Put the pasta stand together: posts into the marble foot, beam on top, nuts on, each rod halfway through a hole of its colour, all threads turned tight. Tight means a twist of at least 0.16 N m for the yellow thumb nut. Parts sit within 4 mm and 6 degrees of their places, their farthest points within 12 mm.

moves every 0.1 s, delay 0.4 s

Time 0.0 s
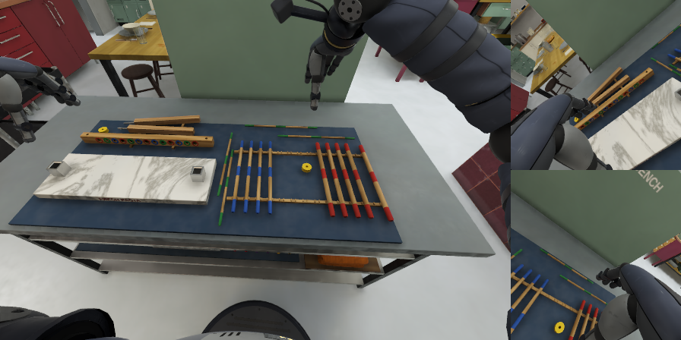C550 R537557363500600500509500600096t515488623i521606624m504606625r487607622l472604602e601542305 L404556336500600500491500400096t515512623i521394624m504394625r487393622l472396602e368556257 E506550

hold
B500500502
B500500507
B500500515
B500500523
L499500499 B500500530
R498500500 B500500536
L499500499 B500500542
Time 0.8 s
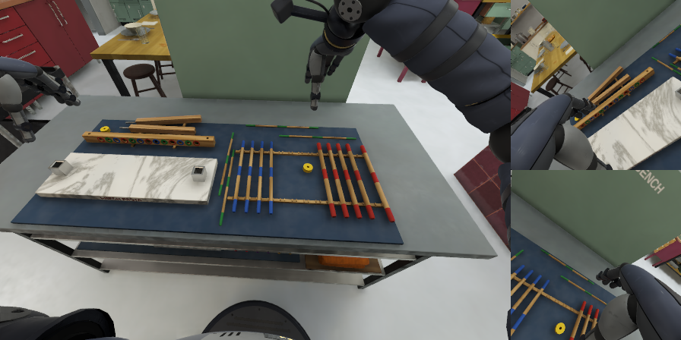C550 R537557363500600500509500600096t515488623i521606624m504606625r487607622l472604602e601542305 L404556336500600500491500400096t515512623i521394624m504394625r487393622l472396602e368556257 E506550

B500500548
B500500555
B500500560
B500500565
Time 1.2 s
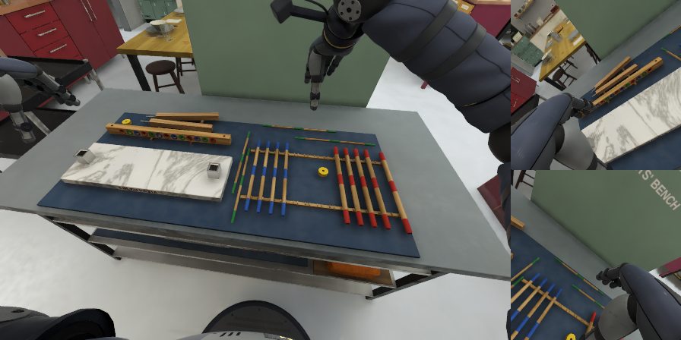C550 R537558364500600500509500600096t515488623i521606624m504606625r487607622l472604602e601542305 L404556336500600500491500400096t515512623i521394624m504394625r487393622l472396602e368556257 E506550

B500500569
B500500574
R499499500 L499500499 B500500577
B500500580
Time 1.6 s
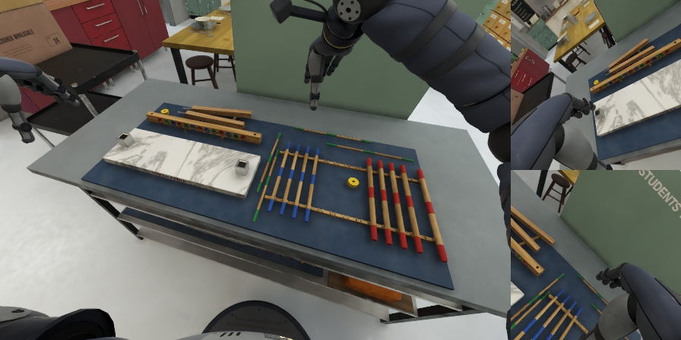C550 R537558364500600500509500600096t515488623i521606624m504606625r487607622l472604602e601542305 L404556336500600500491500400096t515512623i521394624m504394625r487393622l472396602e368556257 E506550

B500500582
R500500499 B500500584
B500500584
B500500585
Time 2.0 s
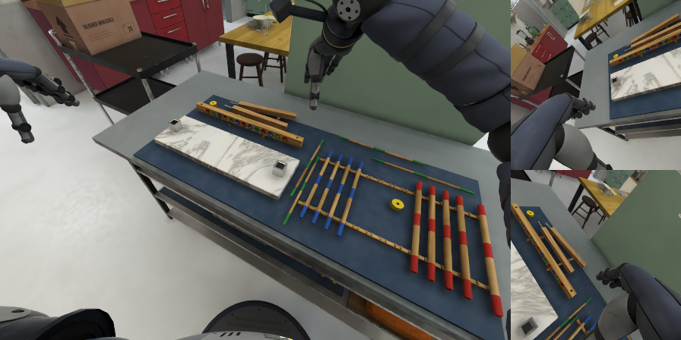C550 R537557364500600500509500600096t515488623i521606624m504606625r487607622l472604602e600542305 L403557336500600500491500400096t515512623i521394624m504394625r487393622l472396602e368557257 E506550

B500500585
B500500584
B500500582
B500500580
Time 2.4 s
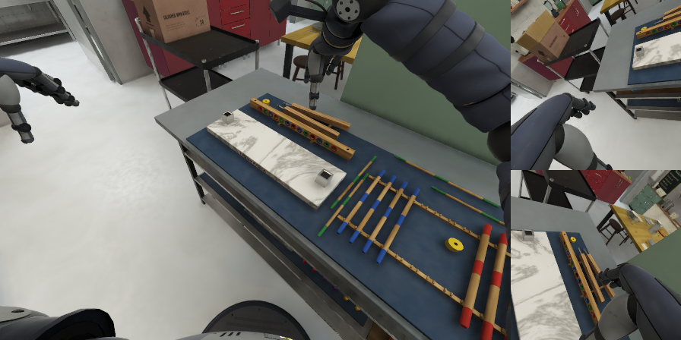C550 R537557364500600500509500600096t515488623i521606624m504606625r487607622l472604602e600542305 L403557336500600500491500400096t515512623i521394624m504394625r487393622l472396602e368557257 E506550

B500500578
B500500574
B500500570
B500500565
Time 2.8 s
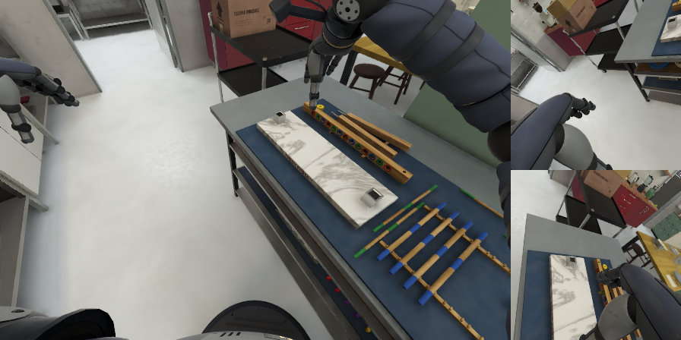C550 R537557364500600500509500600096t515488623i521606624m504606625r487607622l472604602e600542305 L403557336500600500491500400096t515512623i521394624m504394625r487393622l472396602e368557257 E506550

L501499500 B500500561
B500500555
R501500500 B500500549
L501500500 B500500543
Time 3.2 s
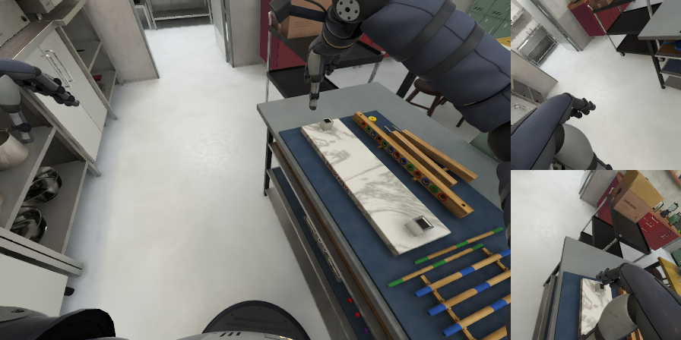C550 R537557364500600500509500600096t515488623i521606624m504606625r487607622l472604602e601542305 L403557336500600500491500400096t515512623i521394624m504394625r487393622l472396602e368557257 E506550

R502500500 B500500537
B500500530
R501500499 B500500522
L501500500 B500500515
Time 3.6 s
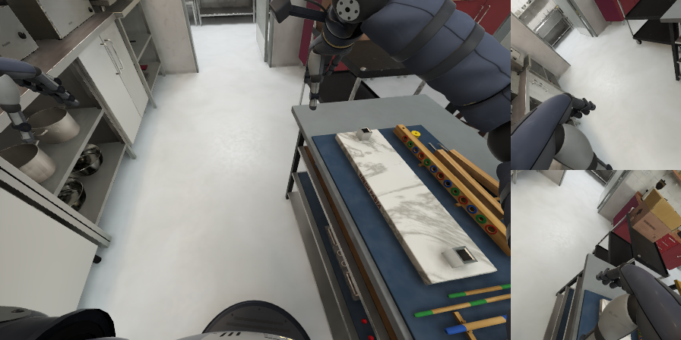C550 R537557364500600500509500600096t515488623i521606624m504606625r487607622l472604602e601542305 L404556336500600500491500400096t515512623i521394624m504394625r487393622l472396602e368557257 E506550

R502500500 L502500501 B500500508
B504500502
R501500500 B516500499
B531500499
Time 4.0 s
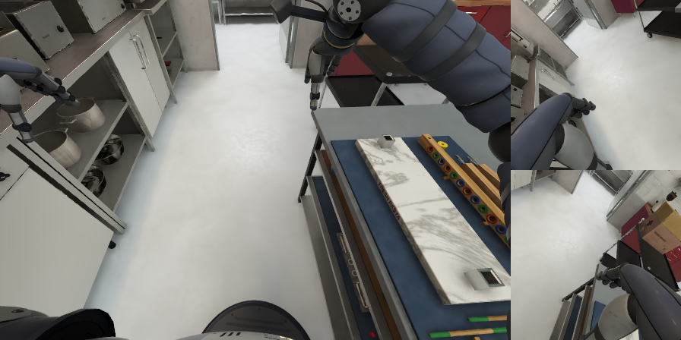C550 R537557363500600500509500600096t515488623i521606624m504606625r487607622l472604602e601542305 L404557336500600500491500400096t515512623i521394624m504394625r487393622l472396602e368556257 E506550

B545500499
B552500498
B554500498
B548500498
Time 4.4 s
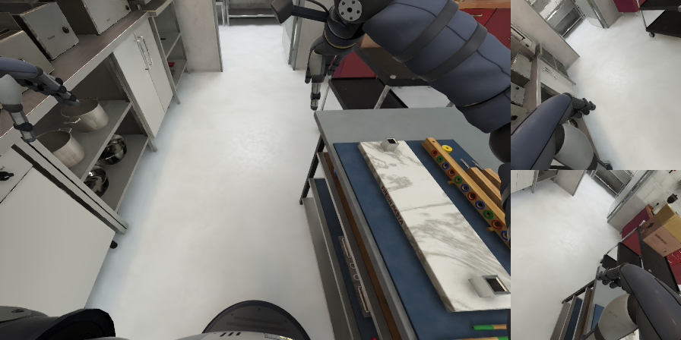C550 R537557364500600501509499600096t515488623i521606624m504606625r487607622l472604602e601542307 L404556336500600501491501400096t515512623i521394624m504394625r487393622l472396602e368556259 E506550

B537500499
B522500499
B507500499
B500500495
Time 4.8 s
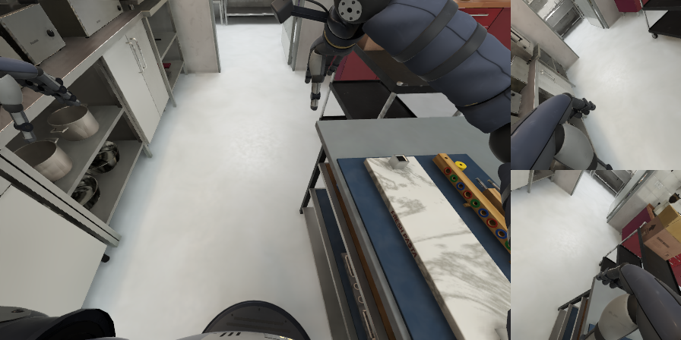C551 R537558363500600500509500600096t515488623i521606624m504606625r487607622l472604602e601542304 L404557336500600500491500400096t515512623i521394624m504394625r487393622l472396602e368556256 E506550

B498500489
B499500481
B500500475
R502501501 L501500502 B501500469
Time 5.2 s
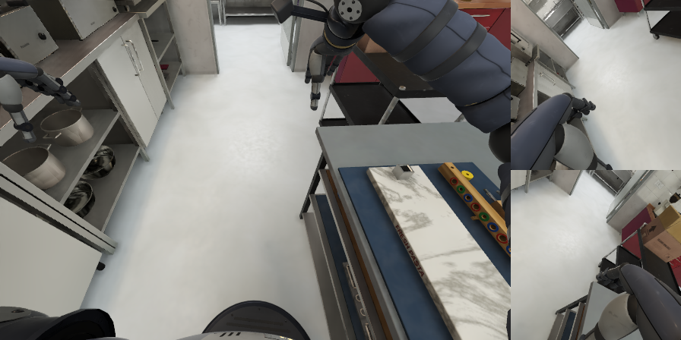C550 R537558363500600500509500600096t515488623i521606624m504606625r487607622l472604602e601542305 L404557336500600500491500400096t515512623i521394624m504394625r487393622l472396602e368556257 E506550

L501499500 B500500463
L501499499 B500500457
B500500452
B500500447
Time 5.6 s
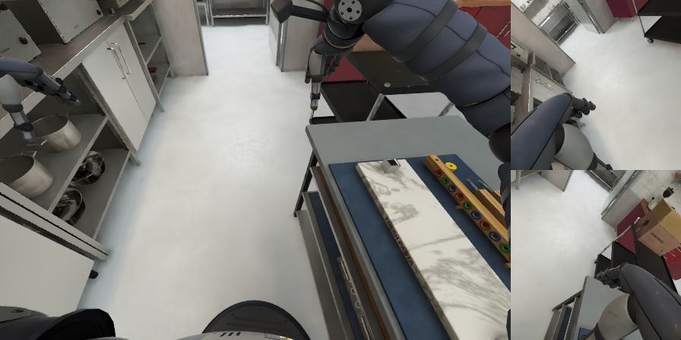C550 R537558363500600500509500600096t515488623i521606624m504606625r487607622l472604602e601542304 L404557336500600500491500400096t515512623i521394624m504394625r487393622l472396602e368556256 E506550

R501501501 L501500501 B500500442
B500500437
B500500433
B500500429
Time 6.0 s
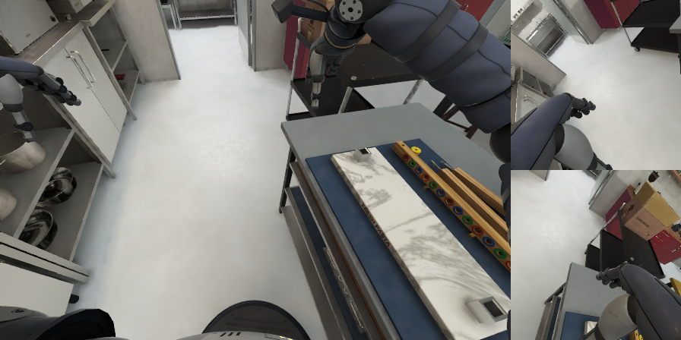C550 R537557363500600500509500600096t515488623i521606624m504606625r487607622l472604602e601542305 L404556336500600500491500400096t515512623i521394624m504394625r487393622l472396602e368555257 E506550

L501500500 B500500425
R501500500 B500500422
B500500420
B500500418
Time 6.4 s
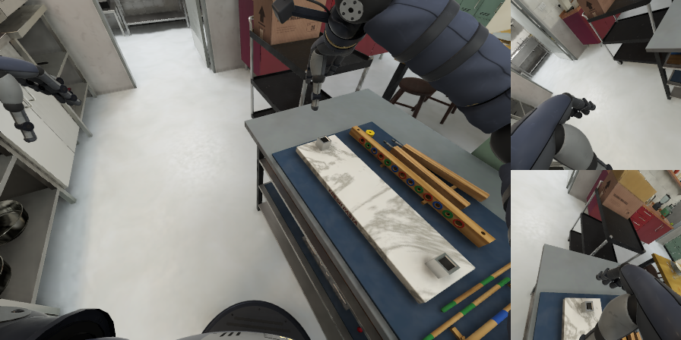C550 R538557363500600500509500600096t515488623i521606624m504606625r487607622l472604602e601542305 L404556336500600500491500400096t515512623i521394624m504394625r487393622l472396602e368555257 E506550

B500500416
B500500414
B500500414
B500500414
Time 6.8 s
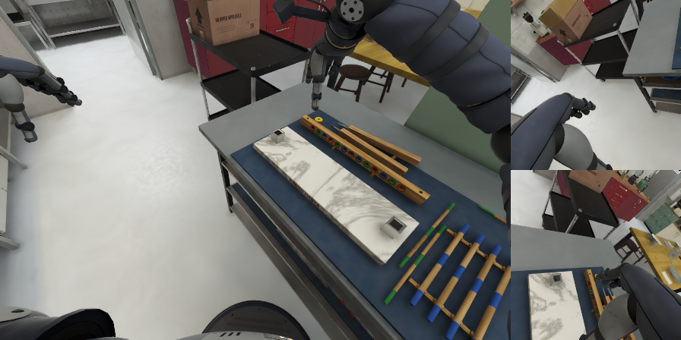C550 R538558363500600500509500600096t515488623i521606624m504606625r487607622l472604602e601542304 L404557336500600500491500400096t515512623i521394624m504394625r487393622l472396602e368555257 E506550

B500500414
B500500414
B500500416
B500500418
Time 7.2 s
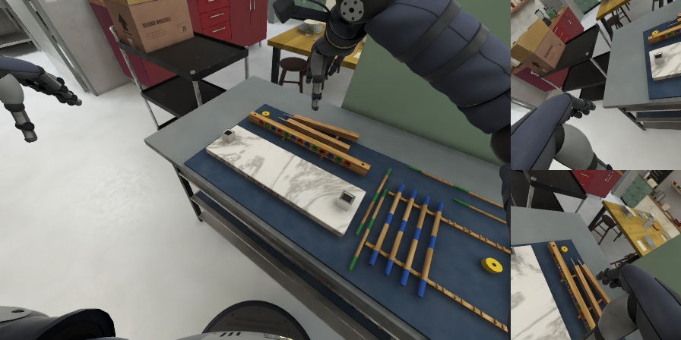C550 R538558363500600500509500600096t515488623i521606624m504606625r487607622l472604602e601542304 L404557336500600500491500400096t515512623i521394624m504394625r487393622l472396602e368555257 E506550

B500500420
B500500423
B500500426
B500500430
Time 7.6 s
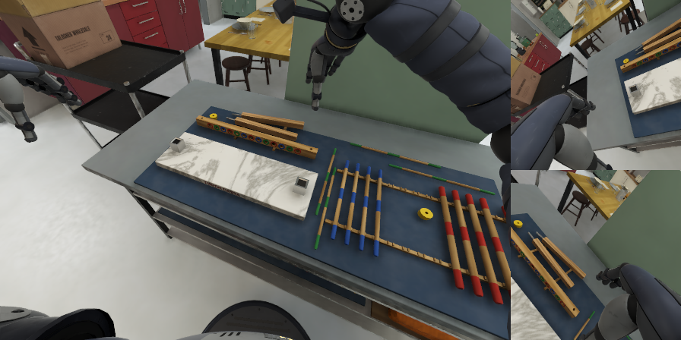C550 R538558363500600500509500600096t515488623i521606624m504606625r487607622l472604602e601542304 L404557336500600500491500400096t515512623i521394624m504394625r487393622l472396602e368555257 E506550

B500500434
B500500439
B500500443
B500500448
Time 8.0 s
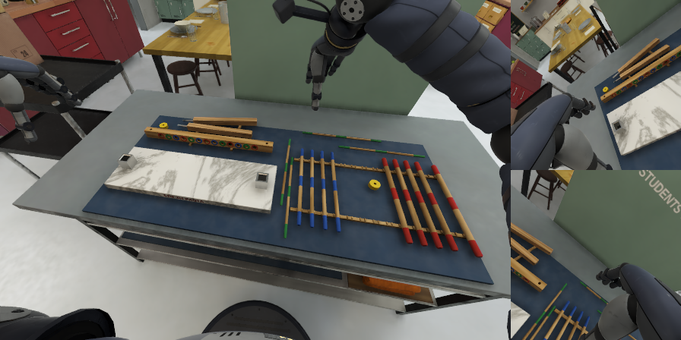C550 R538558363500600500509500600096t515488623i521606624m504606625r487607622l472604602e601542304 L404556336500600500491500400096t515512623i521394624m504394625r487393622l472396602e368555257 E506550

R499500500 L499500499 B500500454
B500500459
B500500465
B500500471
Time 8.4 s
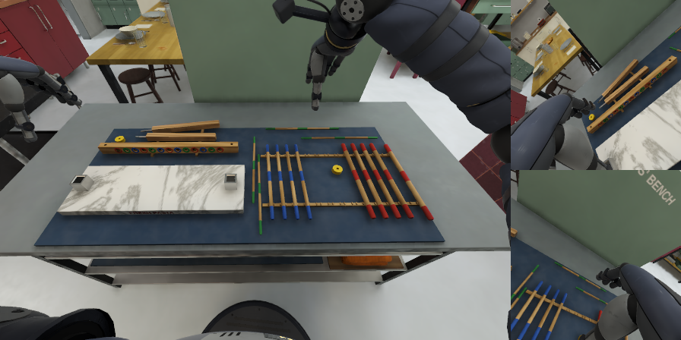C550 R538558363500600500509500600096t515488623i521606624m504606625r487607622l472604602e601542304 L404556336500600500491500400096t515512623i521394624m504394625r487393622l472396602e368555257 E506550

R499499499 B500500478
B500500484
R498500500 L498500499 B500500490
R499500500
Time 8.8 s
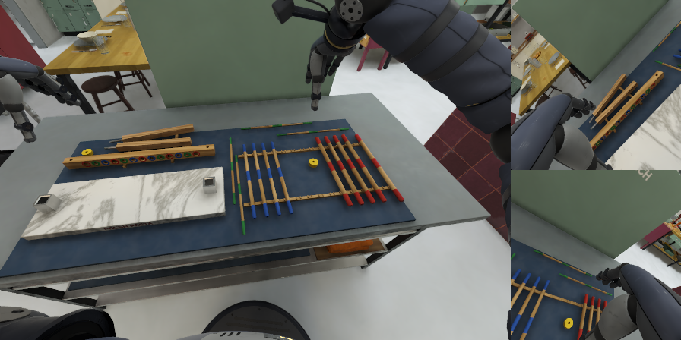C550 R537558363500600500509500600096t515488623i521606624m504606625r487607622l472604602e601542305 L404556336500600500491500400096t515512623i521394624m504394625r487393622l472396602e368555257 E506550

hold
hold
hold
hold
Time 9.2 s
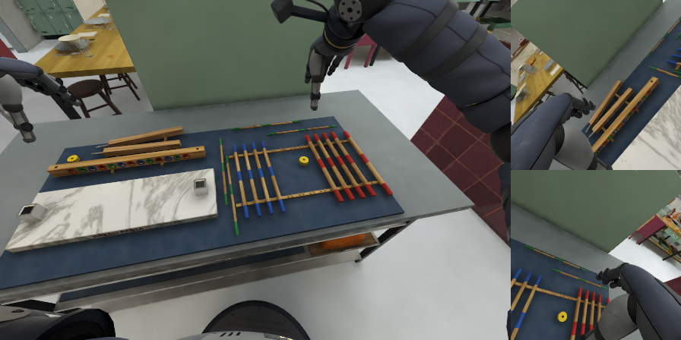C550 R537558363500600500509500600096t515488623i521606624m504606625r487607622l472604602e601542305 L404557336500600500491500400096t515512623i521394624m504394625r487393622l472396602e368556257 E506550

hold
Li501500500r500511501l500502501
Li502500500m501500500r500542494l502524507
Li502500500m502500500r502563467l506554496
Lr503551448l507561468
Ll505539455
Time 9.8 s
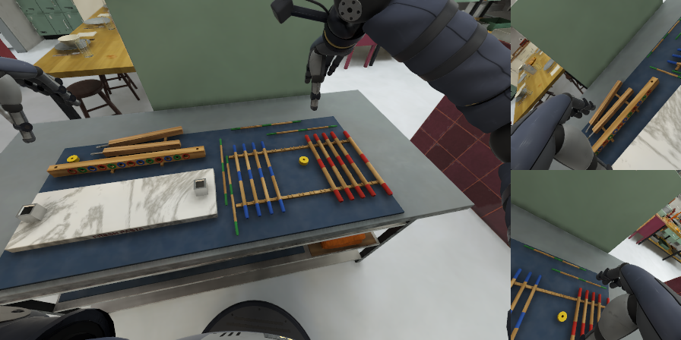C550 R537557363500600500509500600096t515488623i521606624m504606625r487607622l472604602e601542305 L404557336500600500491500400096t515512623i521394624m504394625r487396622l472396603e368556257 E506550

Ll501511465
Ll500499483
Lr500500495
Ll501500497 E510495
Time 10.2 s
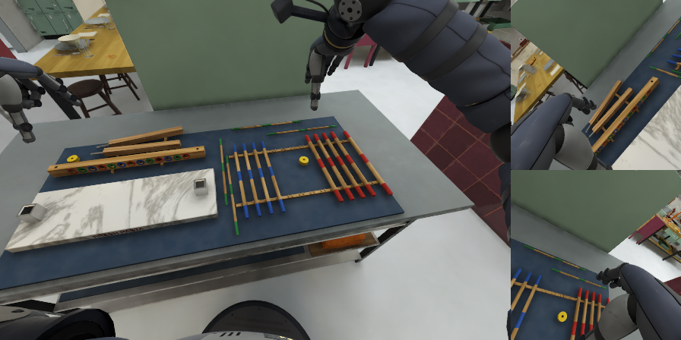C550 R537557363500600500509500600096t515488623i521606624m504606625r487607622l472604602e601542305 L404557336500600500491500400096t515512623i523394624m506394625r490460575l479462577e368556257 E506550

E535484
E566471
E591460
E596458
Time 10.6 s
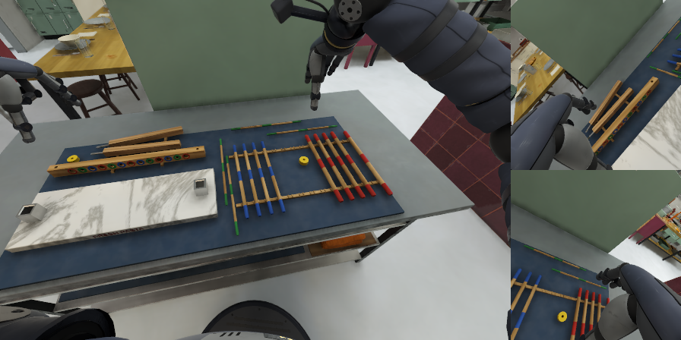C550 R538558363500600500510500600096t515488623i521606624m504606625r487607622l472604602e601542304 L405557337500600500490500400096t515512623i523394624m506394625r490460567l479461560e368556258 E506550

E580465
E550478
hold
hold
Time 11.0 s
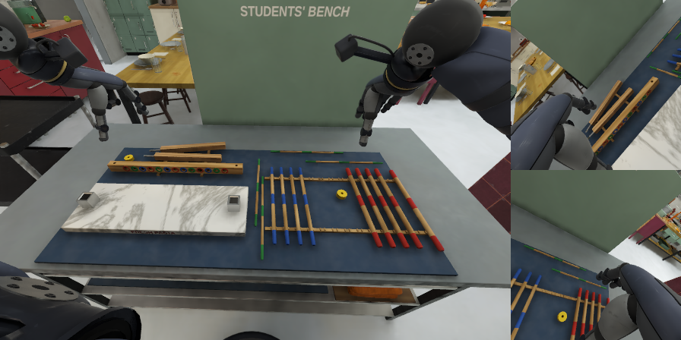C542 R578560344500600500541500591096t515488623i521606624m504606625r487607622l472604602e619544268 L443559361500600500459500409096t515512623i523394624m506394625r490460567l479461560e383559298 E524542

hold
hold
hold
hold
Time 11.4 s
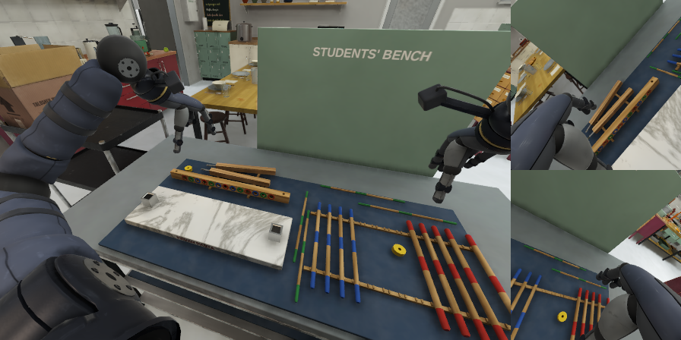C538 R596562329500600500556500583096t515488623i521606624m504606625r487607622l472604602e624546247 L466561369500600500444500417096t515512623i523394624m506394625r490460567l479461560e397560316 E534537

L501505504500499500500t500495501i501509501m500506500
L502512509500498499500t500488501i501515501m500512500
L504522517501497498500i500514500m500512500
L505530524501495498500t500487500i500511500m500512500
L507536529501494498500t500487500i500512500m500512500
L509538531502494498500t500486500i500513500m500512500
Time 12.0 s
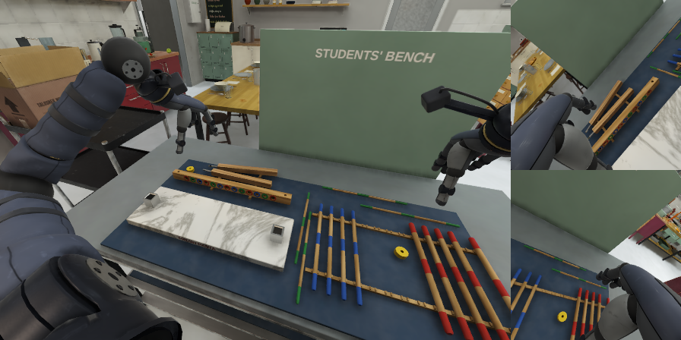C538 R596562328500600500556500583096t515488623i521606624m504606625r487607622l472604602e624546246 L466562370500600500445500417095t515509624i524400625m506397625r490460567l479461560e397561317 E534537

L510538532502494498500t500487500i500512500m500512500
L511537533502494498500t500489500i500506500m500512500e510510509
L514535534501494499500t500491500i500505500m500510500e523529517
L519534535500494500500t500498500i500504500m500505500
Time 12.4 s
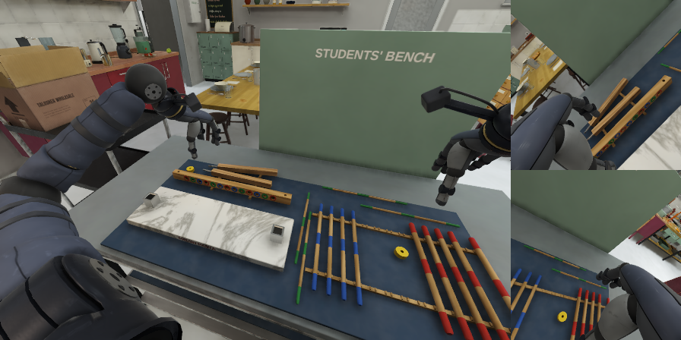C538 R596562328500600500556500583096t515488623i521606624m504606625r487607622l472604602e624546246 L469576381503600501451502413062t515493624i524417625m506413625r490460567l479461560e398565317 E534537

L521533535500494501500t500498500m500503500
L523532534499494502500t500497500m500502500
L523532531499494503500t501484497i499507499m500508498r500500498l500500498
L521533528499495503500t500497500i500502500m500502500r500500499l500500499
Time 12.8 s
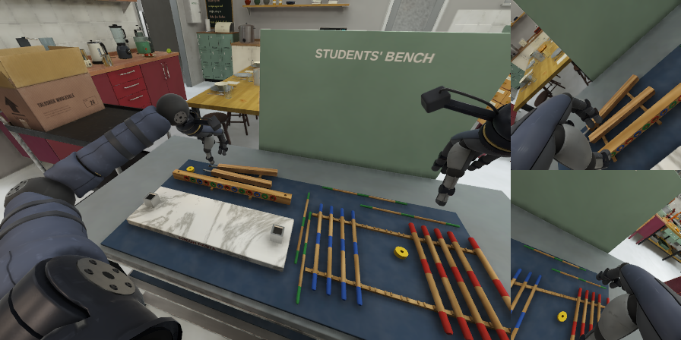C538 R596562328500600500556500583096t515488623i521606624m504606625r487607622l472604602e624546246 L474592395505600502459504409037t515480624i524427625m506427625r490460567l479461560e407574324 E534537

L512534518500497502500t500502500i500499500m500498500
L505532508500498501500l500500501
L500525502
L500517500i500499500
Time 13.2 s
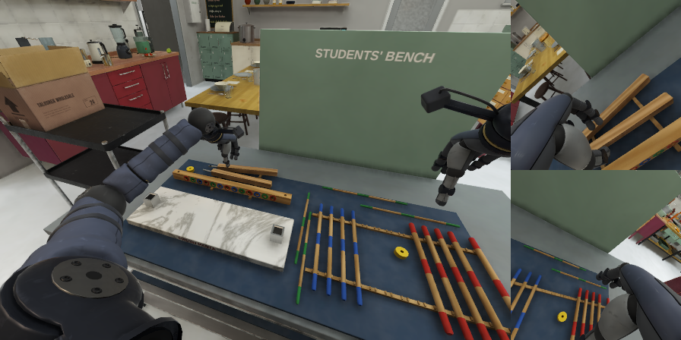C538 R596562328500600500556500583096t515488623i521606624m504606625r487607622l472604602e624546246 L483606409501600500466501406024t516471623i523432625m506433624r490460566l479461559e423585332 E534537

L500509499
hold
hold
hold
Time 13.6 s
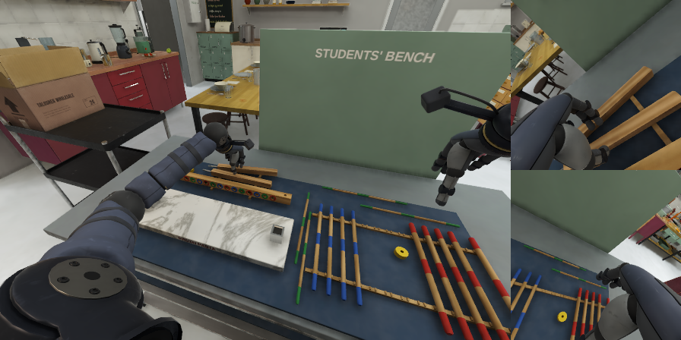C538 R596562328500600500556500583096t515488623i521606624m504606625r487607622l472604602e624546246 L485618412500600500469500405032t515477624i524430625m506429625r490460566l479461559e426589331 E534537

hold
L500503500
L500508501
L500513501
L500516501
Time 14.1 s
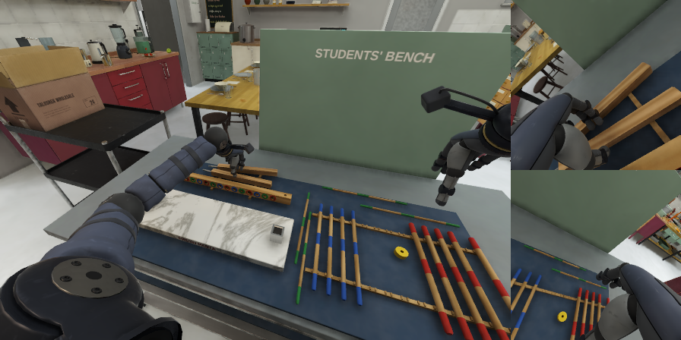C538 R596562328500600500556500583096t515488623i521606624m504606625r487607622l472604602e624546246 L485620412500600500469500405032t515477624i524429625m506429625r490460566l479461559e425589331 E534537

L501514500
L501510500500501500500
L500505500
hold
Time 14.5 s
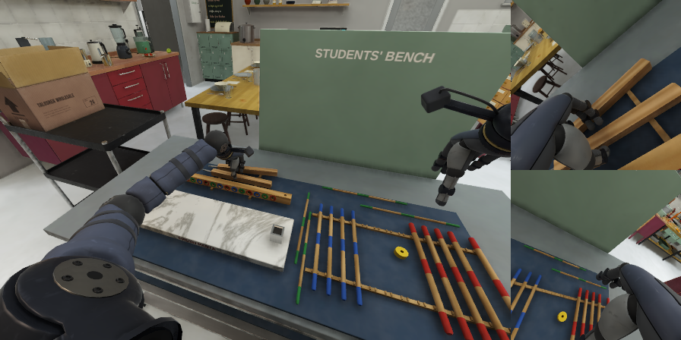C538 R596562328500600500556500583096t515488623i521606624m504606625r487607622l472604602e624546246 L485625413500600500469500405032t515477624i524429625m506429625r490460566l479461559e426591330 E534537

hold
hold
hold
hold
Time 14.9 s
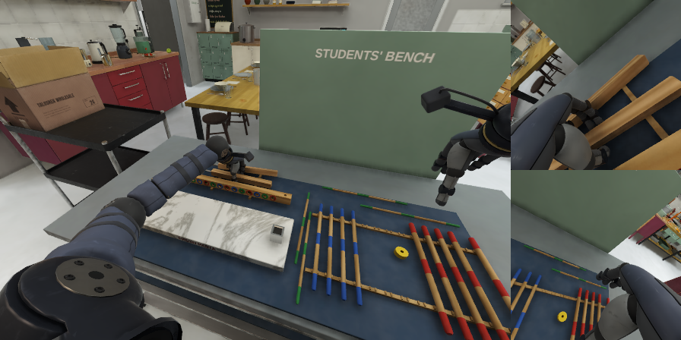C538 R596562328500600500556500583096t515488623i521606624m504606625r487607622l472604602e624546246 L485628413500600500468500405032t515477624i524429625m506429625r490460566l479461559e426592329 E534537

hold
L501499500
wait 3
Lt500493500i500508500m500508500
Lt500497500i500501500m500501500
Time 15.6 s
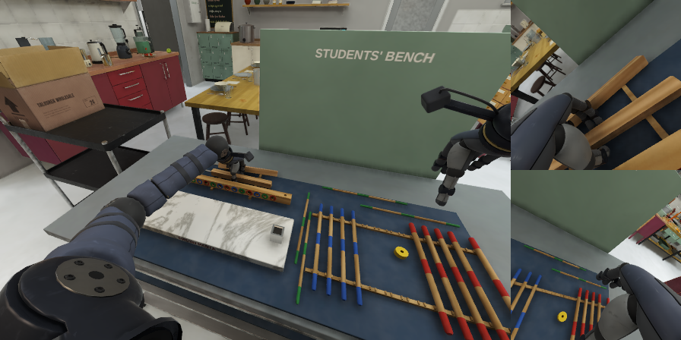C538 R596562328500600500556500583096t515488623i521606624m504606625r487607622l472604602e624546246 L486627413500600500468500405032t515477624i524429625m506429625r490460566l479461559e426592329 E534537

Lt501486497i499507498m500506498r500499499l500500498
Lt500497500i500505500m500505500r500499501l501500500
Lt500502501i500503501m500504501l500500501
Lt500498500i500501500m501500500r500500501l500500501
Lt502482494i499505497m500505497r500500497l500500498
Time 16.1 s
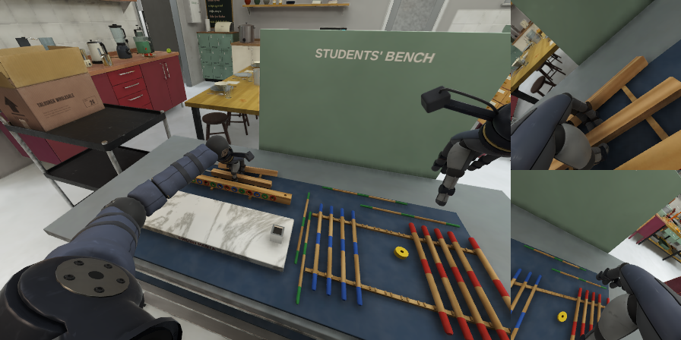C538 R596562328500600500556500583096t515488623i521606624m504606625r487607622l472604602e624546246 L486627413500600500468500405023t515471624i523433625m506433625r490460565l479461559e426592329 E534537

Lt503469487i498511495m500512494
Lt503469486i498514495m499514493l501500497
Lt503470487i498517495m499516493r500500497l501499497
Li498517494m499517493
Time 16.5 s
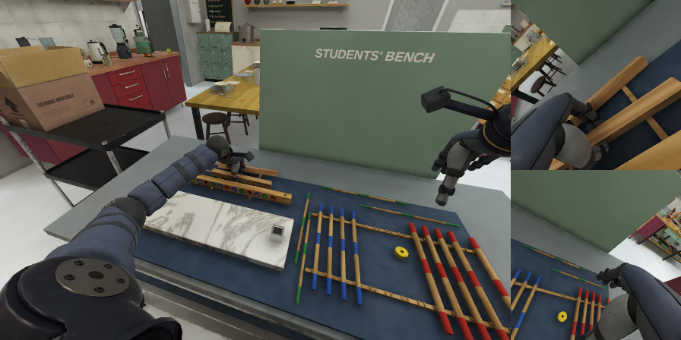C538 R596562328500600500556500583096t515488623i521606624m504606625r487607622l472604602e624546246 L486627413500600500468500405018t516469624i523436625m506435625r490460566l479461559e426592329 E534537

Lr500500497l500500498
Lt503470486i498516494m499516493r500500497l500500498
hold
Lm499515493r499499497l500499498
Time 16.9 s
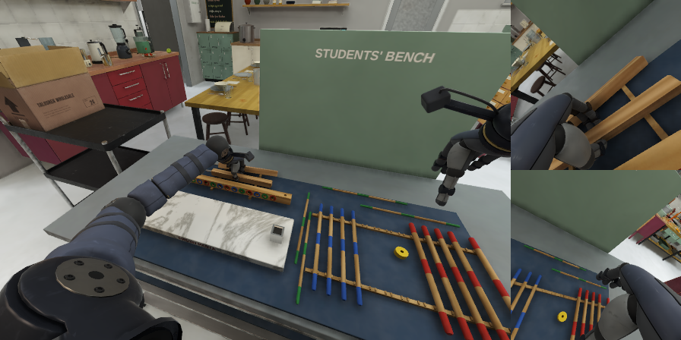C538 R596562328500600500556500583096t515488623i521606624m504606625r487607622l472604602e624546246 L486627413500600500468500405016t516467623i523436625m506436624r491460561l479460555e426592329 E534537

hold
L500496500
L500489500r500499499l500499499
L498477500501501500500
L494466500504504501500
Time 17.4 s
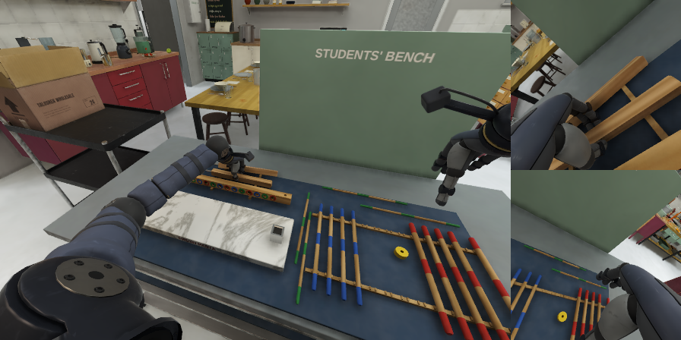C538 R596562328500600500556500583096t515488623i521606624m504606625r487607622l472604602e624546246 L486627413500600500468500405016t516467623i523436625m506436624r490459558l479460553e426592329 E534537

L490462501507508502500t503469486r500499499l500500499
L485467502510512502500
L482474502511514503500
L482479503512515504500
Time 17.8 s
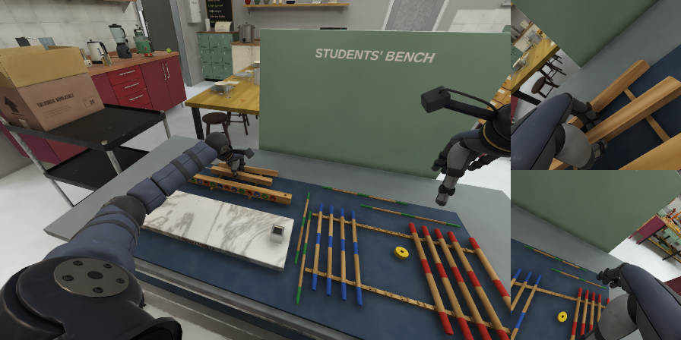C538 R596562328500600500556500583096t515488623i521606624m504606625r487607622l472604602e624546246 L485621413500600501467501406016t516467623i523436625m506436624r490458557l478458552e424588330 E534537

L483481504513514504500
L485484504513513505500
L486484504514513505500
L487485504514513505500
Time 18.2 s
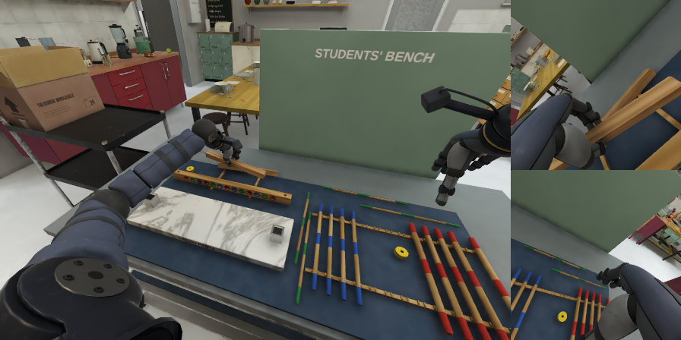C538 R596562328500600500556500583096t515488623i521606624m504606625r487607622l472604602e624546246 L478608414497599516450512414016t516467623i523436625m506436624r490458556l478459551e415582327 E534537

L488485505514512506500
L490486506514511507500
L492486507515511507500
L493486508515510507500
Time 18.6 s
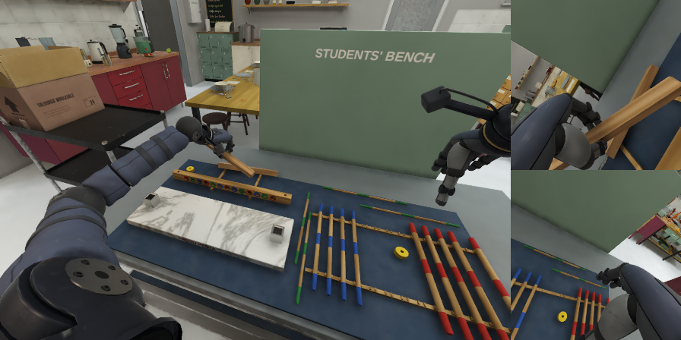C538 R596562328500600500556500583096t515488623i521606624m504606625r487607622l472604602e624546246 L472600417495593537433524430016t516467623i523436625m506436624r490458556l478459551e406576323 E534537

L494486509515509508500
L496486509515509508500
L496487510514510509500
L496487511514510509500
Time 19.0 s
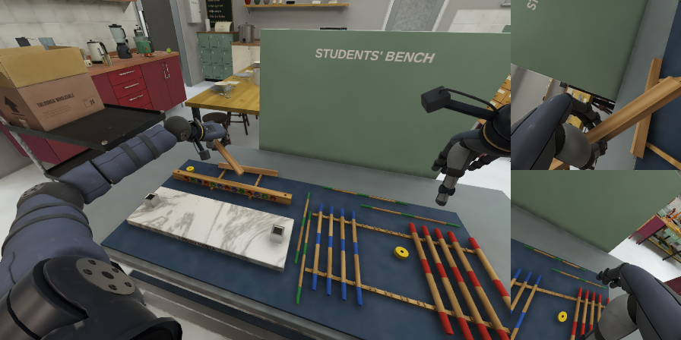C538 R596562328500600500556500583096t515488623i521606624m504606625r487607622l472604602e624546246 L468594421493582557420530448016t516467623i523436625m506436624r490458556l478459551e401570320 E534537

L495486510514510509500
L492487508513511509500
L489488504512511508500t503469485i498515495r500499500
L487490499511510506500e491487492
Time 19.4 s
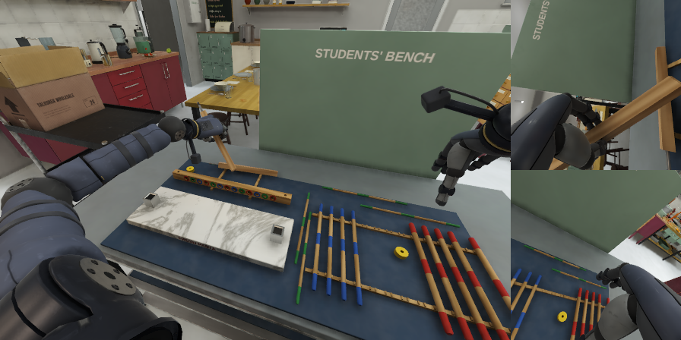C538 R596562328500600500556500583096t515488623i521606624m504606625r487607622l472604602e624546246 L466588426493567574410528467016t516467623i523436625m506436624r490458556l478459551e400567319 E534537

L486492496509509505500e492494492
L488494494508508504500e493507490
L487495491507507502500e494520488
L485496488506506502500e496533485
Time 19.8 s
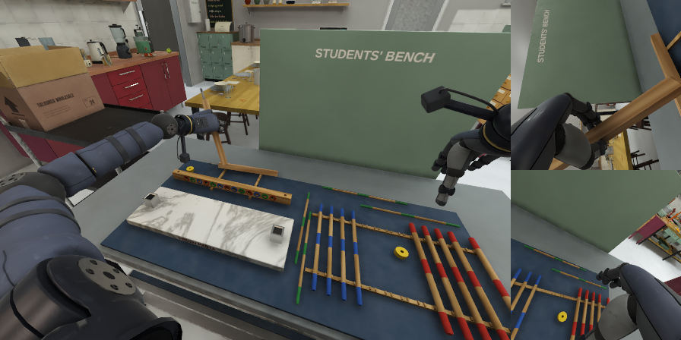C538 R596562328500600500556500583096t515488623i521606624m504606625r487607622l472604602e624546246 L462582429499551586403521486016t516467623i523436625m506436624r490457556l478459551e397562317 E534537

L483495487506505502500e499538484
L484496487506504502500e502535486
L481496482507505501500e501534482
L473496470509507502500
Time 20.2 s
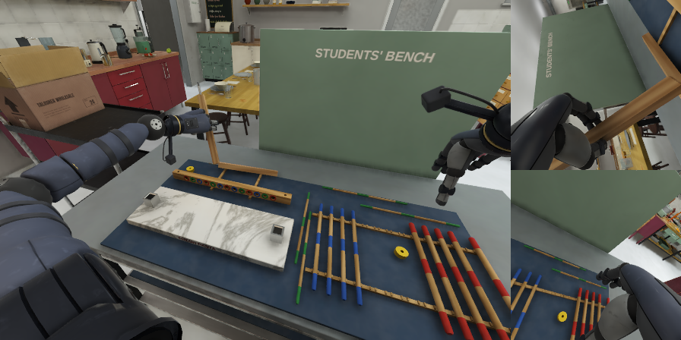C538 R596562328500600500556500583096t515488623i521606624m504606625r487607622l472604602e624546246 L457579426506541591401517499016t516467623i523436625m506436625r490457556l478459551e395570312 E534537

L464495461510508502500
L462495456511507502500
L463496456510507502500e503530465
L465497456510506502500e503523467
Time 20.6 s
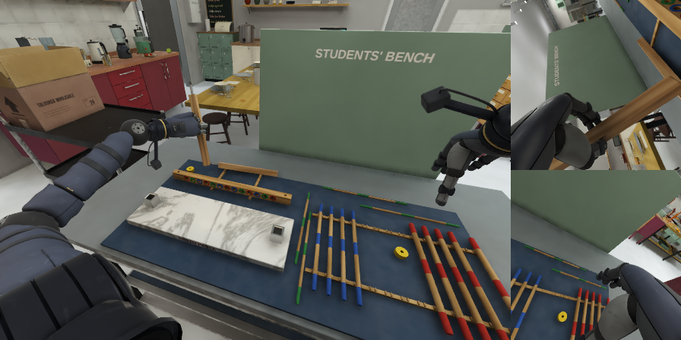C538 R596562328500600500556500583096t515488623i521606624m504606625r487607622l472604602e624546246 L449577419513532594401514509016t516467623i523436625m506436625r490457556l478459551e395586303 E534537

L466497456510506502500e504520469
L467498455509506502500e506518471
L467500456509506501500e506515474
L469502457509505501500e506513475
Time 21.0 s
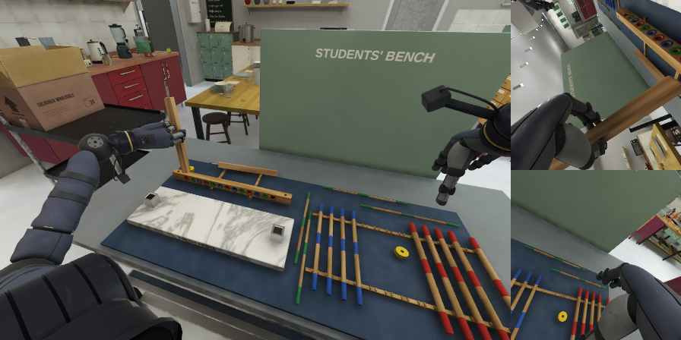C538 R596561328500600500556500583096t515488623i521606624m504606625r487607622l472604602e624546246 L433575400522518596403509521016t516467623i523436625m506436625r490457556l478459551e397600288 E534537

L476506465507504501500
L487510480504503501500
L495511493
L499506499
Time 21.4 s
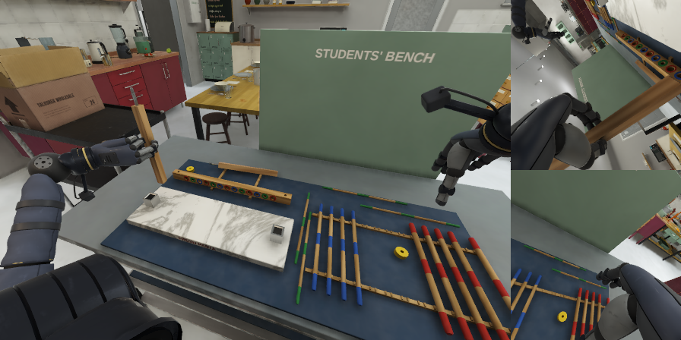C538 R596562328500600500556500583096t515488623i521606624m504606625r487607622l472604602e624546246 L419575381529505596404503529016t516467623i523436625m506436625r490457556l478459551e400608276 E534537

hold
hold
L501502500
L501505501500501501500
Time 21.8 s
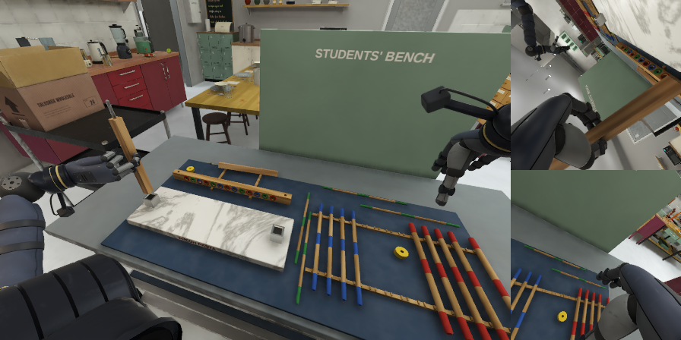C538 R596562328500600500556500583096t515488623i521606624m504606625r487607622l472604602e624546246 L413579373532500595405500532016t516467623i523436625m506436625r490457556l478459551e402610272 E534537

L501506501
L501506501500501501500
L500508500500501500500
L500511500
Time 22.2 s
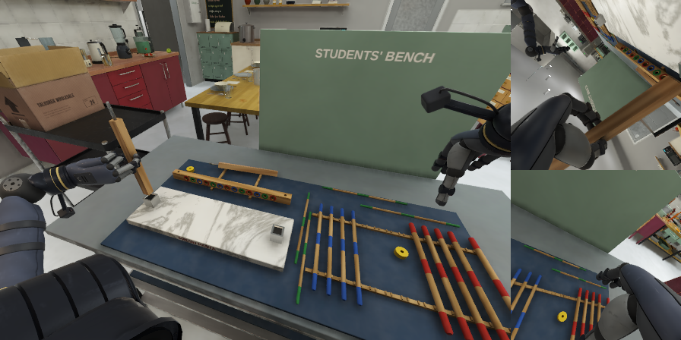C538 R596562328500600500556500583096t515488623i521606624m504606625r487607622l472604602e624546246 L413579373532500595405500532016t516467623i523436625m506436625r490457556l478459551e402610272 E534537

L500515500
L500518500
L500521500e504504495
L499523500e503504494
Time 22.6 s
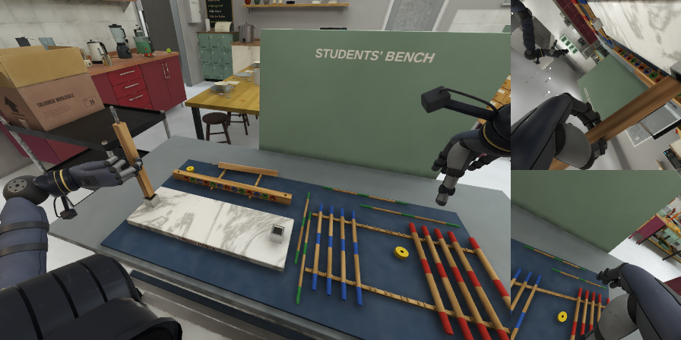C538 R596562328500600500556500583096t515488623i521606624m504606625r487607622l472604602e624546246 L414583373534501594406499534016t516467623i523436625m506436625r490457556l478459551e403611272 E534537

L499519501
L499513501
L499506501
L500502500
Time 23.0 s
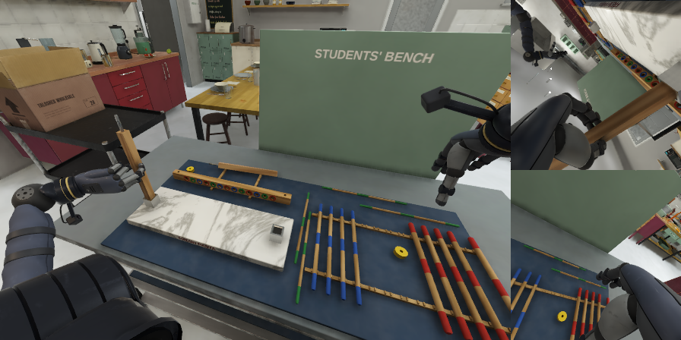C538 R596562329500600500556500583096t515488623i521606624m504606625r487607622l472604602e623546247 L414589374534499594406499534016t514466623i523436625m506436625r490457556l478459551e405614272 E534537

hold
hold
hold
L499502501499501500500
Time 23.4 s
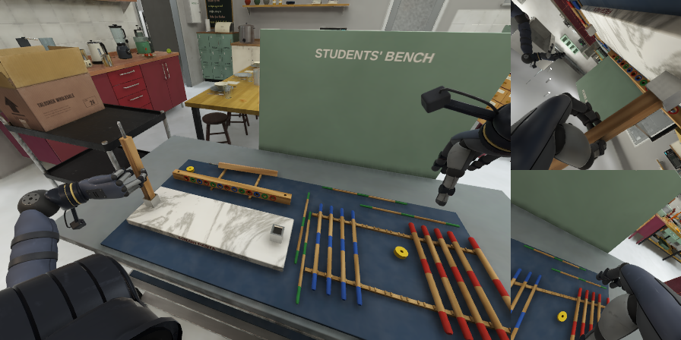C538 R596562328500600500556500583096t515488623i521606624m504606625r487607622l472604602e624546247 L414592374534500594406499534016t514467623i523436625m506436625r490457556l478459551e405614271 E534537

L498501501499502499500
L498501501499502499500
hold
hold
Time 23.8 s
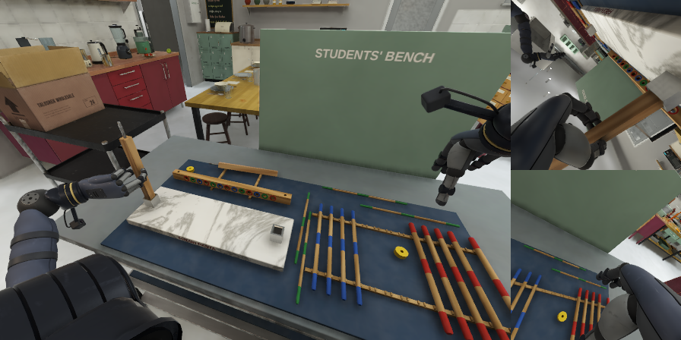C538 R596562328500600500556500583096t515488623i521606624m504606625r487607622l472604602e624546247 L414592373534500594406499534016t515466623i523436625m506436625r490457556l478459551e405614271 E534537

hold
L500502500t502484494i500508498m499509497
Lt500499500i500500501m500501500
Lt500501500i500499500m500499500
Lt500502500i499497500m500497500
Lt500503499i500496499m500496499
Lt501509500i500493500m500493500r500501502l500501501
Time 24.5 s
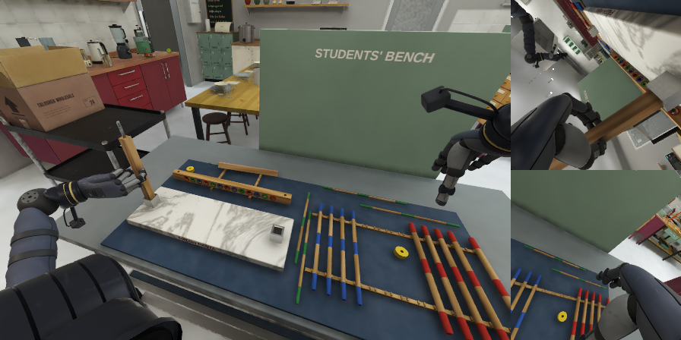C538 R596562328500600500556500583096t515488623i521606624m504606625r487607622l472604602e624546246 L413592374536500593407500536017t515467623i523435625m506435625r490457556l478459551e405613272 E534537

Lt501509501i501495500m500495500r500500504l501503503
Li501498500r500501504l501502505
hold
Lr500503504
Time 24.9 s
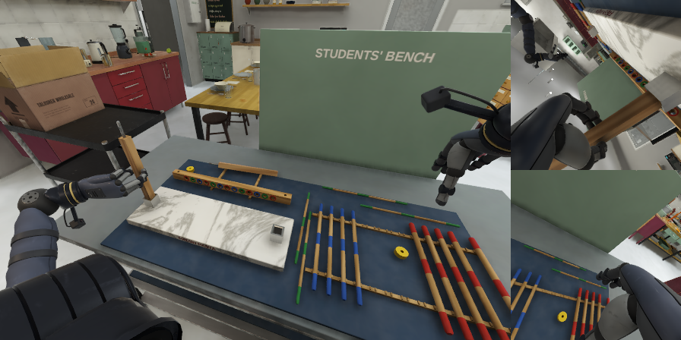C538 R596562328500600500556500583096t515488623i521606624m504606625r487607622l472604602e624546246 L413593374536501593407500536026t514472623i523430625m506430625r490457556l478459551e405613272 E534537

L499499496r500502504l500499503
L499497491r500501504
L498495483l500500503
L496493475r500500502
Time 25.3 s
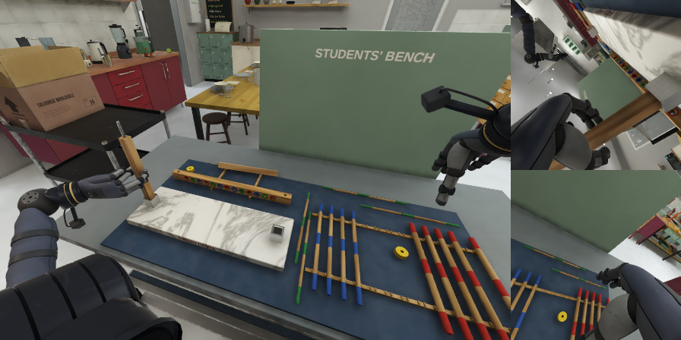C538 R596562328500600500556500583096t515488623i521606624m504606625r487607622l472604602e624546246 L413593374536501593407500536036t515479624i524428625m506427625r490459561l479461556e405613272 E534537

L496494474
L496495479e500500483
L498497487
L499498495
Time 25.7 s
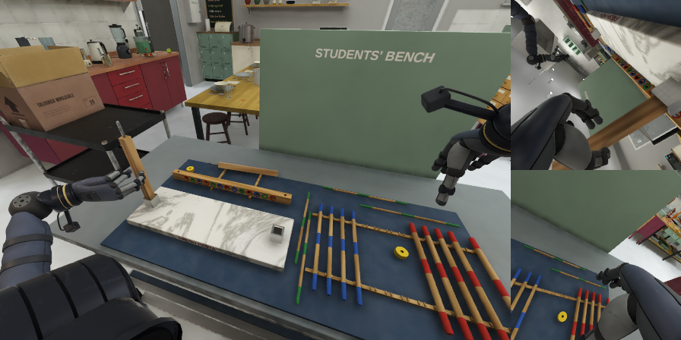C538 R596562328500600500556500583096t515488623i521606624m504606625r487607622l472604602e624546246 L412591367536501593407500536036t515479624i524428625m506427625r490460565l478461559e405614267 E534537

L500499499
L500500500
hold
hold
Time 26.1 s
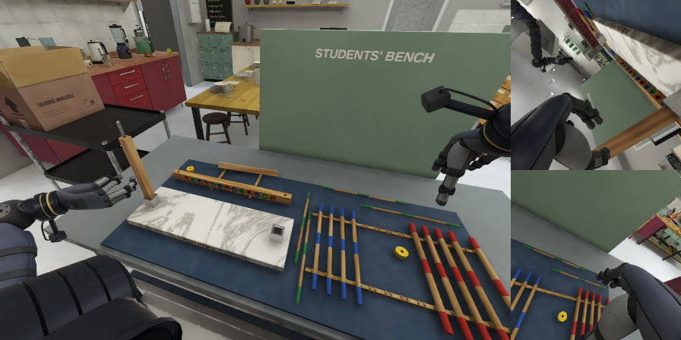C538 R596562328500600500556500583096t515488623i521606624m504606625r487607622l472604602e624546246 L411589361536501593407500536036t515479624i524428625m506427625r490460566l478461559e406614262 E534537

hold
R500496500e500496500 L500496500e500496500
R500489500e500489500 L500489500e500489500
R500482500e500482500 L500482500e500482500
R500477499e500478500 L500477500e499478500
R500474499e499476501 L500473500e499477501
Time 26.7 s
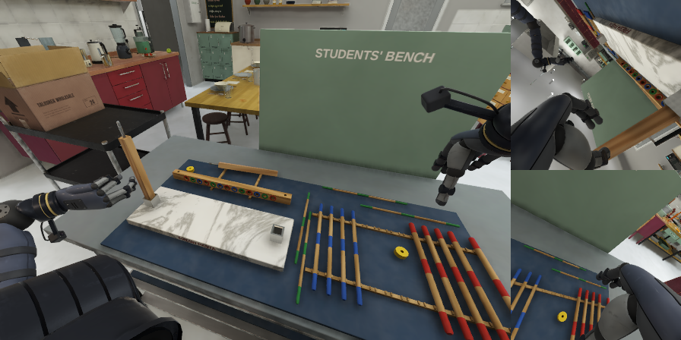C538 R596562328500600500556500583096t515488623i521606624m504606625r487607622l472604602e624546246 L411589360536501593407500536036t515479624i524428625m506427625r490460566l478461559e406614262 E534537

R500474500e499476501 L500474500e499478500
R500478500e500478500 L500478500e500479500
R500479500e500479500 L500479500e500479500
R500480500e500480500 L501480500e501480499
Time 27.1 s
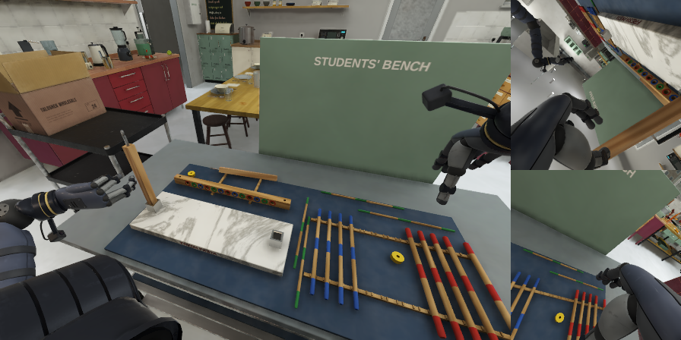C538 R596560328500600500556500583096t515488623i521606624m504606625r487607622l472604602e624545247 L411588361536501593407500536036t515479624i524428625m506427625r490460566l478461559e405614262 E534537

R500480500e500480500 L501480499e501480499
R500480500e500479500 L500480499e501480499
R500479500e500479500 L500479500e500479500
R500481500e501481499 L500482500e501480500
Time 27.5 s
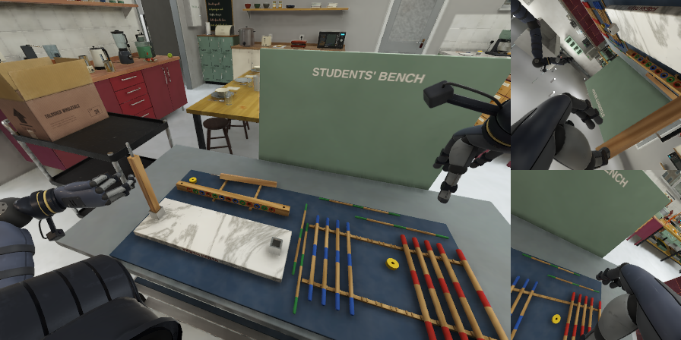C538 R596560328500600500556500583096t515488623i521606624m504606625r487607622l472604602e624545247 L411587361536501593407500536036t515479624i524428625m506427625r490460566l478461559e405614262 E534537

R500487500e501485499 L500488500e502483499
L500495500e501491499
hold
hold
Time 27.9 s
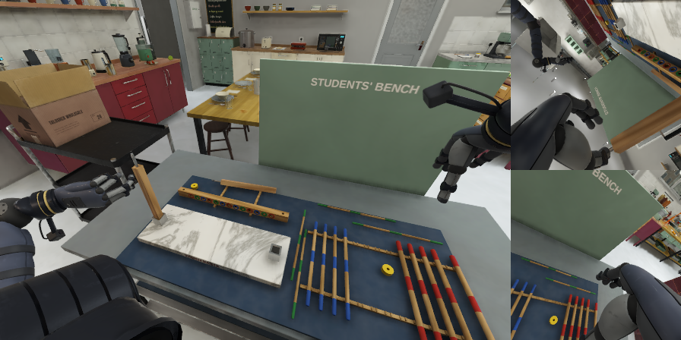C538 R596560329500600500556500583096t515488623i521606624m504606625r487607622l472604602e624545247 L411588361536501593407500536036t515479624i524428625m506427625r490460566l478461559e405614262 E534537

hold
hold
R500499499 L504501500498498499500
L510504500496497498500t501492499i499504499m500504499r500500499l501500499
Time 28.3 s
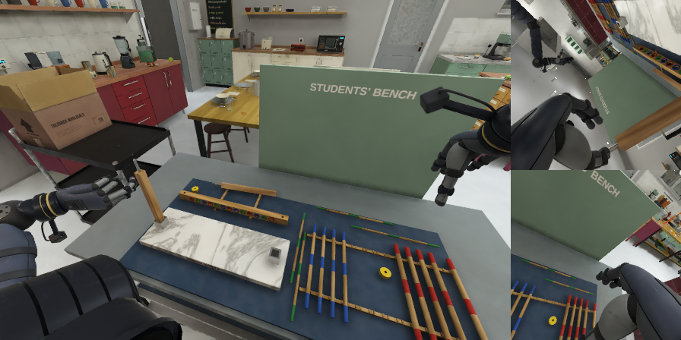C538 R596562329500600500556500583096t515488623i521606624m504606625r487607622l472604602e624546246 L411589361536501593407500536036t515479624i524428625m506427625r490460566l478461559e405614262 E534537

L519509501492494497500t500499500i500501500m500502500r499500500l501500500
L527512503488492496500t501489498i499505499m500505499r500500499l500500499
L531514506486491495500t499502501i500498501m500499501r500500501l500500501
L531514510486490494500t499503501i500499501
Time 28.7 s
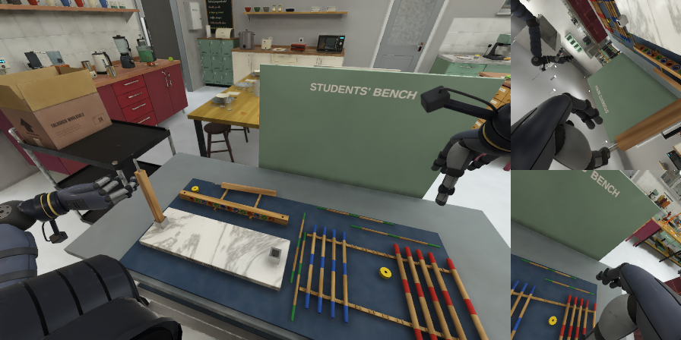C538 R596562328500600500556500583096t515488623i521606624m504606625r487607622l472604602e624546246 L413590361534503594406503534034t515477624i524429625m506428625r490460566l479461559e407615261 E534537

L529515514486489494500e503501492
L527515518486489494500
L526515521486490494500t500501500
L525515524486490494500
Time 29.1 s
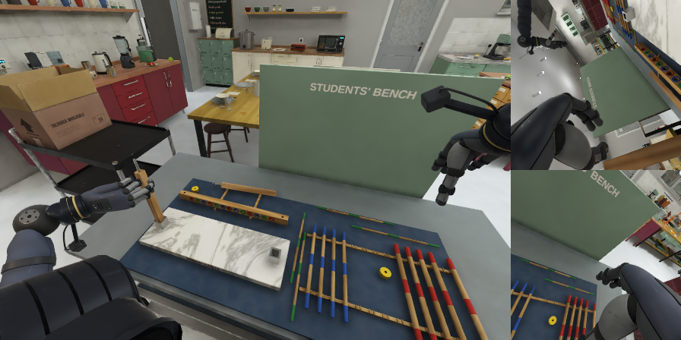C538 R596562328500600500556500583096t515488623i521606624m504606625r487607622l472604602e624546246 L425597364522519596403515519030t515474624i523430625m506430625r490460566l479461559e411618255 E534537

L525516525485489494500
L524516526485489494500
L524515526486489494500
L524516526486489494500
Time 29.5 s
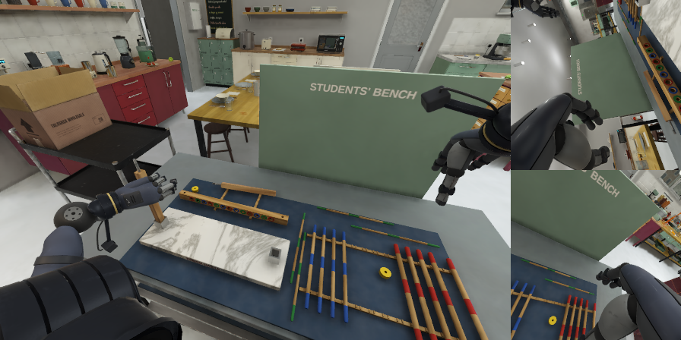C538 R596562328500600500556500583096t515488623i521606624m504606625r487607622l472604602e624546246 L436604373509538592403526499033t515477624i524429626m506429625r490460566l479461560e409617257 E534537

L524516526486489494500
L524515526487488494500
L524515526487488494500e527515535
L524515525486488494500
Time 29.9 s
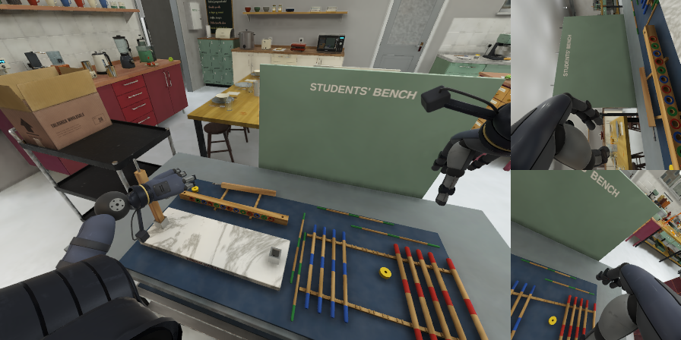C538 R596562328500600500556500583096t515488623i521606624m504606625r487607622l472604602e624546246 L446612383499556583408532477033t515477624i524429626m506429625r490460566l479461560e407616267 E534537

L525514524486488495500
L525513524487487495500
L525513523487487495500
L525513523487487496500
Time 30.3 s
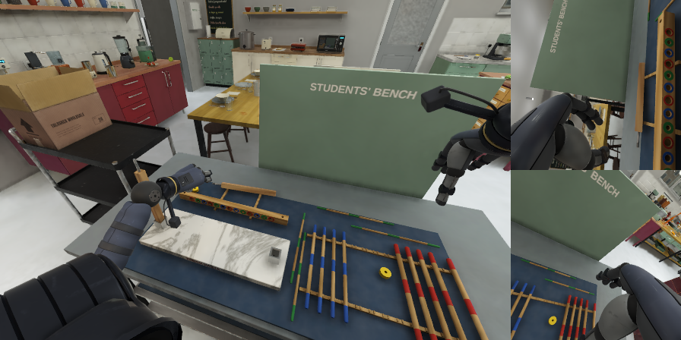C538 R596562328500600500556500583096t515488623i521606624m504606625r487607622l472604602e624546246 L456619394492572569417533455033t515477624i524429626m506429625r490460566l479461560e417621282 E534537

L525512522487487496500e541502531
L525512522488487496500
L525512521488487496500
L525512521488487496500
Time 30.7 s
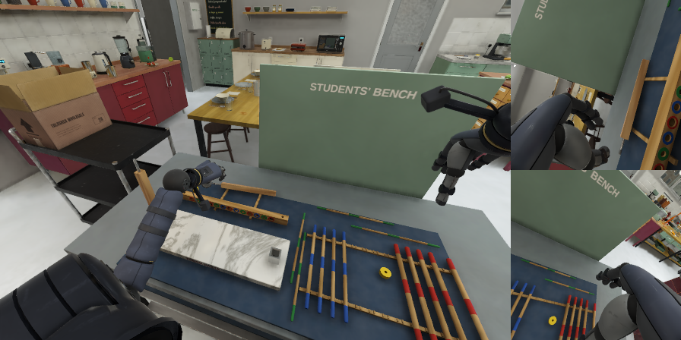C538 R596562328500600500556500583096t515488623i521606624m504606625r487607622l472604602e624546246 L466626404486585551430528434033t515477624i524429626m506429625r490460566l479461560e432624297 E534537

L526512520487487496500
L525512520487487496500
L525512520488486496500
L525513519488486497500
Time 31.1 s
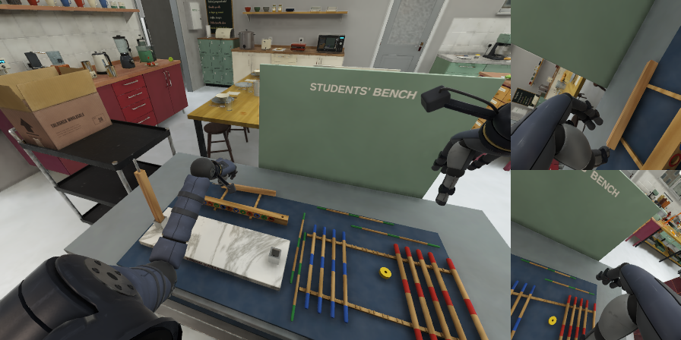C538 R596562328500600500556500583096t515488623i521606624m504606625r487607622l472604602e624546246 L477631412484594531446518418033t515477624i524429626m506429625r490460566l479461560e449622310 E534537

L525513518488487497500
L525514518489487496500
L524518516489487496500
L522521513490488497500
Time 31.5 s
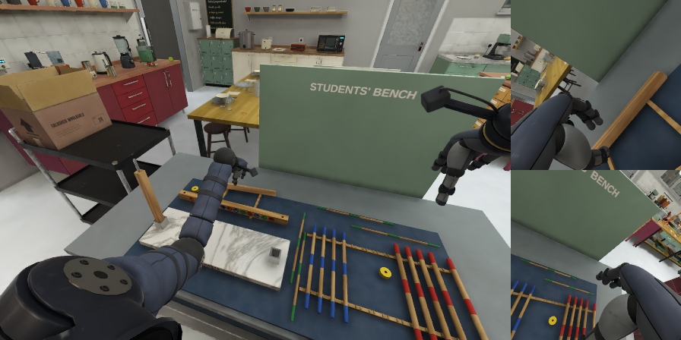C538 R596562328500600500556500583096t515488623i521606624m504606625r487607622l472604602e624546246 L488637420485598509465503406033t515477624i524429626m506429625r490460566l479461560e464614321 E534537

L513521508494492499500
L505518502
L500511499
hold
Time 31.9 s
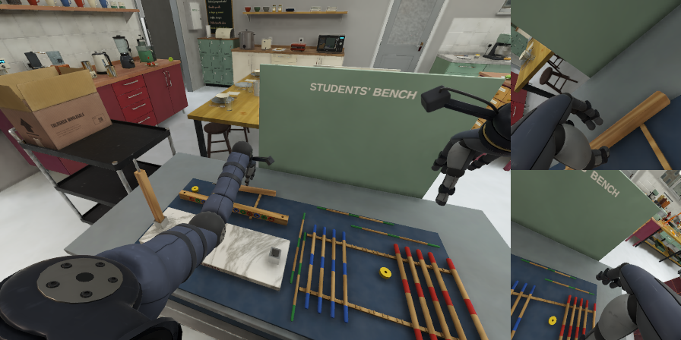C538 R596562328500600500556500583096t515488623i521606624m504606625r487607622l472604602e624546246 L498645427491599490483488402033t515477624i524429626m506429625r490460566l479461560e476600332 E534537

L500500500500500499500
hold
L500499500500500500500
L500500500
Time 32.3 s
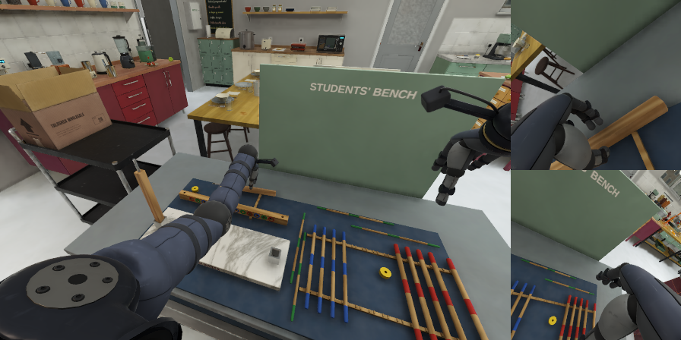C538 R596562328500600500556500583096t515488623i521606624m504606625r487607622l472604602e624546246 L500650427491599488486486402033t515477624i524429626m506429625r490460566l479461560e477598333 E534537

L500502501497500501500
L501505501494500501500
L500511501495500500500
L500516500
L500516500499500500500
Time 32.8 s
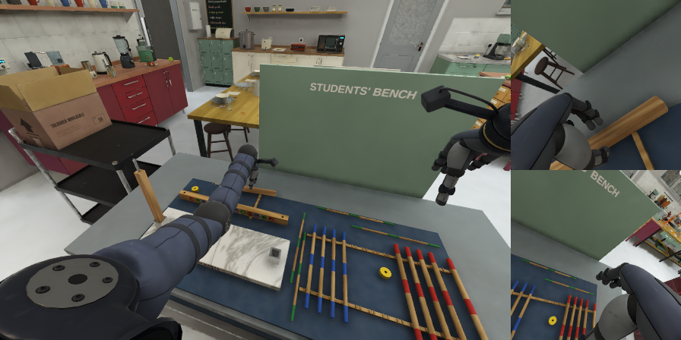C538 R596562328500600500556500583096t515488623i521606624m504606625r487607622l472604602e624546246 L500650427491599487486486402033t515477624i524429626m506429625r490460566l479461560e478596334 E534537

L500513500
L500507500
hold
hold
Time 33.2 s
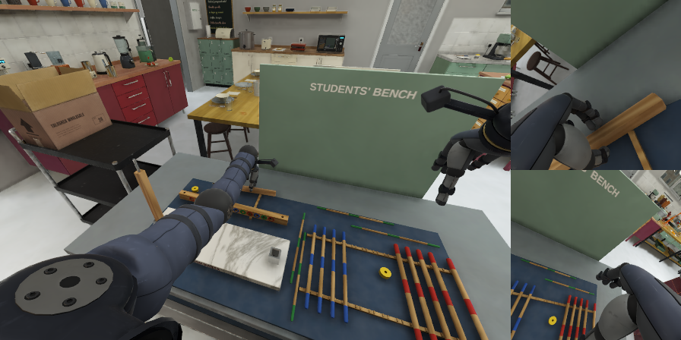C538 R596562328500600500556500583096t515488623i521606624m504606625r487607622l472604602e624546246 L500655427491598481486480403033t515477624i524429626m506429625r490460566l479461560e479589338 E534537

hold
Lt500492500i500506500m500509500
Lt500490500m500511500
Lt500495500i500507500m500506500
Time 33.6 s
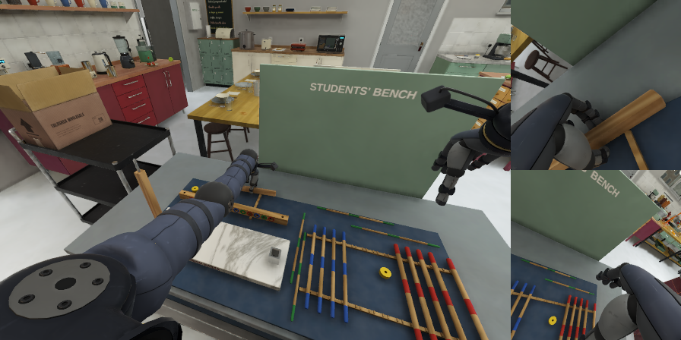C538 R596562328500600500556500583096t515488623i521606624m504606625r487607622l472604602e624546246 L500658427491598481486479403033t515477624i524429626m506429625r490460566l479461560e479587339 E534537

Lt500501500
Lt501488496i499507498m500507497r500500498l500500499
Lt503473490i498512495m500513494r500500497l500500497
Lt504464484i498516493m499517491l501500497
Lt504466485r500500497
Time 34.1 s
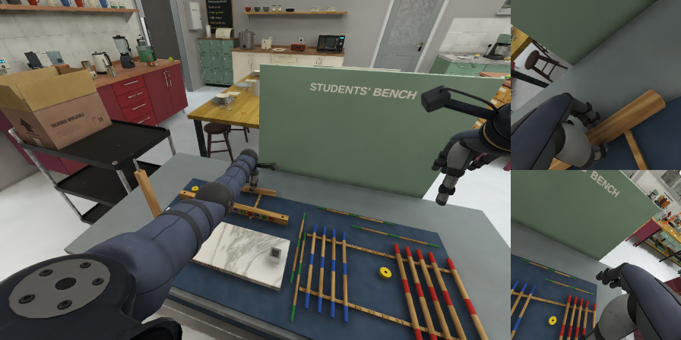C538 R596562328500600500556500583096t515488623i521606624m504606625r487607622l472604602e624546246 L500658427491598481486480403021t515471625i524436626m506436626r490460566l479461560e479587339 E534537

Lt504466485i498516494m499517492r500500497l501499498
Ll501500498
Lr500500497l500500498
Lr500500497l500500498
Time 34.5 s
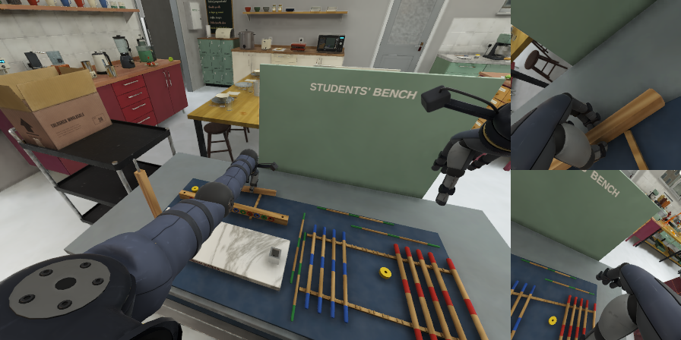C538 R596562328500600500556500583096t515488623i521606624m504606625r487607622l472604602e624546246 L500658427491598481486479403016t515469624i524438625m506438625r490460564l479461557e479587338 E534537

hold
Lt504467485m498516493r500499497l500499498
L499496500
L499489500i497515495l500499498
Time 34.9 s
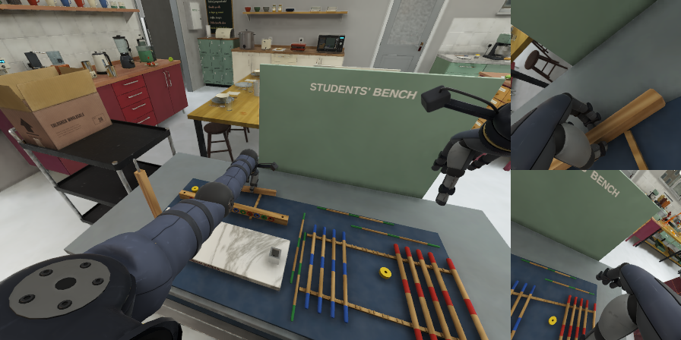C538 R596562328500600500556500583096t515488623i521606624m504606625r487607622l472604602e624546246 L500658427491598481486479403016t515469624i524438625m507438625r490460560l479460555e479587338 E534537

L502479498501500501500
L506468494503501504500t504468486i498515495r499499499l500499499
L510465488507503507500
L515470481510504510500t503469487m499515493r499498499
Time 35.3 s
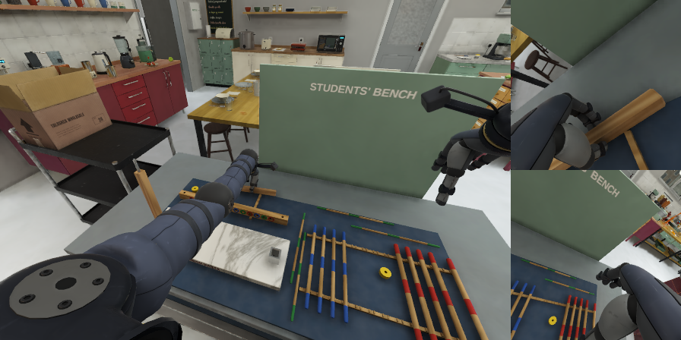C538 R596562328500600500556500583096t515488623i521606624m504606625r487607622l472604602e624546246 L500657427491598481486480403016t515469624i524438625m506438625r490459557l479459552e479588338 E534537

L519477476512505512500t503470487i498514495
L519481474514506512500t503471488m500514494e497530475
L518485473514507512500i498513495e490526478
L517488473513507511500
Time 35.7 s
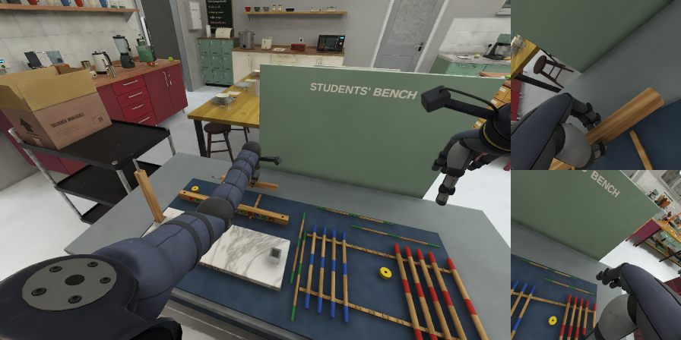C538 R596562328500600500556500583096t515488623i521606624m504606625r487607622l472604602e624546246 L503644424483598488484486402016t515469624i524438625m506438625r490458556l478458551e480601330 E534537

L516489473513507510500
L516490473514508510500
L514491473514509510500
L512491473513509509500
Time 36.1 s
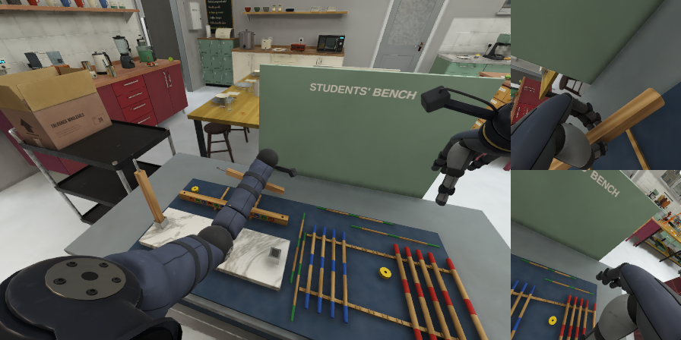C538 R596562328500600500556500583096t515488623i521606624m504606625r487607622l472604602e624546246 L510637414466593510476502403016t515469624i524438625m507438625r490457556l478458551e477613320 E534537

L511492473513510509500
L511494473513510509500
L510495473513511508500
L509495474513511507500e483513480
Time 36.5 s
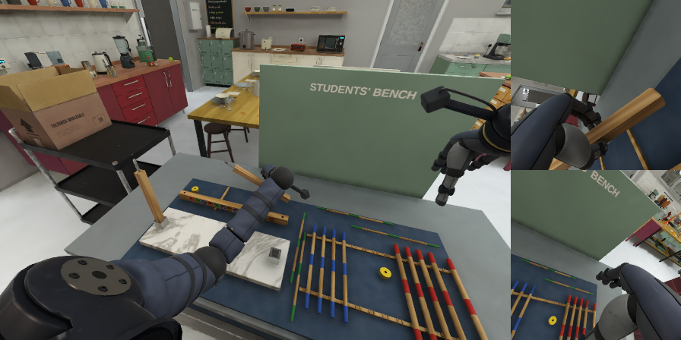C538 R596562328500600500556500583096t515488623i521606624m504606625r487607622l472604602e624546246 L516632403456583534463517409016t515469624i524438625m507438625r490457556l478458551e472621311 E534537

L507495474513511507500
L506495475513512507500
L505496475512513507500
L504497475512513507500
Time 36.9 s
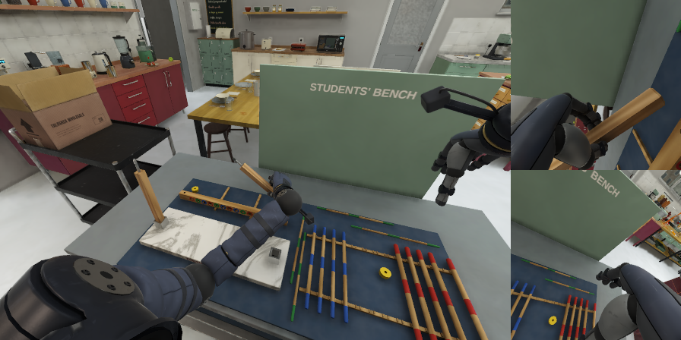C538 R596562328500600500556500583096t515488623i521606624m504606625r487607622l472604602e624546246 L521629392453568556447529420016t515469624i524438625m507438625r490457556l478458551e465627303 E534537

L503496476512513507500
L502496477511514506500
L501496477511514506500
L500496478511514506500
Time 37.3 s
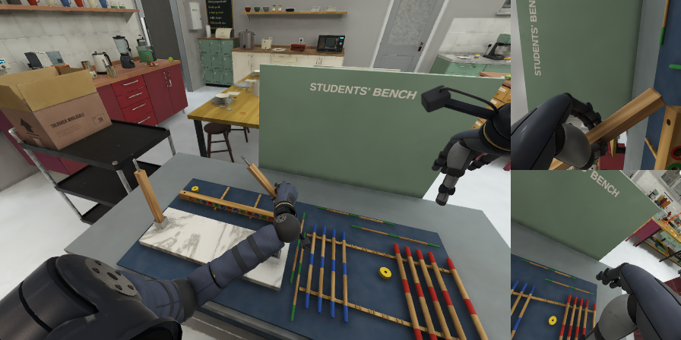C538 R596562328500600500556500583096t515488623i521606624m504606625r487607622l472604602e624546246 L524626382459551576430536438016t515469624i524438625m507438625r490457556l478458551e454629297 E534537

L499496478510515506500
L498495479509515506500
L497494479509515506500
L497494480509515506500e467482506
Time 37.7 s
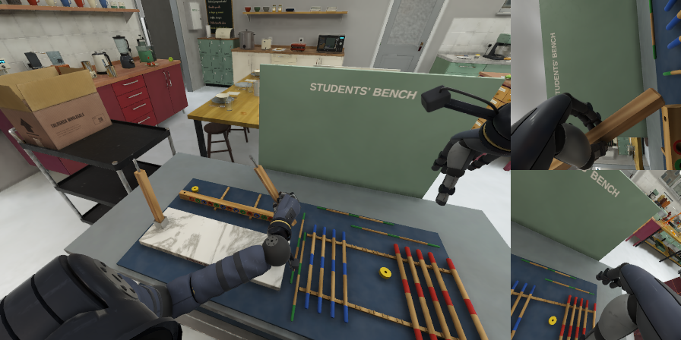C538 R596562328500600500556500583096t515488623i521606624m504606625r487607622l472604602e624546246 L525624372473534590416537460016t515469624i524438625m507438625r490457556l478458551e441628294 E534537

L496494480508516506500
L495493481508516506500
L495493480508516507500
L494491480507516507500
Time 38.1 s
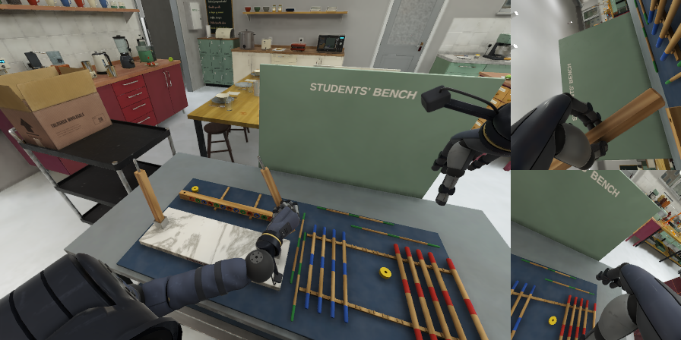C538 R596562328500600500556500583096t515488623i521606624m504606625r487607622l472604602e624546246 L525621363492519598407533486016t515469624i524438625m507438625r490457556l478458551e426622294 E534537

L493490481507516507500
L493490482506516507500
L493491482506516507500
L492490482506517507500
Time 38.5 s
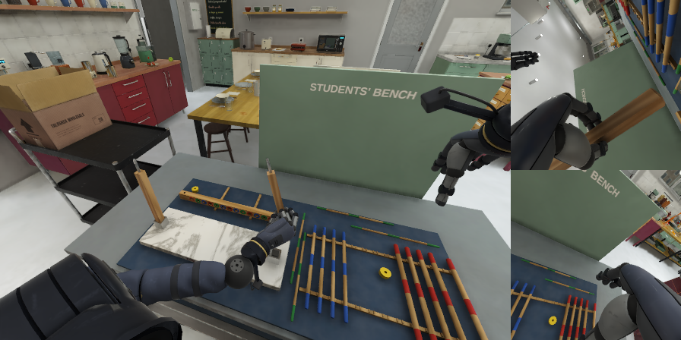C538 R596562328500600500556500583096t515488623i521606624m504606625r487607622l472604602e624546246 L524618355514508599404524512016t515469624i524438625m507438625r490457556l478458551e413612298 E534537

L491493483506516507500
L490496484505515507500i498512496
L492503487504512505500
L496510493502507503500
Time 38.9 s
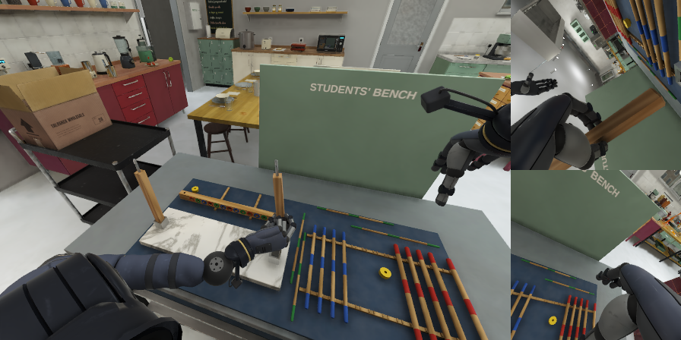C538 R596562328500600500556500583096t515488623i521606624m504606625r487607622l472604602e624546246 L522614346537502593408511537016t515469624i524438625m507438625r490457556l478458551e402598302 E534537

L499511498
L500506500
L500502500500500500500
hold
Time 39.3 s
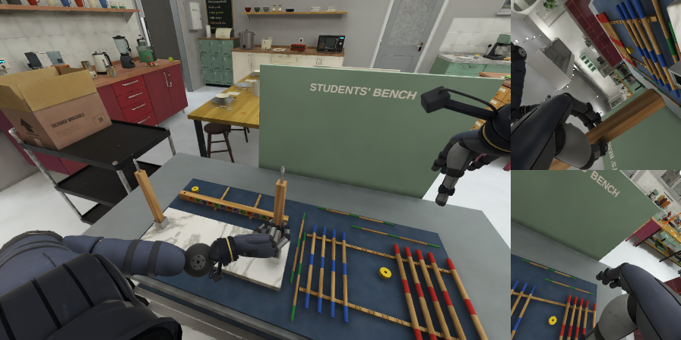C538 R596562328500600500556500583096t515488623i521606624m504606625r487607622l472604602e624546246 L519614340555500583417500555016t515469624i524438625m507438625r490457556l478458551e397588304 E534537

hold
L501502500501497500500
L502505500501494499500t503472488
L502506500501492499500
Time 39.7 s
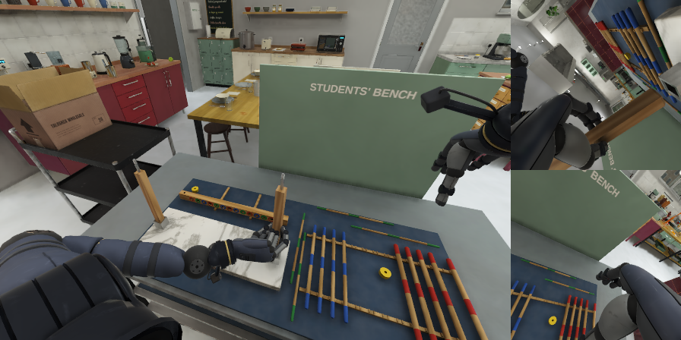C538 R596562328500600500556500583096t515488623i521606624m504606625r487607622l472604602e624546246 L519616340556500583417500556016t515469624i524438625m507438625r490457556l478458551e397588304 E534537

L502506500501492500500
Lt503471488m498515493
hold
L500500500
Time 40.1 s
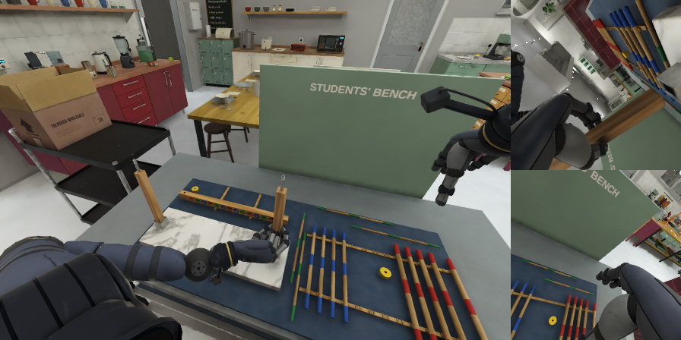C538 R596562328500600500556500583096t515488623i521606624m504606625r487607622l472604602e624546246 L519618340551499586414500551016t515469624i524438625m507438625r490457556l478458551e398594299 E534537

hold
Lt503470487i498513496
L500501499500499501500
L500502499500499503500
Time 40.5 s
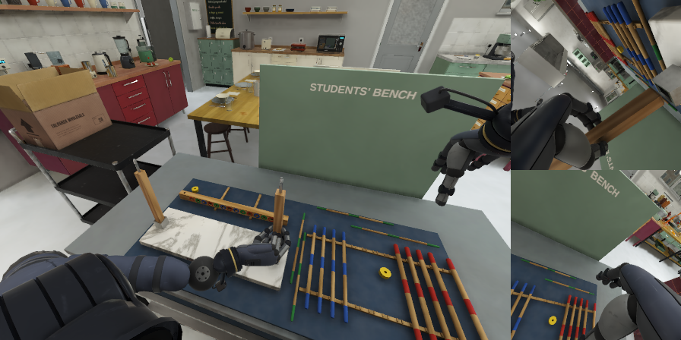C538 R596562328500600500556500583096t515488623i521606624m504606625r487607622l472604602e624546246 L519619340546498589411499546016t516469624i524437625m506438625r490457556l478458551e399597298 E534537

L500506500
L500509500
L500515500
L500518500
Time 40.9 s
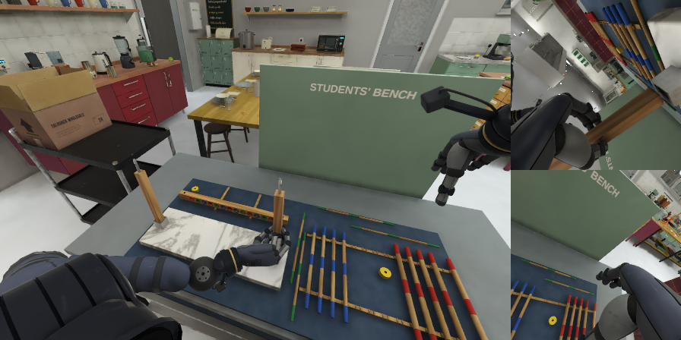C538 R596562328500600500556500583096t515488623i521606624m504606625r487607622l472604602e624546246 L519620340545499589411498545016t516469624i524437625m506438625r490457556l478458551e399597298 E534537

L499522499t504471488
L499524499
L500520500
L499513501
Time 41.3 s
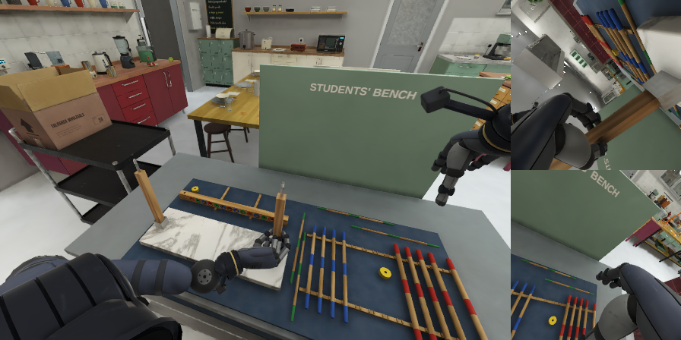C538 R596562328500600500556500583096t515488623i521606624m504606625r487607622l472604602e624546247 L520624340545499589411497545016t514469624i523437625m506438625r490457556l478458551e401600296 E534537

L499506500
L499503499
hold
Lt505472489m500514494
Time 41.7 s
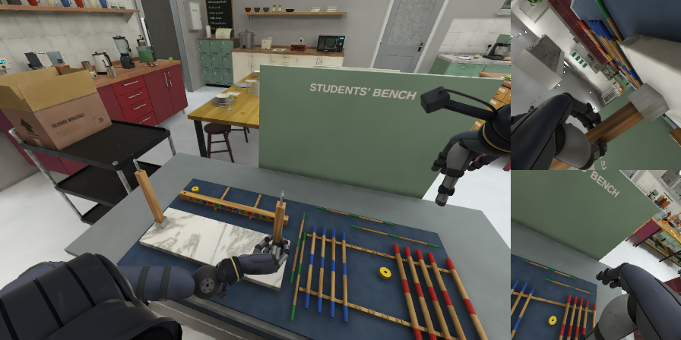C538 R596562328500600500556500583096t515488623i521606624m504606625r487607622l472604602e624546246 L520630340545498589411498545016t514469624i523437625m505438625r490457556l478458551e402602295 E534537

hold
hold
Lt502485495i499506498m500507497
Lt500499500i499500500m499500500
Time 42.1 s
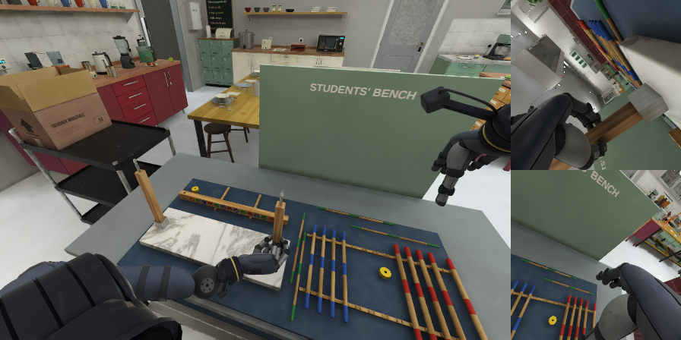C538 R596562328500600500556500583096t515488623i521606624m504606625r487607622l472604602e624546247 L520630340545499589411497545016t514469624i523437625m506438625r490457556l478458551e402602295 E534537

Lt500501500i500498500m500499500
Lt500502500i500497500m500498500
Lt501503500i500497500m500497500
Lt501508500i500493500m500492500r500501502l500501501
Lt501507500r501503503l500500503
Lr500502506l500501503
Lt501501500m501499500l501502506
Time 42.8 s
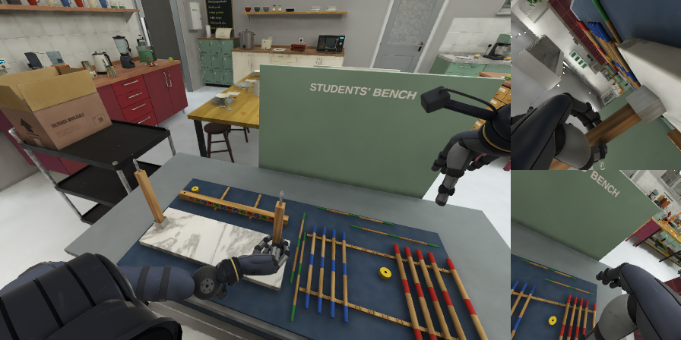C538 R596562328500600500556500583096t515488623i521606624m504606625r487607622l472604602e624546246 L519631340545500589411497545022t513472624i523434625m506435625r490457556l478458551e402602295 E534537

Lr500500503
Lr500500502l500500503
Lr500500502l500500502
L498498496r500500502
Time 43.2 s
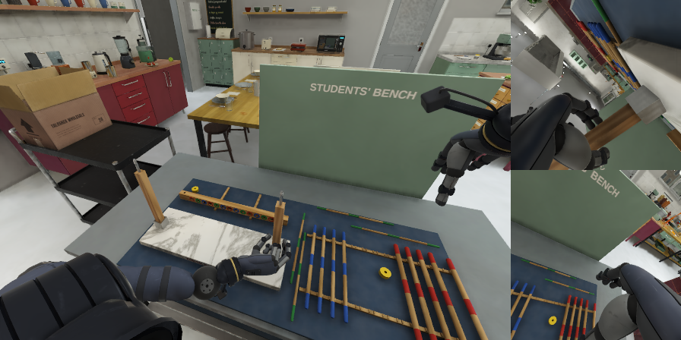C538 R596562328500600500556500583096t515488623i521606624m504606625r487607622l472604602e624546246 L519631340545500589411497545035t514479624i523428625m506428625r490460561l478460555e402602295 E534537

L495497491r500500502
L491495484r500500502
L485494477498499499500
L481494480495495498500
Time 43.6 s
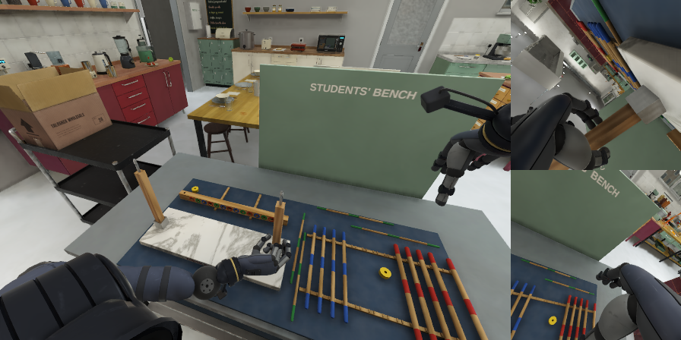C538 R596562328500600500556500583096t515488623i521606624m504606625r487607622l472604602e624546246 L519630339545500589411497545035t515478624i523428625m507428625r490460564l478461559e401602295 E534537

L480496492491491497500
L482498504487488496500
L484501511486487495500
L486502515486487495500
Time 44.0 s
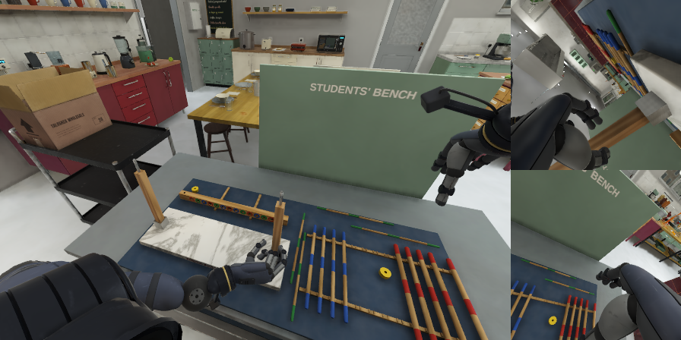C538 R596562328500600500556500583096t515488623i521606624m504606625r487607622l472604602e624546246 L513628331543502590410500543035t515478624i523428625m507428625r490460566l478461559e396597292 E534537

L487501517486487495500e499499501
L489501519486487495500e501500503
R500500500 L491502521487487494500e503502504
L492502522487488494500e504503504
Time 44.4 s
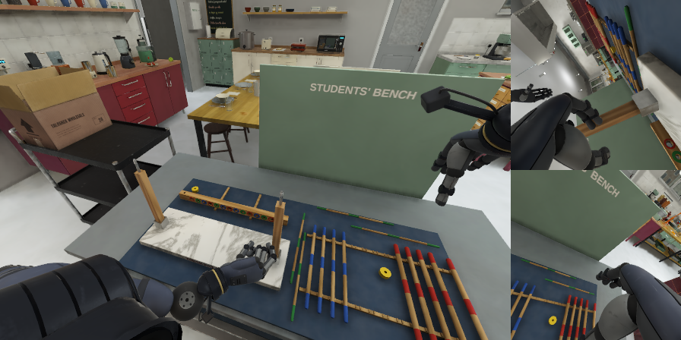C538 R596562328500600500556500583096t515488623i521606624m504606625r487607622l472604602e624546246 L505629335527519595404513525035t515478624i523428625m507428625r490460566l478461559e394595289 E534537

L492503523486488494500e504503506
L492502523486487494500e505503508
L493502524487487494500
L493502524487488494500
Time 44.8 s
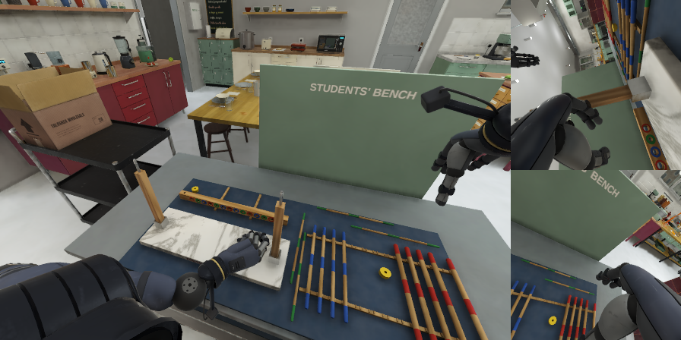C538 R596562328500600500556500583096t515488623i521606624m504606625r487607622l472604602e624546246 L500630344511536593403524503035t515478624i523428625m507428625r490460566l478461559e395595291 E534537

L492502524486488494500
L492503524486488494500
L493503525486488494500
L492502525487487494500
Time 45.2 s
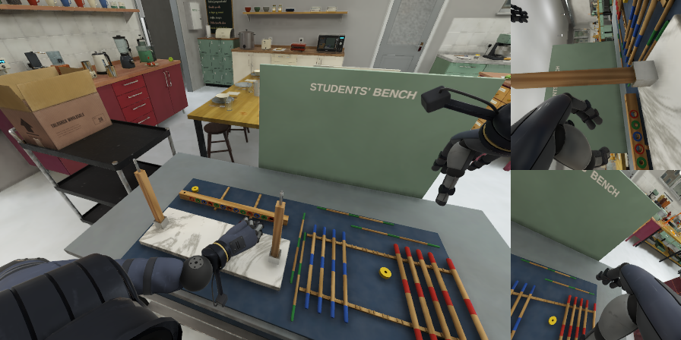C538 R596562328500600500556500583096t515488623i521606624m504606625r487607622l472604602e624546246 L497632354499554584407531479035t515478624i523428625m507428625r490460566l478461559e397596294 E534537

L492502525487487494500
L492502524486488494500
L492502525486488493500
L491503525486488493500
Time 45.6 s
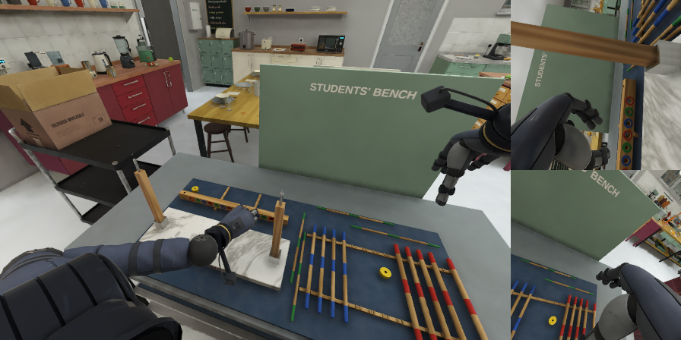C538 R596562328500600500556500583096t515488623i521606624m504606625r487607622l472604602e624546246 L493634364490570570416533456035t515478624i523428625m507428625r490460566l478461559e399596300 E534537

L491503525486488494500
L490502524487488494500
L490502524487488493500e507495513
L489503524486488493500e507496513
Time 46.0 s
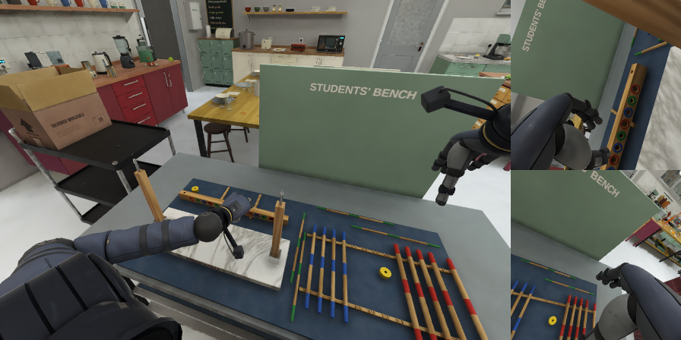C538 R596562328500600500556500583096t515488623i521606624m504606625r487607622l472604602e624546246 L489636375487584552430529435035t515478624i523428625m507428625r490460566l478461559e402596305 E534537

L489503525486488493500e509498512
L489504524487489493500
L488505524487489493500
L488508523487488494500
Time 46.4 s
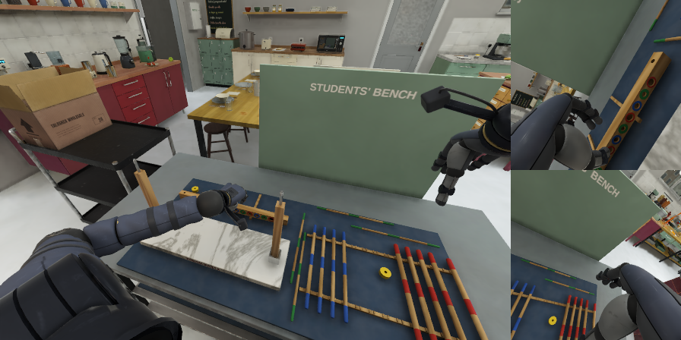C538 R596562328500600500556500583096t515488623i521606624m504606625r487607622l472604602e624546246 L484637384488594531445520419035t515478624i523428625m507428625r490460566l478461559e406594311 E534537

L489510523487489494500
L491514517490492495500
L495516509495495497500
L498513503
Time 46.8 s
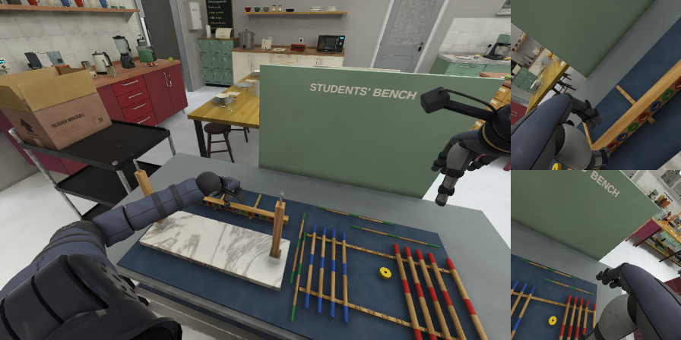C538 R596562328500600500556500583096t515488623i521606624m504606625r487607622l472604602e624546246 L480640394495599510462507408035t515478624i523428625m507428625r490460566l478461559e410595315 E534537

L499506500
L500501499500500500500
hold
hold
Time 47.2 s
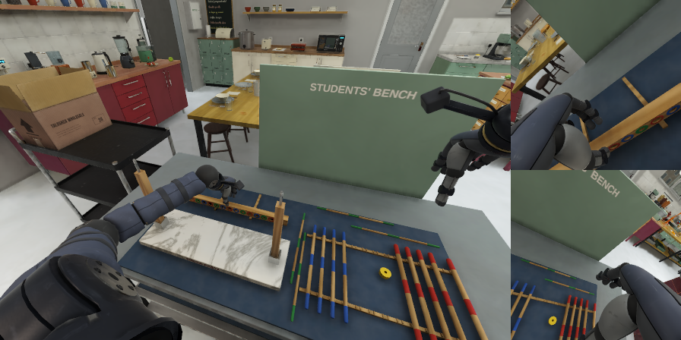C538 R596562328500600500556500583096t515488623i521606624m504606625r487607622l472604602e624546246 L477646398500600500470500405035t515478624i523428625m507428625r490460566l478461559e414597317 E534537

L500503500
L501507500
L501512500
L501514500
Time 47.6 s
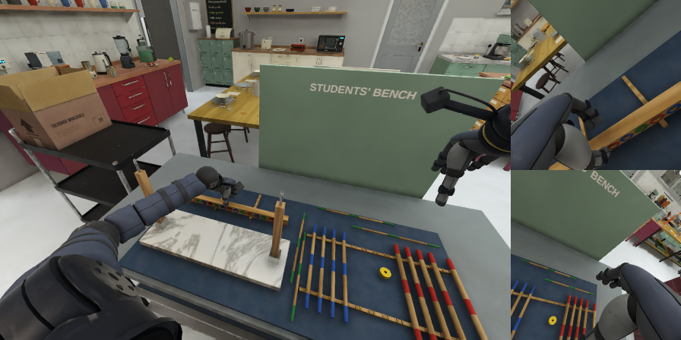C538 R596562328500600500556500583096t515488623i521606624m504606625r487607622l472604602e624546246 L477647398500600500470500405035t515478624i523428625m507428625r490460566l478461559e414598317 E534537

L500512500
L500508500
L500504500
hold
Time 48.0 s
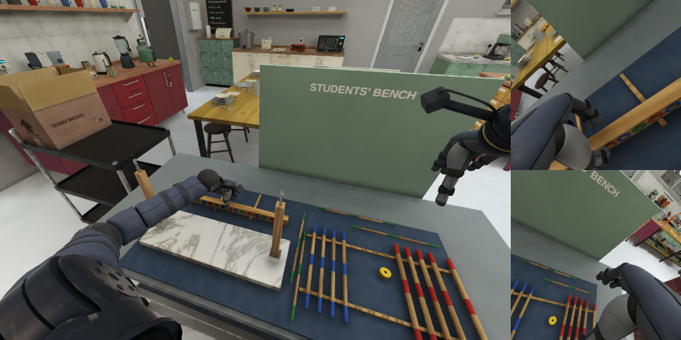C538 R596562328500600500556500583096t515488623i521606624m504606625r487607622l472604602e624546246 L478651398500600500470500405035t515478624i523428625m507428625r490460566l478461559e415600316 E534537

hold
Lt500496500i500504500m500505500
Lt500490500i501510500
L500500500i501505500m500505500
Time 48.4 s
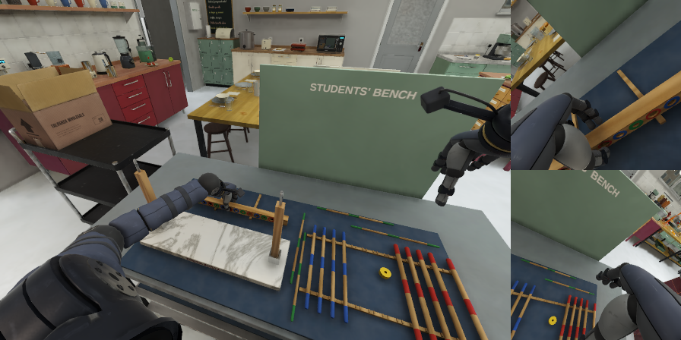C538 R596562328500600500556500583096t515488623i521606624m504606625r487607622l472604602e624546246 L478653399500600500470500405035t515478624i523428625m507428625r490460566l478461559e416600316 E534537

Lt500496500i500506500m500505500
Lt500501500i499502500m500501500
Lt501489497i499508498m499505498r500500499l501500499
Lt503476491i498513495m499510495r500500497l501500497
Lt504469487i498516494m499514493
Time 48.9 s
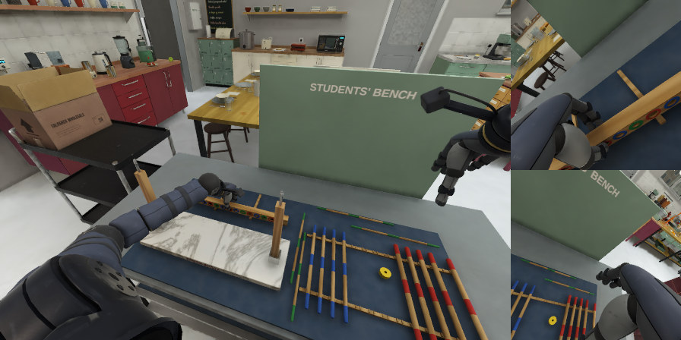C538 R596562328500600500556500583096t515488623i521606624m504606625r487607622l472604602e624546246 L478653399500600500470500405022t515471624i524435626m507434626r490460566l478461559e416600316 E534537

Lm500513494r500500497
Li498517494m500514494r500500497l501500498
Lt503471488l501499498
Lr500500497l500499498
hold
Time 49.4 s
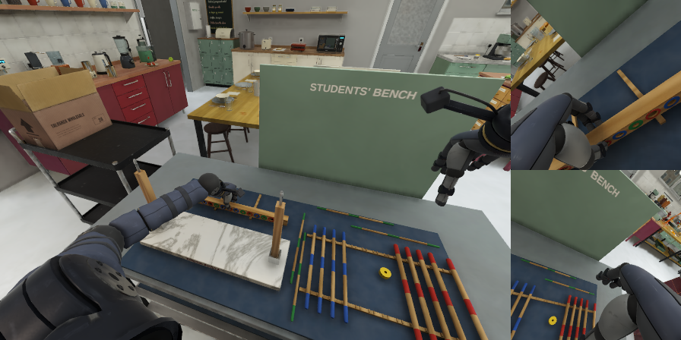C538 R596562328500600500556500583096t515488623i521606624m504606625r487607622l472604602e624546246 L478654399500600500470500405018t515469624i524436625m507436624r490460562l479461556e416601316 E534537

Li497516495m498513495r500499497l500500498
L500498500t503472489i497515495
L500492500t503473489m499512495r500499498l500499498
L500483499t503475490i497514495r500499498
L500469497t503476491m500511495l500499499
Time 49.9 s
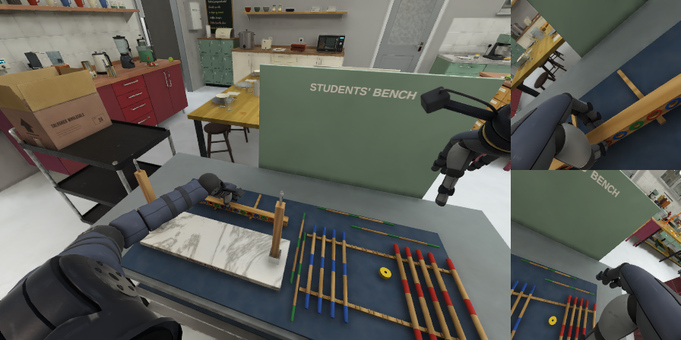C538 R596562328500600500556500583096t515488623i521606624m504606625r487607622l472604602e624546246 L478653399500600500470500405018t515469624i525437625m507436624r490460559l479460554e416601316 E534537

L499458494r500499499l500499499
L497449488t503477492i497513496m499511496r499498499
L496446484
L496447481499501500500
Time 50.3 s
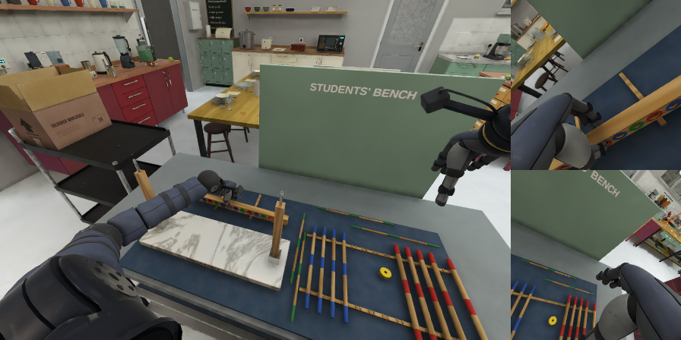C538 R596562328500600500556500583096t515488623i521606624m504606625r487607622l472604602e624546246 L478647398500600500470500405018t515469624i524437625m507436625r490459557l478459552e414598316 E534537

L496448479
L496448478
L495447477
L495447477
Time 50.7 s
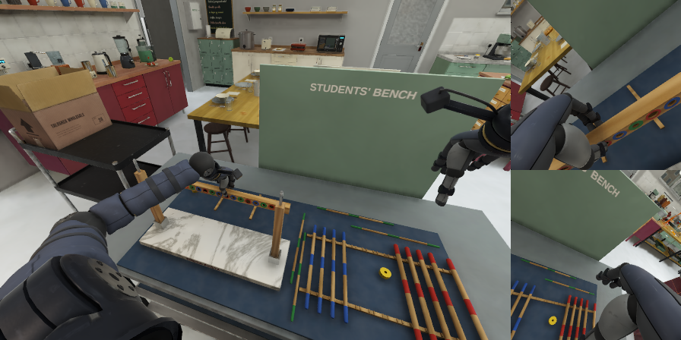C538 R596562328500600500556500583096t515488623i521606624m504606625r487607622l472604602e624546246 L476625392500600500469500405018t515470624i523436626m507436625r490457556l478458551e407588317 E534537

L495448476
L494449475
L493450473500500501500
L492451472t502478492m499509496
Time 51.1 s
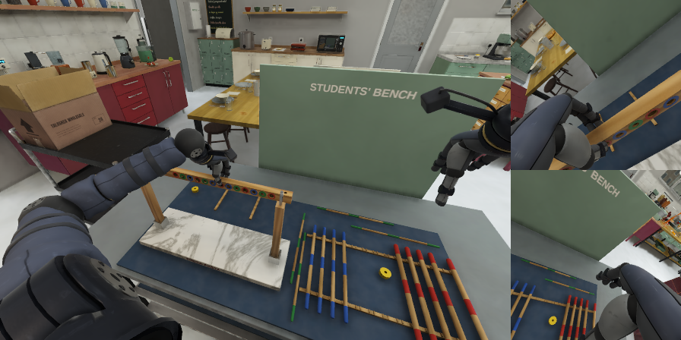C538 R596562328500600500556500583096t515488623i521606624m504606625r487607622l472604602e624546246 L474603382500600500469500405018t515470624i523436626m507436625r490457556l478458551e401575317 E534537

L491453470500499500500
L489456468500499499500
L489464468500500499500t502477491i499514495m500510495
L492482477t502476491
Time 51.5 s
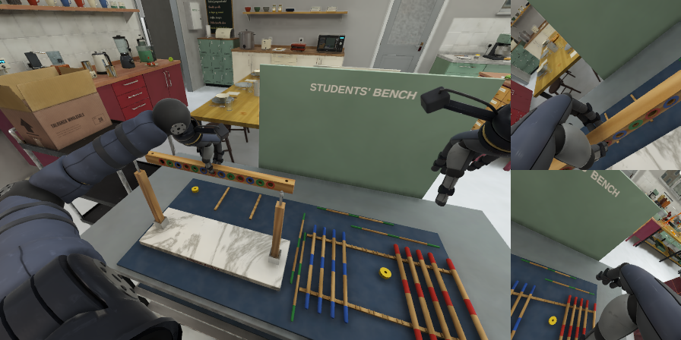C538 R596562328500600500556500583096t515488623i521606624m504606625r487607622l472604602e624546246 L472581371499600501469500405018t515470624i523436626m506436625r490457556l478458551e398566316 E534537

L495499487
L497505495t503473490i498514495m499512496
L499502499500500500500t504473489i497515495m499513495
hold
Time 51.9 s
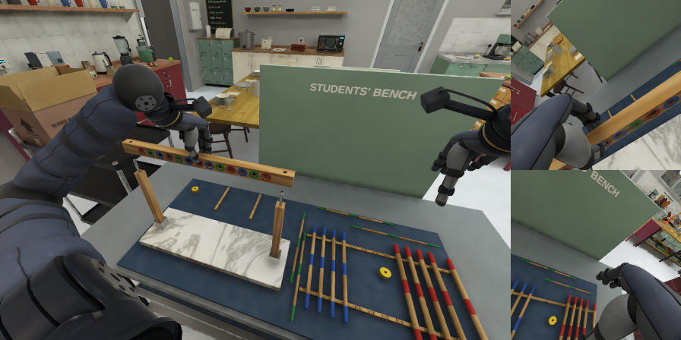C538 R596562328500600500556500583096t515488623i521606624m504606625r487607622l472604602e624546246 L468567359500600502470502405018t514470624i524437625m506436625r490457556l478458551e398567317 E534537

Lt504473490i498514495
L500499499t504475490m499512495
L501502500500498500500
L501504500501496500500t504476491i498513495m499511495e497497498
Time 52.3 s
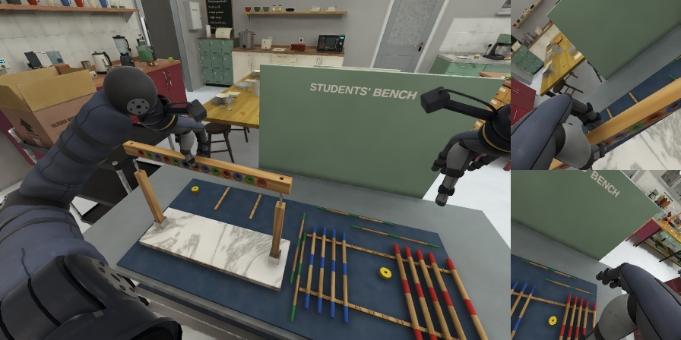C538 R596562328500600500556500583096t515488623i521606624m504606625r487607622l472604602e624546246 L467569357500600501470501405018t514469624i523437625m506436625r490457556l478458551e399571316 E534537

L501505499501496501500t504477492e495496497
L501505498501496501500e496495497
Lm500511496e497496498
Lt504475491
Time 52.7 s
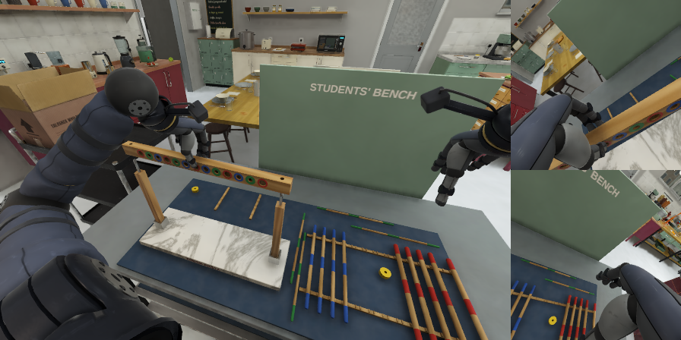C538 R596562328500600500556500583096t515488623i521606624m504606625r487607622l472604602e624546246 L467569358500600502472502404018t514469624i524437625m506436625r490457556l478458551e398570316 E534537

hold
hold
L500499500500501500500
L500500501500502500500
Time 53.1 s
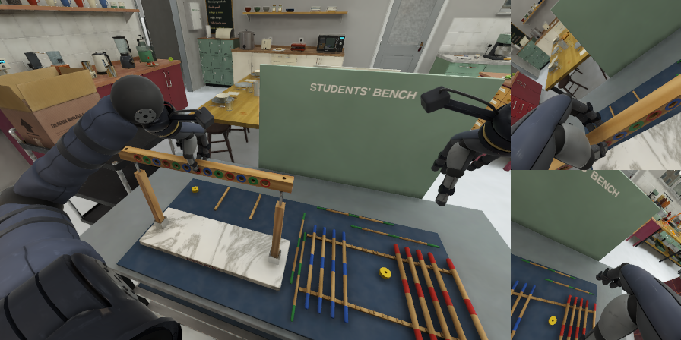C538 R596562328500600500556500583096t515488623i521606624m504606625r487607622l472604602e624546246 L468571357499600503476503403018t515470624i524437625m506436625r490457556l478458551e397569316 E534537

L500500501500502500500
L500499501499502500500t503476492
L500499500
L500499499500501500500
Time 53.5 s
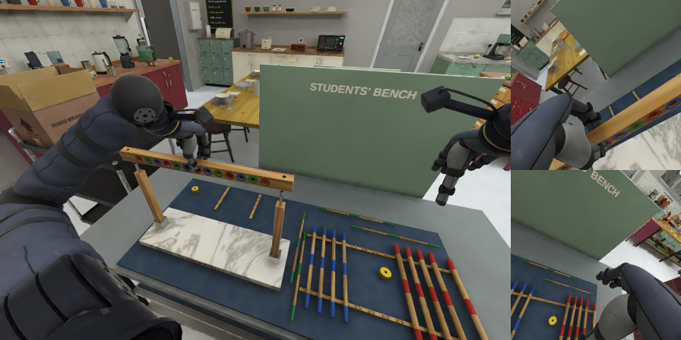C538 R596562328500600500556500583096t515488623i521606624m504606625r487607622l472604602e624546246 L468571358499600503474503403018t515470624i524437625m506436625r490457556l478458551e397569315 E534537

L500499499
Lt503478492i498512496m500509496
Lt503479492
L500500499500499501500t503480493i498511497
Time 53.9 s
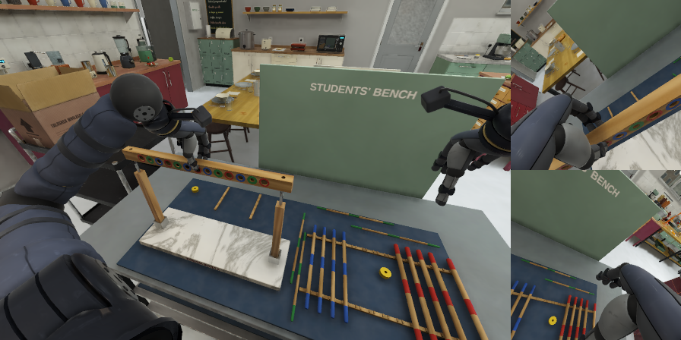C538 R596562328500600500556500583096t515488623i521606624m504606625r487607622l472604602e624546246 L467571358499600502472502404018t515470624i524437625m506436625r490457556l478458551e398570315 E534537

L500501499500498502500t503478492i497512496
L500502499t503476491i497513496m499511496
L500503499
L500506500i498514495m499511495
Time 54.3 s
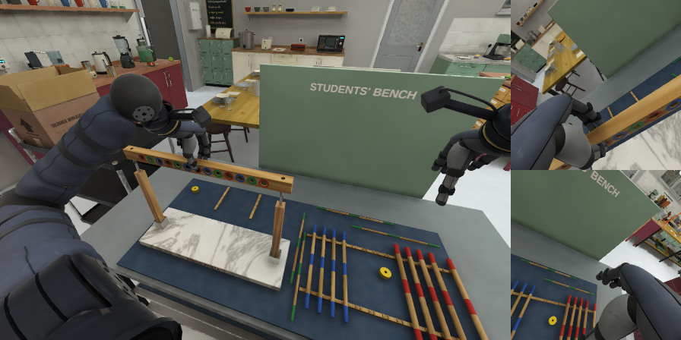C538 R596562328500600500556500583096t515488623i521606624m504606625r487607622l472604602e624546246 L467571358499600502473502404018t515470624i524437625m507436625r490457556l478458551e398569315 E534537

L500507500t503476491
L500507500
L500508500t504474490i498515495
L500508500t504471488m499512495
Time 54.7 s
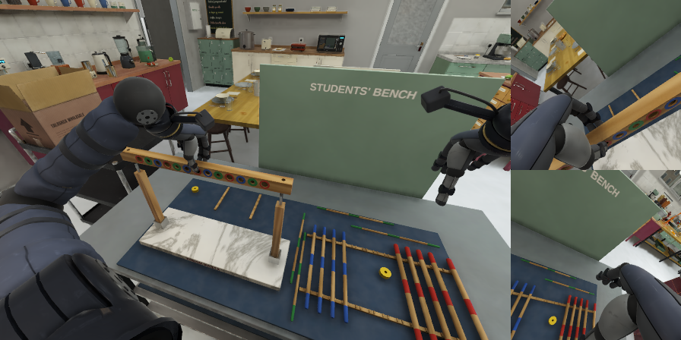C538 R596562328500600500556500583096t515488623i521606624m504606625r487607622l472604602e624546246 L467573358498600502474502403018t515469624i523436625m506436625r490457556l478458551e397570315 E534537

Li498514495
Lt503474489i498516494m500512495
hold
L500500500t503476490i498515495m500512496
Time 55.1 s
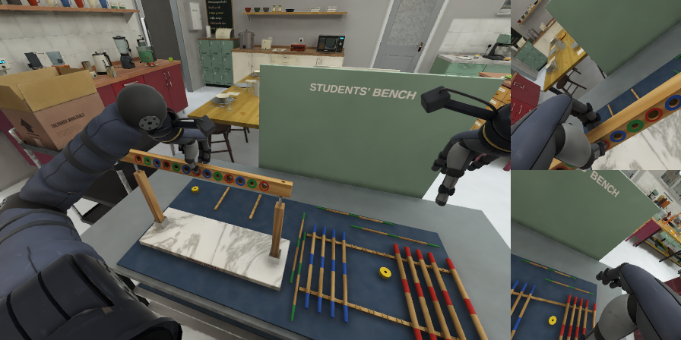C538 R596562328500600500556500583096t515488623i521606624m504606625r487607622l472604602e624546246 L467575358498600502474502403014t515467623i523438625m506437624r490457556l478458551e398573315 E534537

L500495500t502477491m499511496
L500490500t502478492i498514496
L500487500t502480493i499513496m499509497
L500486499t501483494i499511496m499508497
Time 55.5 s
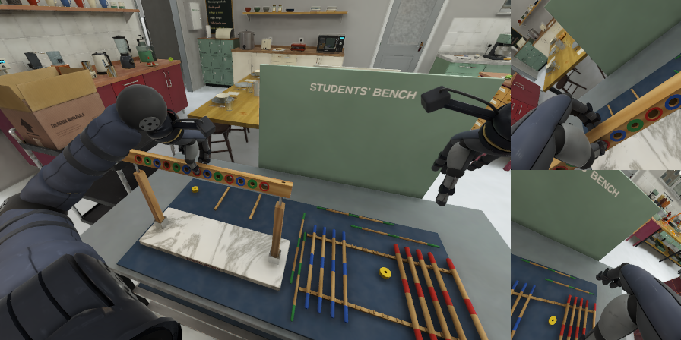C538 R596562328500600500556500583096t515488623i521606624m504606625r487607622l472604602e624546246 L467575358498600502474502403013t515467623i523438625m507437624r490457556l478458551e398573315 E534537

Lt501486495i499509496m499505498
L500496499t500488496i498508497
Lt500489497
Lt501484495i498512496m500508497
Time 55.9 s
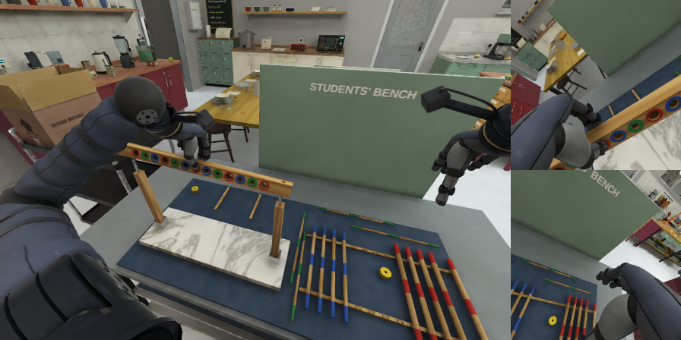C538 R596562328500600500556500583096t515488623i521606624m504606625r487607622l472604602e624546246 L467571358497600502474501404014t515467623i524438625m506438625r490457556l478458551e397567316 E534537

L500498500500501500500t502478492i498514495m500511496
L502494498500502500500m500510496
L505489495501504499500i498513496
L510481490502508498500t502480493i498512496
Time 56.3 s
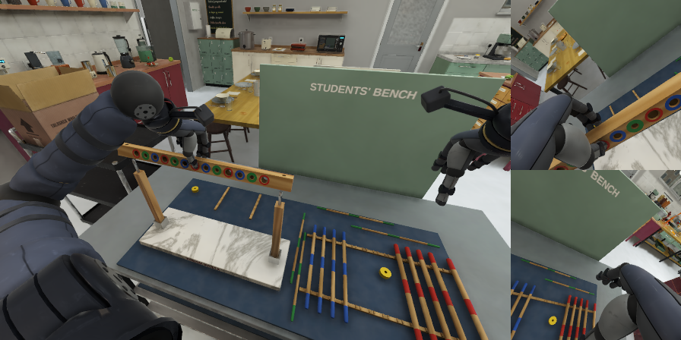C538 R596562328500600500556500583096t515488623i521606624m504606625r487607622l472604602e624546246 L467570358498600502474501403014t514468623i523438625m506437625r490457556l478458551e397567316 E534537

L514473487503512498500t502481494m500508497
L516467484504514497500t502483494i499510496m500507497
L517465483504515496500t501485495i499510497m500506498
L518464483504516496500t501487496i499508497
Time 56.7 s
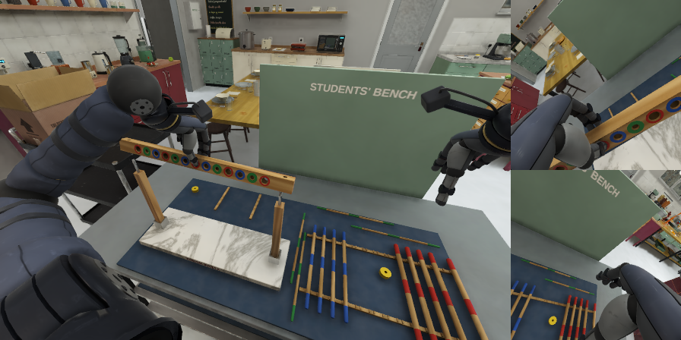C538 R596562328500600500556500583096t515488623i521606624m504606625r487607622l472604602e624546246 L470566356499600504467503405014t514467623i523439625m506438625r490457556l478458551e397563316 E534537

L518464483503516496500m499506498
L517466483503515496500t501489497i499508498m499506498
L515470485503513497500m499505498
L511478489503510498500
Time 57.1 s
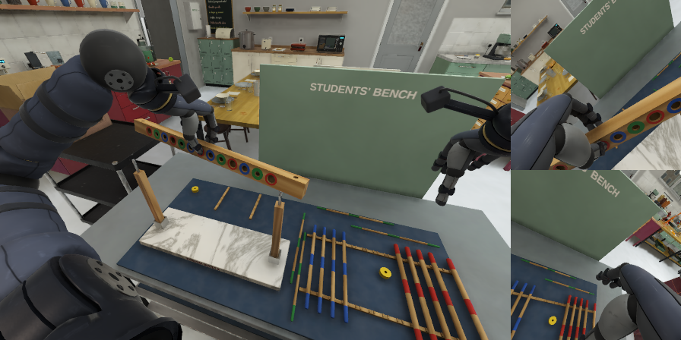C538 R596562328500600500556500583096t515488623i521606624m504606625r487607622l472604602e624546246 L477551349505599509448510415014t514467623i524439625m507437625r490457556l478458551e395549314 E534537

L507486493502506498500i498507498m500505498
L503493497500503499500t502490497i498506498m500504498
L501497500t502492498i499505498
Lm500503498
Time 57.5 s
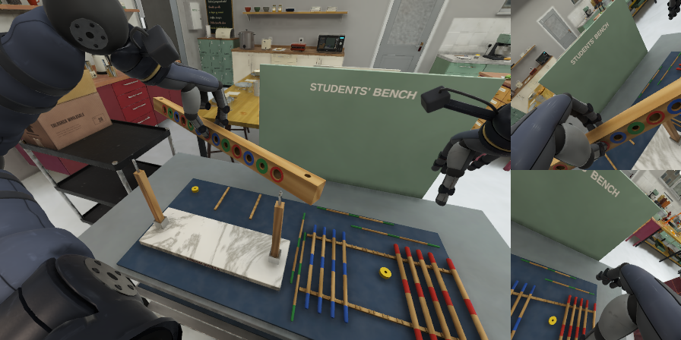C538 R596562328500600500556500583096t515488623i521606624m504606625r487607622l472604602e624546246 L484539343510599512433516427015t514468624i524439625m506437625r490457556l478458551e394537311 E534537

Lt501491498i499506498
L500500499t501488496i499508497m500505498
R500503499 L500502499t501486496i499509497m500506498
R500508500e500509500 L500507500t502485496e501511502
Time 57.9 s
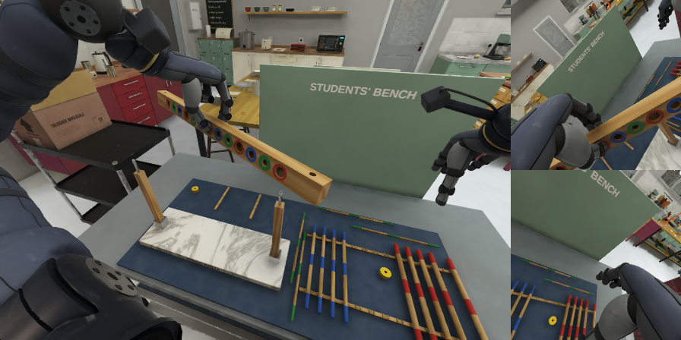C538 R596562328500600500556500583096t515488623i521606624m504606625r487607622l472604602e624546246 L485537343512599512431517429015t515468624i524438625m506437625r490457556l478458551e394535310 E534537

R500514500e500515500 L500514500t502484495i498509497m500507497e501517501
R500520500e500520500 L500520500t502485495e500521500
R500524500e500523500 L500523500t502486496i498508498m499506498e499523500
R500528499e501526499 L500527499t502488496m499505498e499528502
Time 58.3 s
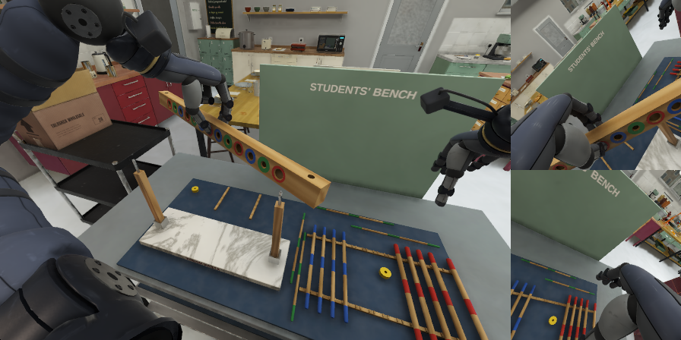C538 R596562328500600500556500583096t515488623i521606624m504606625r487607622l472604602e624546246 L485538343512599512431517429015t514468624i524439625m506437625r490457556l478458551e394536311 E534537

R500525499e501524499 L500524499e500526501
R500523500e500522500 L500522500t501489497i499508497e500523500
R500521500e500522500 L500521500e500521499
R500521499e500522500 L500521499m500504498e500521499
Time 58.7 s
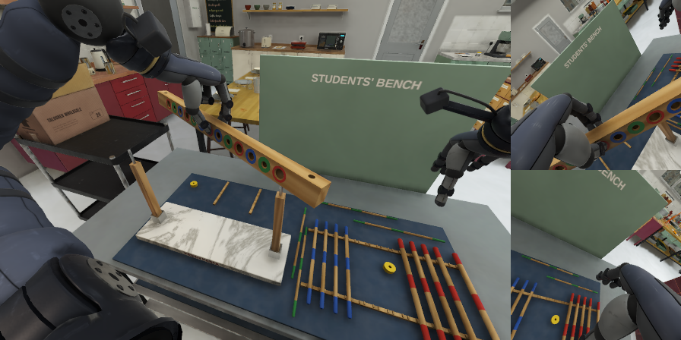C538 R596563328500600500556500583096t515488623i521606624m504606625r487607622l472604602e624547246 L485539343512599512431517429015t515468624i524438626m506437625r490457556l478458551e394538311 E534537

R500522499e500523500 L500522499i499507498e500522499
R500523500e500523500 L500522499e500522500
R500522500e500522500 L500520500t502487496m500505498e500521500
R500522500e500522500 L500520500i499508497e500521500
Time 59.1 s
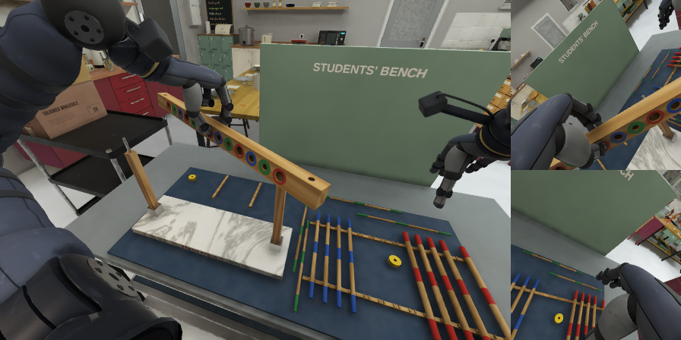C538 R596563328500600500556500583096t515488623i521606624m504606625r487607622l472604602e624547246 L485539343512599512431517429015t514468624i524439625m506437625r490457556l478458551e394538311 E534537

R500522499e500522500 L500521500e500522499
R500522499e500523500 L500522499t502488496e500522499
R500521500e500522500 L500521499e500521499
R500521500e500522500 L500520499t502486496m499506498e500521499
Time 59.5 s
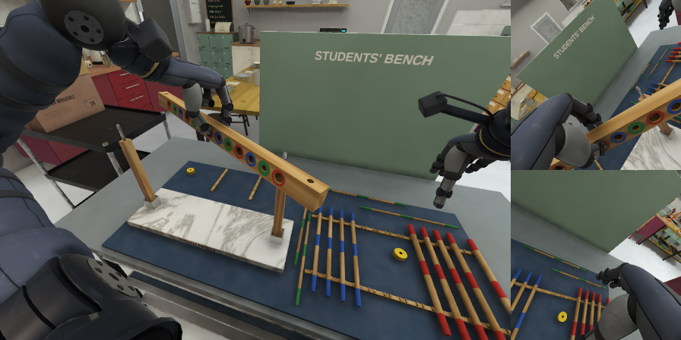C538 R596563328500600500556500583096t515488623i521606624m504606625r487607622l472604602e624547246 L485539343512599512431517429015t514468624i524439625m506437625r490457556l478458551e394538311 E534537

R500518500e499521501 L500517500t502484495i498509497m499507498e500518498
R500513499e499517501 L500513500t503483494i498510496m500508497e500513498
R500507499 L500507499i498510497m500507497e500507499
L500502499t502484495e500502500
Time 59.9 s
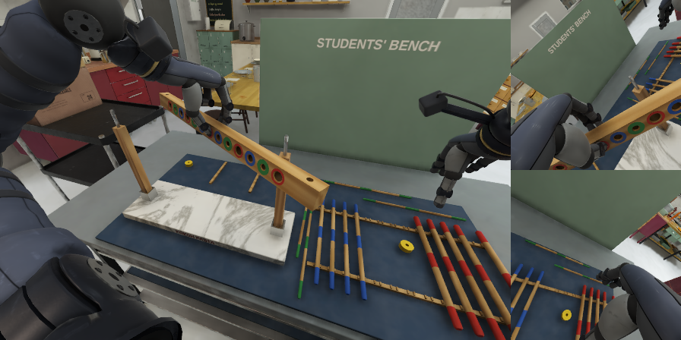C538 R596563328500600500556500583096t515488623i521606624m504606625r487607622l472604602e624546246 L485539343512599512431517429015t514468624i524439625m506437625r490457556l478458551e394538311 E534537

Le500501501
hold
Lt502486496i498509497m500505498
Lt502487496
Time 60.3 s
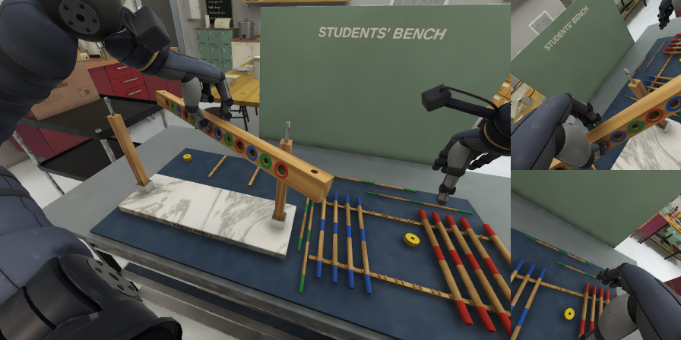C538 R596561328500600500556500583096t515488623i521606624m504606625r487607622l472604602e624546246 L485537343512599512431517429014t515468624i524439625m506438625r490457556l478458551e394536311 E534537

L499498500501499499500t501488496i499508497
L497496502501497499500t501488497m500504499
L493491506501495499500
L488486510503491498500t502487496m499505498
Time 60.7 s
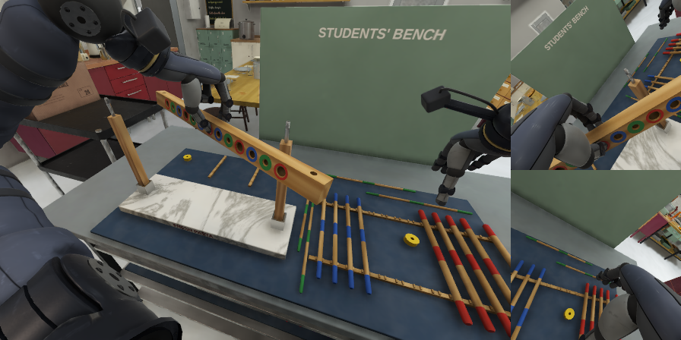C538 R596562328500600500556500583096t515488623i521606624m504606625r487607622l472604602e624546246 L485537343512599512431517429014t515468624i523439625m507438625r490457556l478458551e394536311 E534537

L484481513504487497500
R500500500 L481479516504485496500t502489497i498507498
L480479517504485496500m500504498
L480481517504485496500t502488497m500504498
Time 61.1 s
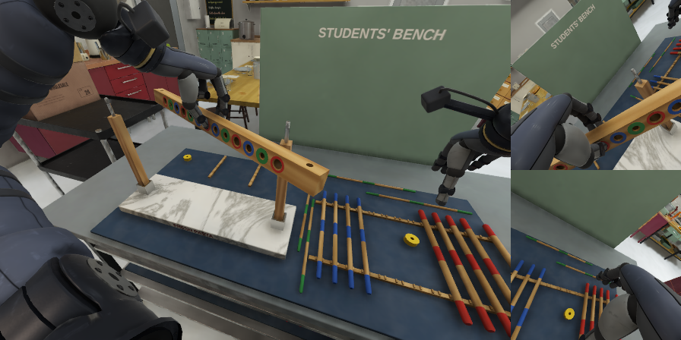C538 R596562328500600500556500583096t515488623i521606624m504606625r487607622l472604602e624546246 L482534345513598516438520424015t514468624i524439625m507437626r490457556l478458551e394537310 E534537

L481484515504485496500
L482488514504486497500m500505498
L486496511504489498500
L493505506502494498500t501489497m500504499
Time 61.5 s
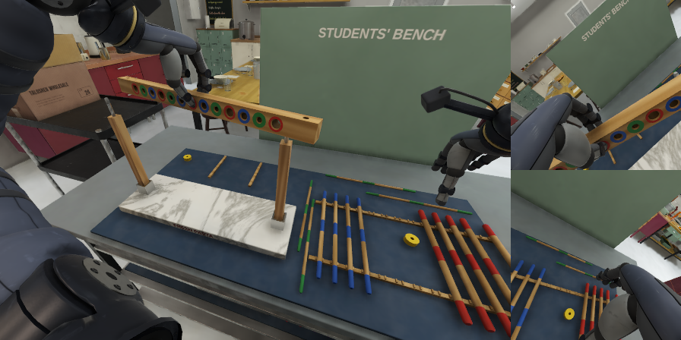C538 R596562328500600500556500583096t515488623i521606624m504606625r487607622l472604602e624546246 L473525353514596524457528414015t515468624i523438625m506437625r490457556l478458551e393536309 E534537

L498509501
L500505500t501491497i499507498
hold
Lt501492498i499506498m500503498
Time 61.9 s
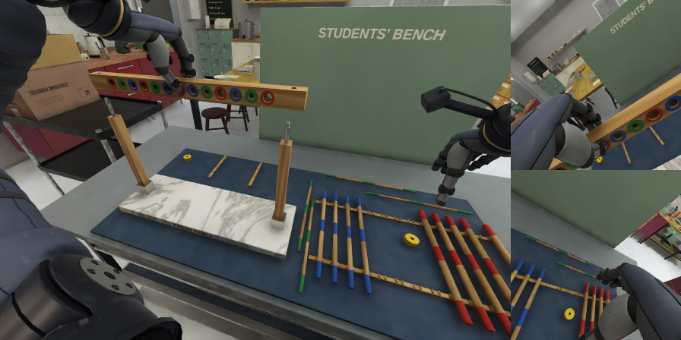C538 R596562328500600500556500583096t515488623i521606624m504606625r487607622l472604602e624546246 L467524358514594531473534410015t515468624i523438625m506437625r490457556l478458551e393539310 E534537

Lt501491498
L500500499500499501500t501489497i499507498m500504498
L499502499501498502500t501487496i499508497m500505498
L499504498501497502500t502486496
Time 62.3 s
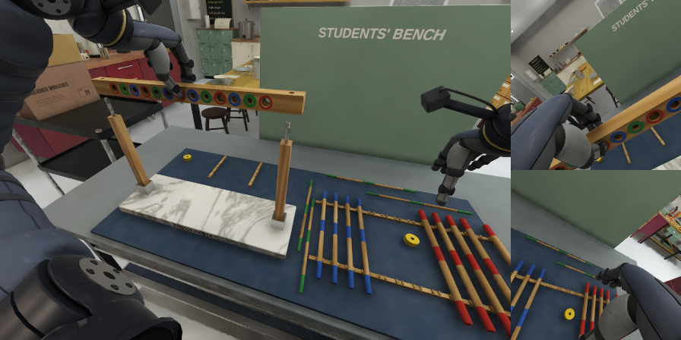C538 R596562328500600500556500583096t515488623i521606624m504606625r487607622l472604602e624546246 L467525358514594531473534410015t515468624i523439625m506438625r490457556l478458551e393541311 E534537

L499504498500497502500
L500503498500498502500i499509497m499506498
L500501499t502485495
hold
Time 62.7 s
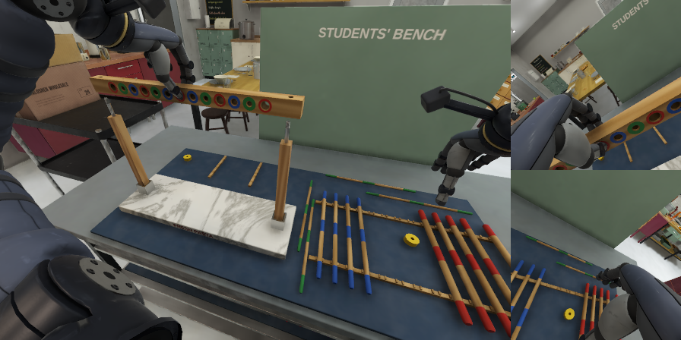C538 R596562328500600500556500583096t515488623i521606624m504606625r487607622l472604602e624546246 L467526358511594532474534409015t514468624i523439625m507437625r490457556l478458551e393540311 E534537

Lt502485496
Lt502486496
L500500500499500499500
L500503500498500498500t502487496i499508498m500505498
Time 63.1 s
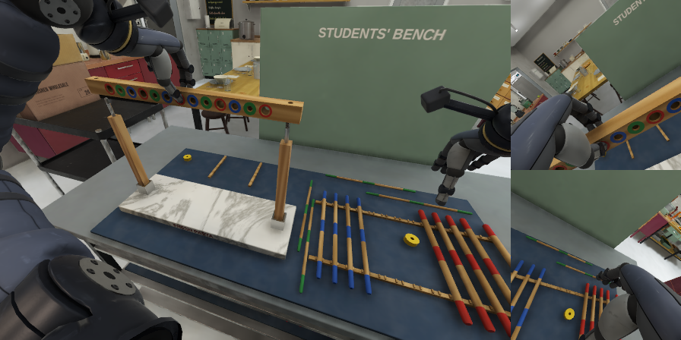C538 R596562328500600500556500583096t515488623i521606624m504606625r487607622l472604602e624546246 L467527357509594532475534409014t514468624i524439625m506438625r490457556l478458551e393540310 E534537

L500505500t502488496
L501507500t501488497i499507498m500504499
L501508500499500500500t501490497
L500507499i498506498
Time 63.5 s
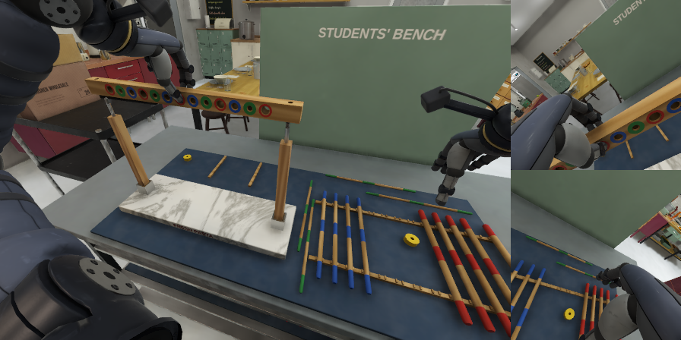C538 R596562328500600500556500583096t515488623i521606624m504606625r487607622l472604602e624546246 L467528358511595531476533409015t515468624i524439625m506438625r490457556l478458551e393541311 E534537

L500504499t501492498m500503499
Lt501493498i499505498m500502499
hold
hold
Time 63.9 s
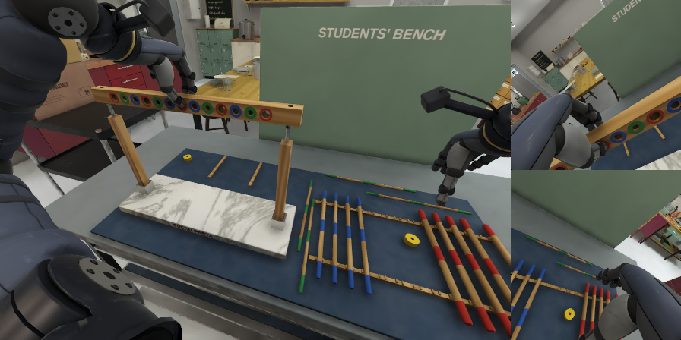C538 R596562328500600500556500583096t515488623i521606624m504606625r487607622l472604602e624546246 L467531358511595530476531408015t515468624i524439625m506438625r490457556l478458551e394544312 E534537

L500504500501500500500t501490498i499506499m500503499
L500509500t502487496i499508498m500505498
L500514500501500500500t502486496
L501517500t501489497i499507498
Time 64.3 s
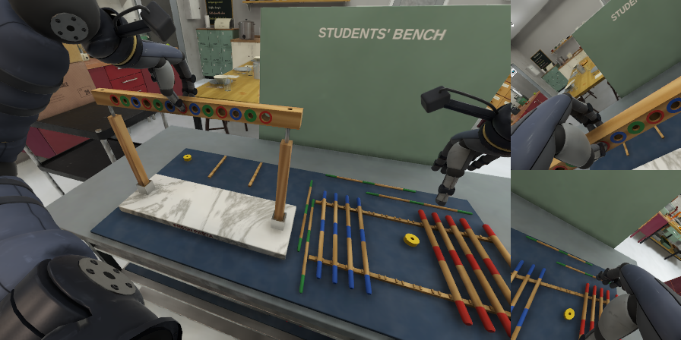C538 R596562328500600500556500583096t515488623i521606624m504606625r487607622l472604602e624546246 L467532358511595530476531408015t514469624i524439625m506437625r490457556l478458551e394545312 E534537

L501516500501501500500t501491498i499506498m500503499
L501513500t501493499
L500505500t501494498i499505498m499502499
L500501499t501495499m499501500r500500501l501501501
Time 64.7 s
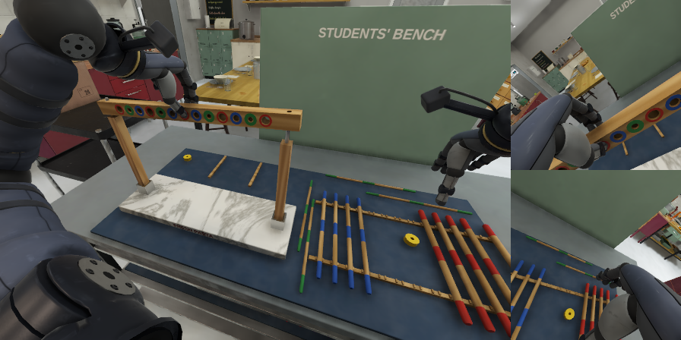C538 R596562328500600500556500583096t515488623i521606624m504606625r487607622l472604602e624546246 L467537358511594531476533409015t515468624i524438626m507437625r490457556l478458551e395553315 E534537

Lt501497499i499504499r500501502
Lt501496499m500502499r500501503l501501502
Lt502493498i499506498m500504498r500500501l500500501
Rr500499500 Lr500499499
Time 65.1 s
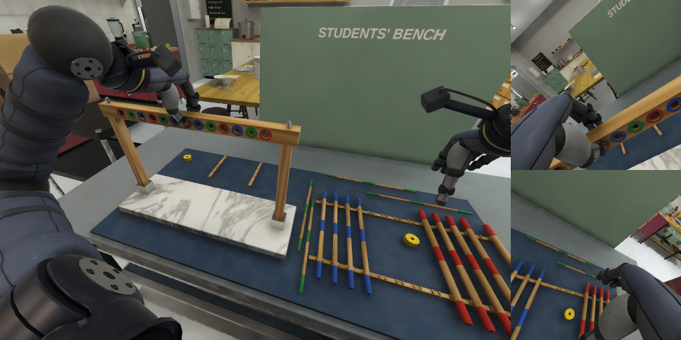C538 R596562328500600500556500583096t515488623i521606624m504606625r487607622l472604602e624546246 L467541358511594532475534409015t514468624i524438625m506437625r490457556l478458551e396558317 E534537

Ri501500500m501500500r500480501l501492504 Ll500500499
Ri502500500m502500500r501448487l503463506 Lt501492498
Ri502500500r502437457l507439486
Rr502458447l506446460
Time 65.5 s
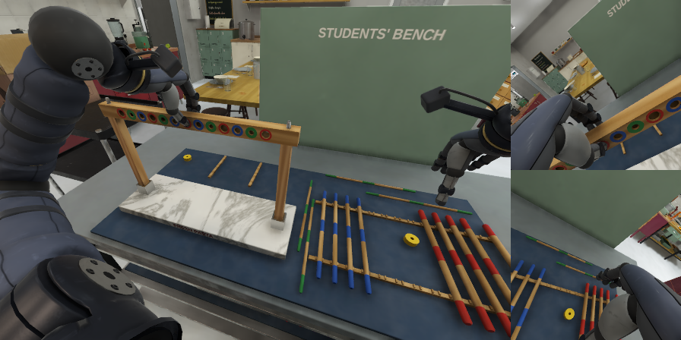C538 R596562328500600500556500583096t515488623i521606624m504606625r487606622l472604602e624546246 L467541358511594531475533409015t515468624i524438625m506437625r490458558l478459553e396558317 E534537

Rr502486460l505473456
Rr501499487l501496474
Rr500500498l500500491
Rr500500498 Lt502491498i498507498m500504499r500500499l500499499
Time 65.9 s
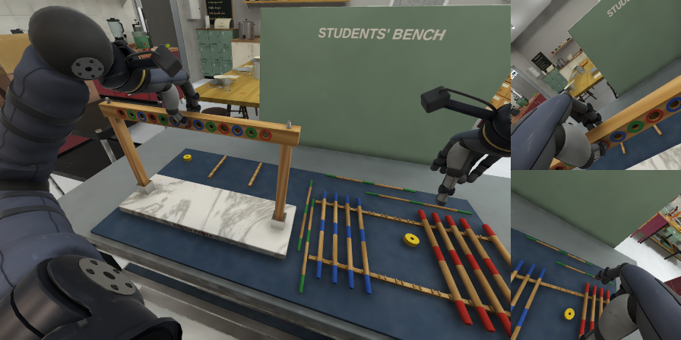C538 R596562328500600500556500583096t515488623i523606624m506606625r489541584l478543590e624546246 L467541358511594531475533409015t514468624i524438625m506437625r490457557l478459552e396558317 E534537

R499500500500500501500l500500498 Lt502487496i498509497m500506498
R497502500501500503500l501500498
R494504500502500507500r500500498e502502497 Lt502488497
R491505500502500511500r500500499l500500498e504503494
R487506499503501514500e505504492 L500500500501500500500
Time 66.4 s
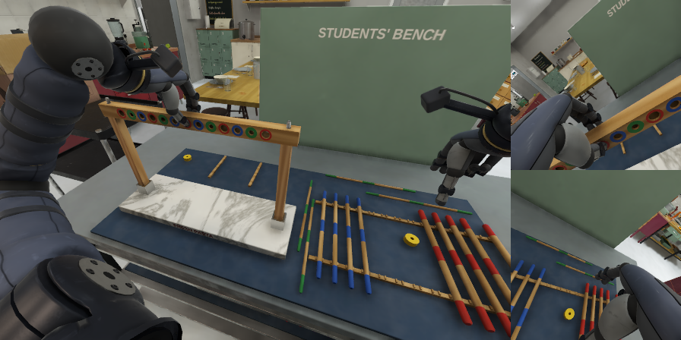C538 R596562328500600500556500583096t515488623i523606624m506606625r490540568l479538563e624546246 L467541358511594531475533409015t514468624i524438625m506437625r490457556l478458551e396558317 E534537

R484507499503502518500e506505490 Lt502490497i499508498m500505498
R480506498503502522500l500501499e507506488 Lt502492498i499507498m500504499
R477504497503503526500e507510488 Lt502493498i499506498m500503499
R475501495502505530500e508511485 Lt501494498m500502499
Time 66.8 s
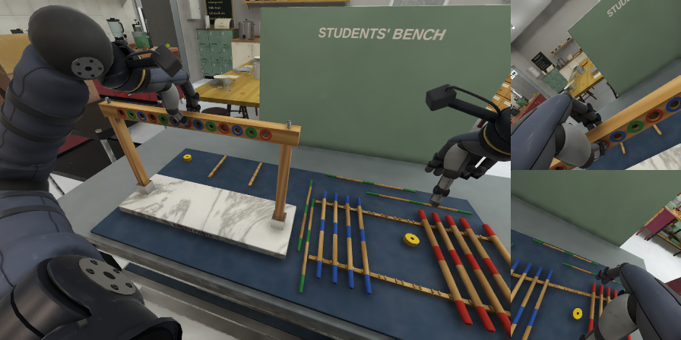C538 R592564329488599502556505583096t515488623i523606624m506606625r490540566l479538561e625548244 L467541358511594531475533409015t514468624i524439625m506438625r490457556l478458551e396558317 E534537

R473497493501507535500e509510482 Lt501495499i499505499r500500501l501501501
R473492491500509539500e510510479
R474486490498510542500e509511478 Lt502491498i499507498m500504498
R478479489496511545500e508512478
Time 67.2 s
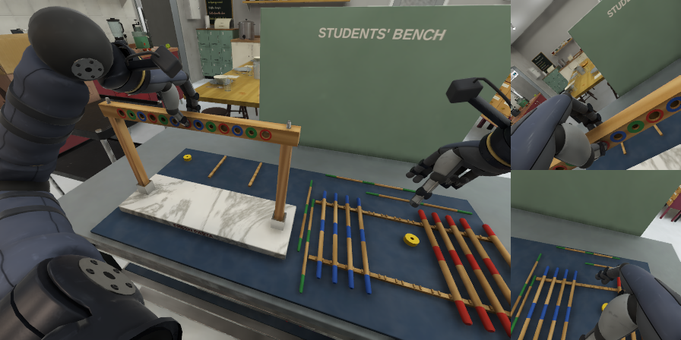C538 R582566328455589508555521581096t515488623i523606624m506606625r490540566l479539560e628552239 L467541358511594532475534409015t515468624i524439625m507437626r490457556l478458551e397559317 E534537

R483472490493513548500e508511475 Lt502493498m499504499r500500499
R490467490490515552500e507511474 Li499506498m499503499
R499462491487515554500e507510471 Lt501494498i499505498
R511462492484516556500e506512469 Lt501494499m500502499
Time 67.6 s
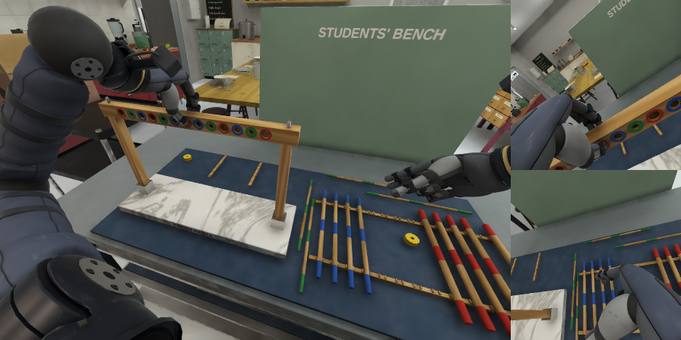C538 R569559324415550516544552573096t515488623i523606624m506606625r490540566l479539559e632555230 L467540358511594532475534409015t515468624i524439626m507437625r490457557l478459552e396558317 E534537

R522463494482516558500e505510468 Lt502493499m500503499
R532468496480516560500e504508467 Lt502489497i498508498m500505498
R543474497478516561500e502508468
R551483498477515562500e501508467 Lt502490497l500499499
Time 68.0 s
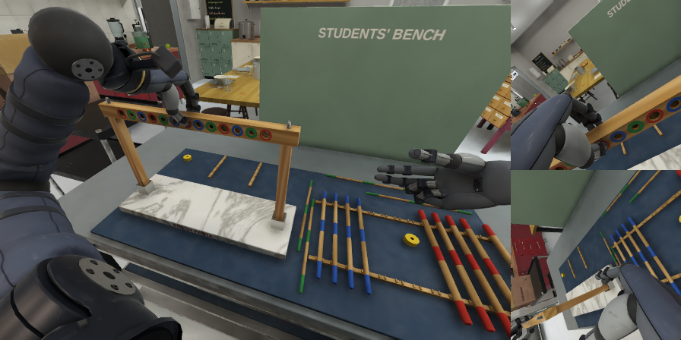C538 R566542321408482535504583555096t515488623i523606624m506606625r490540566l479539559e635560218 L467541358511594532475534409015t515468624i524439625m506437625r490457556l478459552e397558317 E534537

R556494498477515562500e500507467 Lt502492498i499507498m500504499
R560507496477515562500e498504470 Lt502494498i499506498m500502499
R560518493478515561500 Lt502495499i499505498
R557529490478515560500 Lt501496499r500500501l501501501
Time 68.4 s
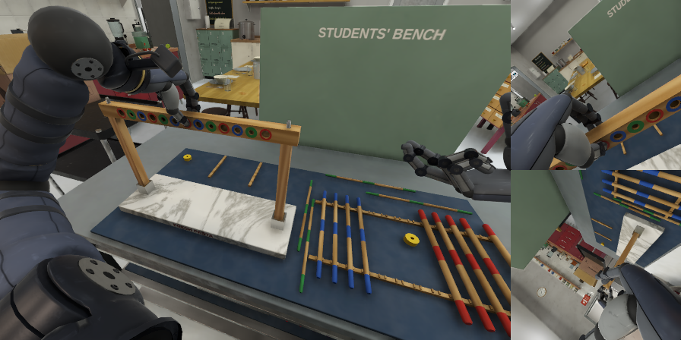C538 R583527320461436567441573535096t515488623i523606624m506606625r490540566l479539559e636563204 L467541358511594532475534409015t515468624i523439626m506437625r490457556l478459552e397558317 E534537

R552538486479516559500 Lt501494499
R546545481480518557500 Lt502490498i499507498m500505499
R538549476481518554500 Lt502488497i499508498m500505498
R530552473483519550500 Lr500500499l500499499
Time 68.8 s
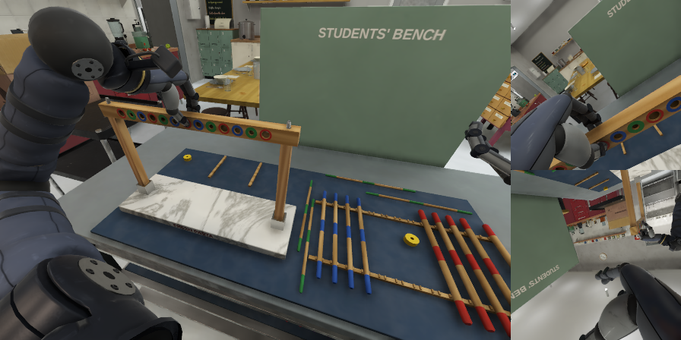C538 R611533319531462587408511538096t515488623i523606624m506606625r490540566l479539559e635563191 L467541358511594532475534409015t515468624i523439625m506437625r490457556l478458551e396558317 E534537

R522553470483520547500 Lt502491498i499507498m499504499
R515551467484520544500 Lt501494498i499506498m499502499
R508547466485519539500 Lt501496499i500505498l500500501
R502542466486519535500 Lt501497499i500504499m500501499r500500502l500501502
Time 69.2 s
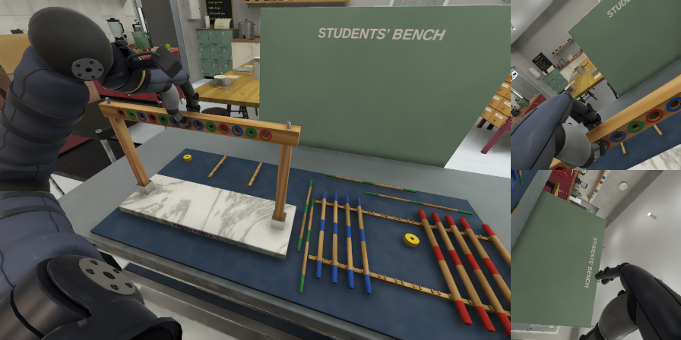C538 R631555310558528576436457564096t515488623i523606624m506606625r490540566l479539559e633562179 L467541358511594532475534409015t515468624i523439626m507438626r490457557l479459552e396558317 E534537

R499537467487518531500 Lr500501503
R496532468488516526500 Lt502494499i499505499m500503499
R494527471489515522500 Lt502491498i499506498m500504499r499500500l501500500
R493522475490513519500 Li499507498r499499498l501499499
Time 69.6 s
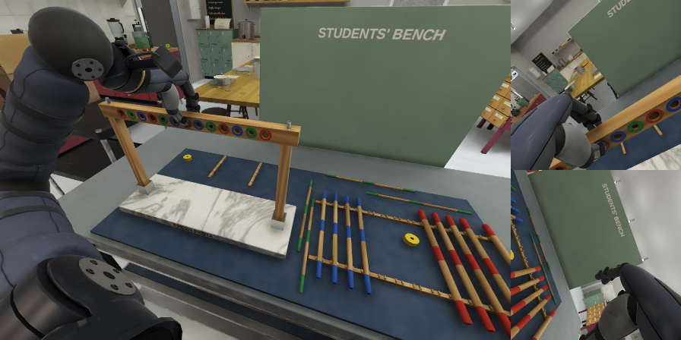C538 R636578295543576548489451586096t515488623i523606624m506606625r490540566l479539559e630559171 L467541358511594532475534409015t514468624i524439625m506437625r490458556l478458551e396558317 E534537

R494516480491510515500 Lt501492498i499506498r500499498
R495512484493508511500 Lt501494499i499505498m500502499
R496508489496505507500 Lt501496499
R498504495498503503500 Lt501497499i499504499m500501499r500500501l500501501
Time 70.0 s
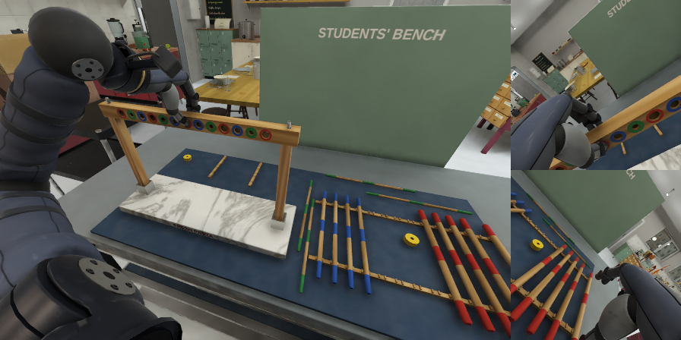C538 R634593281519595526527469591096t515488623i523606624m506606625r490540566l479539559e628556165 L467541358511594532475534409015t515468624i524439626m506437626r490458559l478459553e397558317 E534537

R500501499499501501500 Lm500502499r500501502l500501502
Lt501495499
R500499500 Lt502491498i499507498m500504499
Lt502489497m500505498r500499498l500500499
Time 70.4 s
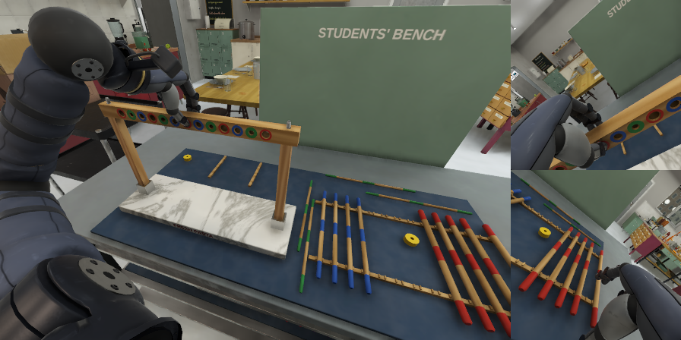C538 R631597274507598516540482590096t515488623i523606624m506606625r490540566l479539559e627555164 L467541358511594532475534409015t515468624i524438625m506437626r490457557l479458552e396558317 E534537

Lt502490497l500499498
Rt500502501i500497501m500498500 Lt501492498i499506498m500504499
R498500505500498500500t500510501i500487501m500490500 Lt501496499i499503499m500502499r500501500l501500500
R495499512499495500500t500511501i500485501m500488500 Lt500501500i500499500m500499500r500501502l500500501
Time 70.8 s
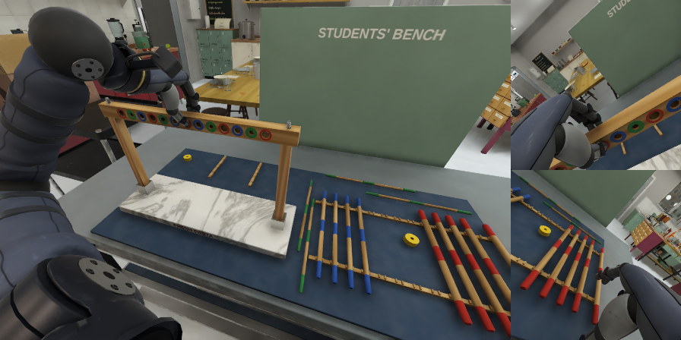C538 R631597274507599516540483590096t515488623i523606624m506606625r490540566l479539559e627555164 L467541358511594532475534409015t515468624i524439626m507437625r490458559l478459554e396558317 E534537

R491497525498491500500t500514501i501488500m500488500 Lt500502500i500498500m500498500
R487496538497486500500t500512500i501490500m500488500 Lt500503500i500497500m500497500r500500501l500500501
R483496546496483500500t500512500i500489500m500488500 L500496501t500504500i500496500m500496500
R482495550496482500500t500512500i500489500m500488500 L500492501t500509500i500491500m500493500r500500502l500500502
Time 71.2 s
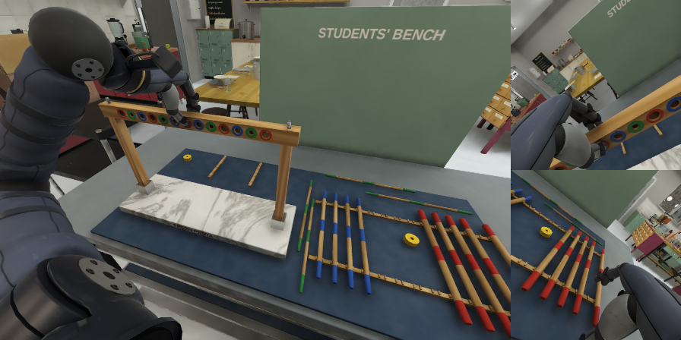C538 R630597276506599515537483591085t515496624i523593626m506598625r490540566l479539559e628557166 L467541358511594532475534409016t515468624i524438626m507437625r490458558l478459552e397558317 E534537

R481494551496481500500t500507500i500495500 L500482500t500509500i500493500r500502503
R480494550496481500500t500513499i500495499m500494499r500500499l500500499 L500470499t501507500r500502504l501502503
R480496550496481500500t500502500i500497500m501496500r499500500l501500500 L500464499t501503501r500502503l501502503
R480498550496481500500t500502500m501496500r499500500 L500464499t500499501r500500502l500501502
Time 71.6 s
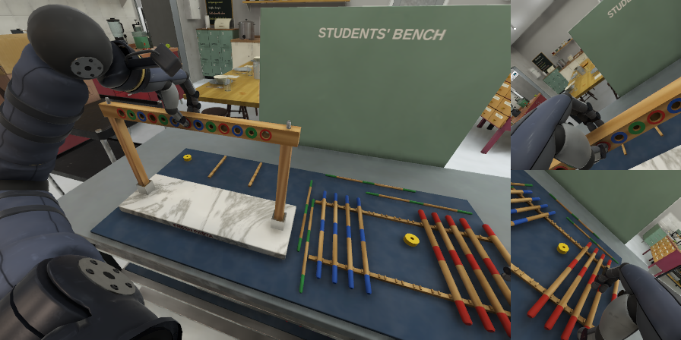C538 R623595294503599511515489598056t515511625i524580626m506583625r490540566l479539559e634566188 L467539358511594532475534409027t514474624i524433626m507432626r490458559l478459554e396556316 E534537

R480502550496482500500t501513498i499491499m500492499r500500499l500500499 L500471500t500498500m499500500r500500502l500500502
R480508549496482500500t500499500i500499500m500499500r500500499l500500499 L500481500l500500502
R485518537497486500500t500498500r501500500l500500501 L500490500r500500502
R492527520499493499500r500500501 Lr500499501
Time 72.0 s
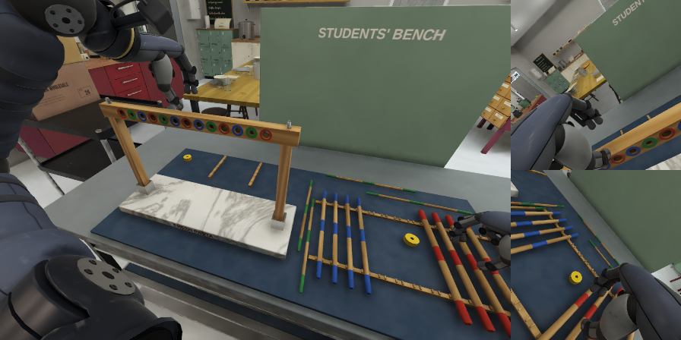C538 R615594316500600505486495599044t515518624i524576625m507577625r490540566l479539559e634569215 L467525358511594532475534409037t515480625i524428626m507428626r490461564l479461557e393538310 E534537

R498529506500498499500i500502500l500500501
R500523500
R500513500
R500505500
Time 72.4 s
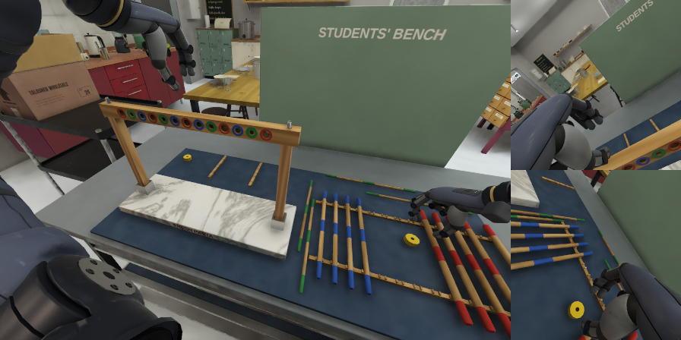C538 R608601331500600499467501594041t515519624i524574625m506575625r490540566l479539560e629572233 L467520358511594532475534409035t515478624i524428626m506428626r490460566l478461559e393532306 E534537

R500501500
hold
hold
hold
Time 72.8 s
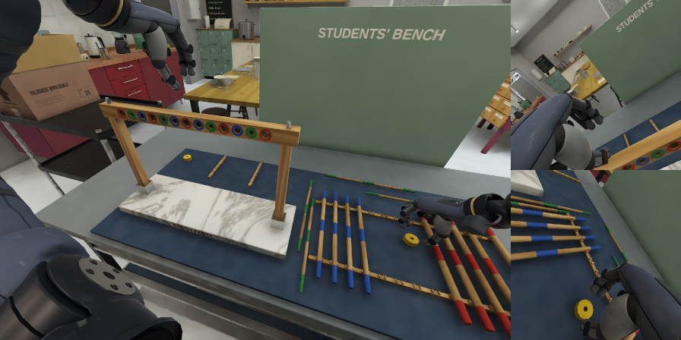C538 R608607332500600500466500594042t515519624i524575625m506575625r490540566l478539560e628575233 L467520358511594532475534409035t515478624i524428626m506428626r490460566l478461559e393532307 E534537

hold
R501499500 L499501500
hold
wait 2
R500503499
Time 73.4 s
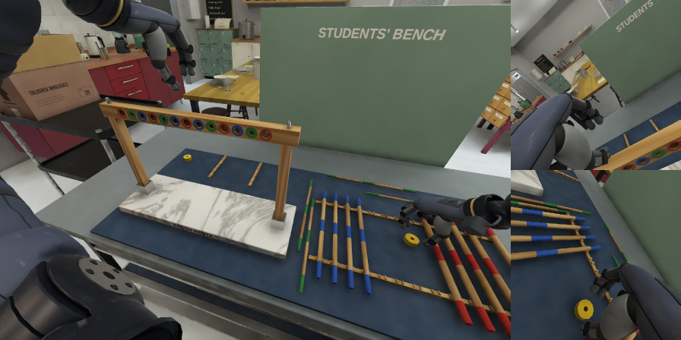C538 R608607332500600500466500594042t515519624i524575625m506575625r490540566l478539560e628575233 L467520358511594532475534409035t515478624i524428626m506428626r490460566l478461559e393532307 E534537

R499507499
R499512499500500501500
R499514500
R500512500e500502498
R500509500
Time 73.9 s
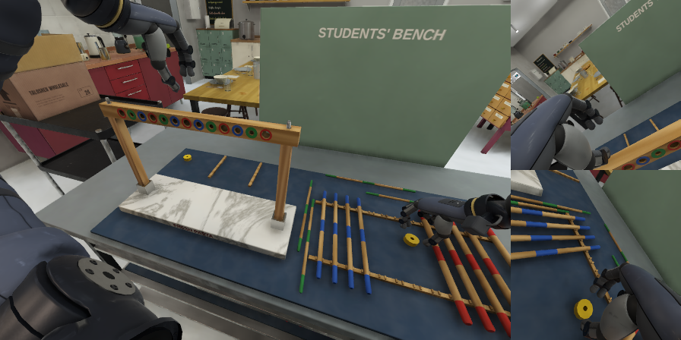C538 R608608332500600500467500594042t515519624i524575625m506575625r490540566l478539560e628576233 L467520358511594532475534409035t515478624i524428626m506428626r490460566l478461559e393532307 E534537

hold
hold
hold
Rt500508500i500492500m500492500
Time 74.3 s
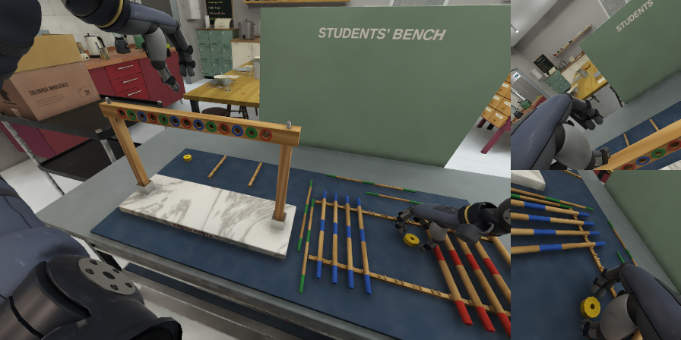C538 R608613332500600500467500594042t515519624i524575625m506575625r490540566l478539560e627577232 L467520358511594532475534409035t515478624i524428626m506428626r490460566l478461559e393532307 E534537

Rt500512500i500488500m500488500
Rt500502500i500497500m500498500
Rt500507499i500497499m500498499r500500499l501500499
Rt501517495i499494498m499495497r500500497l501500497
Rt502527491i498487496m499487495
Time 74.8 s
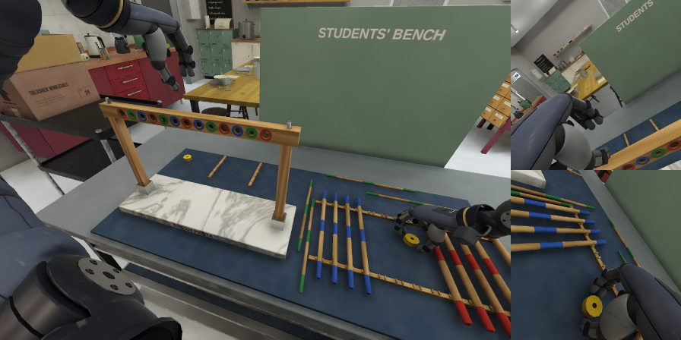C538 R608614332500600500467500594034t515522624i524571625m507571625r490540566l478539560e627577232 L467520358511594532475534409035t515478624i524428626m506428626r490460566l478461559e393532307 E534537

Rt502521494i499489497m499489497r500500497l501500497
Ri499488497m500489497r500500497l501500498
Rt502520494l501500498
Rt502521493r500500497l500500498
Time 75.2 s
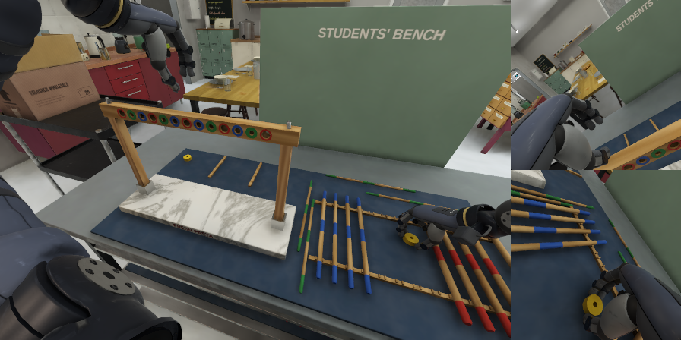C538 R608614332500600500467500594025t515528624i524568625m506568624r490540564l479539558e627577232 L467520358511594532475534409035t515478624i524428626m506428626r490460566l478461559e393532307 E534537

Rm500490496l500500498
Rt502522493i498488497m500489496r500501497l500500498
Rt502523492l500501498
Rr500501498l500501498
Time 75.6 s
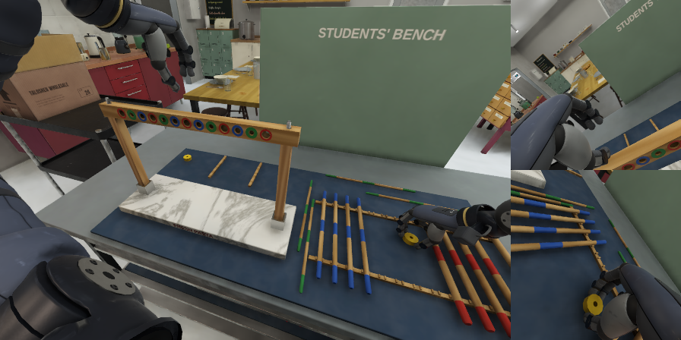C538 R608614332500600500467500594024t515529624i524567625m506567625r490540561l479539555e627577232 L467520358511594532475534409035t515478624i524428626m506428626r490460566l478461559e393532307 E534537

R500497500i498488496r500501498
R500490500
R497479500m499489495r500501499l500501499
R493469501
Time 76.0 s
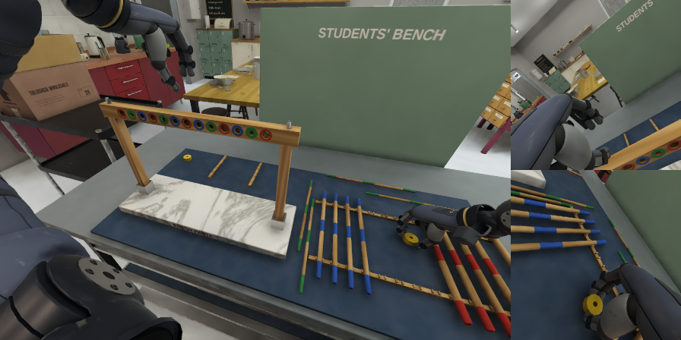C538 R608614332500600500467500594024t515529624i524567625m506567625r490540558l479540552e627577232 L467520358511594532475534409035t515478624i524428626m506428626r490460566l478461559e393532307 E534537

R485461503500499500500
R476458504m500489496r499502499
R469458505
R465459506499499501500
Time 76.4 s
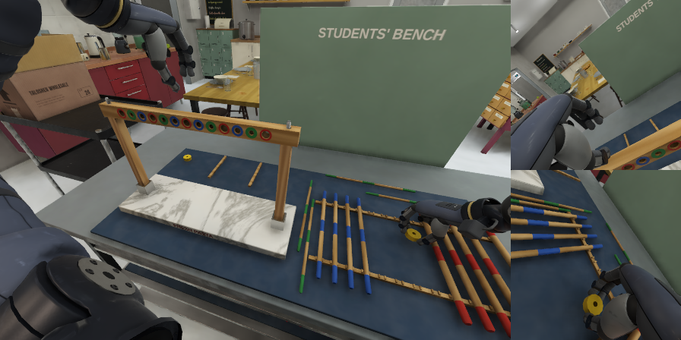C538 R606606332500600500467500594023t515529624i524567625m506567624r490541556l478541551e628574233 L467520358511594532475534409035t515478624i524428626m506428626r490460566l478461559e393532307 E534537

R464460506e493477521
R463461506
R463462505
R462462505
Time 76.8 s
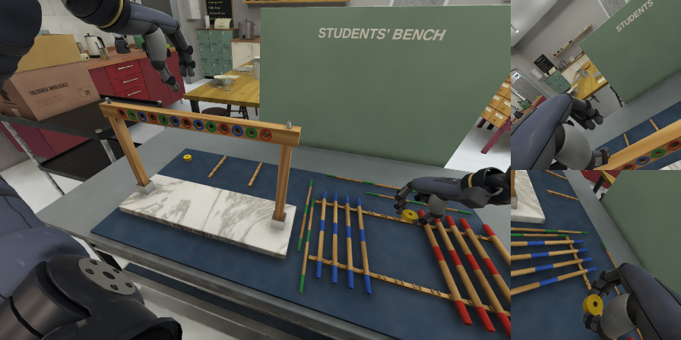C538 R594588334499600499465500594023t515528624i524567625m506567624r490543556l478542551e626567241 L467520358511594532475534409035t515478624i524428626m506428626r490460566l478461559e393532307 E534537

R462463505
R462463504
R462463504
R461464504501500501500
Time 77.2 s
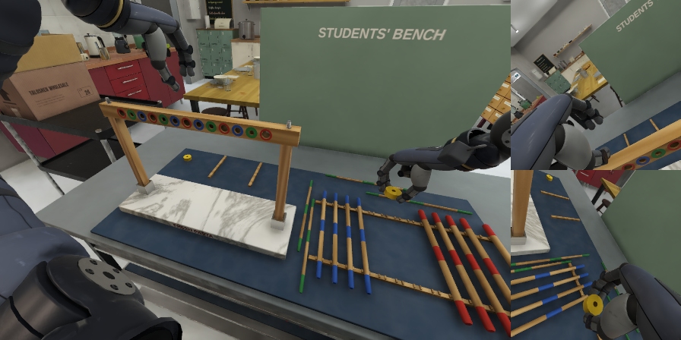C538 R578571336499600499465500594023t515528624i524567625m506567624r490543556l478542551e621556250 L467520358511594532475534409035t515478624i524428626m506428626r490460566l478461559e393532307 E534537

R460464504
R460464503
R460465503501500500500
R460466503e472469514
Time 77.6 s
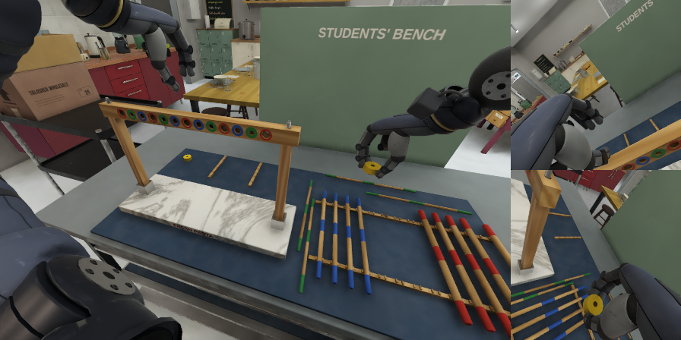C538 R561556338498600500465500594023t515528624i524567625m506567624r490543556l478542551e613546260 L467520358511594532475534409035t515478624i524428626m506428626r490460566l478461559e393532307 E534537

R459466502
R458467502501501500500
R457471502e468465506
R457477502e470459498
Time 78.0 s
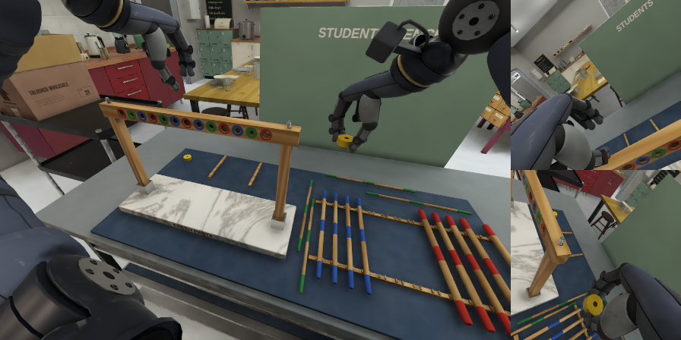C538 R544540339498600500465499594023t515528624i524567625m506567624r490543556l478542551e602534267 L467520358511594532475534409035t515478624i524428626m506428626r490460566l478461559e393532307 E534537

R466487502501500500500e478466494 L500500500
R481501501e491482494
R494508501501500501500e501493495
R500506500
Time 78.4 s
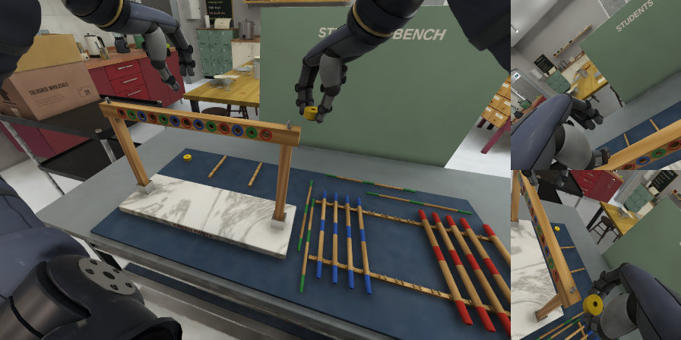C538 R526528340498600501466499594023t515528624i524567625m506567624r490543556l478542551e588519270 L467520358511594532475534409035t515478624i524428626m506428626r490460566l478461559e393532307 E534537

hold
hold
hold
R500502500500500499500
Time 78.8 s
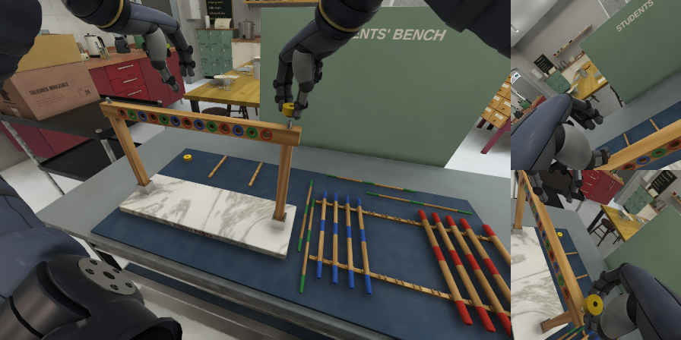C538 R520529340498600502466498594023t515528624i524567625m506567624r490543556l478542551e585513268 L467520358511594532475534409035t515478624i524428626m506428626r490460566l478461559e393532307 E534537

R500505501499500498500e497494498
R500506500499500498500e497492497
R500504500e499494497
R500505500500500499500e500496497
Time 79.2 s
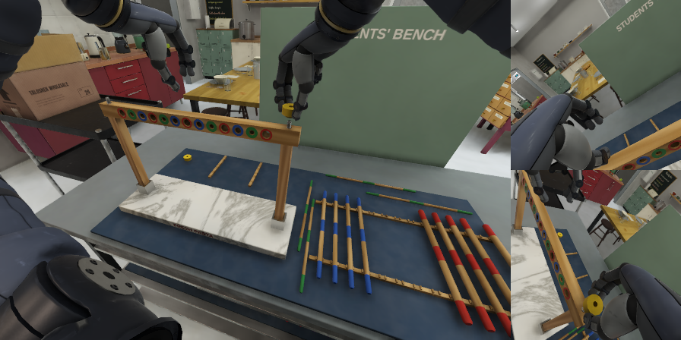C538 R520530340498600502466497594023t515528624i524567625m506567624r490543556l478542551e585513268 L467520358511594532475534409035t515478624i524428626m506428626r490460566l478461559e393532307 E534537

R500505500e501496497
R500505499e501496497
R500505499e501496497
hold
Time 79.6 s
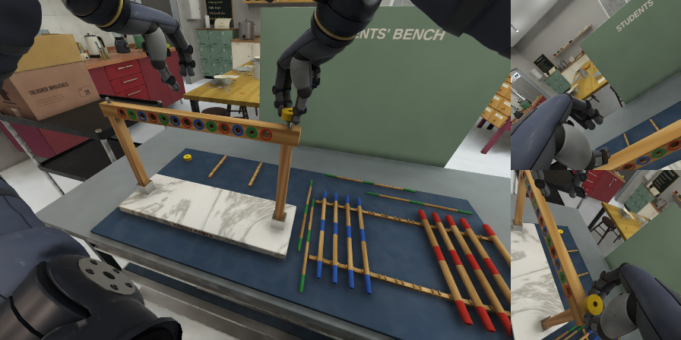C538 R520532341501600501466499594023t515528624i524567625m506567624r490543556l478542551e585511266 L467520358511594532475534409035t515478624i524428626m506428626r490460566l478461559e393532307 E534537

hold
hold
Rt501512496i499494498m500495498
Rt500501500i500499500m500499500e499496498
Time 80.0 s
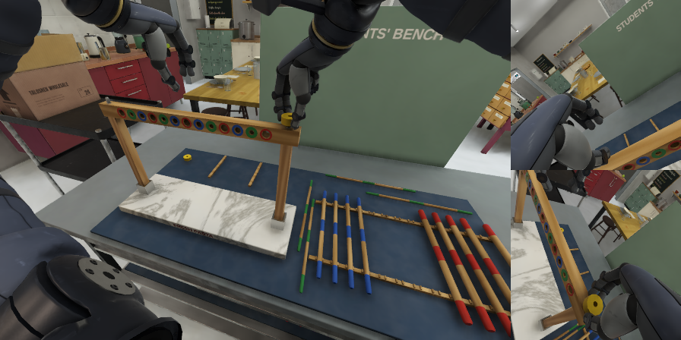C538 R520534340501600501466499594023t515529624i524567625m506567624r490543556l478542551e585509265 L467520358511594532475534409035t515478624i524428626m506428626r490460566l478461559e393532307 E534537

Rt500499500i500501500m500501500
Rt500498500i500503500m500503500
Rt500497500i500504500m500504500
Rt500494500i500505500m500505500r500499502l500499501
Ri500503500r501496503l501497503
Rr500499505l501498505
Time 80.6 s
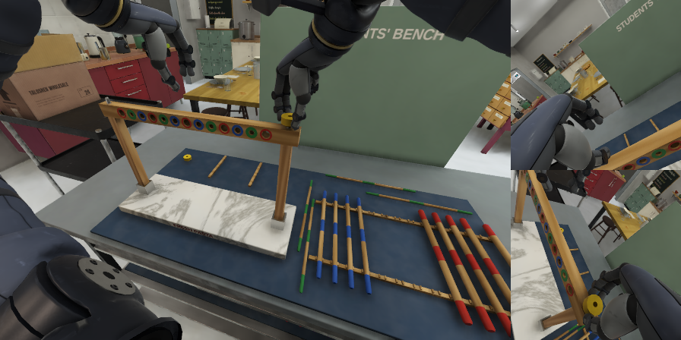C538 R520534340501600501466499594027t515526624i524568625m506568625r490543556l478542551e585508265 L467520358511594532475534409035t515478624i524428626m506428626r490460566l478461559e393532307 E534537

Rr500499504
R500499500r500500506l500500502e499495497
R500497500l500500502e497491495
R500493500r500500504e496491495
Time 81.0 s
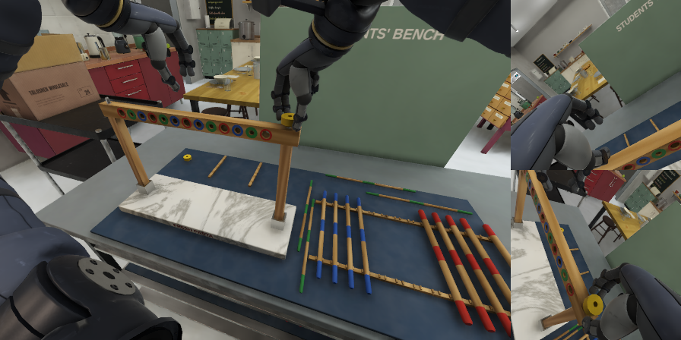C538 R520534340501600501466499594037t515521624i524573625m506573625r490540558l478539553e585508265 L467520358511594532475534409035t515478624i524428626m506428626r490460566l478461559e393532307 E534537

R500485500e492487494
R500475500l501500502e487480490
R500467499e483480490
R500465499e482486494
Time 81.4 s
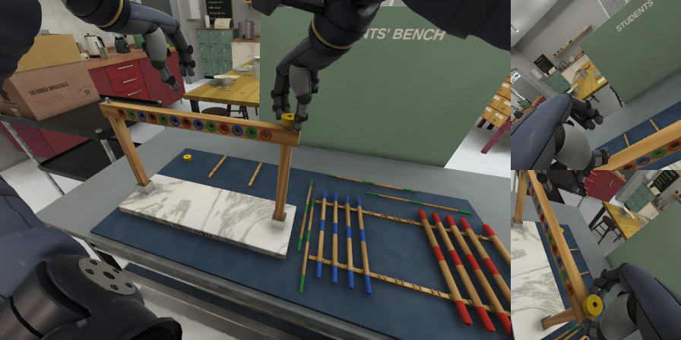C538 R520533340501600501466499594038t515520624i524573625m506573625r490540564l478539557e584506263 L467520358511594532475534409035t515478624i524428626m506428626r490460566l478461559e393532307 E534537

R500471500l500500501
R500480500
R501490500
R500496500
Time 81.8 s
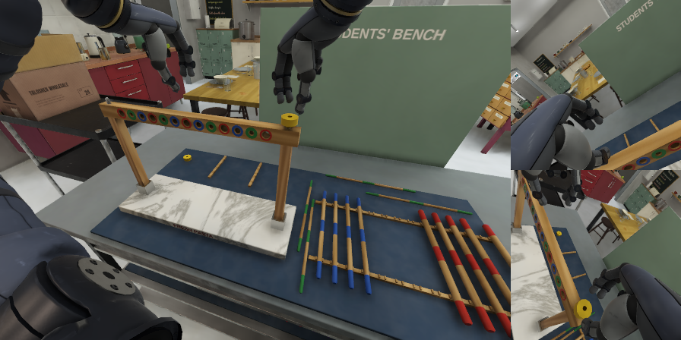C538 R520522340501600501466499594038t515520624i524573625m506573625r490540566l479539559e578498260 L467520358511594532475534409035t515478624i524428626m506428626r490460566l478461559e393532307 E534537

R500499499
hold
hold
R500498500 L500498500
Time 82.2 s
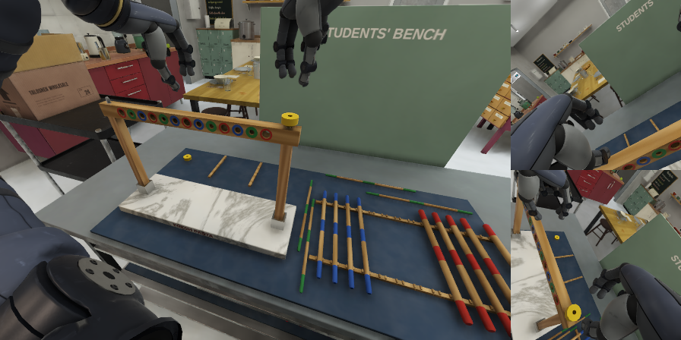C538 R520514340501600501466499594038t515520624i524573625m506573625r490540566l479539559e575497260 L467520358511594532475534409035t515478624i524428626m506428626r490460566l478461559e393532307 E534537

R500492500e500491500 L500492500e500492501
R500484500e501482500 L500483499e500484501
R500477499e500477500 L500477499e500477501
R501473499e497477500 L501473499e501473498
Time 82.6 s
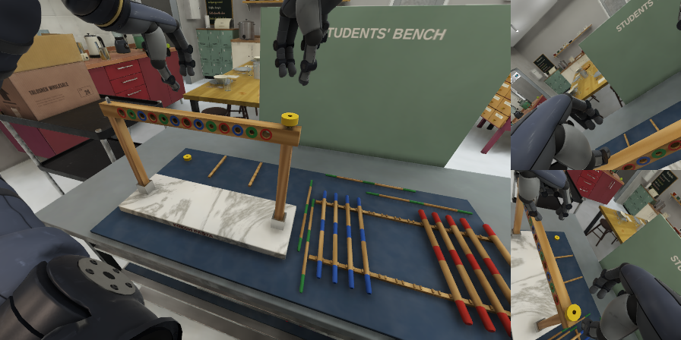C538 R520514340501600501466499594038t515520624i524573625m506573625r490540566l479539559e574497260 L467520358511594532475534409035t515478624i524428626m506428626r490460566l478461559e393532307 E534537

R500474500e497479500 L501474500e501473498
R500478500e499480501 L500478500e500477499
R500480500e501480500 L500480500e500480501
R501480500e501479500 L500480500e500480501
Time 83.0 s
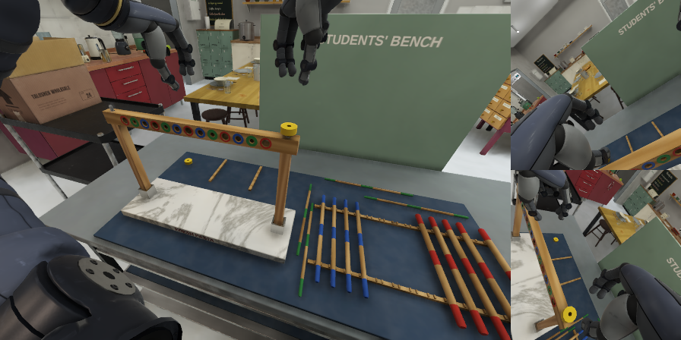C538 R520514340501600501466499594038t515520624i524573625m506573625r490540566l479539559e574496259 L467519358511594532475534409035t515478624i524428626m506428626r490460566l478461559e393530307 E534537

R501481500e501479500 L500481500e500481501
R500486500e504480500 L500485500e500486503
R500494500
hold
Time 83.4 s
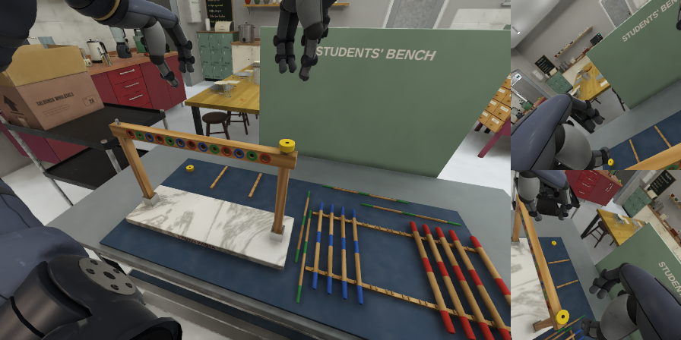C538 R520513340501600501466499594038t515520624i524573625m506573625r490540566l479539559e574496260 L467518358511594532475534409035t515478624i524428626m506428626r490460566l478461559e393529306 E534537

hold
hold
hold
B499500499
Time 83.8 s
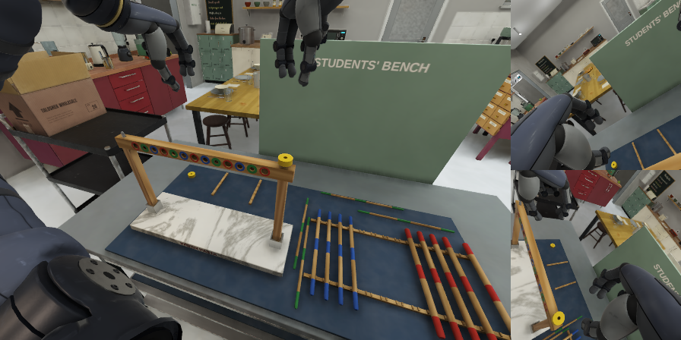C538 R520515341501600501466499594038t515520624i524573625m506573625r490540566l479539559e575497260 L467520358511594532475534409035t515478624i524428626m506428626r490460566l478461559e393533308 E534537

B491500499
B478500500
B468500500
B469500500
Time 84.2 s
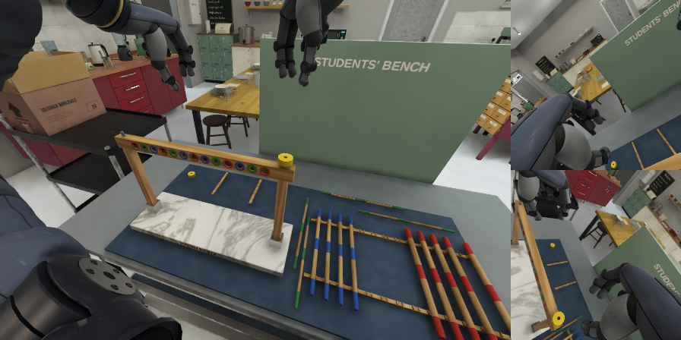C538 R520515340501600501466499594038t515520624i524573625m506573625r490540566l479539559e575497259 L467520358511594532475534409035t515478624i524428626m506428626r490460566l478461559e393532307 E534537

B481500500
hold
hold
hold
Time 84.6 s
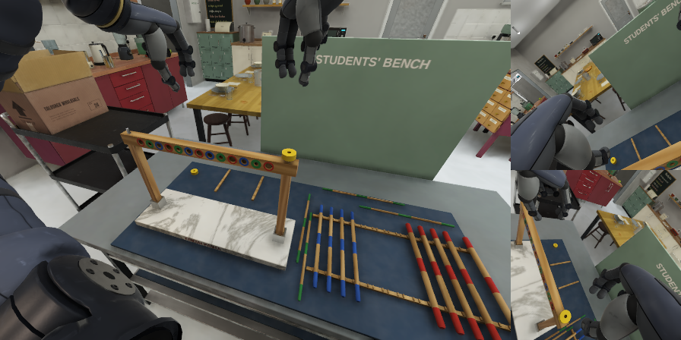C538 R520515341501600501466500594038t515520624i524573625m506573625r490540566l479539559e574497258 L467520358511594532475534409035t515478624i524428626m506428626r490460566l478461559e392532306 E534537

hold
hold
hold
hold
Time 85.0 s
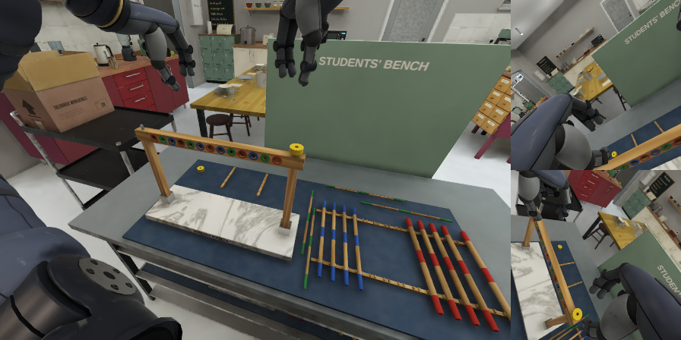C538 R520515340501600501466499594038t515520624i524573625m506573625r490540566l479539559e574497259 L467520358511594532475534409035t515479624i524428626m506428626r490460566l478461559e392532306 E534537

hold
L506506502498501500500t500503500i500497500m500496500
L510512499496502500500
L519522498493503500500
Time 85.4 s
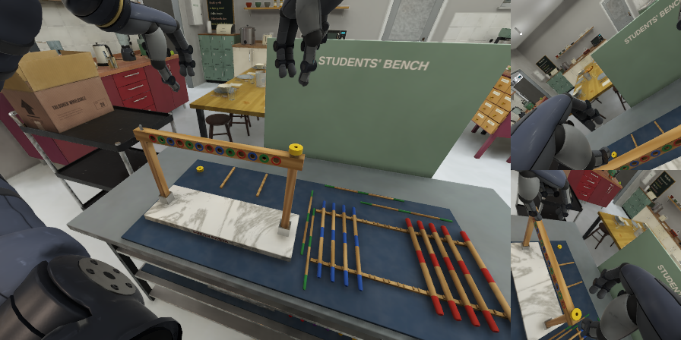C537 R520514340501600501466499594038t515520624i524573625m506573625r490540566l479539559e575497260 L467520358511594532475534409035t515479624i524428626m506428626r490460566l478461559e393533308 E534537

L525533499490504500500
L521544498488505499500
L510549496489505497500
L495548495493504495500
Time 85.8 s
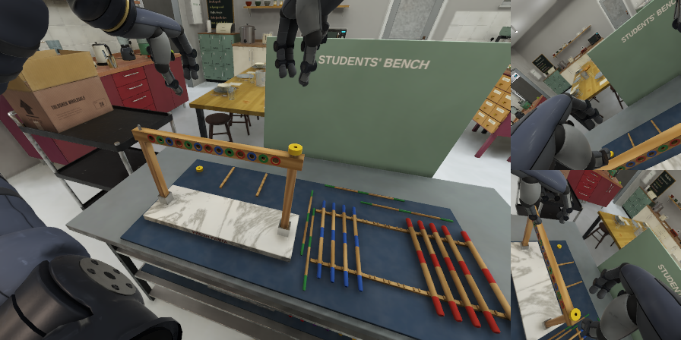C538 R520514341501600501466499594038t515520624i524573625m506573625r490540566l479539559e575497260 L470524358512595528474530408040t515481624i524426626m506425626r490460566l478461559e394531308 E534537

L484544494497502495500e511594521
L477543494498501495500e520599511
L472544495499499495500e519593491
L470545497499497496500e511577472
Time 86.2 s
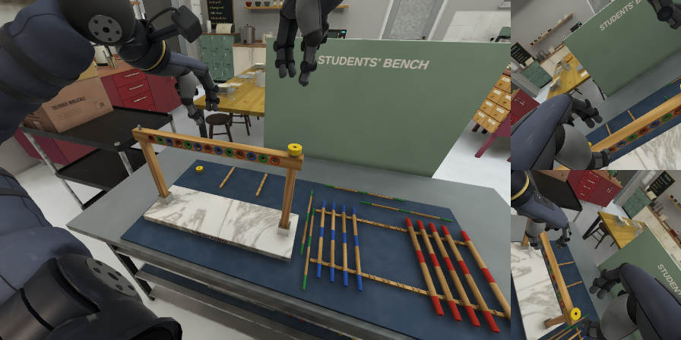C538 R520515340501600501466499594038t515520624i524573625m506573625r490540566l479539559e574497260 L477543356516598512468516407041t515481624i524425626m506424626r490460566l478461559e394548314 E534537

L468546501499496497500e501559457
L469546507500495498500e500548453
L473546513501493499500e506542457
L479545519501491499500e510535463
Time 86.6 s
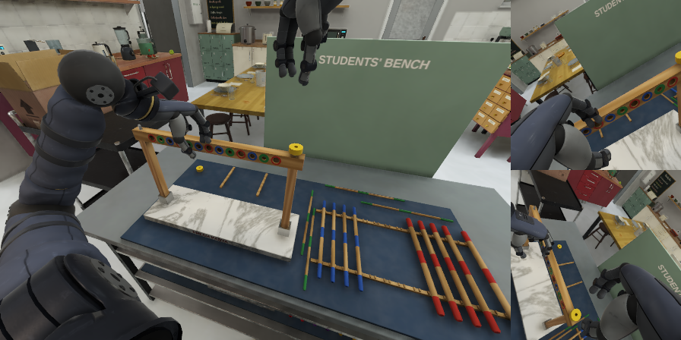C538 R520515340501600501466499594038t515520624i524573625m506573625r490540566l479539559e575497259 L468562354525596510469517407041t515481624i524425626m506424626r490460566l478461559e402587311 E534537

R501500500 L484545524501490500500
L488544529501490501500
L490542532501489501500
L492540535502488501500
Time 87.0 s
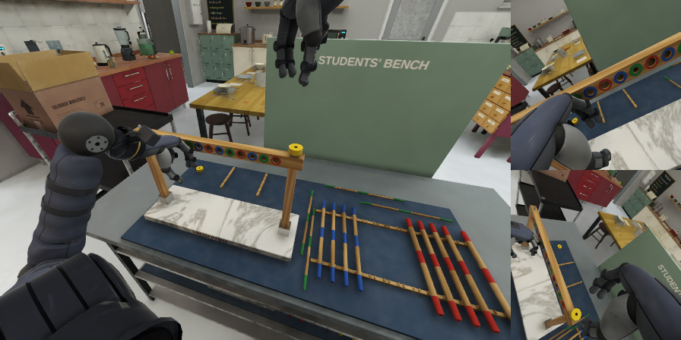C538 R520514340501600501466499594038t515520624i524573625m506573625r490540566l479539559e575497260 L456582358527595512478518404041t515481624i524425626m506424626r490460566l478461559e404606293 E534537

L494539537502487502500
L496536539501487502500
L496534541500486502500
L496532543500486502500
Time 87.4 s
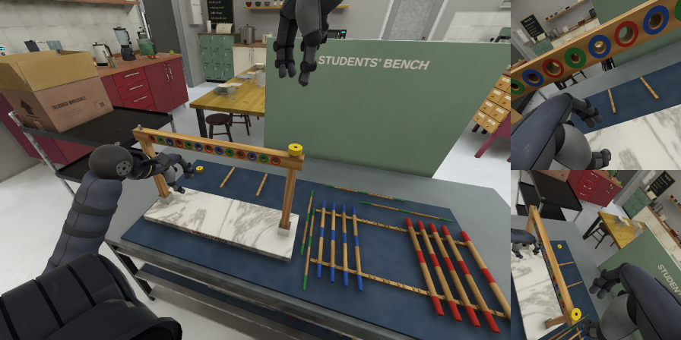C538 R520514340501600501466499594038t515520624i524573625m506573625r490540566l479539559e575497260 L450600371525595517493519402041t515481624i524425626m506424626r490460566l478461559e408613286 E534537

L495530545500485502500
L495526548498485503500
L495522550497484503500
L494515553496483503500
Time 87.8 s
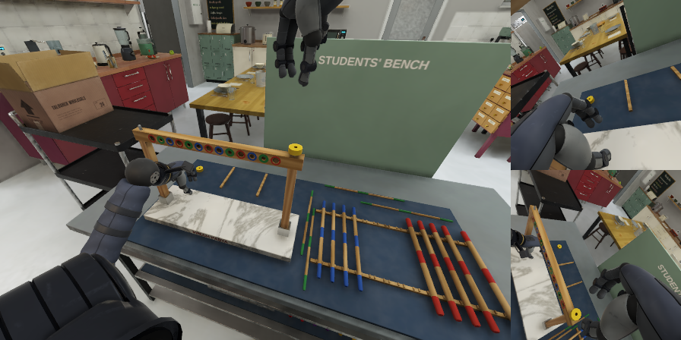C538 R520515340501600501466499594038t515520624i524573625m506573625r490540566l479539559e575497260 L447617387518596521511519402041t515481624i524425626m506424626r490460566l478461559e414616291 E534537

L494509554494483503500
L493500553492483503500
L493495551492483503500
L493491545492485502500
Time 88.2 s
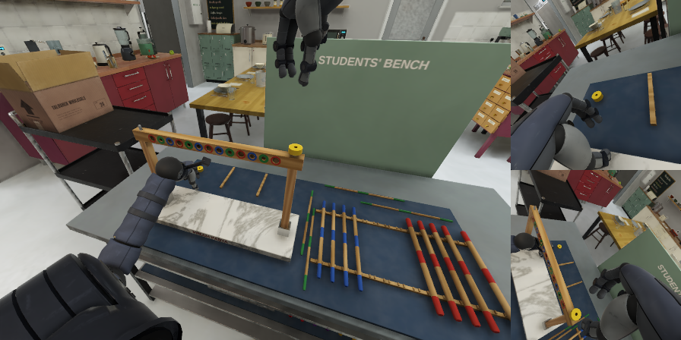C538 R520515340501600501466499594038t515520624i524573625m506573625r490540566l479539559e575497260 L445628408510598520532516406041t515481624i524425626m506424626r490460566l478461559e424614307 E534537

L493491538492487502500
L493493530494489502500
L496500518496492501500
L497506508
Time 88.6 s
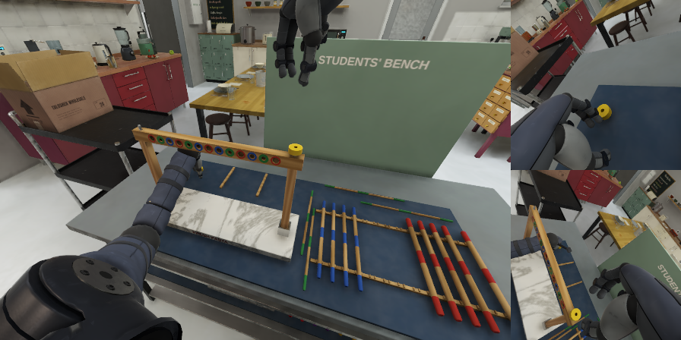C538 R520515340501600501466499594038t515520624i524573625m506573625r490540566l479539559e575497259 L441630429502600509553506415041t515481624i524425626m506424626r490460566l478461559e439601329 E534537

L497504503
L498500501
hold
hold
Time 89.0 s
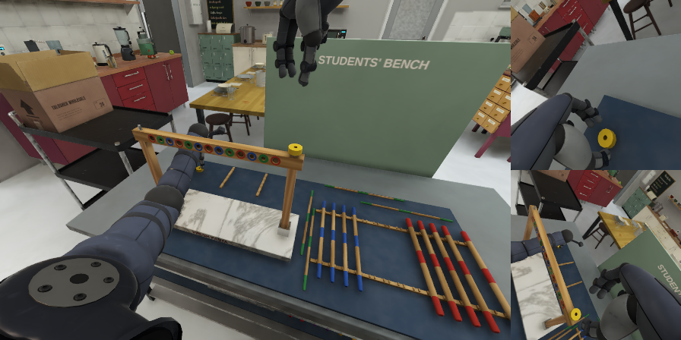C538 R520515340501600501466499594038t515520624i524573625m506573625r490540566l479539559e575497259 L440630439500600499563499422041t515481624i524425626m506424626r490460566l478461559e449587339 E534537

hold
hold
L499499500
hold
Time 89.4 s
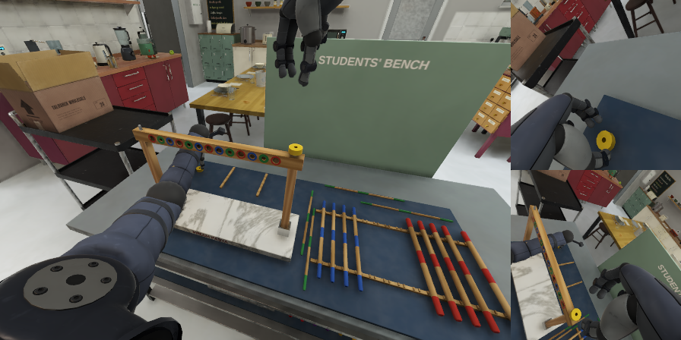C538 R520515340501600501466499594038t515520624i524573625m506573625r490540566l479539559e575497260 L439630439500600500563500423041t515481624i524425626m506424626r490460566l478461559e449587339 E534537

hold
L500505498500499500500
L500512497
L500515498
L500513499
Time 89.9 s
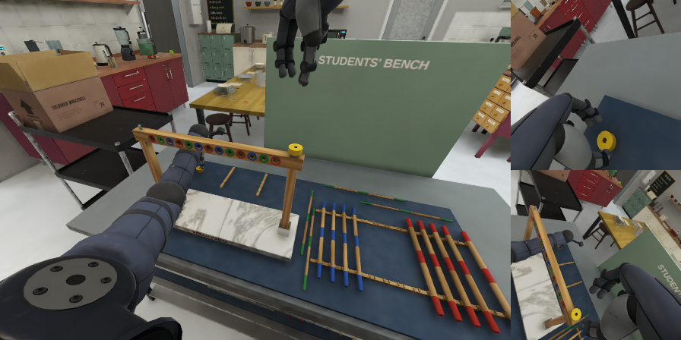C538 R520515340501600501466499594038t515520624i524573625m506573625r490540566l479539559e575497260 L439630440500600500564500423041t515481624i524425626m506424626r490460566l478461559e449587339 E534537

L500508499
hold
hold
hold
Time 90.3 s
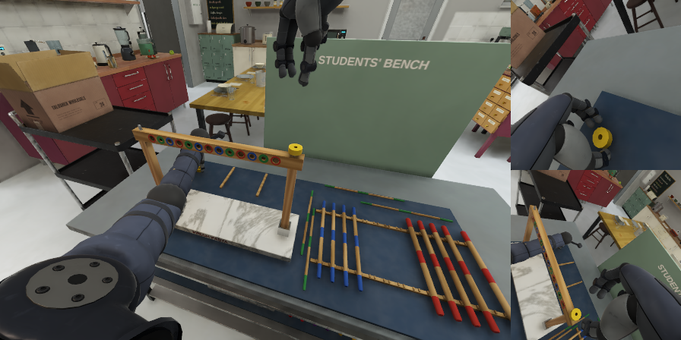C538 R520515340501600501466499594038t515520624i524573625m506573625r490540566l479539559e575497259 L439635439500600500564500423041t515481624i524425626m506424626r490460566l478461559e449589339 E534537

Lt500491500i500510500m500509500
Lt500496500i500503500m500502500
Lt501488498i499507498m500506498r500500499l501500499
Lt500496500i500506499m500506499r499500500l500500501
Li500505500m500505500
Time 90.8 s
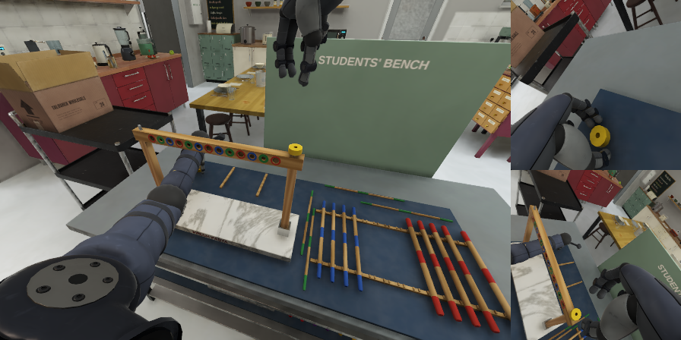C538 R520515340501600501466499594038t515520624i524573625m506573625r490540566l479539559e575497260 L439636439500600500564500423038t515480624i524427626m506426626r490460566l478461559e449589339 E534537

Lt500501500i500499500m500499500r500500501
Lt501488497i499502499m500501499r500500499l501500499
Lt502478493i498507497m500506497r500500497l501500497
Lt503475492i498512497m500511496
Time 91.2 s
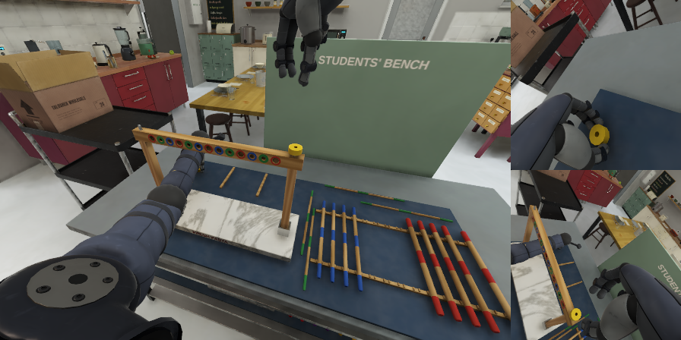C538 R520515340501600501466499594038t515520624i524573625m506573625r490540566l479539559e575497260 L439636439500600500564500423027t515475624i524433625m506433625r490460566l478461559e449589339 E534537

Lt503478493m500512496r500500497l501500497
Lt503478492i499514496m500513495r500500497
Lt502481494i499512497m500511497l500500498
Lt501485496i499509498m500508498r500500497l500500498
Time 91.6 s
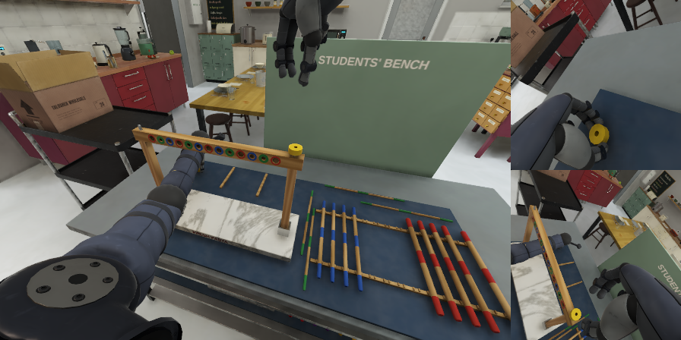C538 R520515340501600501466499594038t515520624i524573625m506573625r490540566l479539559e575497259 L439636439500600500564500423024t515471623i523432625m506432625r490460563l479460557e449589339 E534537

Ll500500498
Lr500499497l500499498
Lt502484495l500499498
hold
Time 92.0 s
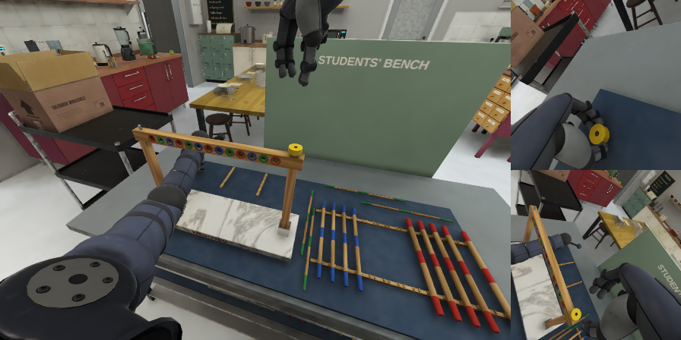C538 R520515340501600501466499594038t515520624i524573625m506573625r490540566l479539559e575497259 L439636439500600500564500423024t515471624i524433625m506432625r490460560l479460555e449589339 E534537

Lr500499498l500499498
hold
hold
L500493500r500498499
L500486499
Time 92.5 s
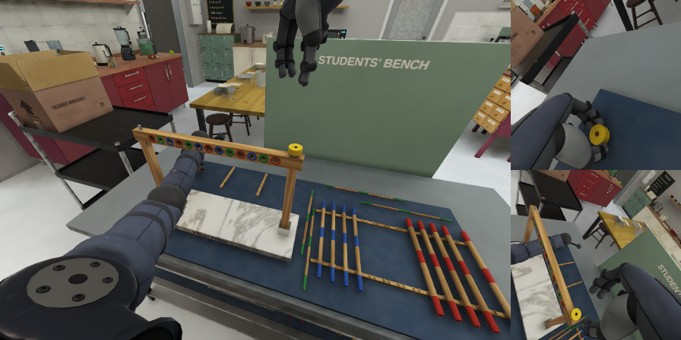C538 R520515340501600501466499594038t515520624i524573625m506573625r490540566l479539559e575497259 L439636439500600500564500423024t515472624i524433625m506433625r490459557l478459551e449589339 E534537

L501481494501503501500
L502481487503506501500
L503490476505511501500t503482495i498510497
L503500467506515501500t503480494i498511497m499510497
L504505462506518501500t503477492i498512496m499511495
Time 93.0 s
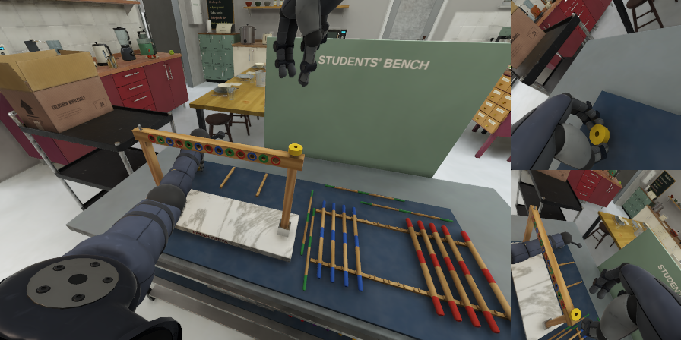C538 R520515340501600501466499594038t515520624i524573625m506573625r490540566l479539559e575497259 L439632438500600500564500423024t515472624i524433625m506433625r490457556l478459551e447590338 E534537

L504504461506518501500t503476491i498513496m500511495
L504502459505518500500t503474491i498514496m500512495
L504499458504518500500m500512496e463513458
L503493457504519500500
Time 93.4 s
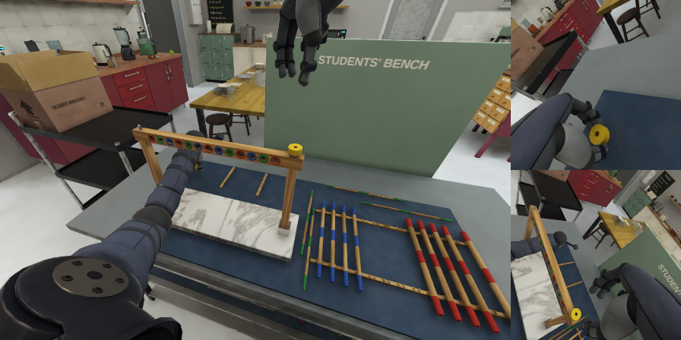C538 R520515340501600501466499594038t515520624i524573625m506573625r490540566l479539559e575497259 L440629428499600508549508413024t516472624i524433625m506433625r490457556l478459551e434605323 E534537

L503488456503519500500
L503484456501519501500
L503481456500519501500
L503479455500519500500
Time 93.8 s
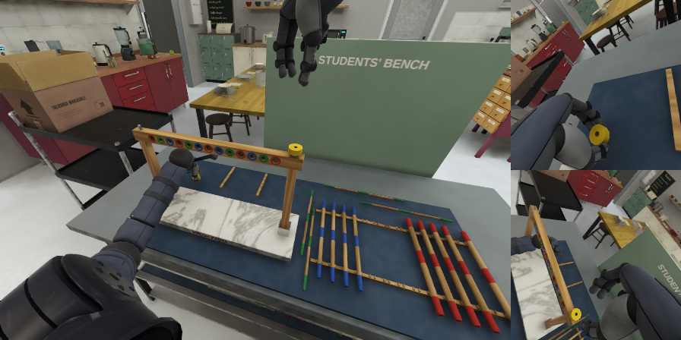C538 R520514340501600501466499594038t515520624i524573625m506573625r490540566l479539559e575497260 L442629410501599516524516404023t516472624i524433625m506433625r490457556l478459551e418612305 E534537

L503478454500519500500
L502478454499519501500
L501478454499519501500
L501478454499519501500
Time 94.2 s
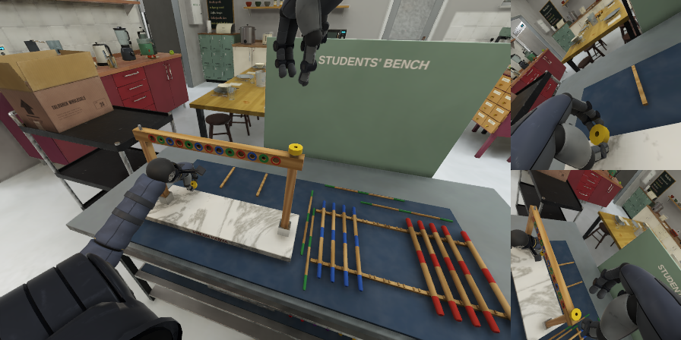C538 R520514340501600501466499594038t515520624i524573625m506573625r490540566l479539559e575497260 L444622391504598518496518402023t516471624i524433625m506433625r490457556l478459551e407610290 E534537

L501477454499519500500
L501477453499519500500
L500478453500519501500
L500479455500518501500
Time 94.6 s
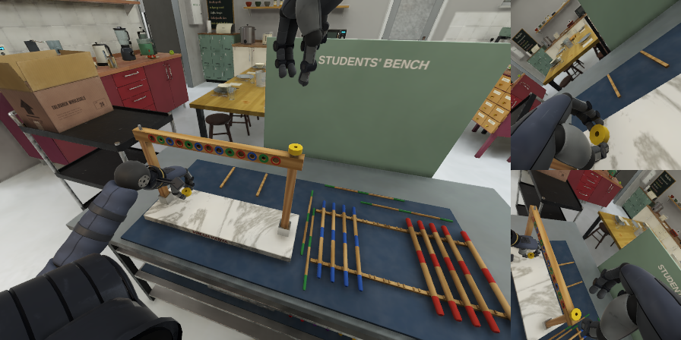C538 R520514340501600501466499594038t515520624i524573625m506573625r490540566l479539559e575497260 L445612371507598517469518407023t516471624i524433625m506433625r490457556l478459551e401608278 E534537

L500480459499516500500
L500485470499512500500
L500491481499508500500
L499496491499504499500
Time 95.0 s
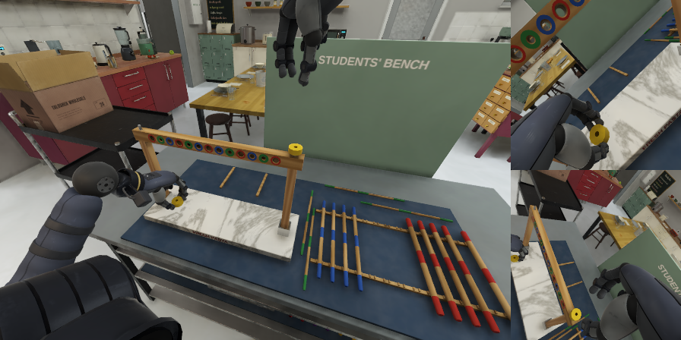C538 R520514340501600501466499594038t515520624i524573625m506573625r490540566l479539559e575497260 L446603351510598515444518419023t516471624i524433625m506433625r490457556l478459551e399607268 E534537

hold
hold
hold
L498495504500498500500
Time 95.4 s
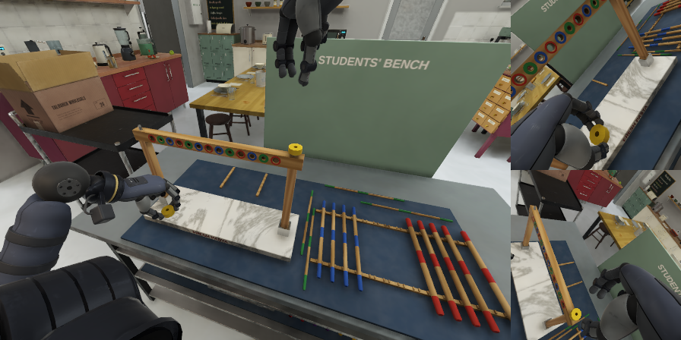C538 R520514340501600501466499594038t515520624i524573625m506573625r490540566l479539559e575497260 L446597339511599513432517429023t516471624i524433625m506433625r490457556l478459551e398607265 E534537

L495488508499495501500
L490478515498491501500
L486470521498487501500
L484464525498484501500
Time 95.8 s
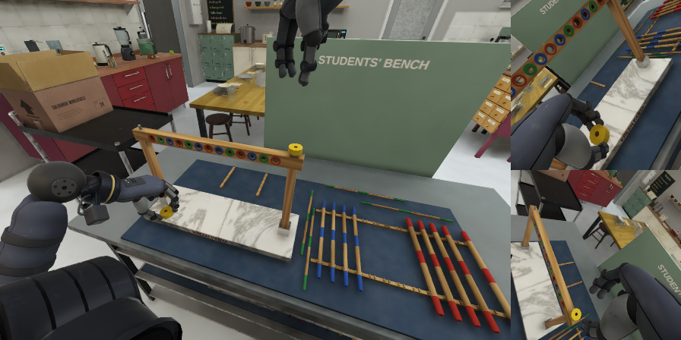C538 R520514340501600501466499594038t515520624i524573625m506573625r490540566l479539559e575497260 L446597339512599512432517429023t516471624i524433625m506433625r490457556l478459551e398606265 E534537

L483462526497482501500
L483461526497482501500
L483461526498483501500
L484462527498483502500
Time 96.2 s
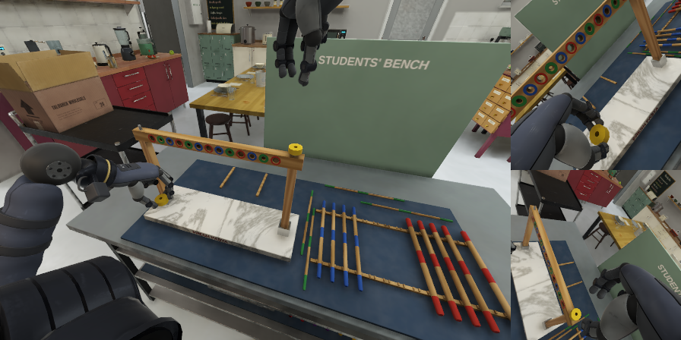C538 R520514340501600501466499594038t515520624i524573625m506573625r490540566l479539559e575497259 L441587346509599511443514419023t516471624i524433625m506433625r490457556l478459551e392597277 E534537

L484463527497482502500
L485465529497482501500
L486467531498482501500
L487471533498482502500
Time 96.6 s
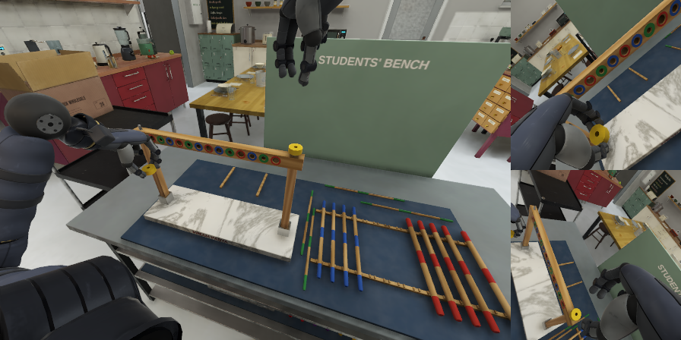C538 R520514340501600501466499594038t515520624i524573625m506573625r490540566l479539559e575497259 L433570358505599509466510406023t516471624i524433625m506433625r490457556l478459551e388582292 E534537

L489475534498483502500
L490483534497484502500
L491492531498485501500
L494503520499490501500
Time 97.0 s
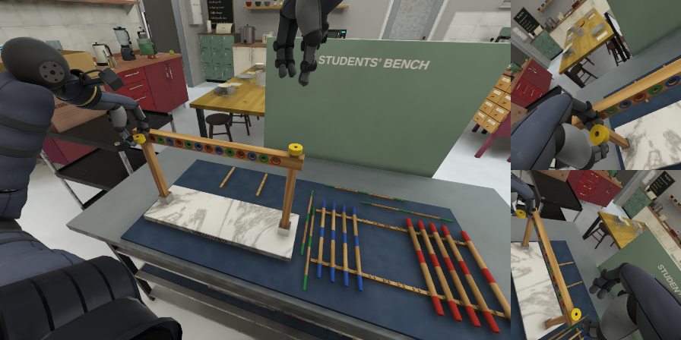C538 R520514340501600501466499594038t515520624i524573625m506573625r490540566l479539559e575497259 L426555371502600505492505400023t516471624i524433625m506433625r490457556l478459551e389566304 E534537

L497510508
L499509501
hold
hold
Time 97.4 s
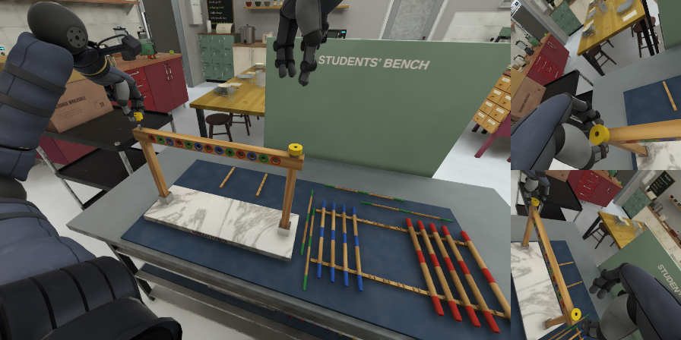C538 R520514340501600501466499594038t515520624i524573625m506573625r490540566l479539559e575497259 L422549384500600501515501401023t516471624i524433625m506433625r490457556l478459551e392555311 E534537

hold
hold
hold
hold
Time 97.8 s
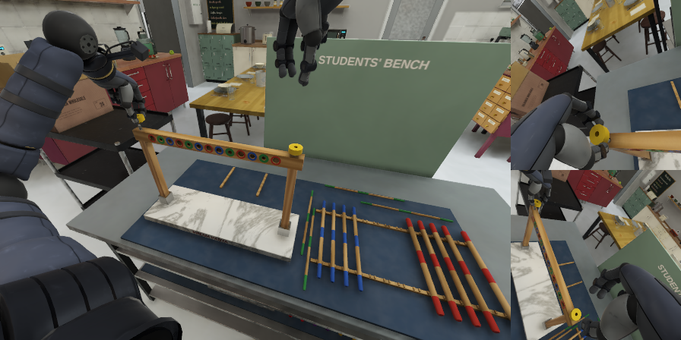C538 R520514340501600501466499594038t515520624i524573625m506573625r490540566l479539559e575497260 L422552385499600501516501401023t516471624i524433625m506433625r490457556l478459551e392557310 E534537

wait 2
L500502499
L499503498
L499502498
L500501499
L500502499t502474491i497515496m500511497
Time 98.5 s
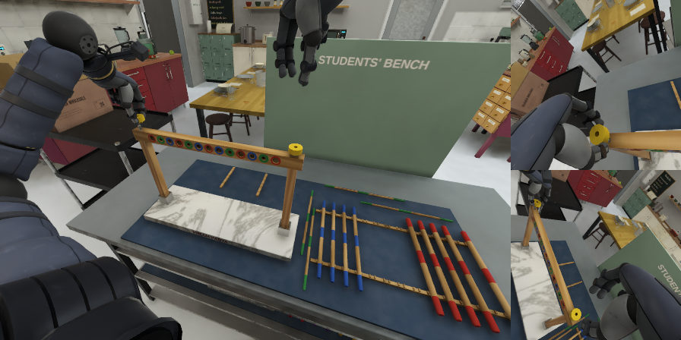C538 R520514340501600501466499594038t515520624i524573625m506573625r490540566l479539559e575497260 L422552385499600501516501401023t516471624i524433625m506433625r490457556l478459551e392557310 E534537

L500503499
L500504500
L500505500
L500506500m500512495
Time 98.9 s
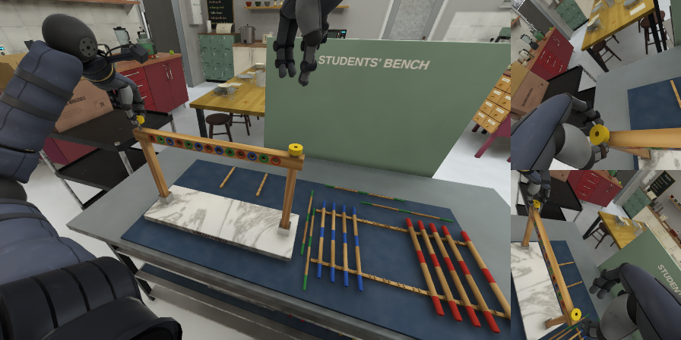C538 R520514340501600501466499594038t515520624i524573625m506573625r490540566l479539559e575497260 L421553385499600501516501401023t516471624i524433625m506433625r490457556l478459551e392558310 E534537

L501505500
hold
Lt503481494i499511496m500508497
L500501499499500500500t503479493i499512496m500509497
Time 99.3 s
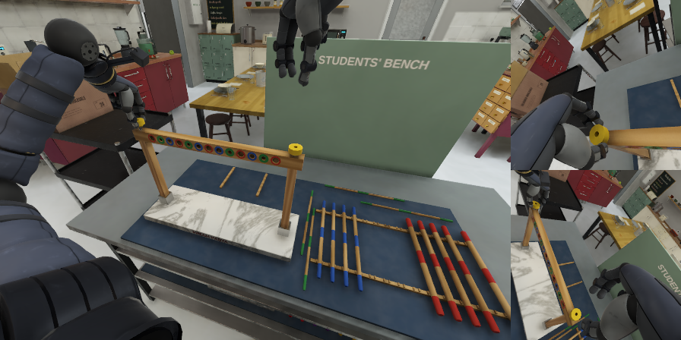C538 R520514340501600501466499594038t515520624i524573625m506573625r490540566l479539559e575497260 L421555384499600501516501401023t515471624i523433626m506433626r490457556l478459551e391559309 E534537

Lt503481494i499511497m500508497
Lt503478493i498513497m500510497
Lt502482494i498510497m500508497
Lt501494499i499504499m500503499
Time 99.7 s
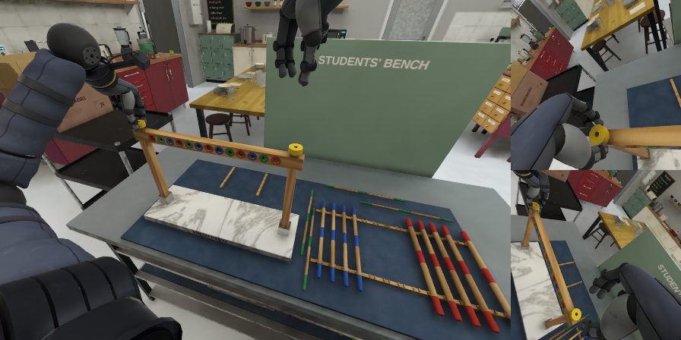C538 R520514340501600501466499594038t515520624i524573625m506573625r490540566l479539559e575497260 L421556384499600501516501401023t515472624i524433625m506433625r490457556l478459551e391559309 E534537

Lt500501500i500499500m500499500
Lt500502500i500498500m500498500
Lt500503500i500497500m500497500
Lt500504500i500496500m500496500
Lt500505500i500495500m500495500r500502504l500501504
Li500497500m500497500l500501503
Li500499500r500502507l501502506
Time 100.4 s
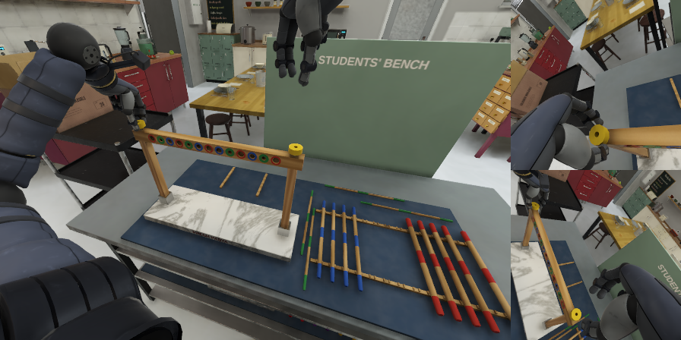C538 R520514340501600501466499594038t515520624i524573625m506573625r490540566l479539559e575497260 L421556384499600501516501401029t515475624i524431625m506431625r490457556l478459551e391559309 E534537

Lr500500504l500500503
Lr500500502l500500503
L500499500r500500502l500500502
L500497500
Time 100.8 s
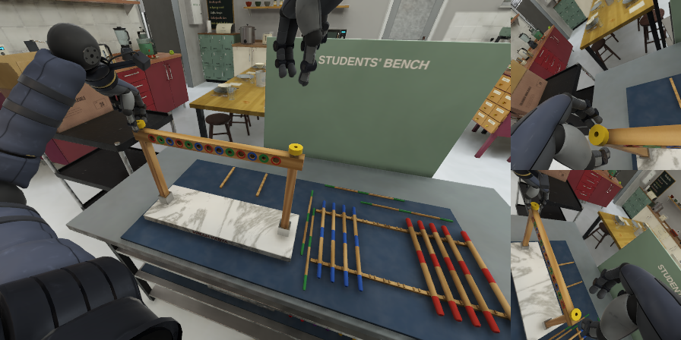C538 R520514340501600501466499594038t515520624i524573625m506573625r490540566l479539559e575497260 L421556384499600500516501401037t515479624i524427625m506426625r490459560l478460555e391559309 E534537

L500492500
L498486501r500500502l501500501
L483484506
L465486511
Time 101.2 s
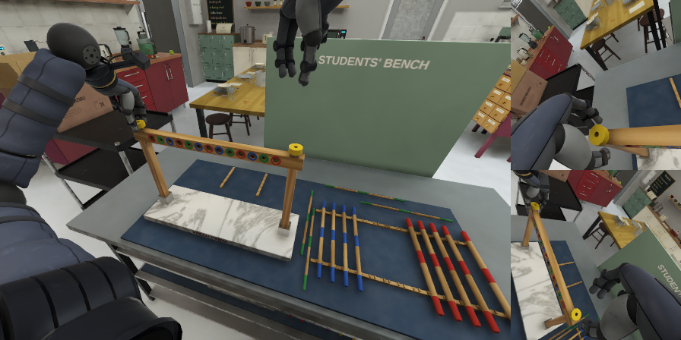C538 R520514340501600501466499594038t515520624i524573625m506573625r490540566l479539559e575497260 L421556384499600501516501401038t515479624i524427625m506426625r490459564l478460558e391559309 E534537

L454492514r500501501l500501501
L453497515
L464499511
L478499507
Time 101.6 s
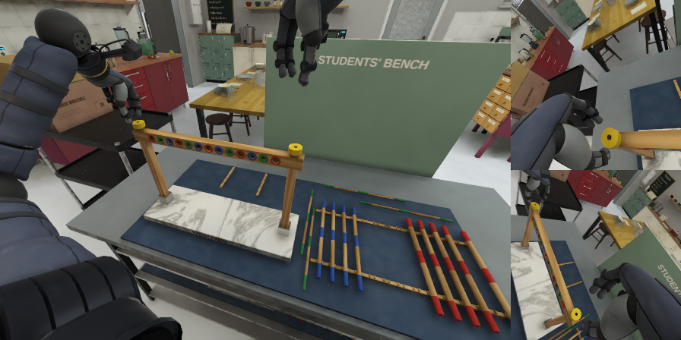C538 R520514340501600501466499594038t515520624i524573625m506573625r490540566l479539559e574497260 L414550387499600500516501401038t515479624i524427625m506426625r490459565l479460559e392557311 E534537

L490500503
hold
hold
hold
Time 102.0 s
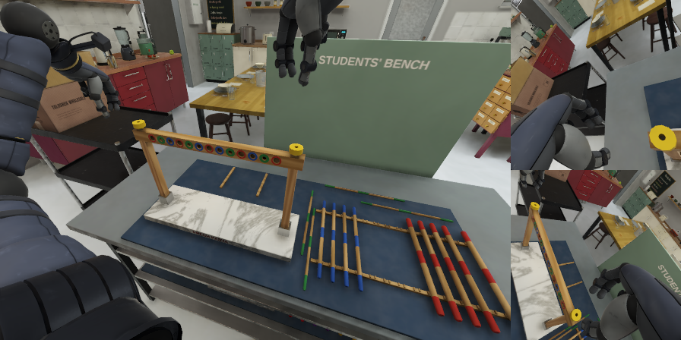C538 R520514340501600501466499594038t515520624i524573625m506573625r490540566l479539559e575497259 L398549392500600500516500401038t515479624i524427625m506426625r491460566l479461560e393556311 E534537

R500498500 L500498500
R500494500e500494500 L501493499e499492498
R500487499e501487500 L501486499e498485498
R500481499e501481500 L501481499e499481499
R501476499e499478500 L500476499e500478501
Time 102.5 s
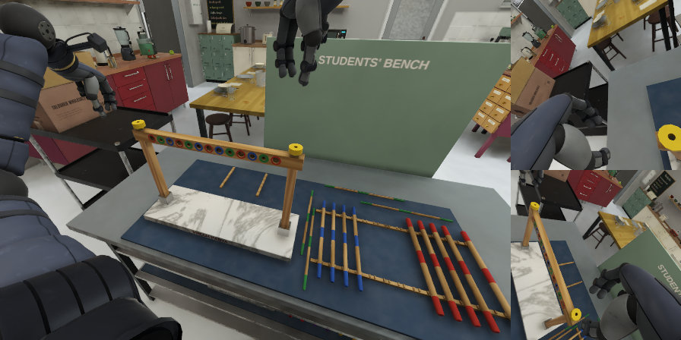C538 R520514340501600501466499594038t515520624i524573625m506573625r490540566l479539559e575497260 L397549392499600500516501401038t515479624i524427625m506426625r491460566l479461560e392556311 E534537

R501474500e497477500 L500473500e501475502
R500476500e498478500 L500476500e501477501
R500478500e499479500 L500477500e500478500
R500478500e500479500 L500478500e500479500
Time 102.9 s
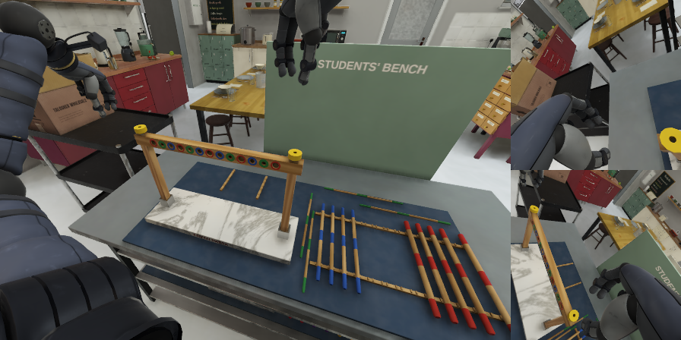C538 R520514340501600501466499594038t515520624i524573625m506573625r490540566l479539559e574496260 L398549392499600501516501401038t515479624i524427625m506426625r491460566l479461560e392554311 E534537

R500479499e501479500 L501479500e500479500
R501479499e501479500 L501479499e500480499
R501480500e501479500 L500480499e500480499
R501479500e500478500 L500479500e500479500
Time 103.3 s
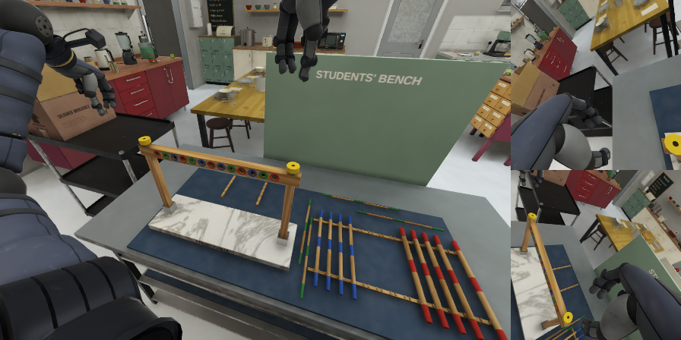C538 R520513340501600501466499594038t515520624i524573625m506573625r490540566l479539559e574496260 L397547392499600501516501401038t515479624i524427625m506426625r491460566l479461560e392553311 E534537

R500478500e500479500 L500478500e500478500
R500478500e500479500 L500479500e500479500
R500480499e500479500 L501479500e500479500
R500483499e502480500 L501482500e499481499
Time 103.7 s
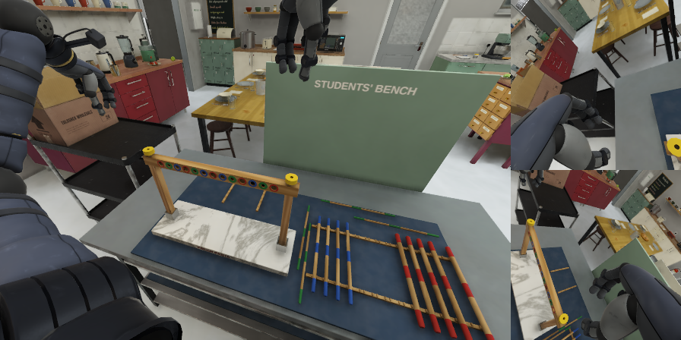C538 R520513340501600501466499594038t515520624i524573625m506573625r490540566l479539559e574496260 L397548392499600501516501401038t515479624i524427625m506426625r491460566l479461560e392553311 E534537

R500487500e504482500 L500487500e498485497
R501494500 L500494499
hold
R500500500
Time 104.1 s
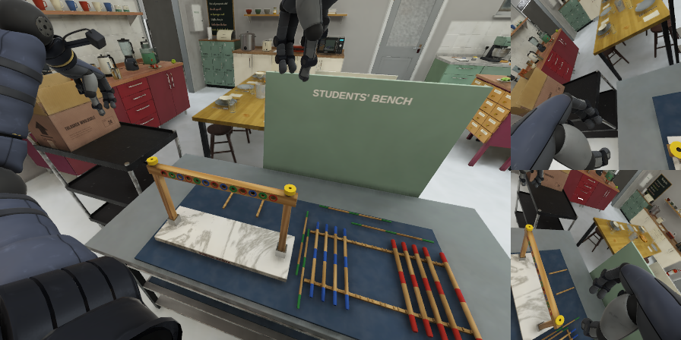C538 R520513340501600501466499594038t515520624i524573625m506573625r490540566l479539559e574496260 L398548392499600500516501401038t515479624i524427625m506426625r491460566l479461560e392553311 E534537

hold
L500499500
B500500501
B504500510
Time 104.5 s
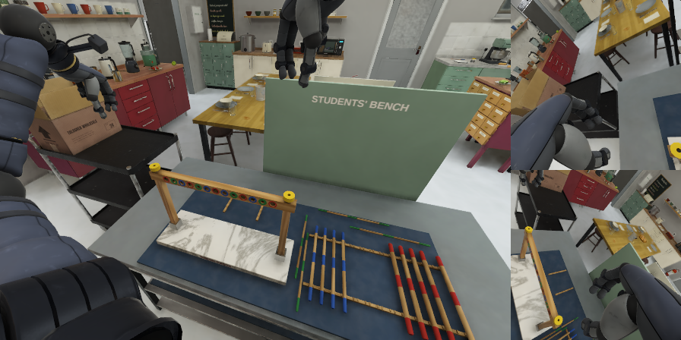C538 R520515340501600501466499594038t515520624i524573625m506573625r490540566l479539559e575497260 L398550392499600501516501401038t515479624i524427625m506426625r491460566l479461560e392556310 E534537

B512500527
L499500501 B520501544
R499501504 L498502503 B524501554
L498502503500499500500 B524501554
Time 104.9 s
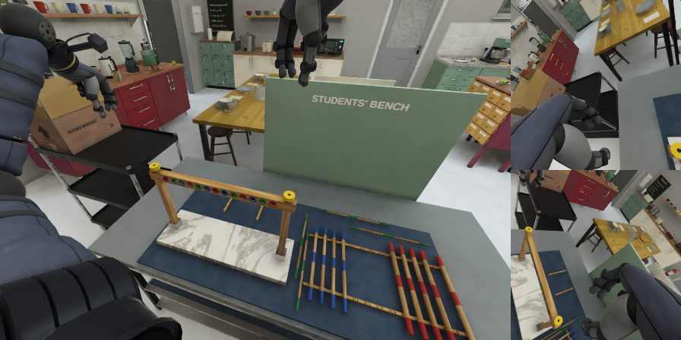C538 R520515340501600501466499594038t515520624i524573625m506573625r490540566l479539559e575497261 L398549392499600501516501401038t515479624i524427625m506426625r491460566l479461560e392556310 E534537

B520501545
B513500530
R501498495 L501497496
L503497496
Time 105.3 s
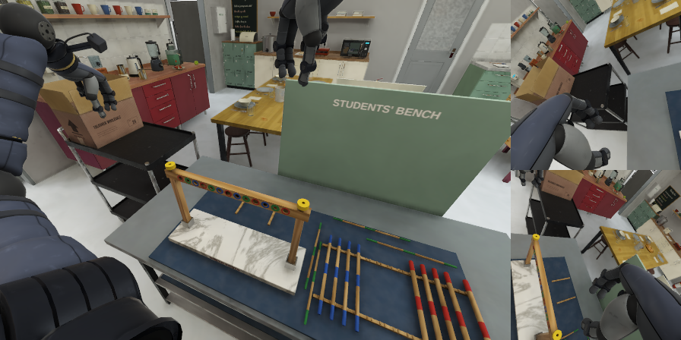C538 R520515340501600501466499594038t515520624i524573625m506573625r490540566l479539559e574497262 L397550392499600501517501401038t515479624i524427625m506426625r491460566l479461560e391556309 E534537

hold
hold
hold
hold
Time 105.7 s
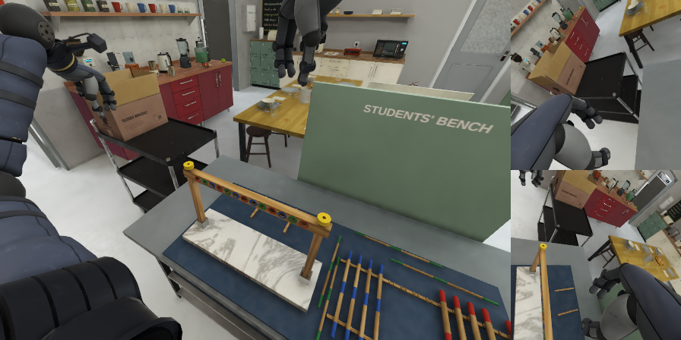C538 R520515340501600501466500594038t515520624i524573625m506573625r490540566l479539559e575497259 L397550392499600501517501402038t515479624i524427625m506426625r491460566l479461560e392556310 E534537

R500500500
L500499498500501500500
L501498498
hold
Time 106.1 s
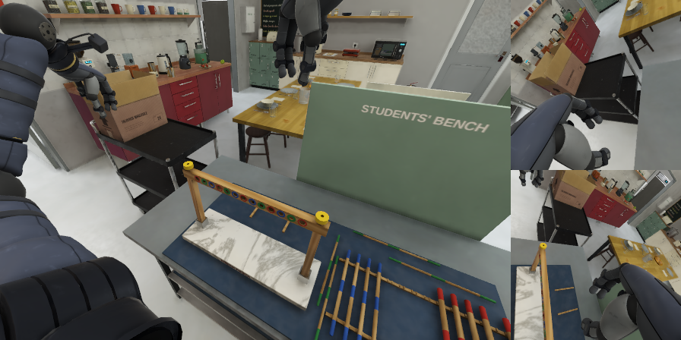C538 R520515340501600501466499594038t515520624i524573625m506573625r490540566l479539559e575497260 L397549392499600501517501401038t515479624i524427625m506426625r491460566l479461560e392556310 E534537

R501503500500499500500t500501500 L503502500t500498500i500501500m500501500
R503510500500497500500t501509499i499497500m500496500r500500499l500500499 L508506500500498500500t501493499i500504499m500503499r500499498l500499499
R508520499499493500500t500502500i499500500m501500500r500499500l501500500 L517511499500496500500t500498500i500501500m500501500r499500500
R515533498499488500500t501511498i499495499m500495499r500500498l500500499 L531518497499495500500t500501500l501500500
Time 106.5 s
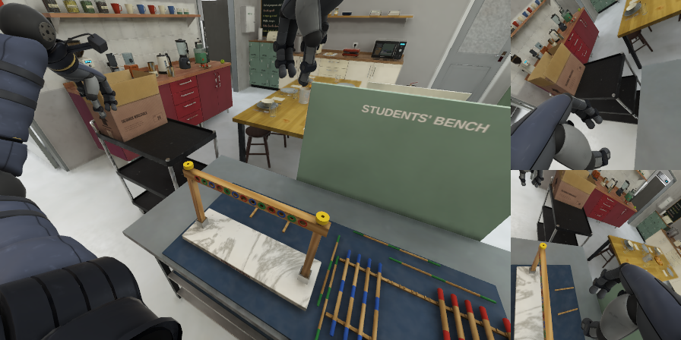C538 R520515340501600501466499594038t515520624i524573625m506573625r490540566l479539559e575497260 L397549392499600501516501401038t515479624i524427625m506426625r491460566l479461560e392556311 E534537

R519544496499485500500t500496501i500501501m500501501r500500501l500500501 L541524496499493500500r500500501l500500501
R521550496499483501500m500501501e537529503 L546528496499492500500
R521551495499483501500 L547530496500492500500
R520552494499483500500 L546530496500492499500
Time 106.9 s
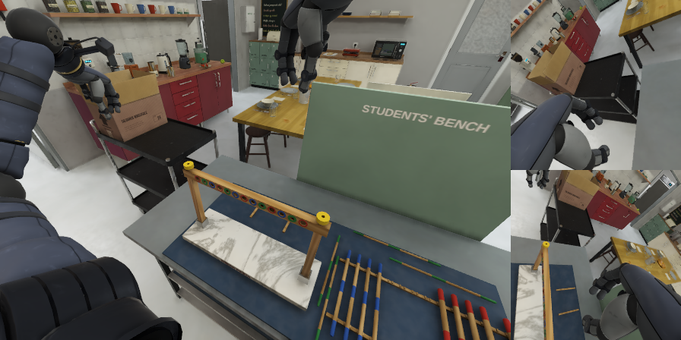C538 R522521340501600500459500591032t515525624i523572625m506572625r490540566l479539559e583502261 L403553392499600501520501402032t515476624i524429625m506428625r490460565l478461559e392557309 E534537

R518552493499483500500 L544530495500492499500
R518551493500483500500e526537499 L544531494500492499500
R519551493500484501500e523535497 L544532494500492499500
R519552493500485501500e520536497 L541531494500492499500
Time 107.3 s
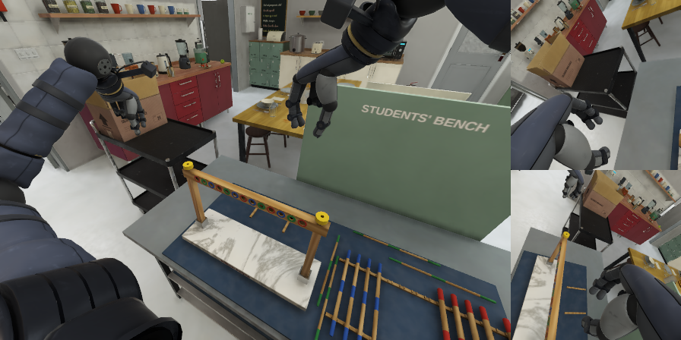C538 R531542338501600499438501578036t515522625i523572626m506572625r490540566l478539560e598516262 L422566390498600500531500405035t515478624i524428625m506428625r490460566l478461560e391558309 E534537

R518552492500485500500 L534529495500494499500
R516550492500486500500 L520523497500496499500
R513543494500489500500 L508516499
R507531496500494500500 L501507499
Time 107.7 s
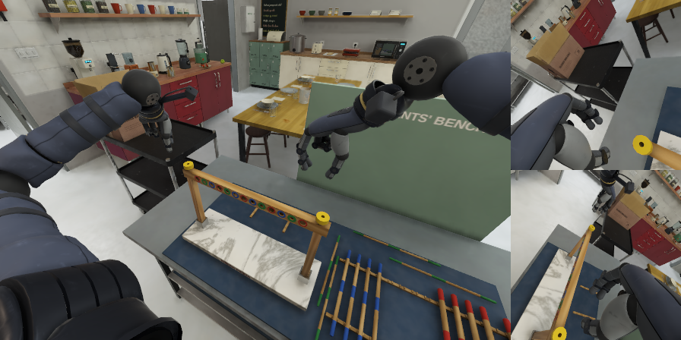C538 R539565335500600499421500561036t515521625i523572626m506572625r490540566l478539560e608532261 L441579388499600500542500409035t515478624i524428625m506428625r490460566l478461560e394553314 E534537

R502518498500497500500
R500508499
hold
hold
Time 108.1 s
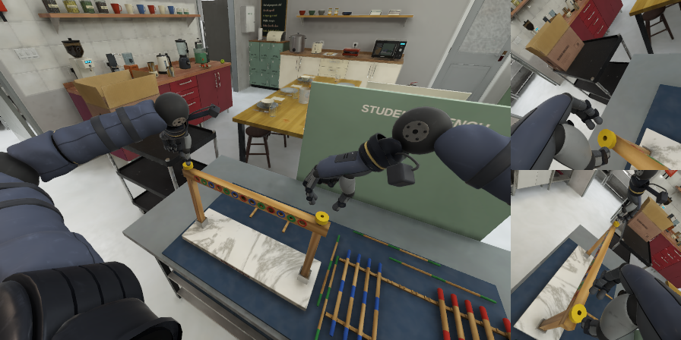C538 R545585333500600500411500545036t515521625i523572626m506572625r490540566l478539560e613546260 L448588387500600500547500412035t515478624i524428625m506428625r490460566l478461560e396551316 E534537

hold
L500500500
R500500500t500502500i500498500m500498500 L500501500t500498500i500501500m500501500
R500503500e500498500 L500503500t501491499i500505499m500504499r500500498l501500498
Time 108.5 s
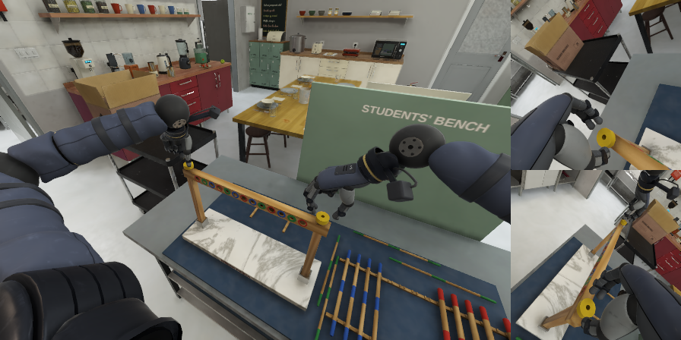C538 R545588332500600500410500544036t515521625i523572626m506572625r490540566l478539560e613547260 L448588387500600500547500412035t515478624i524428625m506428625r490460566l478461560e396552316 E534537

R500507500 L500506500t500498500i500501500m500501500r499500500l501500500
R500510500 L500510500t501489498i499506499m500505499r500500498l500500498
R500511500 L500511500t500504501i500499501m501499501r500500501l500500501
R500509500 L500509501
R500506500501501500500 L500508500t499507501i501497500
L500504501i500499500
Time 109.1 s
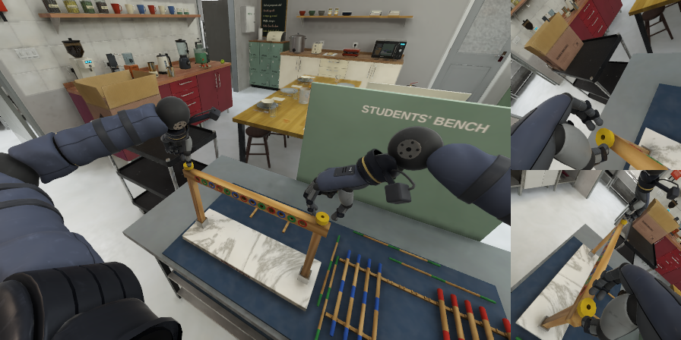C538 R545590333500600500410500544033t515523625i523571626m506570625r490540566l478539560e613548260 L448590387500600500547500412028t515473624i524431625m506430625r490460565l479461559e396552316 E534537

R500500500500500500500 Lt500501500
Lt500499500
hold
Rt500505500i500493500m500495500 Lt500495500i500506500m500506500
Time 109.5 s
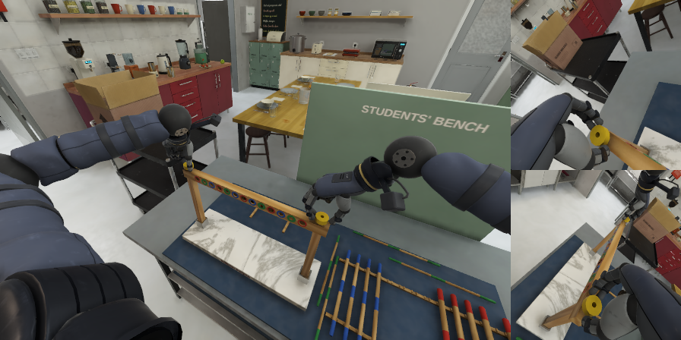C538 R545594333500600500410500545032t515523625i523571626m506570625r490540566l478539560e614550260 L448594387500600500547500412032t515477624i524430625m507429626r490460566l479461560e396552316 E534537

R500500500500501500500 L500500500500501500500t500495500
Rt500505500m500495500 Lt500495500i500506500m500506500
R501500499500501500500t501513497i499492498m500495498r500500499l501500499 L500500499500502500500t500494499i500503499m499503499
R501500499500506500500t503530489i498485494m500488494r500500497l501500497 L500500499500506500500t502477492i499510496m499510495r500500498l500500498
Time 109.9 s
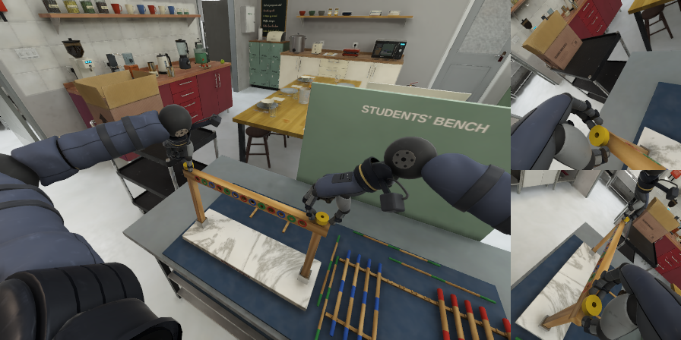C538 R545594333500600500410500544030t515524625i523569626m506569626r490540566l478539560e613550260 L448594387500600500547500412030t515476624i524431626m507430626r490460566l479461560e396552316 E534537

R500500500500516500500t504538483i497481492m499484492 L500500500501515500500t504463484i497517493m499517491r500500497
R500500500500525500500t504534486i498482494m499485494r500500497l501500497e505475491 L500500500501525500500t504461482i497519493m499519491l501500497
R499499499500532500500t504534485i497481493m499484493r500500497l501500497 L500499499500533500500t504459480i497521492m499521490r500500497
R500499499500537500500t504533486r500500497 L499499499500537500500r500500497l501499497
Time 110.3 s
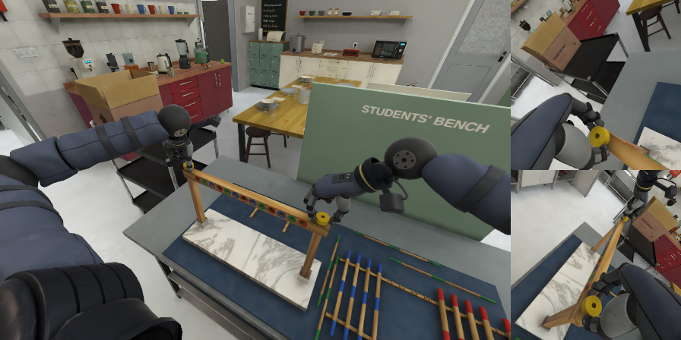C538 R545594332500600500412500548024t515527625i524566626m506566625r490540565l479539559e614549259 L448594387500600500543500410025t515474625i524435625m506434626r490460566l479461560e395553315 E534537

R499500499500538500500t504531487i497482494m500485494r500500497l500500498 L499499500500538500500t504462482m500520491r500500497
R499500500500538500500t504528488i498483494m500486494r500500497l500500498e494493505 L500499500500538500500t503465484i497519493m500518492r500500497l500500498
R500500500500539500500t504527490i498484495m500487495l500501498e494513511 L500499500500539500500t502469487i497517494m501516493r500500497l500500498e498511494
R501500501500544500500t504526490i497485495m500488495r500501498l500501498 L500500500500543500500t502472489i497515495m501515494l500500498
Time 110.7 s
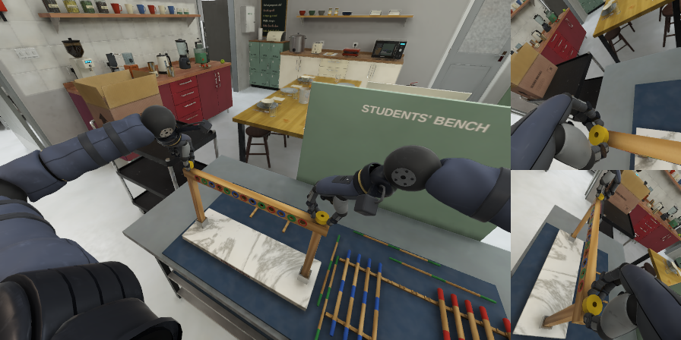C538 R545594333500600500442500581023t515529624i524567625m505566625r490540561l479539555e615537256 L449594387500600500499500400022t516471624i524435625m505434625r490460562l479460556e391561308 E534537

R500500500500548500500 L500500500500547500500t501473490i498514496m501514495r500499498l500499498
R499500500500550500500r499501498l500501499 L499500500500549500500t501474491i498513496m500513495r500499498l500499498
R499500500500550500500 L499500500500550500500t501475491
R500500501500550500500t503528490i498484495r499501499l500501499 L500500500500550500500t501476491m499513495r499499499l500499499
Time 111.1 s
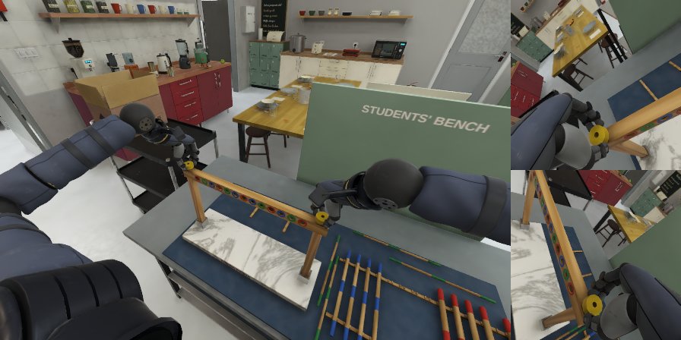C538 R545594333500600500497500600023t515528624i524566625m506566625r491540558l479540552e611536260 L448594387500600499444499417023t516472624i524435625m506434625r490460559l479460553e389565305 E534537

R501500501499550500500 L501500500500550500500
R501500500499551500500 L501500499500550500500t501475491r499498499
R500500499499548500500r500502499l500501500 L501499499500548499500t501473490i498514495m500514494e534467534
R499500499499540500500 L501499500500540499500t501470489i498515495m500515494
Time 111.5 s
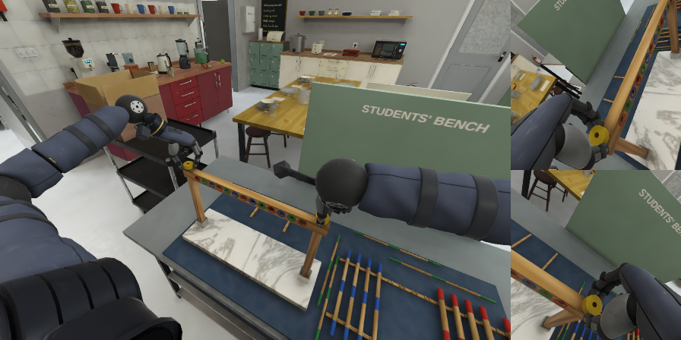C538 R545594333500600501564499577023t515528624i524566625m506566625r490541557l478541551e598535270 L448594387499600500403499476023t516472624i524434625m506433625r490459557l478459551e394556313 E534537

R499499499500529500500 L501499500500529500500t501470488m500515493
R500499498500515500500 L501499499500516500500i497515495
R500499498500505500500
Lt503470488
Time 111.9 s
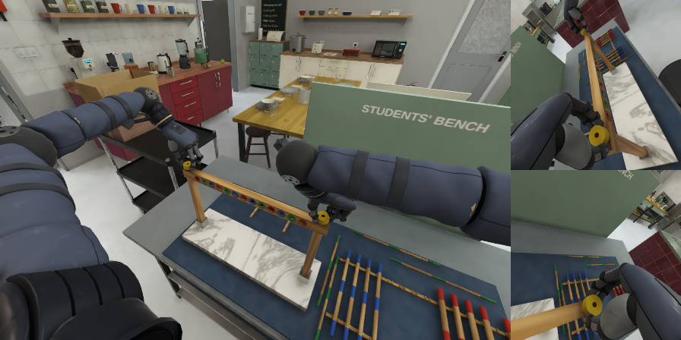C538 R545594333500600500598500519023t515528624i524566625m506566625r490543556l478542551e583538278 L448594387500600500409500542023t515472624i524435625m506434625r490457556l478458551e407542326 E534537

Lt503469488i498516495m500516493
hold
Rt502517495i498490497m500493497 Lt502481494i499510497m500510496
R501499499500499500500t500503500i500498500m500499500 L500499499500499500500t500497499i499501499m500502499
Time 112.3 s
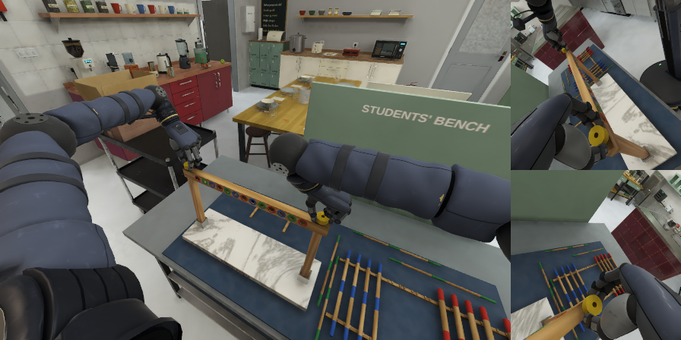C538 R545594333500600500600500505023t515528624i524566625m506566625r490543556l478542551e580540280 L448594387500600500416500554023t514472624i523435625m506433625r490457556l478458551e410540329 E534537

R501499499500494500500t500499500i500501500m500501500 L500499499500494500500t500501500i499498500m500499500
R501500500500485500500t500498500i500503500m500503500 L500499499501485500500t500502500i499497500m500498500
R500500500500473500500t500497500i500504500m500504500 L500499499501473500500t500503500i500496500m500497500
R499500499500461500500e527489486 L499500499500461501500
R500499498500454500500t500498500i500501500 L499500499500454500500i500499500m500499500
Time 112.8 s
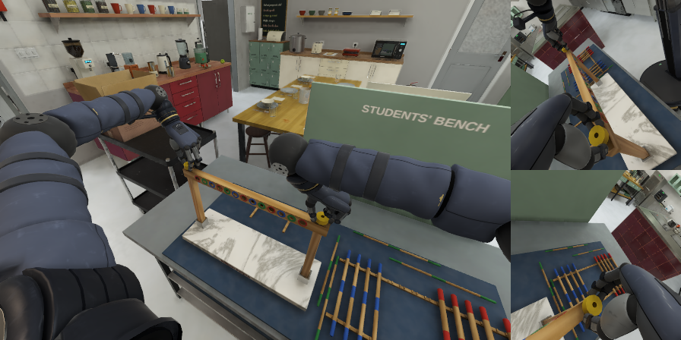C538 R545594333500600500600500507026t515526625i524567626m506566625r490543556l478542551e581539279 L448594387500600500415500553025t514474624i524434625m506433625r490457556l478458551e409541328 E534537

R501499498500451500500m500499500r500498504l501498503 L501499499500451500500t501501500r500501502l500501502
R501500499500450500500m500499500r500499504l500499503e540499475 L502499499500450500500r500500503l501502503
R501501500500451501500r500497504l501498505 L501499500500450500500r500500503
R501500500500451501500m500501500r500499505l500499503 L500500500501450500500r500500503l501502503e489524478
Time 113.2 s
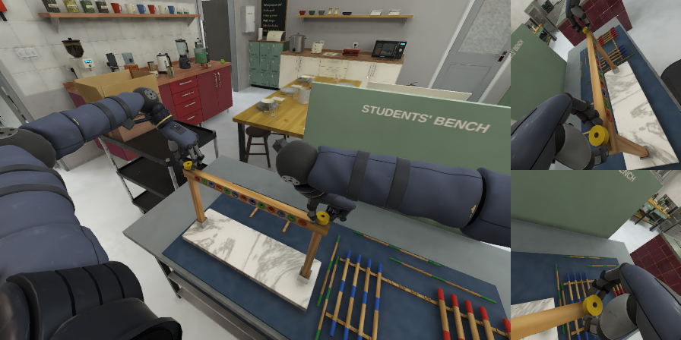C538 R545594333500600500586500550032t515523625i524571626m506570625r490543556l478542551e592536274 L448594387499600500401499510031t514477624i523430625m506430625r490457556l478458551e397550318 E534537

R500500500500450500500r500499505l500500503 L500500500501450500500r500500503l501502503
R500500500500452500500r500500504l500500502e526512478 L500500500500452500500r500502506
R501500500500455501500e518507483 L500500500500455500500i501499500r500502504l500500502
R501500501500458501500r500500502l501500501 L500500501500457500500m501500500r500501503
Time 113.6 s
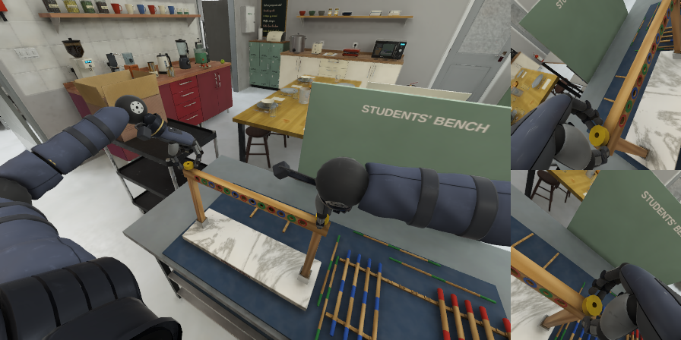C538 R545594333500600500530500595032t515523624i524571626m506570625r490541560l478540555e607537264 L448594387499600500419499441032t515477624i523430625m506430625r490458559l479460554e390564307 E534537

R501501501500459501500l501500501 L500500501500458500500r500500502l500500501
R500501501500459501500 L500500501500458500500l500500502
R500500501500462501500l500499501 L501500501500461500500
R500500500500467500500 L501500500500467500500
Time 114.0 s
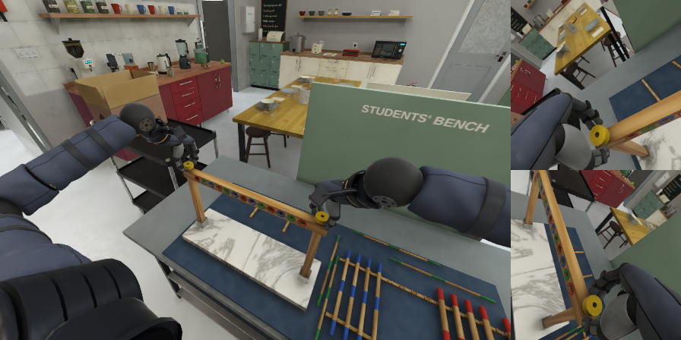C538 R545594333501600500462500592033t515523624i524571626m506571625r490540565l478540558e615541257 L448594387499600500475500403032t515477624i524430625m506430625r490460564l479462557e390564306 E534537

R500500500500477500500 L500500500500477500500l501499501
R499500500500489500500
L499500499500497500500
hold
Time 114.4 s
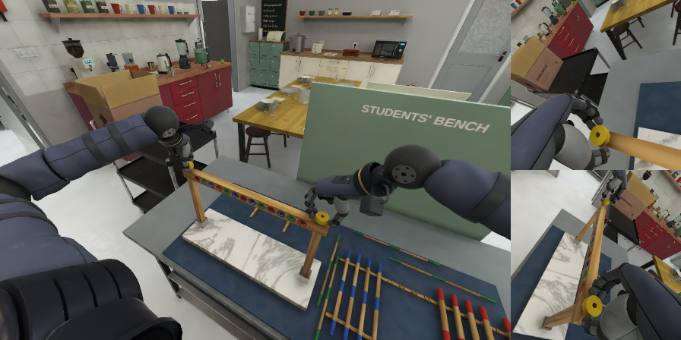C538 R545594333500600500418500557033t515523624i524571626m506571625r490540566l479539559e614551259 L448594387500600500533500406032t515477624i524429625m507430625r490460566l478462559e394555314 E534537

hold
Rt500505500i499494500m500495500 L501499500500501500500t500496500i500504500m500505500
R501500500500501500500 L501500501500502500500
R501500500500502500500t500505500i500494500m500495500 L500500500500502500500i500504500m500505500
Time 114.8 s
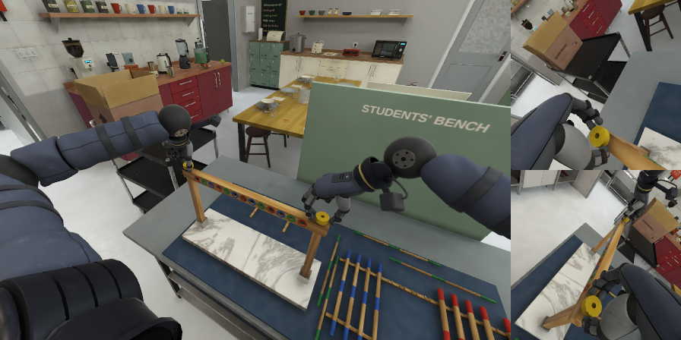C538 R545594333500600500410500544033t515523624i524571626m506571625r490540566l478539559e613553260 L448594387500600500547500412032t515477624i524429625m507430625r490460566l479461560e396552316 E534537

R500500499500504500500t501508498i500495499m500497499 L499500500500504500500t500501500i500504500m500500499
R500500499500512500500t503525492i498487496m500490496r500500497l501500498 L500500500500512500500t502485496i499507498m499508497r500500499l500500499
R500500500500522500500t505539482i497480492m499483491 L500500500500522500500t503468488i498514495m499515493r500500497l500500497
R500500500500532500500t506541481i497478492m499481491r500500497l501501497 L500500499500532500500t504462484i497516494m499518492
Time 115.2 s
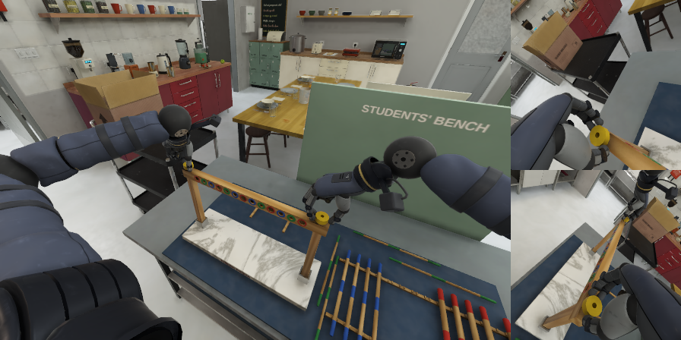C538 R545594333500600500411500545027t515525625i524567626m506567625r490540566l478539559e613552260 L448594387500600500546500411027t515475624i524433625m507433626r490460566l479461560e395553315 E534537

R500500499500538500500i497478491m500480491r500500497 L500499499500538500500t502470489i498513496m500514494r500500497l501500497e489522480
R500499499500541500500t505540480i496477491r500500497l501500498e499479498 L499499499500541500500i498514495m499515494r500500497l501499497
R499500500500542500500t505538483i495479492m500482492r500500497l500500498 L499500500500542500500t502468488i498515495m499516494
R499500500500544500500t504532487i495482494m498485494r500500497l500500498 L500500500500544500500t503463484i497518494m499519492r500500497l500500498
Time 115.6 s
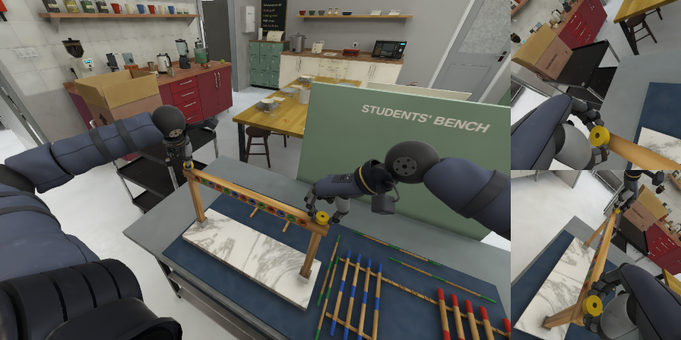C538 R545594333500600500424500565023t515528624i524565625m505566624r490540564l479539557e616548257 L448594387499600500524500403023t516473623i524435625m506434625r490460564l479461558e392560310 E534537

R500500500500547500500t505528490i496485495m499487495l500500498 L500500500500547500500t504460481i496519493m500520491r500500497l500500498
R500500501500549500500t504524492i498486496m500489496r500501497l500501498 L500500500500549500500t504463483m500519491l500500498
R500500501500550500500t504521493i498487496m500490496l500501498 L500500500500549500500t503465485i497518494m500518492r500499497l500499498
R500500501500550500500t503520494i498488497m500490497r500501498 L500500500500549500500t503467486i498517494m500517493l500499498
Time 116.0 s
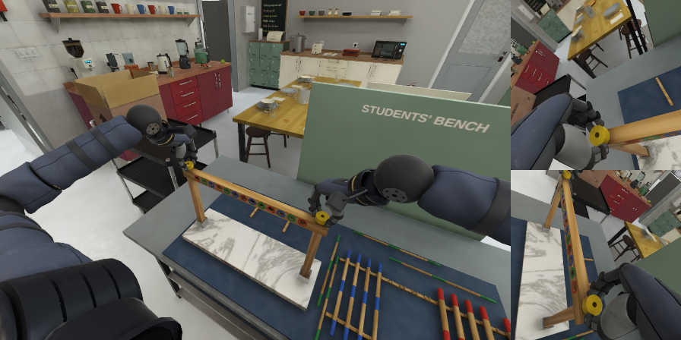C538 R545594333500600500474500597023t514528624i525565625m507566625r490540561l479540554e613540259 L448594387499600500464500407023t515472624i525435625m505435625r490460561l479460555e390566305 E534537

R500500500500550500500r500501499l500501499e461495526 L500500500500550500500t502468487m501516493
R500500500499550500500t503522493i497487496m500490496 L500500499500550500500t502469488i498516495r500499499l500499499
R500500500499550500500 L500500499500550500500t502470488i498515495m500515494e529458533
R500500499499546500500r499501499 L501500500500546500500t501471489r500499499
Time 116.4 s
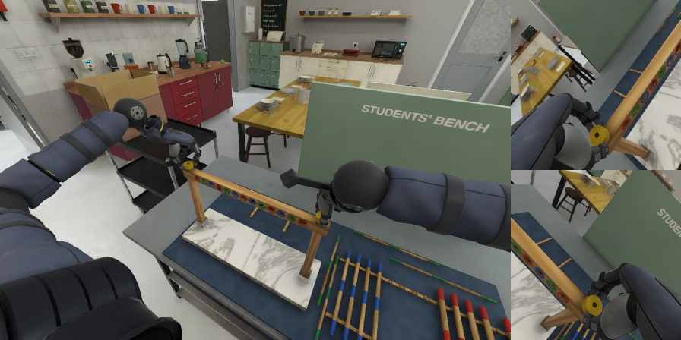C538 R545594333500600501544500590024t515527624i525566626m506566625r490541558l478541552e601537269 L448594387499600500412499453022t515472624i523434625m505435625r490459558l478459552e392560311 E534537

R500500499500538500500t503525492i498486496m500489496 L503500500500538499500i497514495m500514494r499499499
R500500499500526500500t503526491i498485495r500501499 L501499500500526500500t501472490
R500500499500513500500t503527491r500501499 L500499499500513500500r500499500
Rt503526491
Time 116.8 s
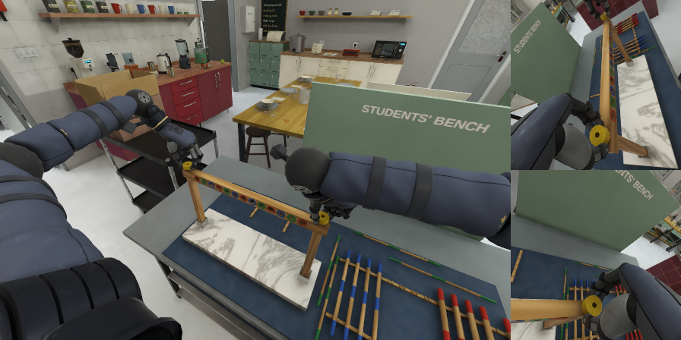C538 R545594333500600500593500537024t515527624i524566626m506566625r490542557l478542551e585538277 L448594387499600500403499524023t515472624i524435625m506434625r490458556l478458551e404543324 E534537

hold
hold
Lt503470489m499515494
Rt502514496i498492498m500494498 Lt501483495i499508498m500508497
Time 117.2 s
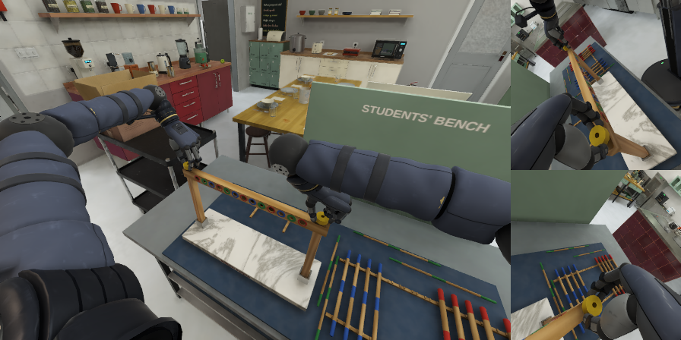C538 R545594333500600500600500506024t515527624i525565626m506566625r490543556l478542551e580541279 L448594387500600500415500553023t514473624i524435625m506434625r490457556l478458551e410540328 E534537

R500500500500499500500t500501500i500499500m500499500 Lt500498500i500501500m500501500
R500500499500493500500t500499500i500501500m500501500e503493498 L500500499500494500500t500501500i500499500m500499500
R500500499500483500500t500498500i500503500m500503500 L500500499500483500500t500502500i500497500m500498500
R500500499500472500500t500497500i500504500m500504500 L500500499500472501500t500503500i500496500m500497500
R500500500500461501500m500504500 L500500499500461501500
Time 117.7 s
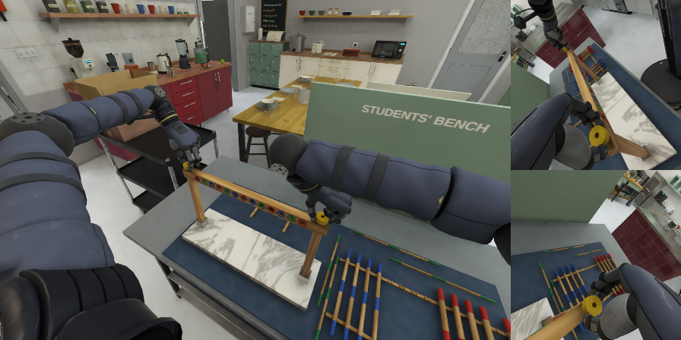C538 R545594333500600500600500507025t515526624i525566626m506566625r490543556l478542551e580541280 L448594387500600500415500553024t514474624i524435625m506433625r490457556l478458551e410540329 E534537

R500499500500453500500i500503500m500502500r500500501l500500501 L500499499500453500500i500499500
R501499499500451500500r500498504l501498502e537494478 L501499499500450499500t501501500i500501500r500501502l500501501
R501499499500451500500t499500500i499500500r500499503l501497503 L501499500501450499500l500501502
R501500500500451501500r500498507l500499503 L501500500501451500500i499500500l500501504e486532475
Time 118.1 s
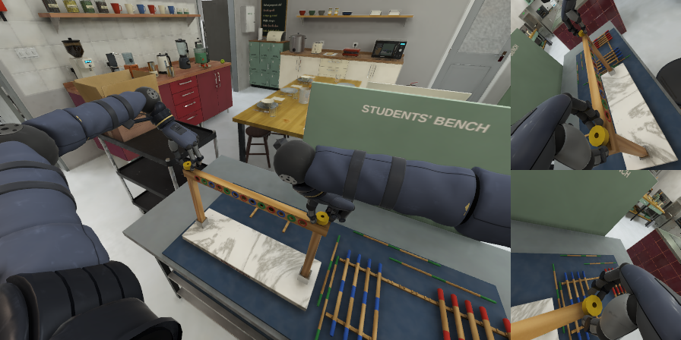C538 R545594333500600500590500544032t516523625i525570626m506570625r490543556l478542551e588537276 L448594387499600500401499517031t513477624i524431625m506430625r490457556l478458551e401546321 E534537

R500500500500451501500t500501500l500499506 L501500500500451500500i500499500r500500502
R501500500500451500500t500501500i500500499e531510475 L500500500499450500500t501500500i500499500l500500503
R501500499500452500500r500500502 L500499500500451500500t501499500r500500502
R501500500500455501500r500500502e517507484 L500500500500455500500r500500502l501500502
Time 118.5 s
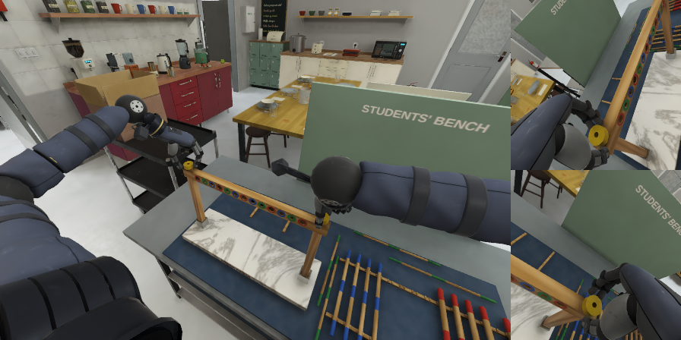C538 R545594333500600500537500593034t515522625i524571626m506571625r490541560l479539554e604537266 L448594387500600500416500446032t514478624i524431625m506430625r490458558l478459553e391563308 E534537

R500500501500458501500 L500501501500458500500
R500500502500459501500 L500500501500459500500r500500502l500500502
R500500501500459501500 L500500501500458500500
R501500501500462501500 L500500501500462500500r500500502l500500501
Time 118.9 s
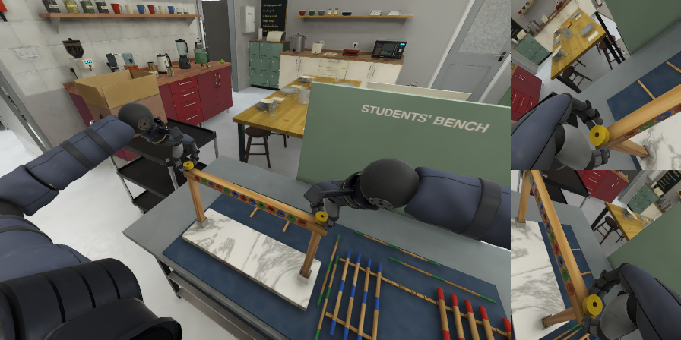C538 R545594332501600500468501595033t515523625i524571625m506571625r490540565l478539559e614541258 L448594387500600500470500405032t515477624i524430625m506430625r490458560l478459556e390565305 E534537

R501500500500468500500 L500500500500468501500r500500502
R500500499501478500500 L500500500500478501500l501501501
Lr500500502
R499500500500498500500 Lr500501501
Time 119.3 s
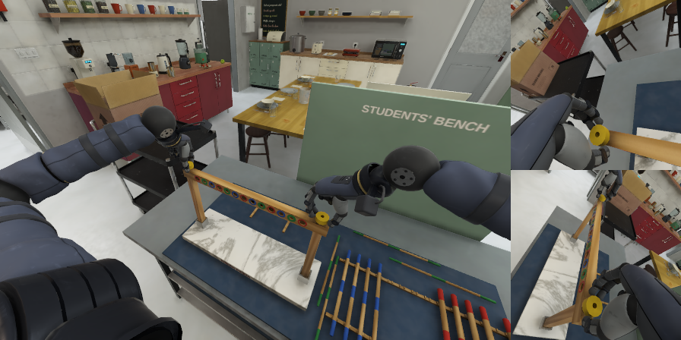C538 R545594333500600500421500561033t515523625i524571625m506571625r490540566l478539559e615549258 L448594387500600500529500404032t515477624i524430625m506430625r490458563l478459558e393557312 E534537

Ll500501501
Rt500502500m500499500 Lm500501500r500501501
R501500500t500506500i500496500m500495500 Lt500495500i500504500m500505500
R501500500500501500500 L500500500500501499500
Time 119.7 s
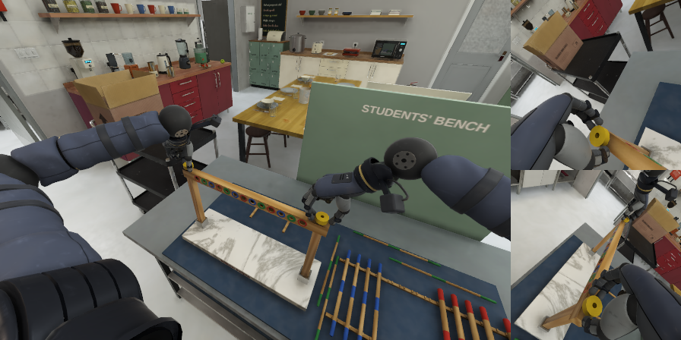C538 R545594333499600500410499544033t515523625i524571625m506571625r490540566l478539559e613553260 L448594387499600500547500412032t515477624i524430625m506430625r490458565l479460559e396552316 E534537

R501500499500502499500t500501500i500496500m500495500 Li500504500m500506499
R500500499500502499500t500502499i499500500m500499499 L500499499500502500500t500499500i500499500m500501499
R500500500500508500500t502520494i498492498m499491496r500500499l501501499 L500500499500509500500t502481494i499507498m500509496r500500499l501499498
R500500500500518501500t504537485i498485495m499484493r500500497l501501498 L500500500500518500500t504464486i498516495m499516493r500500497
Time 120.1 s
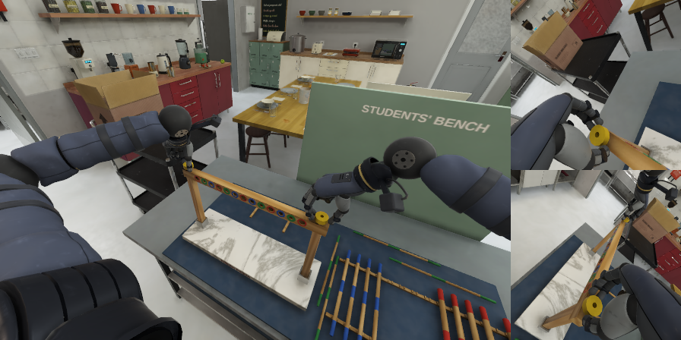C538 R545594333499600500410499545027t515526625i524568625m506568626r490540566l478539559e613553260 L448594387500600500546500411027t515475624i524433625m506433626r490459566l478461560e395553315 E534537

R500500500500529500500t506545477i497479492m499479490l501500497 L500499500500528500500t505457479i497522492m499522490l501500497
R500499499500536500500t506543478r500500497l500500497 L500499499500536500500t504459480r500500497l501500497
R499499499500540500500t505542479i497479492m499478490r500500497 L500499499500540500500t504459480i496523492m500522490r500500497e490521481
R499500499500542500500t504537482i498480493m500480491r500500497l501501498e496484502 L499499500500541500500t504460480i496522492l500500498
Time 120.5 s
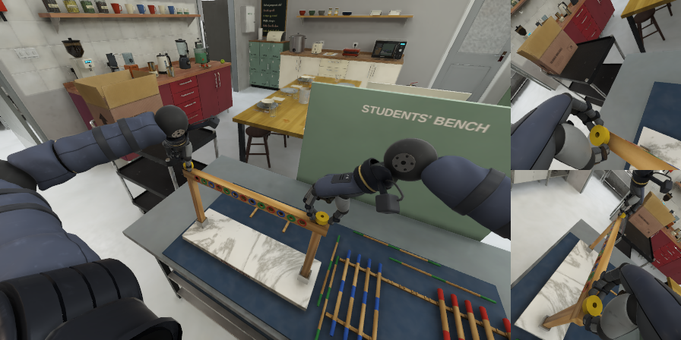C538 R545594333500600500418500557024t515528624i524567625m506567625r490540565l479540558e615551258 L448594387500600500534500406023t516472624i524433625m506434625r490459565l479460558e393556313 E534537

R499500500500543500500t503530488i499484496m501484494r500500497l501501498 L500500500500543500500t503463483i497520493m499520491r499500497l500500498
R500500501500545500500t503532487i498484495m501484493l500501498 L501500500500545500500t502466486i497517495m497518493l500500498
R500500501500548500500t504534486m499483493r500501497l500500498 L500500500500548500500t502470489i497514496m497516494r500499497l500499498
R500500500500549500500t503532487i497485495m499484493l500500498e470487524 L500500500500549500500t503474491i497512496m498514495l500499498
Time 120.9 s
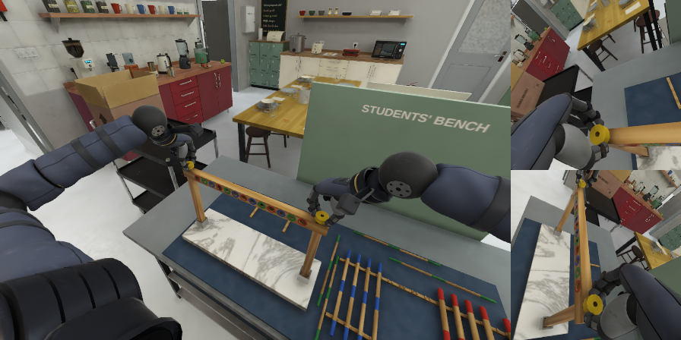C538 R545594333500600500461500592022t515529624i524567625m504566625r490540561l479540555e615542257 L448594387499600499478499402023t516472624i524434625m508434625r491460561l479460555e390564306 E534537

R500500500500549500500t503529489i498486496m500485494l500501498 L500500500500549499500t502477492i498511496m499512495r500499498l500499498
R500500501500550500500t503528489m500486494r500501499 L500500500500549500500t502480494i498510497m500511496
R501500500499550500500t503527490i498487496 L500500500500550500500t501478493i498511497r499499499l500499499
R501500500499550500500r499501499e461503523 L501500500500550500500t502474491i498513496m500513495
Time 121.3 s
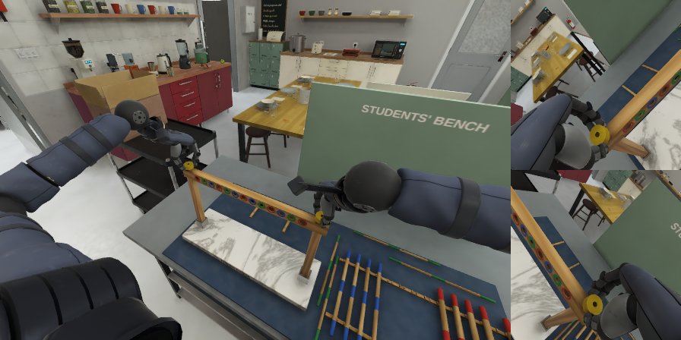C538 R545594333500600500528500596023t515529624i524567625m505567625r490541558l479540552e606538265 L448594387499600500421499439023t515472624i524434625m506434625r490459558l479460553e391564307 E534537

R500500500499548500500 L501500500500548500500t502472490i498514496m500514495r500499499e533461533
R500500499499541500500t503529489i497486495m500485494r499501499 L501499499500541499500t502470488i498515495m500515493r500499499
R500500499500531500500 L501499499500531499500t502469488i498516495
R500499499500518500500t503531487i497485495r500501499 L501499499500518500500
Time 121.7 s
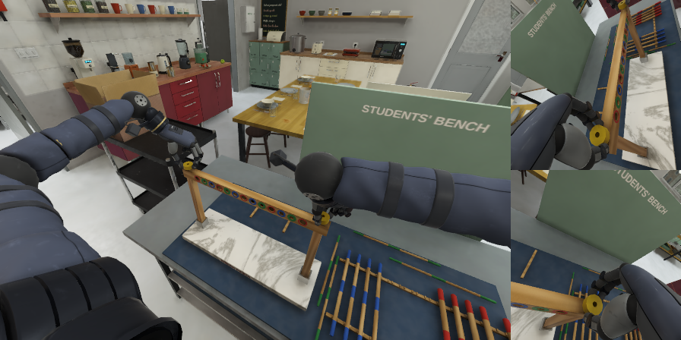C538 R545594333500600501585500553023t515529624i525567625m506567625r490542557l478541551e591538275 L448594387499600500400499507023t516473624i524434625m506434625r490458557l478459551e399548319 E534537

Rt504533486i498484495m500484493 Li497515495m499515494
Rt504534486m500483493 Lt502470488i497514495
Rt504532487i498485495m499484493 Lt502472490i497513496m499514495
Rt502524492i498489497m499488496 Lt502477493i498511497m500511496
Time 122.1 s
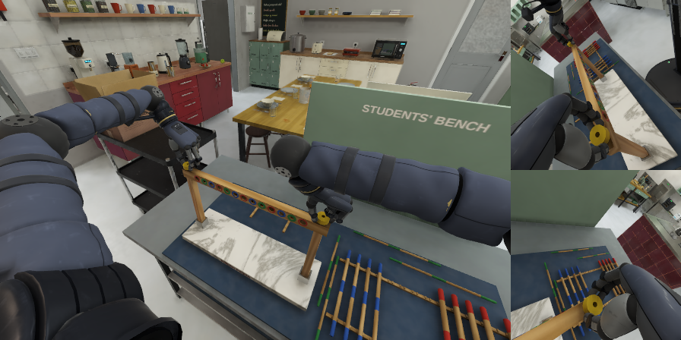C538 R545594333500600500600500509023t515529624i524567625m506567625r490542556l478542551e581541279 L448594387500600500414500551023t515472624i525435625m507434625r490457556l478458551e409540328 E534537

Rt501509498i499496499m500495499 Lt501491498i499504499m500504499
R500500499500498500500t500499500i500501500m501501500 L500500500500498500500t500501500i500499500m501500500
R500500499500489500500t500498500i500502500m501502500 L500500499500489500500t500502500i500498500m500498500
R500500500500478500500t500498500i500503500m500503500e514491493 L500500499500478500500t500503500i500497500m500497500
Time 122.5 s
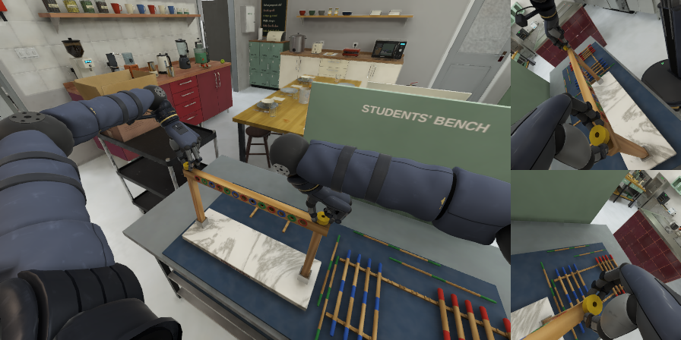C538 R545594333500600500600500508023t515529624i524567625m505567625r490543556l478542551e581541279 L448594387500600500414500552023t514472624i524434625m506434625r490457556l478458551e410540328 E534537

R500500500500466500500t499498500i500503500m500503500 L499500499500466500500t501503500i500497500m500497500
R500499499500456500500i500502500 L499499499501456500500
R501499498500452500500i500499500m500500499e538494479 L500499499501452500500i500499500r500502502l500501501
R501499499501451500500m500499500 L502499499500451500500r500502503
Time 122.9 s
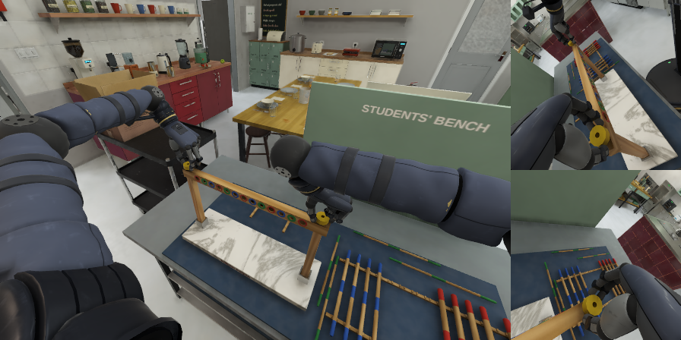C538 R545594333500600500597500524029t515526624i524569625m506569625r490543556l478542551e584539278 L448594387500600500407500537028t514476624i524432625m506432626r490457556l478458551e405542325 E534537

R501500500500451501500t500499500r500499502l500499502 L502499500500451500500m500500499r500502503l500501501e484537473
R501501500500451501500r500498506l500498505e535505474 L501500500500450500500t500499500r500500505l501501505
R501500500500451501500i499501500 L500500500500450500500r500500504l501501505
R500500499500451500500 L500500500500451500500r500501503l501501503
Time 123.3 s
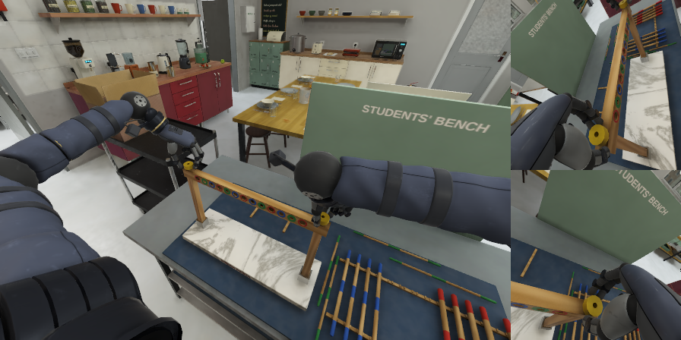C538 R545594333501600500560500580031t515524624i524570625m506570625r490543556l478542551e599537270 L448594387499600500404499471033t515478624i524430625m506430626r490459557l478459552e394558312 E534537

R500500500500454500500r500500502l501500502e520509482 L500500500500454500500r500501503l500500502
R501500501500458501500r500500502 L500500501500457500500r500500502l500500502
R501500501500459501500r500500502l501500502e508511493 L500500501500458500500r500500502
R501500501500459501500r500500502 L500500501500459500500r500500502l500500502
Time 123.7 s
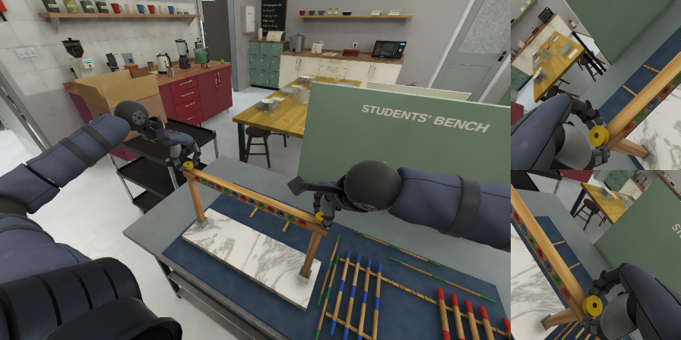C538 R545594332501600500491500600032t515523624i524570625m506570625r490541561l478540556e612540260 L448594387500600500448500414032t515477624i524430625m506430625r490460562l479461556e390567305 E534537

R500499501500460501500m500501500r500500502l500500502e497528507 L500500501500460500500
R500500500500465500500r500500502 L500500500500465500500
R500501500501473500500 L500500500500473501500
R500500500501485500500 L499500500500485501500l501500500
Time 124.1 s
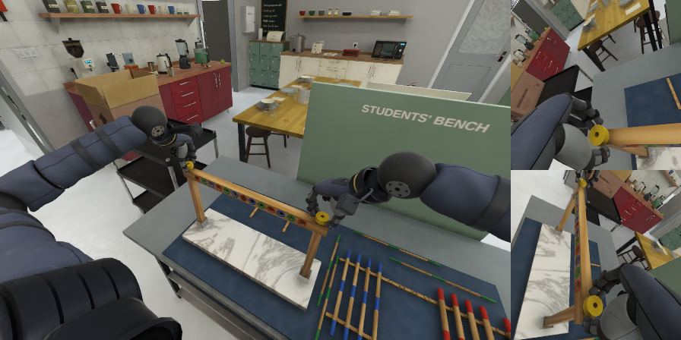C538 R545593333500600500435500576032t515523624i523570625m506570625r490541564l479539558e616545257 L448593387500600500508500400032t515477624i524430625m506430625r490460565l478461559e391561309 E534537

R500500499500494500500 L499499500500495500500
hold
hold
R500500500500501500500t500505500i500496500m500495500 Lt500495500i500505500m500504500
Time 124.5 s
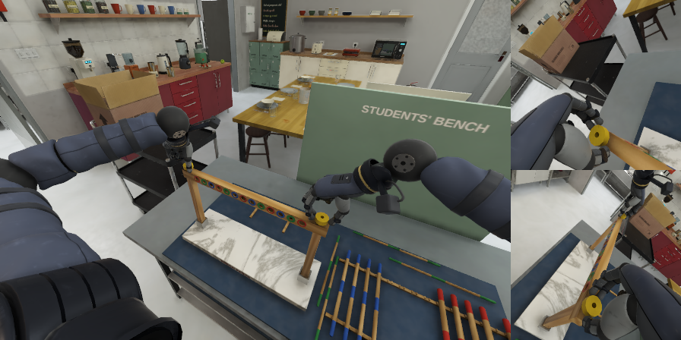C538 R545594333500600500411499545032t515523624i523570625m506571625r490541566l478539559e613554260 L448594387499600500546501411032t515477624i524430625m506430625r490460566l478461559e395553315 E534537

R500500501500502500500 L501500500500501500500
R500500500500502500500t500505500i500496500m500495500 L501500500500502500500t500495500i500505500m500504500
R500500500500504500500t501502499i500501500m500499499 L500500499500504500500t500492498i499504499m500503499
R500500500500512500500t502519495i499493498m500492497r500500499l501500499 L500500499500512500500t502475492i498512497m500510496r500499498l500500498
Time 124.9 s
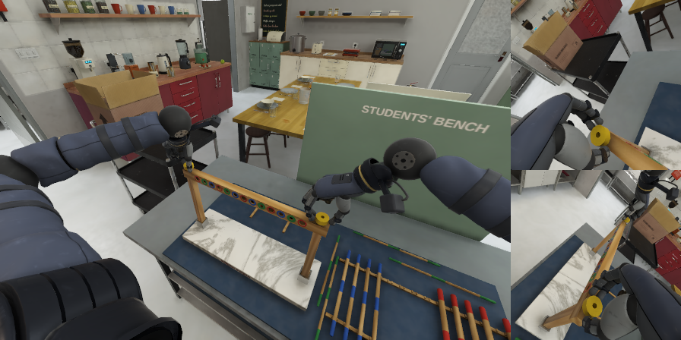C538 R545594333500600500410500544031t515524624i523570625m506570625r490541566l478539559e613554260 L448594387500600500547500411030t515476624i524431625m506431625r490460566l479461559e396553316 E534537

R500500500500522500500t504535486i498484495m499484493r500500497l501500497 L500500500500522500500t504460482i497519493m499518492r500500497
R500500499500532500500t506544478i497478492m499478490 L500500500500531500500t505457478i497523491m499520490r500500497l500500497
R500500499500538500500t506542479r500500497 L499500500500537499500t505457479i496524491m499521491r500500497
R500499499500541500500i497477491m499477489r500500497l500500498 L499500499500541499500t505459479r500500497l501499498e491522481
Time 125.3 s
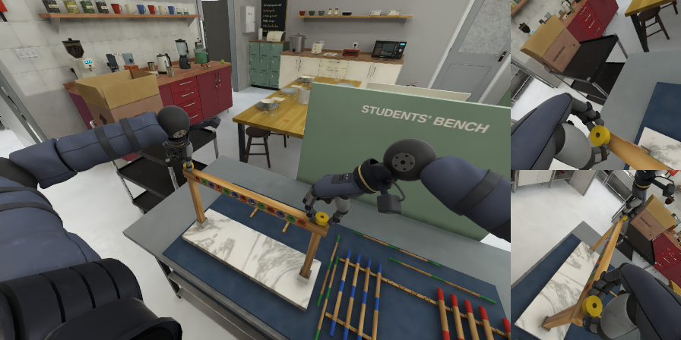C538 R545594333500600500415500552026t515526624i524568625m507567625r490541565l478539559e614553259 L448594387499600500539500408024t515473624i524433626m506433625r490460566l479461559e394555314 E534537

R499500500500543500500i497477492l501500498 L499500500500543500500t505461481i496523492m501519492r500500497l501499498
R499500501500545500500t506538482i498479493m497479491r500500497l501501498 L500500500500545501500t504466485i498519493m502516493r500500497l501499498
R499500501500547500500t506535484i498482494m496482492l500501498 L500500500500547500500t502469487i498517494m502514494l500500498
R500500500500549500500t506532487i498484495m497483493r500501497l500500498 L500501500500549500500t502473490i498515495m500512495r500499497l500500498
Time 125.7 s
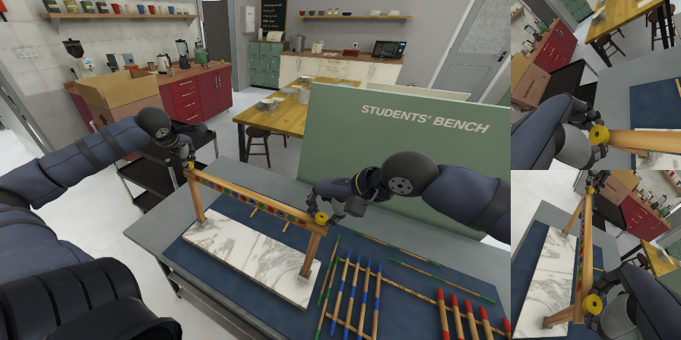C538 R545594333500600500452500588023t514529624i523567625m508567625r490541562l479540556e616544257 L448594387500600500487500401022t515471624i523434625m504435624r490460562l479460556e390565306 E534537

R500500500500550500500t505529489i497485496m499485494l500500498 L500500500500549500500t501476492i498513496m500511496l500500498
R500500501499549500500t504527490i497486496m500486494r500501498l500501498 L500500500500549500500t501478493m500510496
R500500501499549500500t503525491i498486496m500487495e463496525 L500501500500549500500t501479493i497512496r499499499l500499499
R500500500499550500500t502524492i498486496r500501499 L500500500500549500500t502478493
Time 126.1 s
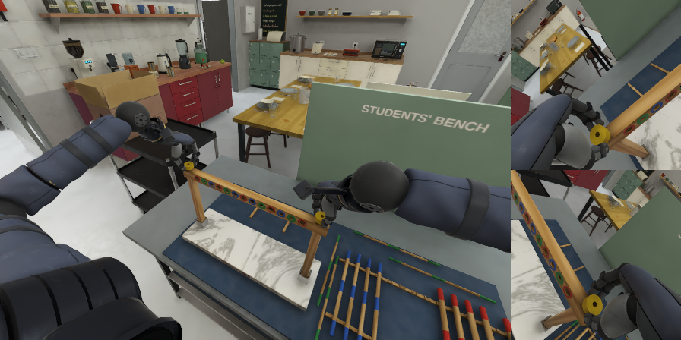C538 R545594333500600500518500598023t515529624i525567625m505567625r490541559l479540553e608539263 L448594387500600500427500431023t515472624i524434625m506434625r490460559l479460553e390566306 E534537

R500500499499550500500t502525491 L500500500500549500500t502474491i497514496m499512496r500499499l500499499e529456533
R500500499499545500500t502527490i497485495m500486494r499501499 L501500500500545500500t503469488i498516495m499514495r500498499
R500500499499536499500t503528489 L503500500500536499500t503467487i498517494m499515494
R500500499500525499500t503529489 L502500499500525500500
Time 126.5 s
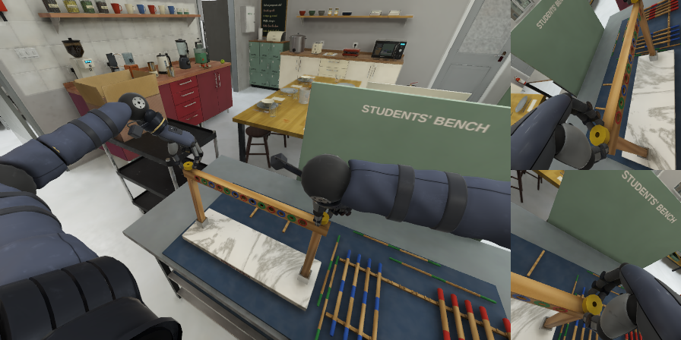C538 R545594333500600501579500561024t516528624i524567625m506566625r490542557l478541551e593538274 L448594387499600500400499496023t515472624i524434625m506434625r490459557l478459552e397551317 E534537

R500499499500512500500t503531488i498484495m500485494 L500500499500512500500t503468487m500514494
Lt503469488i497516495
Rt504532487
Lt503471489i497515495m500513495
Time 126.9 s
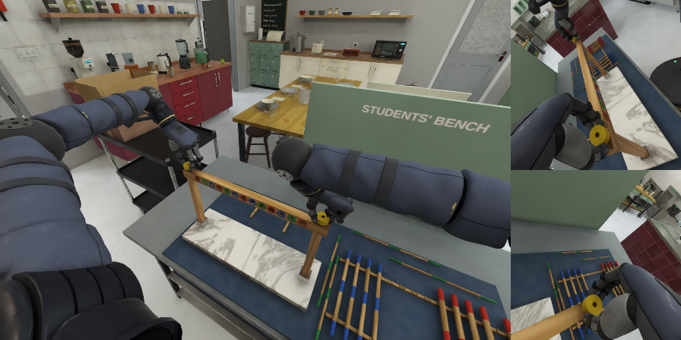C538 R545594333500600500599500512024t515528624i523567625m506566625r490542556l478541551e581541279 L448594387500600500412500548022t515472624i525435625m505434625r490457556l478458551e408540327 E534537

Rt502518495i499491498m500491497 Lt502483495i498508497m500507497
R500500500500499500500t500502500i500499500m500499500 L500500499500499500500t500498500i500501500m500501500
R500500500500493500500t500499500i500501500m500501500 L500500499500494500500t500501500i500499500m500499500
R500500499500483500500t500498500i500503500m500503500e510492495 L500500500500484500500t500502500i500498500m500498500
R500500499500472500500t500497500i500504500m500504500 L500500500500472501500t501503500i500496500m500497500
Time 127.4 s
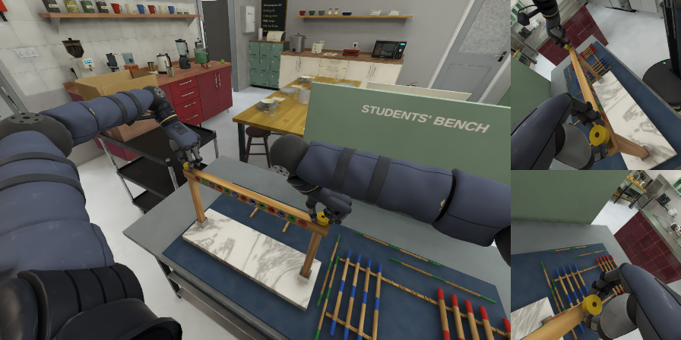C538 R545594333500600500600500509024t515528624i524567625m506566625r490542556l478541551e581541279 L448594387500600500414500550023t514472624i525434625m505434625r490457556l478458551e409540328 E534537

R501500499500461500500 L500500499500461500500m500497500
R501499499500454500500t500498500i499500500m500501500 L500499498501454500500t500502500
R500499499500452500500i500499500r500499502l500499502e537495478 L501499498501451500500t500501500m501500500r500502504l500502504
R500499499500452501500r500500503 L501499500500451500500i499500500r500501503l500501503
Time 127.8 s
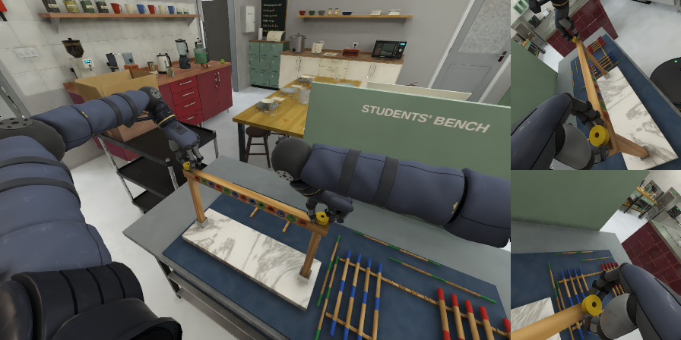C538 R545594333500600500595500532030t515525625i524570626m506569625r490542556l478541551e586539277 L448594387499600500404499529029t514475624i525432625m505431625r490457556l478458551e404543323 E534537

R501500500500451501500r500499503l501498505 L501500500500451500500r500503504l500502506e488531477
R501501500500451500500r500499507l501499504 L501500501500451500500r500501505
R501501500500451500500e529509476 L500500500500451500500l501501504
R500500500500453501500l500500502 L500499500501452500500r500500504
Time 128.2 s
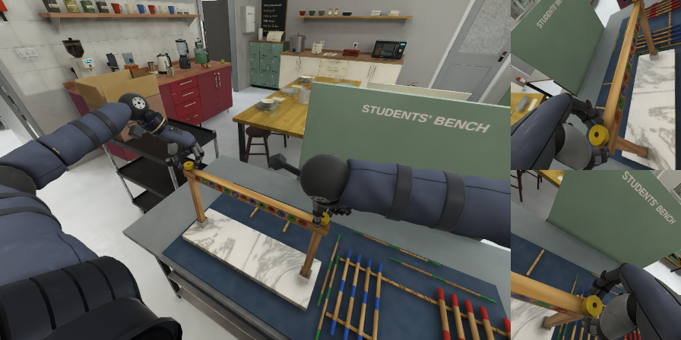C538 R545594333500600500552500586033t515523625i524571626m506571626r490542558l478541553e601537269 L448594387499600500408499461032t515477625i525430625m506430625r490459559l478460554e393561311 E534537

R500500500500456501500r500500502l500500502e517508484 L499500500501456500500m500499500l501500502
R501500501500459501500 L500500501500458500500r500500502
R501500502500460501500l501500502 L500500501500459500500
R501500501500459501500r500500501 L500501501500459500500
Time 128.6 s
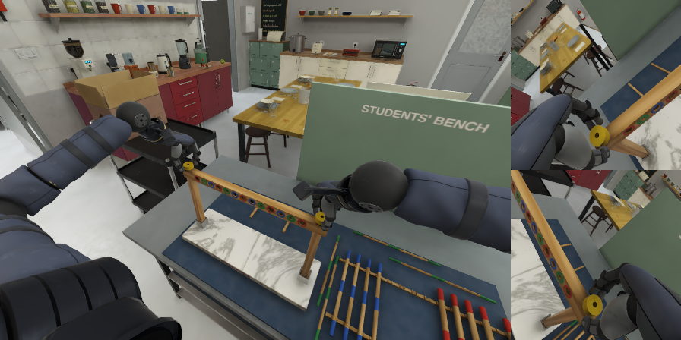C538 R545594333501600500482500598033t515523625i524571626m506571626r490541564l478539557e613541259 L448594387499600500457500410032t515477625i524430625m506430625r490460564l479461558e390567305 E534537

R500500500500462500500 L500500500500463500500
R500500500500468500500 L500500500500468500500
R500500500500479500500 L500500500500479500500
R499500500501490500500 L500500500500491500500
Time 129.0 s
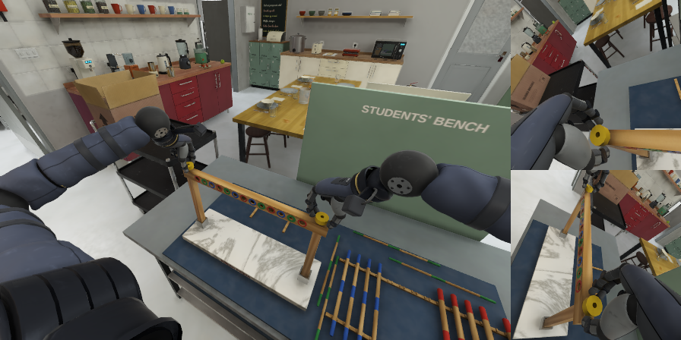C538 R545594333500600500429500571033t515523625i524571626m506571626r490541566l479539559e616548257 L448594387500600500516500401032t515477625i524430625m506429625r490460566l479461560e392561310 E534537

hold
R500499499500500500500
Rt500501500i500498500m500499500 Lt500498500i500501500
R501500500500501500500t500506500i500494500m500494500 Lt500494500i500505500m500505500
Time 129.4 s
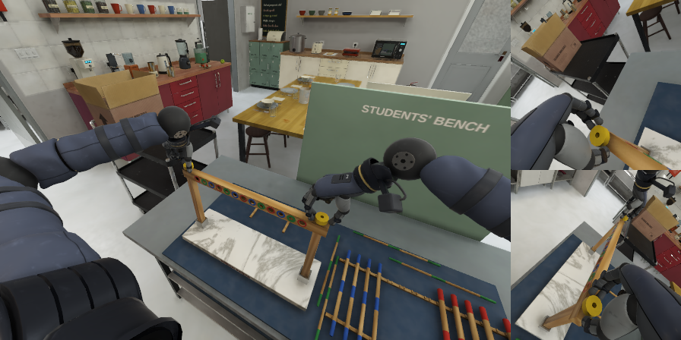C538 R545594333500600500410500544033t515523625i524571626m506571626r490541566l479539559e613553260 L448594387500600500546501411032t515477625i524430625m506429625r490460566l479461560e395553315 E534537

Li500505500
R500500500500502500500t500505500i500495500m500494500 L500500500500501500500t500495500i500505500m500505500
Rt501511497i499495498m500495498r500500499 L500500500500502500500t501497499i500502500m500500499
R500501499500508500500t502528490i498487495m499488494r500500497l500500498 L500500500500509500500t502479494i498509497m500508497r500500499l500500498
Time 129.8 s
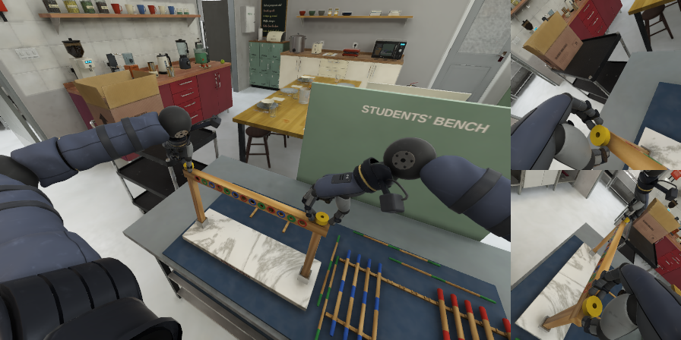C538 R545594333500600500410500544029t515524625i524568626m506569626r490541566l479539559e613553260 L448594387500600500546501411029t515475625i524431625m506430625r490460566l479461560e395553316 E534537

R500501500500518500500t504539483i497482493m499483491 L500500500500518500500t504464485i497517494m499515493r500500497
R500500500500528499500t503532487i498485495m499485493r500500497l501500497 L500500499500528500500t505458480i497521492m499519492l501500497
R500500499500536499500t503527490i498487496m500486494r500500497 L500499499500535500500t505458479i497522491m499519491r500500497
R500500499500540500500l501501498 L499499499500539500500i497523491m500520491r500500497l501499497e491523481
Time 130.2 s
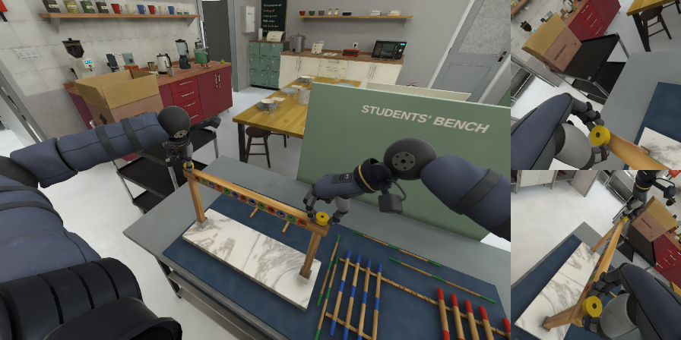C538 R545594333500600500413500549025t515527624i524566625m506567626r490541565l479539559e614553259 L448594387499600500541500409025t515474625i524433626m506433625r490460565l479461559e395554314 E534537

R500500500500542501500t503525491i498488496m500487494r500500497l500500498e496485502 L499500500500542500500t504461481m500519492
R500500500500544501500t503524492i498489497m500487495l500500498 L500500500500544500500t503464484i497521493m500517493r500500497l500500498
R500500500500546500500 L501499500500546500500t503467486i497519494m499516494r500500497l500500498
R500500501500548500500t504527490i497487496m500486494r500501497l500501498 L500500501500548500500t503470488i497516495m499514495l500500498
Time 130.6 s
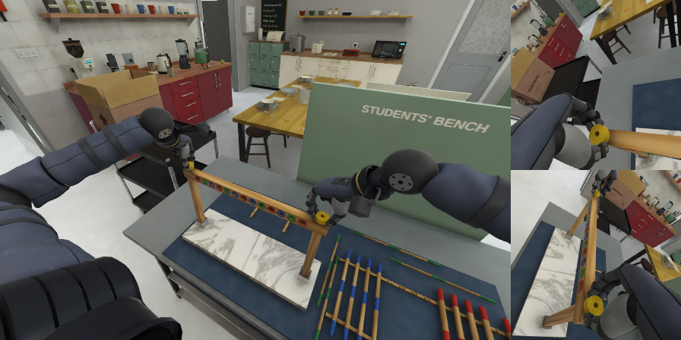C538 R545594333501600500447500585023t515528624i524565625m506567625r490541562l479540556e616545257 L448594387499600500494500400022t516471624i524433625m505434624r490460562l479461556e391564307 E534537

R500500501500549500500t504530488i497485495m500484493l500501498 L500500501500548500500t502474490i497514495m500513495r500499498l500499498e504485511
R500500501500549500500l500501498 L500500500500548500500t502477492i497513496m500511496l500499498
R500500500500549500500r500501498e463494526 L500500499500549500500t502478493i498513496m500510496
R500500500500549500500l500501499 L500500499500549500500t502476492i498514496m500511496r499499499l500499499
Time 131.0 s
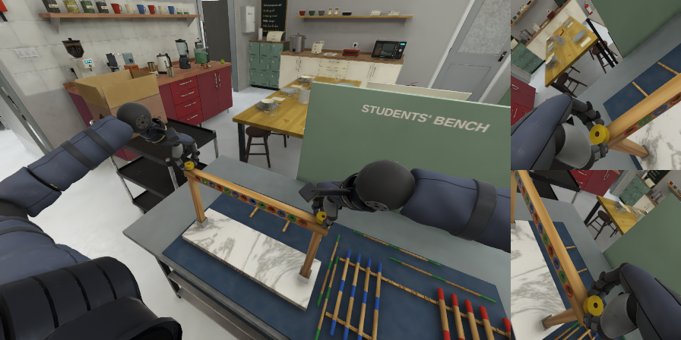C538 R545594333500600500510500599024t515528624i524565625m506567625r490541559l479540554e610540262 L448594387500600500433500426022t515471624i525433625m505434625r490460558l479460553e390567306 E534537

R500500500499549500500 L501500500500549500500t502472490i498515495m500512495
R500500499499547500500e464506520 L501499500500547500500t503469488i498517495m500514495r499499499e533458533
R500500499500539500500t504526490i498487496m499486494r500501499 L501499500500539500500t503468487i498518494m500514494r500498499
R501500499500529500500t504525491i498488496m499487495 L502499499500530500500t503468487i497518494m500515494
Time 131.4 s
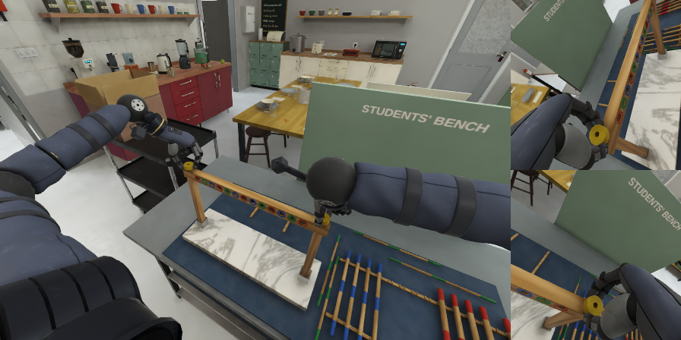C538 R545594333500600501574499568023t515528624i524565625m507567625r490542556l478541551e595538273 L448594387500600500401500488023t515472624i524433625m505434625r490459557l478459551e395553315 E534537

R500499499500516500500t503520493i498490497m499489496 L501499498500517500500
R500499499500506500500 Li497517494m500514494
L500499499
Rt503522493 Lt504469488i497516495m500514495
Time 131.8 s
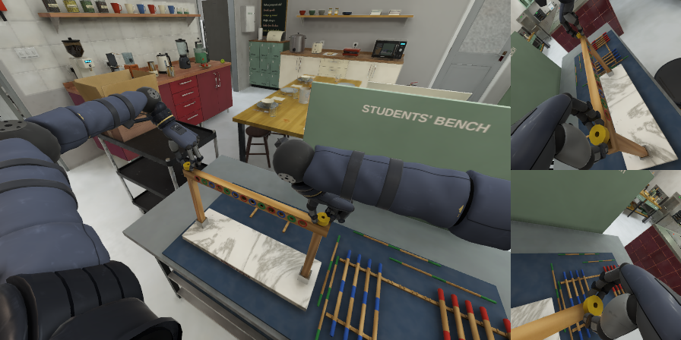C538 R545594333500600500599500516024t515528624i524565625m507567625r490543556l478542551e583541278 L448594387500600500410500544023t514472624i525434625m506434625r490457556l478458551e407540326 E534537

Rt503525491i498488496m499487495
Rt502519495i498491498m499491497 Lt502478493i498511497m500510497
R500500499500499500500t501505499i500497499m500497499 Lt501494499i500504499m500503499
R500500499500496500500t500499500i500501500m501501500 L500499499500496500500t500501500i501499500m500499500
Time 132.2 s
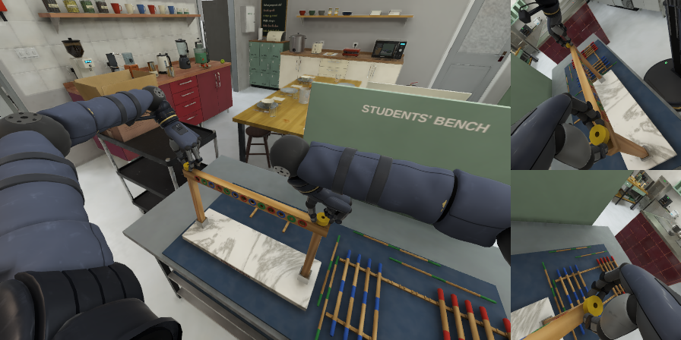C538 R545594333500600500599500511024t515527624i524566625m507567625r490543556l478542551e582542279 L448594387500600500413500549023t514472624i525434625m506434625r490457556l478458551e409539328 E534537

R500500499500487500500t500498500i500502500m501503500 L500500499500487500500t500502500i500498500m500498500
R500500499500476500500t500497500i500503500m500504500 L500500499500476500500t500502500i500496500m500497500
R501499499500464500500e526490487 L499500499500464500500t500502500m500497500
R501499499500456500500m500501500 L500499499501456500500
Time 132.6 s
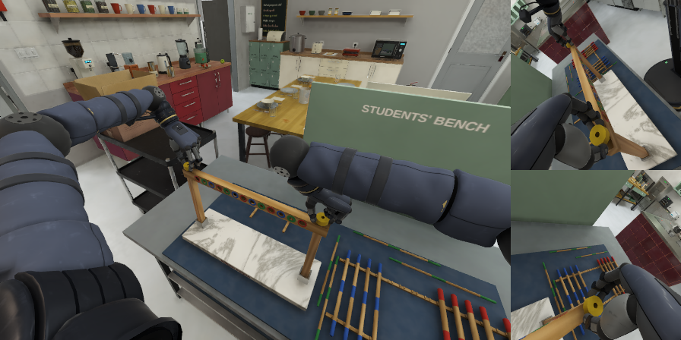C538 R545594333500600500599500513026t516526624i524566625m506568625r490543556l478542551e582541279 L448594387500600500412500547025t514474625i525433625m506433625r490457556l478458551e408540327 E534537

R501499499500452500500m500499500r500499502l500499501 L501499499501453500500t501502500m500501500
R500500499500452500500i500501500r500498506l500499503e537497476 L501499499500452500500m500501500r500500503l500501501
R501500500500452501500r500499504 L501500500500451500500i499500500r500500504l501502505e487536476
R501500500500452501500r500498504l501498506 L501500500500451500500t501500500r500502504l500501504
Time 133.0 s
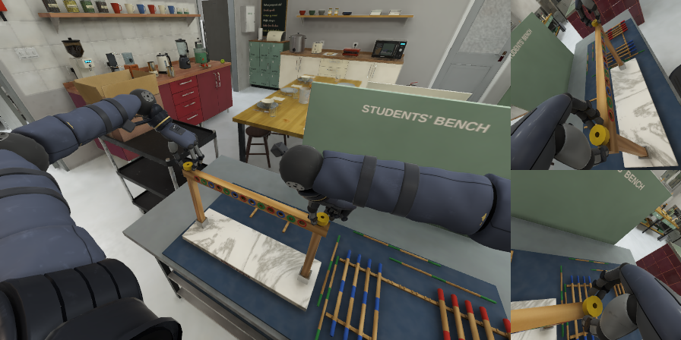C538 R545594333500600500581500559032t516523624i524569625m506571625r490543556l478542551e592538274 L448595387499600500400499500031t513476625i525430625m506429625r490457556l478458551e397550317 E534537

R501500500500451501500r500499505l501499503 L500500500500451500500r500503506l500501503
R500500500500452500500l500500503 L500500500500452500500l500500502
R501500500500455500500l500500502e518509483 L500500500500454500500m500499500r500501505
R500500501500457501500r500500502e511506489 L500500501500456500500r500500502l501500502
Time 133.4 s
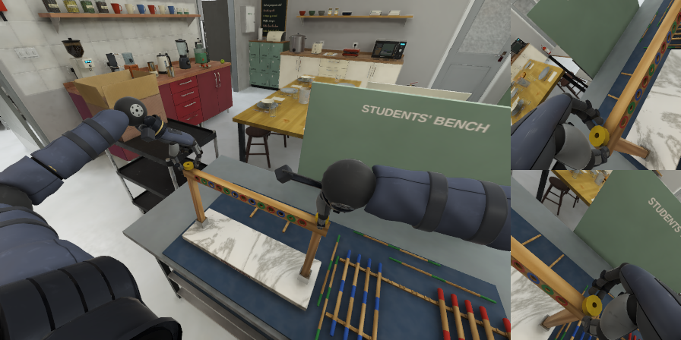C538 R545594333500600500522500597032t516523624i524570625m506570625r490541560l478540555e607539264 L448594387499600500425499434032t514477625i524429625m506430625r490457560l478460555e391566307 E534537

R500500502500458501500 L500500501500458500500r500500502
R501500501500459501500l501500501 L500500501500459500500l500500502
R501500500500462501500 L500500501500462500500
R500500500500467500500 L500500500500467500500
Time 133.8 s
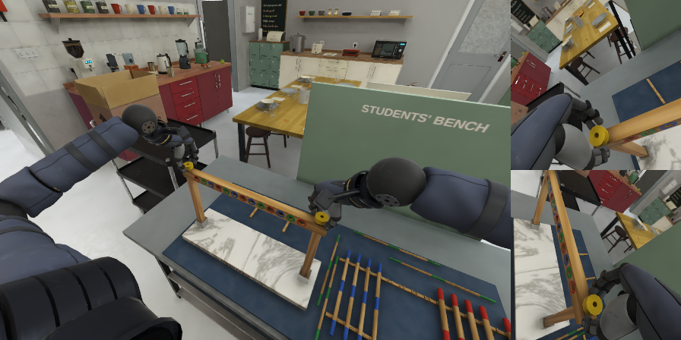C538 R545594333501600500456501590032t516523624i524570625m506570625r490540565l478539558e615543257 L448594387500600500483500401032t515477625i524429625m506430625r490460565l478460557e390566306 E534537

R500500500501476500500 L500500500500476500500
R499500500501488500500 Ll501501501
L499500500500497500500
L499499499
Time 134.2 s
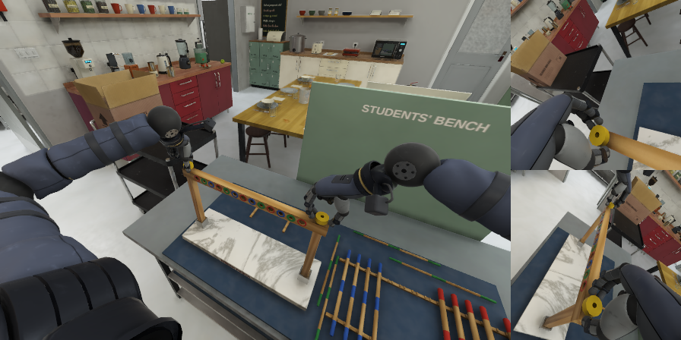C538 R545594333500600500415500553032t516523624i524570625m506570625r490540566l479539559e614551259 L448594387500600500538500407032t515477625i524429625m506429625r490460566l478460559e394556314 E534537

L500499499
Rt499505500i499495500m500495500 Lt500494500i500505500m500505500
R501500500500501500500 L501500500500501500500
R501500500500502500500m500495500 L501500500500502500500i500506500m500505500
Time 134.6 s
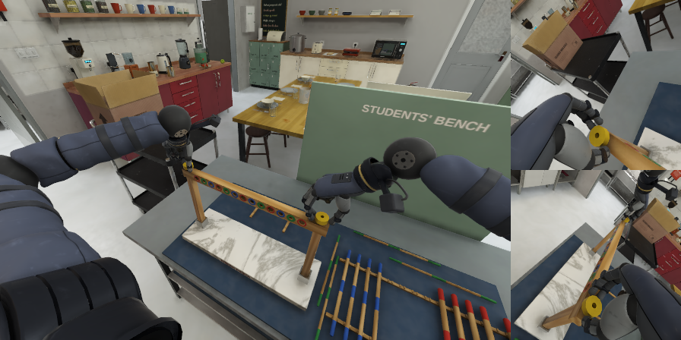C538 R545594333500600501410499544032t516523624i524570625m506570625r490540566l479539559e613553260 L448594387500600500547500412032t515477625i524429625m506429625r490460566l479461560e396553316 E534537

Rt501506499m500497499 L500500500500502500500t500493498i499503499m500503499r500500499
R500500499500506500500t503524492i499490497m499489495r500501498l500500498 L500500499500506500500t502475492i498511497m499510496r500500497l500499498
R500500500500516500500t505539483i498482494m499482492r500500497e506488493 L500500500500516500500t504461482i497518493m499517491l500500497
R500500500500526500500t506543479i497479492m499479490l500500497 L500500500500526500500t505458479i497521492m499520490r500500497e489520484
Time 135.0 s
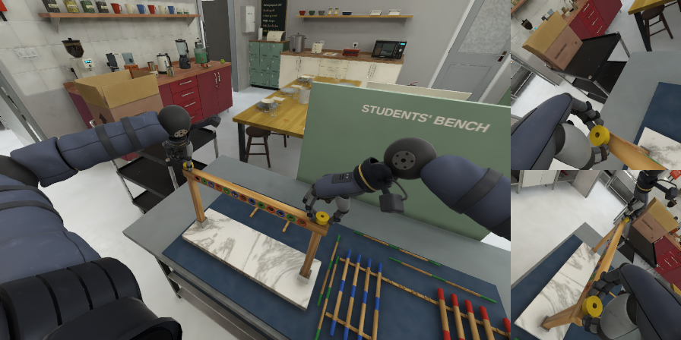C538 R545594333500600501411499545027t515525625i524566625m506567626r490540566l479539559e613553260 L448594387500600500546500411027t515475625i524433626m507432626r490460566l479461560e395553315 E534537

R500500499500534500500t505542479i497478491m499477489r500500497 L499500499500534500500t505458479i497523491m499521490r500500497l501500498
R499500499500539500500r500500497l501501498e502478495 L499499499500538500500m499522490r500500497l501499498
R499500499499541500500t505539481i497479492m500478490r500500497l501501498e498497502 L499499500500541500500t504460481m500520491r500500497l501499498
R499500500499543500500t505534485i496482494m501482492r500500497l500501498e493508509 L500500501500543500500t503464484i497520493m502517493r500500497l500500498
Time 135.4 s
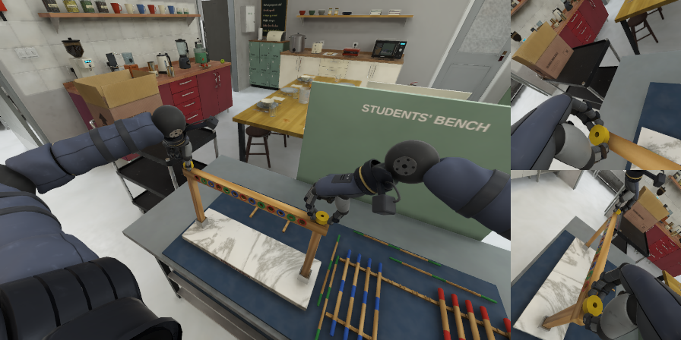C538 R545594333500600500423500564023t515528624i524566625m506567625r490540564l479539557e615548257 L448594387500600500525500403023t516471624i524433625m506433625r490460563l479461557e393558311 E534537

R500500501500546500500t505531488i496484495m501484494l500500498 L501500501500545500500t502468486i498517494m502515494l500500498
R500500501500548500500t505527490i496487496m500486495r500501497l500500498 L500500500500546500500t501471489i498515495m501513495r500499497l500500498
R500500500500549500500t505524492i497488496m500487495l500501498 L499500499500547500500t501475491i498514496m500512495l500499498
R500500500500549500500t504521493i498489496m500488495r499501498 L500500500500548500500t501477492i498513496m500511496
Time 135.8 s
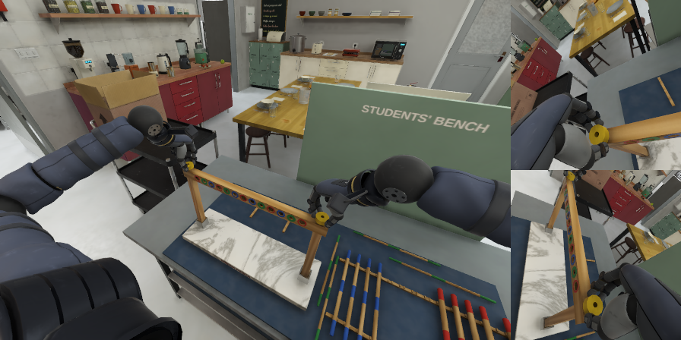C538 R545594333500600500472500596022t514528624i525565625m506566625r491540560l479540554e615545258 L448594387500600500467500406022t516471624i524434625m505434625r490460560l479460554e390566305 E534537

R500500501499549500500t504520494i498489497r499501499l500501499e463487526 L501500500500549500500t501478493i498512497r499499499l500499499
R501500501499549500500t504523493r499501499l500501499 L501500500500548500500l500499499
R501500500499549499500t504526491i497487496m500486495r500501499 L500500499500548500500t502474491i498513496m500512495r500499499
R500500499499548500500t504527491r500501499e462504521 L500500499500547500500t502473490r500498499
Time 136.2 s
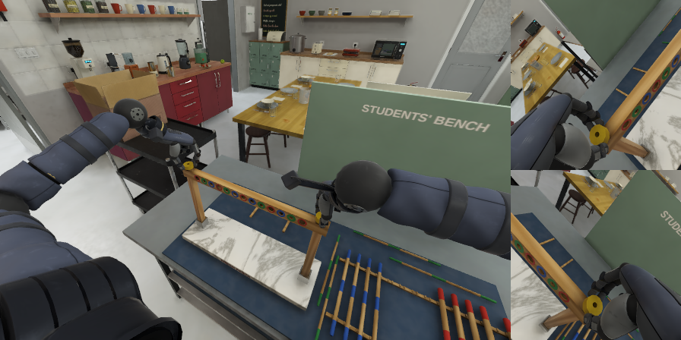C538 R545594333499600501541500591023t515528624i524565625m505566625r490541557l479541552e605543267 L448594387499600500414499449023t515472624i524434625m506433625r490459557l479459552e392563309 E534537

R500500499499541500500t504528490i498486495m500486494r500502499e467496515 L501500500500541499500i498514496
R500500499499532499500t503523493i498489497m500489496e473493510 L502500500500532499500t502472490m500513495
R500500499500519499500t503520494i498490497m500490496 L501499499500519500500t502471489i497514495
R500500499500507500500
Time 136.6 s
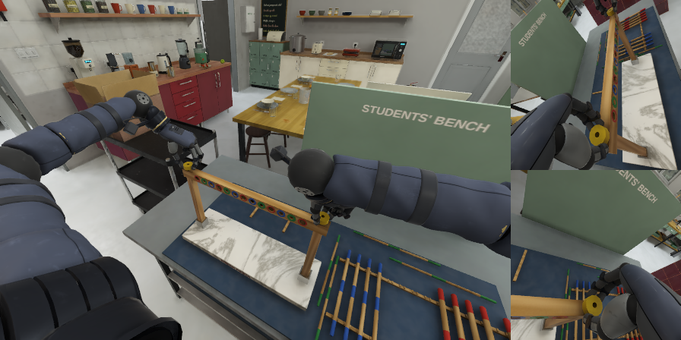C538 R545594333499600501591500542023t515528624i524565625m506566625r490542556l478542551e589542276 L448594387499600500401499516023t515472624i525434625m506434625r490458556l478458551e401545321 E534537

Lt503472490
L501499499500500500500
R500500499t503522493i498489497m500489496 Lt504471489
Rt503519494i498491497m500491496 Lt503475491i498512496m499512495
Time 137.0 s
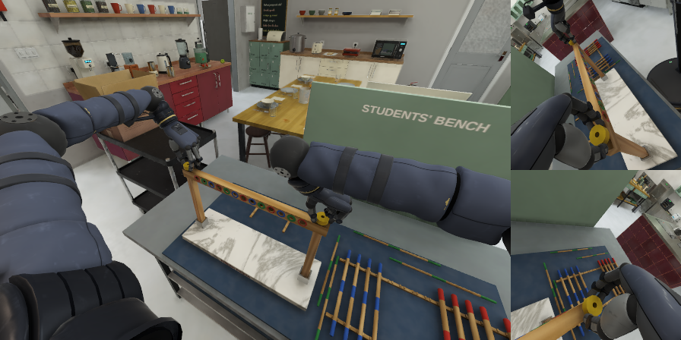C538 R545594333500600500599500512024t515527624i524565625m505566625r490543556l478542551e581540279 L448594387500600500411500546023t514472624i524434625m506434625r490457556l478458551e408539327 E534537

Rt501508498i499496499m500496499 Lt501489498i499505499m500505499
R500500499500498500500t500499500i500501500m500501500 L500499500500498500500t500501500i500499500m500499500
R500500499500490500500t500498500i500502500m500502500 L500500500500490500500t500502500i500498500m501498500
R501500500500480500500t500497500i500503500m500503500 L500500499500480500500t500503500i500497500m500497500
R501500500500468500500t500497500i500503500m500503500 L500500499501468500500t500503500i500497500m500497500
R500499499500458500500i500502500e532490483 L499500499501458500500
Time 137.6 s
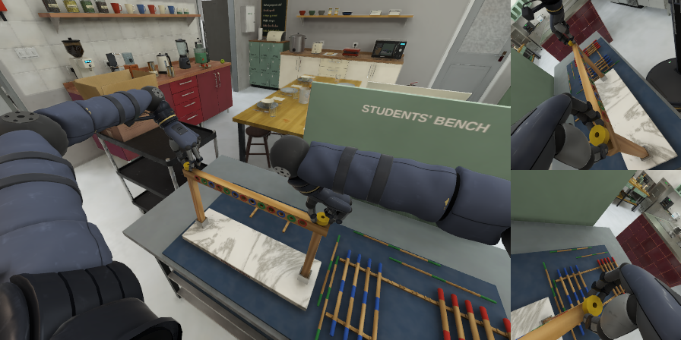C538 R545594333500600500599500513025t515527624i524566625m505566625r490543556l478542551e582540279 L448594387500600500411500545024t514473625i525434625m506433625r490457556l478458551e408539327 E534537

R500499499500453500500 L500499499500454500500t501502500m500500499r500501502l500501501
R500499499500452501500m501500500r500499502l500500502 L501499499500453500500t501501500i499500500m500501500r500500504l501503503e480547472
R501500500500452501500m501500500r500498506l501498505 L502500500500452500500t501500500r500501503l501502505
R502500500500452501500t500501500r500498504l501497505e535504474 L500500500500451500500r500502506
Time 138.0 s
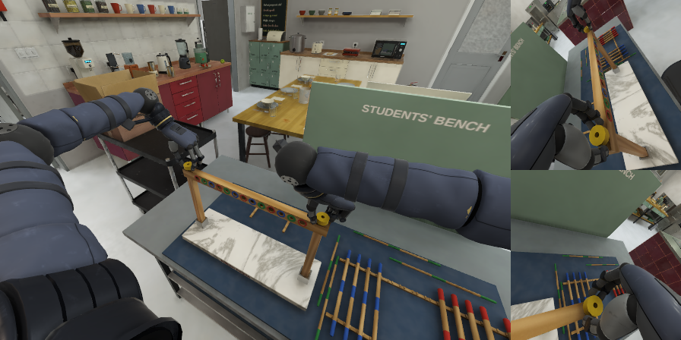C538 R545594333500600500588500547032t515523624i524569625m505570625r490543556l478542551e591537274 L448594387499600500401499511031t513476625i525431625m506430625r490457556l478458551e397549317 E534537

R501501500500452500500r500498506l501498505 L501499500500452500500r500502505l500500502
R500500499500452500500r500499505l500500502 L500500500500452500500m500499500r500501505l500500502
R500500500500454501500l500500502 L499500500500454500500r500500502
R501500501500458501500l500500502e515508486 L499500501500458500500r500500502l500500502
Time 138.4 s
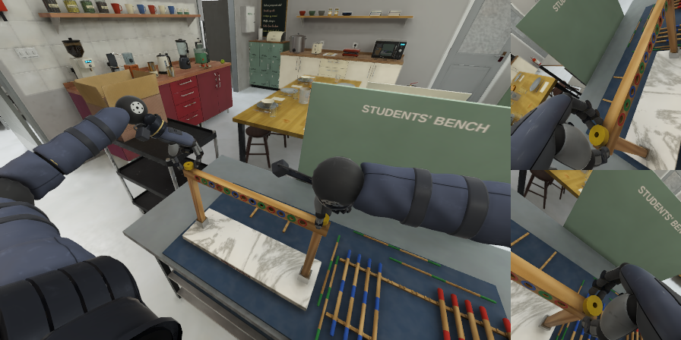C538 R545594333500600500535500594033t515522624i524570625m506570625r490542560l479541554e606538265 L448594387500600500417500444032t514477625i524430625m506430625r490458560l479461555e391566307 E534537

R501500501500460501500r500500501 L500500501500460500500
R501500501500460501500 L500500501500460500500l500500502
R500501501500460501500l500499501 L500500500500460500500
R500500500501465500500 L501500500500465500500
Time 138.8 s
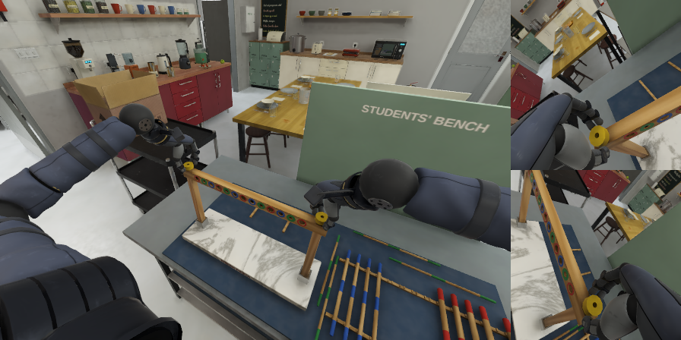C538 R545594333501600500467501595032t515523624i524570625m506570625r490540565l479540558e615542258 L448594387500600500471500404032t514477625i524430625m506429625r490460565l478461557e390567306 E534537

R500500500501472500500 L501500500500472500500
R500500500500483500500 L500500500500484500500
hold
hold
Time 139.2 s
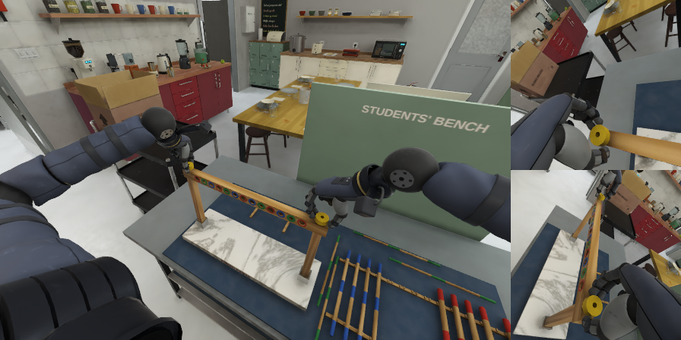C538 R545595333500600500421500561032t515523624i524570625m506570625r490540566l478539560e615551259 L448594387500600500529500404032t514477625i524430625m506429625r490460566l478461559e394557313 E534537

hold
R500500499500501500500t500504500i500496500m500496500 Lt501495500i500504500m500504500
R501500500500502500500t500505500i500495500m500495500 L500500500500501500500t501494500i500505500m500505500
Rt500505500i500495500m500495500 L500500500500502500500i500505500m500505500
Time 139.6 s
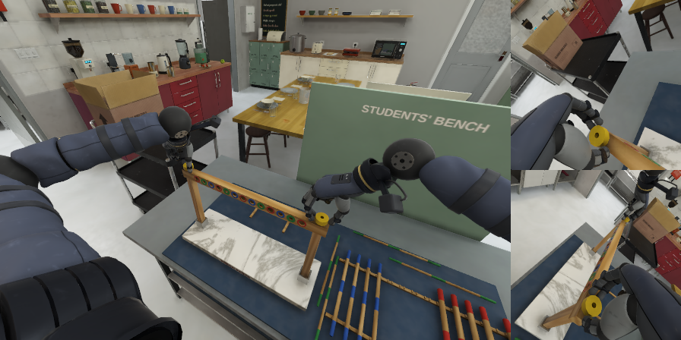C538 R545595333500600500410500544032t515523624i524570625m506570625r490540566l478539560e613553260 L448595387500600500547500412032t514477625i524430625m506429625r490460566l478461559e395553315 E534537

R500500500500503500500t500507498i499497499m500496498l501500499 L500500500500504500500t500492498m500503499
R500500499500512500500t502525492i498489497m500489495r500500498l501501498 L500500500500512500500t502475491i498511496m499511495r500500498l501500498
R500500500500522500500t505539482i497482493m499482491r500500497l501500497 L500500500500521500500t504460482i497519493m499518491r500500497
R500499499500532500500t506542479i497479492m499479490l501500497 L500499499500531500500t504458480i497521492m499520491l501499497
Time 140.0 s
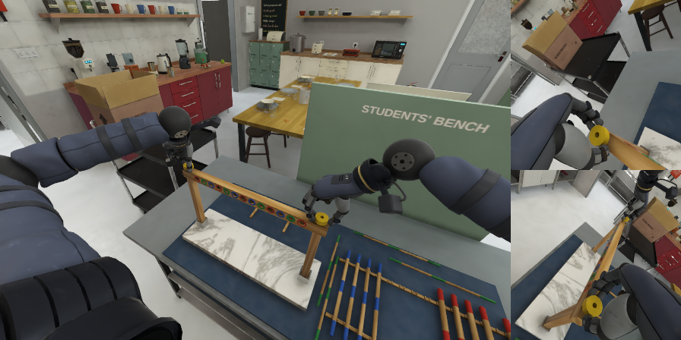C538 R545595333500600500411500545027t515525625i524567626m506567626r490540566l478539560e613553260 L448595387500600500546500411027t515475625i524433626m506432626r490460566l478461559e395553315 E534537

R499499499500539500500t506542479i497478491m499478490r500500497l501500497 L500499499500538500500t504458479i497523491m500521490r500500497e490527480
R499499499500542500500r500500497e499482499 L499499499500541500500r500500497l501500498
R499499500500543500500t506540481i497478492m499479491l500500498 L499499500500542500500t504460481i497521492m499520491r500500497l500500498
R500499500500545500500t505536484i498481493m500481492r500500497l500500498 L500499500500543500500t503463483i498519493m498518492r500500497l500500498
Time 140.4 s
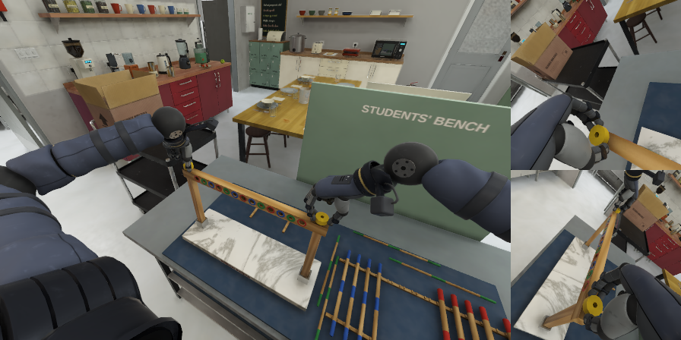C538 R545595333500600500424500564023t515528624i523566625m506566625r490540564l479539558e616549257 L448595387500600500525500403023t516472624i523434625m506433625r490460564l479461558e392561310 E534537

R501500501500547500500t505533486i498483494m500483493l500500498 L500500500500545500500t502466485i498518494m499517493l500500498
R500500501500548500500t504530488i498485495m501485494r500501497l500501498e474488522 L500500500500547500500t502469487i499517495m501515494r500499497l500499498
R500499500500548500500t504527490i498486496m500487495l500501498 L500499500500548500500t501470488i498516495l500499498
R500500500500549500500t503525491i498487496e464492526 L500500500500548500500t501472489i498515495m499514494l500499498
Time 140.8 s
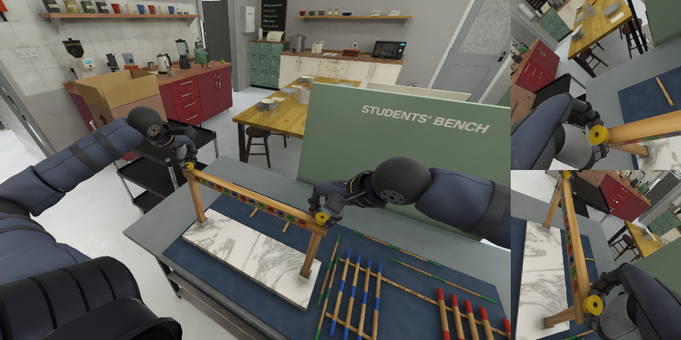C538 R545595333500600500475500597022t515529624i523566625m505566625r490540561l479539555e613542259 L448595387500600499465499406023t516472624i523434625m506433625r490460561l479460555e390568305 E534537

R500500500500549500500t503523492i498488496m499488495r499501499l500501499 L500500500500547500500t501473490i498514496m499513495r499499498
R500500500499549500500m499488495 L500500499500547500500t501475491i498513496l500499499
R500500500499548500500r500501499l500501499e462504522 L500500499500547500500t501474491r500499499e526451529
R500500499499543500500t504526491i498487496m500487495r500501499 L501499500500543499500t501473490i498514496r500498499
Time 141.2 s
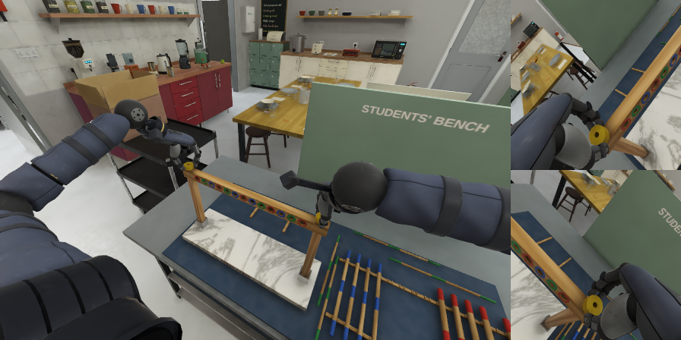C538 R545594333500600500543500590023t515528624i524566625m506566625r490541557l479540552e601538268 L448595387499600499413499450023t515472624i524434625m507433625r490459558l479459552e393562310 E534537

R500499499500535500500t504528490i498486496m500486494 L502499500500535499500t502471489i498515495m500514494
R500499499500523500500t504529489i498485495r500501499 L502499499500522500500t502470488
R500499499500510500500 L502499498500510500500
hold
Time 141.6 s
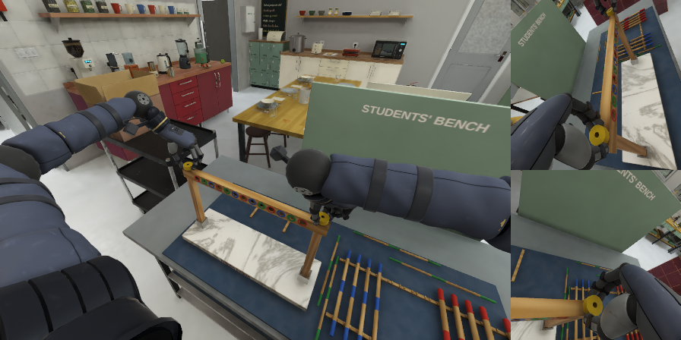C538 R545594333500600500592500540023t515528624i524566625m506566625r490542556l478541551e586539277 L448594387499600500401499516023t515472624i524434625m506433625r490458556l478458551e402543322 E534537

hold
Rt504528490i498486496
Rt503526491i498487496m500487495 L500499500t502471490i498514496m499514495
Rt501513497i499494499m500494498 Lt501486496i499507498m499507498
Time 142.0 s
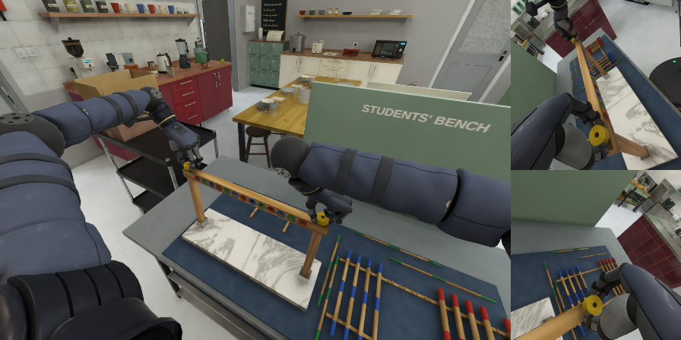C538 R545594333500600500599500513023t515528624i524566625m506566625r490543556l478541551e582541279 L448594387500600500410500543023t515472624i524434625m507433625r490457556l478458551e407539326 E534537

R501500499500499500500t499500500i499500500m499500500 L500499499500499500500t500501500i499500500m500501500
R500500499500492500500t500499500i500502500m500502500 L500499499500492500500t500502500i500498500m500498500
R500500499500482500500t500498500i500503500m500503500 L500500499500482500500t500502500i500497500m501497500
R501500499500470500500t500497500i500504500m500504500e520490490 L499500499500471501500t500502500i500496500m500496500
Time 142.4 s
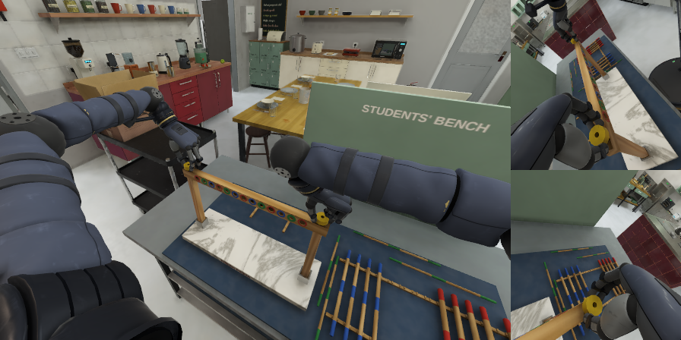C538 R545594333500600500599500513024t515527624i524566625m506566625r490543556l478541551e582541279 L448594387500600500409500542024t515472624i525434625m507433625r490457556l478458551e407539326 E534537

R501499499500460500500 L499500499500461501500
R500499499500454500500i500501500m500501500 L500500499501455500500t500503500i500499500m500500499r500501501l500500501
R500500499500452500500r500499502l500499501 L502499499501453499500t500502500m500501500r500501502e479552471
R501500500500452500500r500499504l500499503 L502499500500452500500t500501500r500502504l501502503
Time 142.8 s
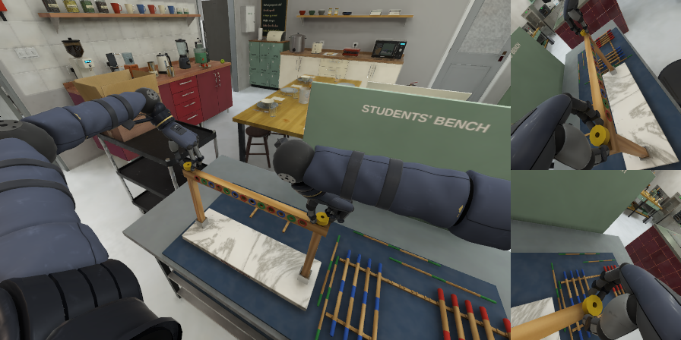C538 R545595333500600500592500538030t515524624i524569625m506570625r490543556l478541551e587539277 L448595387499600500402499518030t515475624i524431625m507430625r490457556l478458551e401544321 E534537

R501500500500452501500r500498508l501498506e537504473 L500500500500452500500t500499500r500501503l501503504
R501500500500452501500r500499506 L500500500500453500500r500501506l501502505
R501500499500452500500 L500499500500453500500i499500500r500501505
R500500500500454501500r500500502l500500502 L500500500500454500500r500501504
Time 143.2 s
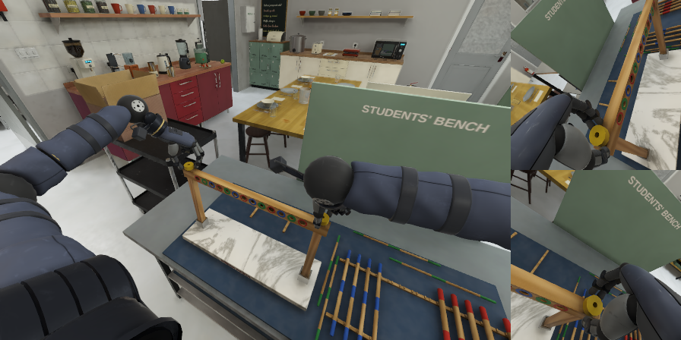C538 R545595333501600500546500589033t515523624i524570626m506571625r490542557l478541552e602538268 L448595387499600500412499452033t515478624i524430625m507429625r490458558l478459552e392563310 E534537

R501500501500456501500r500500502l500500502e515508486 L500500500500456500500r500500502l500500502
R501500501500458501500 L500500501500459500500r500500502
R501500501500459501500r500500502l500500502 L500500501500460501500l500500502
R500500501500460501500 L500501501500461500500
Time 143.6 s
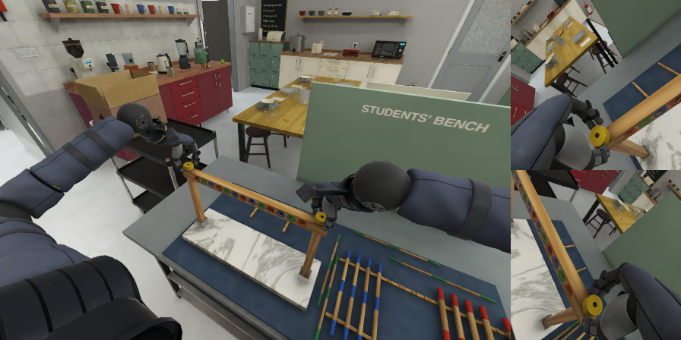C538 R545594333501600500478501597033t515523624i524570626m506571625r490541564l479539557e614542259 L448594387500600500462500407032t515477624i524430625m507430625r490460564l479461557e390569305 E534537

R500500501500465500500 L500500501500465500500
R500500500501471500500 L500500500500472500500
R500500499501482500500 L500499500500483500500
hold
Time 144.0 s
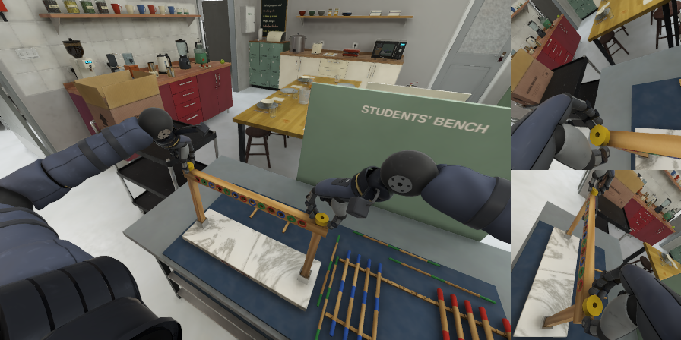C538 R545595333500600500426500567033t515523624i524570626m506571625r490540566l479539559e615549258 L448595387500600500521500402032t515477624i523430625m507430625r490460566l478461559e392561311 E534537

L499499499500499500500
hold
Rt500504500i500496500m500496500 Lt500497500i500503500m499504500
Rt500505500i500494500m500495500 L501500500t500495500i500505500m499506500
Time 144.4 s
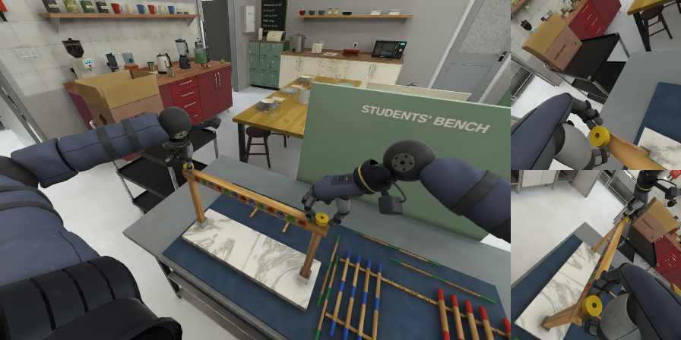C538 R545595333500600501410500544033t515523624i524570626m506571625r490540566l478539560e613554260 L448595387500600500547500412032t515477624i523430625m507430625r490460566l478461559e395553315 E534537

R500500500500501500500t500505500m500495500 L501500500500501500500t500495500
R500500500500502500500t501506499i499497499m500497499 L501500500500502500500t500499500i500501500m500501500
R500500500500503500500t502524493i498490497m500490496r500500498l500500498 L500500500500503500500t502484496i499507498m500507497r500500499l500500499
R500500500500511500500t505539483i497482493m499483492r500500497l501500497 L500500500500511500500t504468488i498515495m500515493r500500497l501500497
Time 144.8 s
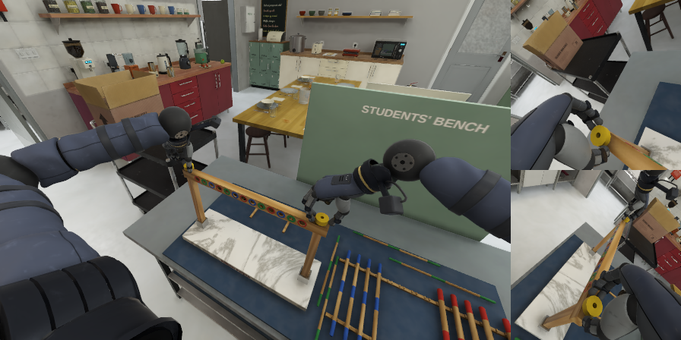C538 R545595333500600501410500544028t515525625i524567626m506568626r490540566l478539560e613554260 L448595387500600500547500412028t515475624i523432625m506433626r490460566l478461559e395553315 E534537

R500500500500521500500t505542479i497479492m499480490 L500500500500521500500t506456478i497522491m499521489
R500500499500531500500t505541480i497477492m499479490r500500497l501501497 L500500499500530500500t505458479i497523491m499520490r500500497l501499497
R500499499500538500500t505540481r500500497 L500500499500536500500t504458479i497524491m499521490r500500497l501500498e490527481
R500499499500541500500t505538482i497479492m501480491l500500498e499482499 L499500499500540500500i498525491l500500498
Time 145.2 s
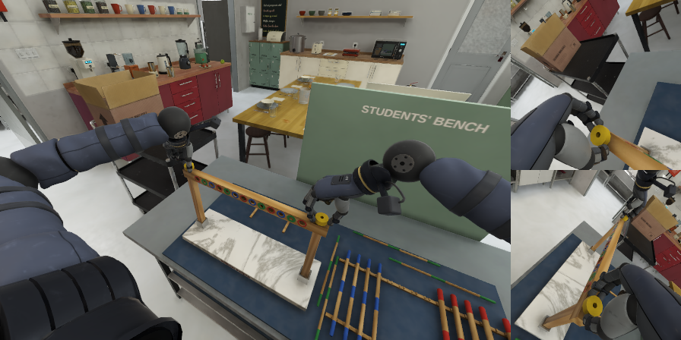C538 R545595333500600500414500551024t515528624i524566625m506566625r490541565l479539558e614553259 L448595387500600500539500408024t515473624i523433625m506435625r490460565l478461558e394555314 E534537

R499500500500543500500t504534485i496482493m502482492r500500497l500500498 L499500500500542500500t503461481i499524492m499520491r500500497l500500498
R499500501500545501500t503527490i497486495m502487495l500500498 L500500500500543500500t502465484i499521493m499517493l500500498
R500500501500547500500t502522492i497488496m501489496r499500497l500501498 L500500500500544500500t502469487i498517495m500515494r500499497l500499498
R500500501500548500500t502520494i498489497m500490497r499501497l500501498e474487522 L500500500500546500500t503473490i496515495m501511495l500499498
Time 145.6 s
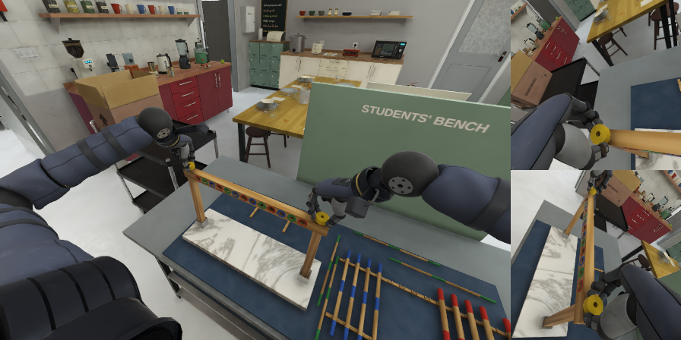C538 R545595333501600500451500587022t515529624i525565625m504566625r491540561l479540555e616545257 L448594387499600500490500401022t516471624i522433625m506435625r490460561l479460555e391565307 E534537

R500500500500548500500t502519494i498490497 L500500500500547500500t503477492i497513496m501510496r500499498
R500500500500548500500t502521494m500489496l500501498 L500500500500547500500t502480494i497512497m500509497l500499499
R500500500499548500500t503523493i498489497r500501499e464496525 L501500500500547500500t501481494m500508497r499499499l500499499
R501500500499549500500t503526491i497487496m500487495 L501500499500547500500t501480493i498513496
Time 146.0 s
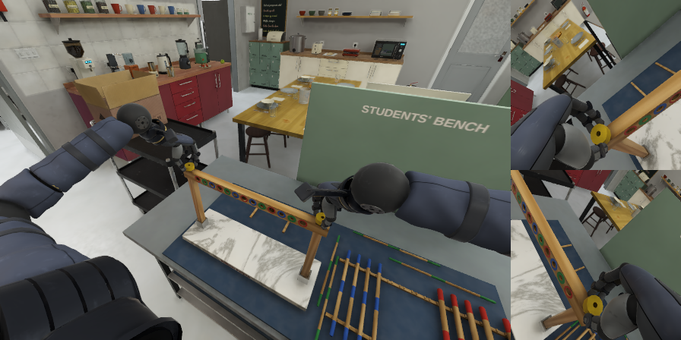C538 R545595333500600500516500599023t514528624i524565625m506566625r490541558l479541552e609540263 L448595387500600500432500427022t514471624i525433625m505436625r490459558l479460553e391568306 E534537

R501500500499549500500t503527490m500486494r500502499 L500500499500547500500t501477492i498514496m501510496r499499499
R500500499499544500500e466506518 L500500499500543500500t501474491i498516495m501511496r500499499e529456529
R500500499500535500500i498486495 L502500500500534500500
R500499499500524500500 L502500500500523499500t501478493i498513496m500509497r500499499
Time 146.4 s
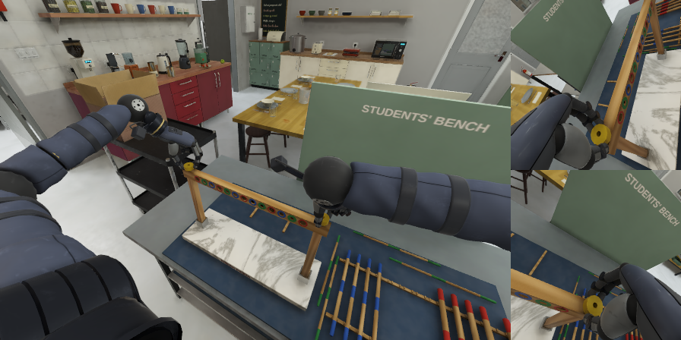C538 R545595333500600501577500564023t514528624i524565625m506566625r490542556l478542551e594538273 L448595387499600500401499487023t515472624i524432626m505436625r490458557l478458551e395553315 E534537

R500499499500511500500 L501500499500511500500t501476491i497514495m500510496
Lt501479493i497513496m500508497
hold
L500500499500500500500t502478493m500509497
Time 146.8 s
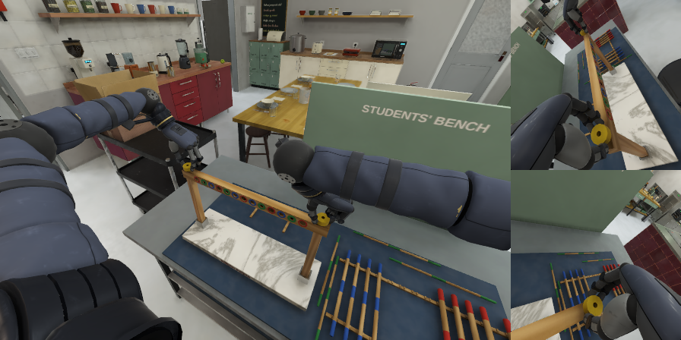C538 R545595333500600500599500517023t514528624i524565625m506566625r490543556l478542551e583541279 L448595387500600500407500537022t515472624i525433625m506436625r490458556l478458551e406540325 E534537

Rt504526491i497487496m500487495 L500500500
Rt502515496i498493498m500493497 Lt501487496i499507498m500505498
Rt500501500i500499500m500499500 L500500500500499500500t500499500i500501500m500501500
R500500500500494500500t500499500i500501500m500501500 L500500499500494500500t500501500i500499500m500499500
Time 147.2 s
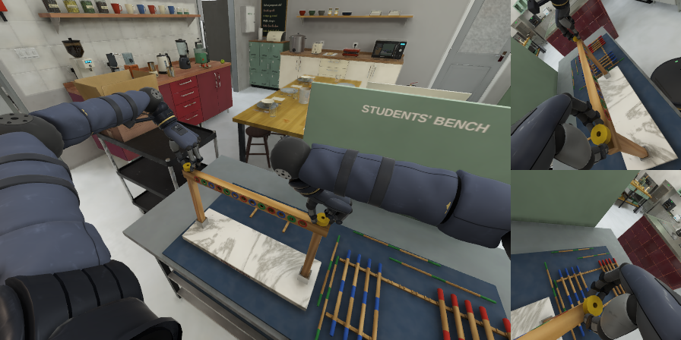C538 R545595333500600500599500515023t514528624i525565625m506566625r490543556l478542551e582541279 L448595387500600500408500540023t515472624i524433625m506436625r490457556l478458551e407539326 E534537

R500500500500484500500t500498500i500502500m500502500 L499500499501485500500t500502500i500497500m500497500
R500500499500473500500t500497500i500504500m500504500 L499500499501474500500t500502500i500496500m500496500
R500500499500462500500e528490485 L499500499500463500500
R500499499500455500500 L501500499500456500500t500502500i499500500
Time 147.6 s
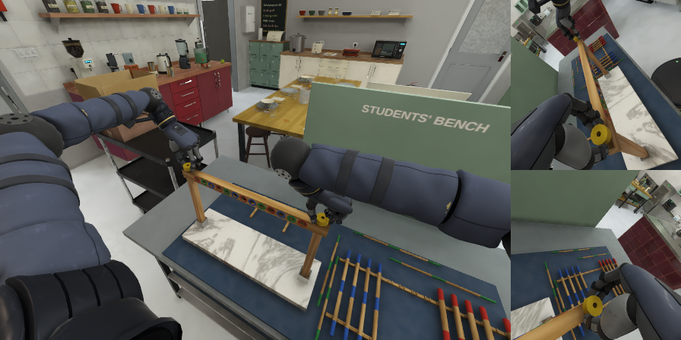C538 R545595333500600500598500518026t514526625i525566626m506567626r490543556l478542551e583541279 L448595387500600500407500536025t515474624i524432625m506435625r490457556l478458551e406540325 E534537

R501499499500452500500r500499502l500499501 L502499499500453500500m500499500r500501501l500501501
R501500499500452500500i499500500m500499500l501497503 L502498500500453500500i500502500e488544477
R501500500500452500500r500498506l500499504 L501499501500453500500i500501500r500501502
R501500500500452501500i499500500r500499504l500499503e532507475 L500500500500453500500m500499500l501501504
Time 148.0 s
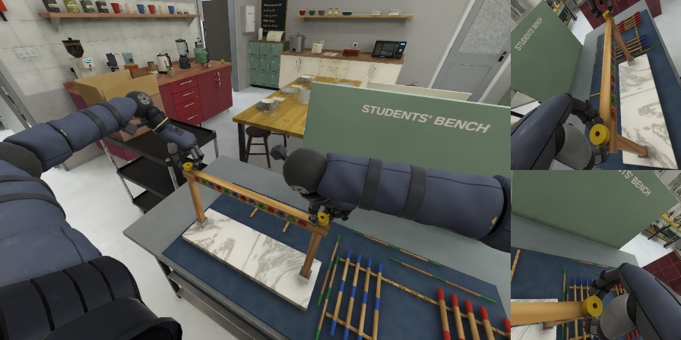C538 R545594333500600500576500565033t514523625i525570626m506571626r490543556l478542551e594538273 L448595387499600500401499487031t514476624i524429625m506431625r490457556l478458551e395554315 E534537

R500500500500452501500t501501500r500497504l500500505 L499500500500453500500r500501506l501501503
R500500499500454501500r500498503 L499500500500454500500t501500500i500499500r500501504l501502503
R501500500500456501500r500499503l501500504e515507485 L500500500500457500500l500501504
R501500501500458501500 L501500501500459501500r500500502l500500504
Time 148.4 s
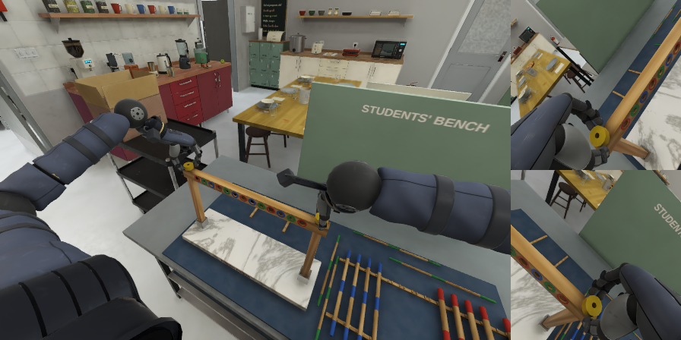C538 R545595333500600500515500599033t514523625i524570626m506570626r490541561l478540554e609540263 L448595387500600500432500427031t514477624i524430625m506430625r490459558l478460553e391569306 E534537

R501500502500459500500r500501502 L500500501500460501500r500500502
R500500501500460500500 L500500501500461500500r500500502
R500500500500464500500 L500500500500465500500r500500502l501500501
R500500500500470501500 L500500500500470500500r500500502
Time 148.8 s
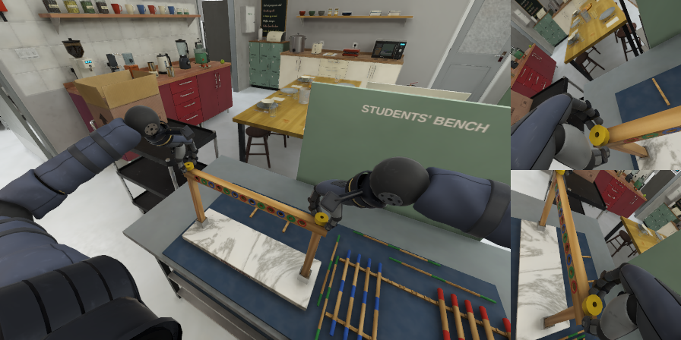C538 R545594333500600500451500587032t515523625i524570626m506570626r490539564l479539559e616543257 L448594387500600500490500401032t515477624i524430625m506430625r490460562l478461558e391567307 E534537

R500500500500480501500r500500501 L500500500500481500500r500500502
R499500500501491500500 L500500500500492500500
hold
hold
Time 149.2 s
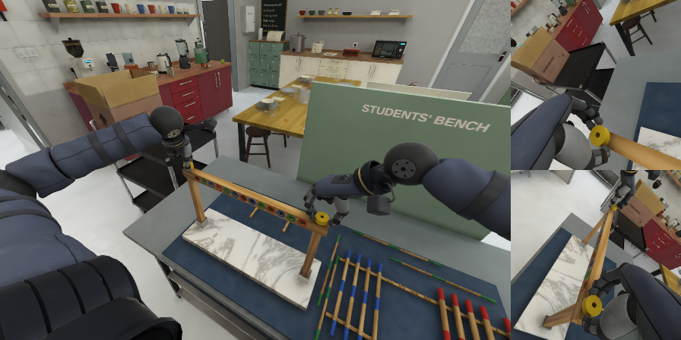C538 R545594333500600500414500551032t515523625i524570626m506570626r490540565l479539559e614552259 L448594387500600500540500408032t515477624i524429625m506430625r490460565l479461559e394555314 E534537

R500500499500501500500t500502500i500498500m500498500 Lt500499500i500502500m500501500
R501500500500502500500t500506500i500494500m500494500 L500500500500501500500t500495500i500505500m500505500
L500500500500502500500
R500500500500503500500t500502500i500499500m500499500 L500500500500504500500t500496500i500505500m500505500
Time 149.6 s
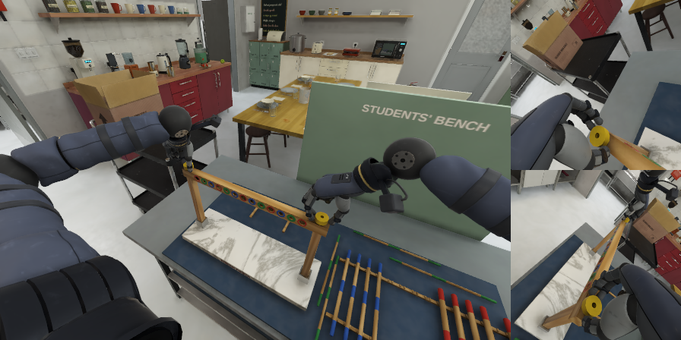C538 R545594333500600501410500544032t515523625i524570626m506570626r490540566l479539559e613553260 L448594387500600500547500412032t515477624i524429625m506430625r490460566l479461560e396552316 E534537

R500500499500512500500t502518494i499492497m500493496r500500498l500500499 L500500499500513500500t500492498i499504499m500503499
R500500499500522500500t504533487i498485495m499486493r500500497l500500497 L500500499500524500500t502475491i498512496m500510495r500500498l500500498e490523485
R500500499500531500500t505538483i497482493m499482491 L500500499500535500500t504460482i497519493m499517491r500500497
R500499500500538500500t506542480i497479492m499479490r500500497 L499500499500542500500t505458479i497522491m499520490l501500497
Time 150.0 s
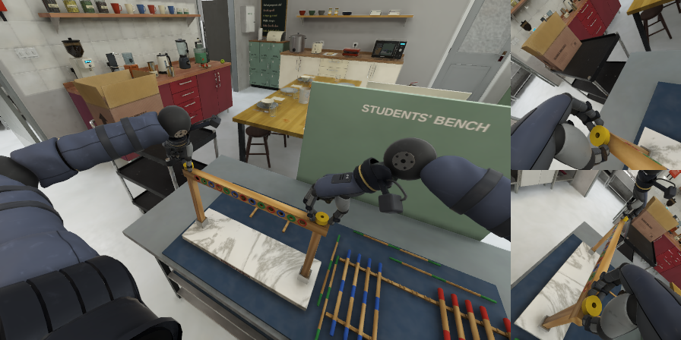C538 R545594333500600500412499547027t515525625i524567626m506567626r490540566l479539559e613553260 L448594387499600500544500410026t515475625i524433626m506434626r490460566l479461560e395554315 E534537

R500500499500541500500t506541479i497478491r500500497l501501498e500489499 L499499500500546499500i497523491m500521490r500500497
R499499500500542500500t506540480i497479492l501501498 L500499500500548500500t504460480r500500497l501499497
R499499501500544500500t506537483i496481493m500481492r500500497l501501498 L500499500500549500500t503461481m500520491
R500499501500545500500t507534485i496483494m499482492l500500498 L501500500500550500500t502464484i497520493m498518493r500500497l500500498
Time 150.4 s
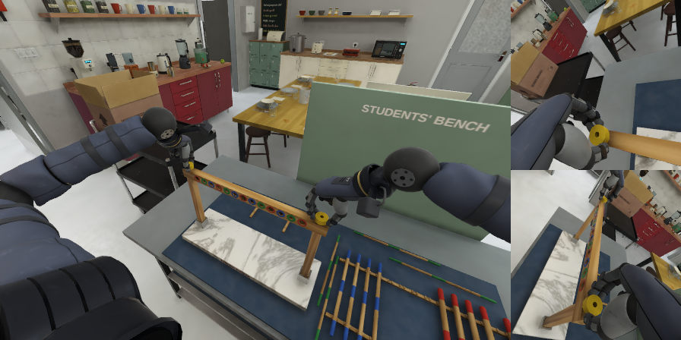C538 R545595333500600500439500579023t515528624i524566625m506567625r490540563l479539557e616546257 L448595387499600500498500400022t516471624i524434625m505435624r490460563l479461557e391565308 E534537

R500499500500545500500t507530488i497485495m499484494r500501497l500500498 L500500500500551500500t501469487i497517494m498515494l500500498
R500499500500546500500t506527490i497487496m499486494l500500498 L500500500500552500500t501472489i497515495m499514494r500499497l500500498
R500500500500548500500t506525491i497487496m500487495r500501498l500501498 L500500500500553500500t501475491i497514496m499513495l500499498
R500500501500548500500t505523492i497488496m500488495e464489524 L500500499500553500500t500476492i497513496m499512496l500499498
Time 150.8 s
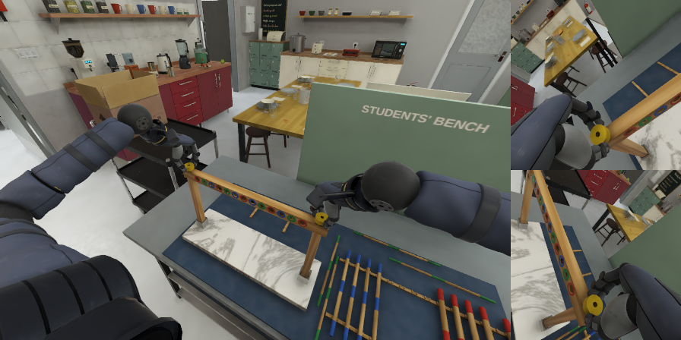C538 R545595333500600500498500600023t513529624i525566625m506567625r490540560l479541554e612543261 L448595387500600499433499426022t517472624i525434625m507435625r490460560l479460555e391569306 E534537

R501499500500548500500r499501499l500501499 L500499500500549499500r499499499e528443531
R501499500499548500500t504526491i498486496m500487495 L501499500500540499500r499499499l500499499
R500499499499543500500t504530488i498484495m500485494r499501499e466504518 L502500500500527499500
R499500499500535500500t504532487i498483494r500502499 L501499499500513499500t501474491i498514496m500512495r500499499
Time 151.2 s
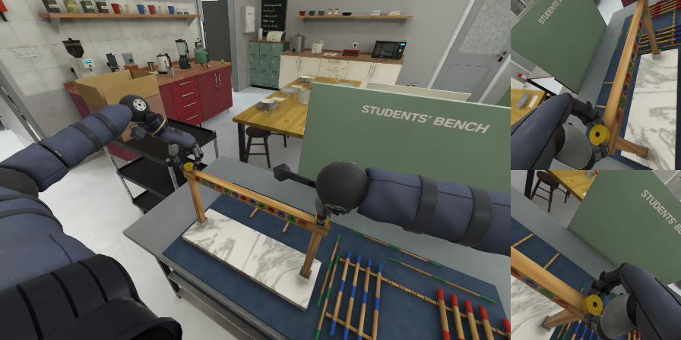C538 R545595333500600501562500578024t515528624i524566625m505567625r490541557l478541552e599540271 L448595387499600500400499494023t516472624i524434625m506435625r490459557l479459552e396551316 E534537

R499499499500524500500t505531487
R499499498500511500500 Lt501472489i498515495m500513494r500499499
hold
hold
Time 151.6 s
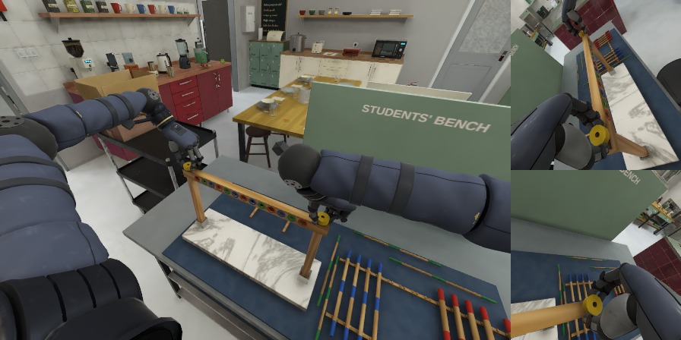C538 R545595333500600501596500527023t515528624i524566625m505567625r490542556l478542551e585541277 L448595387500600500406500535023t516472624i524434625m506435625r490458556l478458551e405539325 E534537

Lt501471489i498515495
Lm500514494
hold
Lt501472489m500513494
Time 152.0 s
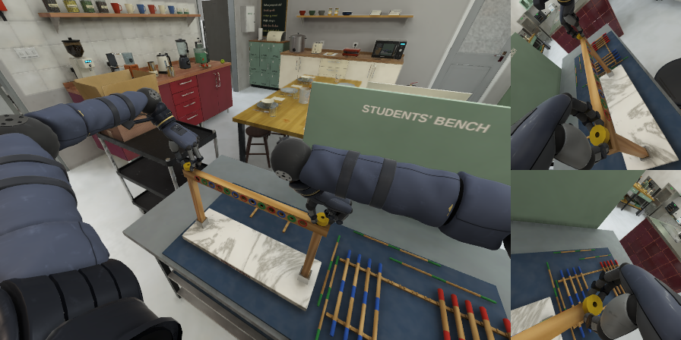C538 R545595333500600501598500518023t515528624i525566625m505567625r490543556l478542551e583542279 L448595387500600500406500535022t516472624i524434625m506435625r490457556l478458551e406539325 E534537

hold
Lt501473490m500513495
hold
hold
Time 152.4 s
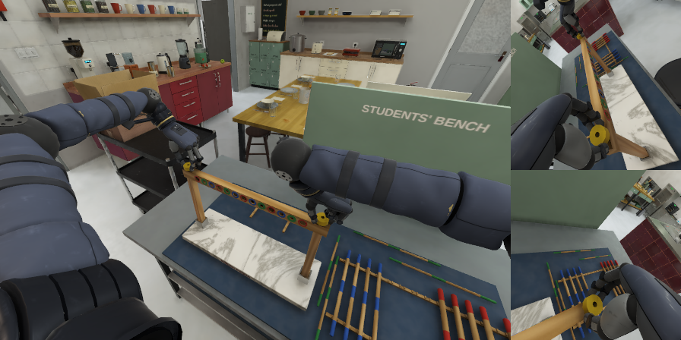C538 R545595333500600501598500518023t515528624i525566625m505567625r490543556l478542551e583542279 L448595387500600500406500535022t515472624i525434625m506435625r490457556l478458551e406539325 E534537

Rt503517495i498491498m500491497 L500499499500499501500t500485496i498508498m500507497
R501499500500497500500t500502500i500499500m500499500 L500499499500497501500t500499500i500501500m500501500
R501499500500488500500t500499500i500501500m500501500 L500499499501487500500t500501500i500499500m500499500
R500500499500478500500t500498500i500503500m500503500 L500499499501475500500t500502500i500497500m500498500
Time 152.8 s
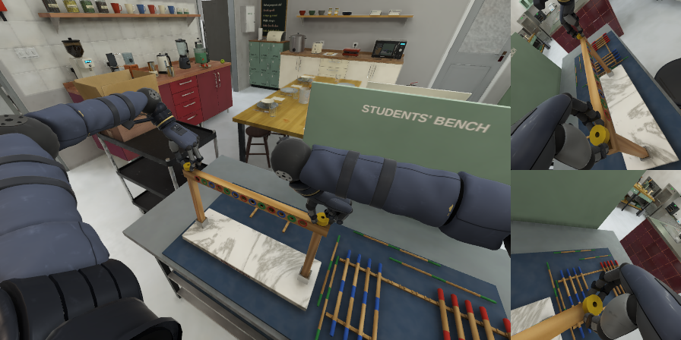C538 R545595333500600501598500518023t515528624i525566625m505567625r490543556l478542551e583542279 L448595387500600500406500535022t515472624i525434625m506434625r490457556l478458551e406539325 E534537

R499500499500466500500t500498500i500503500m500504500 L499500498500462500500t501503500i500496500m500497500
R500500499500458500500e531492483 L500500499500453500500m500497500
R501500499500454500500t500499500m500500499 L501499500500448500500i500499500e482560472
R501500499500453500500t500499500m500499500 L501499501500447500500r500500501l500500501
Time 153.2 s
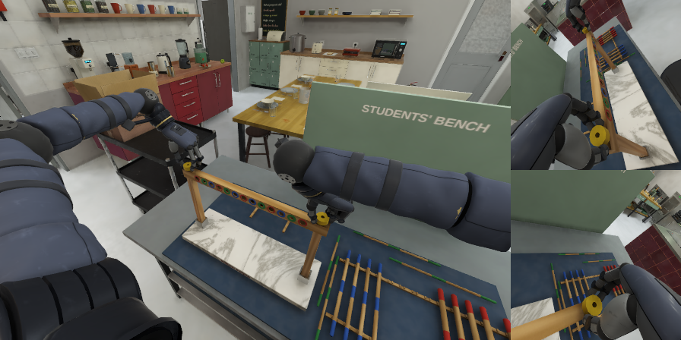C538 R545595333500600500594500535028t515525624i525568625m505568625r490543556l478542551e586541277 L448595387499600500401499516027t514475624i525432625m506432625r490457556l478458551e400544320 E534537

R501500499500454500500t500499500m500499500r500499502l500499501 L501500500500447500500r500503503l501502503
R501499500500455501500l500499502e531504476 L501499500501448500500i499500500r500502506l501503503
R500499500500455501500i499500500r500497503l501498503 L500500500500449501500r500501504l500501504
R500500500500455501500m501500500r500497504l501499505 L499500500500449500500r500500503l500501503
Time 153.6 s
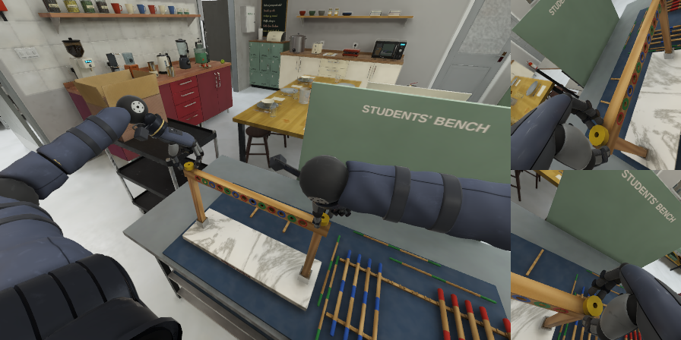C538 R545595333501600500553500585031t515524624i525570625m505570625r490543556l478542551e601539269 L448595387500600500416499446032t515477624i525430626m506429625r490457556l478458551e393566309 E534537

R500501500500456501500r500499506 L500500501500450500500r500500502
R501500501500458501500r500500505l500499504e512506488 L501500501500452500500r500500502l501500502
R501500501500459500500 L500500501500458500500t499500500r500500502l501500502
R501499501500459500500r500500502l500500502 L499500501501467500500r500500502
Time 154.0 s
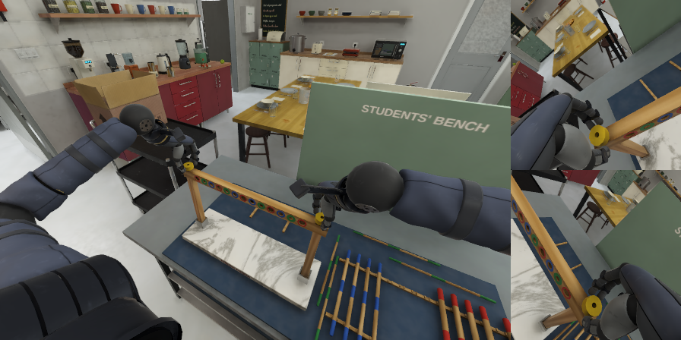C538 R545595333501600500489500599032t515523624i524570625m506570625r490540560l479540554e613542260 L448594387500600500476500403032t516477624i524430626m506429625r490459561l478461556e391570306 E534537

R500500500500461501500r500500502 L499499500500475500500r500500502l500500502
R499500500500466501500 L500500500500487500500r500500502
R500500500500474500500 L500500500500496500500
R499500500501486500500
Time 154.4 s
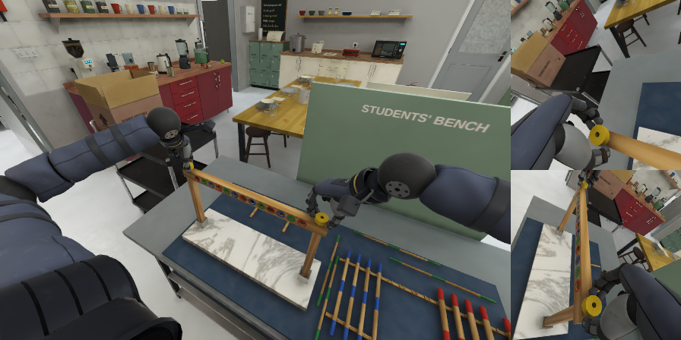C538 R545595333501600500433501574032t515523624i524570625m506570625r490540565l478539559e616547257 L448594387500600500536500407032t515477624i524430626m506429625r490459564l479461558e394557313 E534537

hold
hold
R501500499
hold
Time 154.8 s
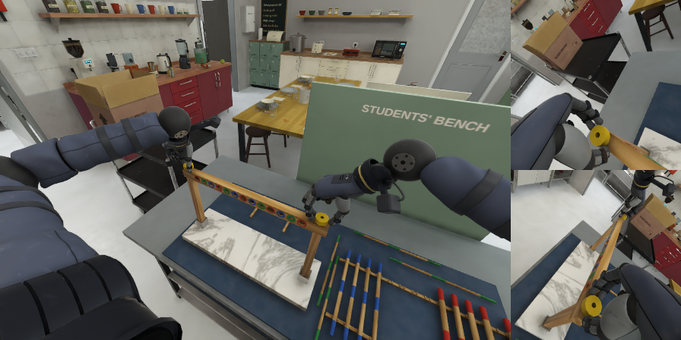C538 R545595333499600500411499545032t515523624i524570625m506570625r490540566l478539559e613553260 L448594387500600500547500412032t515477624i524430626m506429625r490459566l478461559e395553315 E534537

hold
L501501501
R500500500
hold
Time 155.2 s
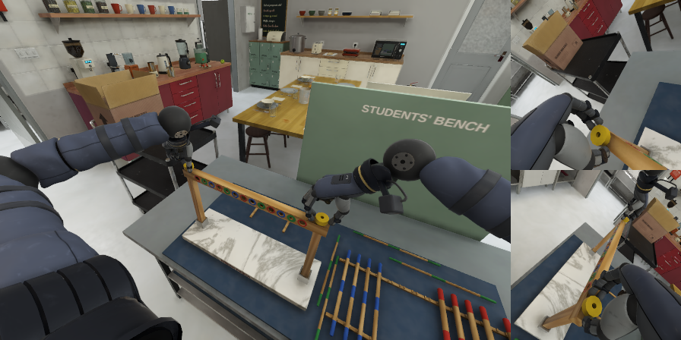C538 R545595333499600501410499544032t515523624i524570625m506570625r490540566l478539559e613554260 L448594387500600500547500412032t515477624i524430626m506429625r490459566l478461559e395553315 E534537

hold
Rt500502500i500498500m500499500 Lt500498500i500502500m500502500
R500500500500501499500t500506500i500495500m500495500 L500500500500501500500t500495500i500506500m500505500
Ri500495500 L500500500500502500500t500495500m500505500
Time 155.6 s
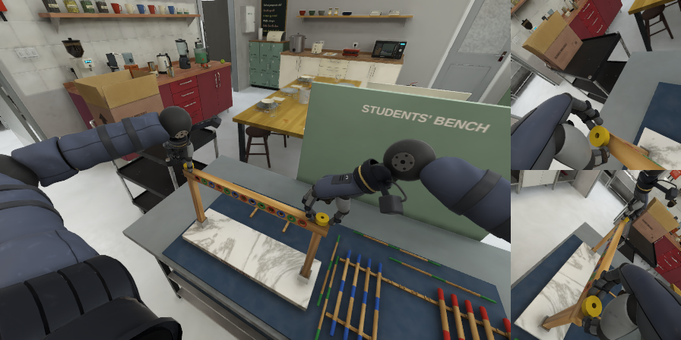C538 R545595333500600501410499545032t515523624i524570625m506570625r490540566l478539559e613554260 L448595387500600500547500412032t515477624i524430626m506429625r490459566l478461559e395552316 E534537

R500500500500503500500t500502500i500495500m500495500 L500500500500504500500t500498500i500505500m500505500
R500500499500512501500t501510498i499495499m500497499e504492496 L500500499500513500500t502483496i499507498m500507497r500500499l501500499
R501500500500522500500t503527491i498488496m499490495r500500498l501500498 L500500499500524500500t504467487i498515494m500514493r500500497l501500497
R500500499500532500500t506541482i497482493m499484492r500500497 L500500499500535500500t505457480i497520492m499518491e490531481
R499500499500538500500t506538483l501500497 L499500500500542500500t504460481r500500497
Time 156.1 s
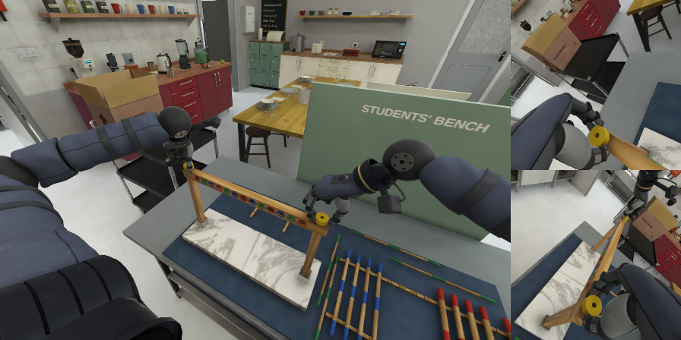C538 R545595333500600500411500547027t515525625i524567626m506566626r490540566l478539559e613553260 L448595387500600500544500410027t515475625i524434626m506433626r490459566l478461559e395554315 E534537

R500500499500541500500i497480493m500483492r500500497e500490499 L499499500500546500500t503459480i496523491m499520491r500500497l501500498
R500500500500542500500t505536484m500483493r500500497l500500498e495506506 L500499500500547500500t502461482i496522492l501499498
R500500501500545501500t505534486i497481494r500500497l500500498 L500500500500549500500t501465484i497521493m501517492r500500497l500499498
R500500501500547501500t505531487i497483494m499485494r500500497l500500498 L500500500500551500500t501467487i498519494m501515494l500500498
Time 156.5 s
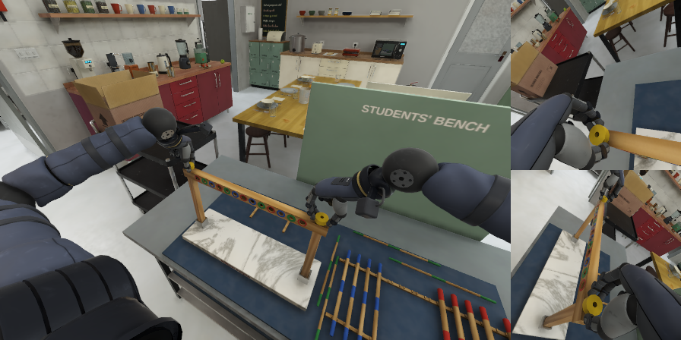C538 R545595333500600500439500579023t514529624i524566625m506566625r490540564l479540557e616545257 L448595387500600500498500400022t517471624i524434625m505434625r490460563l479461556e391565308 E534537

R500500500500548500500t504528490i497485495m499487495r500500497l500501498 L500500500500553500500t500470488i498517494m501513494r500499497l500500498
R499500500500548499500t504525492i497487496m499489496l500501498 L500500500500553500500t499473490i498515495m500512495l500499498
R500500501499548500500t504522492i498487496r500501498l500501498e465491527 L500500500500553500500t498476492i498513496m500511496r500499498
R501500501499548500500t504521493i498488496m500490496l500501498e462490526 L500500500500553500500t498478492m499510496r499499498l500499499
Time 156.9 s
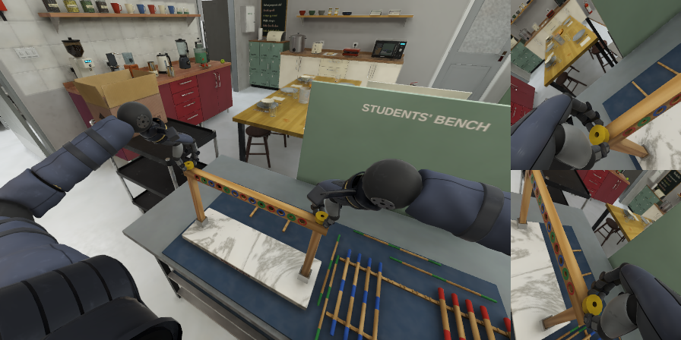C538 R545594333499600500500500600023t514528624i524566626m506566625r490540560l479540554e612544261 L448594387500600499432499426022t517472624i524434625m506435625r490460560l479460554e391569307 E534537

R501500500499548500500i498488497 L501500500500548499500l500499499
R500500499499548500500t503524492i498487496m500489496r499501499l500501499 L502499500500538499500i498512496r500499499
R500500499499543500500t504527490i498485495m500488495e466500517 L502499500500525499500t501474492i498514496m500512496r500499499
R499500499499534499500t504528490r500501499e472492511 L501499499500512499500t502470489i497516495m500514494
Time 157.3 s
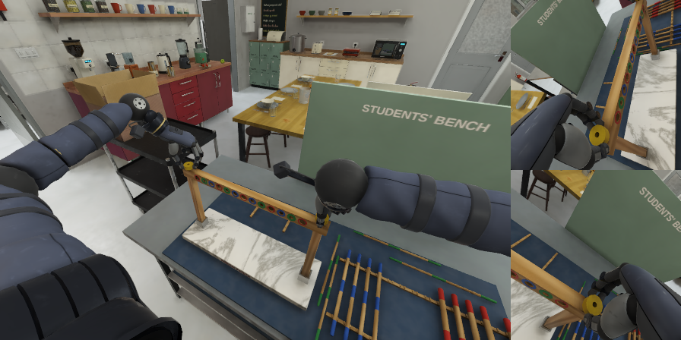C538 R545595333499600501564500576023t515528624i524566625m505566625r490540558l478541552e599542271 L448595387499600499400499495023t515473624i524434625m506434625r490458557l479459552e397550317 E534537

R499499499500523499500r500502499 Lt502468488i497517495m500515494
Ri497485495m500487495 Lt502469488i497516495
Lt502470488m500514494
R502500499 Lt502472490i498515495
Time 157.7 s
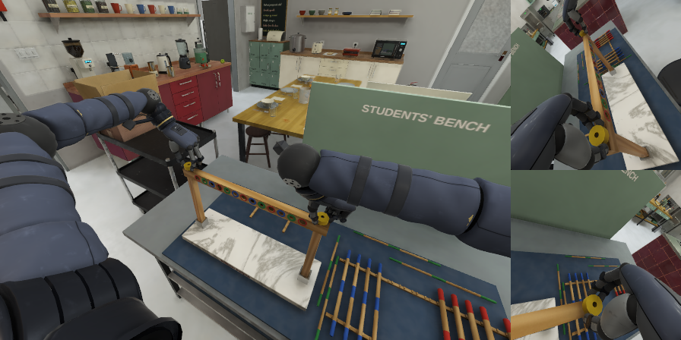C538 R545595333500600500597500525023t515528624i525566625m506566625r490541557l478542551e584541278 L448595387500600500406500534023t515472624i524434625m506434625r490457556l478458551e406538325 E534537

Lt502473490m500513495
Li498514495
Lt501475491m500512495
R499499499 L499499499i497513496
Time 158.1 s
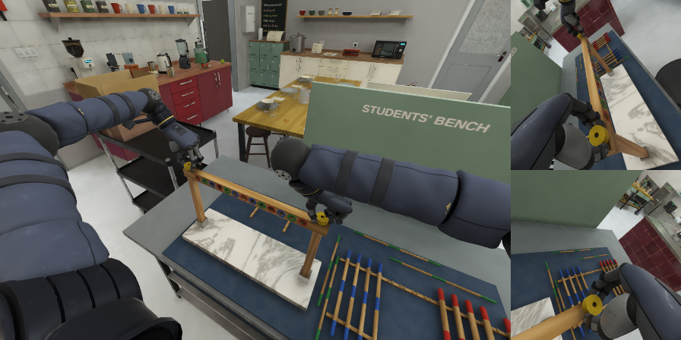C538 R545595333500600500599500516023t515528624i524566625m506565625r490543556l478542551e582541279 L448595387500600500406500534023t515472624i524434626m506434625r490457556l478458551e406538325 E534537

Lt501476492m500511496
Lt501475492
Lm500512496
hold
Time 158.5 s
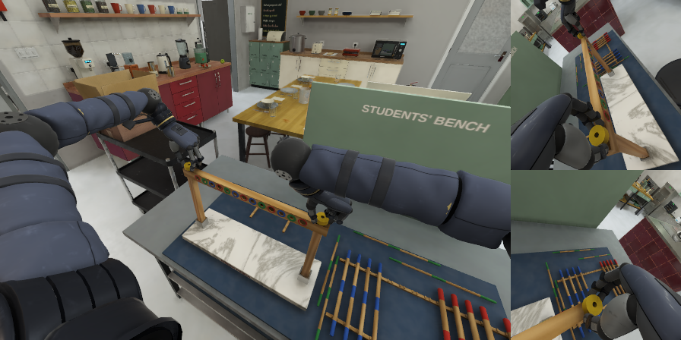C538 R545595333500600500599500516023t515528624i524566625m506565625r490543556l478542551e583541279 L448595387500600500406500534023t515473624i524435625m506434625r490457556l478458551e406538325 E534537

Rt502521494i498488497m500491497 Lt501481494i499510497m500509497
Rt501507498i499496499m500497499 L500499500501499501500t500493498i500503499m500503499
R500499499500498500500t500499500i500501500m500501500 L500499500501497501500t500501500i500499500m500499500
R500499499500488500500t500498500i500502500m500502500 L500499499500487500500t500502500i499498500m500498500
R501499500500478500500t500497500i500503500m500503500e516492492 L499499499500475500500t500503500i499497500m500497500
R500500499500467500500t500497500i500503500m500503500 L499500498500463500500t500503500i500496500m500497500
R500500499500459500500i500502500 L500500498500455500500m500497500e474562472
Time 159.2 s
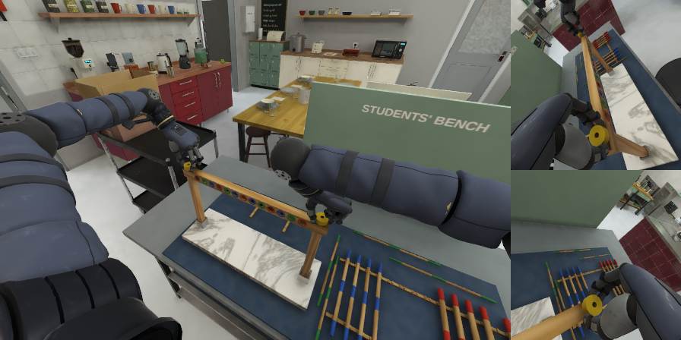C538 R545595333500600500598500518026t515526624i524567626m506566625r490543556l478542551e583541279 L448595387499600500405499532026t514474624i524433626m506433626r490457556l478458551e405539324 E534537

R500499499500454500500m500501500r500500501l500500501 L502500499500450500500i500499500m500499500r500500501
R501499500500453501500r500498504l500498504e536498477 L501499501500447500500r500500503l501502502
R501501499500453501500 L501499501501447500500t501499500r500501504l501503503
R502500499500453500500r500499504l501499503 L500499500500447501500r500502507l500502505e495515486
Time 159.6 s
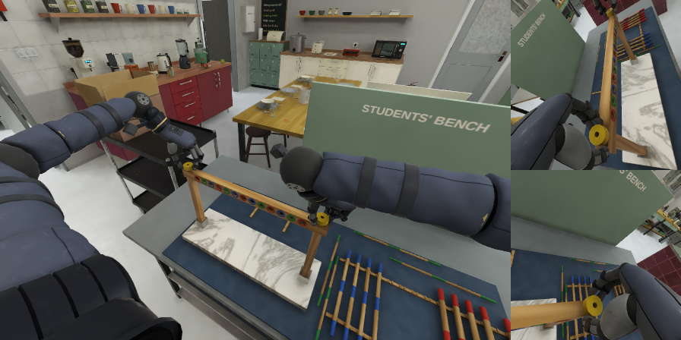C538 R545595333500600500580500559032t515523624i524571626m506570625r490543556l478542551e592538274 L448595387500600500401500483033t514477624i524429626m506429626r490457556l478458551e395556314 E534537

R501500499500452500500r500499504l501499504 L500500500500447501500m501501500
R500500500500453501500m501500500r500499504l501499504 L500500500500447500500r500500503l500500503
R500501501500455501500t500501500r500499504e518509483 L500500501501449500500r500500502
R501500501500457501500r500500502e511506489 L500500501500452500500r500500502l501500502
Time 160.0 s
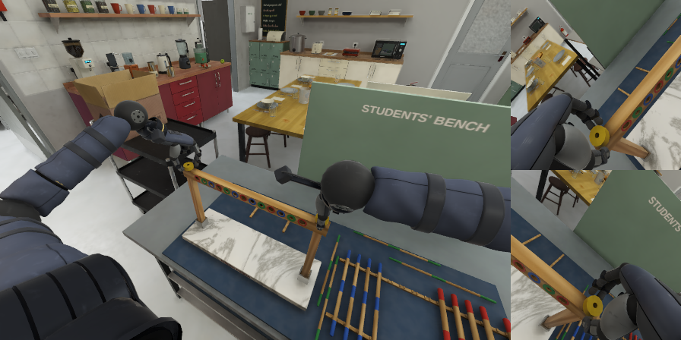C538 R545595333501600500523500597033t515523624i524571626m506570625r490541560l478540555e607539264 L448595387500600500442500419033t515477624i524429626m506429626r490459560l479461554e391572306 E534537

R501500501500459501500r500500502l500500501 L500501501500459500500
R500500501500459501500 L499500501500467500500l500500502
R500500500500461500500 L499500500500476500500
R500500500500466500500 L500500500500488500500l500500501
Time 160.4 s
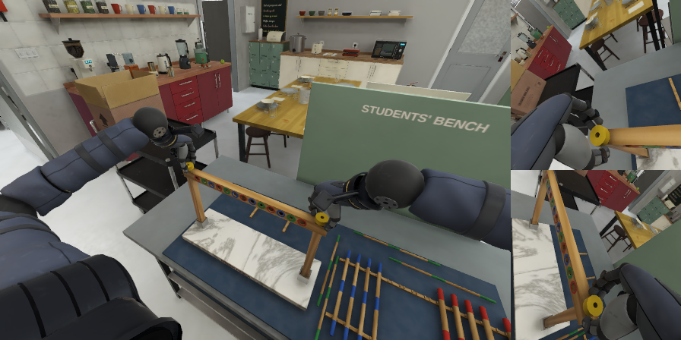C538 R545595333501600500457500590032t515523624i524571626m507570625r490540565l479539559e615543257 L448594387500600500513500401032t515477624i524429626m507430626r490459565l478461558e392564310 E534537

R499500500500475500500 L500500500
R499500500501487500500
L499499499500500500500
R500499499500500500500 L500499499
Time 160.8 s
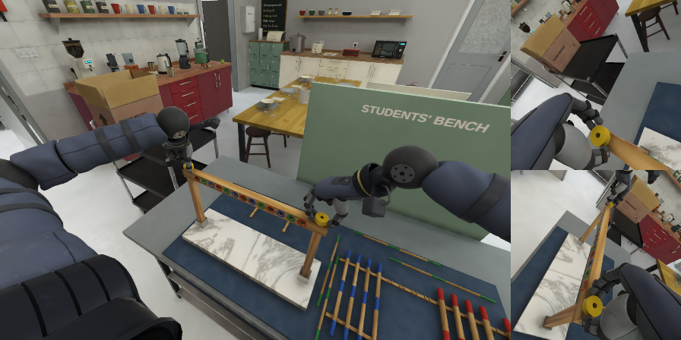C538 R545595333500600500416500554032t515524624i524571626m507570625r490540566l479539559e614551259 L448595387500600501547501411032t515477624i524429626m507430626r490459566l478461559e395553315 E534537

hold
hold
R500500500
R500500500 L501501501
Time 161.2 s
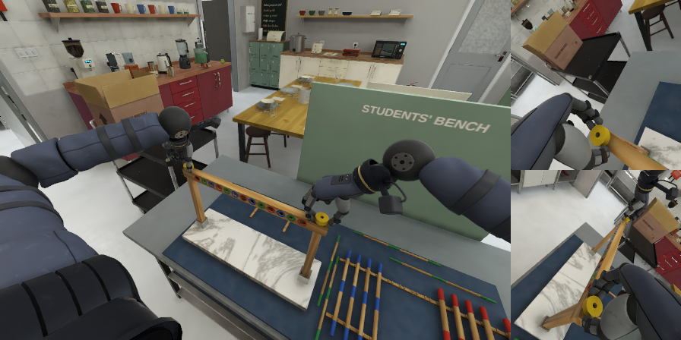C538 R545595333500600500410500544032t515523624i524571626m507570625r490540566l479539559e613553260 L448595387500600500547500412032t515477624i524429626m507430626r490459566l478461559e395553315 E534537

R501500500
hold
hold
R500500500
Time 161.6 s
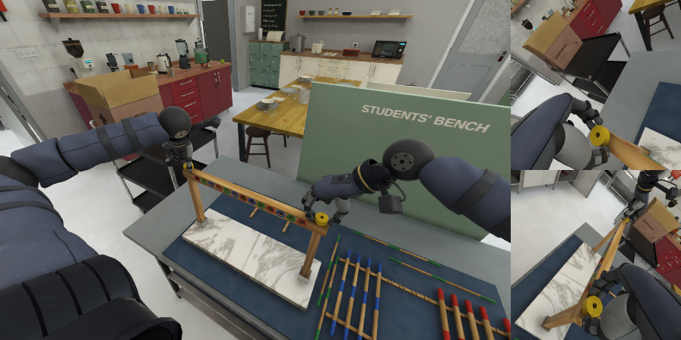C538 R545595333500600500410500544032t515523624i524571626m507570625r490540566l479539559e613553260 L448595387500600500547500412032t515477624i524429626m507430626r490459566l478461559e396553316 E534537

Rt500503500i500496500m500498500 Lt500497500i500503500m500503500
Rt500505500i500494500m500495500 Lt500490500i500506500m500506500
R500500500500501500500t500505500i500494500 L500500500500501500500t500495500i500506500
R500500500500502500500t500500499i500498500m500495500 L500500500500502500500t500501500i500506500m500501500
R500500500500503500500t501514496i499492498m499495498r500500499 L500500500500503500500t500493498i500503499m500505498
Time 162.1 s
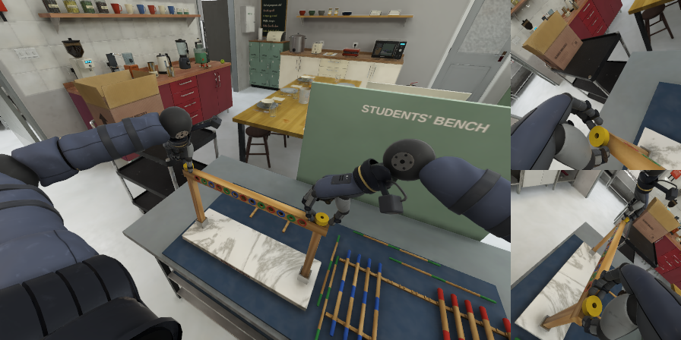C538 R545595333500600500410500544032t515523624i524571626m507570625r490540566l479539559e613553260 L448595387500600500547500412032t515477624i524429626m507430626r490459566l478461559e396552316 E534537

R500500500500511500500t503532488i497485494m499487494r500500497l500500498 L500500500500510500500t502474492i499510497m499512495r500500498l501500498
R500500500500522500500t505539484i497481493m499484492l501500497 L500500499500520500500t504458482i497517493m499519491r500500497
R500500499500531500500t505533488i497484495m500487494r500500497 L500500499500530500500t505454477i497522491m499522489l501500497e491532483
R499500499500537500500t505533487i498483494m500486494r500500497l501501497 L499500499500536500500m499523489r500500497l501500497
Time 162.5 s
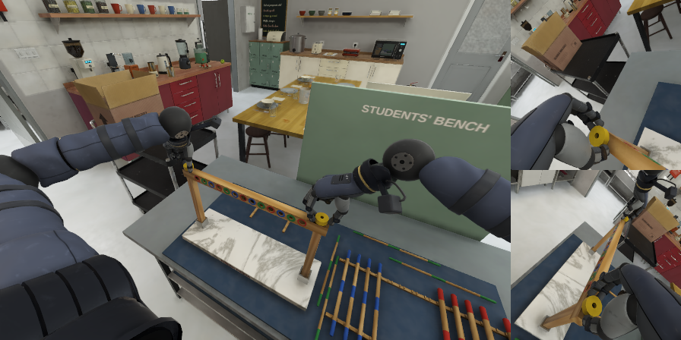C538 R545595333500600500411500546027t515524625i524566626m507566626r490540566l479539559e613553260 L448595388500600500545500411027t515476625i524435626m507433626r490459566l478461559e395553315 E534537

R500500499500540500500t505534486r500500497e500490499 L499500499500539500500r500500497
R500500500500543500500i497482494m499484494r500500497l500500498e495507506 L500500500500541500500l500500498
R500500501500546500500t506538483i496480493m498482492r500500497l500500498e490508512 L500500501500543500500t506456477r500500497l500500498
R500500501500550500500t507542480i495478492m498480491l500500498 L500500501500546500500
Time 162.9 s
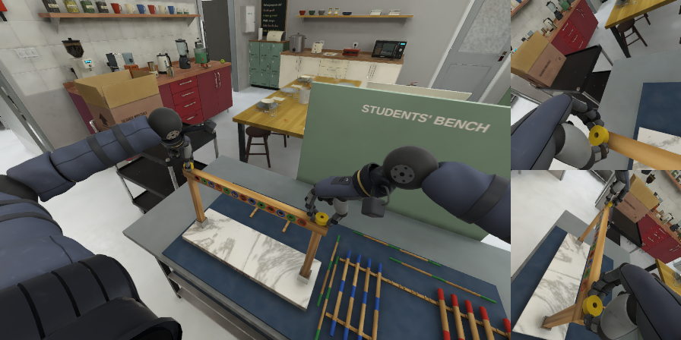C538 R545595333500600500433500574024t514527624i524566625m506566625r490540562l479539557e616546257 L448595387500600500513500401022t516472624i525435625m508433625r490459563l479461557e392565309 E534537

R499500501500552500500t507542479i496477491m499479490r500501498l500501498 L500500500500549500500t506457478r500499497l500499498
R499500500500553500500l500501498e466489528 L500500500500551500500
R500500500500554500500e461485528 L500500500500551500500t506458479i495520492m497522490
R501500501499554500500r499501499l500501499 L501500499500551500500t505459480r499499499l500499499
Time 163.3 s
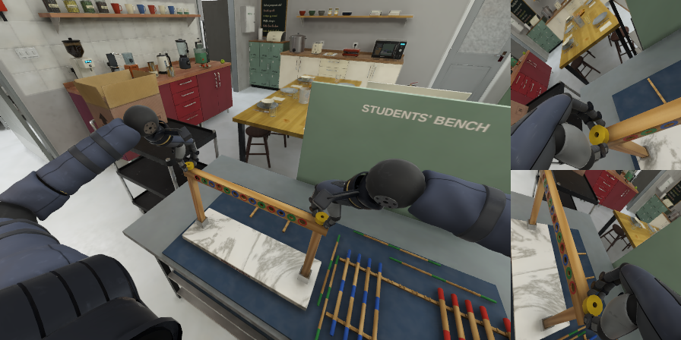C538 R545595333500600500491500600023t514528624i525565625m505566625r490540559l479540554e612547261 L448595387500600500453500412022t515472624i526436625m508433625r490460559l479461554e391571306 E534537

R501500500499553500500e458499525 L500500499500550500500
R501500499499545500500t513542479r500501499e464492518 L500500500500542500500t500459480i495522492r500499499l500499499
R501499499499535499500 L501499500500533499500t496460479i495523491r500499499l500499499
R502499498499520499500t518542479m501478489r500502499 L501499499500520499500t491461480m502518491
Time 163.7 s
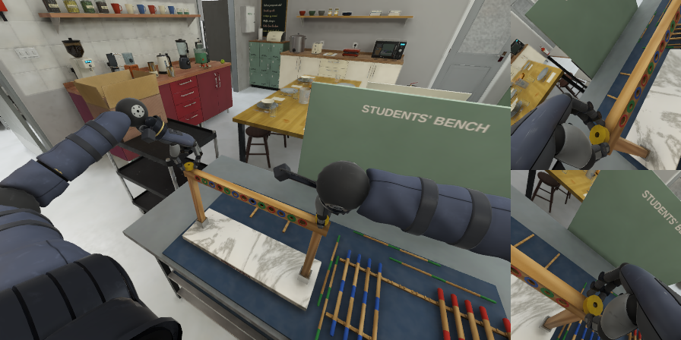C538 R545595333499600501563500577022t511528624i526564625m505566625r490541557l478541551e597543273 L448595388499600500406499466021t519472624i526435625m505435625r490459557l479460552e394558314 E534537

R502499498499508500500 L501499498t489463481
Rt520540481i494482493m499479490 Lt487464482m502516492
Rt520539481 Lt486465482i495523491m502516492
Rt521538482i494483493m497480491 Lt485465483
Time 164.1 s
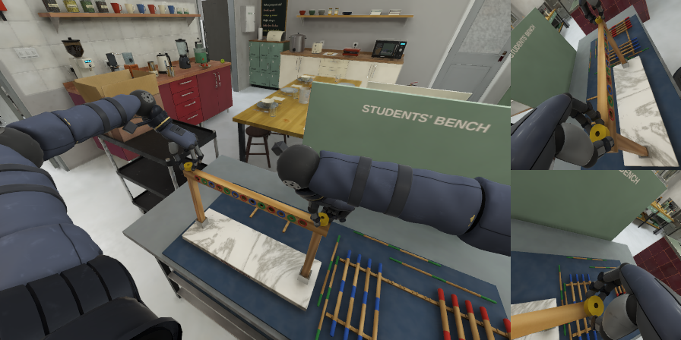C538 R545595333500600501596499529020t505529623i527561625m505566625r490542556l478542551e585542278 L448595388500600500402500521017t528468623i525434626m503438625r490458556l478459551e403539322 E534537

R501500499m499481491 Lt484465483i496523491
Rt519538482 Lt485463482i498524491
L502499498t485462480m501519491
Rt517539481i495481492
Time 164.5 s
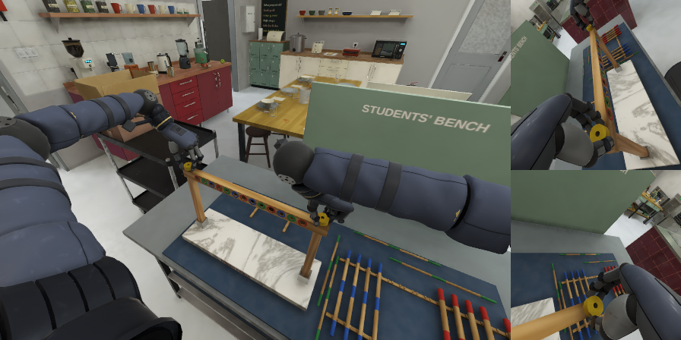C538 R545595333500600500596500527021t507529623i526562625m506566625r490543556l478542551e585542278 L448595387500600500403500523018t527469624i523434626m504437625r490457556l478458551e403539322 E534537

Rt517540480i495480491m500480490
Lt487461480i496520492m502518491
Rt516542479i495478491m500479490 Lt487462481
R501500499500505500500t515543477i495478490m500479489 L501499499
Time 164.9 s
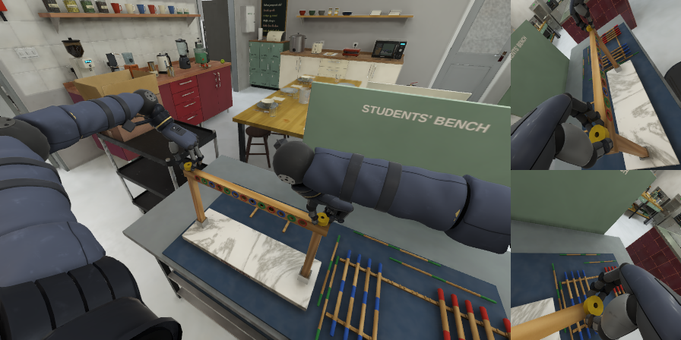C538 R545595333500600500596500527022t512528624i525563625m505566625r490543556l478542551e585542278 L448595387500600500403500523019t524470624i525435625m504436625r490457556l478458551e403540322 E534537

R501500498500513500500e490498504 Lt488461480m499518492
R501500498499519500500e486491504 Lt489459479i497520492m499519492e501501501
R501500498499521500500
R501500498500518500500e487497504 Lt490458478i498521492m499521491
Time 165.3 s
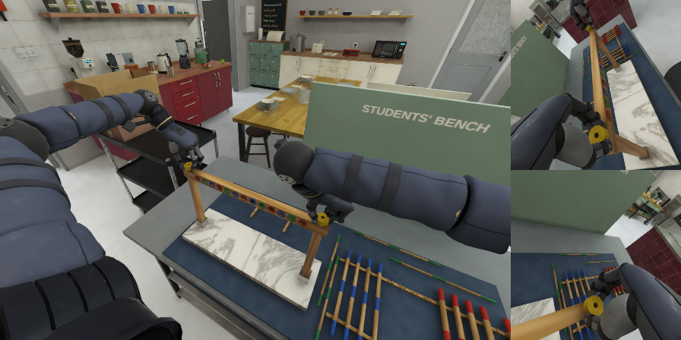C538 R545595333500600501596500527022t514528624i525563625m504566625r490543556l478542551e585543278 L449595387500600500403500523020t522471624i523436625m507435625r490457556l478458551e403540322 E534537

R501500498500511500500
Lm499521490
R501499497 Lt490459479i496519493
Lt489460480i496518493
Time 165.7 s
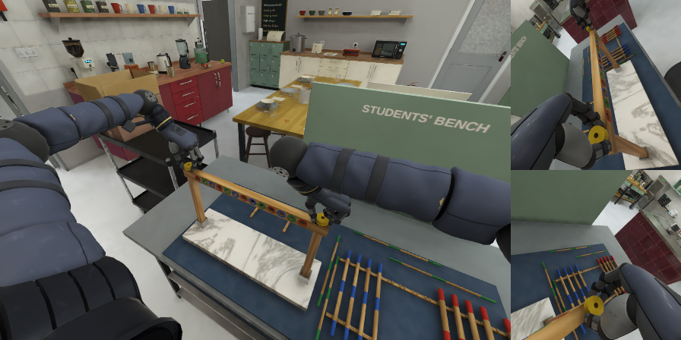C538 R545595333500600501600500503021t514528624i524564625m502566624r490543556l478542551e579540280 L448595387500600500403500523021t521471624i523435625m507434626r490457556l478458551e403540322 E534537

Rt510526491i498487496m502487495 Lt496477492i497510497m500512495
R501500497499501501500t501502500i500499500m500499500 Lt499498500i500501500m500501500
Rt500499500i500501500m500501500 Lt500501500i500499500m500499500
R501500498499500500500t500498500i499503500m499502500 Lt498502500i501498500m500497500
R501500499499494500500t501498500i499503500m499504500 Lt498502499i500497499m500496500
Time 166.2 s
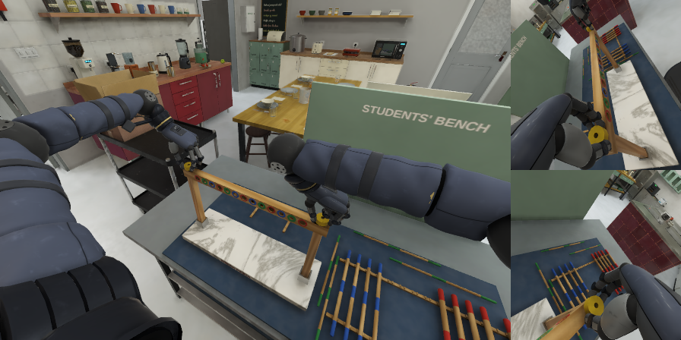C538 R545595333501600501600500498022t513528624i524564625m503566624r490543556l478542551e578540280 L448595387500600500403500523020t521471624i525436625m506434625r490457556l478458551e403540322 E534537

R501500499500484500500t501495500i499504500m500505500r500499502l500499501 Lt496505499i500495500m500494500r500501502l500501501
R501500499500471500500t502496500i499504500m502502500r500498504 Lt494504499i499496500m500497500r500501504l500501504
R501500499500459500500t502498500i500503500m503500500r500497505l501498505 Lt493503500m501500500l500501503
R500500499500452500500t501501500i500501500m503499500r500499506l501499504e535490482 Lt496500500i498499500r500501506l501501505
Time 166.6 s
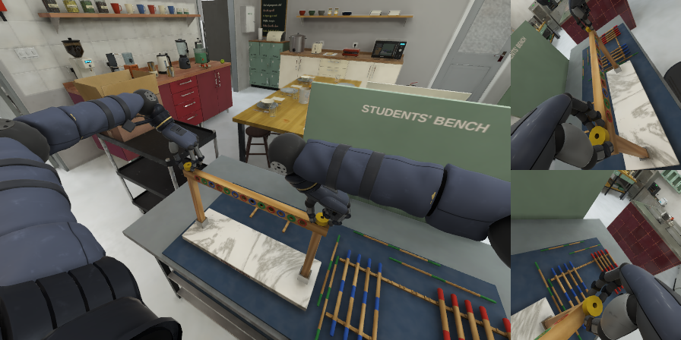C538 R545595333500600500600500502028t513525624i524567625m502568625r490543556l478542551e579540280 L448595387500600500403500524026t523475625i526434625m505432626r490457556l478458551e403540322 E534537

R500500499500450500500i500499500
R500499500500449501500i500499500r500500504l500500502 Lt500498500r500501505l500500503
R500500500500449501500m501500500r500500502e540503473 Lr500500502l500500502
R500500500500449500500t500501500r500500502l500500502 Lr500500502
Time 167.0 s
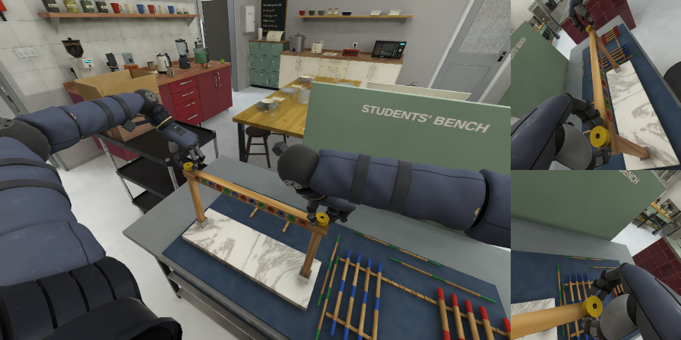C538 R545595333500600500584500554034t515522624i524571625m505570625r490540561l479539555e590537275 L449595387500600500403500524033t516478624i525430625m506429626r490459561l478460555e403540323 E534537

R500500499500449500500
R501499499500451501500l500500502e527511477 Lt499500500l501500501
R501500500500455501500e519505482
R501500501500458501500 Ll500501501
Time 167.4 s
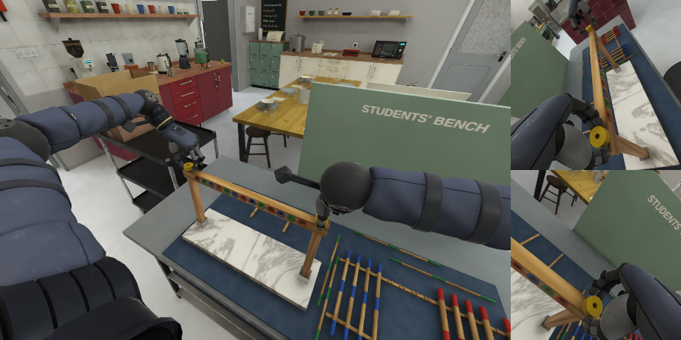C538 R545595333501600500523500597033t515523624i524570625m506570625r490541565l478539557e607537264 L448595387500600500403500524032t516477624i524430625m506430626r490460565l478460558e403540323 E534537

R500500501500460501500 Ll500501501
R500500501500461501500
R500500501500462500500
R500500500500466500500
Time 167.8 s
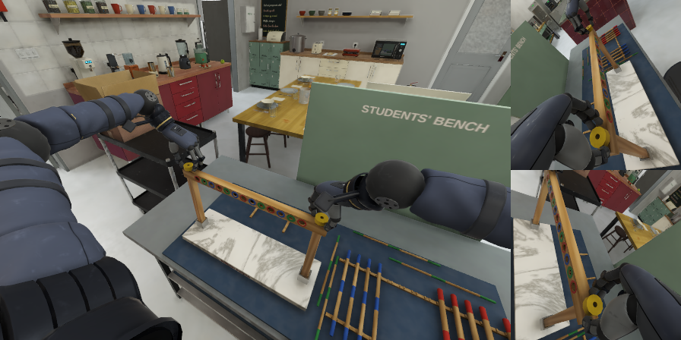C538 R545595333501600500456500590032t515523624i524570625m506570625r490541566l478539559e615541257 L448595387500600500403500524032t515477624i524430625m506430626r490460566l479460559e403540323 E534537

R500500500501474500500
R500500499501486500500
R500500499500496500500
hold
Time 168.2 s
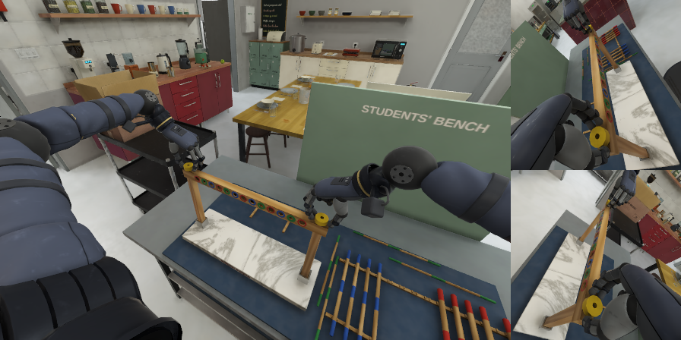C538 R545595333500600500416500555032t515523624i524570625m506570625r490541566l478539559e614551259 L448595387500600500403500524032t515477624i524430625m506430626r490460566l479461560e403540322 E534537

hold
hold
hold
L500500501
hold
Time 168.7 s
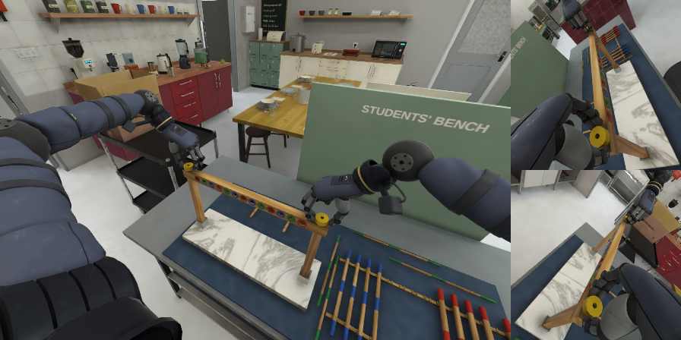C538 R545595333500600500410500544032t515523624i524570625m506570625r490541566l478539559e613553260 L448595387500600500403500524032t515477624i524430625m506430626r490460566l479461560e403540323 E534537

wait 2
R501499500500501500500t500506500i500495500m500494500
Rt500510500m500490500
R500500500500502500500t500505500i500495500m500496500
Rt501508498i499496499m500498499
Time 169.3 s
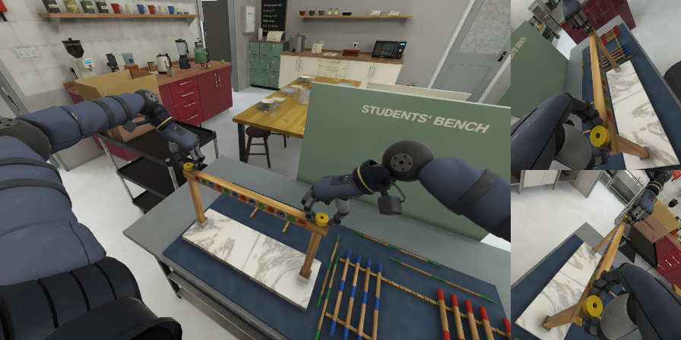C538 R545595333500600500410500544032t515523624i524570625m506570625r490541566l478539559e613553260 L448595387500600500403500524032t515477624i524430625m506430626r490460566l479461560e403540323 E534537

R500501500500502500500t503526491i498488496m499490495r500500498l501500498
Rt505540481i497481492m499482491r500500497 L499500500
R500500500500502500500t506543478i497478492m499480490l501501497
R500500500500503500500t507543478i497477491m499479490r500500497
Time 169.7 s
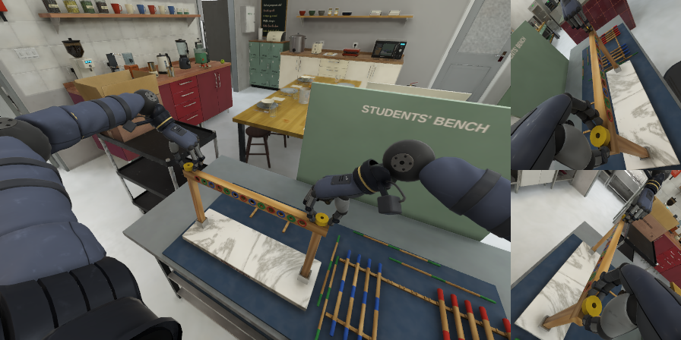C538 R545595333500600500411500546026t515526625i524567626m506566625r490541566l478539559e613552260 L448595387500600500403500524032t515477624i524430625m506430626r490460566l479461560e403540323 E534537

R499499500500508500500r500500497l500500498 L500500500
R499499500500515500500l500500498
R499500500500524500500i497478492r500500497l500500498
R500500501500529500500
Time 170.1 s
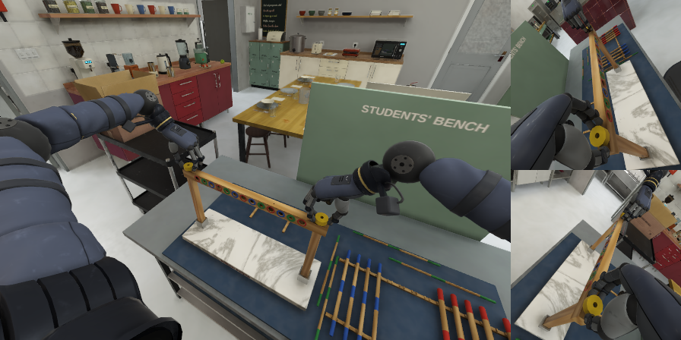C538 R545595333500600500413500549023t513529624i524566625m505566625r490541563l479540556e614552259 L448595387500600500403500524032t515477624i524430625m506430626r490460566l479461560e403540323 E534537

R500499501500527500500t515543478i497480492r500501497l500501498
R501499501500521500500m501477489l500501498
R500499501500512500500
Rt520542479i494480492r499501498l500501498
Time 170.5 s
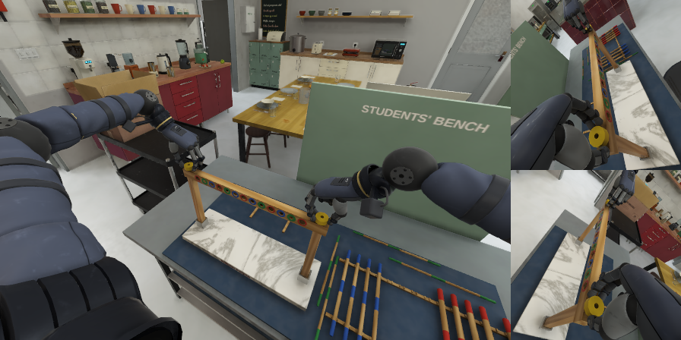C538 R545595333500600500432500573021t506529623i525563625m504567625r490540559l479540554e616547257 L448595387500600500403500524032t515477624i524430625m506430626r490460566l479461560e403540323 E534537

hold
hold
Rt520541479i496480492m495480490r500501500
Rt521540480m495480491r500501500
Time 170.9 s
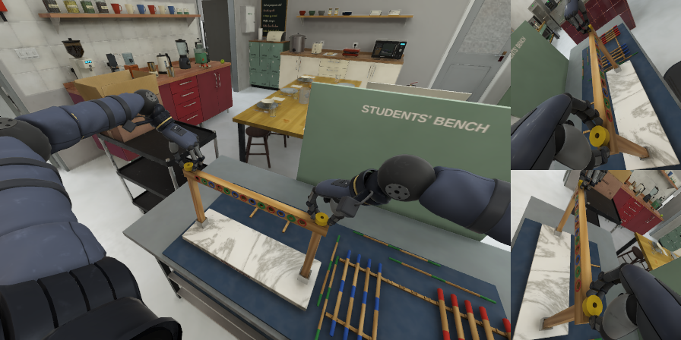C538 R545595333500600500447500585020t506529623i526563625m510566624r490542557l478541552e616544256 L448595387500600500403500524032t515477624i524430625m506430626r490460566l479461560e403540323 E534537

R499499499i496480492
Rt522540480m500483492
hold
Rt522541479
hold
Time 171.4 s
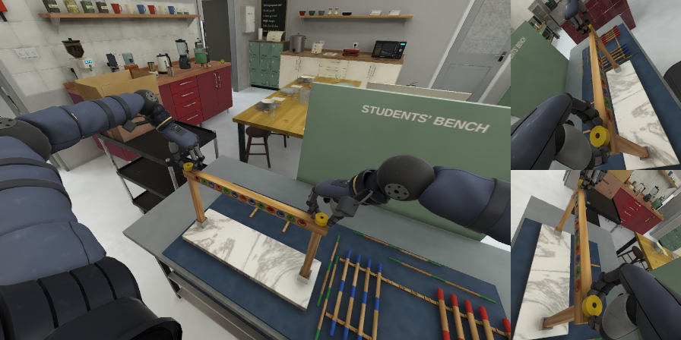C538 R545595333500600500446500584020t507529623i525564625m505564624r490543556l478542551e616544257 L448595387500600500403500524032t515477624i524430625m506430626r490460566l479461560e403540323 E534537

R499499500500503500500
R499499500500512500500e498489500
R499499500500522500500i496478491 Lt500499501
R498500499500527500500
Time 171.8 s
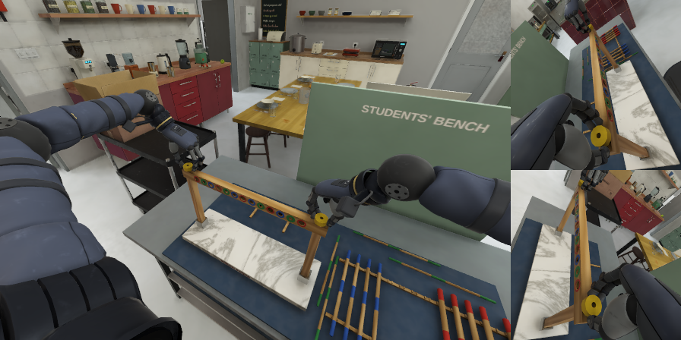C538 R545595333500600500446500584021t508529624i524565625m507564624r490543556l478542551e616544257 L448595387500600500403500524032t515477624i524430625m506430626r490460566l479461560e403540323 E534537

R495499499500526500500t519539480i496476491m499489495
R495499499500517500500 Lt500497500
Rt518535482i497476490m500500501
Rt518534483i499477491m500503502 L498501500500500500500t501495499
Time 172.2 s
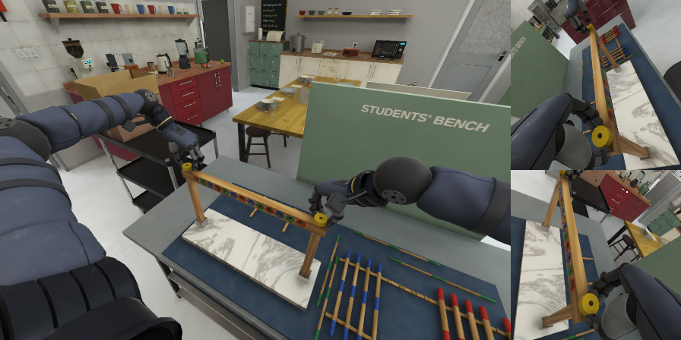C538 R545595333500600500469500595017t510530623i525566625m506559623r490543556l478542551e614539257 L448595387500600500403500524034t515479625i524430625m506430626r490460566l479461560e402540323 E534537

Rt506527487i501484494m500501500
R488498499500501500500t505524489i500486495m500500499 Lt501493498
R489498499500510500500t506522491
R490498499500519500500t509522492i499482495m500497501 Lt500493498
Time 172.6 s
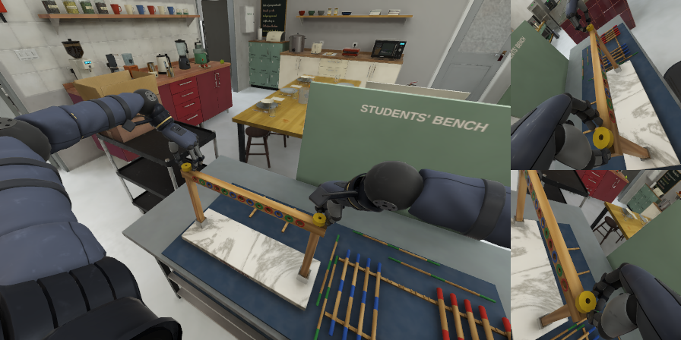C538 R547595333500600500484500599008t514535622i521564625m506552620r490543556l478542551e612538258 L448595387499600500403499524035t515480625i524430625m506430626r490460566l479461560e402540323 E534537

R490498499500524501500t509522492i499484496 Lt500493499
R490498499500523501500e482490514
R491499499500514500500t510518494m500499500e487493510 Lt500493499
R491499499500505500500t511512498i499489497m500501501
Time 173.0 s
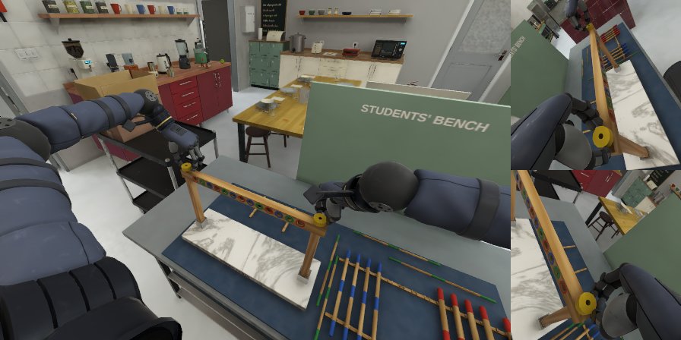C538 R546595333501600500499500600004t508538621i523563625m506552620r490543556l478542551e611537260 L448595387499600500403499524033t515478624i524430625m506430626r490460566l479461560e402540323 E534537

Rt511507500i499492498m500503502 Lt500493499
Rt511503500i499494498m500503502 Lt500493499
R492500499500499500500t511501501m500503502
Rt511496501i499498499m500506501r500499502l500499501
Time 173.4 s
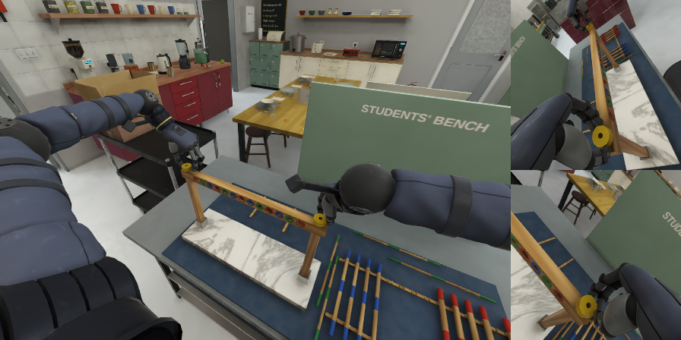C538 R546595333500600500522500598001t505540621i524561625m506552622r490543556l478542551e607535263 L448595387499600500403499524032t515477624i524430625m506430626r490460566l479461560e403540323 E534537

Rt509488503i500506500m500513502r500499504l501498505
R492500499t508482503i500512500m500516501r500498508l501499506 Lt500493499
Rt509481503i500512500m500513501l501498507
Rt512481503i500507500
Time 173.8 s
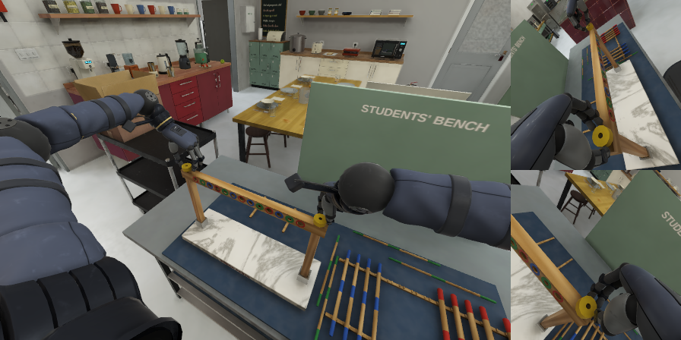C538 R546595333500600500522500598004t504540621i524561625m506557624r490542556l478542551e607535263 L448595387499600500403499524032t515477624i524430625m506430626r490460566l479461560e402540323 E534537

Rt514489501r500500502
Rt505498500r500500502l500500501
Rt500503500
R503500499 Lt502498499
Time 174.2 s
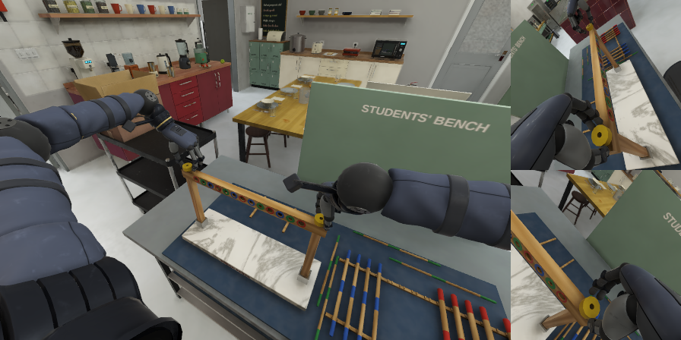C538 R545595333500600500521500598038t512520624i524573625m506573625r490540564l479539558e607535263 L448595387500600500403500524030t514475624i524430625m506430626r490460566l479461560e403540323 E534537

hold
R500499499 Lt502498499
Lt502498500
hold
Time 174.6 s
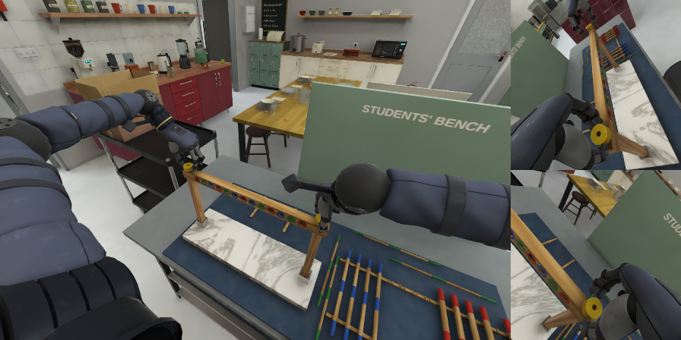C538 R545595333500600500521500598039t516519625i524573625m506573625r490540566l478539559e607535263 L448595387500600500403500524030t514475624i524430625m506430626r490460566l479461560e403540323 E534537

hold
Lt502498500
hold
R500501499
Lt501498500
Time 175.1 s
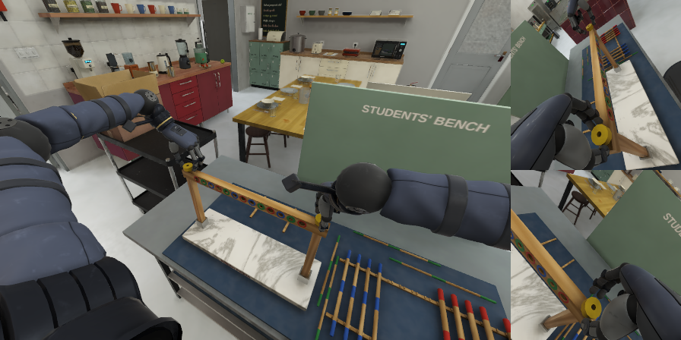C538 R545595333500600500521500598039t515520625i524573625m506573625r490540566l478539559e607535263 L448595387500600500403500524031t515476624i524430625m506430626r490460566l479461560e403540323 E534537

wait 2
R501495500 L500499499t501502500i500497500m500497500
R501488500 L500498499t501503500
R501478499 L500494500t501503500
R500470499 L500489500t500502500
R500466500 L500480500t499501500
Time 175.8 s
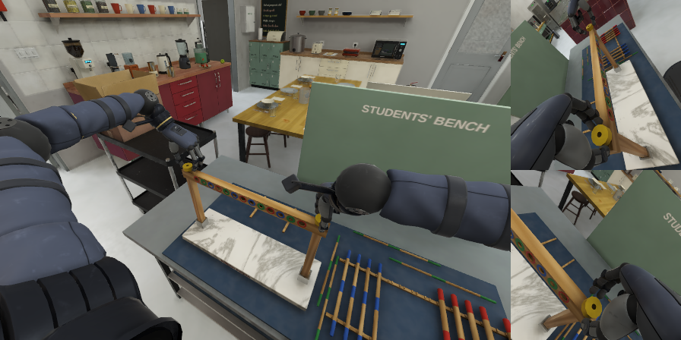C538 R545595333500600500521500598039t515520625i524573625m506573625r490540566l478539559e607535263 L448595387500600500403500524031t515476624i524430625m506430626r490460566l479461560e403540323 E534537

R500468500e497481495 L500471499
R500475499 L501466500
R500484499 L501467500
R500493500 L501475500
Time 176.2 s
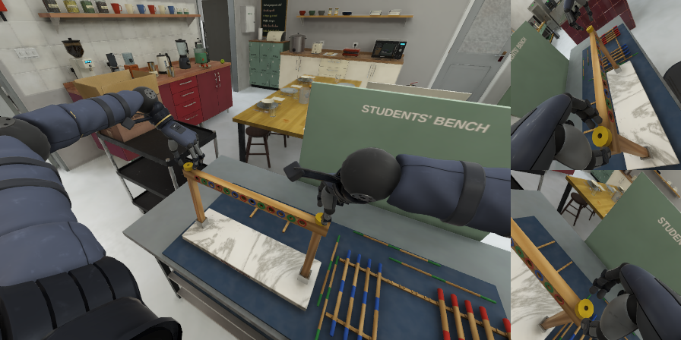C538 R545585333500600500521500598039t515520625i524573625m506573625r490540566l478539559e607530262 L448592387500600500403500524037t516479624i524427625m506427626r490460566l479461560e403539322 E534537

L500485499
R500500500 L500493500
hold
hold
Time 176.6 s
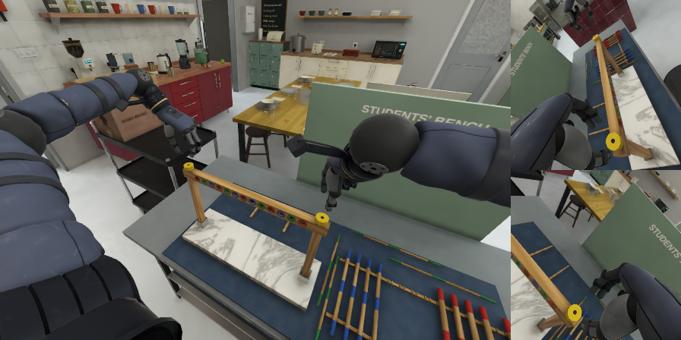C538 R545576333500600500521500598039t515520625i524573625m506574625r490540566l478539559e606525261 L448578388500600500403500524037t515479624i524427625m506427626r490460566l479461560e404534323 E534537

hold
hold
B500500506
B500500517
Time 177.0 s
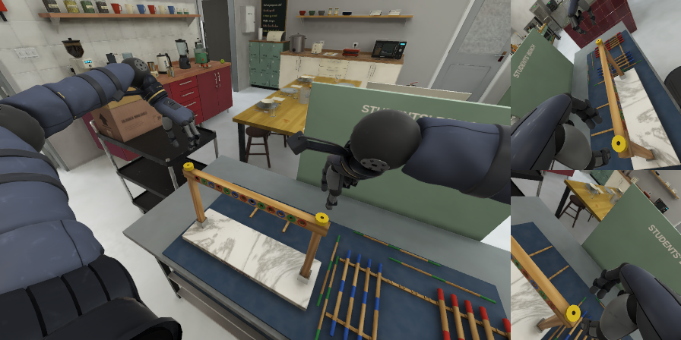C538 R545575333500600500521500598039t515520625i524573625m506574625r490540566l478539559e606525260 L448575387500600500403500524037t515479624i524427625m506427626r490460566l479461560e405534322 E534537

B500500531
R497500500 L497500499 B500500543
L496500499 B500500553
B500500561
R499500500 B500500568
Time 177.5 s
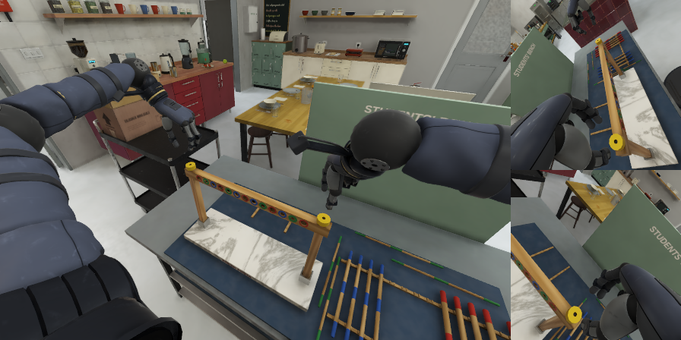C538 R545576333500600500521500598039t515520625i524573625m506574625r490540566l478539559e605525262 L448575387499600500403499524037t515479624i524427625m506427626r490460566l479461560e402534321 E534537

L499500499 B501500573
B501500577
B501500578
B500500577
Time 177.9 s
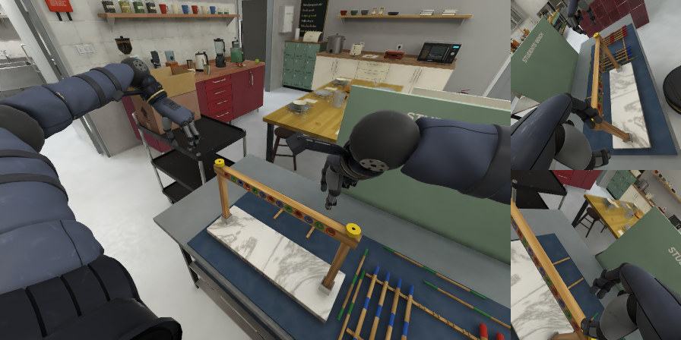C538 R545576333500600500521500598039t515520625i524573625m506574625r490540566l478539559e605525263 L448575387500600500403500524037t515479624i524427625m506427626r490460566l479461560e402534319 E534537

B500500574
B500500569
B501500562
L502499500 B501500553
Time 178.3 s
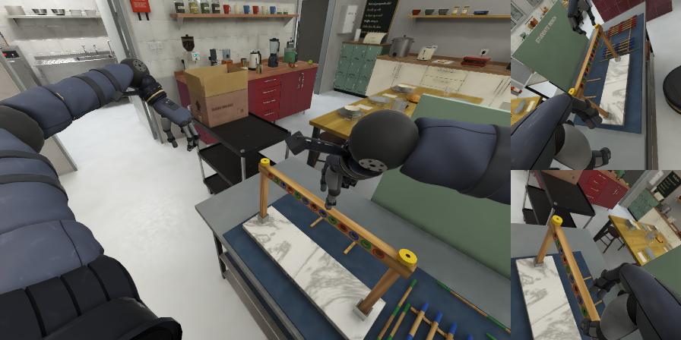C538 R545576333500600500521500598039t515520625i524573625m506574625r490540566l478539559e604525264 L448576387500600500403500524037t515479624i524427625m506427626r490460566l479461560e401534319 E534537

B501500543
R502500500 B501500531
L502499499 B500500519
L503499499
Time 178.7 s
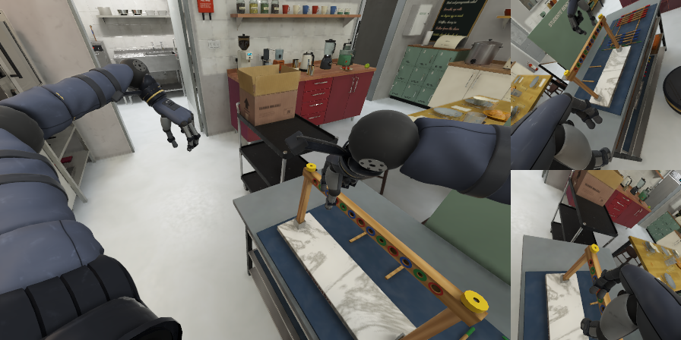C538 R545576333500600500521500598039t515520625i524573625m506574625r490540566l478539559e605525263 L448576387500600500403500524037t515479624i524427625m506427626r490460566l479461560e403534321 E534537

R502500498
hold
R502500500
hold
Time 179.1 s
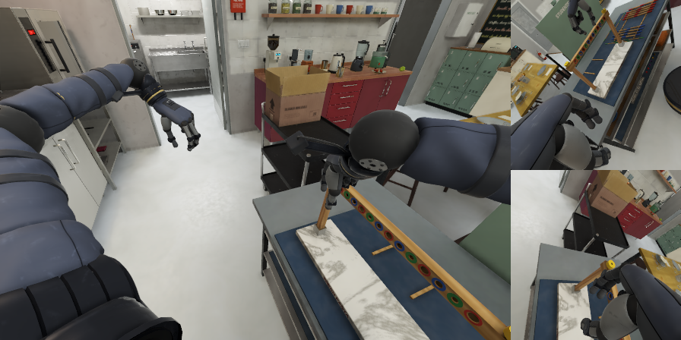C538 R545576333500600500521500598039t515520625i524573625m506574625r490540566l478539559e606525260 L448576387500600500403500524037t515479624i524427625m506427626r490460566l479461560e405534322 E534537

hold
L500500500
hold
hold
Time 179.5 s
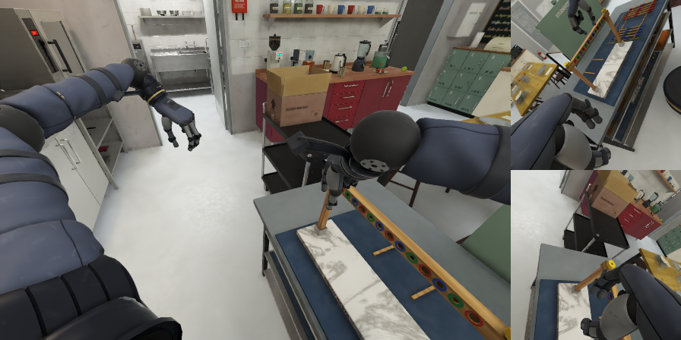C538 R545576333500600500521500598039t515520625i524573625m506574625r490540566l478539559e606525260 L448575387500600500403500524037t515479624i524427625m506427626r490460566l479461560e404534322 E534537

hold
hold
Rt499496500i499506501m500495497
Rt499486502i497517502m499480485
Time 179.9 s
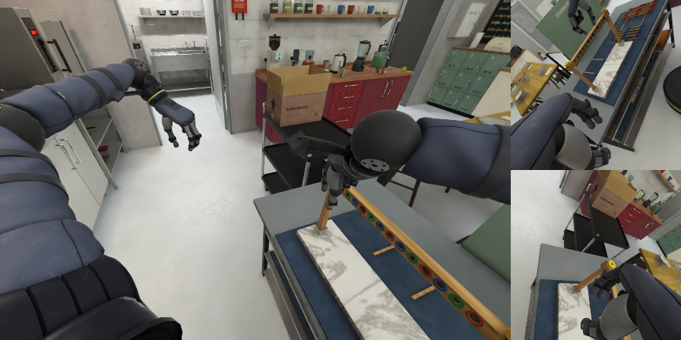C538 R545576333500600500521500598039t515520625i524573625m506574625r490540566l478539559e606525260 L448575387500600500403500524037t515479624i524427625m506427626r490460566l479461560e405534322 E534537

Rt500475500i496525500m499474468
Rt500473498i494525497m501477456
Ri494516497m501489469
Rm501497485
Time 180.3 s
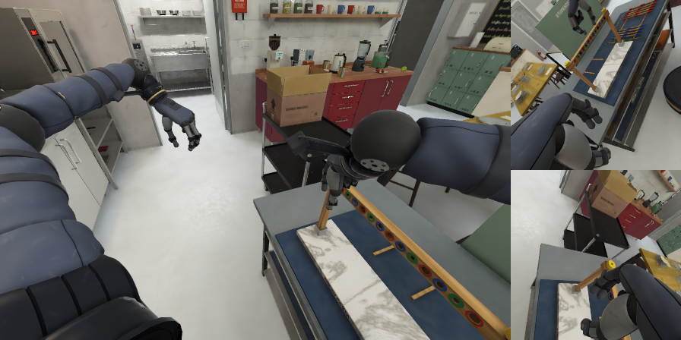C538 R545576333500600500521500598043t515515625i523580627m505566621r490540566l478539559e606525260 L448575387500600500403500524037t515479624i524427625m506427626r490460566l479461560e405534322 E534537

Rt500497499m500499494
Rm500500496
hold
Re503517505
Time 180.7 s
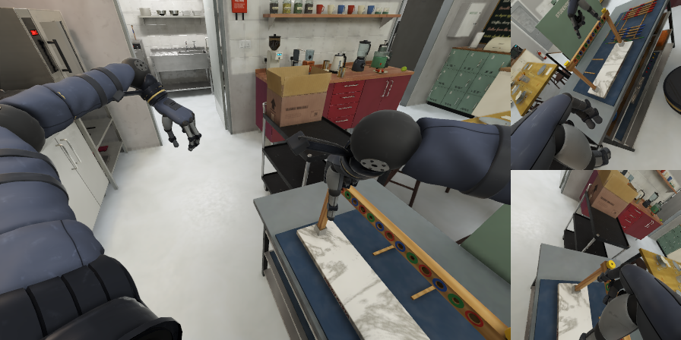C538 R545576333500600500521500598070t515489623i516605624m506543579r490540566l478539559e606525260 L448575387500600500403500524037t515479624i524427625m506427626r490460566l479461560e405534322 E534537

Re505533509
Re503538510
Re501538509
Re498538509
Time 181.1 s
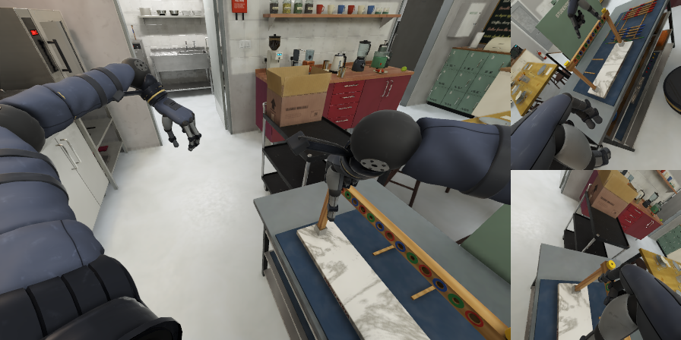C538 R545576333500600500521500598071t515488623i515604624m506543575r490540566l478539559e607528261 L448575387500600500403500524037t515479624i524427625m506427626r490460566l479461560e405534322 E534537

Re495538509
Re494533508
hold
hold
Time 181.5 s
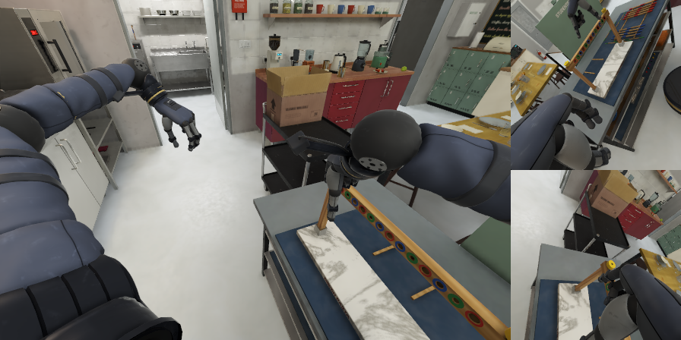C538 R545575333500600500521500598071t515488623i515604624m506543575r490540566l478539559e607544265 L448575387500600500403500524037t515479624i524427625m506427626r490460566l479461560e404534322 E534537

hold
hold
hold
E494500
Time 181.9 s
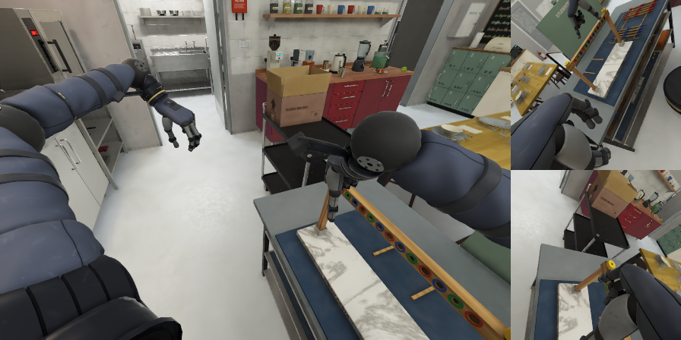C538 R545576333500600500521500598071t515488623i515604624m506543575r490540566l478539559e605553267 L448576387500600500403500524037t515479624i524427625m506427626r490460566l479461560e404534322 E534537

E476500
E448500
E416500
E386500
E363500
E349500
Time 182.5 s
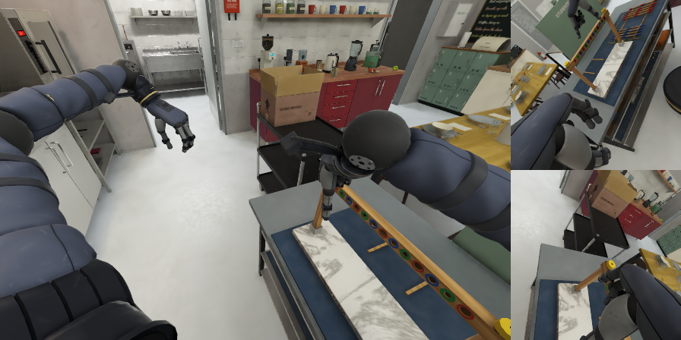C538 R536576336500600500513500599071t515488623i515604624m506543575r490540566l478539559e602553275 L435576382500600500401500516037t515479624i524427625m506427626r490460566l479461560e397534314 E530537

E345500
E352500
E368500
E393500
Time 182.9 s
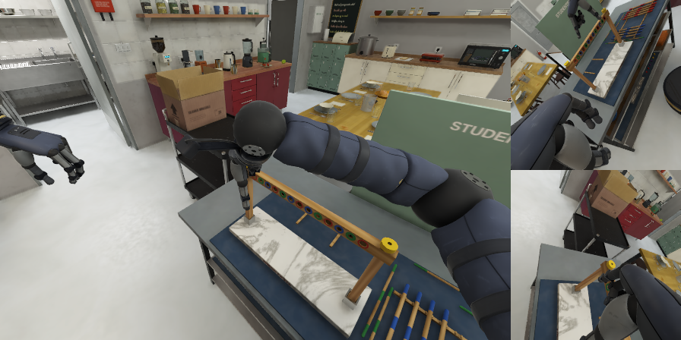C538 R478576337500600500460500592071t515488623i515604624m506543575r490540566l478539559e565553319 L367576325500600500407500463037t515479624i524427625m506427626r490460566l479461560e369534247 E499537

E425500
hold
hold
hold
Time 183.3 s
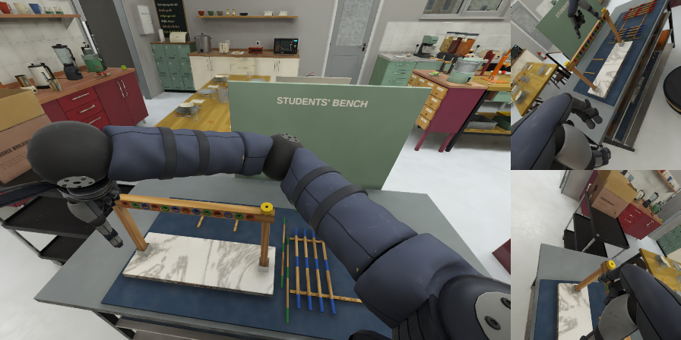C538 R422576303500600500416500554071t515488623i515604624m506543575r490540566l478539559e505553337 L337576232500600500444500417037t515479624i524427625m506427626r490460566l479461560e383534168 E465537

hold
hold
hold
hold
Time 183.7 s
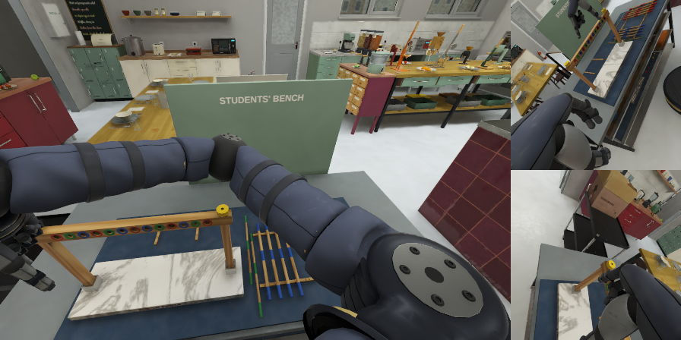C538 R413576291500600500409500541071t515488623i515604624m506543575r490540566l478539559e489553336 L339576208500600500456500410037t515479624i524427625m506427626r490460566l479461560e393534151 E457537

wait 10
R506502503498502499500t500513501i500492501e505497504 Le501500500
R514506506497505498500t501516500i500488501e512493509
R526511511494508497500t500515498i500488501e520501515
R537514515491512496500t500510492i500494498
R543517518489514495500t501512485i500492490
R546519518489514495500t501510486i500490484
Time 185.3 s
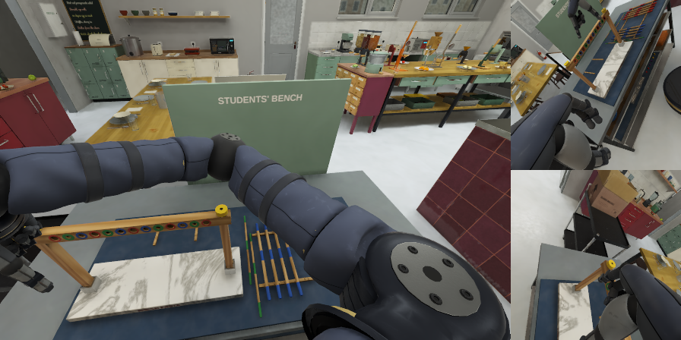C538 R414576291501600498410502543061t515495624i515598626m506543575r490540566l478539559e492551338 L339575207500600500456500410037t515479624i524427625m506427626r490460566l479461560e393534151 E457537

R545518517490515494500t501511490i501490484e541509520
R545517516490515494500t500510496i501491491e542500517
R545517515489515494500i501490496e545505515
R545517515489515493500i501490499e544511511
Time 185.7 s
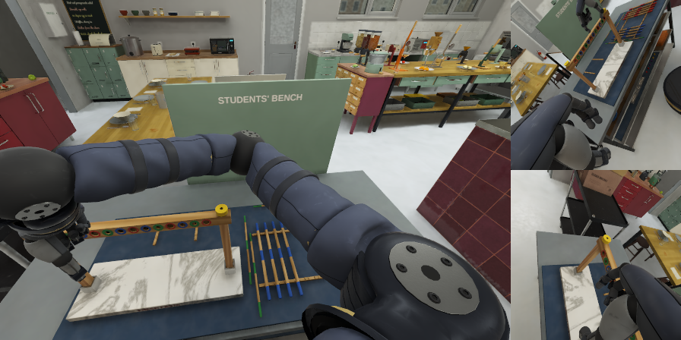C538 R430583297505599485419513557036t516513613i515584621m506543575r490540566l478539559e505558346 L339575207500600500456500410037t515479624i524427625m506427626r490460566l479461560e393533151 E457537

R545515515490515493500t501506500i501495500
R545515514491515493500i500495500
R544515512491516493500t500500498i501495498m500500499r500500499
R543514512492516492500t500497500i500497500r500499500
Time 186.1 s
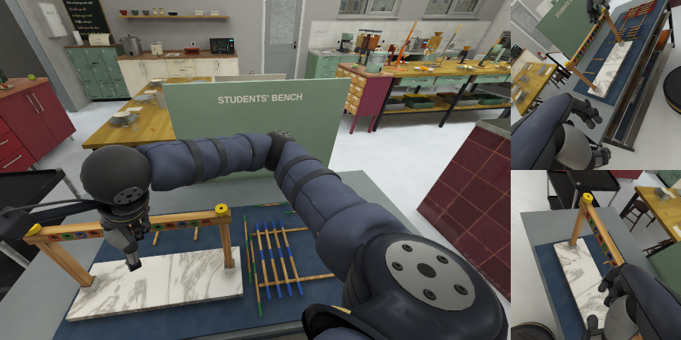C538 R450590303508594468435529570019t516523607i517572608m506543575r490540566l478539559e524561353 L339575207500600500456500410037t515479624i524427625m506427626r490460566l479461560e393533151 E457537

R543512512493515492500t500501500m500501500r500500501
R542511512493515492500t501502500i500499500r500500501
R541512513494516491500t501510496i502490495m500500498r500501498l500500499
R539513515496516490500t500501500i500500501m500500501r500500499l501500500
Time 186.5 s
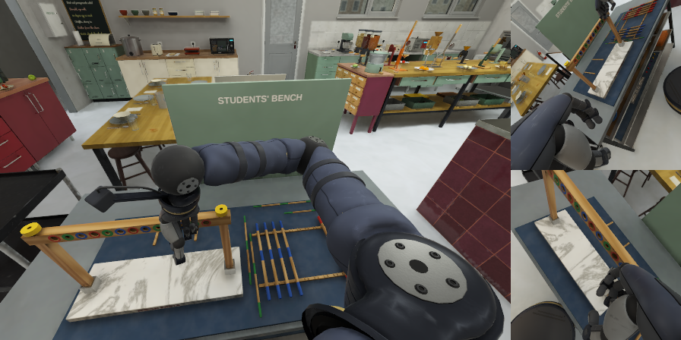C538 R469597309507588453457545578012t517527606i518565607m506543574r490540566l478539559e544565354 L339576207500600500456500410037t515479624i524427625m506427626r490460566l479461560e393534151 E457537

R537514519499516490500i499503501m500500501
R535516522501517490500r500500501
R533518523503517491500
R533519524504516491500
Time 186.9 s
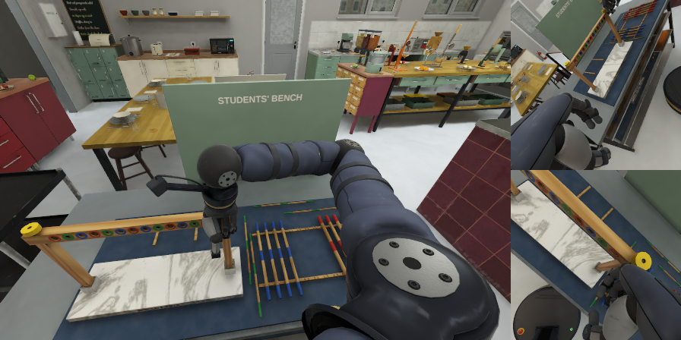C538 R486602314505583444482556581005t518532605i519560605m506543573r490540565l478539559e563565351 L339576207500600500456500410037t515479624i524427625m506427626r490460566l479461560e393534151 E457537

R533518525506516492500
R533518524507516492500
R533519523508516492500
R532520523508516492500
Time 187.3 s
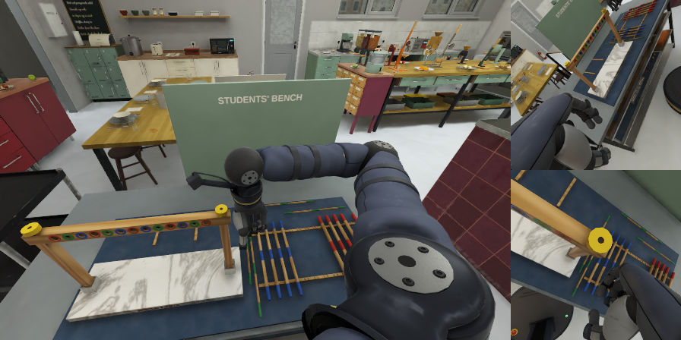C538 R501609324502583444511555583011t517529606i517565607m506544574r490540566l479539559e578563346 L339576207500600500456500410037t515479624i524427625m506427626r490460566l479461560e393534151 E457537

R532520524508515492500
R533519524508515493500
R533519523509516493500
R533519523509516493500
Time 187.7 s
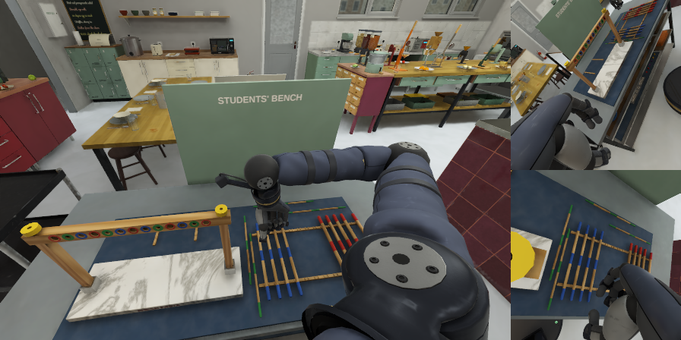C538 R515618334500588453537544582011t517529606i517566607m506544574r490540566l479539559e588560341 L339576207500600500456500410037t515479624i524427625m506427626r490460566l479461560e393534151 E457537

R533520523509515493500
R534520523509515493500
R534520522509516492500
R534519523509516493500
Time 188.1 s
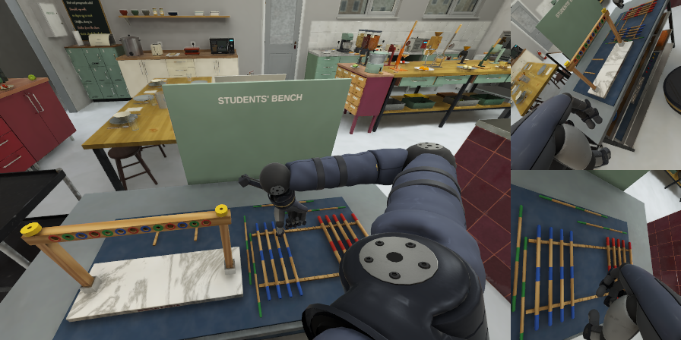C538 R529626345500593464559529575011t517529606i517566607m506544574r490540566l479539559e594558336 L339576207500600500456500410037t515479624i524427625m506427626r490460566l479461560e393534151 E457537

R534520523509515493500
R534520523509515493500
R534521522510516493500
R534522522510516493500
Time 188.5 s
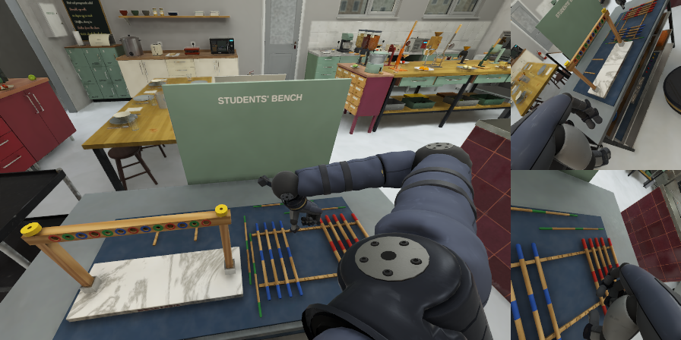C538 R544635356503597476578513562011t517529606i517566607m506544574r490540566l479539559e597557334 L339576207500600500456500410037t515479624i524427625m506427626r490460566l479461560e393534151 E457537

R534523522510515493500
R534526521509515493500
R533530520509515494500
R530534519509513495500
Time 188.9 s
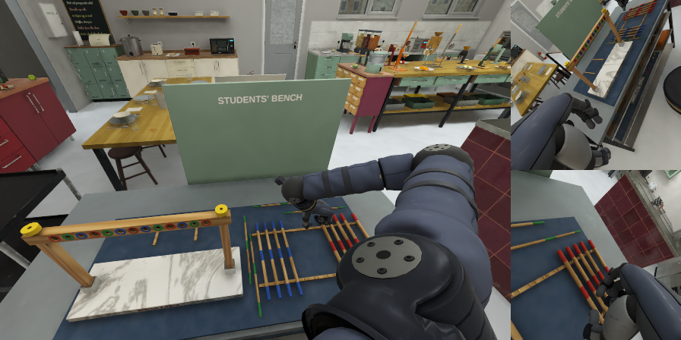C538 R559644366508599488591497542011t517529606i517566607m506544574r490540566l479539559e596558334 L339576207500600500456500410037t515479624i524427625m506427626r490460566l479461560e393534151 E457537

R520536512506508496500
R509535506503504498500e485518508
R503528502
R500519501
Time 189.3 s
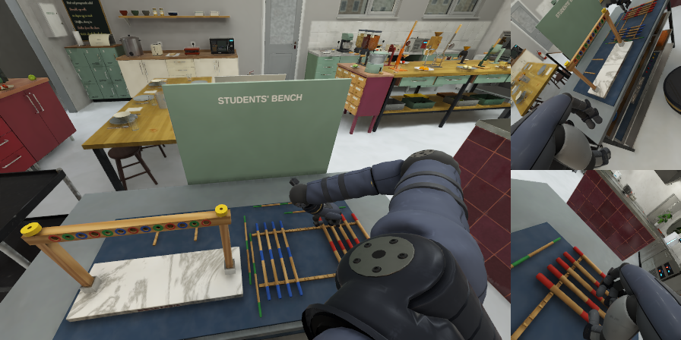C538 R574656376516599499597484520011t517529606i517566607m506544574r490540566l479539559e593565336 L339576207500600500456500410037t515479624i524427625m506427626r490460566l479461560e393534151 E457537

R500510499
hold
hold
hold
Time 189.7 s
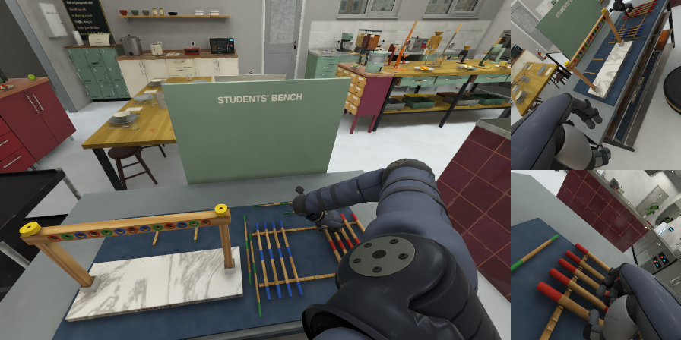C538 R578669378519598502597481513011t517529606i517566607m506544574r490540566l479539559e588571339 L339575207500600500456500410037t515479624i524427625m506427626r490460566l479461560e393533151 E457537

hold
hold
R499500500
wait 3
R500502500
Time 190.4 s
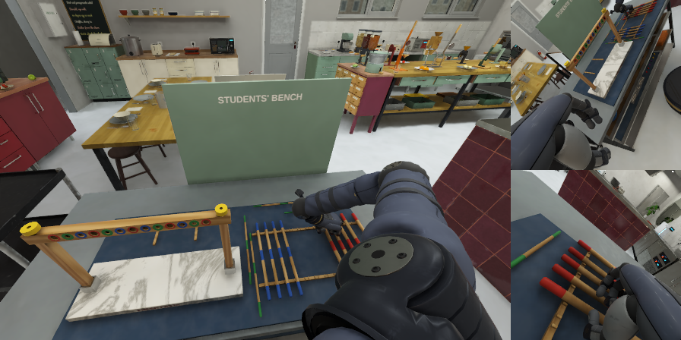C538 R578671378519598502597481514011t517529606i517566607m506544574r490540566l479539559e587571339 L339575207500600500456500410037t515479624i524427625m506427626r490460566l479461560e393533151 E457537

R500506500
R500510500
R499512500
R500510500500501499500
R500507500
R500504500
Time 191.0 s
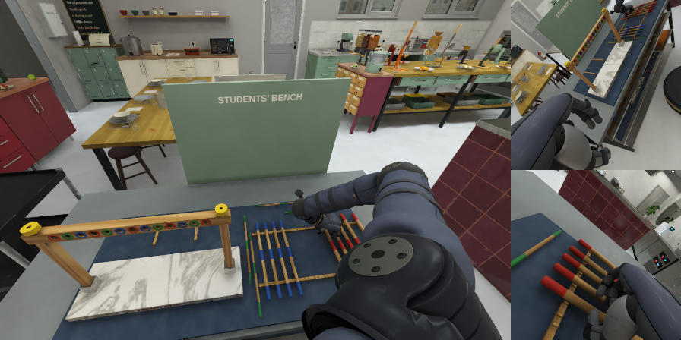C538 R578673378519598502597481514011t517529606i517566607m506544574r490540566l479539559e586573339 L339575207500600500456500410037t515479624i524427625m506427626r490460566l479461560e393533151 E457537

hold
Ri500499501
hold
Rt500504500i500496500
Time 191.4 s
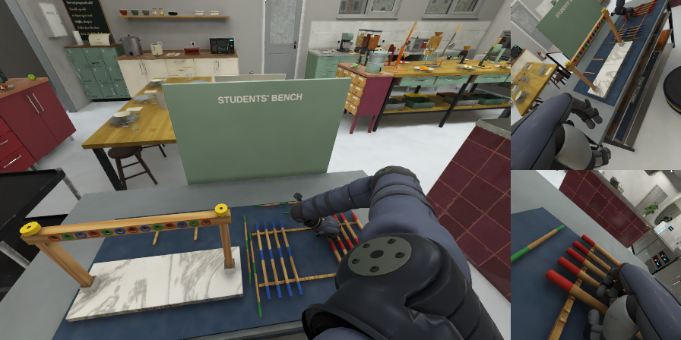C538 R578676378520598502597480513011t517529606i517566607m506544574r490540566l479539559e584575340 L339575207500600500456500410037t515479624i524427625m506427626r490460566l479461560e393533151 E457537

Rt501505500i501495500
Ri501495500
Rt500502500i500495500
Rt500501500i501495500
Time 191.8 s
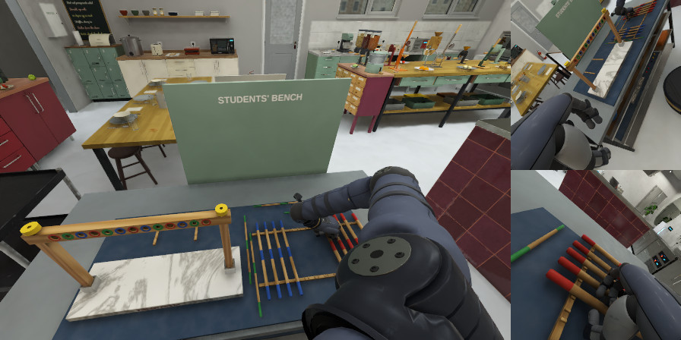C538 R578676379520598502597480513010t517529606i517565608m506544574r490540566l479539559e584575340 L339575207500600500456500410037t515479624i524427625m506427626r490460566l479461560e393533151 E457537

Rt500501500i501495500
Rt500499500i500499500
Rt500501498i500497498m500500499r500500499l500500499
Rt501505496i501494496m500500497r500500497l500500498
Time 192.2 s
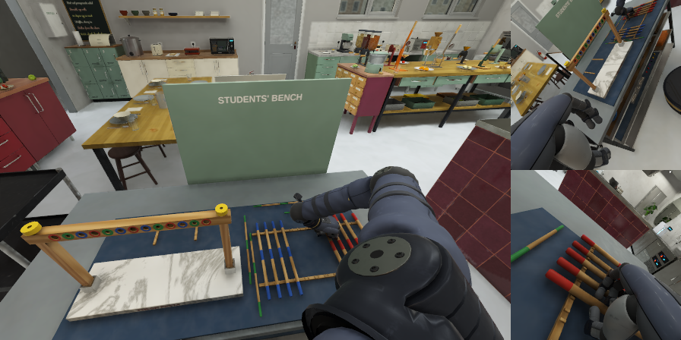C538 R578676379520598502597480513003t518534607i518559608m506543574r490540566l479539559e584575340 L339575208500600500456500410037t515479624i524427625m506427626r490460566l479461560e393533151 E457537

Rt501508496i501493496l500500497
Rm500500497r500500497
Rt501508497i502492496m500500497r500500497l501501497
Ri502491496m500500497r500500497
Rm500500497r500500497l501501498
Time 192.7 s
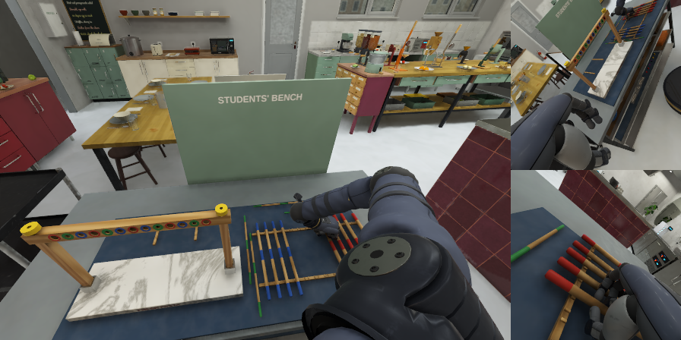C538 R578676379520598502597480513002t518534605i518558607m506544573r490540564l479539558e584575340 L339575207500600500456500410037t515479624i524427625m506427626r490460566l479461560e393533151 E457537

Rt500508496m500500497r500500497l500500498
Rr500497499l500500498
Rr500497499
Rm500500499
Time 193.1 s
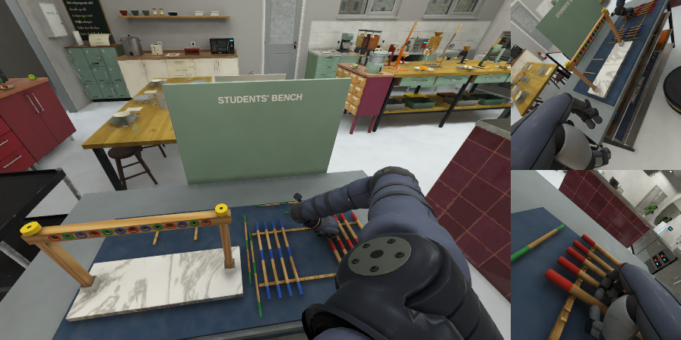C538 R578676379520598502597480513002t518534606i519558608m506544569r490540561l479540555e584575340 L339575208500600500456500410037t515479624i524427625m506427626r490460566l479461560e393533151 E457537

hold
hold
hold
hold
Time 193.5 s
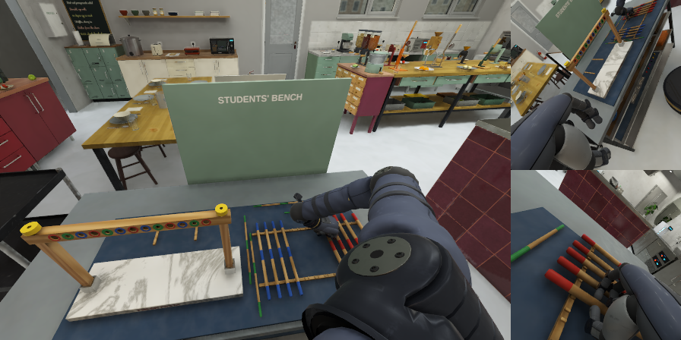C538 R578676379520598502597480513002t518534606i519558608m506544566r490537559l479540552e584575340 L339575208500600500456500410037t515479624i524427625m506427626r490460566l479461560e393533151 E457537

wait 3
R500498500
R500494500
R501488500
R500484499500499500500
R493478496500496501500
R486473491500492501500
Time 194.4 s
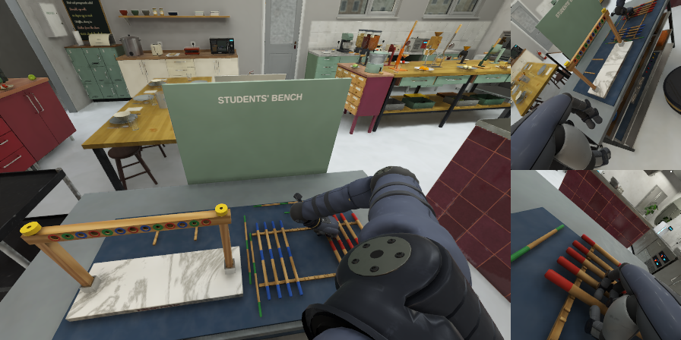C538 R578675378520598502597480513002t518534606i519558608m506544566r490537559l479540552e585575339 L339575207500600500456500410037t515479624i524427625m506427626r490460566l479461560e393533151 E457537

R476477484500487501500
R469485478499483501500
R465491475499481501500
R465493475499481501500
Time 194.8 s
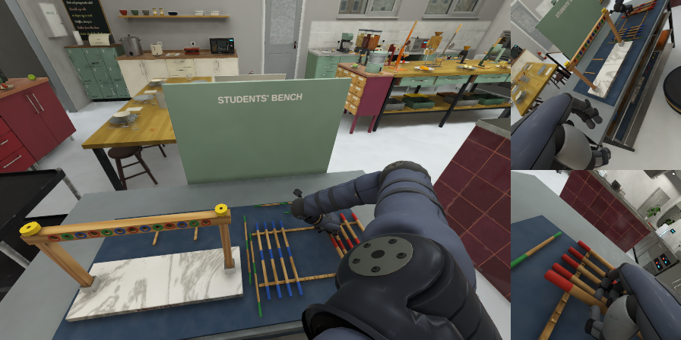C538 R575666376518598503596481519002t518534606i519558608m506544566r490537559l479540552e589569338 L339575207500600500456500410037t515479624i524427625m506427626r490460566l479461560e393533151 E457537

R465495475499481501500
R465496474499480501500
R465496474499480502500
R466496475499481502500
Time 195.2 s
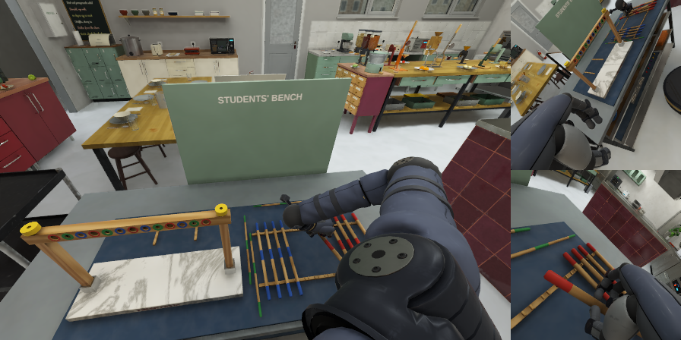C538 R560661367516599507588483544002t518534606i519558608m506544566r490537559l479540552e590568338 L339575207500600500456500410037t515479624i524427625m506427626r490460566l479461560e393533151 E457537

R466496475499481501500e489509505
R466496475499481501500e487509506
R465496476499480502500
R465496476499480502500
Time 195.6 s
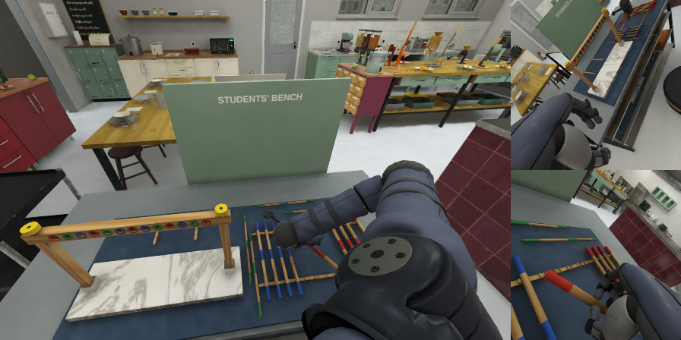C538 R545659356511599510572485568002t518534606i519558608m506544566r490537559l479540552e588571339 L339575207500600500456500410037t515479624i524427625m506427626r490460566l479461560e393533151 E457537

R465495475499481502500
R464495476499481502500
R462495477499481502500
R461494477500481502500e475515506
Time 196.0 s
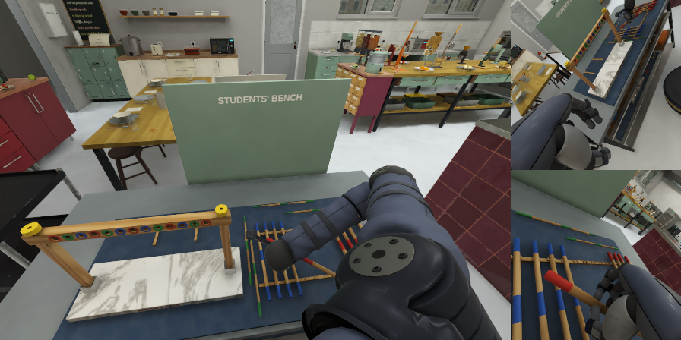C538 R530658345506599511549488586001t518534606i519558608m506544566r490537559l479540552e582577341 L339576207500600500456500410037t515479624i524427625m506427626r490460566l479461560e393533151 E457537

R458493477500481502500e471514507
R456493478500480502500e468514506
R454492477500480502500e467514504
R453490477500481502500e465513503
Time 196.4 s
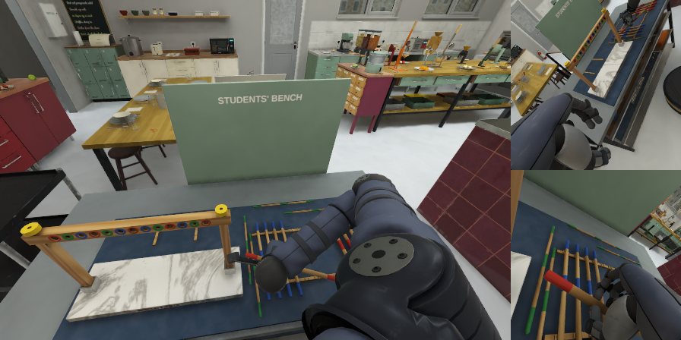C538 R514655335500599511523489597001t518534606i519558608m506544566r490537559l479540552e573584342 L339575207500600500456500410037t515479624i524427625m506427626r490460566l479461560e393533151 E457537

R453488476500481503500e463510503
R454487476501480503500e463507503
R455484475501480503500e463504502
R456482473501481502500e461503500
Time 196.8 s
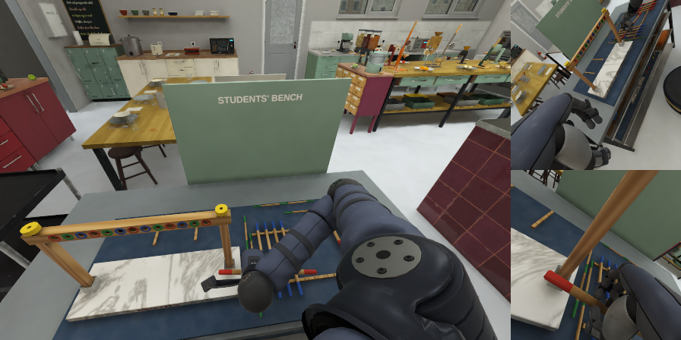C538 R494652324495599510495489599001t518534606i519558608m506544566r490537559l479540552e558590344 L339575208500600500456500410037t515479624i524427625m506427626r490460566l479461560e393533151 E457537

R458481472502481502500e461501499
R459479473502481503500e463497499
R460478473502481504500e465495499
R461478473502481504500e466492499
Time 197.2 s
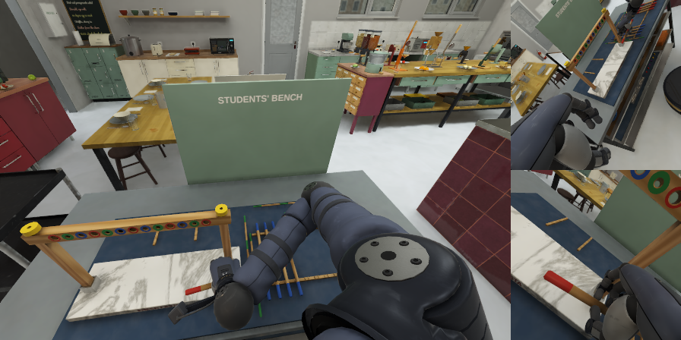C538 R474645313488599509466487593001t518534606i519558608m506544566r490537559l479540552e542592345 L339575207500600500456500410037t515479624i524427625m506427626r490460566l479461560e393533151 E457537

R462478474502481503500e467489498
R462477475502481503500e469487498
R462478476503481503500e471486498
R462478476503481503500e472485497
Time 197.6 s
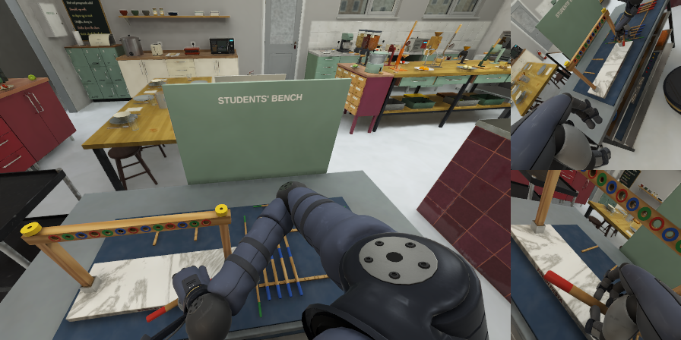C538 R456636301481598508442482580001t518534606i519558608m506544566r490537559l479540552e525590344 L339576207500600500456500410037t515479624i524427625m506427626r490460566l479461560e393533151 E457537

R461478476503481504500e473483496
R461479476504481504500e474483495
R459480476504481504500e474483493
R458480475504481503500e473483491
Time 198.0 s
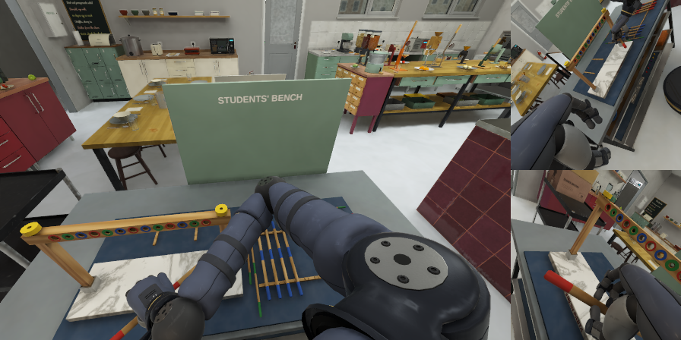C538 R439626291475597506423476559001t518534606i519558608m506544566r490537559l479540552e512584343 L339575207500600500456500410037t515479624i524427625m506427626r490460566l479461560e393533151 E457537

R457480474504481504500e473482489
R456481474504481504500e474482488
R455482475505481504500e475484486
R455482476505482504500e476482486
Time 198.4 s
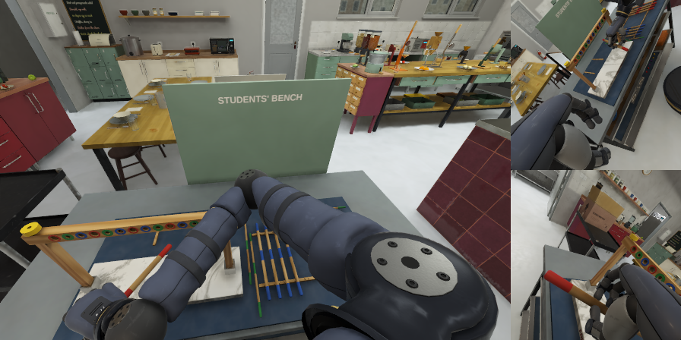C538 R422617280469595504411469534001t518534606i519558608m506544566r490537559l479540552e500577339 L339575207500600500456500410037t515479624i524427625m506427626r490460566l479461560e393533151 E457537

R456483480505482504500e478481486
R460485486504484504500e482484487
R472489498503489503500e492487495
R486494509501495502500e500493501
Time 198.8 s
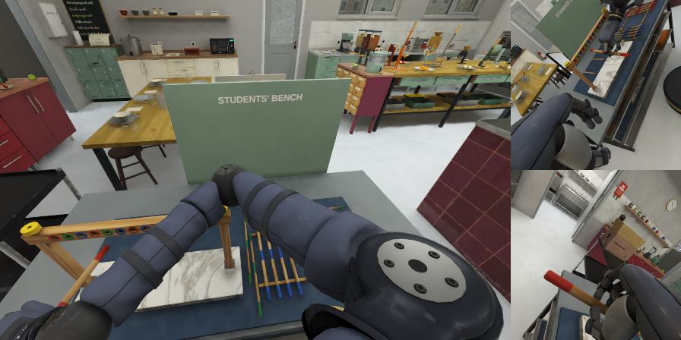C538 R402610268463593502407463506001t518534606i519558608m506544566r490537559l479540552e489569333 L339575207500600500456500410037t515479624i524427625m506427626r490460566l479461560e393533151 E457537

R496499510e504499504
Re502500502
R500500501500500501500
hold
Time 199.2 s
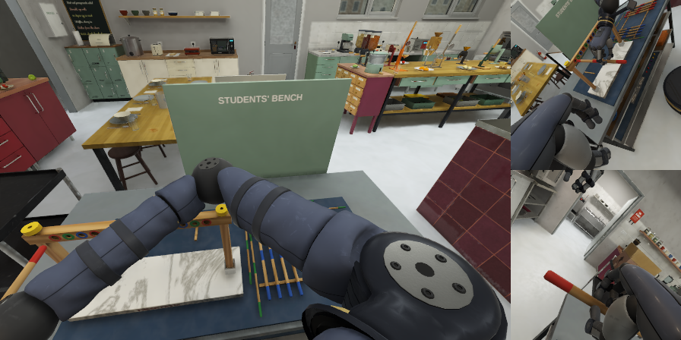C538 R390605266460592500409460488001t518534606i519558608m506544566r490537559l479540552e484563331 L339576208500600500456500410037t515479624i524427625m506427626r490460566l479461560e394533151 E457537

R500500500
hold
hold
R501500501
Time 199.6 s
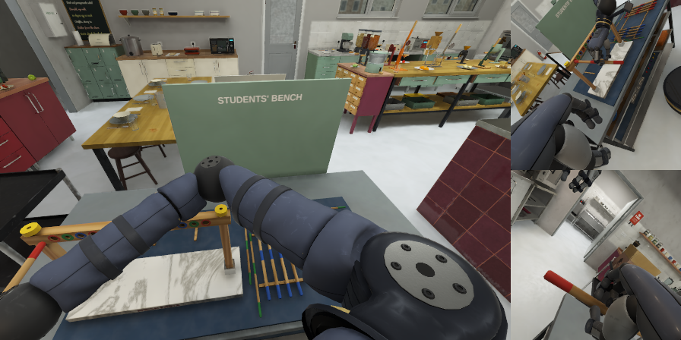C538 R389605267459591499410459488001t518534606i519558608m506544566r490537559l479540552e485563331 L339576207500600500456500410037t515479624i524427625m506427626r490460566l479461560e393533151 E457537

hold
R501500500
hold
hold
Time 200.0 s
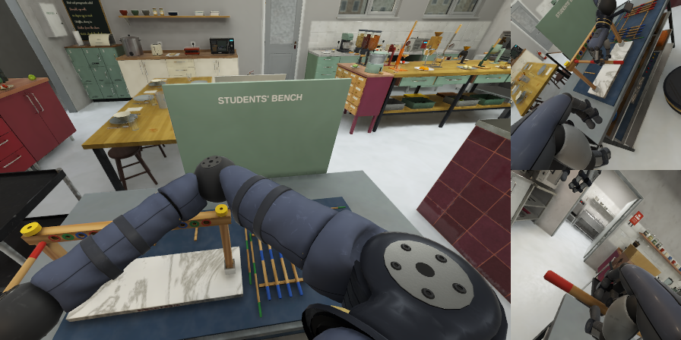C538 R389605267459591499410459488001t518534606i519558608m506544566r490537559l479540552e485563331 L339575207500600500456500410037t515479624i524427625m506427626r490460566l479461560e393533151 E457537

R501500502499501499500
R501499505498502499500
R500499506497502500500
R500500504497502500500
R500500503
R500499502
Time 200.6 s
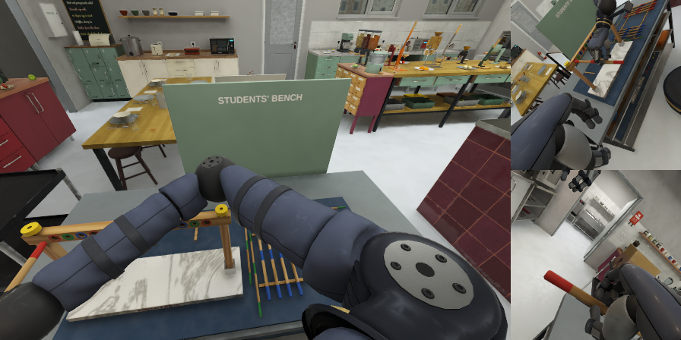C538 R390605268459591499409460489001t518534606i519558608m506544566r490537559l479540552e485563332 L339576207500600500456500410037t515479624i524427625m506427626r490460566l479461560e393533151 E457537

R500499506
R499500512
R498500521
R497500530
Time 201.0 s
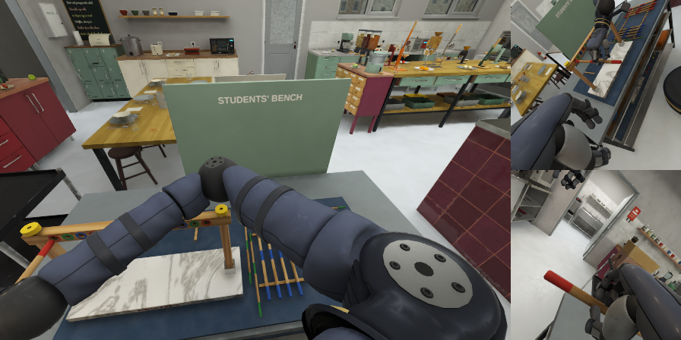C538 R389605269460591497409459493001t518534606i519558608m506544566r490537559l479540552e486564332 L339576207500600500456500410037t515479624i524427625m506427626r490460566l479461560e393533151 E457537

R496500538
R495500541e515489513
R495500541e513487511
R495500541
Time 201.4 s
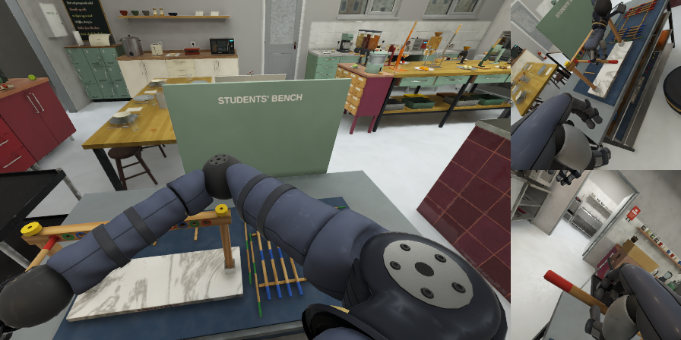C538 R389605276459591497409459493001t518534606i519558608m506544566r490537559l479540552e490563336 L339576207500600500456500410037t515479624i524427625m506427626r490460566l479461560e393533151 E457537

R495500542
R495500541
R496500535
R497500525
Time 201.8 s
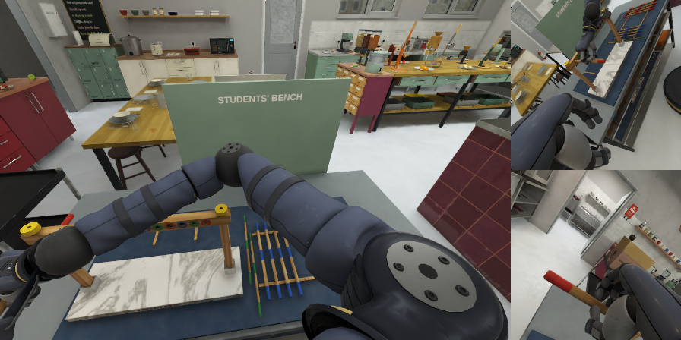C538 R386605293460591497409459493001t518534606i519558608m506544566r490537559l479540552e496558340 L339575207500600500456500410037t515479624i524427625m506427626r490460566l479461560e393533151 E457537

R498500513
R499499504
hold
hold
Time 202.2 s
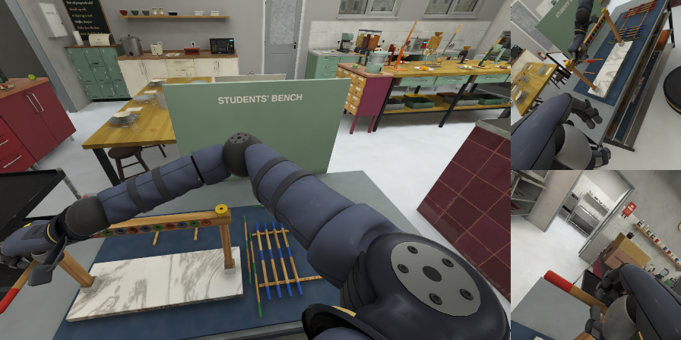C538 R384605309460591497409459493001t518534606i519558608m506544566r490537559l479540552e499554342 L339575207500600500456500410037t515479624i524427625m506427626r490460566l479461560e393533151 E457537

hold
R501500500
Rt500504498i500496498
Rt501500500i500499500
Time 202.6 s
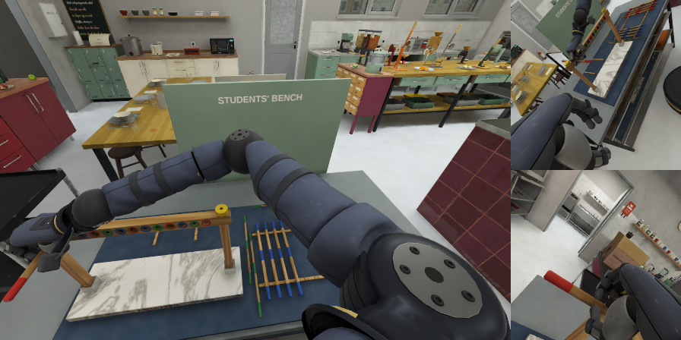C538 R384605311459591497409459493001t518534606i519558608m506544566r490537559l479540552e499554343 L339576207500600500456500410037t515479624i524427625m506427626r490460566l479461560e393533151 E457537

Rt500498500i500502500
Rt500497500i500503500
Rt500495501i500504499
Rt500497500i500505500m500500501r500500501l500500501
Ri499504500m500500504r500501503l500500503
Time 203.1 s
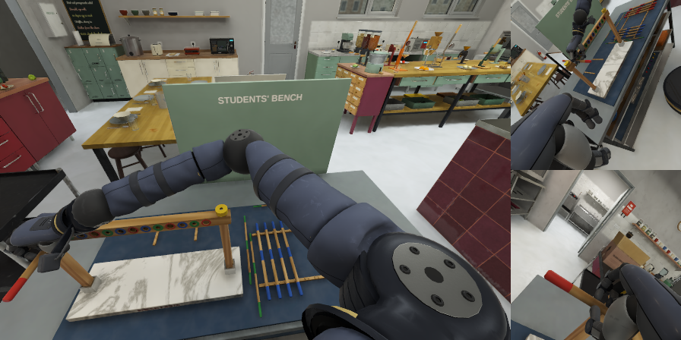C538 R384605311459591497409459493003t518534606i519558609m506544566r490537559l479540552e499554343 L339575207500600500456500410037t515479624i524427625m506427626r490460566l479461560e393533151 E457537

Ri499502500m500500506l500499503
Rm500500506r500502505
Rm500500504l500500502
R502496499l500500502
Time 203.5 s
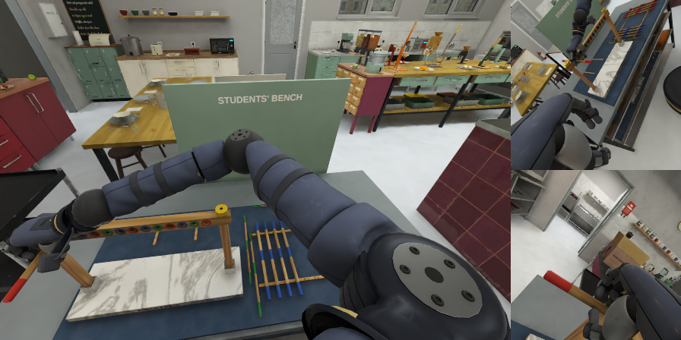C538 R384605311459591497409459493009t518530606i519564608m506544567r491538560l479540554e499554343 L339575207500600500456500410037t515479624i524427625m506427626r490460566l479461560e393533151 E457537

R505490498m500500501
R511484500499503499500m500500501r500501501l500500502e509489505
R518480505497508497500e513487507
R523481511496513496500r500501501l500500502e518489509
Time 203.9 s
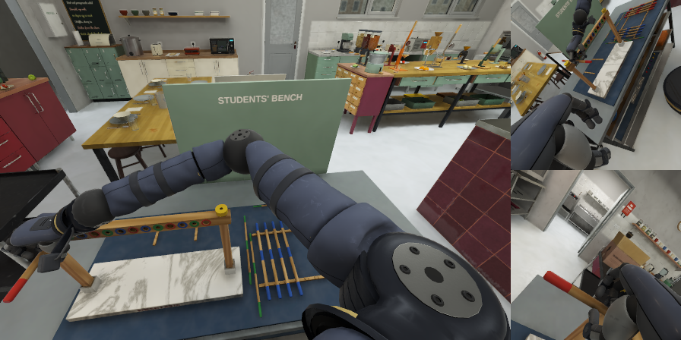C538 R384604311460591497409459493009t518530606i518564608m506543573r491539564l479539557e499554343 L339576207500600500456500410037t515479624i524427625m506427626r490460566l479461560e393533151 E457537

R524486517496516496500
R523492521496517496500
R521496523495518495500
R521497523495518495500
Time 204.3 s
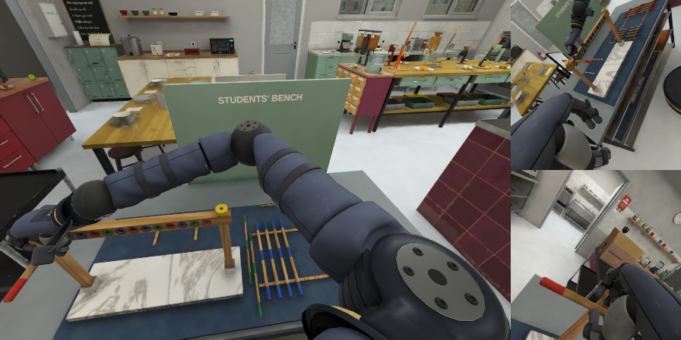C538 R391597313462593498407462504009t518530606i518564608m506543574r491540566l478539559e505549346 L339575207500600500456500410037t515479624i524427625m506427626r490460566l479461560e393533151 E457537

R521497522495518496500e514493505
R521498522496518496500
R521499523496519496500
R521499521496518497500
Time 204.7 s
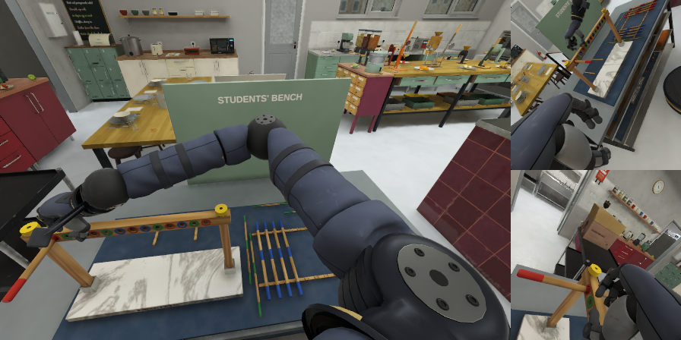C538 R401594323468595501410470531009t518530606i518564608m506543574r491541566l478539559e512548349 L339575207500600500456500410037t515479624i524427625m506427626r490460566l479461560e393533151 E457537

R521500522496518497500
R522501521496519497500
R522502521496519497500e508496502
R522503520496518497500e508497502
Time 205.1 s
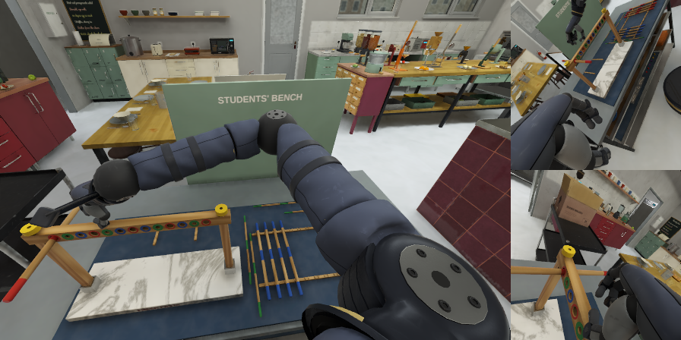C538 R410594333473596502421477556009t518530606i518564608m506543574r491541566l478539559e517547351 L339575207500600500456500410037t515479624i524427625m506427626r490460566l479461560e393533151 E457537

R522504521496518497500e508499502
R522507520496519497500e507501502
R522509519497519497500e504501501
R522512519497519497500e504502501
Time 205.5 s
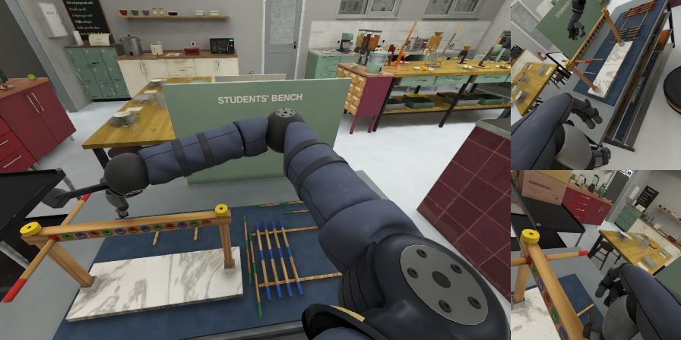C538 R419595342478597503439484577009t518530606i518564608m506543574r491541566l478539559e521546352 L339575207500600500456500410037t515479624i524427625m506427626r490460566l479461560e393533151 E457537

R523515518497519498500
R523516518497519498500
R523517517498518498500
R523519517498519498500
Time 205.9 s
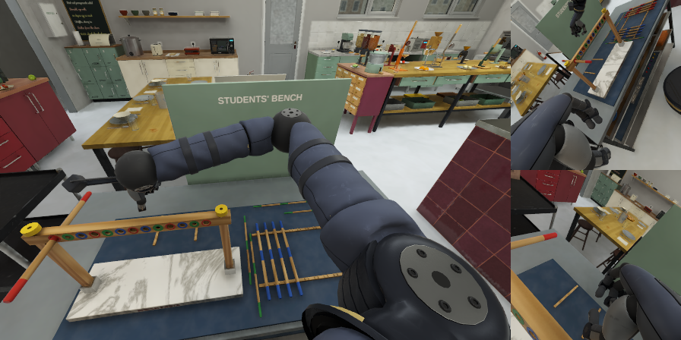C538 R429599350483598503462490592009t518530606i518564608m506543574r491541566l478539559e523547353 L339576207500600500456500410037t515479624i524427625m506427626r490460566l479461560e393533151 E457537

R524521516498519498500
R524521515498519498500e504509501
R524522514498519498500e504507501
R524523514498519498500
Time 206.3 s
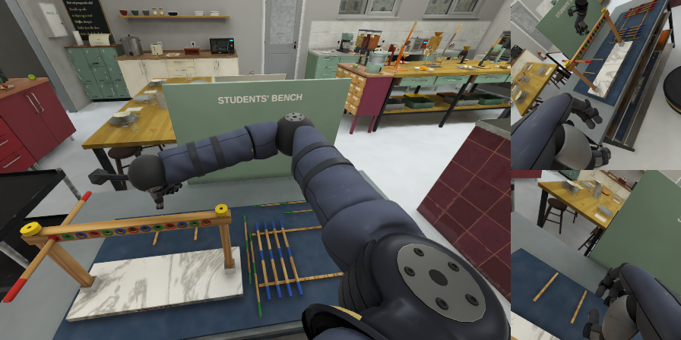C538 R439606358486599504489495599009t518530606i518564608m506543574r491541566l478539559e526551353 L339575207500600500456500410037t515479624i524427625m506427626r490460566l479461560e393533151 E457537

R524524514498519498500
R523524513498519498500
R524525513498519498500
R524525513498519498500
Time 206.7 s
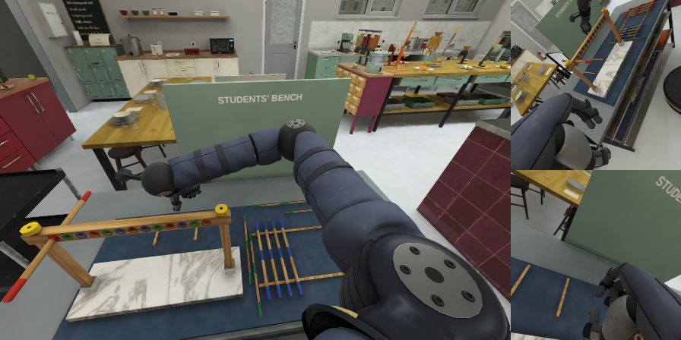C538 R450615364490599504518498598009t518530606i518564608m506543574r491541566l478539559e528554354 L339575207500600500456500410037t515479624i524427625m506427626r490460566l479461560e393533151 E457537

R524525512498519498500
R524525512499519498500e503510499
R524525513499519498500
R524526513499519498500
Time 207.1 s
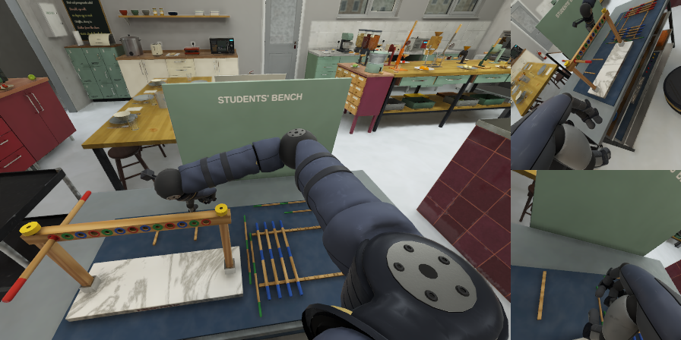C538 R460626370493600503545500589009t518530606i518564608m506543574r491541566l478539559e530560354 L339575207500600500456500410037t515479624i524427625m506427626r490460566l479461560e393533151 E457537

R524526512499519498500
R523526511499519498500
R523527511499519498500
R522528510499519498500
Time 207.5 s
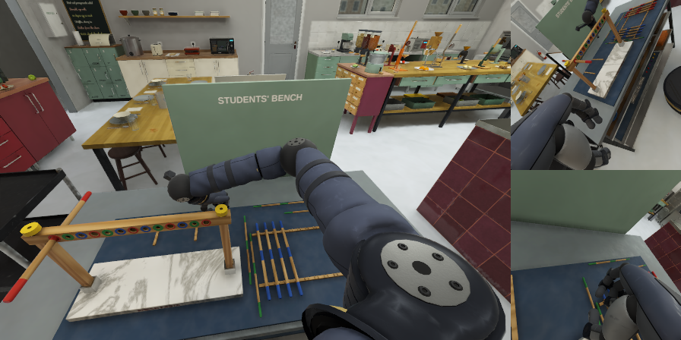C538 R470638376497600503568500573009t518530606i518564608m506543574r491541566l478539559e531566353 L339576207500600500456500410037t515479624i524427625m506427626r490460566l479461560e393533151 E457537

R522529510500519498500
R521531508500518498500e494515495
R521532507500518497500e491515494
R521534507501518497500
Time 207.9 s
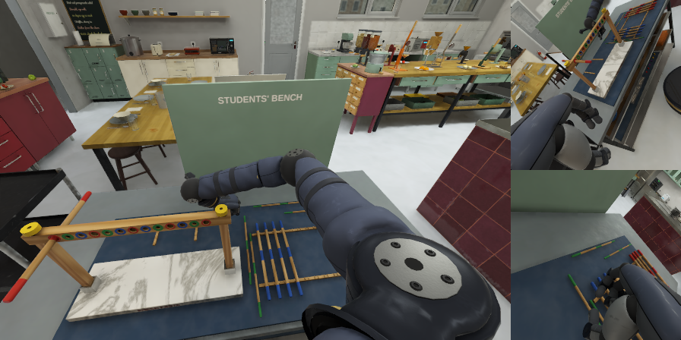C538 R480650380501600502586499551009t518530606i518564608m506543574r491541566l478539559e531573352 L339575207500600500456500410037t515479624i524427625m506427626r490460566l479461560e393533151 E457537

R520537506501518498500
R516533505501514498500
R508525503
R502515500500502500500
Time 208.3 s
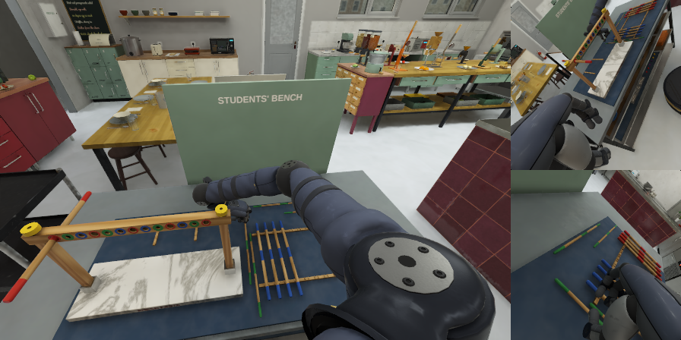C538 R490664384505600501597495525009t518530606i518564608m506543574r491541566l478539559e528581349 L339575207500600500456500410037t515479624i524427625m506427626r490460566l479461560e393533151 E457537

R500506499
hold
hold
hold
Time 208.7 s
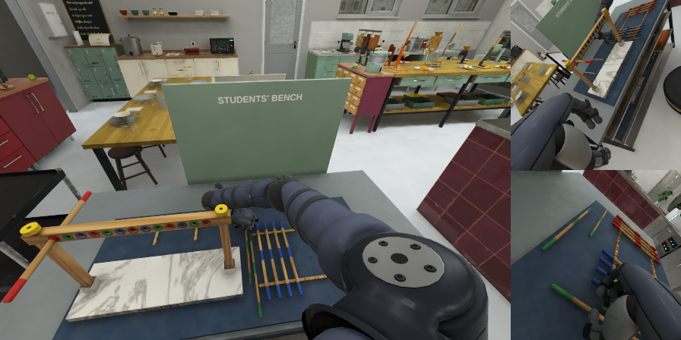C538 R494675385507600501599493512009t518530606i518564608m506543574r491541566l478539559e523588345 L339575207500600500456500410037t515479624i524427625m506427626r490460566l479461560e393533151 E457537

hold
hold
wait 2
R499502500
R499505500
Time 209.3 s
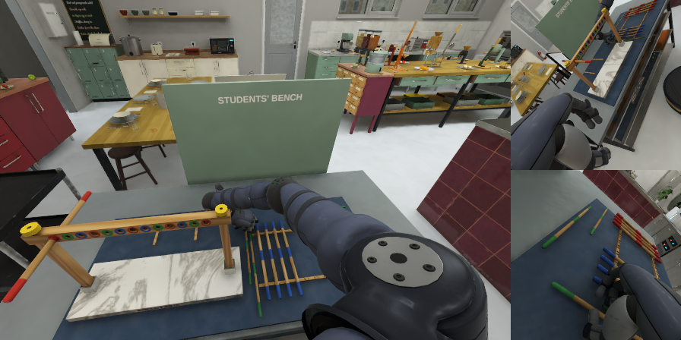C538 R494675385507600501599493512009t518530606i518564608m506543574r491541566l478539559e523588345 L339575207500600500456500410037t515479624i524427625m506427626r490460566l479461560e393533151 E457537

R499509500
R500510500
R499509500
R500507500
hold
Rt500500502
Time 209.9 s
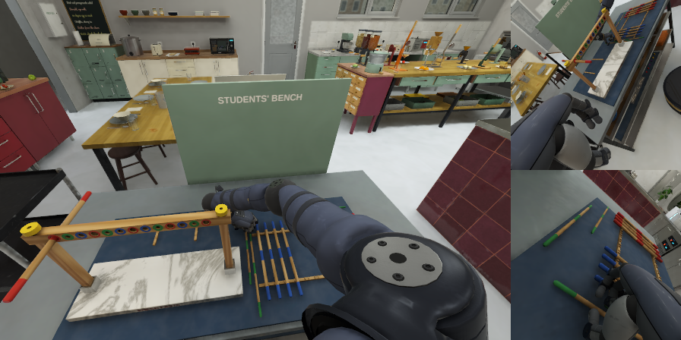C538 R494678385507600501599493512009t518530606i518564608m506543574r491541566l478539559e521590343 L339575207500600500456500410037t515479624i524427625m506427626r490460566l479461560e393533151 E457537

Ri499500500
hold
Rt500503501i500496500
Rt500504501i501495500
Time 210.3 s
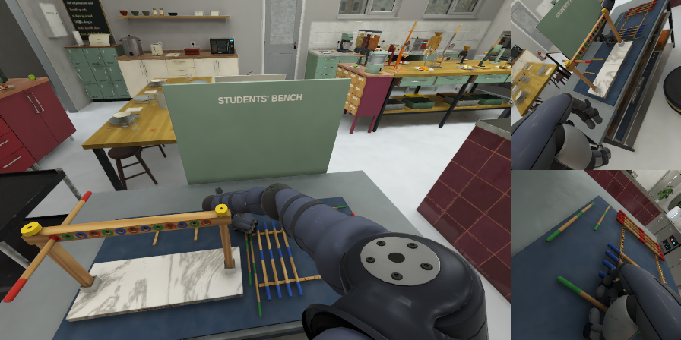C538 R493680385507600501599493512009t518530605i518564608m506543574r491541566l478539559e520591342 L339575208500600500456500410037t515479624i524427625m506427626r490460566l479461560e393533151 E457537

Ri501495500
Ri501495500
Ri500495500
Rt499503500i500495500
Rt500503500i501495500
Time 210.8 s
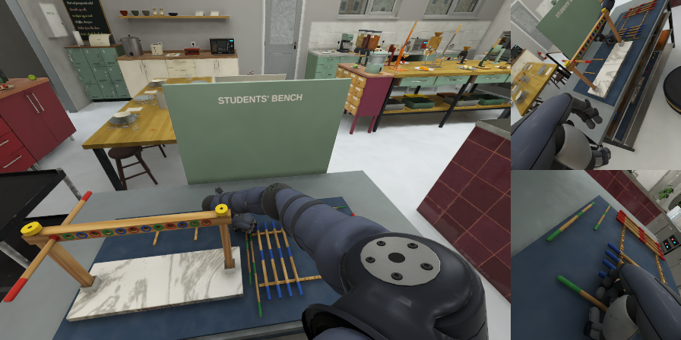C538 R493679385506600501599494512004t518533606i518560608m506543574r491541566l478539559e520591343 L339576208500600500456500410037t515479624i524427625m506427626r490460566l479461560e393533151 E457537

Rt500504500i501495499
Rt500499500i500499500
Rt500502499i500498498m500500499r500500499l501500499
Rt501505497i501496497m500500497r499500497l501500497
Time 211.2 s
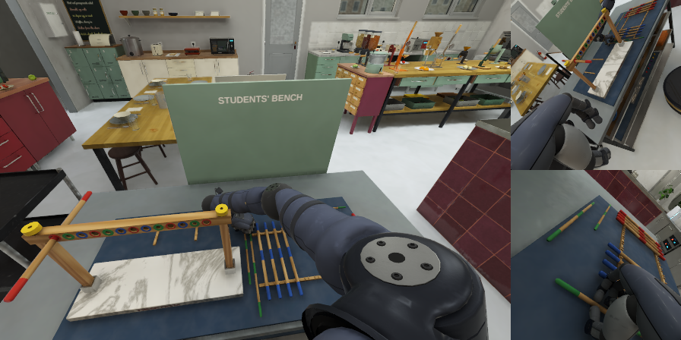C538 R493679385506600501599494512000t517535606i519555608m506543574r491541566l478539559e520591342 L339575208500600500456500410037t515479624i524427625m506427626r490460566l479461560e393533151 E457537

Rt501507497i501495496
Rt501506498i501495497m500500497r500500497
Rt501506498i501494497m500500497r500500497l501500498
Rm500500497l501500498
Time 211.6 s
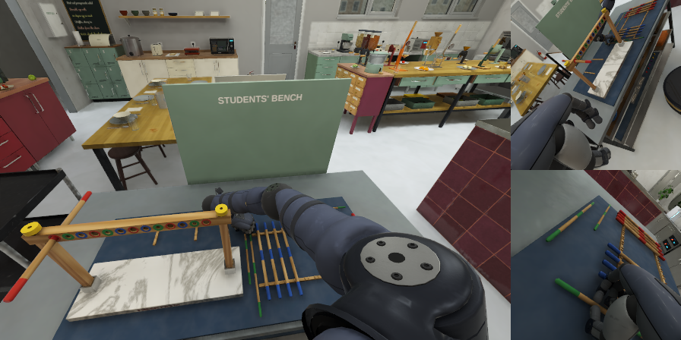C538 R493680385506600501599493512000t517535605i519553607m506543573r490541565l479539558e520591342 L339575207500600500456500410037t515479624i524427625m506427626r490460566l479461560e393533151 E457537

Rm500500497r500500497l500500498
Rm500500497l500500498
Rr500498499l500500498
Rr500498499
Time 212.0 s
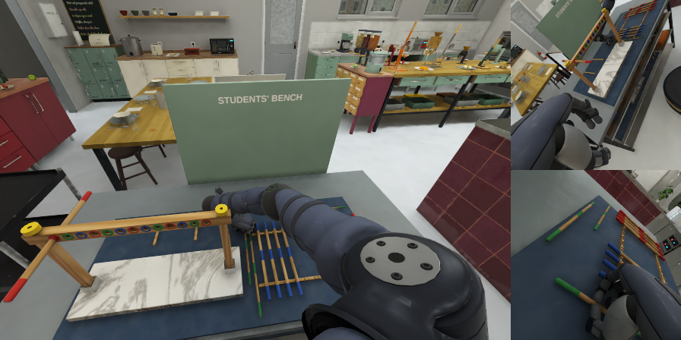C538 R493680385507600501599493512000t518536605i520553607m506544569r490540561l479539555e520591342 L339575208500600500456500410037t515479624i524427625m506427626r490460566l479461560e393533151 E457537

Rm500500499r500498499
hold
hold
hold
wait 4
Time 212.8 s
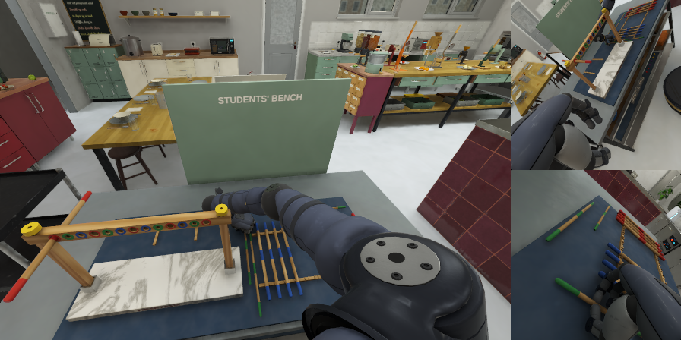C538 R493680385507600501599493512000t518536605i520553607m506544565r490538559l479539553e520591342 L339575208500600500456500410037t515479624i524427625m506427626r490460566l479461560e393533151 E457537

R501498501
R501495501
R500490500
R501485499500499500500
R506480497500497501500e521483513
R512477494500494503500
R520481490500489505500
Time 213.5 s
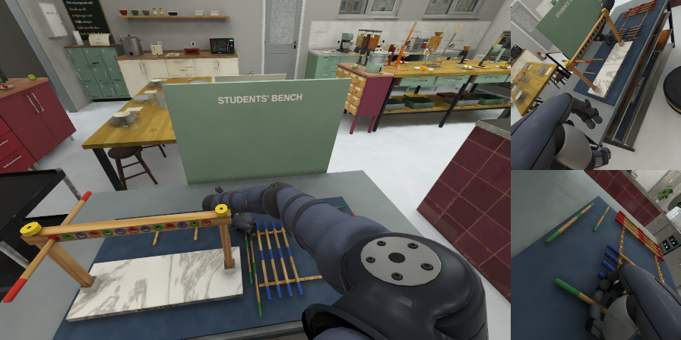C538 R493678385507600501599493512000t518536605i520553607m506544565r490538559l479539553e521590343 L339575207500600500456500410037t515479624i524427625m506427626r490460566l479461560e393533151 E457537

R526488485501485507500
R528493480502483507500
R526495476502482507500
R523496474502482507500
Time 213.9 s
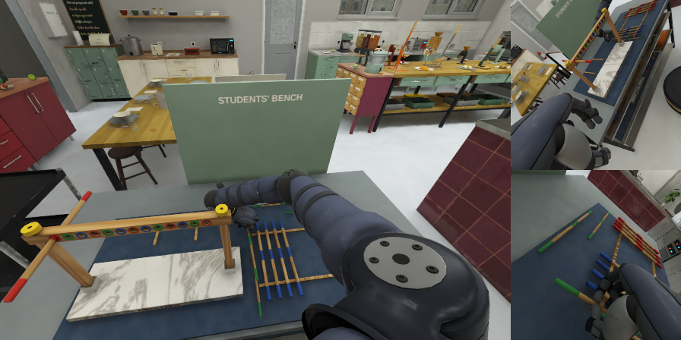C538 R498669383503600502598497521000t518536605i520553607m506544565r490538559l479539553e536582349 L339576207500600500456500410037t515479624i524427625m506427626r490460566l479461560e393533151 E457537

R520496472502482507500
R516496470503482507500
R514496468504483506500e530490493
R509495466504483505500e523492494
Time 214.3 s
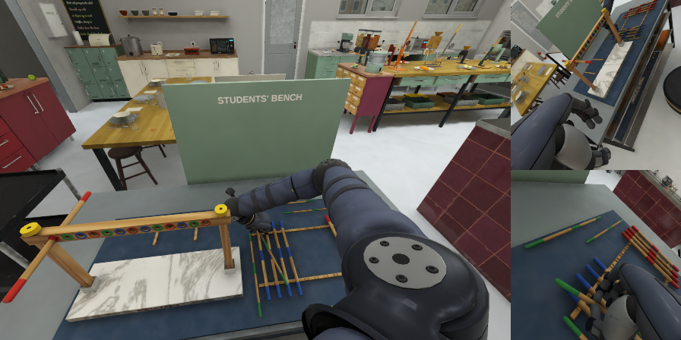C538 R509666373491599505589506546000t518536605i520553607m506544565r490538559l479539553e558576350 L339575207500600500456500410037t515479624i524427625m506427626r490460566l479461560e393533151 E457537

R504495465504482505500e520496493
R499494463505482505500e513500494
R495493463505483504500
R490492463505483503500
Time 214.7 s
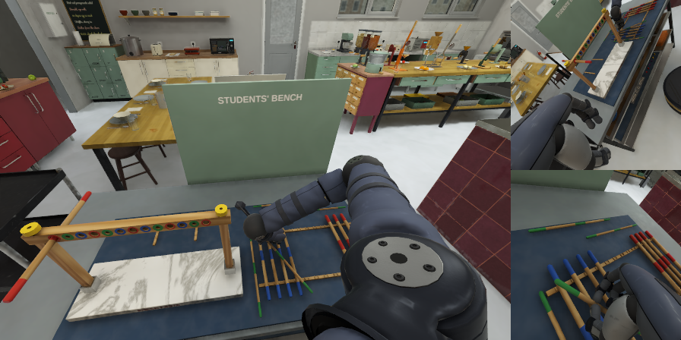C538 R514664360481598507573510568000t518536605i520553607m506544565r490538559l479539553e571572347 L339575207500600500456500410037t515479624i524427625m506427626r490460566l479461560e393533151 E457537

R485492463506482502500
R479492464506482502500e488519499
R474492465506482502500
R470492467506482502500
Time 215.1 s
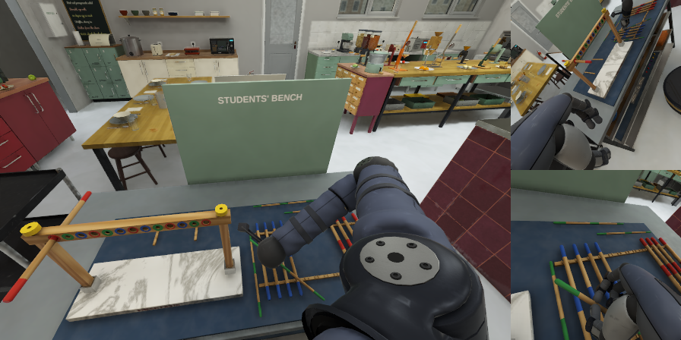C538 R512661344473596508552508585000t518536605i520553607m506544565r490538559l479539553e575573345 L339575207500600500456500410037t515479624i524427625m506427626r490460566l479461560e393533151 E457537

R467491470506482502500
R465490473507483502500e474524498
R464490474507483502500e471522497
R463489475507482501500e467516499
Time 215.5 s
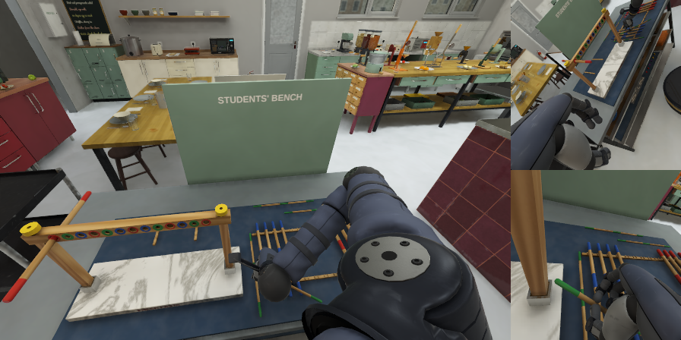C538 R502657329468594508527501596000t518536605i520553607m506544565r490538559l479539553e568582345 L339575207500600500456500410037t515479624i524427625m506427626r490460566l479461560e393533151 E457537

R462487477507482502500e465511500
R463485478507483502500e465507501
R463484478507483502500e465504500
R464483478507482502500e466501500
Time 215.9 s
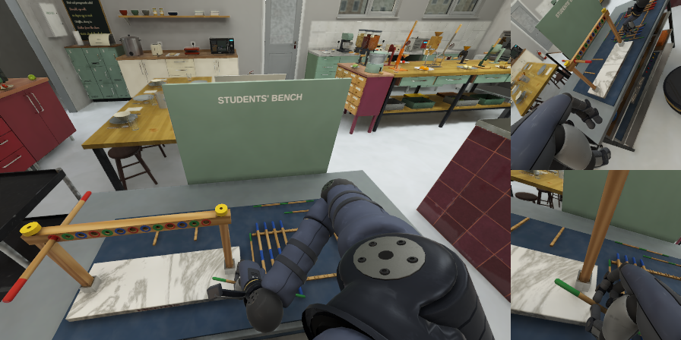C538 R486653317464593509501491600000t518536605i520553607m506544565r490538559l479539553e555590345 L339575207500600500456500410037t515479624i524427625m506427626r490460566l479461560e393533151 E457537

R465483478507482502500e467499500
R465482478507482502500e467496499
R465481477507482502500e467493499
R465481477507483502500e467492498
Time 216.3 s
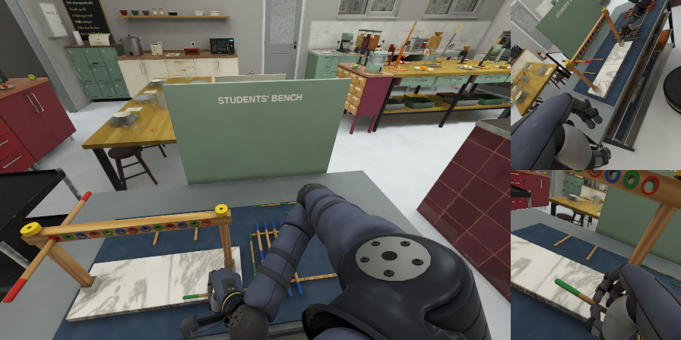C538 R470646308459591509476480595000t518536605i520553607m506544565r490538559l479539553e539593345 L339576207500600500456500410037t515479624i524427625m506427626r490460566l479461560e393533151 E457537

R465481478507483502500e468489498
R465481478507483502500e469487498
R466481477507482502500e470485497
R466480476507482503500e471483497
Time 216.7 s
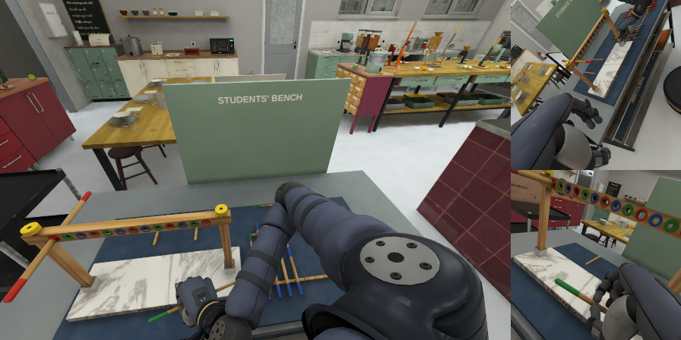C538 R455638298454589507453469583000t518536605i520553607m506544565r490538559l479539553e525590344 L339575207500600500456500410037t515479624i524427625m506427626r490460566l479461560e393533151 E457537

R466480477507483503500e472481496
R466480477508483502500e473480495
R466480477508483502500e474479494
R467479476508483502500e476479494
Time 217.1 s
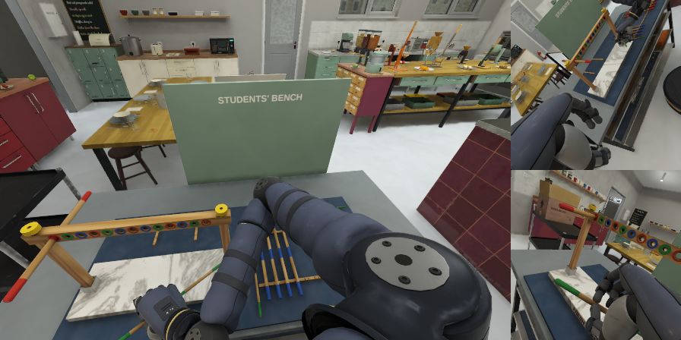C538 R439630287450587504435459564000t518536605i520553607m506544565r490538559l479539553e511584343 L339575207500600500456500410037t515479624i524427625m506427626r490460566l479461560e393533151 E457537

R467479476507483502500e477477493
R467479477507483503500e479476493
R467480477508483503500e479474492
R467480478508483502500e480474490
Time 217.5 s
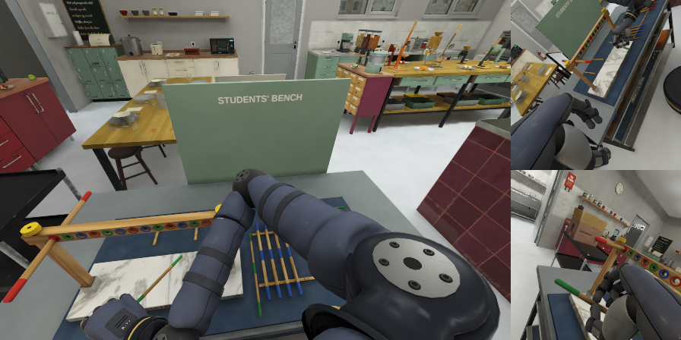C538 R425621277447585501422451540000t518536605i520553607m506544565r490538559l479539553e500575340 L339575207500600500456500410037t515479624i524427625m506427626r490460566l479461560e393533151 E457537

R466479479508483502500e482473490
R467479483508483502500e485474490
R470481488507485502500e490475494
R480488500504490502500e498484499
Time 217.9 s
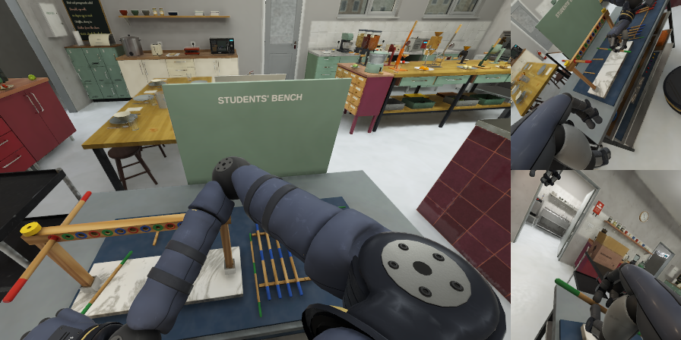C538 R410612267444583497417445513000t518536605i520553607m506544565r490538559l479539553e490564336 L339575207500600500456500410037t515479624i524427625m506427626r490460566l479461560e393533151 E457537

R490494510
R498499510500499500500
hold
R500500501
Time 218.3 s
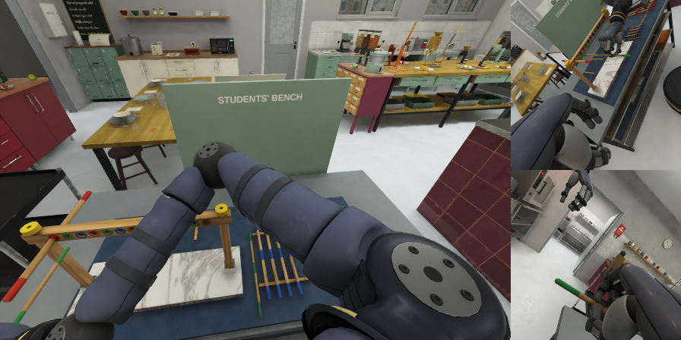C538 R398605262443582494419443490000t518536605i520553607m506544565r490538559l479539553e486554333 L339575208500600500456500410037t515479624i524427625m506427626r490460566l479461560e393533151 E457537

hold
hold
R500499504499500500500
R500498508497500500500
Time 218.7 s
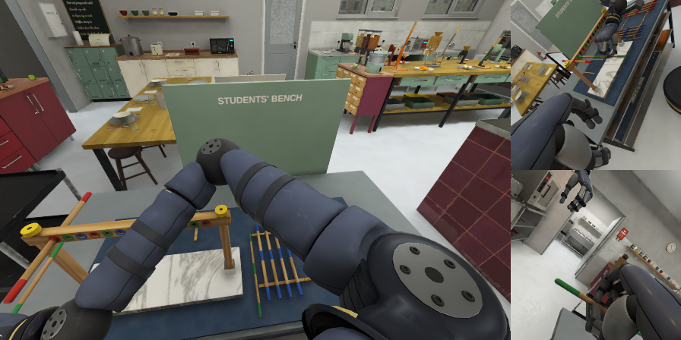C538 R397605264443582493419443489000t518536605i520553607m506544565r490538559l479539553e487554334 L339576207500600500456500410037t515479624i524427625m506427626r490460566l479461560e393534151 E457537

R500499507
R500500505
R499500506
R498499511
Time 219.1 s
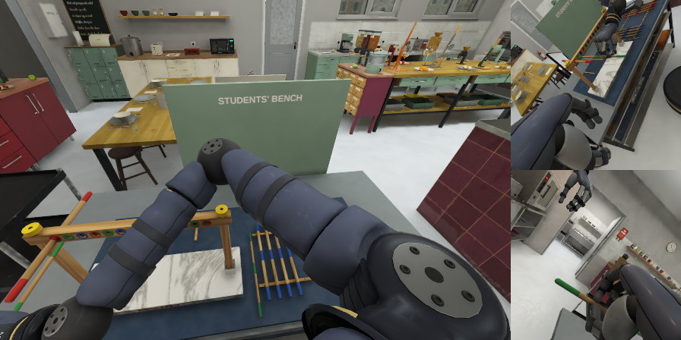C538 R397605265443582492419443490000t518536605i520553607m506544565r490538559l479539553e488555335 L339576207500600500456500410037t515479624i524427625m506427626r490460566l479461560e393534151 E457537

R497499521
R497500530e515495512
R496500537e517496513
R495500541e519498513
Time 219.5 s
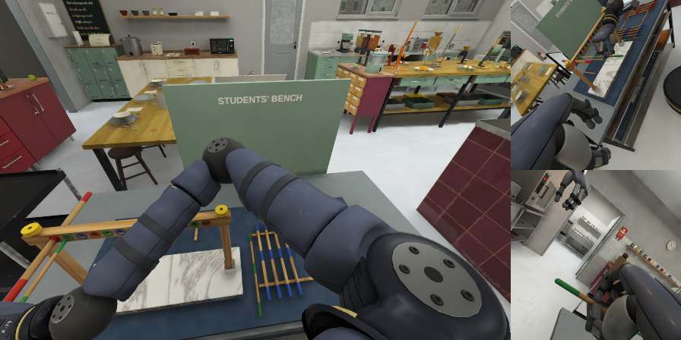C538 R396605269443582491418443491000t518536605i520553607m506544565r490538559l479539553e490555337 L339576208500600500456500410037t515479624i524427625m506427626r490460566l479461560e393534151 E457537

R495500542e519499512
R495501542e518499511
R495500542e516500509
R495500541e514501508
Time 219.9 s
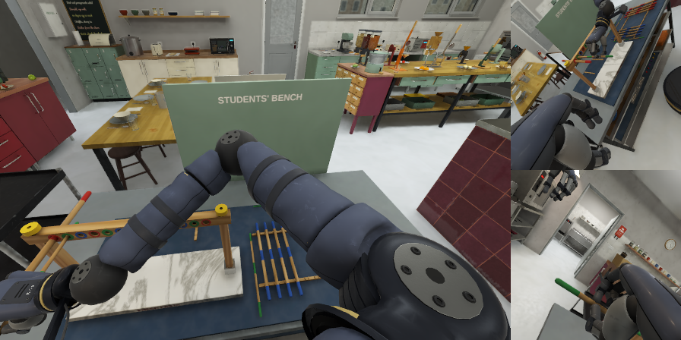C538 R394604283443582491419443491000t518536605i520553607m506544565r490538559l479539553e497553342 L339575207500600500456500410037t515479624i524427625m506427626r490460566l479461560e393533151 E457537

R496500534e511501506
R497500525
R498500513
hold
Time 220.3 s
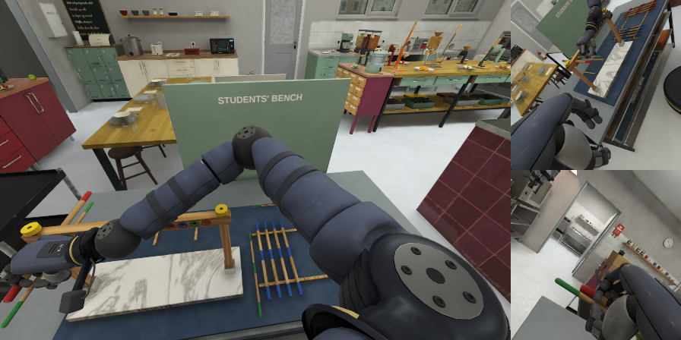C538 R392604301443582491418443491000t518536605i520553607m506544565r490538559l479539553e504553346 L339575207500600500456500410037t515479624i524427625m506427626r490460566l479461560e393533151 E457537

hold
hold
R501500500
hold
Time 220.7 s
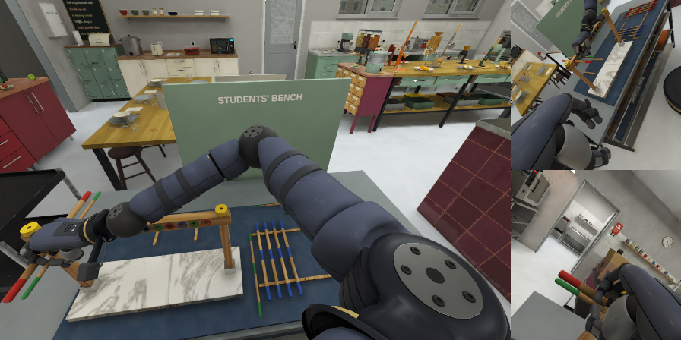C538 R391605308443582491419443491000t518536605i520553607m506544565r490538559l479539553e506553347 L339575207500600500456500410037t515479624i524427625m506427626r490460566l479461560e393533151 E457537

Rt500503499i500497498
Rt501500500i500499500
Rt500498500i500502500
Rt500497500i500503500
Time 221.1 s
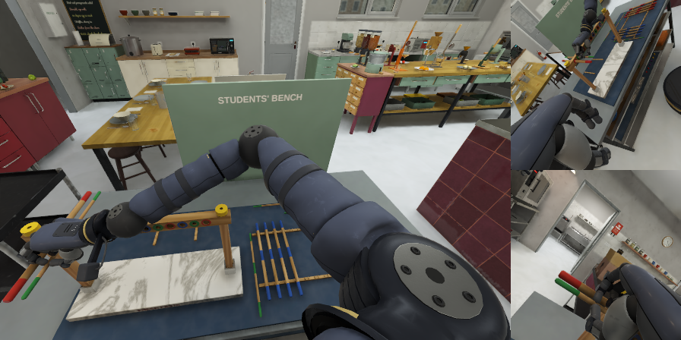C538 R391605308443582491419443491000t518536605i520553607m506544565r490538559l479539553e506553347 L339575207500600500456500410037t515479624i524427625m506427626r490460566l479461560e393533151 E457537

Rt500496501i500504499
Rt500497500i499507500m500500503r500500502l500500502
Rt500499500m500500505r500501504
Rm500500506r500500503l500500504
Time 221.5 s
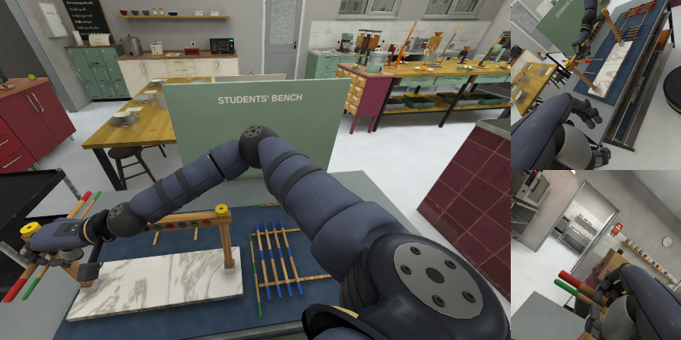C538 R391605308443582491419443491000t518534605i519555608m506544565r490538559l479539553e506553347 L339575207500600500456500410037t515479624i524427625m506427626r490460566l479461560e393533151 E457537

Rm500500505r500502504
R500499500i499501500m500500504l500500503
R502496500t499500501r500501503
R506491499l500500502
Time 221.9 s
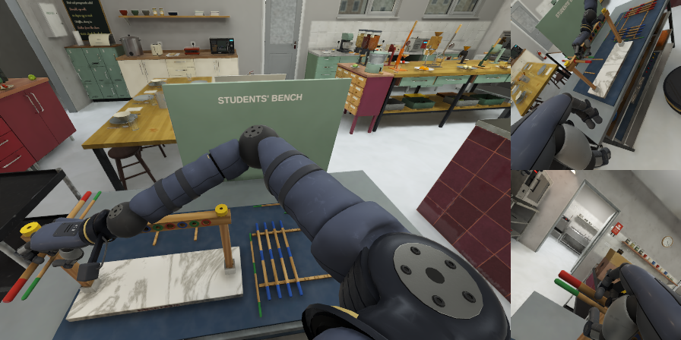C538 R391605308443582491419443491006t518532606i519561608m506543570r491538562l479539555e506553347 L339575207500600500456500410037t515479624i524427625m506427626r490460566l479461560e393533151 E457537

R514487500499503501500r500501502
R523484502496508501500
R527485506494513502500
R526490511494517502500e522501508
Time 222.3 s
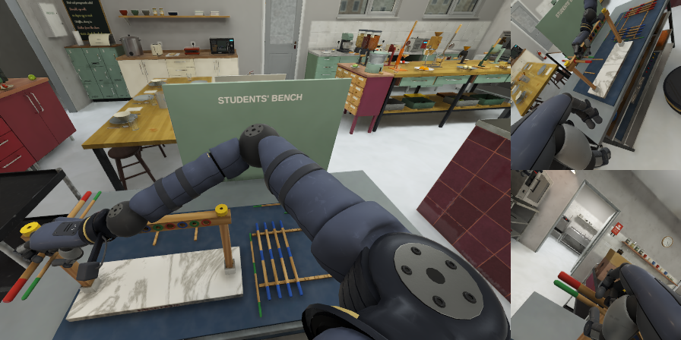C538 R392603308443582491419443491006t517532606i518562608m506543574r491539565l479539558e507552347 L339575207500600500456500410037t515479624i524427625m506427626r490460566l479461560e393533151 E457537

R524496514493518502500e518504506
R521497515493518502500
R520498515493518501500
R521498516493518500500
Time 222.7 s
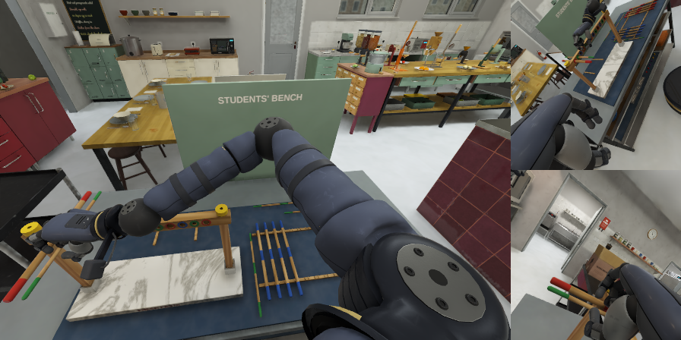C538 R402597311440580496420441510006t517532607i518563608m506543574r491540566l478539559e516551351 L339575207500600500456500410037t515479624i524427625m506427626r490460566l479461560e393533151 E457537

R521496516494518500500e509501503
R521496517494518500500e508500502
R521496517493518500500e506499501
R520495517493518500500
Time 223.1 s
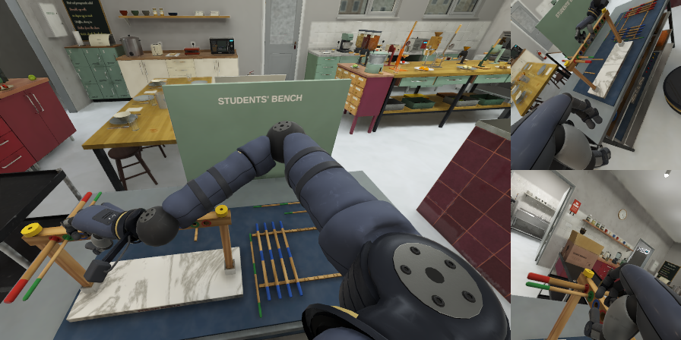C538 R411596318438579504428442537006t517532607i518563608m506543574r491541566l478539559e523554353 L339576207500600500456500410037t515479624i524427625m506427626r490460566l479461560e393534151 E457537

R520496518493518499500
R521497518493518498500
R521497519493519498500
R521497520493518498500e504497501
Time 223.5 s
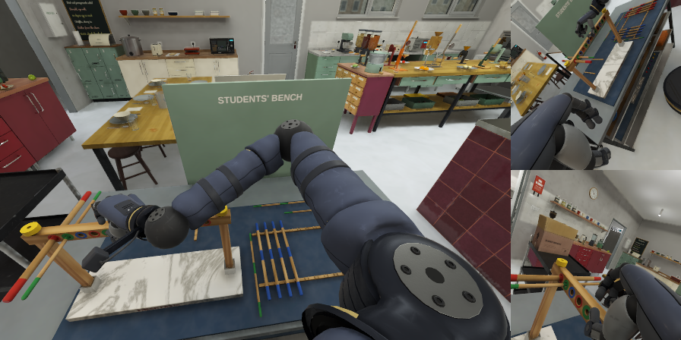C538 R420594326440579512441446560006t517532607i518563608m506543574r491541566l478539559e526553353 L339575208500600500456500410037t515479624i524427625m506427626r490460566l479461560e393533151 E457537

R520498521493518498500e505496501
R520500521493518498500e505497501 Le501498500
R521502522493518498500e506499501 Le500503500
R521502523493518498500e508501502
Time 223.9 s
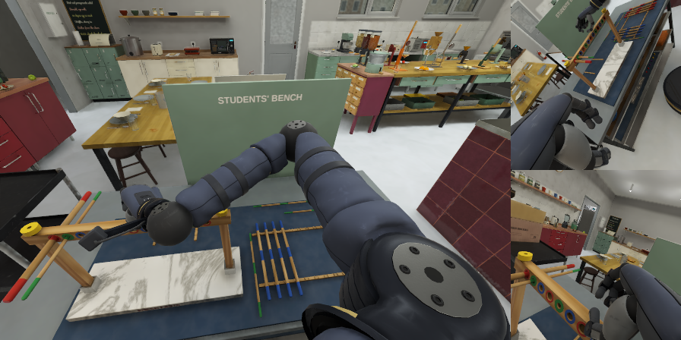C538 R429593334447583519459455580006t517532607i518563608m506543574r491541566l478539559e529553354 L339575207500600500456500410037t515479624i524427625m506427626r490460566l479461560e393533151 E457537

R521503524492518498500e507501501
R522507523492518498500e508501501
R522510522493518497500
R522512522493518497500
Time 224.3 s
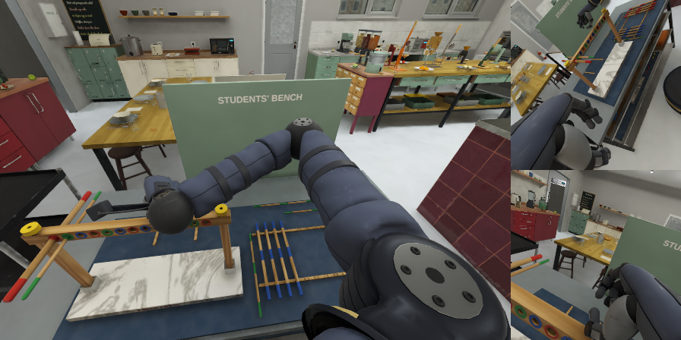C538 R438593344454586523481466592006t517532607i518563608m506543574r491541566l478539559e532553354 L339575207500600500456500410037t515479624i524427625m506427626r490460566l479461560e393534151 E457537

R522516522492518497500
R523518521493518497500
R523521520493518497500e505505500
R524523519493518497500e506505500
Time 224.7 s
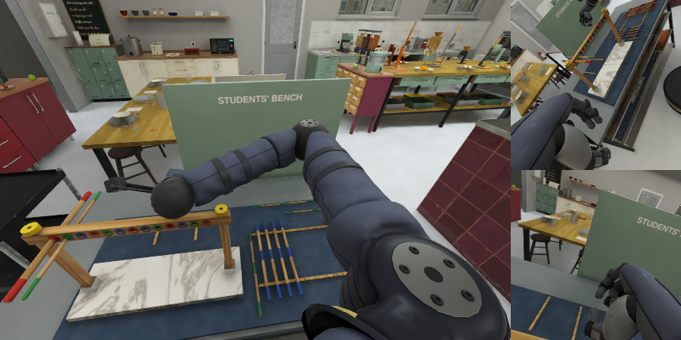C538 R448597354464590524506477597006t517532607i518563608m506543574r491541566l478539559e535554355 L339575207500600500456500410037t515479624i524427625m506427626r490460566l479461560e393534151 E457537

R524524518493518497500
R524526517493517497500
R524527516493517497500
R525528516493518497500
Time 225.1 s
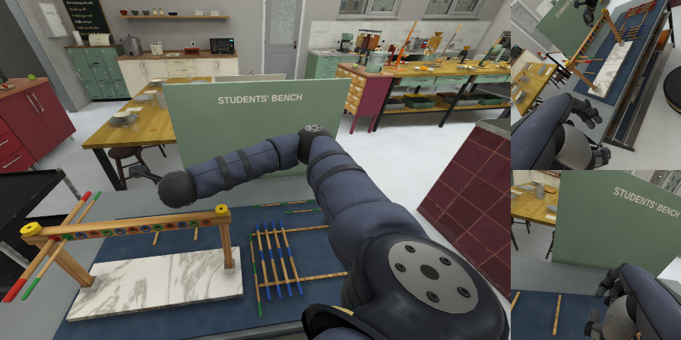C538 R459606362474594522531487594006t517532607i518563608m506543574r491541566l478539559e538557355 L339575207500600500456500410037t515479624i524427625m506427626r490460566l479461560e393534151 E457537

R526528516493518497500
R526529515493518496500
R525529513494518496500
R526530512494518496500e502510498
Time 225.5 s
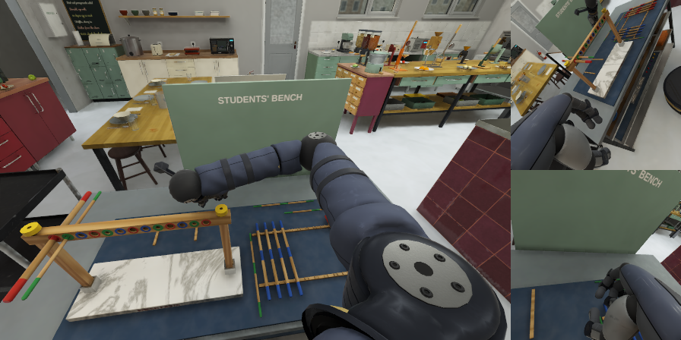C538 R469618369483597517554495584006t517532607i518563608m506543574r491541566l478539559e542563354 L339575207500600500456500410037t515479624i524427625m506427626r490460566l479461560e393534151 E457537

R527532510495518496500e502510498
R528535507495518496500e501512498
R529537503496518495500
R530539499497519494500
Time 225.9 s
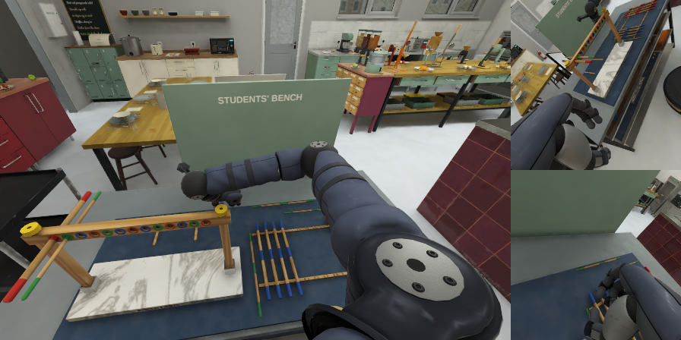C538 R481631375493599511575498567006t517532607i518563608m506543574r491541566l478539559e543568353 L339576207500600500456500410037t515479624i524427625m506427626r490460566l479461560e393534151 E457537

R530541493498518494500
R530543489499518493500
R527541486500517492500
R524538483501516491500
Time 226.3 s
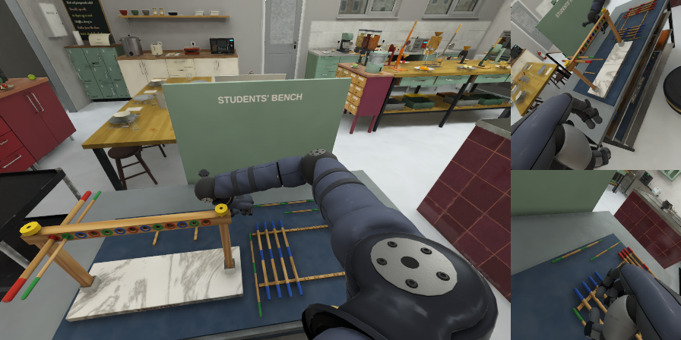C538 R494647377502600505590496544006t517532607i518563608m506543574r491541566l478539559e544574352 L339575207500600500456500410037t515479624i524427625m506427626r490460566l479461560e393534151 E457537

R517532485501512493500e490516493
R509524491500506496500e490511495
R503515497500502498500
hold
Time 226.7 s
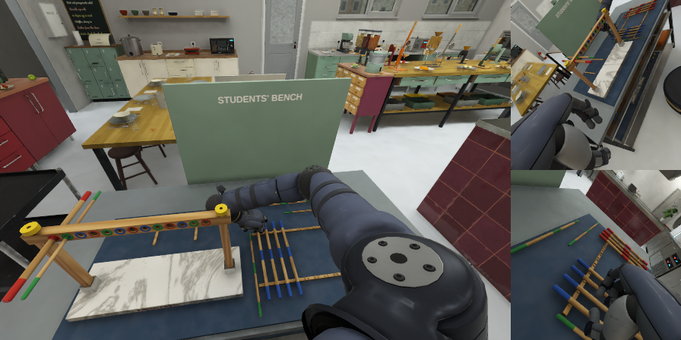C538 R506665371515599503597485520006t517532607i518563608m506543574r491541566l478539559e542585349 L339575207500600500456500410037t515479624i524427625m506427626r490460566l479461560e393534151 E457537

hold
hold
R500502500t500499500i500501500
R500506500
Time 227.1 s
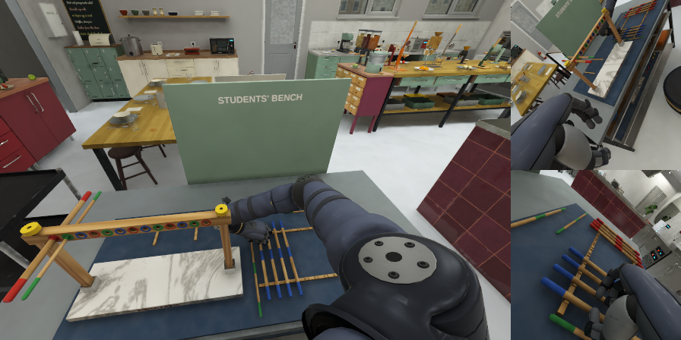C538 R509672369519598502597481514006t517532607i518563608m506543574r491541566l478539559e539588347 L339575207500600500456500410037t515479624i524427625m506427626r490460566l479461560e393534151 E457537

R500509500
R500511501
R500510501
R500507500
hold
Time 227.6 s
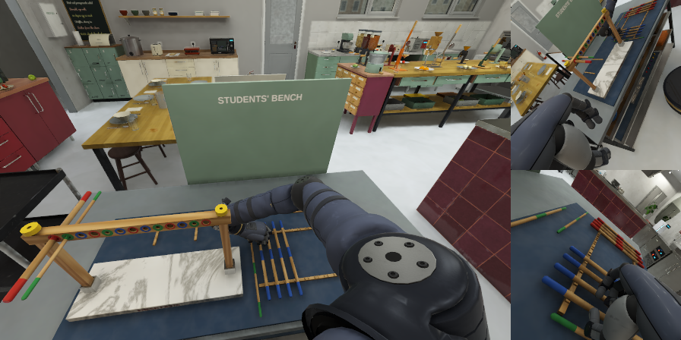C538 R509674369519598502597481514008t517531607i518563608m506543574r491541566l478539559e538590346 L339575207500600500456500410037t515479624i524427625m506427626r490460566l479461560e393534151 E457537

hold
R501502500500501500500t501499500
hold
R501502500500500500500t501498500
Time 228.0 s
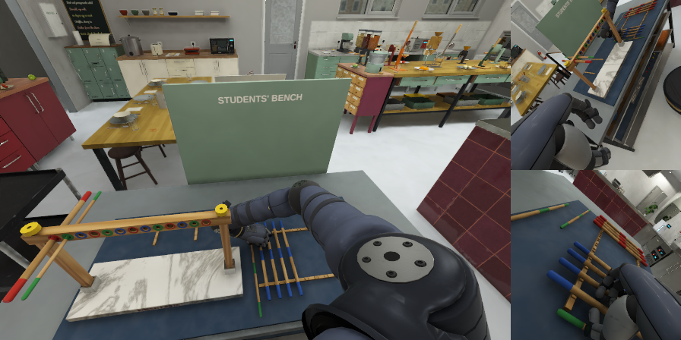C538 R509677369519598502597481514007t517531606i518563608m506543574r491541566l478539559e537591346 L339575207500600500456500410037t515479624i524427625m506427626r490460566l479461560e393534151 E457537

hold
Rt500503501i500496500
Rt500504501i500495500
hold
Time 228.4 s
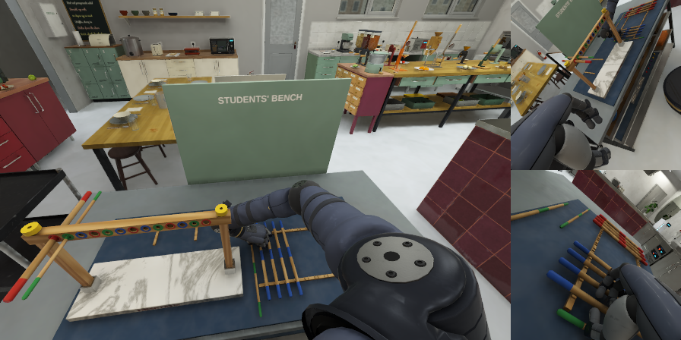C538 R509677369519598502597481513008t517531606i518563608m506543574r491541566l478539559e538591346 L339575208500600500456500410037t515479624i524427625m506427626r490460566l479461560e393534151 E457537

Rt500503500i500495500
Rt500500501i500495500
Rt500496500i500497500
Rt501500499i501498498r499500499
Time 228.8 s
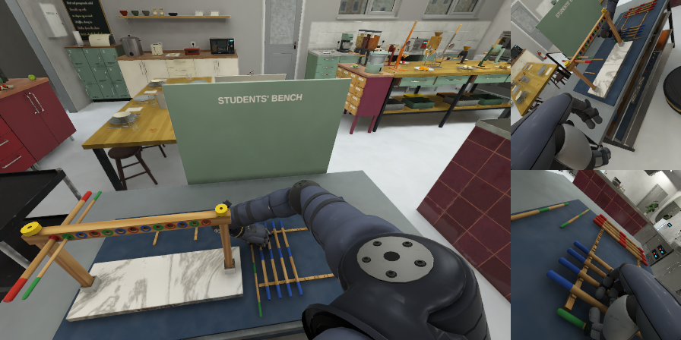C538 R509677369518598503597482513003t517534606i518560608m506543574r491541566l478539559e538591346 L339575208500600500456500410037t515479624i524427625m506427626r490460566l479461560e393534151 E457537

R500501500t501504497i501496497m500500497r499500497l500500498
Rt501508497i501494496l501500497
Rm500500497r500500497
Rt501507497i501493497m500500497r500500497l501501498
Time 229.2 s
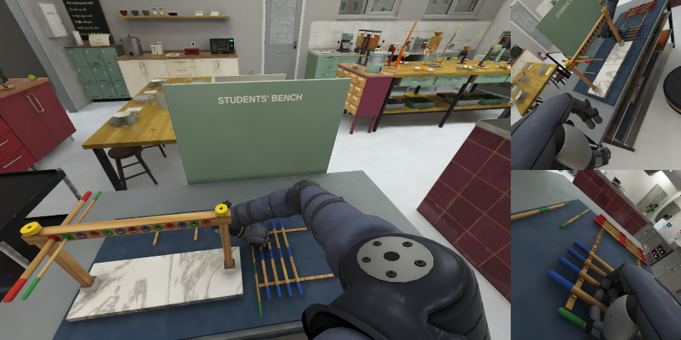C538 R509677369518598503597481513002t517534606i518557608m507543574r491541566l478539559e538591346 L339575207500600500456500410037t515479624i524427625m506427626r490460566l479461560e393534151 E457537

Rm500500497l501501498
Rm500500497r500500497l500500498
Rm500500497l500500498
Rr500498499
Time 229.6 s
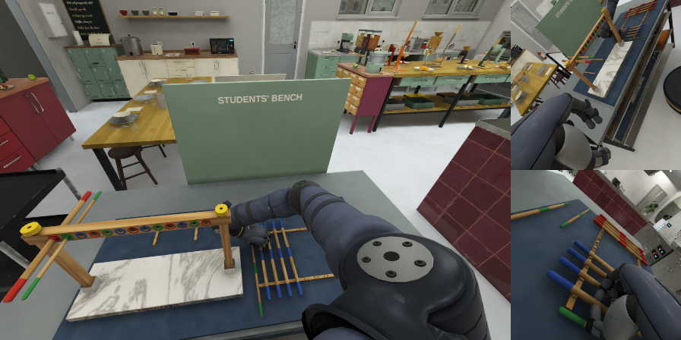C538 R509677369519598502597481513000t517536605i519556607m507543571r490540563l479539556e538591345 L339575207500600500456500410037t515479624i524427625m506427626r490460566l479461560e393534151 E457537

Rm500500498r500498499l500501499
Rr500498499
hold
hold
hold
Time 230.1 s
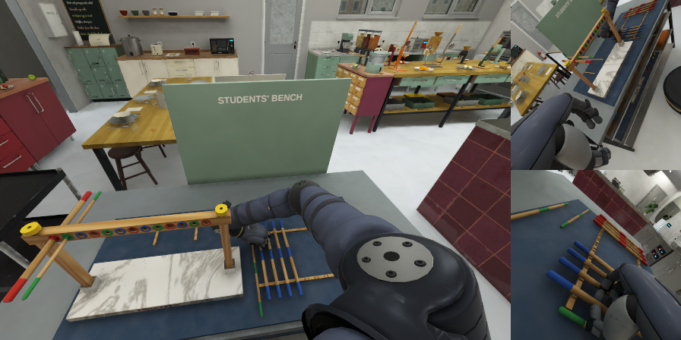C538 R509677369519598502597481513000t518536605i519556607m507544566r490539560l478541553e537591345 L339575207500600500456500410037t515479624i524427625m506427626r490460566l479461560e393534151 E457537

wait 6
R500501500
hold
hold
hold
R500498500
R500494500
R501489500
R501484500
R498475502499497502500
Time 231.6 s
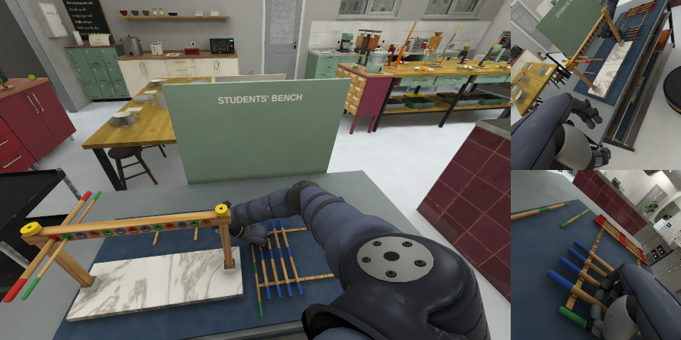C538 R509677369519598502597481513000t518536605i519556607m507543565r490538559l478541553e537591346 L339575207500600500456500410037t515479624i524427625m506427626r490460566l479461560e393534151 E457537

R495467505498494504500
R492461508497490507500
R488458509497486509500e519471510
R485456508497484510500
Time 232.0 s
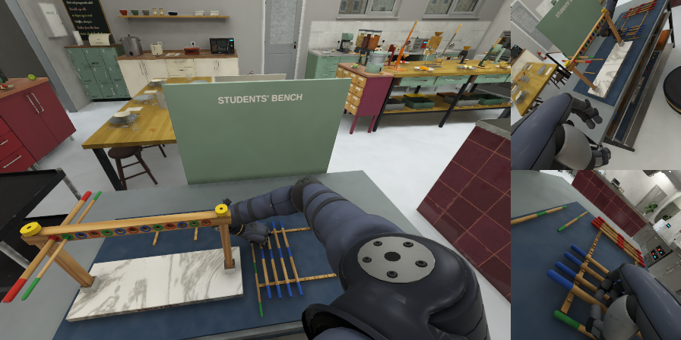C538 R509672369518598502597482514000t518536605i519556608m507543565r490538559l478541553e541588347 L339575207500600500456500410037t515479624i524427625m506427626r490460566l479461560e393534151 E457537

R483455505496483509500
R483455502497483508500
R483457499498483507500
R482458495499482507500
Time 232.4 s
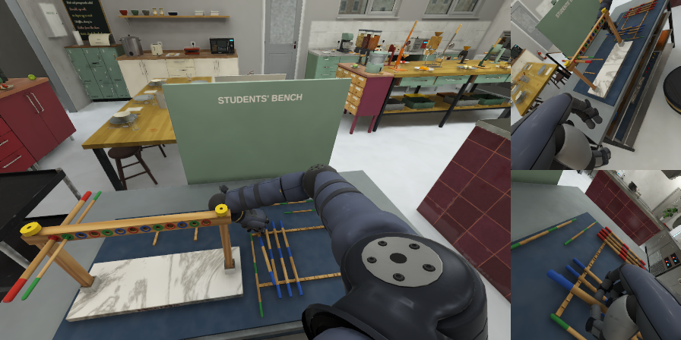C538 R504655372507600501595493531000t518536605i519556608m507543565r490538559l478541553e549576351 L339575207500600500456500410037t515479624i524427625m506427626r490460566l479461560e393534151 E457537

R482459491500482507500
R483461488501482506500e509483501
R482461487501482506500e506484501
R482461485501482506500e504484501
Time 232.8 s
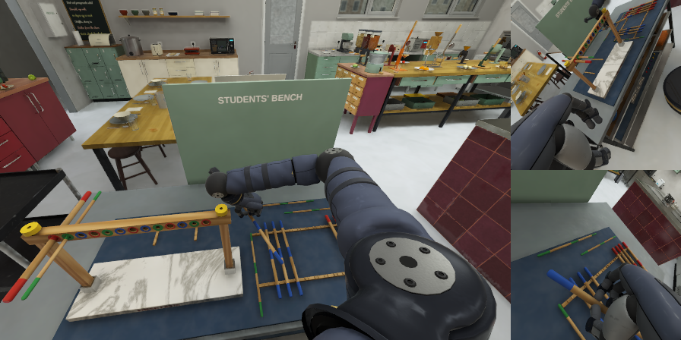C538 R496636372495600497584506554000t518536605i519556608m507543565r490538559l478541553e555568352 L339575207500600500456500410037t515479624i524427625m506427626r490460566l479461560e393534151 E457537

R482462483502482505500
R481463481502481505500
R481463479502481505500
R480464477503482505500
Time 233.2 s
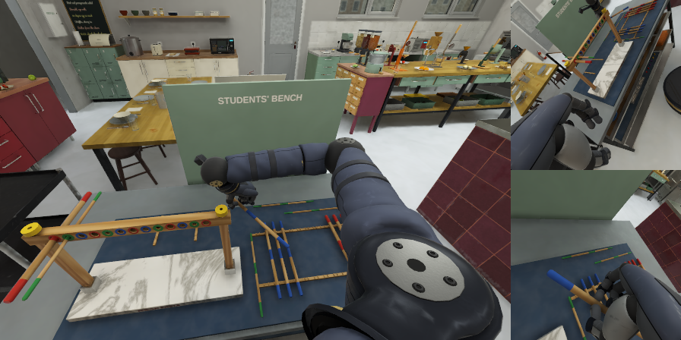C538 R488619367487599496565512575000t518536605i519556608m507543565r490538559l478541553e558562353 L339576207500600500456500410037t515479624i524427625m506427626r490460566l479461560e393534151 E457537

R479465475504482504500
R478468472504482504500e487487503
R476472469504482504500e484488503
R474479465505481504500e479485502
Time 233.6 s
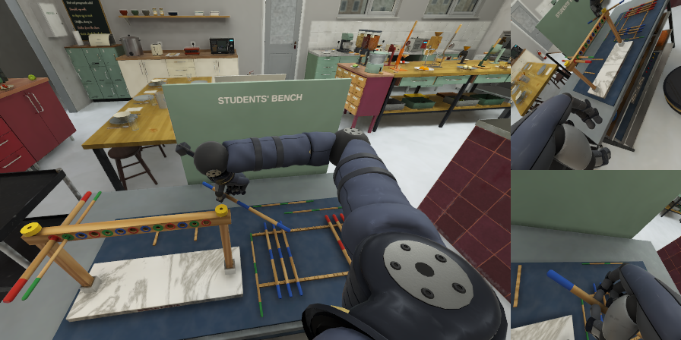C538 R480602358481598495541513590000t518536605i519556608m507543565r490538559l478541553e557556353 L339576207500600500456500410037t515479624i524427625m506427626r490460566l479461560e393534151 E457537

R472486462506482503500e475482503
R471493460506482503500e468487501
R471498460505482504500e466496499
R471504460505482504500e466502499
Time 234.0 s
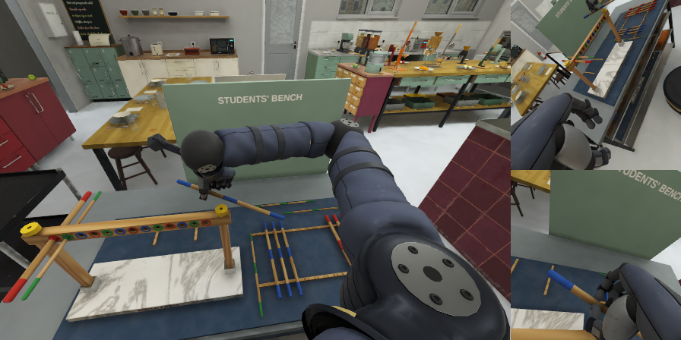C538 R470589346476597496514508599000t518536605i519556608m507543565r490538559l478541553e549551355 L339576207500600500456500410037t515479624i524427625m506427626r490460566l479461560e393534151 E457537

R471507460506482504500e463503497
R472509460506482505500e463503494
R472510460506483505500e464503494
R474510462506483504500
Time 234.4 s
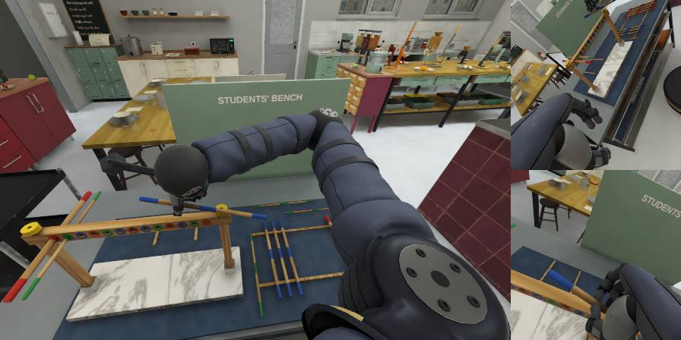C538 R457587329472596497487499599000t518536605i519556608m507543565r490538559l478541553e535548355 L339575208500600500456500410037t515479624i524427625m506427626r490460566l479461560e393534151 E457537

R475510463507482504500
R477511465507482505500
R478510467507482505500e475505491
R479510470507483505500e477503490
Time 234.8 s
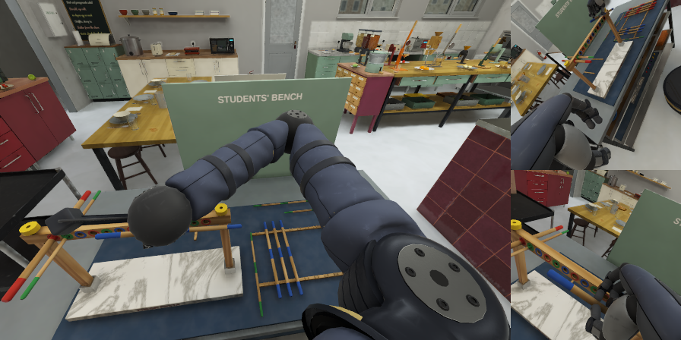C538 R445590311467594498462488592000t518536605i519556608m507543565r490538559l478541553e519548351 L339575207500600500456500410037t515479624i524427625m506427626r490460566l479461560e393533151 E457537

R479509471507483505500e480510492
R479508472507483505500
R480508474507483505500
R481508475508483505500
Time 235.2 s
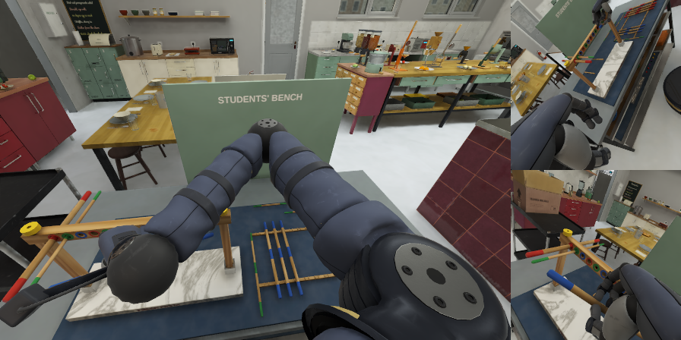C538 R435595296461592499440476577000t518536605i519556608m507543565r490538559l478541553e507551347 L339575207500600500456500410037t515479624i524427625m506427626r490460566l479461560e393534151 E457537

R481507476508483505500
R481506477508483504500e489499494
R481506479508483504500e490496494
R482506480508483505500e491497494
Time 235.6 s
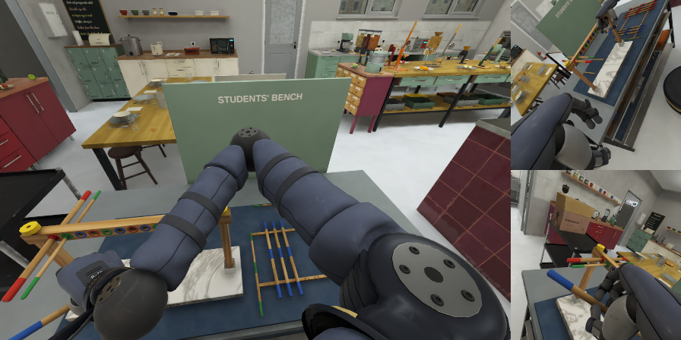C538 R425598284455589498426464556000t518536605i519556608m507543565r490538559l478541553e500555343 L339575207500600500456500410037t515479624i524427625m506427626r490460566l479461560e393533151 E457537

R482506481508483505500e491499493
R482505483508483505500e492498494 Le500501500
R482505485509484505500
R482504488508484504500
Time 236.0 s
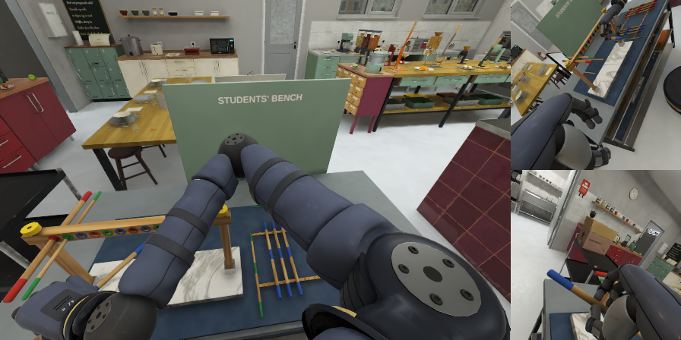C538 R417602274450587497417453531000t518536605i519556608m507543565r490538559l478541553e495555340 L339576207500600500456500410037t515479624i524427625m506427626r490460566l479461560e393534151 E457537

R483504493507485504500
R488503503505490503500
R494501511
R498499510500499501500
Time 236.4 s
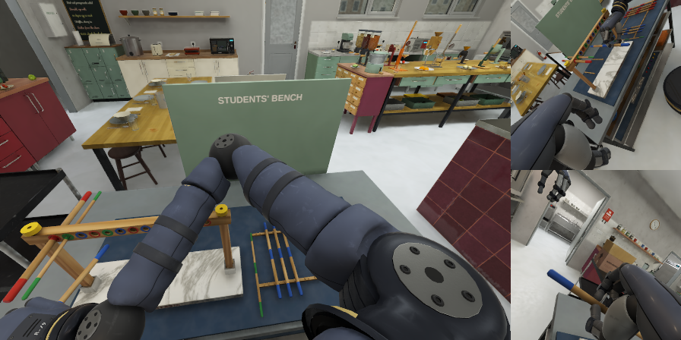C538 R409604267445583495416445503000t518536605i519556608m507543565r490538559l478541553e491554338 L339575207500600500456500410037t515479624i524427625m506427626r490460566l479461560e393534151 E457537

hold
R500500500500500500500
hold
R500500501
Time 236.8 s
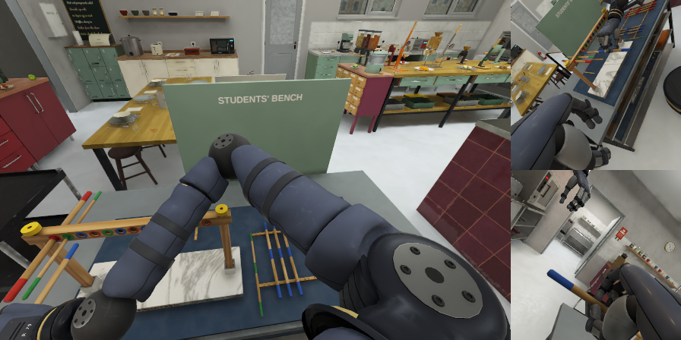C538 R404605269443582494419443490000t518536605i519556608m507543565r490538559l478541553e493554339 L339576207500600500456500410037t515479624i524427625m506427626r490460566l479461560e393534151 E457537

R500500506e502494501
R499500511500499500500e506495505
R498499515e509497506
R498500519
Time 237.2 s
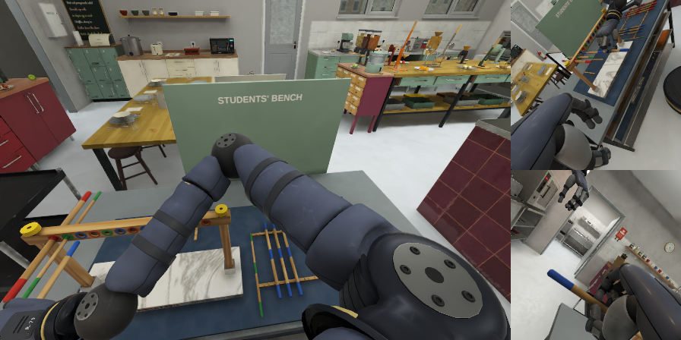C538 R404605269443582493419443490000t518536605i519556608m507543565r490538559l478541553e494554339 L339576207500600500456500410037t515479624i524427625m506427626r490460566l479461560e393534151 E457537

R497500526
R496500534
R496500538e520498511
R496500539e518497509
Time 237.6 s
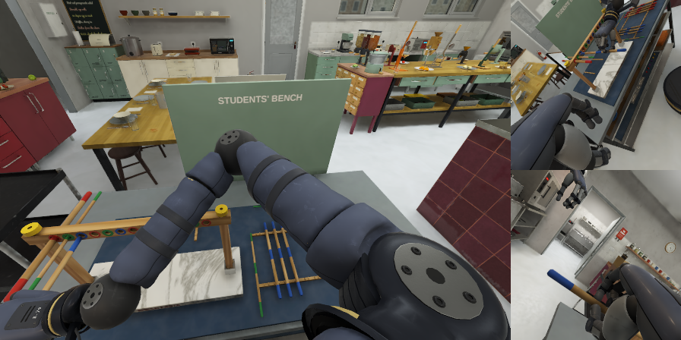C538 R403605274443582493419443489000t518536605i519556608m507543565r490538559l478541553e497552341 L339576207500600500456500410037t515479624i524427625m506427626r490460566l479461560e393534151 E457537

R496500539e517499508
R495500538e517500508
R495500538e516501507
R495501537e512503505
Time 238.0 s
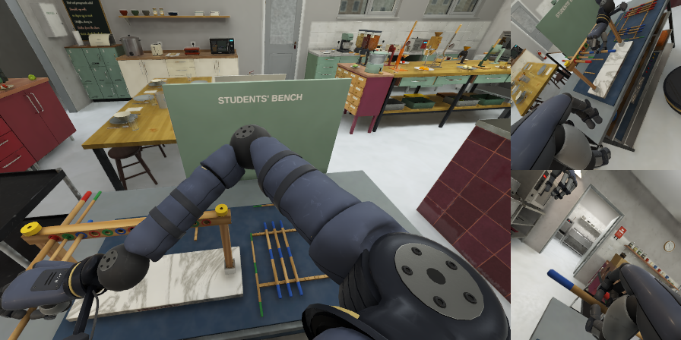C538 R401605288443582493419443489000t518536605i519556608m507543565r490538559l478541553e505551346 L339575207500600500456500410037t515479624i524427625m506427626r490460566l479461560e393534151 E457537

R496501531e510503504
R497500522
R499500512
hold
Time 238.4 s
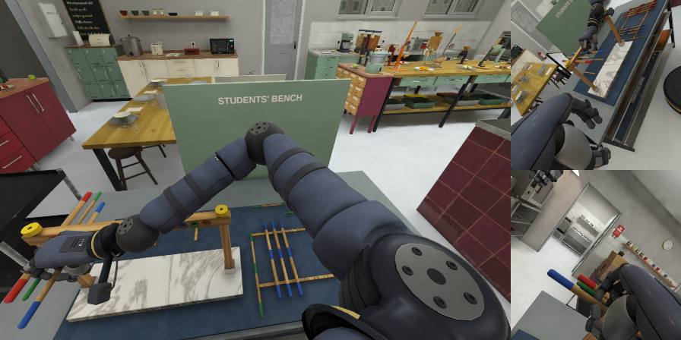C538 R399605305443582493419443489000t518536605i519556608m507543565r490538559l478541553e512552349 L339576207500600500456500410037t515479624i524427625m506427626r490460566l479461560e393534151 E457537

hold
hold
hold
hold
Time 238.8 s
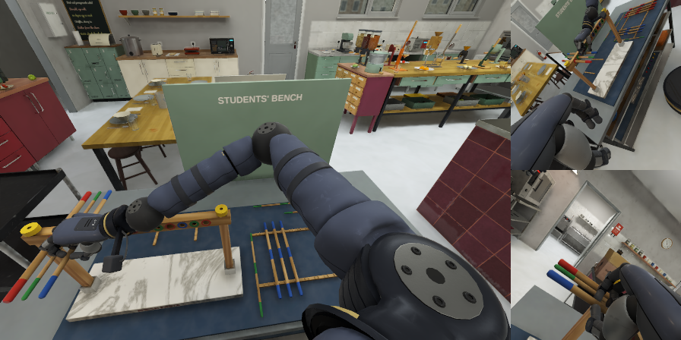C538 R398605313443582493419443489000t518536605i519556608m507543565r490538559l478541553e514553350 L339576207500600500456500410037t515479624i524427625m506427626r490460566l479461560e393534151 E457537

hold
Rt501503498i501496498
Rt501500500i500499500
Rt500499500i500502500
Rt500497500i500503500
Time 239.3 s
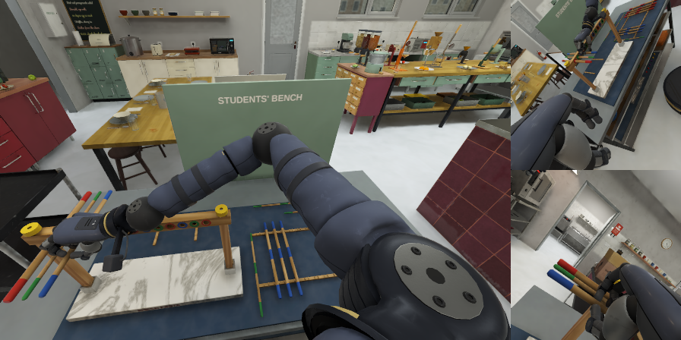C538 R398605313443582493419443489000t518536605i519556608m507543565r490538559l478541553e514553350 L339576207500600500456500410037t515479624i524427625m506427626r490460566l479461560e393534151 E457537

Rt500496501i500504499
Rt500496500
Rt499499500i499503500m500500503r500500502l500500502
Rm500500506r500501505l500500503
Rt500501501m500500506l500498505
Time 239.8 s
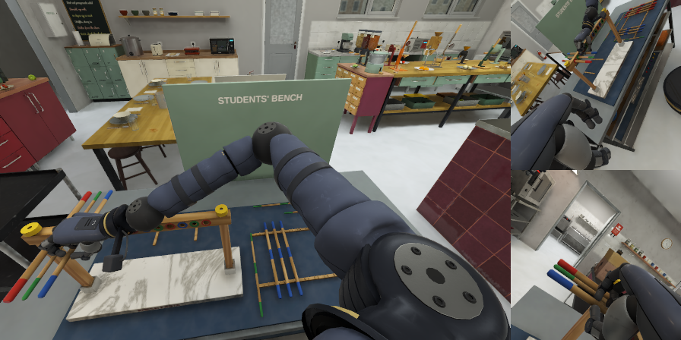C538 R398605313443582493419443489003t518534605i519558608m507543565r490538559l478541553e514553350 L339576207500600500456500410037t515479624i524427625m506427626r490460566l479461560e393534151 E457537

R501499500t500500501i500501500m500500505l501498503
R503496499l501499503
R506491499m499500502r500501501
R515486501500503500500r500501501
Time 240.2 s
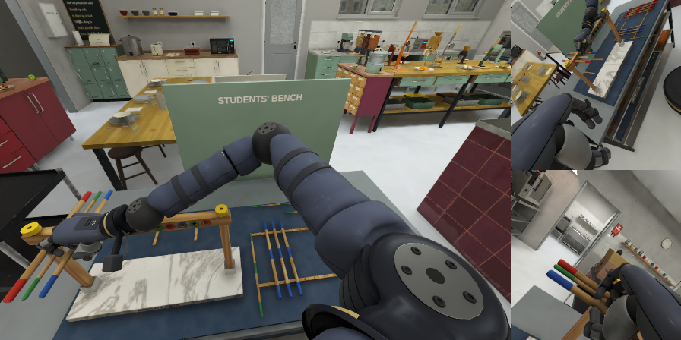C538 R398605313443582493419443489006t517531605i518562608m507543570r490538562l478541555e514553350 L339576207500600500456500410037t515479624i524427625m506427626r490460566l479461560e393534151 E457537

R528481506498508499500r500501501l500500501
R537480513496513499500r500501501e531476506
R539484520495516499500
R538489524495518498500
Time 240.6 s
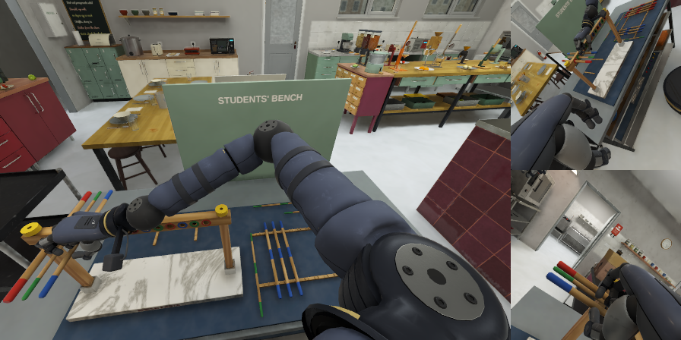C538 R400603312443582493419443489007t518531606i518563608m506543573r490539565l479539559e516549351 L339576207500600500456500410037t515479624i524427625m506427626r490460566l479461560e393534151 E457537

R537491526495519497500
R536493526495519497500e531489501
R535495527494518498500e532491500
R535496528495519498500e530494499
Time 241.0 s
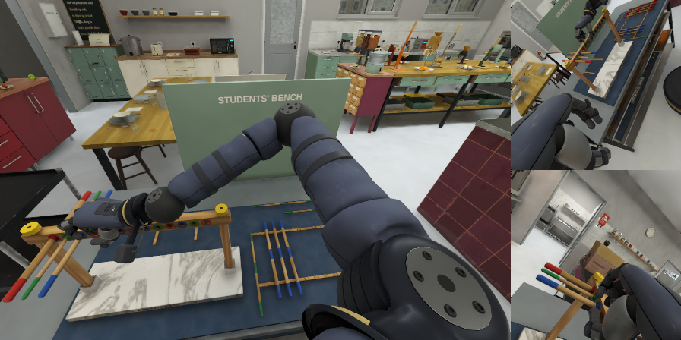C538 R414595319443582500418444509007t518531606i518563608m506543574r490540566l479539560e530541353 L339575207500600500456500410037t515479624i524427625m506427626r490460566l479461560e393534151 E457537

R535497528495519498500e529497498
R535499528495519498500e529499498
R535501529495519498500e528501497
R535503529495519498500e526502496
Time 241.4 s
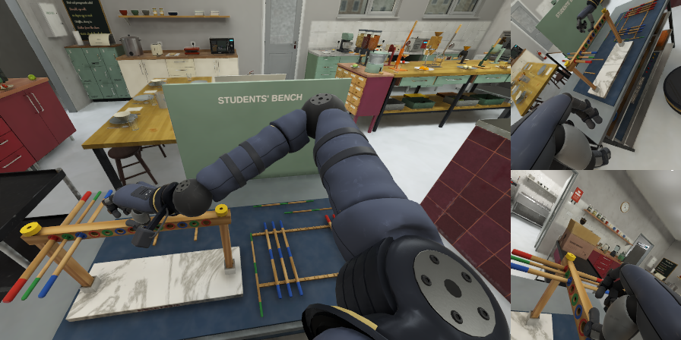C538 R430592331447584508423448536007t517531606i518563608m506543574r490540566l479539560e545538354 L339575208500600500456500410037t515479624i524427625m506427626r490460566l479461560e393534151 E457537

R535504528495518498500e526502495
R535505527496518498500
R536506527496519497500
R537507526496519497500
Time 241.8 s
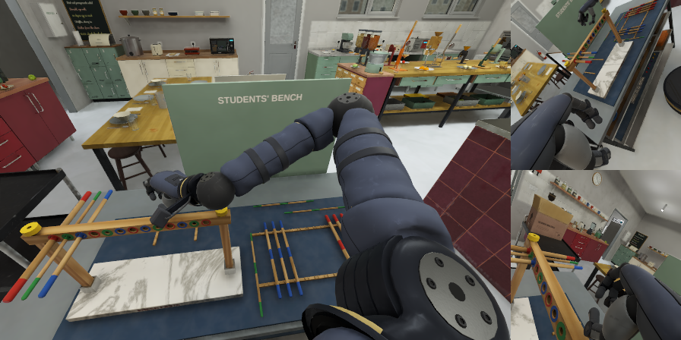C538 R446592344453587516435454560007t517531606i518563608m506543574r490540566l479539560e557539352 L339575207500600500456500410037t515479624i524427625m506427626r490460566l479461560e393534151 E457537

R537509524496519498500e520505494
R537512521496519498500e517504494
R538513518496519498500
R539516515496519498500
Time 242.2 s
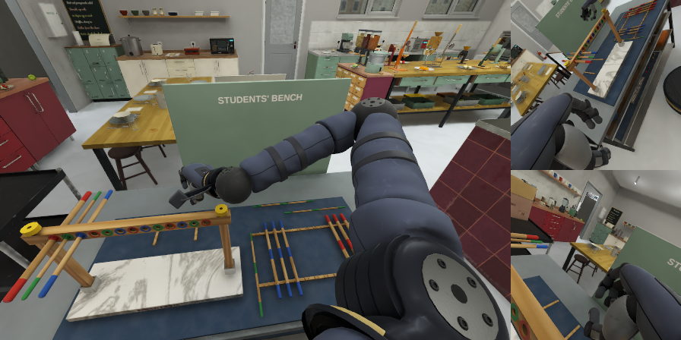C538 R461595356461589522453460579007t517531606i518563608m506543574r490540566l479539560e568542350 L339575207500600500456500410037t515479624i524427625m506427626r490460566l479461560e393534151 E457537

R540519512496519498500e519515494
R540521510496519498500
R540522509496519498500
R540522509497519498500
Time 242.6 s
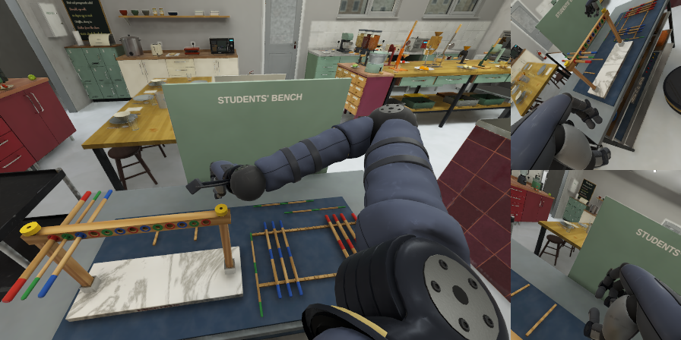C538 R478600365470592526476466591007t517531606i518563608m506543574r490540566l479539560e576545347 L339575207500600500456500410037t515479624i524427625m506427626r490460566l479461560e393534151 E457537

R540523508497519498500
R540524507497519498500
R540524507497519498500
R540525507497519497500
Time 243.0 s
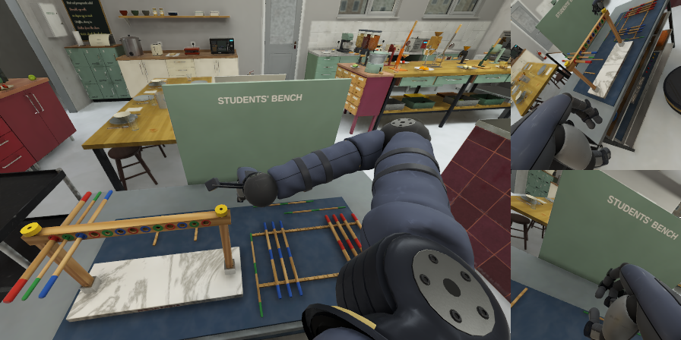C538 R496609369480594528502472596007t517531606i518563608m506543574r490540566l479539560e583551344 L339576207500600500456500410037t515479624i524427625m506427626r490460566l479461560e393534151 E457537

R540525507497519497500
R540525507497520498500
R540525506497520498500
R540525505497519497500
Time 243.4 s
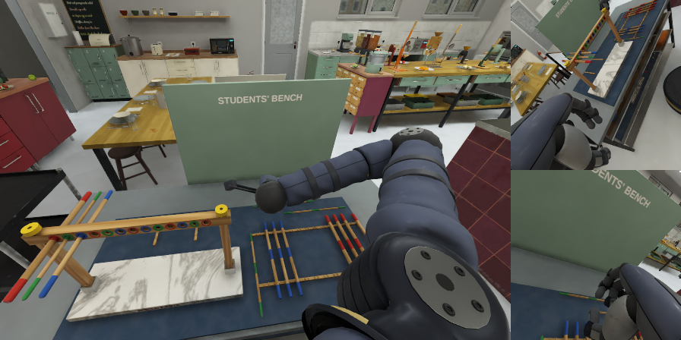C538 R514620373490596528529476593007t517531606i518563608m506543574r490540566l479539560e587554341 L339576207500600500456500410037t515479624i524427625m506427626r490460566l479461560e393534151 E457537

R540526505497519497500
R540526505498519498500
R540525505498519498500
R541525504498519497500
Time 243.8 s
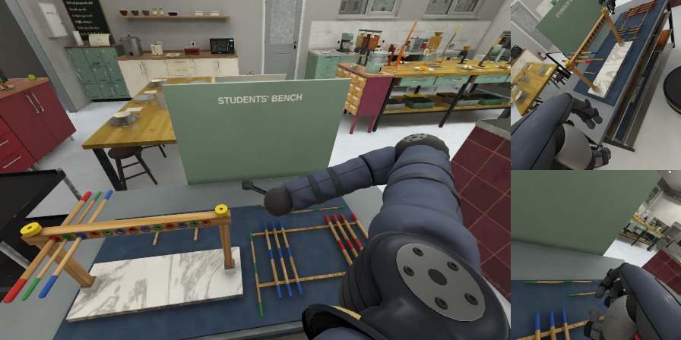C538 R531631376501597525554479582007t517531606i518563608m506543574r490540566l479539560e590556340 L339576207500600500456500410037t515479624i524427625m506427626r490460566l479461560e393534151 E457537

R541525504498519497500
R540526504498519497500
R541526504498519497500e498508500
R542527503498519497500
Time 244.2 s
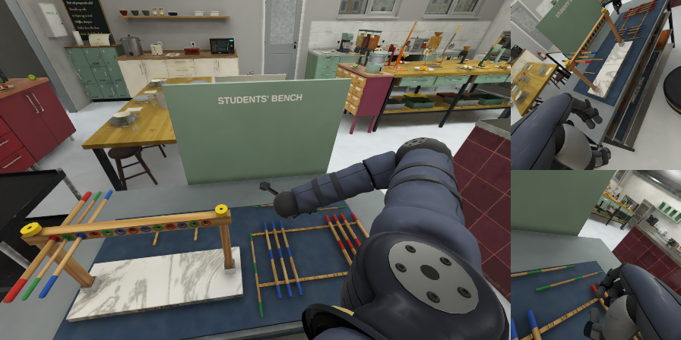C538 R549642378511598519574479564007t517531606i518563608m506543574r490540566l479539560e591557339 L339576207500600500456500410037t515479624i524427625m506427626r490460566l479461560e393534151 E457537

R542527502499519498500
R540528503499518498500
R538531502499517498500
R529529501499513498500
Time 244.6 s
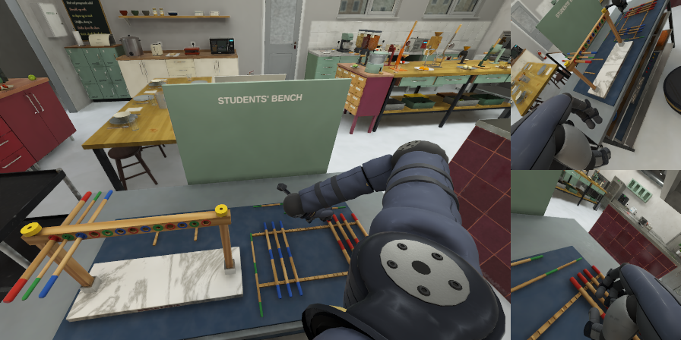C538 R567653379520597512588477541007t517531606i518563608m506543574r490540566l479539560e590560339 L339576207500600500456500410037t515479624i524427625m506427626r490460566l479461560e393534151 E457537

R515523501500507499500
R505515500
R501506499500501500500
hold
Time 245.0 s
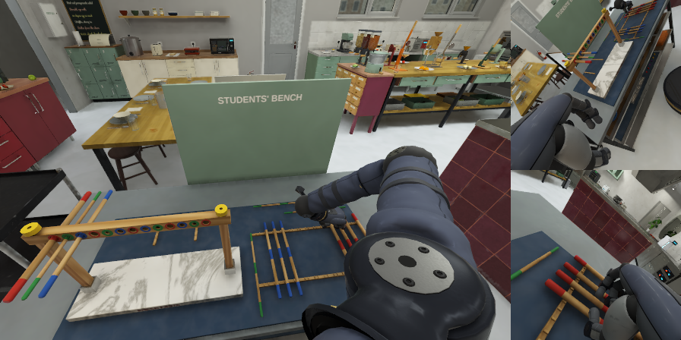C538 R584666380525597505595475517007t517531606i518563608m506543574r490540566l479539560e585565342 L339575207500600500456500410037t515479624i524427625m506427626r490460566l479461560e393534151 E457537

hold
hold
hold
R500503501t500498500i500502500
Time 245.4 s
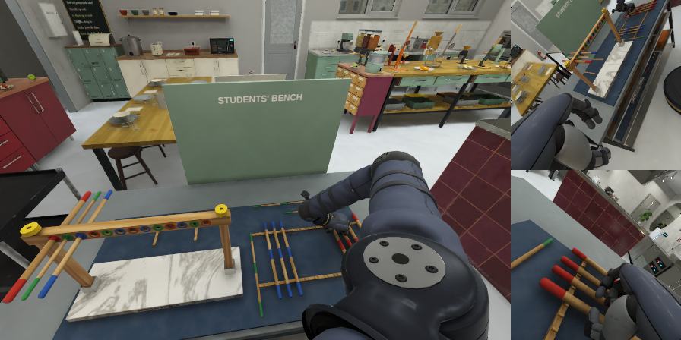C538 R587672380525597504596474513007t517531606i518563608m506543574r490540566l479539560e583567343 L339575207500600500456500410037t515479624i524427625m506427626r490460566l479461560e393534151 E457537

R500506500
R499509500t500498500
R499511500500499499500
R499510500
R500508500
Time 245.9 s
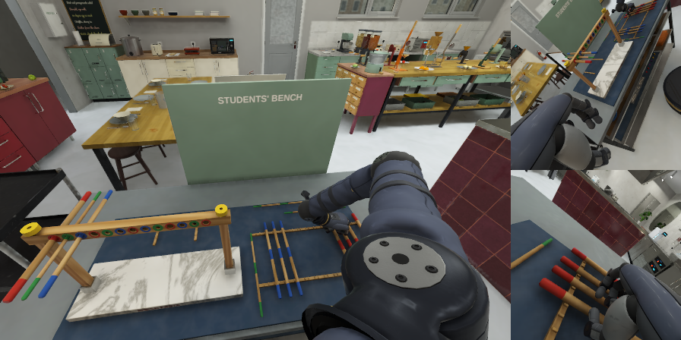C538 R587672380525597504596474513008t517530606i518564608m506543574r490540566l479539560e582568343 L339575207500600500456500410037t515479624i524427625m506427626r490460566l479461560e393534151 E457537

R500504500
hold
Ri499501500
hold
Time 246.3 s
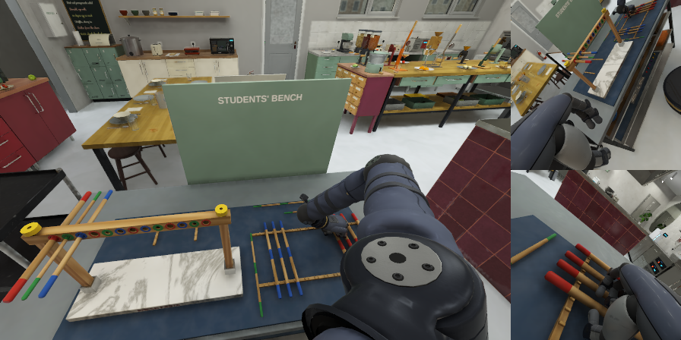C538 R587677380526596504595474514010t518529606i518565608m506543574r490540566l479539560e579570344 L339575207500600500456500410037t515479624i524427625m506427626r490460566l479461560e393534151 E457537

Rt500504500i500496500
Rt500505500
hold
Ri501495500
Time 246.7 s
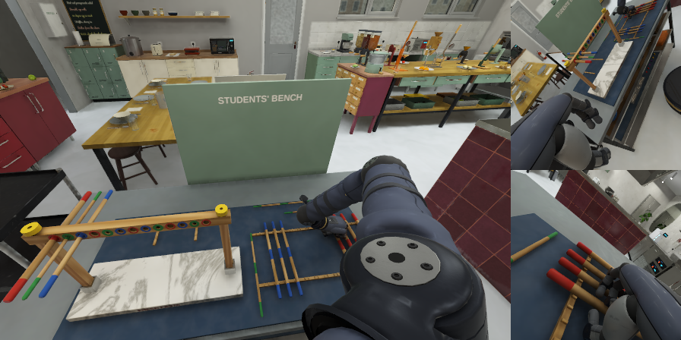C538 R587677380526596504595474514010t518529606i518565607m506543574r490540566l479539560e579571344 L339576207500600500456500410037t515479624i524427625m506427626r490460566l479461560e393534151 E457537

Rt500501500i501495500
Rt500501500
Rt500500498i500498498l500500499
Rt501504497i501496497m501500498r500500497l500500497
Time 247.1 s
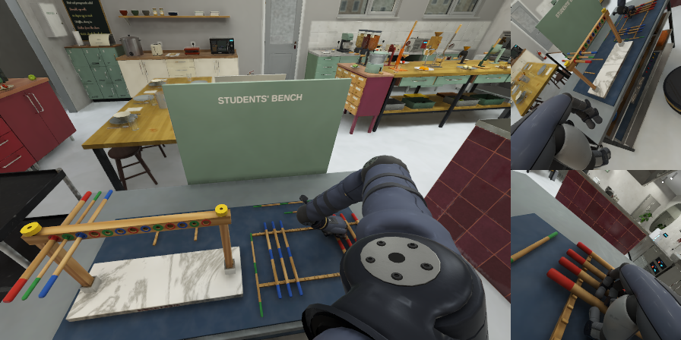C538 R587677380526596504595474514004t518533607i518562608m506543574r490540566l479539560e579571344 L339576207500600500456500410037t515479624i524427625m506427626r490460566l479461560e393534151 E457537

Rt501507496i501493496m501500497
Rm500500497r500500497l501500497
Rt501508497i501492497m500500497r500500497l501501498
Rm500500497r500500497l501501498
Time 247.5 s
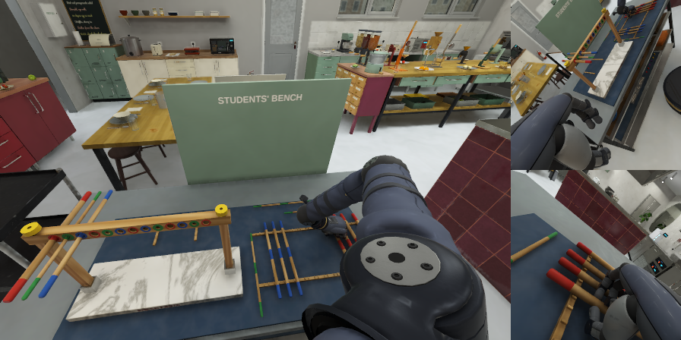C538 R587677380526596504595474514003t518533606i518559608m506543574r490540566l479539559e579571344 L339576207500600500456500410037t515479624i524427625m506427626r490460566l479461560e393534151 E457537

Rm500500497r500500497l500500498
Rt501509496m500500497r500498498l500500498
Ri502492496
hold
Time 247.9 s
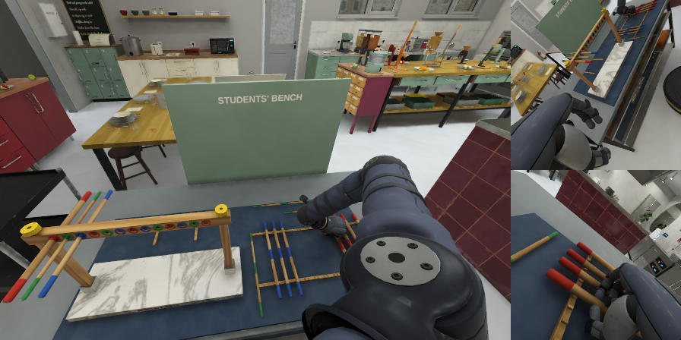C538 R587677380526596504595474514001t518535606i519558607m506543569r490540561l479540555e579571344 L339575207500600500456500410037t515479624i524427625m506427626r490460566l479461560e393534151 E457537

Ri501492496
hold
hold
hold
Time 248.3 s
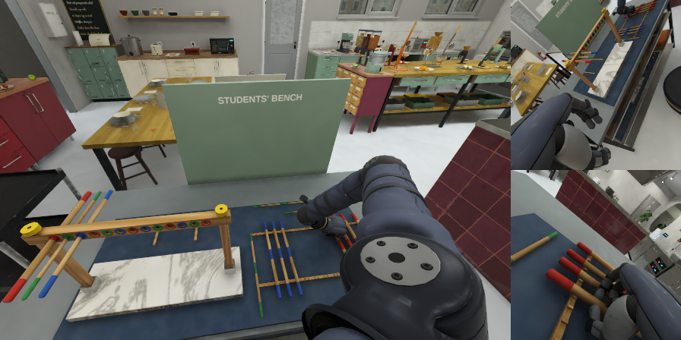C538 R587677380526596504595474514001t518535606i519558608m506543566r490538559l479540553e579571344 L339576207500600500456500410037t515479624i524427625m506427626r490460566l479461560e393534151 E457537

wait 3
R500497500
R500493500
R500489500
R499486500
R495478500499498500500
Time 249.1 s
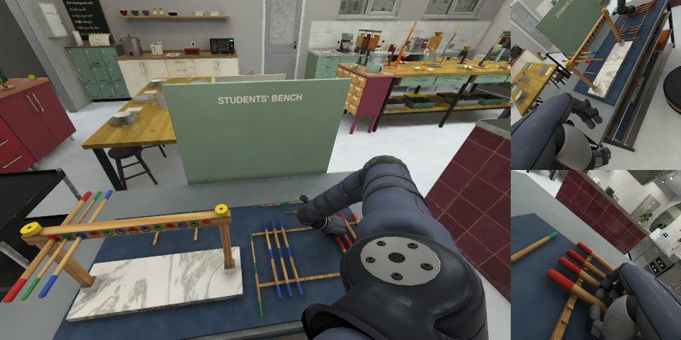C538 R587677380526596504595474514001t518535606i518558608m506543566r490538559l479540553e579570344 L339576207500600500456500410037t515479624i524427625m506427626r490460566l479461560e393534151 E457537

R488470501500495500500
R475466500500490501500
R463466500500485501500
R457469500501482501500
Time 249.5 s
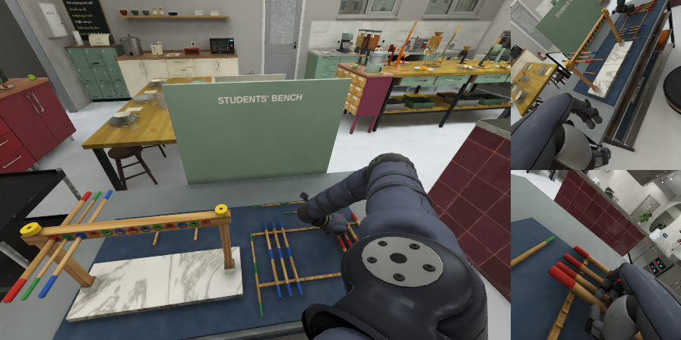C538 R586672380526596504595474514001t518535606i518558608m506543566r490538559l479540553e583566342 L339575207500600500456500410037t515479624i524427625m506427626r490460566l479461560e393534151 E457537

R455472499501481500500
R454473499501481500500
R454474499501481501500
R455475499501481501500
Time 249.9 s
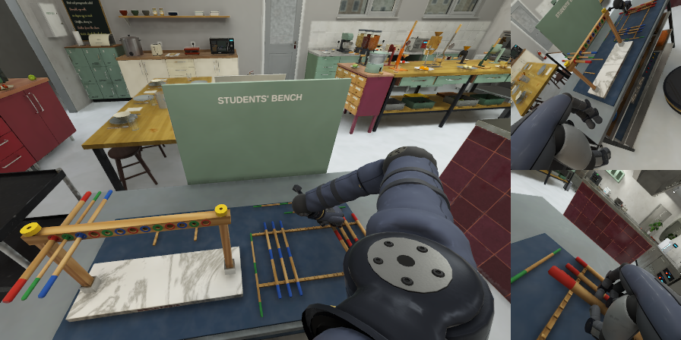C538 R574657380524597508592475530001t518535606i518558608m506543566r490538559l479540553e588561340 L339575207500600500456500410037t515479624i524427625m506427626r490460566l479461560e393534151 E457537

R456475499502481501500
R456475498502481501500
R455475498502481501500
R455476497502481501500
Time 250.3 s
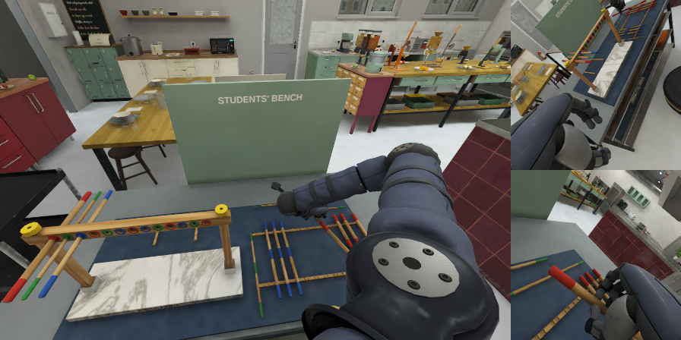C538 R554646380519597516580475555001t518535606i518558608m506543566r490538559l479540553e587560341 L339575207500600500456500410037t515479624i524427625m506427626r490460566l479461560e393534151 E457537

R456476497502481501500e487494508
R457476496502481500500e487494508
R456476496502481500500
R456477494502481501500
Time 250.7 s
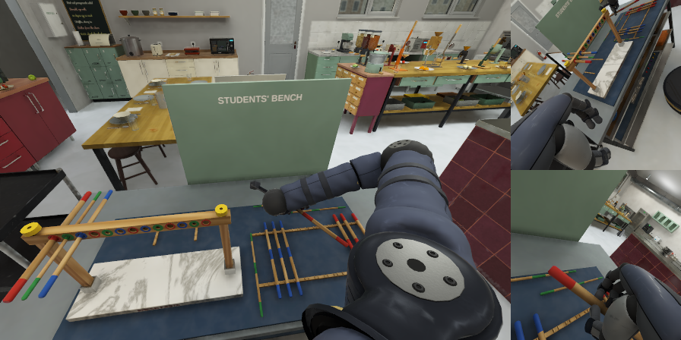C538 R534635379513596524562474574001t518535606i518558608m506543566r490538559l479540553e584560343 L339575207500600500456500410037t515479624i524427625m506427626r490460566l479461560e393534151 E457537

R457477493502481501500
R458478491502481500500
R457478490503481500500
R456477489503482501500e480493508
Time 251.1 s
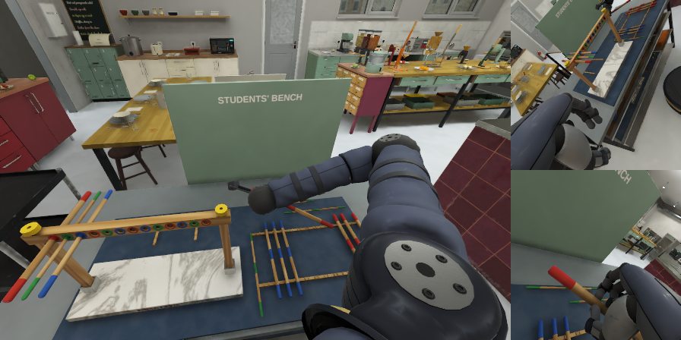C538 R515624378505596529538471588001t518535606i518558608m506543566r490538559l479540553e578557347 L339575207500600500456500410037t515479624i524427625m506427626r490460566l479461560e393534151 E457537

R457476488503482501500e481489508
R458476487503481501500
R458477484503481501500
R459477480503481501500
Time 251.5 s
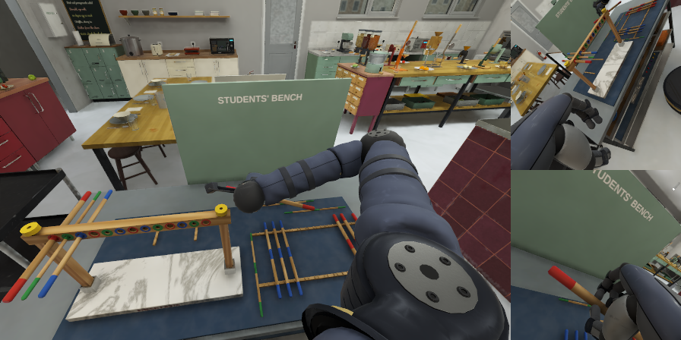C538 R496615374496594533513468594001t518535606i518558608m506543566r490538559l479540553e570555350 L339575207500600500456500410037t515479624i524427625m506427626r490460566l479461560e393534151 E457537

R460478478503481500500
R461480473503481500500e479490505
R463482468503481501500e478490504
R465484463503482501500e475491504
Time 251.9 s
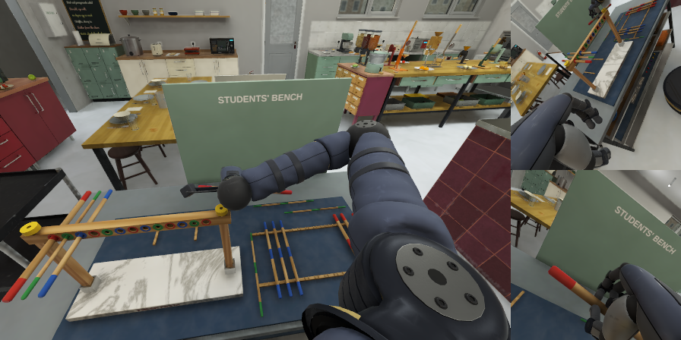C538 R477604367485593534487464592001t518535606i518558608m506543566r490538559l479540553e562552352 L339575207500600500456500410037t515479624i524427625m506427626r490460566l479461560e393534151 E457537

R467487460503482501500e473494503
R469491458503482501500e472496502
R470495457503482501500e470497501
R470498456504482501500e467498500
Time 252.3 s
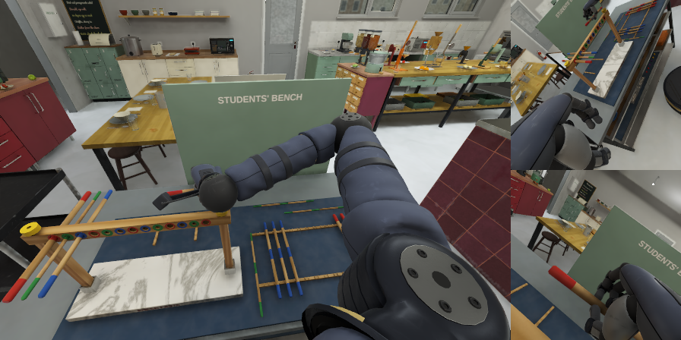C538 R461596355476591533462460583001t518535606i518558608m506543566r490538559l479540553e552548354 L339575207500600500456500410037t515479624i524427625m506427626r490460566l479461560e393534151 E457537

R471500454504482501500e464499498
R473502453503483501500e464501497
R475502453503483501500e466502496
R477504453503483501500e466503494
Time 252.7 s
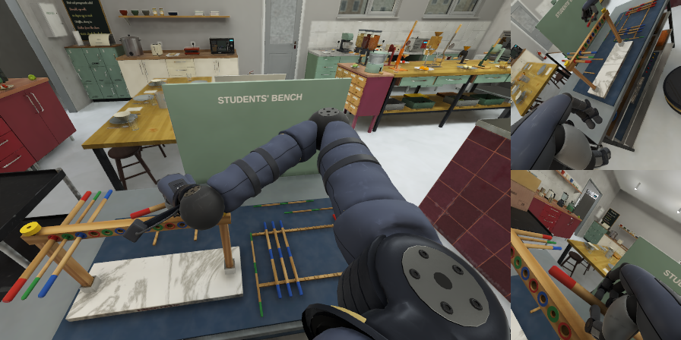C538 R446592336466589530442455568001t518535606i518558608m507543566r490538559l479540553e538547355 L339575207500600500456500410037t515479624i524427625m506427626r490460566l479461560e393534151 E457537

R478505452503482502500e467506492
R479505452504482502500e467504491
R479505451504482502500e467504490
R479505451503482502500e468505488
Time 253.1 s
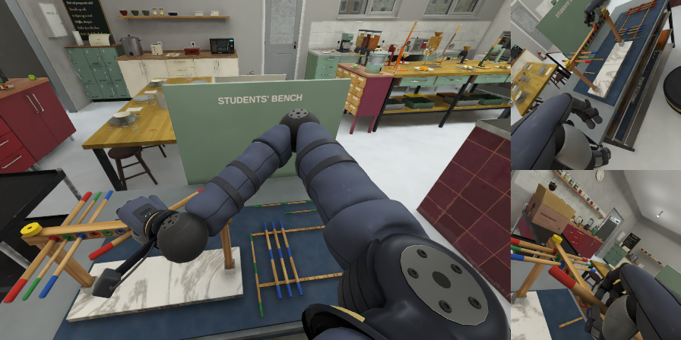C538 R435593316458587525427451548001t518535606i518558608m506543566r490538559l479540553e523547352 L339576207500600500456500410037t515479624i524427625m506427626r490460566l479461560e393534151 E457537

R480507452503482502500e470507487
R481508452503482502500e471507486
R480510455502482503500e474509486
R480516462500482503500e480512488
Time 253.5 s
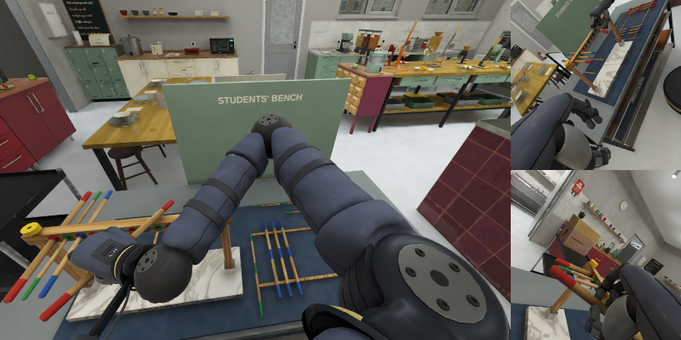C538 R425596294450585517419447525001t518535606i518558608m506543566r490538559l479540553e508550347 L339576208500600500456500410037t515479624i524427625m506427626r490460566l479461560e393534151 E457537

R482519471499483502500e489515493 Le500502500
R487514489499489501500
R493507505499495501500
R497503509
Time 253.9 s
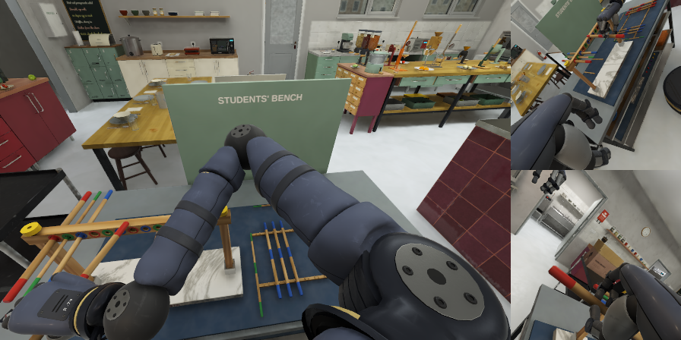C538 R416599274444583506417444501001t518535606i518558608m506543566r490538559l479540553e497553341 L339575207500600500456500410037t515479624i524427625m506427626r490460566l479461560e393534151 E457537

R500500504500499500500
hold
R500500500
hold
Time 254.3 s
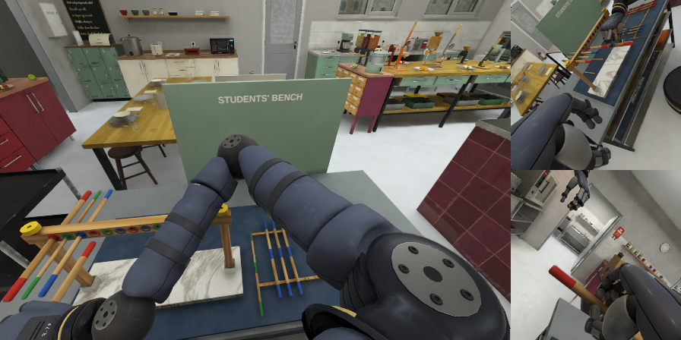C538 R411604270443582498419443490001t518535606i518558608m506543566r490538559l479540553e497556342 L339575207500600500456500410037t515479624i524427625m506427626r490460566l479461560e393534151 E457537

R500500503501500500500
R501500505502499501500
R501500506502498501500
R500500506502498500500
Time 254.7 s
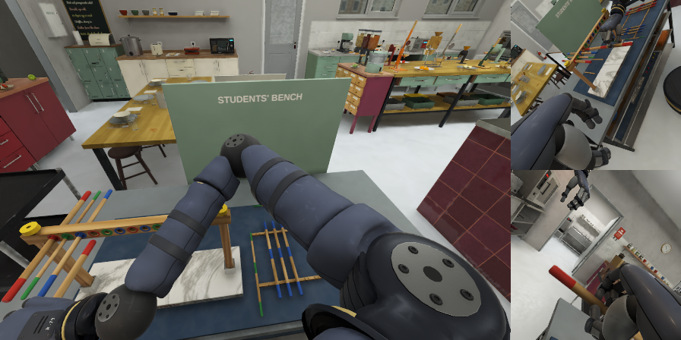C538 R411604270443582497419443489001t518535606i518558608m507543566r490538559l479540553e497556342 L339575207500600500456500410037t515479624i524427625m506427626r490460566l479461560e393534151 E457537

R499499508
R498500512
R498500521e514495508
R497500530e517492510
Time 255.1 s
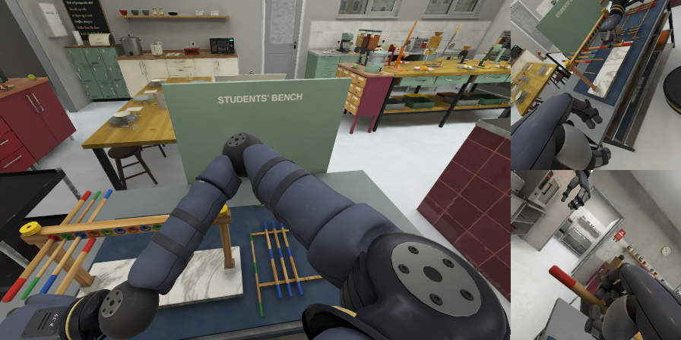C538 R411605272442582498419442486001t518535606i518558608m507543566r490538559l479540553e499555343 L339575207500600500456500410037t515479624i524427625m506427626r490460566l479461560e393534151 E457537

R496500537
R495501541
R495500542
R495500542e521496508
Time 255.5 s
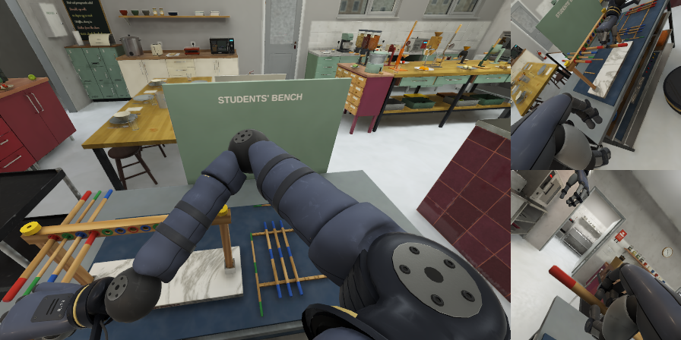C538 R410605279442582499419443485001t518535606i518558608m507543566r490538559l479540553e505553346 L339575208500600500456500410037t515479624i524427625m506427626r490460566l479461560e393534151 E457537

R495500542
R495500540
R495500533
R497500525
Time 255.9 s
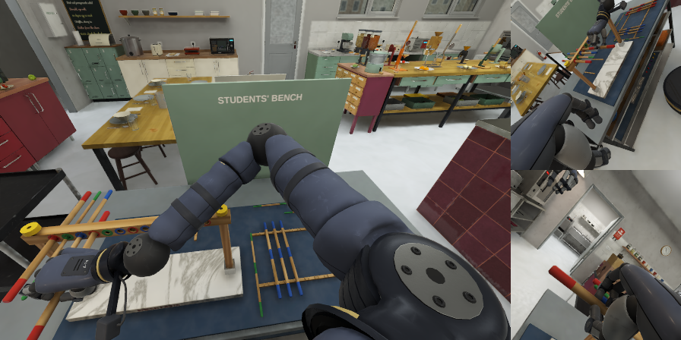C538 R408605296442582498419443485001t518535606i518558608m506543566r490538559l479540553e514552350 L339575207500600500456500410037t515479624i524427625m506427626r490460566l479461560e393534151 E457537

R499500513
hold
R500500500
hold
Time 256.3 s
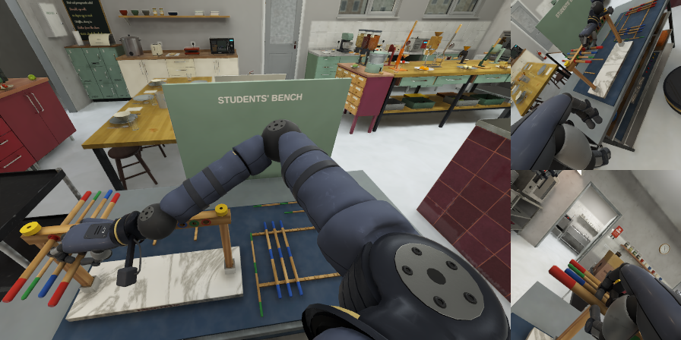C538 R405605312442582498419443485001t518535606i518558608m506543566r490538559l479540553e520553352 L339575207500600500456500410037t515479624i524427625m506427626r490460566l479461560e393534151 E457537

hold
hold
Rt500506497i501495497
R500499500t500501499i500499499
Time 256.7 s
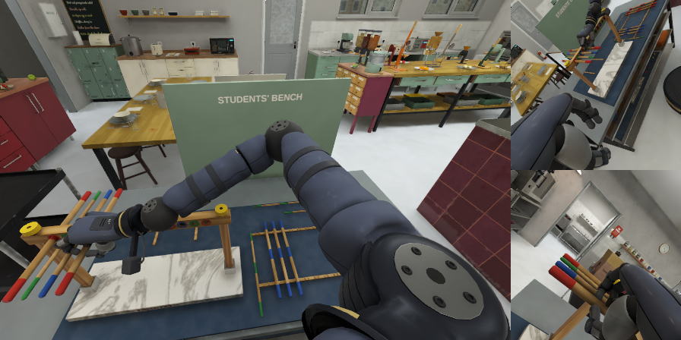C538 R405605314442582498419443485001t518535606i518558608m506543566r490538559l479540553e521553352 L339575207500600500456500410037t515479624i524427625m506427626r490460566l479461560e393534151 E457537

Rt500499500i500501500
Rt500497501i500502500
Rt500496500i500503500
Rt500496501i499503500
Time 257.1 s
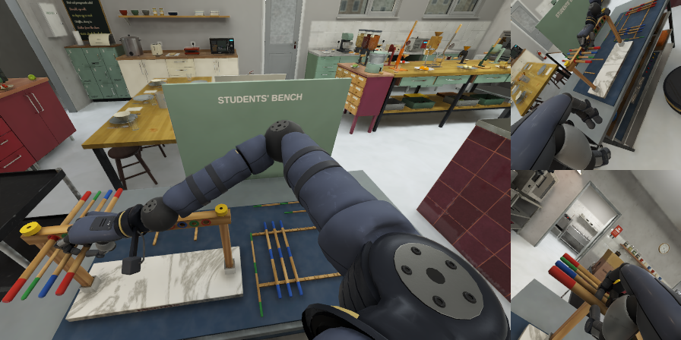C538 R405605314442582499419443485001t518535606i518558608m506543566r490538559l479540553e520553352 L339575207500600500456500410037t515479624i524427625m506427626r490460566l479461560e393534151 E457537

Rt500498500i499504500m500500502r500500501l500500501
Rm500500505r500500502l500499504
Rm500500506r500501505
Rm500500505l500499504
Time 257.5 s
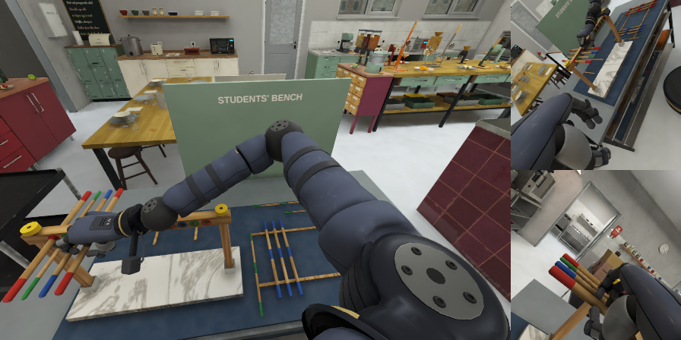C538 R405605314442582499419443485006t518531606i518561608m506543566r490538559l479540553e520553352 L339575207500600500456500410037t515479624i524427625m506427626r490460566l479461560e393534151 E457537

R502498499l500500502
R505493499t499500500m500501502l500500502
R512491498r500501501
R525497494500500499500
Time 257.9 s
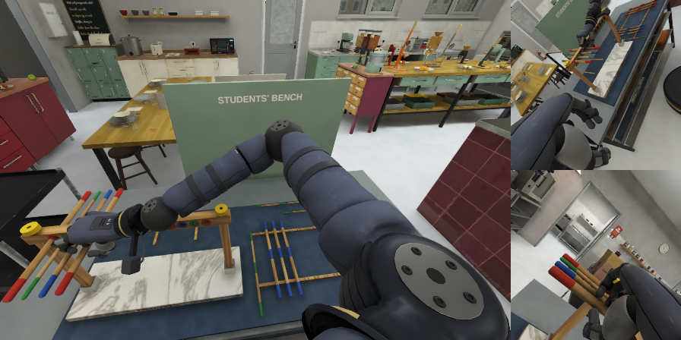C538 R405605314442582499419443485009t518530606i517564608m507543571r491539563l479539557e520553352 L339575207500600500456500410037t515479624i524427625m506427626r490460566l479461560e393534151 E457537

R536506493499500498500r500501501e526497505
R542517495499500497500
R543527498499500496500
R542532500499500495500
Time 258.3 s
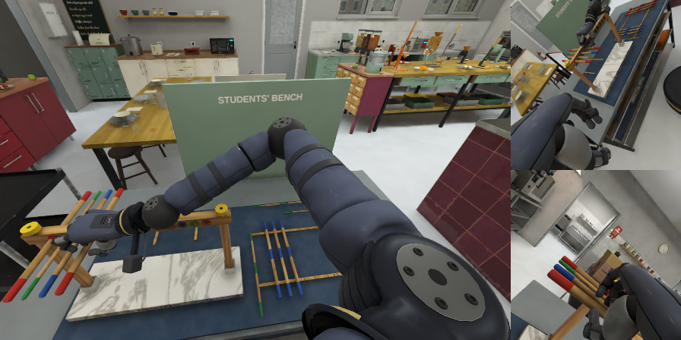C538 R409602313442582499419443485009t517530606i517565608m507544574r491540565l478539559e525550353 L339575207500600500456500410037t515479624i524427625m506427626r490460566l479461560e393534151 E457537

R542533500499500495500
R541533499499500494500
R541533499499500494500e530509498
R541533499500500494500
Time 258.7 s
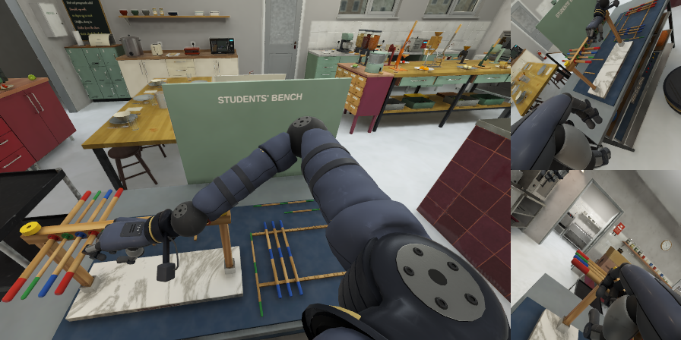C538 R427611312446584498417447486010t517530606i517565608m507544574r491540566l478539559e539555355 L339575207500600500456500410037t515479624i524427625m506427626r490460566l479461560e393534151 E457537

R542533499500500493500
R542533499500501492500
R541532499501501492500
R541531498501501492500
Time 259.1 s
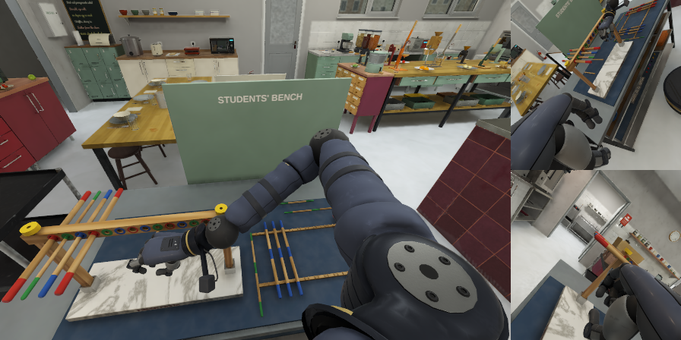C538 R445626312453588497412453487010t517530606i517565608m507544574r491540566l478539559e552561354 L339575208500600500456500410037t515479624i524427625m506427626r490460566l479461560e393534151 E457537

R542531498501501492500
R543531499501500491500
R542530499501500490500e526505490
R542530499501501490500e525506489
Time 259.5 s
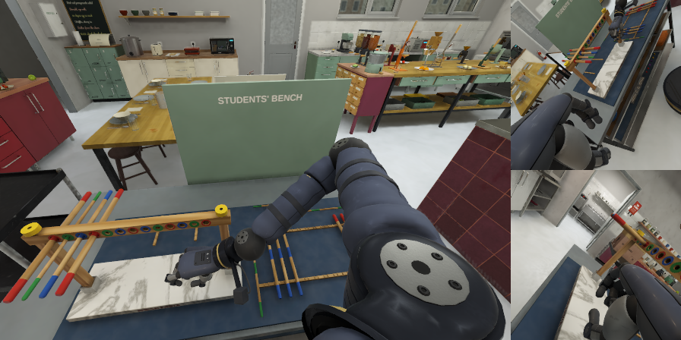C538 R463640311463593499408463488010t517530606i517565608m507544574r491540566l478539559e564565351 L339576207500600500456500410037t515479624i524427625m506427626r490460566l479461560e393534151 E457537

R543530499501500489500e522505489
R543530500501500489500e520504489
R541530501500499489500e516502491
R539530502499498490500
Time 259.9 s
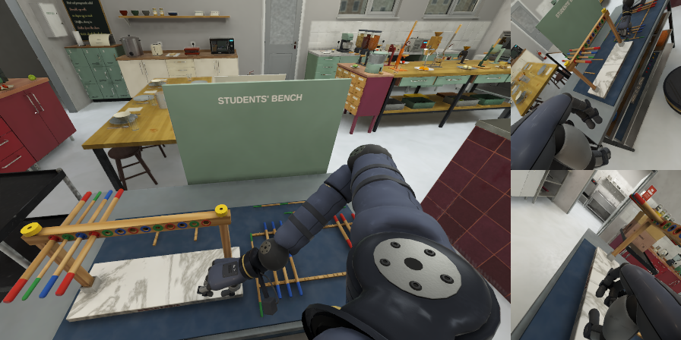C538 R482653311476597500404476488010t517530606i517565608m507544574r491540566l478539559e575567347 L339576207500600500456500410037t515479624i524427625m506427626r490460566l479461560e393534151 E457537

R533528504499498492500
R520523503499499495500
R508516501
R501508500500500499500
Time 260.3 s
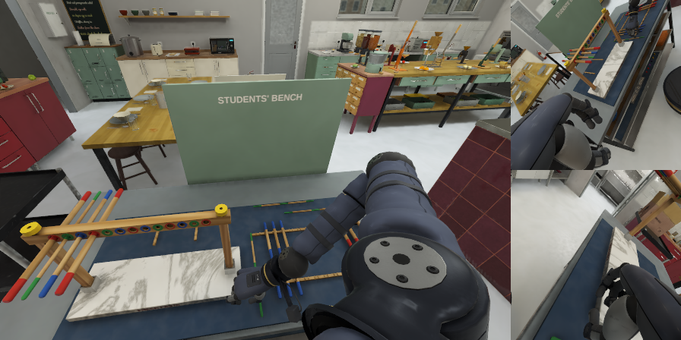C538 R501666311492600501401492487010t517530606i517565608m507544574r491540566l478539559e582568343 L339575208500600500456500410037t515479624i524427625m506427626r490460566l479461560e393534151 E457537

hold
hold
hold
hold
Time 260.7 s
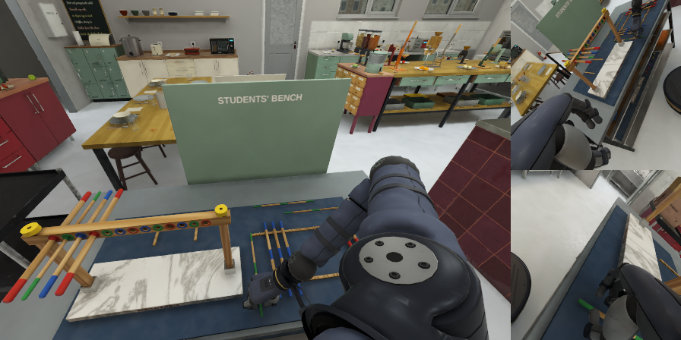C538 R509675312498600500401498486010t517530606i517565608m507544574r491540566l478539559e583570342 L339576207500600500456500410037t515479624i524427625m506427626r490460566l479461560e393534151 E457537

R500502500
R500505500
R500508500
R500509500
R500508499
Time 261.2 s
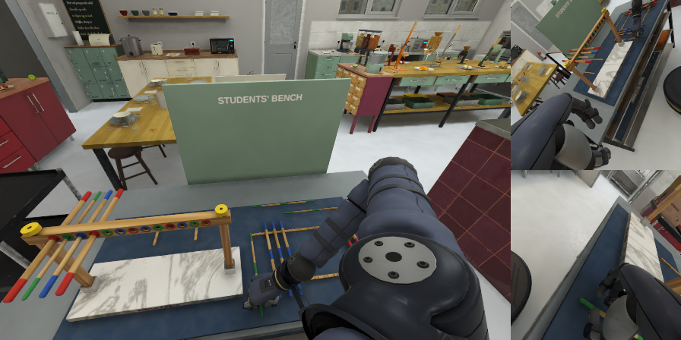C538 R508675312498600500401498486010t517530606i517565608m507544574r491540566l478539559e582571342 L339576207500600500456500410037t515479624i524427625m506427626r490460566l479461560e393534151 E457537

R500506500
hold
R501502500
hold
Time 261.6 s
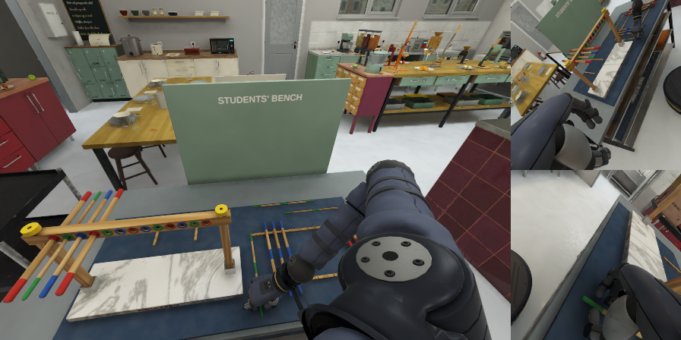C538 R508679312498600500401498486010t517530606i517565608m507544574r491540566l478539559e581573342 L339576207500600500456500410037t515479624i524427625m506427626r490460566l479461560e393534151 E457537

hold
Rt500505501i500495501
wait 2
Ri501495500
Ri501495500
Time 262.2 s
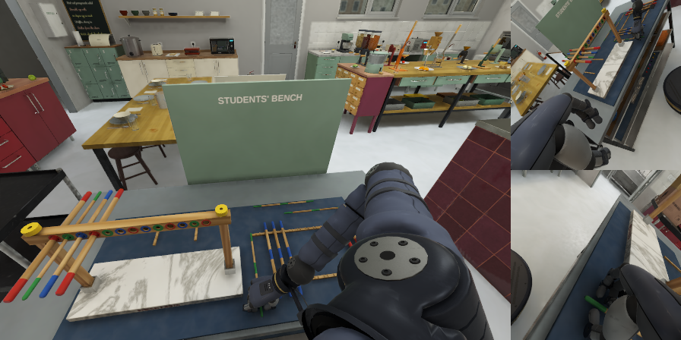C538 R508680312498600500401498486009t517530606i518564607m507544574r491540566l478539559e581574342 L339576207500600500456500410037t515479624i524427625m506427626r490460566l479461560e393534151 E457537

Rt501499500i501495500
Rt500496500i500495500
Ri500495500
Ri500495500
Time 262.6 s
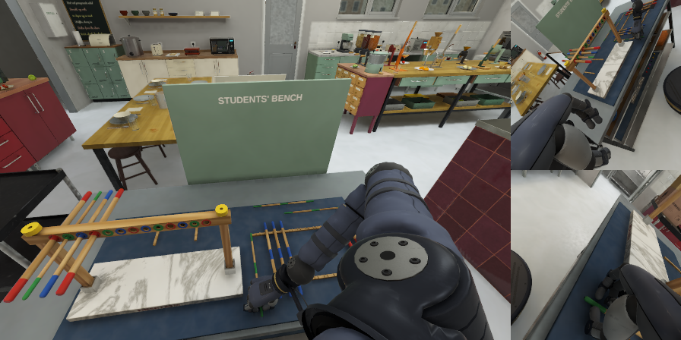C538 R508680312498600500401498486003t517534607i518560608m507544574r491540566l478539559e581574342 L339576208500600500456500410037t515479624i524427625m506427626r490460566l479461560e393534151 E457537

Ri500495500
Rt500502499i500498499
Rt501506498i501496498m500500498r499500498l500500498
Rt501509497i501494496m500500497r500500497l501500497
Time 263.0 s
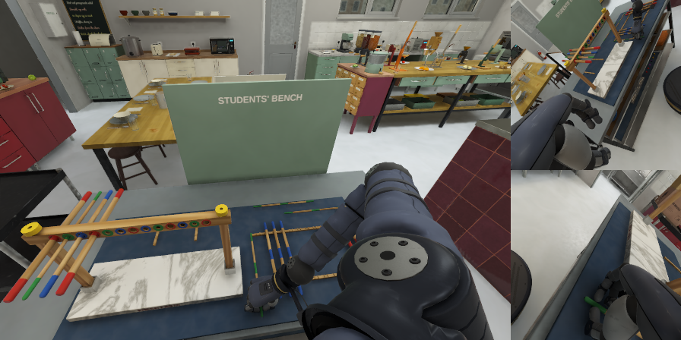C538 R508680312498600500401498486004t517531606i519556608m507544574r491540566l478539559e582574342 L339576207500600500456500410037t515479624i524427625m506427626r490460566l479461560e393534151 E457537

Rm500500497
Rt501504499i501495498m500500497r500500497l501501497
Rt501504499i501494498m500500497r500500497
Rt500505498i501493497m500500497l500500498
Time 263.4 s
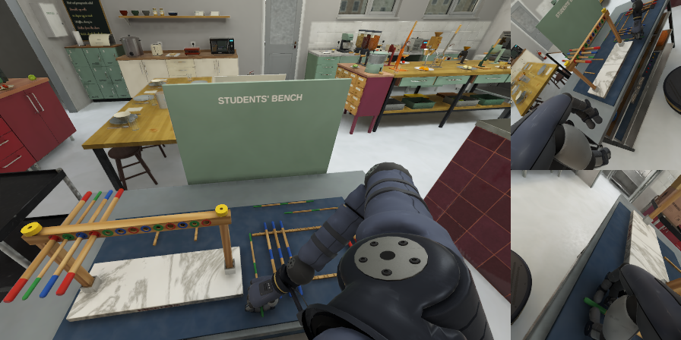C538 R508680312498600500401498486000t517534605i519553607m507544573r490540564l478539558e581574342 L339576207500600500456500410037t515479624i524427625m506427626r490460566l479461560e393534151 E457537

Rt500506498m500500497r500500497l500500498
R502502501
Ri501494497m500500498r500498499l500501498
hold
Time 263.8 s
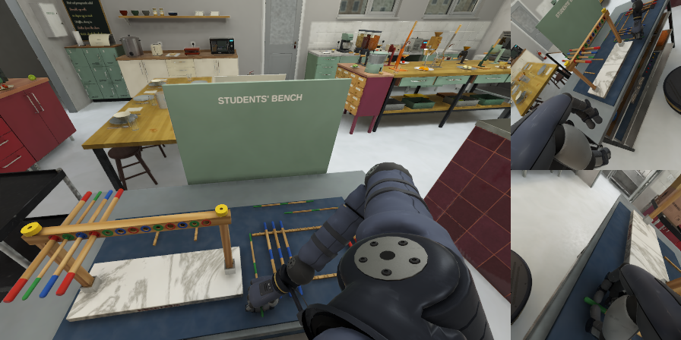C538 R508680312498600500401498486000t518535606i519553607m507544569r490540561l479540555e581574342 L339576208500600500456500410037t515479624i524427625m506427626r490460566l479461560e393534151 E457537

hold
hold
hold
Ri501495498
hold
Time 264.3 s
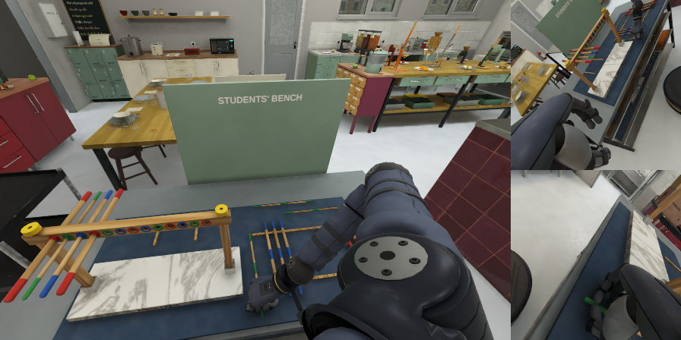C538 R508680312498600500401498486000t517536606i519553608m507544566r491538559l479540552e581574342 L339576208500600500456500410037t515479624i524427625m506427626r490460566l479461560e393534151 E457537

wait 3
R502499501i501496498
R502495500
R500491500
R499487499
R496480496499501499500
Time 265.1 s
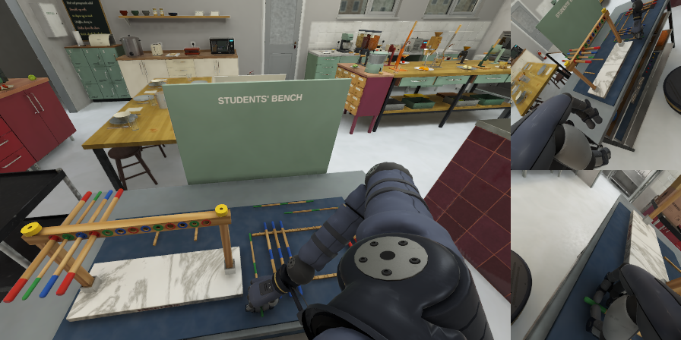C538 R508680312498600500401498486000t517536606i519553608m507544566r491538559l479540552e582574342 L339576208500600500456500410037t515479624i524427625m506427626r490460566l479461560e393534151 E457537

R490475491498503499500
R479476480497507498500t501505498e491501505
R469480470496511496500
R465484464495512496500
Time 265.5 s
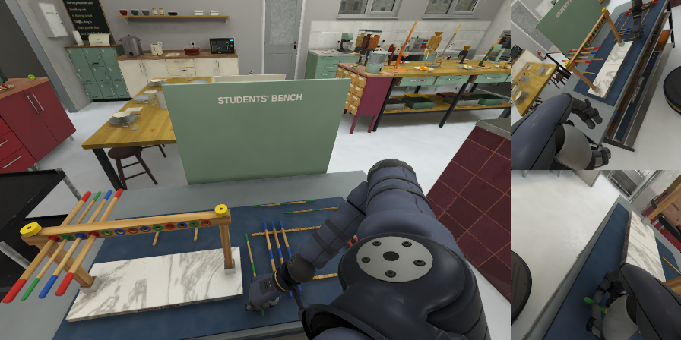C538 R508675311498600500401498486000t517536606i520554608m507544566r491538559l479540552e582569342 L339575207500600500456500410037t515479624i524427625m506427626r490460566l479461560e393534151 E457537

R464486463495512496500
R464488463495512497500
R464489462496512498500e448533502
R465490462497511499500e444534497
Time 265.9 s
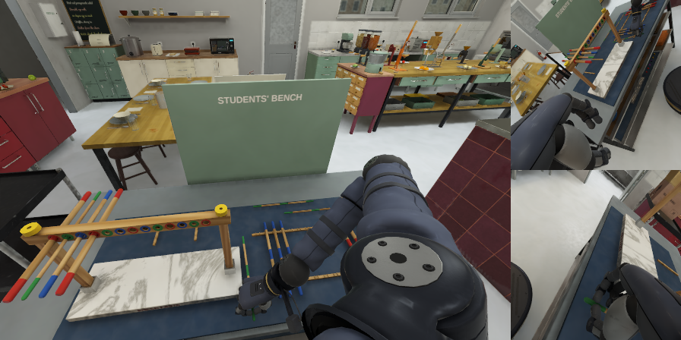C538 R498665302502600495400502498000t517537606i520554608m507544566r491538559l479540552e573574346 L339575207500600500456500410037t515479624i524427625m506427626r490460566l479461560e393534151 E457537

R465490462498510499500e444534491
R465490462498509500500e445533485
R464490463499508500500e445531480
R463489464500507501500e446527476
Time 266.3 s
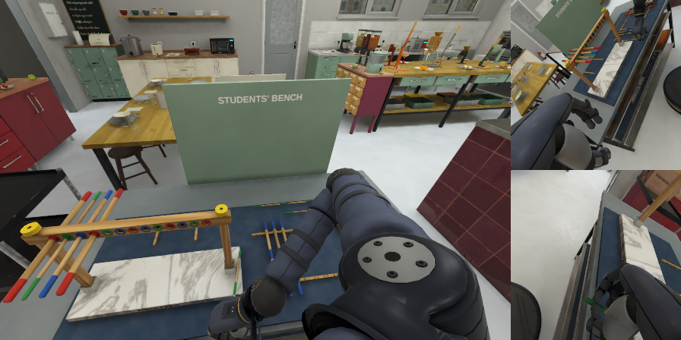C538 R483660285505599487401507516000t517537606i520554608m507544566r491538559l479540552e552588347 L339575207500600500456500410037t515479624i524427625m506427626r490460566l479461560e393534151 E457537

R462488465500506502500e447522472
R462486467501504503500e449517470
R462485467502503503500e451513468
R463481468504501504500e452507467
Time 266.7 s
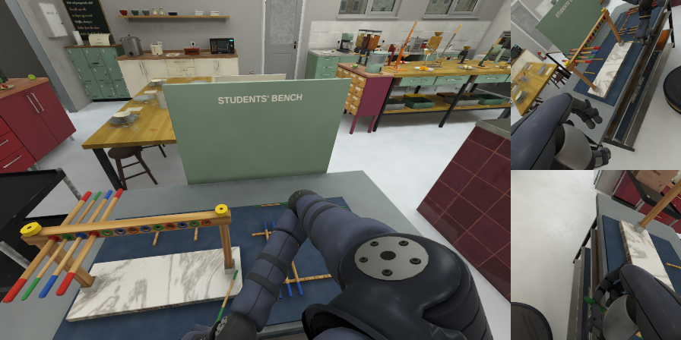C538 R468656269503599484404508528000t517537606i520554608m507544566r491538559l479540552e528601338 L339575207500600500456500410037t515479624i524427625m506427626r490460566l479461560e393534151 E457537

R464478469505499505500e454500468
R465472473506496506500e457493473
R467467478507494507500e463489477
R470462484507491509500e476494481
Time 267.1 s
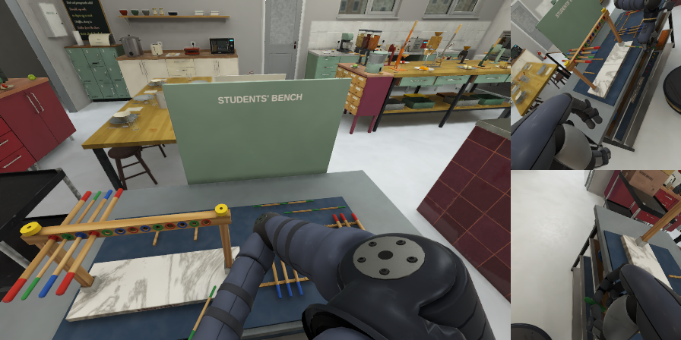C538 R451650254499599486406504534000t517537606i520554608m507544566r491538559l479540552e507606325 L339575207500600500456500410037t515479624i524427625m506427626r490460566l479461560e393534151 E457537

R473458489507489511500e489503483
R478457496507488511500e494500491
R481458501507487511500
R484459507506486512500
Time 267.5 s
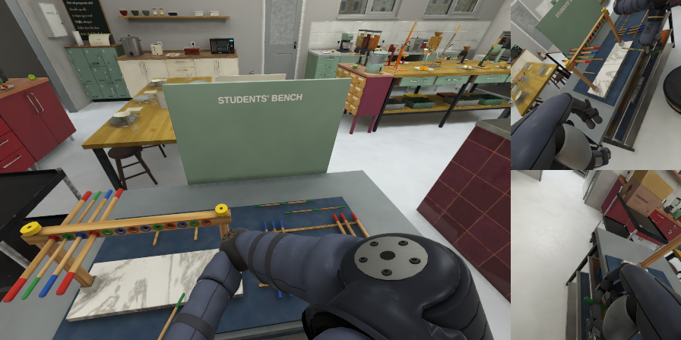C538 R436637243490599495404492527000t517537606i520554608m507544566r491538559l479540552e492603314 L339575207500600500456500410037t515479624i524427625m506427626r490460566l479461560e393534151 E457537

R487462513504486511500
R491468522501486511500
R495475528499487510500
R498485526499492506500
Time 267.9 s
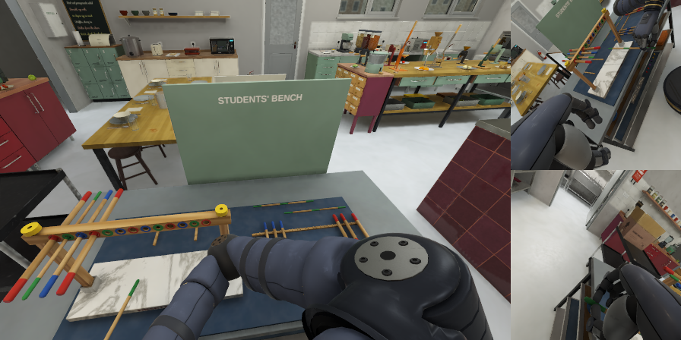C538 R426619242474597501404474507000t517537606i520554608m507544566r491538559l479540552e488599315 L339575208500600500456500410037t515479624i524427625m506427626r490460566l479461560e393534151 E457537

R499494519499497503500e515492518
R499499509
hold
hold
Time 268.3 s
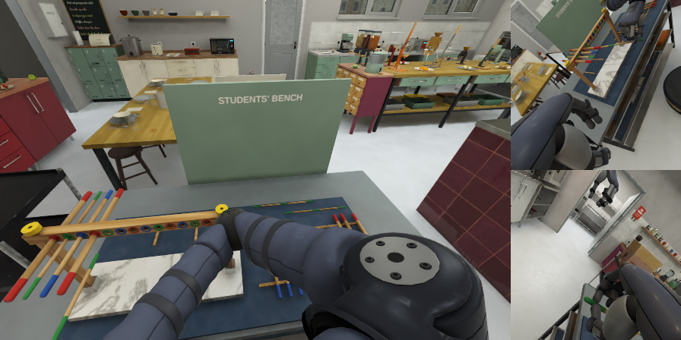C538 R422606251461592497409461489000t517537606i520554608m507544566r491538559l479540552e496593328 L339576207500600500456500410037t515479624i524427625m506427626r490460566l479461560e393534151 E457537

hold
R501500503501502500500
R501499505501505500500
R500499504501505500500
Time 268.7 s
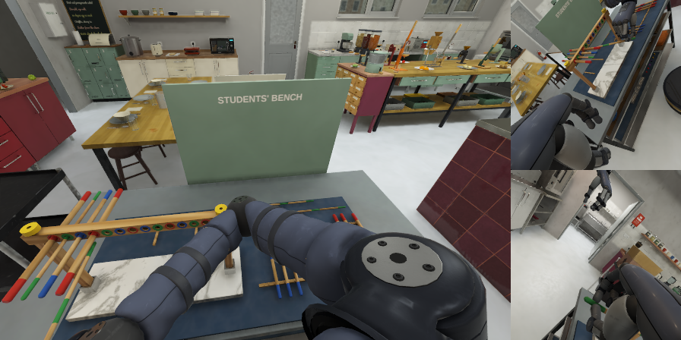C538 R421605255459591496410459488000t517537606i520554608m507544566r491538559l479540552e498591331 L339575207500600500456500410037t515479624i524427625m506427626r490460566l479461560e393534151 E457537

R500499503502504500500
R500499503502503500500
R500499503
R500500506500501500500
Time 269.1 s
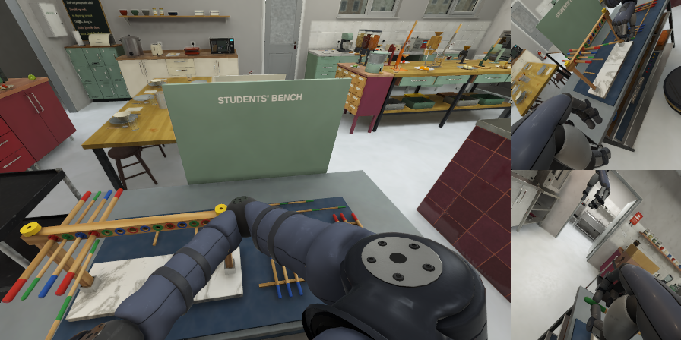C538 R421605256459591498409459491000t517537606i520554608m507544566r491538559l479540552e497592330 L339575207500600500456500410037t515479624i524427625m506427626r490460566l479461560e393534151 E457537

R499500512
R498500521
R496500530
R496500537e525489522
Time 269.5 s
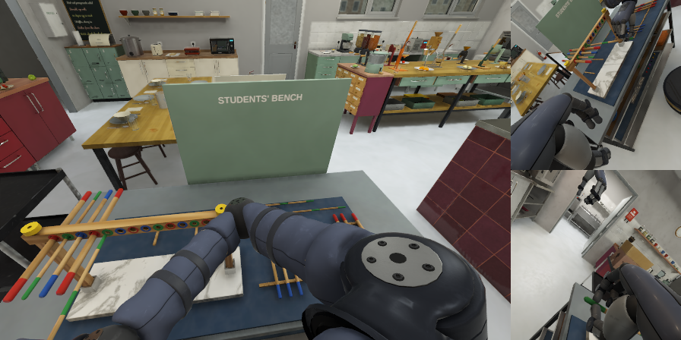C538 R421604258459591501409459494000t517537606i520554608m507544566r491538559l479540552e497592330 L339575207500600500456500410037t515479624i524427625m506427626r490460566l479461560e393534151 E457537

R495500541e527487522
R495500542e528487520
R495500542
R495500542
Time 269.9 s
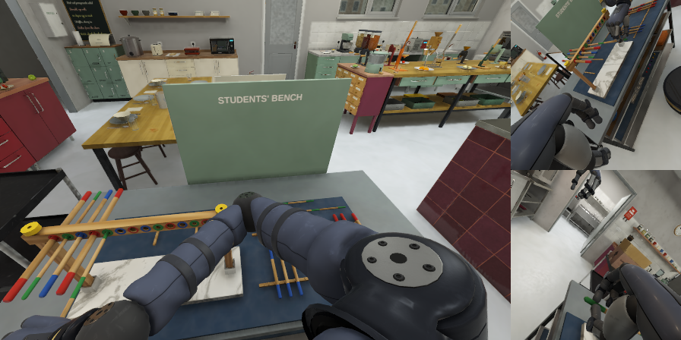C538 R420605268459591501409459494000t517537606i520554608m507544566r491538559l479540552e505589337 L339575207500600500456500410037t515479624i524427625m506427626r490460566l479461560e393534151 E457537

R495500540
R496500534
R497500526
R498500514
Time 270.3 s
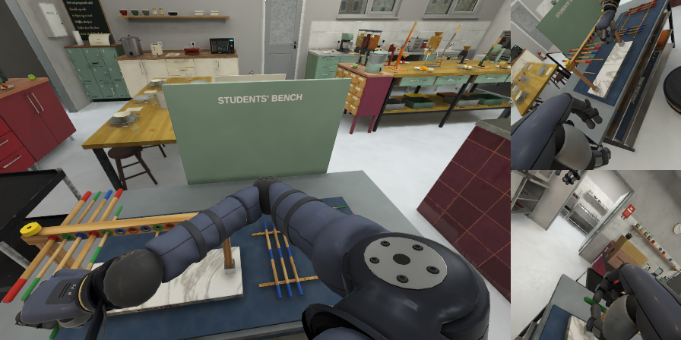C538 R417605286459591501409459494000t517537606i520554608m507544566r491538559l479540552e517584345 L339575207500600500456500410037t515479624i524427625m506427626r490460566l479461560e393534151 E457537

hold
hold
hold
hold
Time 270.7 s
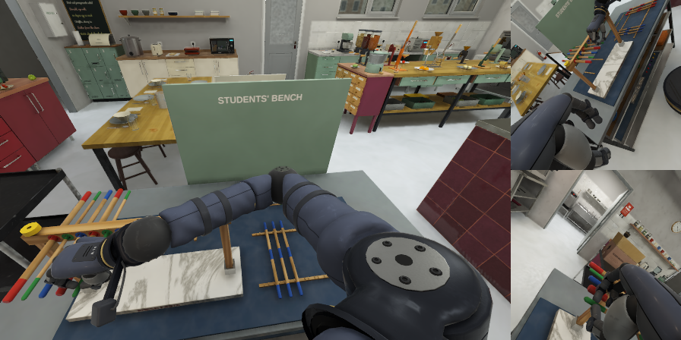C538 R416605299459591501409459494000t517537606i520554608m507544566r491538559l479540552e522581348 L339575207500600500456500410037t515479624i524427625m506427626r490460566l479461560e393534151 E457537

hold
hold
hold
hold
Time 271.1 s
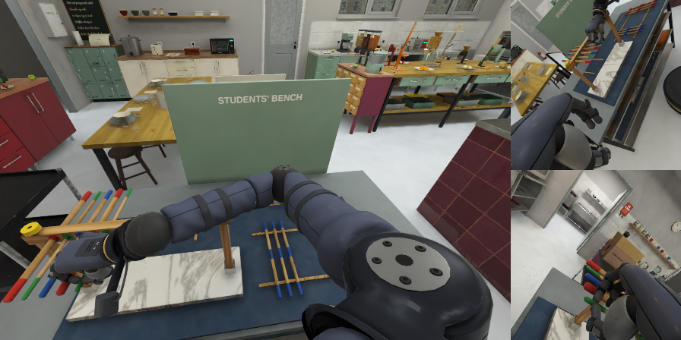C538 R415605299459591501409459494000t517537606i520554608m507544566r491538559l479540552e522581348 L339575207500600500456500410037t515479624i524427625m506427626r490460566l479461560e393534151 E457537

Rt500503498i500497498
Rt500501500i500499500
Rt500499500i500501500
Rt500498500i500502500
Rt500496500i500504500
Rt500494501i499508500m500500501r500500501l500500501
Rt500497500i499506499m500499505r500501503l500498502
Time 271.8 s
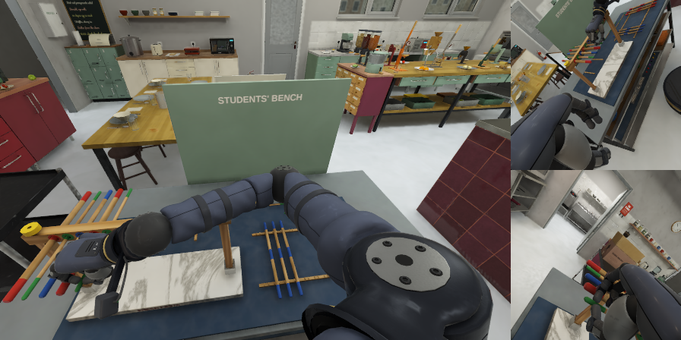C538 R416605299459591501409459494000t517536606i519554609m507544566r491538559l479540552e522581348 L339575207500600500456500410037t515479624i524427625m506427626r490460566l479461560e393534151 E457537

Rm500500506r500500503l500499505
Rm499500506r500502505
R501499500
R501498500m500500502l500500502
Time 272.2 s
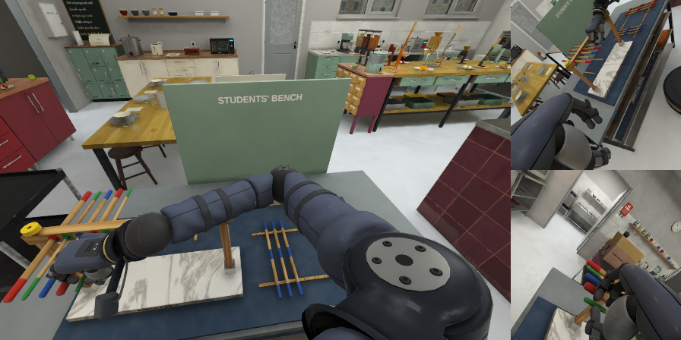C538 R416605299459591501409459494006t517532606i519560609m507544566r491538559l479540553e522581348 L339575207500600500456500410037t515479624i524427625m506427626r490460566l479461560e393534151 E457537

R503493499t501500501r499500502
R509490498500500499500m500500501l500500502
R522492498500499497500r500500501
R534499500500498495500
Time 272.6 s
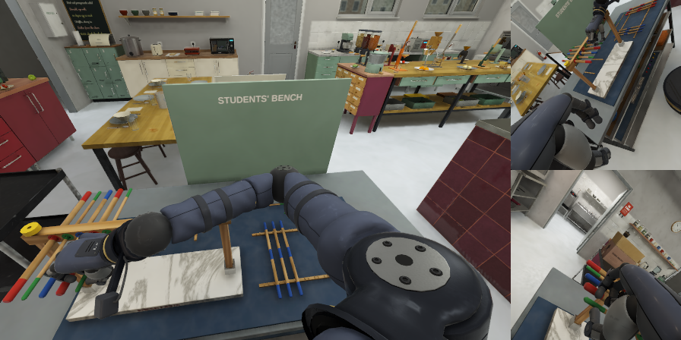C538 R416605299459591501409459494007t517532606i518562608m506544573r491540564l478539557e523581348 L339575207500600500456500410037t515479624i524427625m506427626r490460566l479461560e393534151 E457537

R542511505500498493500l501500500e533490508
R545521510500498492500e540491507
R544526513500498491500
R543528513500498491500
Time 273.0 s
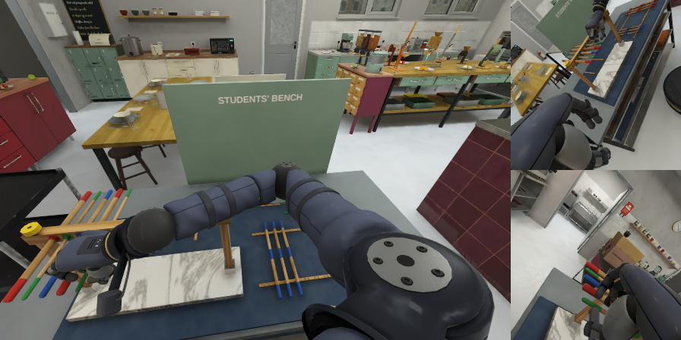C538 R422602299462592501408462493007t518532607i518562608m506543574r490540566l478539559e528578350 L339576207500600500456500410037t515479624i524427625m506427626r490460566l479461560e393534151 E457537

R542528513500498491500
R543528513500498491500
R543528513500498491500
R542528514500498491500
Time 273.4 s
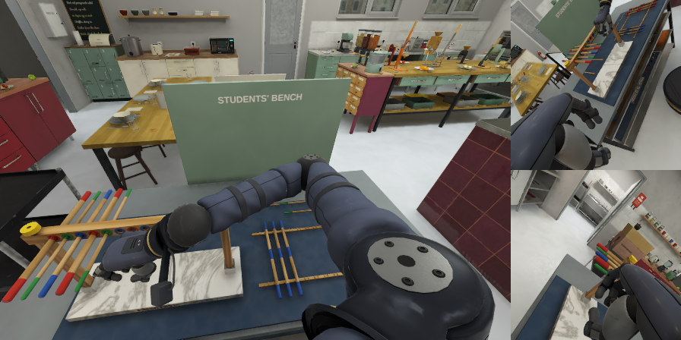C538 R441610303473596501404473491007t518532607i518562608m506543574r490540566l479539559e546575352 L339575207500600500456500410037t515479624i524427625m506427626r490460566l479461560e393534151 E457537

R542528514500498491500
R543528513500499491500
R543527513501499491500
R543527513501499492500
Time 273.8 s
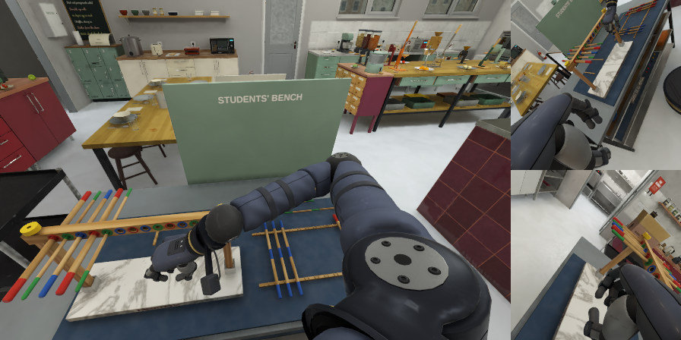C538 R460623309485599500402485488007t518532607i518562608m506543574r490540566l479539559e564572350 L339575207500600500456500410037t515479624i524427625m506427626r490460566l479461560e393534151 E457537

R543526515501499492500
R542526516501499491500
R541527519501500491500
R539528521501500491500
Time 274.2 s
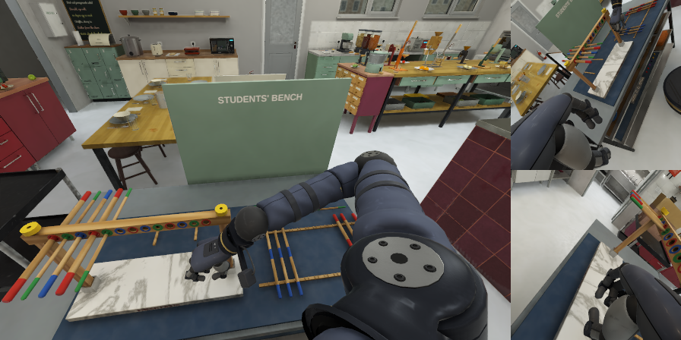C538 R479635315498600501401498486007t518532607i518562608m506543574r490540566l479539559e579568345 L339575207500600500456500410037t515479624i524427625m506427626r490460566l479461560e393534151 E457537

R537528524501500491500
R535528527501500491500
R533529529501501492500
R531530530501501492500
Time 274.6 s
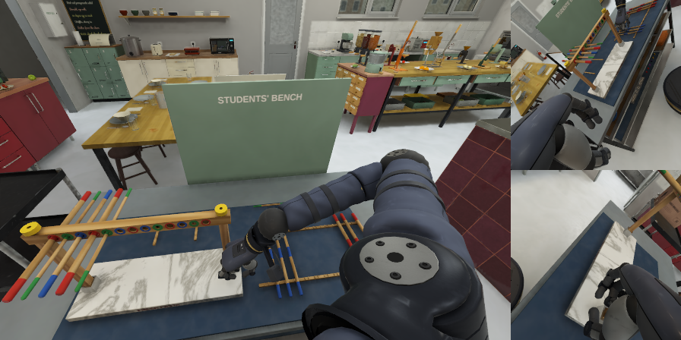C538 R498646322510599502402511485007t518532607i518562608m506543574r490540566l479539559e589564340 L339575207500600500456500410037t515479624i524427625m506427626r490460566l479461560e393534151 E457537

R528531528501501492500e495503503
R523530524501500493500e491503506
R513525515e491507505
R505518506500500498500e493507504
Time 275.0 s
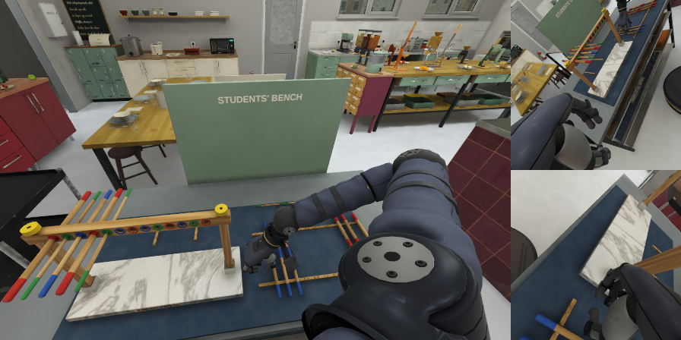C538 R513659334523597504404523486007t518532607i518562608m506543574r490540566l479539559e591563338 L339575207500600500456500410037t515479624i524427625m506427626r490460566l479461560e393534151 E457537

R501509501
hold
hold
hold
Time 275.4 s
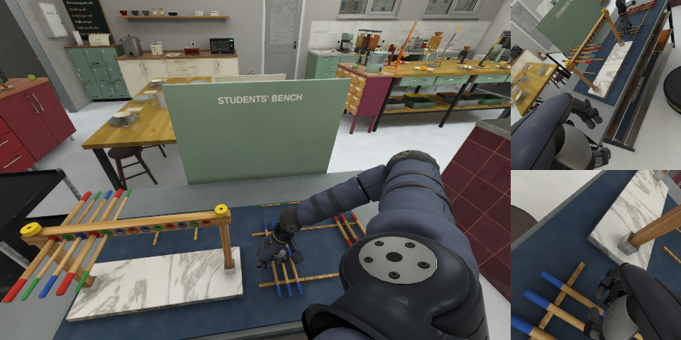C538 R521671343530595504406531487007t518532607i518562608m506543574r490540566l479539559e588565340 L339575207500600500456500410037t515479624i524427625m506427626r490460566l479461560e393534151 E457537

hold
R501502500t499499500i499501500
R501505499
R500509499t500499500
R500511500500500501500
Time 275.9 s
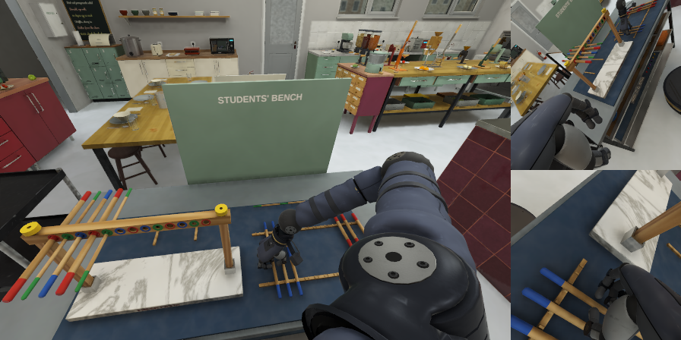C538 R521672343531595504406531487007t518532607i518562608m506543574r490540566l479539559e587566340 L339575207500600500456500410037t515479624i524427625m506427626r490460566l479461560e393534151 E457537

R500509500
R500507500
hold
hold
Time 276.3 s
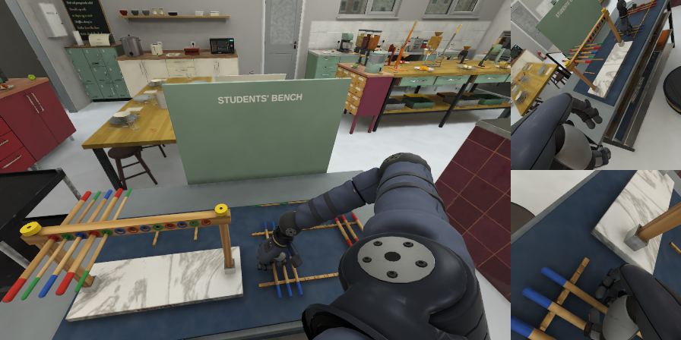C538 R521675343531595504406531487008t518531607i518563608m506543574r490540566l479539559e586567341 L339575207500600500456500410037t515479624i524427625m506427626r490460566l479461560e393534151 E457537

hold
hold
Rt500504500i501496500
Rt500505500i501495500
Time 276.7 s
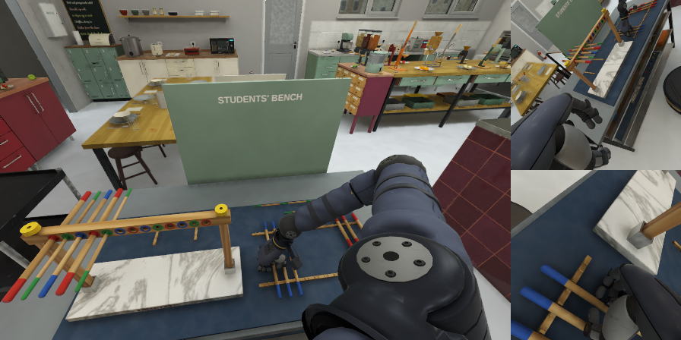C538 R521677343530595504406530487008t518531607i518563608m506544574r490540566l479539559e585568341 L339575207500600500456500410037t515479624i524427625m506427626r490460566l479461560e393534151 E457537

Ri501495500
Ri500495500
Rt500501500i499500500
Rt500497499i500499499
Rt500500498i501496498m500500499r500500499l500500499
Rt500504496i501493496m500500497r500500497l500500497
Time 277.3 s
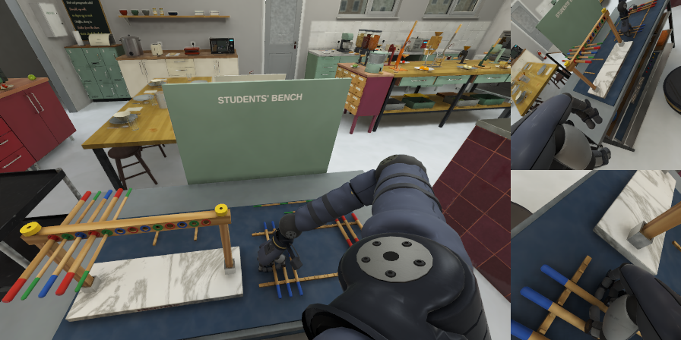C538 R521677343530595504406530487001t518535607i519559608m506543574r490540566l479539559e585568341 L339575207500600500456500410037t515479624i524427625m506427626r490460566l479461560e393534151 E457537

Rt501507497i502492496
Rm500500497r500500497
Rt501506498i501493497m500500497r500500497l501501498
Rm500500497l501501498
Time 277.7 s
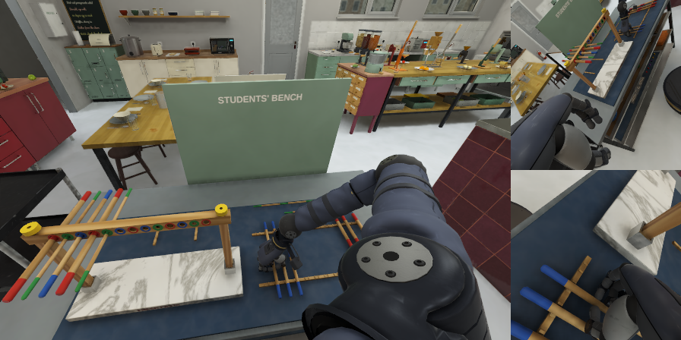C538 R521677343530595504406530487000t518535605i519557607m506543573r490540565l479539558e585568341 L339575207500600500456500410037t515479624i524427625m506427626r490460566l479461560e393534151 E457537

Rt500506497m500500497r500500497l500501498
Ri501493497m500500497r499498498l500500498
hold
Rm500500499r500498499
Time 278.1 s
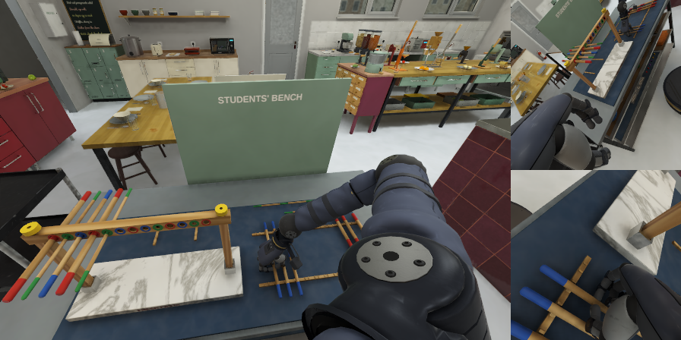C538 R521677343530595504406530487000t518536605i519556607m506544569r491540561l479540555e585568341 L339575207500600500456500410037t515479624i524427625m506427626r490460566l479461560e393534151 E457537

hold
hold
Rt501506498
hold
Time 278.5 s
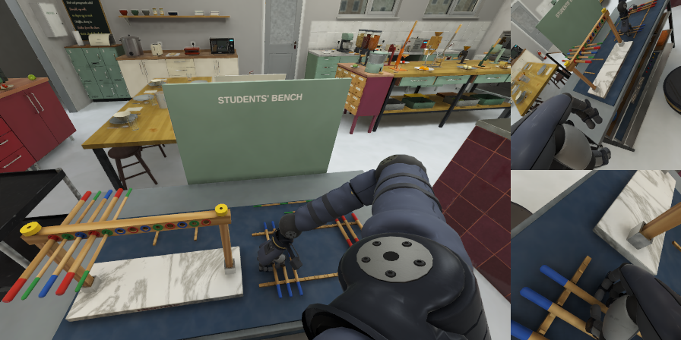C538 R521677343530595504406530487000t518536605i519556607m506544566r491538559l479540553e585568341 L339575207500600500456500410037t515479624i524427625m506427626r490460566l479461560e393534151 E457537

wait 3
R501497500
R501493500
R500489500
R499484500
R497474499
R496464498500500501500
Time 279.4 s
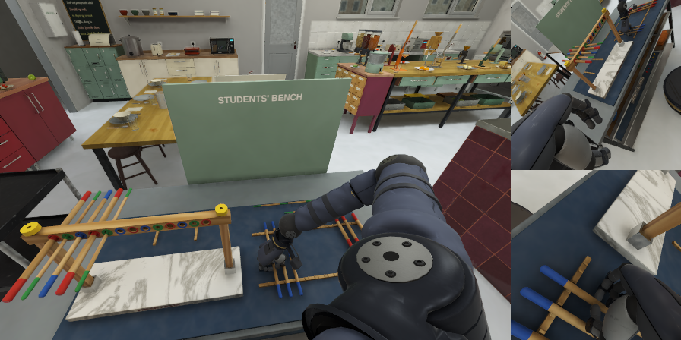C538 R522676343530595504406531487000t518536606i519556608m506544566r491538559l479540553e586567341 L339575207500600500456500410037t515479624i524427625m506427626r490460566l479461560e393534151 E457537

R493455496499500502500
R490449494499500503500
R487446492498500503500
R486447491498500503500
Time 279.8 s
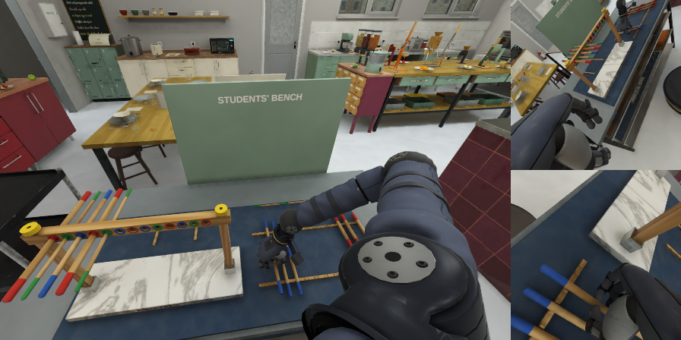C538 R521667342530595504406530487000t518535606i519556608m506544566r491538559l479540553e591563338 L339575207500600500456500410037t515479624i524427625m506427626r490460566l479461560e393534151 E457537

R485447491499500503500
R485448491499500503500
R484448491498500504500
R483449490498500504500
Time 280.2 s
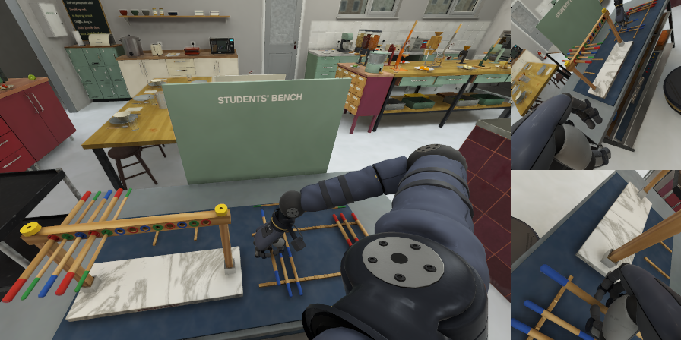C538 R516645340526597503404526486000t518535606i519556608m506544566r491538559l479540553e597556334 L339575207500600500456500410037t515479624i524427625m506427626r490460566l479461560e393534151 E457537

R482450489499500504500
R479451488499499504500
R474453487499499505500
R469457486499499505500
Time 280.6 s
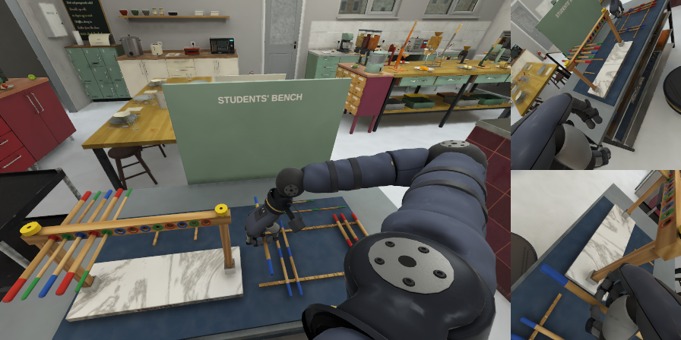C538 R509623335520598501403520486000t518535606i519556608m506544566r491538559l479540553e599554332 L339575207500600500456500410037t515479624i524427625m506427626r490460566l479461560e393534151 E457537

R464463483499499505500e471498523 Le500499500
R460470481499499505500e464496526
R456478477499500506500e458497526
R454487474499500506500e454498524
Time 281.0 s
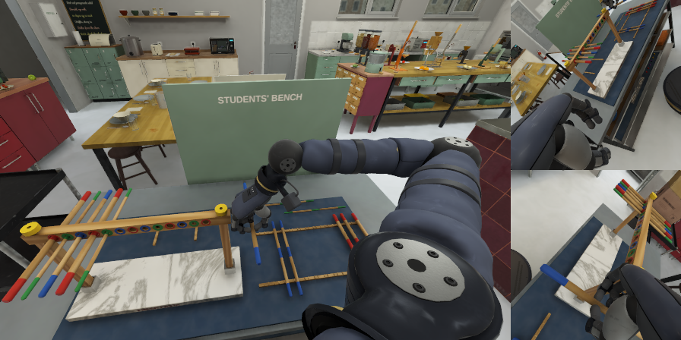C538 R499602330513599500402513485000t518535606i519556608m506544566r491538559l479540553e593554337 L339575207500600500456500410037t515479624i524427625m506427626r490460566l479461560e393534151 E457537

R454493472499499507500
R455498470499499507500
R456502468499500508500
R458504466500500508500
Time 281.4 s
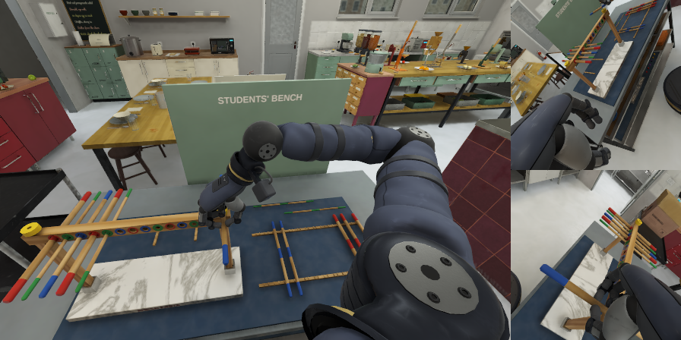C538 R481590321506600499401505484000t518535606i519556608m506544566r491538559l479540553e575553348 L339575207500600500456500410037t515479624i524427625m506427626r490460566l479461560e393534151 E457537

R460507464500500509500
R461508463500500509500
R463510461500500510500
R465512460500501511500e449519495
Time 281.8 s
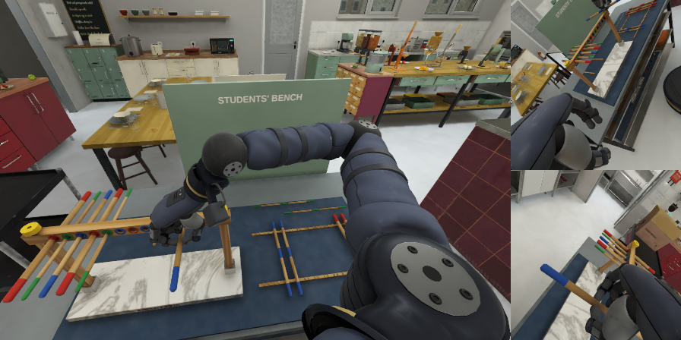C538 R461590307496600498402495483000t518535606i519556608m506544566r491538559l479540553e553554354 L339575207500600500456500410037t515479624i524427625m506427626r490460566l479461560e393534151 E457537

R468515460499502512500
R470518460499502513500
R471522464499502513500
R473524472498502512500
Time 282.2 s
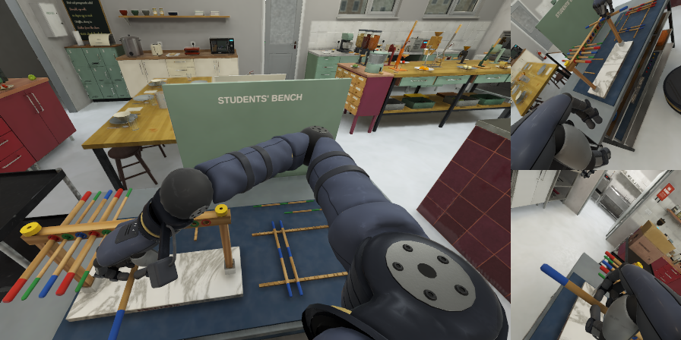C538 R444594291482598498403482483000t518535606i519556608m506544566r491538559l479540553e530561354 L339575207500600500456500410037t515479624i524427625m506427626r490460566l479461560e393534151 E457537

R481518490498502508500
R491509506499501504500e505510498
R497503509500501502500e506500502
R500501505
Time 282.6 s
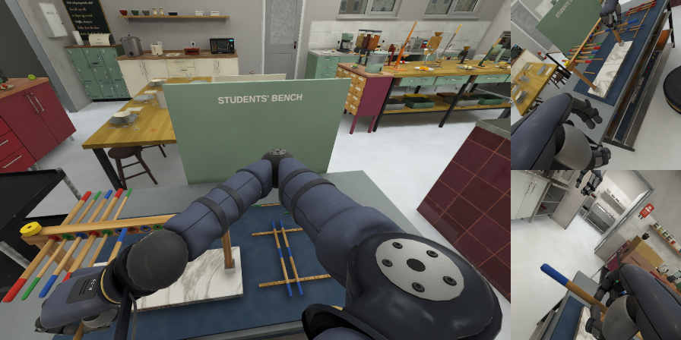C538 R430601274465594497407465486000t518535606i519556608m506544566r491537559l479540553e514577346 L339575207500600500456500410037t515479624i524427625m506427626r490460566l479461560e393534151 E457537

hold
hold
R500500501501500500500
R500500504502501500500
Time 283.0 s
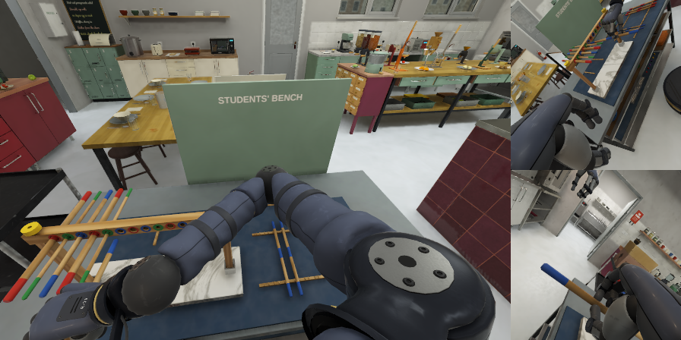C538 R426605274460591496409459488000t518535606i519556608m506544566r491537559l479540553e515580345 L339575207500600500456500410037t515479624i524427625m506427626r490460566l479461560e393534151 E457537

R500500505503502501500
R500500504503502501500
R500500502
R499500502
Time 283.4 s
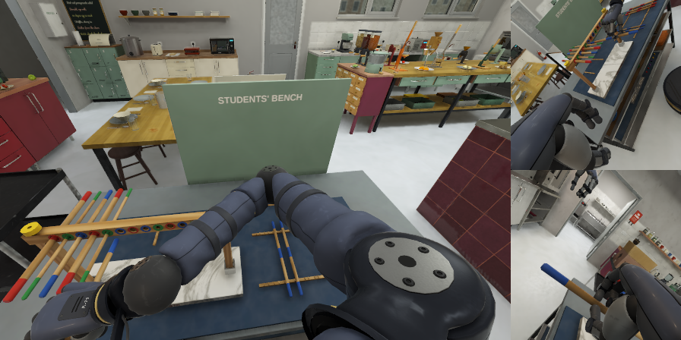C538 R426605275460591497409459488000t518535606i519556608m506544566r491537559l479540553e515579346 L339576208500600500456500410037t515479624i524427625m506427626r490460566l479461560e393534151 E457537

R499500506
R499500512
R498500521
R497500530
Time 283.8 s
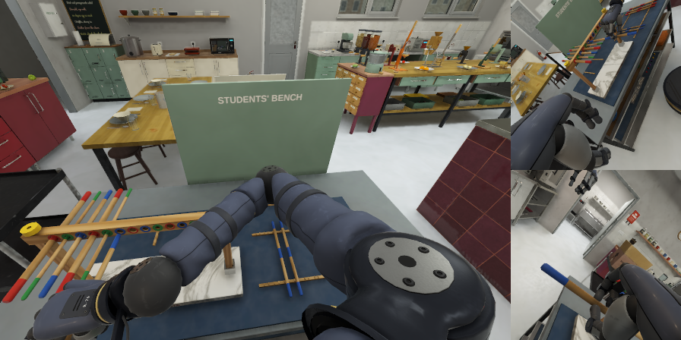C538 R426605277459591500410459488000t518535606i519556608m506544566r491537559l479540553e515579346 L339575207500600500456500410037t515479624i524427625m506427626r490460566l479461560e393534151 E457537

R496500537
R495500541e524484510
R494500542
R495500542
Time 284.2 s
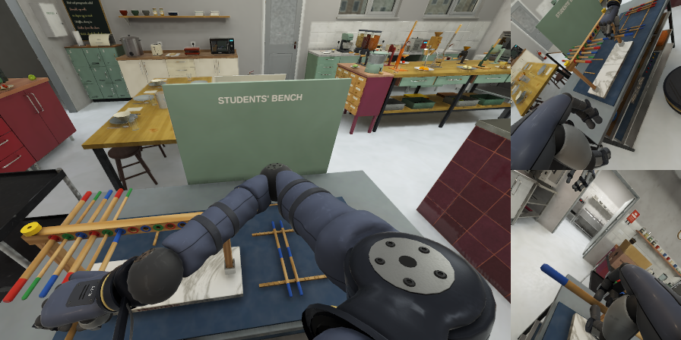C538 R425605283459591500409459488000t518535606i519556608m506544566r491537559l479540553e521577348 L339575207500600500456500410037t515479624i524427625m506427626r490460566l479461560e393534151 E457537

R495500541
R495500540
R496500534
R497500526
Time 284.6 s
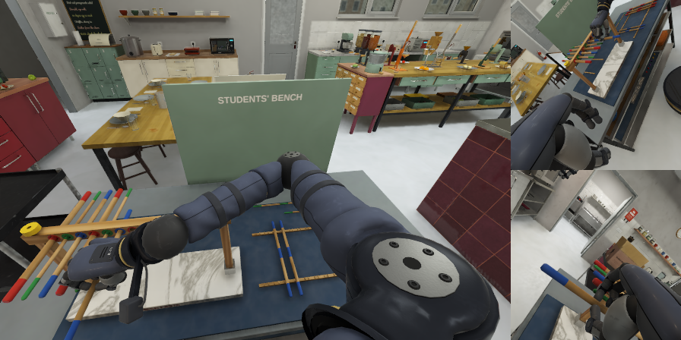C538 R422605301459591500409459488000t518535606i519556608m506544566r491537559l479540553e530571352 L339575207500600500456500410037t515479624i524427625m506427626r490460566l479461560e393534151 E457537

R498500513
R499500504501500500500
R500500500
hold
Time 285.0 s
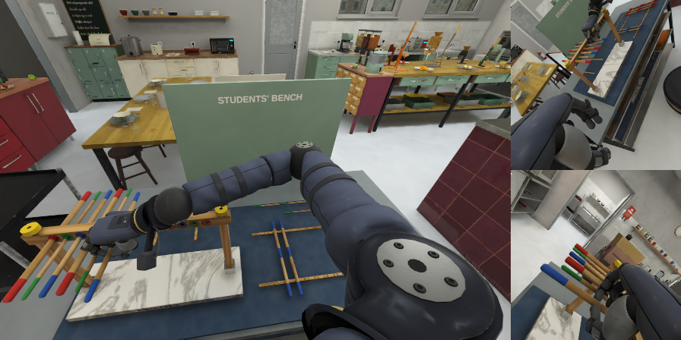C538 R420605316459591500410459488000t518535606i519556608m506544566r491537559l479540553e535566354 L339575207500600500456500410037t515479624i524427625m506427626r490460566l479461560e393534151 E457537

hold
hold
hold
Rt501503499i501497499
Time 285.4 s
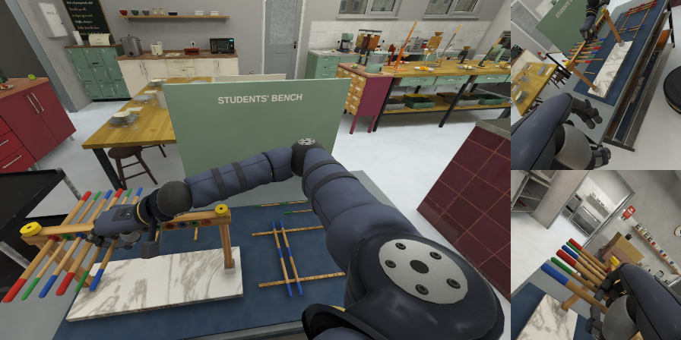C538 R420605319459591501410459488000t518535606i519556608m506544566r491537559l479540553e535565354 L339575207500600500456500410037t515479624i524427625m506427626r490460566l479461560e393534151 E457537

Rt501500500i500499500
Rt500498500i500501500
Rt500497499i500503499
Rt500496501i500504499
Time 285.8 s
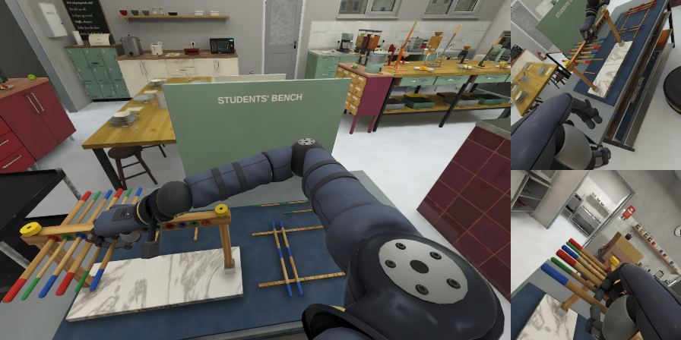C538 R420605319459591501410459488000t518535606i519556608m506544566r491537559l479540553e535565354 L339575207500600500456500410037t515479624i524427625m506427626r490460566l479461560e393534151 E457537

Rt500497500
Rt499500500i499504500m500500503r500501503l500500502
Rm500500505
Rm500500506
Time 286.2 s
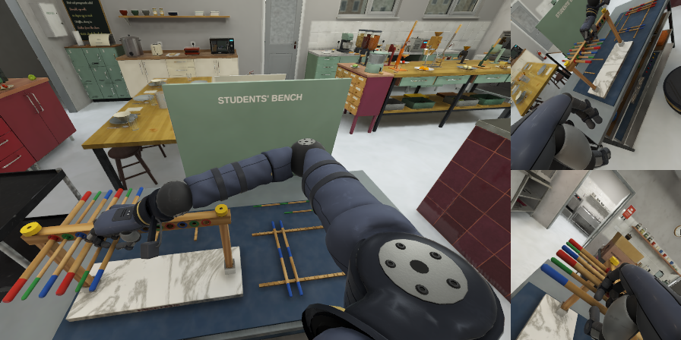C538 R420605319459591501410459488005t518532606i519559607m506544566r491537559l479540553e535565354 L339575207500600500456500410037t515479624i524427625m506427626r490460566l479461560e393534151 E457537

R501499500m500500502r500501504l500500502
R502496499m500500502
R505491498m500500502
R513484500499503499500l500500502e510488502
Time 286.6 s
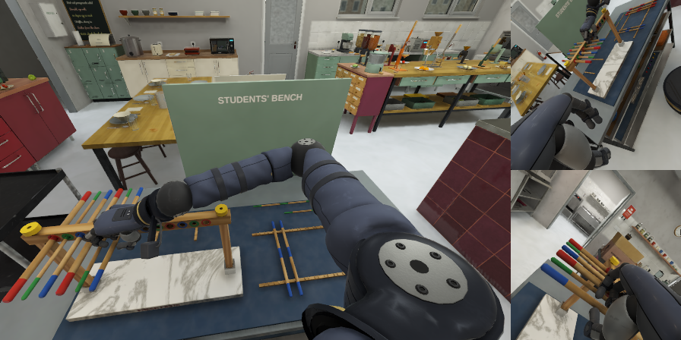C538 R420605319459591501410459488007t517532606i518563607m506543571r491538562l479540555e535565354 L339575207500600500456500410037t515479624i524427625m506427626r490460566l479461560e393534151 E457537

R524478505498508498500m500500502r499501501
R532478513498513497500l500500502
R536483521497516496500
R536489526497518496500l500499501
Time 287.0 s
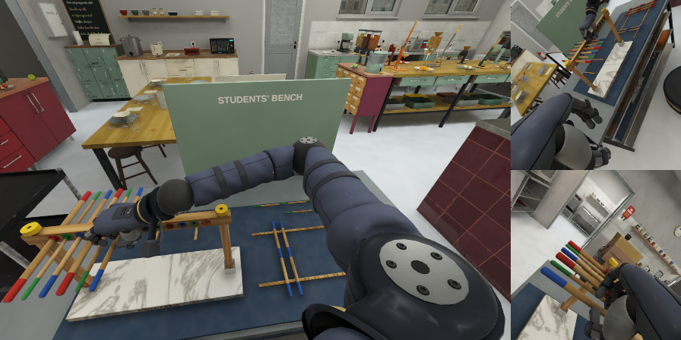C538 R423602318459591501409460490006t517532606i518563607m506543573r491539565l479540557e538563354 L339575207500600500456500410037t515479624i524427625m506427626r490460566l479461560e393534151 E457537

R534492528497519496500
R533494528496519496500e530491496
R533494528496518497500
R533495527497518497500
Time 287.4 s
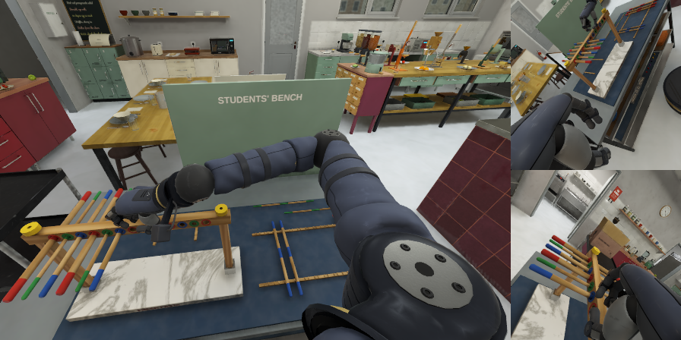C538 R437594327465593506408464512006t517532606i518563607m506543574r490540566l478540559e551559354 L339575207500600500456500410037t515479624i524427625m506427626r490460566l479461560e393534151 E457537

R533497526498519497500
R533498526498519497500
R533500525497519497500
R533502524497519497500
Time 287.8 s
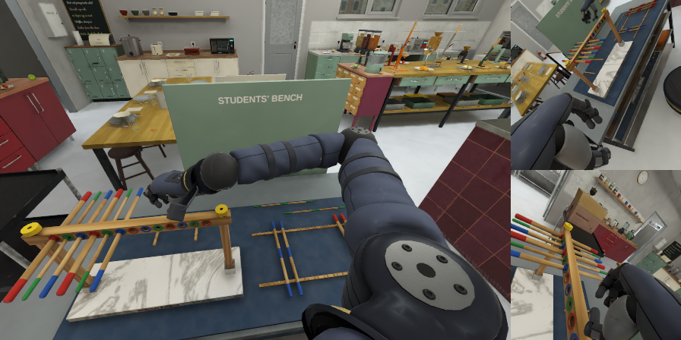C538 R452592339471595510413470539006t517532606i518563607m506543574r490540566l478539559e564557352 L339576207500600500456500410037t515479624i524427625m506427626r490460566l479461560e393534151 E457537

R534504523497519497500
R534507521497519497500
R535510519498519498500
R535513518498519498500
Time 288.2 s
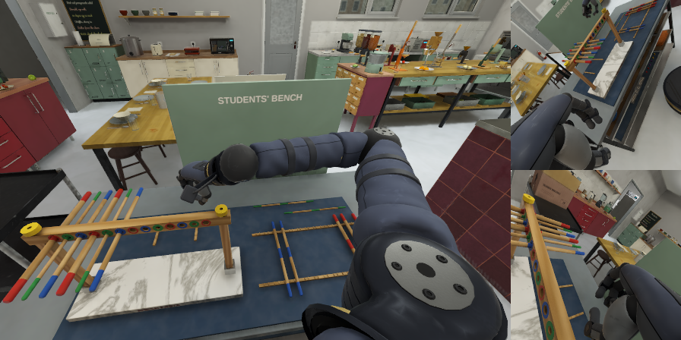C538 R466592350478597513427475564006t517532606i518563607m506543574r490540566l478539559e574556348 L339576207500600500456500410037t515479624i524427625m506427626r490460566l479461560e393534151 E457537

R535516517497519497500
R535518516497519497500
R535519514498519498500
R535521513499519498500
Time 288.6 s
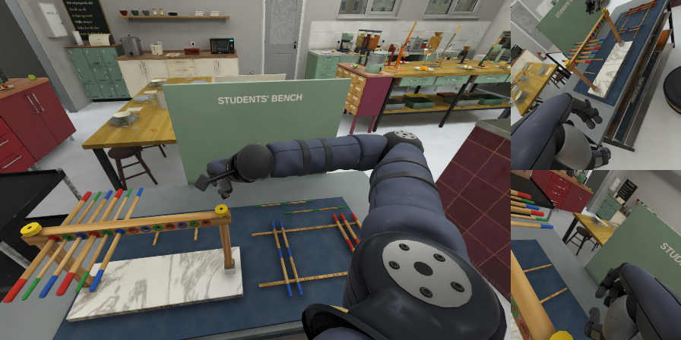C538 R482596359485598515447480582006t517532606i518563607m506543574r490540566l478539559e583556344 L339576207500600500456500410037t515479624i524427625m506427626r490460566l479461560e393534151 E457537

R536521512499519498500
R537521510499519498500
R537522509499519498500
R537522508499520498500
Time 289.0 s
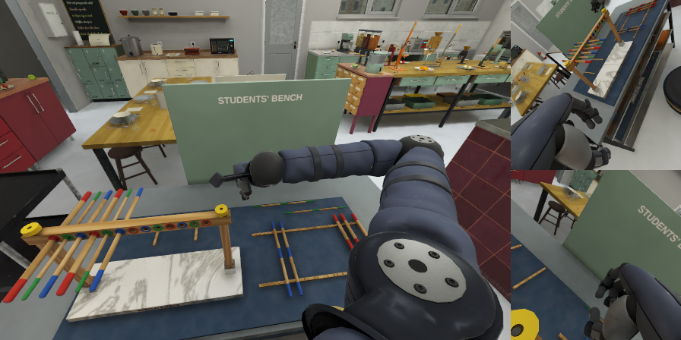C538 R497605365492599514472484595006t517532606i518563607m506543574r490540566l478539559e589556340 L339576207500600500456500410037t515479624i524427625m506427626r490460566l479461560e393534151 E457537

R537522507499520498500
R537523507499519499500
R538523507500519499500
R539523506500519498500
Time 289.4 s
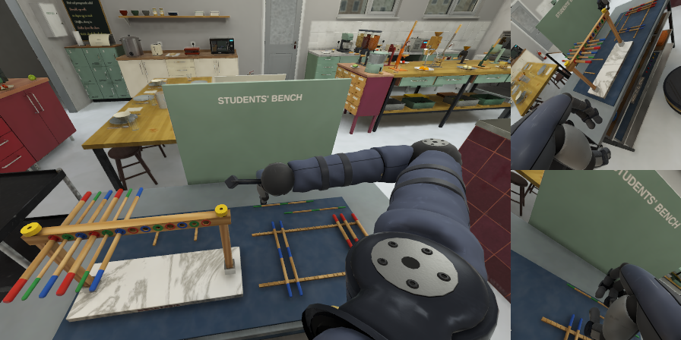C538 R513614369499599514500486599006t517532606i518563607m506543574r490540566l478539559e594556336 L339576207500600500456500410037t515479624i524427625m506427626r490460566l479461560e393534151 E457537

R538523506500519498500
R538523505500519498500
R538524505501519498500
R538524505501520498500
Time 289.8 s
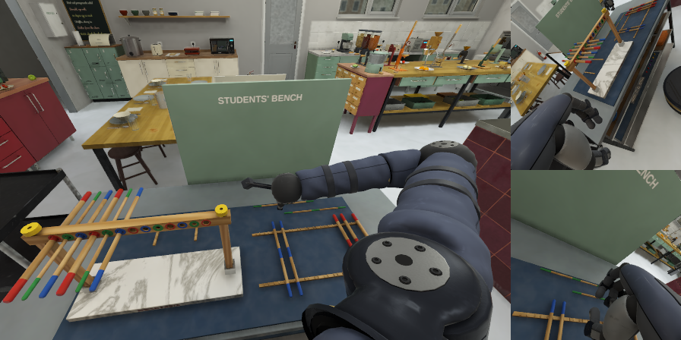C538 R530624372504599513528486595006t517532606i518563607m506543574r490540566l478539559e598555333 L339576207500600500456500410037t515479624i524427625m506427626r490460566l479461560e393534151 E457537

R538523505501520498500
R538523504501519498500
R538524503501519498500
R538524503501519498500
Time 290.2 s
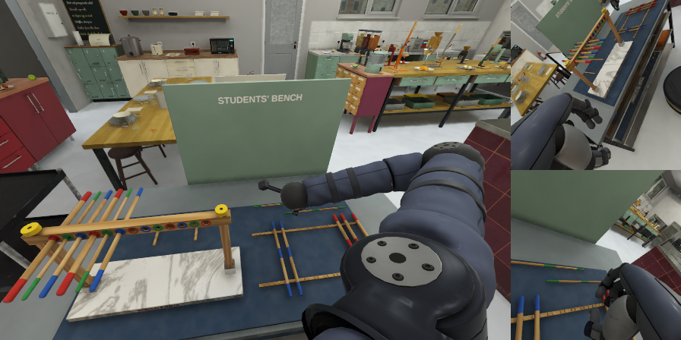C538 R547634375510599512554485583006t517532606i518563607m506543574r490540566l478539559e599555332 L339576207500600500456500410037t515479624i524427625m506427626r490460566l479461560e393534151 E457537

R538524504501519498500
R538524503502519498500
R538524503502519498500
R539525502502519498500
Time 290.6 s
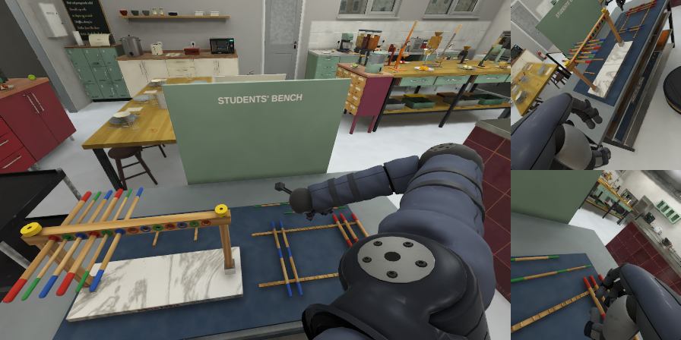C538 R563644376516598510575482564006t517532606i518563607m506543574r490540566l478539559e599556332 L339576207500600500456500410037t515479624i524427625m506427626r490460566l479461560e393534151 E457537

R539526502502519498500
R537528502502518497500e489511509
R535530502502517497500e485513511
R526527502502513498500
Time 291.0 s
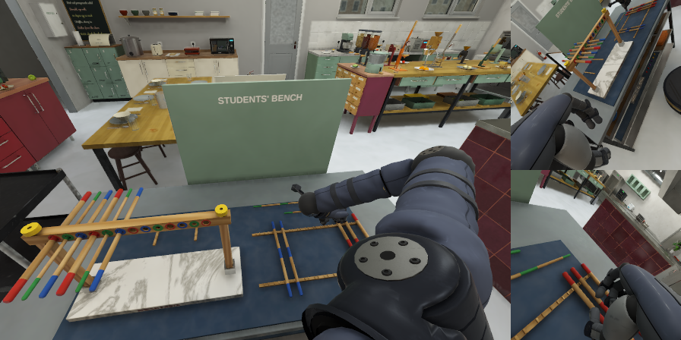C538 R580655378521598507589478539006t517532606i518563607m506543574r490540566l478539559e597559334 L339576207500600500456500410037t515479624i524427625m506427626r490460566l479461560e393534151 E457537

R514522500501507499500
R505515499500503500500
hold
hold
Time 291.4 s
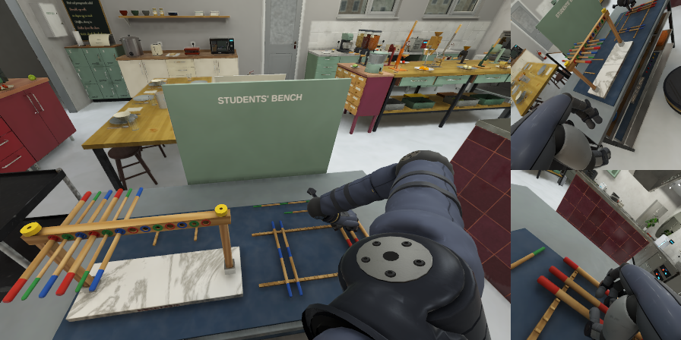C538 R595667378526597504595474516006t517532606i518563607m506543574r490540566l478539559e591564337 L339575207500600500456500410037t515479624i524427625m506427626r490460566l479461560e393534151 E457537

hold
hold
hold
R500503501t500497500i500502500
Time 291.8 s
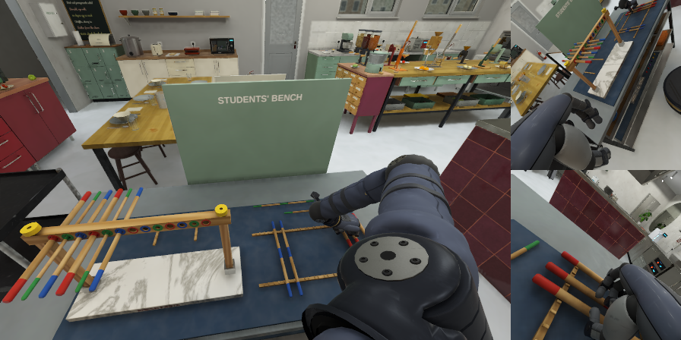C538 R596671378526597503596474513006t517532606i518563607m506543574r490540566l478539559e589566339 L339575207500600500456500410037t515479624i524427625m506427626r490460566l479461560e393534151 E457537

R500506501
R499510500
R499512499t500499501
R500511500501500500500
R500508500
R500504500
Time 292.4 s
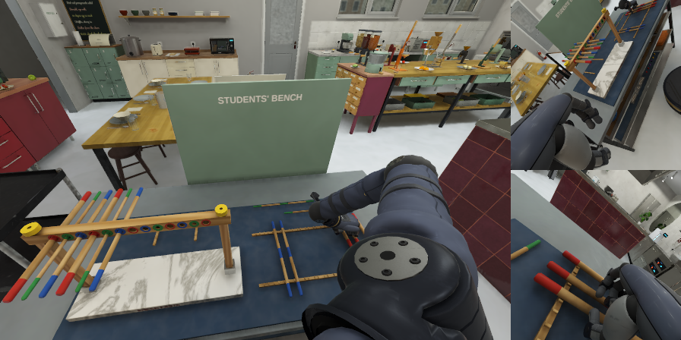C538 R596673379526597503596474514010t517529606i518565607m506543574r490540566l478539559e588568339 L339575207500600500456500410037t515479624i524427625m506427626r490460566l479461560e393534151 E457537

hold
hold
hold
Rt500505500i500496501
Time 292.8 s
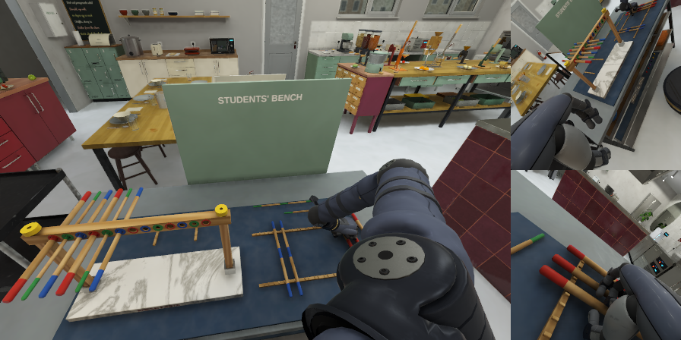C538 R596677379526597504596474513011t517529607i518565607m506543574r490540566l478539559e586570340 L339575207500600500456500410037t515479624i524427625m506427626r490460566l479461560e393534151 E457537

hold
Ri500495500
Rt500502500i500495500
Ri501495500
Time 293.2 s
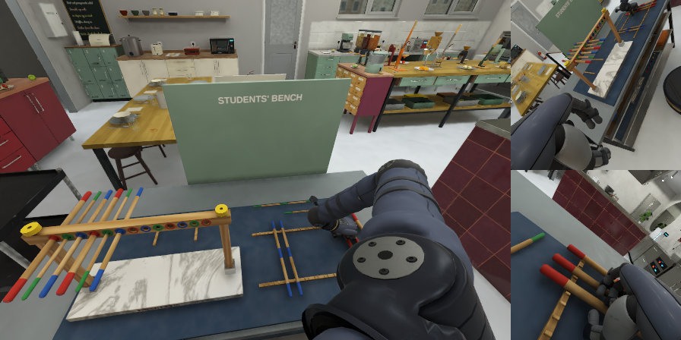C538 R596677379526597504596474513011t517529607i518565607m506543574r490540566l478539559e586571340 L339575207500600500456500410037t515479624i524427625m506427626r490460566l479461560e393534151 E457537

Rt500498500i500495500
Rt500499499i500499499
Rt501503497i501496497m500500498r500501498l501500499
Rt501508496i501494496m500500497r500500497l501500497
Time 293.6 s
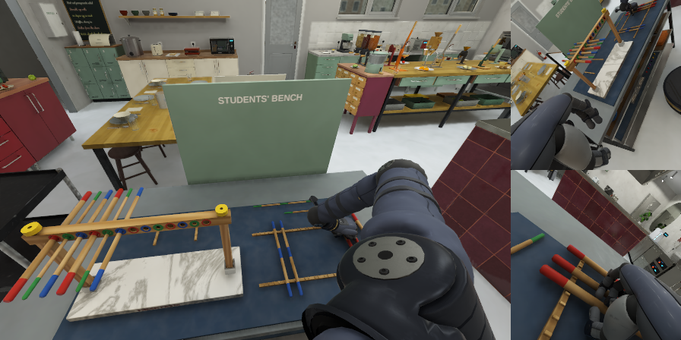C538 R596677379526596504596474513003t517533607i518560608m506543574r490540566l478539559e586570340 L339576208500600500456500410037t515479624i524427625m506427626r490460566l479461560e393534151 E457537

Rt501508496i501493496m500500497
Rt501508497i502492497m500500497r500500497l501500497
Rm500500497r500500497
Rm500500497l501501498
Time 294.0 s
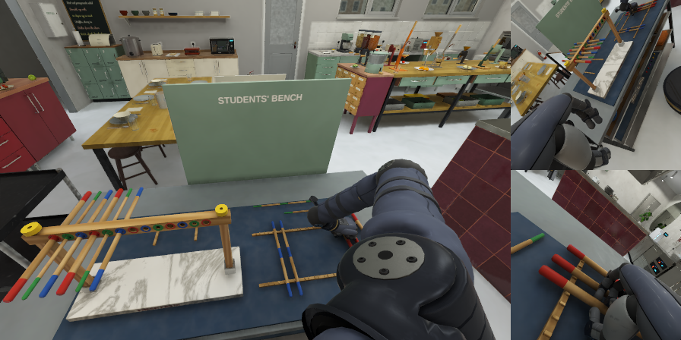C538 R596677379526596504596474513003t518533606i518558607m506543573r490540565l479539559e586570340 L339576207500600500456500410037t515479624i524427625m506427626r490460566l479461560e393534151 E457537

Rt501508497i501492496m500500497r500500497l500500498
Rm500500497l500500498
hold
Rm500500498r500498499l500501498
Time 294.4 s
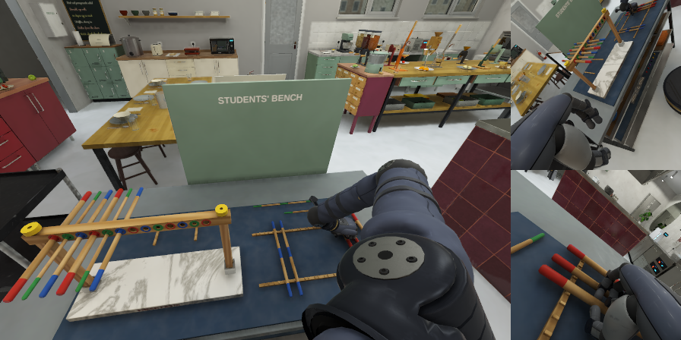C538 R596677379526596504596474513001t518535605i520557607m506543569r490540561l479539555e586570340 L339576208500600500456500410037t515479624i524427625m506427626r490460566l479461560e393534151 E457537

hold
hold
hold
hold
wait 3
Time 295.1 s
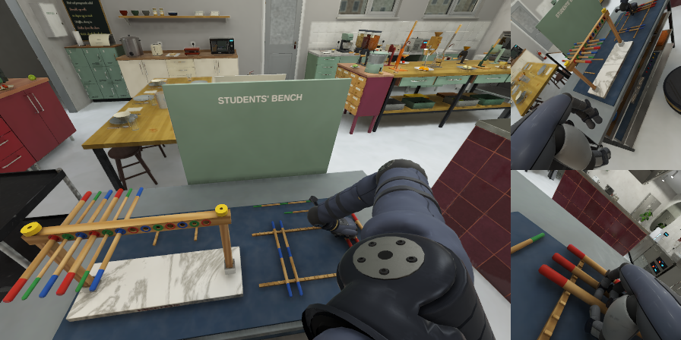C538 R596677379526597504596474513001t518535605i520557607m506543565r490538558l478541552e586570340 L339576208500600500456500410037t515479624i524427625m506427626r490460566l479461560e393534151 E457537

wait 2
R501497500
R501493500
R500489501
R499484500
R494475500500497500500
R487468500499493501500
R475466498499488501500
R465467498499484501500
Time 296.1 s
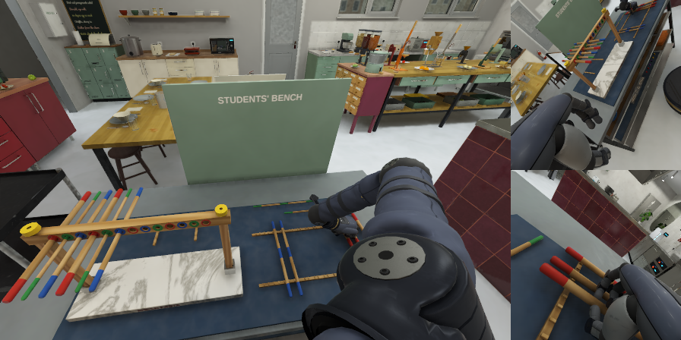C538 R596674378525597504596474513001t518535606i519558608m506543565r490538558l478541552e589567339 L339575207500600500456500410037t515479624i524427625m506427626r490460566l479461560e393534151 E457537

R460469498499481502500
R460472497499480502500
R460474497499480502500
R460475496499481501500
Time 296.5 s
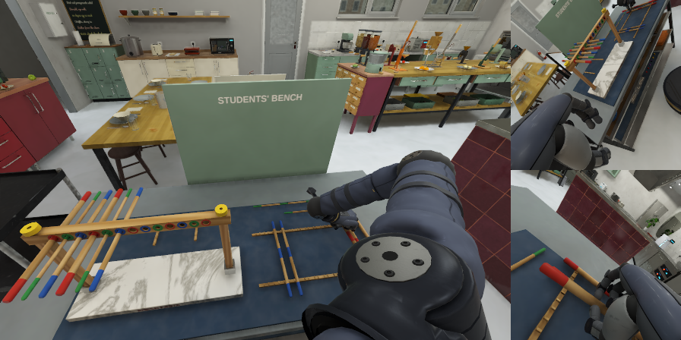C538 R588660378524597507593475526001t518535606i519558608m506543565r490538558l478541552e595560335 L339575207500600500456500410037t515479624i524427625m506427626r490460566l479461560e393534151 E457537

R460475496500481501500
R460476496500481501500
R460476496499480502500
R460476495499480502500
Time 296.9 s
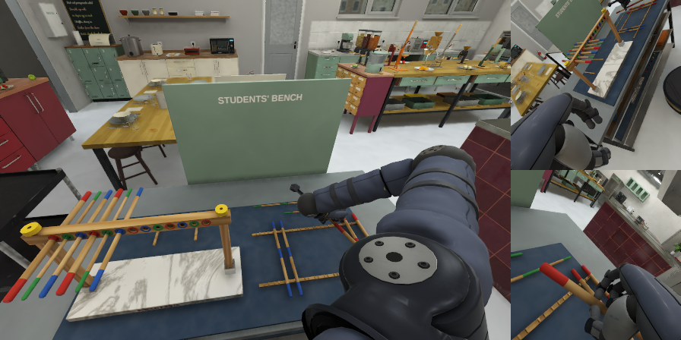C538 R570648377519598511582478553001t518535606i519558608m506543565r490538558l478541552e598557333 L339575207500600500456500410037t515479624i524427625m506427626r490460566l479461560e393534151 E457537

R461476495500481501500
R460476495500481501500
R460476494500480501500
R460476494500480501500
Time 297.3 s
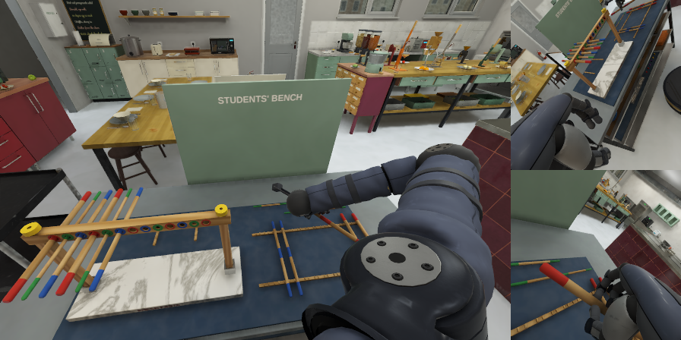C538 R553637375513598515564480574001t518535606i519558608m506543565r490538558l478541552e598556332 L339575207500600500456500410037t515479624i524427625m506427626r490460566l479461560e393534151 E457537

R460476494501481501500
R461477493501481500500
R461477492501480500500
R461477492501480501500
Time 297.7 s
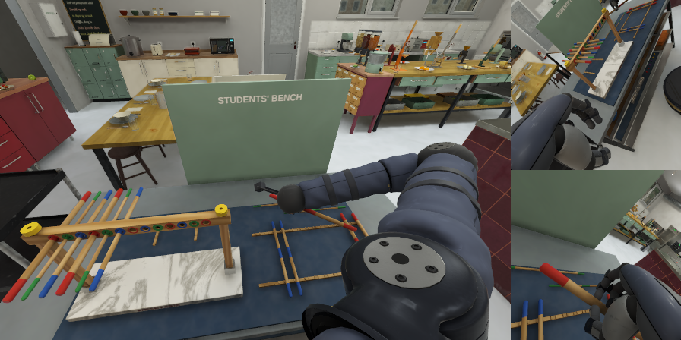C538 R535627373507598518540480590001t518535606i519558608m506543565r490538558l478541552e597556334 L339575207500600500456500410037t515479624i524427625m506427626r490460566l479461560e393534151 E457537

R461477492501481501500e489498509
R461476492501481500500e487498511
R461477491501480500500e486498510
R462478490501480500500
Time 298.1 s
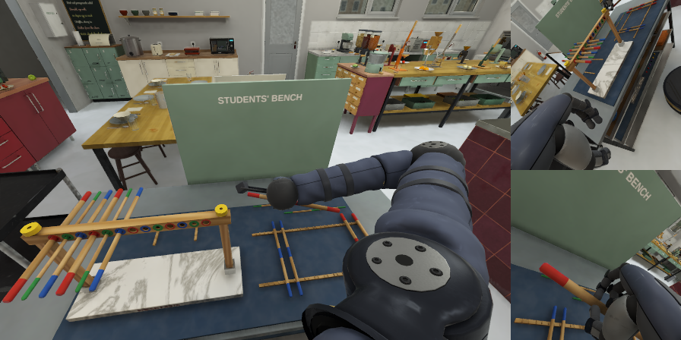C538 R518617370501598521512479597001t518535606i519558608m506543565r490538558l478541552e593557337 L339575207500600500456500410037t515479624i524427625m506427626r490460566l479461560e393534151 E457537

R462478490502481500500
R462478489502481501500
R463479488502481501500
R463481486502481500500
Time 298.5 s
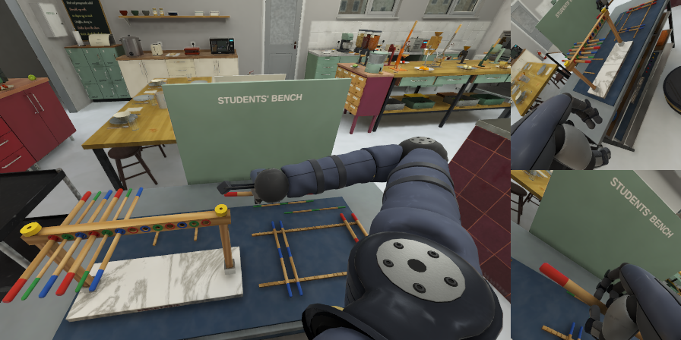C538 R501607366495597522484478596001t518535606i519558608m506543565r490538558l478541552e587556341 L339575207500600500456500410037t515479624i524427625m506427626r490460566l479461560e393534151 E457537

R463483483502480500500
R463486480502480501500e481494510
R464490476502481501500e477497509
R465494471503481501500e477499510
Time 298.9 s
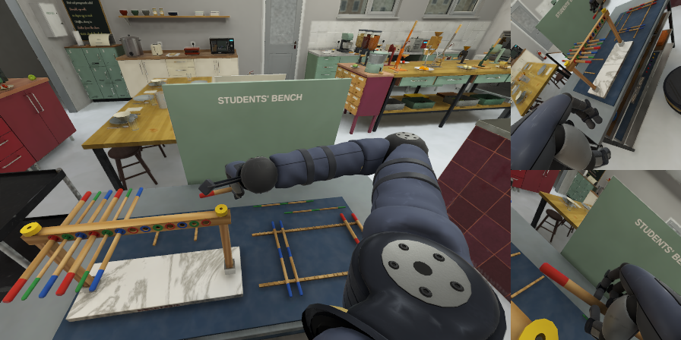C538 R484598361488597522458475587001t518535606i519558608m506543565r490538558l478541552e579556346 L339575207500600500456500410037t515479624i524427625m506427626r490460566l479461560e393534151 E457537

R466500465503481501500
R467504460503481501500
R467506457502481501500
R469507455502481501500
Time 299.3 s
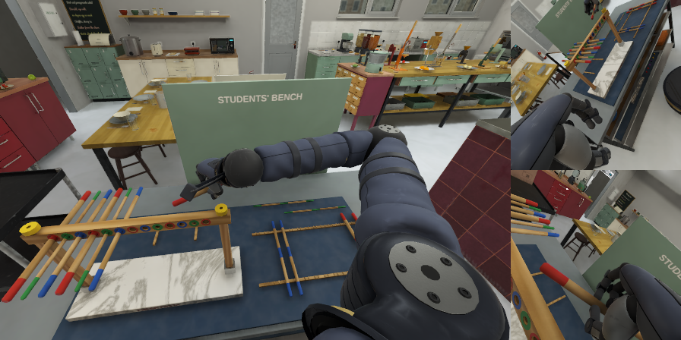C538 R468592351482596521434472570001t518535606i519558608m506543565r490538558l478541552e569555350 L339575208500600500456500410037t515479624i524427625m506427626r490460566l479461560e393534151 E457537

R471506453502482501500e462506505
R473505452502483502500e462503504
R475505451502483502500
R477505450502484501500
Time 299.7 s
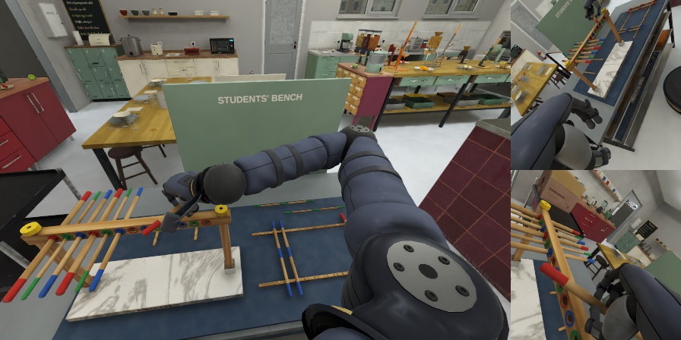C538 R453594334475595519418469548001t518535606i519558608m506543565r490538558l478541552e555557354 L339575207500600500456500410037t515479624i524427625m506427626r490460566l479461560e393534151 E457537

R479504449502484502500
R482504449501485502500e460507495
R486506448501485502500e461509492
R489508447501485503500e463510491
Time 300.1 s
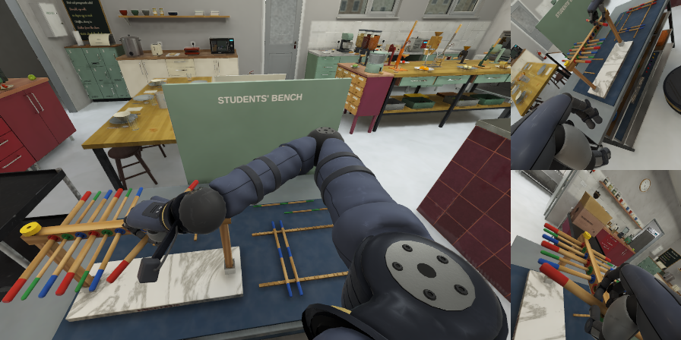C538 R442596312469594515409466524001t518535606i519558608m506543565r490538558l478541552e537560354 L339575207500600500456500410037t515479624i524427625m506427626r490460566l479461560e393534151 E457537

R495513450499486503500
R499516457497487503500
R501514477497491502500
R501510496498495501500
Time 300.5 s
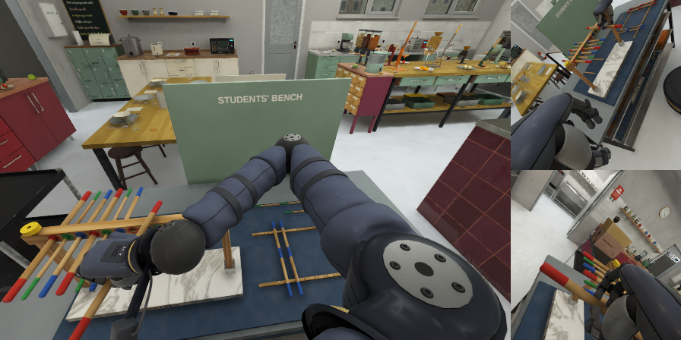C538 R434599290464593509407463502001t518535606i519558608m506543565r490538558l478541552e520564351 L339575207500600500456500410037t515479624i524427625m506427626r490460566l479461560e393534151 E457537

R501505504499498501500
hold
hold
hold
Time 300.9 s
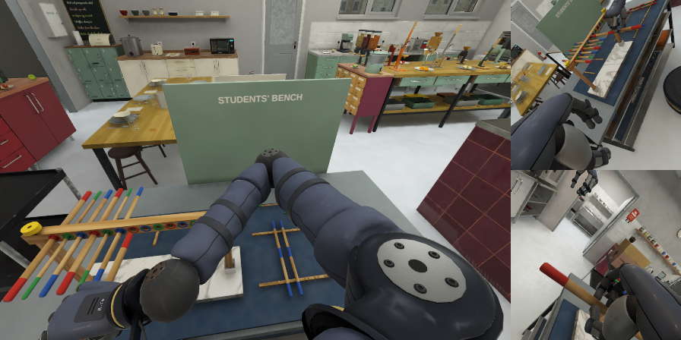C538 R434604275460592501409460488001t518535606i519558608m506543565r490538558l478541552e516570349 L339575208500600500456500410037t515479624i524427625m506427626r490460566l479461560e393534151 E457537

hold
hold
R500499501
hold
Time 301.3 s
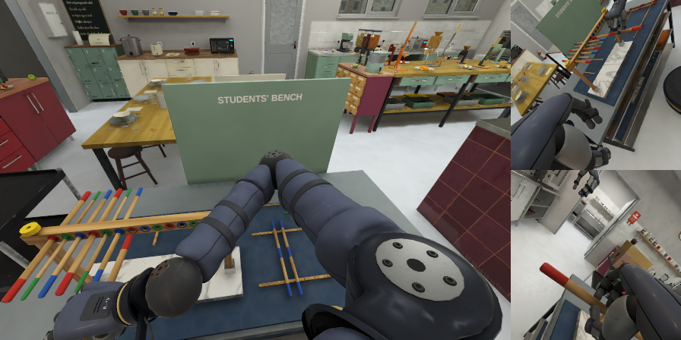C538 R434605276459591500409459488001t518535606i519558608m506543565r490538558l478541552e517571349 L339575207500600500456500410037t515479624i524427625m506427626r490460566l479461560e393534151 E457537

R500499500
R500499500
hold
hold
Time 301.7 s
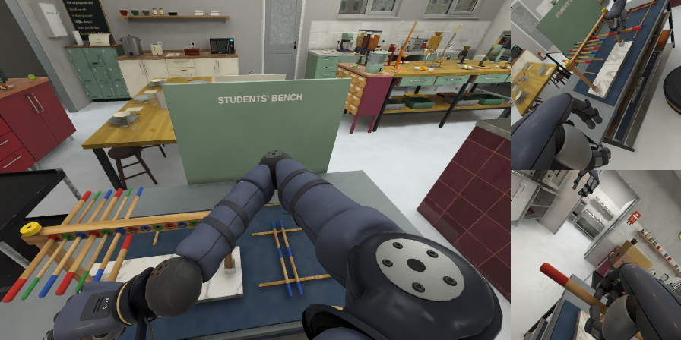C538 R433605276459591500409459488001t518535606i519558608m506543565r490538558l478541552e517571349 L339575207500600500456500410037t515479624i524427625m506427626r490460566l479461560e393534151 E457537

R501500506
R501500512
R500499516
R498499518
R496500526
R496501533e525487507
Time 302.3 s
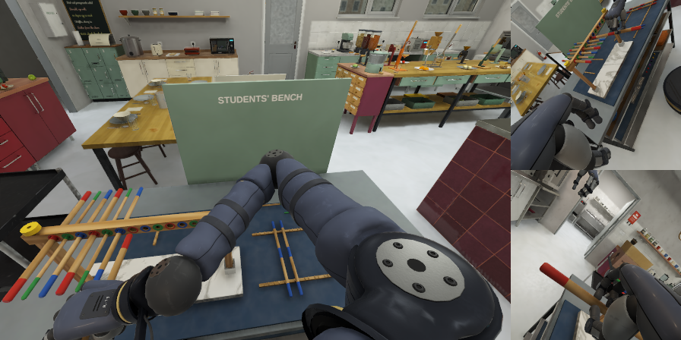C538 R434605278459591500409459488001t518535606i519558608m506543565r490538558l478541552e520570350 L339575207500600500456500410037t515479624i524427625m506427626r490460566l479461560e393534151 E457537

R496500538e527484507
R496500539
R495500539
R495500538
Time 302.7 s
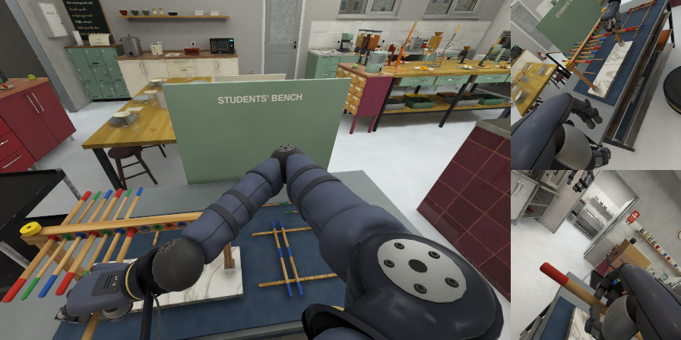C538 R432605287459591500409459488001t518535606i519558608m506543565r490538558l478541552e528566353 L339575207500600500456500410037t515479624i524427625m506427626r490460566l479461560e393534151 E457537

R495500538
R495500537
R496500531
R498500523
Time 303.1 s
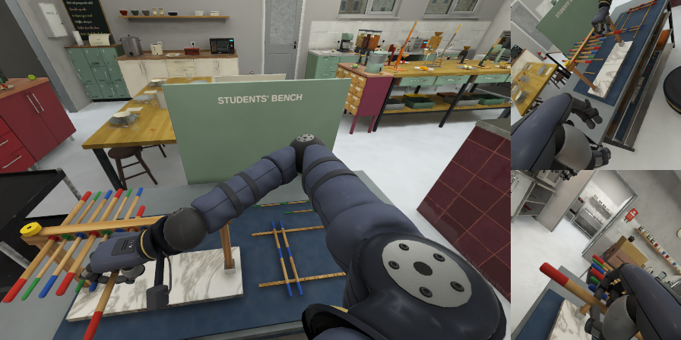C538 R430605304459591499409459488001t518535606i519558608m506543565r490538558l478541552e538561354 L339575207500600500456500410037t515479624i524427625m506427626r490460566l479461560e393534151 E457537

R499500512
hold
hold
hold
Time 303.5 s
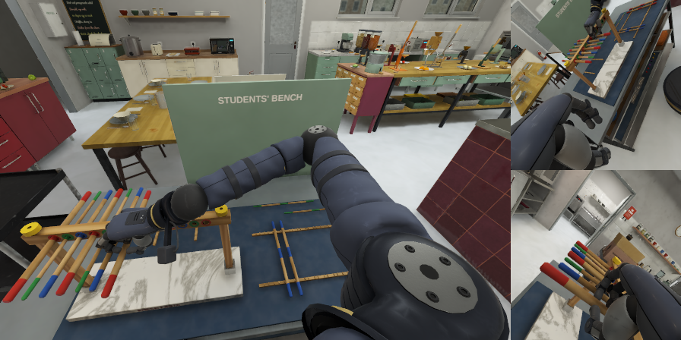C538 R428605318459591499409459488001t518535606i519558608m506543565r490538558l478541552e542556355 L339575207500600500456500410037t515479624i524427625m506427626r490460566l479461560e393534151 E457537

hold
hold
R501500499
hold
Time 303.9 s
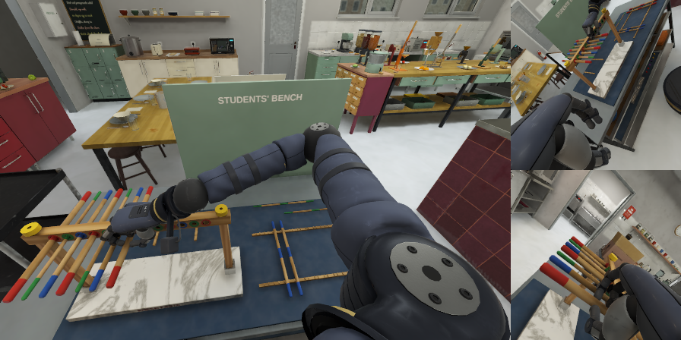C538 R428605320459591500409459488001t518535606i519558608m506543565r490538558l478541552e542556355 L339576207500600500456500410037t515479624i524427625m506427626r490460566l479461560e393534151 E457537

R500500499
hold
hold
Rt501506498i501494497
Rt500502499i500498499
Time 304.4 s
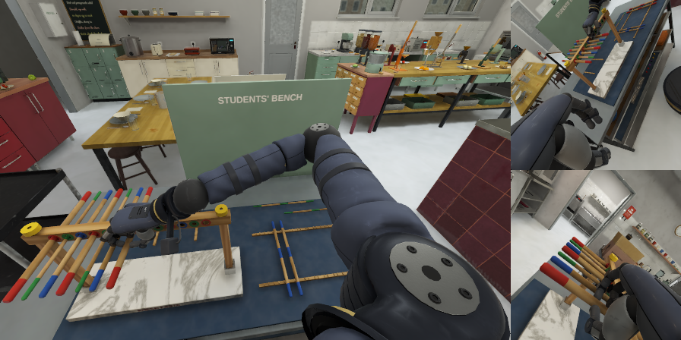C538 R428605320459591500409459488001t518535606i519558608m506543565r490538558l478541552e542556355 L339575207500600500456500410037t515479624i524427625m506427626r490460566l479461560e393534151 E457537

Rt500499500i500501500
Rt500498500i500502500
Rt500496501i500503499
Rt500495501i500504500
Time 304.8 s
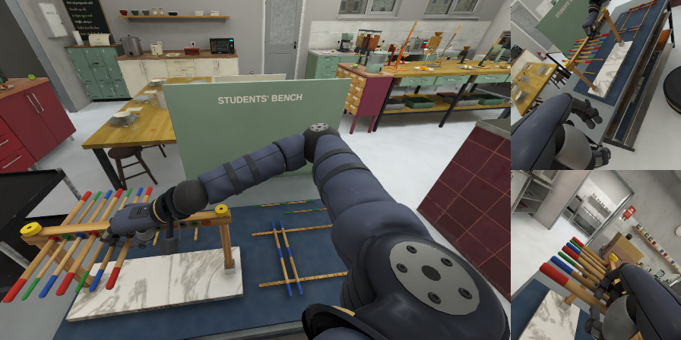C538 R428605320459591500409459488001t518534606i520558608m506543565r490538558l478541552e542556355 L339575207500600500456500410037t515479624i524427625m506427626r490460566l479461560e393534151 E457537

Rt500497500i499504500m500500501r500500501l500500501
Rt500499499m500500505r500501503l501498502
Ri499501500m500500506r500500503l500499505
Rm500500506r500501505
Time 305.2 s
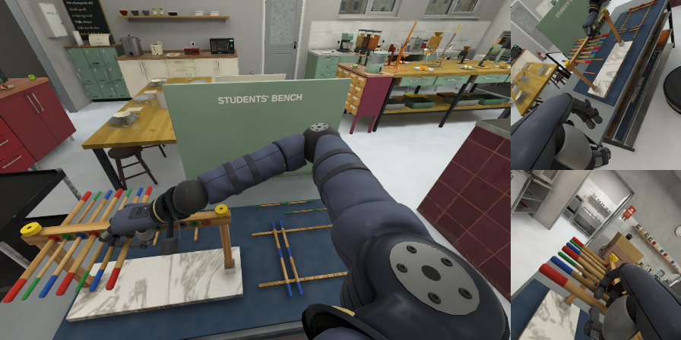C538 R428605320459591500409459488007t518530607i520561608m506543565r490538558l478541552e542556355 L339575207500600500456500410037t515479624i524427625m506427626r490460566l479461560e393534151 E457537

R501498500i499500500m500500505r500501504l500500503e499494500
R503494499r500501502l500500502
R507488498t499500501r500501501
R515479500500500499500r500501501l500500502
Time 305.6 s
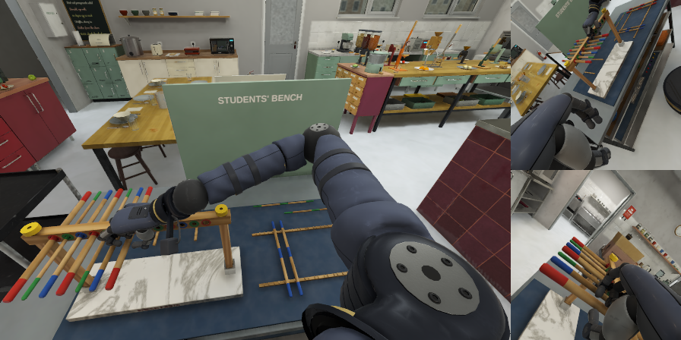C538 R428605320459591500409459488009t518529606i518564608m506543571r490538562l478539556e542556355 L339575207500600500456500410037t515479624i524427625m506427626r490460566l479461560e393534151 E457537

R523470503500500497500
R530465509500500496500r500501501
R534466516500500495500
R535467521500500495500
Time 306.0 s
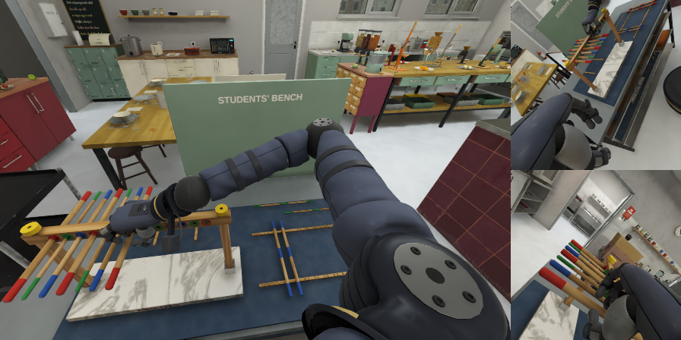C538 R431600319459591500409460488009t518529607i518564608m506543574r490539565l478539558e545551355 L339575207500600500456500410037t515479624i524427625m506427626r490460566l479461560e393534151 E457537

R534468523499500495500
R534469525499500495500
R534471526499499495500
R533472525498497495500
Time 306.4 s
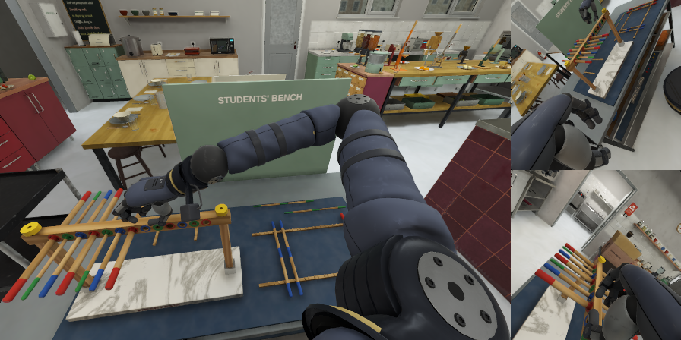C538 R445586326465594500407465488009t517529607i518564608m506543574r490540566l478539559e560536351 L339575207500600500456500410037t515479624i524427625m506427626r490460566l479461560e393534151 E457537

R530475523498497496500
R522482517499498497500
R514488511499498498500
R506494506
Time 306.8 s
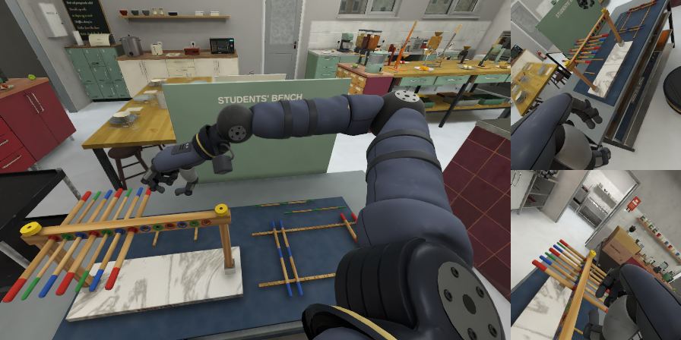C538 R459573336471596498405471487009t517529607i518564608m506543574r490540566l478539559e575537346 L339575207500600500456500410037t515479624i524427625m506427626r490460566l479461560e393534151 E457537

hold
hold
hold
B500500499
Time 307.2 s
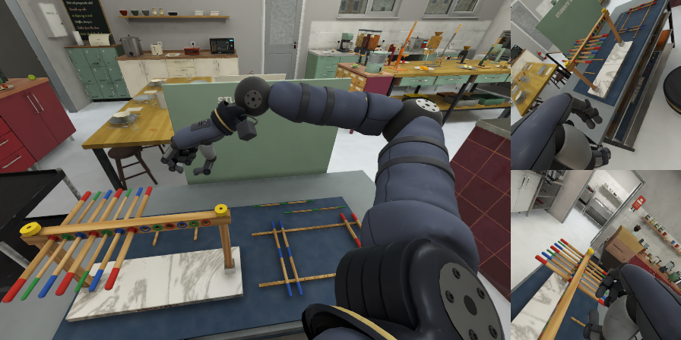C538 R466567341474596496405474485009t517529607i518564608m506543574r490540566l478539559e580539344 L339575207500600500456500410037t515479624i524427625m506427626r490460566l479461560e393534151 E457537

B499500492
B497500479
R501500500 L501500501 B494500464
R503500501 L502499502 B492500451
B490500440
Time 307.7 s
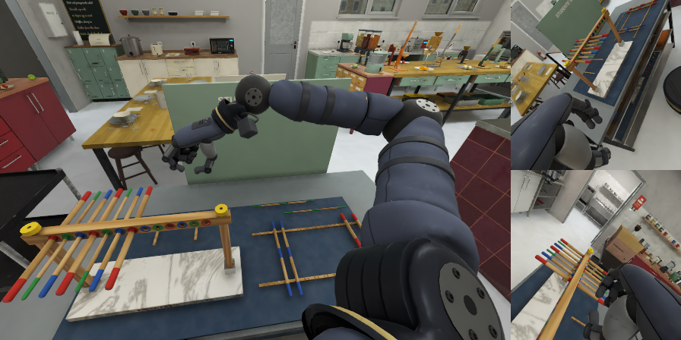C538 R466567342474597496405474485009t517529607i518564608m506543574r490540566l478539559e580539344 L339575207500600500456500410037t515479624i524427625m506427626r490460566l479461560e393534151 E457537

R503500500500501500500 B489501432
L500499501 B488501427
B488501426
R500499500 L500500500 B488501428
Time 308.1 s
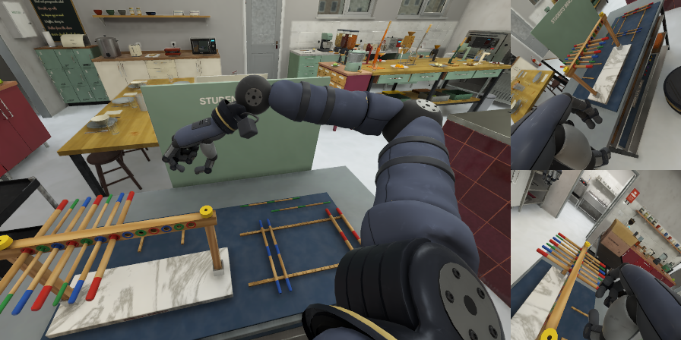C538 R467567342474597496405474485009t517529607i518564608m507543574r490540566l478539559e584539342 L339576208500600500456500410037t515479624i524427625m506427626r490460566l479461560e392534154 E457537

B489501433
B490501440
B492500451
R499500499 L499501498 B494500463
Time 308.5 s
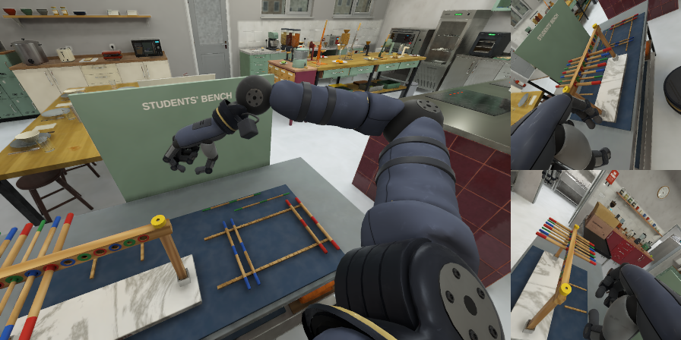C538 R467567342475597496404474486009t517529607i518564608m506543574r490540566l478539559e584539342 L339575208500600500456500410037t515479624i524427625m506427626r490460566l479461560e391534154 E457537

R498500499 B496500477
L499501498
R498500499 L499500498
R498500499500499500500
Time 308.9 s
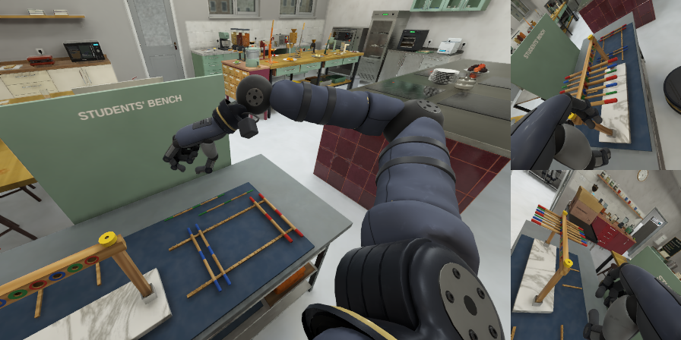C538 R467567342474597496405474486009t517529607i518564608m506543574r490540566l478539559e581539343 L339575208500600500456499410037t515479624i524427625m506427626r490460566l479461560e392534152 E457537

hold
hold
hold
hold
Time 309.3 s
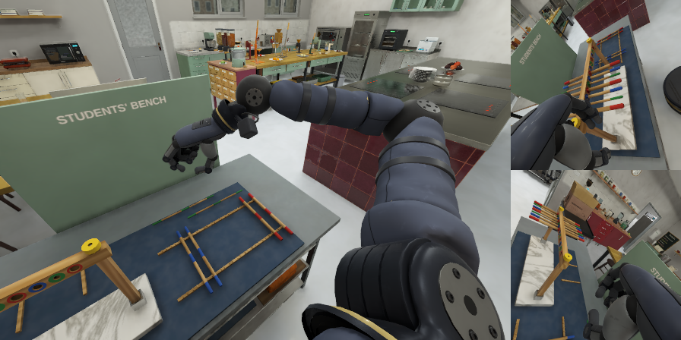C538 R467567342474597496405474485009t517529607i518564608m507543574r490540566l478539559e580539344 L339575207500600500456500410037t515479624i524427625m506427626r490460566l479461560e393534151 E457537

R500502500 L500502500
R500506500e500506500 L500506500e500506500
R500510500e500511500 L500510500e500511500
R500513500e500514500 L500513500e500514500
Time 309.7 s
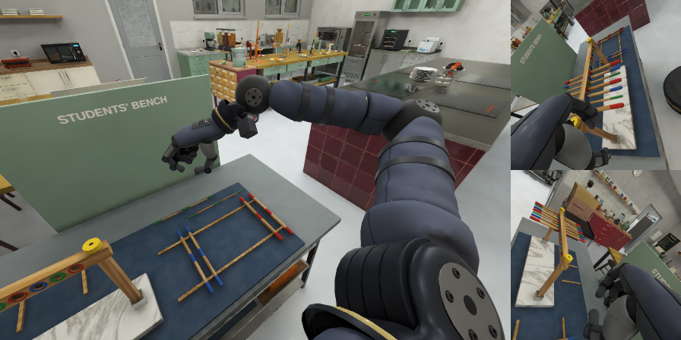C538 R466567341474597496405474485009t517529607i518564608m506543574r490540566l478539559e580539344 L339575207500600500456500410037t515479624i524427625m506427626r490460566l479461560e393534151 E457537

R500516500e500516500 L500516500e500516500
R500520500e500519500 L500520500e500520500
R500524500e500522500 L500524500e500522500
R500526500e501524500 L500527500e500523499
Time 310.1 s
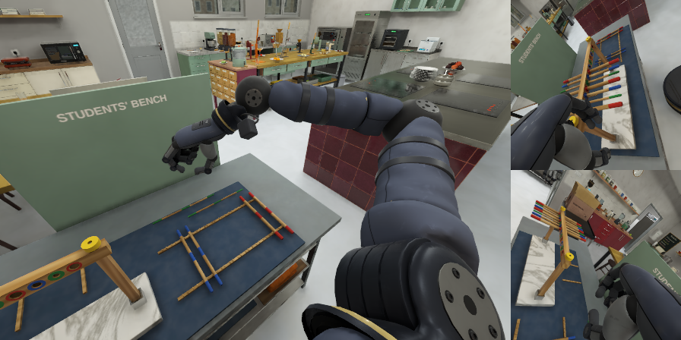C538 R467567342474597496405474485009t517529607i518564608m507543574r490540566l478539559e580540344 L339575208500600500456500410037t515479624i524427625m506427626r490460566l479461560e393535151 E457537

R500524500e501522500 L500523500e500522499
R500520500e500519500 L500519500e500520500
R501518500e500519500 L500519500e500520500
R501518500e500519500 L501519500e500519500
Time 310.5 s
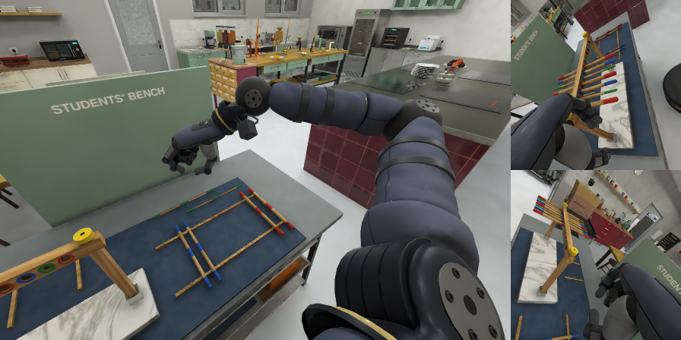C538 R466568342474597496405474485009t517529607i518564608m506543574r490540566l478539559e580541344 L339577208500600500456500410037t515479624i524427625m506427626r490460566l479461560e393536151 E457537

R500520500e500520500 L500519500e500519500
R500519500e500520500 L500519500e500519500
R500518500e500519500 L500519500e500519500
R500518500e500519500 L500518500e500519500
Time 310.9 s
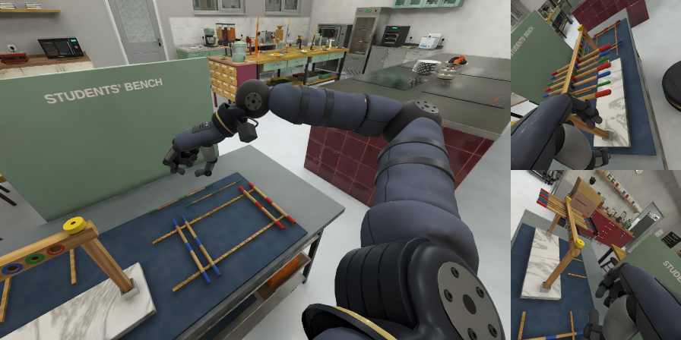C538 R467569342474597496405474485009t517529607i518564608m507543574r490540566l478539559e580541344 L339577208500600500456500410037t515479624i524427625m506427626r490460566l479461560e393536151 E457537

R500519500e500519500 L500518500e500519500
R500519500e500519500 L500519500e500519500
R500519500e500519500 L500519500e500519500
R500519500e500519500 L501519500e500519500
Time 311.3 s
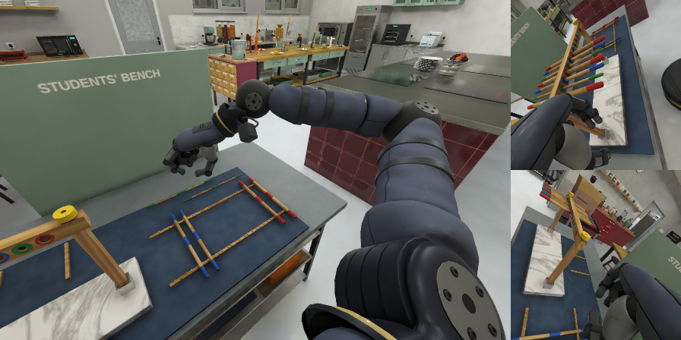C538 R466569342474597496405474485009t517529607i518564608m506543574r490540566l478539559e580541344 L339577208500600500456500410037t515479624i524427625m506427626r490460566l479461560e393536151 E457537

R500519500e500519500 L501519499e500520500
R500521500e500521500 L500521500e500521500
R500521500e500521500 L500521500e500521500
R500520500e500521500 L500520500e500521500
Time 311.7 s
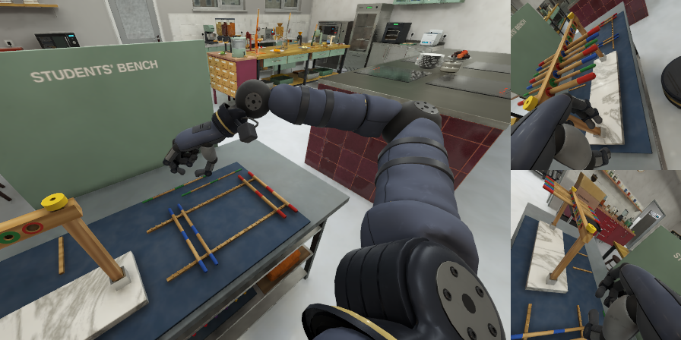C538 R466569342474597496405474485009t517529607i518564608m506543574r490540566l478539559e580541344 L339577208500600500456500410037t515479624i524427625m506427626r490460566l479461560e393536151 E457537

R501520500e500521500 L500520500e500521500
R501521499e501520500 L500520500e500520500
R500518500e500518500 L500518500e500518500
R500517500e500518500 L500517500e500518500
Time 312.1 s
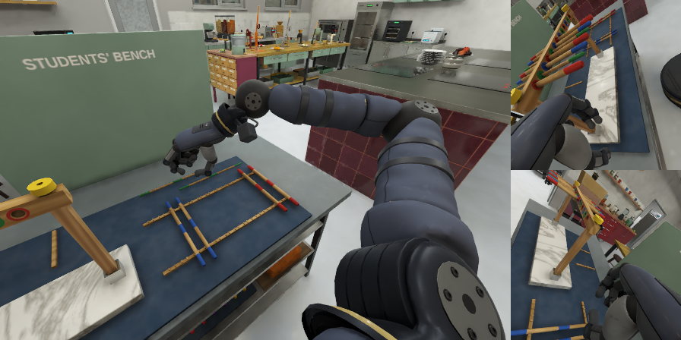C538 R466569342474597496405474485009t517529607i518564608m507543574r490540566l478539559e580541344 L339577207500600500456500410037t515479624i524427625m506427626r490460566l479461560e393536151 E457537

R500517500e500518500 L500517500e500518500
R500518500e500518500 L500518500e500518500
R500518500e500518500 L500519500e500518500
R500518500e500518500 L500518500e500518500
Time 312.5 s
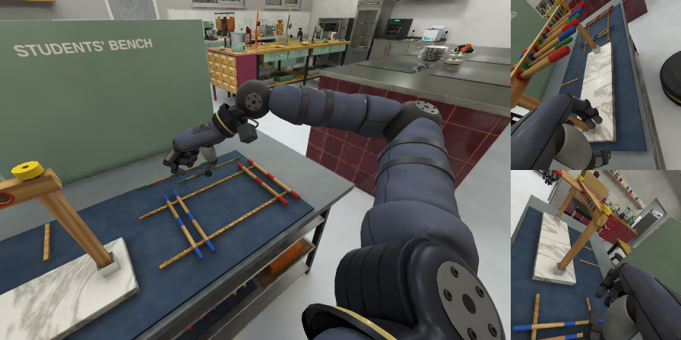C538 R466569342474597496405474485009t517529607i518564608m506543574r490540566l478539559e580541344 L339577208500600500456500410037t515479624i524427625m506427626r490460566l479461560e393536151 E457537

R500518500e500518500 L501518500e500518500
R500518500e500519500 L500518500e500519500
R500519500e500519500 L500519500e500519500
R500519500e500519500 L500519499e500519500
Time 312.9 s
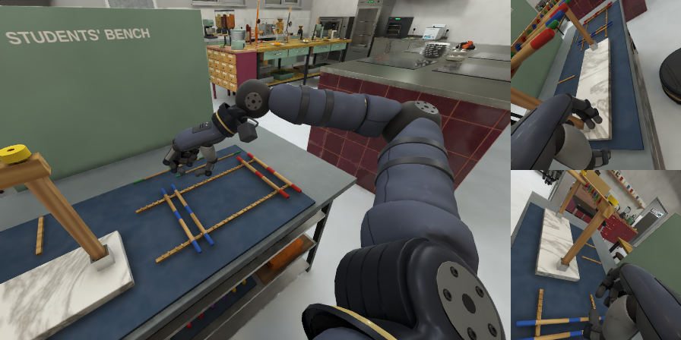C538 R466569341474597496405474485009t517529607i518564608m506543574r490540566l478539559e580541344 L339577208500600500456500410037t515479624i524427625m506427626r490460566l479461560e393536151 E457537

R500519500e500520500 L500519500e500519500
R501518500e500519500 L500518500e500519500
R501518500e501518499 L500518500e500518500
R500517500e500518500 L501517500e500518500
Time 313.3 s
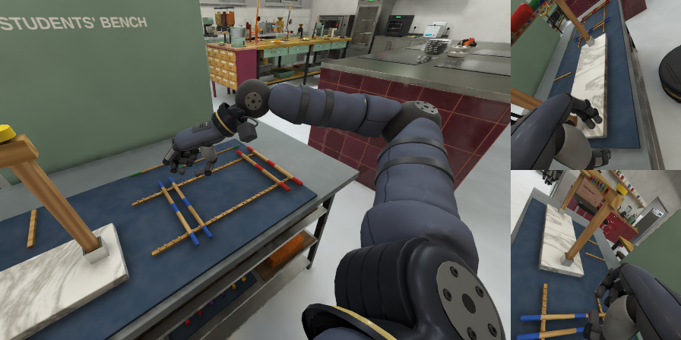C538 R466569342474597496405474485009t517529607i518564608m506543574r490540566l478539559e580541344 L339577207500600500456500410037t515479624i524427625m506427626r490460566l479461560e393536151 E457537

R500514500e499517500 L500513500e500517501
R500510500e499513500 L500509500e500513501
R500505500e500507500 L500505500
hold
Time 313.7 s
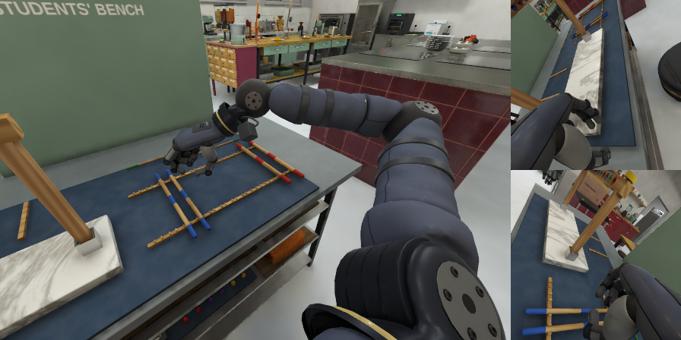C538 R467569341474597496405474485009t517529607i518564608m507543574r490540566l478539559e580541344 L339577207500600500456500410037t515479624i524427625m506427626r490460566l479461560e393536151 E457537

hold
hold
hold
E511500
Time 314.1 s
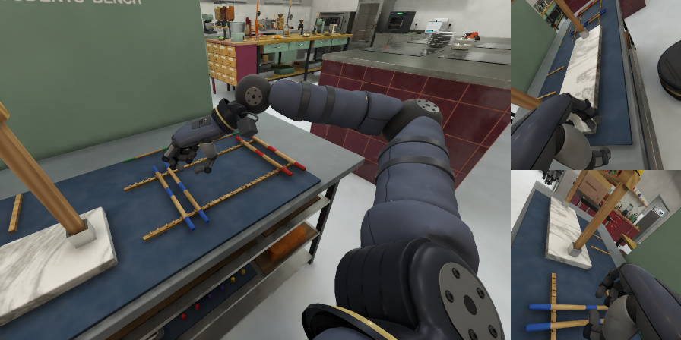C538 R466567342474597496405474485009t517529607i518564608m507543574r490540566l478539559e580539344 L339575207500600500456500410037t515479624i524427625m506427626r490460566l479461560e393534151 E457537

E537500
E571500
E602500
E620500
E620500
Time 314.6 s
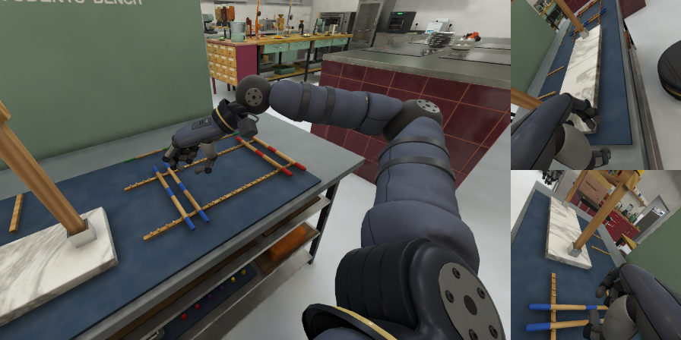C538 R469567342474597496404474487009t517529607i518564608m507543574r490540566l478539559e582539343 L338575211500600500454500411037t515479624i524427625m506427626r490460566l479461560e391534154 E458537

E604500
E572500
hold
hold
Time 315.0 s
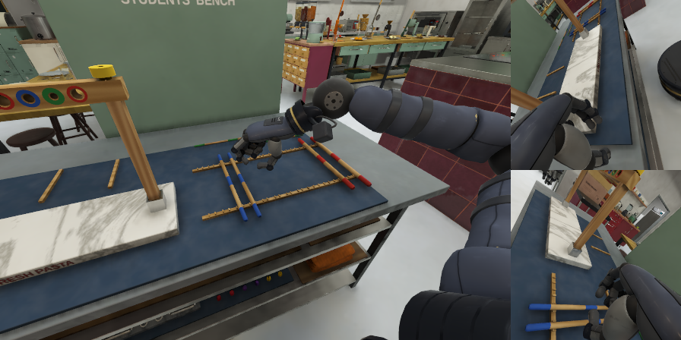C538 R518567347475597507407474527009t517529607i518564608m506543574r490540566l478539559e622539301 L345575281500600500422500438037t515479624i524427625m506427626r490460566l479461560e370534207 E482537

hold
hold
hold
hold
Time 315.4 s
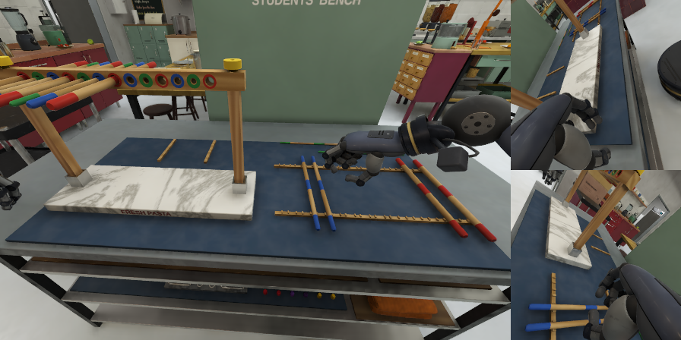C538 R553567338478597514420474554009t517529607i518564608m506543574r490540566l478539559e638539263 L368575327500600500407500464037t515479624i524427625m506427626r490460566l479461560e369534248 E499537

Rt500501500
R499502501499498498500
R497504502498496496500
R494507504497493492500
R492511507496490489500
R491513508495488487500
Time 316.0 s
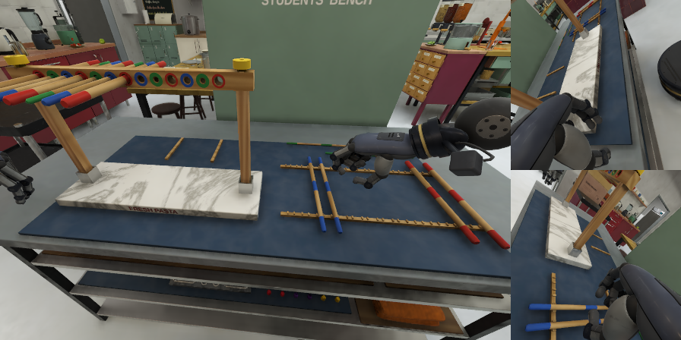C538 R554567337479597514420474554009t517530607i518564608m507543574r490540566l478539559e638539262 L369575328500600500406500465037t515479624i524427625m506427626r490460566l479461560e370534250 E500537

R491513508495487486500
R490513508495487486500
R490514508496488486500
R491516508496488486500
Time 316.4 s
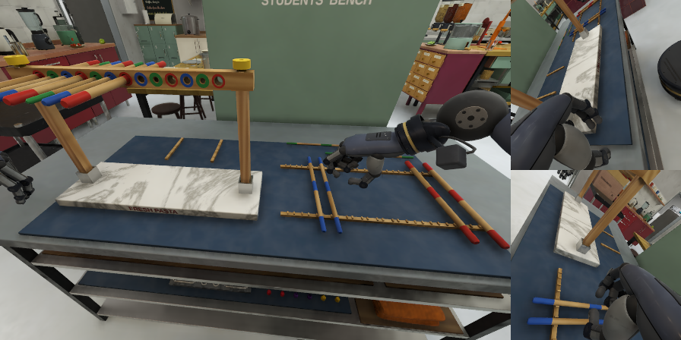C538 R552571339490599508412488545009t517530607i518564608m506543574r490540566l478539559e633534272 L369575328500600500406500465037t515479624i524427625m506427626r490460566l479461560e370534250 E500537

R491517507495487486500e473488527
R491519507495488487500
R492520507496489488500
R495521504497493492500
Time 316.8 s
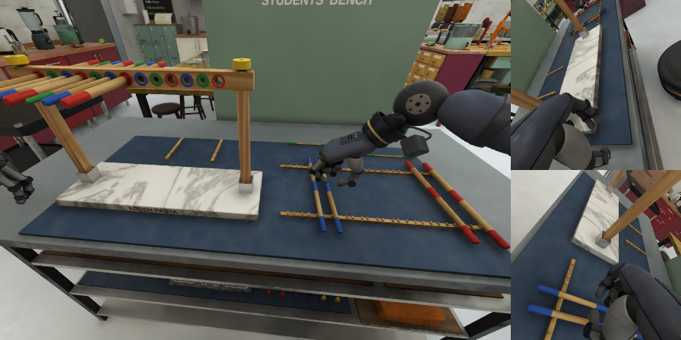C538 R548577342510599501404510528008t517530607i518564608m507543574r490540566l478539559e623530285 L369575328500600500406500465037t515479624i524427625m506427626r490460566l479461560e370534250 E500537

R498518502499497496500
R500511500500499499500
hold
hold
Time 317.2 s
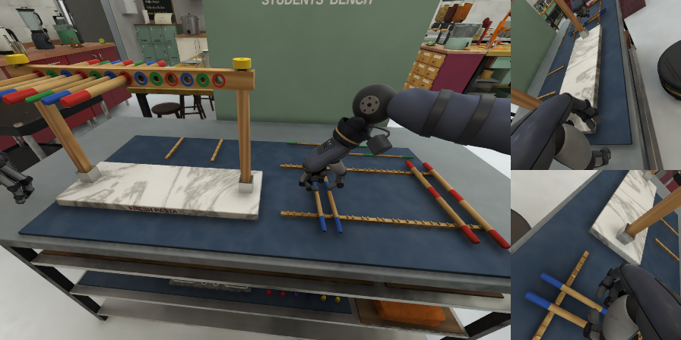C538 R546585345529596497405529510008t517530607i518564608m506543574r490540566l478539559e613528295 L369575328500600500406500465037t515479624i524427625m506427626r490460566l479461560e370534250 E500537

hold
hold
hold
R501499500
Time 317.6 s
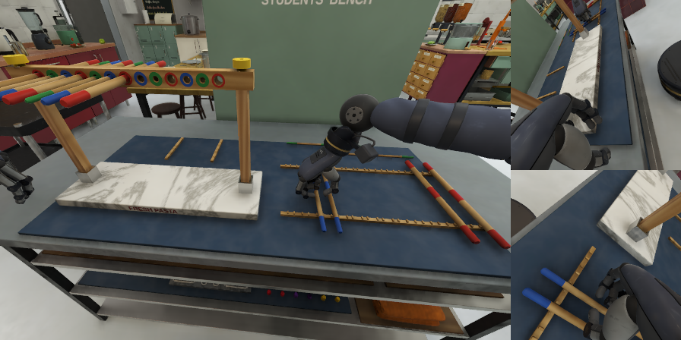C538 R545589345531595497405531508008t517530607i518564608m507543574r490540566l478539559e612529295 L369575328500600500406500465037t515479624i524427625m506427626r490460566l479461560e370534250 E500537

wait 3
R500503500
R500506500
R500509500
R500510501
R500509501
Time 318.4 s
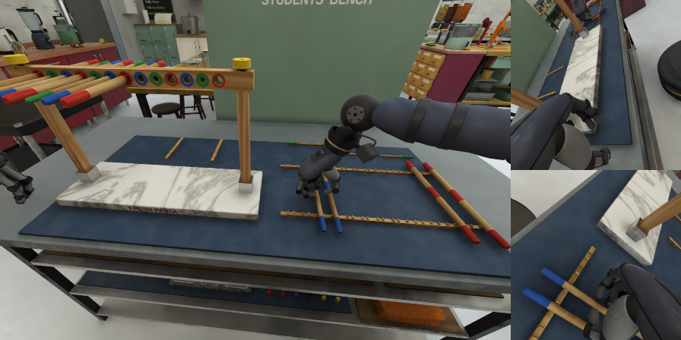C538 R546589345531595497405531508008t517530607i518564608m507543574r490540566l478539559e612529295 L369575328500600500406500465037t515479624i524427625m506427626r490460566l479461560e370534250 E500537

R500507500
hold
R500501500
R500500500
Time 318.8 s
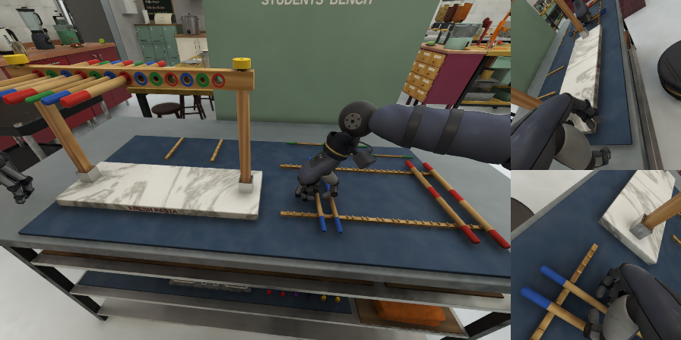C538 R545593346531595497405531508008t517530607i518564608m506543574r490540566l478539559e612531296 L369575328500600500406500465037t515479624i524427625m506427626r490460566l479461560e370534250 E500537

hold
Rt500504500i500496500
Rt500505500i500495500
Ri501495500
Ri501495500
Ri501495500
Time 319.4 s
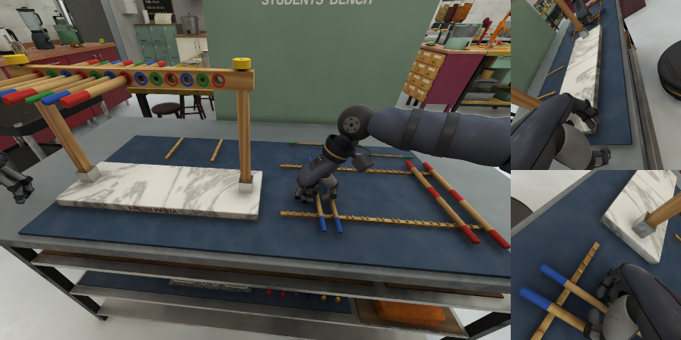C538 R545594346531595497405531508008t517530607i518564608m507543574r490540566l478539559e612531296 L369575328500600500406500465037t515479624i524427625m506427626r490460566l479461560e370534250 E500537

Rt500498499i500499499
Rt500501497i500497497m500501499r500500499l501500499
Rt501505496i501494496m500500497r500500497l501500497
Rt501506497
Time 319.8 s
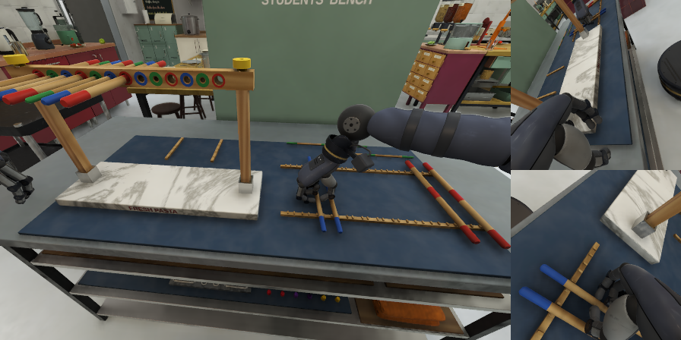C538 R545594346531595497405531508001t517535607i519558608m507543574r490540566l478539559e612531296 L369575328500600500406500465037t515479624i524427625m506427626r490460566l479461560e370534250 E500537

Rt501507497i501493497m500500497r500500497
Rm500500497r500500497l501500498
Ri501493497m500500497l501501498
Rm500500497r500500497l500501498
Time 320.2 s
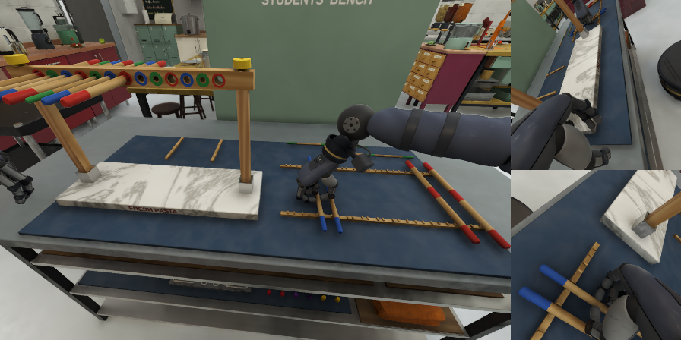C538 R545594346531595497405531508000t518535605i519556607m507543572r490540564l479539557e612531296 L369575328500600500406500465037t515479624i524427625m506427626r490460566l479461560e370534250 E500537

Rm500500497r500498498l500500498
hold
hold
hold
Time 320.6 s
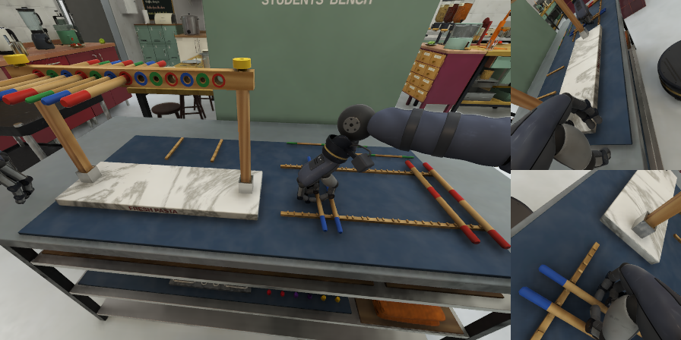C538 R545594346531595497405531508000t518535605i519556607m507543568r490540561l479540555e612531296 L369575328500600500406500465037t515479624i524427625m506427626r490460566l479461560e370534250 E500537

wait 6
R500497500
R500493500
R500489500e499492498
R500485499
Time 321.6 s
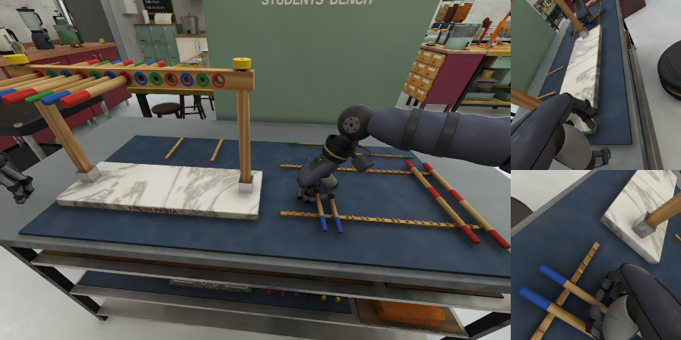C538 R545594346531595497405531508000t518535605i519556607m507543566r491538559l479540553e612531296 L369575328500600500406500465037t515479624i524427625m506427626r490460566l479461560e370534250 E500537

R497476497501500501500
R493466495
R487459489502501503500
R480455484504501505500e500481490
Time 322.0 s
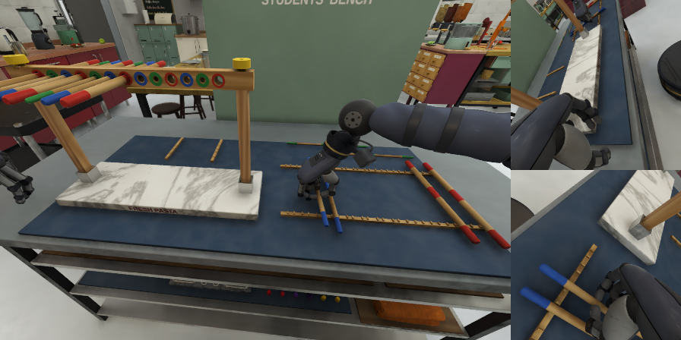C538 R545590346531595497405531508000t518535605i519556607m507543566r491538559l479540553e612529295 L369575328500600500406500465037t515479624i524427625m506427626r490460566l479461560e370534250 E500537

R476454481505501507500e500480489
R475455480505501507500e499481490
R474457480505501507500e498482491
R473458479505501507500e497482491
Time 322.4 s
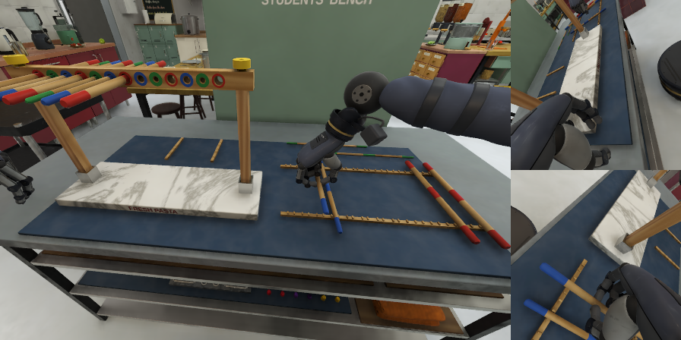C538 R540573341526597501404526510000t518535605i519556607m507543566r491538559l479540553e612523292 L369575328500600500406500465037t515479624i524427625m506427626r490460566l479461560e370534250 E500537

R473458478505501507500e495483492
R472458478505501507500e494483492
R472459478505500508500e493482492
R471460478505500508500
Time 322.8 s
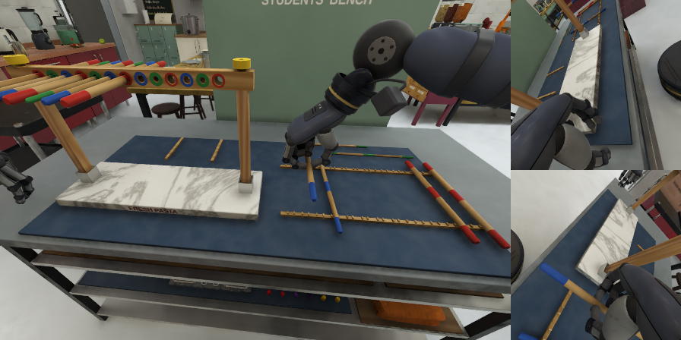C538 R528555333516598508402515513000t518535605i519556607m507543566r491538559l479540553e611515288 L369575328500600500406500465037t515479624i524427625m506427626r490460566l479461560e370534250 E500537

R469461477505501508500
R468463477505501508500
R465466478504500508500e484481494
R463469478503499508500e481480495
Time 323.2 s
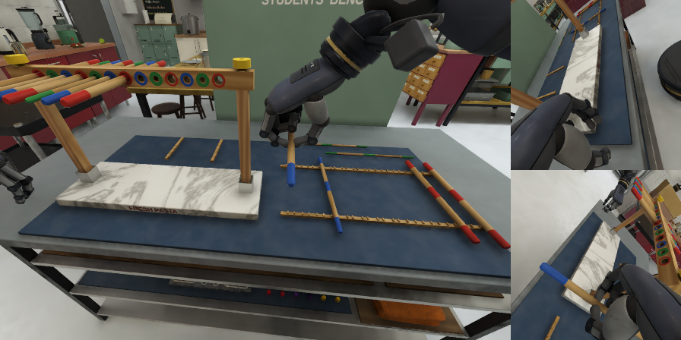C538 R515537324505599516401503514000t518535605i519556607m507543566r491538559l479540553e608507285 L369575328500600500406500465037t515479624i524427625m506427626r490460566l479461560e370534250 E500537

R459474479502499509500e478482498
R456480480501498509500e476485501
R453489481499497509500e473488504
R451495482497497509500e471490506
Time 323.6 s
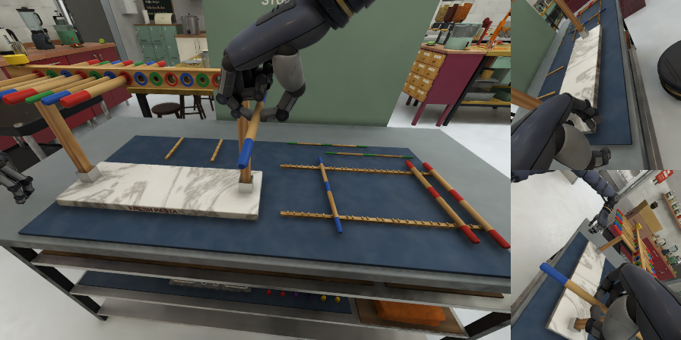C538 R500522314494597522402491515000t518535605i519556607m507543566r491538559l479540553e601498283 L369575328500600500406500465037t515479624i524427625m506427626r490460566l479461560e370534250 E500537

R450501483496497509500
R450504484496497509500
R450507486495497509500e467497510
R450509487494497509500e466498509
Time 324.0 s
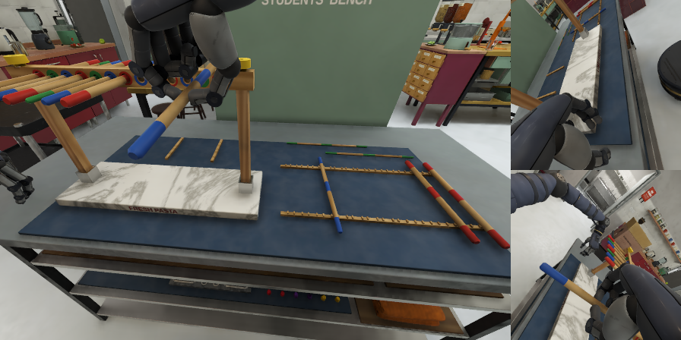C538 R479516305481596520403478511000t518535605i519556607m507543566r491538559l479540553e589493284 L369575328500600500406500465037t515479624i524427625m506427626r490460566l479461560e370534250 E500537

R451511491494497509500e466502511
R456510496495497509500e468506512
R472507504496498506500
R489503511498499503500
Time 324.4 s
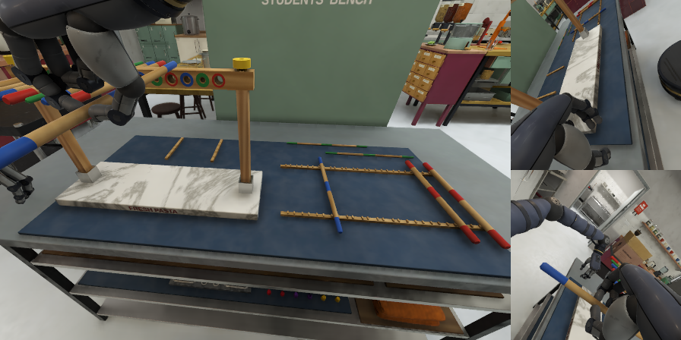C538 R457518298468594511406467509000t518535605i519556607m507543566r491538559l479540553e574491288 L369575328500600500406500465037t515479624i524427625m506427626r490460566l479461560e370534250 E500537

R498501509
R501500503
hold
hold
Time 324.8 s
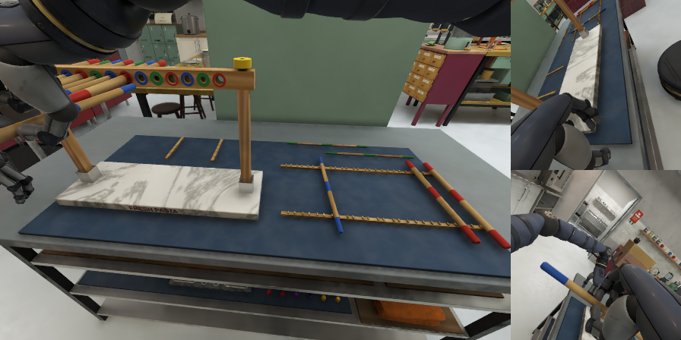C538 R444521299460592505409460508000t518535605i519556607m507543566r491538559l479540553e565494293 L369575328500600500406500465037t515479624i524427625m506427626r490460566l479461560e370534250 E500537

R500500503502501500500
R501500505503502500500
R501500505503502500500
R500501505503501500500
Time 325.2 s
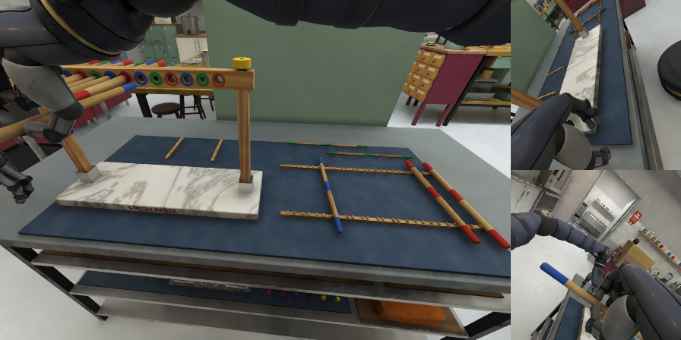C538 R444522300460591505409460508000t518535605i519556607m507543566r491538559l479540553e565495294 L369575328500600500406500465037t515479624i524427625m506427626r490460566l479461560e370534250 E500537

R500501503502501500500
R500500502
R501499505
R502500511
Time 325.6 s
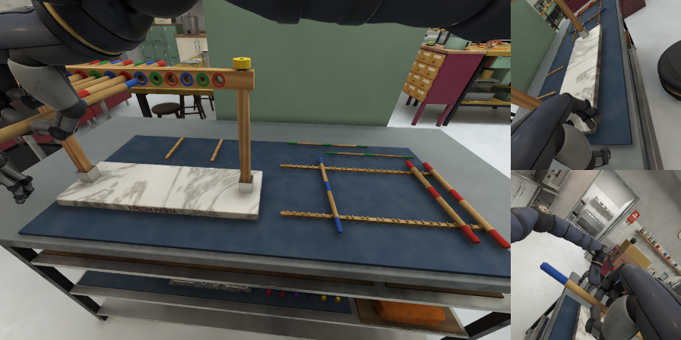C538 R444522302460591510409459509000t518535605i519556607m507543566r491538559l479540553e565494292 L369575328500600500406500465037t515479624i524427625m506427626r490460566l479461560e370534250 E500537

R502500522
R503500531e499514514
R504501537
R504501540
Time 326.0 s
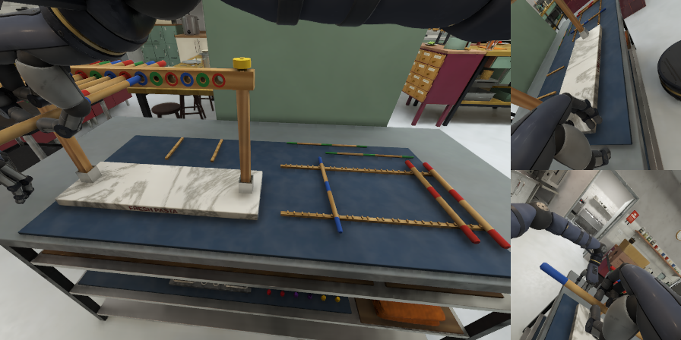C538 R444522305460591510409459509000t518535605i519556607m507543566r491538559l479540553e565495293 L369575328500600500406500465037t515479624i524427625m506427626r490460566l479461560e370534250 E500537

R504500542
R504500542e492519513
R505501541e490516511
R505500540
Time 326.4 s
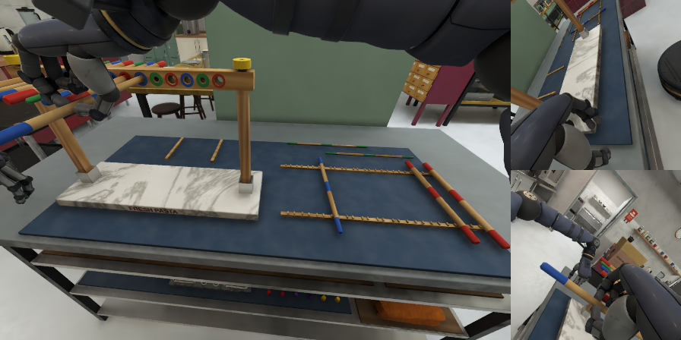C538 R445522320460591510409459509000t518535605i519556607m507543566r491538559l479540553e564503301 L369575328500600500406500465037t515479624i524427625m506427626r490460566l479461560e370534250 E500537

R503500533
R502500525
R501500513
hold
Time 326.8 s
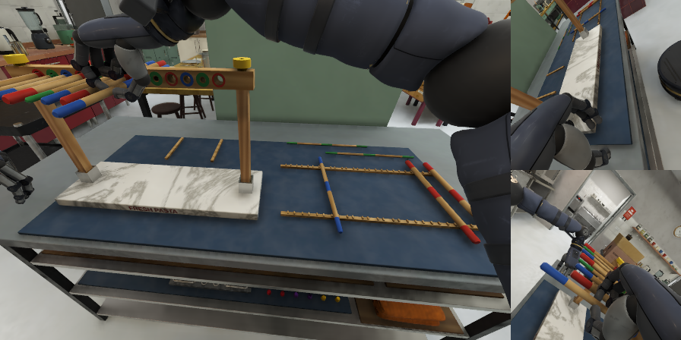C538 R447522338460591510409459509000t518535605i519556607m507543566r491538559l479540553e559511306 L369575328500600500406500465037t515479624i524427625m506427626r490460566l479461560e370534250 E500537

hold
hold
Rt501505498i501495498
R500499500t500502499i500498499
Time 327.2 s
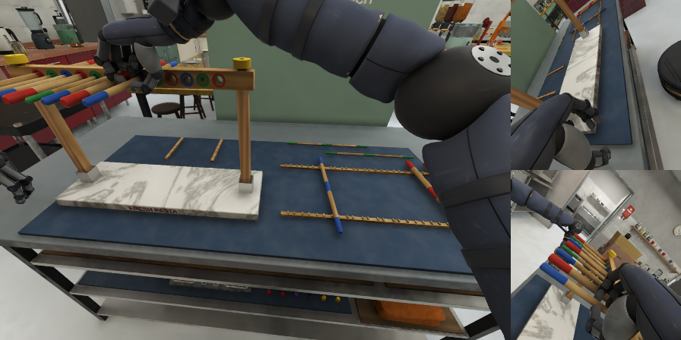C538 R447523345460591510409459509000t518535605i519556607m507543566r491538559l479540553e556514308 L369575328500600500406500465037t515479624i524427625m506427626r490460566l479461560e370534250 E500537

Rt500499500i500501500
Rt500498500i500502500
Rt500496501i500503499
Rt500496500
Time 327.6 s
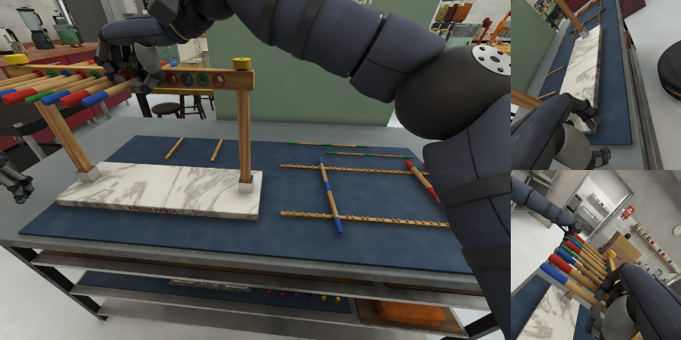C538 R447522345460591510409459509000t518535605i519556608m507543566r491538559l479540553e557514308 L369575328500600500406500465037t515479624i524427625m506427626r490460566l479461560e370534250 E500537

Ri500503500
Rt500501500i499503501m500500504r500501503l500500502
Rt500501501m500500506r500500503
R501499500m500500506l500500504
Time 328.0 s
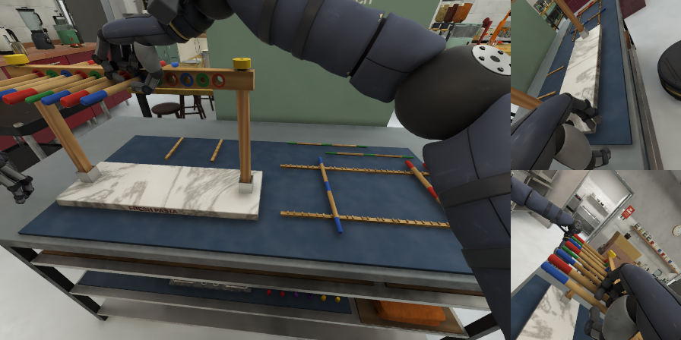C538 R447522345460591510409459509005t518531606i519559607m507543566r491538559l479540553e556514308 L369575328500600500406500465037t515479624i524427625m506427626r490460566l479461560e370534250 E500537

R502498500i500501500m500500504r499501504
R503493498l500500503
R507487497500501500500m499501502
R517479502499504499500l500500502
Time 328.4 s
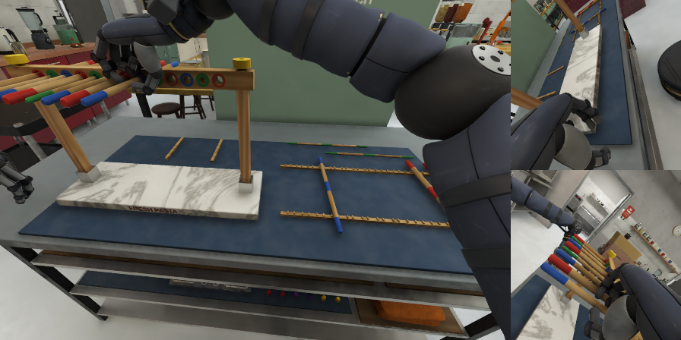C538 R447522345460591510409459509006t518531607i518562608m507543571r491538562l479539555e556514308 L369575328500600500406500465037t515479624i524427625m506427626r490460566l479461560e370534250 E500537

R528475509498508498500r500501501e514483490
R536478520497512498500e515483490
R540485530496514497500e514488492
R540495535496516497500
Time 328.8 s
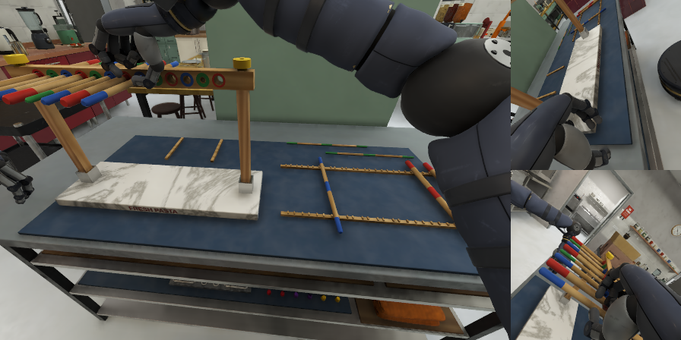C538 R451517345461591511409460511007t518531607i518563608m506544574r490539565l479540559e559511306 L369575328500600500406500465037t515479624i524427625m506427626r490460566l479461560e370534250 E500537

R540502537496516497500
R540510536496516497500
R538516535496516497500
R537522533496515497500e513503500
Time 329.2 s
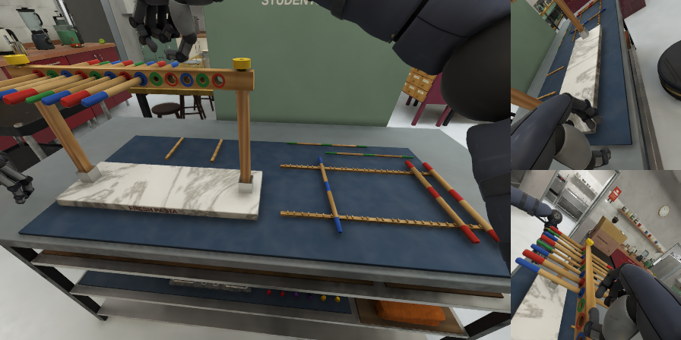C538 R467511356467593513412464532007t518531607i518563608m506544574r490540566l478540559e565506303 L369575328500600500406500465037t515479624i524427625m506427626r490460566l479461560e370534250 E500537

R537525532495515497500e512503500
R536527530496515497500
R536529529496515497500
R536530528496514497500
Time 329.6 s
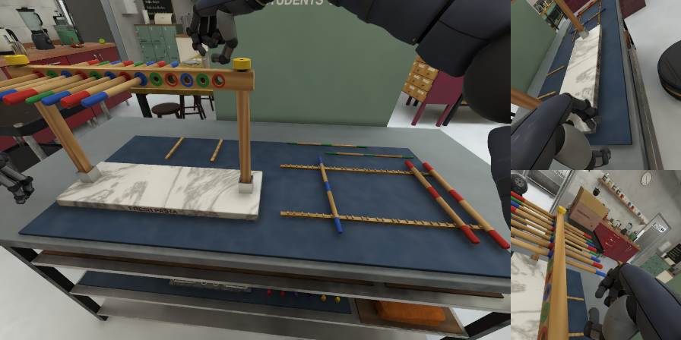C538 R484517371474595514421470553007t518531607i518563608m506544574r490540566l478540559e571507303 L369575328500600500406500465037t515479624i524427625m506427626r490460566l479461560e370534250 E500537

R536531528497514497500
R535532527497515498500e509507502
R535532526497515498500e506506502
R536532526497515497500e504508504
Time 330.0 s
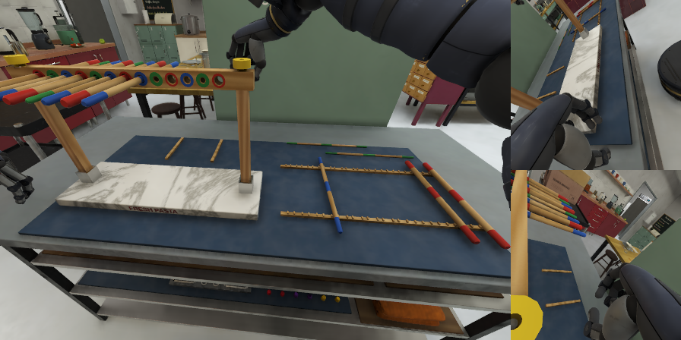C538 R500529384481597513433478571007t518531607i518563608m506544574r490540566l478540559e576510304 L369575328500600500406500465037t515479624i524427625m506427626r490460566l479461560e370534250 E500537

R535533525497515498500e503510505
R535533524497515498500e502511505
R536533524497515498500e500513506
R536534524498515497500e498514507
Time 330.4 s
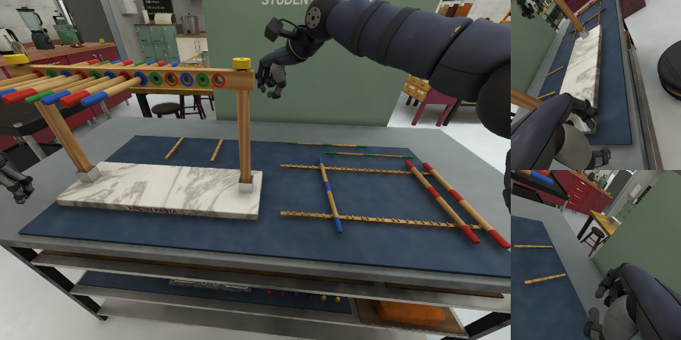C538 R515544396487598511450484585007t518531607i518563608m506544574r490540566l478540559e579514306 L369575328500600500406500465037t515479624i524427625m506427626r490460566l479461560e370534250 E500537

R535535523498515497500e496515508
R535535521498515498500e496516508
R536535520498515498500e496518508
R536536519499515498500e495520509
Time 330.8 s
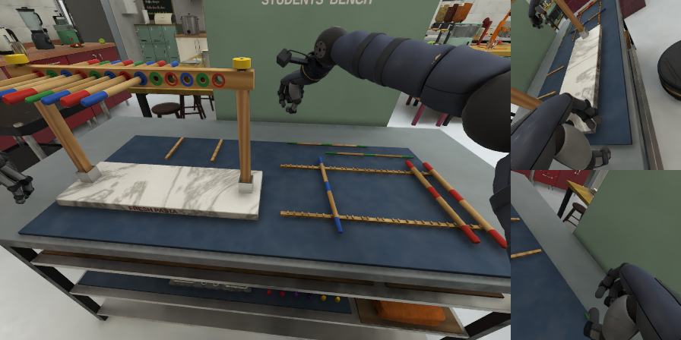C538 R531558406492599509470489595007t518531607i518563608m506544574r490540566l478540559e579520308 L369575328500600500406500465037t515479624i524427625m506427626r490460566l479461560e370534250 E500537

R535538518499515498500
R532539516499513498500
R527537513500511498500
R517530508500508498500
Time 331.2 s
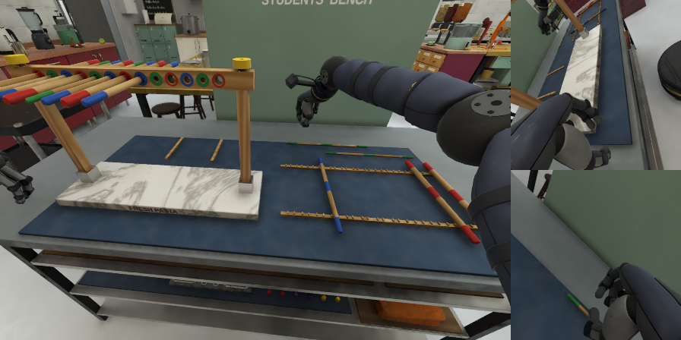C538 R547574415497600507492492599007t518531607i518563608m506544574r490540566l478540559e577528312 L369575328500600500406500465037t515479624i524427625m506427626r490460566l479461560e370534250 E500537

R507521503
R501510501
hold
hold
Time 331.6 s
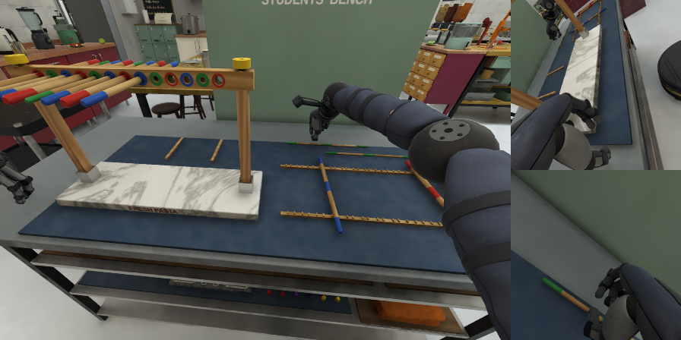C538 R558589421500600506508494599007t518531607i518563608m506544574r490540566l478540559e574538315 L369575328500600500406500465037t515479624i524427625m506427626r490460566l479461560e370534250 E500537

R500500499
hold
hold
R500502500
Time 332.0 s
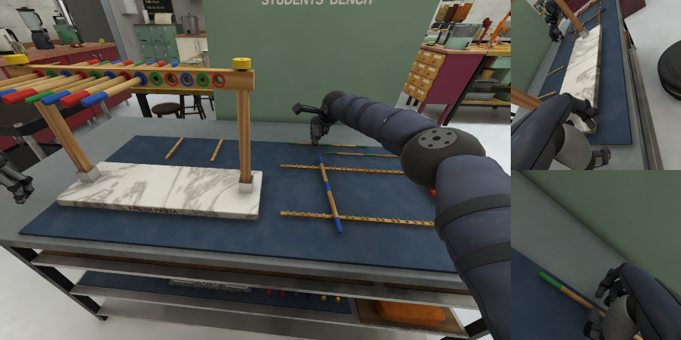C538 R558592421501600507508493599007t518531607i518563608m506544574r490540566l478540559e574540316 L369575328500600500406500465037t515479624i524427625m506427626r490460566l479461560e370534250 E500537

R501504500
R501508500500501501500
R501510500
R500509500
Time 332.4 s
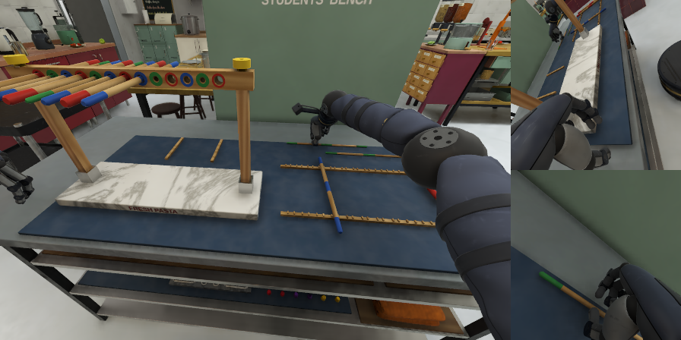C538 R558592421501600507508493599007t518531607i518563608m506544574r490540566l478540559e574540315 L369575328500600500406500465037t515479624i524427625m506427626r490460566l479461560e370534250 E500537

R500506500501500500500
hold
hold
hold
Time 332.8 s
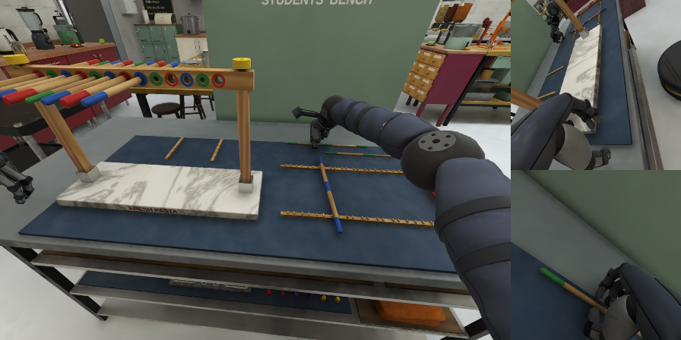C538 R559596421500600507509494599007t518531607i518563608m506544574r490540566l478540559e575542316 L369575328500600500406500465037t515479624i524427625m506427626r490460566l479461560e370534250 E500537

Rt500504500i500495500
hold
Rt500504500i501495500
R501502501i501495500
Ri501495500
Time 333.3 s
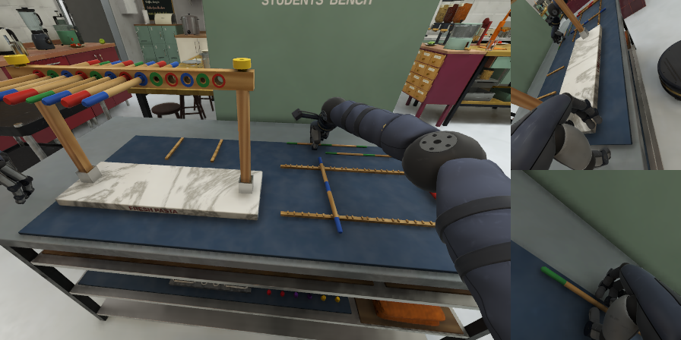C538 R559596421500600507509493599006t518532606i518562608m506544574r490540566l478540559e575541316 L369575328500600500406500465037t515479624i524427625m506427626r490460566l479461560e370534250 E500537

Rt500499501i500495500
Rt500497500i500495499
Rt500501499i500498498
Rt501504498i501496497m500500497r500500497l501500498
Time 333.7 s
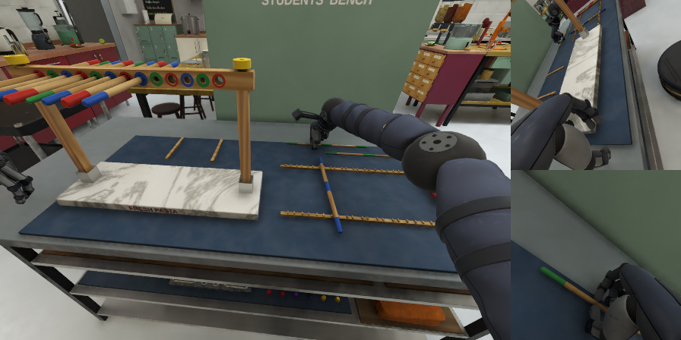C538 R559596421500600507510493599000t518535606i519556608m506544574r490540566l478540559e575542316 L369575328500600500406500465037t515479624i524427625m506427626r490460566l479461560e370534250 E500537

Rt501507497i501495496
Rm500500497r500500497l501500497
Ri501494497m500500497r500500497
Rm500500497l501500498
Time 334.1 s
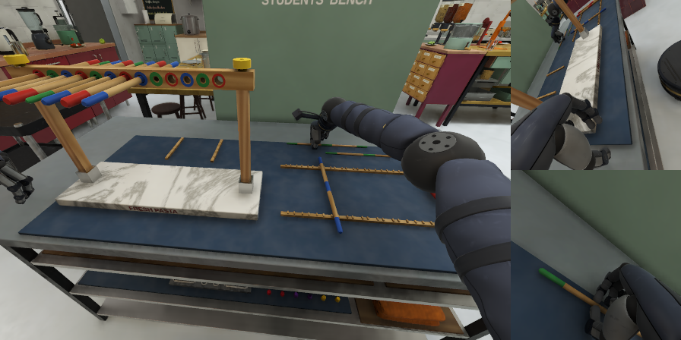C538 R559596421500600507509493599000t518535605i519554607m506544573r490540565l479540559e575542316 L369575328500600500406500465037t515479624i524427625m506427626r490460566l479461560e370534250 E500537

Rm500500497r500500497l500500498
Rm500500497l500500498
Rr500498499
Rr500498499
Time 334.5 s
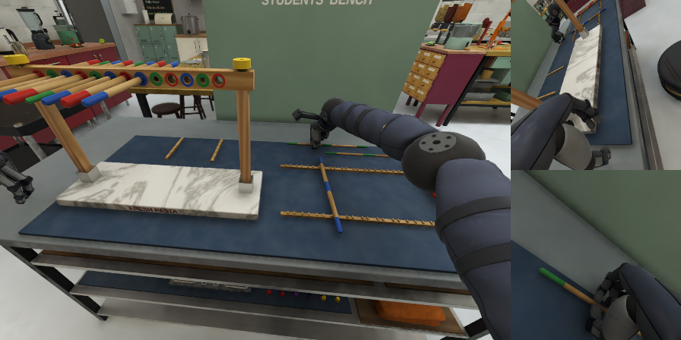C538 R559596421500600507509493599000t518536605i519554607m506544569r490540562l479540556e575542316 L369575328500600500406500465037t515479624i524427625m506427626r490460566l479461560e370534250 E500537

hold
hold
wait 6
R500497500
R500494500
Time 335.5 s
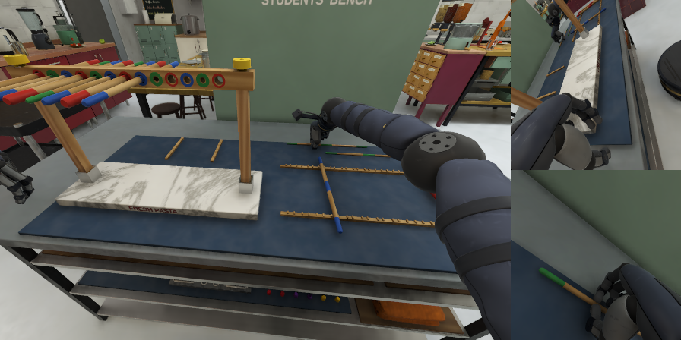C538 R559596421500600507509493599000t518536605i519553607m506544566r490538559l479540554e575542316 L369575328500600500406500465037t515479624i524427625m506427626r490460566l479461560e370534250 E500537

R500489500
R500484499
R498475497500499500500
R495467492500496500500
R489460483500492501500
R484458474500489501500
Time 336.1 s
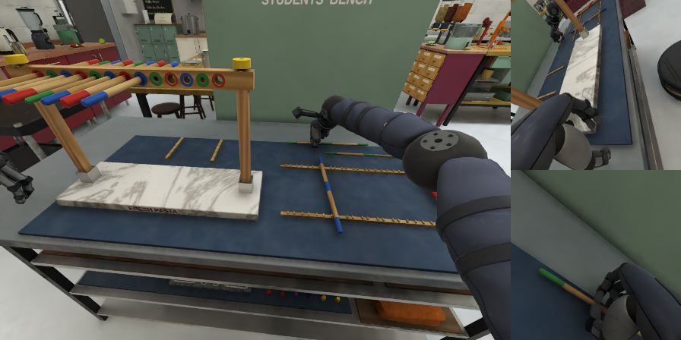C538 R559593421500600507509493599000t518536605i519553607m506544566r490538559l479540554e575540315 L369575328500600500406500465037t515479624i524427625m506427626r490460566l479461560e370534250 E500537

R481459468501487501500
R479462465501486502500e527469478
R478464464501486502500
R479465462502487502500
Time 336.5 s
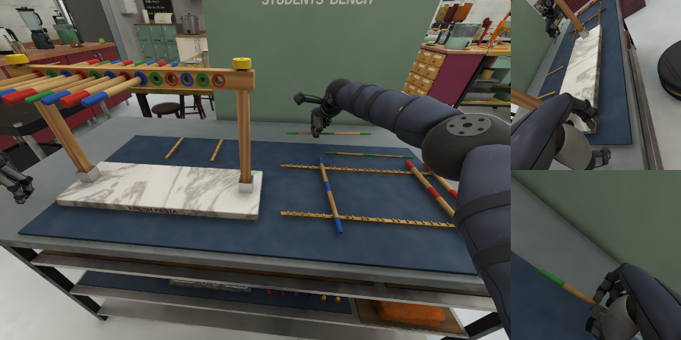C538 R555579416499600507501493600000t518536605i519553607m506544566r490538559l479540554e583528311 L369575328500600500406500465037t515479624i524427625m506427626r490460566l479461560e370534250 E500537

R479467461502487502500
R479467461503487501500e519483479
R479468460503487501500e517484479
R479469459503487502500e516487480
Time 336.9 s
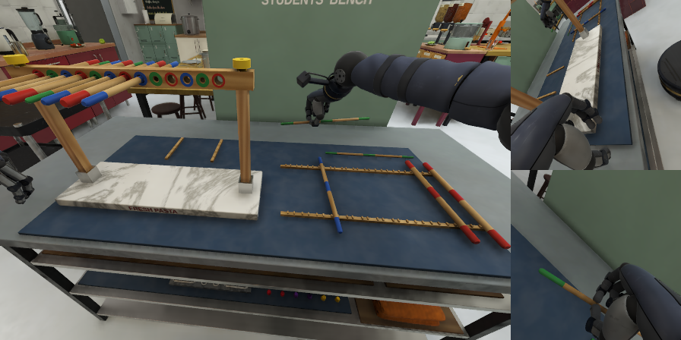C538 R546562401495599509482490598000t518536605i519553607m506544566r490538559l479540554e594517301 L369575328500600500406500465037t515479624i524427625m506427626r490460566l479461560e370534250 E500537

R479470459503487502500e514490482
R478470460503487502500e512491483
R478470459503487501500e510491485
R478471459503487501500e509492486
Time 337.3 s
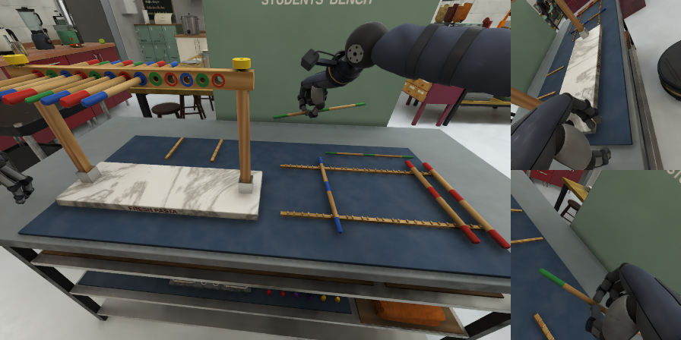C538 R537549384492599513464485592000t518536605i519553607m506544566r490538559l479540554e602510292 L369575328500600500406500465037t515479624i524427625m506427626r490460566l479461560e370534250 E500537

R476472459504488502500e507493487
R475473459504488502500e504493488
R473475459504488501500e501492491
R471476460504488501500e498491493
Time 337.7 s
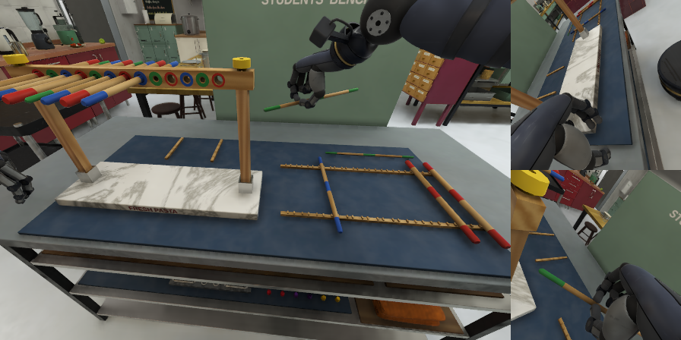C538 R527535366487598517447479582000t518536605i519553607m506544566r490538559l479540554e607506285 L369575328500600500406500465037t515479624i524427625m506427626r490460566l479461560e370534250 E500537

R469478461504488501500e494490495
R466481462503488501500e491490498
R464483463503488501500e488490500
R463484464503487501500e485490501
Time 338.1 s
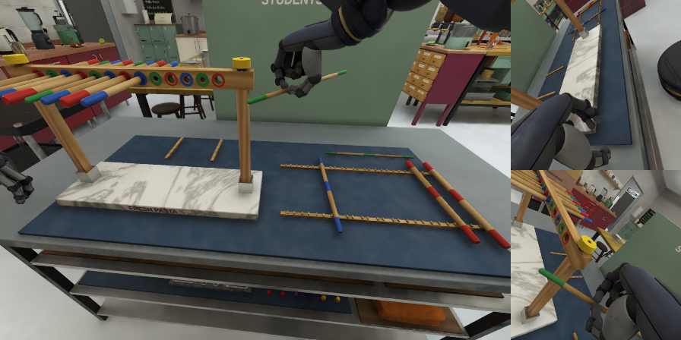C538 R516524349482596520434473570000t518536605i519553607m506544566r490538559l479540554e608502281 L369575328500600500406500465037t515479624i524427625m506427626r490460566l479461560e370534250 E500537

R461487464503487501500e483489502
R460489464503488501500
R459492465503488501500
R459496466502487502500
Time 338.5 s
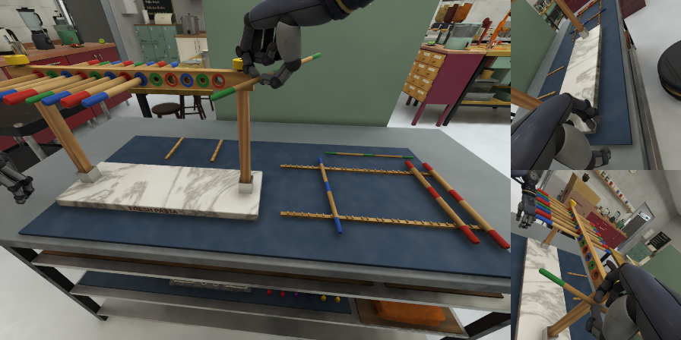C538 R501516332477595522423468555000t518536605i519553607m506544566r490538559l479540554e603498280 L369575328500600500406500465037t515479624i524427625m506427626r490460566l479461560e370534250 E500537

R458502468500487503500e476495509
R458508469499487503500e474496510
R457512470499486503500e472499513
R457515472498486503500
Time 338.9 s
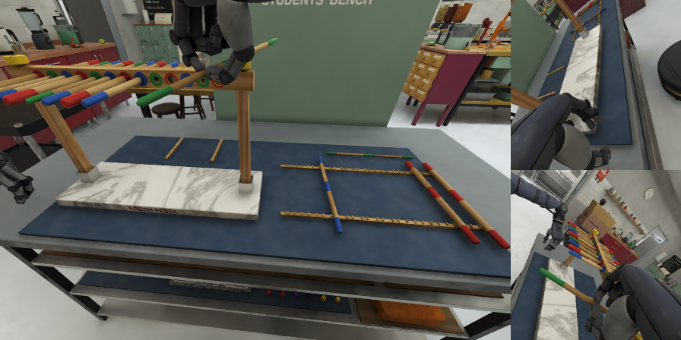C538 R484512317472594521415465539000t518536605i519553607m506544566r490538559l479540554e593494283 L369575328500600500406500465037t515479624i524427625m506427626r490460566l479461560e370534250 E500537

R458517477497487503500
R462518483497488504500
R475513496498492503500
R490506508499496502500
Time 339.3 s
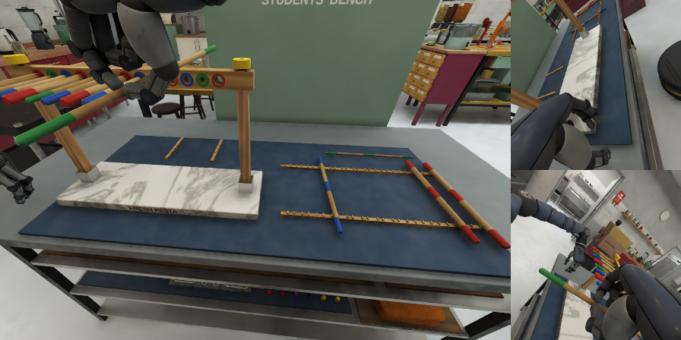C538 R465515303465593514410462521000t518536605i519553607m506544566r490538559l479540554e581493288 L369575328500600500406500465037t515479624i524427625m506427626r490460566l479461560e370534250 E500537

R499501508
hold
hold
R500500500
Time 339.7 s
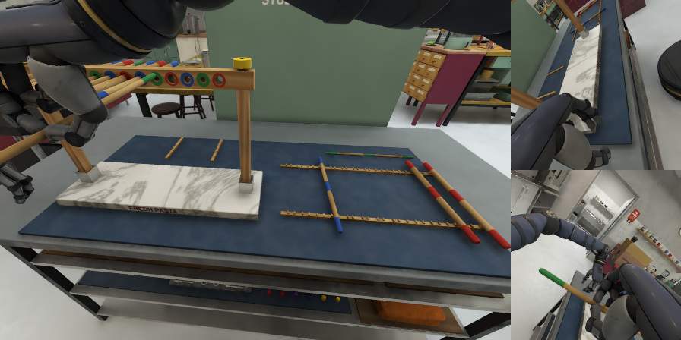C538 R451521298460591505409460509000t518536605i519553607m506544566r490538559l479540554e572498296 L369575328500600500406500465037t515479624i524427625m506427626r490460566l479461560e370534250 E500537

hold
R501500503499499500500
R501499505497498500500
R501500506497498500500
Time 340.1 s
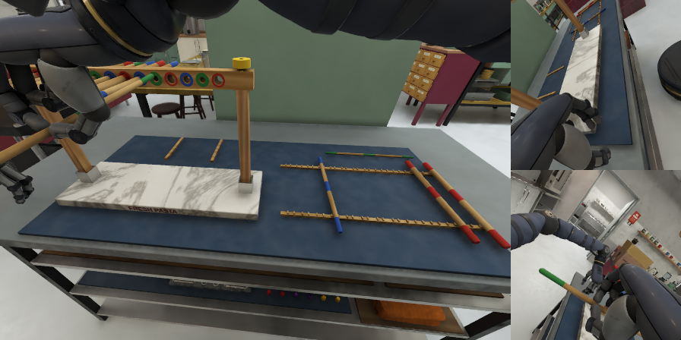C538 R451522299459591505409459509000t518536605i519553607m506544566r490538559l479540554e572499296 L369575328500600500406500465037t515479624i524427625m506427626r490460566l479461560e370534250 E500537

R500500505497498500500
hold
R500500501
R501499505
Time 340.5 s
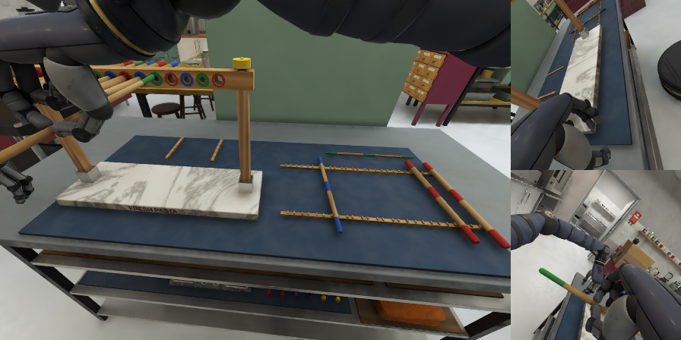C538 R451521301459591502409459508000t518536605i519553607m506544566r490538559l479540554e572502299 L369575328500600500406500465037t515479624i524427625m506427626r490460566l479461560e370534250 E500537

R502500511e500504503
R502500521e500508506
R503500530e498513510
R504500537e496517512
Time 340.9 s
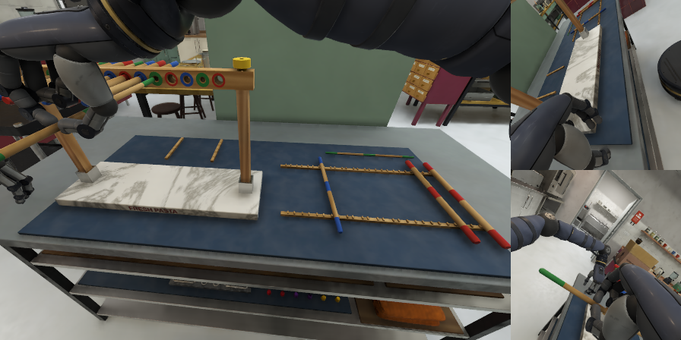C538 R451522302459591500409459508000t518536605i519553607m506544566r490538559l479540554e571503300 L369575328500600500406500465037t515479624i524427625m506427626r490460566l479461560e370534250 E500537

R504501541e494518512
R504500542e492518512
R505500542e490516510
R505500542e488514508
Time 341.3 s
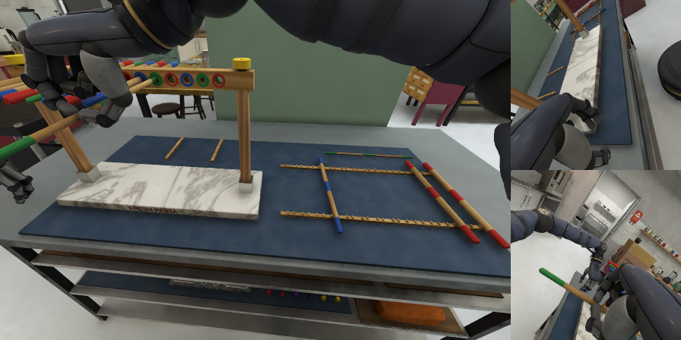C538 R452522312459591499409459508000t518536605i519553607m506544566r490538559l479540554e570509304 L369575328500600500406500465037t515479624i524427625m506427626r490460566l479461560e370534250 E500537

R504500540e486513507
R503500533e487510506
R503500525e489506504
R502500513e494503501
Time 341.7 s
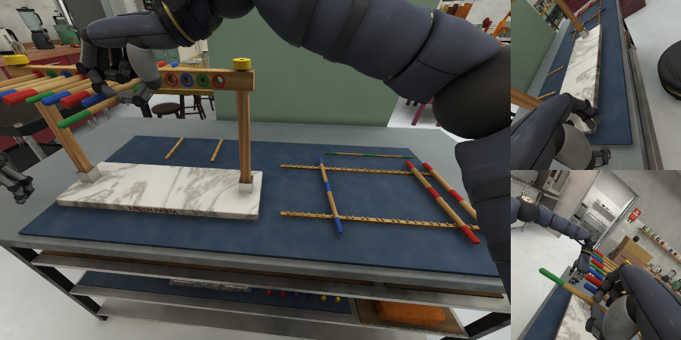C538 R454522330459591499409460508000t518536605i519553607m506544566r490538559l479540554e566516308 L369575328500600500406500465037t515479624i524427625m506427626r490460566l479461560e370534250 E500537

R501500504e498501500
hold
hold
Rt501504498i501496497
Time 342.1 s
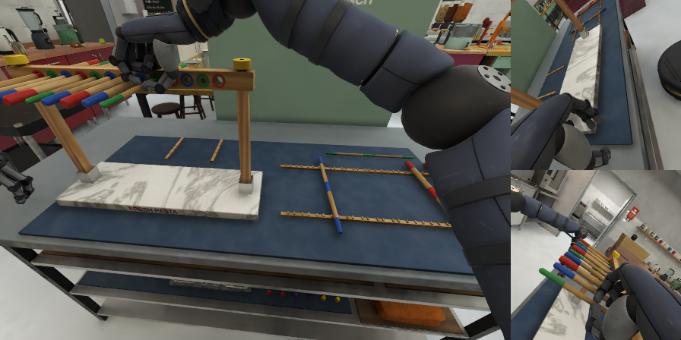C538 R455522343459591499409459508000t518536605i519553607m506544566r490538559l479540554e561519310 L369575328500600500406500465037t515479624i524427625m506427626r490460566l479461560e370534250 E500537

R500500500t500501499i500498499
Rt500499500i500501500
Rt500498500i500502500
Rt500496502i500504500
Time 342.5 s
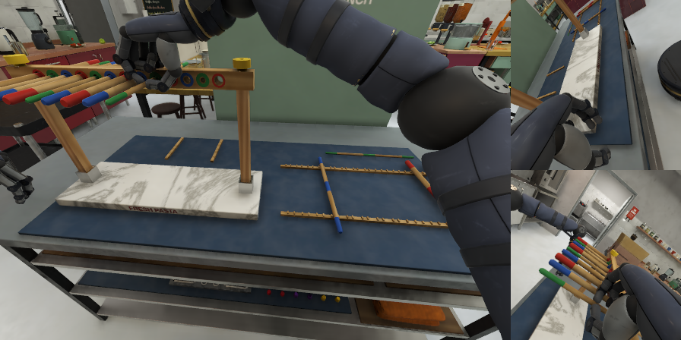C538 R455522344459591499409459508000t518536605i519553607m506544566r490538559l479540554e561519310 L369575328500600500406500465037t515479624i524427625m506427626r490460566l479461560e370534250 E500537

Rt500495501i499505500
Rt500498500i499506500m500499503r500500502l500500502
Rm500500505r500501505
Rt500501500m500500505
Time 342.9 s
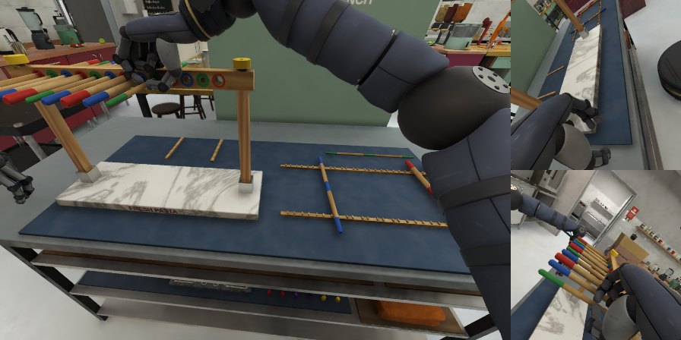C538 R455522344459591500409459508000t518534605i519555607m506544566r490538559l479540554e561519310 L369575328500600500406500465037t515479624i524427625m506427626r490460566l479461560e370534250 E500537

Ri500501500m500500505l500500502
R501498500m500500502
R503493499m500500502r500501501l500500502
R507489496r500501501
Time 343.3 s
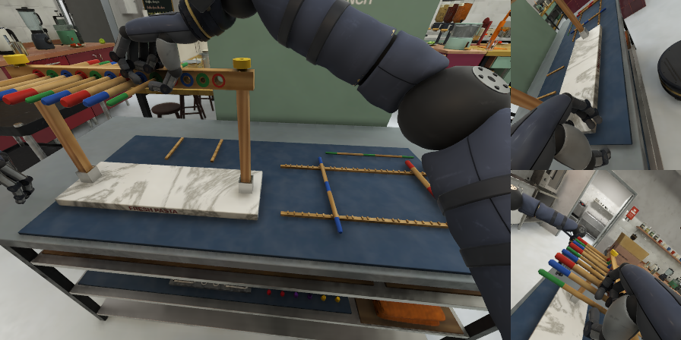C538 R455522344459591500409459508006t518531606i518561607m506543570r490538562l478540556e561519310 L369575328500600500406500465037t515479624i524427625m506427626r490460566l479461560e370534250 E500537

R520488490500500499500r500501501l500500502
R533490484500499498500m500500501r500501501e533493494
R544497482500499497500e543496493
R548507482500499497500l501500501e547503493
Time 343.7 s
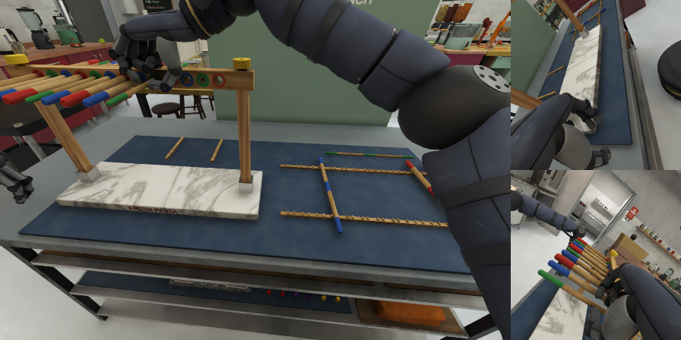C538 R456520343459591500409459508006t518532606i518562608m506543573r490539565l478539558e562518310 L369575328500600500406500465037t515479624i524427625m506427626r490460566l479461560e370534250 E500537

R550513484500499496500e548508491
R550516486500498496500e546510489
R550516488500498496500e543511488
R550517491500499496500e541513486
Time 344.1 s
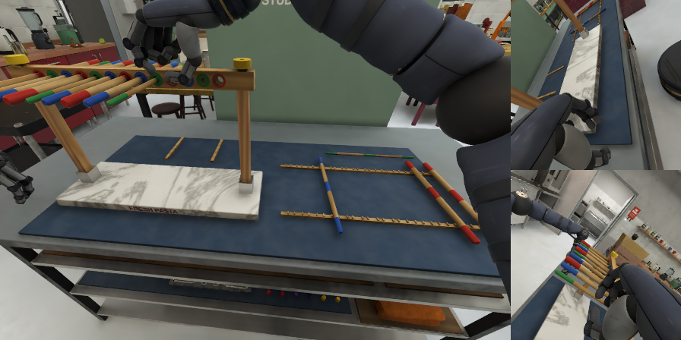C538 R471518337462593500408462507006t518532606i518562607m506543574r490540566l478539559e579517307 L369575328500600500406500465037t515479624i524427625m506427626r490460566l479461560e370534250 E500537

R550518495500500496500e538515485
R550519498500500496500e535516484
R550520500500499496500e533518484
R550520501500499496500e530517483
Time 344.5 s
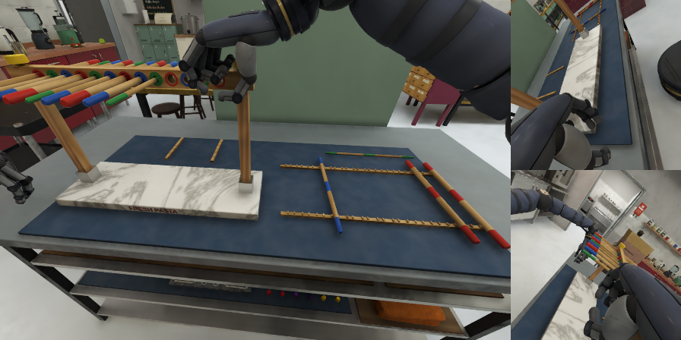C538 R492525331467594500406467505006t518532606i518562607m506543574r490540566l479539560e598522302 L369575328500600500406500465037t515479624i524427625m506427626r490460566l479461560e370534250 E500537

R549520503499500496500e528517482
R549520504499500496500e525515481
R549521504500500496500e524515480
R549521504500500496500e522515480
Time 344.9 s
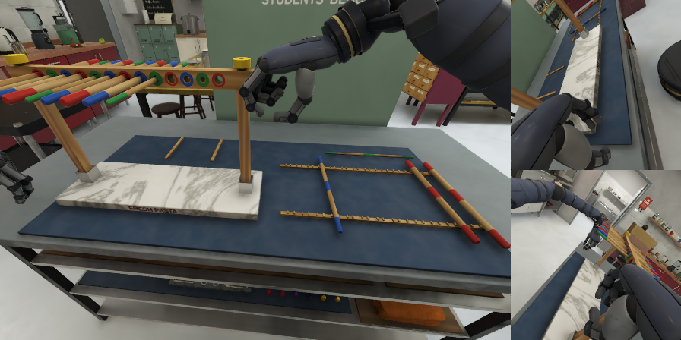C538 R514533331472596500404472505006t518532606i518562607m506543574r490540566l479539560e613529294 L369575328500600500406500465037t515479624i524427625m506427626r490460566l479461560e370534250 E500537

R549521505499500496500e519515481
R549521505499500496500e517514481
R548521505500500496500e516512480
R548521504500501497500e514510481
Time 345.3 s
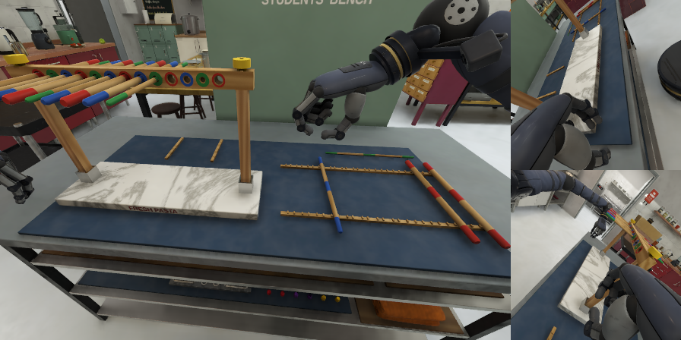C538 R536542332477597500403477505006t518532606i518562607m506543574r490540566l479539560e624536286 L369575328500600500406500465037t515479624i524427625m506427626r490460566l479461560e370534250 E500537

R549522504500501497500e513511481
R549521504500500496500e511509482
R549521504500500496500e509507484
R548522504500501496500e508507485
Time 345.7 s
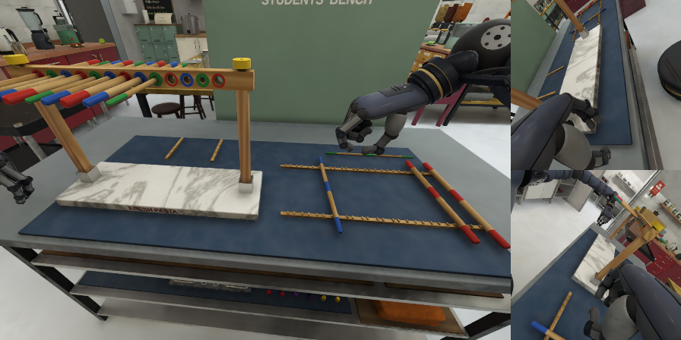C538 R557551335482598500402482505006t518532606i518562607m506543574r490540566l479539560e631542277 L369575328500600500406500465037t515479624i524427625m506427626r490460566l479461560e370534250 E500537

R548523504500501497500e507506486
R548522503500501497500
R549522503500501496500
R548523503500500496500
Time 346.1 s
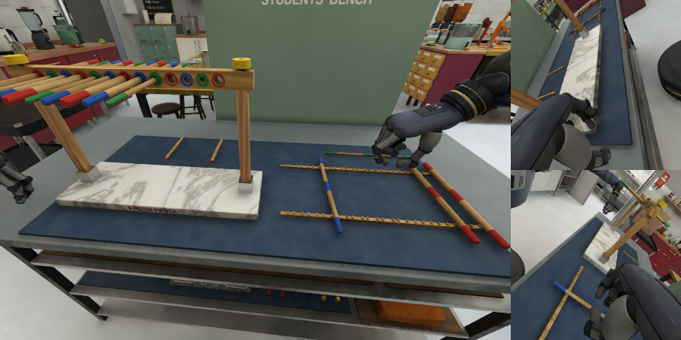C538 R578561336486599500401486506006t518532606i518562607m506543574r490540566l479539560e636545270 L369575328500600500406500465037t515479624i524427625m506427626r490460566l479461560e370534250 E500537

R547525502500500497500
R546526502500501497500
R543527502500501496500
R537527501500501496500
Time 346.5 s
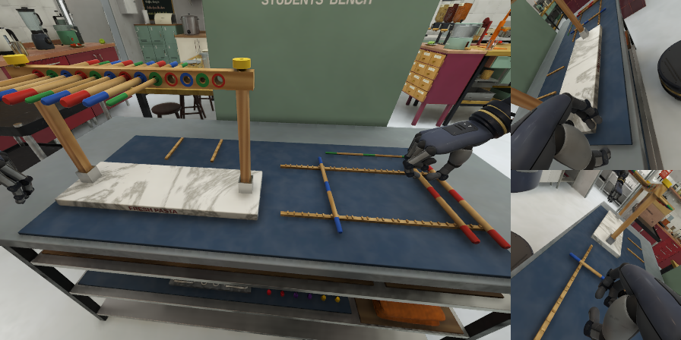C538 R599571338491600500401491508006t518532606i518562607m506543574r490540566l479539560e638548266 L369575328500600500406500465037t515479624i524427625m506427626r490460566l479461560e370534250 E500537

R523524501
R510518500
R502509500
R500503500
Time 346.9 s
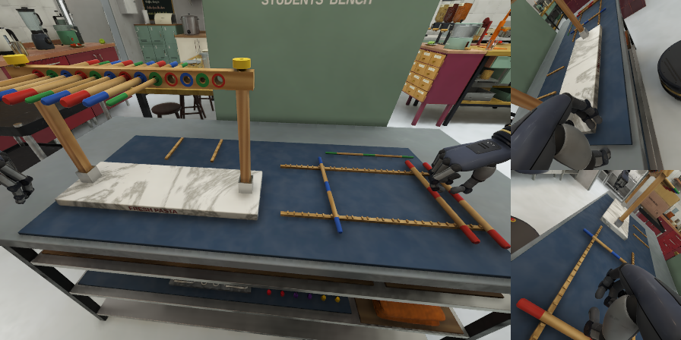C538 R619582339495600500400495509006t518532606i518562607m506543574r490540566l479539560e638551265 L369575328500600500406500465037t515479624i524427625m506427626r490460566l479461560e370534250 E500537

hold
hold
R500502500t499497500i499503500
R499505500
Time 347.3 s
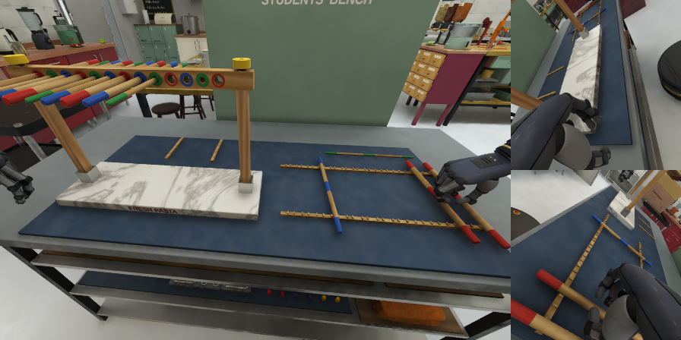C538 R623589339496600500400496509006t518532606i518562607m506543574r490540566l479539560e638552265 L369575328500600500406500465037t515479624i524427625m506427626r490460566l479461560e370534250 E500537

R499508499501500500500
R499510499t500499500i500501500
R499510499
R499507500
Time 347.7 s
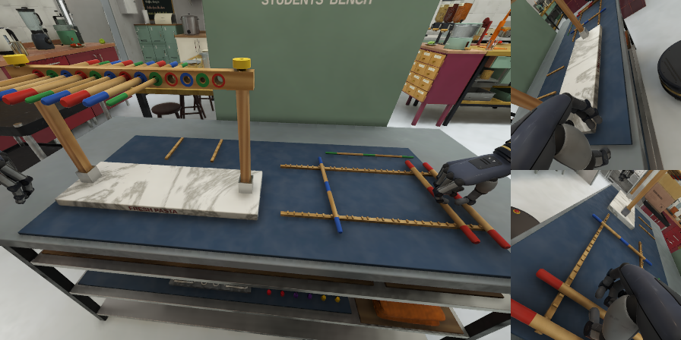C538 R623590339496600500400496509009t517530606i518564608m506543574r490540566l479539560e638553265 L369575328500600500406500465037t515479624i524427625m506427626r490460566l479461560e370534250 E500537

R500503500
R500501500
hold
hold
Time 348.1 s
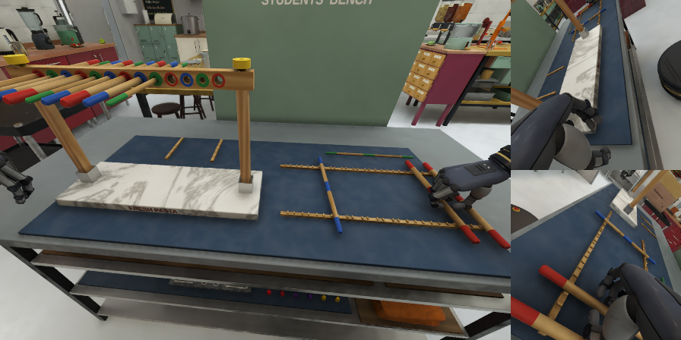C538 R623594339496600501400496509011t517529606i518565608m506543574r490540566l479539560e639554263 L369575328500600500406500465037t515479624i524427625m506427626r490460566l479461560e370534250 E500537

Rt500505500i500495500
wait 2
Ri500495500
Rt500501500i500495500
Rt500498500i500499500
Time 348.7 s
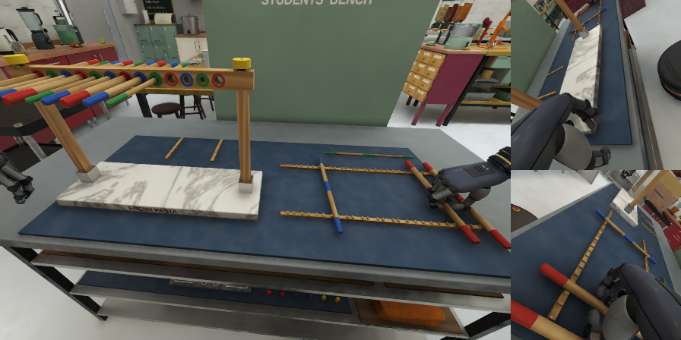C538 R623594339496600501400496509007t517531606i518563608m506543574r490540566l479539560e639554263 L369575328500600500406500465037t515479624i524427625m506427626r490460566l479461560e370534250 E500537

Rt501501499i501498498m500500499r500500499l500500499
Rt501505497i501495496m500500497r500500497l500500497
Rt501508496i501493496
Rm500500497r500500497l501500497
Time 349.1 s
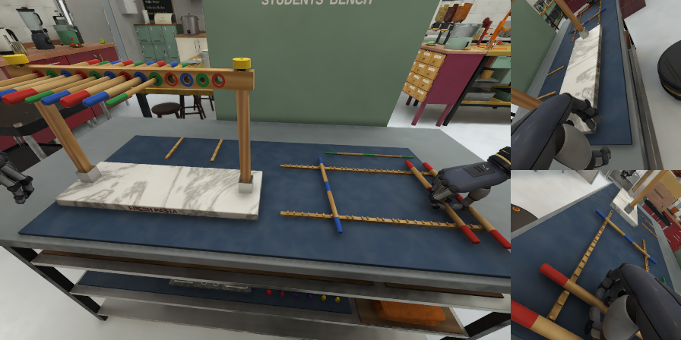C538 R623594339496600501400496509003t517533606i518559609m506543574r490540566l479539560e639554263 L369575328500600500406500465037t515479624i524427625m506427626r490460566l479461560e370534250 E500537

Rt501508497i502492497m500500497r500500497l501500498
Rm500500497l501500498
Rm500500497r500500497l500500498
Rt501508496m500500497l500500498
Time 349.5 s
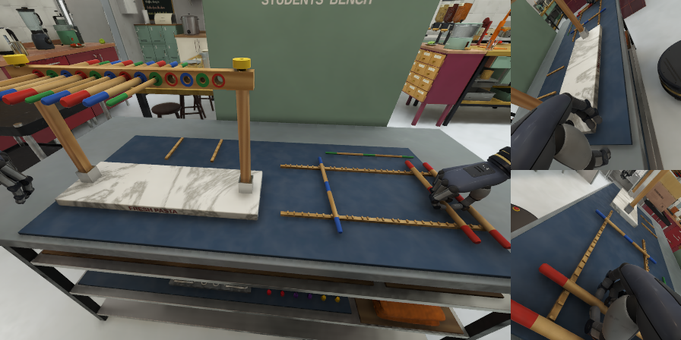C538 R623594339496600501400496509002t518534605i519558607m506543571r490540563l479540557e639554263 L369575328500600500406500465037t515479624i524427625m506427626r490460566l479461560e370534250 E500537

Ri500492496m500500497r499500497l500500498
Rr499498499
hold
Rr500498500
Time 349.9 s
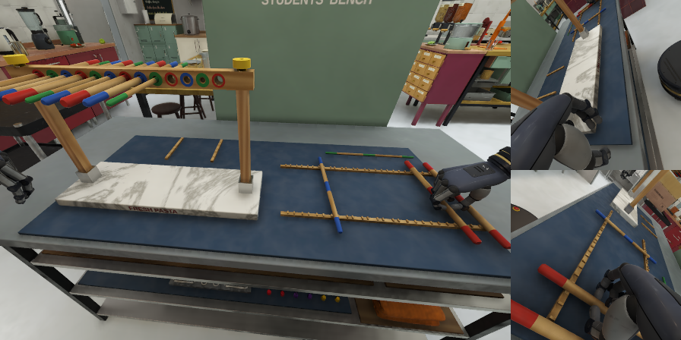C538 R623594339496600501400496509001t518534606i520557608m506543568r491540560l479540554e639554263 L369575328500600500406500465037t515479624i524427625m506427626r490460566l479461560e370534250 E500537

hold
hold
hold
hold
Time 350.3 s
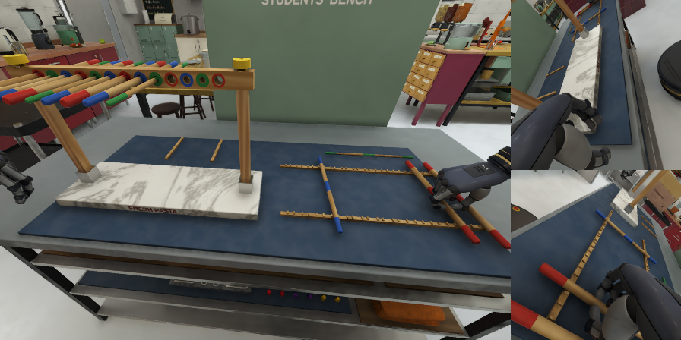C538 R623594339496600501400496509001t518534605i518557608m506543565r490538559l479540553e639554263 L369575328500600500406500465037t515479624i524427625m506427626r490460566l479461560e370534250 E500537

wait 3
R500496500
R500492500
R500489500e500494500 Le500500500
R499485499
R494477498
R486471496
R472469492500501501500
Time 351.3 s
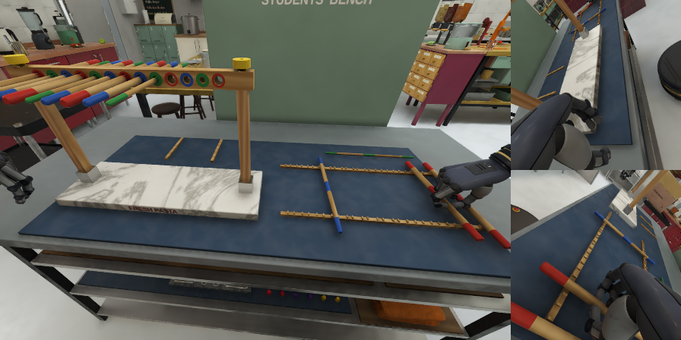C538 R623591339496600501400496509001t518534605i518557608m506543565r490538559l479540553e639552264 L369575328500600500406500465037t515479624i524427625m506427626r490460566l479461560e370534250 E500537

R461470488500501503500
R455474485500500503500
R453477485500500503500
R451478485500500503500
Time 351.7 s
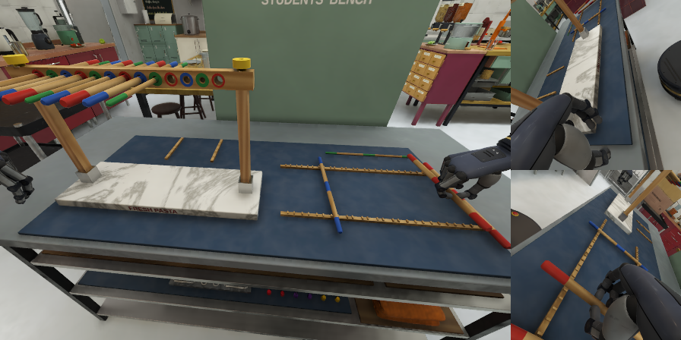C538 R616580337496600501401496510001t518534605i518557608m506543565r490538559l479540553e639550262 L369575328500600500406500465037t515479624i524427625m506427626r490460566l479461560e370534250 E500537

R451479485500500503500e500494498
R452480484500500504500
R452480484500500504500
R452481484500500503500
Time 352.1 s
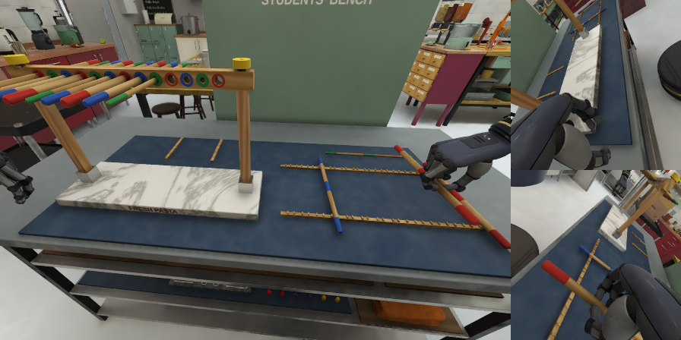C538 R596569331492600501401492510001t518534605i518557608m506543565r490538559l479540553e640549259 L369575328500600500406500465037t515479624i524427625m506427626r490460566l479461560e370534250 E500537

R451481484500501503500
R451481483500501504500
R452481482501500504500e495490511
R452482482501500504500e493486513
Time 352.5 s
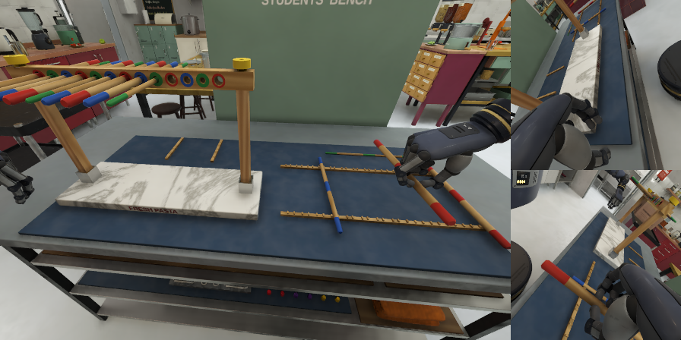C538 R575561324488599501401488510001t518534605i518557608m506543565r490538559l479540553e639547261 L369575328500600500406500465037t515479624i524427625m506427626r490460566l479461560e370534250 E500537

R452482482500500504500
R452482483500500504500
R452482483501500503500
R451482482501501504500
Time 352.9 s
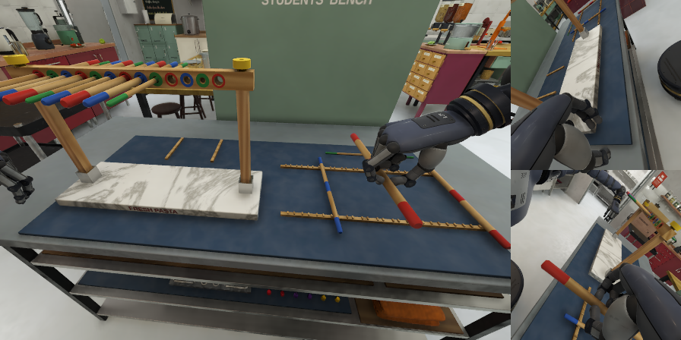C538 R554553316484599502402483510001t518534605i518557608m506543565r490538559l479540553e637543266 L369575328500600500406500465037t515479624i524427625m506427626r490460566l479461560e370534250 E500537

R451482482501501504500e482481523
R452482482501500504500e479477522
R452483482501500504500e476474521
R451483483501500504500e473473521
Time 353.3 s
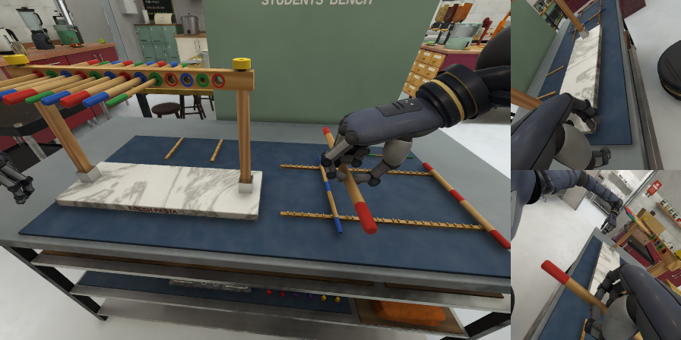C538 R532545308479598503403479511001t518534605i518557608m506543565r490538559l479540553e631537276 L369575328500600500406500465037t515479624i524427625m506427626r490460566l479461560e370534250 E500537

R450483485501500505500e469473521
R450483487501500505500e467473519
R450483488501500504500e464472517
R449484491501499504500e461473515
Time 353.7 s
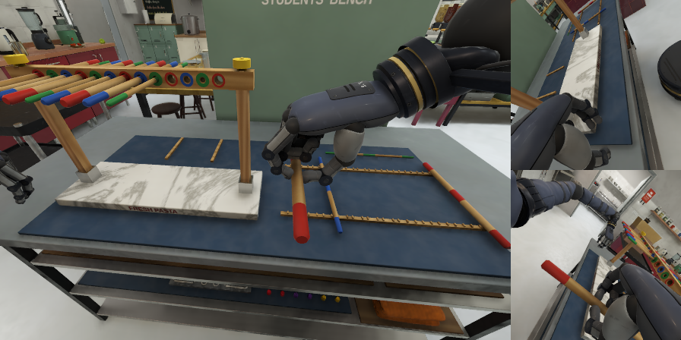C538 R511537300474597504404474510001t518534605i518557608m506543565r490538559l479540553e620525285 L369575328500600500406500465037t515479624i524427625m506427626r490460566l479461560e370534250 E500537

R448485494501499505500e459475513
R448485497501500505500e458476510
R449485499502500505500e457478508
R451485502502501505500e458481505
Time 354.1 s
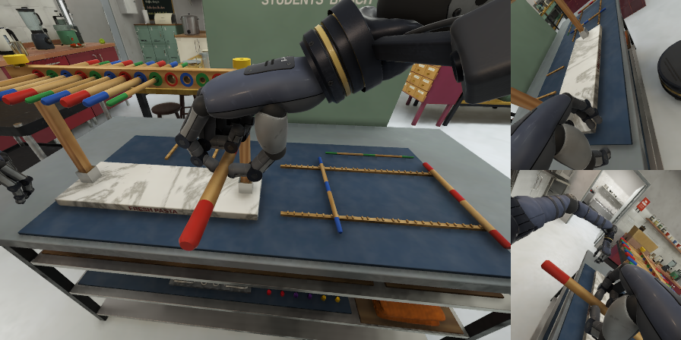C538 R489530295469595505406468509001t518534605i518557608m506543565r490538559l479540553e604513293 L369575328500600500406500465037t515479624i524427625m506427626r490460566l479461560e370534250 E500537

R455487504503501505500e461485503
R471492509e475494504
R488496514e489502505
R499498511
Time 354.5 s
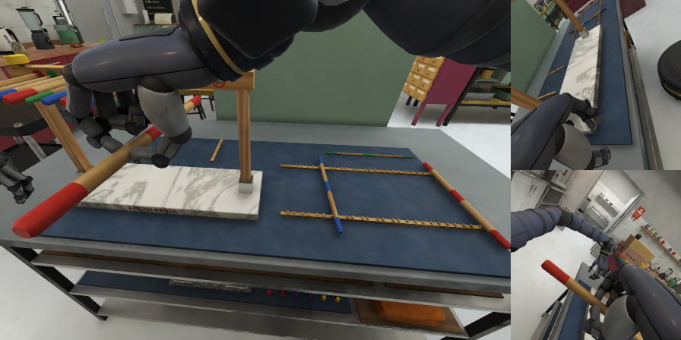C538 R467524295463593507408462509001t518534605i518557608m506543565r490538559l479540553e585504297 L369575328500600500406500465037t515479624i524427625m506427626r490460566l479461560e370534250 E500537

hold
hold
hold
R501500502501500500500
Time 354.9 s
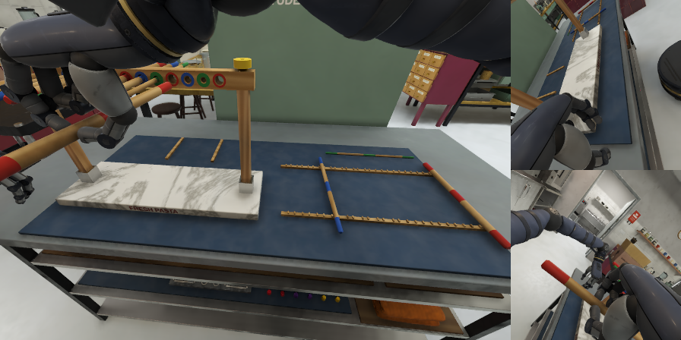C538 R458522299460591508409460508001t518534605i518557608m506543565r490538559l479540553e578503298 L369575328500600500406500465037t515479624i524427625m506427626r490460566l479461560e370534250 E500537

R501500505502499500500
R501500505502498500500
R501500505502498500500
R501500508
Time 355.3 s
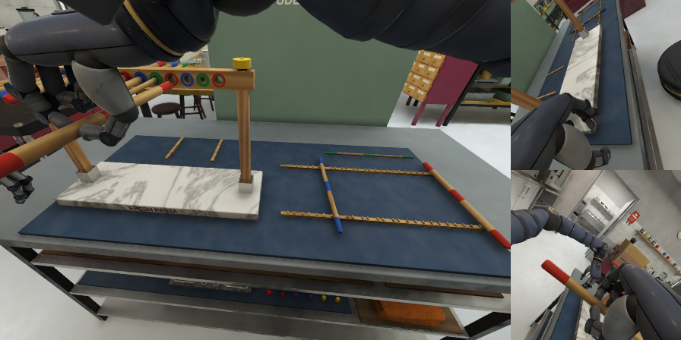C538 R459522299460591509409460508001t518534605i518557608m506543565r490538559l479540553e578503298 L369575328500600500406500465037t515479624i524427625m506427626r490460566l479461560e370534250 E500537

R502500512501500500500
R503501521
R503500530
R504500537e497515511
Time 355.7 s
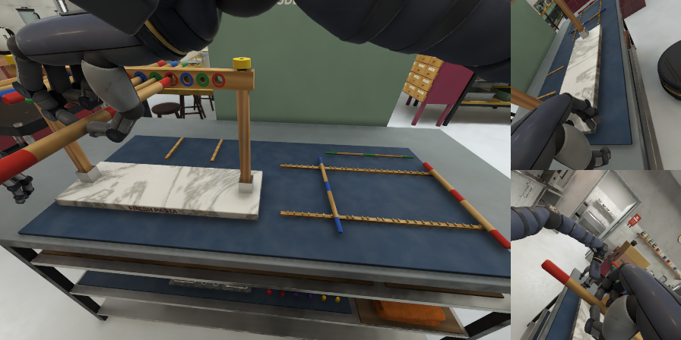C538 R459522302460591511409459505001t518534605i518557608m506543565r490538559l479540553e578505300 L369575328500600500406500465037t515479624i524427625m506427626r490460566l479461560e370534250 E500537

R504500541e496515510
R504500542e494515510
R504500541
R504501541
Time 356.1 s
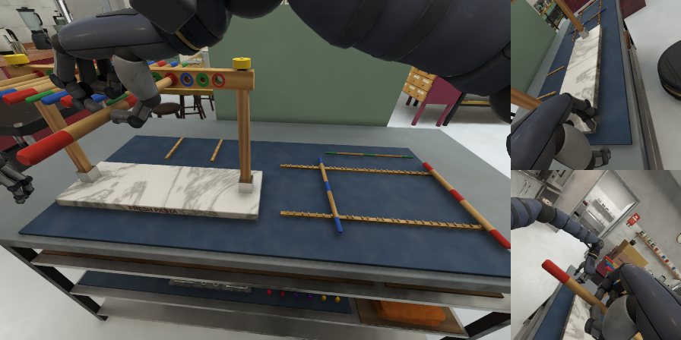C538 R460522314460591511409459505001t518534605i518557608m506543565r490538559l479540553e578511304 L369575328500600500406500465037t515479624i524427625m506427626r490460566l479461560e370534250 E500537

R505501540
R504500534
R503500525
R501499513
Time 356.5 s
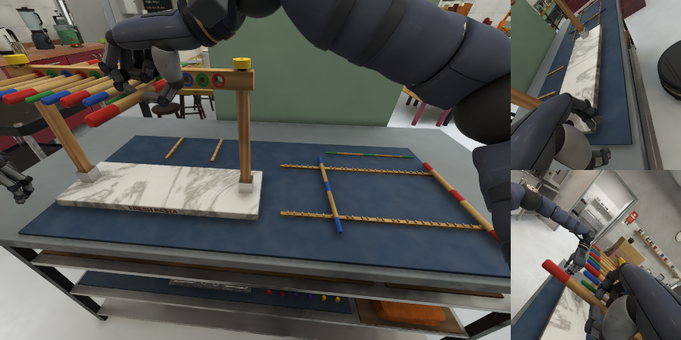C538 R462522332460591511409459505001t518534605i518557608m506543565r490538559l479540553e574518308 L369575328500600500406500465037t515479624i524427625m506427626r490460566l479461560e370534250 E500537

hold
hold
hold
Rt500506497i501494497
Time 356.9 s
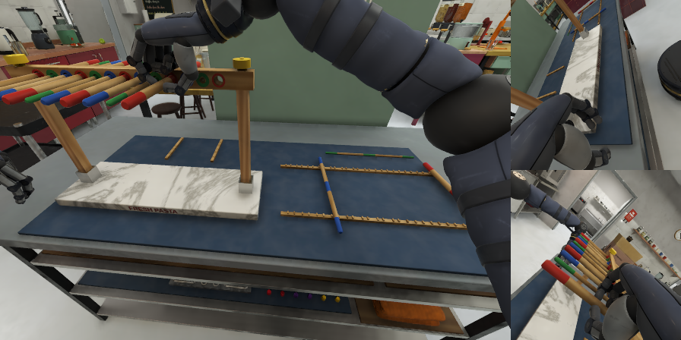C538 R463522343460591511409459505001t518534605i518557608m506543565r490538559l479540553e570521311 L369575328500600500406500465037t515479624i524427625m506427626r490460566l479461560e370534250 E500537

Rt500502499i500498499
Rt500499500i500501500
Rt500497500i500502500
Rt500496500i500503500
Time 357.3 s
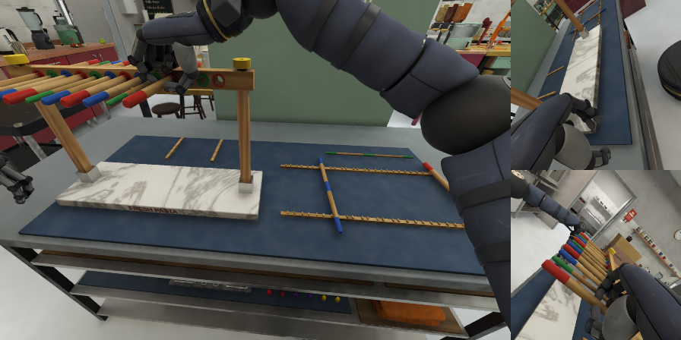C538 R463522343460591511409459505001t518534605i518558608m506543565r490538559l479540553e570521311 L369575328500600500406500465037t515479624i524427625m506427626r490460566l479461560e370534250 E500537

Rt500496501i500503499
Rt500498500i499504500m500500501r500500501l500500501
Rm500500505r500501503l500500503
Rm500500506
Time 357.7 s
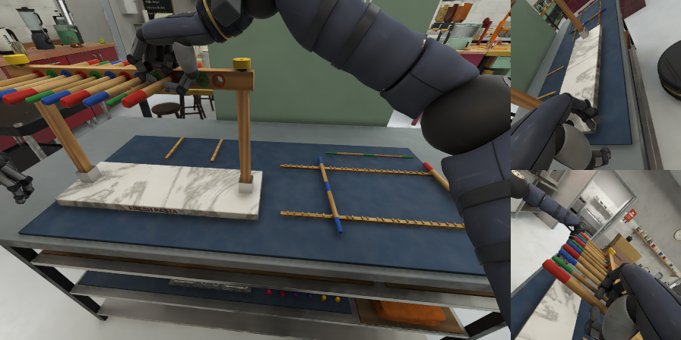C538 R463522343460591511409459505005t518532606i518560608m506543565r490538559l479540553e570521311 L369575328500600500406500465037t515479624i524427625m506427626r490460566l479461560e370534250 E500537

R501499500t500500501m500500506r500502505
R501498500m500500504l500500502
R503493498r500501503e502494497
R507490495t499500500m500501502l500500502e506490495
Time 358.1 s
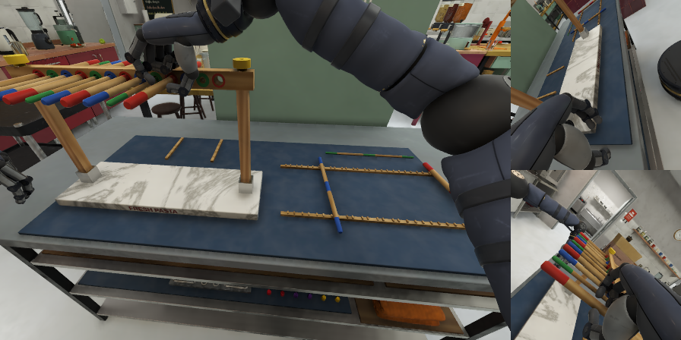C538 R463522343460591511409459505009t518530606i518564608m506543569r490538561l478539555e570521311 L369575328500600500406500465037t515479624i524427625m506427626r490460566l479461560e370534250 E500537

R519492488500500499500r500501501e518495495
R531500482500500497500l500500502e530499494
R540513482499499495500r500500501e538504492
R542525484499499495500e541510492
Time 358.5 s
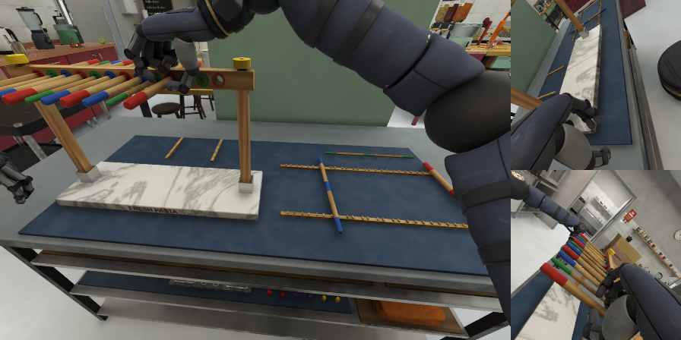C538 R464520342460591511409459505009t518530607i517564608m506543573r490540565l478539557e572519309 L369575328500600500406500465037t515479624i524427625m506427626r490460566l479461560e370534250 E500537

R542531487499499495500l501500501e540515492
R541533490499499494500e538516490 L500500500
R541534492498499494500e535517489
R541535495498500494500
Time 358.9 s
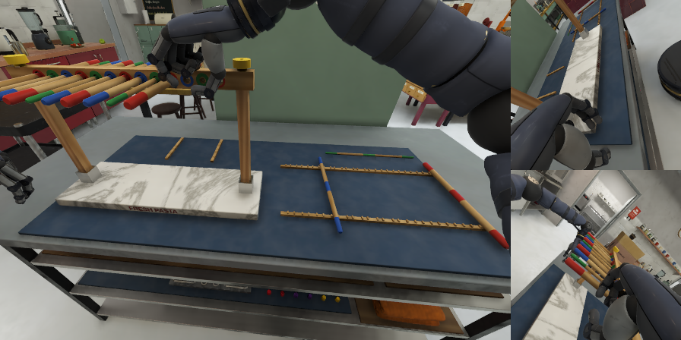C538 R479525335465593511407465505010t517530607i517564608m506544574r490540566l478539559e587521307 L369575328500600500406500465037t515479624i524427625m506427626r490460566l479461560e370534250 E500537

R542534499498500494500
R542534502498500494500
R542533504498500494500e527517485
R542533506498500494500e525516484
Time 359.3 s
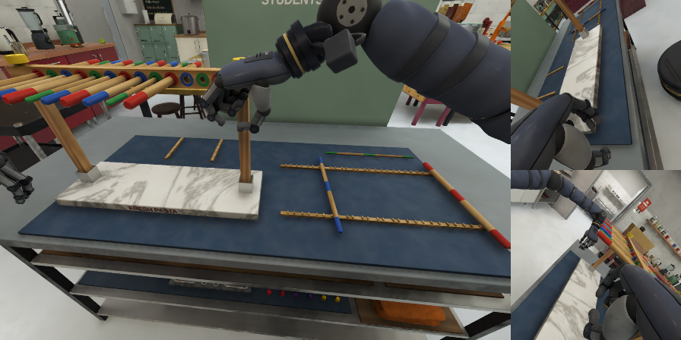C538 R498539332473596509404472505010t517530607i517564608m506544574r490540566l479539560e603528302 L369575328500600500406500465037t515479624i524427625m506427626r490460566l479461560e370534250 E500537

R542532508498501494500e522515484
R542533509498501494500e521518484
R542533510498501495500e519517484
R542533510498500495500e516514485
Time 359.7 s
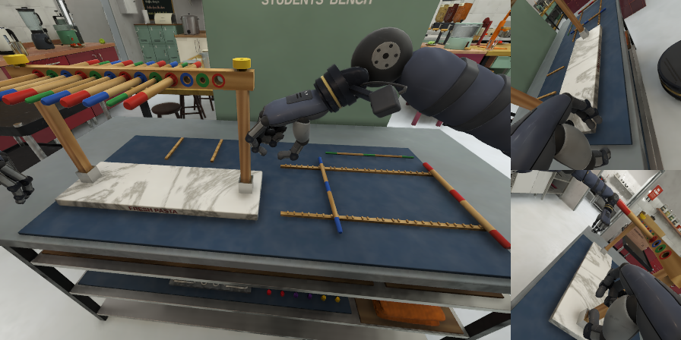C538 R516554333481598507402480505010t517530607i517564608m506544574r490540566l479539560e615537296 L369575328500600500406500465037t515479624i524427625m506427626r490460566l479461560e370534250 E500537

R541533510498501495500e514511485
R540534510498501495500
R537535509498501495500
R532534508498501495500
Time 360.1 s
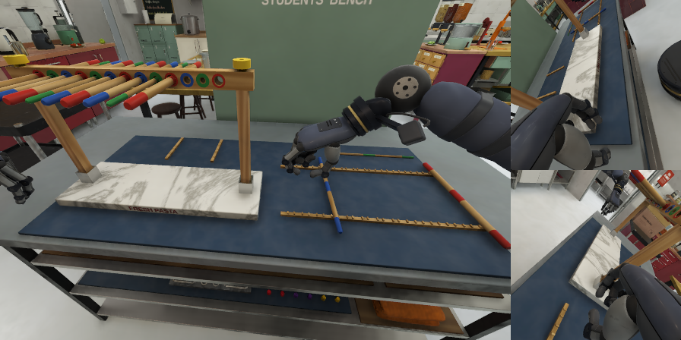C538 R535569337488599504401488507010t517530607i517564608m506544574r490540566l479539560e623544289 L369575328500600500406500465037t515479624i524427625m506427626r490460566l479461560e370534250 E500537

R520528505
R508520502
R502510501
hold
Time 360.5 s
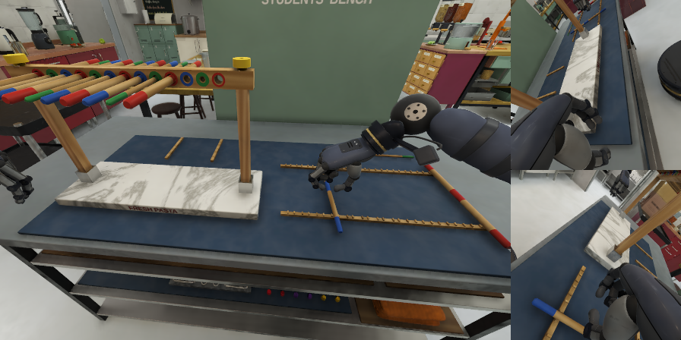C538 R551583341495600501401495509010t517530607i517564608m506544574r490540566l479539560e628549283 L369575328500600500406500465037t515479624i524427625m506427626r490460566l479461560e370534250 E500537

hold
hold
R500502500
R500506500
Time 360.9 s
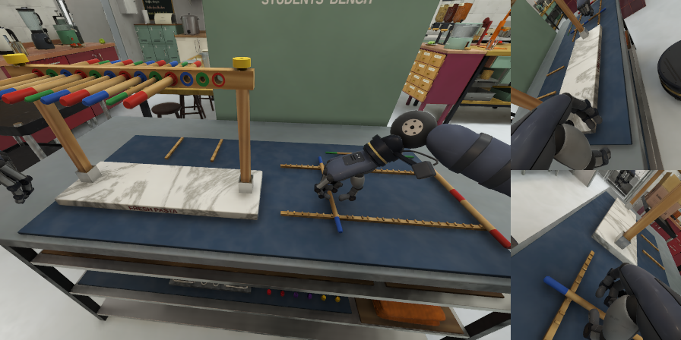C538 R553589342496600501400496509010t517530607i517564608m506544574r490540566l479539560e629551282 L369575328500600500406500465037t515479624i524427625m506427626r490460566l479461560e370534250 E500537

R500509500
R500511500
R500510500
R500507500
R500503500500500499500
hold
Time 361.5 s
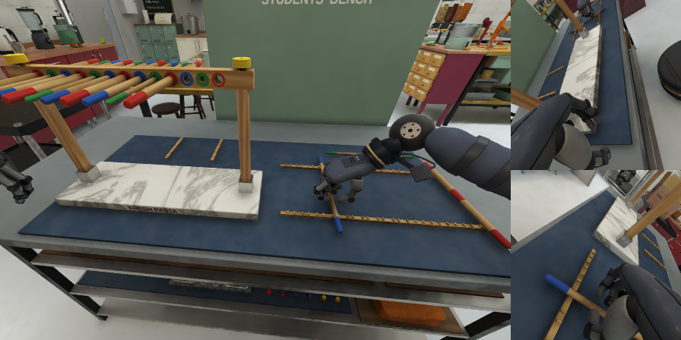C538 R553591342496600501400496509010t517530607i517564608m506544574r490540566l479539560e629552282 L369575328500600500406500465037t515479624i524427625m506427626r490460566l479461560e370534250 E500537

hold
hold
Rt500505500i501495500
hold
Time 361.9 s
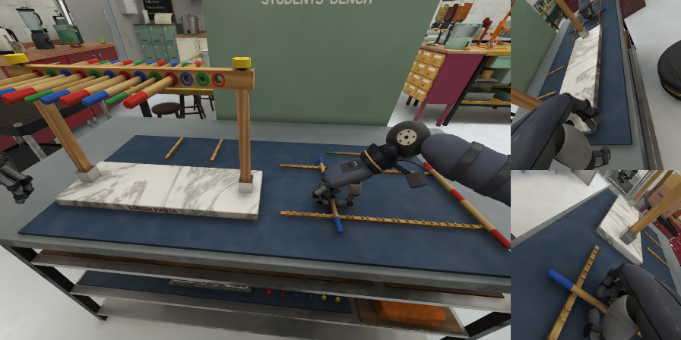C538 R553594342497600501400497509010t517530607i517564608m506544574r490540566l479539560e629553282 L369575328500600500406500465037t515479624i524427625m506427626r490460566l479461560e370534250 E500537

Ri500494500
Ri500494500
Rt500501500i500495500
Rt500498500i500499499
Rt501500498i501497497m500500499r500500499l500500499
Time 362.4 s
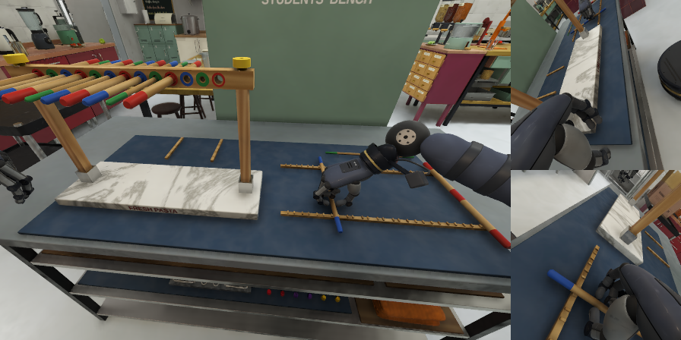C538 R553594342497600501400497509004t517534607i518560608m506544574r490540566l479539560e629553282 L369575328500600500406500465037t515479624i524427625m506427626r490460566l479461560e370534250 E500537

Rt501504497i501494496m500500497r500500497l500500497
Rt501506496i502492495
Ri501493496m500500497r500500497l501500497
Rt500506498i501492497m500500497r500500497l501501498
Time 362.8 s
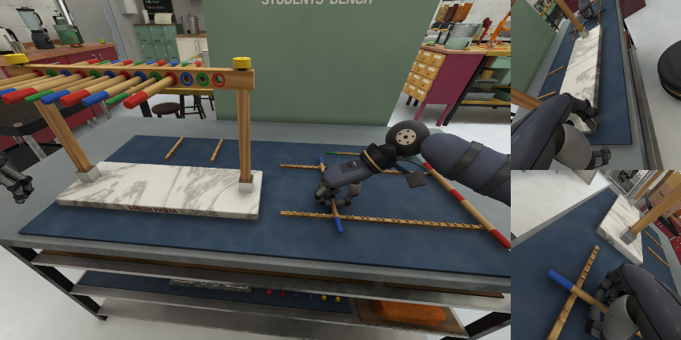C538 R553594342497600501400497509002t517533607i518557608m506544574r490540566l479539560e629553282 L369575328500600500406500465037t515479624i524427625m506427626r490460566l479461560e370534250 E500537

Rm500500497r500500497l501501498
Rm500500497r500500497l500500498
Rm500500497r500500497l500500498
Rm500500497l500500498
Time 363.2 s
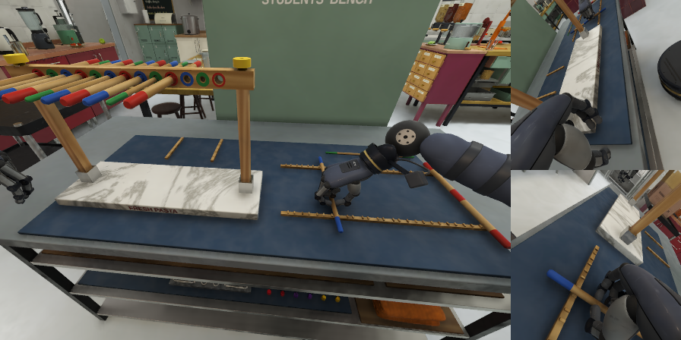C538 R553594342497600501400497509000t518535605i519556607m506544571r490540563l479540556e629553282 L369575328500600500406500465037t515479624i524427625m506427626r490460566l479461560e370534250 E500537

Rr499498499
hold
hold
hold
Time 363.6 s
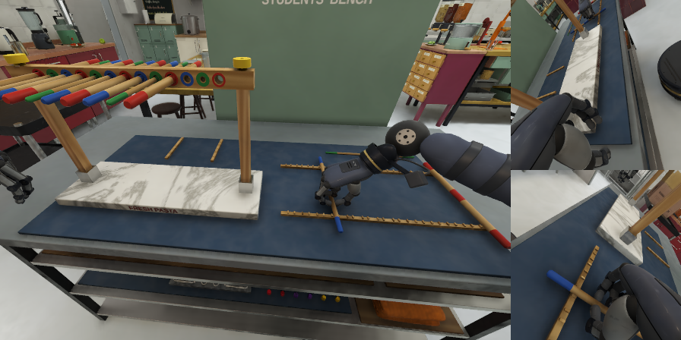C538 R553594342497600501400497509000t518535605i519555608m507544567r491540559l479540554e629553283 L369575328500600500406500465037t515479624i524427625m506427626r490460566l479461560e370534250 E500537

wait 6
R501497500
R501494500
R501490500
R500485499e499493501
R497477498500500501500e499490501
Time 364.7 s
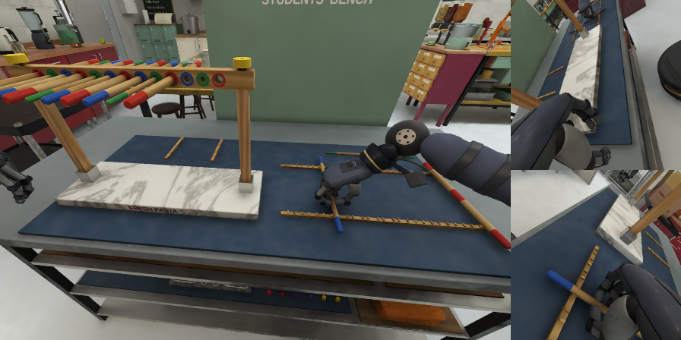C538 R553593342497600501400497509000t518535605i519555608m507544565r490538559l479540553e629553283 L369575328500600500406500465037t515479624i524427625m506427626r490460566l479461560e370534250 E500537

R493469496e498487502
R485461491502500502500e497486503
R478457486503500503500e497484502
R473457483503500504500
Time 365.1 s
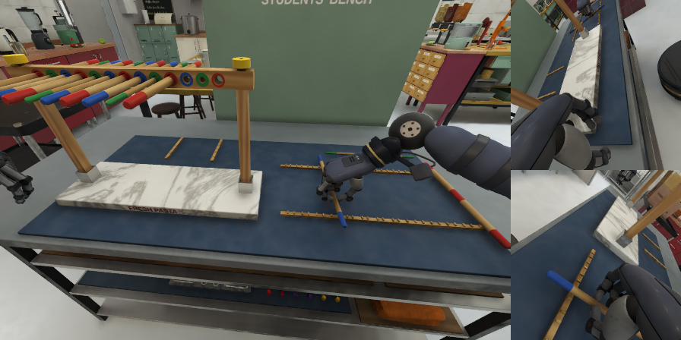C538 R553587342497600501400497509000t517535606i519555608m507544565r490538559l479540553e628550283 L369575328500600500406500465037t515479624i524427625m506427626r490460566l479461560e370534250 E500537

R472458482503500504500
R471458481504500504500
R471459480504500504500
R470460480504500504500
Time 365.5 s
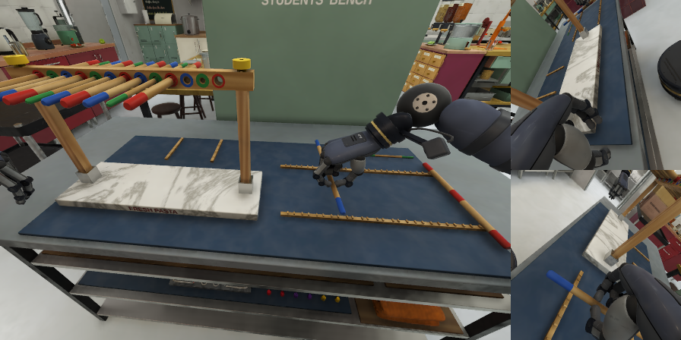C538 R544570337493600504401492509000t517535606i519555608m507544565r490538559l479540553e627544284 L369575328500600500406500465037t515479624i524427625m506427626r490460566l479461560e370534250 E500537

R470461480504501504500e490478505
R470461479503501505500e489477505
R469461479503500505500e487477506
R469462479504500505500
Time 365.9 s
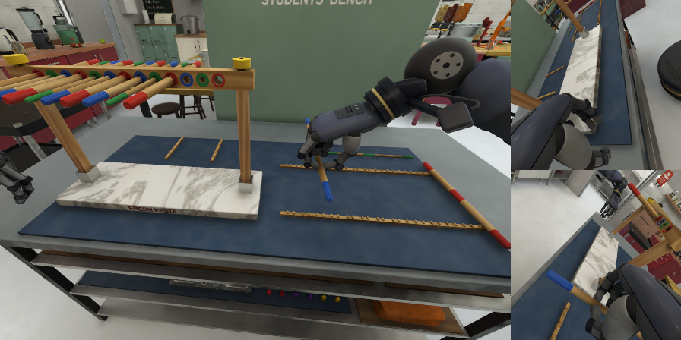C538 R531552329487599510401486509000t517535606i519555608m507544565r490538559l479540553e624537286 L369575328500600500406500465037t515479624i524427625m506427626r490460566l479461560e370534250 E500537

R468464478504500504500
R467465478503500505500
R465466478502500505500
R463470477502500505500e478473504
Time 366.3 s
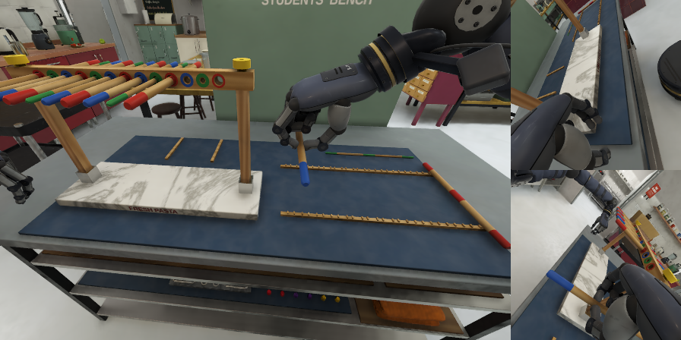C538 R518535320481597515403479508000t517535606i519555608m507544565r490538559l479540553e618527289 L369575328500600500406500465037t515479624i524427625m506427626r490460566l479461560e370534250 E500537

R461474477501499505500e476473503
R458482477499499506500e474478505
R455490477497499506500e471482507
R453500478495498506500e470486509
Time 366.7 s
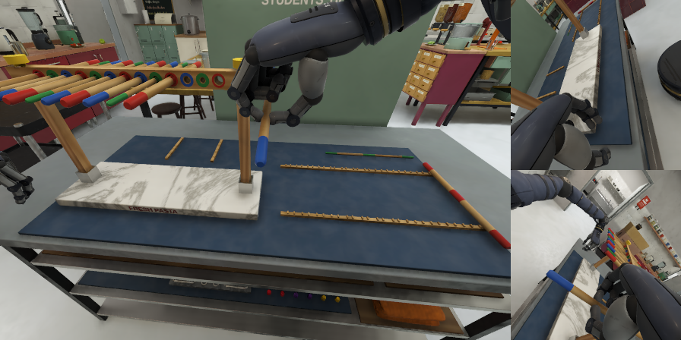C538 R502521310475595519404473508000t517535606i519555608m507544565r490538559l479540553e609516291 L369575328500600500406500465037t515479624i524427625m506427626r490460566l479461560e370534250 E500537

R453506479494498506500e470489509
R456512481493498506500e472492509
R461515484493498505500
R475512496496499504500
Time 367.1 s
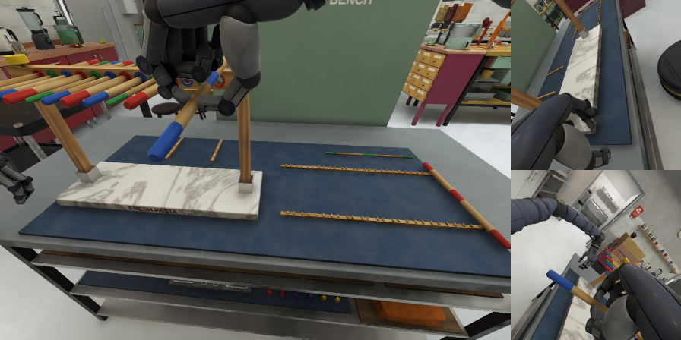C538 R483516300467593515406465507000t517535606i519555608m507544565r490538559l479540553e596507294 L369575328500600500406500465037t515479624i524427625m506427626r490460566l479461560e370534250 E500537

R490506506498500502500
R499502508
R501500503500500501500
R500500500
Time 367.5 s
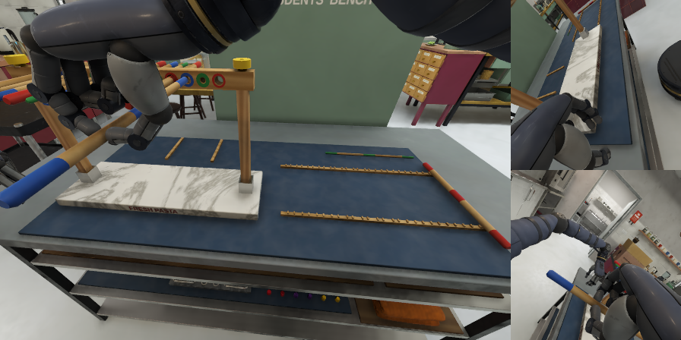C538 R467521293461592506409460508000t517535606i519555608m507544565r490538559l479540553e586505298 L369575328500600500406500465037t515479624i524427625m506427626r490460566l479461560e370534250 E500537

hold
hold
R501499502501501500500
R501499504501502500500
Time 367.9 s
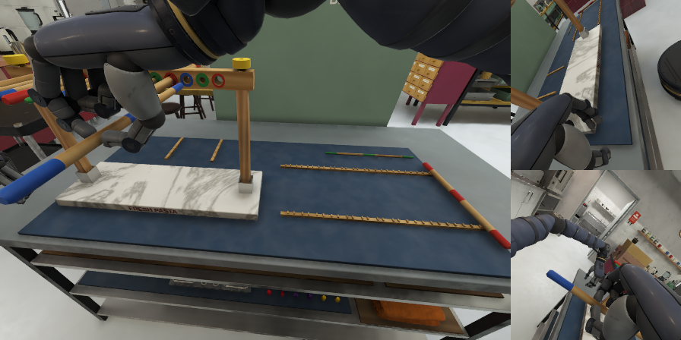C538 R466522295459591505409459508000t517535606i519555608m507544565r490538559l479540553e585506299 L369575328500600500406500465037t515479624i524427625m506427626r490460566l479461560e370534250 E500537

R500499504502502500500
R500499505502502500500
R501499507
R502500512
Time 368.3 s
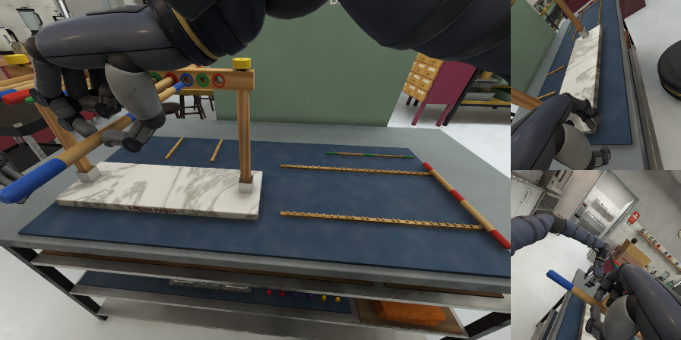C538 R466522296459591506409459509000t517535606i519555608m507544565r490538559l479540553e585506298 L369575328500600500406500465037t515479624i524427625m506427626r490460566l479461560e370534250 E500537

R503500522
R503500531e499512509
R503501537e497514510
R504501540e496516511
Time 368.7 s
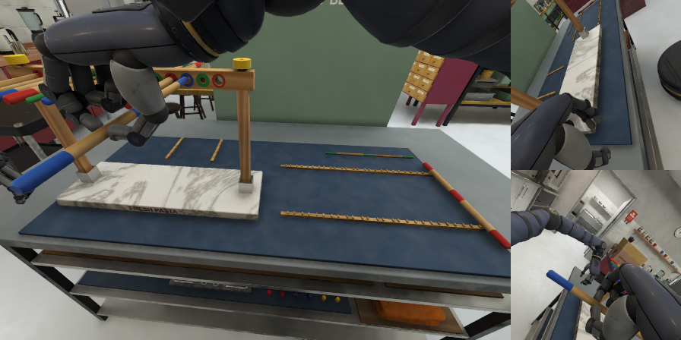C538 R466521300460591508409459510000t517535606i519555608m507544565r490538559l479540553e585506299 L369575328500600500406500465037t515479624i524427625m506427626r490460566l479461560e370534250 E500537

R505500541e494516512
R504500542e492515511
R504500541e490514510
R504501540e490513509
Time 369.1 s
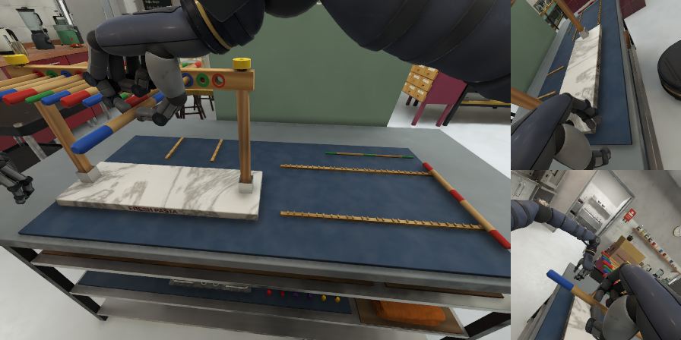C538 R467521315460591508409459510000t517535606i519555608m507544565r490538559l479540553e584513303 L369575328500600500406500465037t515479624i524427625m506427626r490460566l479461560e370534250 E500537

R504500534e490510508
R503500525e492506505
R502500513
hold
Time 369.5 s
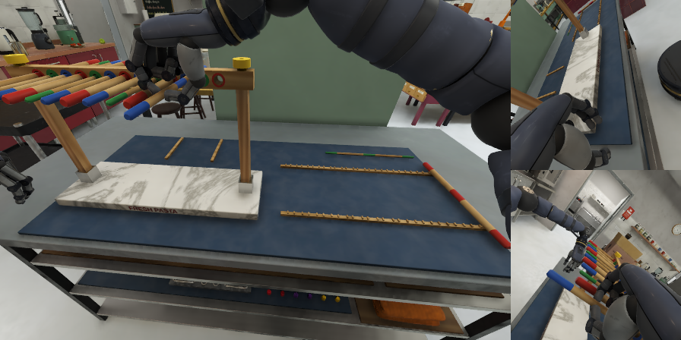C538 R469522332460591508409459510000t517535606i519555608m507544565r490538559l479540553e581519308 L369575328500600500406500465037t515479624i524427625m506427626r490460566l479461560e370534250 E500537

R500499499
hold
hold
R500500500
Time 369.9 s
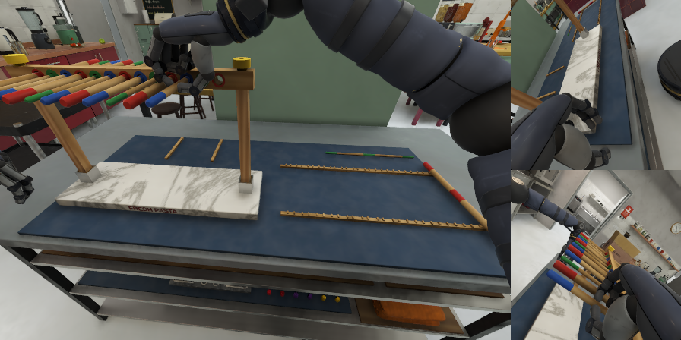C538 R470522339460591508409459510000t517535606i519555608m507544565r490538559l479540553e578521309 L369575328500600500406500465037t515479624i524427625m506427626r490460566l479461560e370534250 E500537

Rt500503499i501496498
Rt500501500i500499500
R500499500t500498500i500501500
Rt500497501i500503500
Rt500496500i500504499
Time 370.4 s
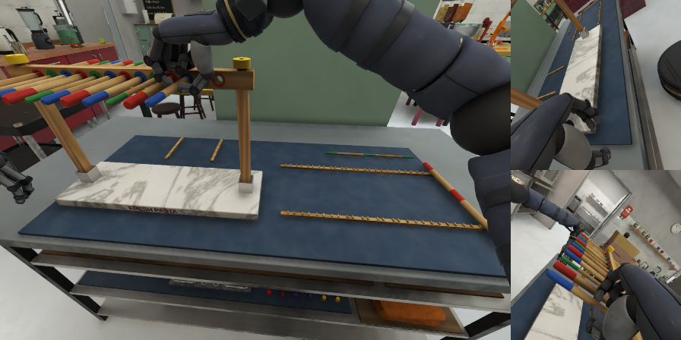C538 R470522339460591508409459510000t517535606i519555608m507544565r490538559l479540553e578521309 L369575328500600500406500465037t515479624i524427625m506427626r490460566l479461560e370534250 E500537

Rt500496500
Rt500499500i499505500m500500503r500501503l500500502
Rt500501500m500500506
Rm500500506r500500503l500499505
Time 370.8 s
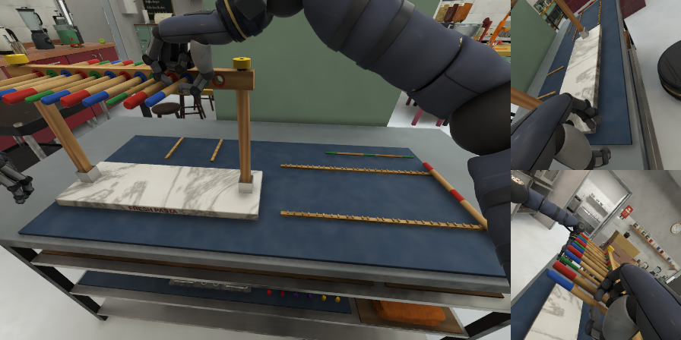C538 R470521339460591508409459510004t517532606i519558608m507544565r490538559l479540553e578521309 L369575328500600500406500465037t515479624i524427625m506427626r490460566l479461560e370534250 E500537

Rm500500505r500501504
R502496499l501499504
R505490497m500500502r500502503
R513483497499502499500m500500502r500501501
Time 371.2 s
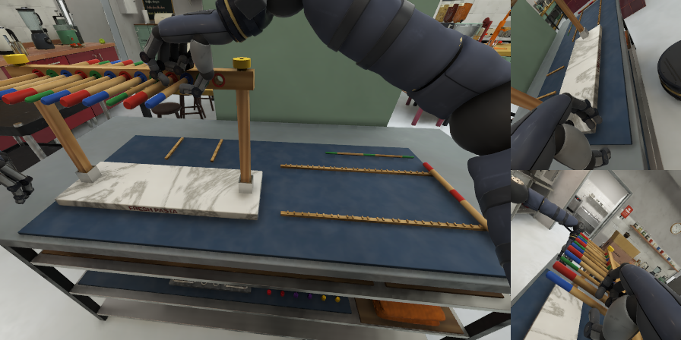C538 R470521339460591508409459510007t517531606i518563608m507544570r490538562l478540555e578521309 L369575328500600500406500465037t515479624i524427625m506427626r490460566l479461560e370534250 E500537

R526477500499505499500r500501501
R538477507498509499500
R546481515497512499500e528489485
R549488520496514499500
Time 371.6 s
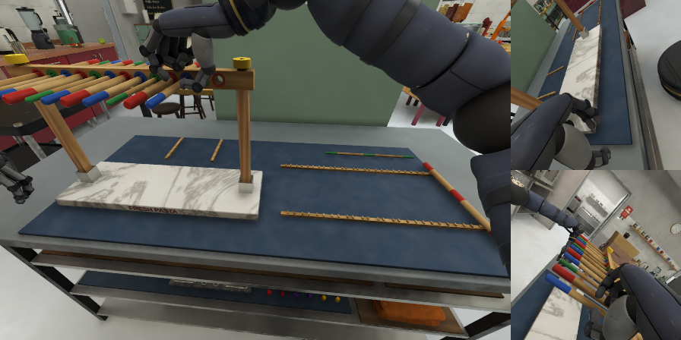C538 R472518339460591508409459511007t517531606i518563608m507544573r490540565l479539559e580519308 L369575328500600500406500465037t515479624i524427625m506427626r490460566l479461560e370534250 E500537

R549493523496515498500
R548501525497515498500
R547508526497516498500e524502488
R546516526496516497500e523504488
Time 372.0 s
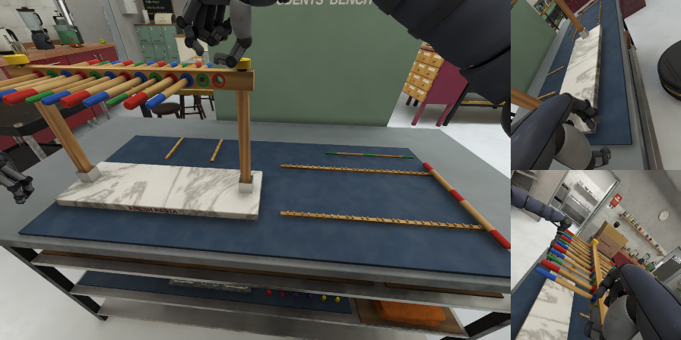C538 R490510344463592511412461528007t517531606i518563608m507543574r490540566l479539559e590515302 L369575328500600500406500465037t515479624i524427625m506427626r490460566l479461560e370534250 E500537

R543521526496515497500e520506490
R540526526496515497500e518508492
R539529526496515497500e517509493
R538531525496515498500e516511494
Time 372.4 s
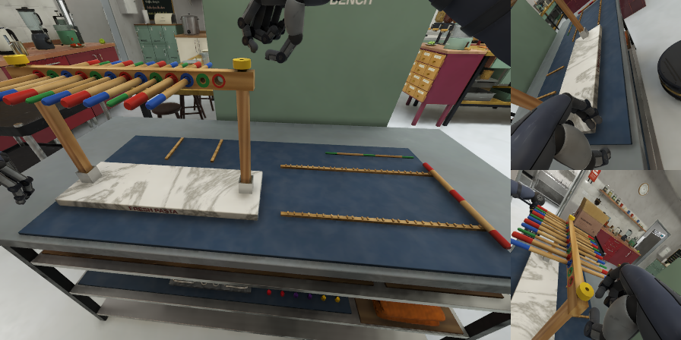C538 R511513356469594514420466550007t517531606i518563608m507543574r490540566l479539559e601516297 L369575328500600500406500465037t515479624i524427625m506427626r490460566l479461560e370534250 E500537

R537532525496515498500e513510495
R536533525496515497500e511509495
R535533524497515497500
R536534524497515497500
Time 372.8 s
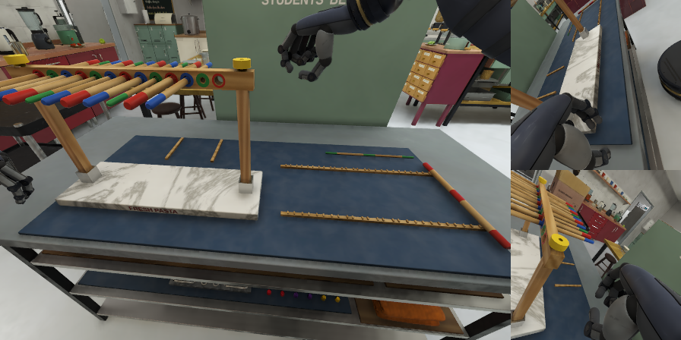C538 R528525367475596514432472568007t517531606i518563608m507543574r490540566l479539559e609521294 L369575328500600500406500465037t515479624i524427625m506427626r490460566l479461560e370534250 E500537

R536535523497515497500
R536535523497515497500
R535536523497515497500e503507501
R535535522497515497500e502506501
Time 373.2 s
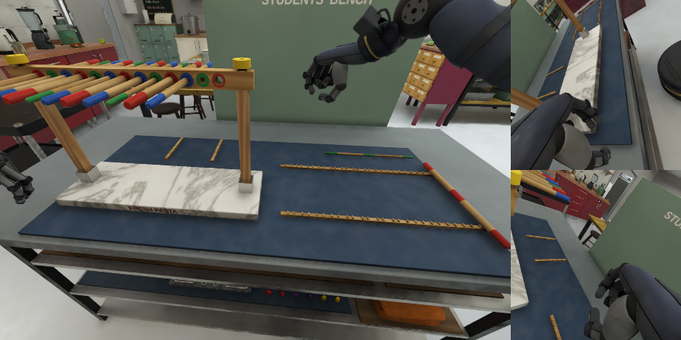C538 R544540378482597514448479583007t517531606i518563608m507543574r490540566l479539559e613525293 L369575328500600500406500465037t515479624i524427625m506427626r490460566l479461560e370534250 E500537

R535535522497515497500e500507503
R535537521497515498500
R535537521497515498500
R535538521498515497500
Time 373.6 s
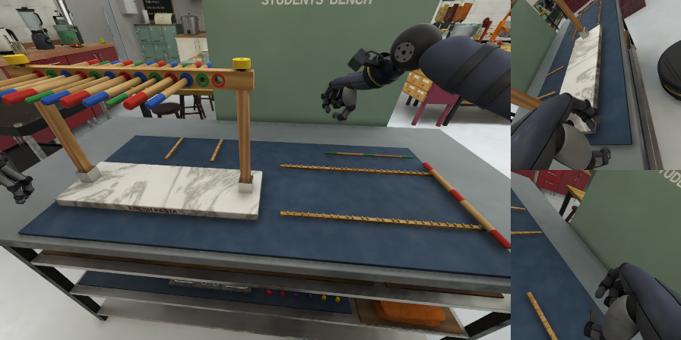C538 R560555388489599512467485593007t517531606i518563608m507543574r490540566l479539559e615529293 L369575328500600500406500465037t515479624i524427625m506427626r490460566l479461560e370534250 E500537

R534538520498515497500
R532539518498515497500
R529539516499513497500e493511509
R522535511499510498500e494509507
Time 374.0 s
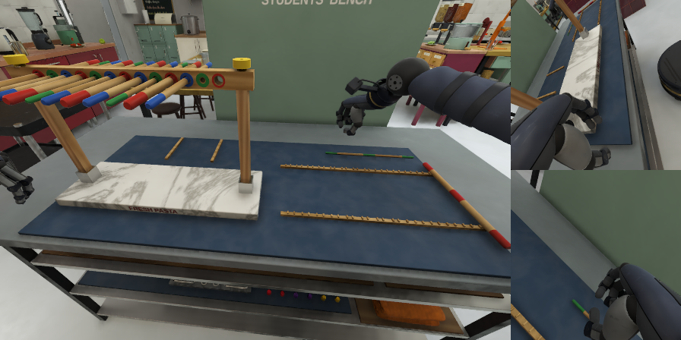C538 R575571397495599509489490599007t517531606i518563608m507543574r490540566l479539559e614534296 L369575328500600500406500465037t515479624i524427625m506427626r490460566l479461560e370534250 E500537

R511526506
R504515502500502499500
R501506500
hold
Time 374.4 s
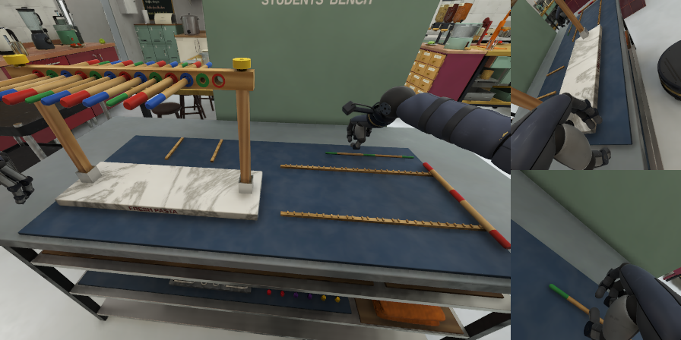C538 R587588403499600507507493599007t517531606i518563608m507543574r490540566l479539559e611539299 L369575328500600500406500465037t515479624i524427625m506427626r490460566l479461560e370534249 E500537

hold
hold
R500501500
R500504499
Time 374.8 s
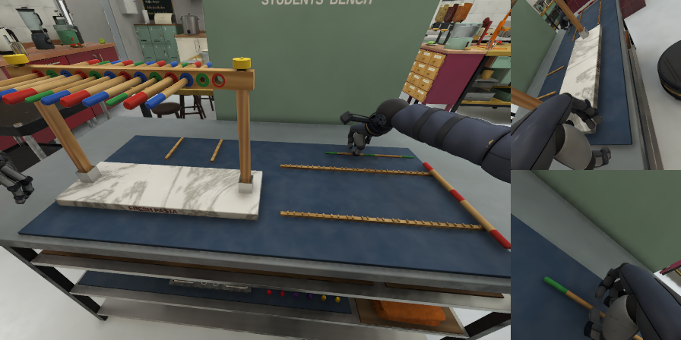C538 R588592404500600507509493599007t517531606i518563608m507543574r490540566l479539559e611540300 L369575328500600500406500465037t515479624i524427625m506427626r490460566l479461560e370534250 E500537

R500508499
R500510500
R500509500
R500506500
R500503499
hold
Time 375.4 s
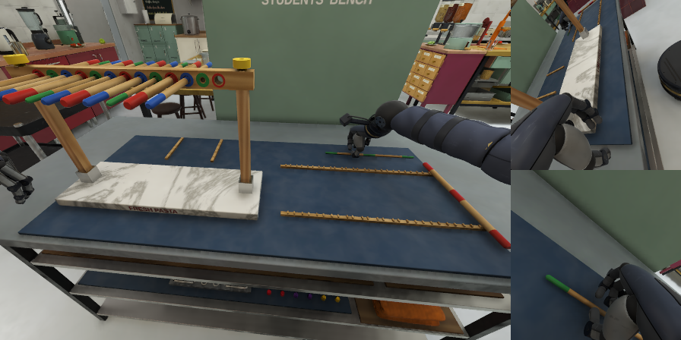C538 R588594404501600507509493599007t517531606i518563608m507543574r490540566l479539559e611542300 L369575328500600500406500465037t515479624i524427625m506427626r490460566l479461560e370534250 E500537

R501502500
R501502500500499500500
Rt500499501i500499499
hold
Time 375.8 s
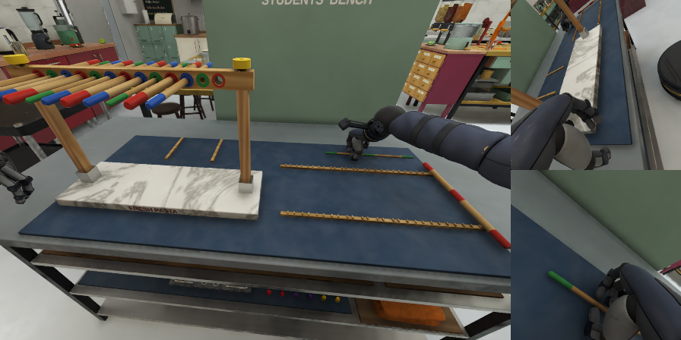C538 R588596404500600507509493599007t517532606i518563608m507543574r490540566l479539559e611542300 L369575328500600500406500465037t515479624i524427625m506427626r490460566l479461560e370534250 E500537

Rt500503501i501495500
Rt500504501
Ri501495500
Rt500503500i500495500
R500502501i500495500
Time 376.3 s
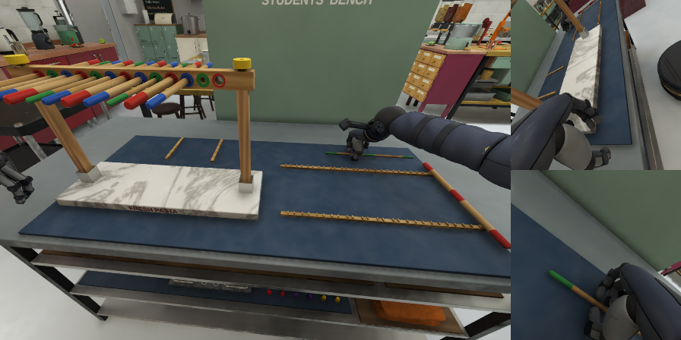C538 R588596404500600507508493599006t518532606i518563607m507543574r490540566l479539559e611543300 L369575328500600500406500465037t515479624i524427625m506427626r490460566l479461560e370534250 E500537

Rt500502500i500495500
Rt500499500i500499500
Rt500501499i500498498m500500499
Rt501504498i501495497m500500497r500500497l500500498
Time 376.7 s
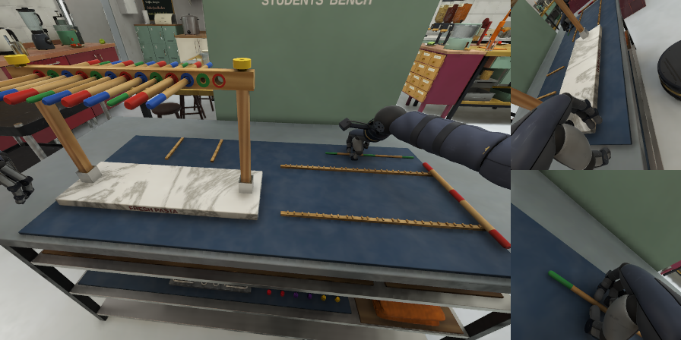C538 R588596404500600507508493599000t518535606i519556608m507544574r490540566l479539559e611543300 L369575328500600500406500465037t515479624i524427625m506427626r490460566l479461560e370534250 E500537

Rt501506497i501494496
Rm500500497r500500497l501500497
Rt501506497i501494497m500500497r500500497l501501497
Rm500500497
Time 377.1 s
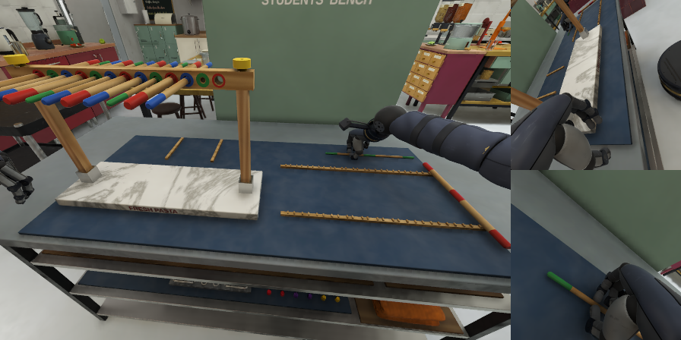C538 R588596404500600507508493599000t518535606i519554608m507544574r490540566l479539559e611543300 L369575328500600500406500465037t515479624i524427625m506427626r490460566l479461560e370534250 E500537

Rm500500497r500500497l500500498
Rm500500497r500500497l500500498
Rr500498499
Rr500498499
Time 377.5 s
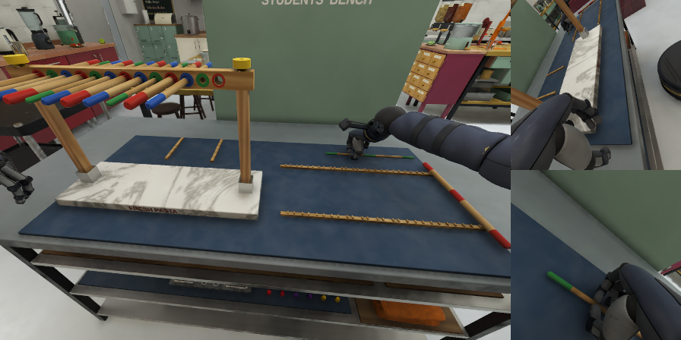C538 R588596404500600507508493599000t518536605i519553607m507544570r490540562l479540556e611543300 L369575328500600500406500465037t515479624i524427625m506427626r490460566l479461560e370534250 E500537

hold
hold
hold
hold
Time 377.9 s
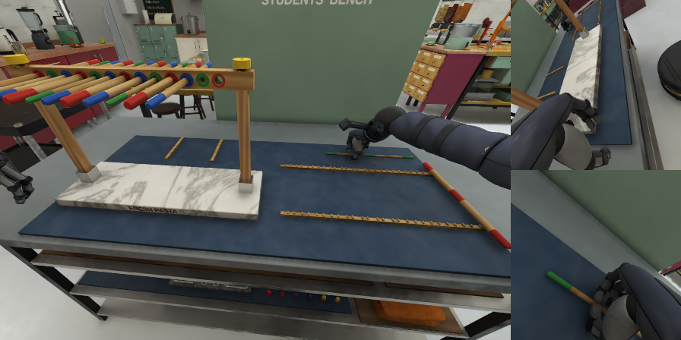C538 R588596404500600507508493599000t518536605i519553607m507544566r490538559l479540553e611543300 L369575328500600500406500465037t515479624i524427625m506427626r490460566l479461560e370534250 E500537

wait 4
R500498500
R500494500
R500489500
R500485499
R497477497501499501500
R492471492501497501500
R482469482500493501500e509484489
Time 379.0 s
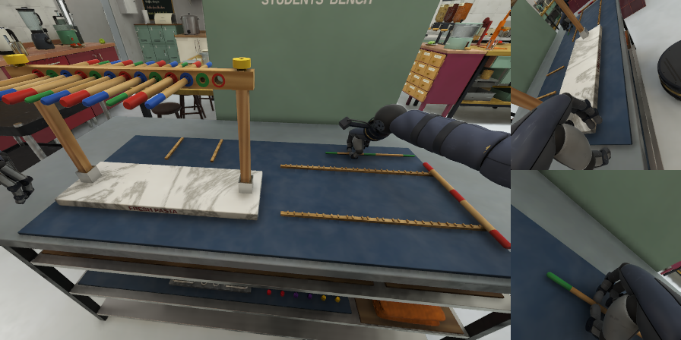C538 R588594404500600507508493599000t518536605i519553607m507544566r490538559l479540553e611542300 L369575328500600500406500465037t515479624i524427625m506427626r490460566l479461560e370534250 E500537

R473470473500489502500e513484484
R467473468501487503500
R466477466501487503500
R466479465501486503500
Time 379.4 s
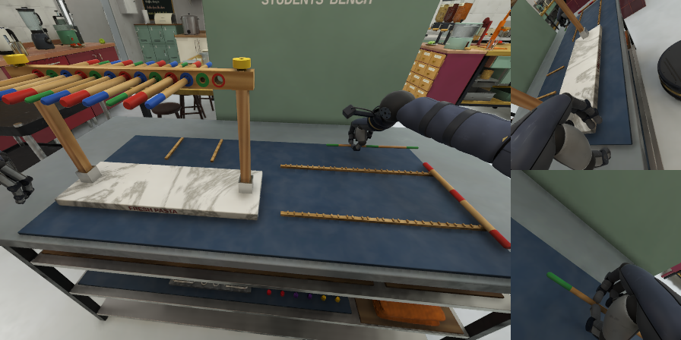C538 R584583400499600508503493600000t518536605i519553607m507544566r490538559l479540553e614537297 L369575328500600500406500465037t515479624i524427625m506427626r490460566l479461560e370534250 E500537

R465480465501486503500
R465480464501487502500e509493487
R465481464501487502500e507493489
R465481464501487503500e506496491
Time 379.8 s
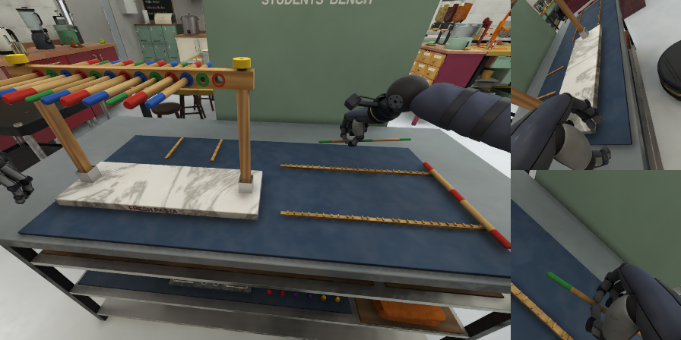C538 R570572385493599509484490598000t518536605i519553607m507544566r490538559l479540553e620533289 L369575328500600500406500465037t515479624i524427625m506427626r490460566l479461560e370534250 E500537

R465482464501486503500e505496492
R466482464501486503500e503494493
R466482463501487503500
R466482463502487503500
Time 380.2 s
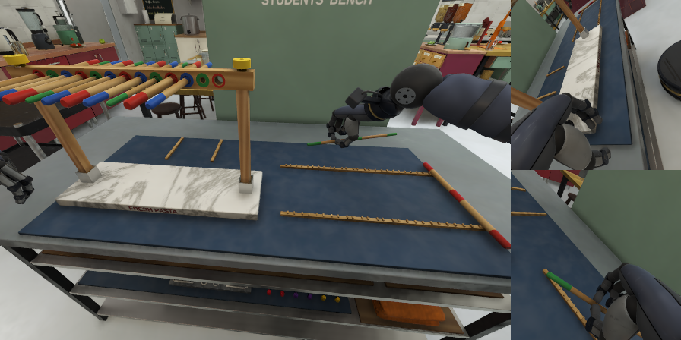C538 R555564370488599509466487593000t518536605i519553607m507544566r490538559l479540553e623531285 L369575328500600500406500465037t515479624i524427625m506427626r490460566l479461560e370534250 E500537

R466482463502487503500
R467482463502487503500
R467482463501487503500
R466483463501487502500e494489502
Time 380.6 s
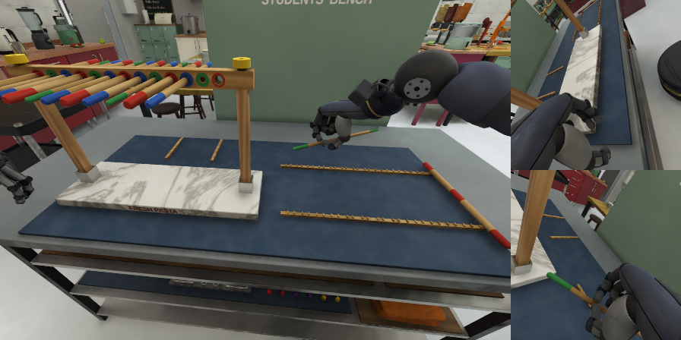C538 R540556354483598509449483584000t518536605i519553607m507544566r490538559l479540553e624529282 L369575328500600500406500465037t515479624i524427625m506427626r490460566l479461560e370534250 E500537

R466483463502487502500e493487502
R466482462502487503500
R467482462502487503500
R468482463502487503500
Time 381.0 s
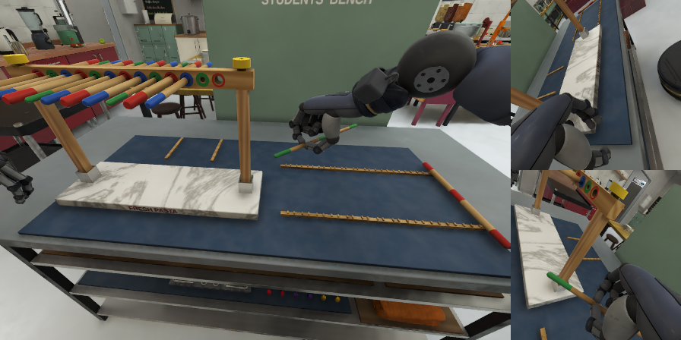C538 R525549338478597508434479572000t518536605i519553607m507544566r490538559l479540553e623526283 L369575328500600500406500465037t515479624i524427625m506427626r490460566l479461560e370534250 E500537

R467482463502487503500
R466482463502486503500e484485508
R466482463502486503500
R466482463502486503500
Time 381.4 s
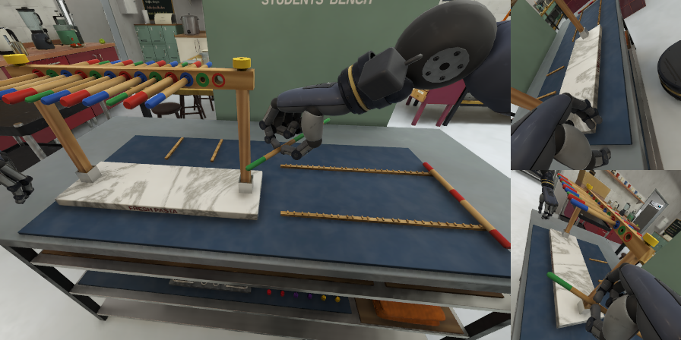C538 R511541321472596507423474557000t518536605i519553608m507544566r490538559l479540553e618521285 L369575328500600500406500465037t515479624i524427625m506427626r490460566l479461560e370534250 E500537

R466482465502486503500
R464480469503485504500
R462480473504485504500
R461481480506486504500e467489514
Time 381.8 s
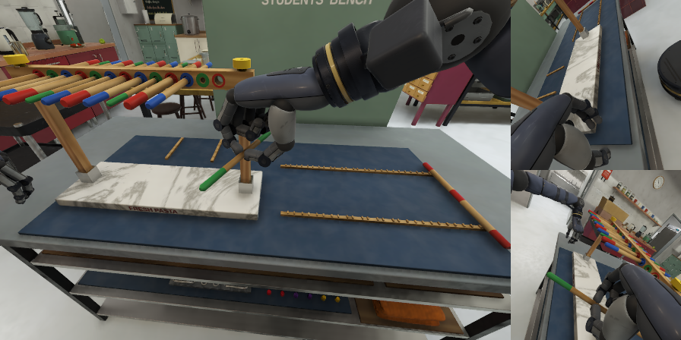C538 R496533305468595504414469540000t518536605i519553608m507544566r490538559l479540553e610515289 L369575328500600500406500465037t515479624i524427625m506427626r490460566l479461560e370534250 E500537

R464483488508487504500e469490512
R477489499506492503500
R492496508503497502500
R500499509
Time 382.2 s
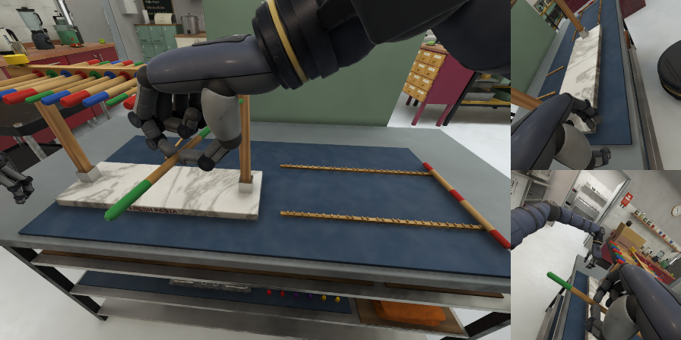C538 R479525293462593502409462518000t518536605i519553608m507544566r490538559l479540553e597509295 L369575328500600500406500465037t515479624i524427625m506427626r490460566l479461560e370534250 E500537

hold
hold
hold
hold
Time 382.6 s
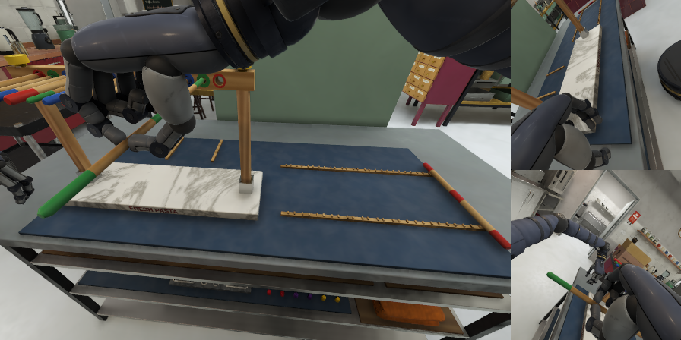C538 R473522294459591505409459509000t518536605i519553608m507544566r490538559l479540553e592509298 L369575328500600500406500465037t515479624i524427625m506427626r490460566l479461560e370534250 E500537

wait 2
R500499500e498504499 L500499500e501503501
Re497508499 Le502506501
Re496511499 Le502509502
Re495512498 Le503510502
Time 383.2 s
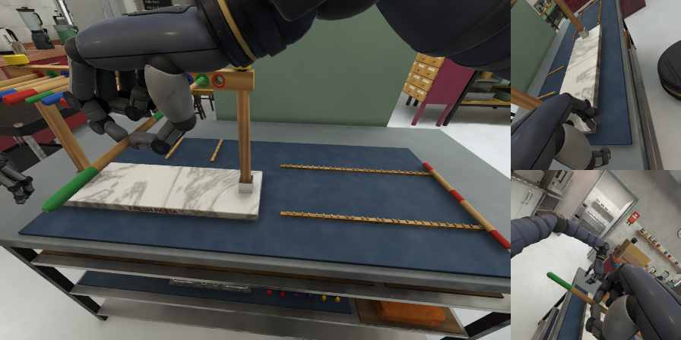C538 R473522295459591505409459509000t518536605i519553608m507544566r490538559l479540553e592510298 L369575328500600500406500465037t515479624i524427625m506427626r490460566l479461560e370534250 E500537

Re495513498 Le503511503
Re495513498 Le503510503
Re495512497 Le504509503
Re495511497 Le504509503
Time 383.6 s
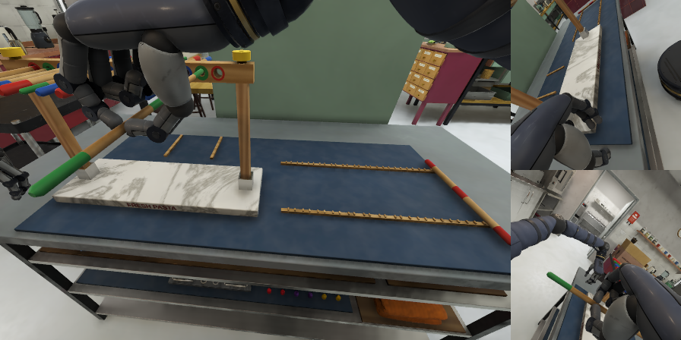C538 R473517295459591505409459509000t518536605i519553608m507544566r490538559l479540553e590509298 L369570328500600500406500465037t515479624i524427625m506427626r490460566l479461560e370533250 E500537

R500500499e495510498 Le503508503
Re496508499 L500500500e502506502
Le502504501
hold
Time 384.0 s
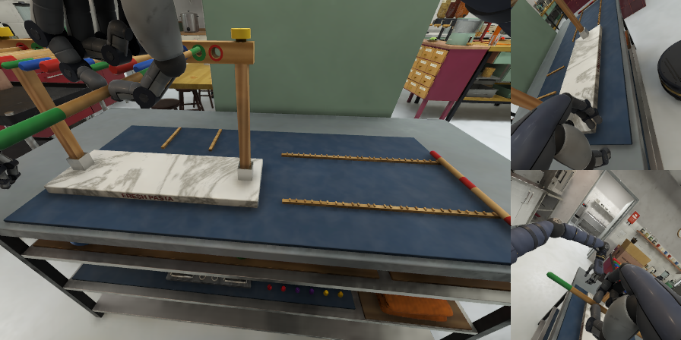C538 R473508295459591505409459509000t518536605i519553608m507544566r490538559l479540553e588506297 L369562328500600500406500465037t515479624i524427625m506427626r490460566l479461560e372528252 E500537

hold
hold
hold
hold
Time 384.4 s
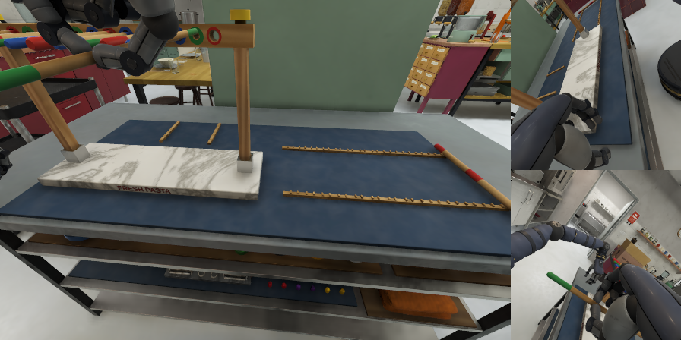C538 R473504294459591505409459509000t518536605i519553608m507544566r490538559l479540553e587504296 L369558328500600500406500465037t515479624i524427625m506427626r490460566l479461560e373526252 E500537

R501501502499499500500
R501501504498498500500
R501500505498498500500
R501500505498498500500
hold
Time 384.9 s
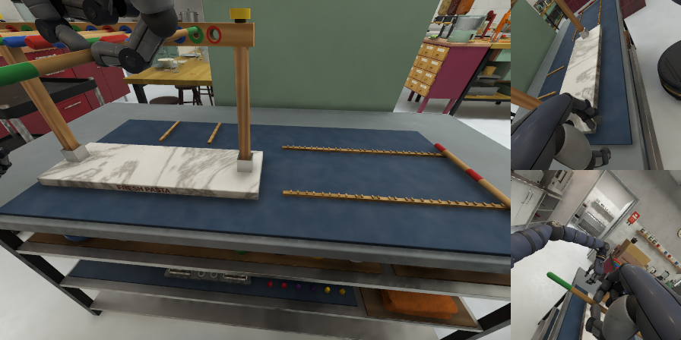C538 R473504295459591505409459509000t518536605i519553608m507544566r490538559l479540553e587505297 L369558328500600500406500465037t515479624i524427625m506427626r490460566l479461560e373526253 E500537

R500500502
R500500505
R501500511
R503500521499500500500
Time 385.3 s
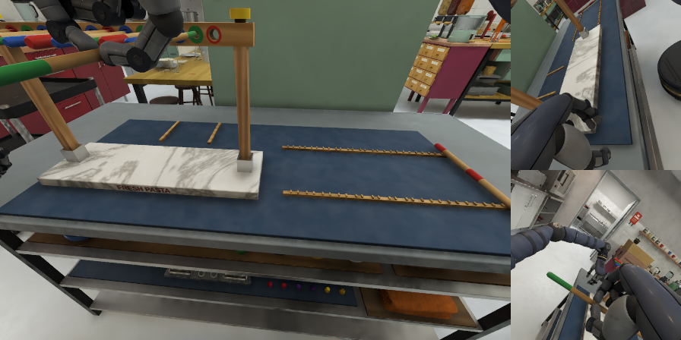C538 R474504296459591501409459507000t518536605i519553608m507544566r490538559l479540553e586507299 L369558328500600500406500465037t515479624i524427625m506427626r490460566l479461560e373526253 E500537

R504500531e497509507
R504501537e495510508
R504501540e493511509
R504500541e491510510
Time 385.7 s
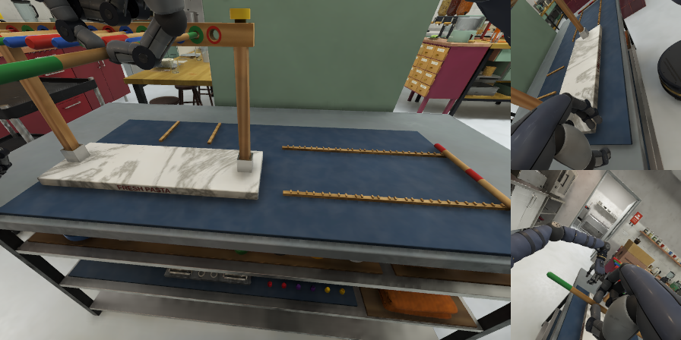C538 R474504300459591501409459507000t518536605i519553608m507544566r490538559l479540553e585509300 L369558328500600500406500465037t515479624i524427625m506427626r490460566l479461560e373526253 E500537

R504500542e489509509
R504500542e487508508
R504501540e486507507
R503500534e486504506
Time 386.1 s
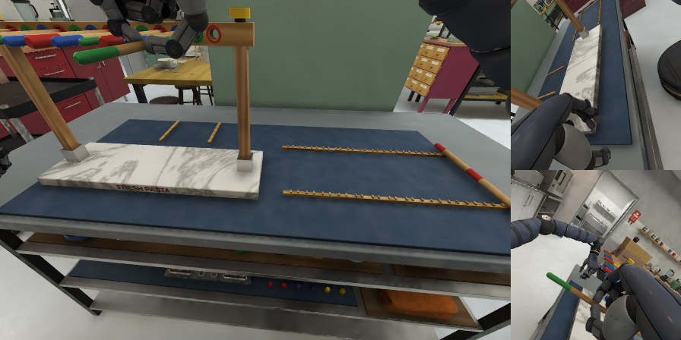C538 R475504316459591500409459508000t518536605i519553608m507544566r490538559l479540553e582513304 L369557328500600500406500465037t515479624i524427625m506427626r490460566l479461560e373526252 E500537

R502500525e489502504
R502500513501500500500
hold
hold
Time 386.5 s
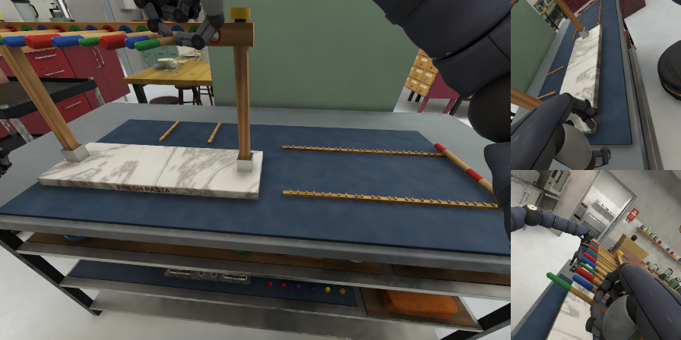C538 R477505334459591500409459507000t518536605i519553608m507544566r490538559l479540553e577516307 L369558328500600500406500465037t515479624i524427625m506427626r490460566l479461560e373526252 E500537

hold
hold
R500500500
Rt501504498i501496498
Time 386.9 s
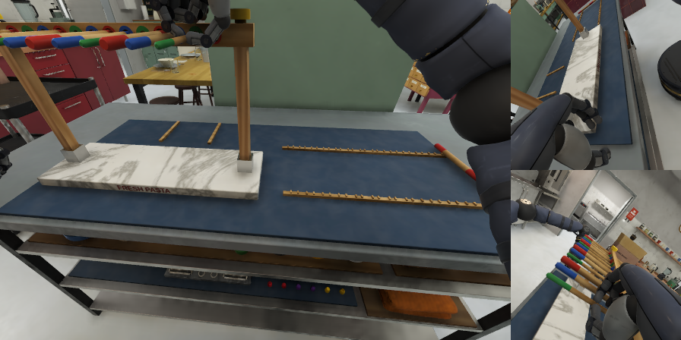C538 R477505339459591500409459507000t518536605i519553608m507544566r490538559l479540553e575516308 L369558328500600500406500465037t515479624i524427625m506427626r490460566l479461560e373526252 E500537

Rt500501499i500498499
Rt500499500i500501500
Rt500498500i500502500
Rt500496502i500504500
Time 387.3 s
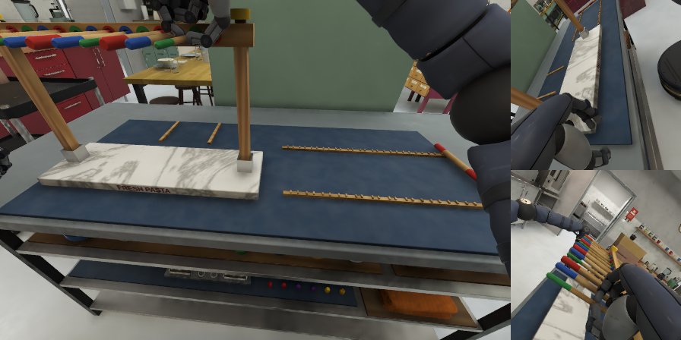C538 R477505339459591500409459507000t518536605i519553608m507544566r490538559l479540553e575516308 L369558328500600500406500465037t515479624i524427625m506427626r490460566l479461560e373526252 E500537

R500499500t500495501i499505500
Rt500498500i499506500m500500504r500501503l500500502
Ri499505500m500500506r500500503
Rt500501500r500502505l500500504
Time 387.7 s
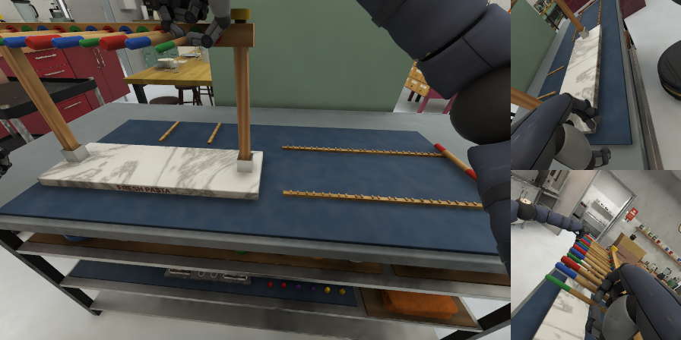C538 R477505339459591500409459507000t518535605i519555608m507544566r490538559l479540553e575516308 L369558328500600500406500465037t515479624i524427625m506427626r490460566l479461560e373526252 E500537

Rm499499503r500501504
R501499499m499500502l500500503
R503494498
R508488497500500499500m500501501r500501501
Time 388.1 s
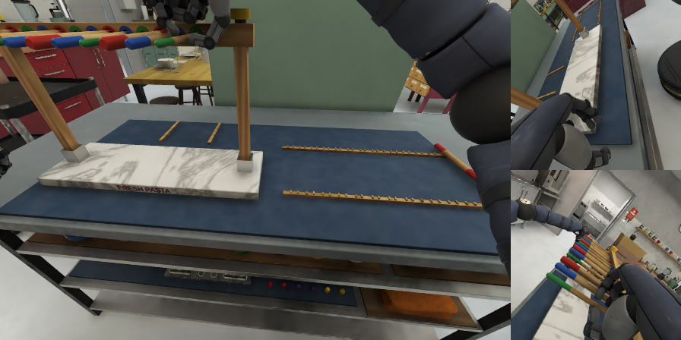C538 R477505339459591500409459507006t518532606i518562608m507543571r491538561l479540555e575516308 L369558328500600500406500465037t515479624i524427625m506427626r490460566l479461560e373526252 E500537

R520486492501503496500l500500501
R534488488502505492500m500500501
R545497490503507488500e528485483
R549507494503507485500e530488482
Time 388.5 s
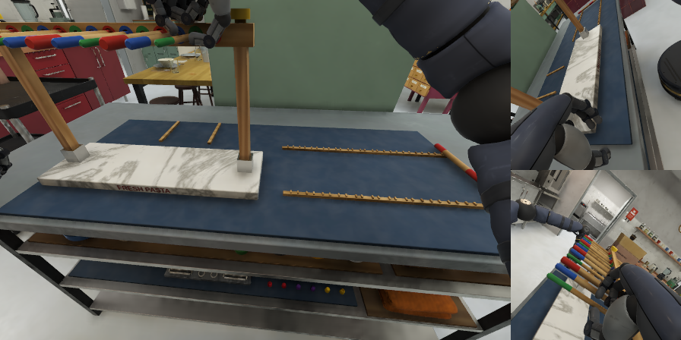C538 R478503338459591500409459507006t518532606i518562608m506543573r491539565l478540558e575515307 L369558328500600500406500465037t515479624i524427625m506427626r490460566l479461560e373526252 E500537

R550514497502507485500
R550517500501506486500
R550519502500505487500
R549520502500505487500e525504488
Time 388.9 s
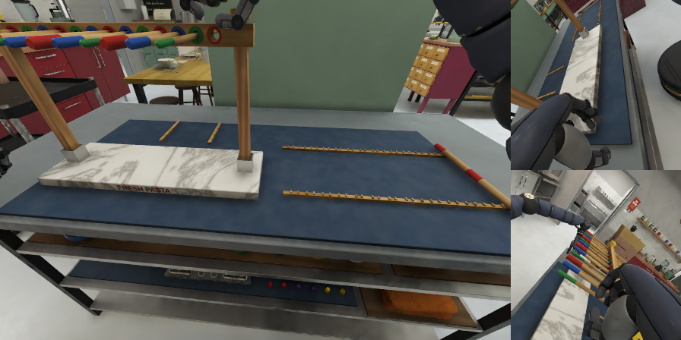C538 R494500335472596507405472513006t518532606i518563608m506543574r491540566l478540559e586510301 L369558328500600500406500465037t515479624i524427625m506427626r490460566l479461560e373526253 E500537

R549521503499504488500e525505487
R549520502499503489500e524507488
R549521502499502490500e524510489
R549522502498502490500e523511489
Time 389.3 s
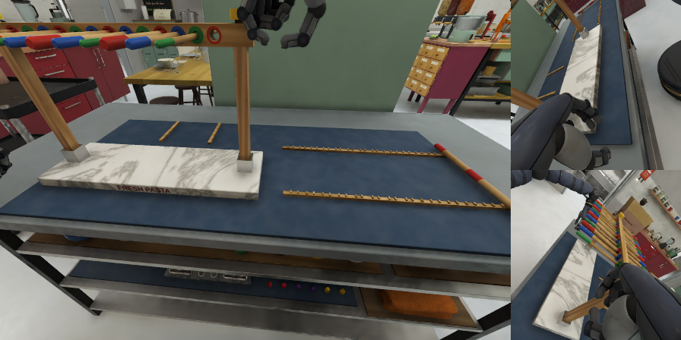C538 R516508335493599510403491522006t518532606i518563608m506543574r491540566l478540559e598511296 L369558328500600500406500465037t515479624i524427625m506427626r490460566l479461560e373526252 E500537

R549521502498501491500e522512489
R549521502498501492500e522514488
R549522502498500493500e522515487
R549523501498500494500e522515486
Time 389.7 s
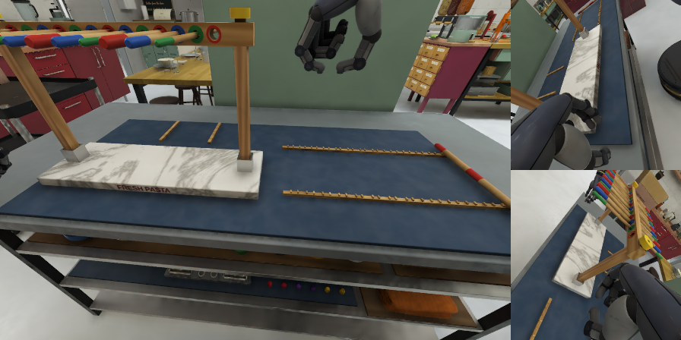C538 R538517336509599508404506526006t518532606i518563608m506543574r491540566l478540559e609515290 L369558328500600500406500465037t515479624i524427625m506427626r490460566l479461560e373526253 E500537

R549523501498499494500
R548524500498499495500
R548524500498499495500
R548524500498498496500
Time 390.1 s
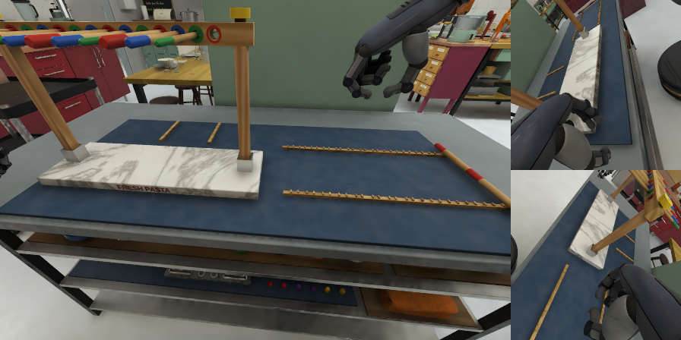C538 R560527337520598505405518527006t518532606i518563608m506543574r491540566l478540559e619522285 L369558328500600500406500465037t515479624i524427625m506427626r490460566l479461560e373526253 E500537

R548525499498498497500e517515481
R548526499498498497500
R548525498499497498500
R548526499499497498500
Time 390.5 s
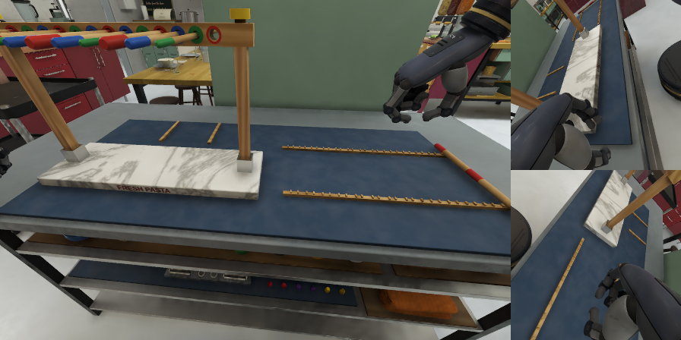C538 R581537337527596503406525525006t518532606i518563608m506543574r491540566l478540559e627530279 L369558328500600500406500465037t515479624i524427625m506427626r490460566l479461560e373526252 E500537

R548527498499497499500
R547527498499496499500
R547527497498496499500
R547526496498496499500
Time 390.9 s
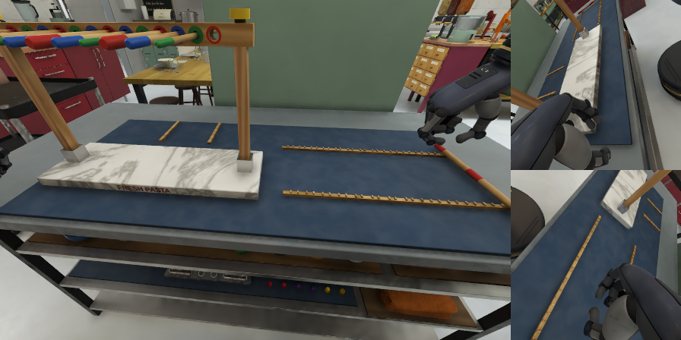C538 R602548337530595502406529520006t518532606i518563608m506543574r491540566l478540559e634536271 L369558328500600500406500465037t515479624i524427625m506427626r490460566l479461560e373526253 E500537

R546525495497495500500e504505493
R542522494495495500500e501502497
R527519495496496499500
R512516498
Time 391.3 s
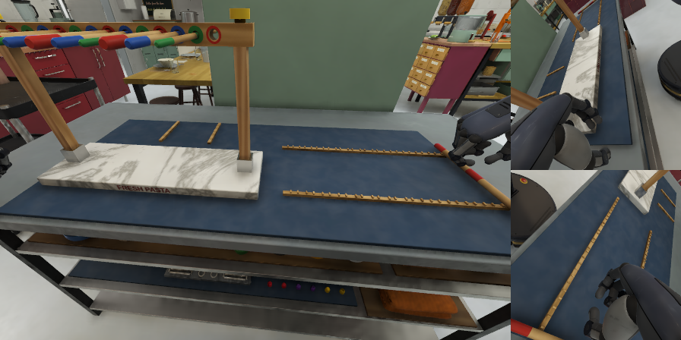C538 R623560336531595501406530514006t518532606i518563608m506543574r491540566l478540559e637542266 L369558328500600500406500465037t515479624i524427625m506427626r490460566l479461560e373526253 E500537

R503509499 L500500500
R500502500500500500500
hold
hold
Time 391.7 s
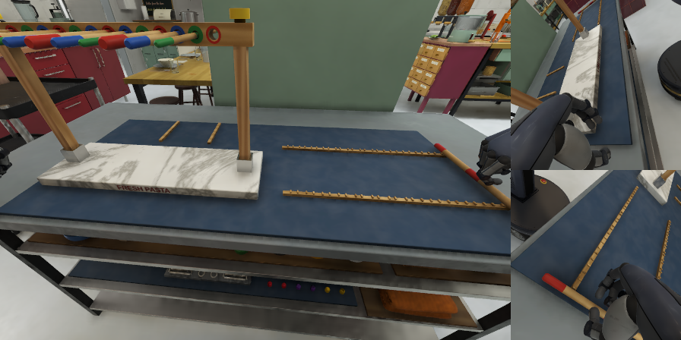C538 R637569334531595498405531507006t518532606i518563608m506543574r491540566l478540559e637543265 L369558328500600500406500465037t515479624i524427625m506427626r490460566l479461560e373526252 E500537

R500500500
hold
R500501499t500497500i500503500
R498502498500501500500
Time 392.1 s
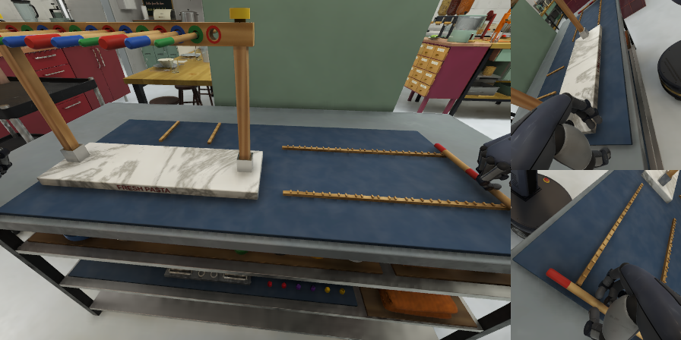C538 R638571334531595498405531507006t518532606i518563608m506543574r491540566l478540559e638544265 L369558328500600500406500465037t515479624i524427625m506427626r490460566l479461560e373526252 E500537

R498504498
R499505499
R500506499
R500509500
R500509500
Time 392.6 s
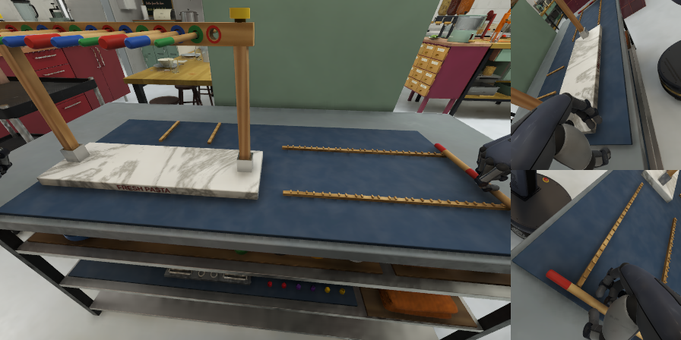C538 R637572333531595498405531507010t518529606i518565608m506543574r491540566l478540559e638544264 L369558328500600500406500465037t515479624i524427625m506427626r490460566l479461560e373526253 E500537

R500507500
R500505500
hold
hold
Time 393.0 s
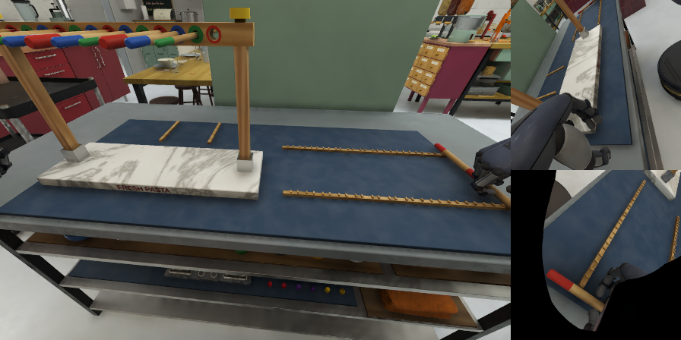C538 R637575333531595498405531507011t518529606i518565608m506543574r491540566l478540559e638545263 L369558328500600500406500465037t515479624i524427625m506427626r490460566l479461560e373526252 E500537

hold
Rt500505500i500495500
hold
Ri501495500
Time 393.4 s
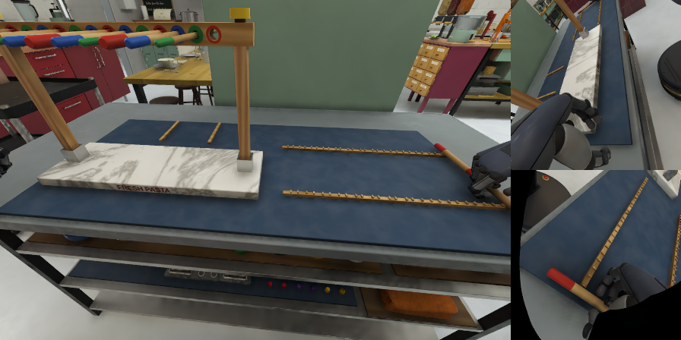C538 R637576333531595498405531507011t518529606i518565608m506543574r491540566l478540559e639546263 L369558328500600500406500465037t515479624i524427625m506427626r490460566l479461560e373526252 E500537

Ri501495500
Ri501495500
Rt500498499i500498499
Rt500502498i500497497m500500498r499500498l501500499
Rt501507496i501494496m500500497r499500497l501500497
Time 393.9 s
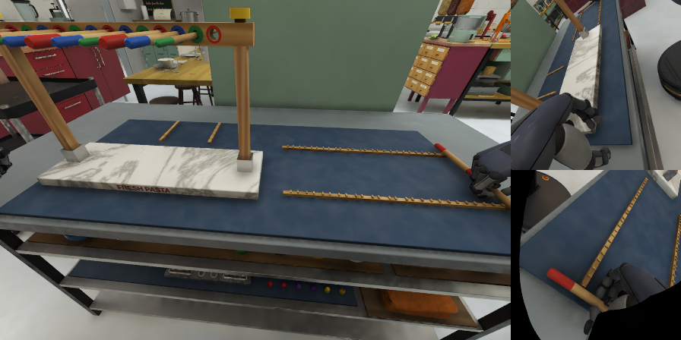C538 R637576333531595498405531507003t518534606i518560608m506543574r491540566l478540559e639546263 L369558328500600500406500465037t515479624i524427625m506427626r490460566l479461560e373526252 E500537

Rt501508496i501494496m500500497
Rt501509497i502492497m500500497r500500497
Ri501492497m500500497r500500497l501500498
Rm500500497l500500498
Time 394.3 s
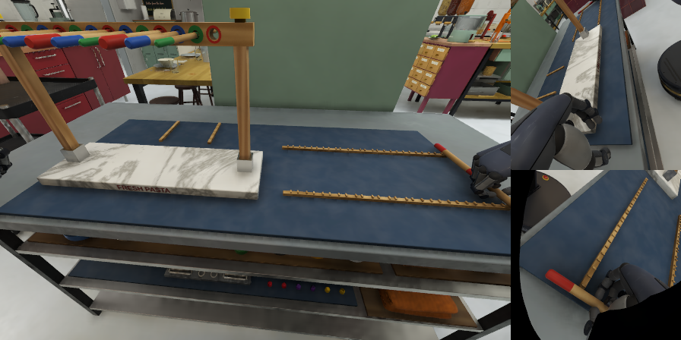C538 R637576333531595498405531507002t518533605i519558607m506543572r490540564l479540558e639546263 L369558328500600500406500465037t515479624i524427625m506427626r490460566l479461560e373526252 E500537

Rm500500497r500500497l500500498
Rr500498498
hold
hold
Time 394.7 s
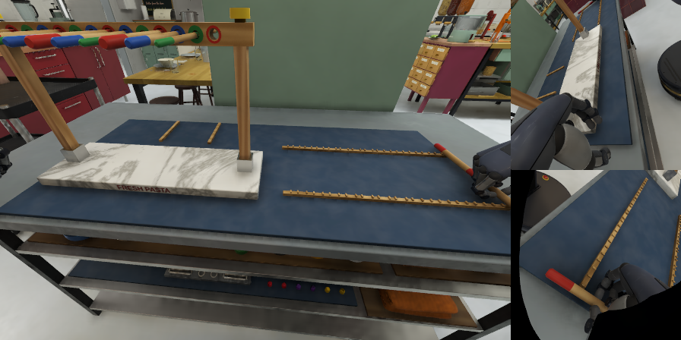C538 R637576333531595498405531507001t518534606i518558608m506543569r490540561l479540555e639546263 L369558328500600500406500465037t515479624i524427625m506427626r490460566l479461560e373526252 E500537

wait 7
R500496500
R500492499
R500488500
R498486500
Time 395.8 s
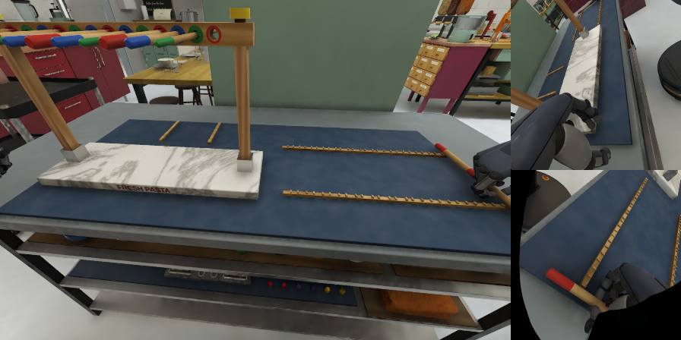C538 R637576333531595498405531507001t518534606i518558608m506543567r490538559l479540554e639546263 L369558328500600500406500465037t515479624i524427625m506427626r490460566l479461560e373526252 E500537

R489482499502501501500
R478478498505502502500
R465478495506502504500
R454480491505502506500
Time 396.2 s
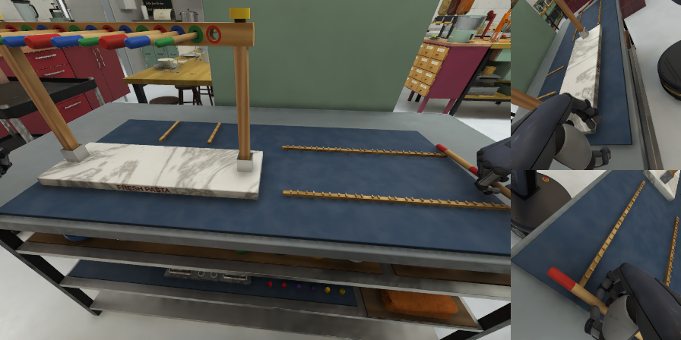C538 R637572333531595498405531507001t518534606i518558608m506543567r490538559l479540554e638545264 L369558328500600500406500465037t515479624i524427625m506427626r490460566l479461560e373526252 E500537

R450481489504501507500e503497489
R450480488503500507500
R450479487502500507500
R450479486501500507500
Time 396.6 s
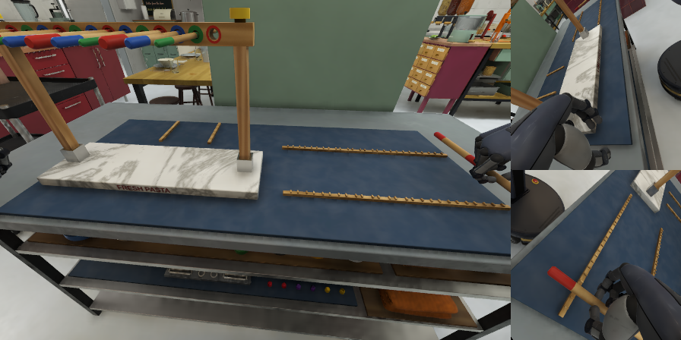C538 R623563331526597504404525512001t518534606i518558608m506543567r490538559l479540554e639544261 L369558328500600500406500465037t515479624i524427625m506427626r490460566l479461560e373526253 E500537

R451479485500500507500
R451478485500500507500
R451478485500500507500
R451479485500499507500
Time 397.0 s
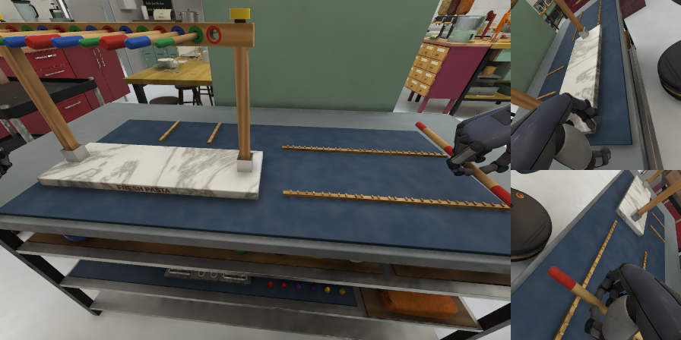C538 R601554326517598508402516513001t518534606i518558608m506543567r490538559l479540554e639543259 L369558328500600500406500465037t515479624i524427625m506427626r490460566l479461560e373526252 E500537

R452479485501499507500e495488508
R452479484501500507500
R452479484500500507500
R452479484500499507500
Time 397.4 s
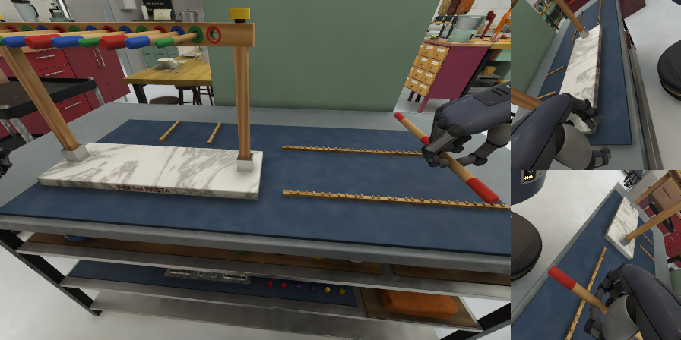C538 R579545319507599508401506512001t518534606i518558608m506543567r490538559l479540554e638540263 L369558328500600500406500465037t515479624i524427625m506427626r490460566l479461560e373526252 E500537

R452479484500499508500
R452480483500500508500e488483513
R452480483501500507500e487481513
R452479483501500507500e484480515
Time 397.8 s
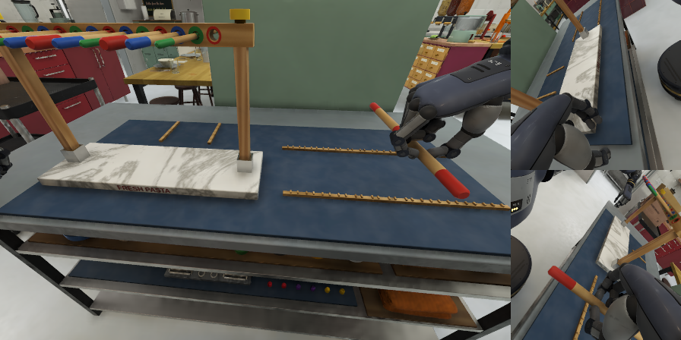C538 R558536312498600508401497512001t518534606i518558608m506543567r490538559l479540554e634534269 L369558328500600500406500465037t515479624i524427625m506427626r490460566l479461560e373526252 E500537

R452479483500499507500e482479516
R452480484500499507500e481479515
R452480484501500508500e479478514
R452480483501500508500e477478514
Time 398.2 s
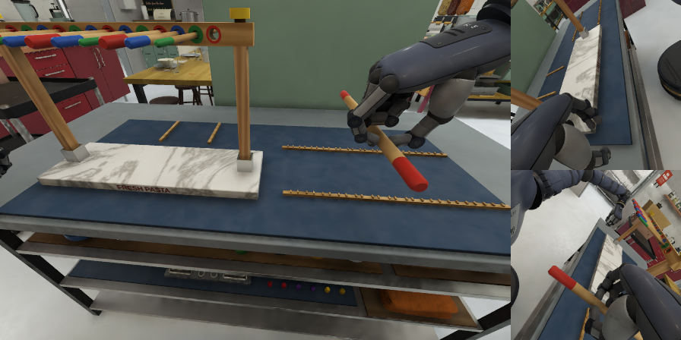C538 R537527305488599509402487511001t518534606i518558608m506543567r490538559l479540554e628526275 L369558328500600500406500465037t515479624i524427625m506427626r490460566l479461560e373526253 E500537

R452480483500499508500e475477513
R452480485500499508500e472476511
R451480487500500508500e470476510
R451480488501499508500e468477509
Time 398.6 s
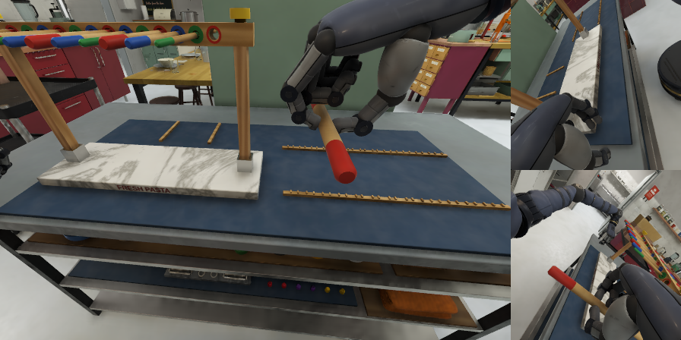C538 R516518297477597509403476511001t518534606i518558608m506543567r490538559l479540554e618516281 L369558328500600500406500465037t515479624i524427625m506427626r490460566l479461560e373526252 E500537

R452482493501499507500e467479509
R457483499500499507500e469484509
R472489507500500505500
R489495513
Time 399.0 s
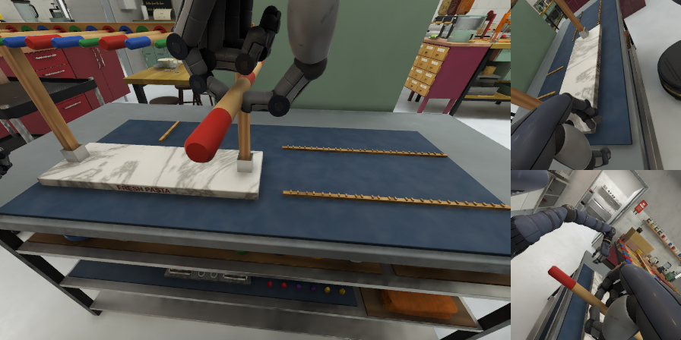C538 R494510291467594509406466509001t518534606i518558608m506543567r490538559l479540554e605505286 L369558328500600500406500465037t515479624i524427625m506427626r490460566l479461560e373526252 E500537

R498498510
R501500503500500501500
hold
hold
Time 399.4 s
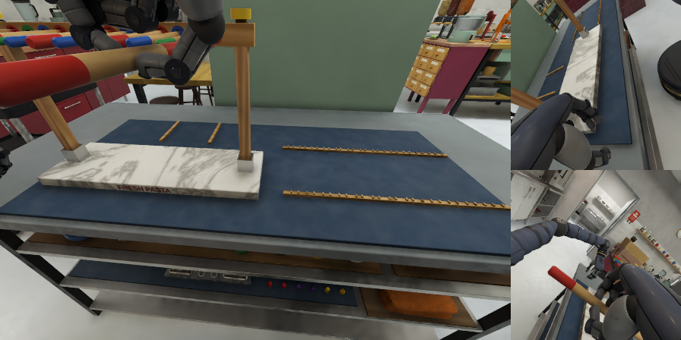C538 R481505293461592509409460509001t518534606i518558608m506543567r490538559l479540554e596501289 L369558328500600500406500465037t515479624i524427625m506427626r490460566l479461560e373526252 E500537

R500499502501500500500
R500499504502500500500
R501500505503500500500
R501500505503500500500
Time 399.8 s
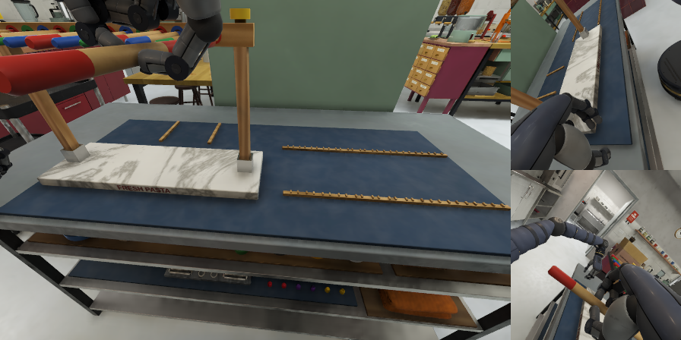C538 R481505294460591509409460509001t518534606i518558608m506543567r490538559l479540554e596502290 L369558328500600500406500465037t515479624i524427625m506427626r490460566l479461560e373526252 E500537

R501500508
R501500512
R502500521
R504500530e497509509
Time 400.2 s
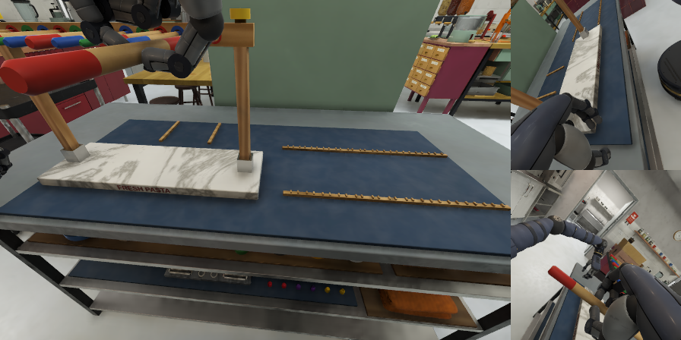C538 R481505296460591512409459507001t518534606i518558608m506543567r490538559l479540554e596502290 L369558328500600500406500465037t515479624i524427625m506427626r490460566l479461560e373526252 E500537

R504500537e495510511
R504500540e493511512
R504501542e491511513
R504500542e490510513
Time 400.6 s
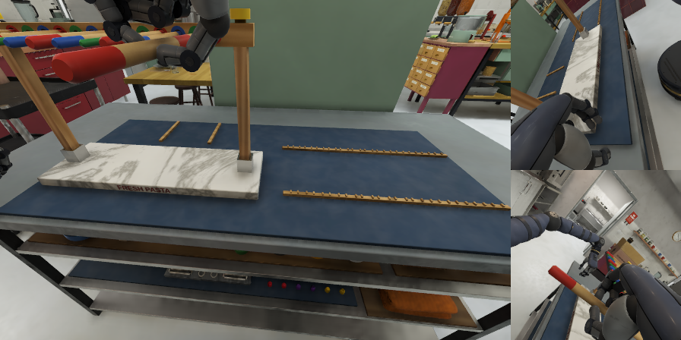C538 R482504305460591512409459507001t518534606i518558608m506543567r490538559l479540554e595505293 L369558328500600500406500465037t515479624i524427625m506427626r490460566l479461560e373526252 E500537

R504500542e489509512
R504500540e487508511
R504500534e488507509
R503500524e490504507
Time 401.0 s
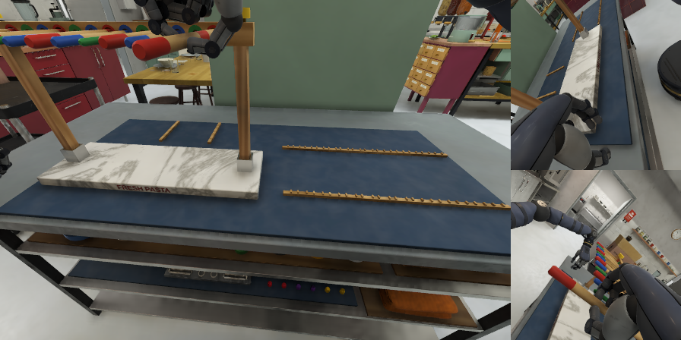C538 R483505323460591512409459507001t518534606i518558608m506543567r490538559l479540554e591510299 L369558328500600500406500465037t515479624i524427625m506427626r490460566l479461560e373526252 E500537

R502500513e495502503
hold
hold
hold
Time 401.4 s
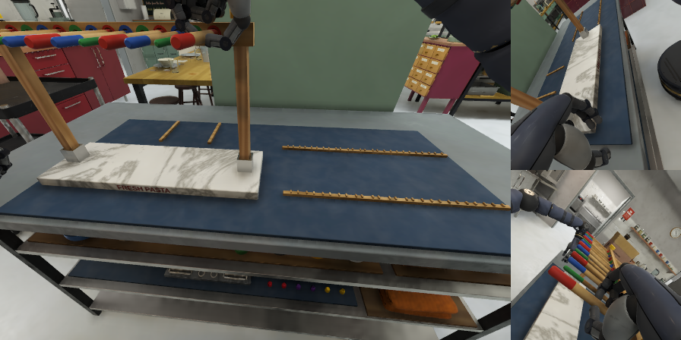C538 R485505337460591512409460507001t518534606i518557608m506543567r490538559l479540554e586513302 L369558328500600500406500465037t515479624i524427625m506427626r490460566l479461560e373526252 E500537

Rt500506497i501494497
Rt500502499i500498499
Rt500499500i500501500
Rt500498500i500502500
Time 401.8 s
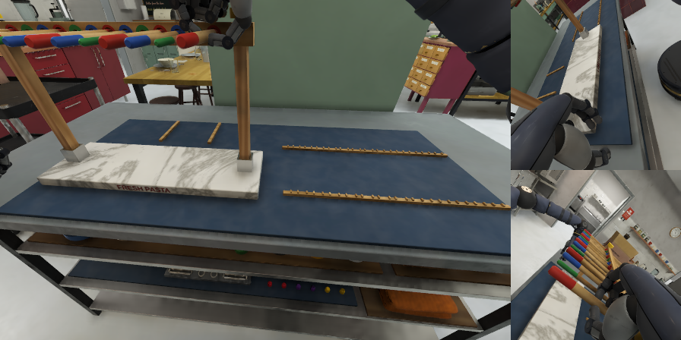C538 R485505338460591512409459507001t518534606i518557608m506543567r490538559l479540554e586513303 L369558328500600500406500465037t515479624i524427625m506427626r490460566l479461560e373526253 E500537

Rt500496500i500503499
Rt500496501i499503499
Rt500497500i499504500
Rt500499500m500500504r500501503l500500502
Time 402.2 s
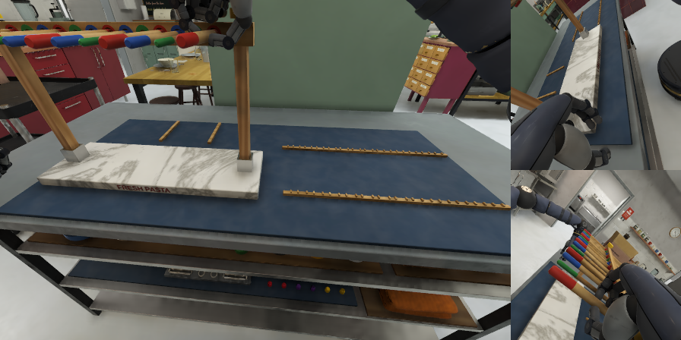C538 R485505338460591512409459507004t518533606i518559608m506543567r490538559l479540554e586513303 L369558328500600500406500465037t515479624i524427625m506427626r490460566l479461560e373526253 E500537

Rt500501499m500500505r500500503l501499503
R500499500m500500506r500500503
R501498500m500500502r500501504l501499502
R502495498m500500502l500500502
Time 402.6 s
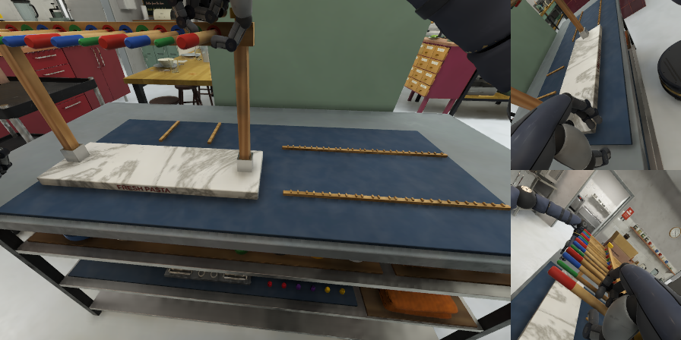C538 R485505338460591512409459507010t518529607i518563607m506543568r490538559l478540554e586513303 L369558328500600500406500465037t515479624i524427625m506427626r490460566l479461560e373526253 E500537

R504491497
R505481494m500500502r500501501l500500501
R506472491r500501501l500500501
R504467492
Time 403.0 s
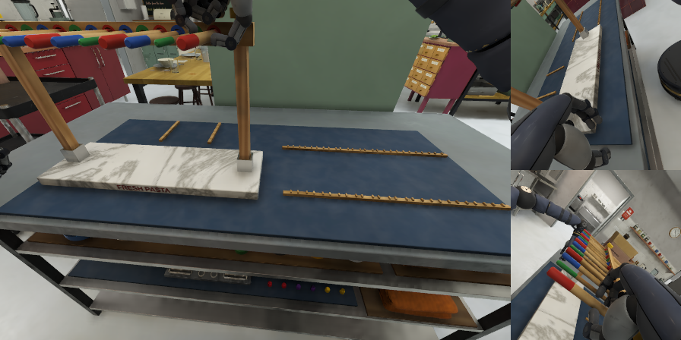C538 R485504338460591512409459507009t518530606i518564608m506543572r490539564l479538558e586512302 L369558328500600500406500465037t515479624i524427625m506427626r490460566l479461560e373526252 E500537

R502466496m500501500e485481492
R501474499e486484493
R501484500e490490496
R501493500
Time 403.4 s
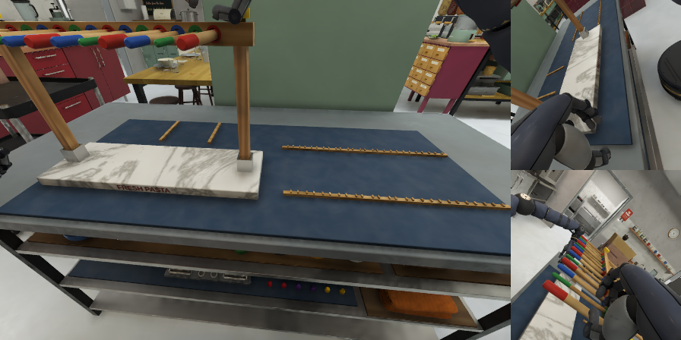C538 R487493335460591512409459507009t518530606i518564608m506543574r490540566l479539559e583508300 L369558328500600500406500465037t515479624i524427625m506427626r490460566l479461560e373526253 E500537

hold
hold
R500499500
R500497500e499497500 L500497500e500498500
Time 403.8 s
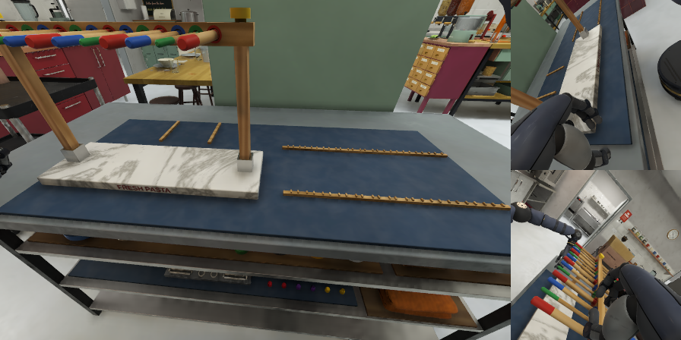C538 R488485335460591512409459507009t518530606i518564608m506544574r490540566l479539559e579503298 L369558328500600500406500465037t515479624i524427625m506427626r490460566l479461560e373526252 E500537

R500494500e500493500 L500493500e500493500
R500489500e500488501 L500488500e500488500
R501484500e500484501 L500484499e499484499
R500480500e499480500 L500480499e500481500
R500476499e497478499 L500476500e501478501
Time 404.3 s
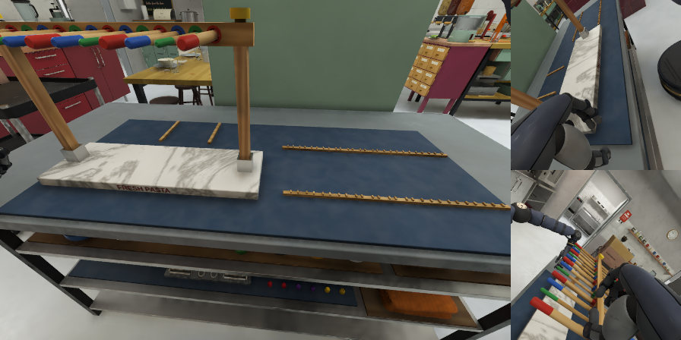C538 R488485335460591512409459507009t518530606i518564608m506544574r490540566l479539559e579502298 L369557328500600500406500465037t515479624i524427625m506427626r490460566l479461560e373525253 E500537

R500475499e496478499 L501475500e501478501
R501478500e498479500 L501478500e500480500
R501481500e500480500 L500480500e500480500
R500481500e500480500 L500481500e500480500
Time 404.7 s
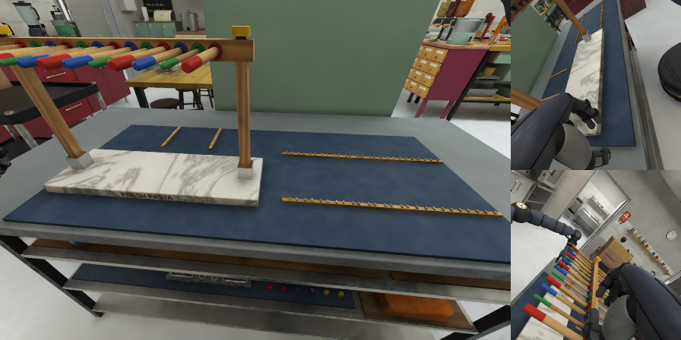C538 R488484335460591512409459507009t518530606i518564608m506544574r490540566l479539559e578501298 L369557328500600500406500465037t515479624i524427625m506427626r490460566l479461560e373524253 E500537

R500481500e500480500 L500481500e500481500
R500481500e500481501 L500481500e499481500
R501480500e500480501 L500480500e500480500
R501480500e500480500 L500480500e500480500
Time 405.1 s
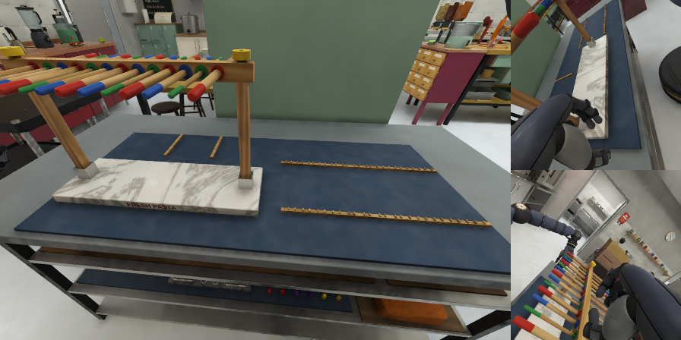C538 R488483335460591512409459507009t518530606i518564608m506544574r490540566l479539559e578501298 L369556328500600500406500465037t515479624i524427625m506427626r490460566l479461560e373524253 E500537

R500481500e500480500 L500481500e500481500
R500480500e499480500 L500480500e500480500
R500480500e499480500 L500480500e500480500
R500480500e500480500 L501480500e500480499
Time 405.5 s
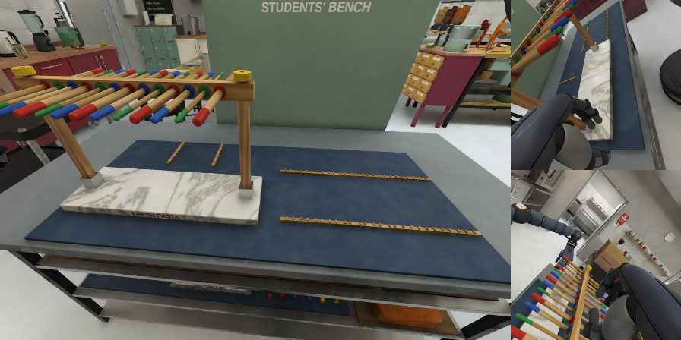C538 R488483335460591512409459507009t518530606i518564608m506544574r490540566l479539559e578501298 L369556328500600500406500465037t515479624i524427625m506427626r490460566l479461560e373524253 E500537

R500481500e501480501 L501481499e499480499
R501480499e501479501 L500480499e499480499
R501479500e500479500 L500479500e500479500
R500479500e499479500 L500479500e500479501
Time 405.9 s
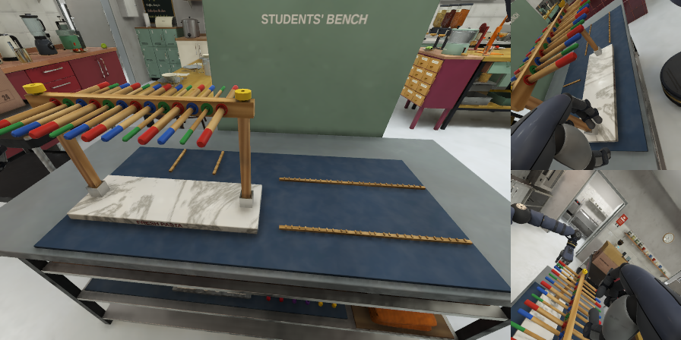C538 R488483335460591512409459507009t518530606i518564608m506544574r490540566l479539559e578501298 L369556328500600500406500465037t515479624i524427625m506427626r490460566l479461560e373524253 E500537

R500480500e499479500 L500479500e500480500
R500480500e500480500 L500480500e500480500
R500480500e500480500 L500480500e500480500
R500480499e500480500 L500480500e500480500
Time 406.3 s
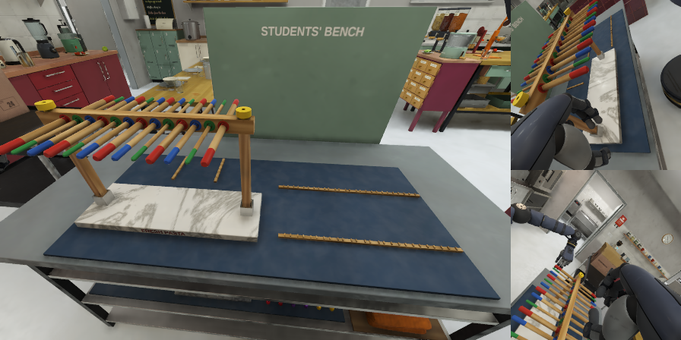C538 R488483335460591512409459507009t518530606i518564608m506544574r490540566l479539559e578501298 L369556328500600500406500465037t515479624i524427625m506427626r490460566l479461560e373524253 E500537

R501481499e500480500 L501480500e500480500
R501480500e500481500 L501480500e500481500
R501481500e500481501 L500481500e499481500
R500485500e503482501 L500485500e499482499
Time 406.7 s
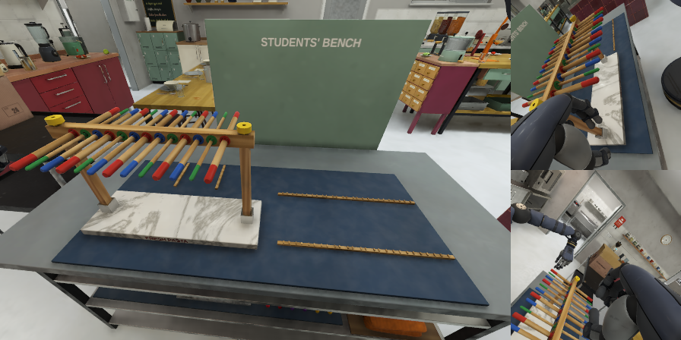C538 R488483335460591512409459507009t518530606i518564608m506544574r490540566l479539559e578501298 L369556328500600500406500465037t515479624i524427625m506427626r490460566l479461560e373524253 E500537

R500489500e504486501 L500489500e498486498
R500494500e502492501 L500494500e499492499
hold
L500499500
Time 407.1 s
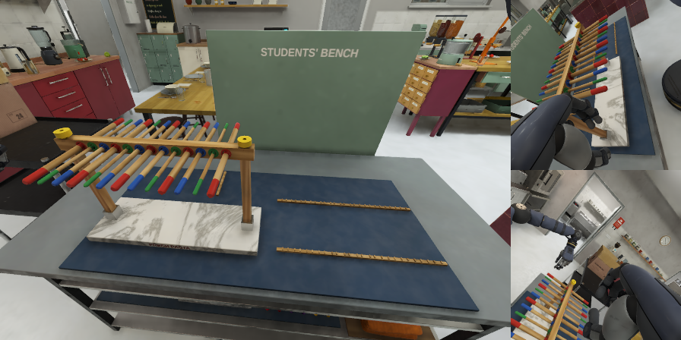C538 R488484335460591512409459507009t518530606i518564608m506544574r490540566l479539559e578501298 L369556328500600500406500465037t515479624i524427625m506427626r490460566l479461560e373524253 E500537

hold
hold
hold
Rt500499501i500501502m500500501
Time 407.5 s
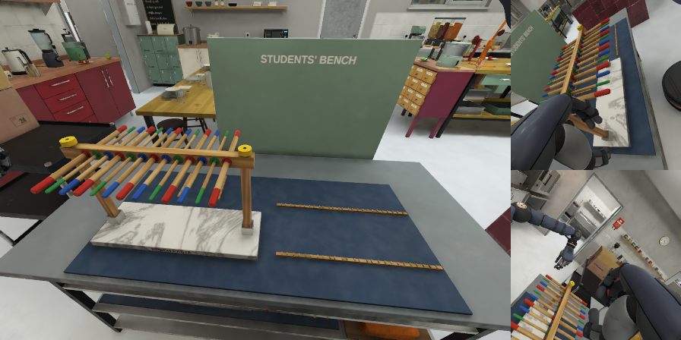C538 R488485335460591512409459507009t518530606i518564608m506544574r490540566l479539559e579503298 L369558328500600500406500465037t515479624i524427625m506427626r490460566l479461560e373526252 E500537

Rt500494508i499508510m499500510
Rt500481517i500522517m499510531
Rt498467516i502534514m498538546
Rt498466509i505528506m500553540
Rt498476501i503515500m501550520
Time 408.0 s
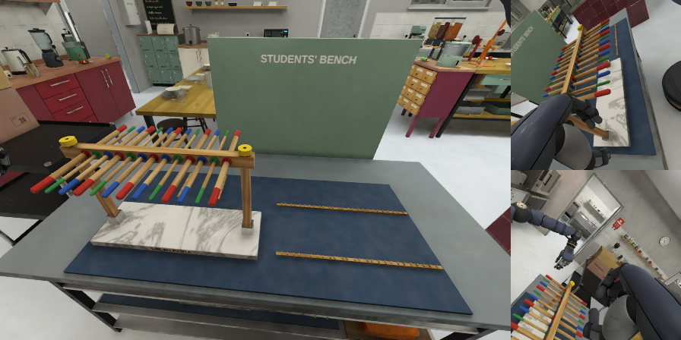C538 R488485335460591512409459507010t518530607i517565609m506544574r490540566l479539559e579503298 L369558328500600500406500465037t515479624i524427625m506427626r490460566l479461560e373526253 E500537

Rt499489498i505507498m502530503
Ri503504499m501514499
hold
hold
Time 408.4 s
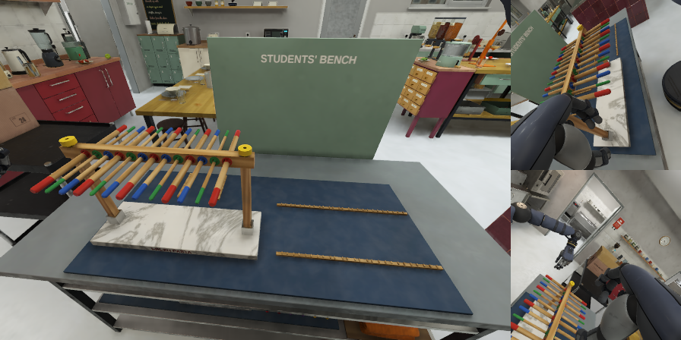C538 R488485335460591512409459507084t516494625i520600625m505585625r490540566l479539559e579503298 L369558328500600500406500465037t515479624i524427625m506427626r490460566l479461560e373526253 E500537

R501506502499500499500t499512501i500489501m500492500 L502499502500497500500t500499500i500501500m500501500
R502514504499499497500t499518502i500485501m500488500 L503497504500494500500
R504526508499499495500t500516501i500486500m500488500 L505495508500490500500
R506536511498500493500t500513500i500489500m500488500 L507494512500485500500
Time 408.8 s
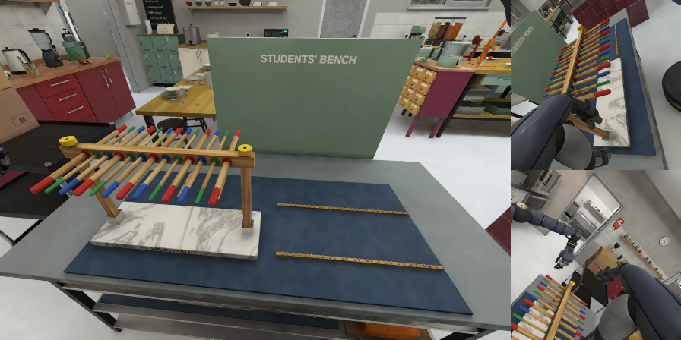C538 R488485335460591512409459507096t516488623i524606624m506606625r490540566l479539559e579503298 L369558328500600500406500465037t515479624i524427625m506427626r490460566l479461560e373526252 E500537

R507543513497500491500t500512500i500488500m500488500e507512507 L508493515500482501500
R508546514497499491500t500513500i500487500m500488500e506513507 L508494515499482501500
R508547513497499491500t500511500i500488500m500488500e505515508 L508493515499481500500
R507548514497499490500t500503500i500495500m500488500e503516508 L508494516500481500500
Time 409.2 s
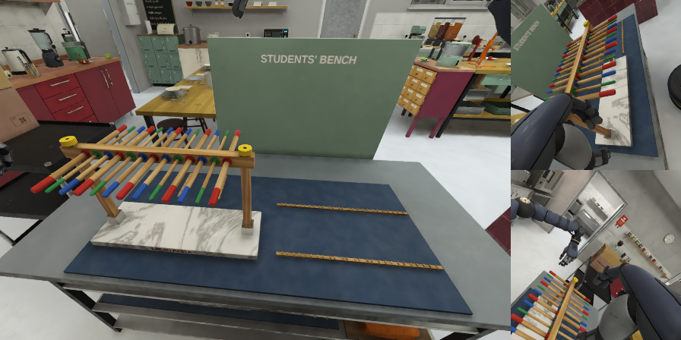C538 R489493337465593511407465507072t515505624i523590625m506594625r490540566l479539559e581507301 L371556331500600500411500455036t515479624i524428625m506428626r490460566l479461560e373525251 E500537

R507548514497499490500t500502500i500496500m500495500e502515508 L509493516500481500500
R507548513498499491500t500502500m500496500e502515508 L508494515500481500500
R508548513498499491500t500503500i500497500e502516507 L508494515501481500500
R507547512497499492500t500502500i500499500e500516507 L508494515501481501500
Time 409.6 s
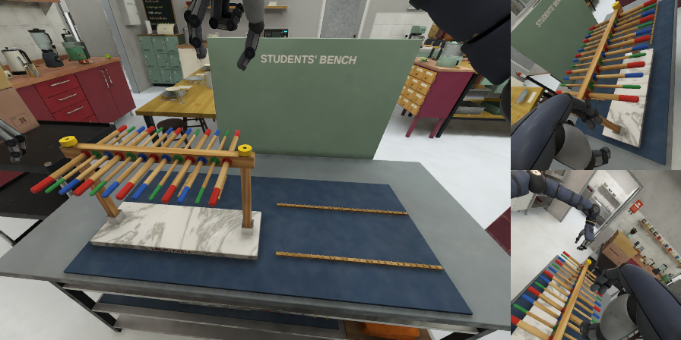C538 R492513343478597506403478508043t515519624i523575625m506579625r490540566l479539559e583513304 L374554337500600498427498432036t515479624i524428625m506428626r490460566l479461560e373523250 E500537

R506545511497500492500t500505499i500497500m500497499 L509494515500481501500
R505541509498500493500t500501500i500501500m500499500 L509494515500481500500
R504531505i500501500 L509495515500482500500
R502519502500500498500t500498500 L508496514500482500500
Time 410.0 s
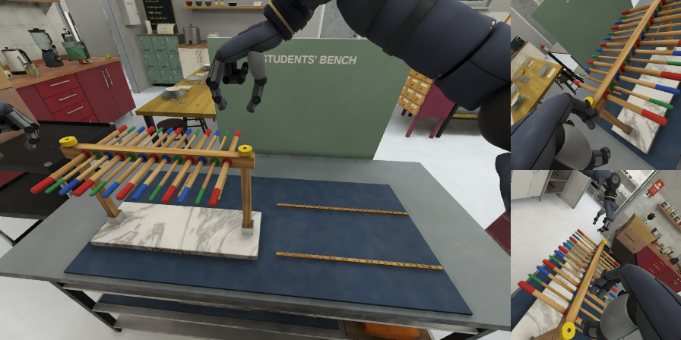C538 R496535349492600502401492506037t515521624i523572625m506573625r490540566l479539559e583520307 L377551344500600498449499414036t515478624i524428625m506428626r490460566l479461560e375519250 E500537

R501508500t500499500 L509496514501481500500
L509497514501481500500
L508498515501481500500
L509499515501481500500
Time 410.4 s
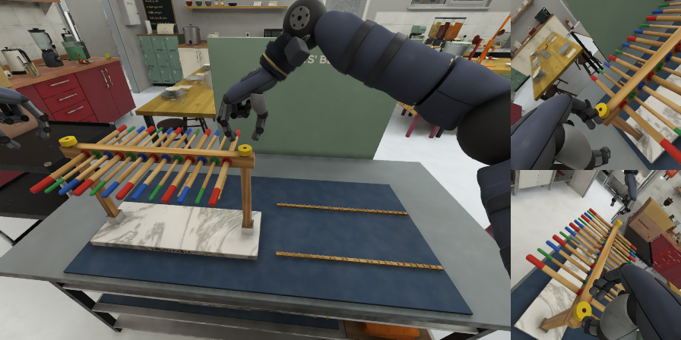C538 R498550352500600500400500506035t515522624i523572625m506572625r490540566l479539559e584526309 L381549350500600498475498403036t515478624i524428625m506428626r490460566l479461560e379512251 E500537

L509501514501482501500
L509503513501483501500
R500500500 L506507508501488500500
L503510504500494500500
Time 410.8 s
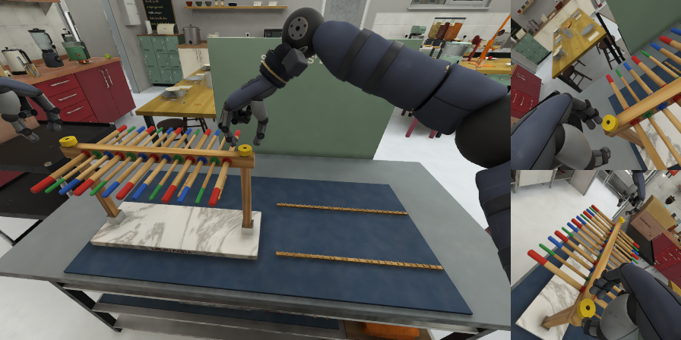C538 R498552352501600500400501506036t515521624i523572625m506572625r490540566l479539559e584526310 L384548357500600499503499400036t515478624i524428625m506428626r490460566l479461560e385504255 E500537

L500508501500498500500
hold
hold
hold
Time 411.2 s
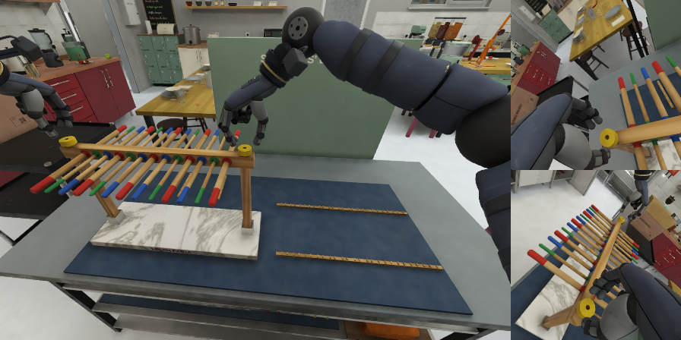C538 R498552352500600500400500507036t515521624i523572625m506572625r490540566l479539559e583526310 L387550361500600500524500403036t515478624i524428625m506428626r490460566l479461560e390499258 E500537

L501499500
hold
R500501500t500502500i500499500m500499500 L500501500t500497499m500502499
R500504500t501508499i500496500m500496499r500500499l500501499 L500504500t500489498i500505499m500506498r500500498l500499498
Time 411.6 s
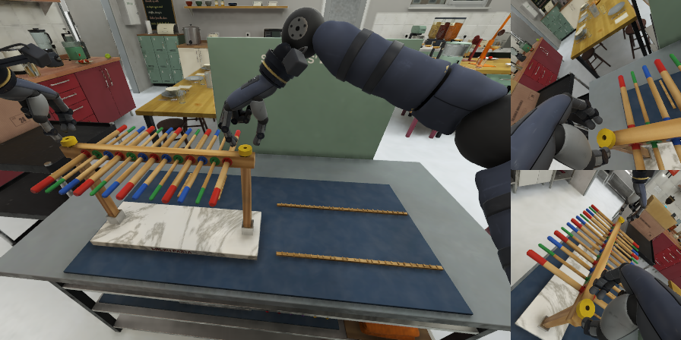C538 R498552352500600500400500506036t515521624i523572625m506572625r490540566l479539559e584526310 L387552362500600500525500403036t515478624i524428625m506428626r490460566l479461560e390499258 E500537

R500507500t500503500i500499500m500498500r499500500l501500500 L500508500t500496499i500501500m500502499r500501500l500500499
R500510500500500501500t500508499i500496499m500496499r500500499l500500499 L500511500t501489498i499505499m500505499r500500498l500500498e501499502
R500511500t499497500i501500500m500501500r500500501l500500501 L500511500t500505501i500499501m500498501r500500501l501500501
R501509500l500500501 L501508500
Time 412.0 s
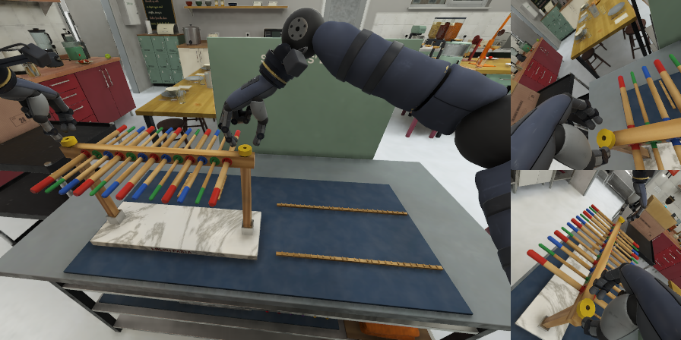C538 R498552352500600500400500506032t515524624i523571625m506571625r490540566l478539559e584526310 L387552362500600500524500403030t515475624i524429625m506430625r490460566l479461559e390500258 E500537

R500508501t500495501i500501501m500502501 L500508501t499508502m500497501
L499506502t499505501
Rt501499500 Lt500501500
L501498499500499500500
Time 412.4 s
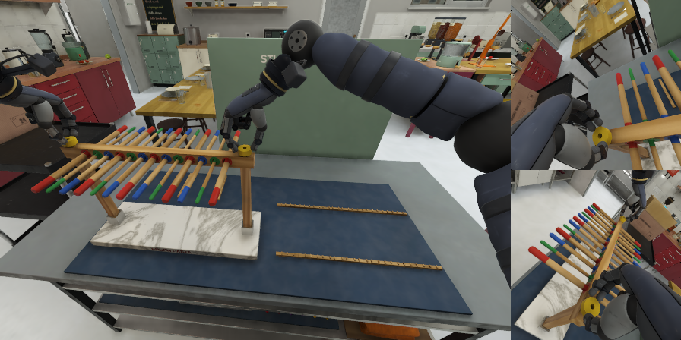C538 R498556352499600500400499506030t515525624i524570625m506570625r490540566l478539559e585529311 L387556362500600500524500403029t515474624i523430625m506430625r490460566l479461559e390500259 E500537

hold
L500499500500500500500
Rt500504501i500494500m500494500 Lt500495500i500506500m500505500
R500500500500501500500 L499501500500501500500
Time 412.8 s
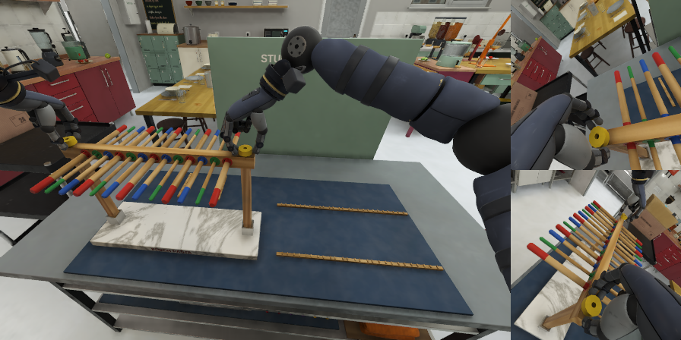C538 R498557352500600500400500506033t515523624i524570626m506570626r490540566l479539560e585529310 L388557362500600500525500403033t515477624i524429626m506429625r490460566l479461559e390500259 E500537

Rt500504500i500494499m500494499 L500500499500502500500t500501500i500506500m500505500
R501500500500502500500t500508498i499494498m500496498 Lt500499500i500502500m500501500
Rt502525492i498486496m500488495r500500497l500500498e501495498 L500500500500501500500t501481495i499509497m500507497r500500499l500500499
R501500500500502500500t504539483i497479492m499481491l501500497 L501500500500502500500t503464487i498517494m499515493r500500497l500500497
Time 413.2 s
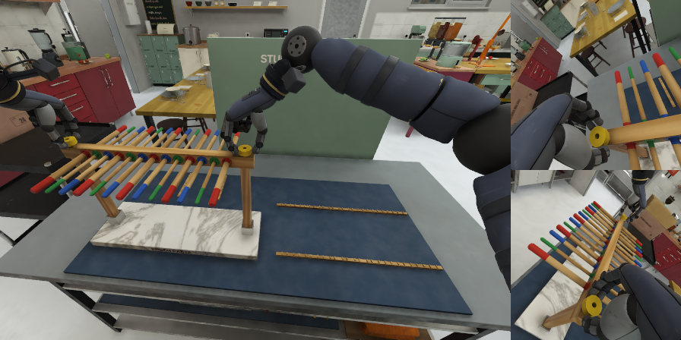C538 R498557352499600500400499507027t515525625i524567626m506567626r490540566l479539560e585529310 L388557362500600500525500403027t515475624i524433626m506433625r490460566l479461559e390500259 E500537

Rt505543479i497476491m499478490r500500497 L501500500500502500500t505456479i497523491m499521490
R500499499500501500500t505543478i496476490m499478489r500500497l501501497 L500499500500502500500r500500497l501500497
R500499500500506500500t505542480m499478490r500500497 L500499500500506500500t504457479i496523491m499522490r500500497l501499498
R500499500500515500500t505538482i495478492m499480491r500500497l501500498 L500499500500513500500t504458479m499521490l501499498
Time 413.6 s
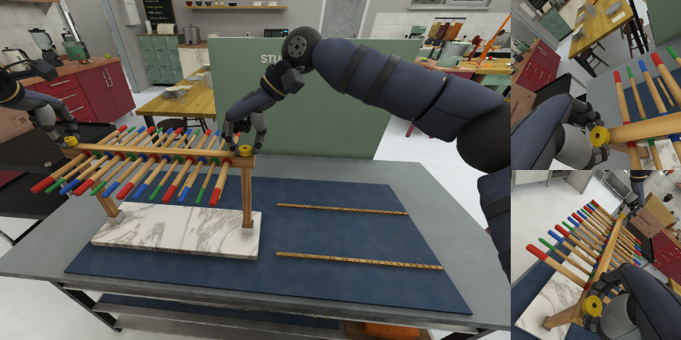C538 R498557352500600500400500509023t515527624i524565626m506566625r490540564l479539558e586528309 L388557362500600500522500402024t516473624i524435626m506434625r490460565l479461558e389501259 E500537

R500499499500525500500t505534485i496480493m500482492r500500497l500500498 L500499499500522500500t502462482i495520492m499520491r500500497l500500498
R501499499500534500500t507530489i497484495m502485494l500500498 L500499498500531499500t501466485i495518493m500518492l500500498
R501499499500536500500t509525492i497487496m501487495r500501497l500500498e505470484 L501499498500532499500t497469488i496517494m500515494r500499497l500500498
R502499501501531500500t513521494i498490497m500488496l500501498 L501499498501527500500t495471489l500499498
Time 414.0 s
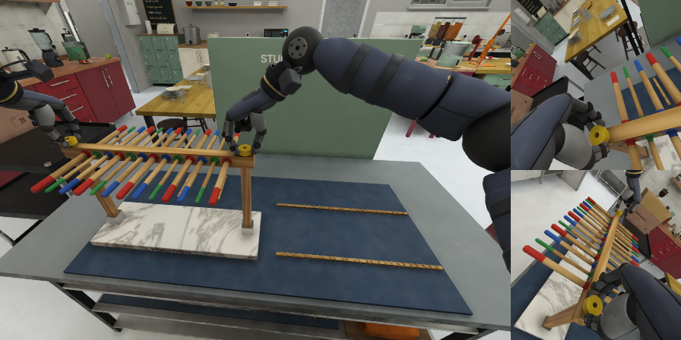C538 R498557352500600500402500520022t512528624i524564625m504565625r490540561l479540555e587526308 L387557362500600499512499401021t518472624i526436625m506434625r490460561l479460555e387504258 E500537

R503499501501521500500t516518495i497493497m499490496 L503499498500519500500t493472489m500512495r500499498
R504499501500510500500t517515496i497495498m499491497r499501499 Lt492473490r499499498l500499499
Rt516513497i497496498m499492497l500501499 L504499499500503500500t491474490i497518494m500511495l500499499
Rt517518496i497493498m499488496r500501499 Lr499499499
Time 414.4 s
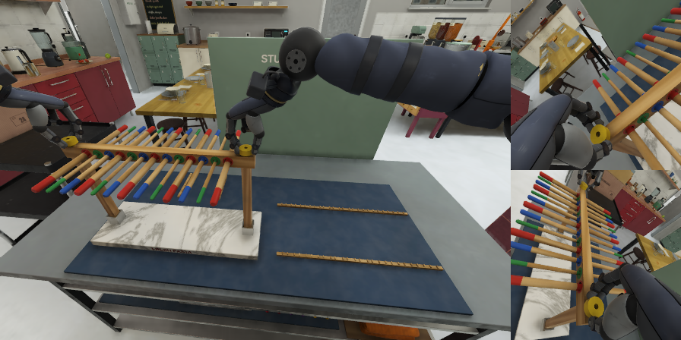C538 R498557352499600500422500562022t506528623i525561625m507567626r490541558l479540552e591516303 L387557362500600500471500404021t522471624i524433626m506436625r490459558l479460553e381514260 E500537

Rt514526491i497489496m499483493r500502499 Lt490474490r500498499
R504499501500503500500t509537484i497483493m499478490 L503499498499503501500i498519494
R504499502500507500500t508537483i497482493m499477489 L503499498499506501500t490473490m501512495
R505499502500509499500t499530486m499477489 L503500498500508500500
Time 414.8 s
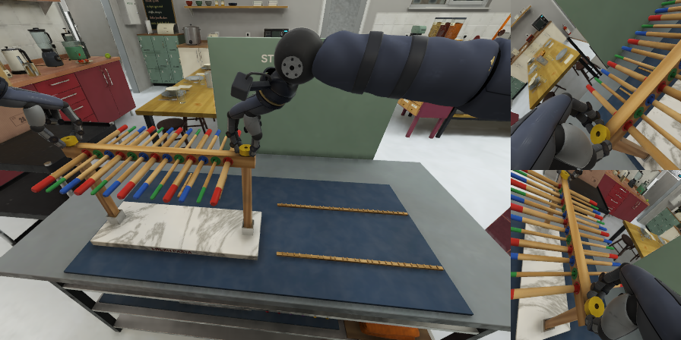C538 R498557351499600500427499568023t516528624i524562625m506568626r490541557l478541551e590514302 L387557362501600501464501407021t522471624i524433626m505436625r490458556l478458551e380516261 E500537

R506499502500509499500t493522490i497487495m498482492 L503500498500509500500
R507498501500509500500t490504499i498492497m498488495 L503500498499509501500t490473489m501511495
R509498501500508500500t490501501i498493498m498489497 L504500499499509501500
R509499501500506499500t489495503i499496499m500491498 L504500499499507501500t488474490m501510496
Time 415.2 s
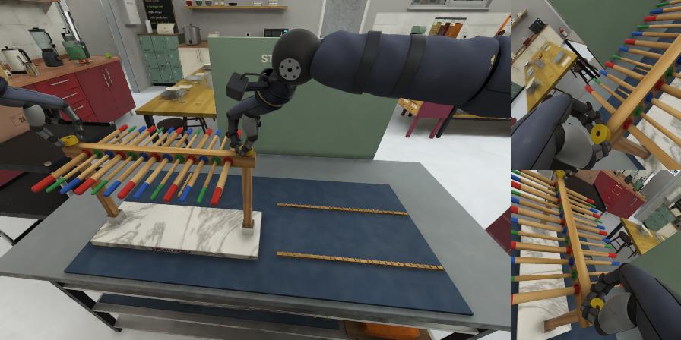C538 R497558351499600500432499573000t529550616i524557624m508563624r490543556l478542551e589512301 L388557362501600500458501409021t520471624i525433626m505437625r490457556l478458551e381517262 E500537

R508499501500504499500t489492504i500497500m500493498
Rt489489504i500499500m500494498
Rt489488505m499496499 Lt488475490i497519494m501509496
Rt488486505i500501500r500500501l500500501
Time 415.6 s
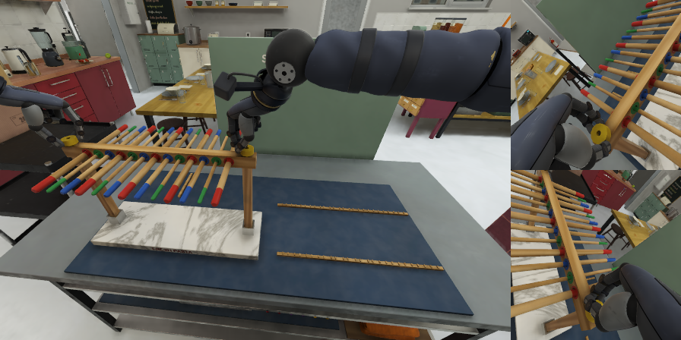C538 R497557351499600500439499580000t527549618i523557624m506563625r490543556l478542551e588510300 L388557362501600500449501414022t520472624i525433626m505437625r490457556l478458551e381518265 E500537

Rt491485505i500502500m499497499r500499502 Lt493487496i498509497m501505498
R510501501500500499500t490481505i501507500m500502499r500498503l500500503 Lt501500500i500501500m499500500
Rt489476505i501512500m500507499r500498507l501498506 Lt500501500i500499500m500499500
Rt489475506i500512501m500509500r500499505l500498504 Lt499502500i500497500m500497500
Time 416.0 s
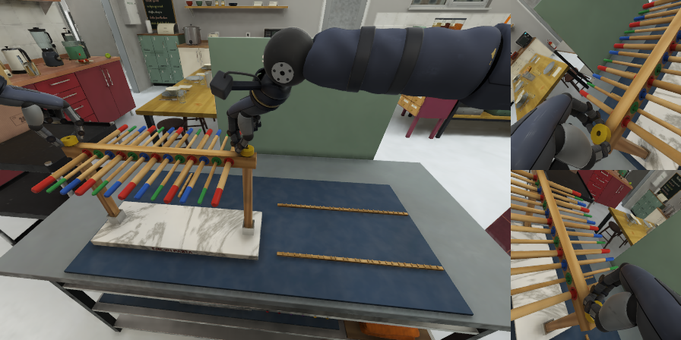C538 R497557352499600500441499581000t527547619i523558625m506563626r490543556l478542551e588510300 L388557362501600500449500414022t519472624i525433626m506437625r490457556l478458551e381518265 E500537

Rt488473505m500507500l500499502 Lt499503500i500497500m500496500
Rt486471505r500500502l500500502 Lt498506500i500495500m500493500r500501502l500501501
Rt481468504i500501500r500500502 Lt497505500i500497499m501493500r500500504l500501503
Rt479466504r500500502 Lt497503500i499499499m501496500r500501504l500501503
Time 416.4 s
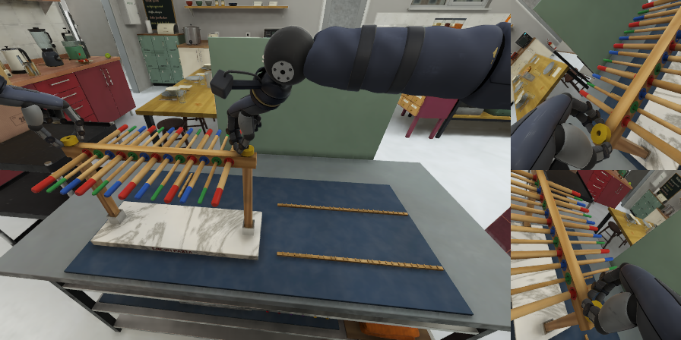C538 R497556352499600501441499581013t528541620i524569625m506569625r490541562l478540556e588510300 L388557362501600500448500415026t520474624i525430626m505435625r490457556l478458551e381518265 E500537

Rt479464503r500500502l501500501 L504497499t497500500r500503504l501502505
Rt477462501 Li499501500r500503504l500500503
Rt475461500 Lr500501504l500500503
R513505499t472461499l500499501 Lr500499503l500500502
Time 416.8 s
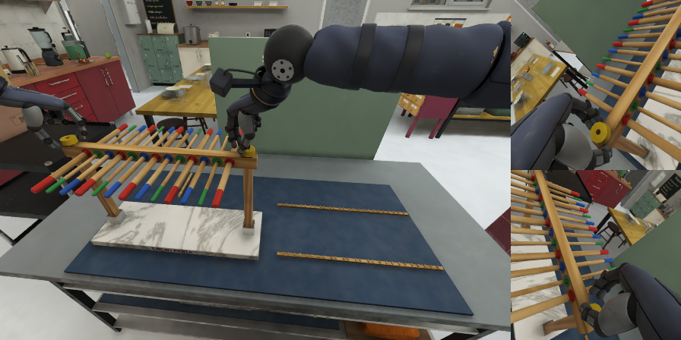C538 R497556352499600501441499581022t527536621i523572626m506573625r490541565l478540558e588509300 L388558362501600499448500415037t517479624i524427625m506427625r490457559l478459554e382518265 E500537

Rt472462498 Lr500500502
R516506499t470463497 L508496499r500500502
Rt470464496 Ll501500501
Rt471465496
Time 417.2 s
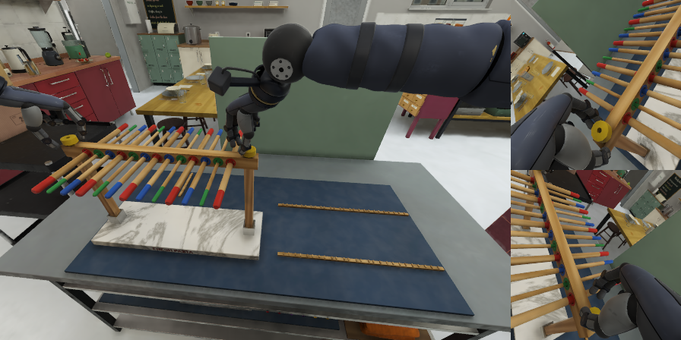C538 R496556352498600501441498581027t524531623i524572626m506573625r490541566l479539559e588509300 L388558362501600499448500415036t515479624i523428625m506428625r490460564l478460558e382518265 E500537

hold
Rt473466496 L509496500
Rt474467496
Rt476468497 L510496498
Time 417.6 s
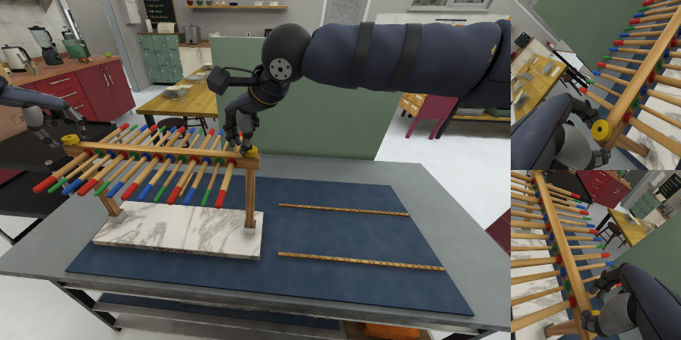C538 R496556352498600501441499581028t519530623i524572626m506573625r490541566l478539560e589509300 L389558362501600499448500415036t515479624i523427625m506428625r490460566l479460559e384518265 E500537

Rt477469497
Rt477470497
Rt478470498
hold
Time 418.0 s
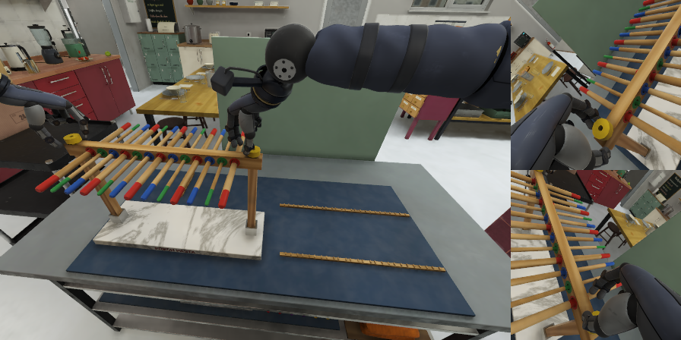C538 R498556352499600501441499581028t519529624i524572626m506573625r490541566l478539560e593510300 L390558362501600499448500415036t515479624i523427625m506428625r490460566l479460559e386517265 E500537

R517506500t477470499 L507497499
R513505500t476469499
R510504501
R507504501
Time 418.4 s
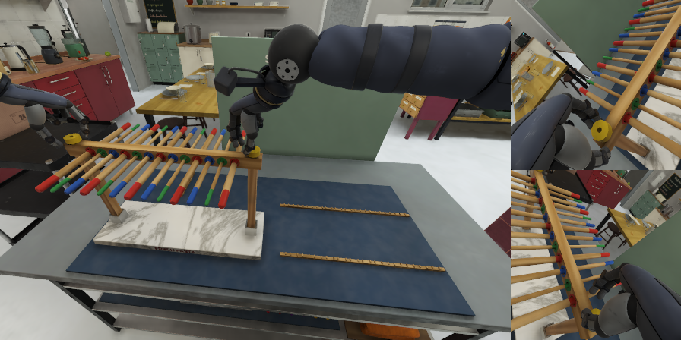C538 R499556352498600501441498581025t522532622i524572626m506573625r490541566l478539560e592510300 L390558362500600499448500415036t515479624i523427625m506428625r490460566l479460559e385517265 E500537

R504503502e494498501
R492499501t506506501
R486498501t514516503 L495502499
R487498501t514516502 L495502499
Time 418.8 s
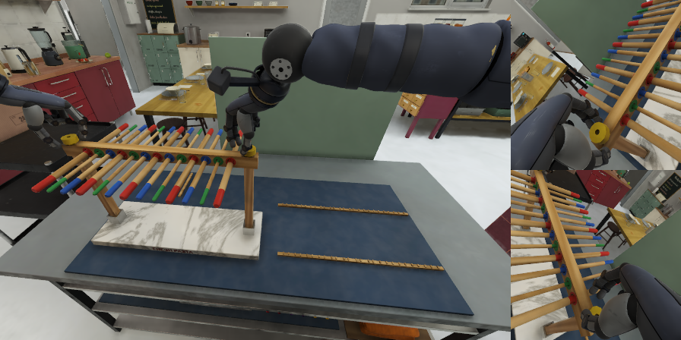C538 R497557352499600500442500581049t504509623i524572626m506573625r490541566l478539560e586510301 L388557362500600499448500415036t515479624i523427625m506427625r490460566l479460559e381518265 E500537

R492498501t507510500
R496498501t503506500
R496497501t502505500 L503499500
R494496501 L501500500
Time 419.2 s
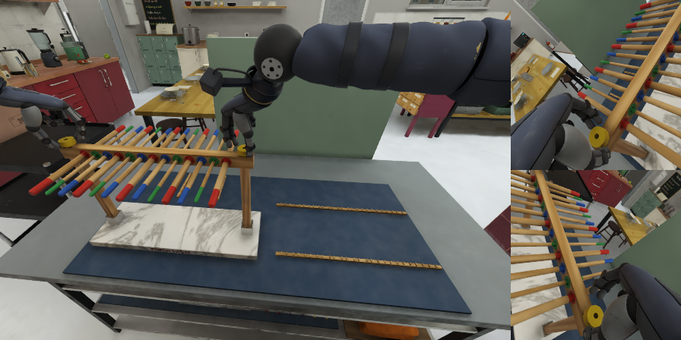C538 R493556353500600500441500581042t512516625i524572626m506573625r490541566l478539560e583509301 L387557361500600499448500415036t515479624i523427625m506427625r490460566l479460559e381518265 E500537

R495494500 L500500501
R499491499t499500500
R503490498500498500500t499499500
R506491498500496500500t499498500
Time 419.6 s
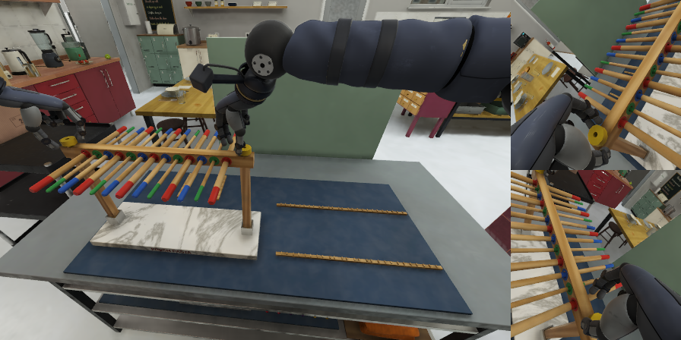C538 R490555353500600500441500581035t516522625i524572626m506573625r490541566l478539560e579508302 L387557361500600499448500415036t515479624i523427625m506427625r490460566l479460559e380518265 E500537

R507494498500491500500
R508497499500485500500
R510499499500482500500e514513504
R511500499500481500500e514514503
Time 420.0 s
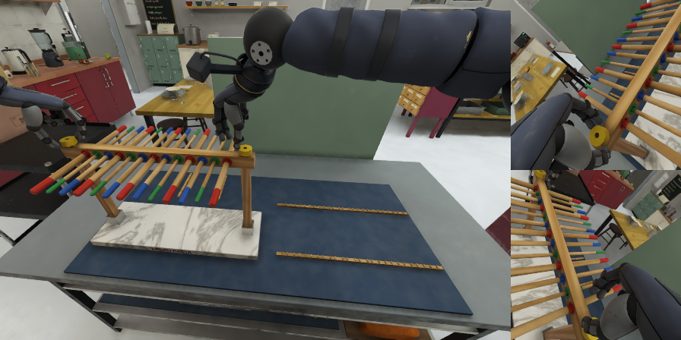C538 R491551353500600500438500579036t515522625i524572626m506573625r490541566l478539560e580508302 L388557362500600500448500415036t515479624i523427625m506427625r490460566l479460559e380518265 E500537

R511500499500481500500e511516505
R509501499500482500500e509517506
R506501499500482501500e505515506
R505502500500481500500
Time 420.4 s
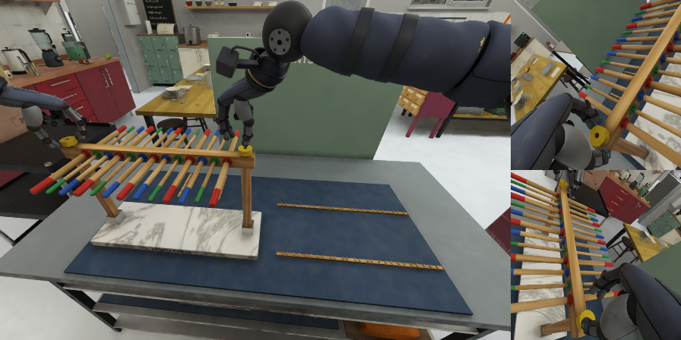C538 R495550352500600500421500561037t515521625i524572626m506573625r490541566l478539560e586513303 L388557362500600499448500415036t515479624i523427625m506427625r490460566l479460559e380518265 E500537

R504501500500482500500
R502501499500484500500
R501501499500489500500
hold
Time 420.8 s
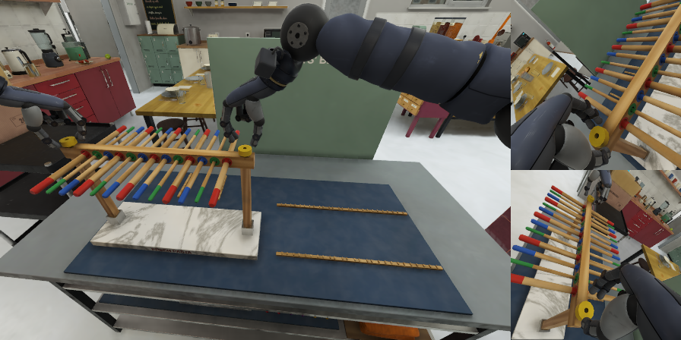C538 R498550352499600500407499537037t515521625i524572626m506573625r490541566l478539560e588520306 L388557362500600499448500415036t515479624i523427625m506427625r490460566l479460559e380518265 E500537

R500500500500499500500
hold
R500500500t500502500i500498500m500499500
R500502500t500504499
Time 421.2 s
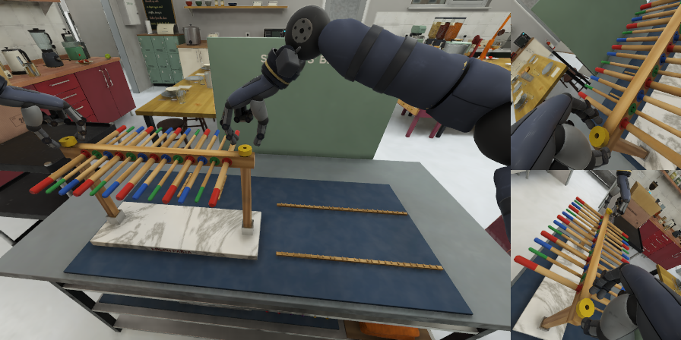C538 R498551352499600500402499522037t515521625i524572626m506573625r490541566l478539560e587524308 L388557362500600499448500415036t515479624i523427625m506427625r490460566l479460559e380518265 E500537

R499505500t501511498i500494499m500495499r500500498l500501498
R499509500499500499500t500501500i500499500m500498500r500499500l501500500
R499512500i500501500
R499512500r500500501l500500501
R500509500
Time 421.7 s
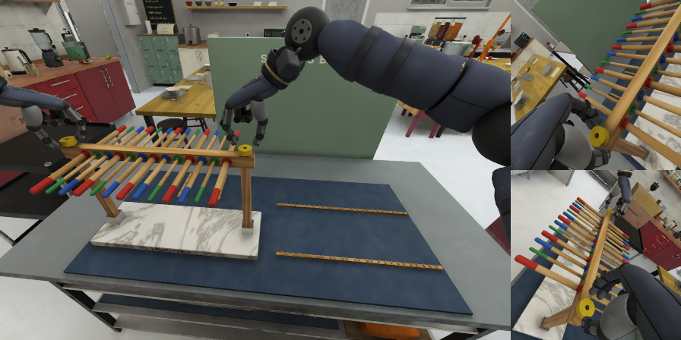C538 R498552352499600500402499521030t515525624i524570625m506571625r490541566l478539559e587524308 L388557362500600499448500415036t515479624i523427625m506427625r490460566l479460559e380518265 E500537

R500506500t500499500
hold
hold
Rt500501500i500499500m500499500
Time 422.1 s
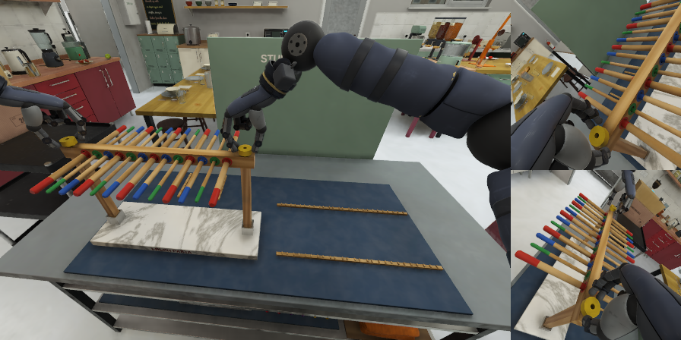C538 R498557352500600499402500521032t515524624i524570625m506570625r490540566l479539559e587526309 L388557362500600499448500415036t515479624i523427625m506427625r490460566l479460559e380518265 E500537

Rt500505500i500495500m500495500
hold
Rt500501500i500495500m500495500
Rt501510498i500496499m500496498
Rt502527491i498488496m500488495r500500497l501500498
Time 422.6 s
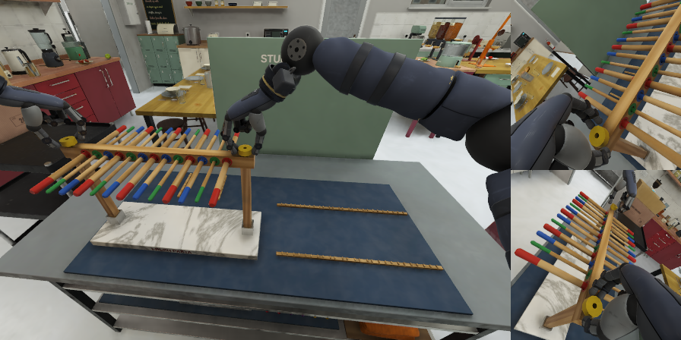C538 R498557352500600499402500521030t515524624i524569625m506568625r490540566l478539560e587527309 L388557362500600499448500415036t515479624i523427625m506427625r490460566l479460559e380518265 E500537

Rt505542481i497481493m499481491
Rt505544478i497480492m499480490r500500497l501500497
R500499499t504537484i498482494m499482492r500500497
R500499499t503531488i498485495m500485494r500500497l501500497
R500499500500501500500t503530489r500500497
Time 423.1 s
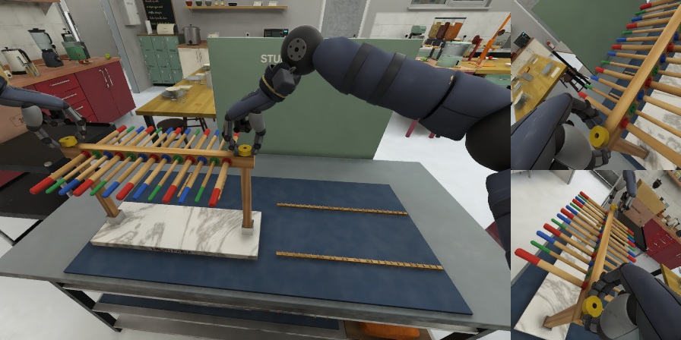C538 R498557352500600499402500521023t515527624i523565625m506566625r490540564l479539558e587527309 L388557362500600499448500415036t515479624i523427625m506427625r490460566l479460559e380518265 E500537

R500499500500503500500t502528490i498487496m501487495r500500497l500500498e501494498
R500499500500504500500t502525491i498488496m500488495l500500498
R500499500500507500500t502524492i498489496r500501497l500500498
R500499499500510500500t502522493i498490497m500489496l500501498
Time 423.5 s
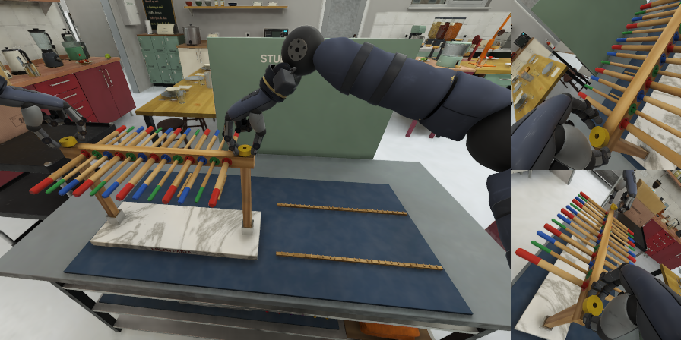C538 R498557352500600499402500522023t515528624i524565625m505566625r490540561l479539555e587527309 L388557362500600499448500415036t515479624i523427625m506427625r490460566l479460559e380518265 E500537

R500499499500512500500t504524492i498489496m500488495
R501499500500513500500t506529490i498487496m500485494r499501499
R500499500500514500500t507532488i498485495m499483493l500501499
R500499499500514500500t509534486i498485495m499482492r499501499
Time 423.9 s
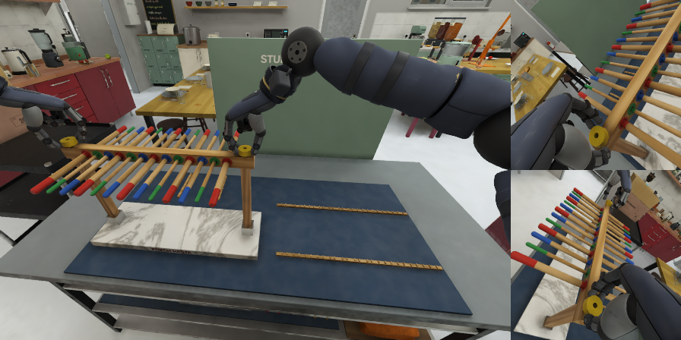C538 R498558352500600499405500532023t513527624i524565625m506566625r491541557l479540552e589524307 L388557362500600499448500415036t515479624i523427625m506427625r490460566l479460559e380518265 E500537

R501499500501513500500t511534486r500502499l500501499e500486493
R501499500501512499500t513533487
R501499500500508500500
R501499500500504500500t515531488i497487496
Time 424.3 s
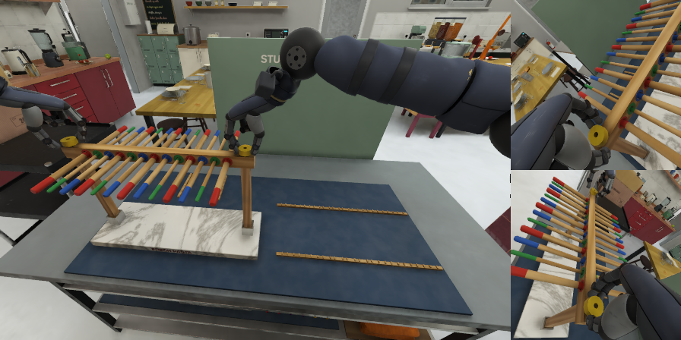C538 R498558352500600499413500549022t509528624i524563625m506567625r490542556l478541551e590521305 L388557362500600499448500415036t515479624i523427625m506427625r490460566l479460559e380518265 E500537

Rt516530488i497489496
Rt517529490m499483493
Rt516526491i497490497m499484494
Rt508513497i498495498m499492497
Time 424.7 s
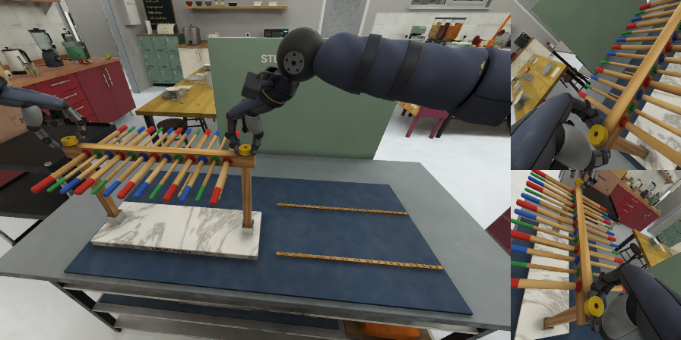C538 R498557352500600500419500559022t507528623i525563625m507567625r490543556l478542551e590517304 L388557362500600499448500415036t515479624i523427625m506427625r490460566l479460559e381518265 E500537

Rt499500500i501500500m499500500
Rt500499500i500501500m500501500
Rt500497500i500503500m500502500
Rt501496500i499504500m500503500
Rt503493500i499506500m500505499r500498502l500499502
Rt505496500i499507500r500499504l500499503
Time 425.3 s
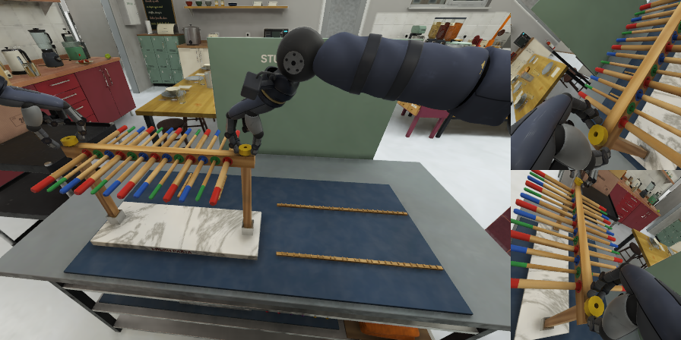C538 R498557352500600500419500559025t507527624i526564625m506569626r490543556l478542551e590517304 L388557362500600499448500415036t515479624i523427625m506427625r490460566l479460559e381518265 E500537

Rt506498500i499504500m500500499r500498507l501498506
Rl500500504
Rm500498500r500500504l500500502
Rt502500500r500500502l500500502
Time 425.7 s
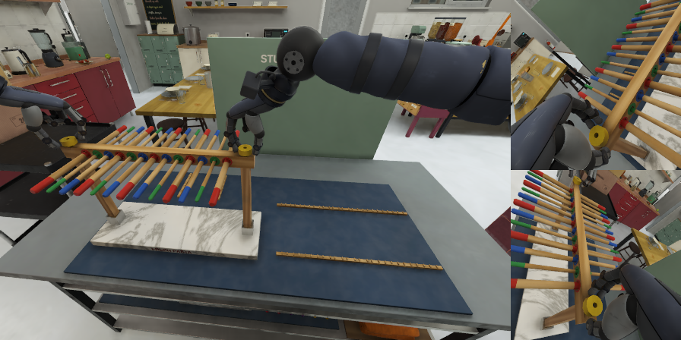C538 R498557352500600500420500559037t510521624i525571625m506574625r490542558l478541552e590517303 L388557362500600499448500415036t515479624i523427625m506427625r490460566l479460559e380518265 E500537

Rr500500502
hold
Rr500500502l501500501
Rr500499501l501500501
R500497500 L500497500
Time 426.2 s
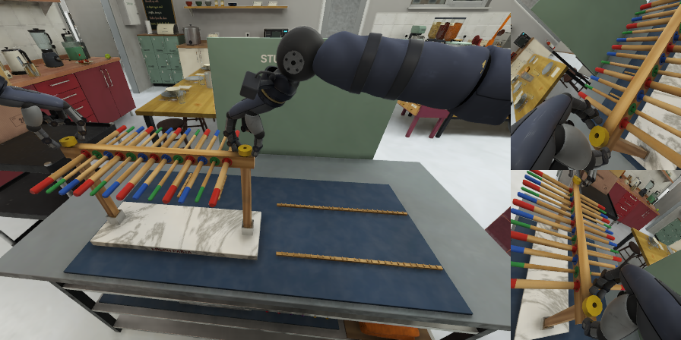C538 R498557352500600500420500559037t515521624i524573625m506572625r490541564l478540558e590517303 L388557362500600499448500415036t515479624i523427625m506427625r490460566l479460559e380518265 E500537

R500492500l500499501 L500492500
R500483500 L500483500
R500473499 L501473500
R500467499 L501467499
R501466500e492486495 L501465499
R500471500 L500471500
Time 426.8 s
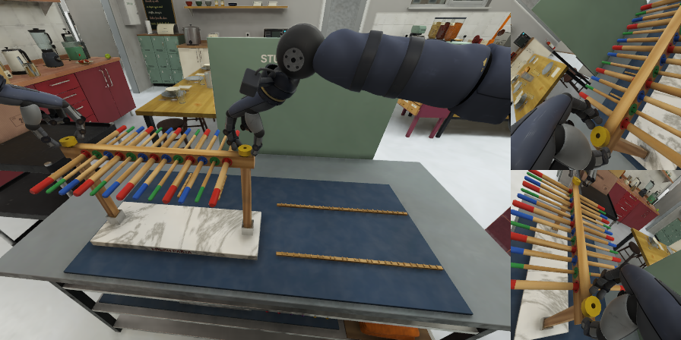C538 R498555352500600500420500559037t515521624i524573625m506572625r490540566l479539559e589516303 L388555362500600499448499415036t515479624i523427625m506427625r490460566l479460559e381517265 E500537

R500481500 L500481500
R500491500 L500491500
R500496500
hold
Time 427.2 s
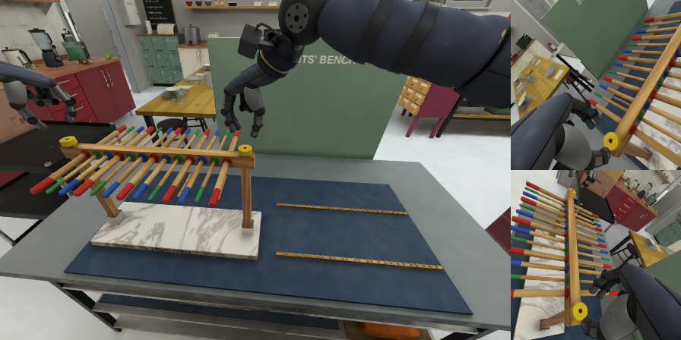C538 R498541352500600500420500559037t515521624i524573625m506572625r490540566l479539559e586511301 L388541362500600500448500415036t515479624i523427625m506427625r490460566l479460559e385512268 E500537

hold
R500500501t500498500i500502500m500502500
R499503505500502500500t500490500i500510500m500511500
R497506511500505500500t500482500i500518500m500519500
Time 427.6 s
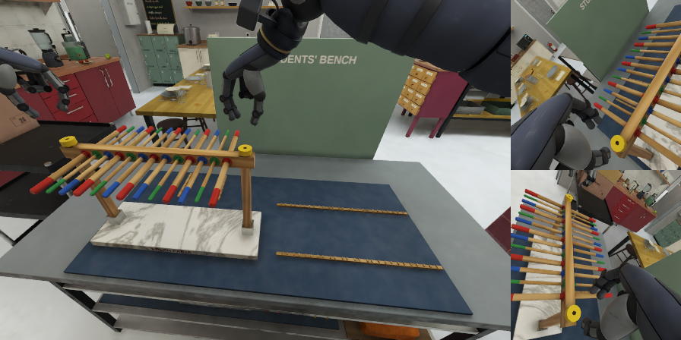C538 R498538352500600500420500559037t515521624i524573625m506572625r490540566l479539559e585510301 L388537362500600500448500415036t515479624i523427625m506427625r490460566l479460559e386511269 E500537

R493511520500510500500t500476500i500524500m500524500
R489516529500514500500t500476499i500521500m500524500
R488521534500516500500e474502509 L500500500
R488523537500518500500t500492499i500507499e471503508
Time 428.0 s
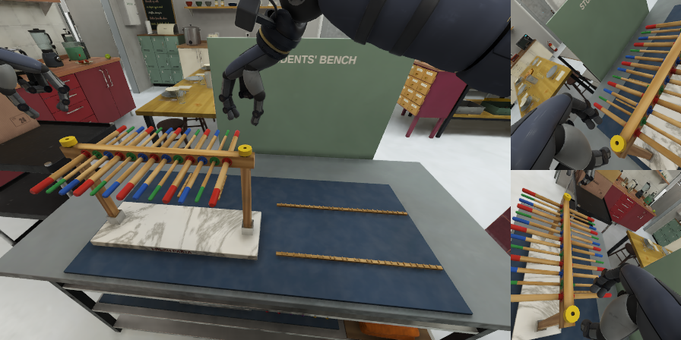C538 R497539354500600500422500562055t515512624i524582625m506582625r490540566l479539559e584510302 L388537362500600500448500415036t515479624i523427625m506427625r490460566l479460559e386511269 E500537

R488525537501518500500e469506509
R489527535501517500500e469510510
R491530529501515500500e475511508
R494530521501511500500
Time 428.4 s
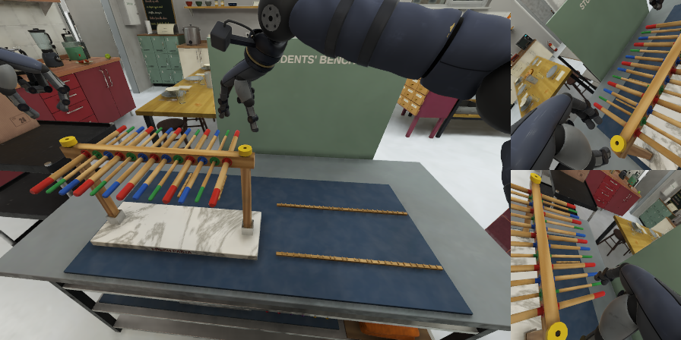C538 R493547368500600499438501579096t515488623i524604625m506606625r490540566l479539559e574511305 L388538362500600499448500415036t515479624i523427625m506427625r490460566l479460559e386511269 E500537

R497525511501506500500
R499516503
R501508500
hold
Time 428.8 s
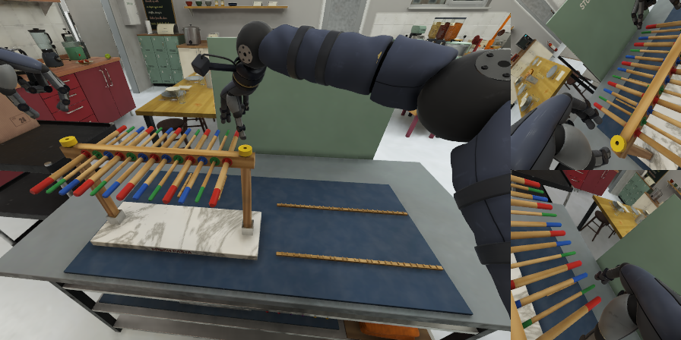C538 R489559381500600500456501590096t515488623i524604625m506606625r490540566l479539559e563516309 L388538362500600499448500415036t515479624i523427625m506427625r490460566l479460559e386511269 E500537

hold
hold
hold
hold
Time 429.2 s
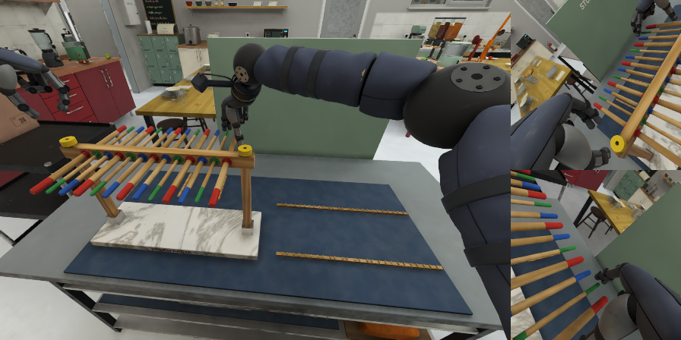C538 R488564382500600500458500591096t515488623i524604625m506606625r490540566l479539559e562518310 L388538362500600499448500415036t515479624i523427625m506427625r490460566l479460559e386511269 E500537

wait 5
R500500499
hold
R500500498
R500500498
R500500498
R499500498
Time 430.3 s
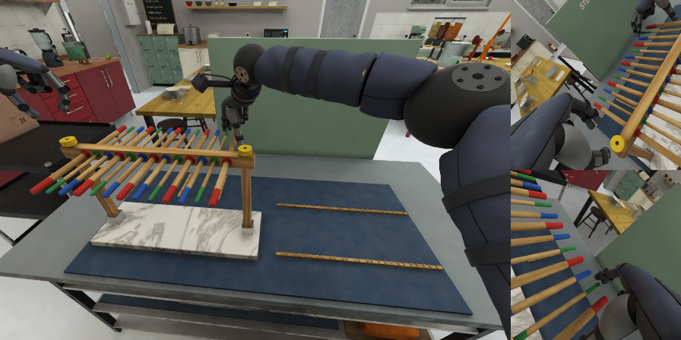C538 R488564381500600500458500591096t515488623i524604625m506606625r490540566l479539559e562518310 L388538362500600499448500415036t515479624i523427625m506427625r490460566l479460559e386511269 E500537

R499500497
R499500496
R500500497
R500501497
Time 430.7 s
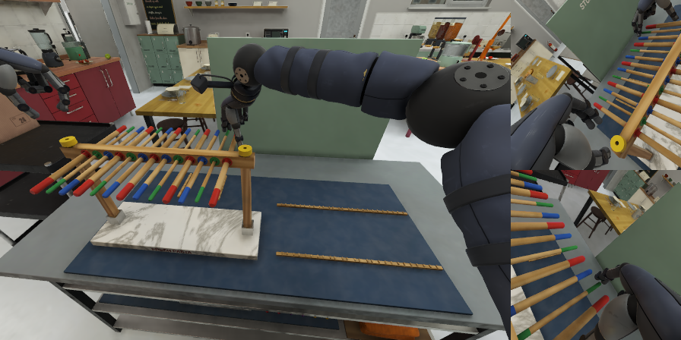C538 R488564381500600500458500591096t515488623i524604625m506606625r490540566l479539559e563518310 L388538362500600499448500415036t515479624i523427625m506427625r490460566l479460559e386511269 E500537

hold
R500500498
hold
R500500498
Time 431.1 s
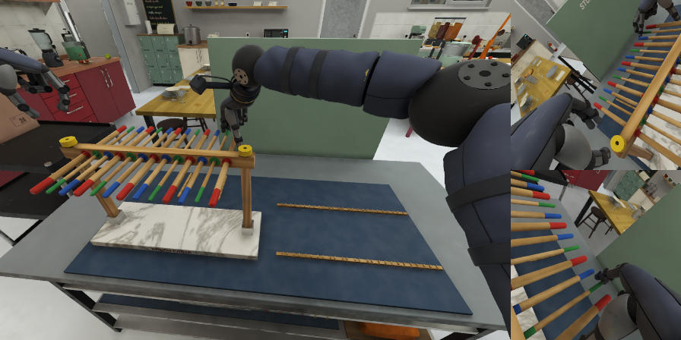C538 R488564379500600500458500591096t515488623i524604625m506606625r490540566l479539559e563517309 L388538362500600499448500415036t515479624i523427625m506427625r490460566l479460559e386511269 E500537

hold
hold
hold
R500494504t500508501i500492500m500492500
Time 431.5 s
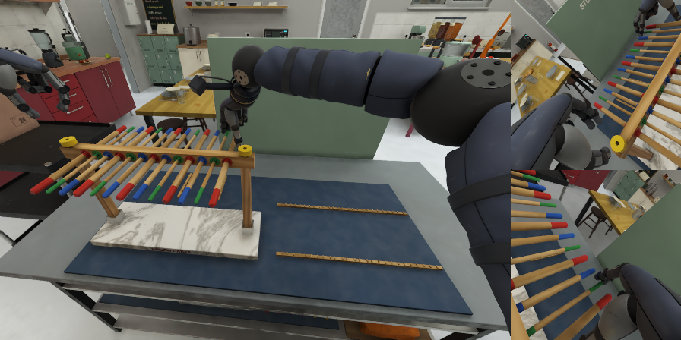C538 R488564379500600500458500591096t515488623i524604625m506606625r490540566l479539559e564517309 L388538362500600499448500415036t515479624i523427625m506427625r490460566l479460559e386511269 E500537

R501487505t500511501i500488500m500488500
R504478495t500513501i500488500m500488500
R508470481t500502500i500501500m500499500e513480488
R513470467t500514501i499494501m500494500r500500499l500501499e523474483
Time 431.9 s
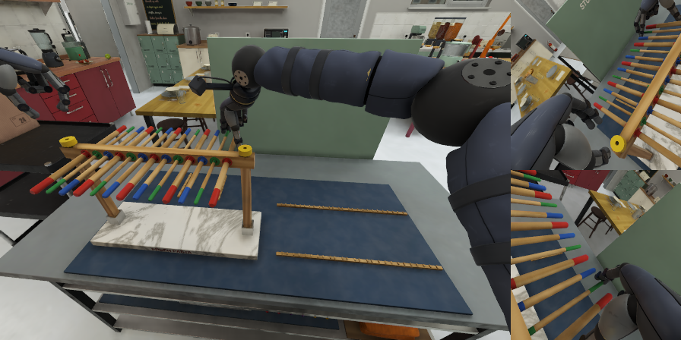C538 R488563379500600500458500591096t515490624i524603625m506605625r490540566l479539559e563517309 L388538362500600499448500415036t515479624i523427625m506427625r490460566l479460559e386511269 E500537

R516475457499500500500t500504500i500496500m500496500r500501500l501500500e530475480
R517481454i500496500e532478480
R515486457t500505500i500498500m500496500e529482480
R511491468t500499500i500501500m500499500
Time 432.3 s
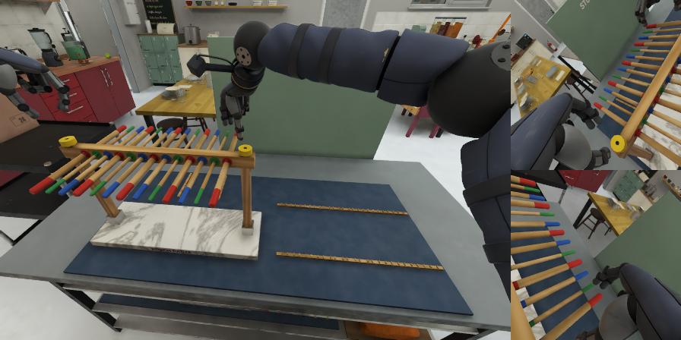C538 R491553372500600500458500591079t515501625i524594626m506595625r490540566l478539559e568510305 L388538362500600499448499415036t515479624i523427625m506427625r490460566l479460559e386511269 E500537

R507495479500500500500
R503498490i500501500
hold
R500500500499500500500
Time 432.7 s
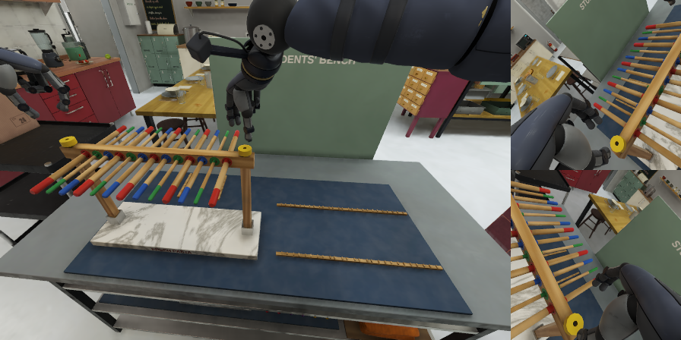C538 R497546355500600500458500591066t515508625i524589626m506589625r490541566l479539559e580502297 L388537362500600499448500415036t515479624i523427625m506427625r490460566l479460559e386511269 E500537

hold
hold
hold
hold
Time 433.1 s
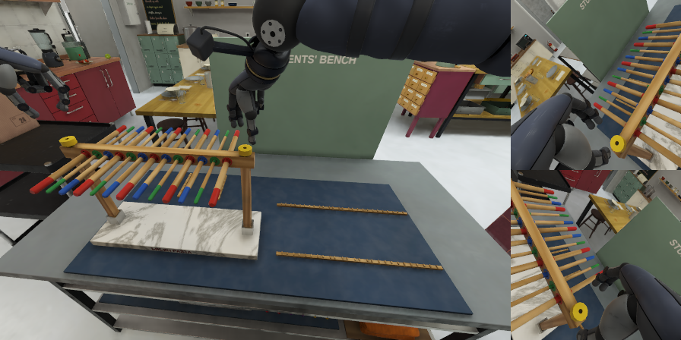C538 R498545352500600500458500591070t515505625i524590626m506590625r490541566l479539559e582501296 L388537362500600499448500415036t515479624i523427625m506427625r490460566l479460559e386511269 E500537

hold
hold
hold
hold
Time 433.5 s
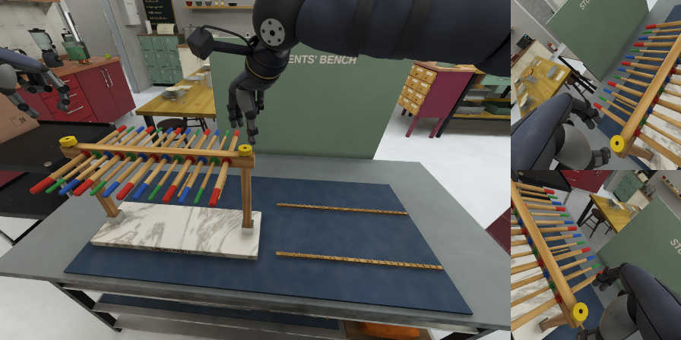C538 R498545352500600500458500591070t515505625i524590626m506590625r490541566l479539559e582501296 L388537362500600499448500415036t515479624i523427625m506427625r490460566l479460559e386511269 E500537

hold
hold
hold
hold
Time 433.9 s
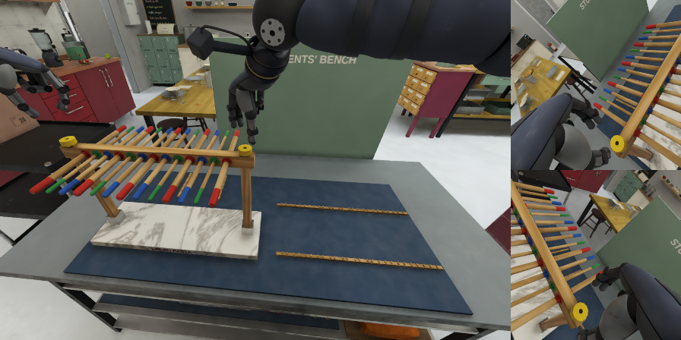C538 R498545352500600500458500591070t515505625i524590626m506590625r490541566l479539559e582501296 L388537362500600499448500415036t515479624i523427625m506427625r490460566l479460559e386511269 E500537

done
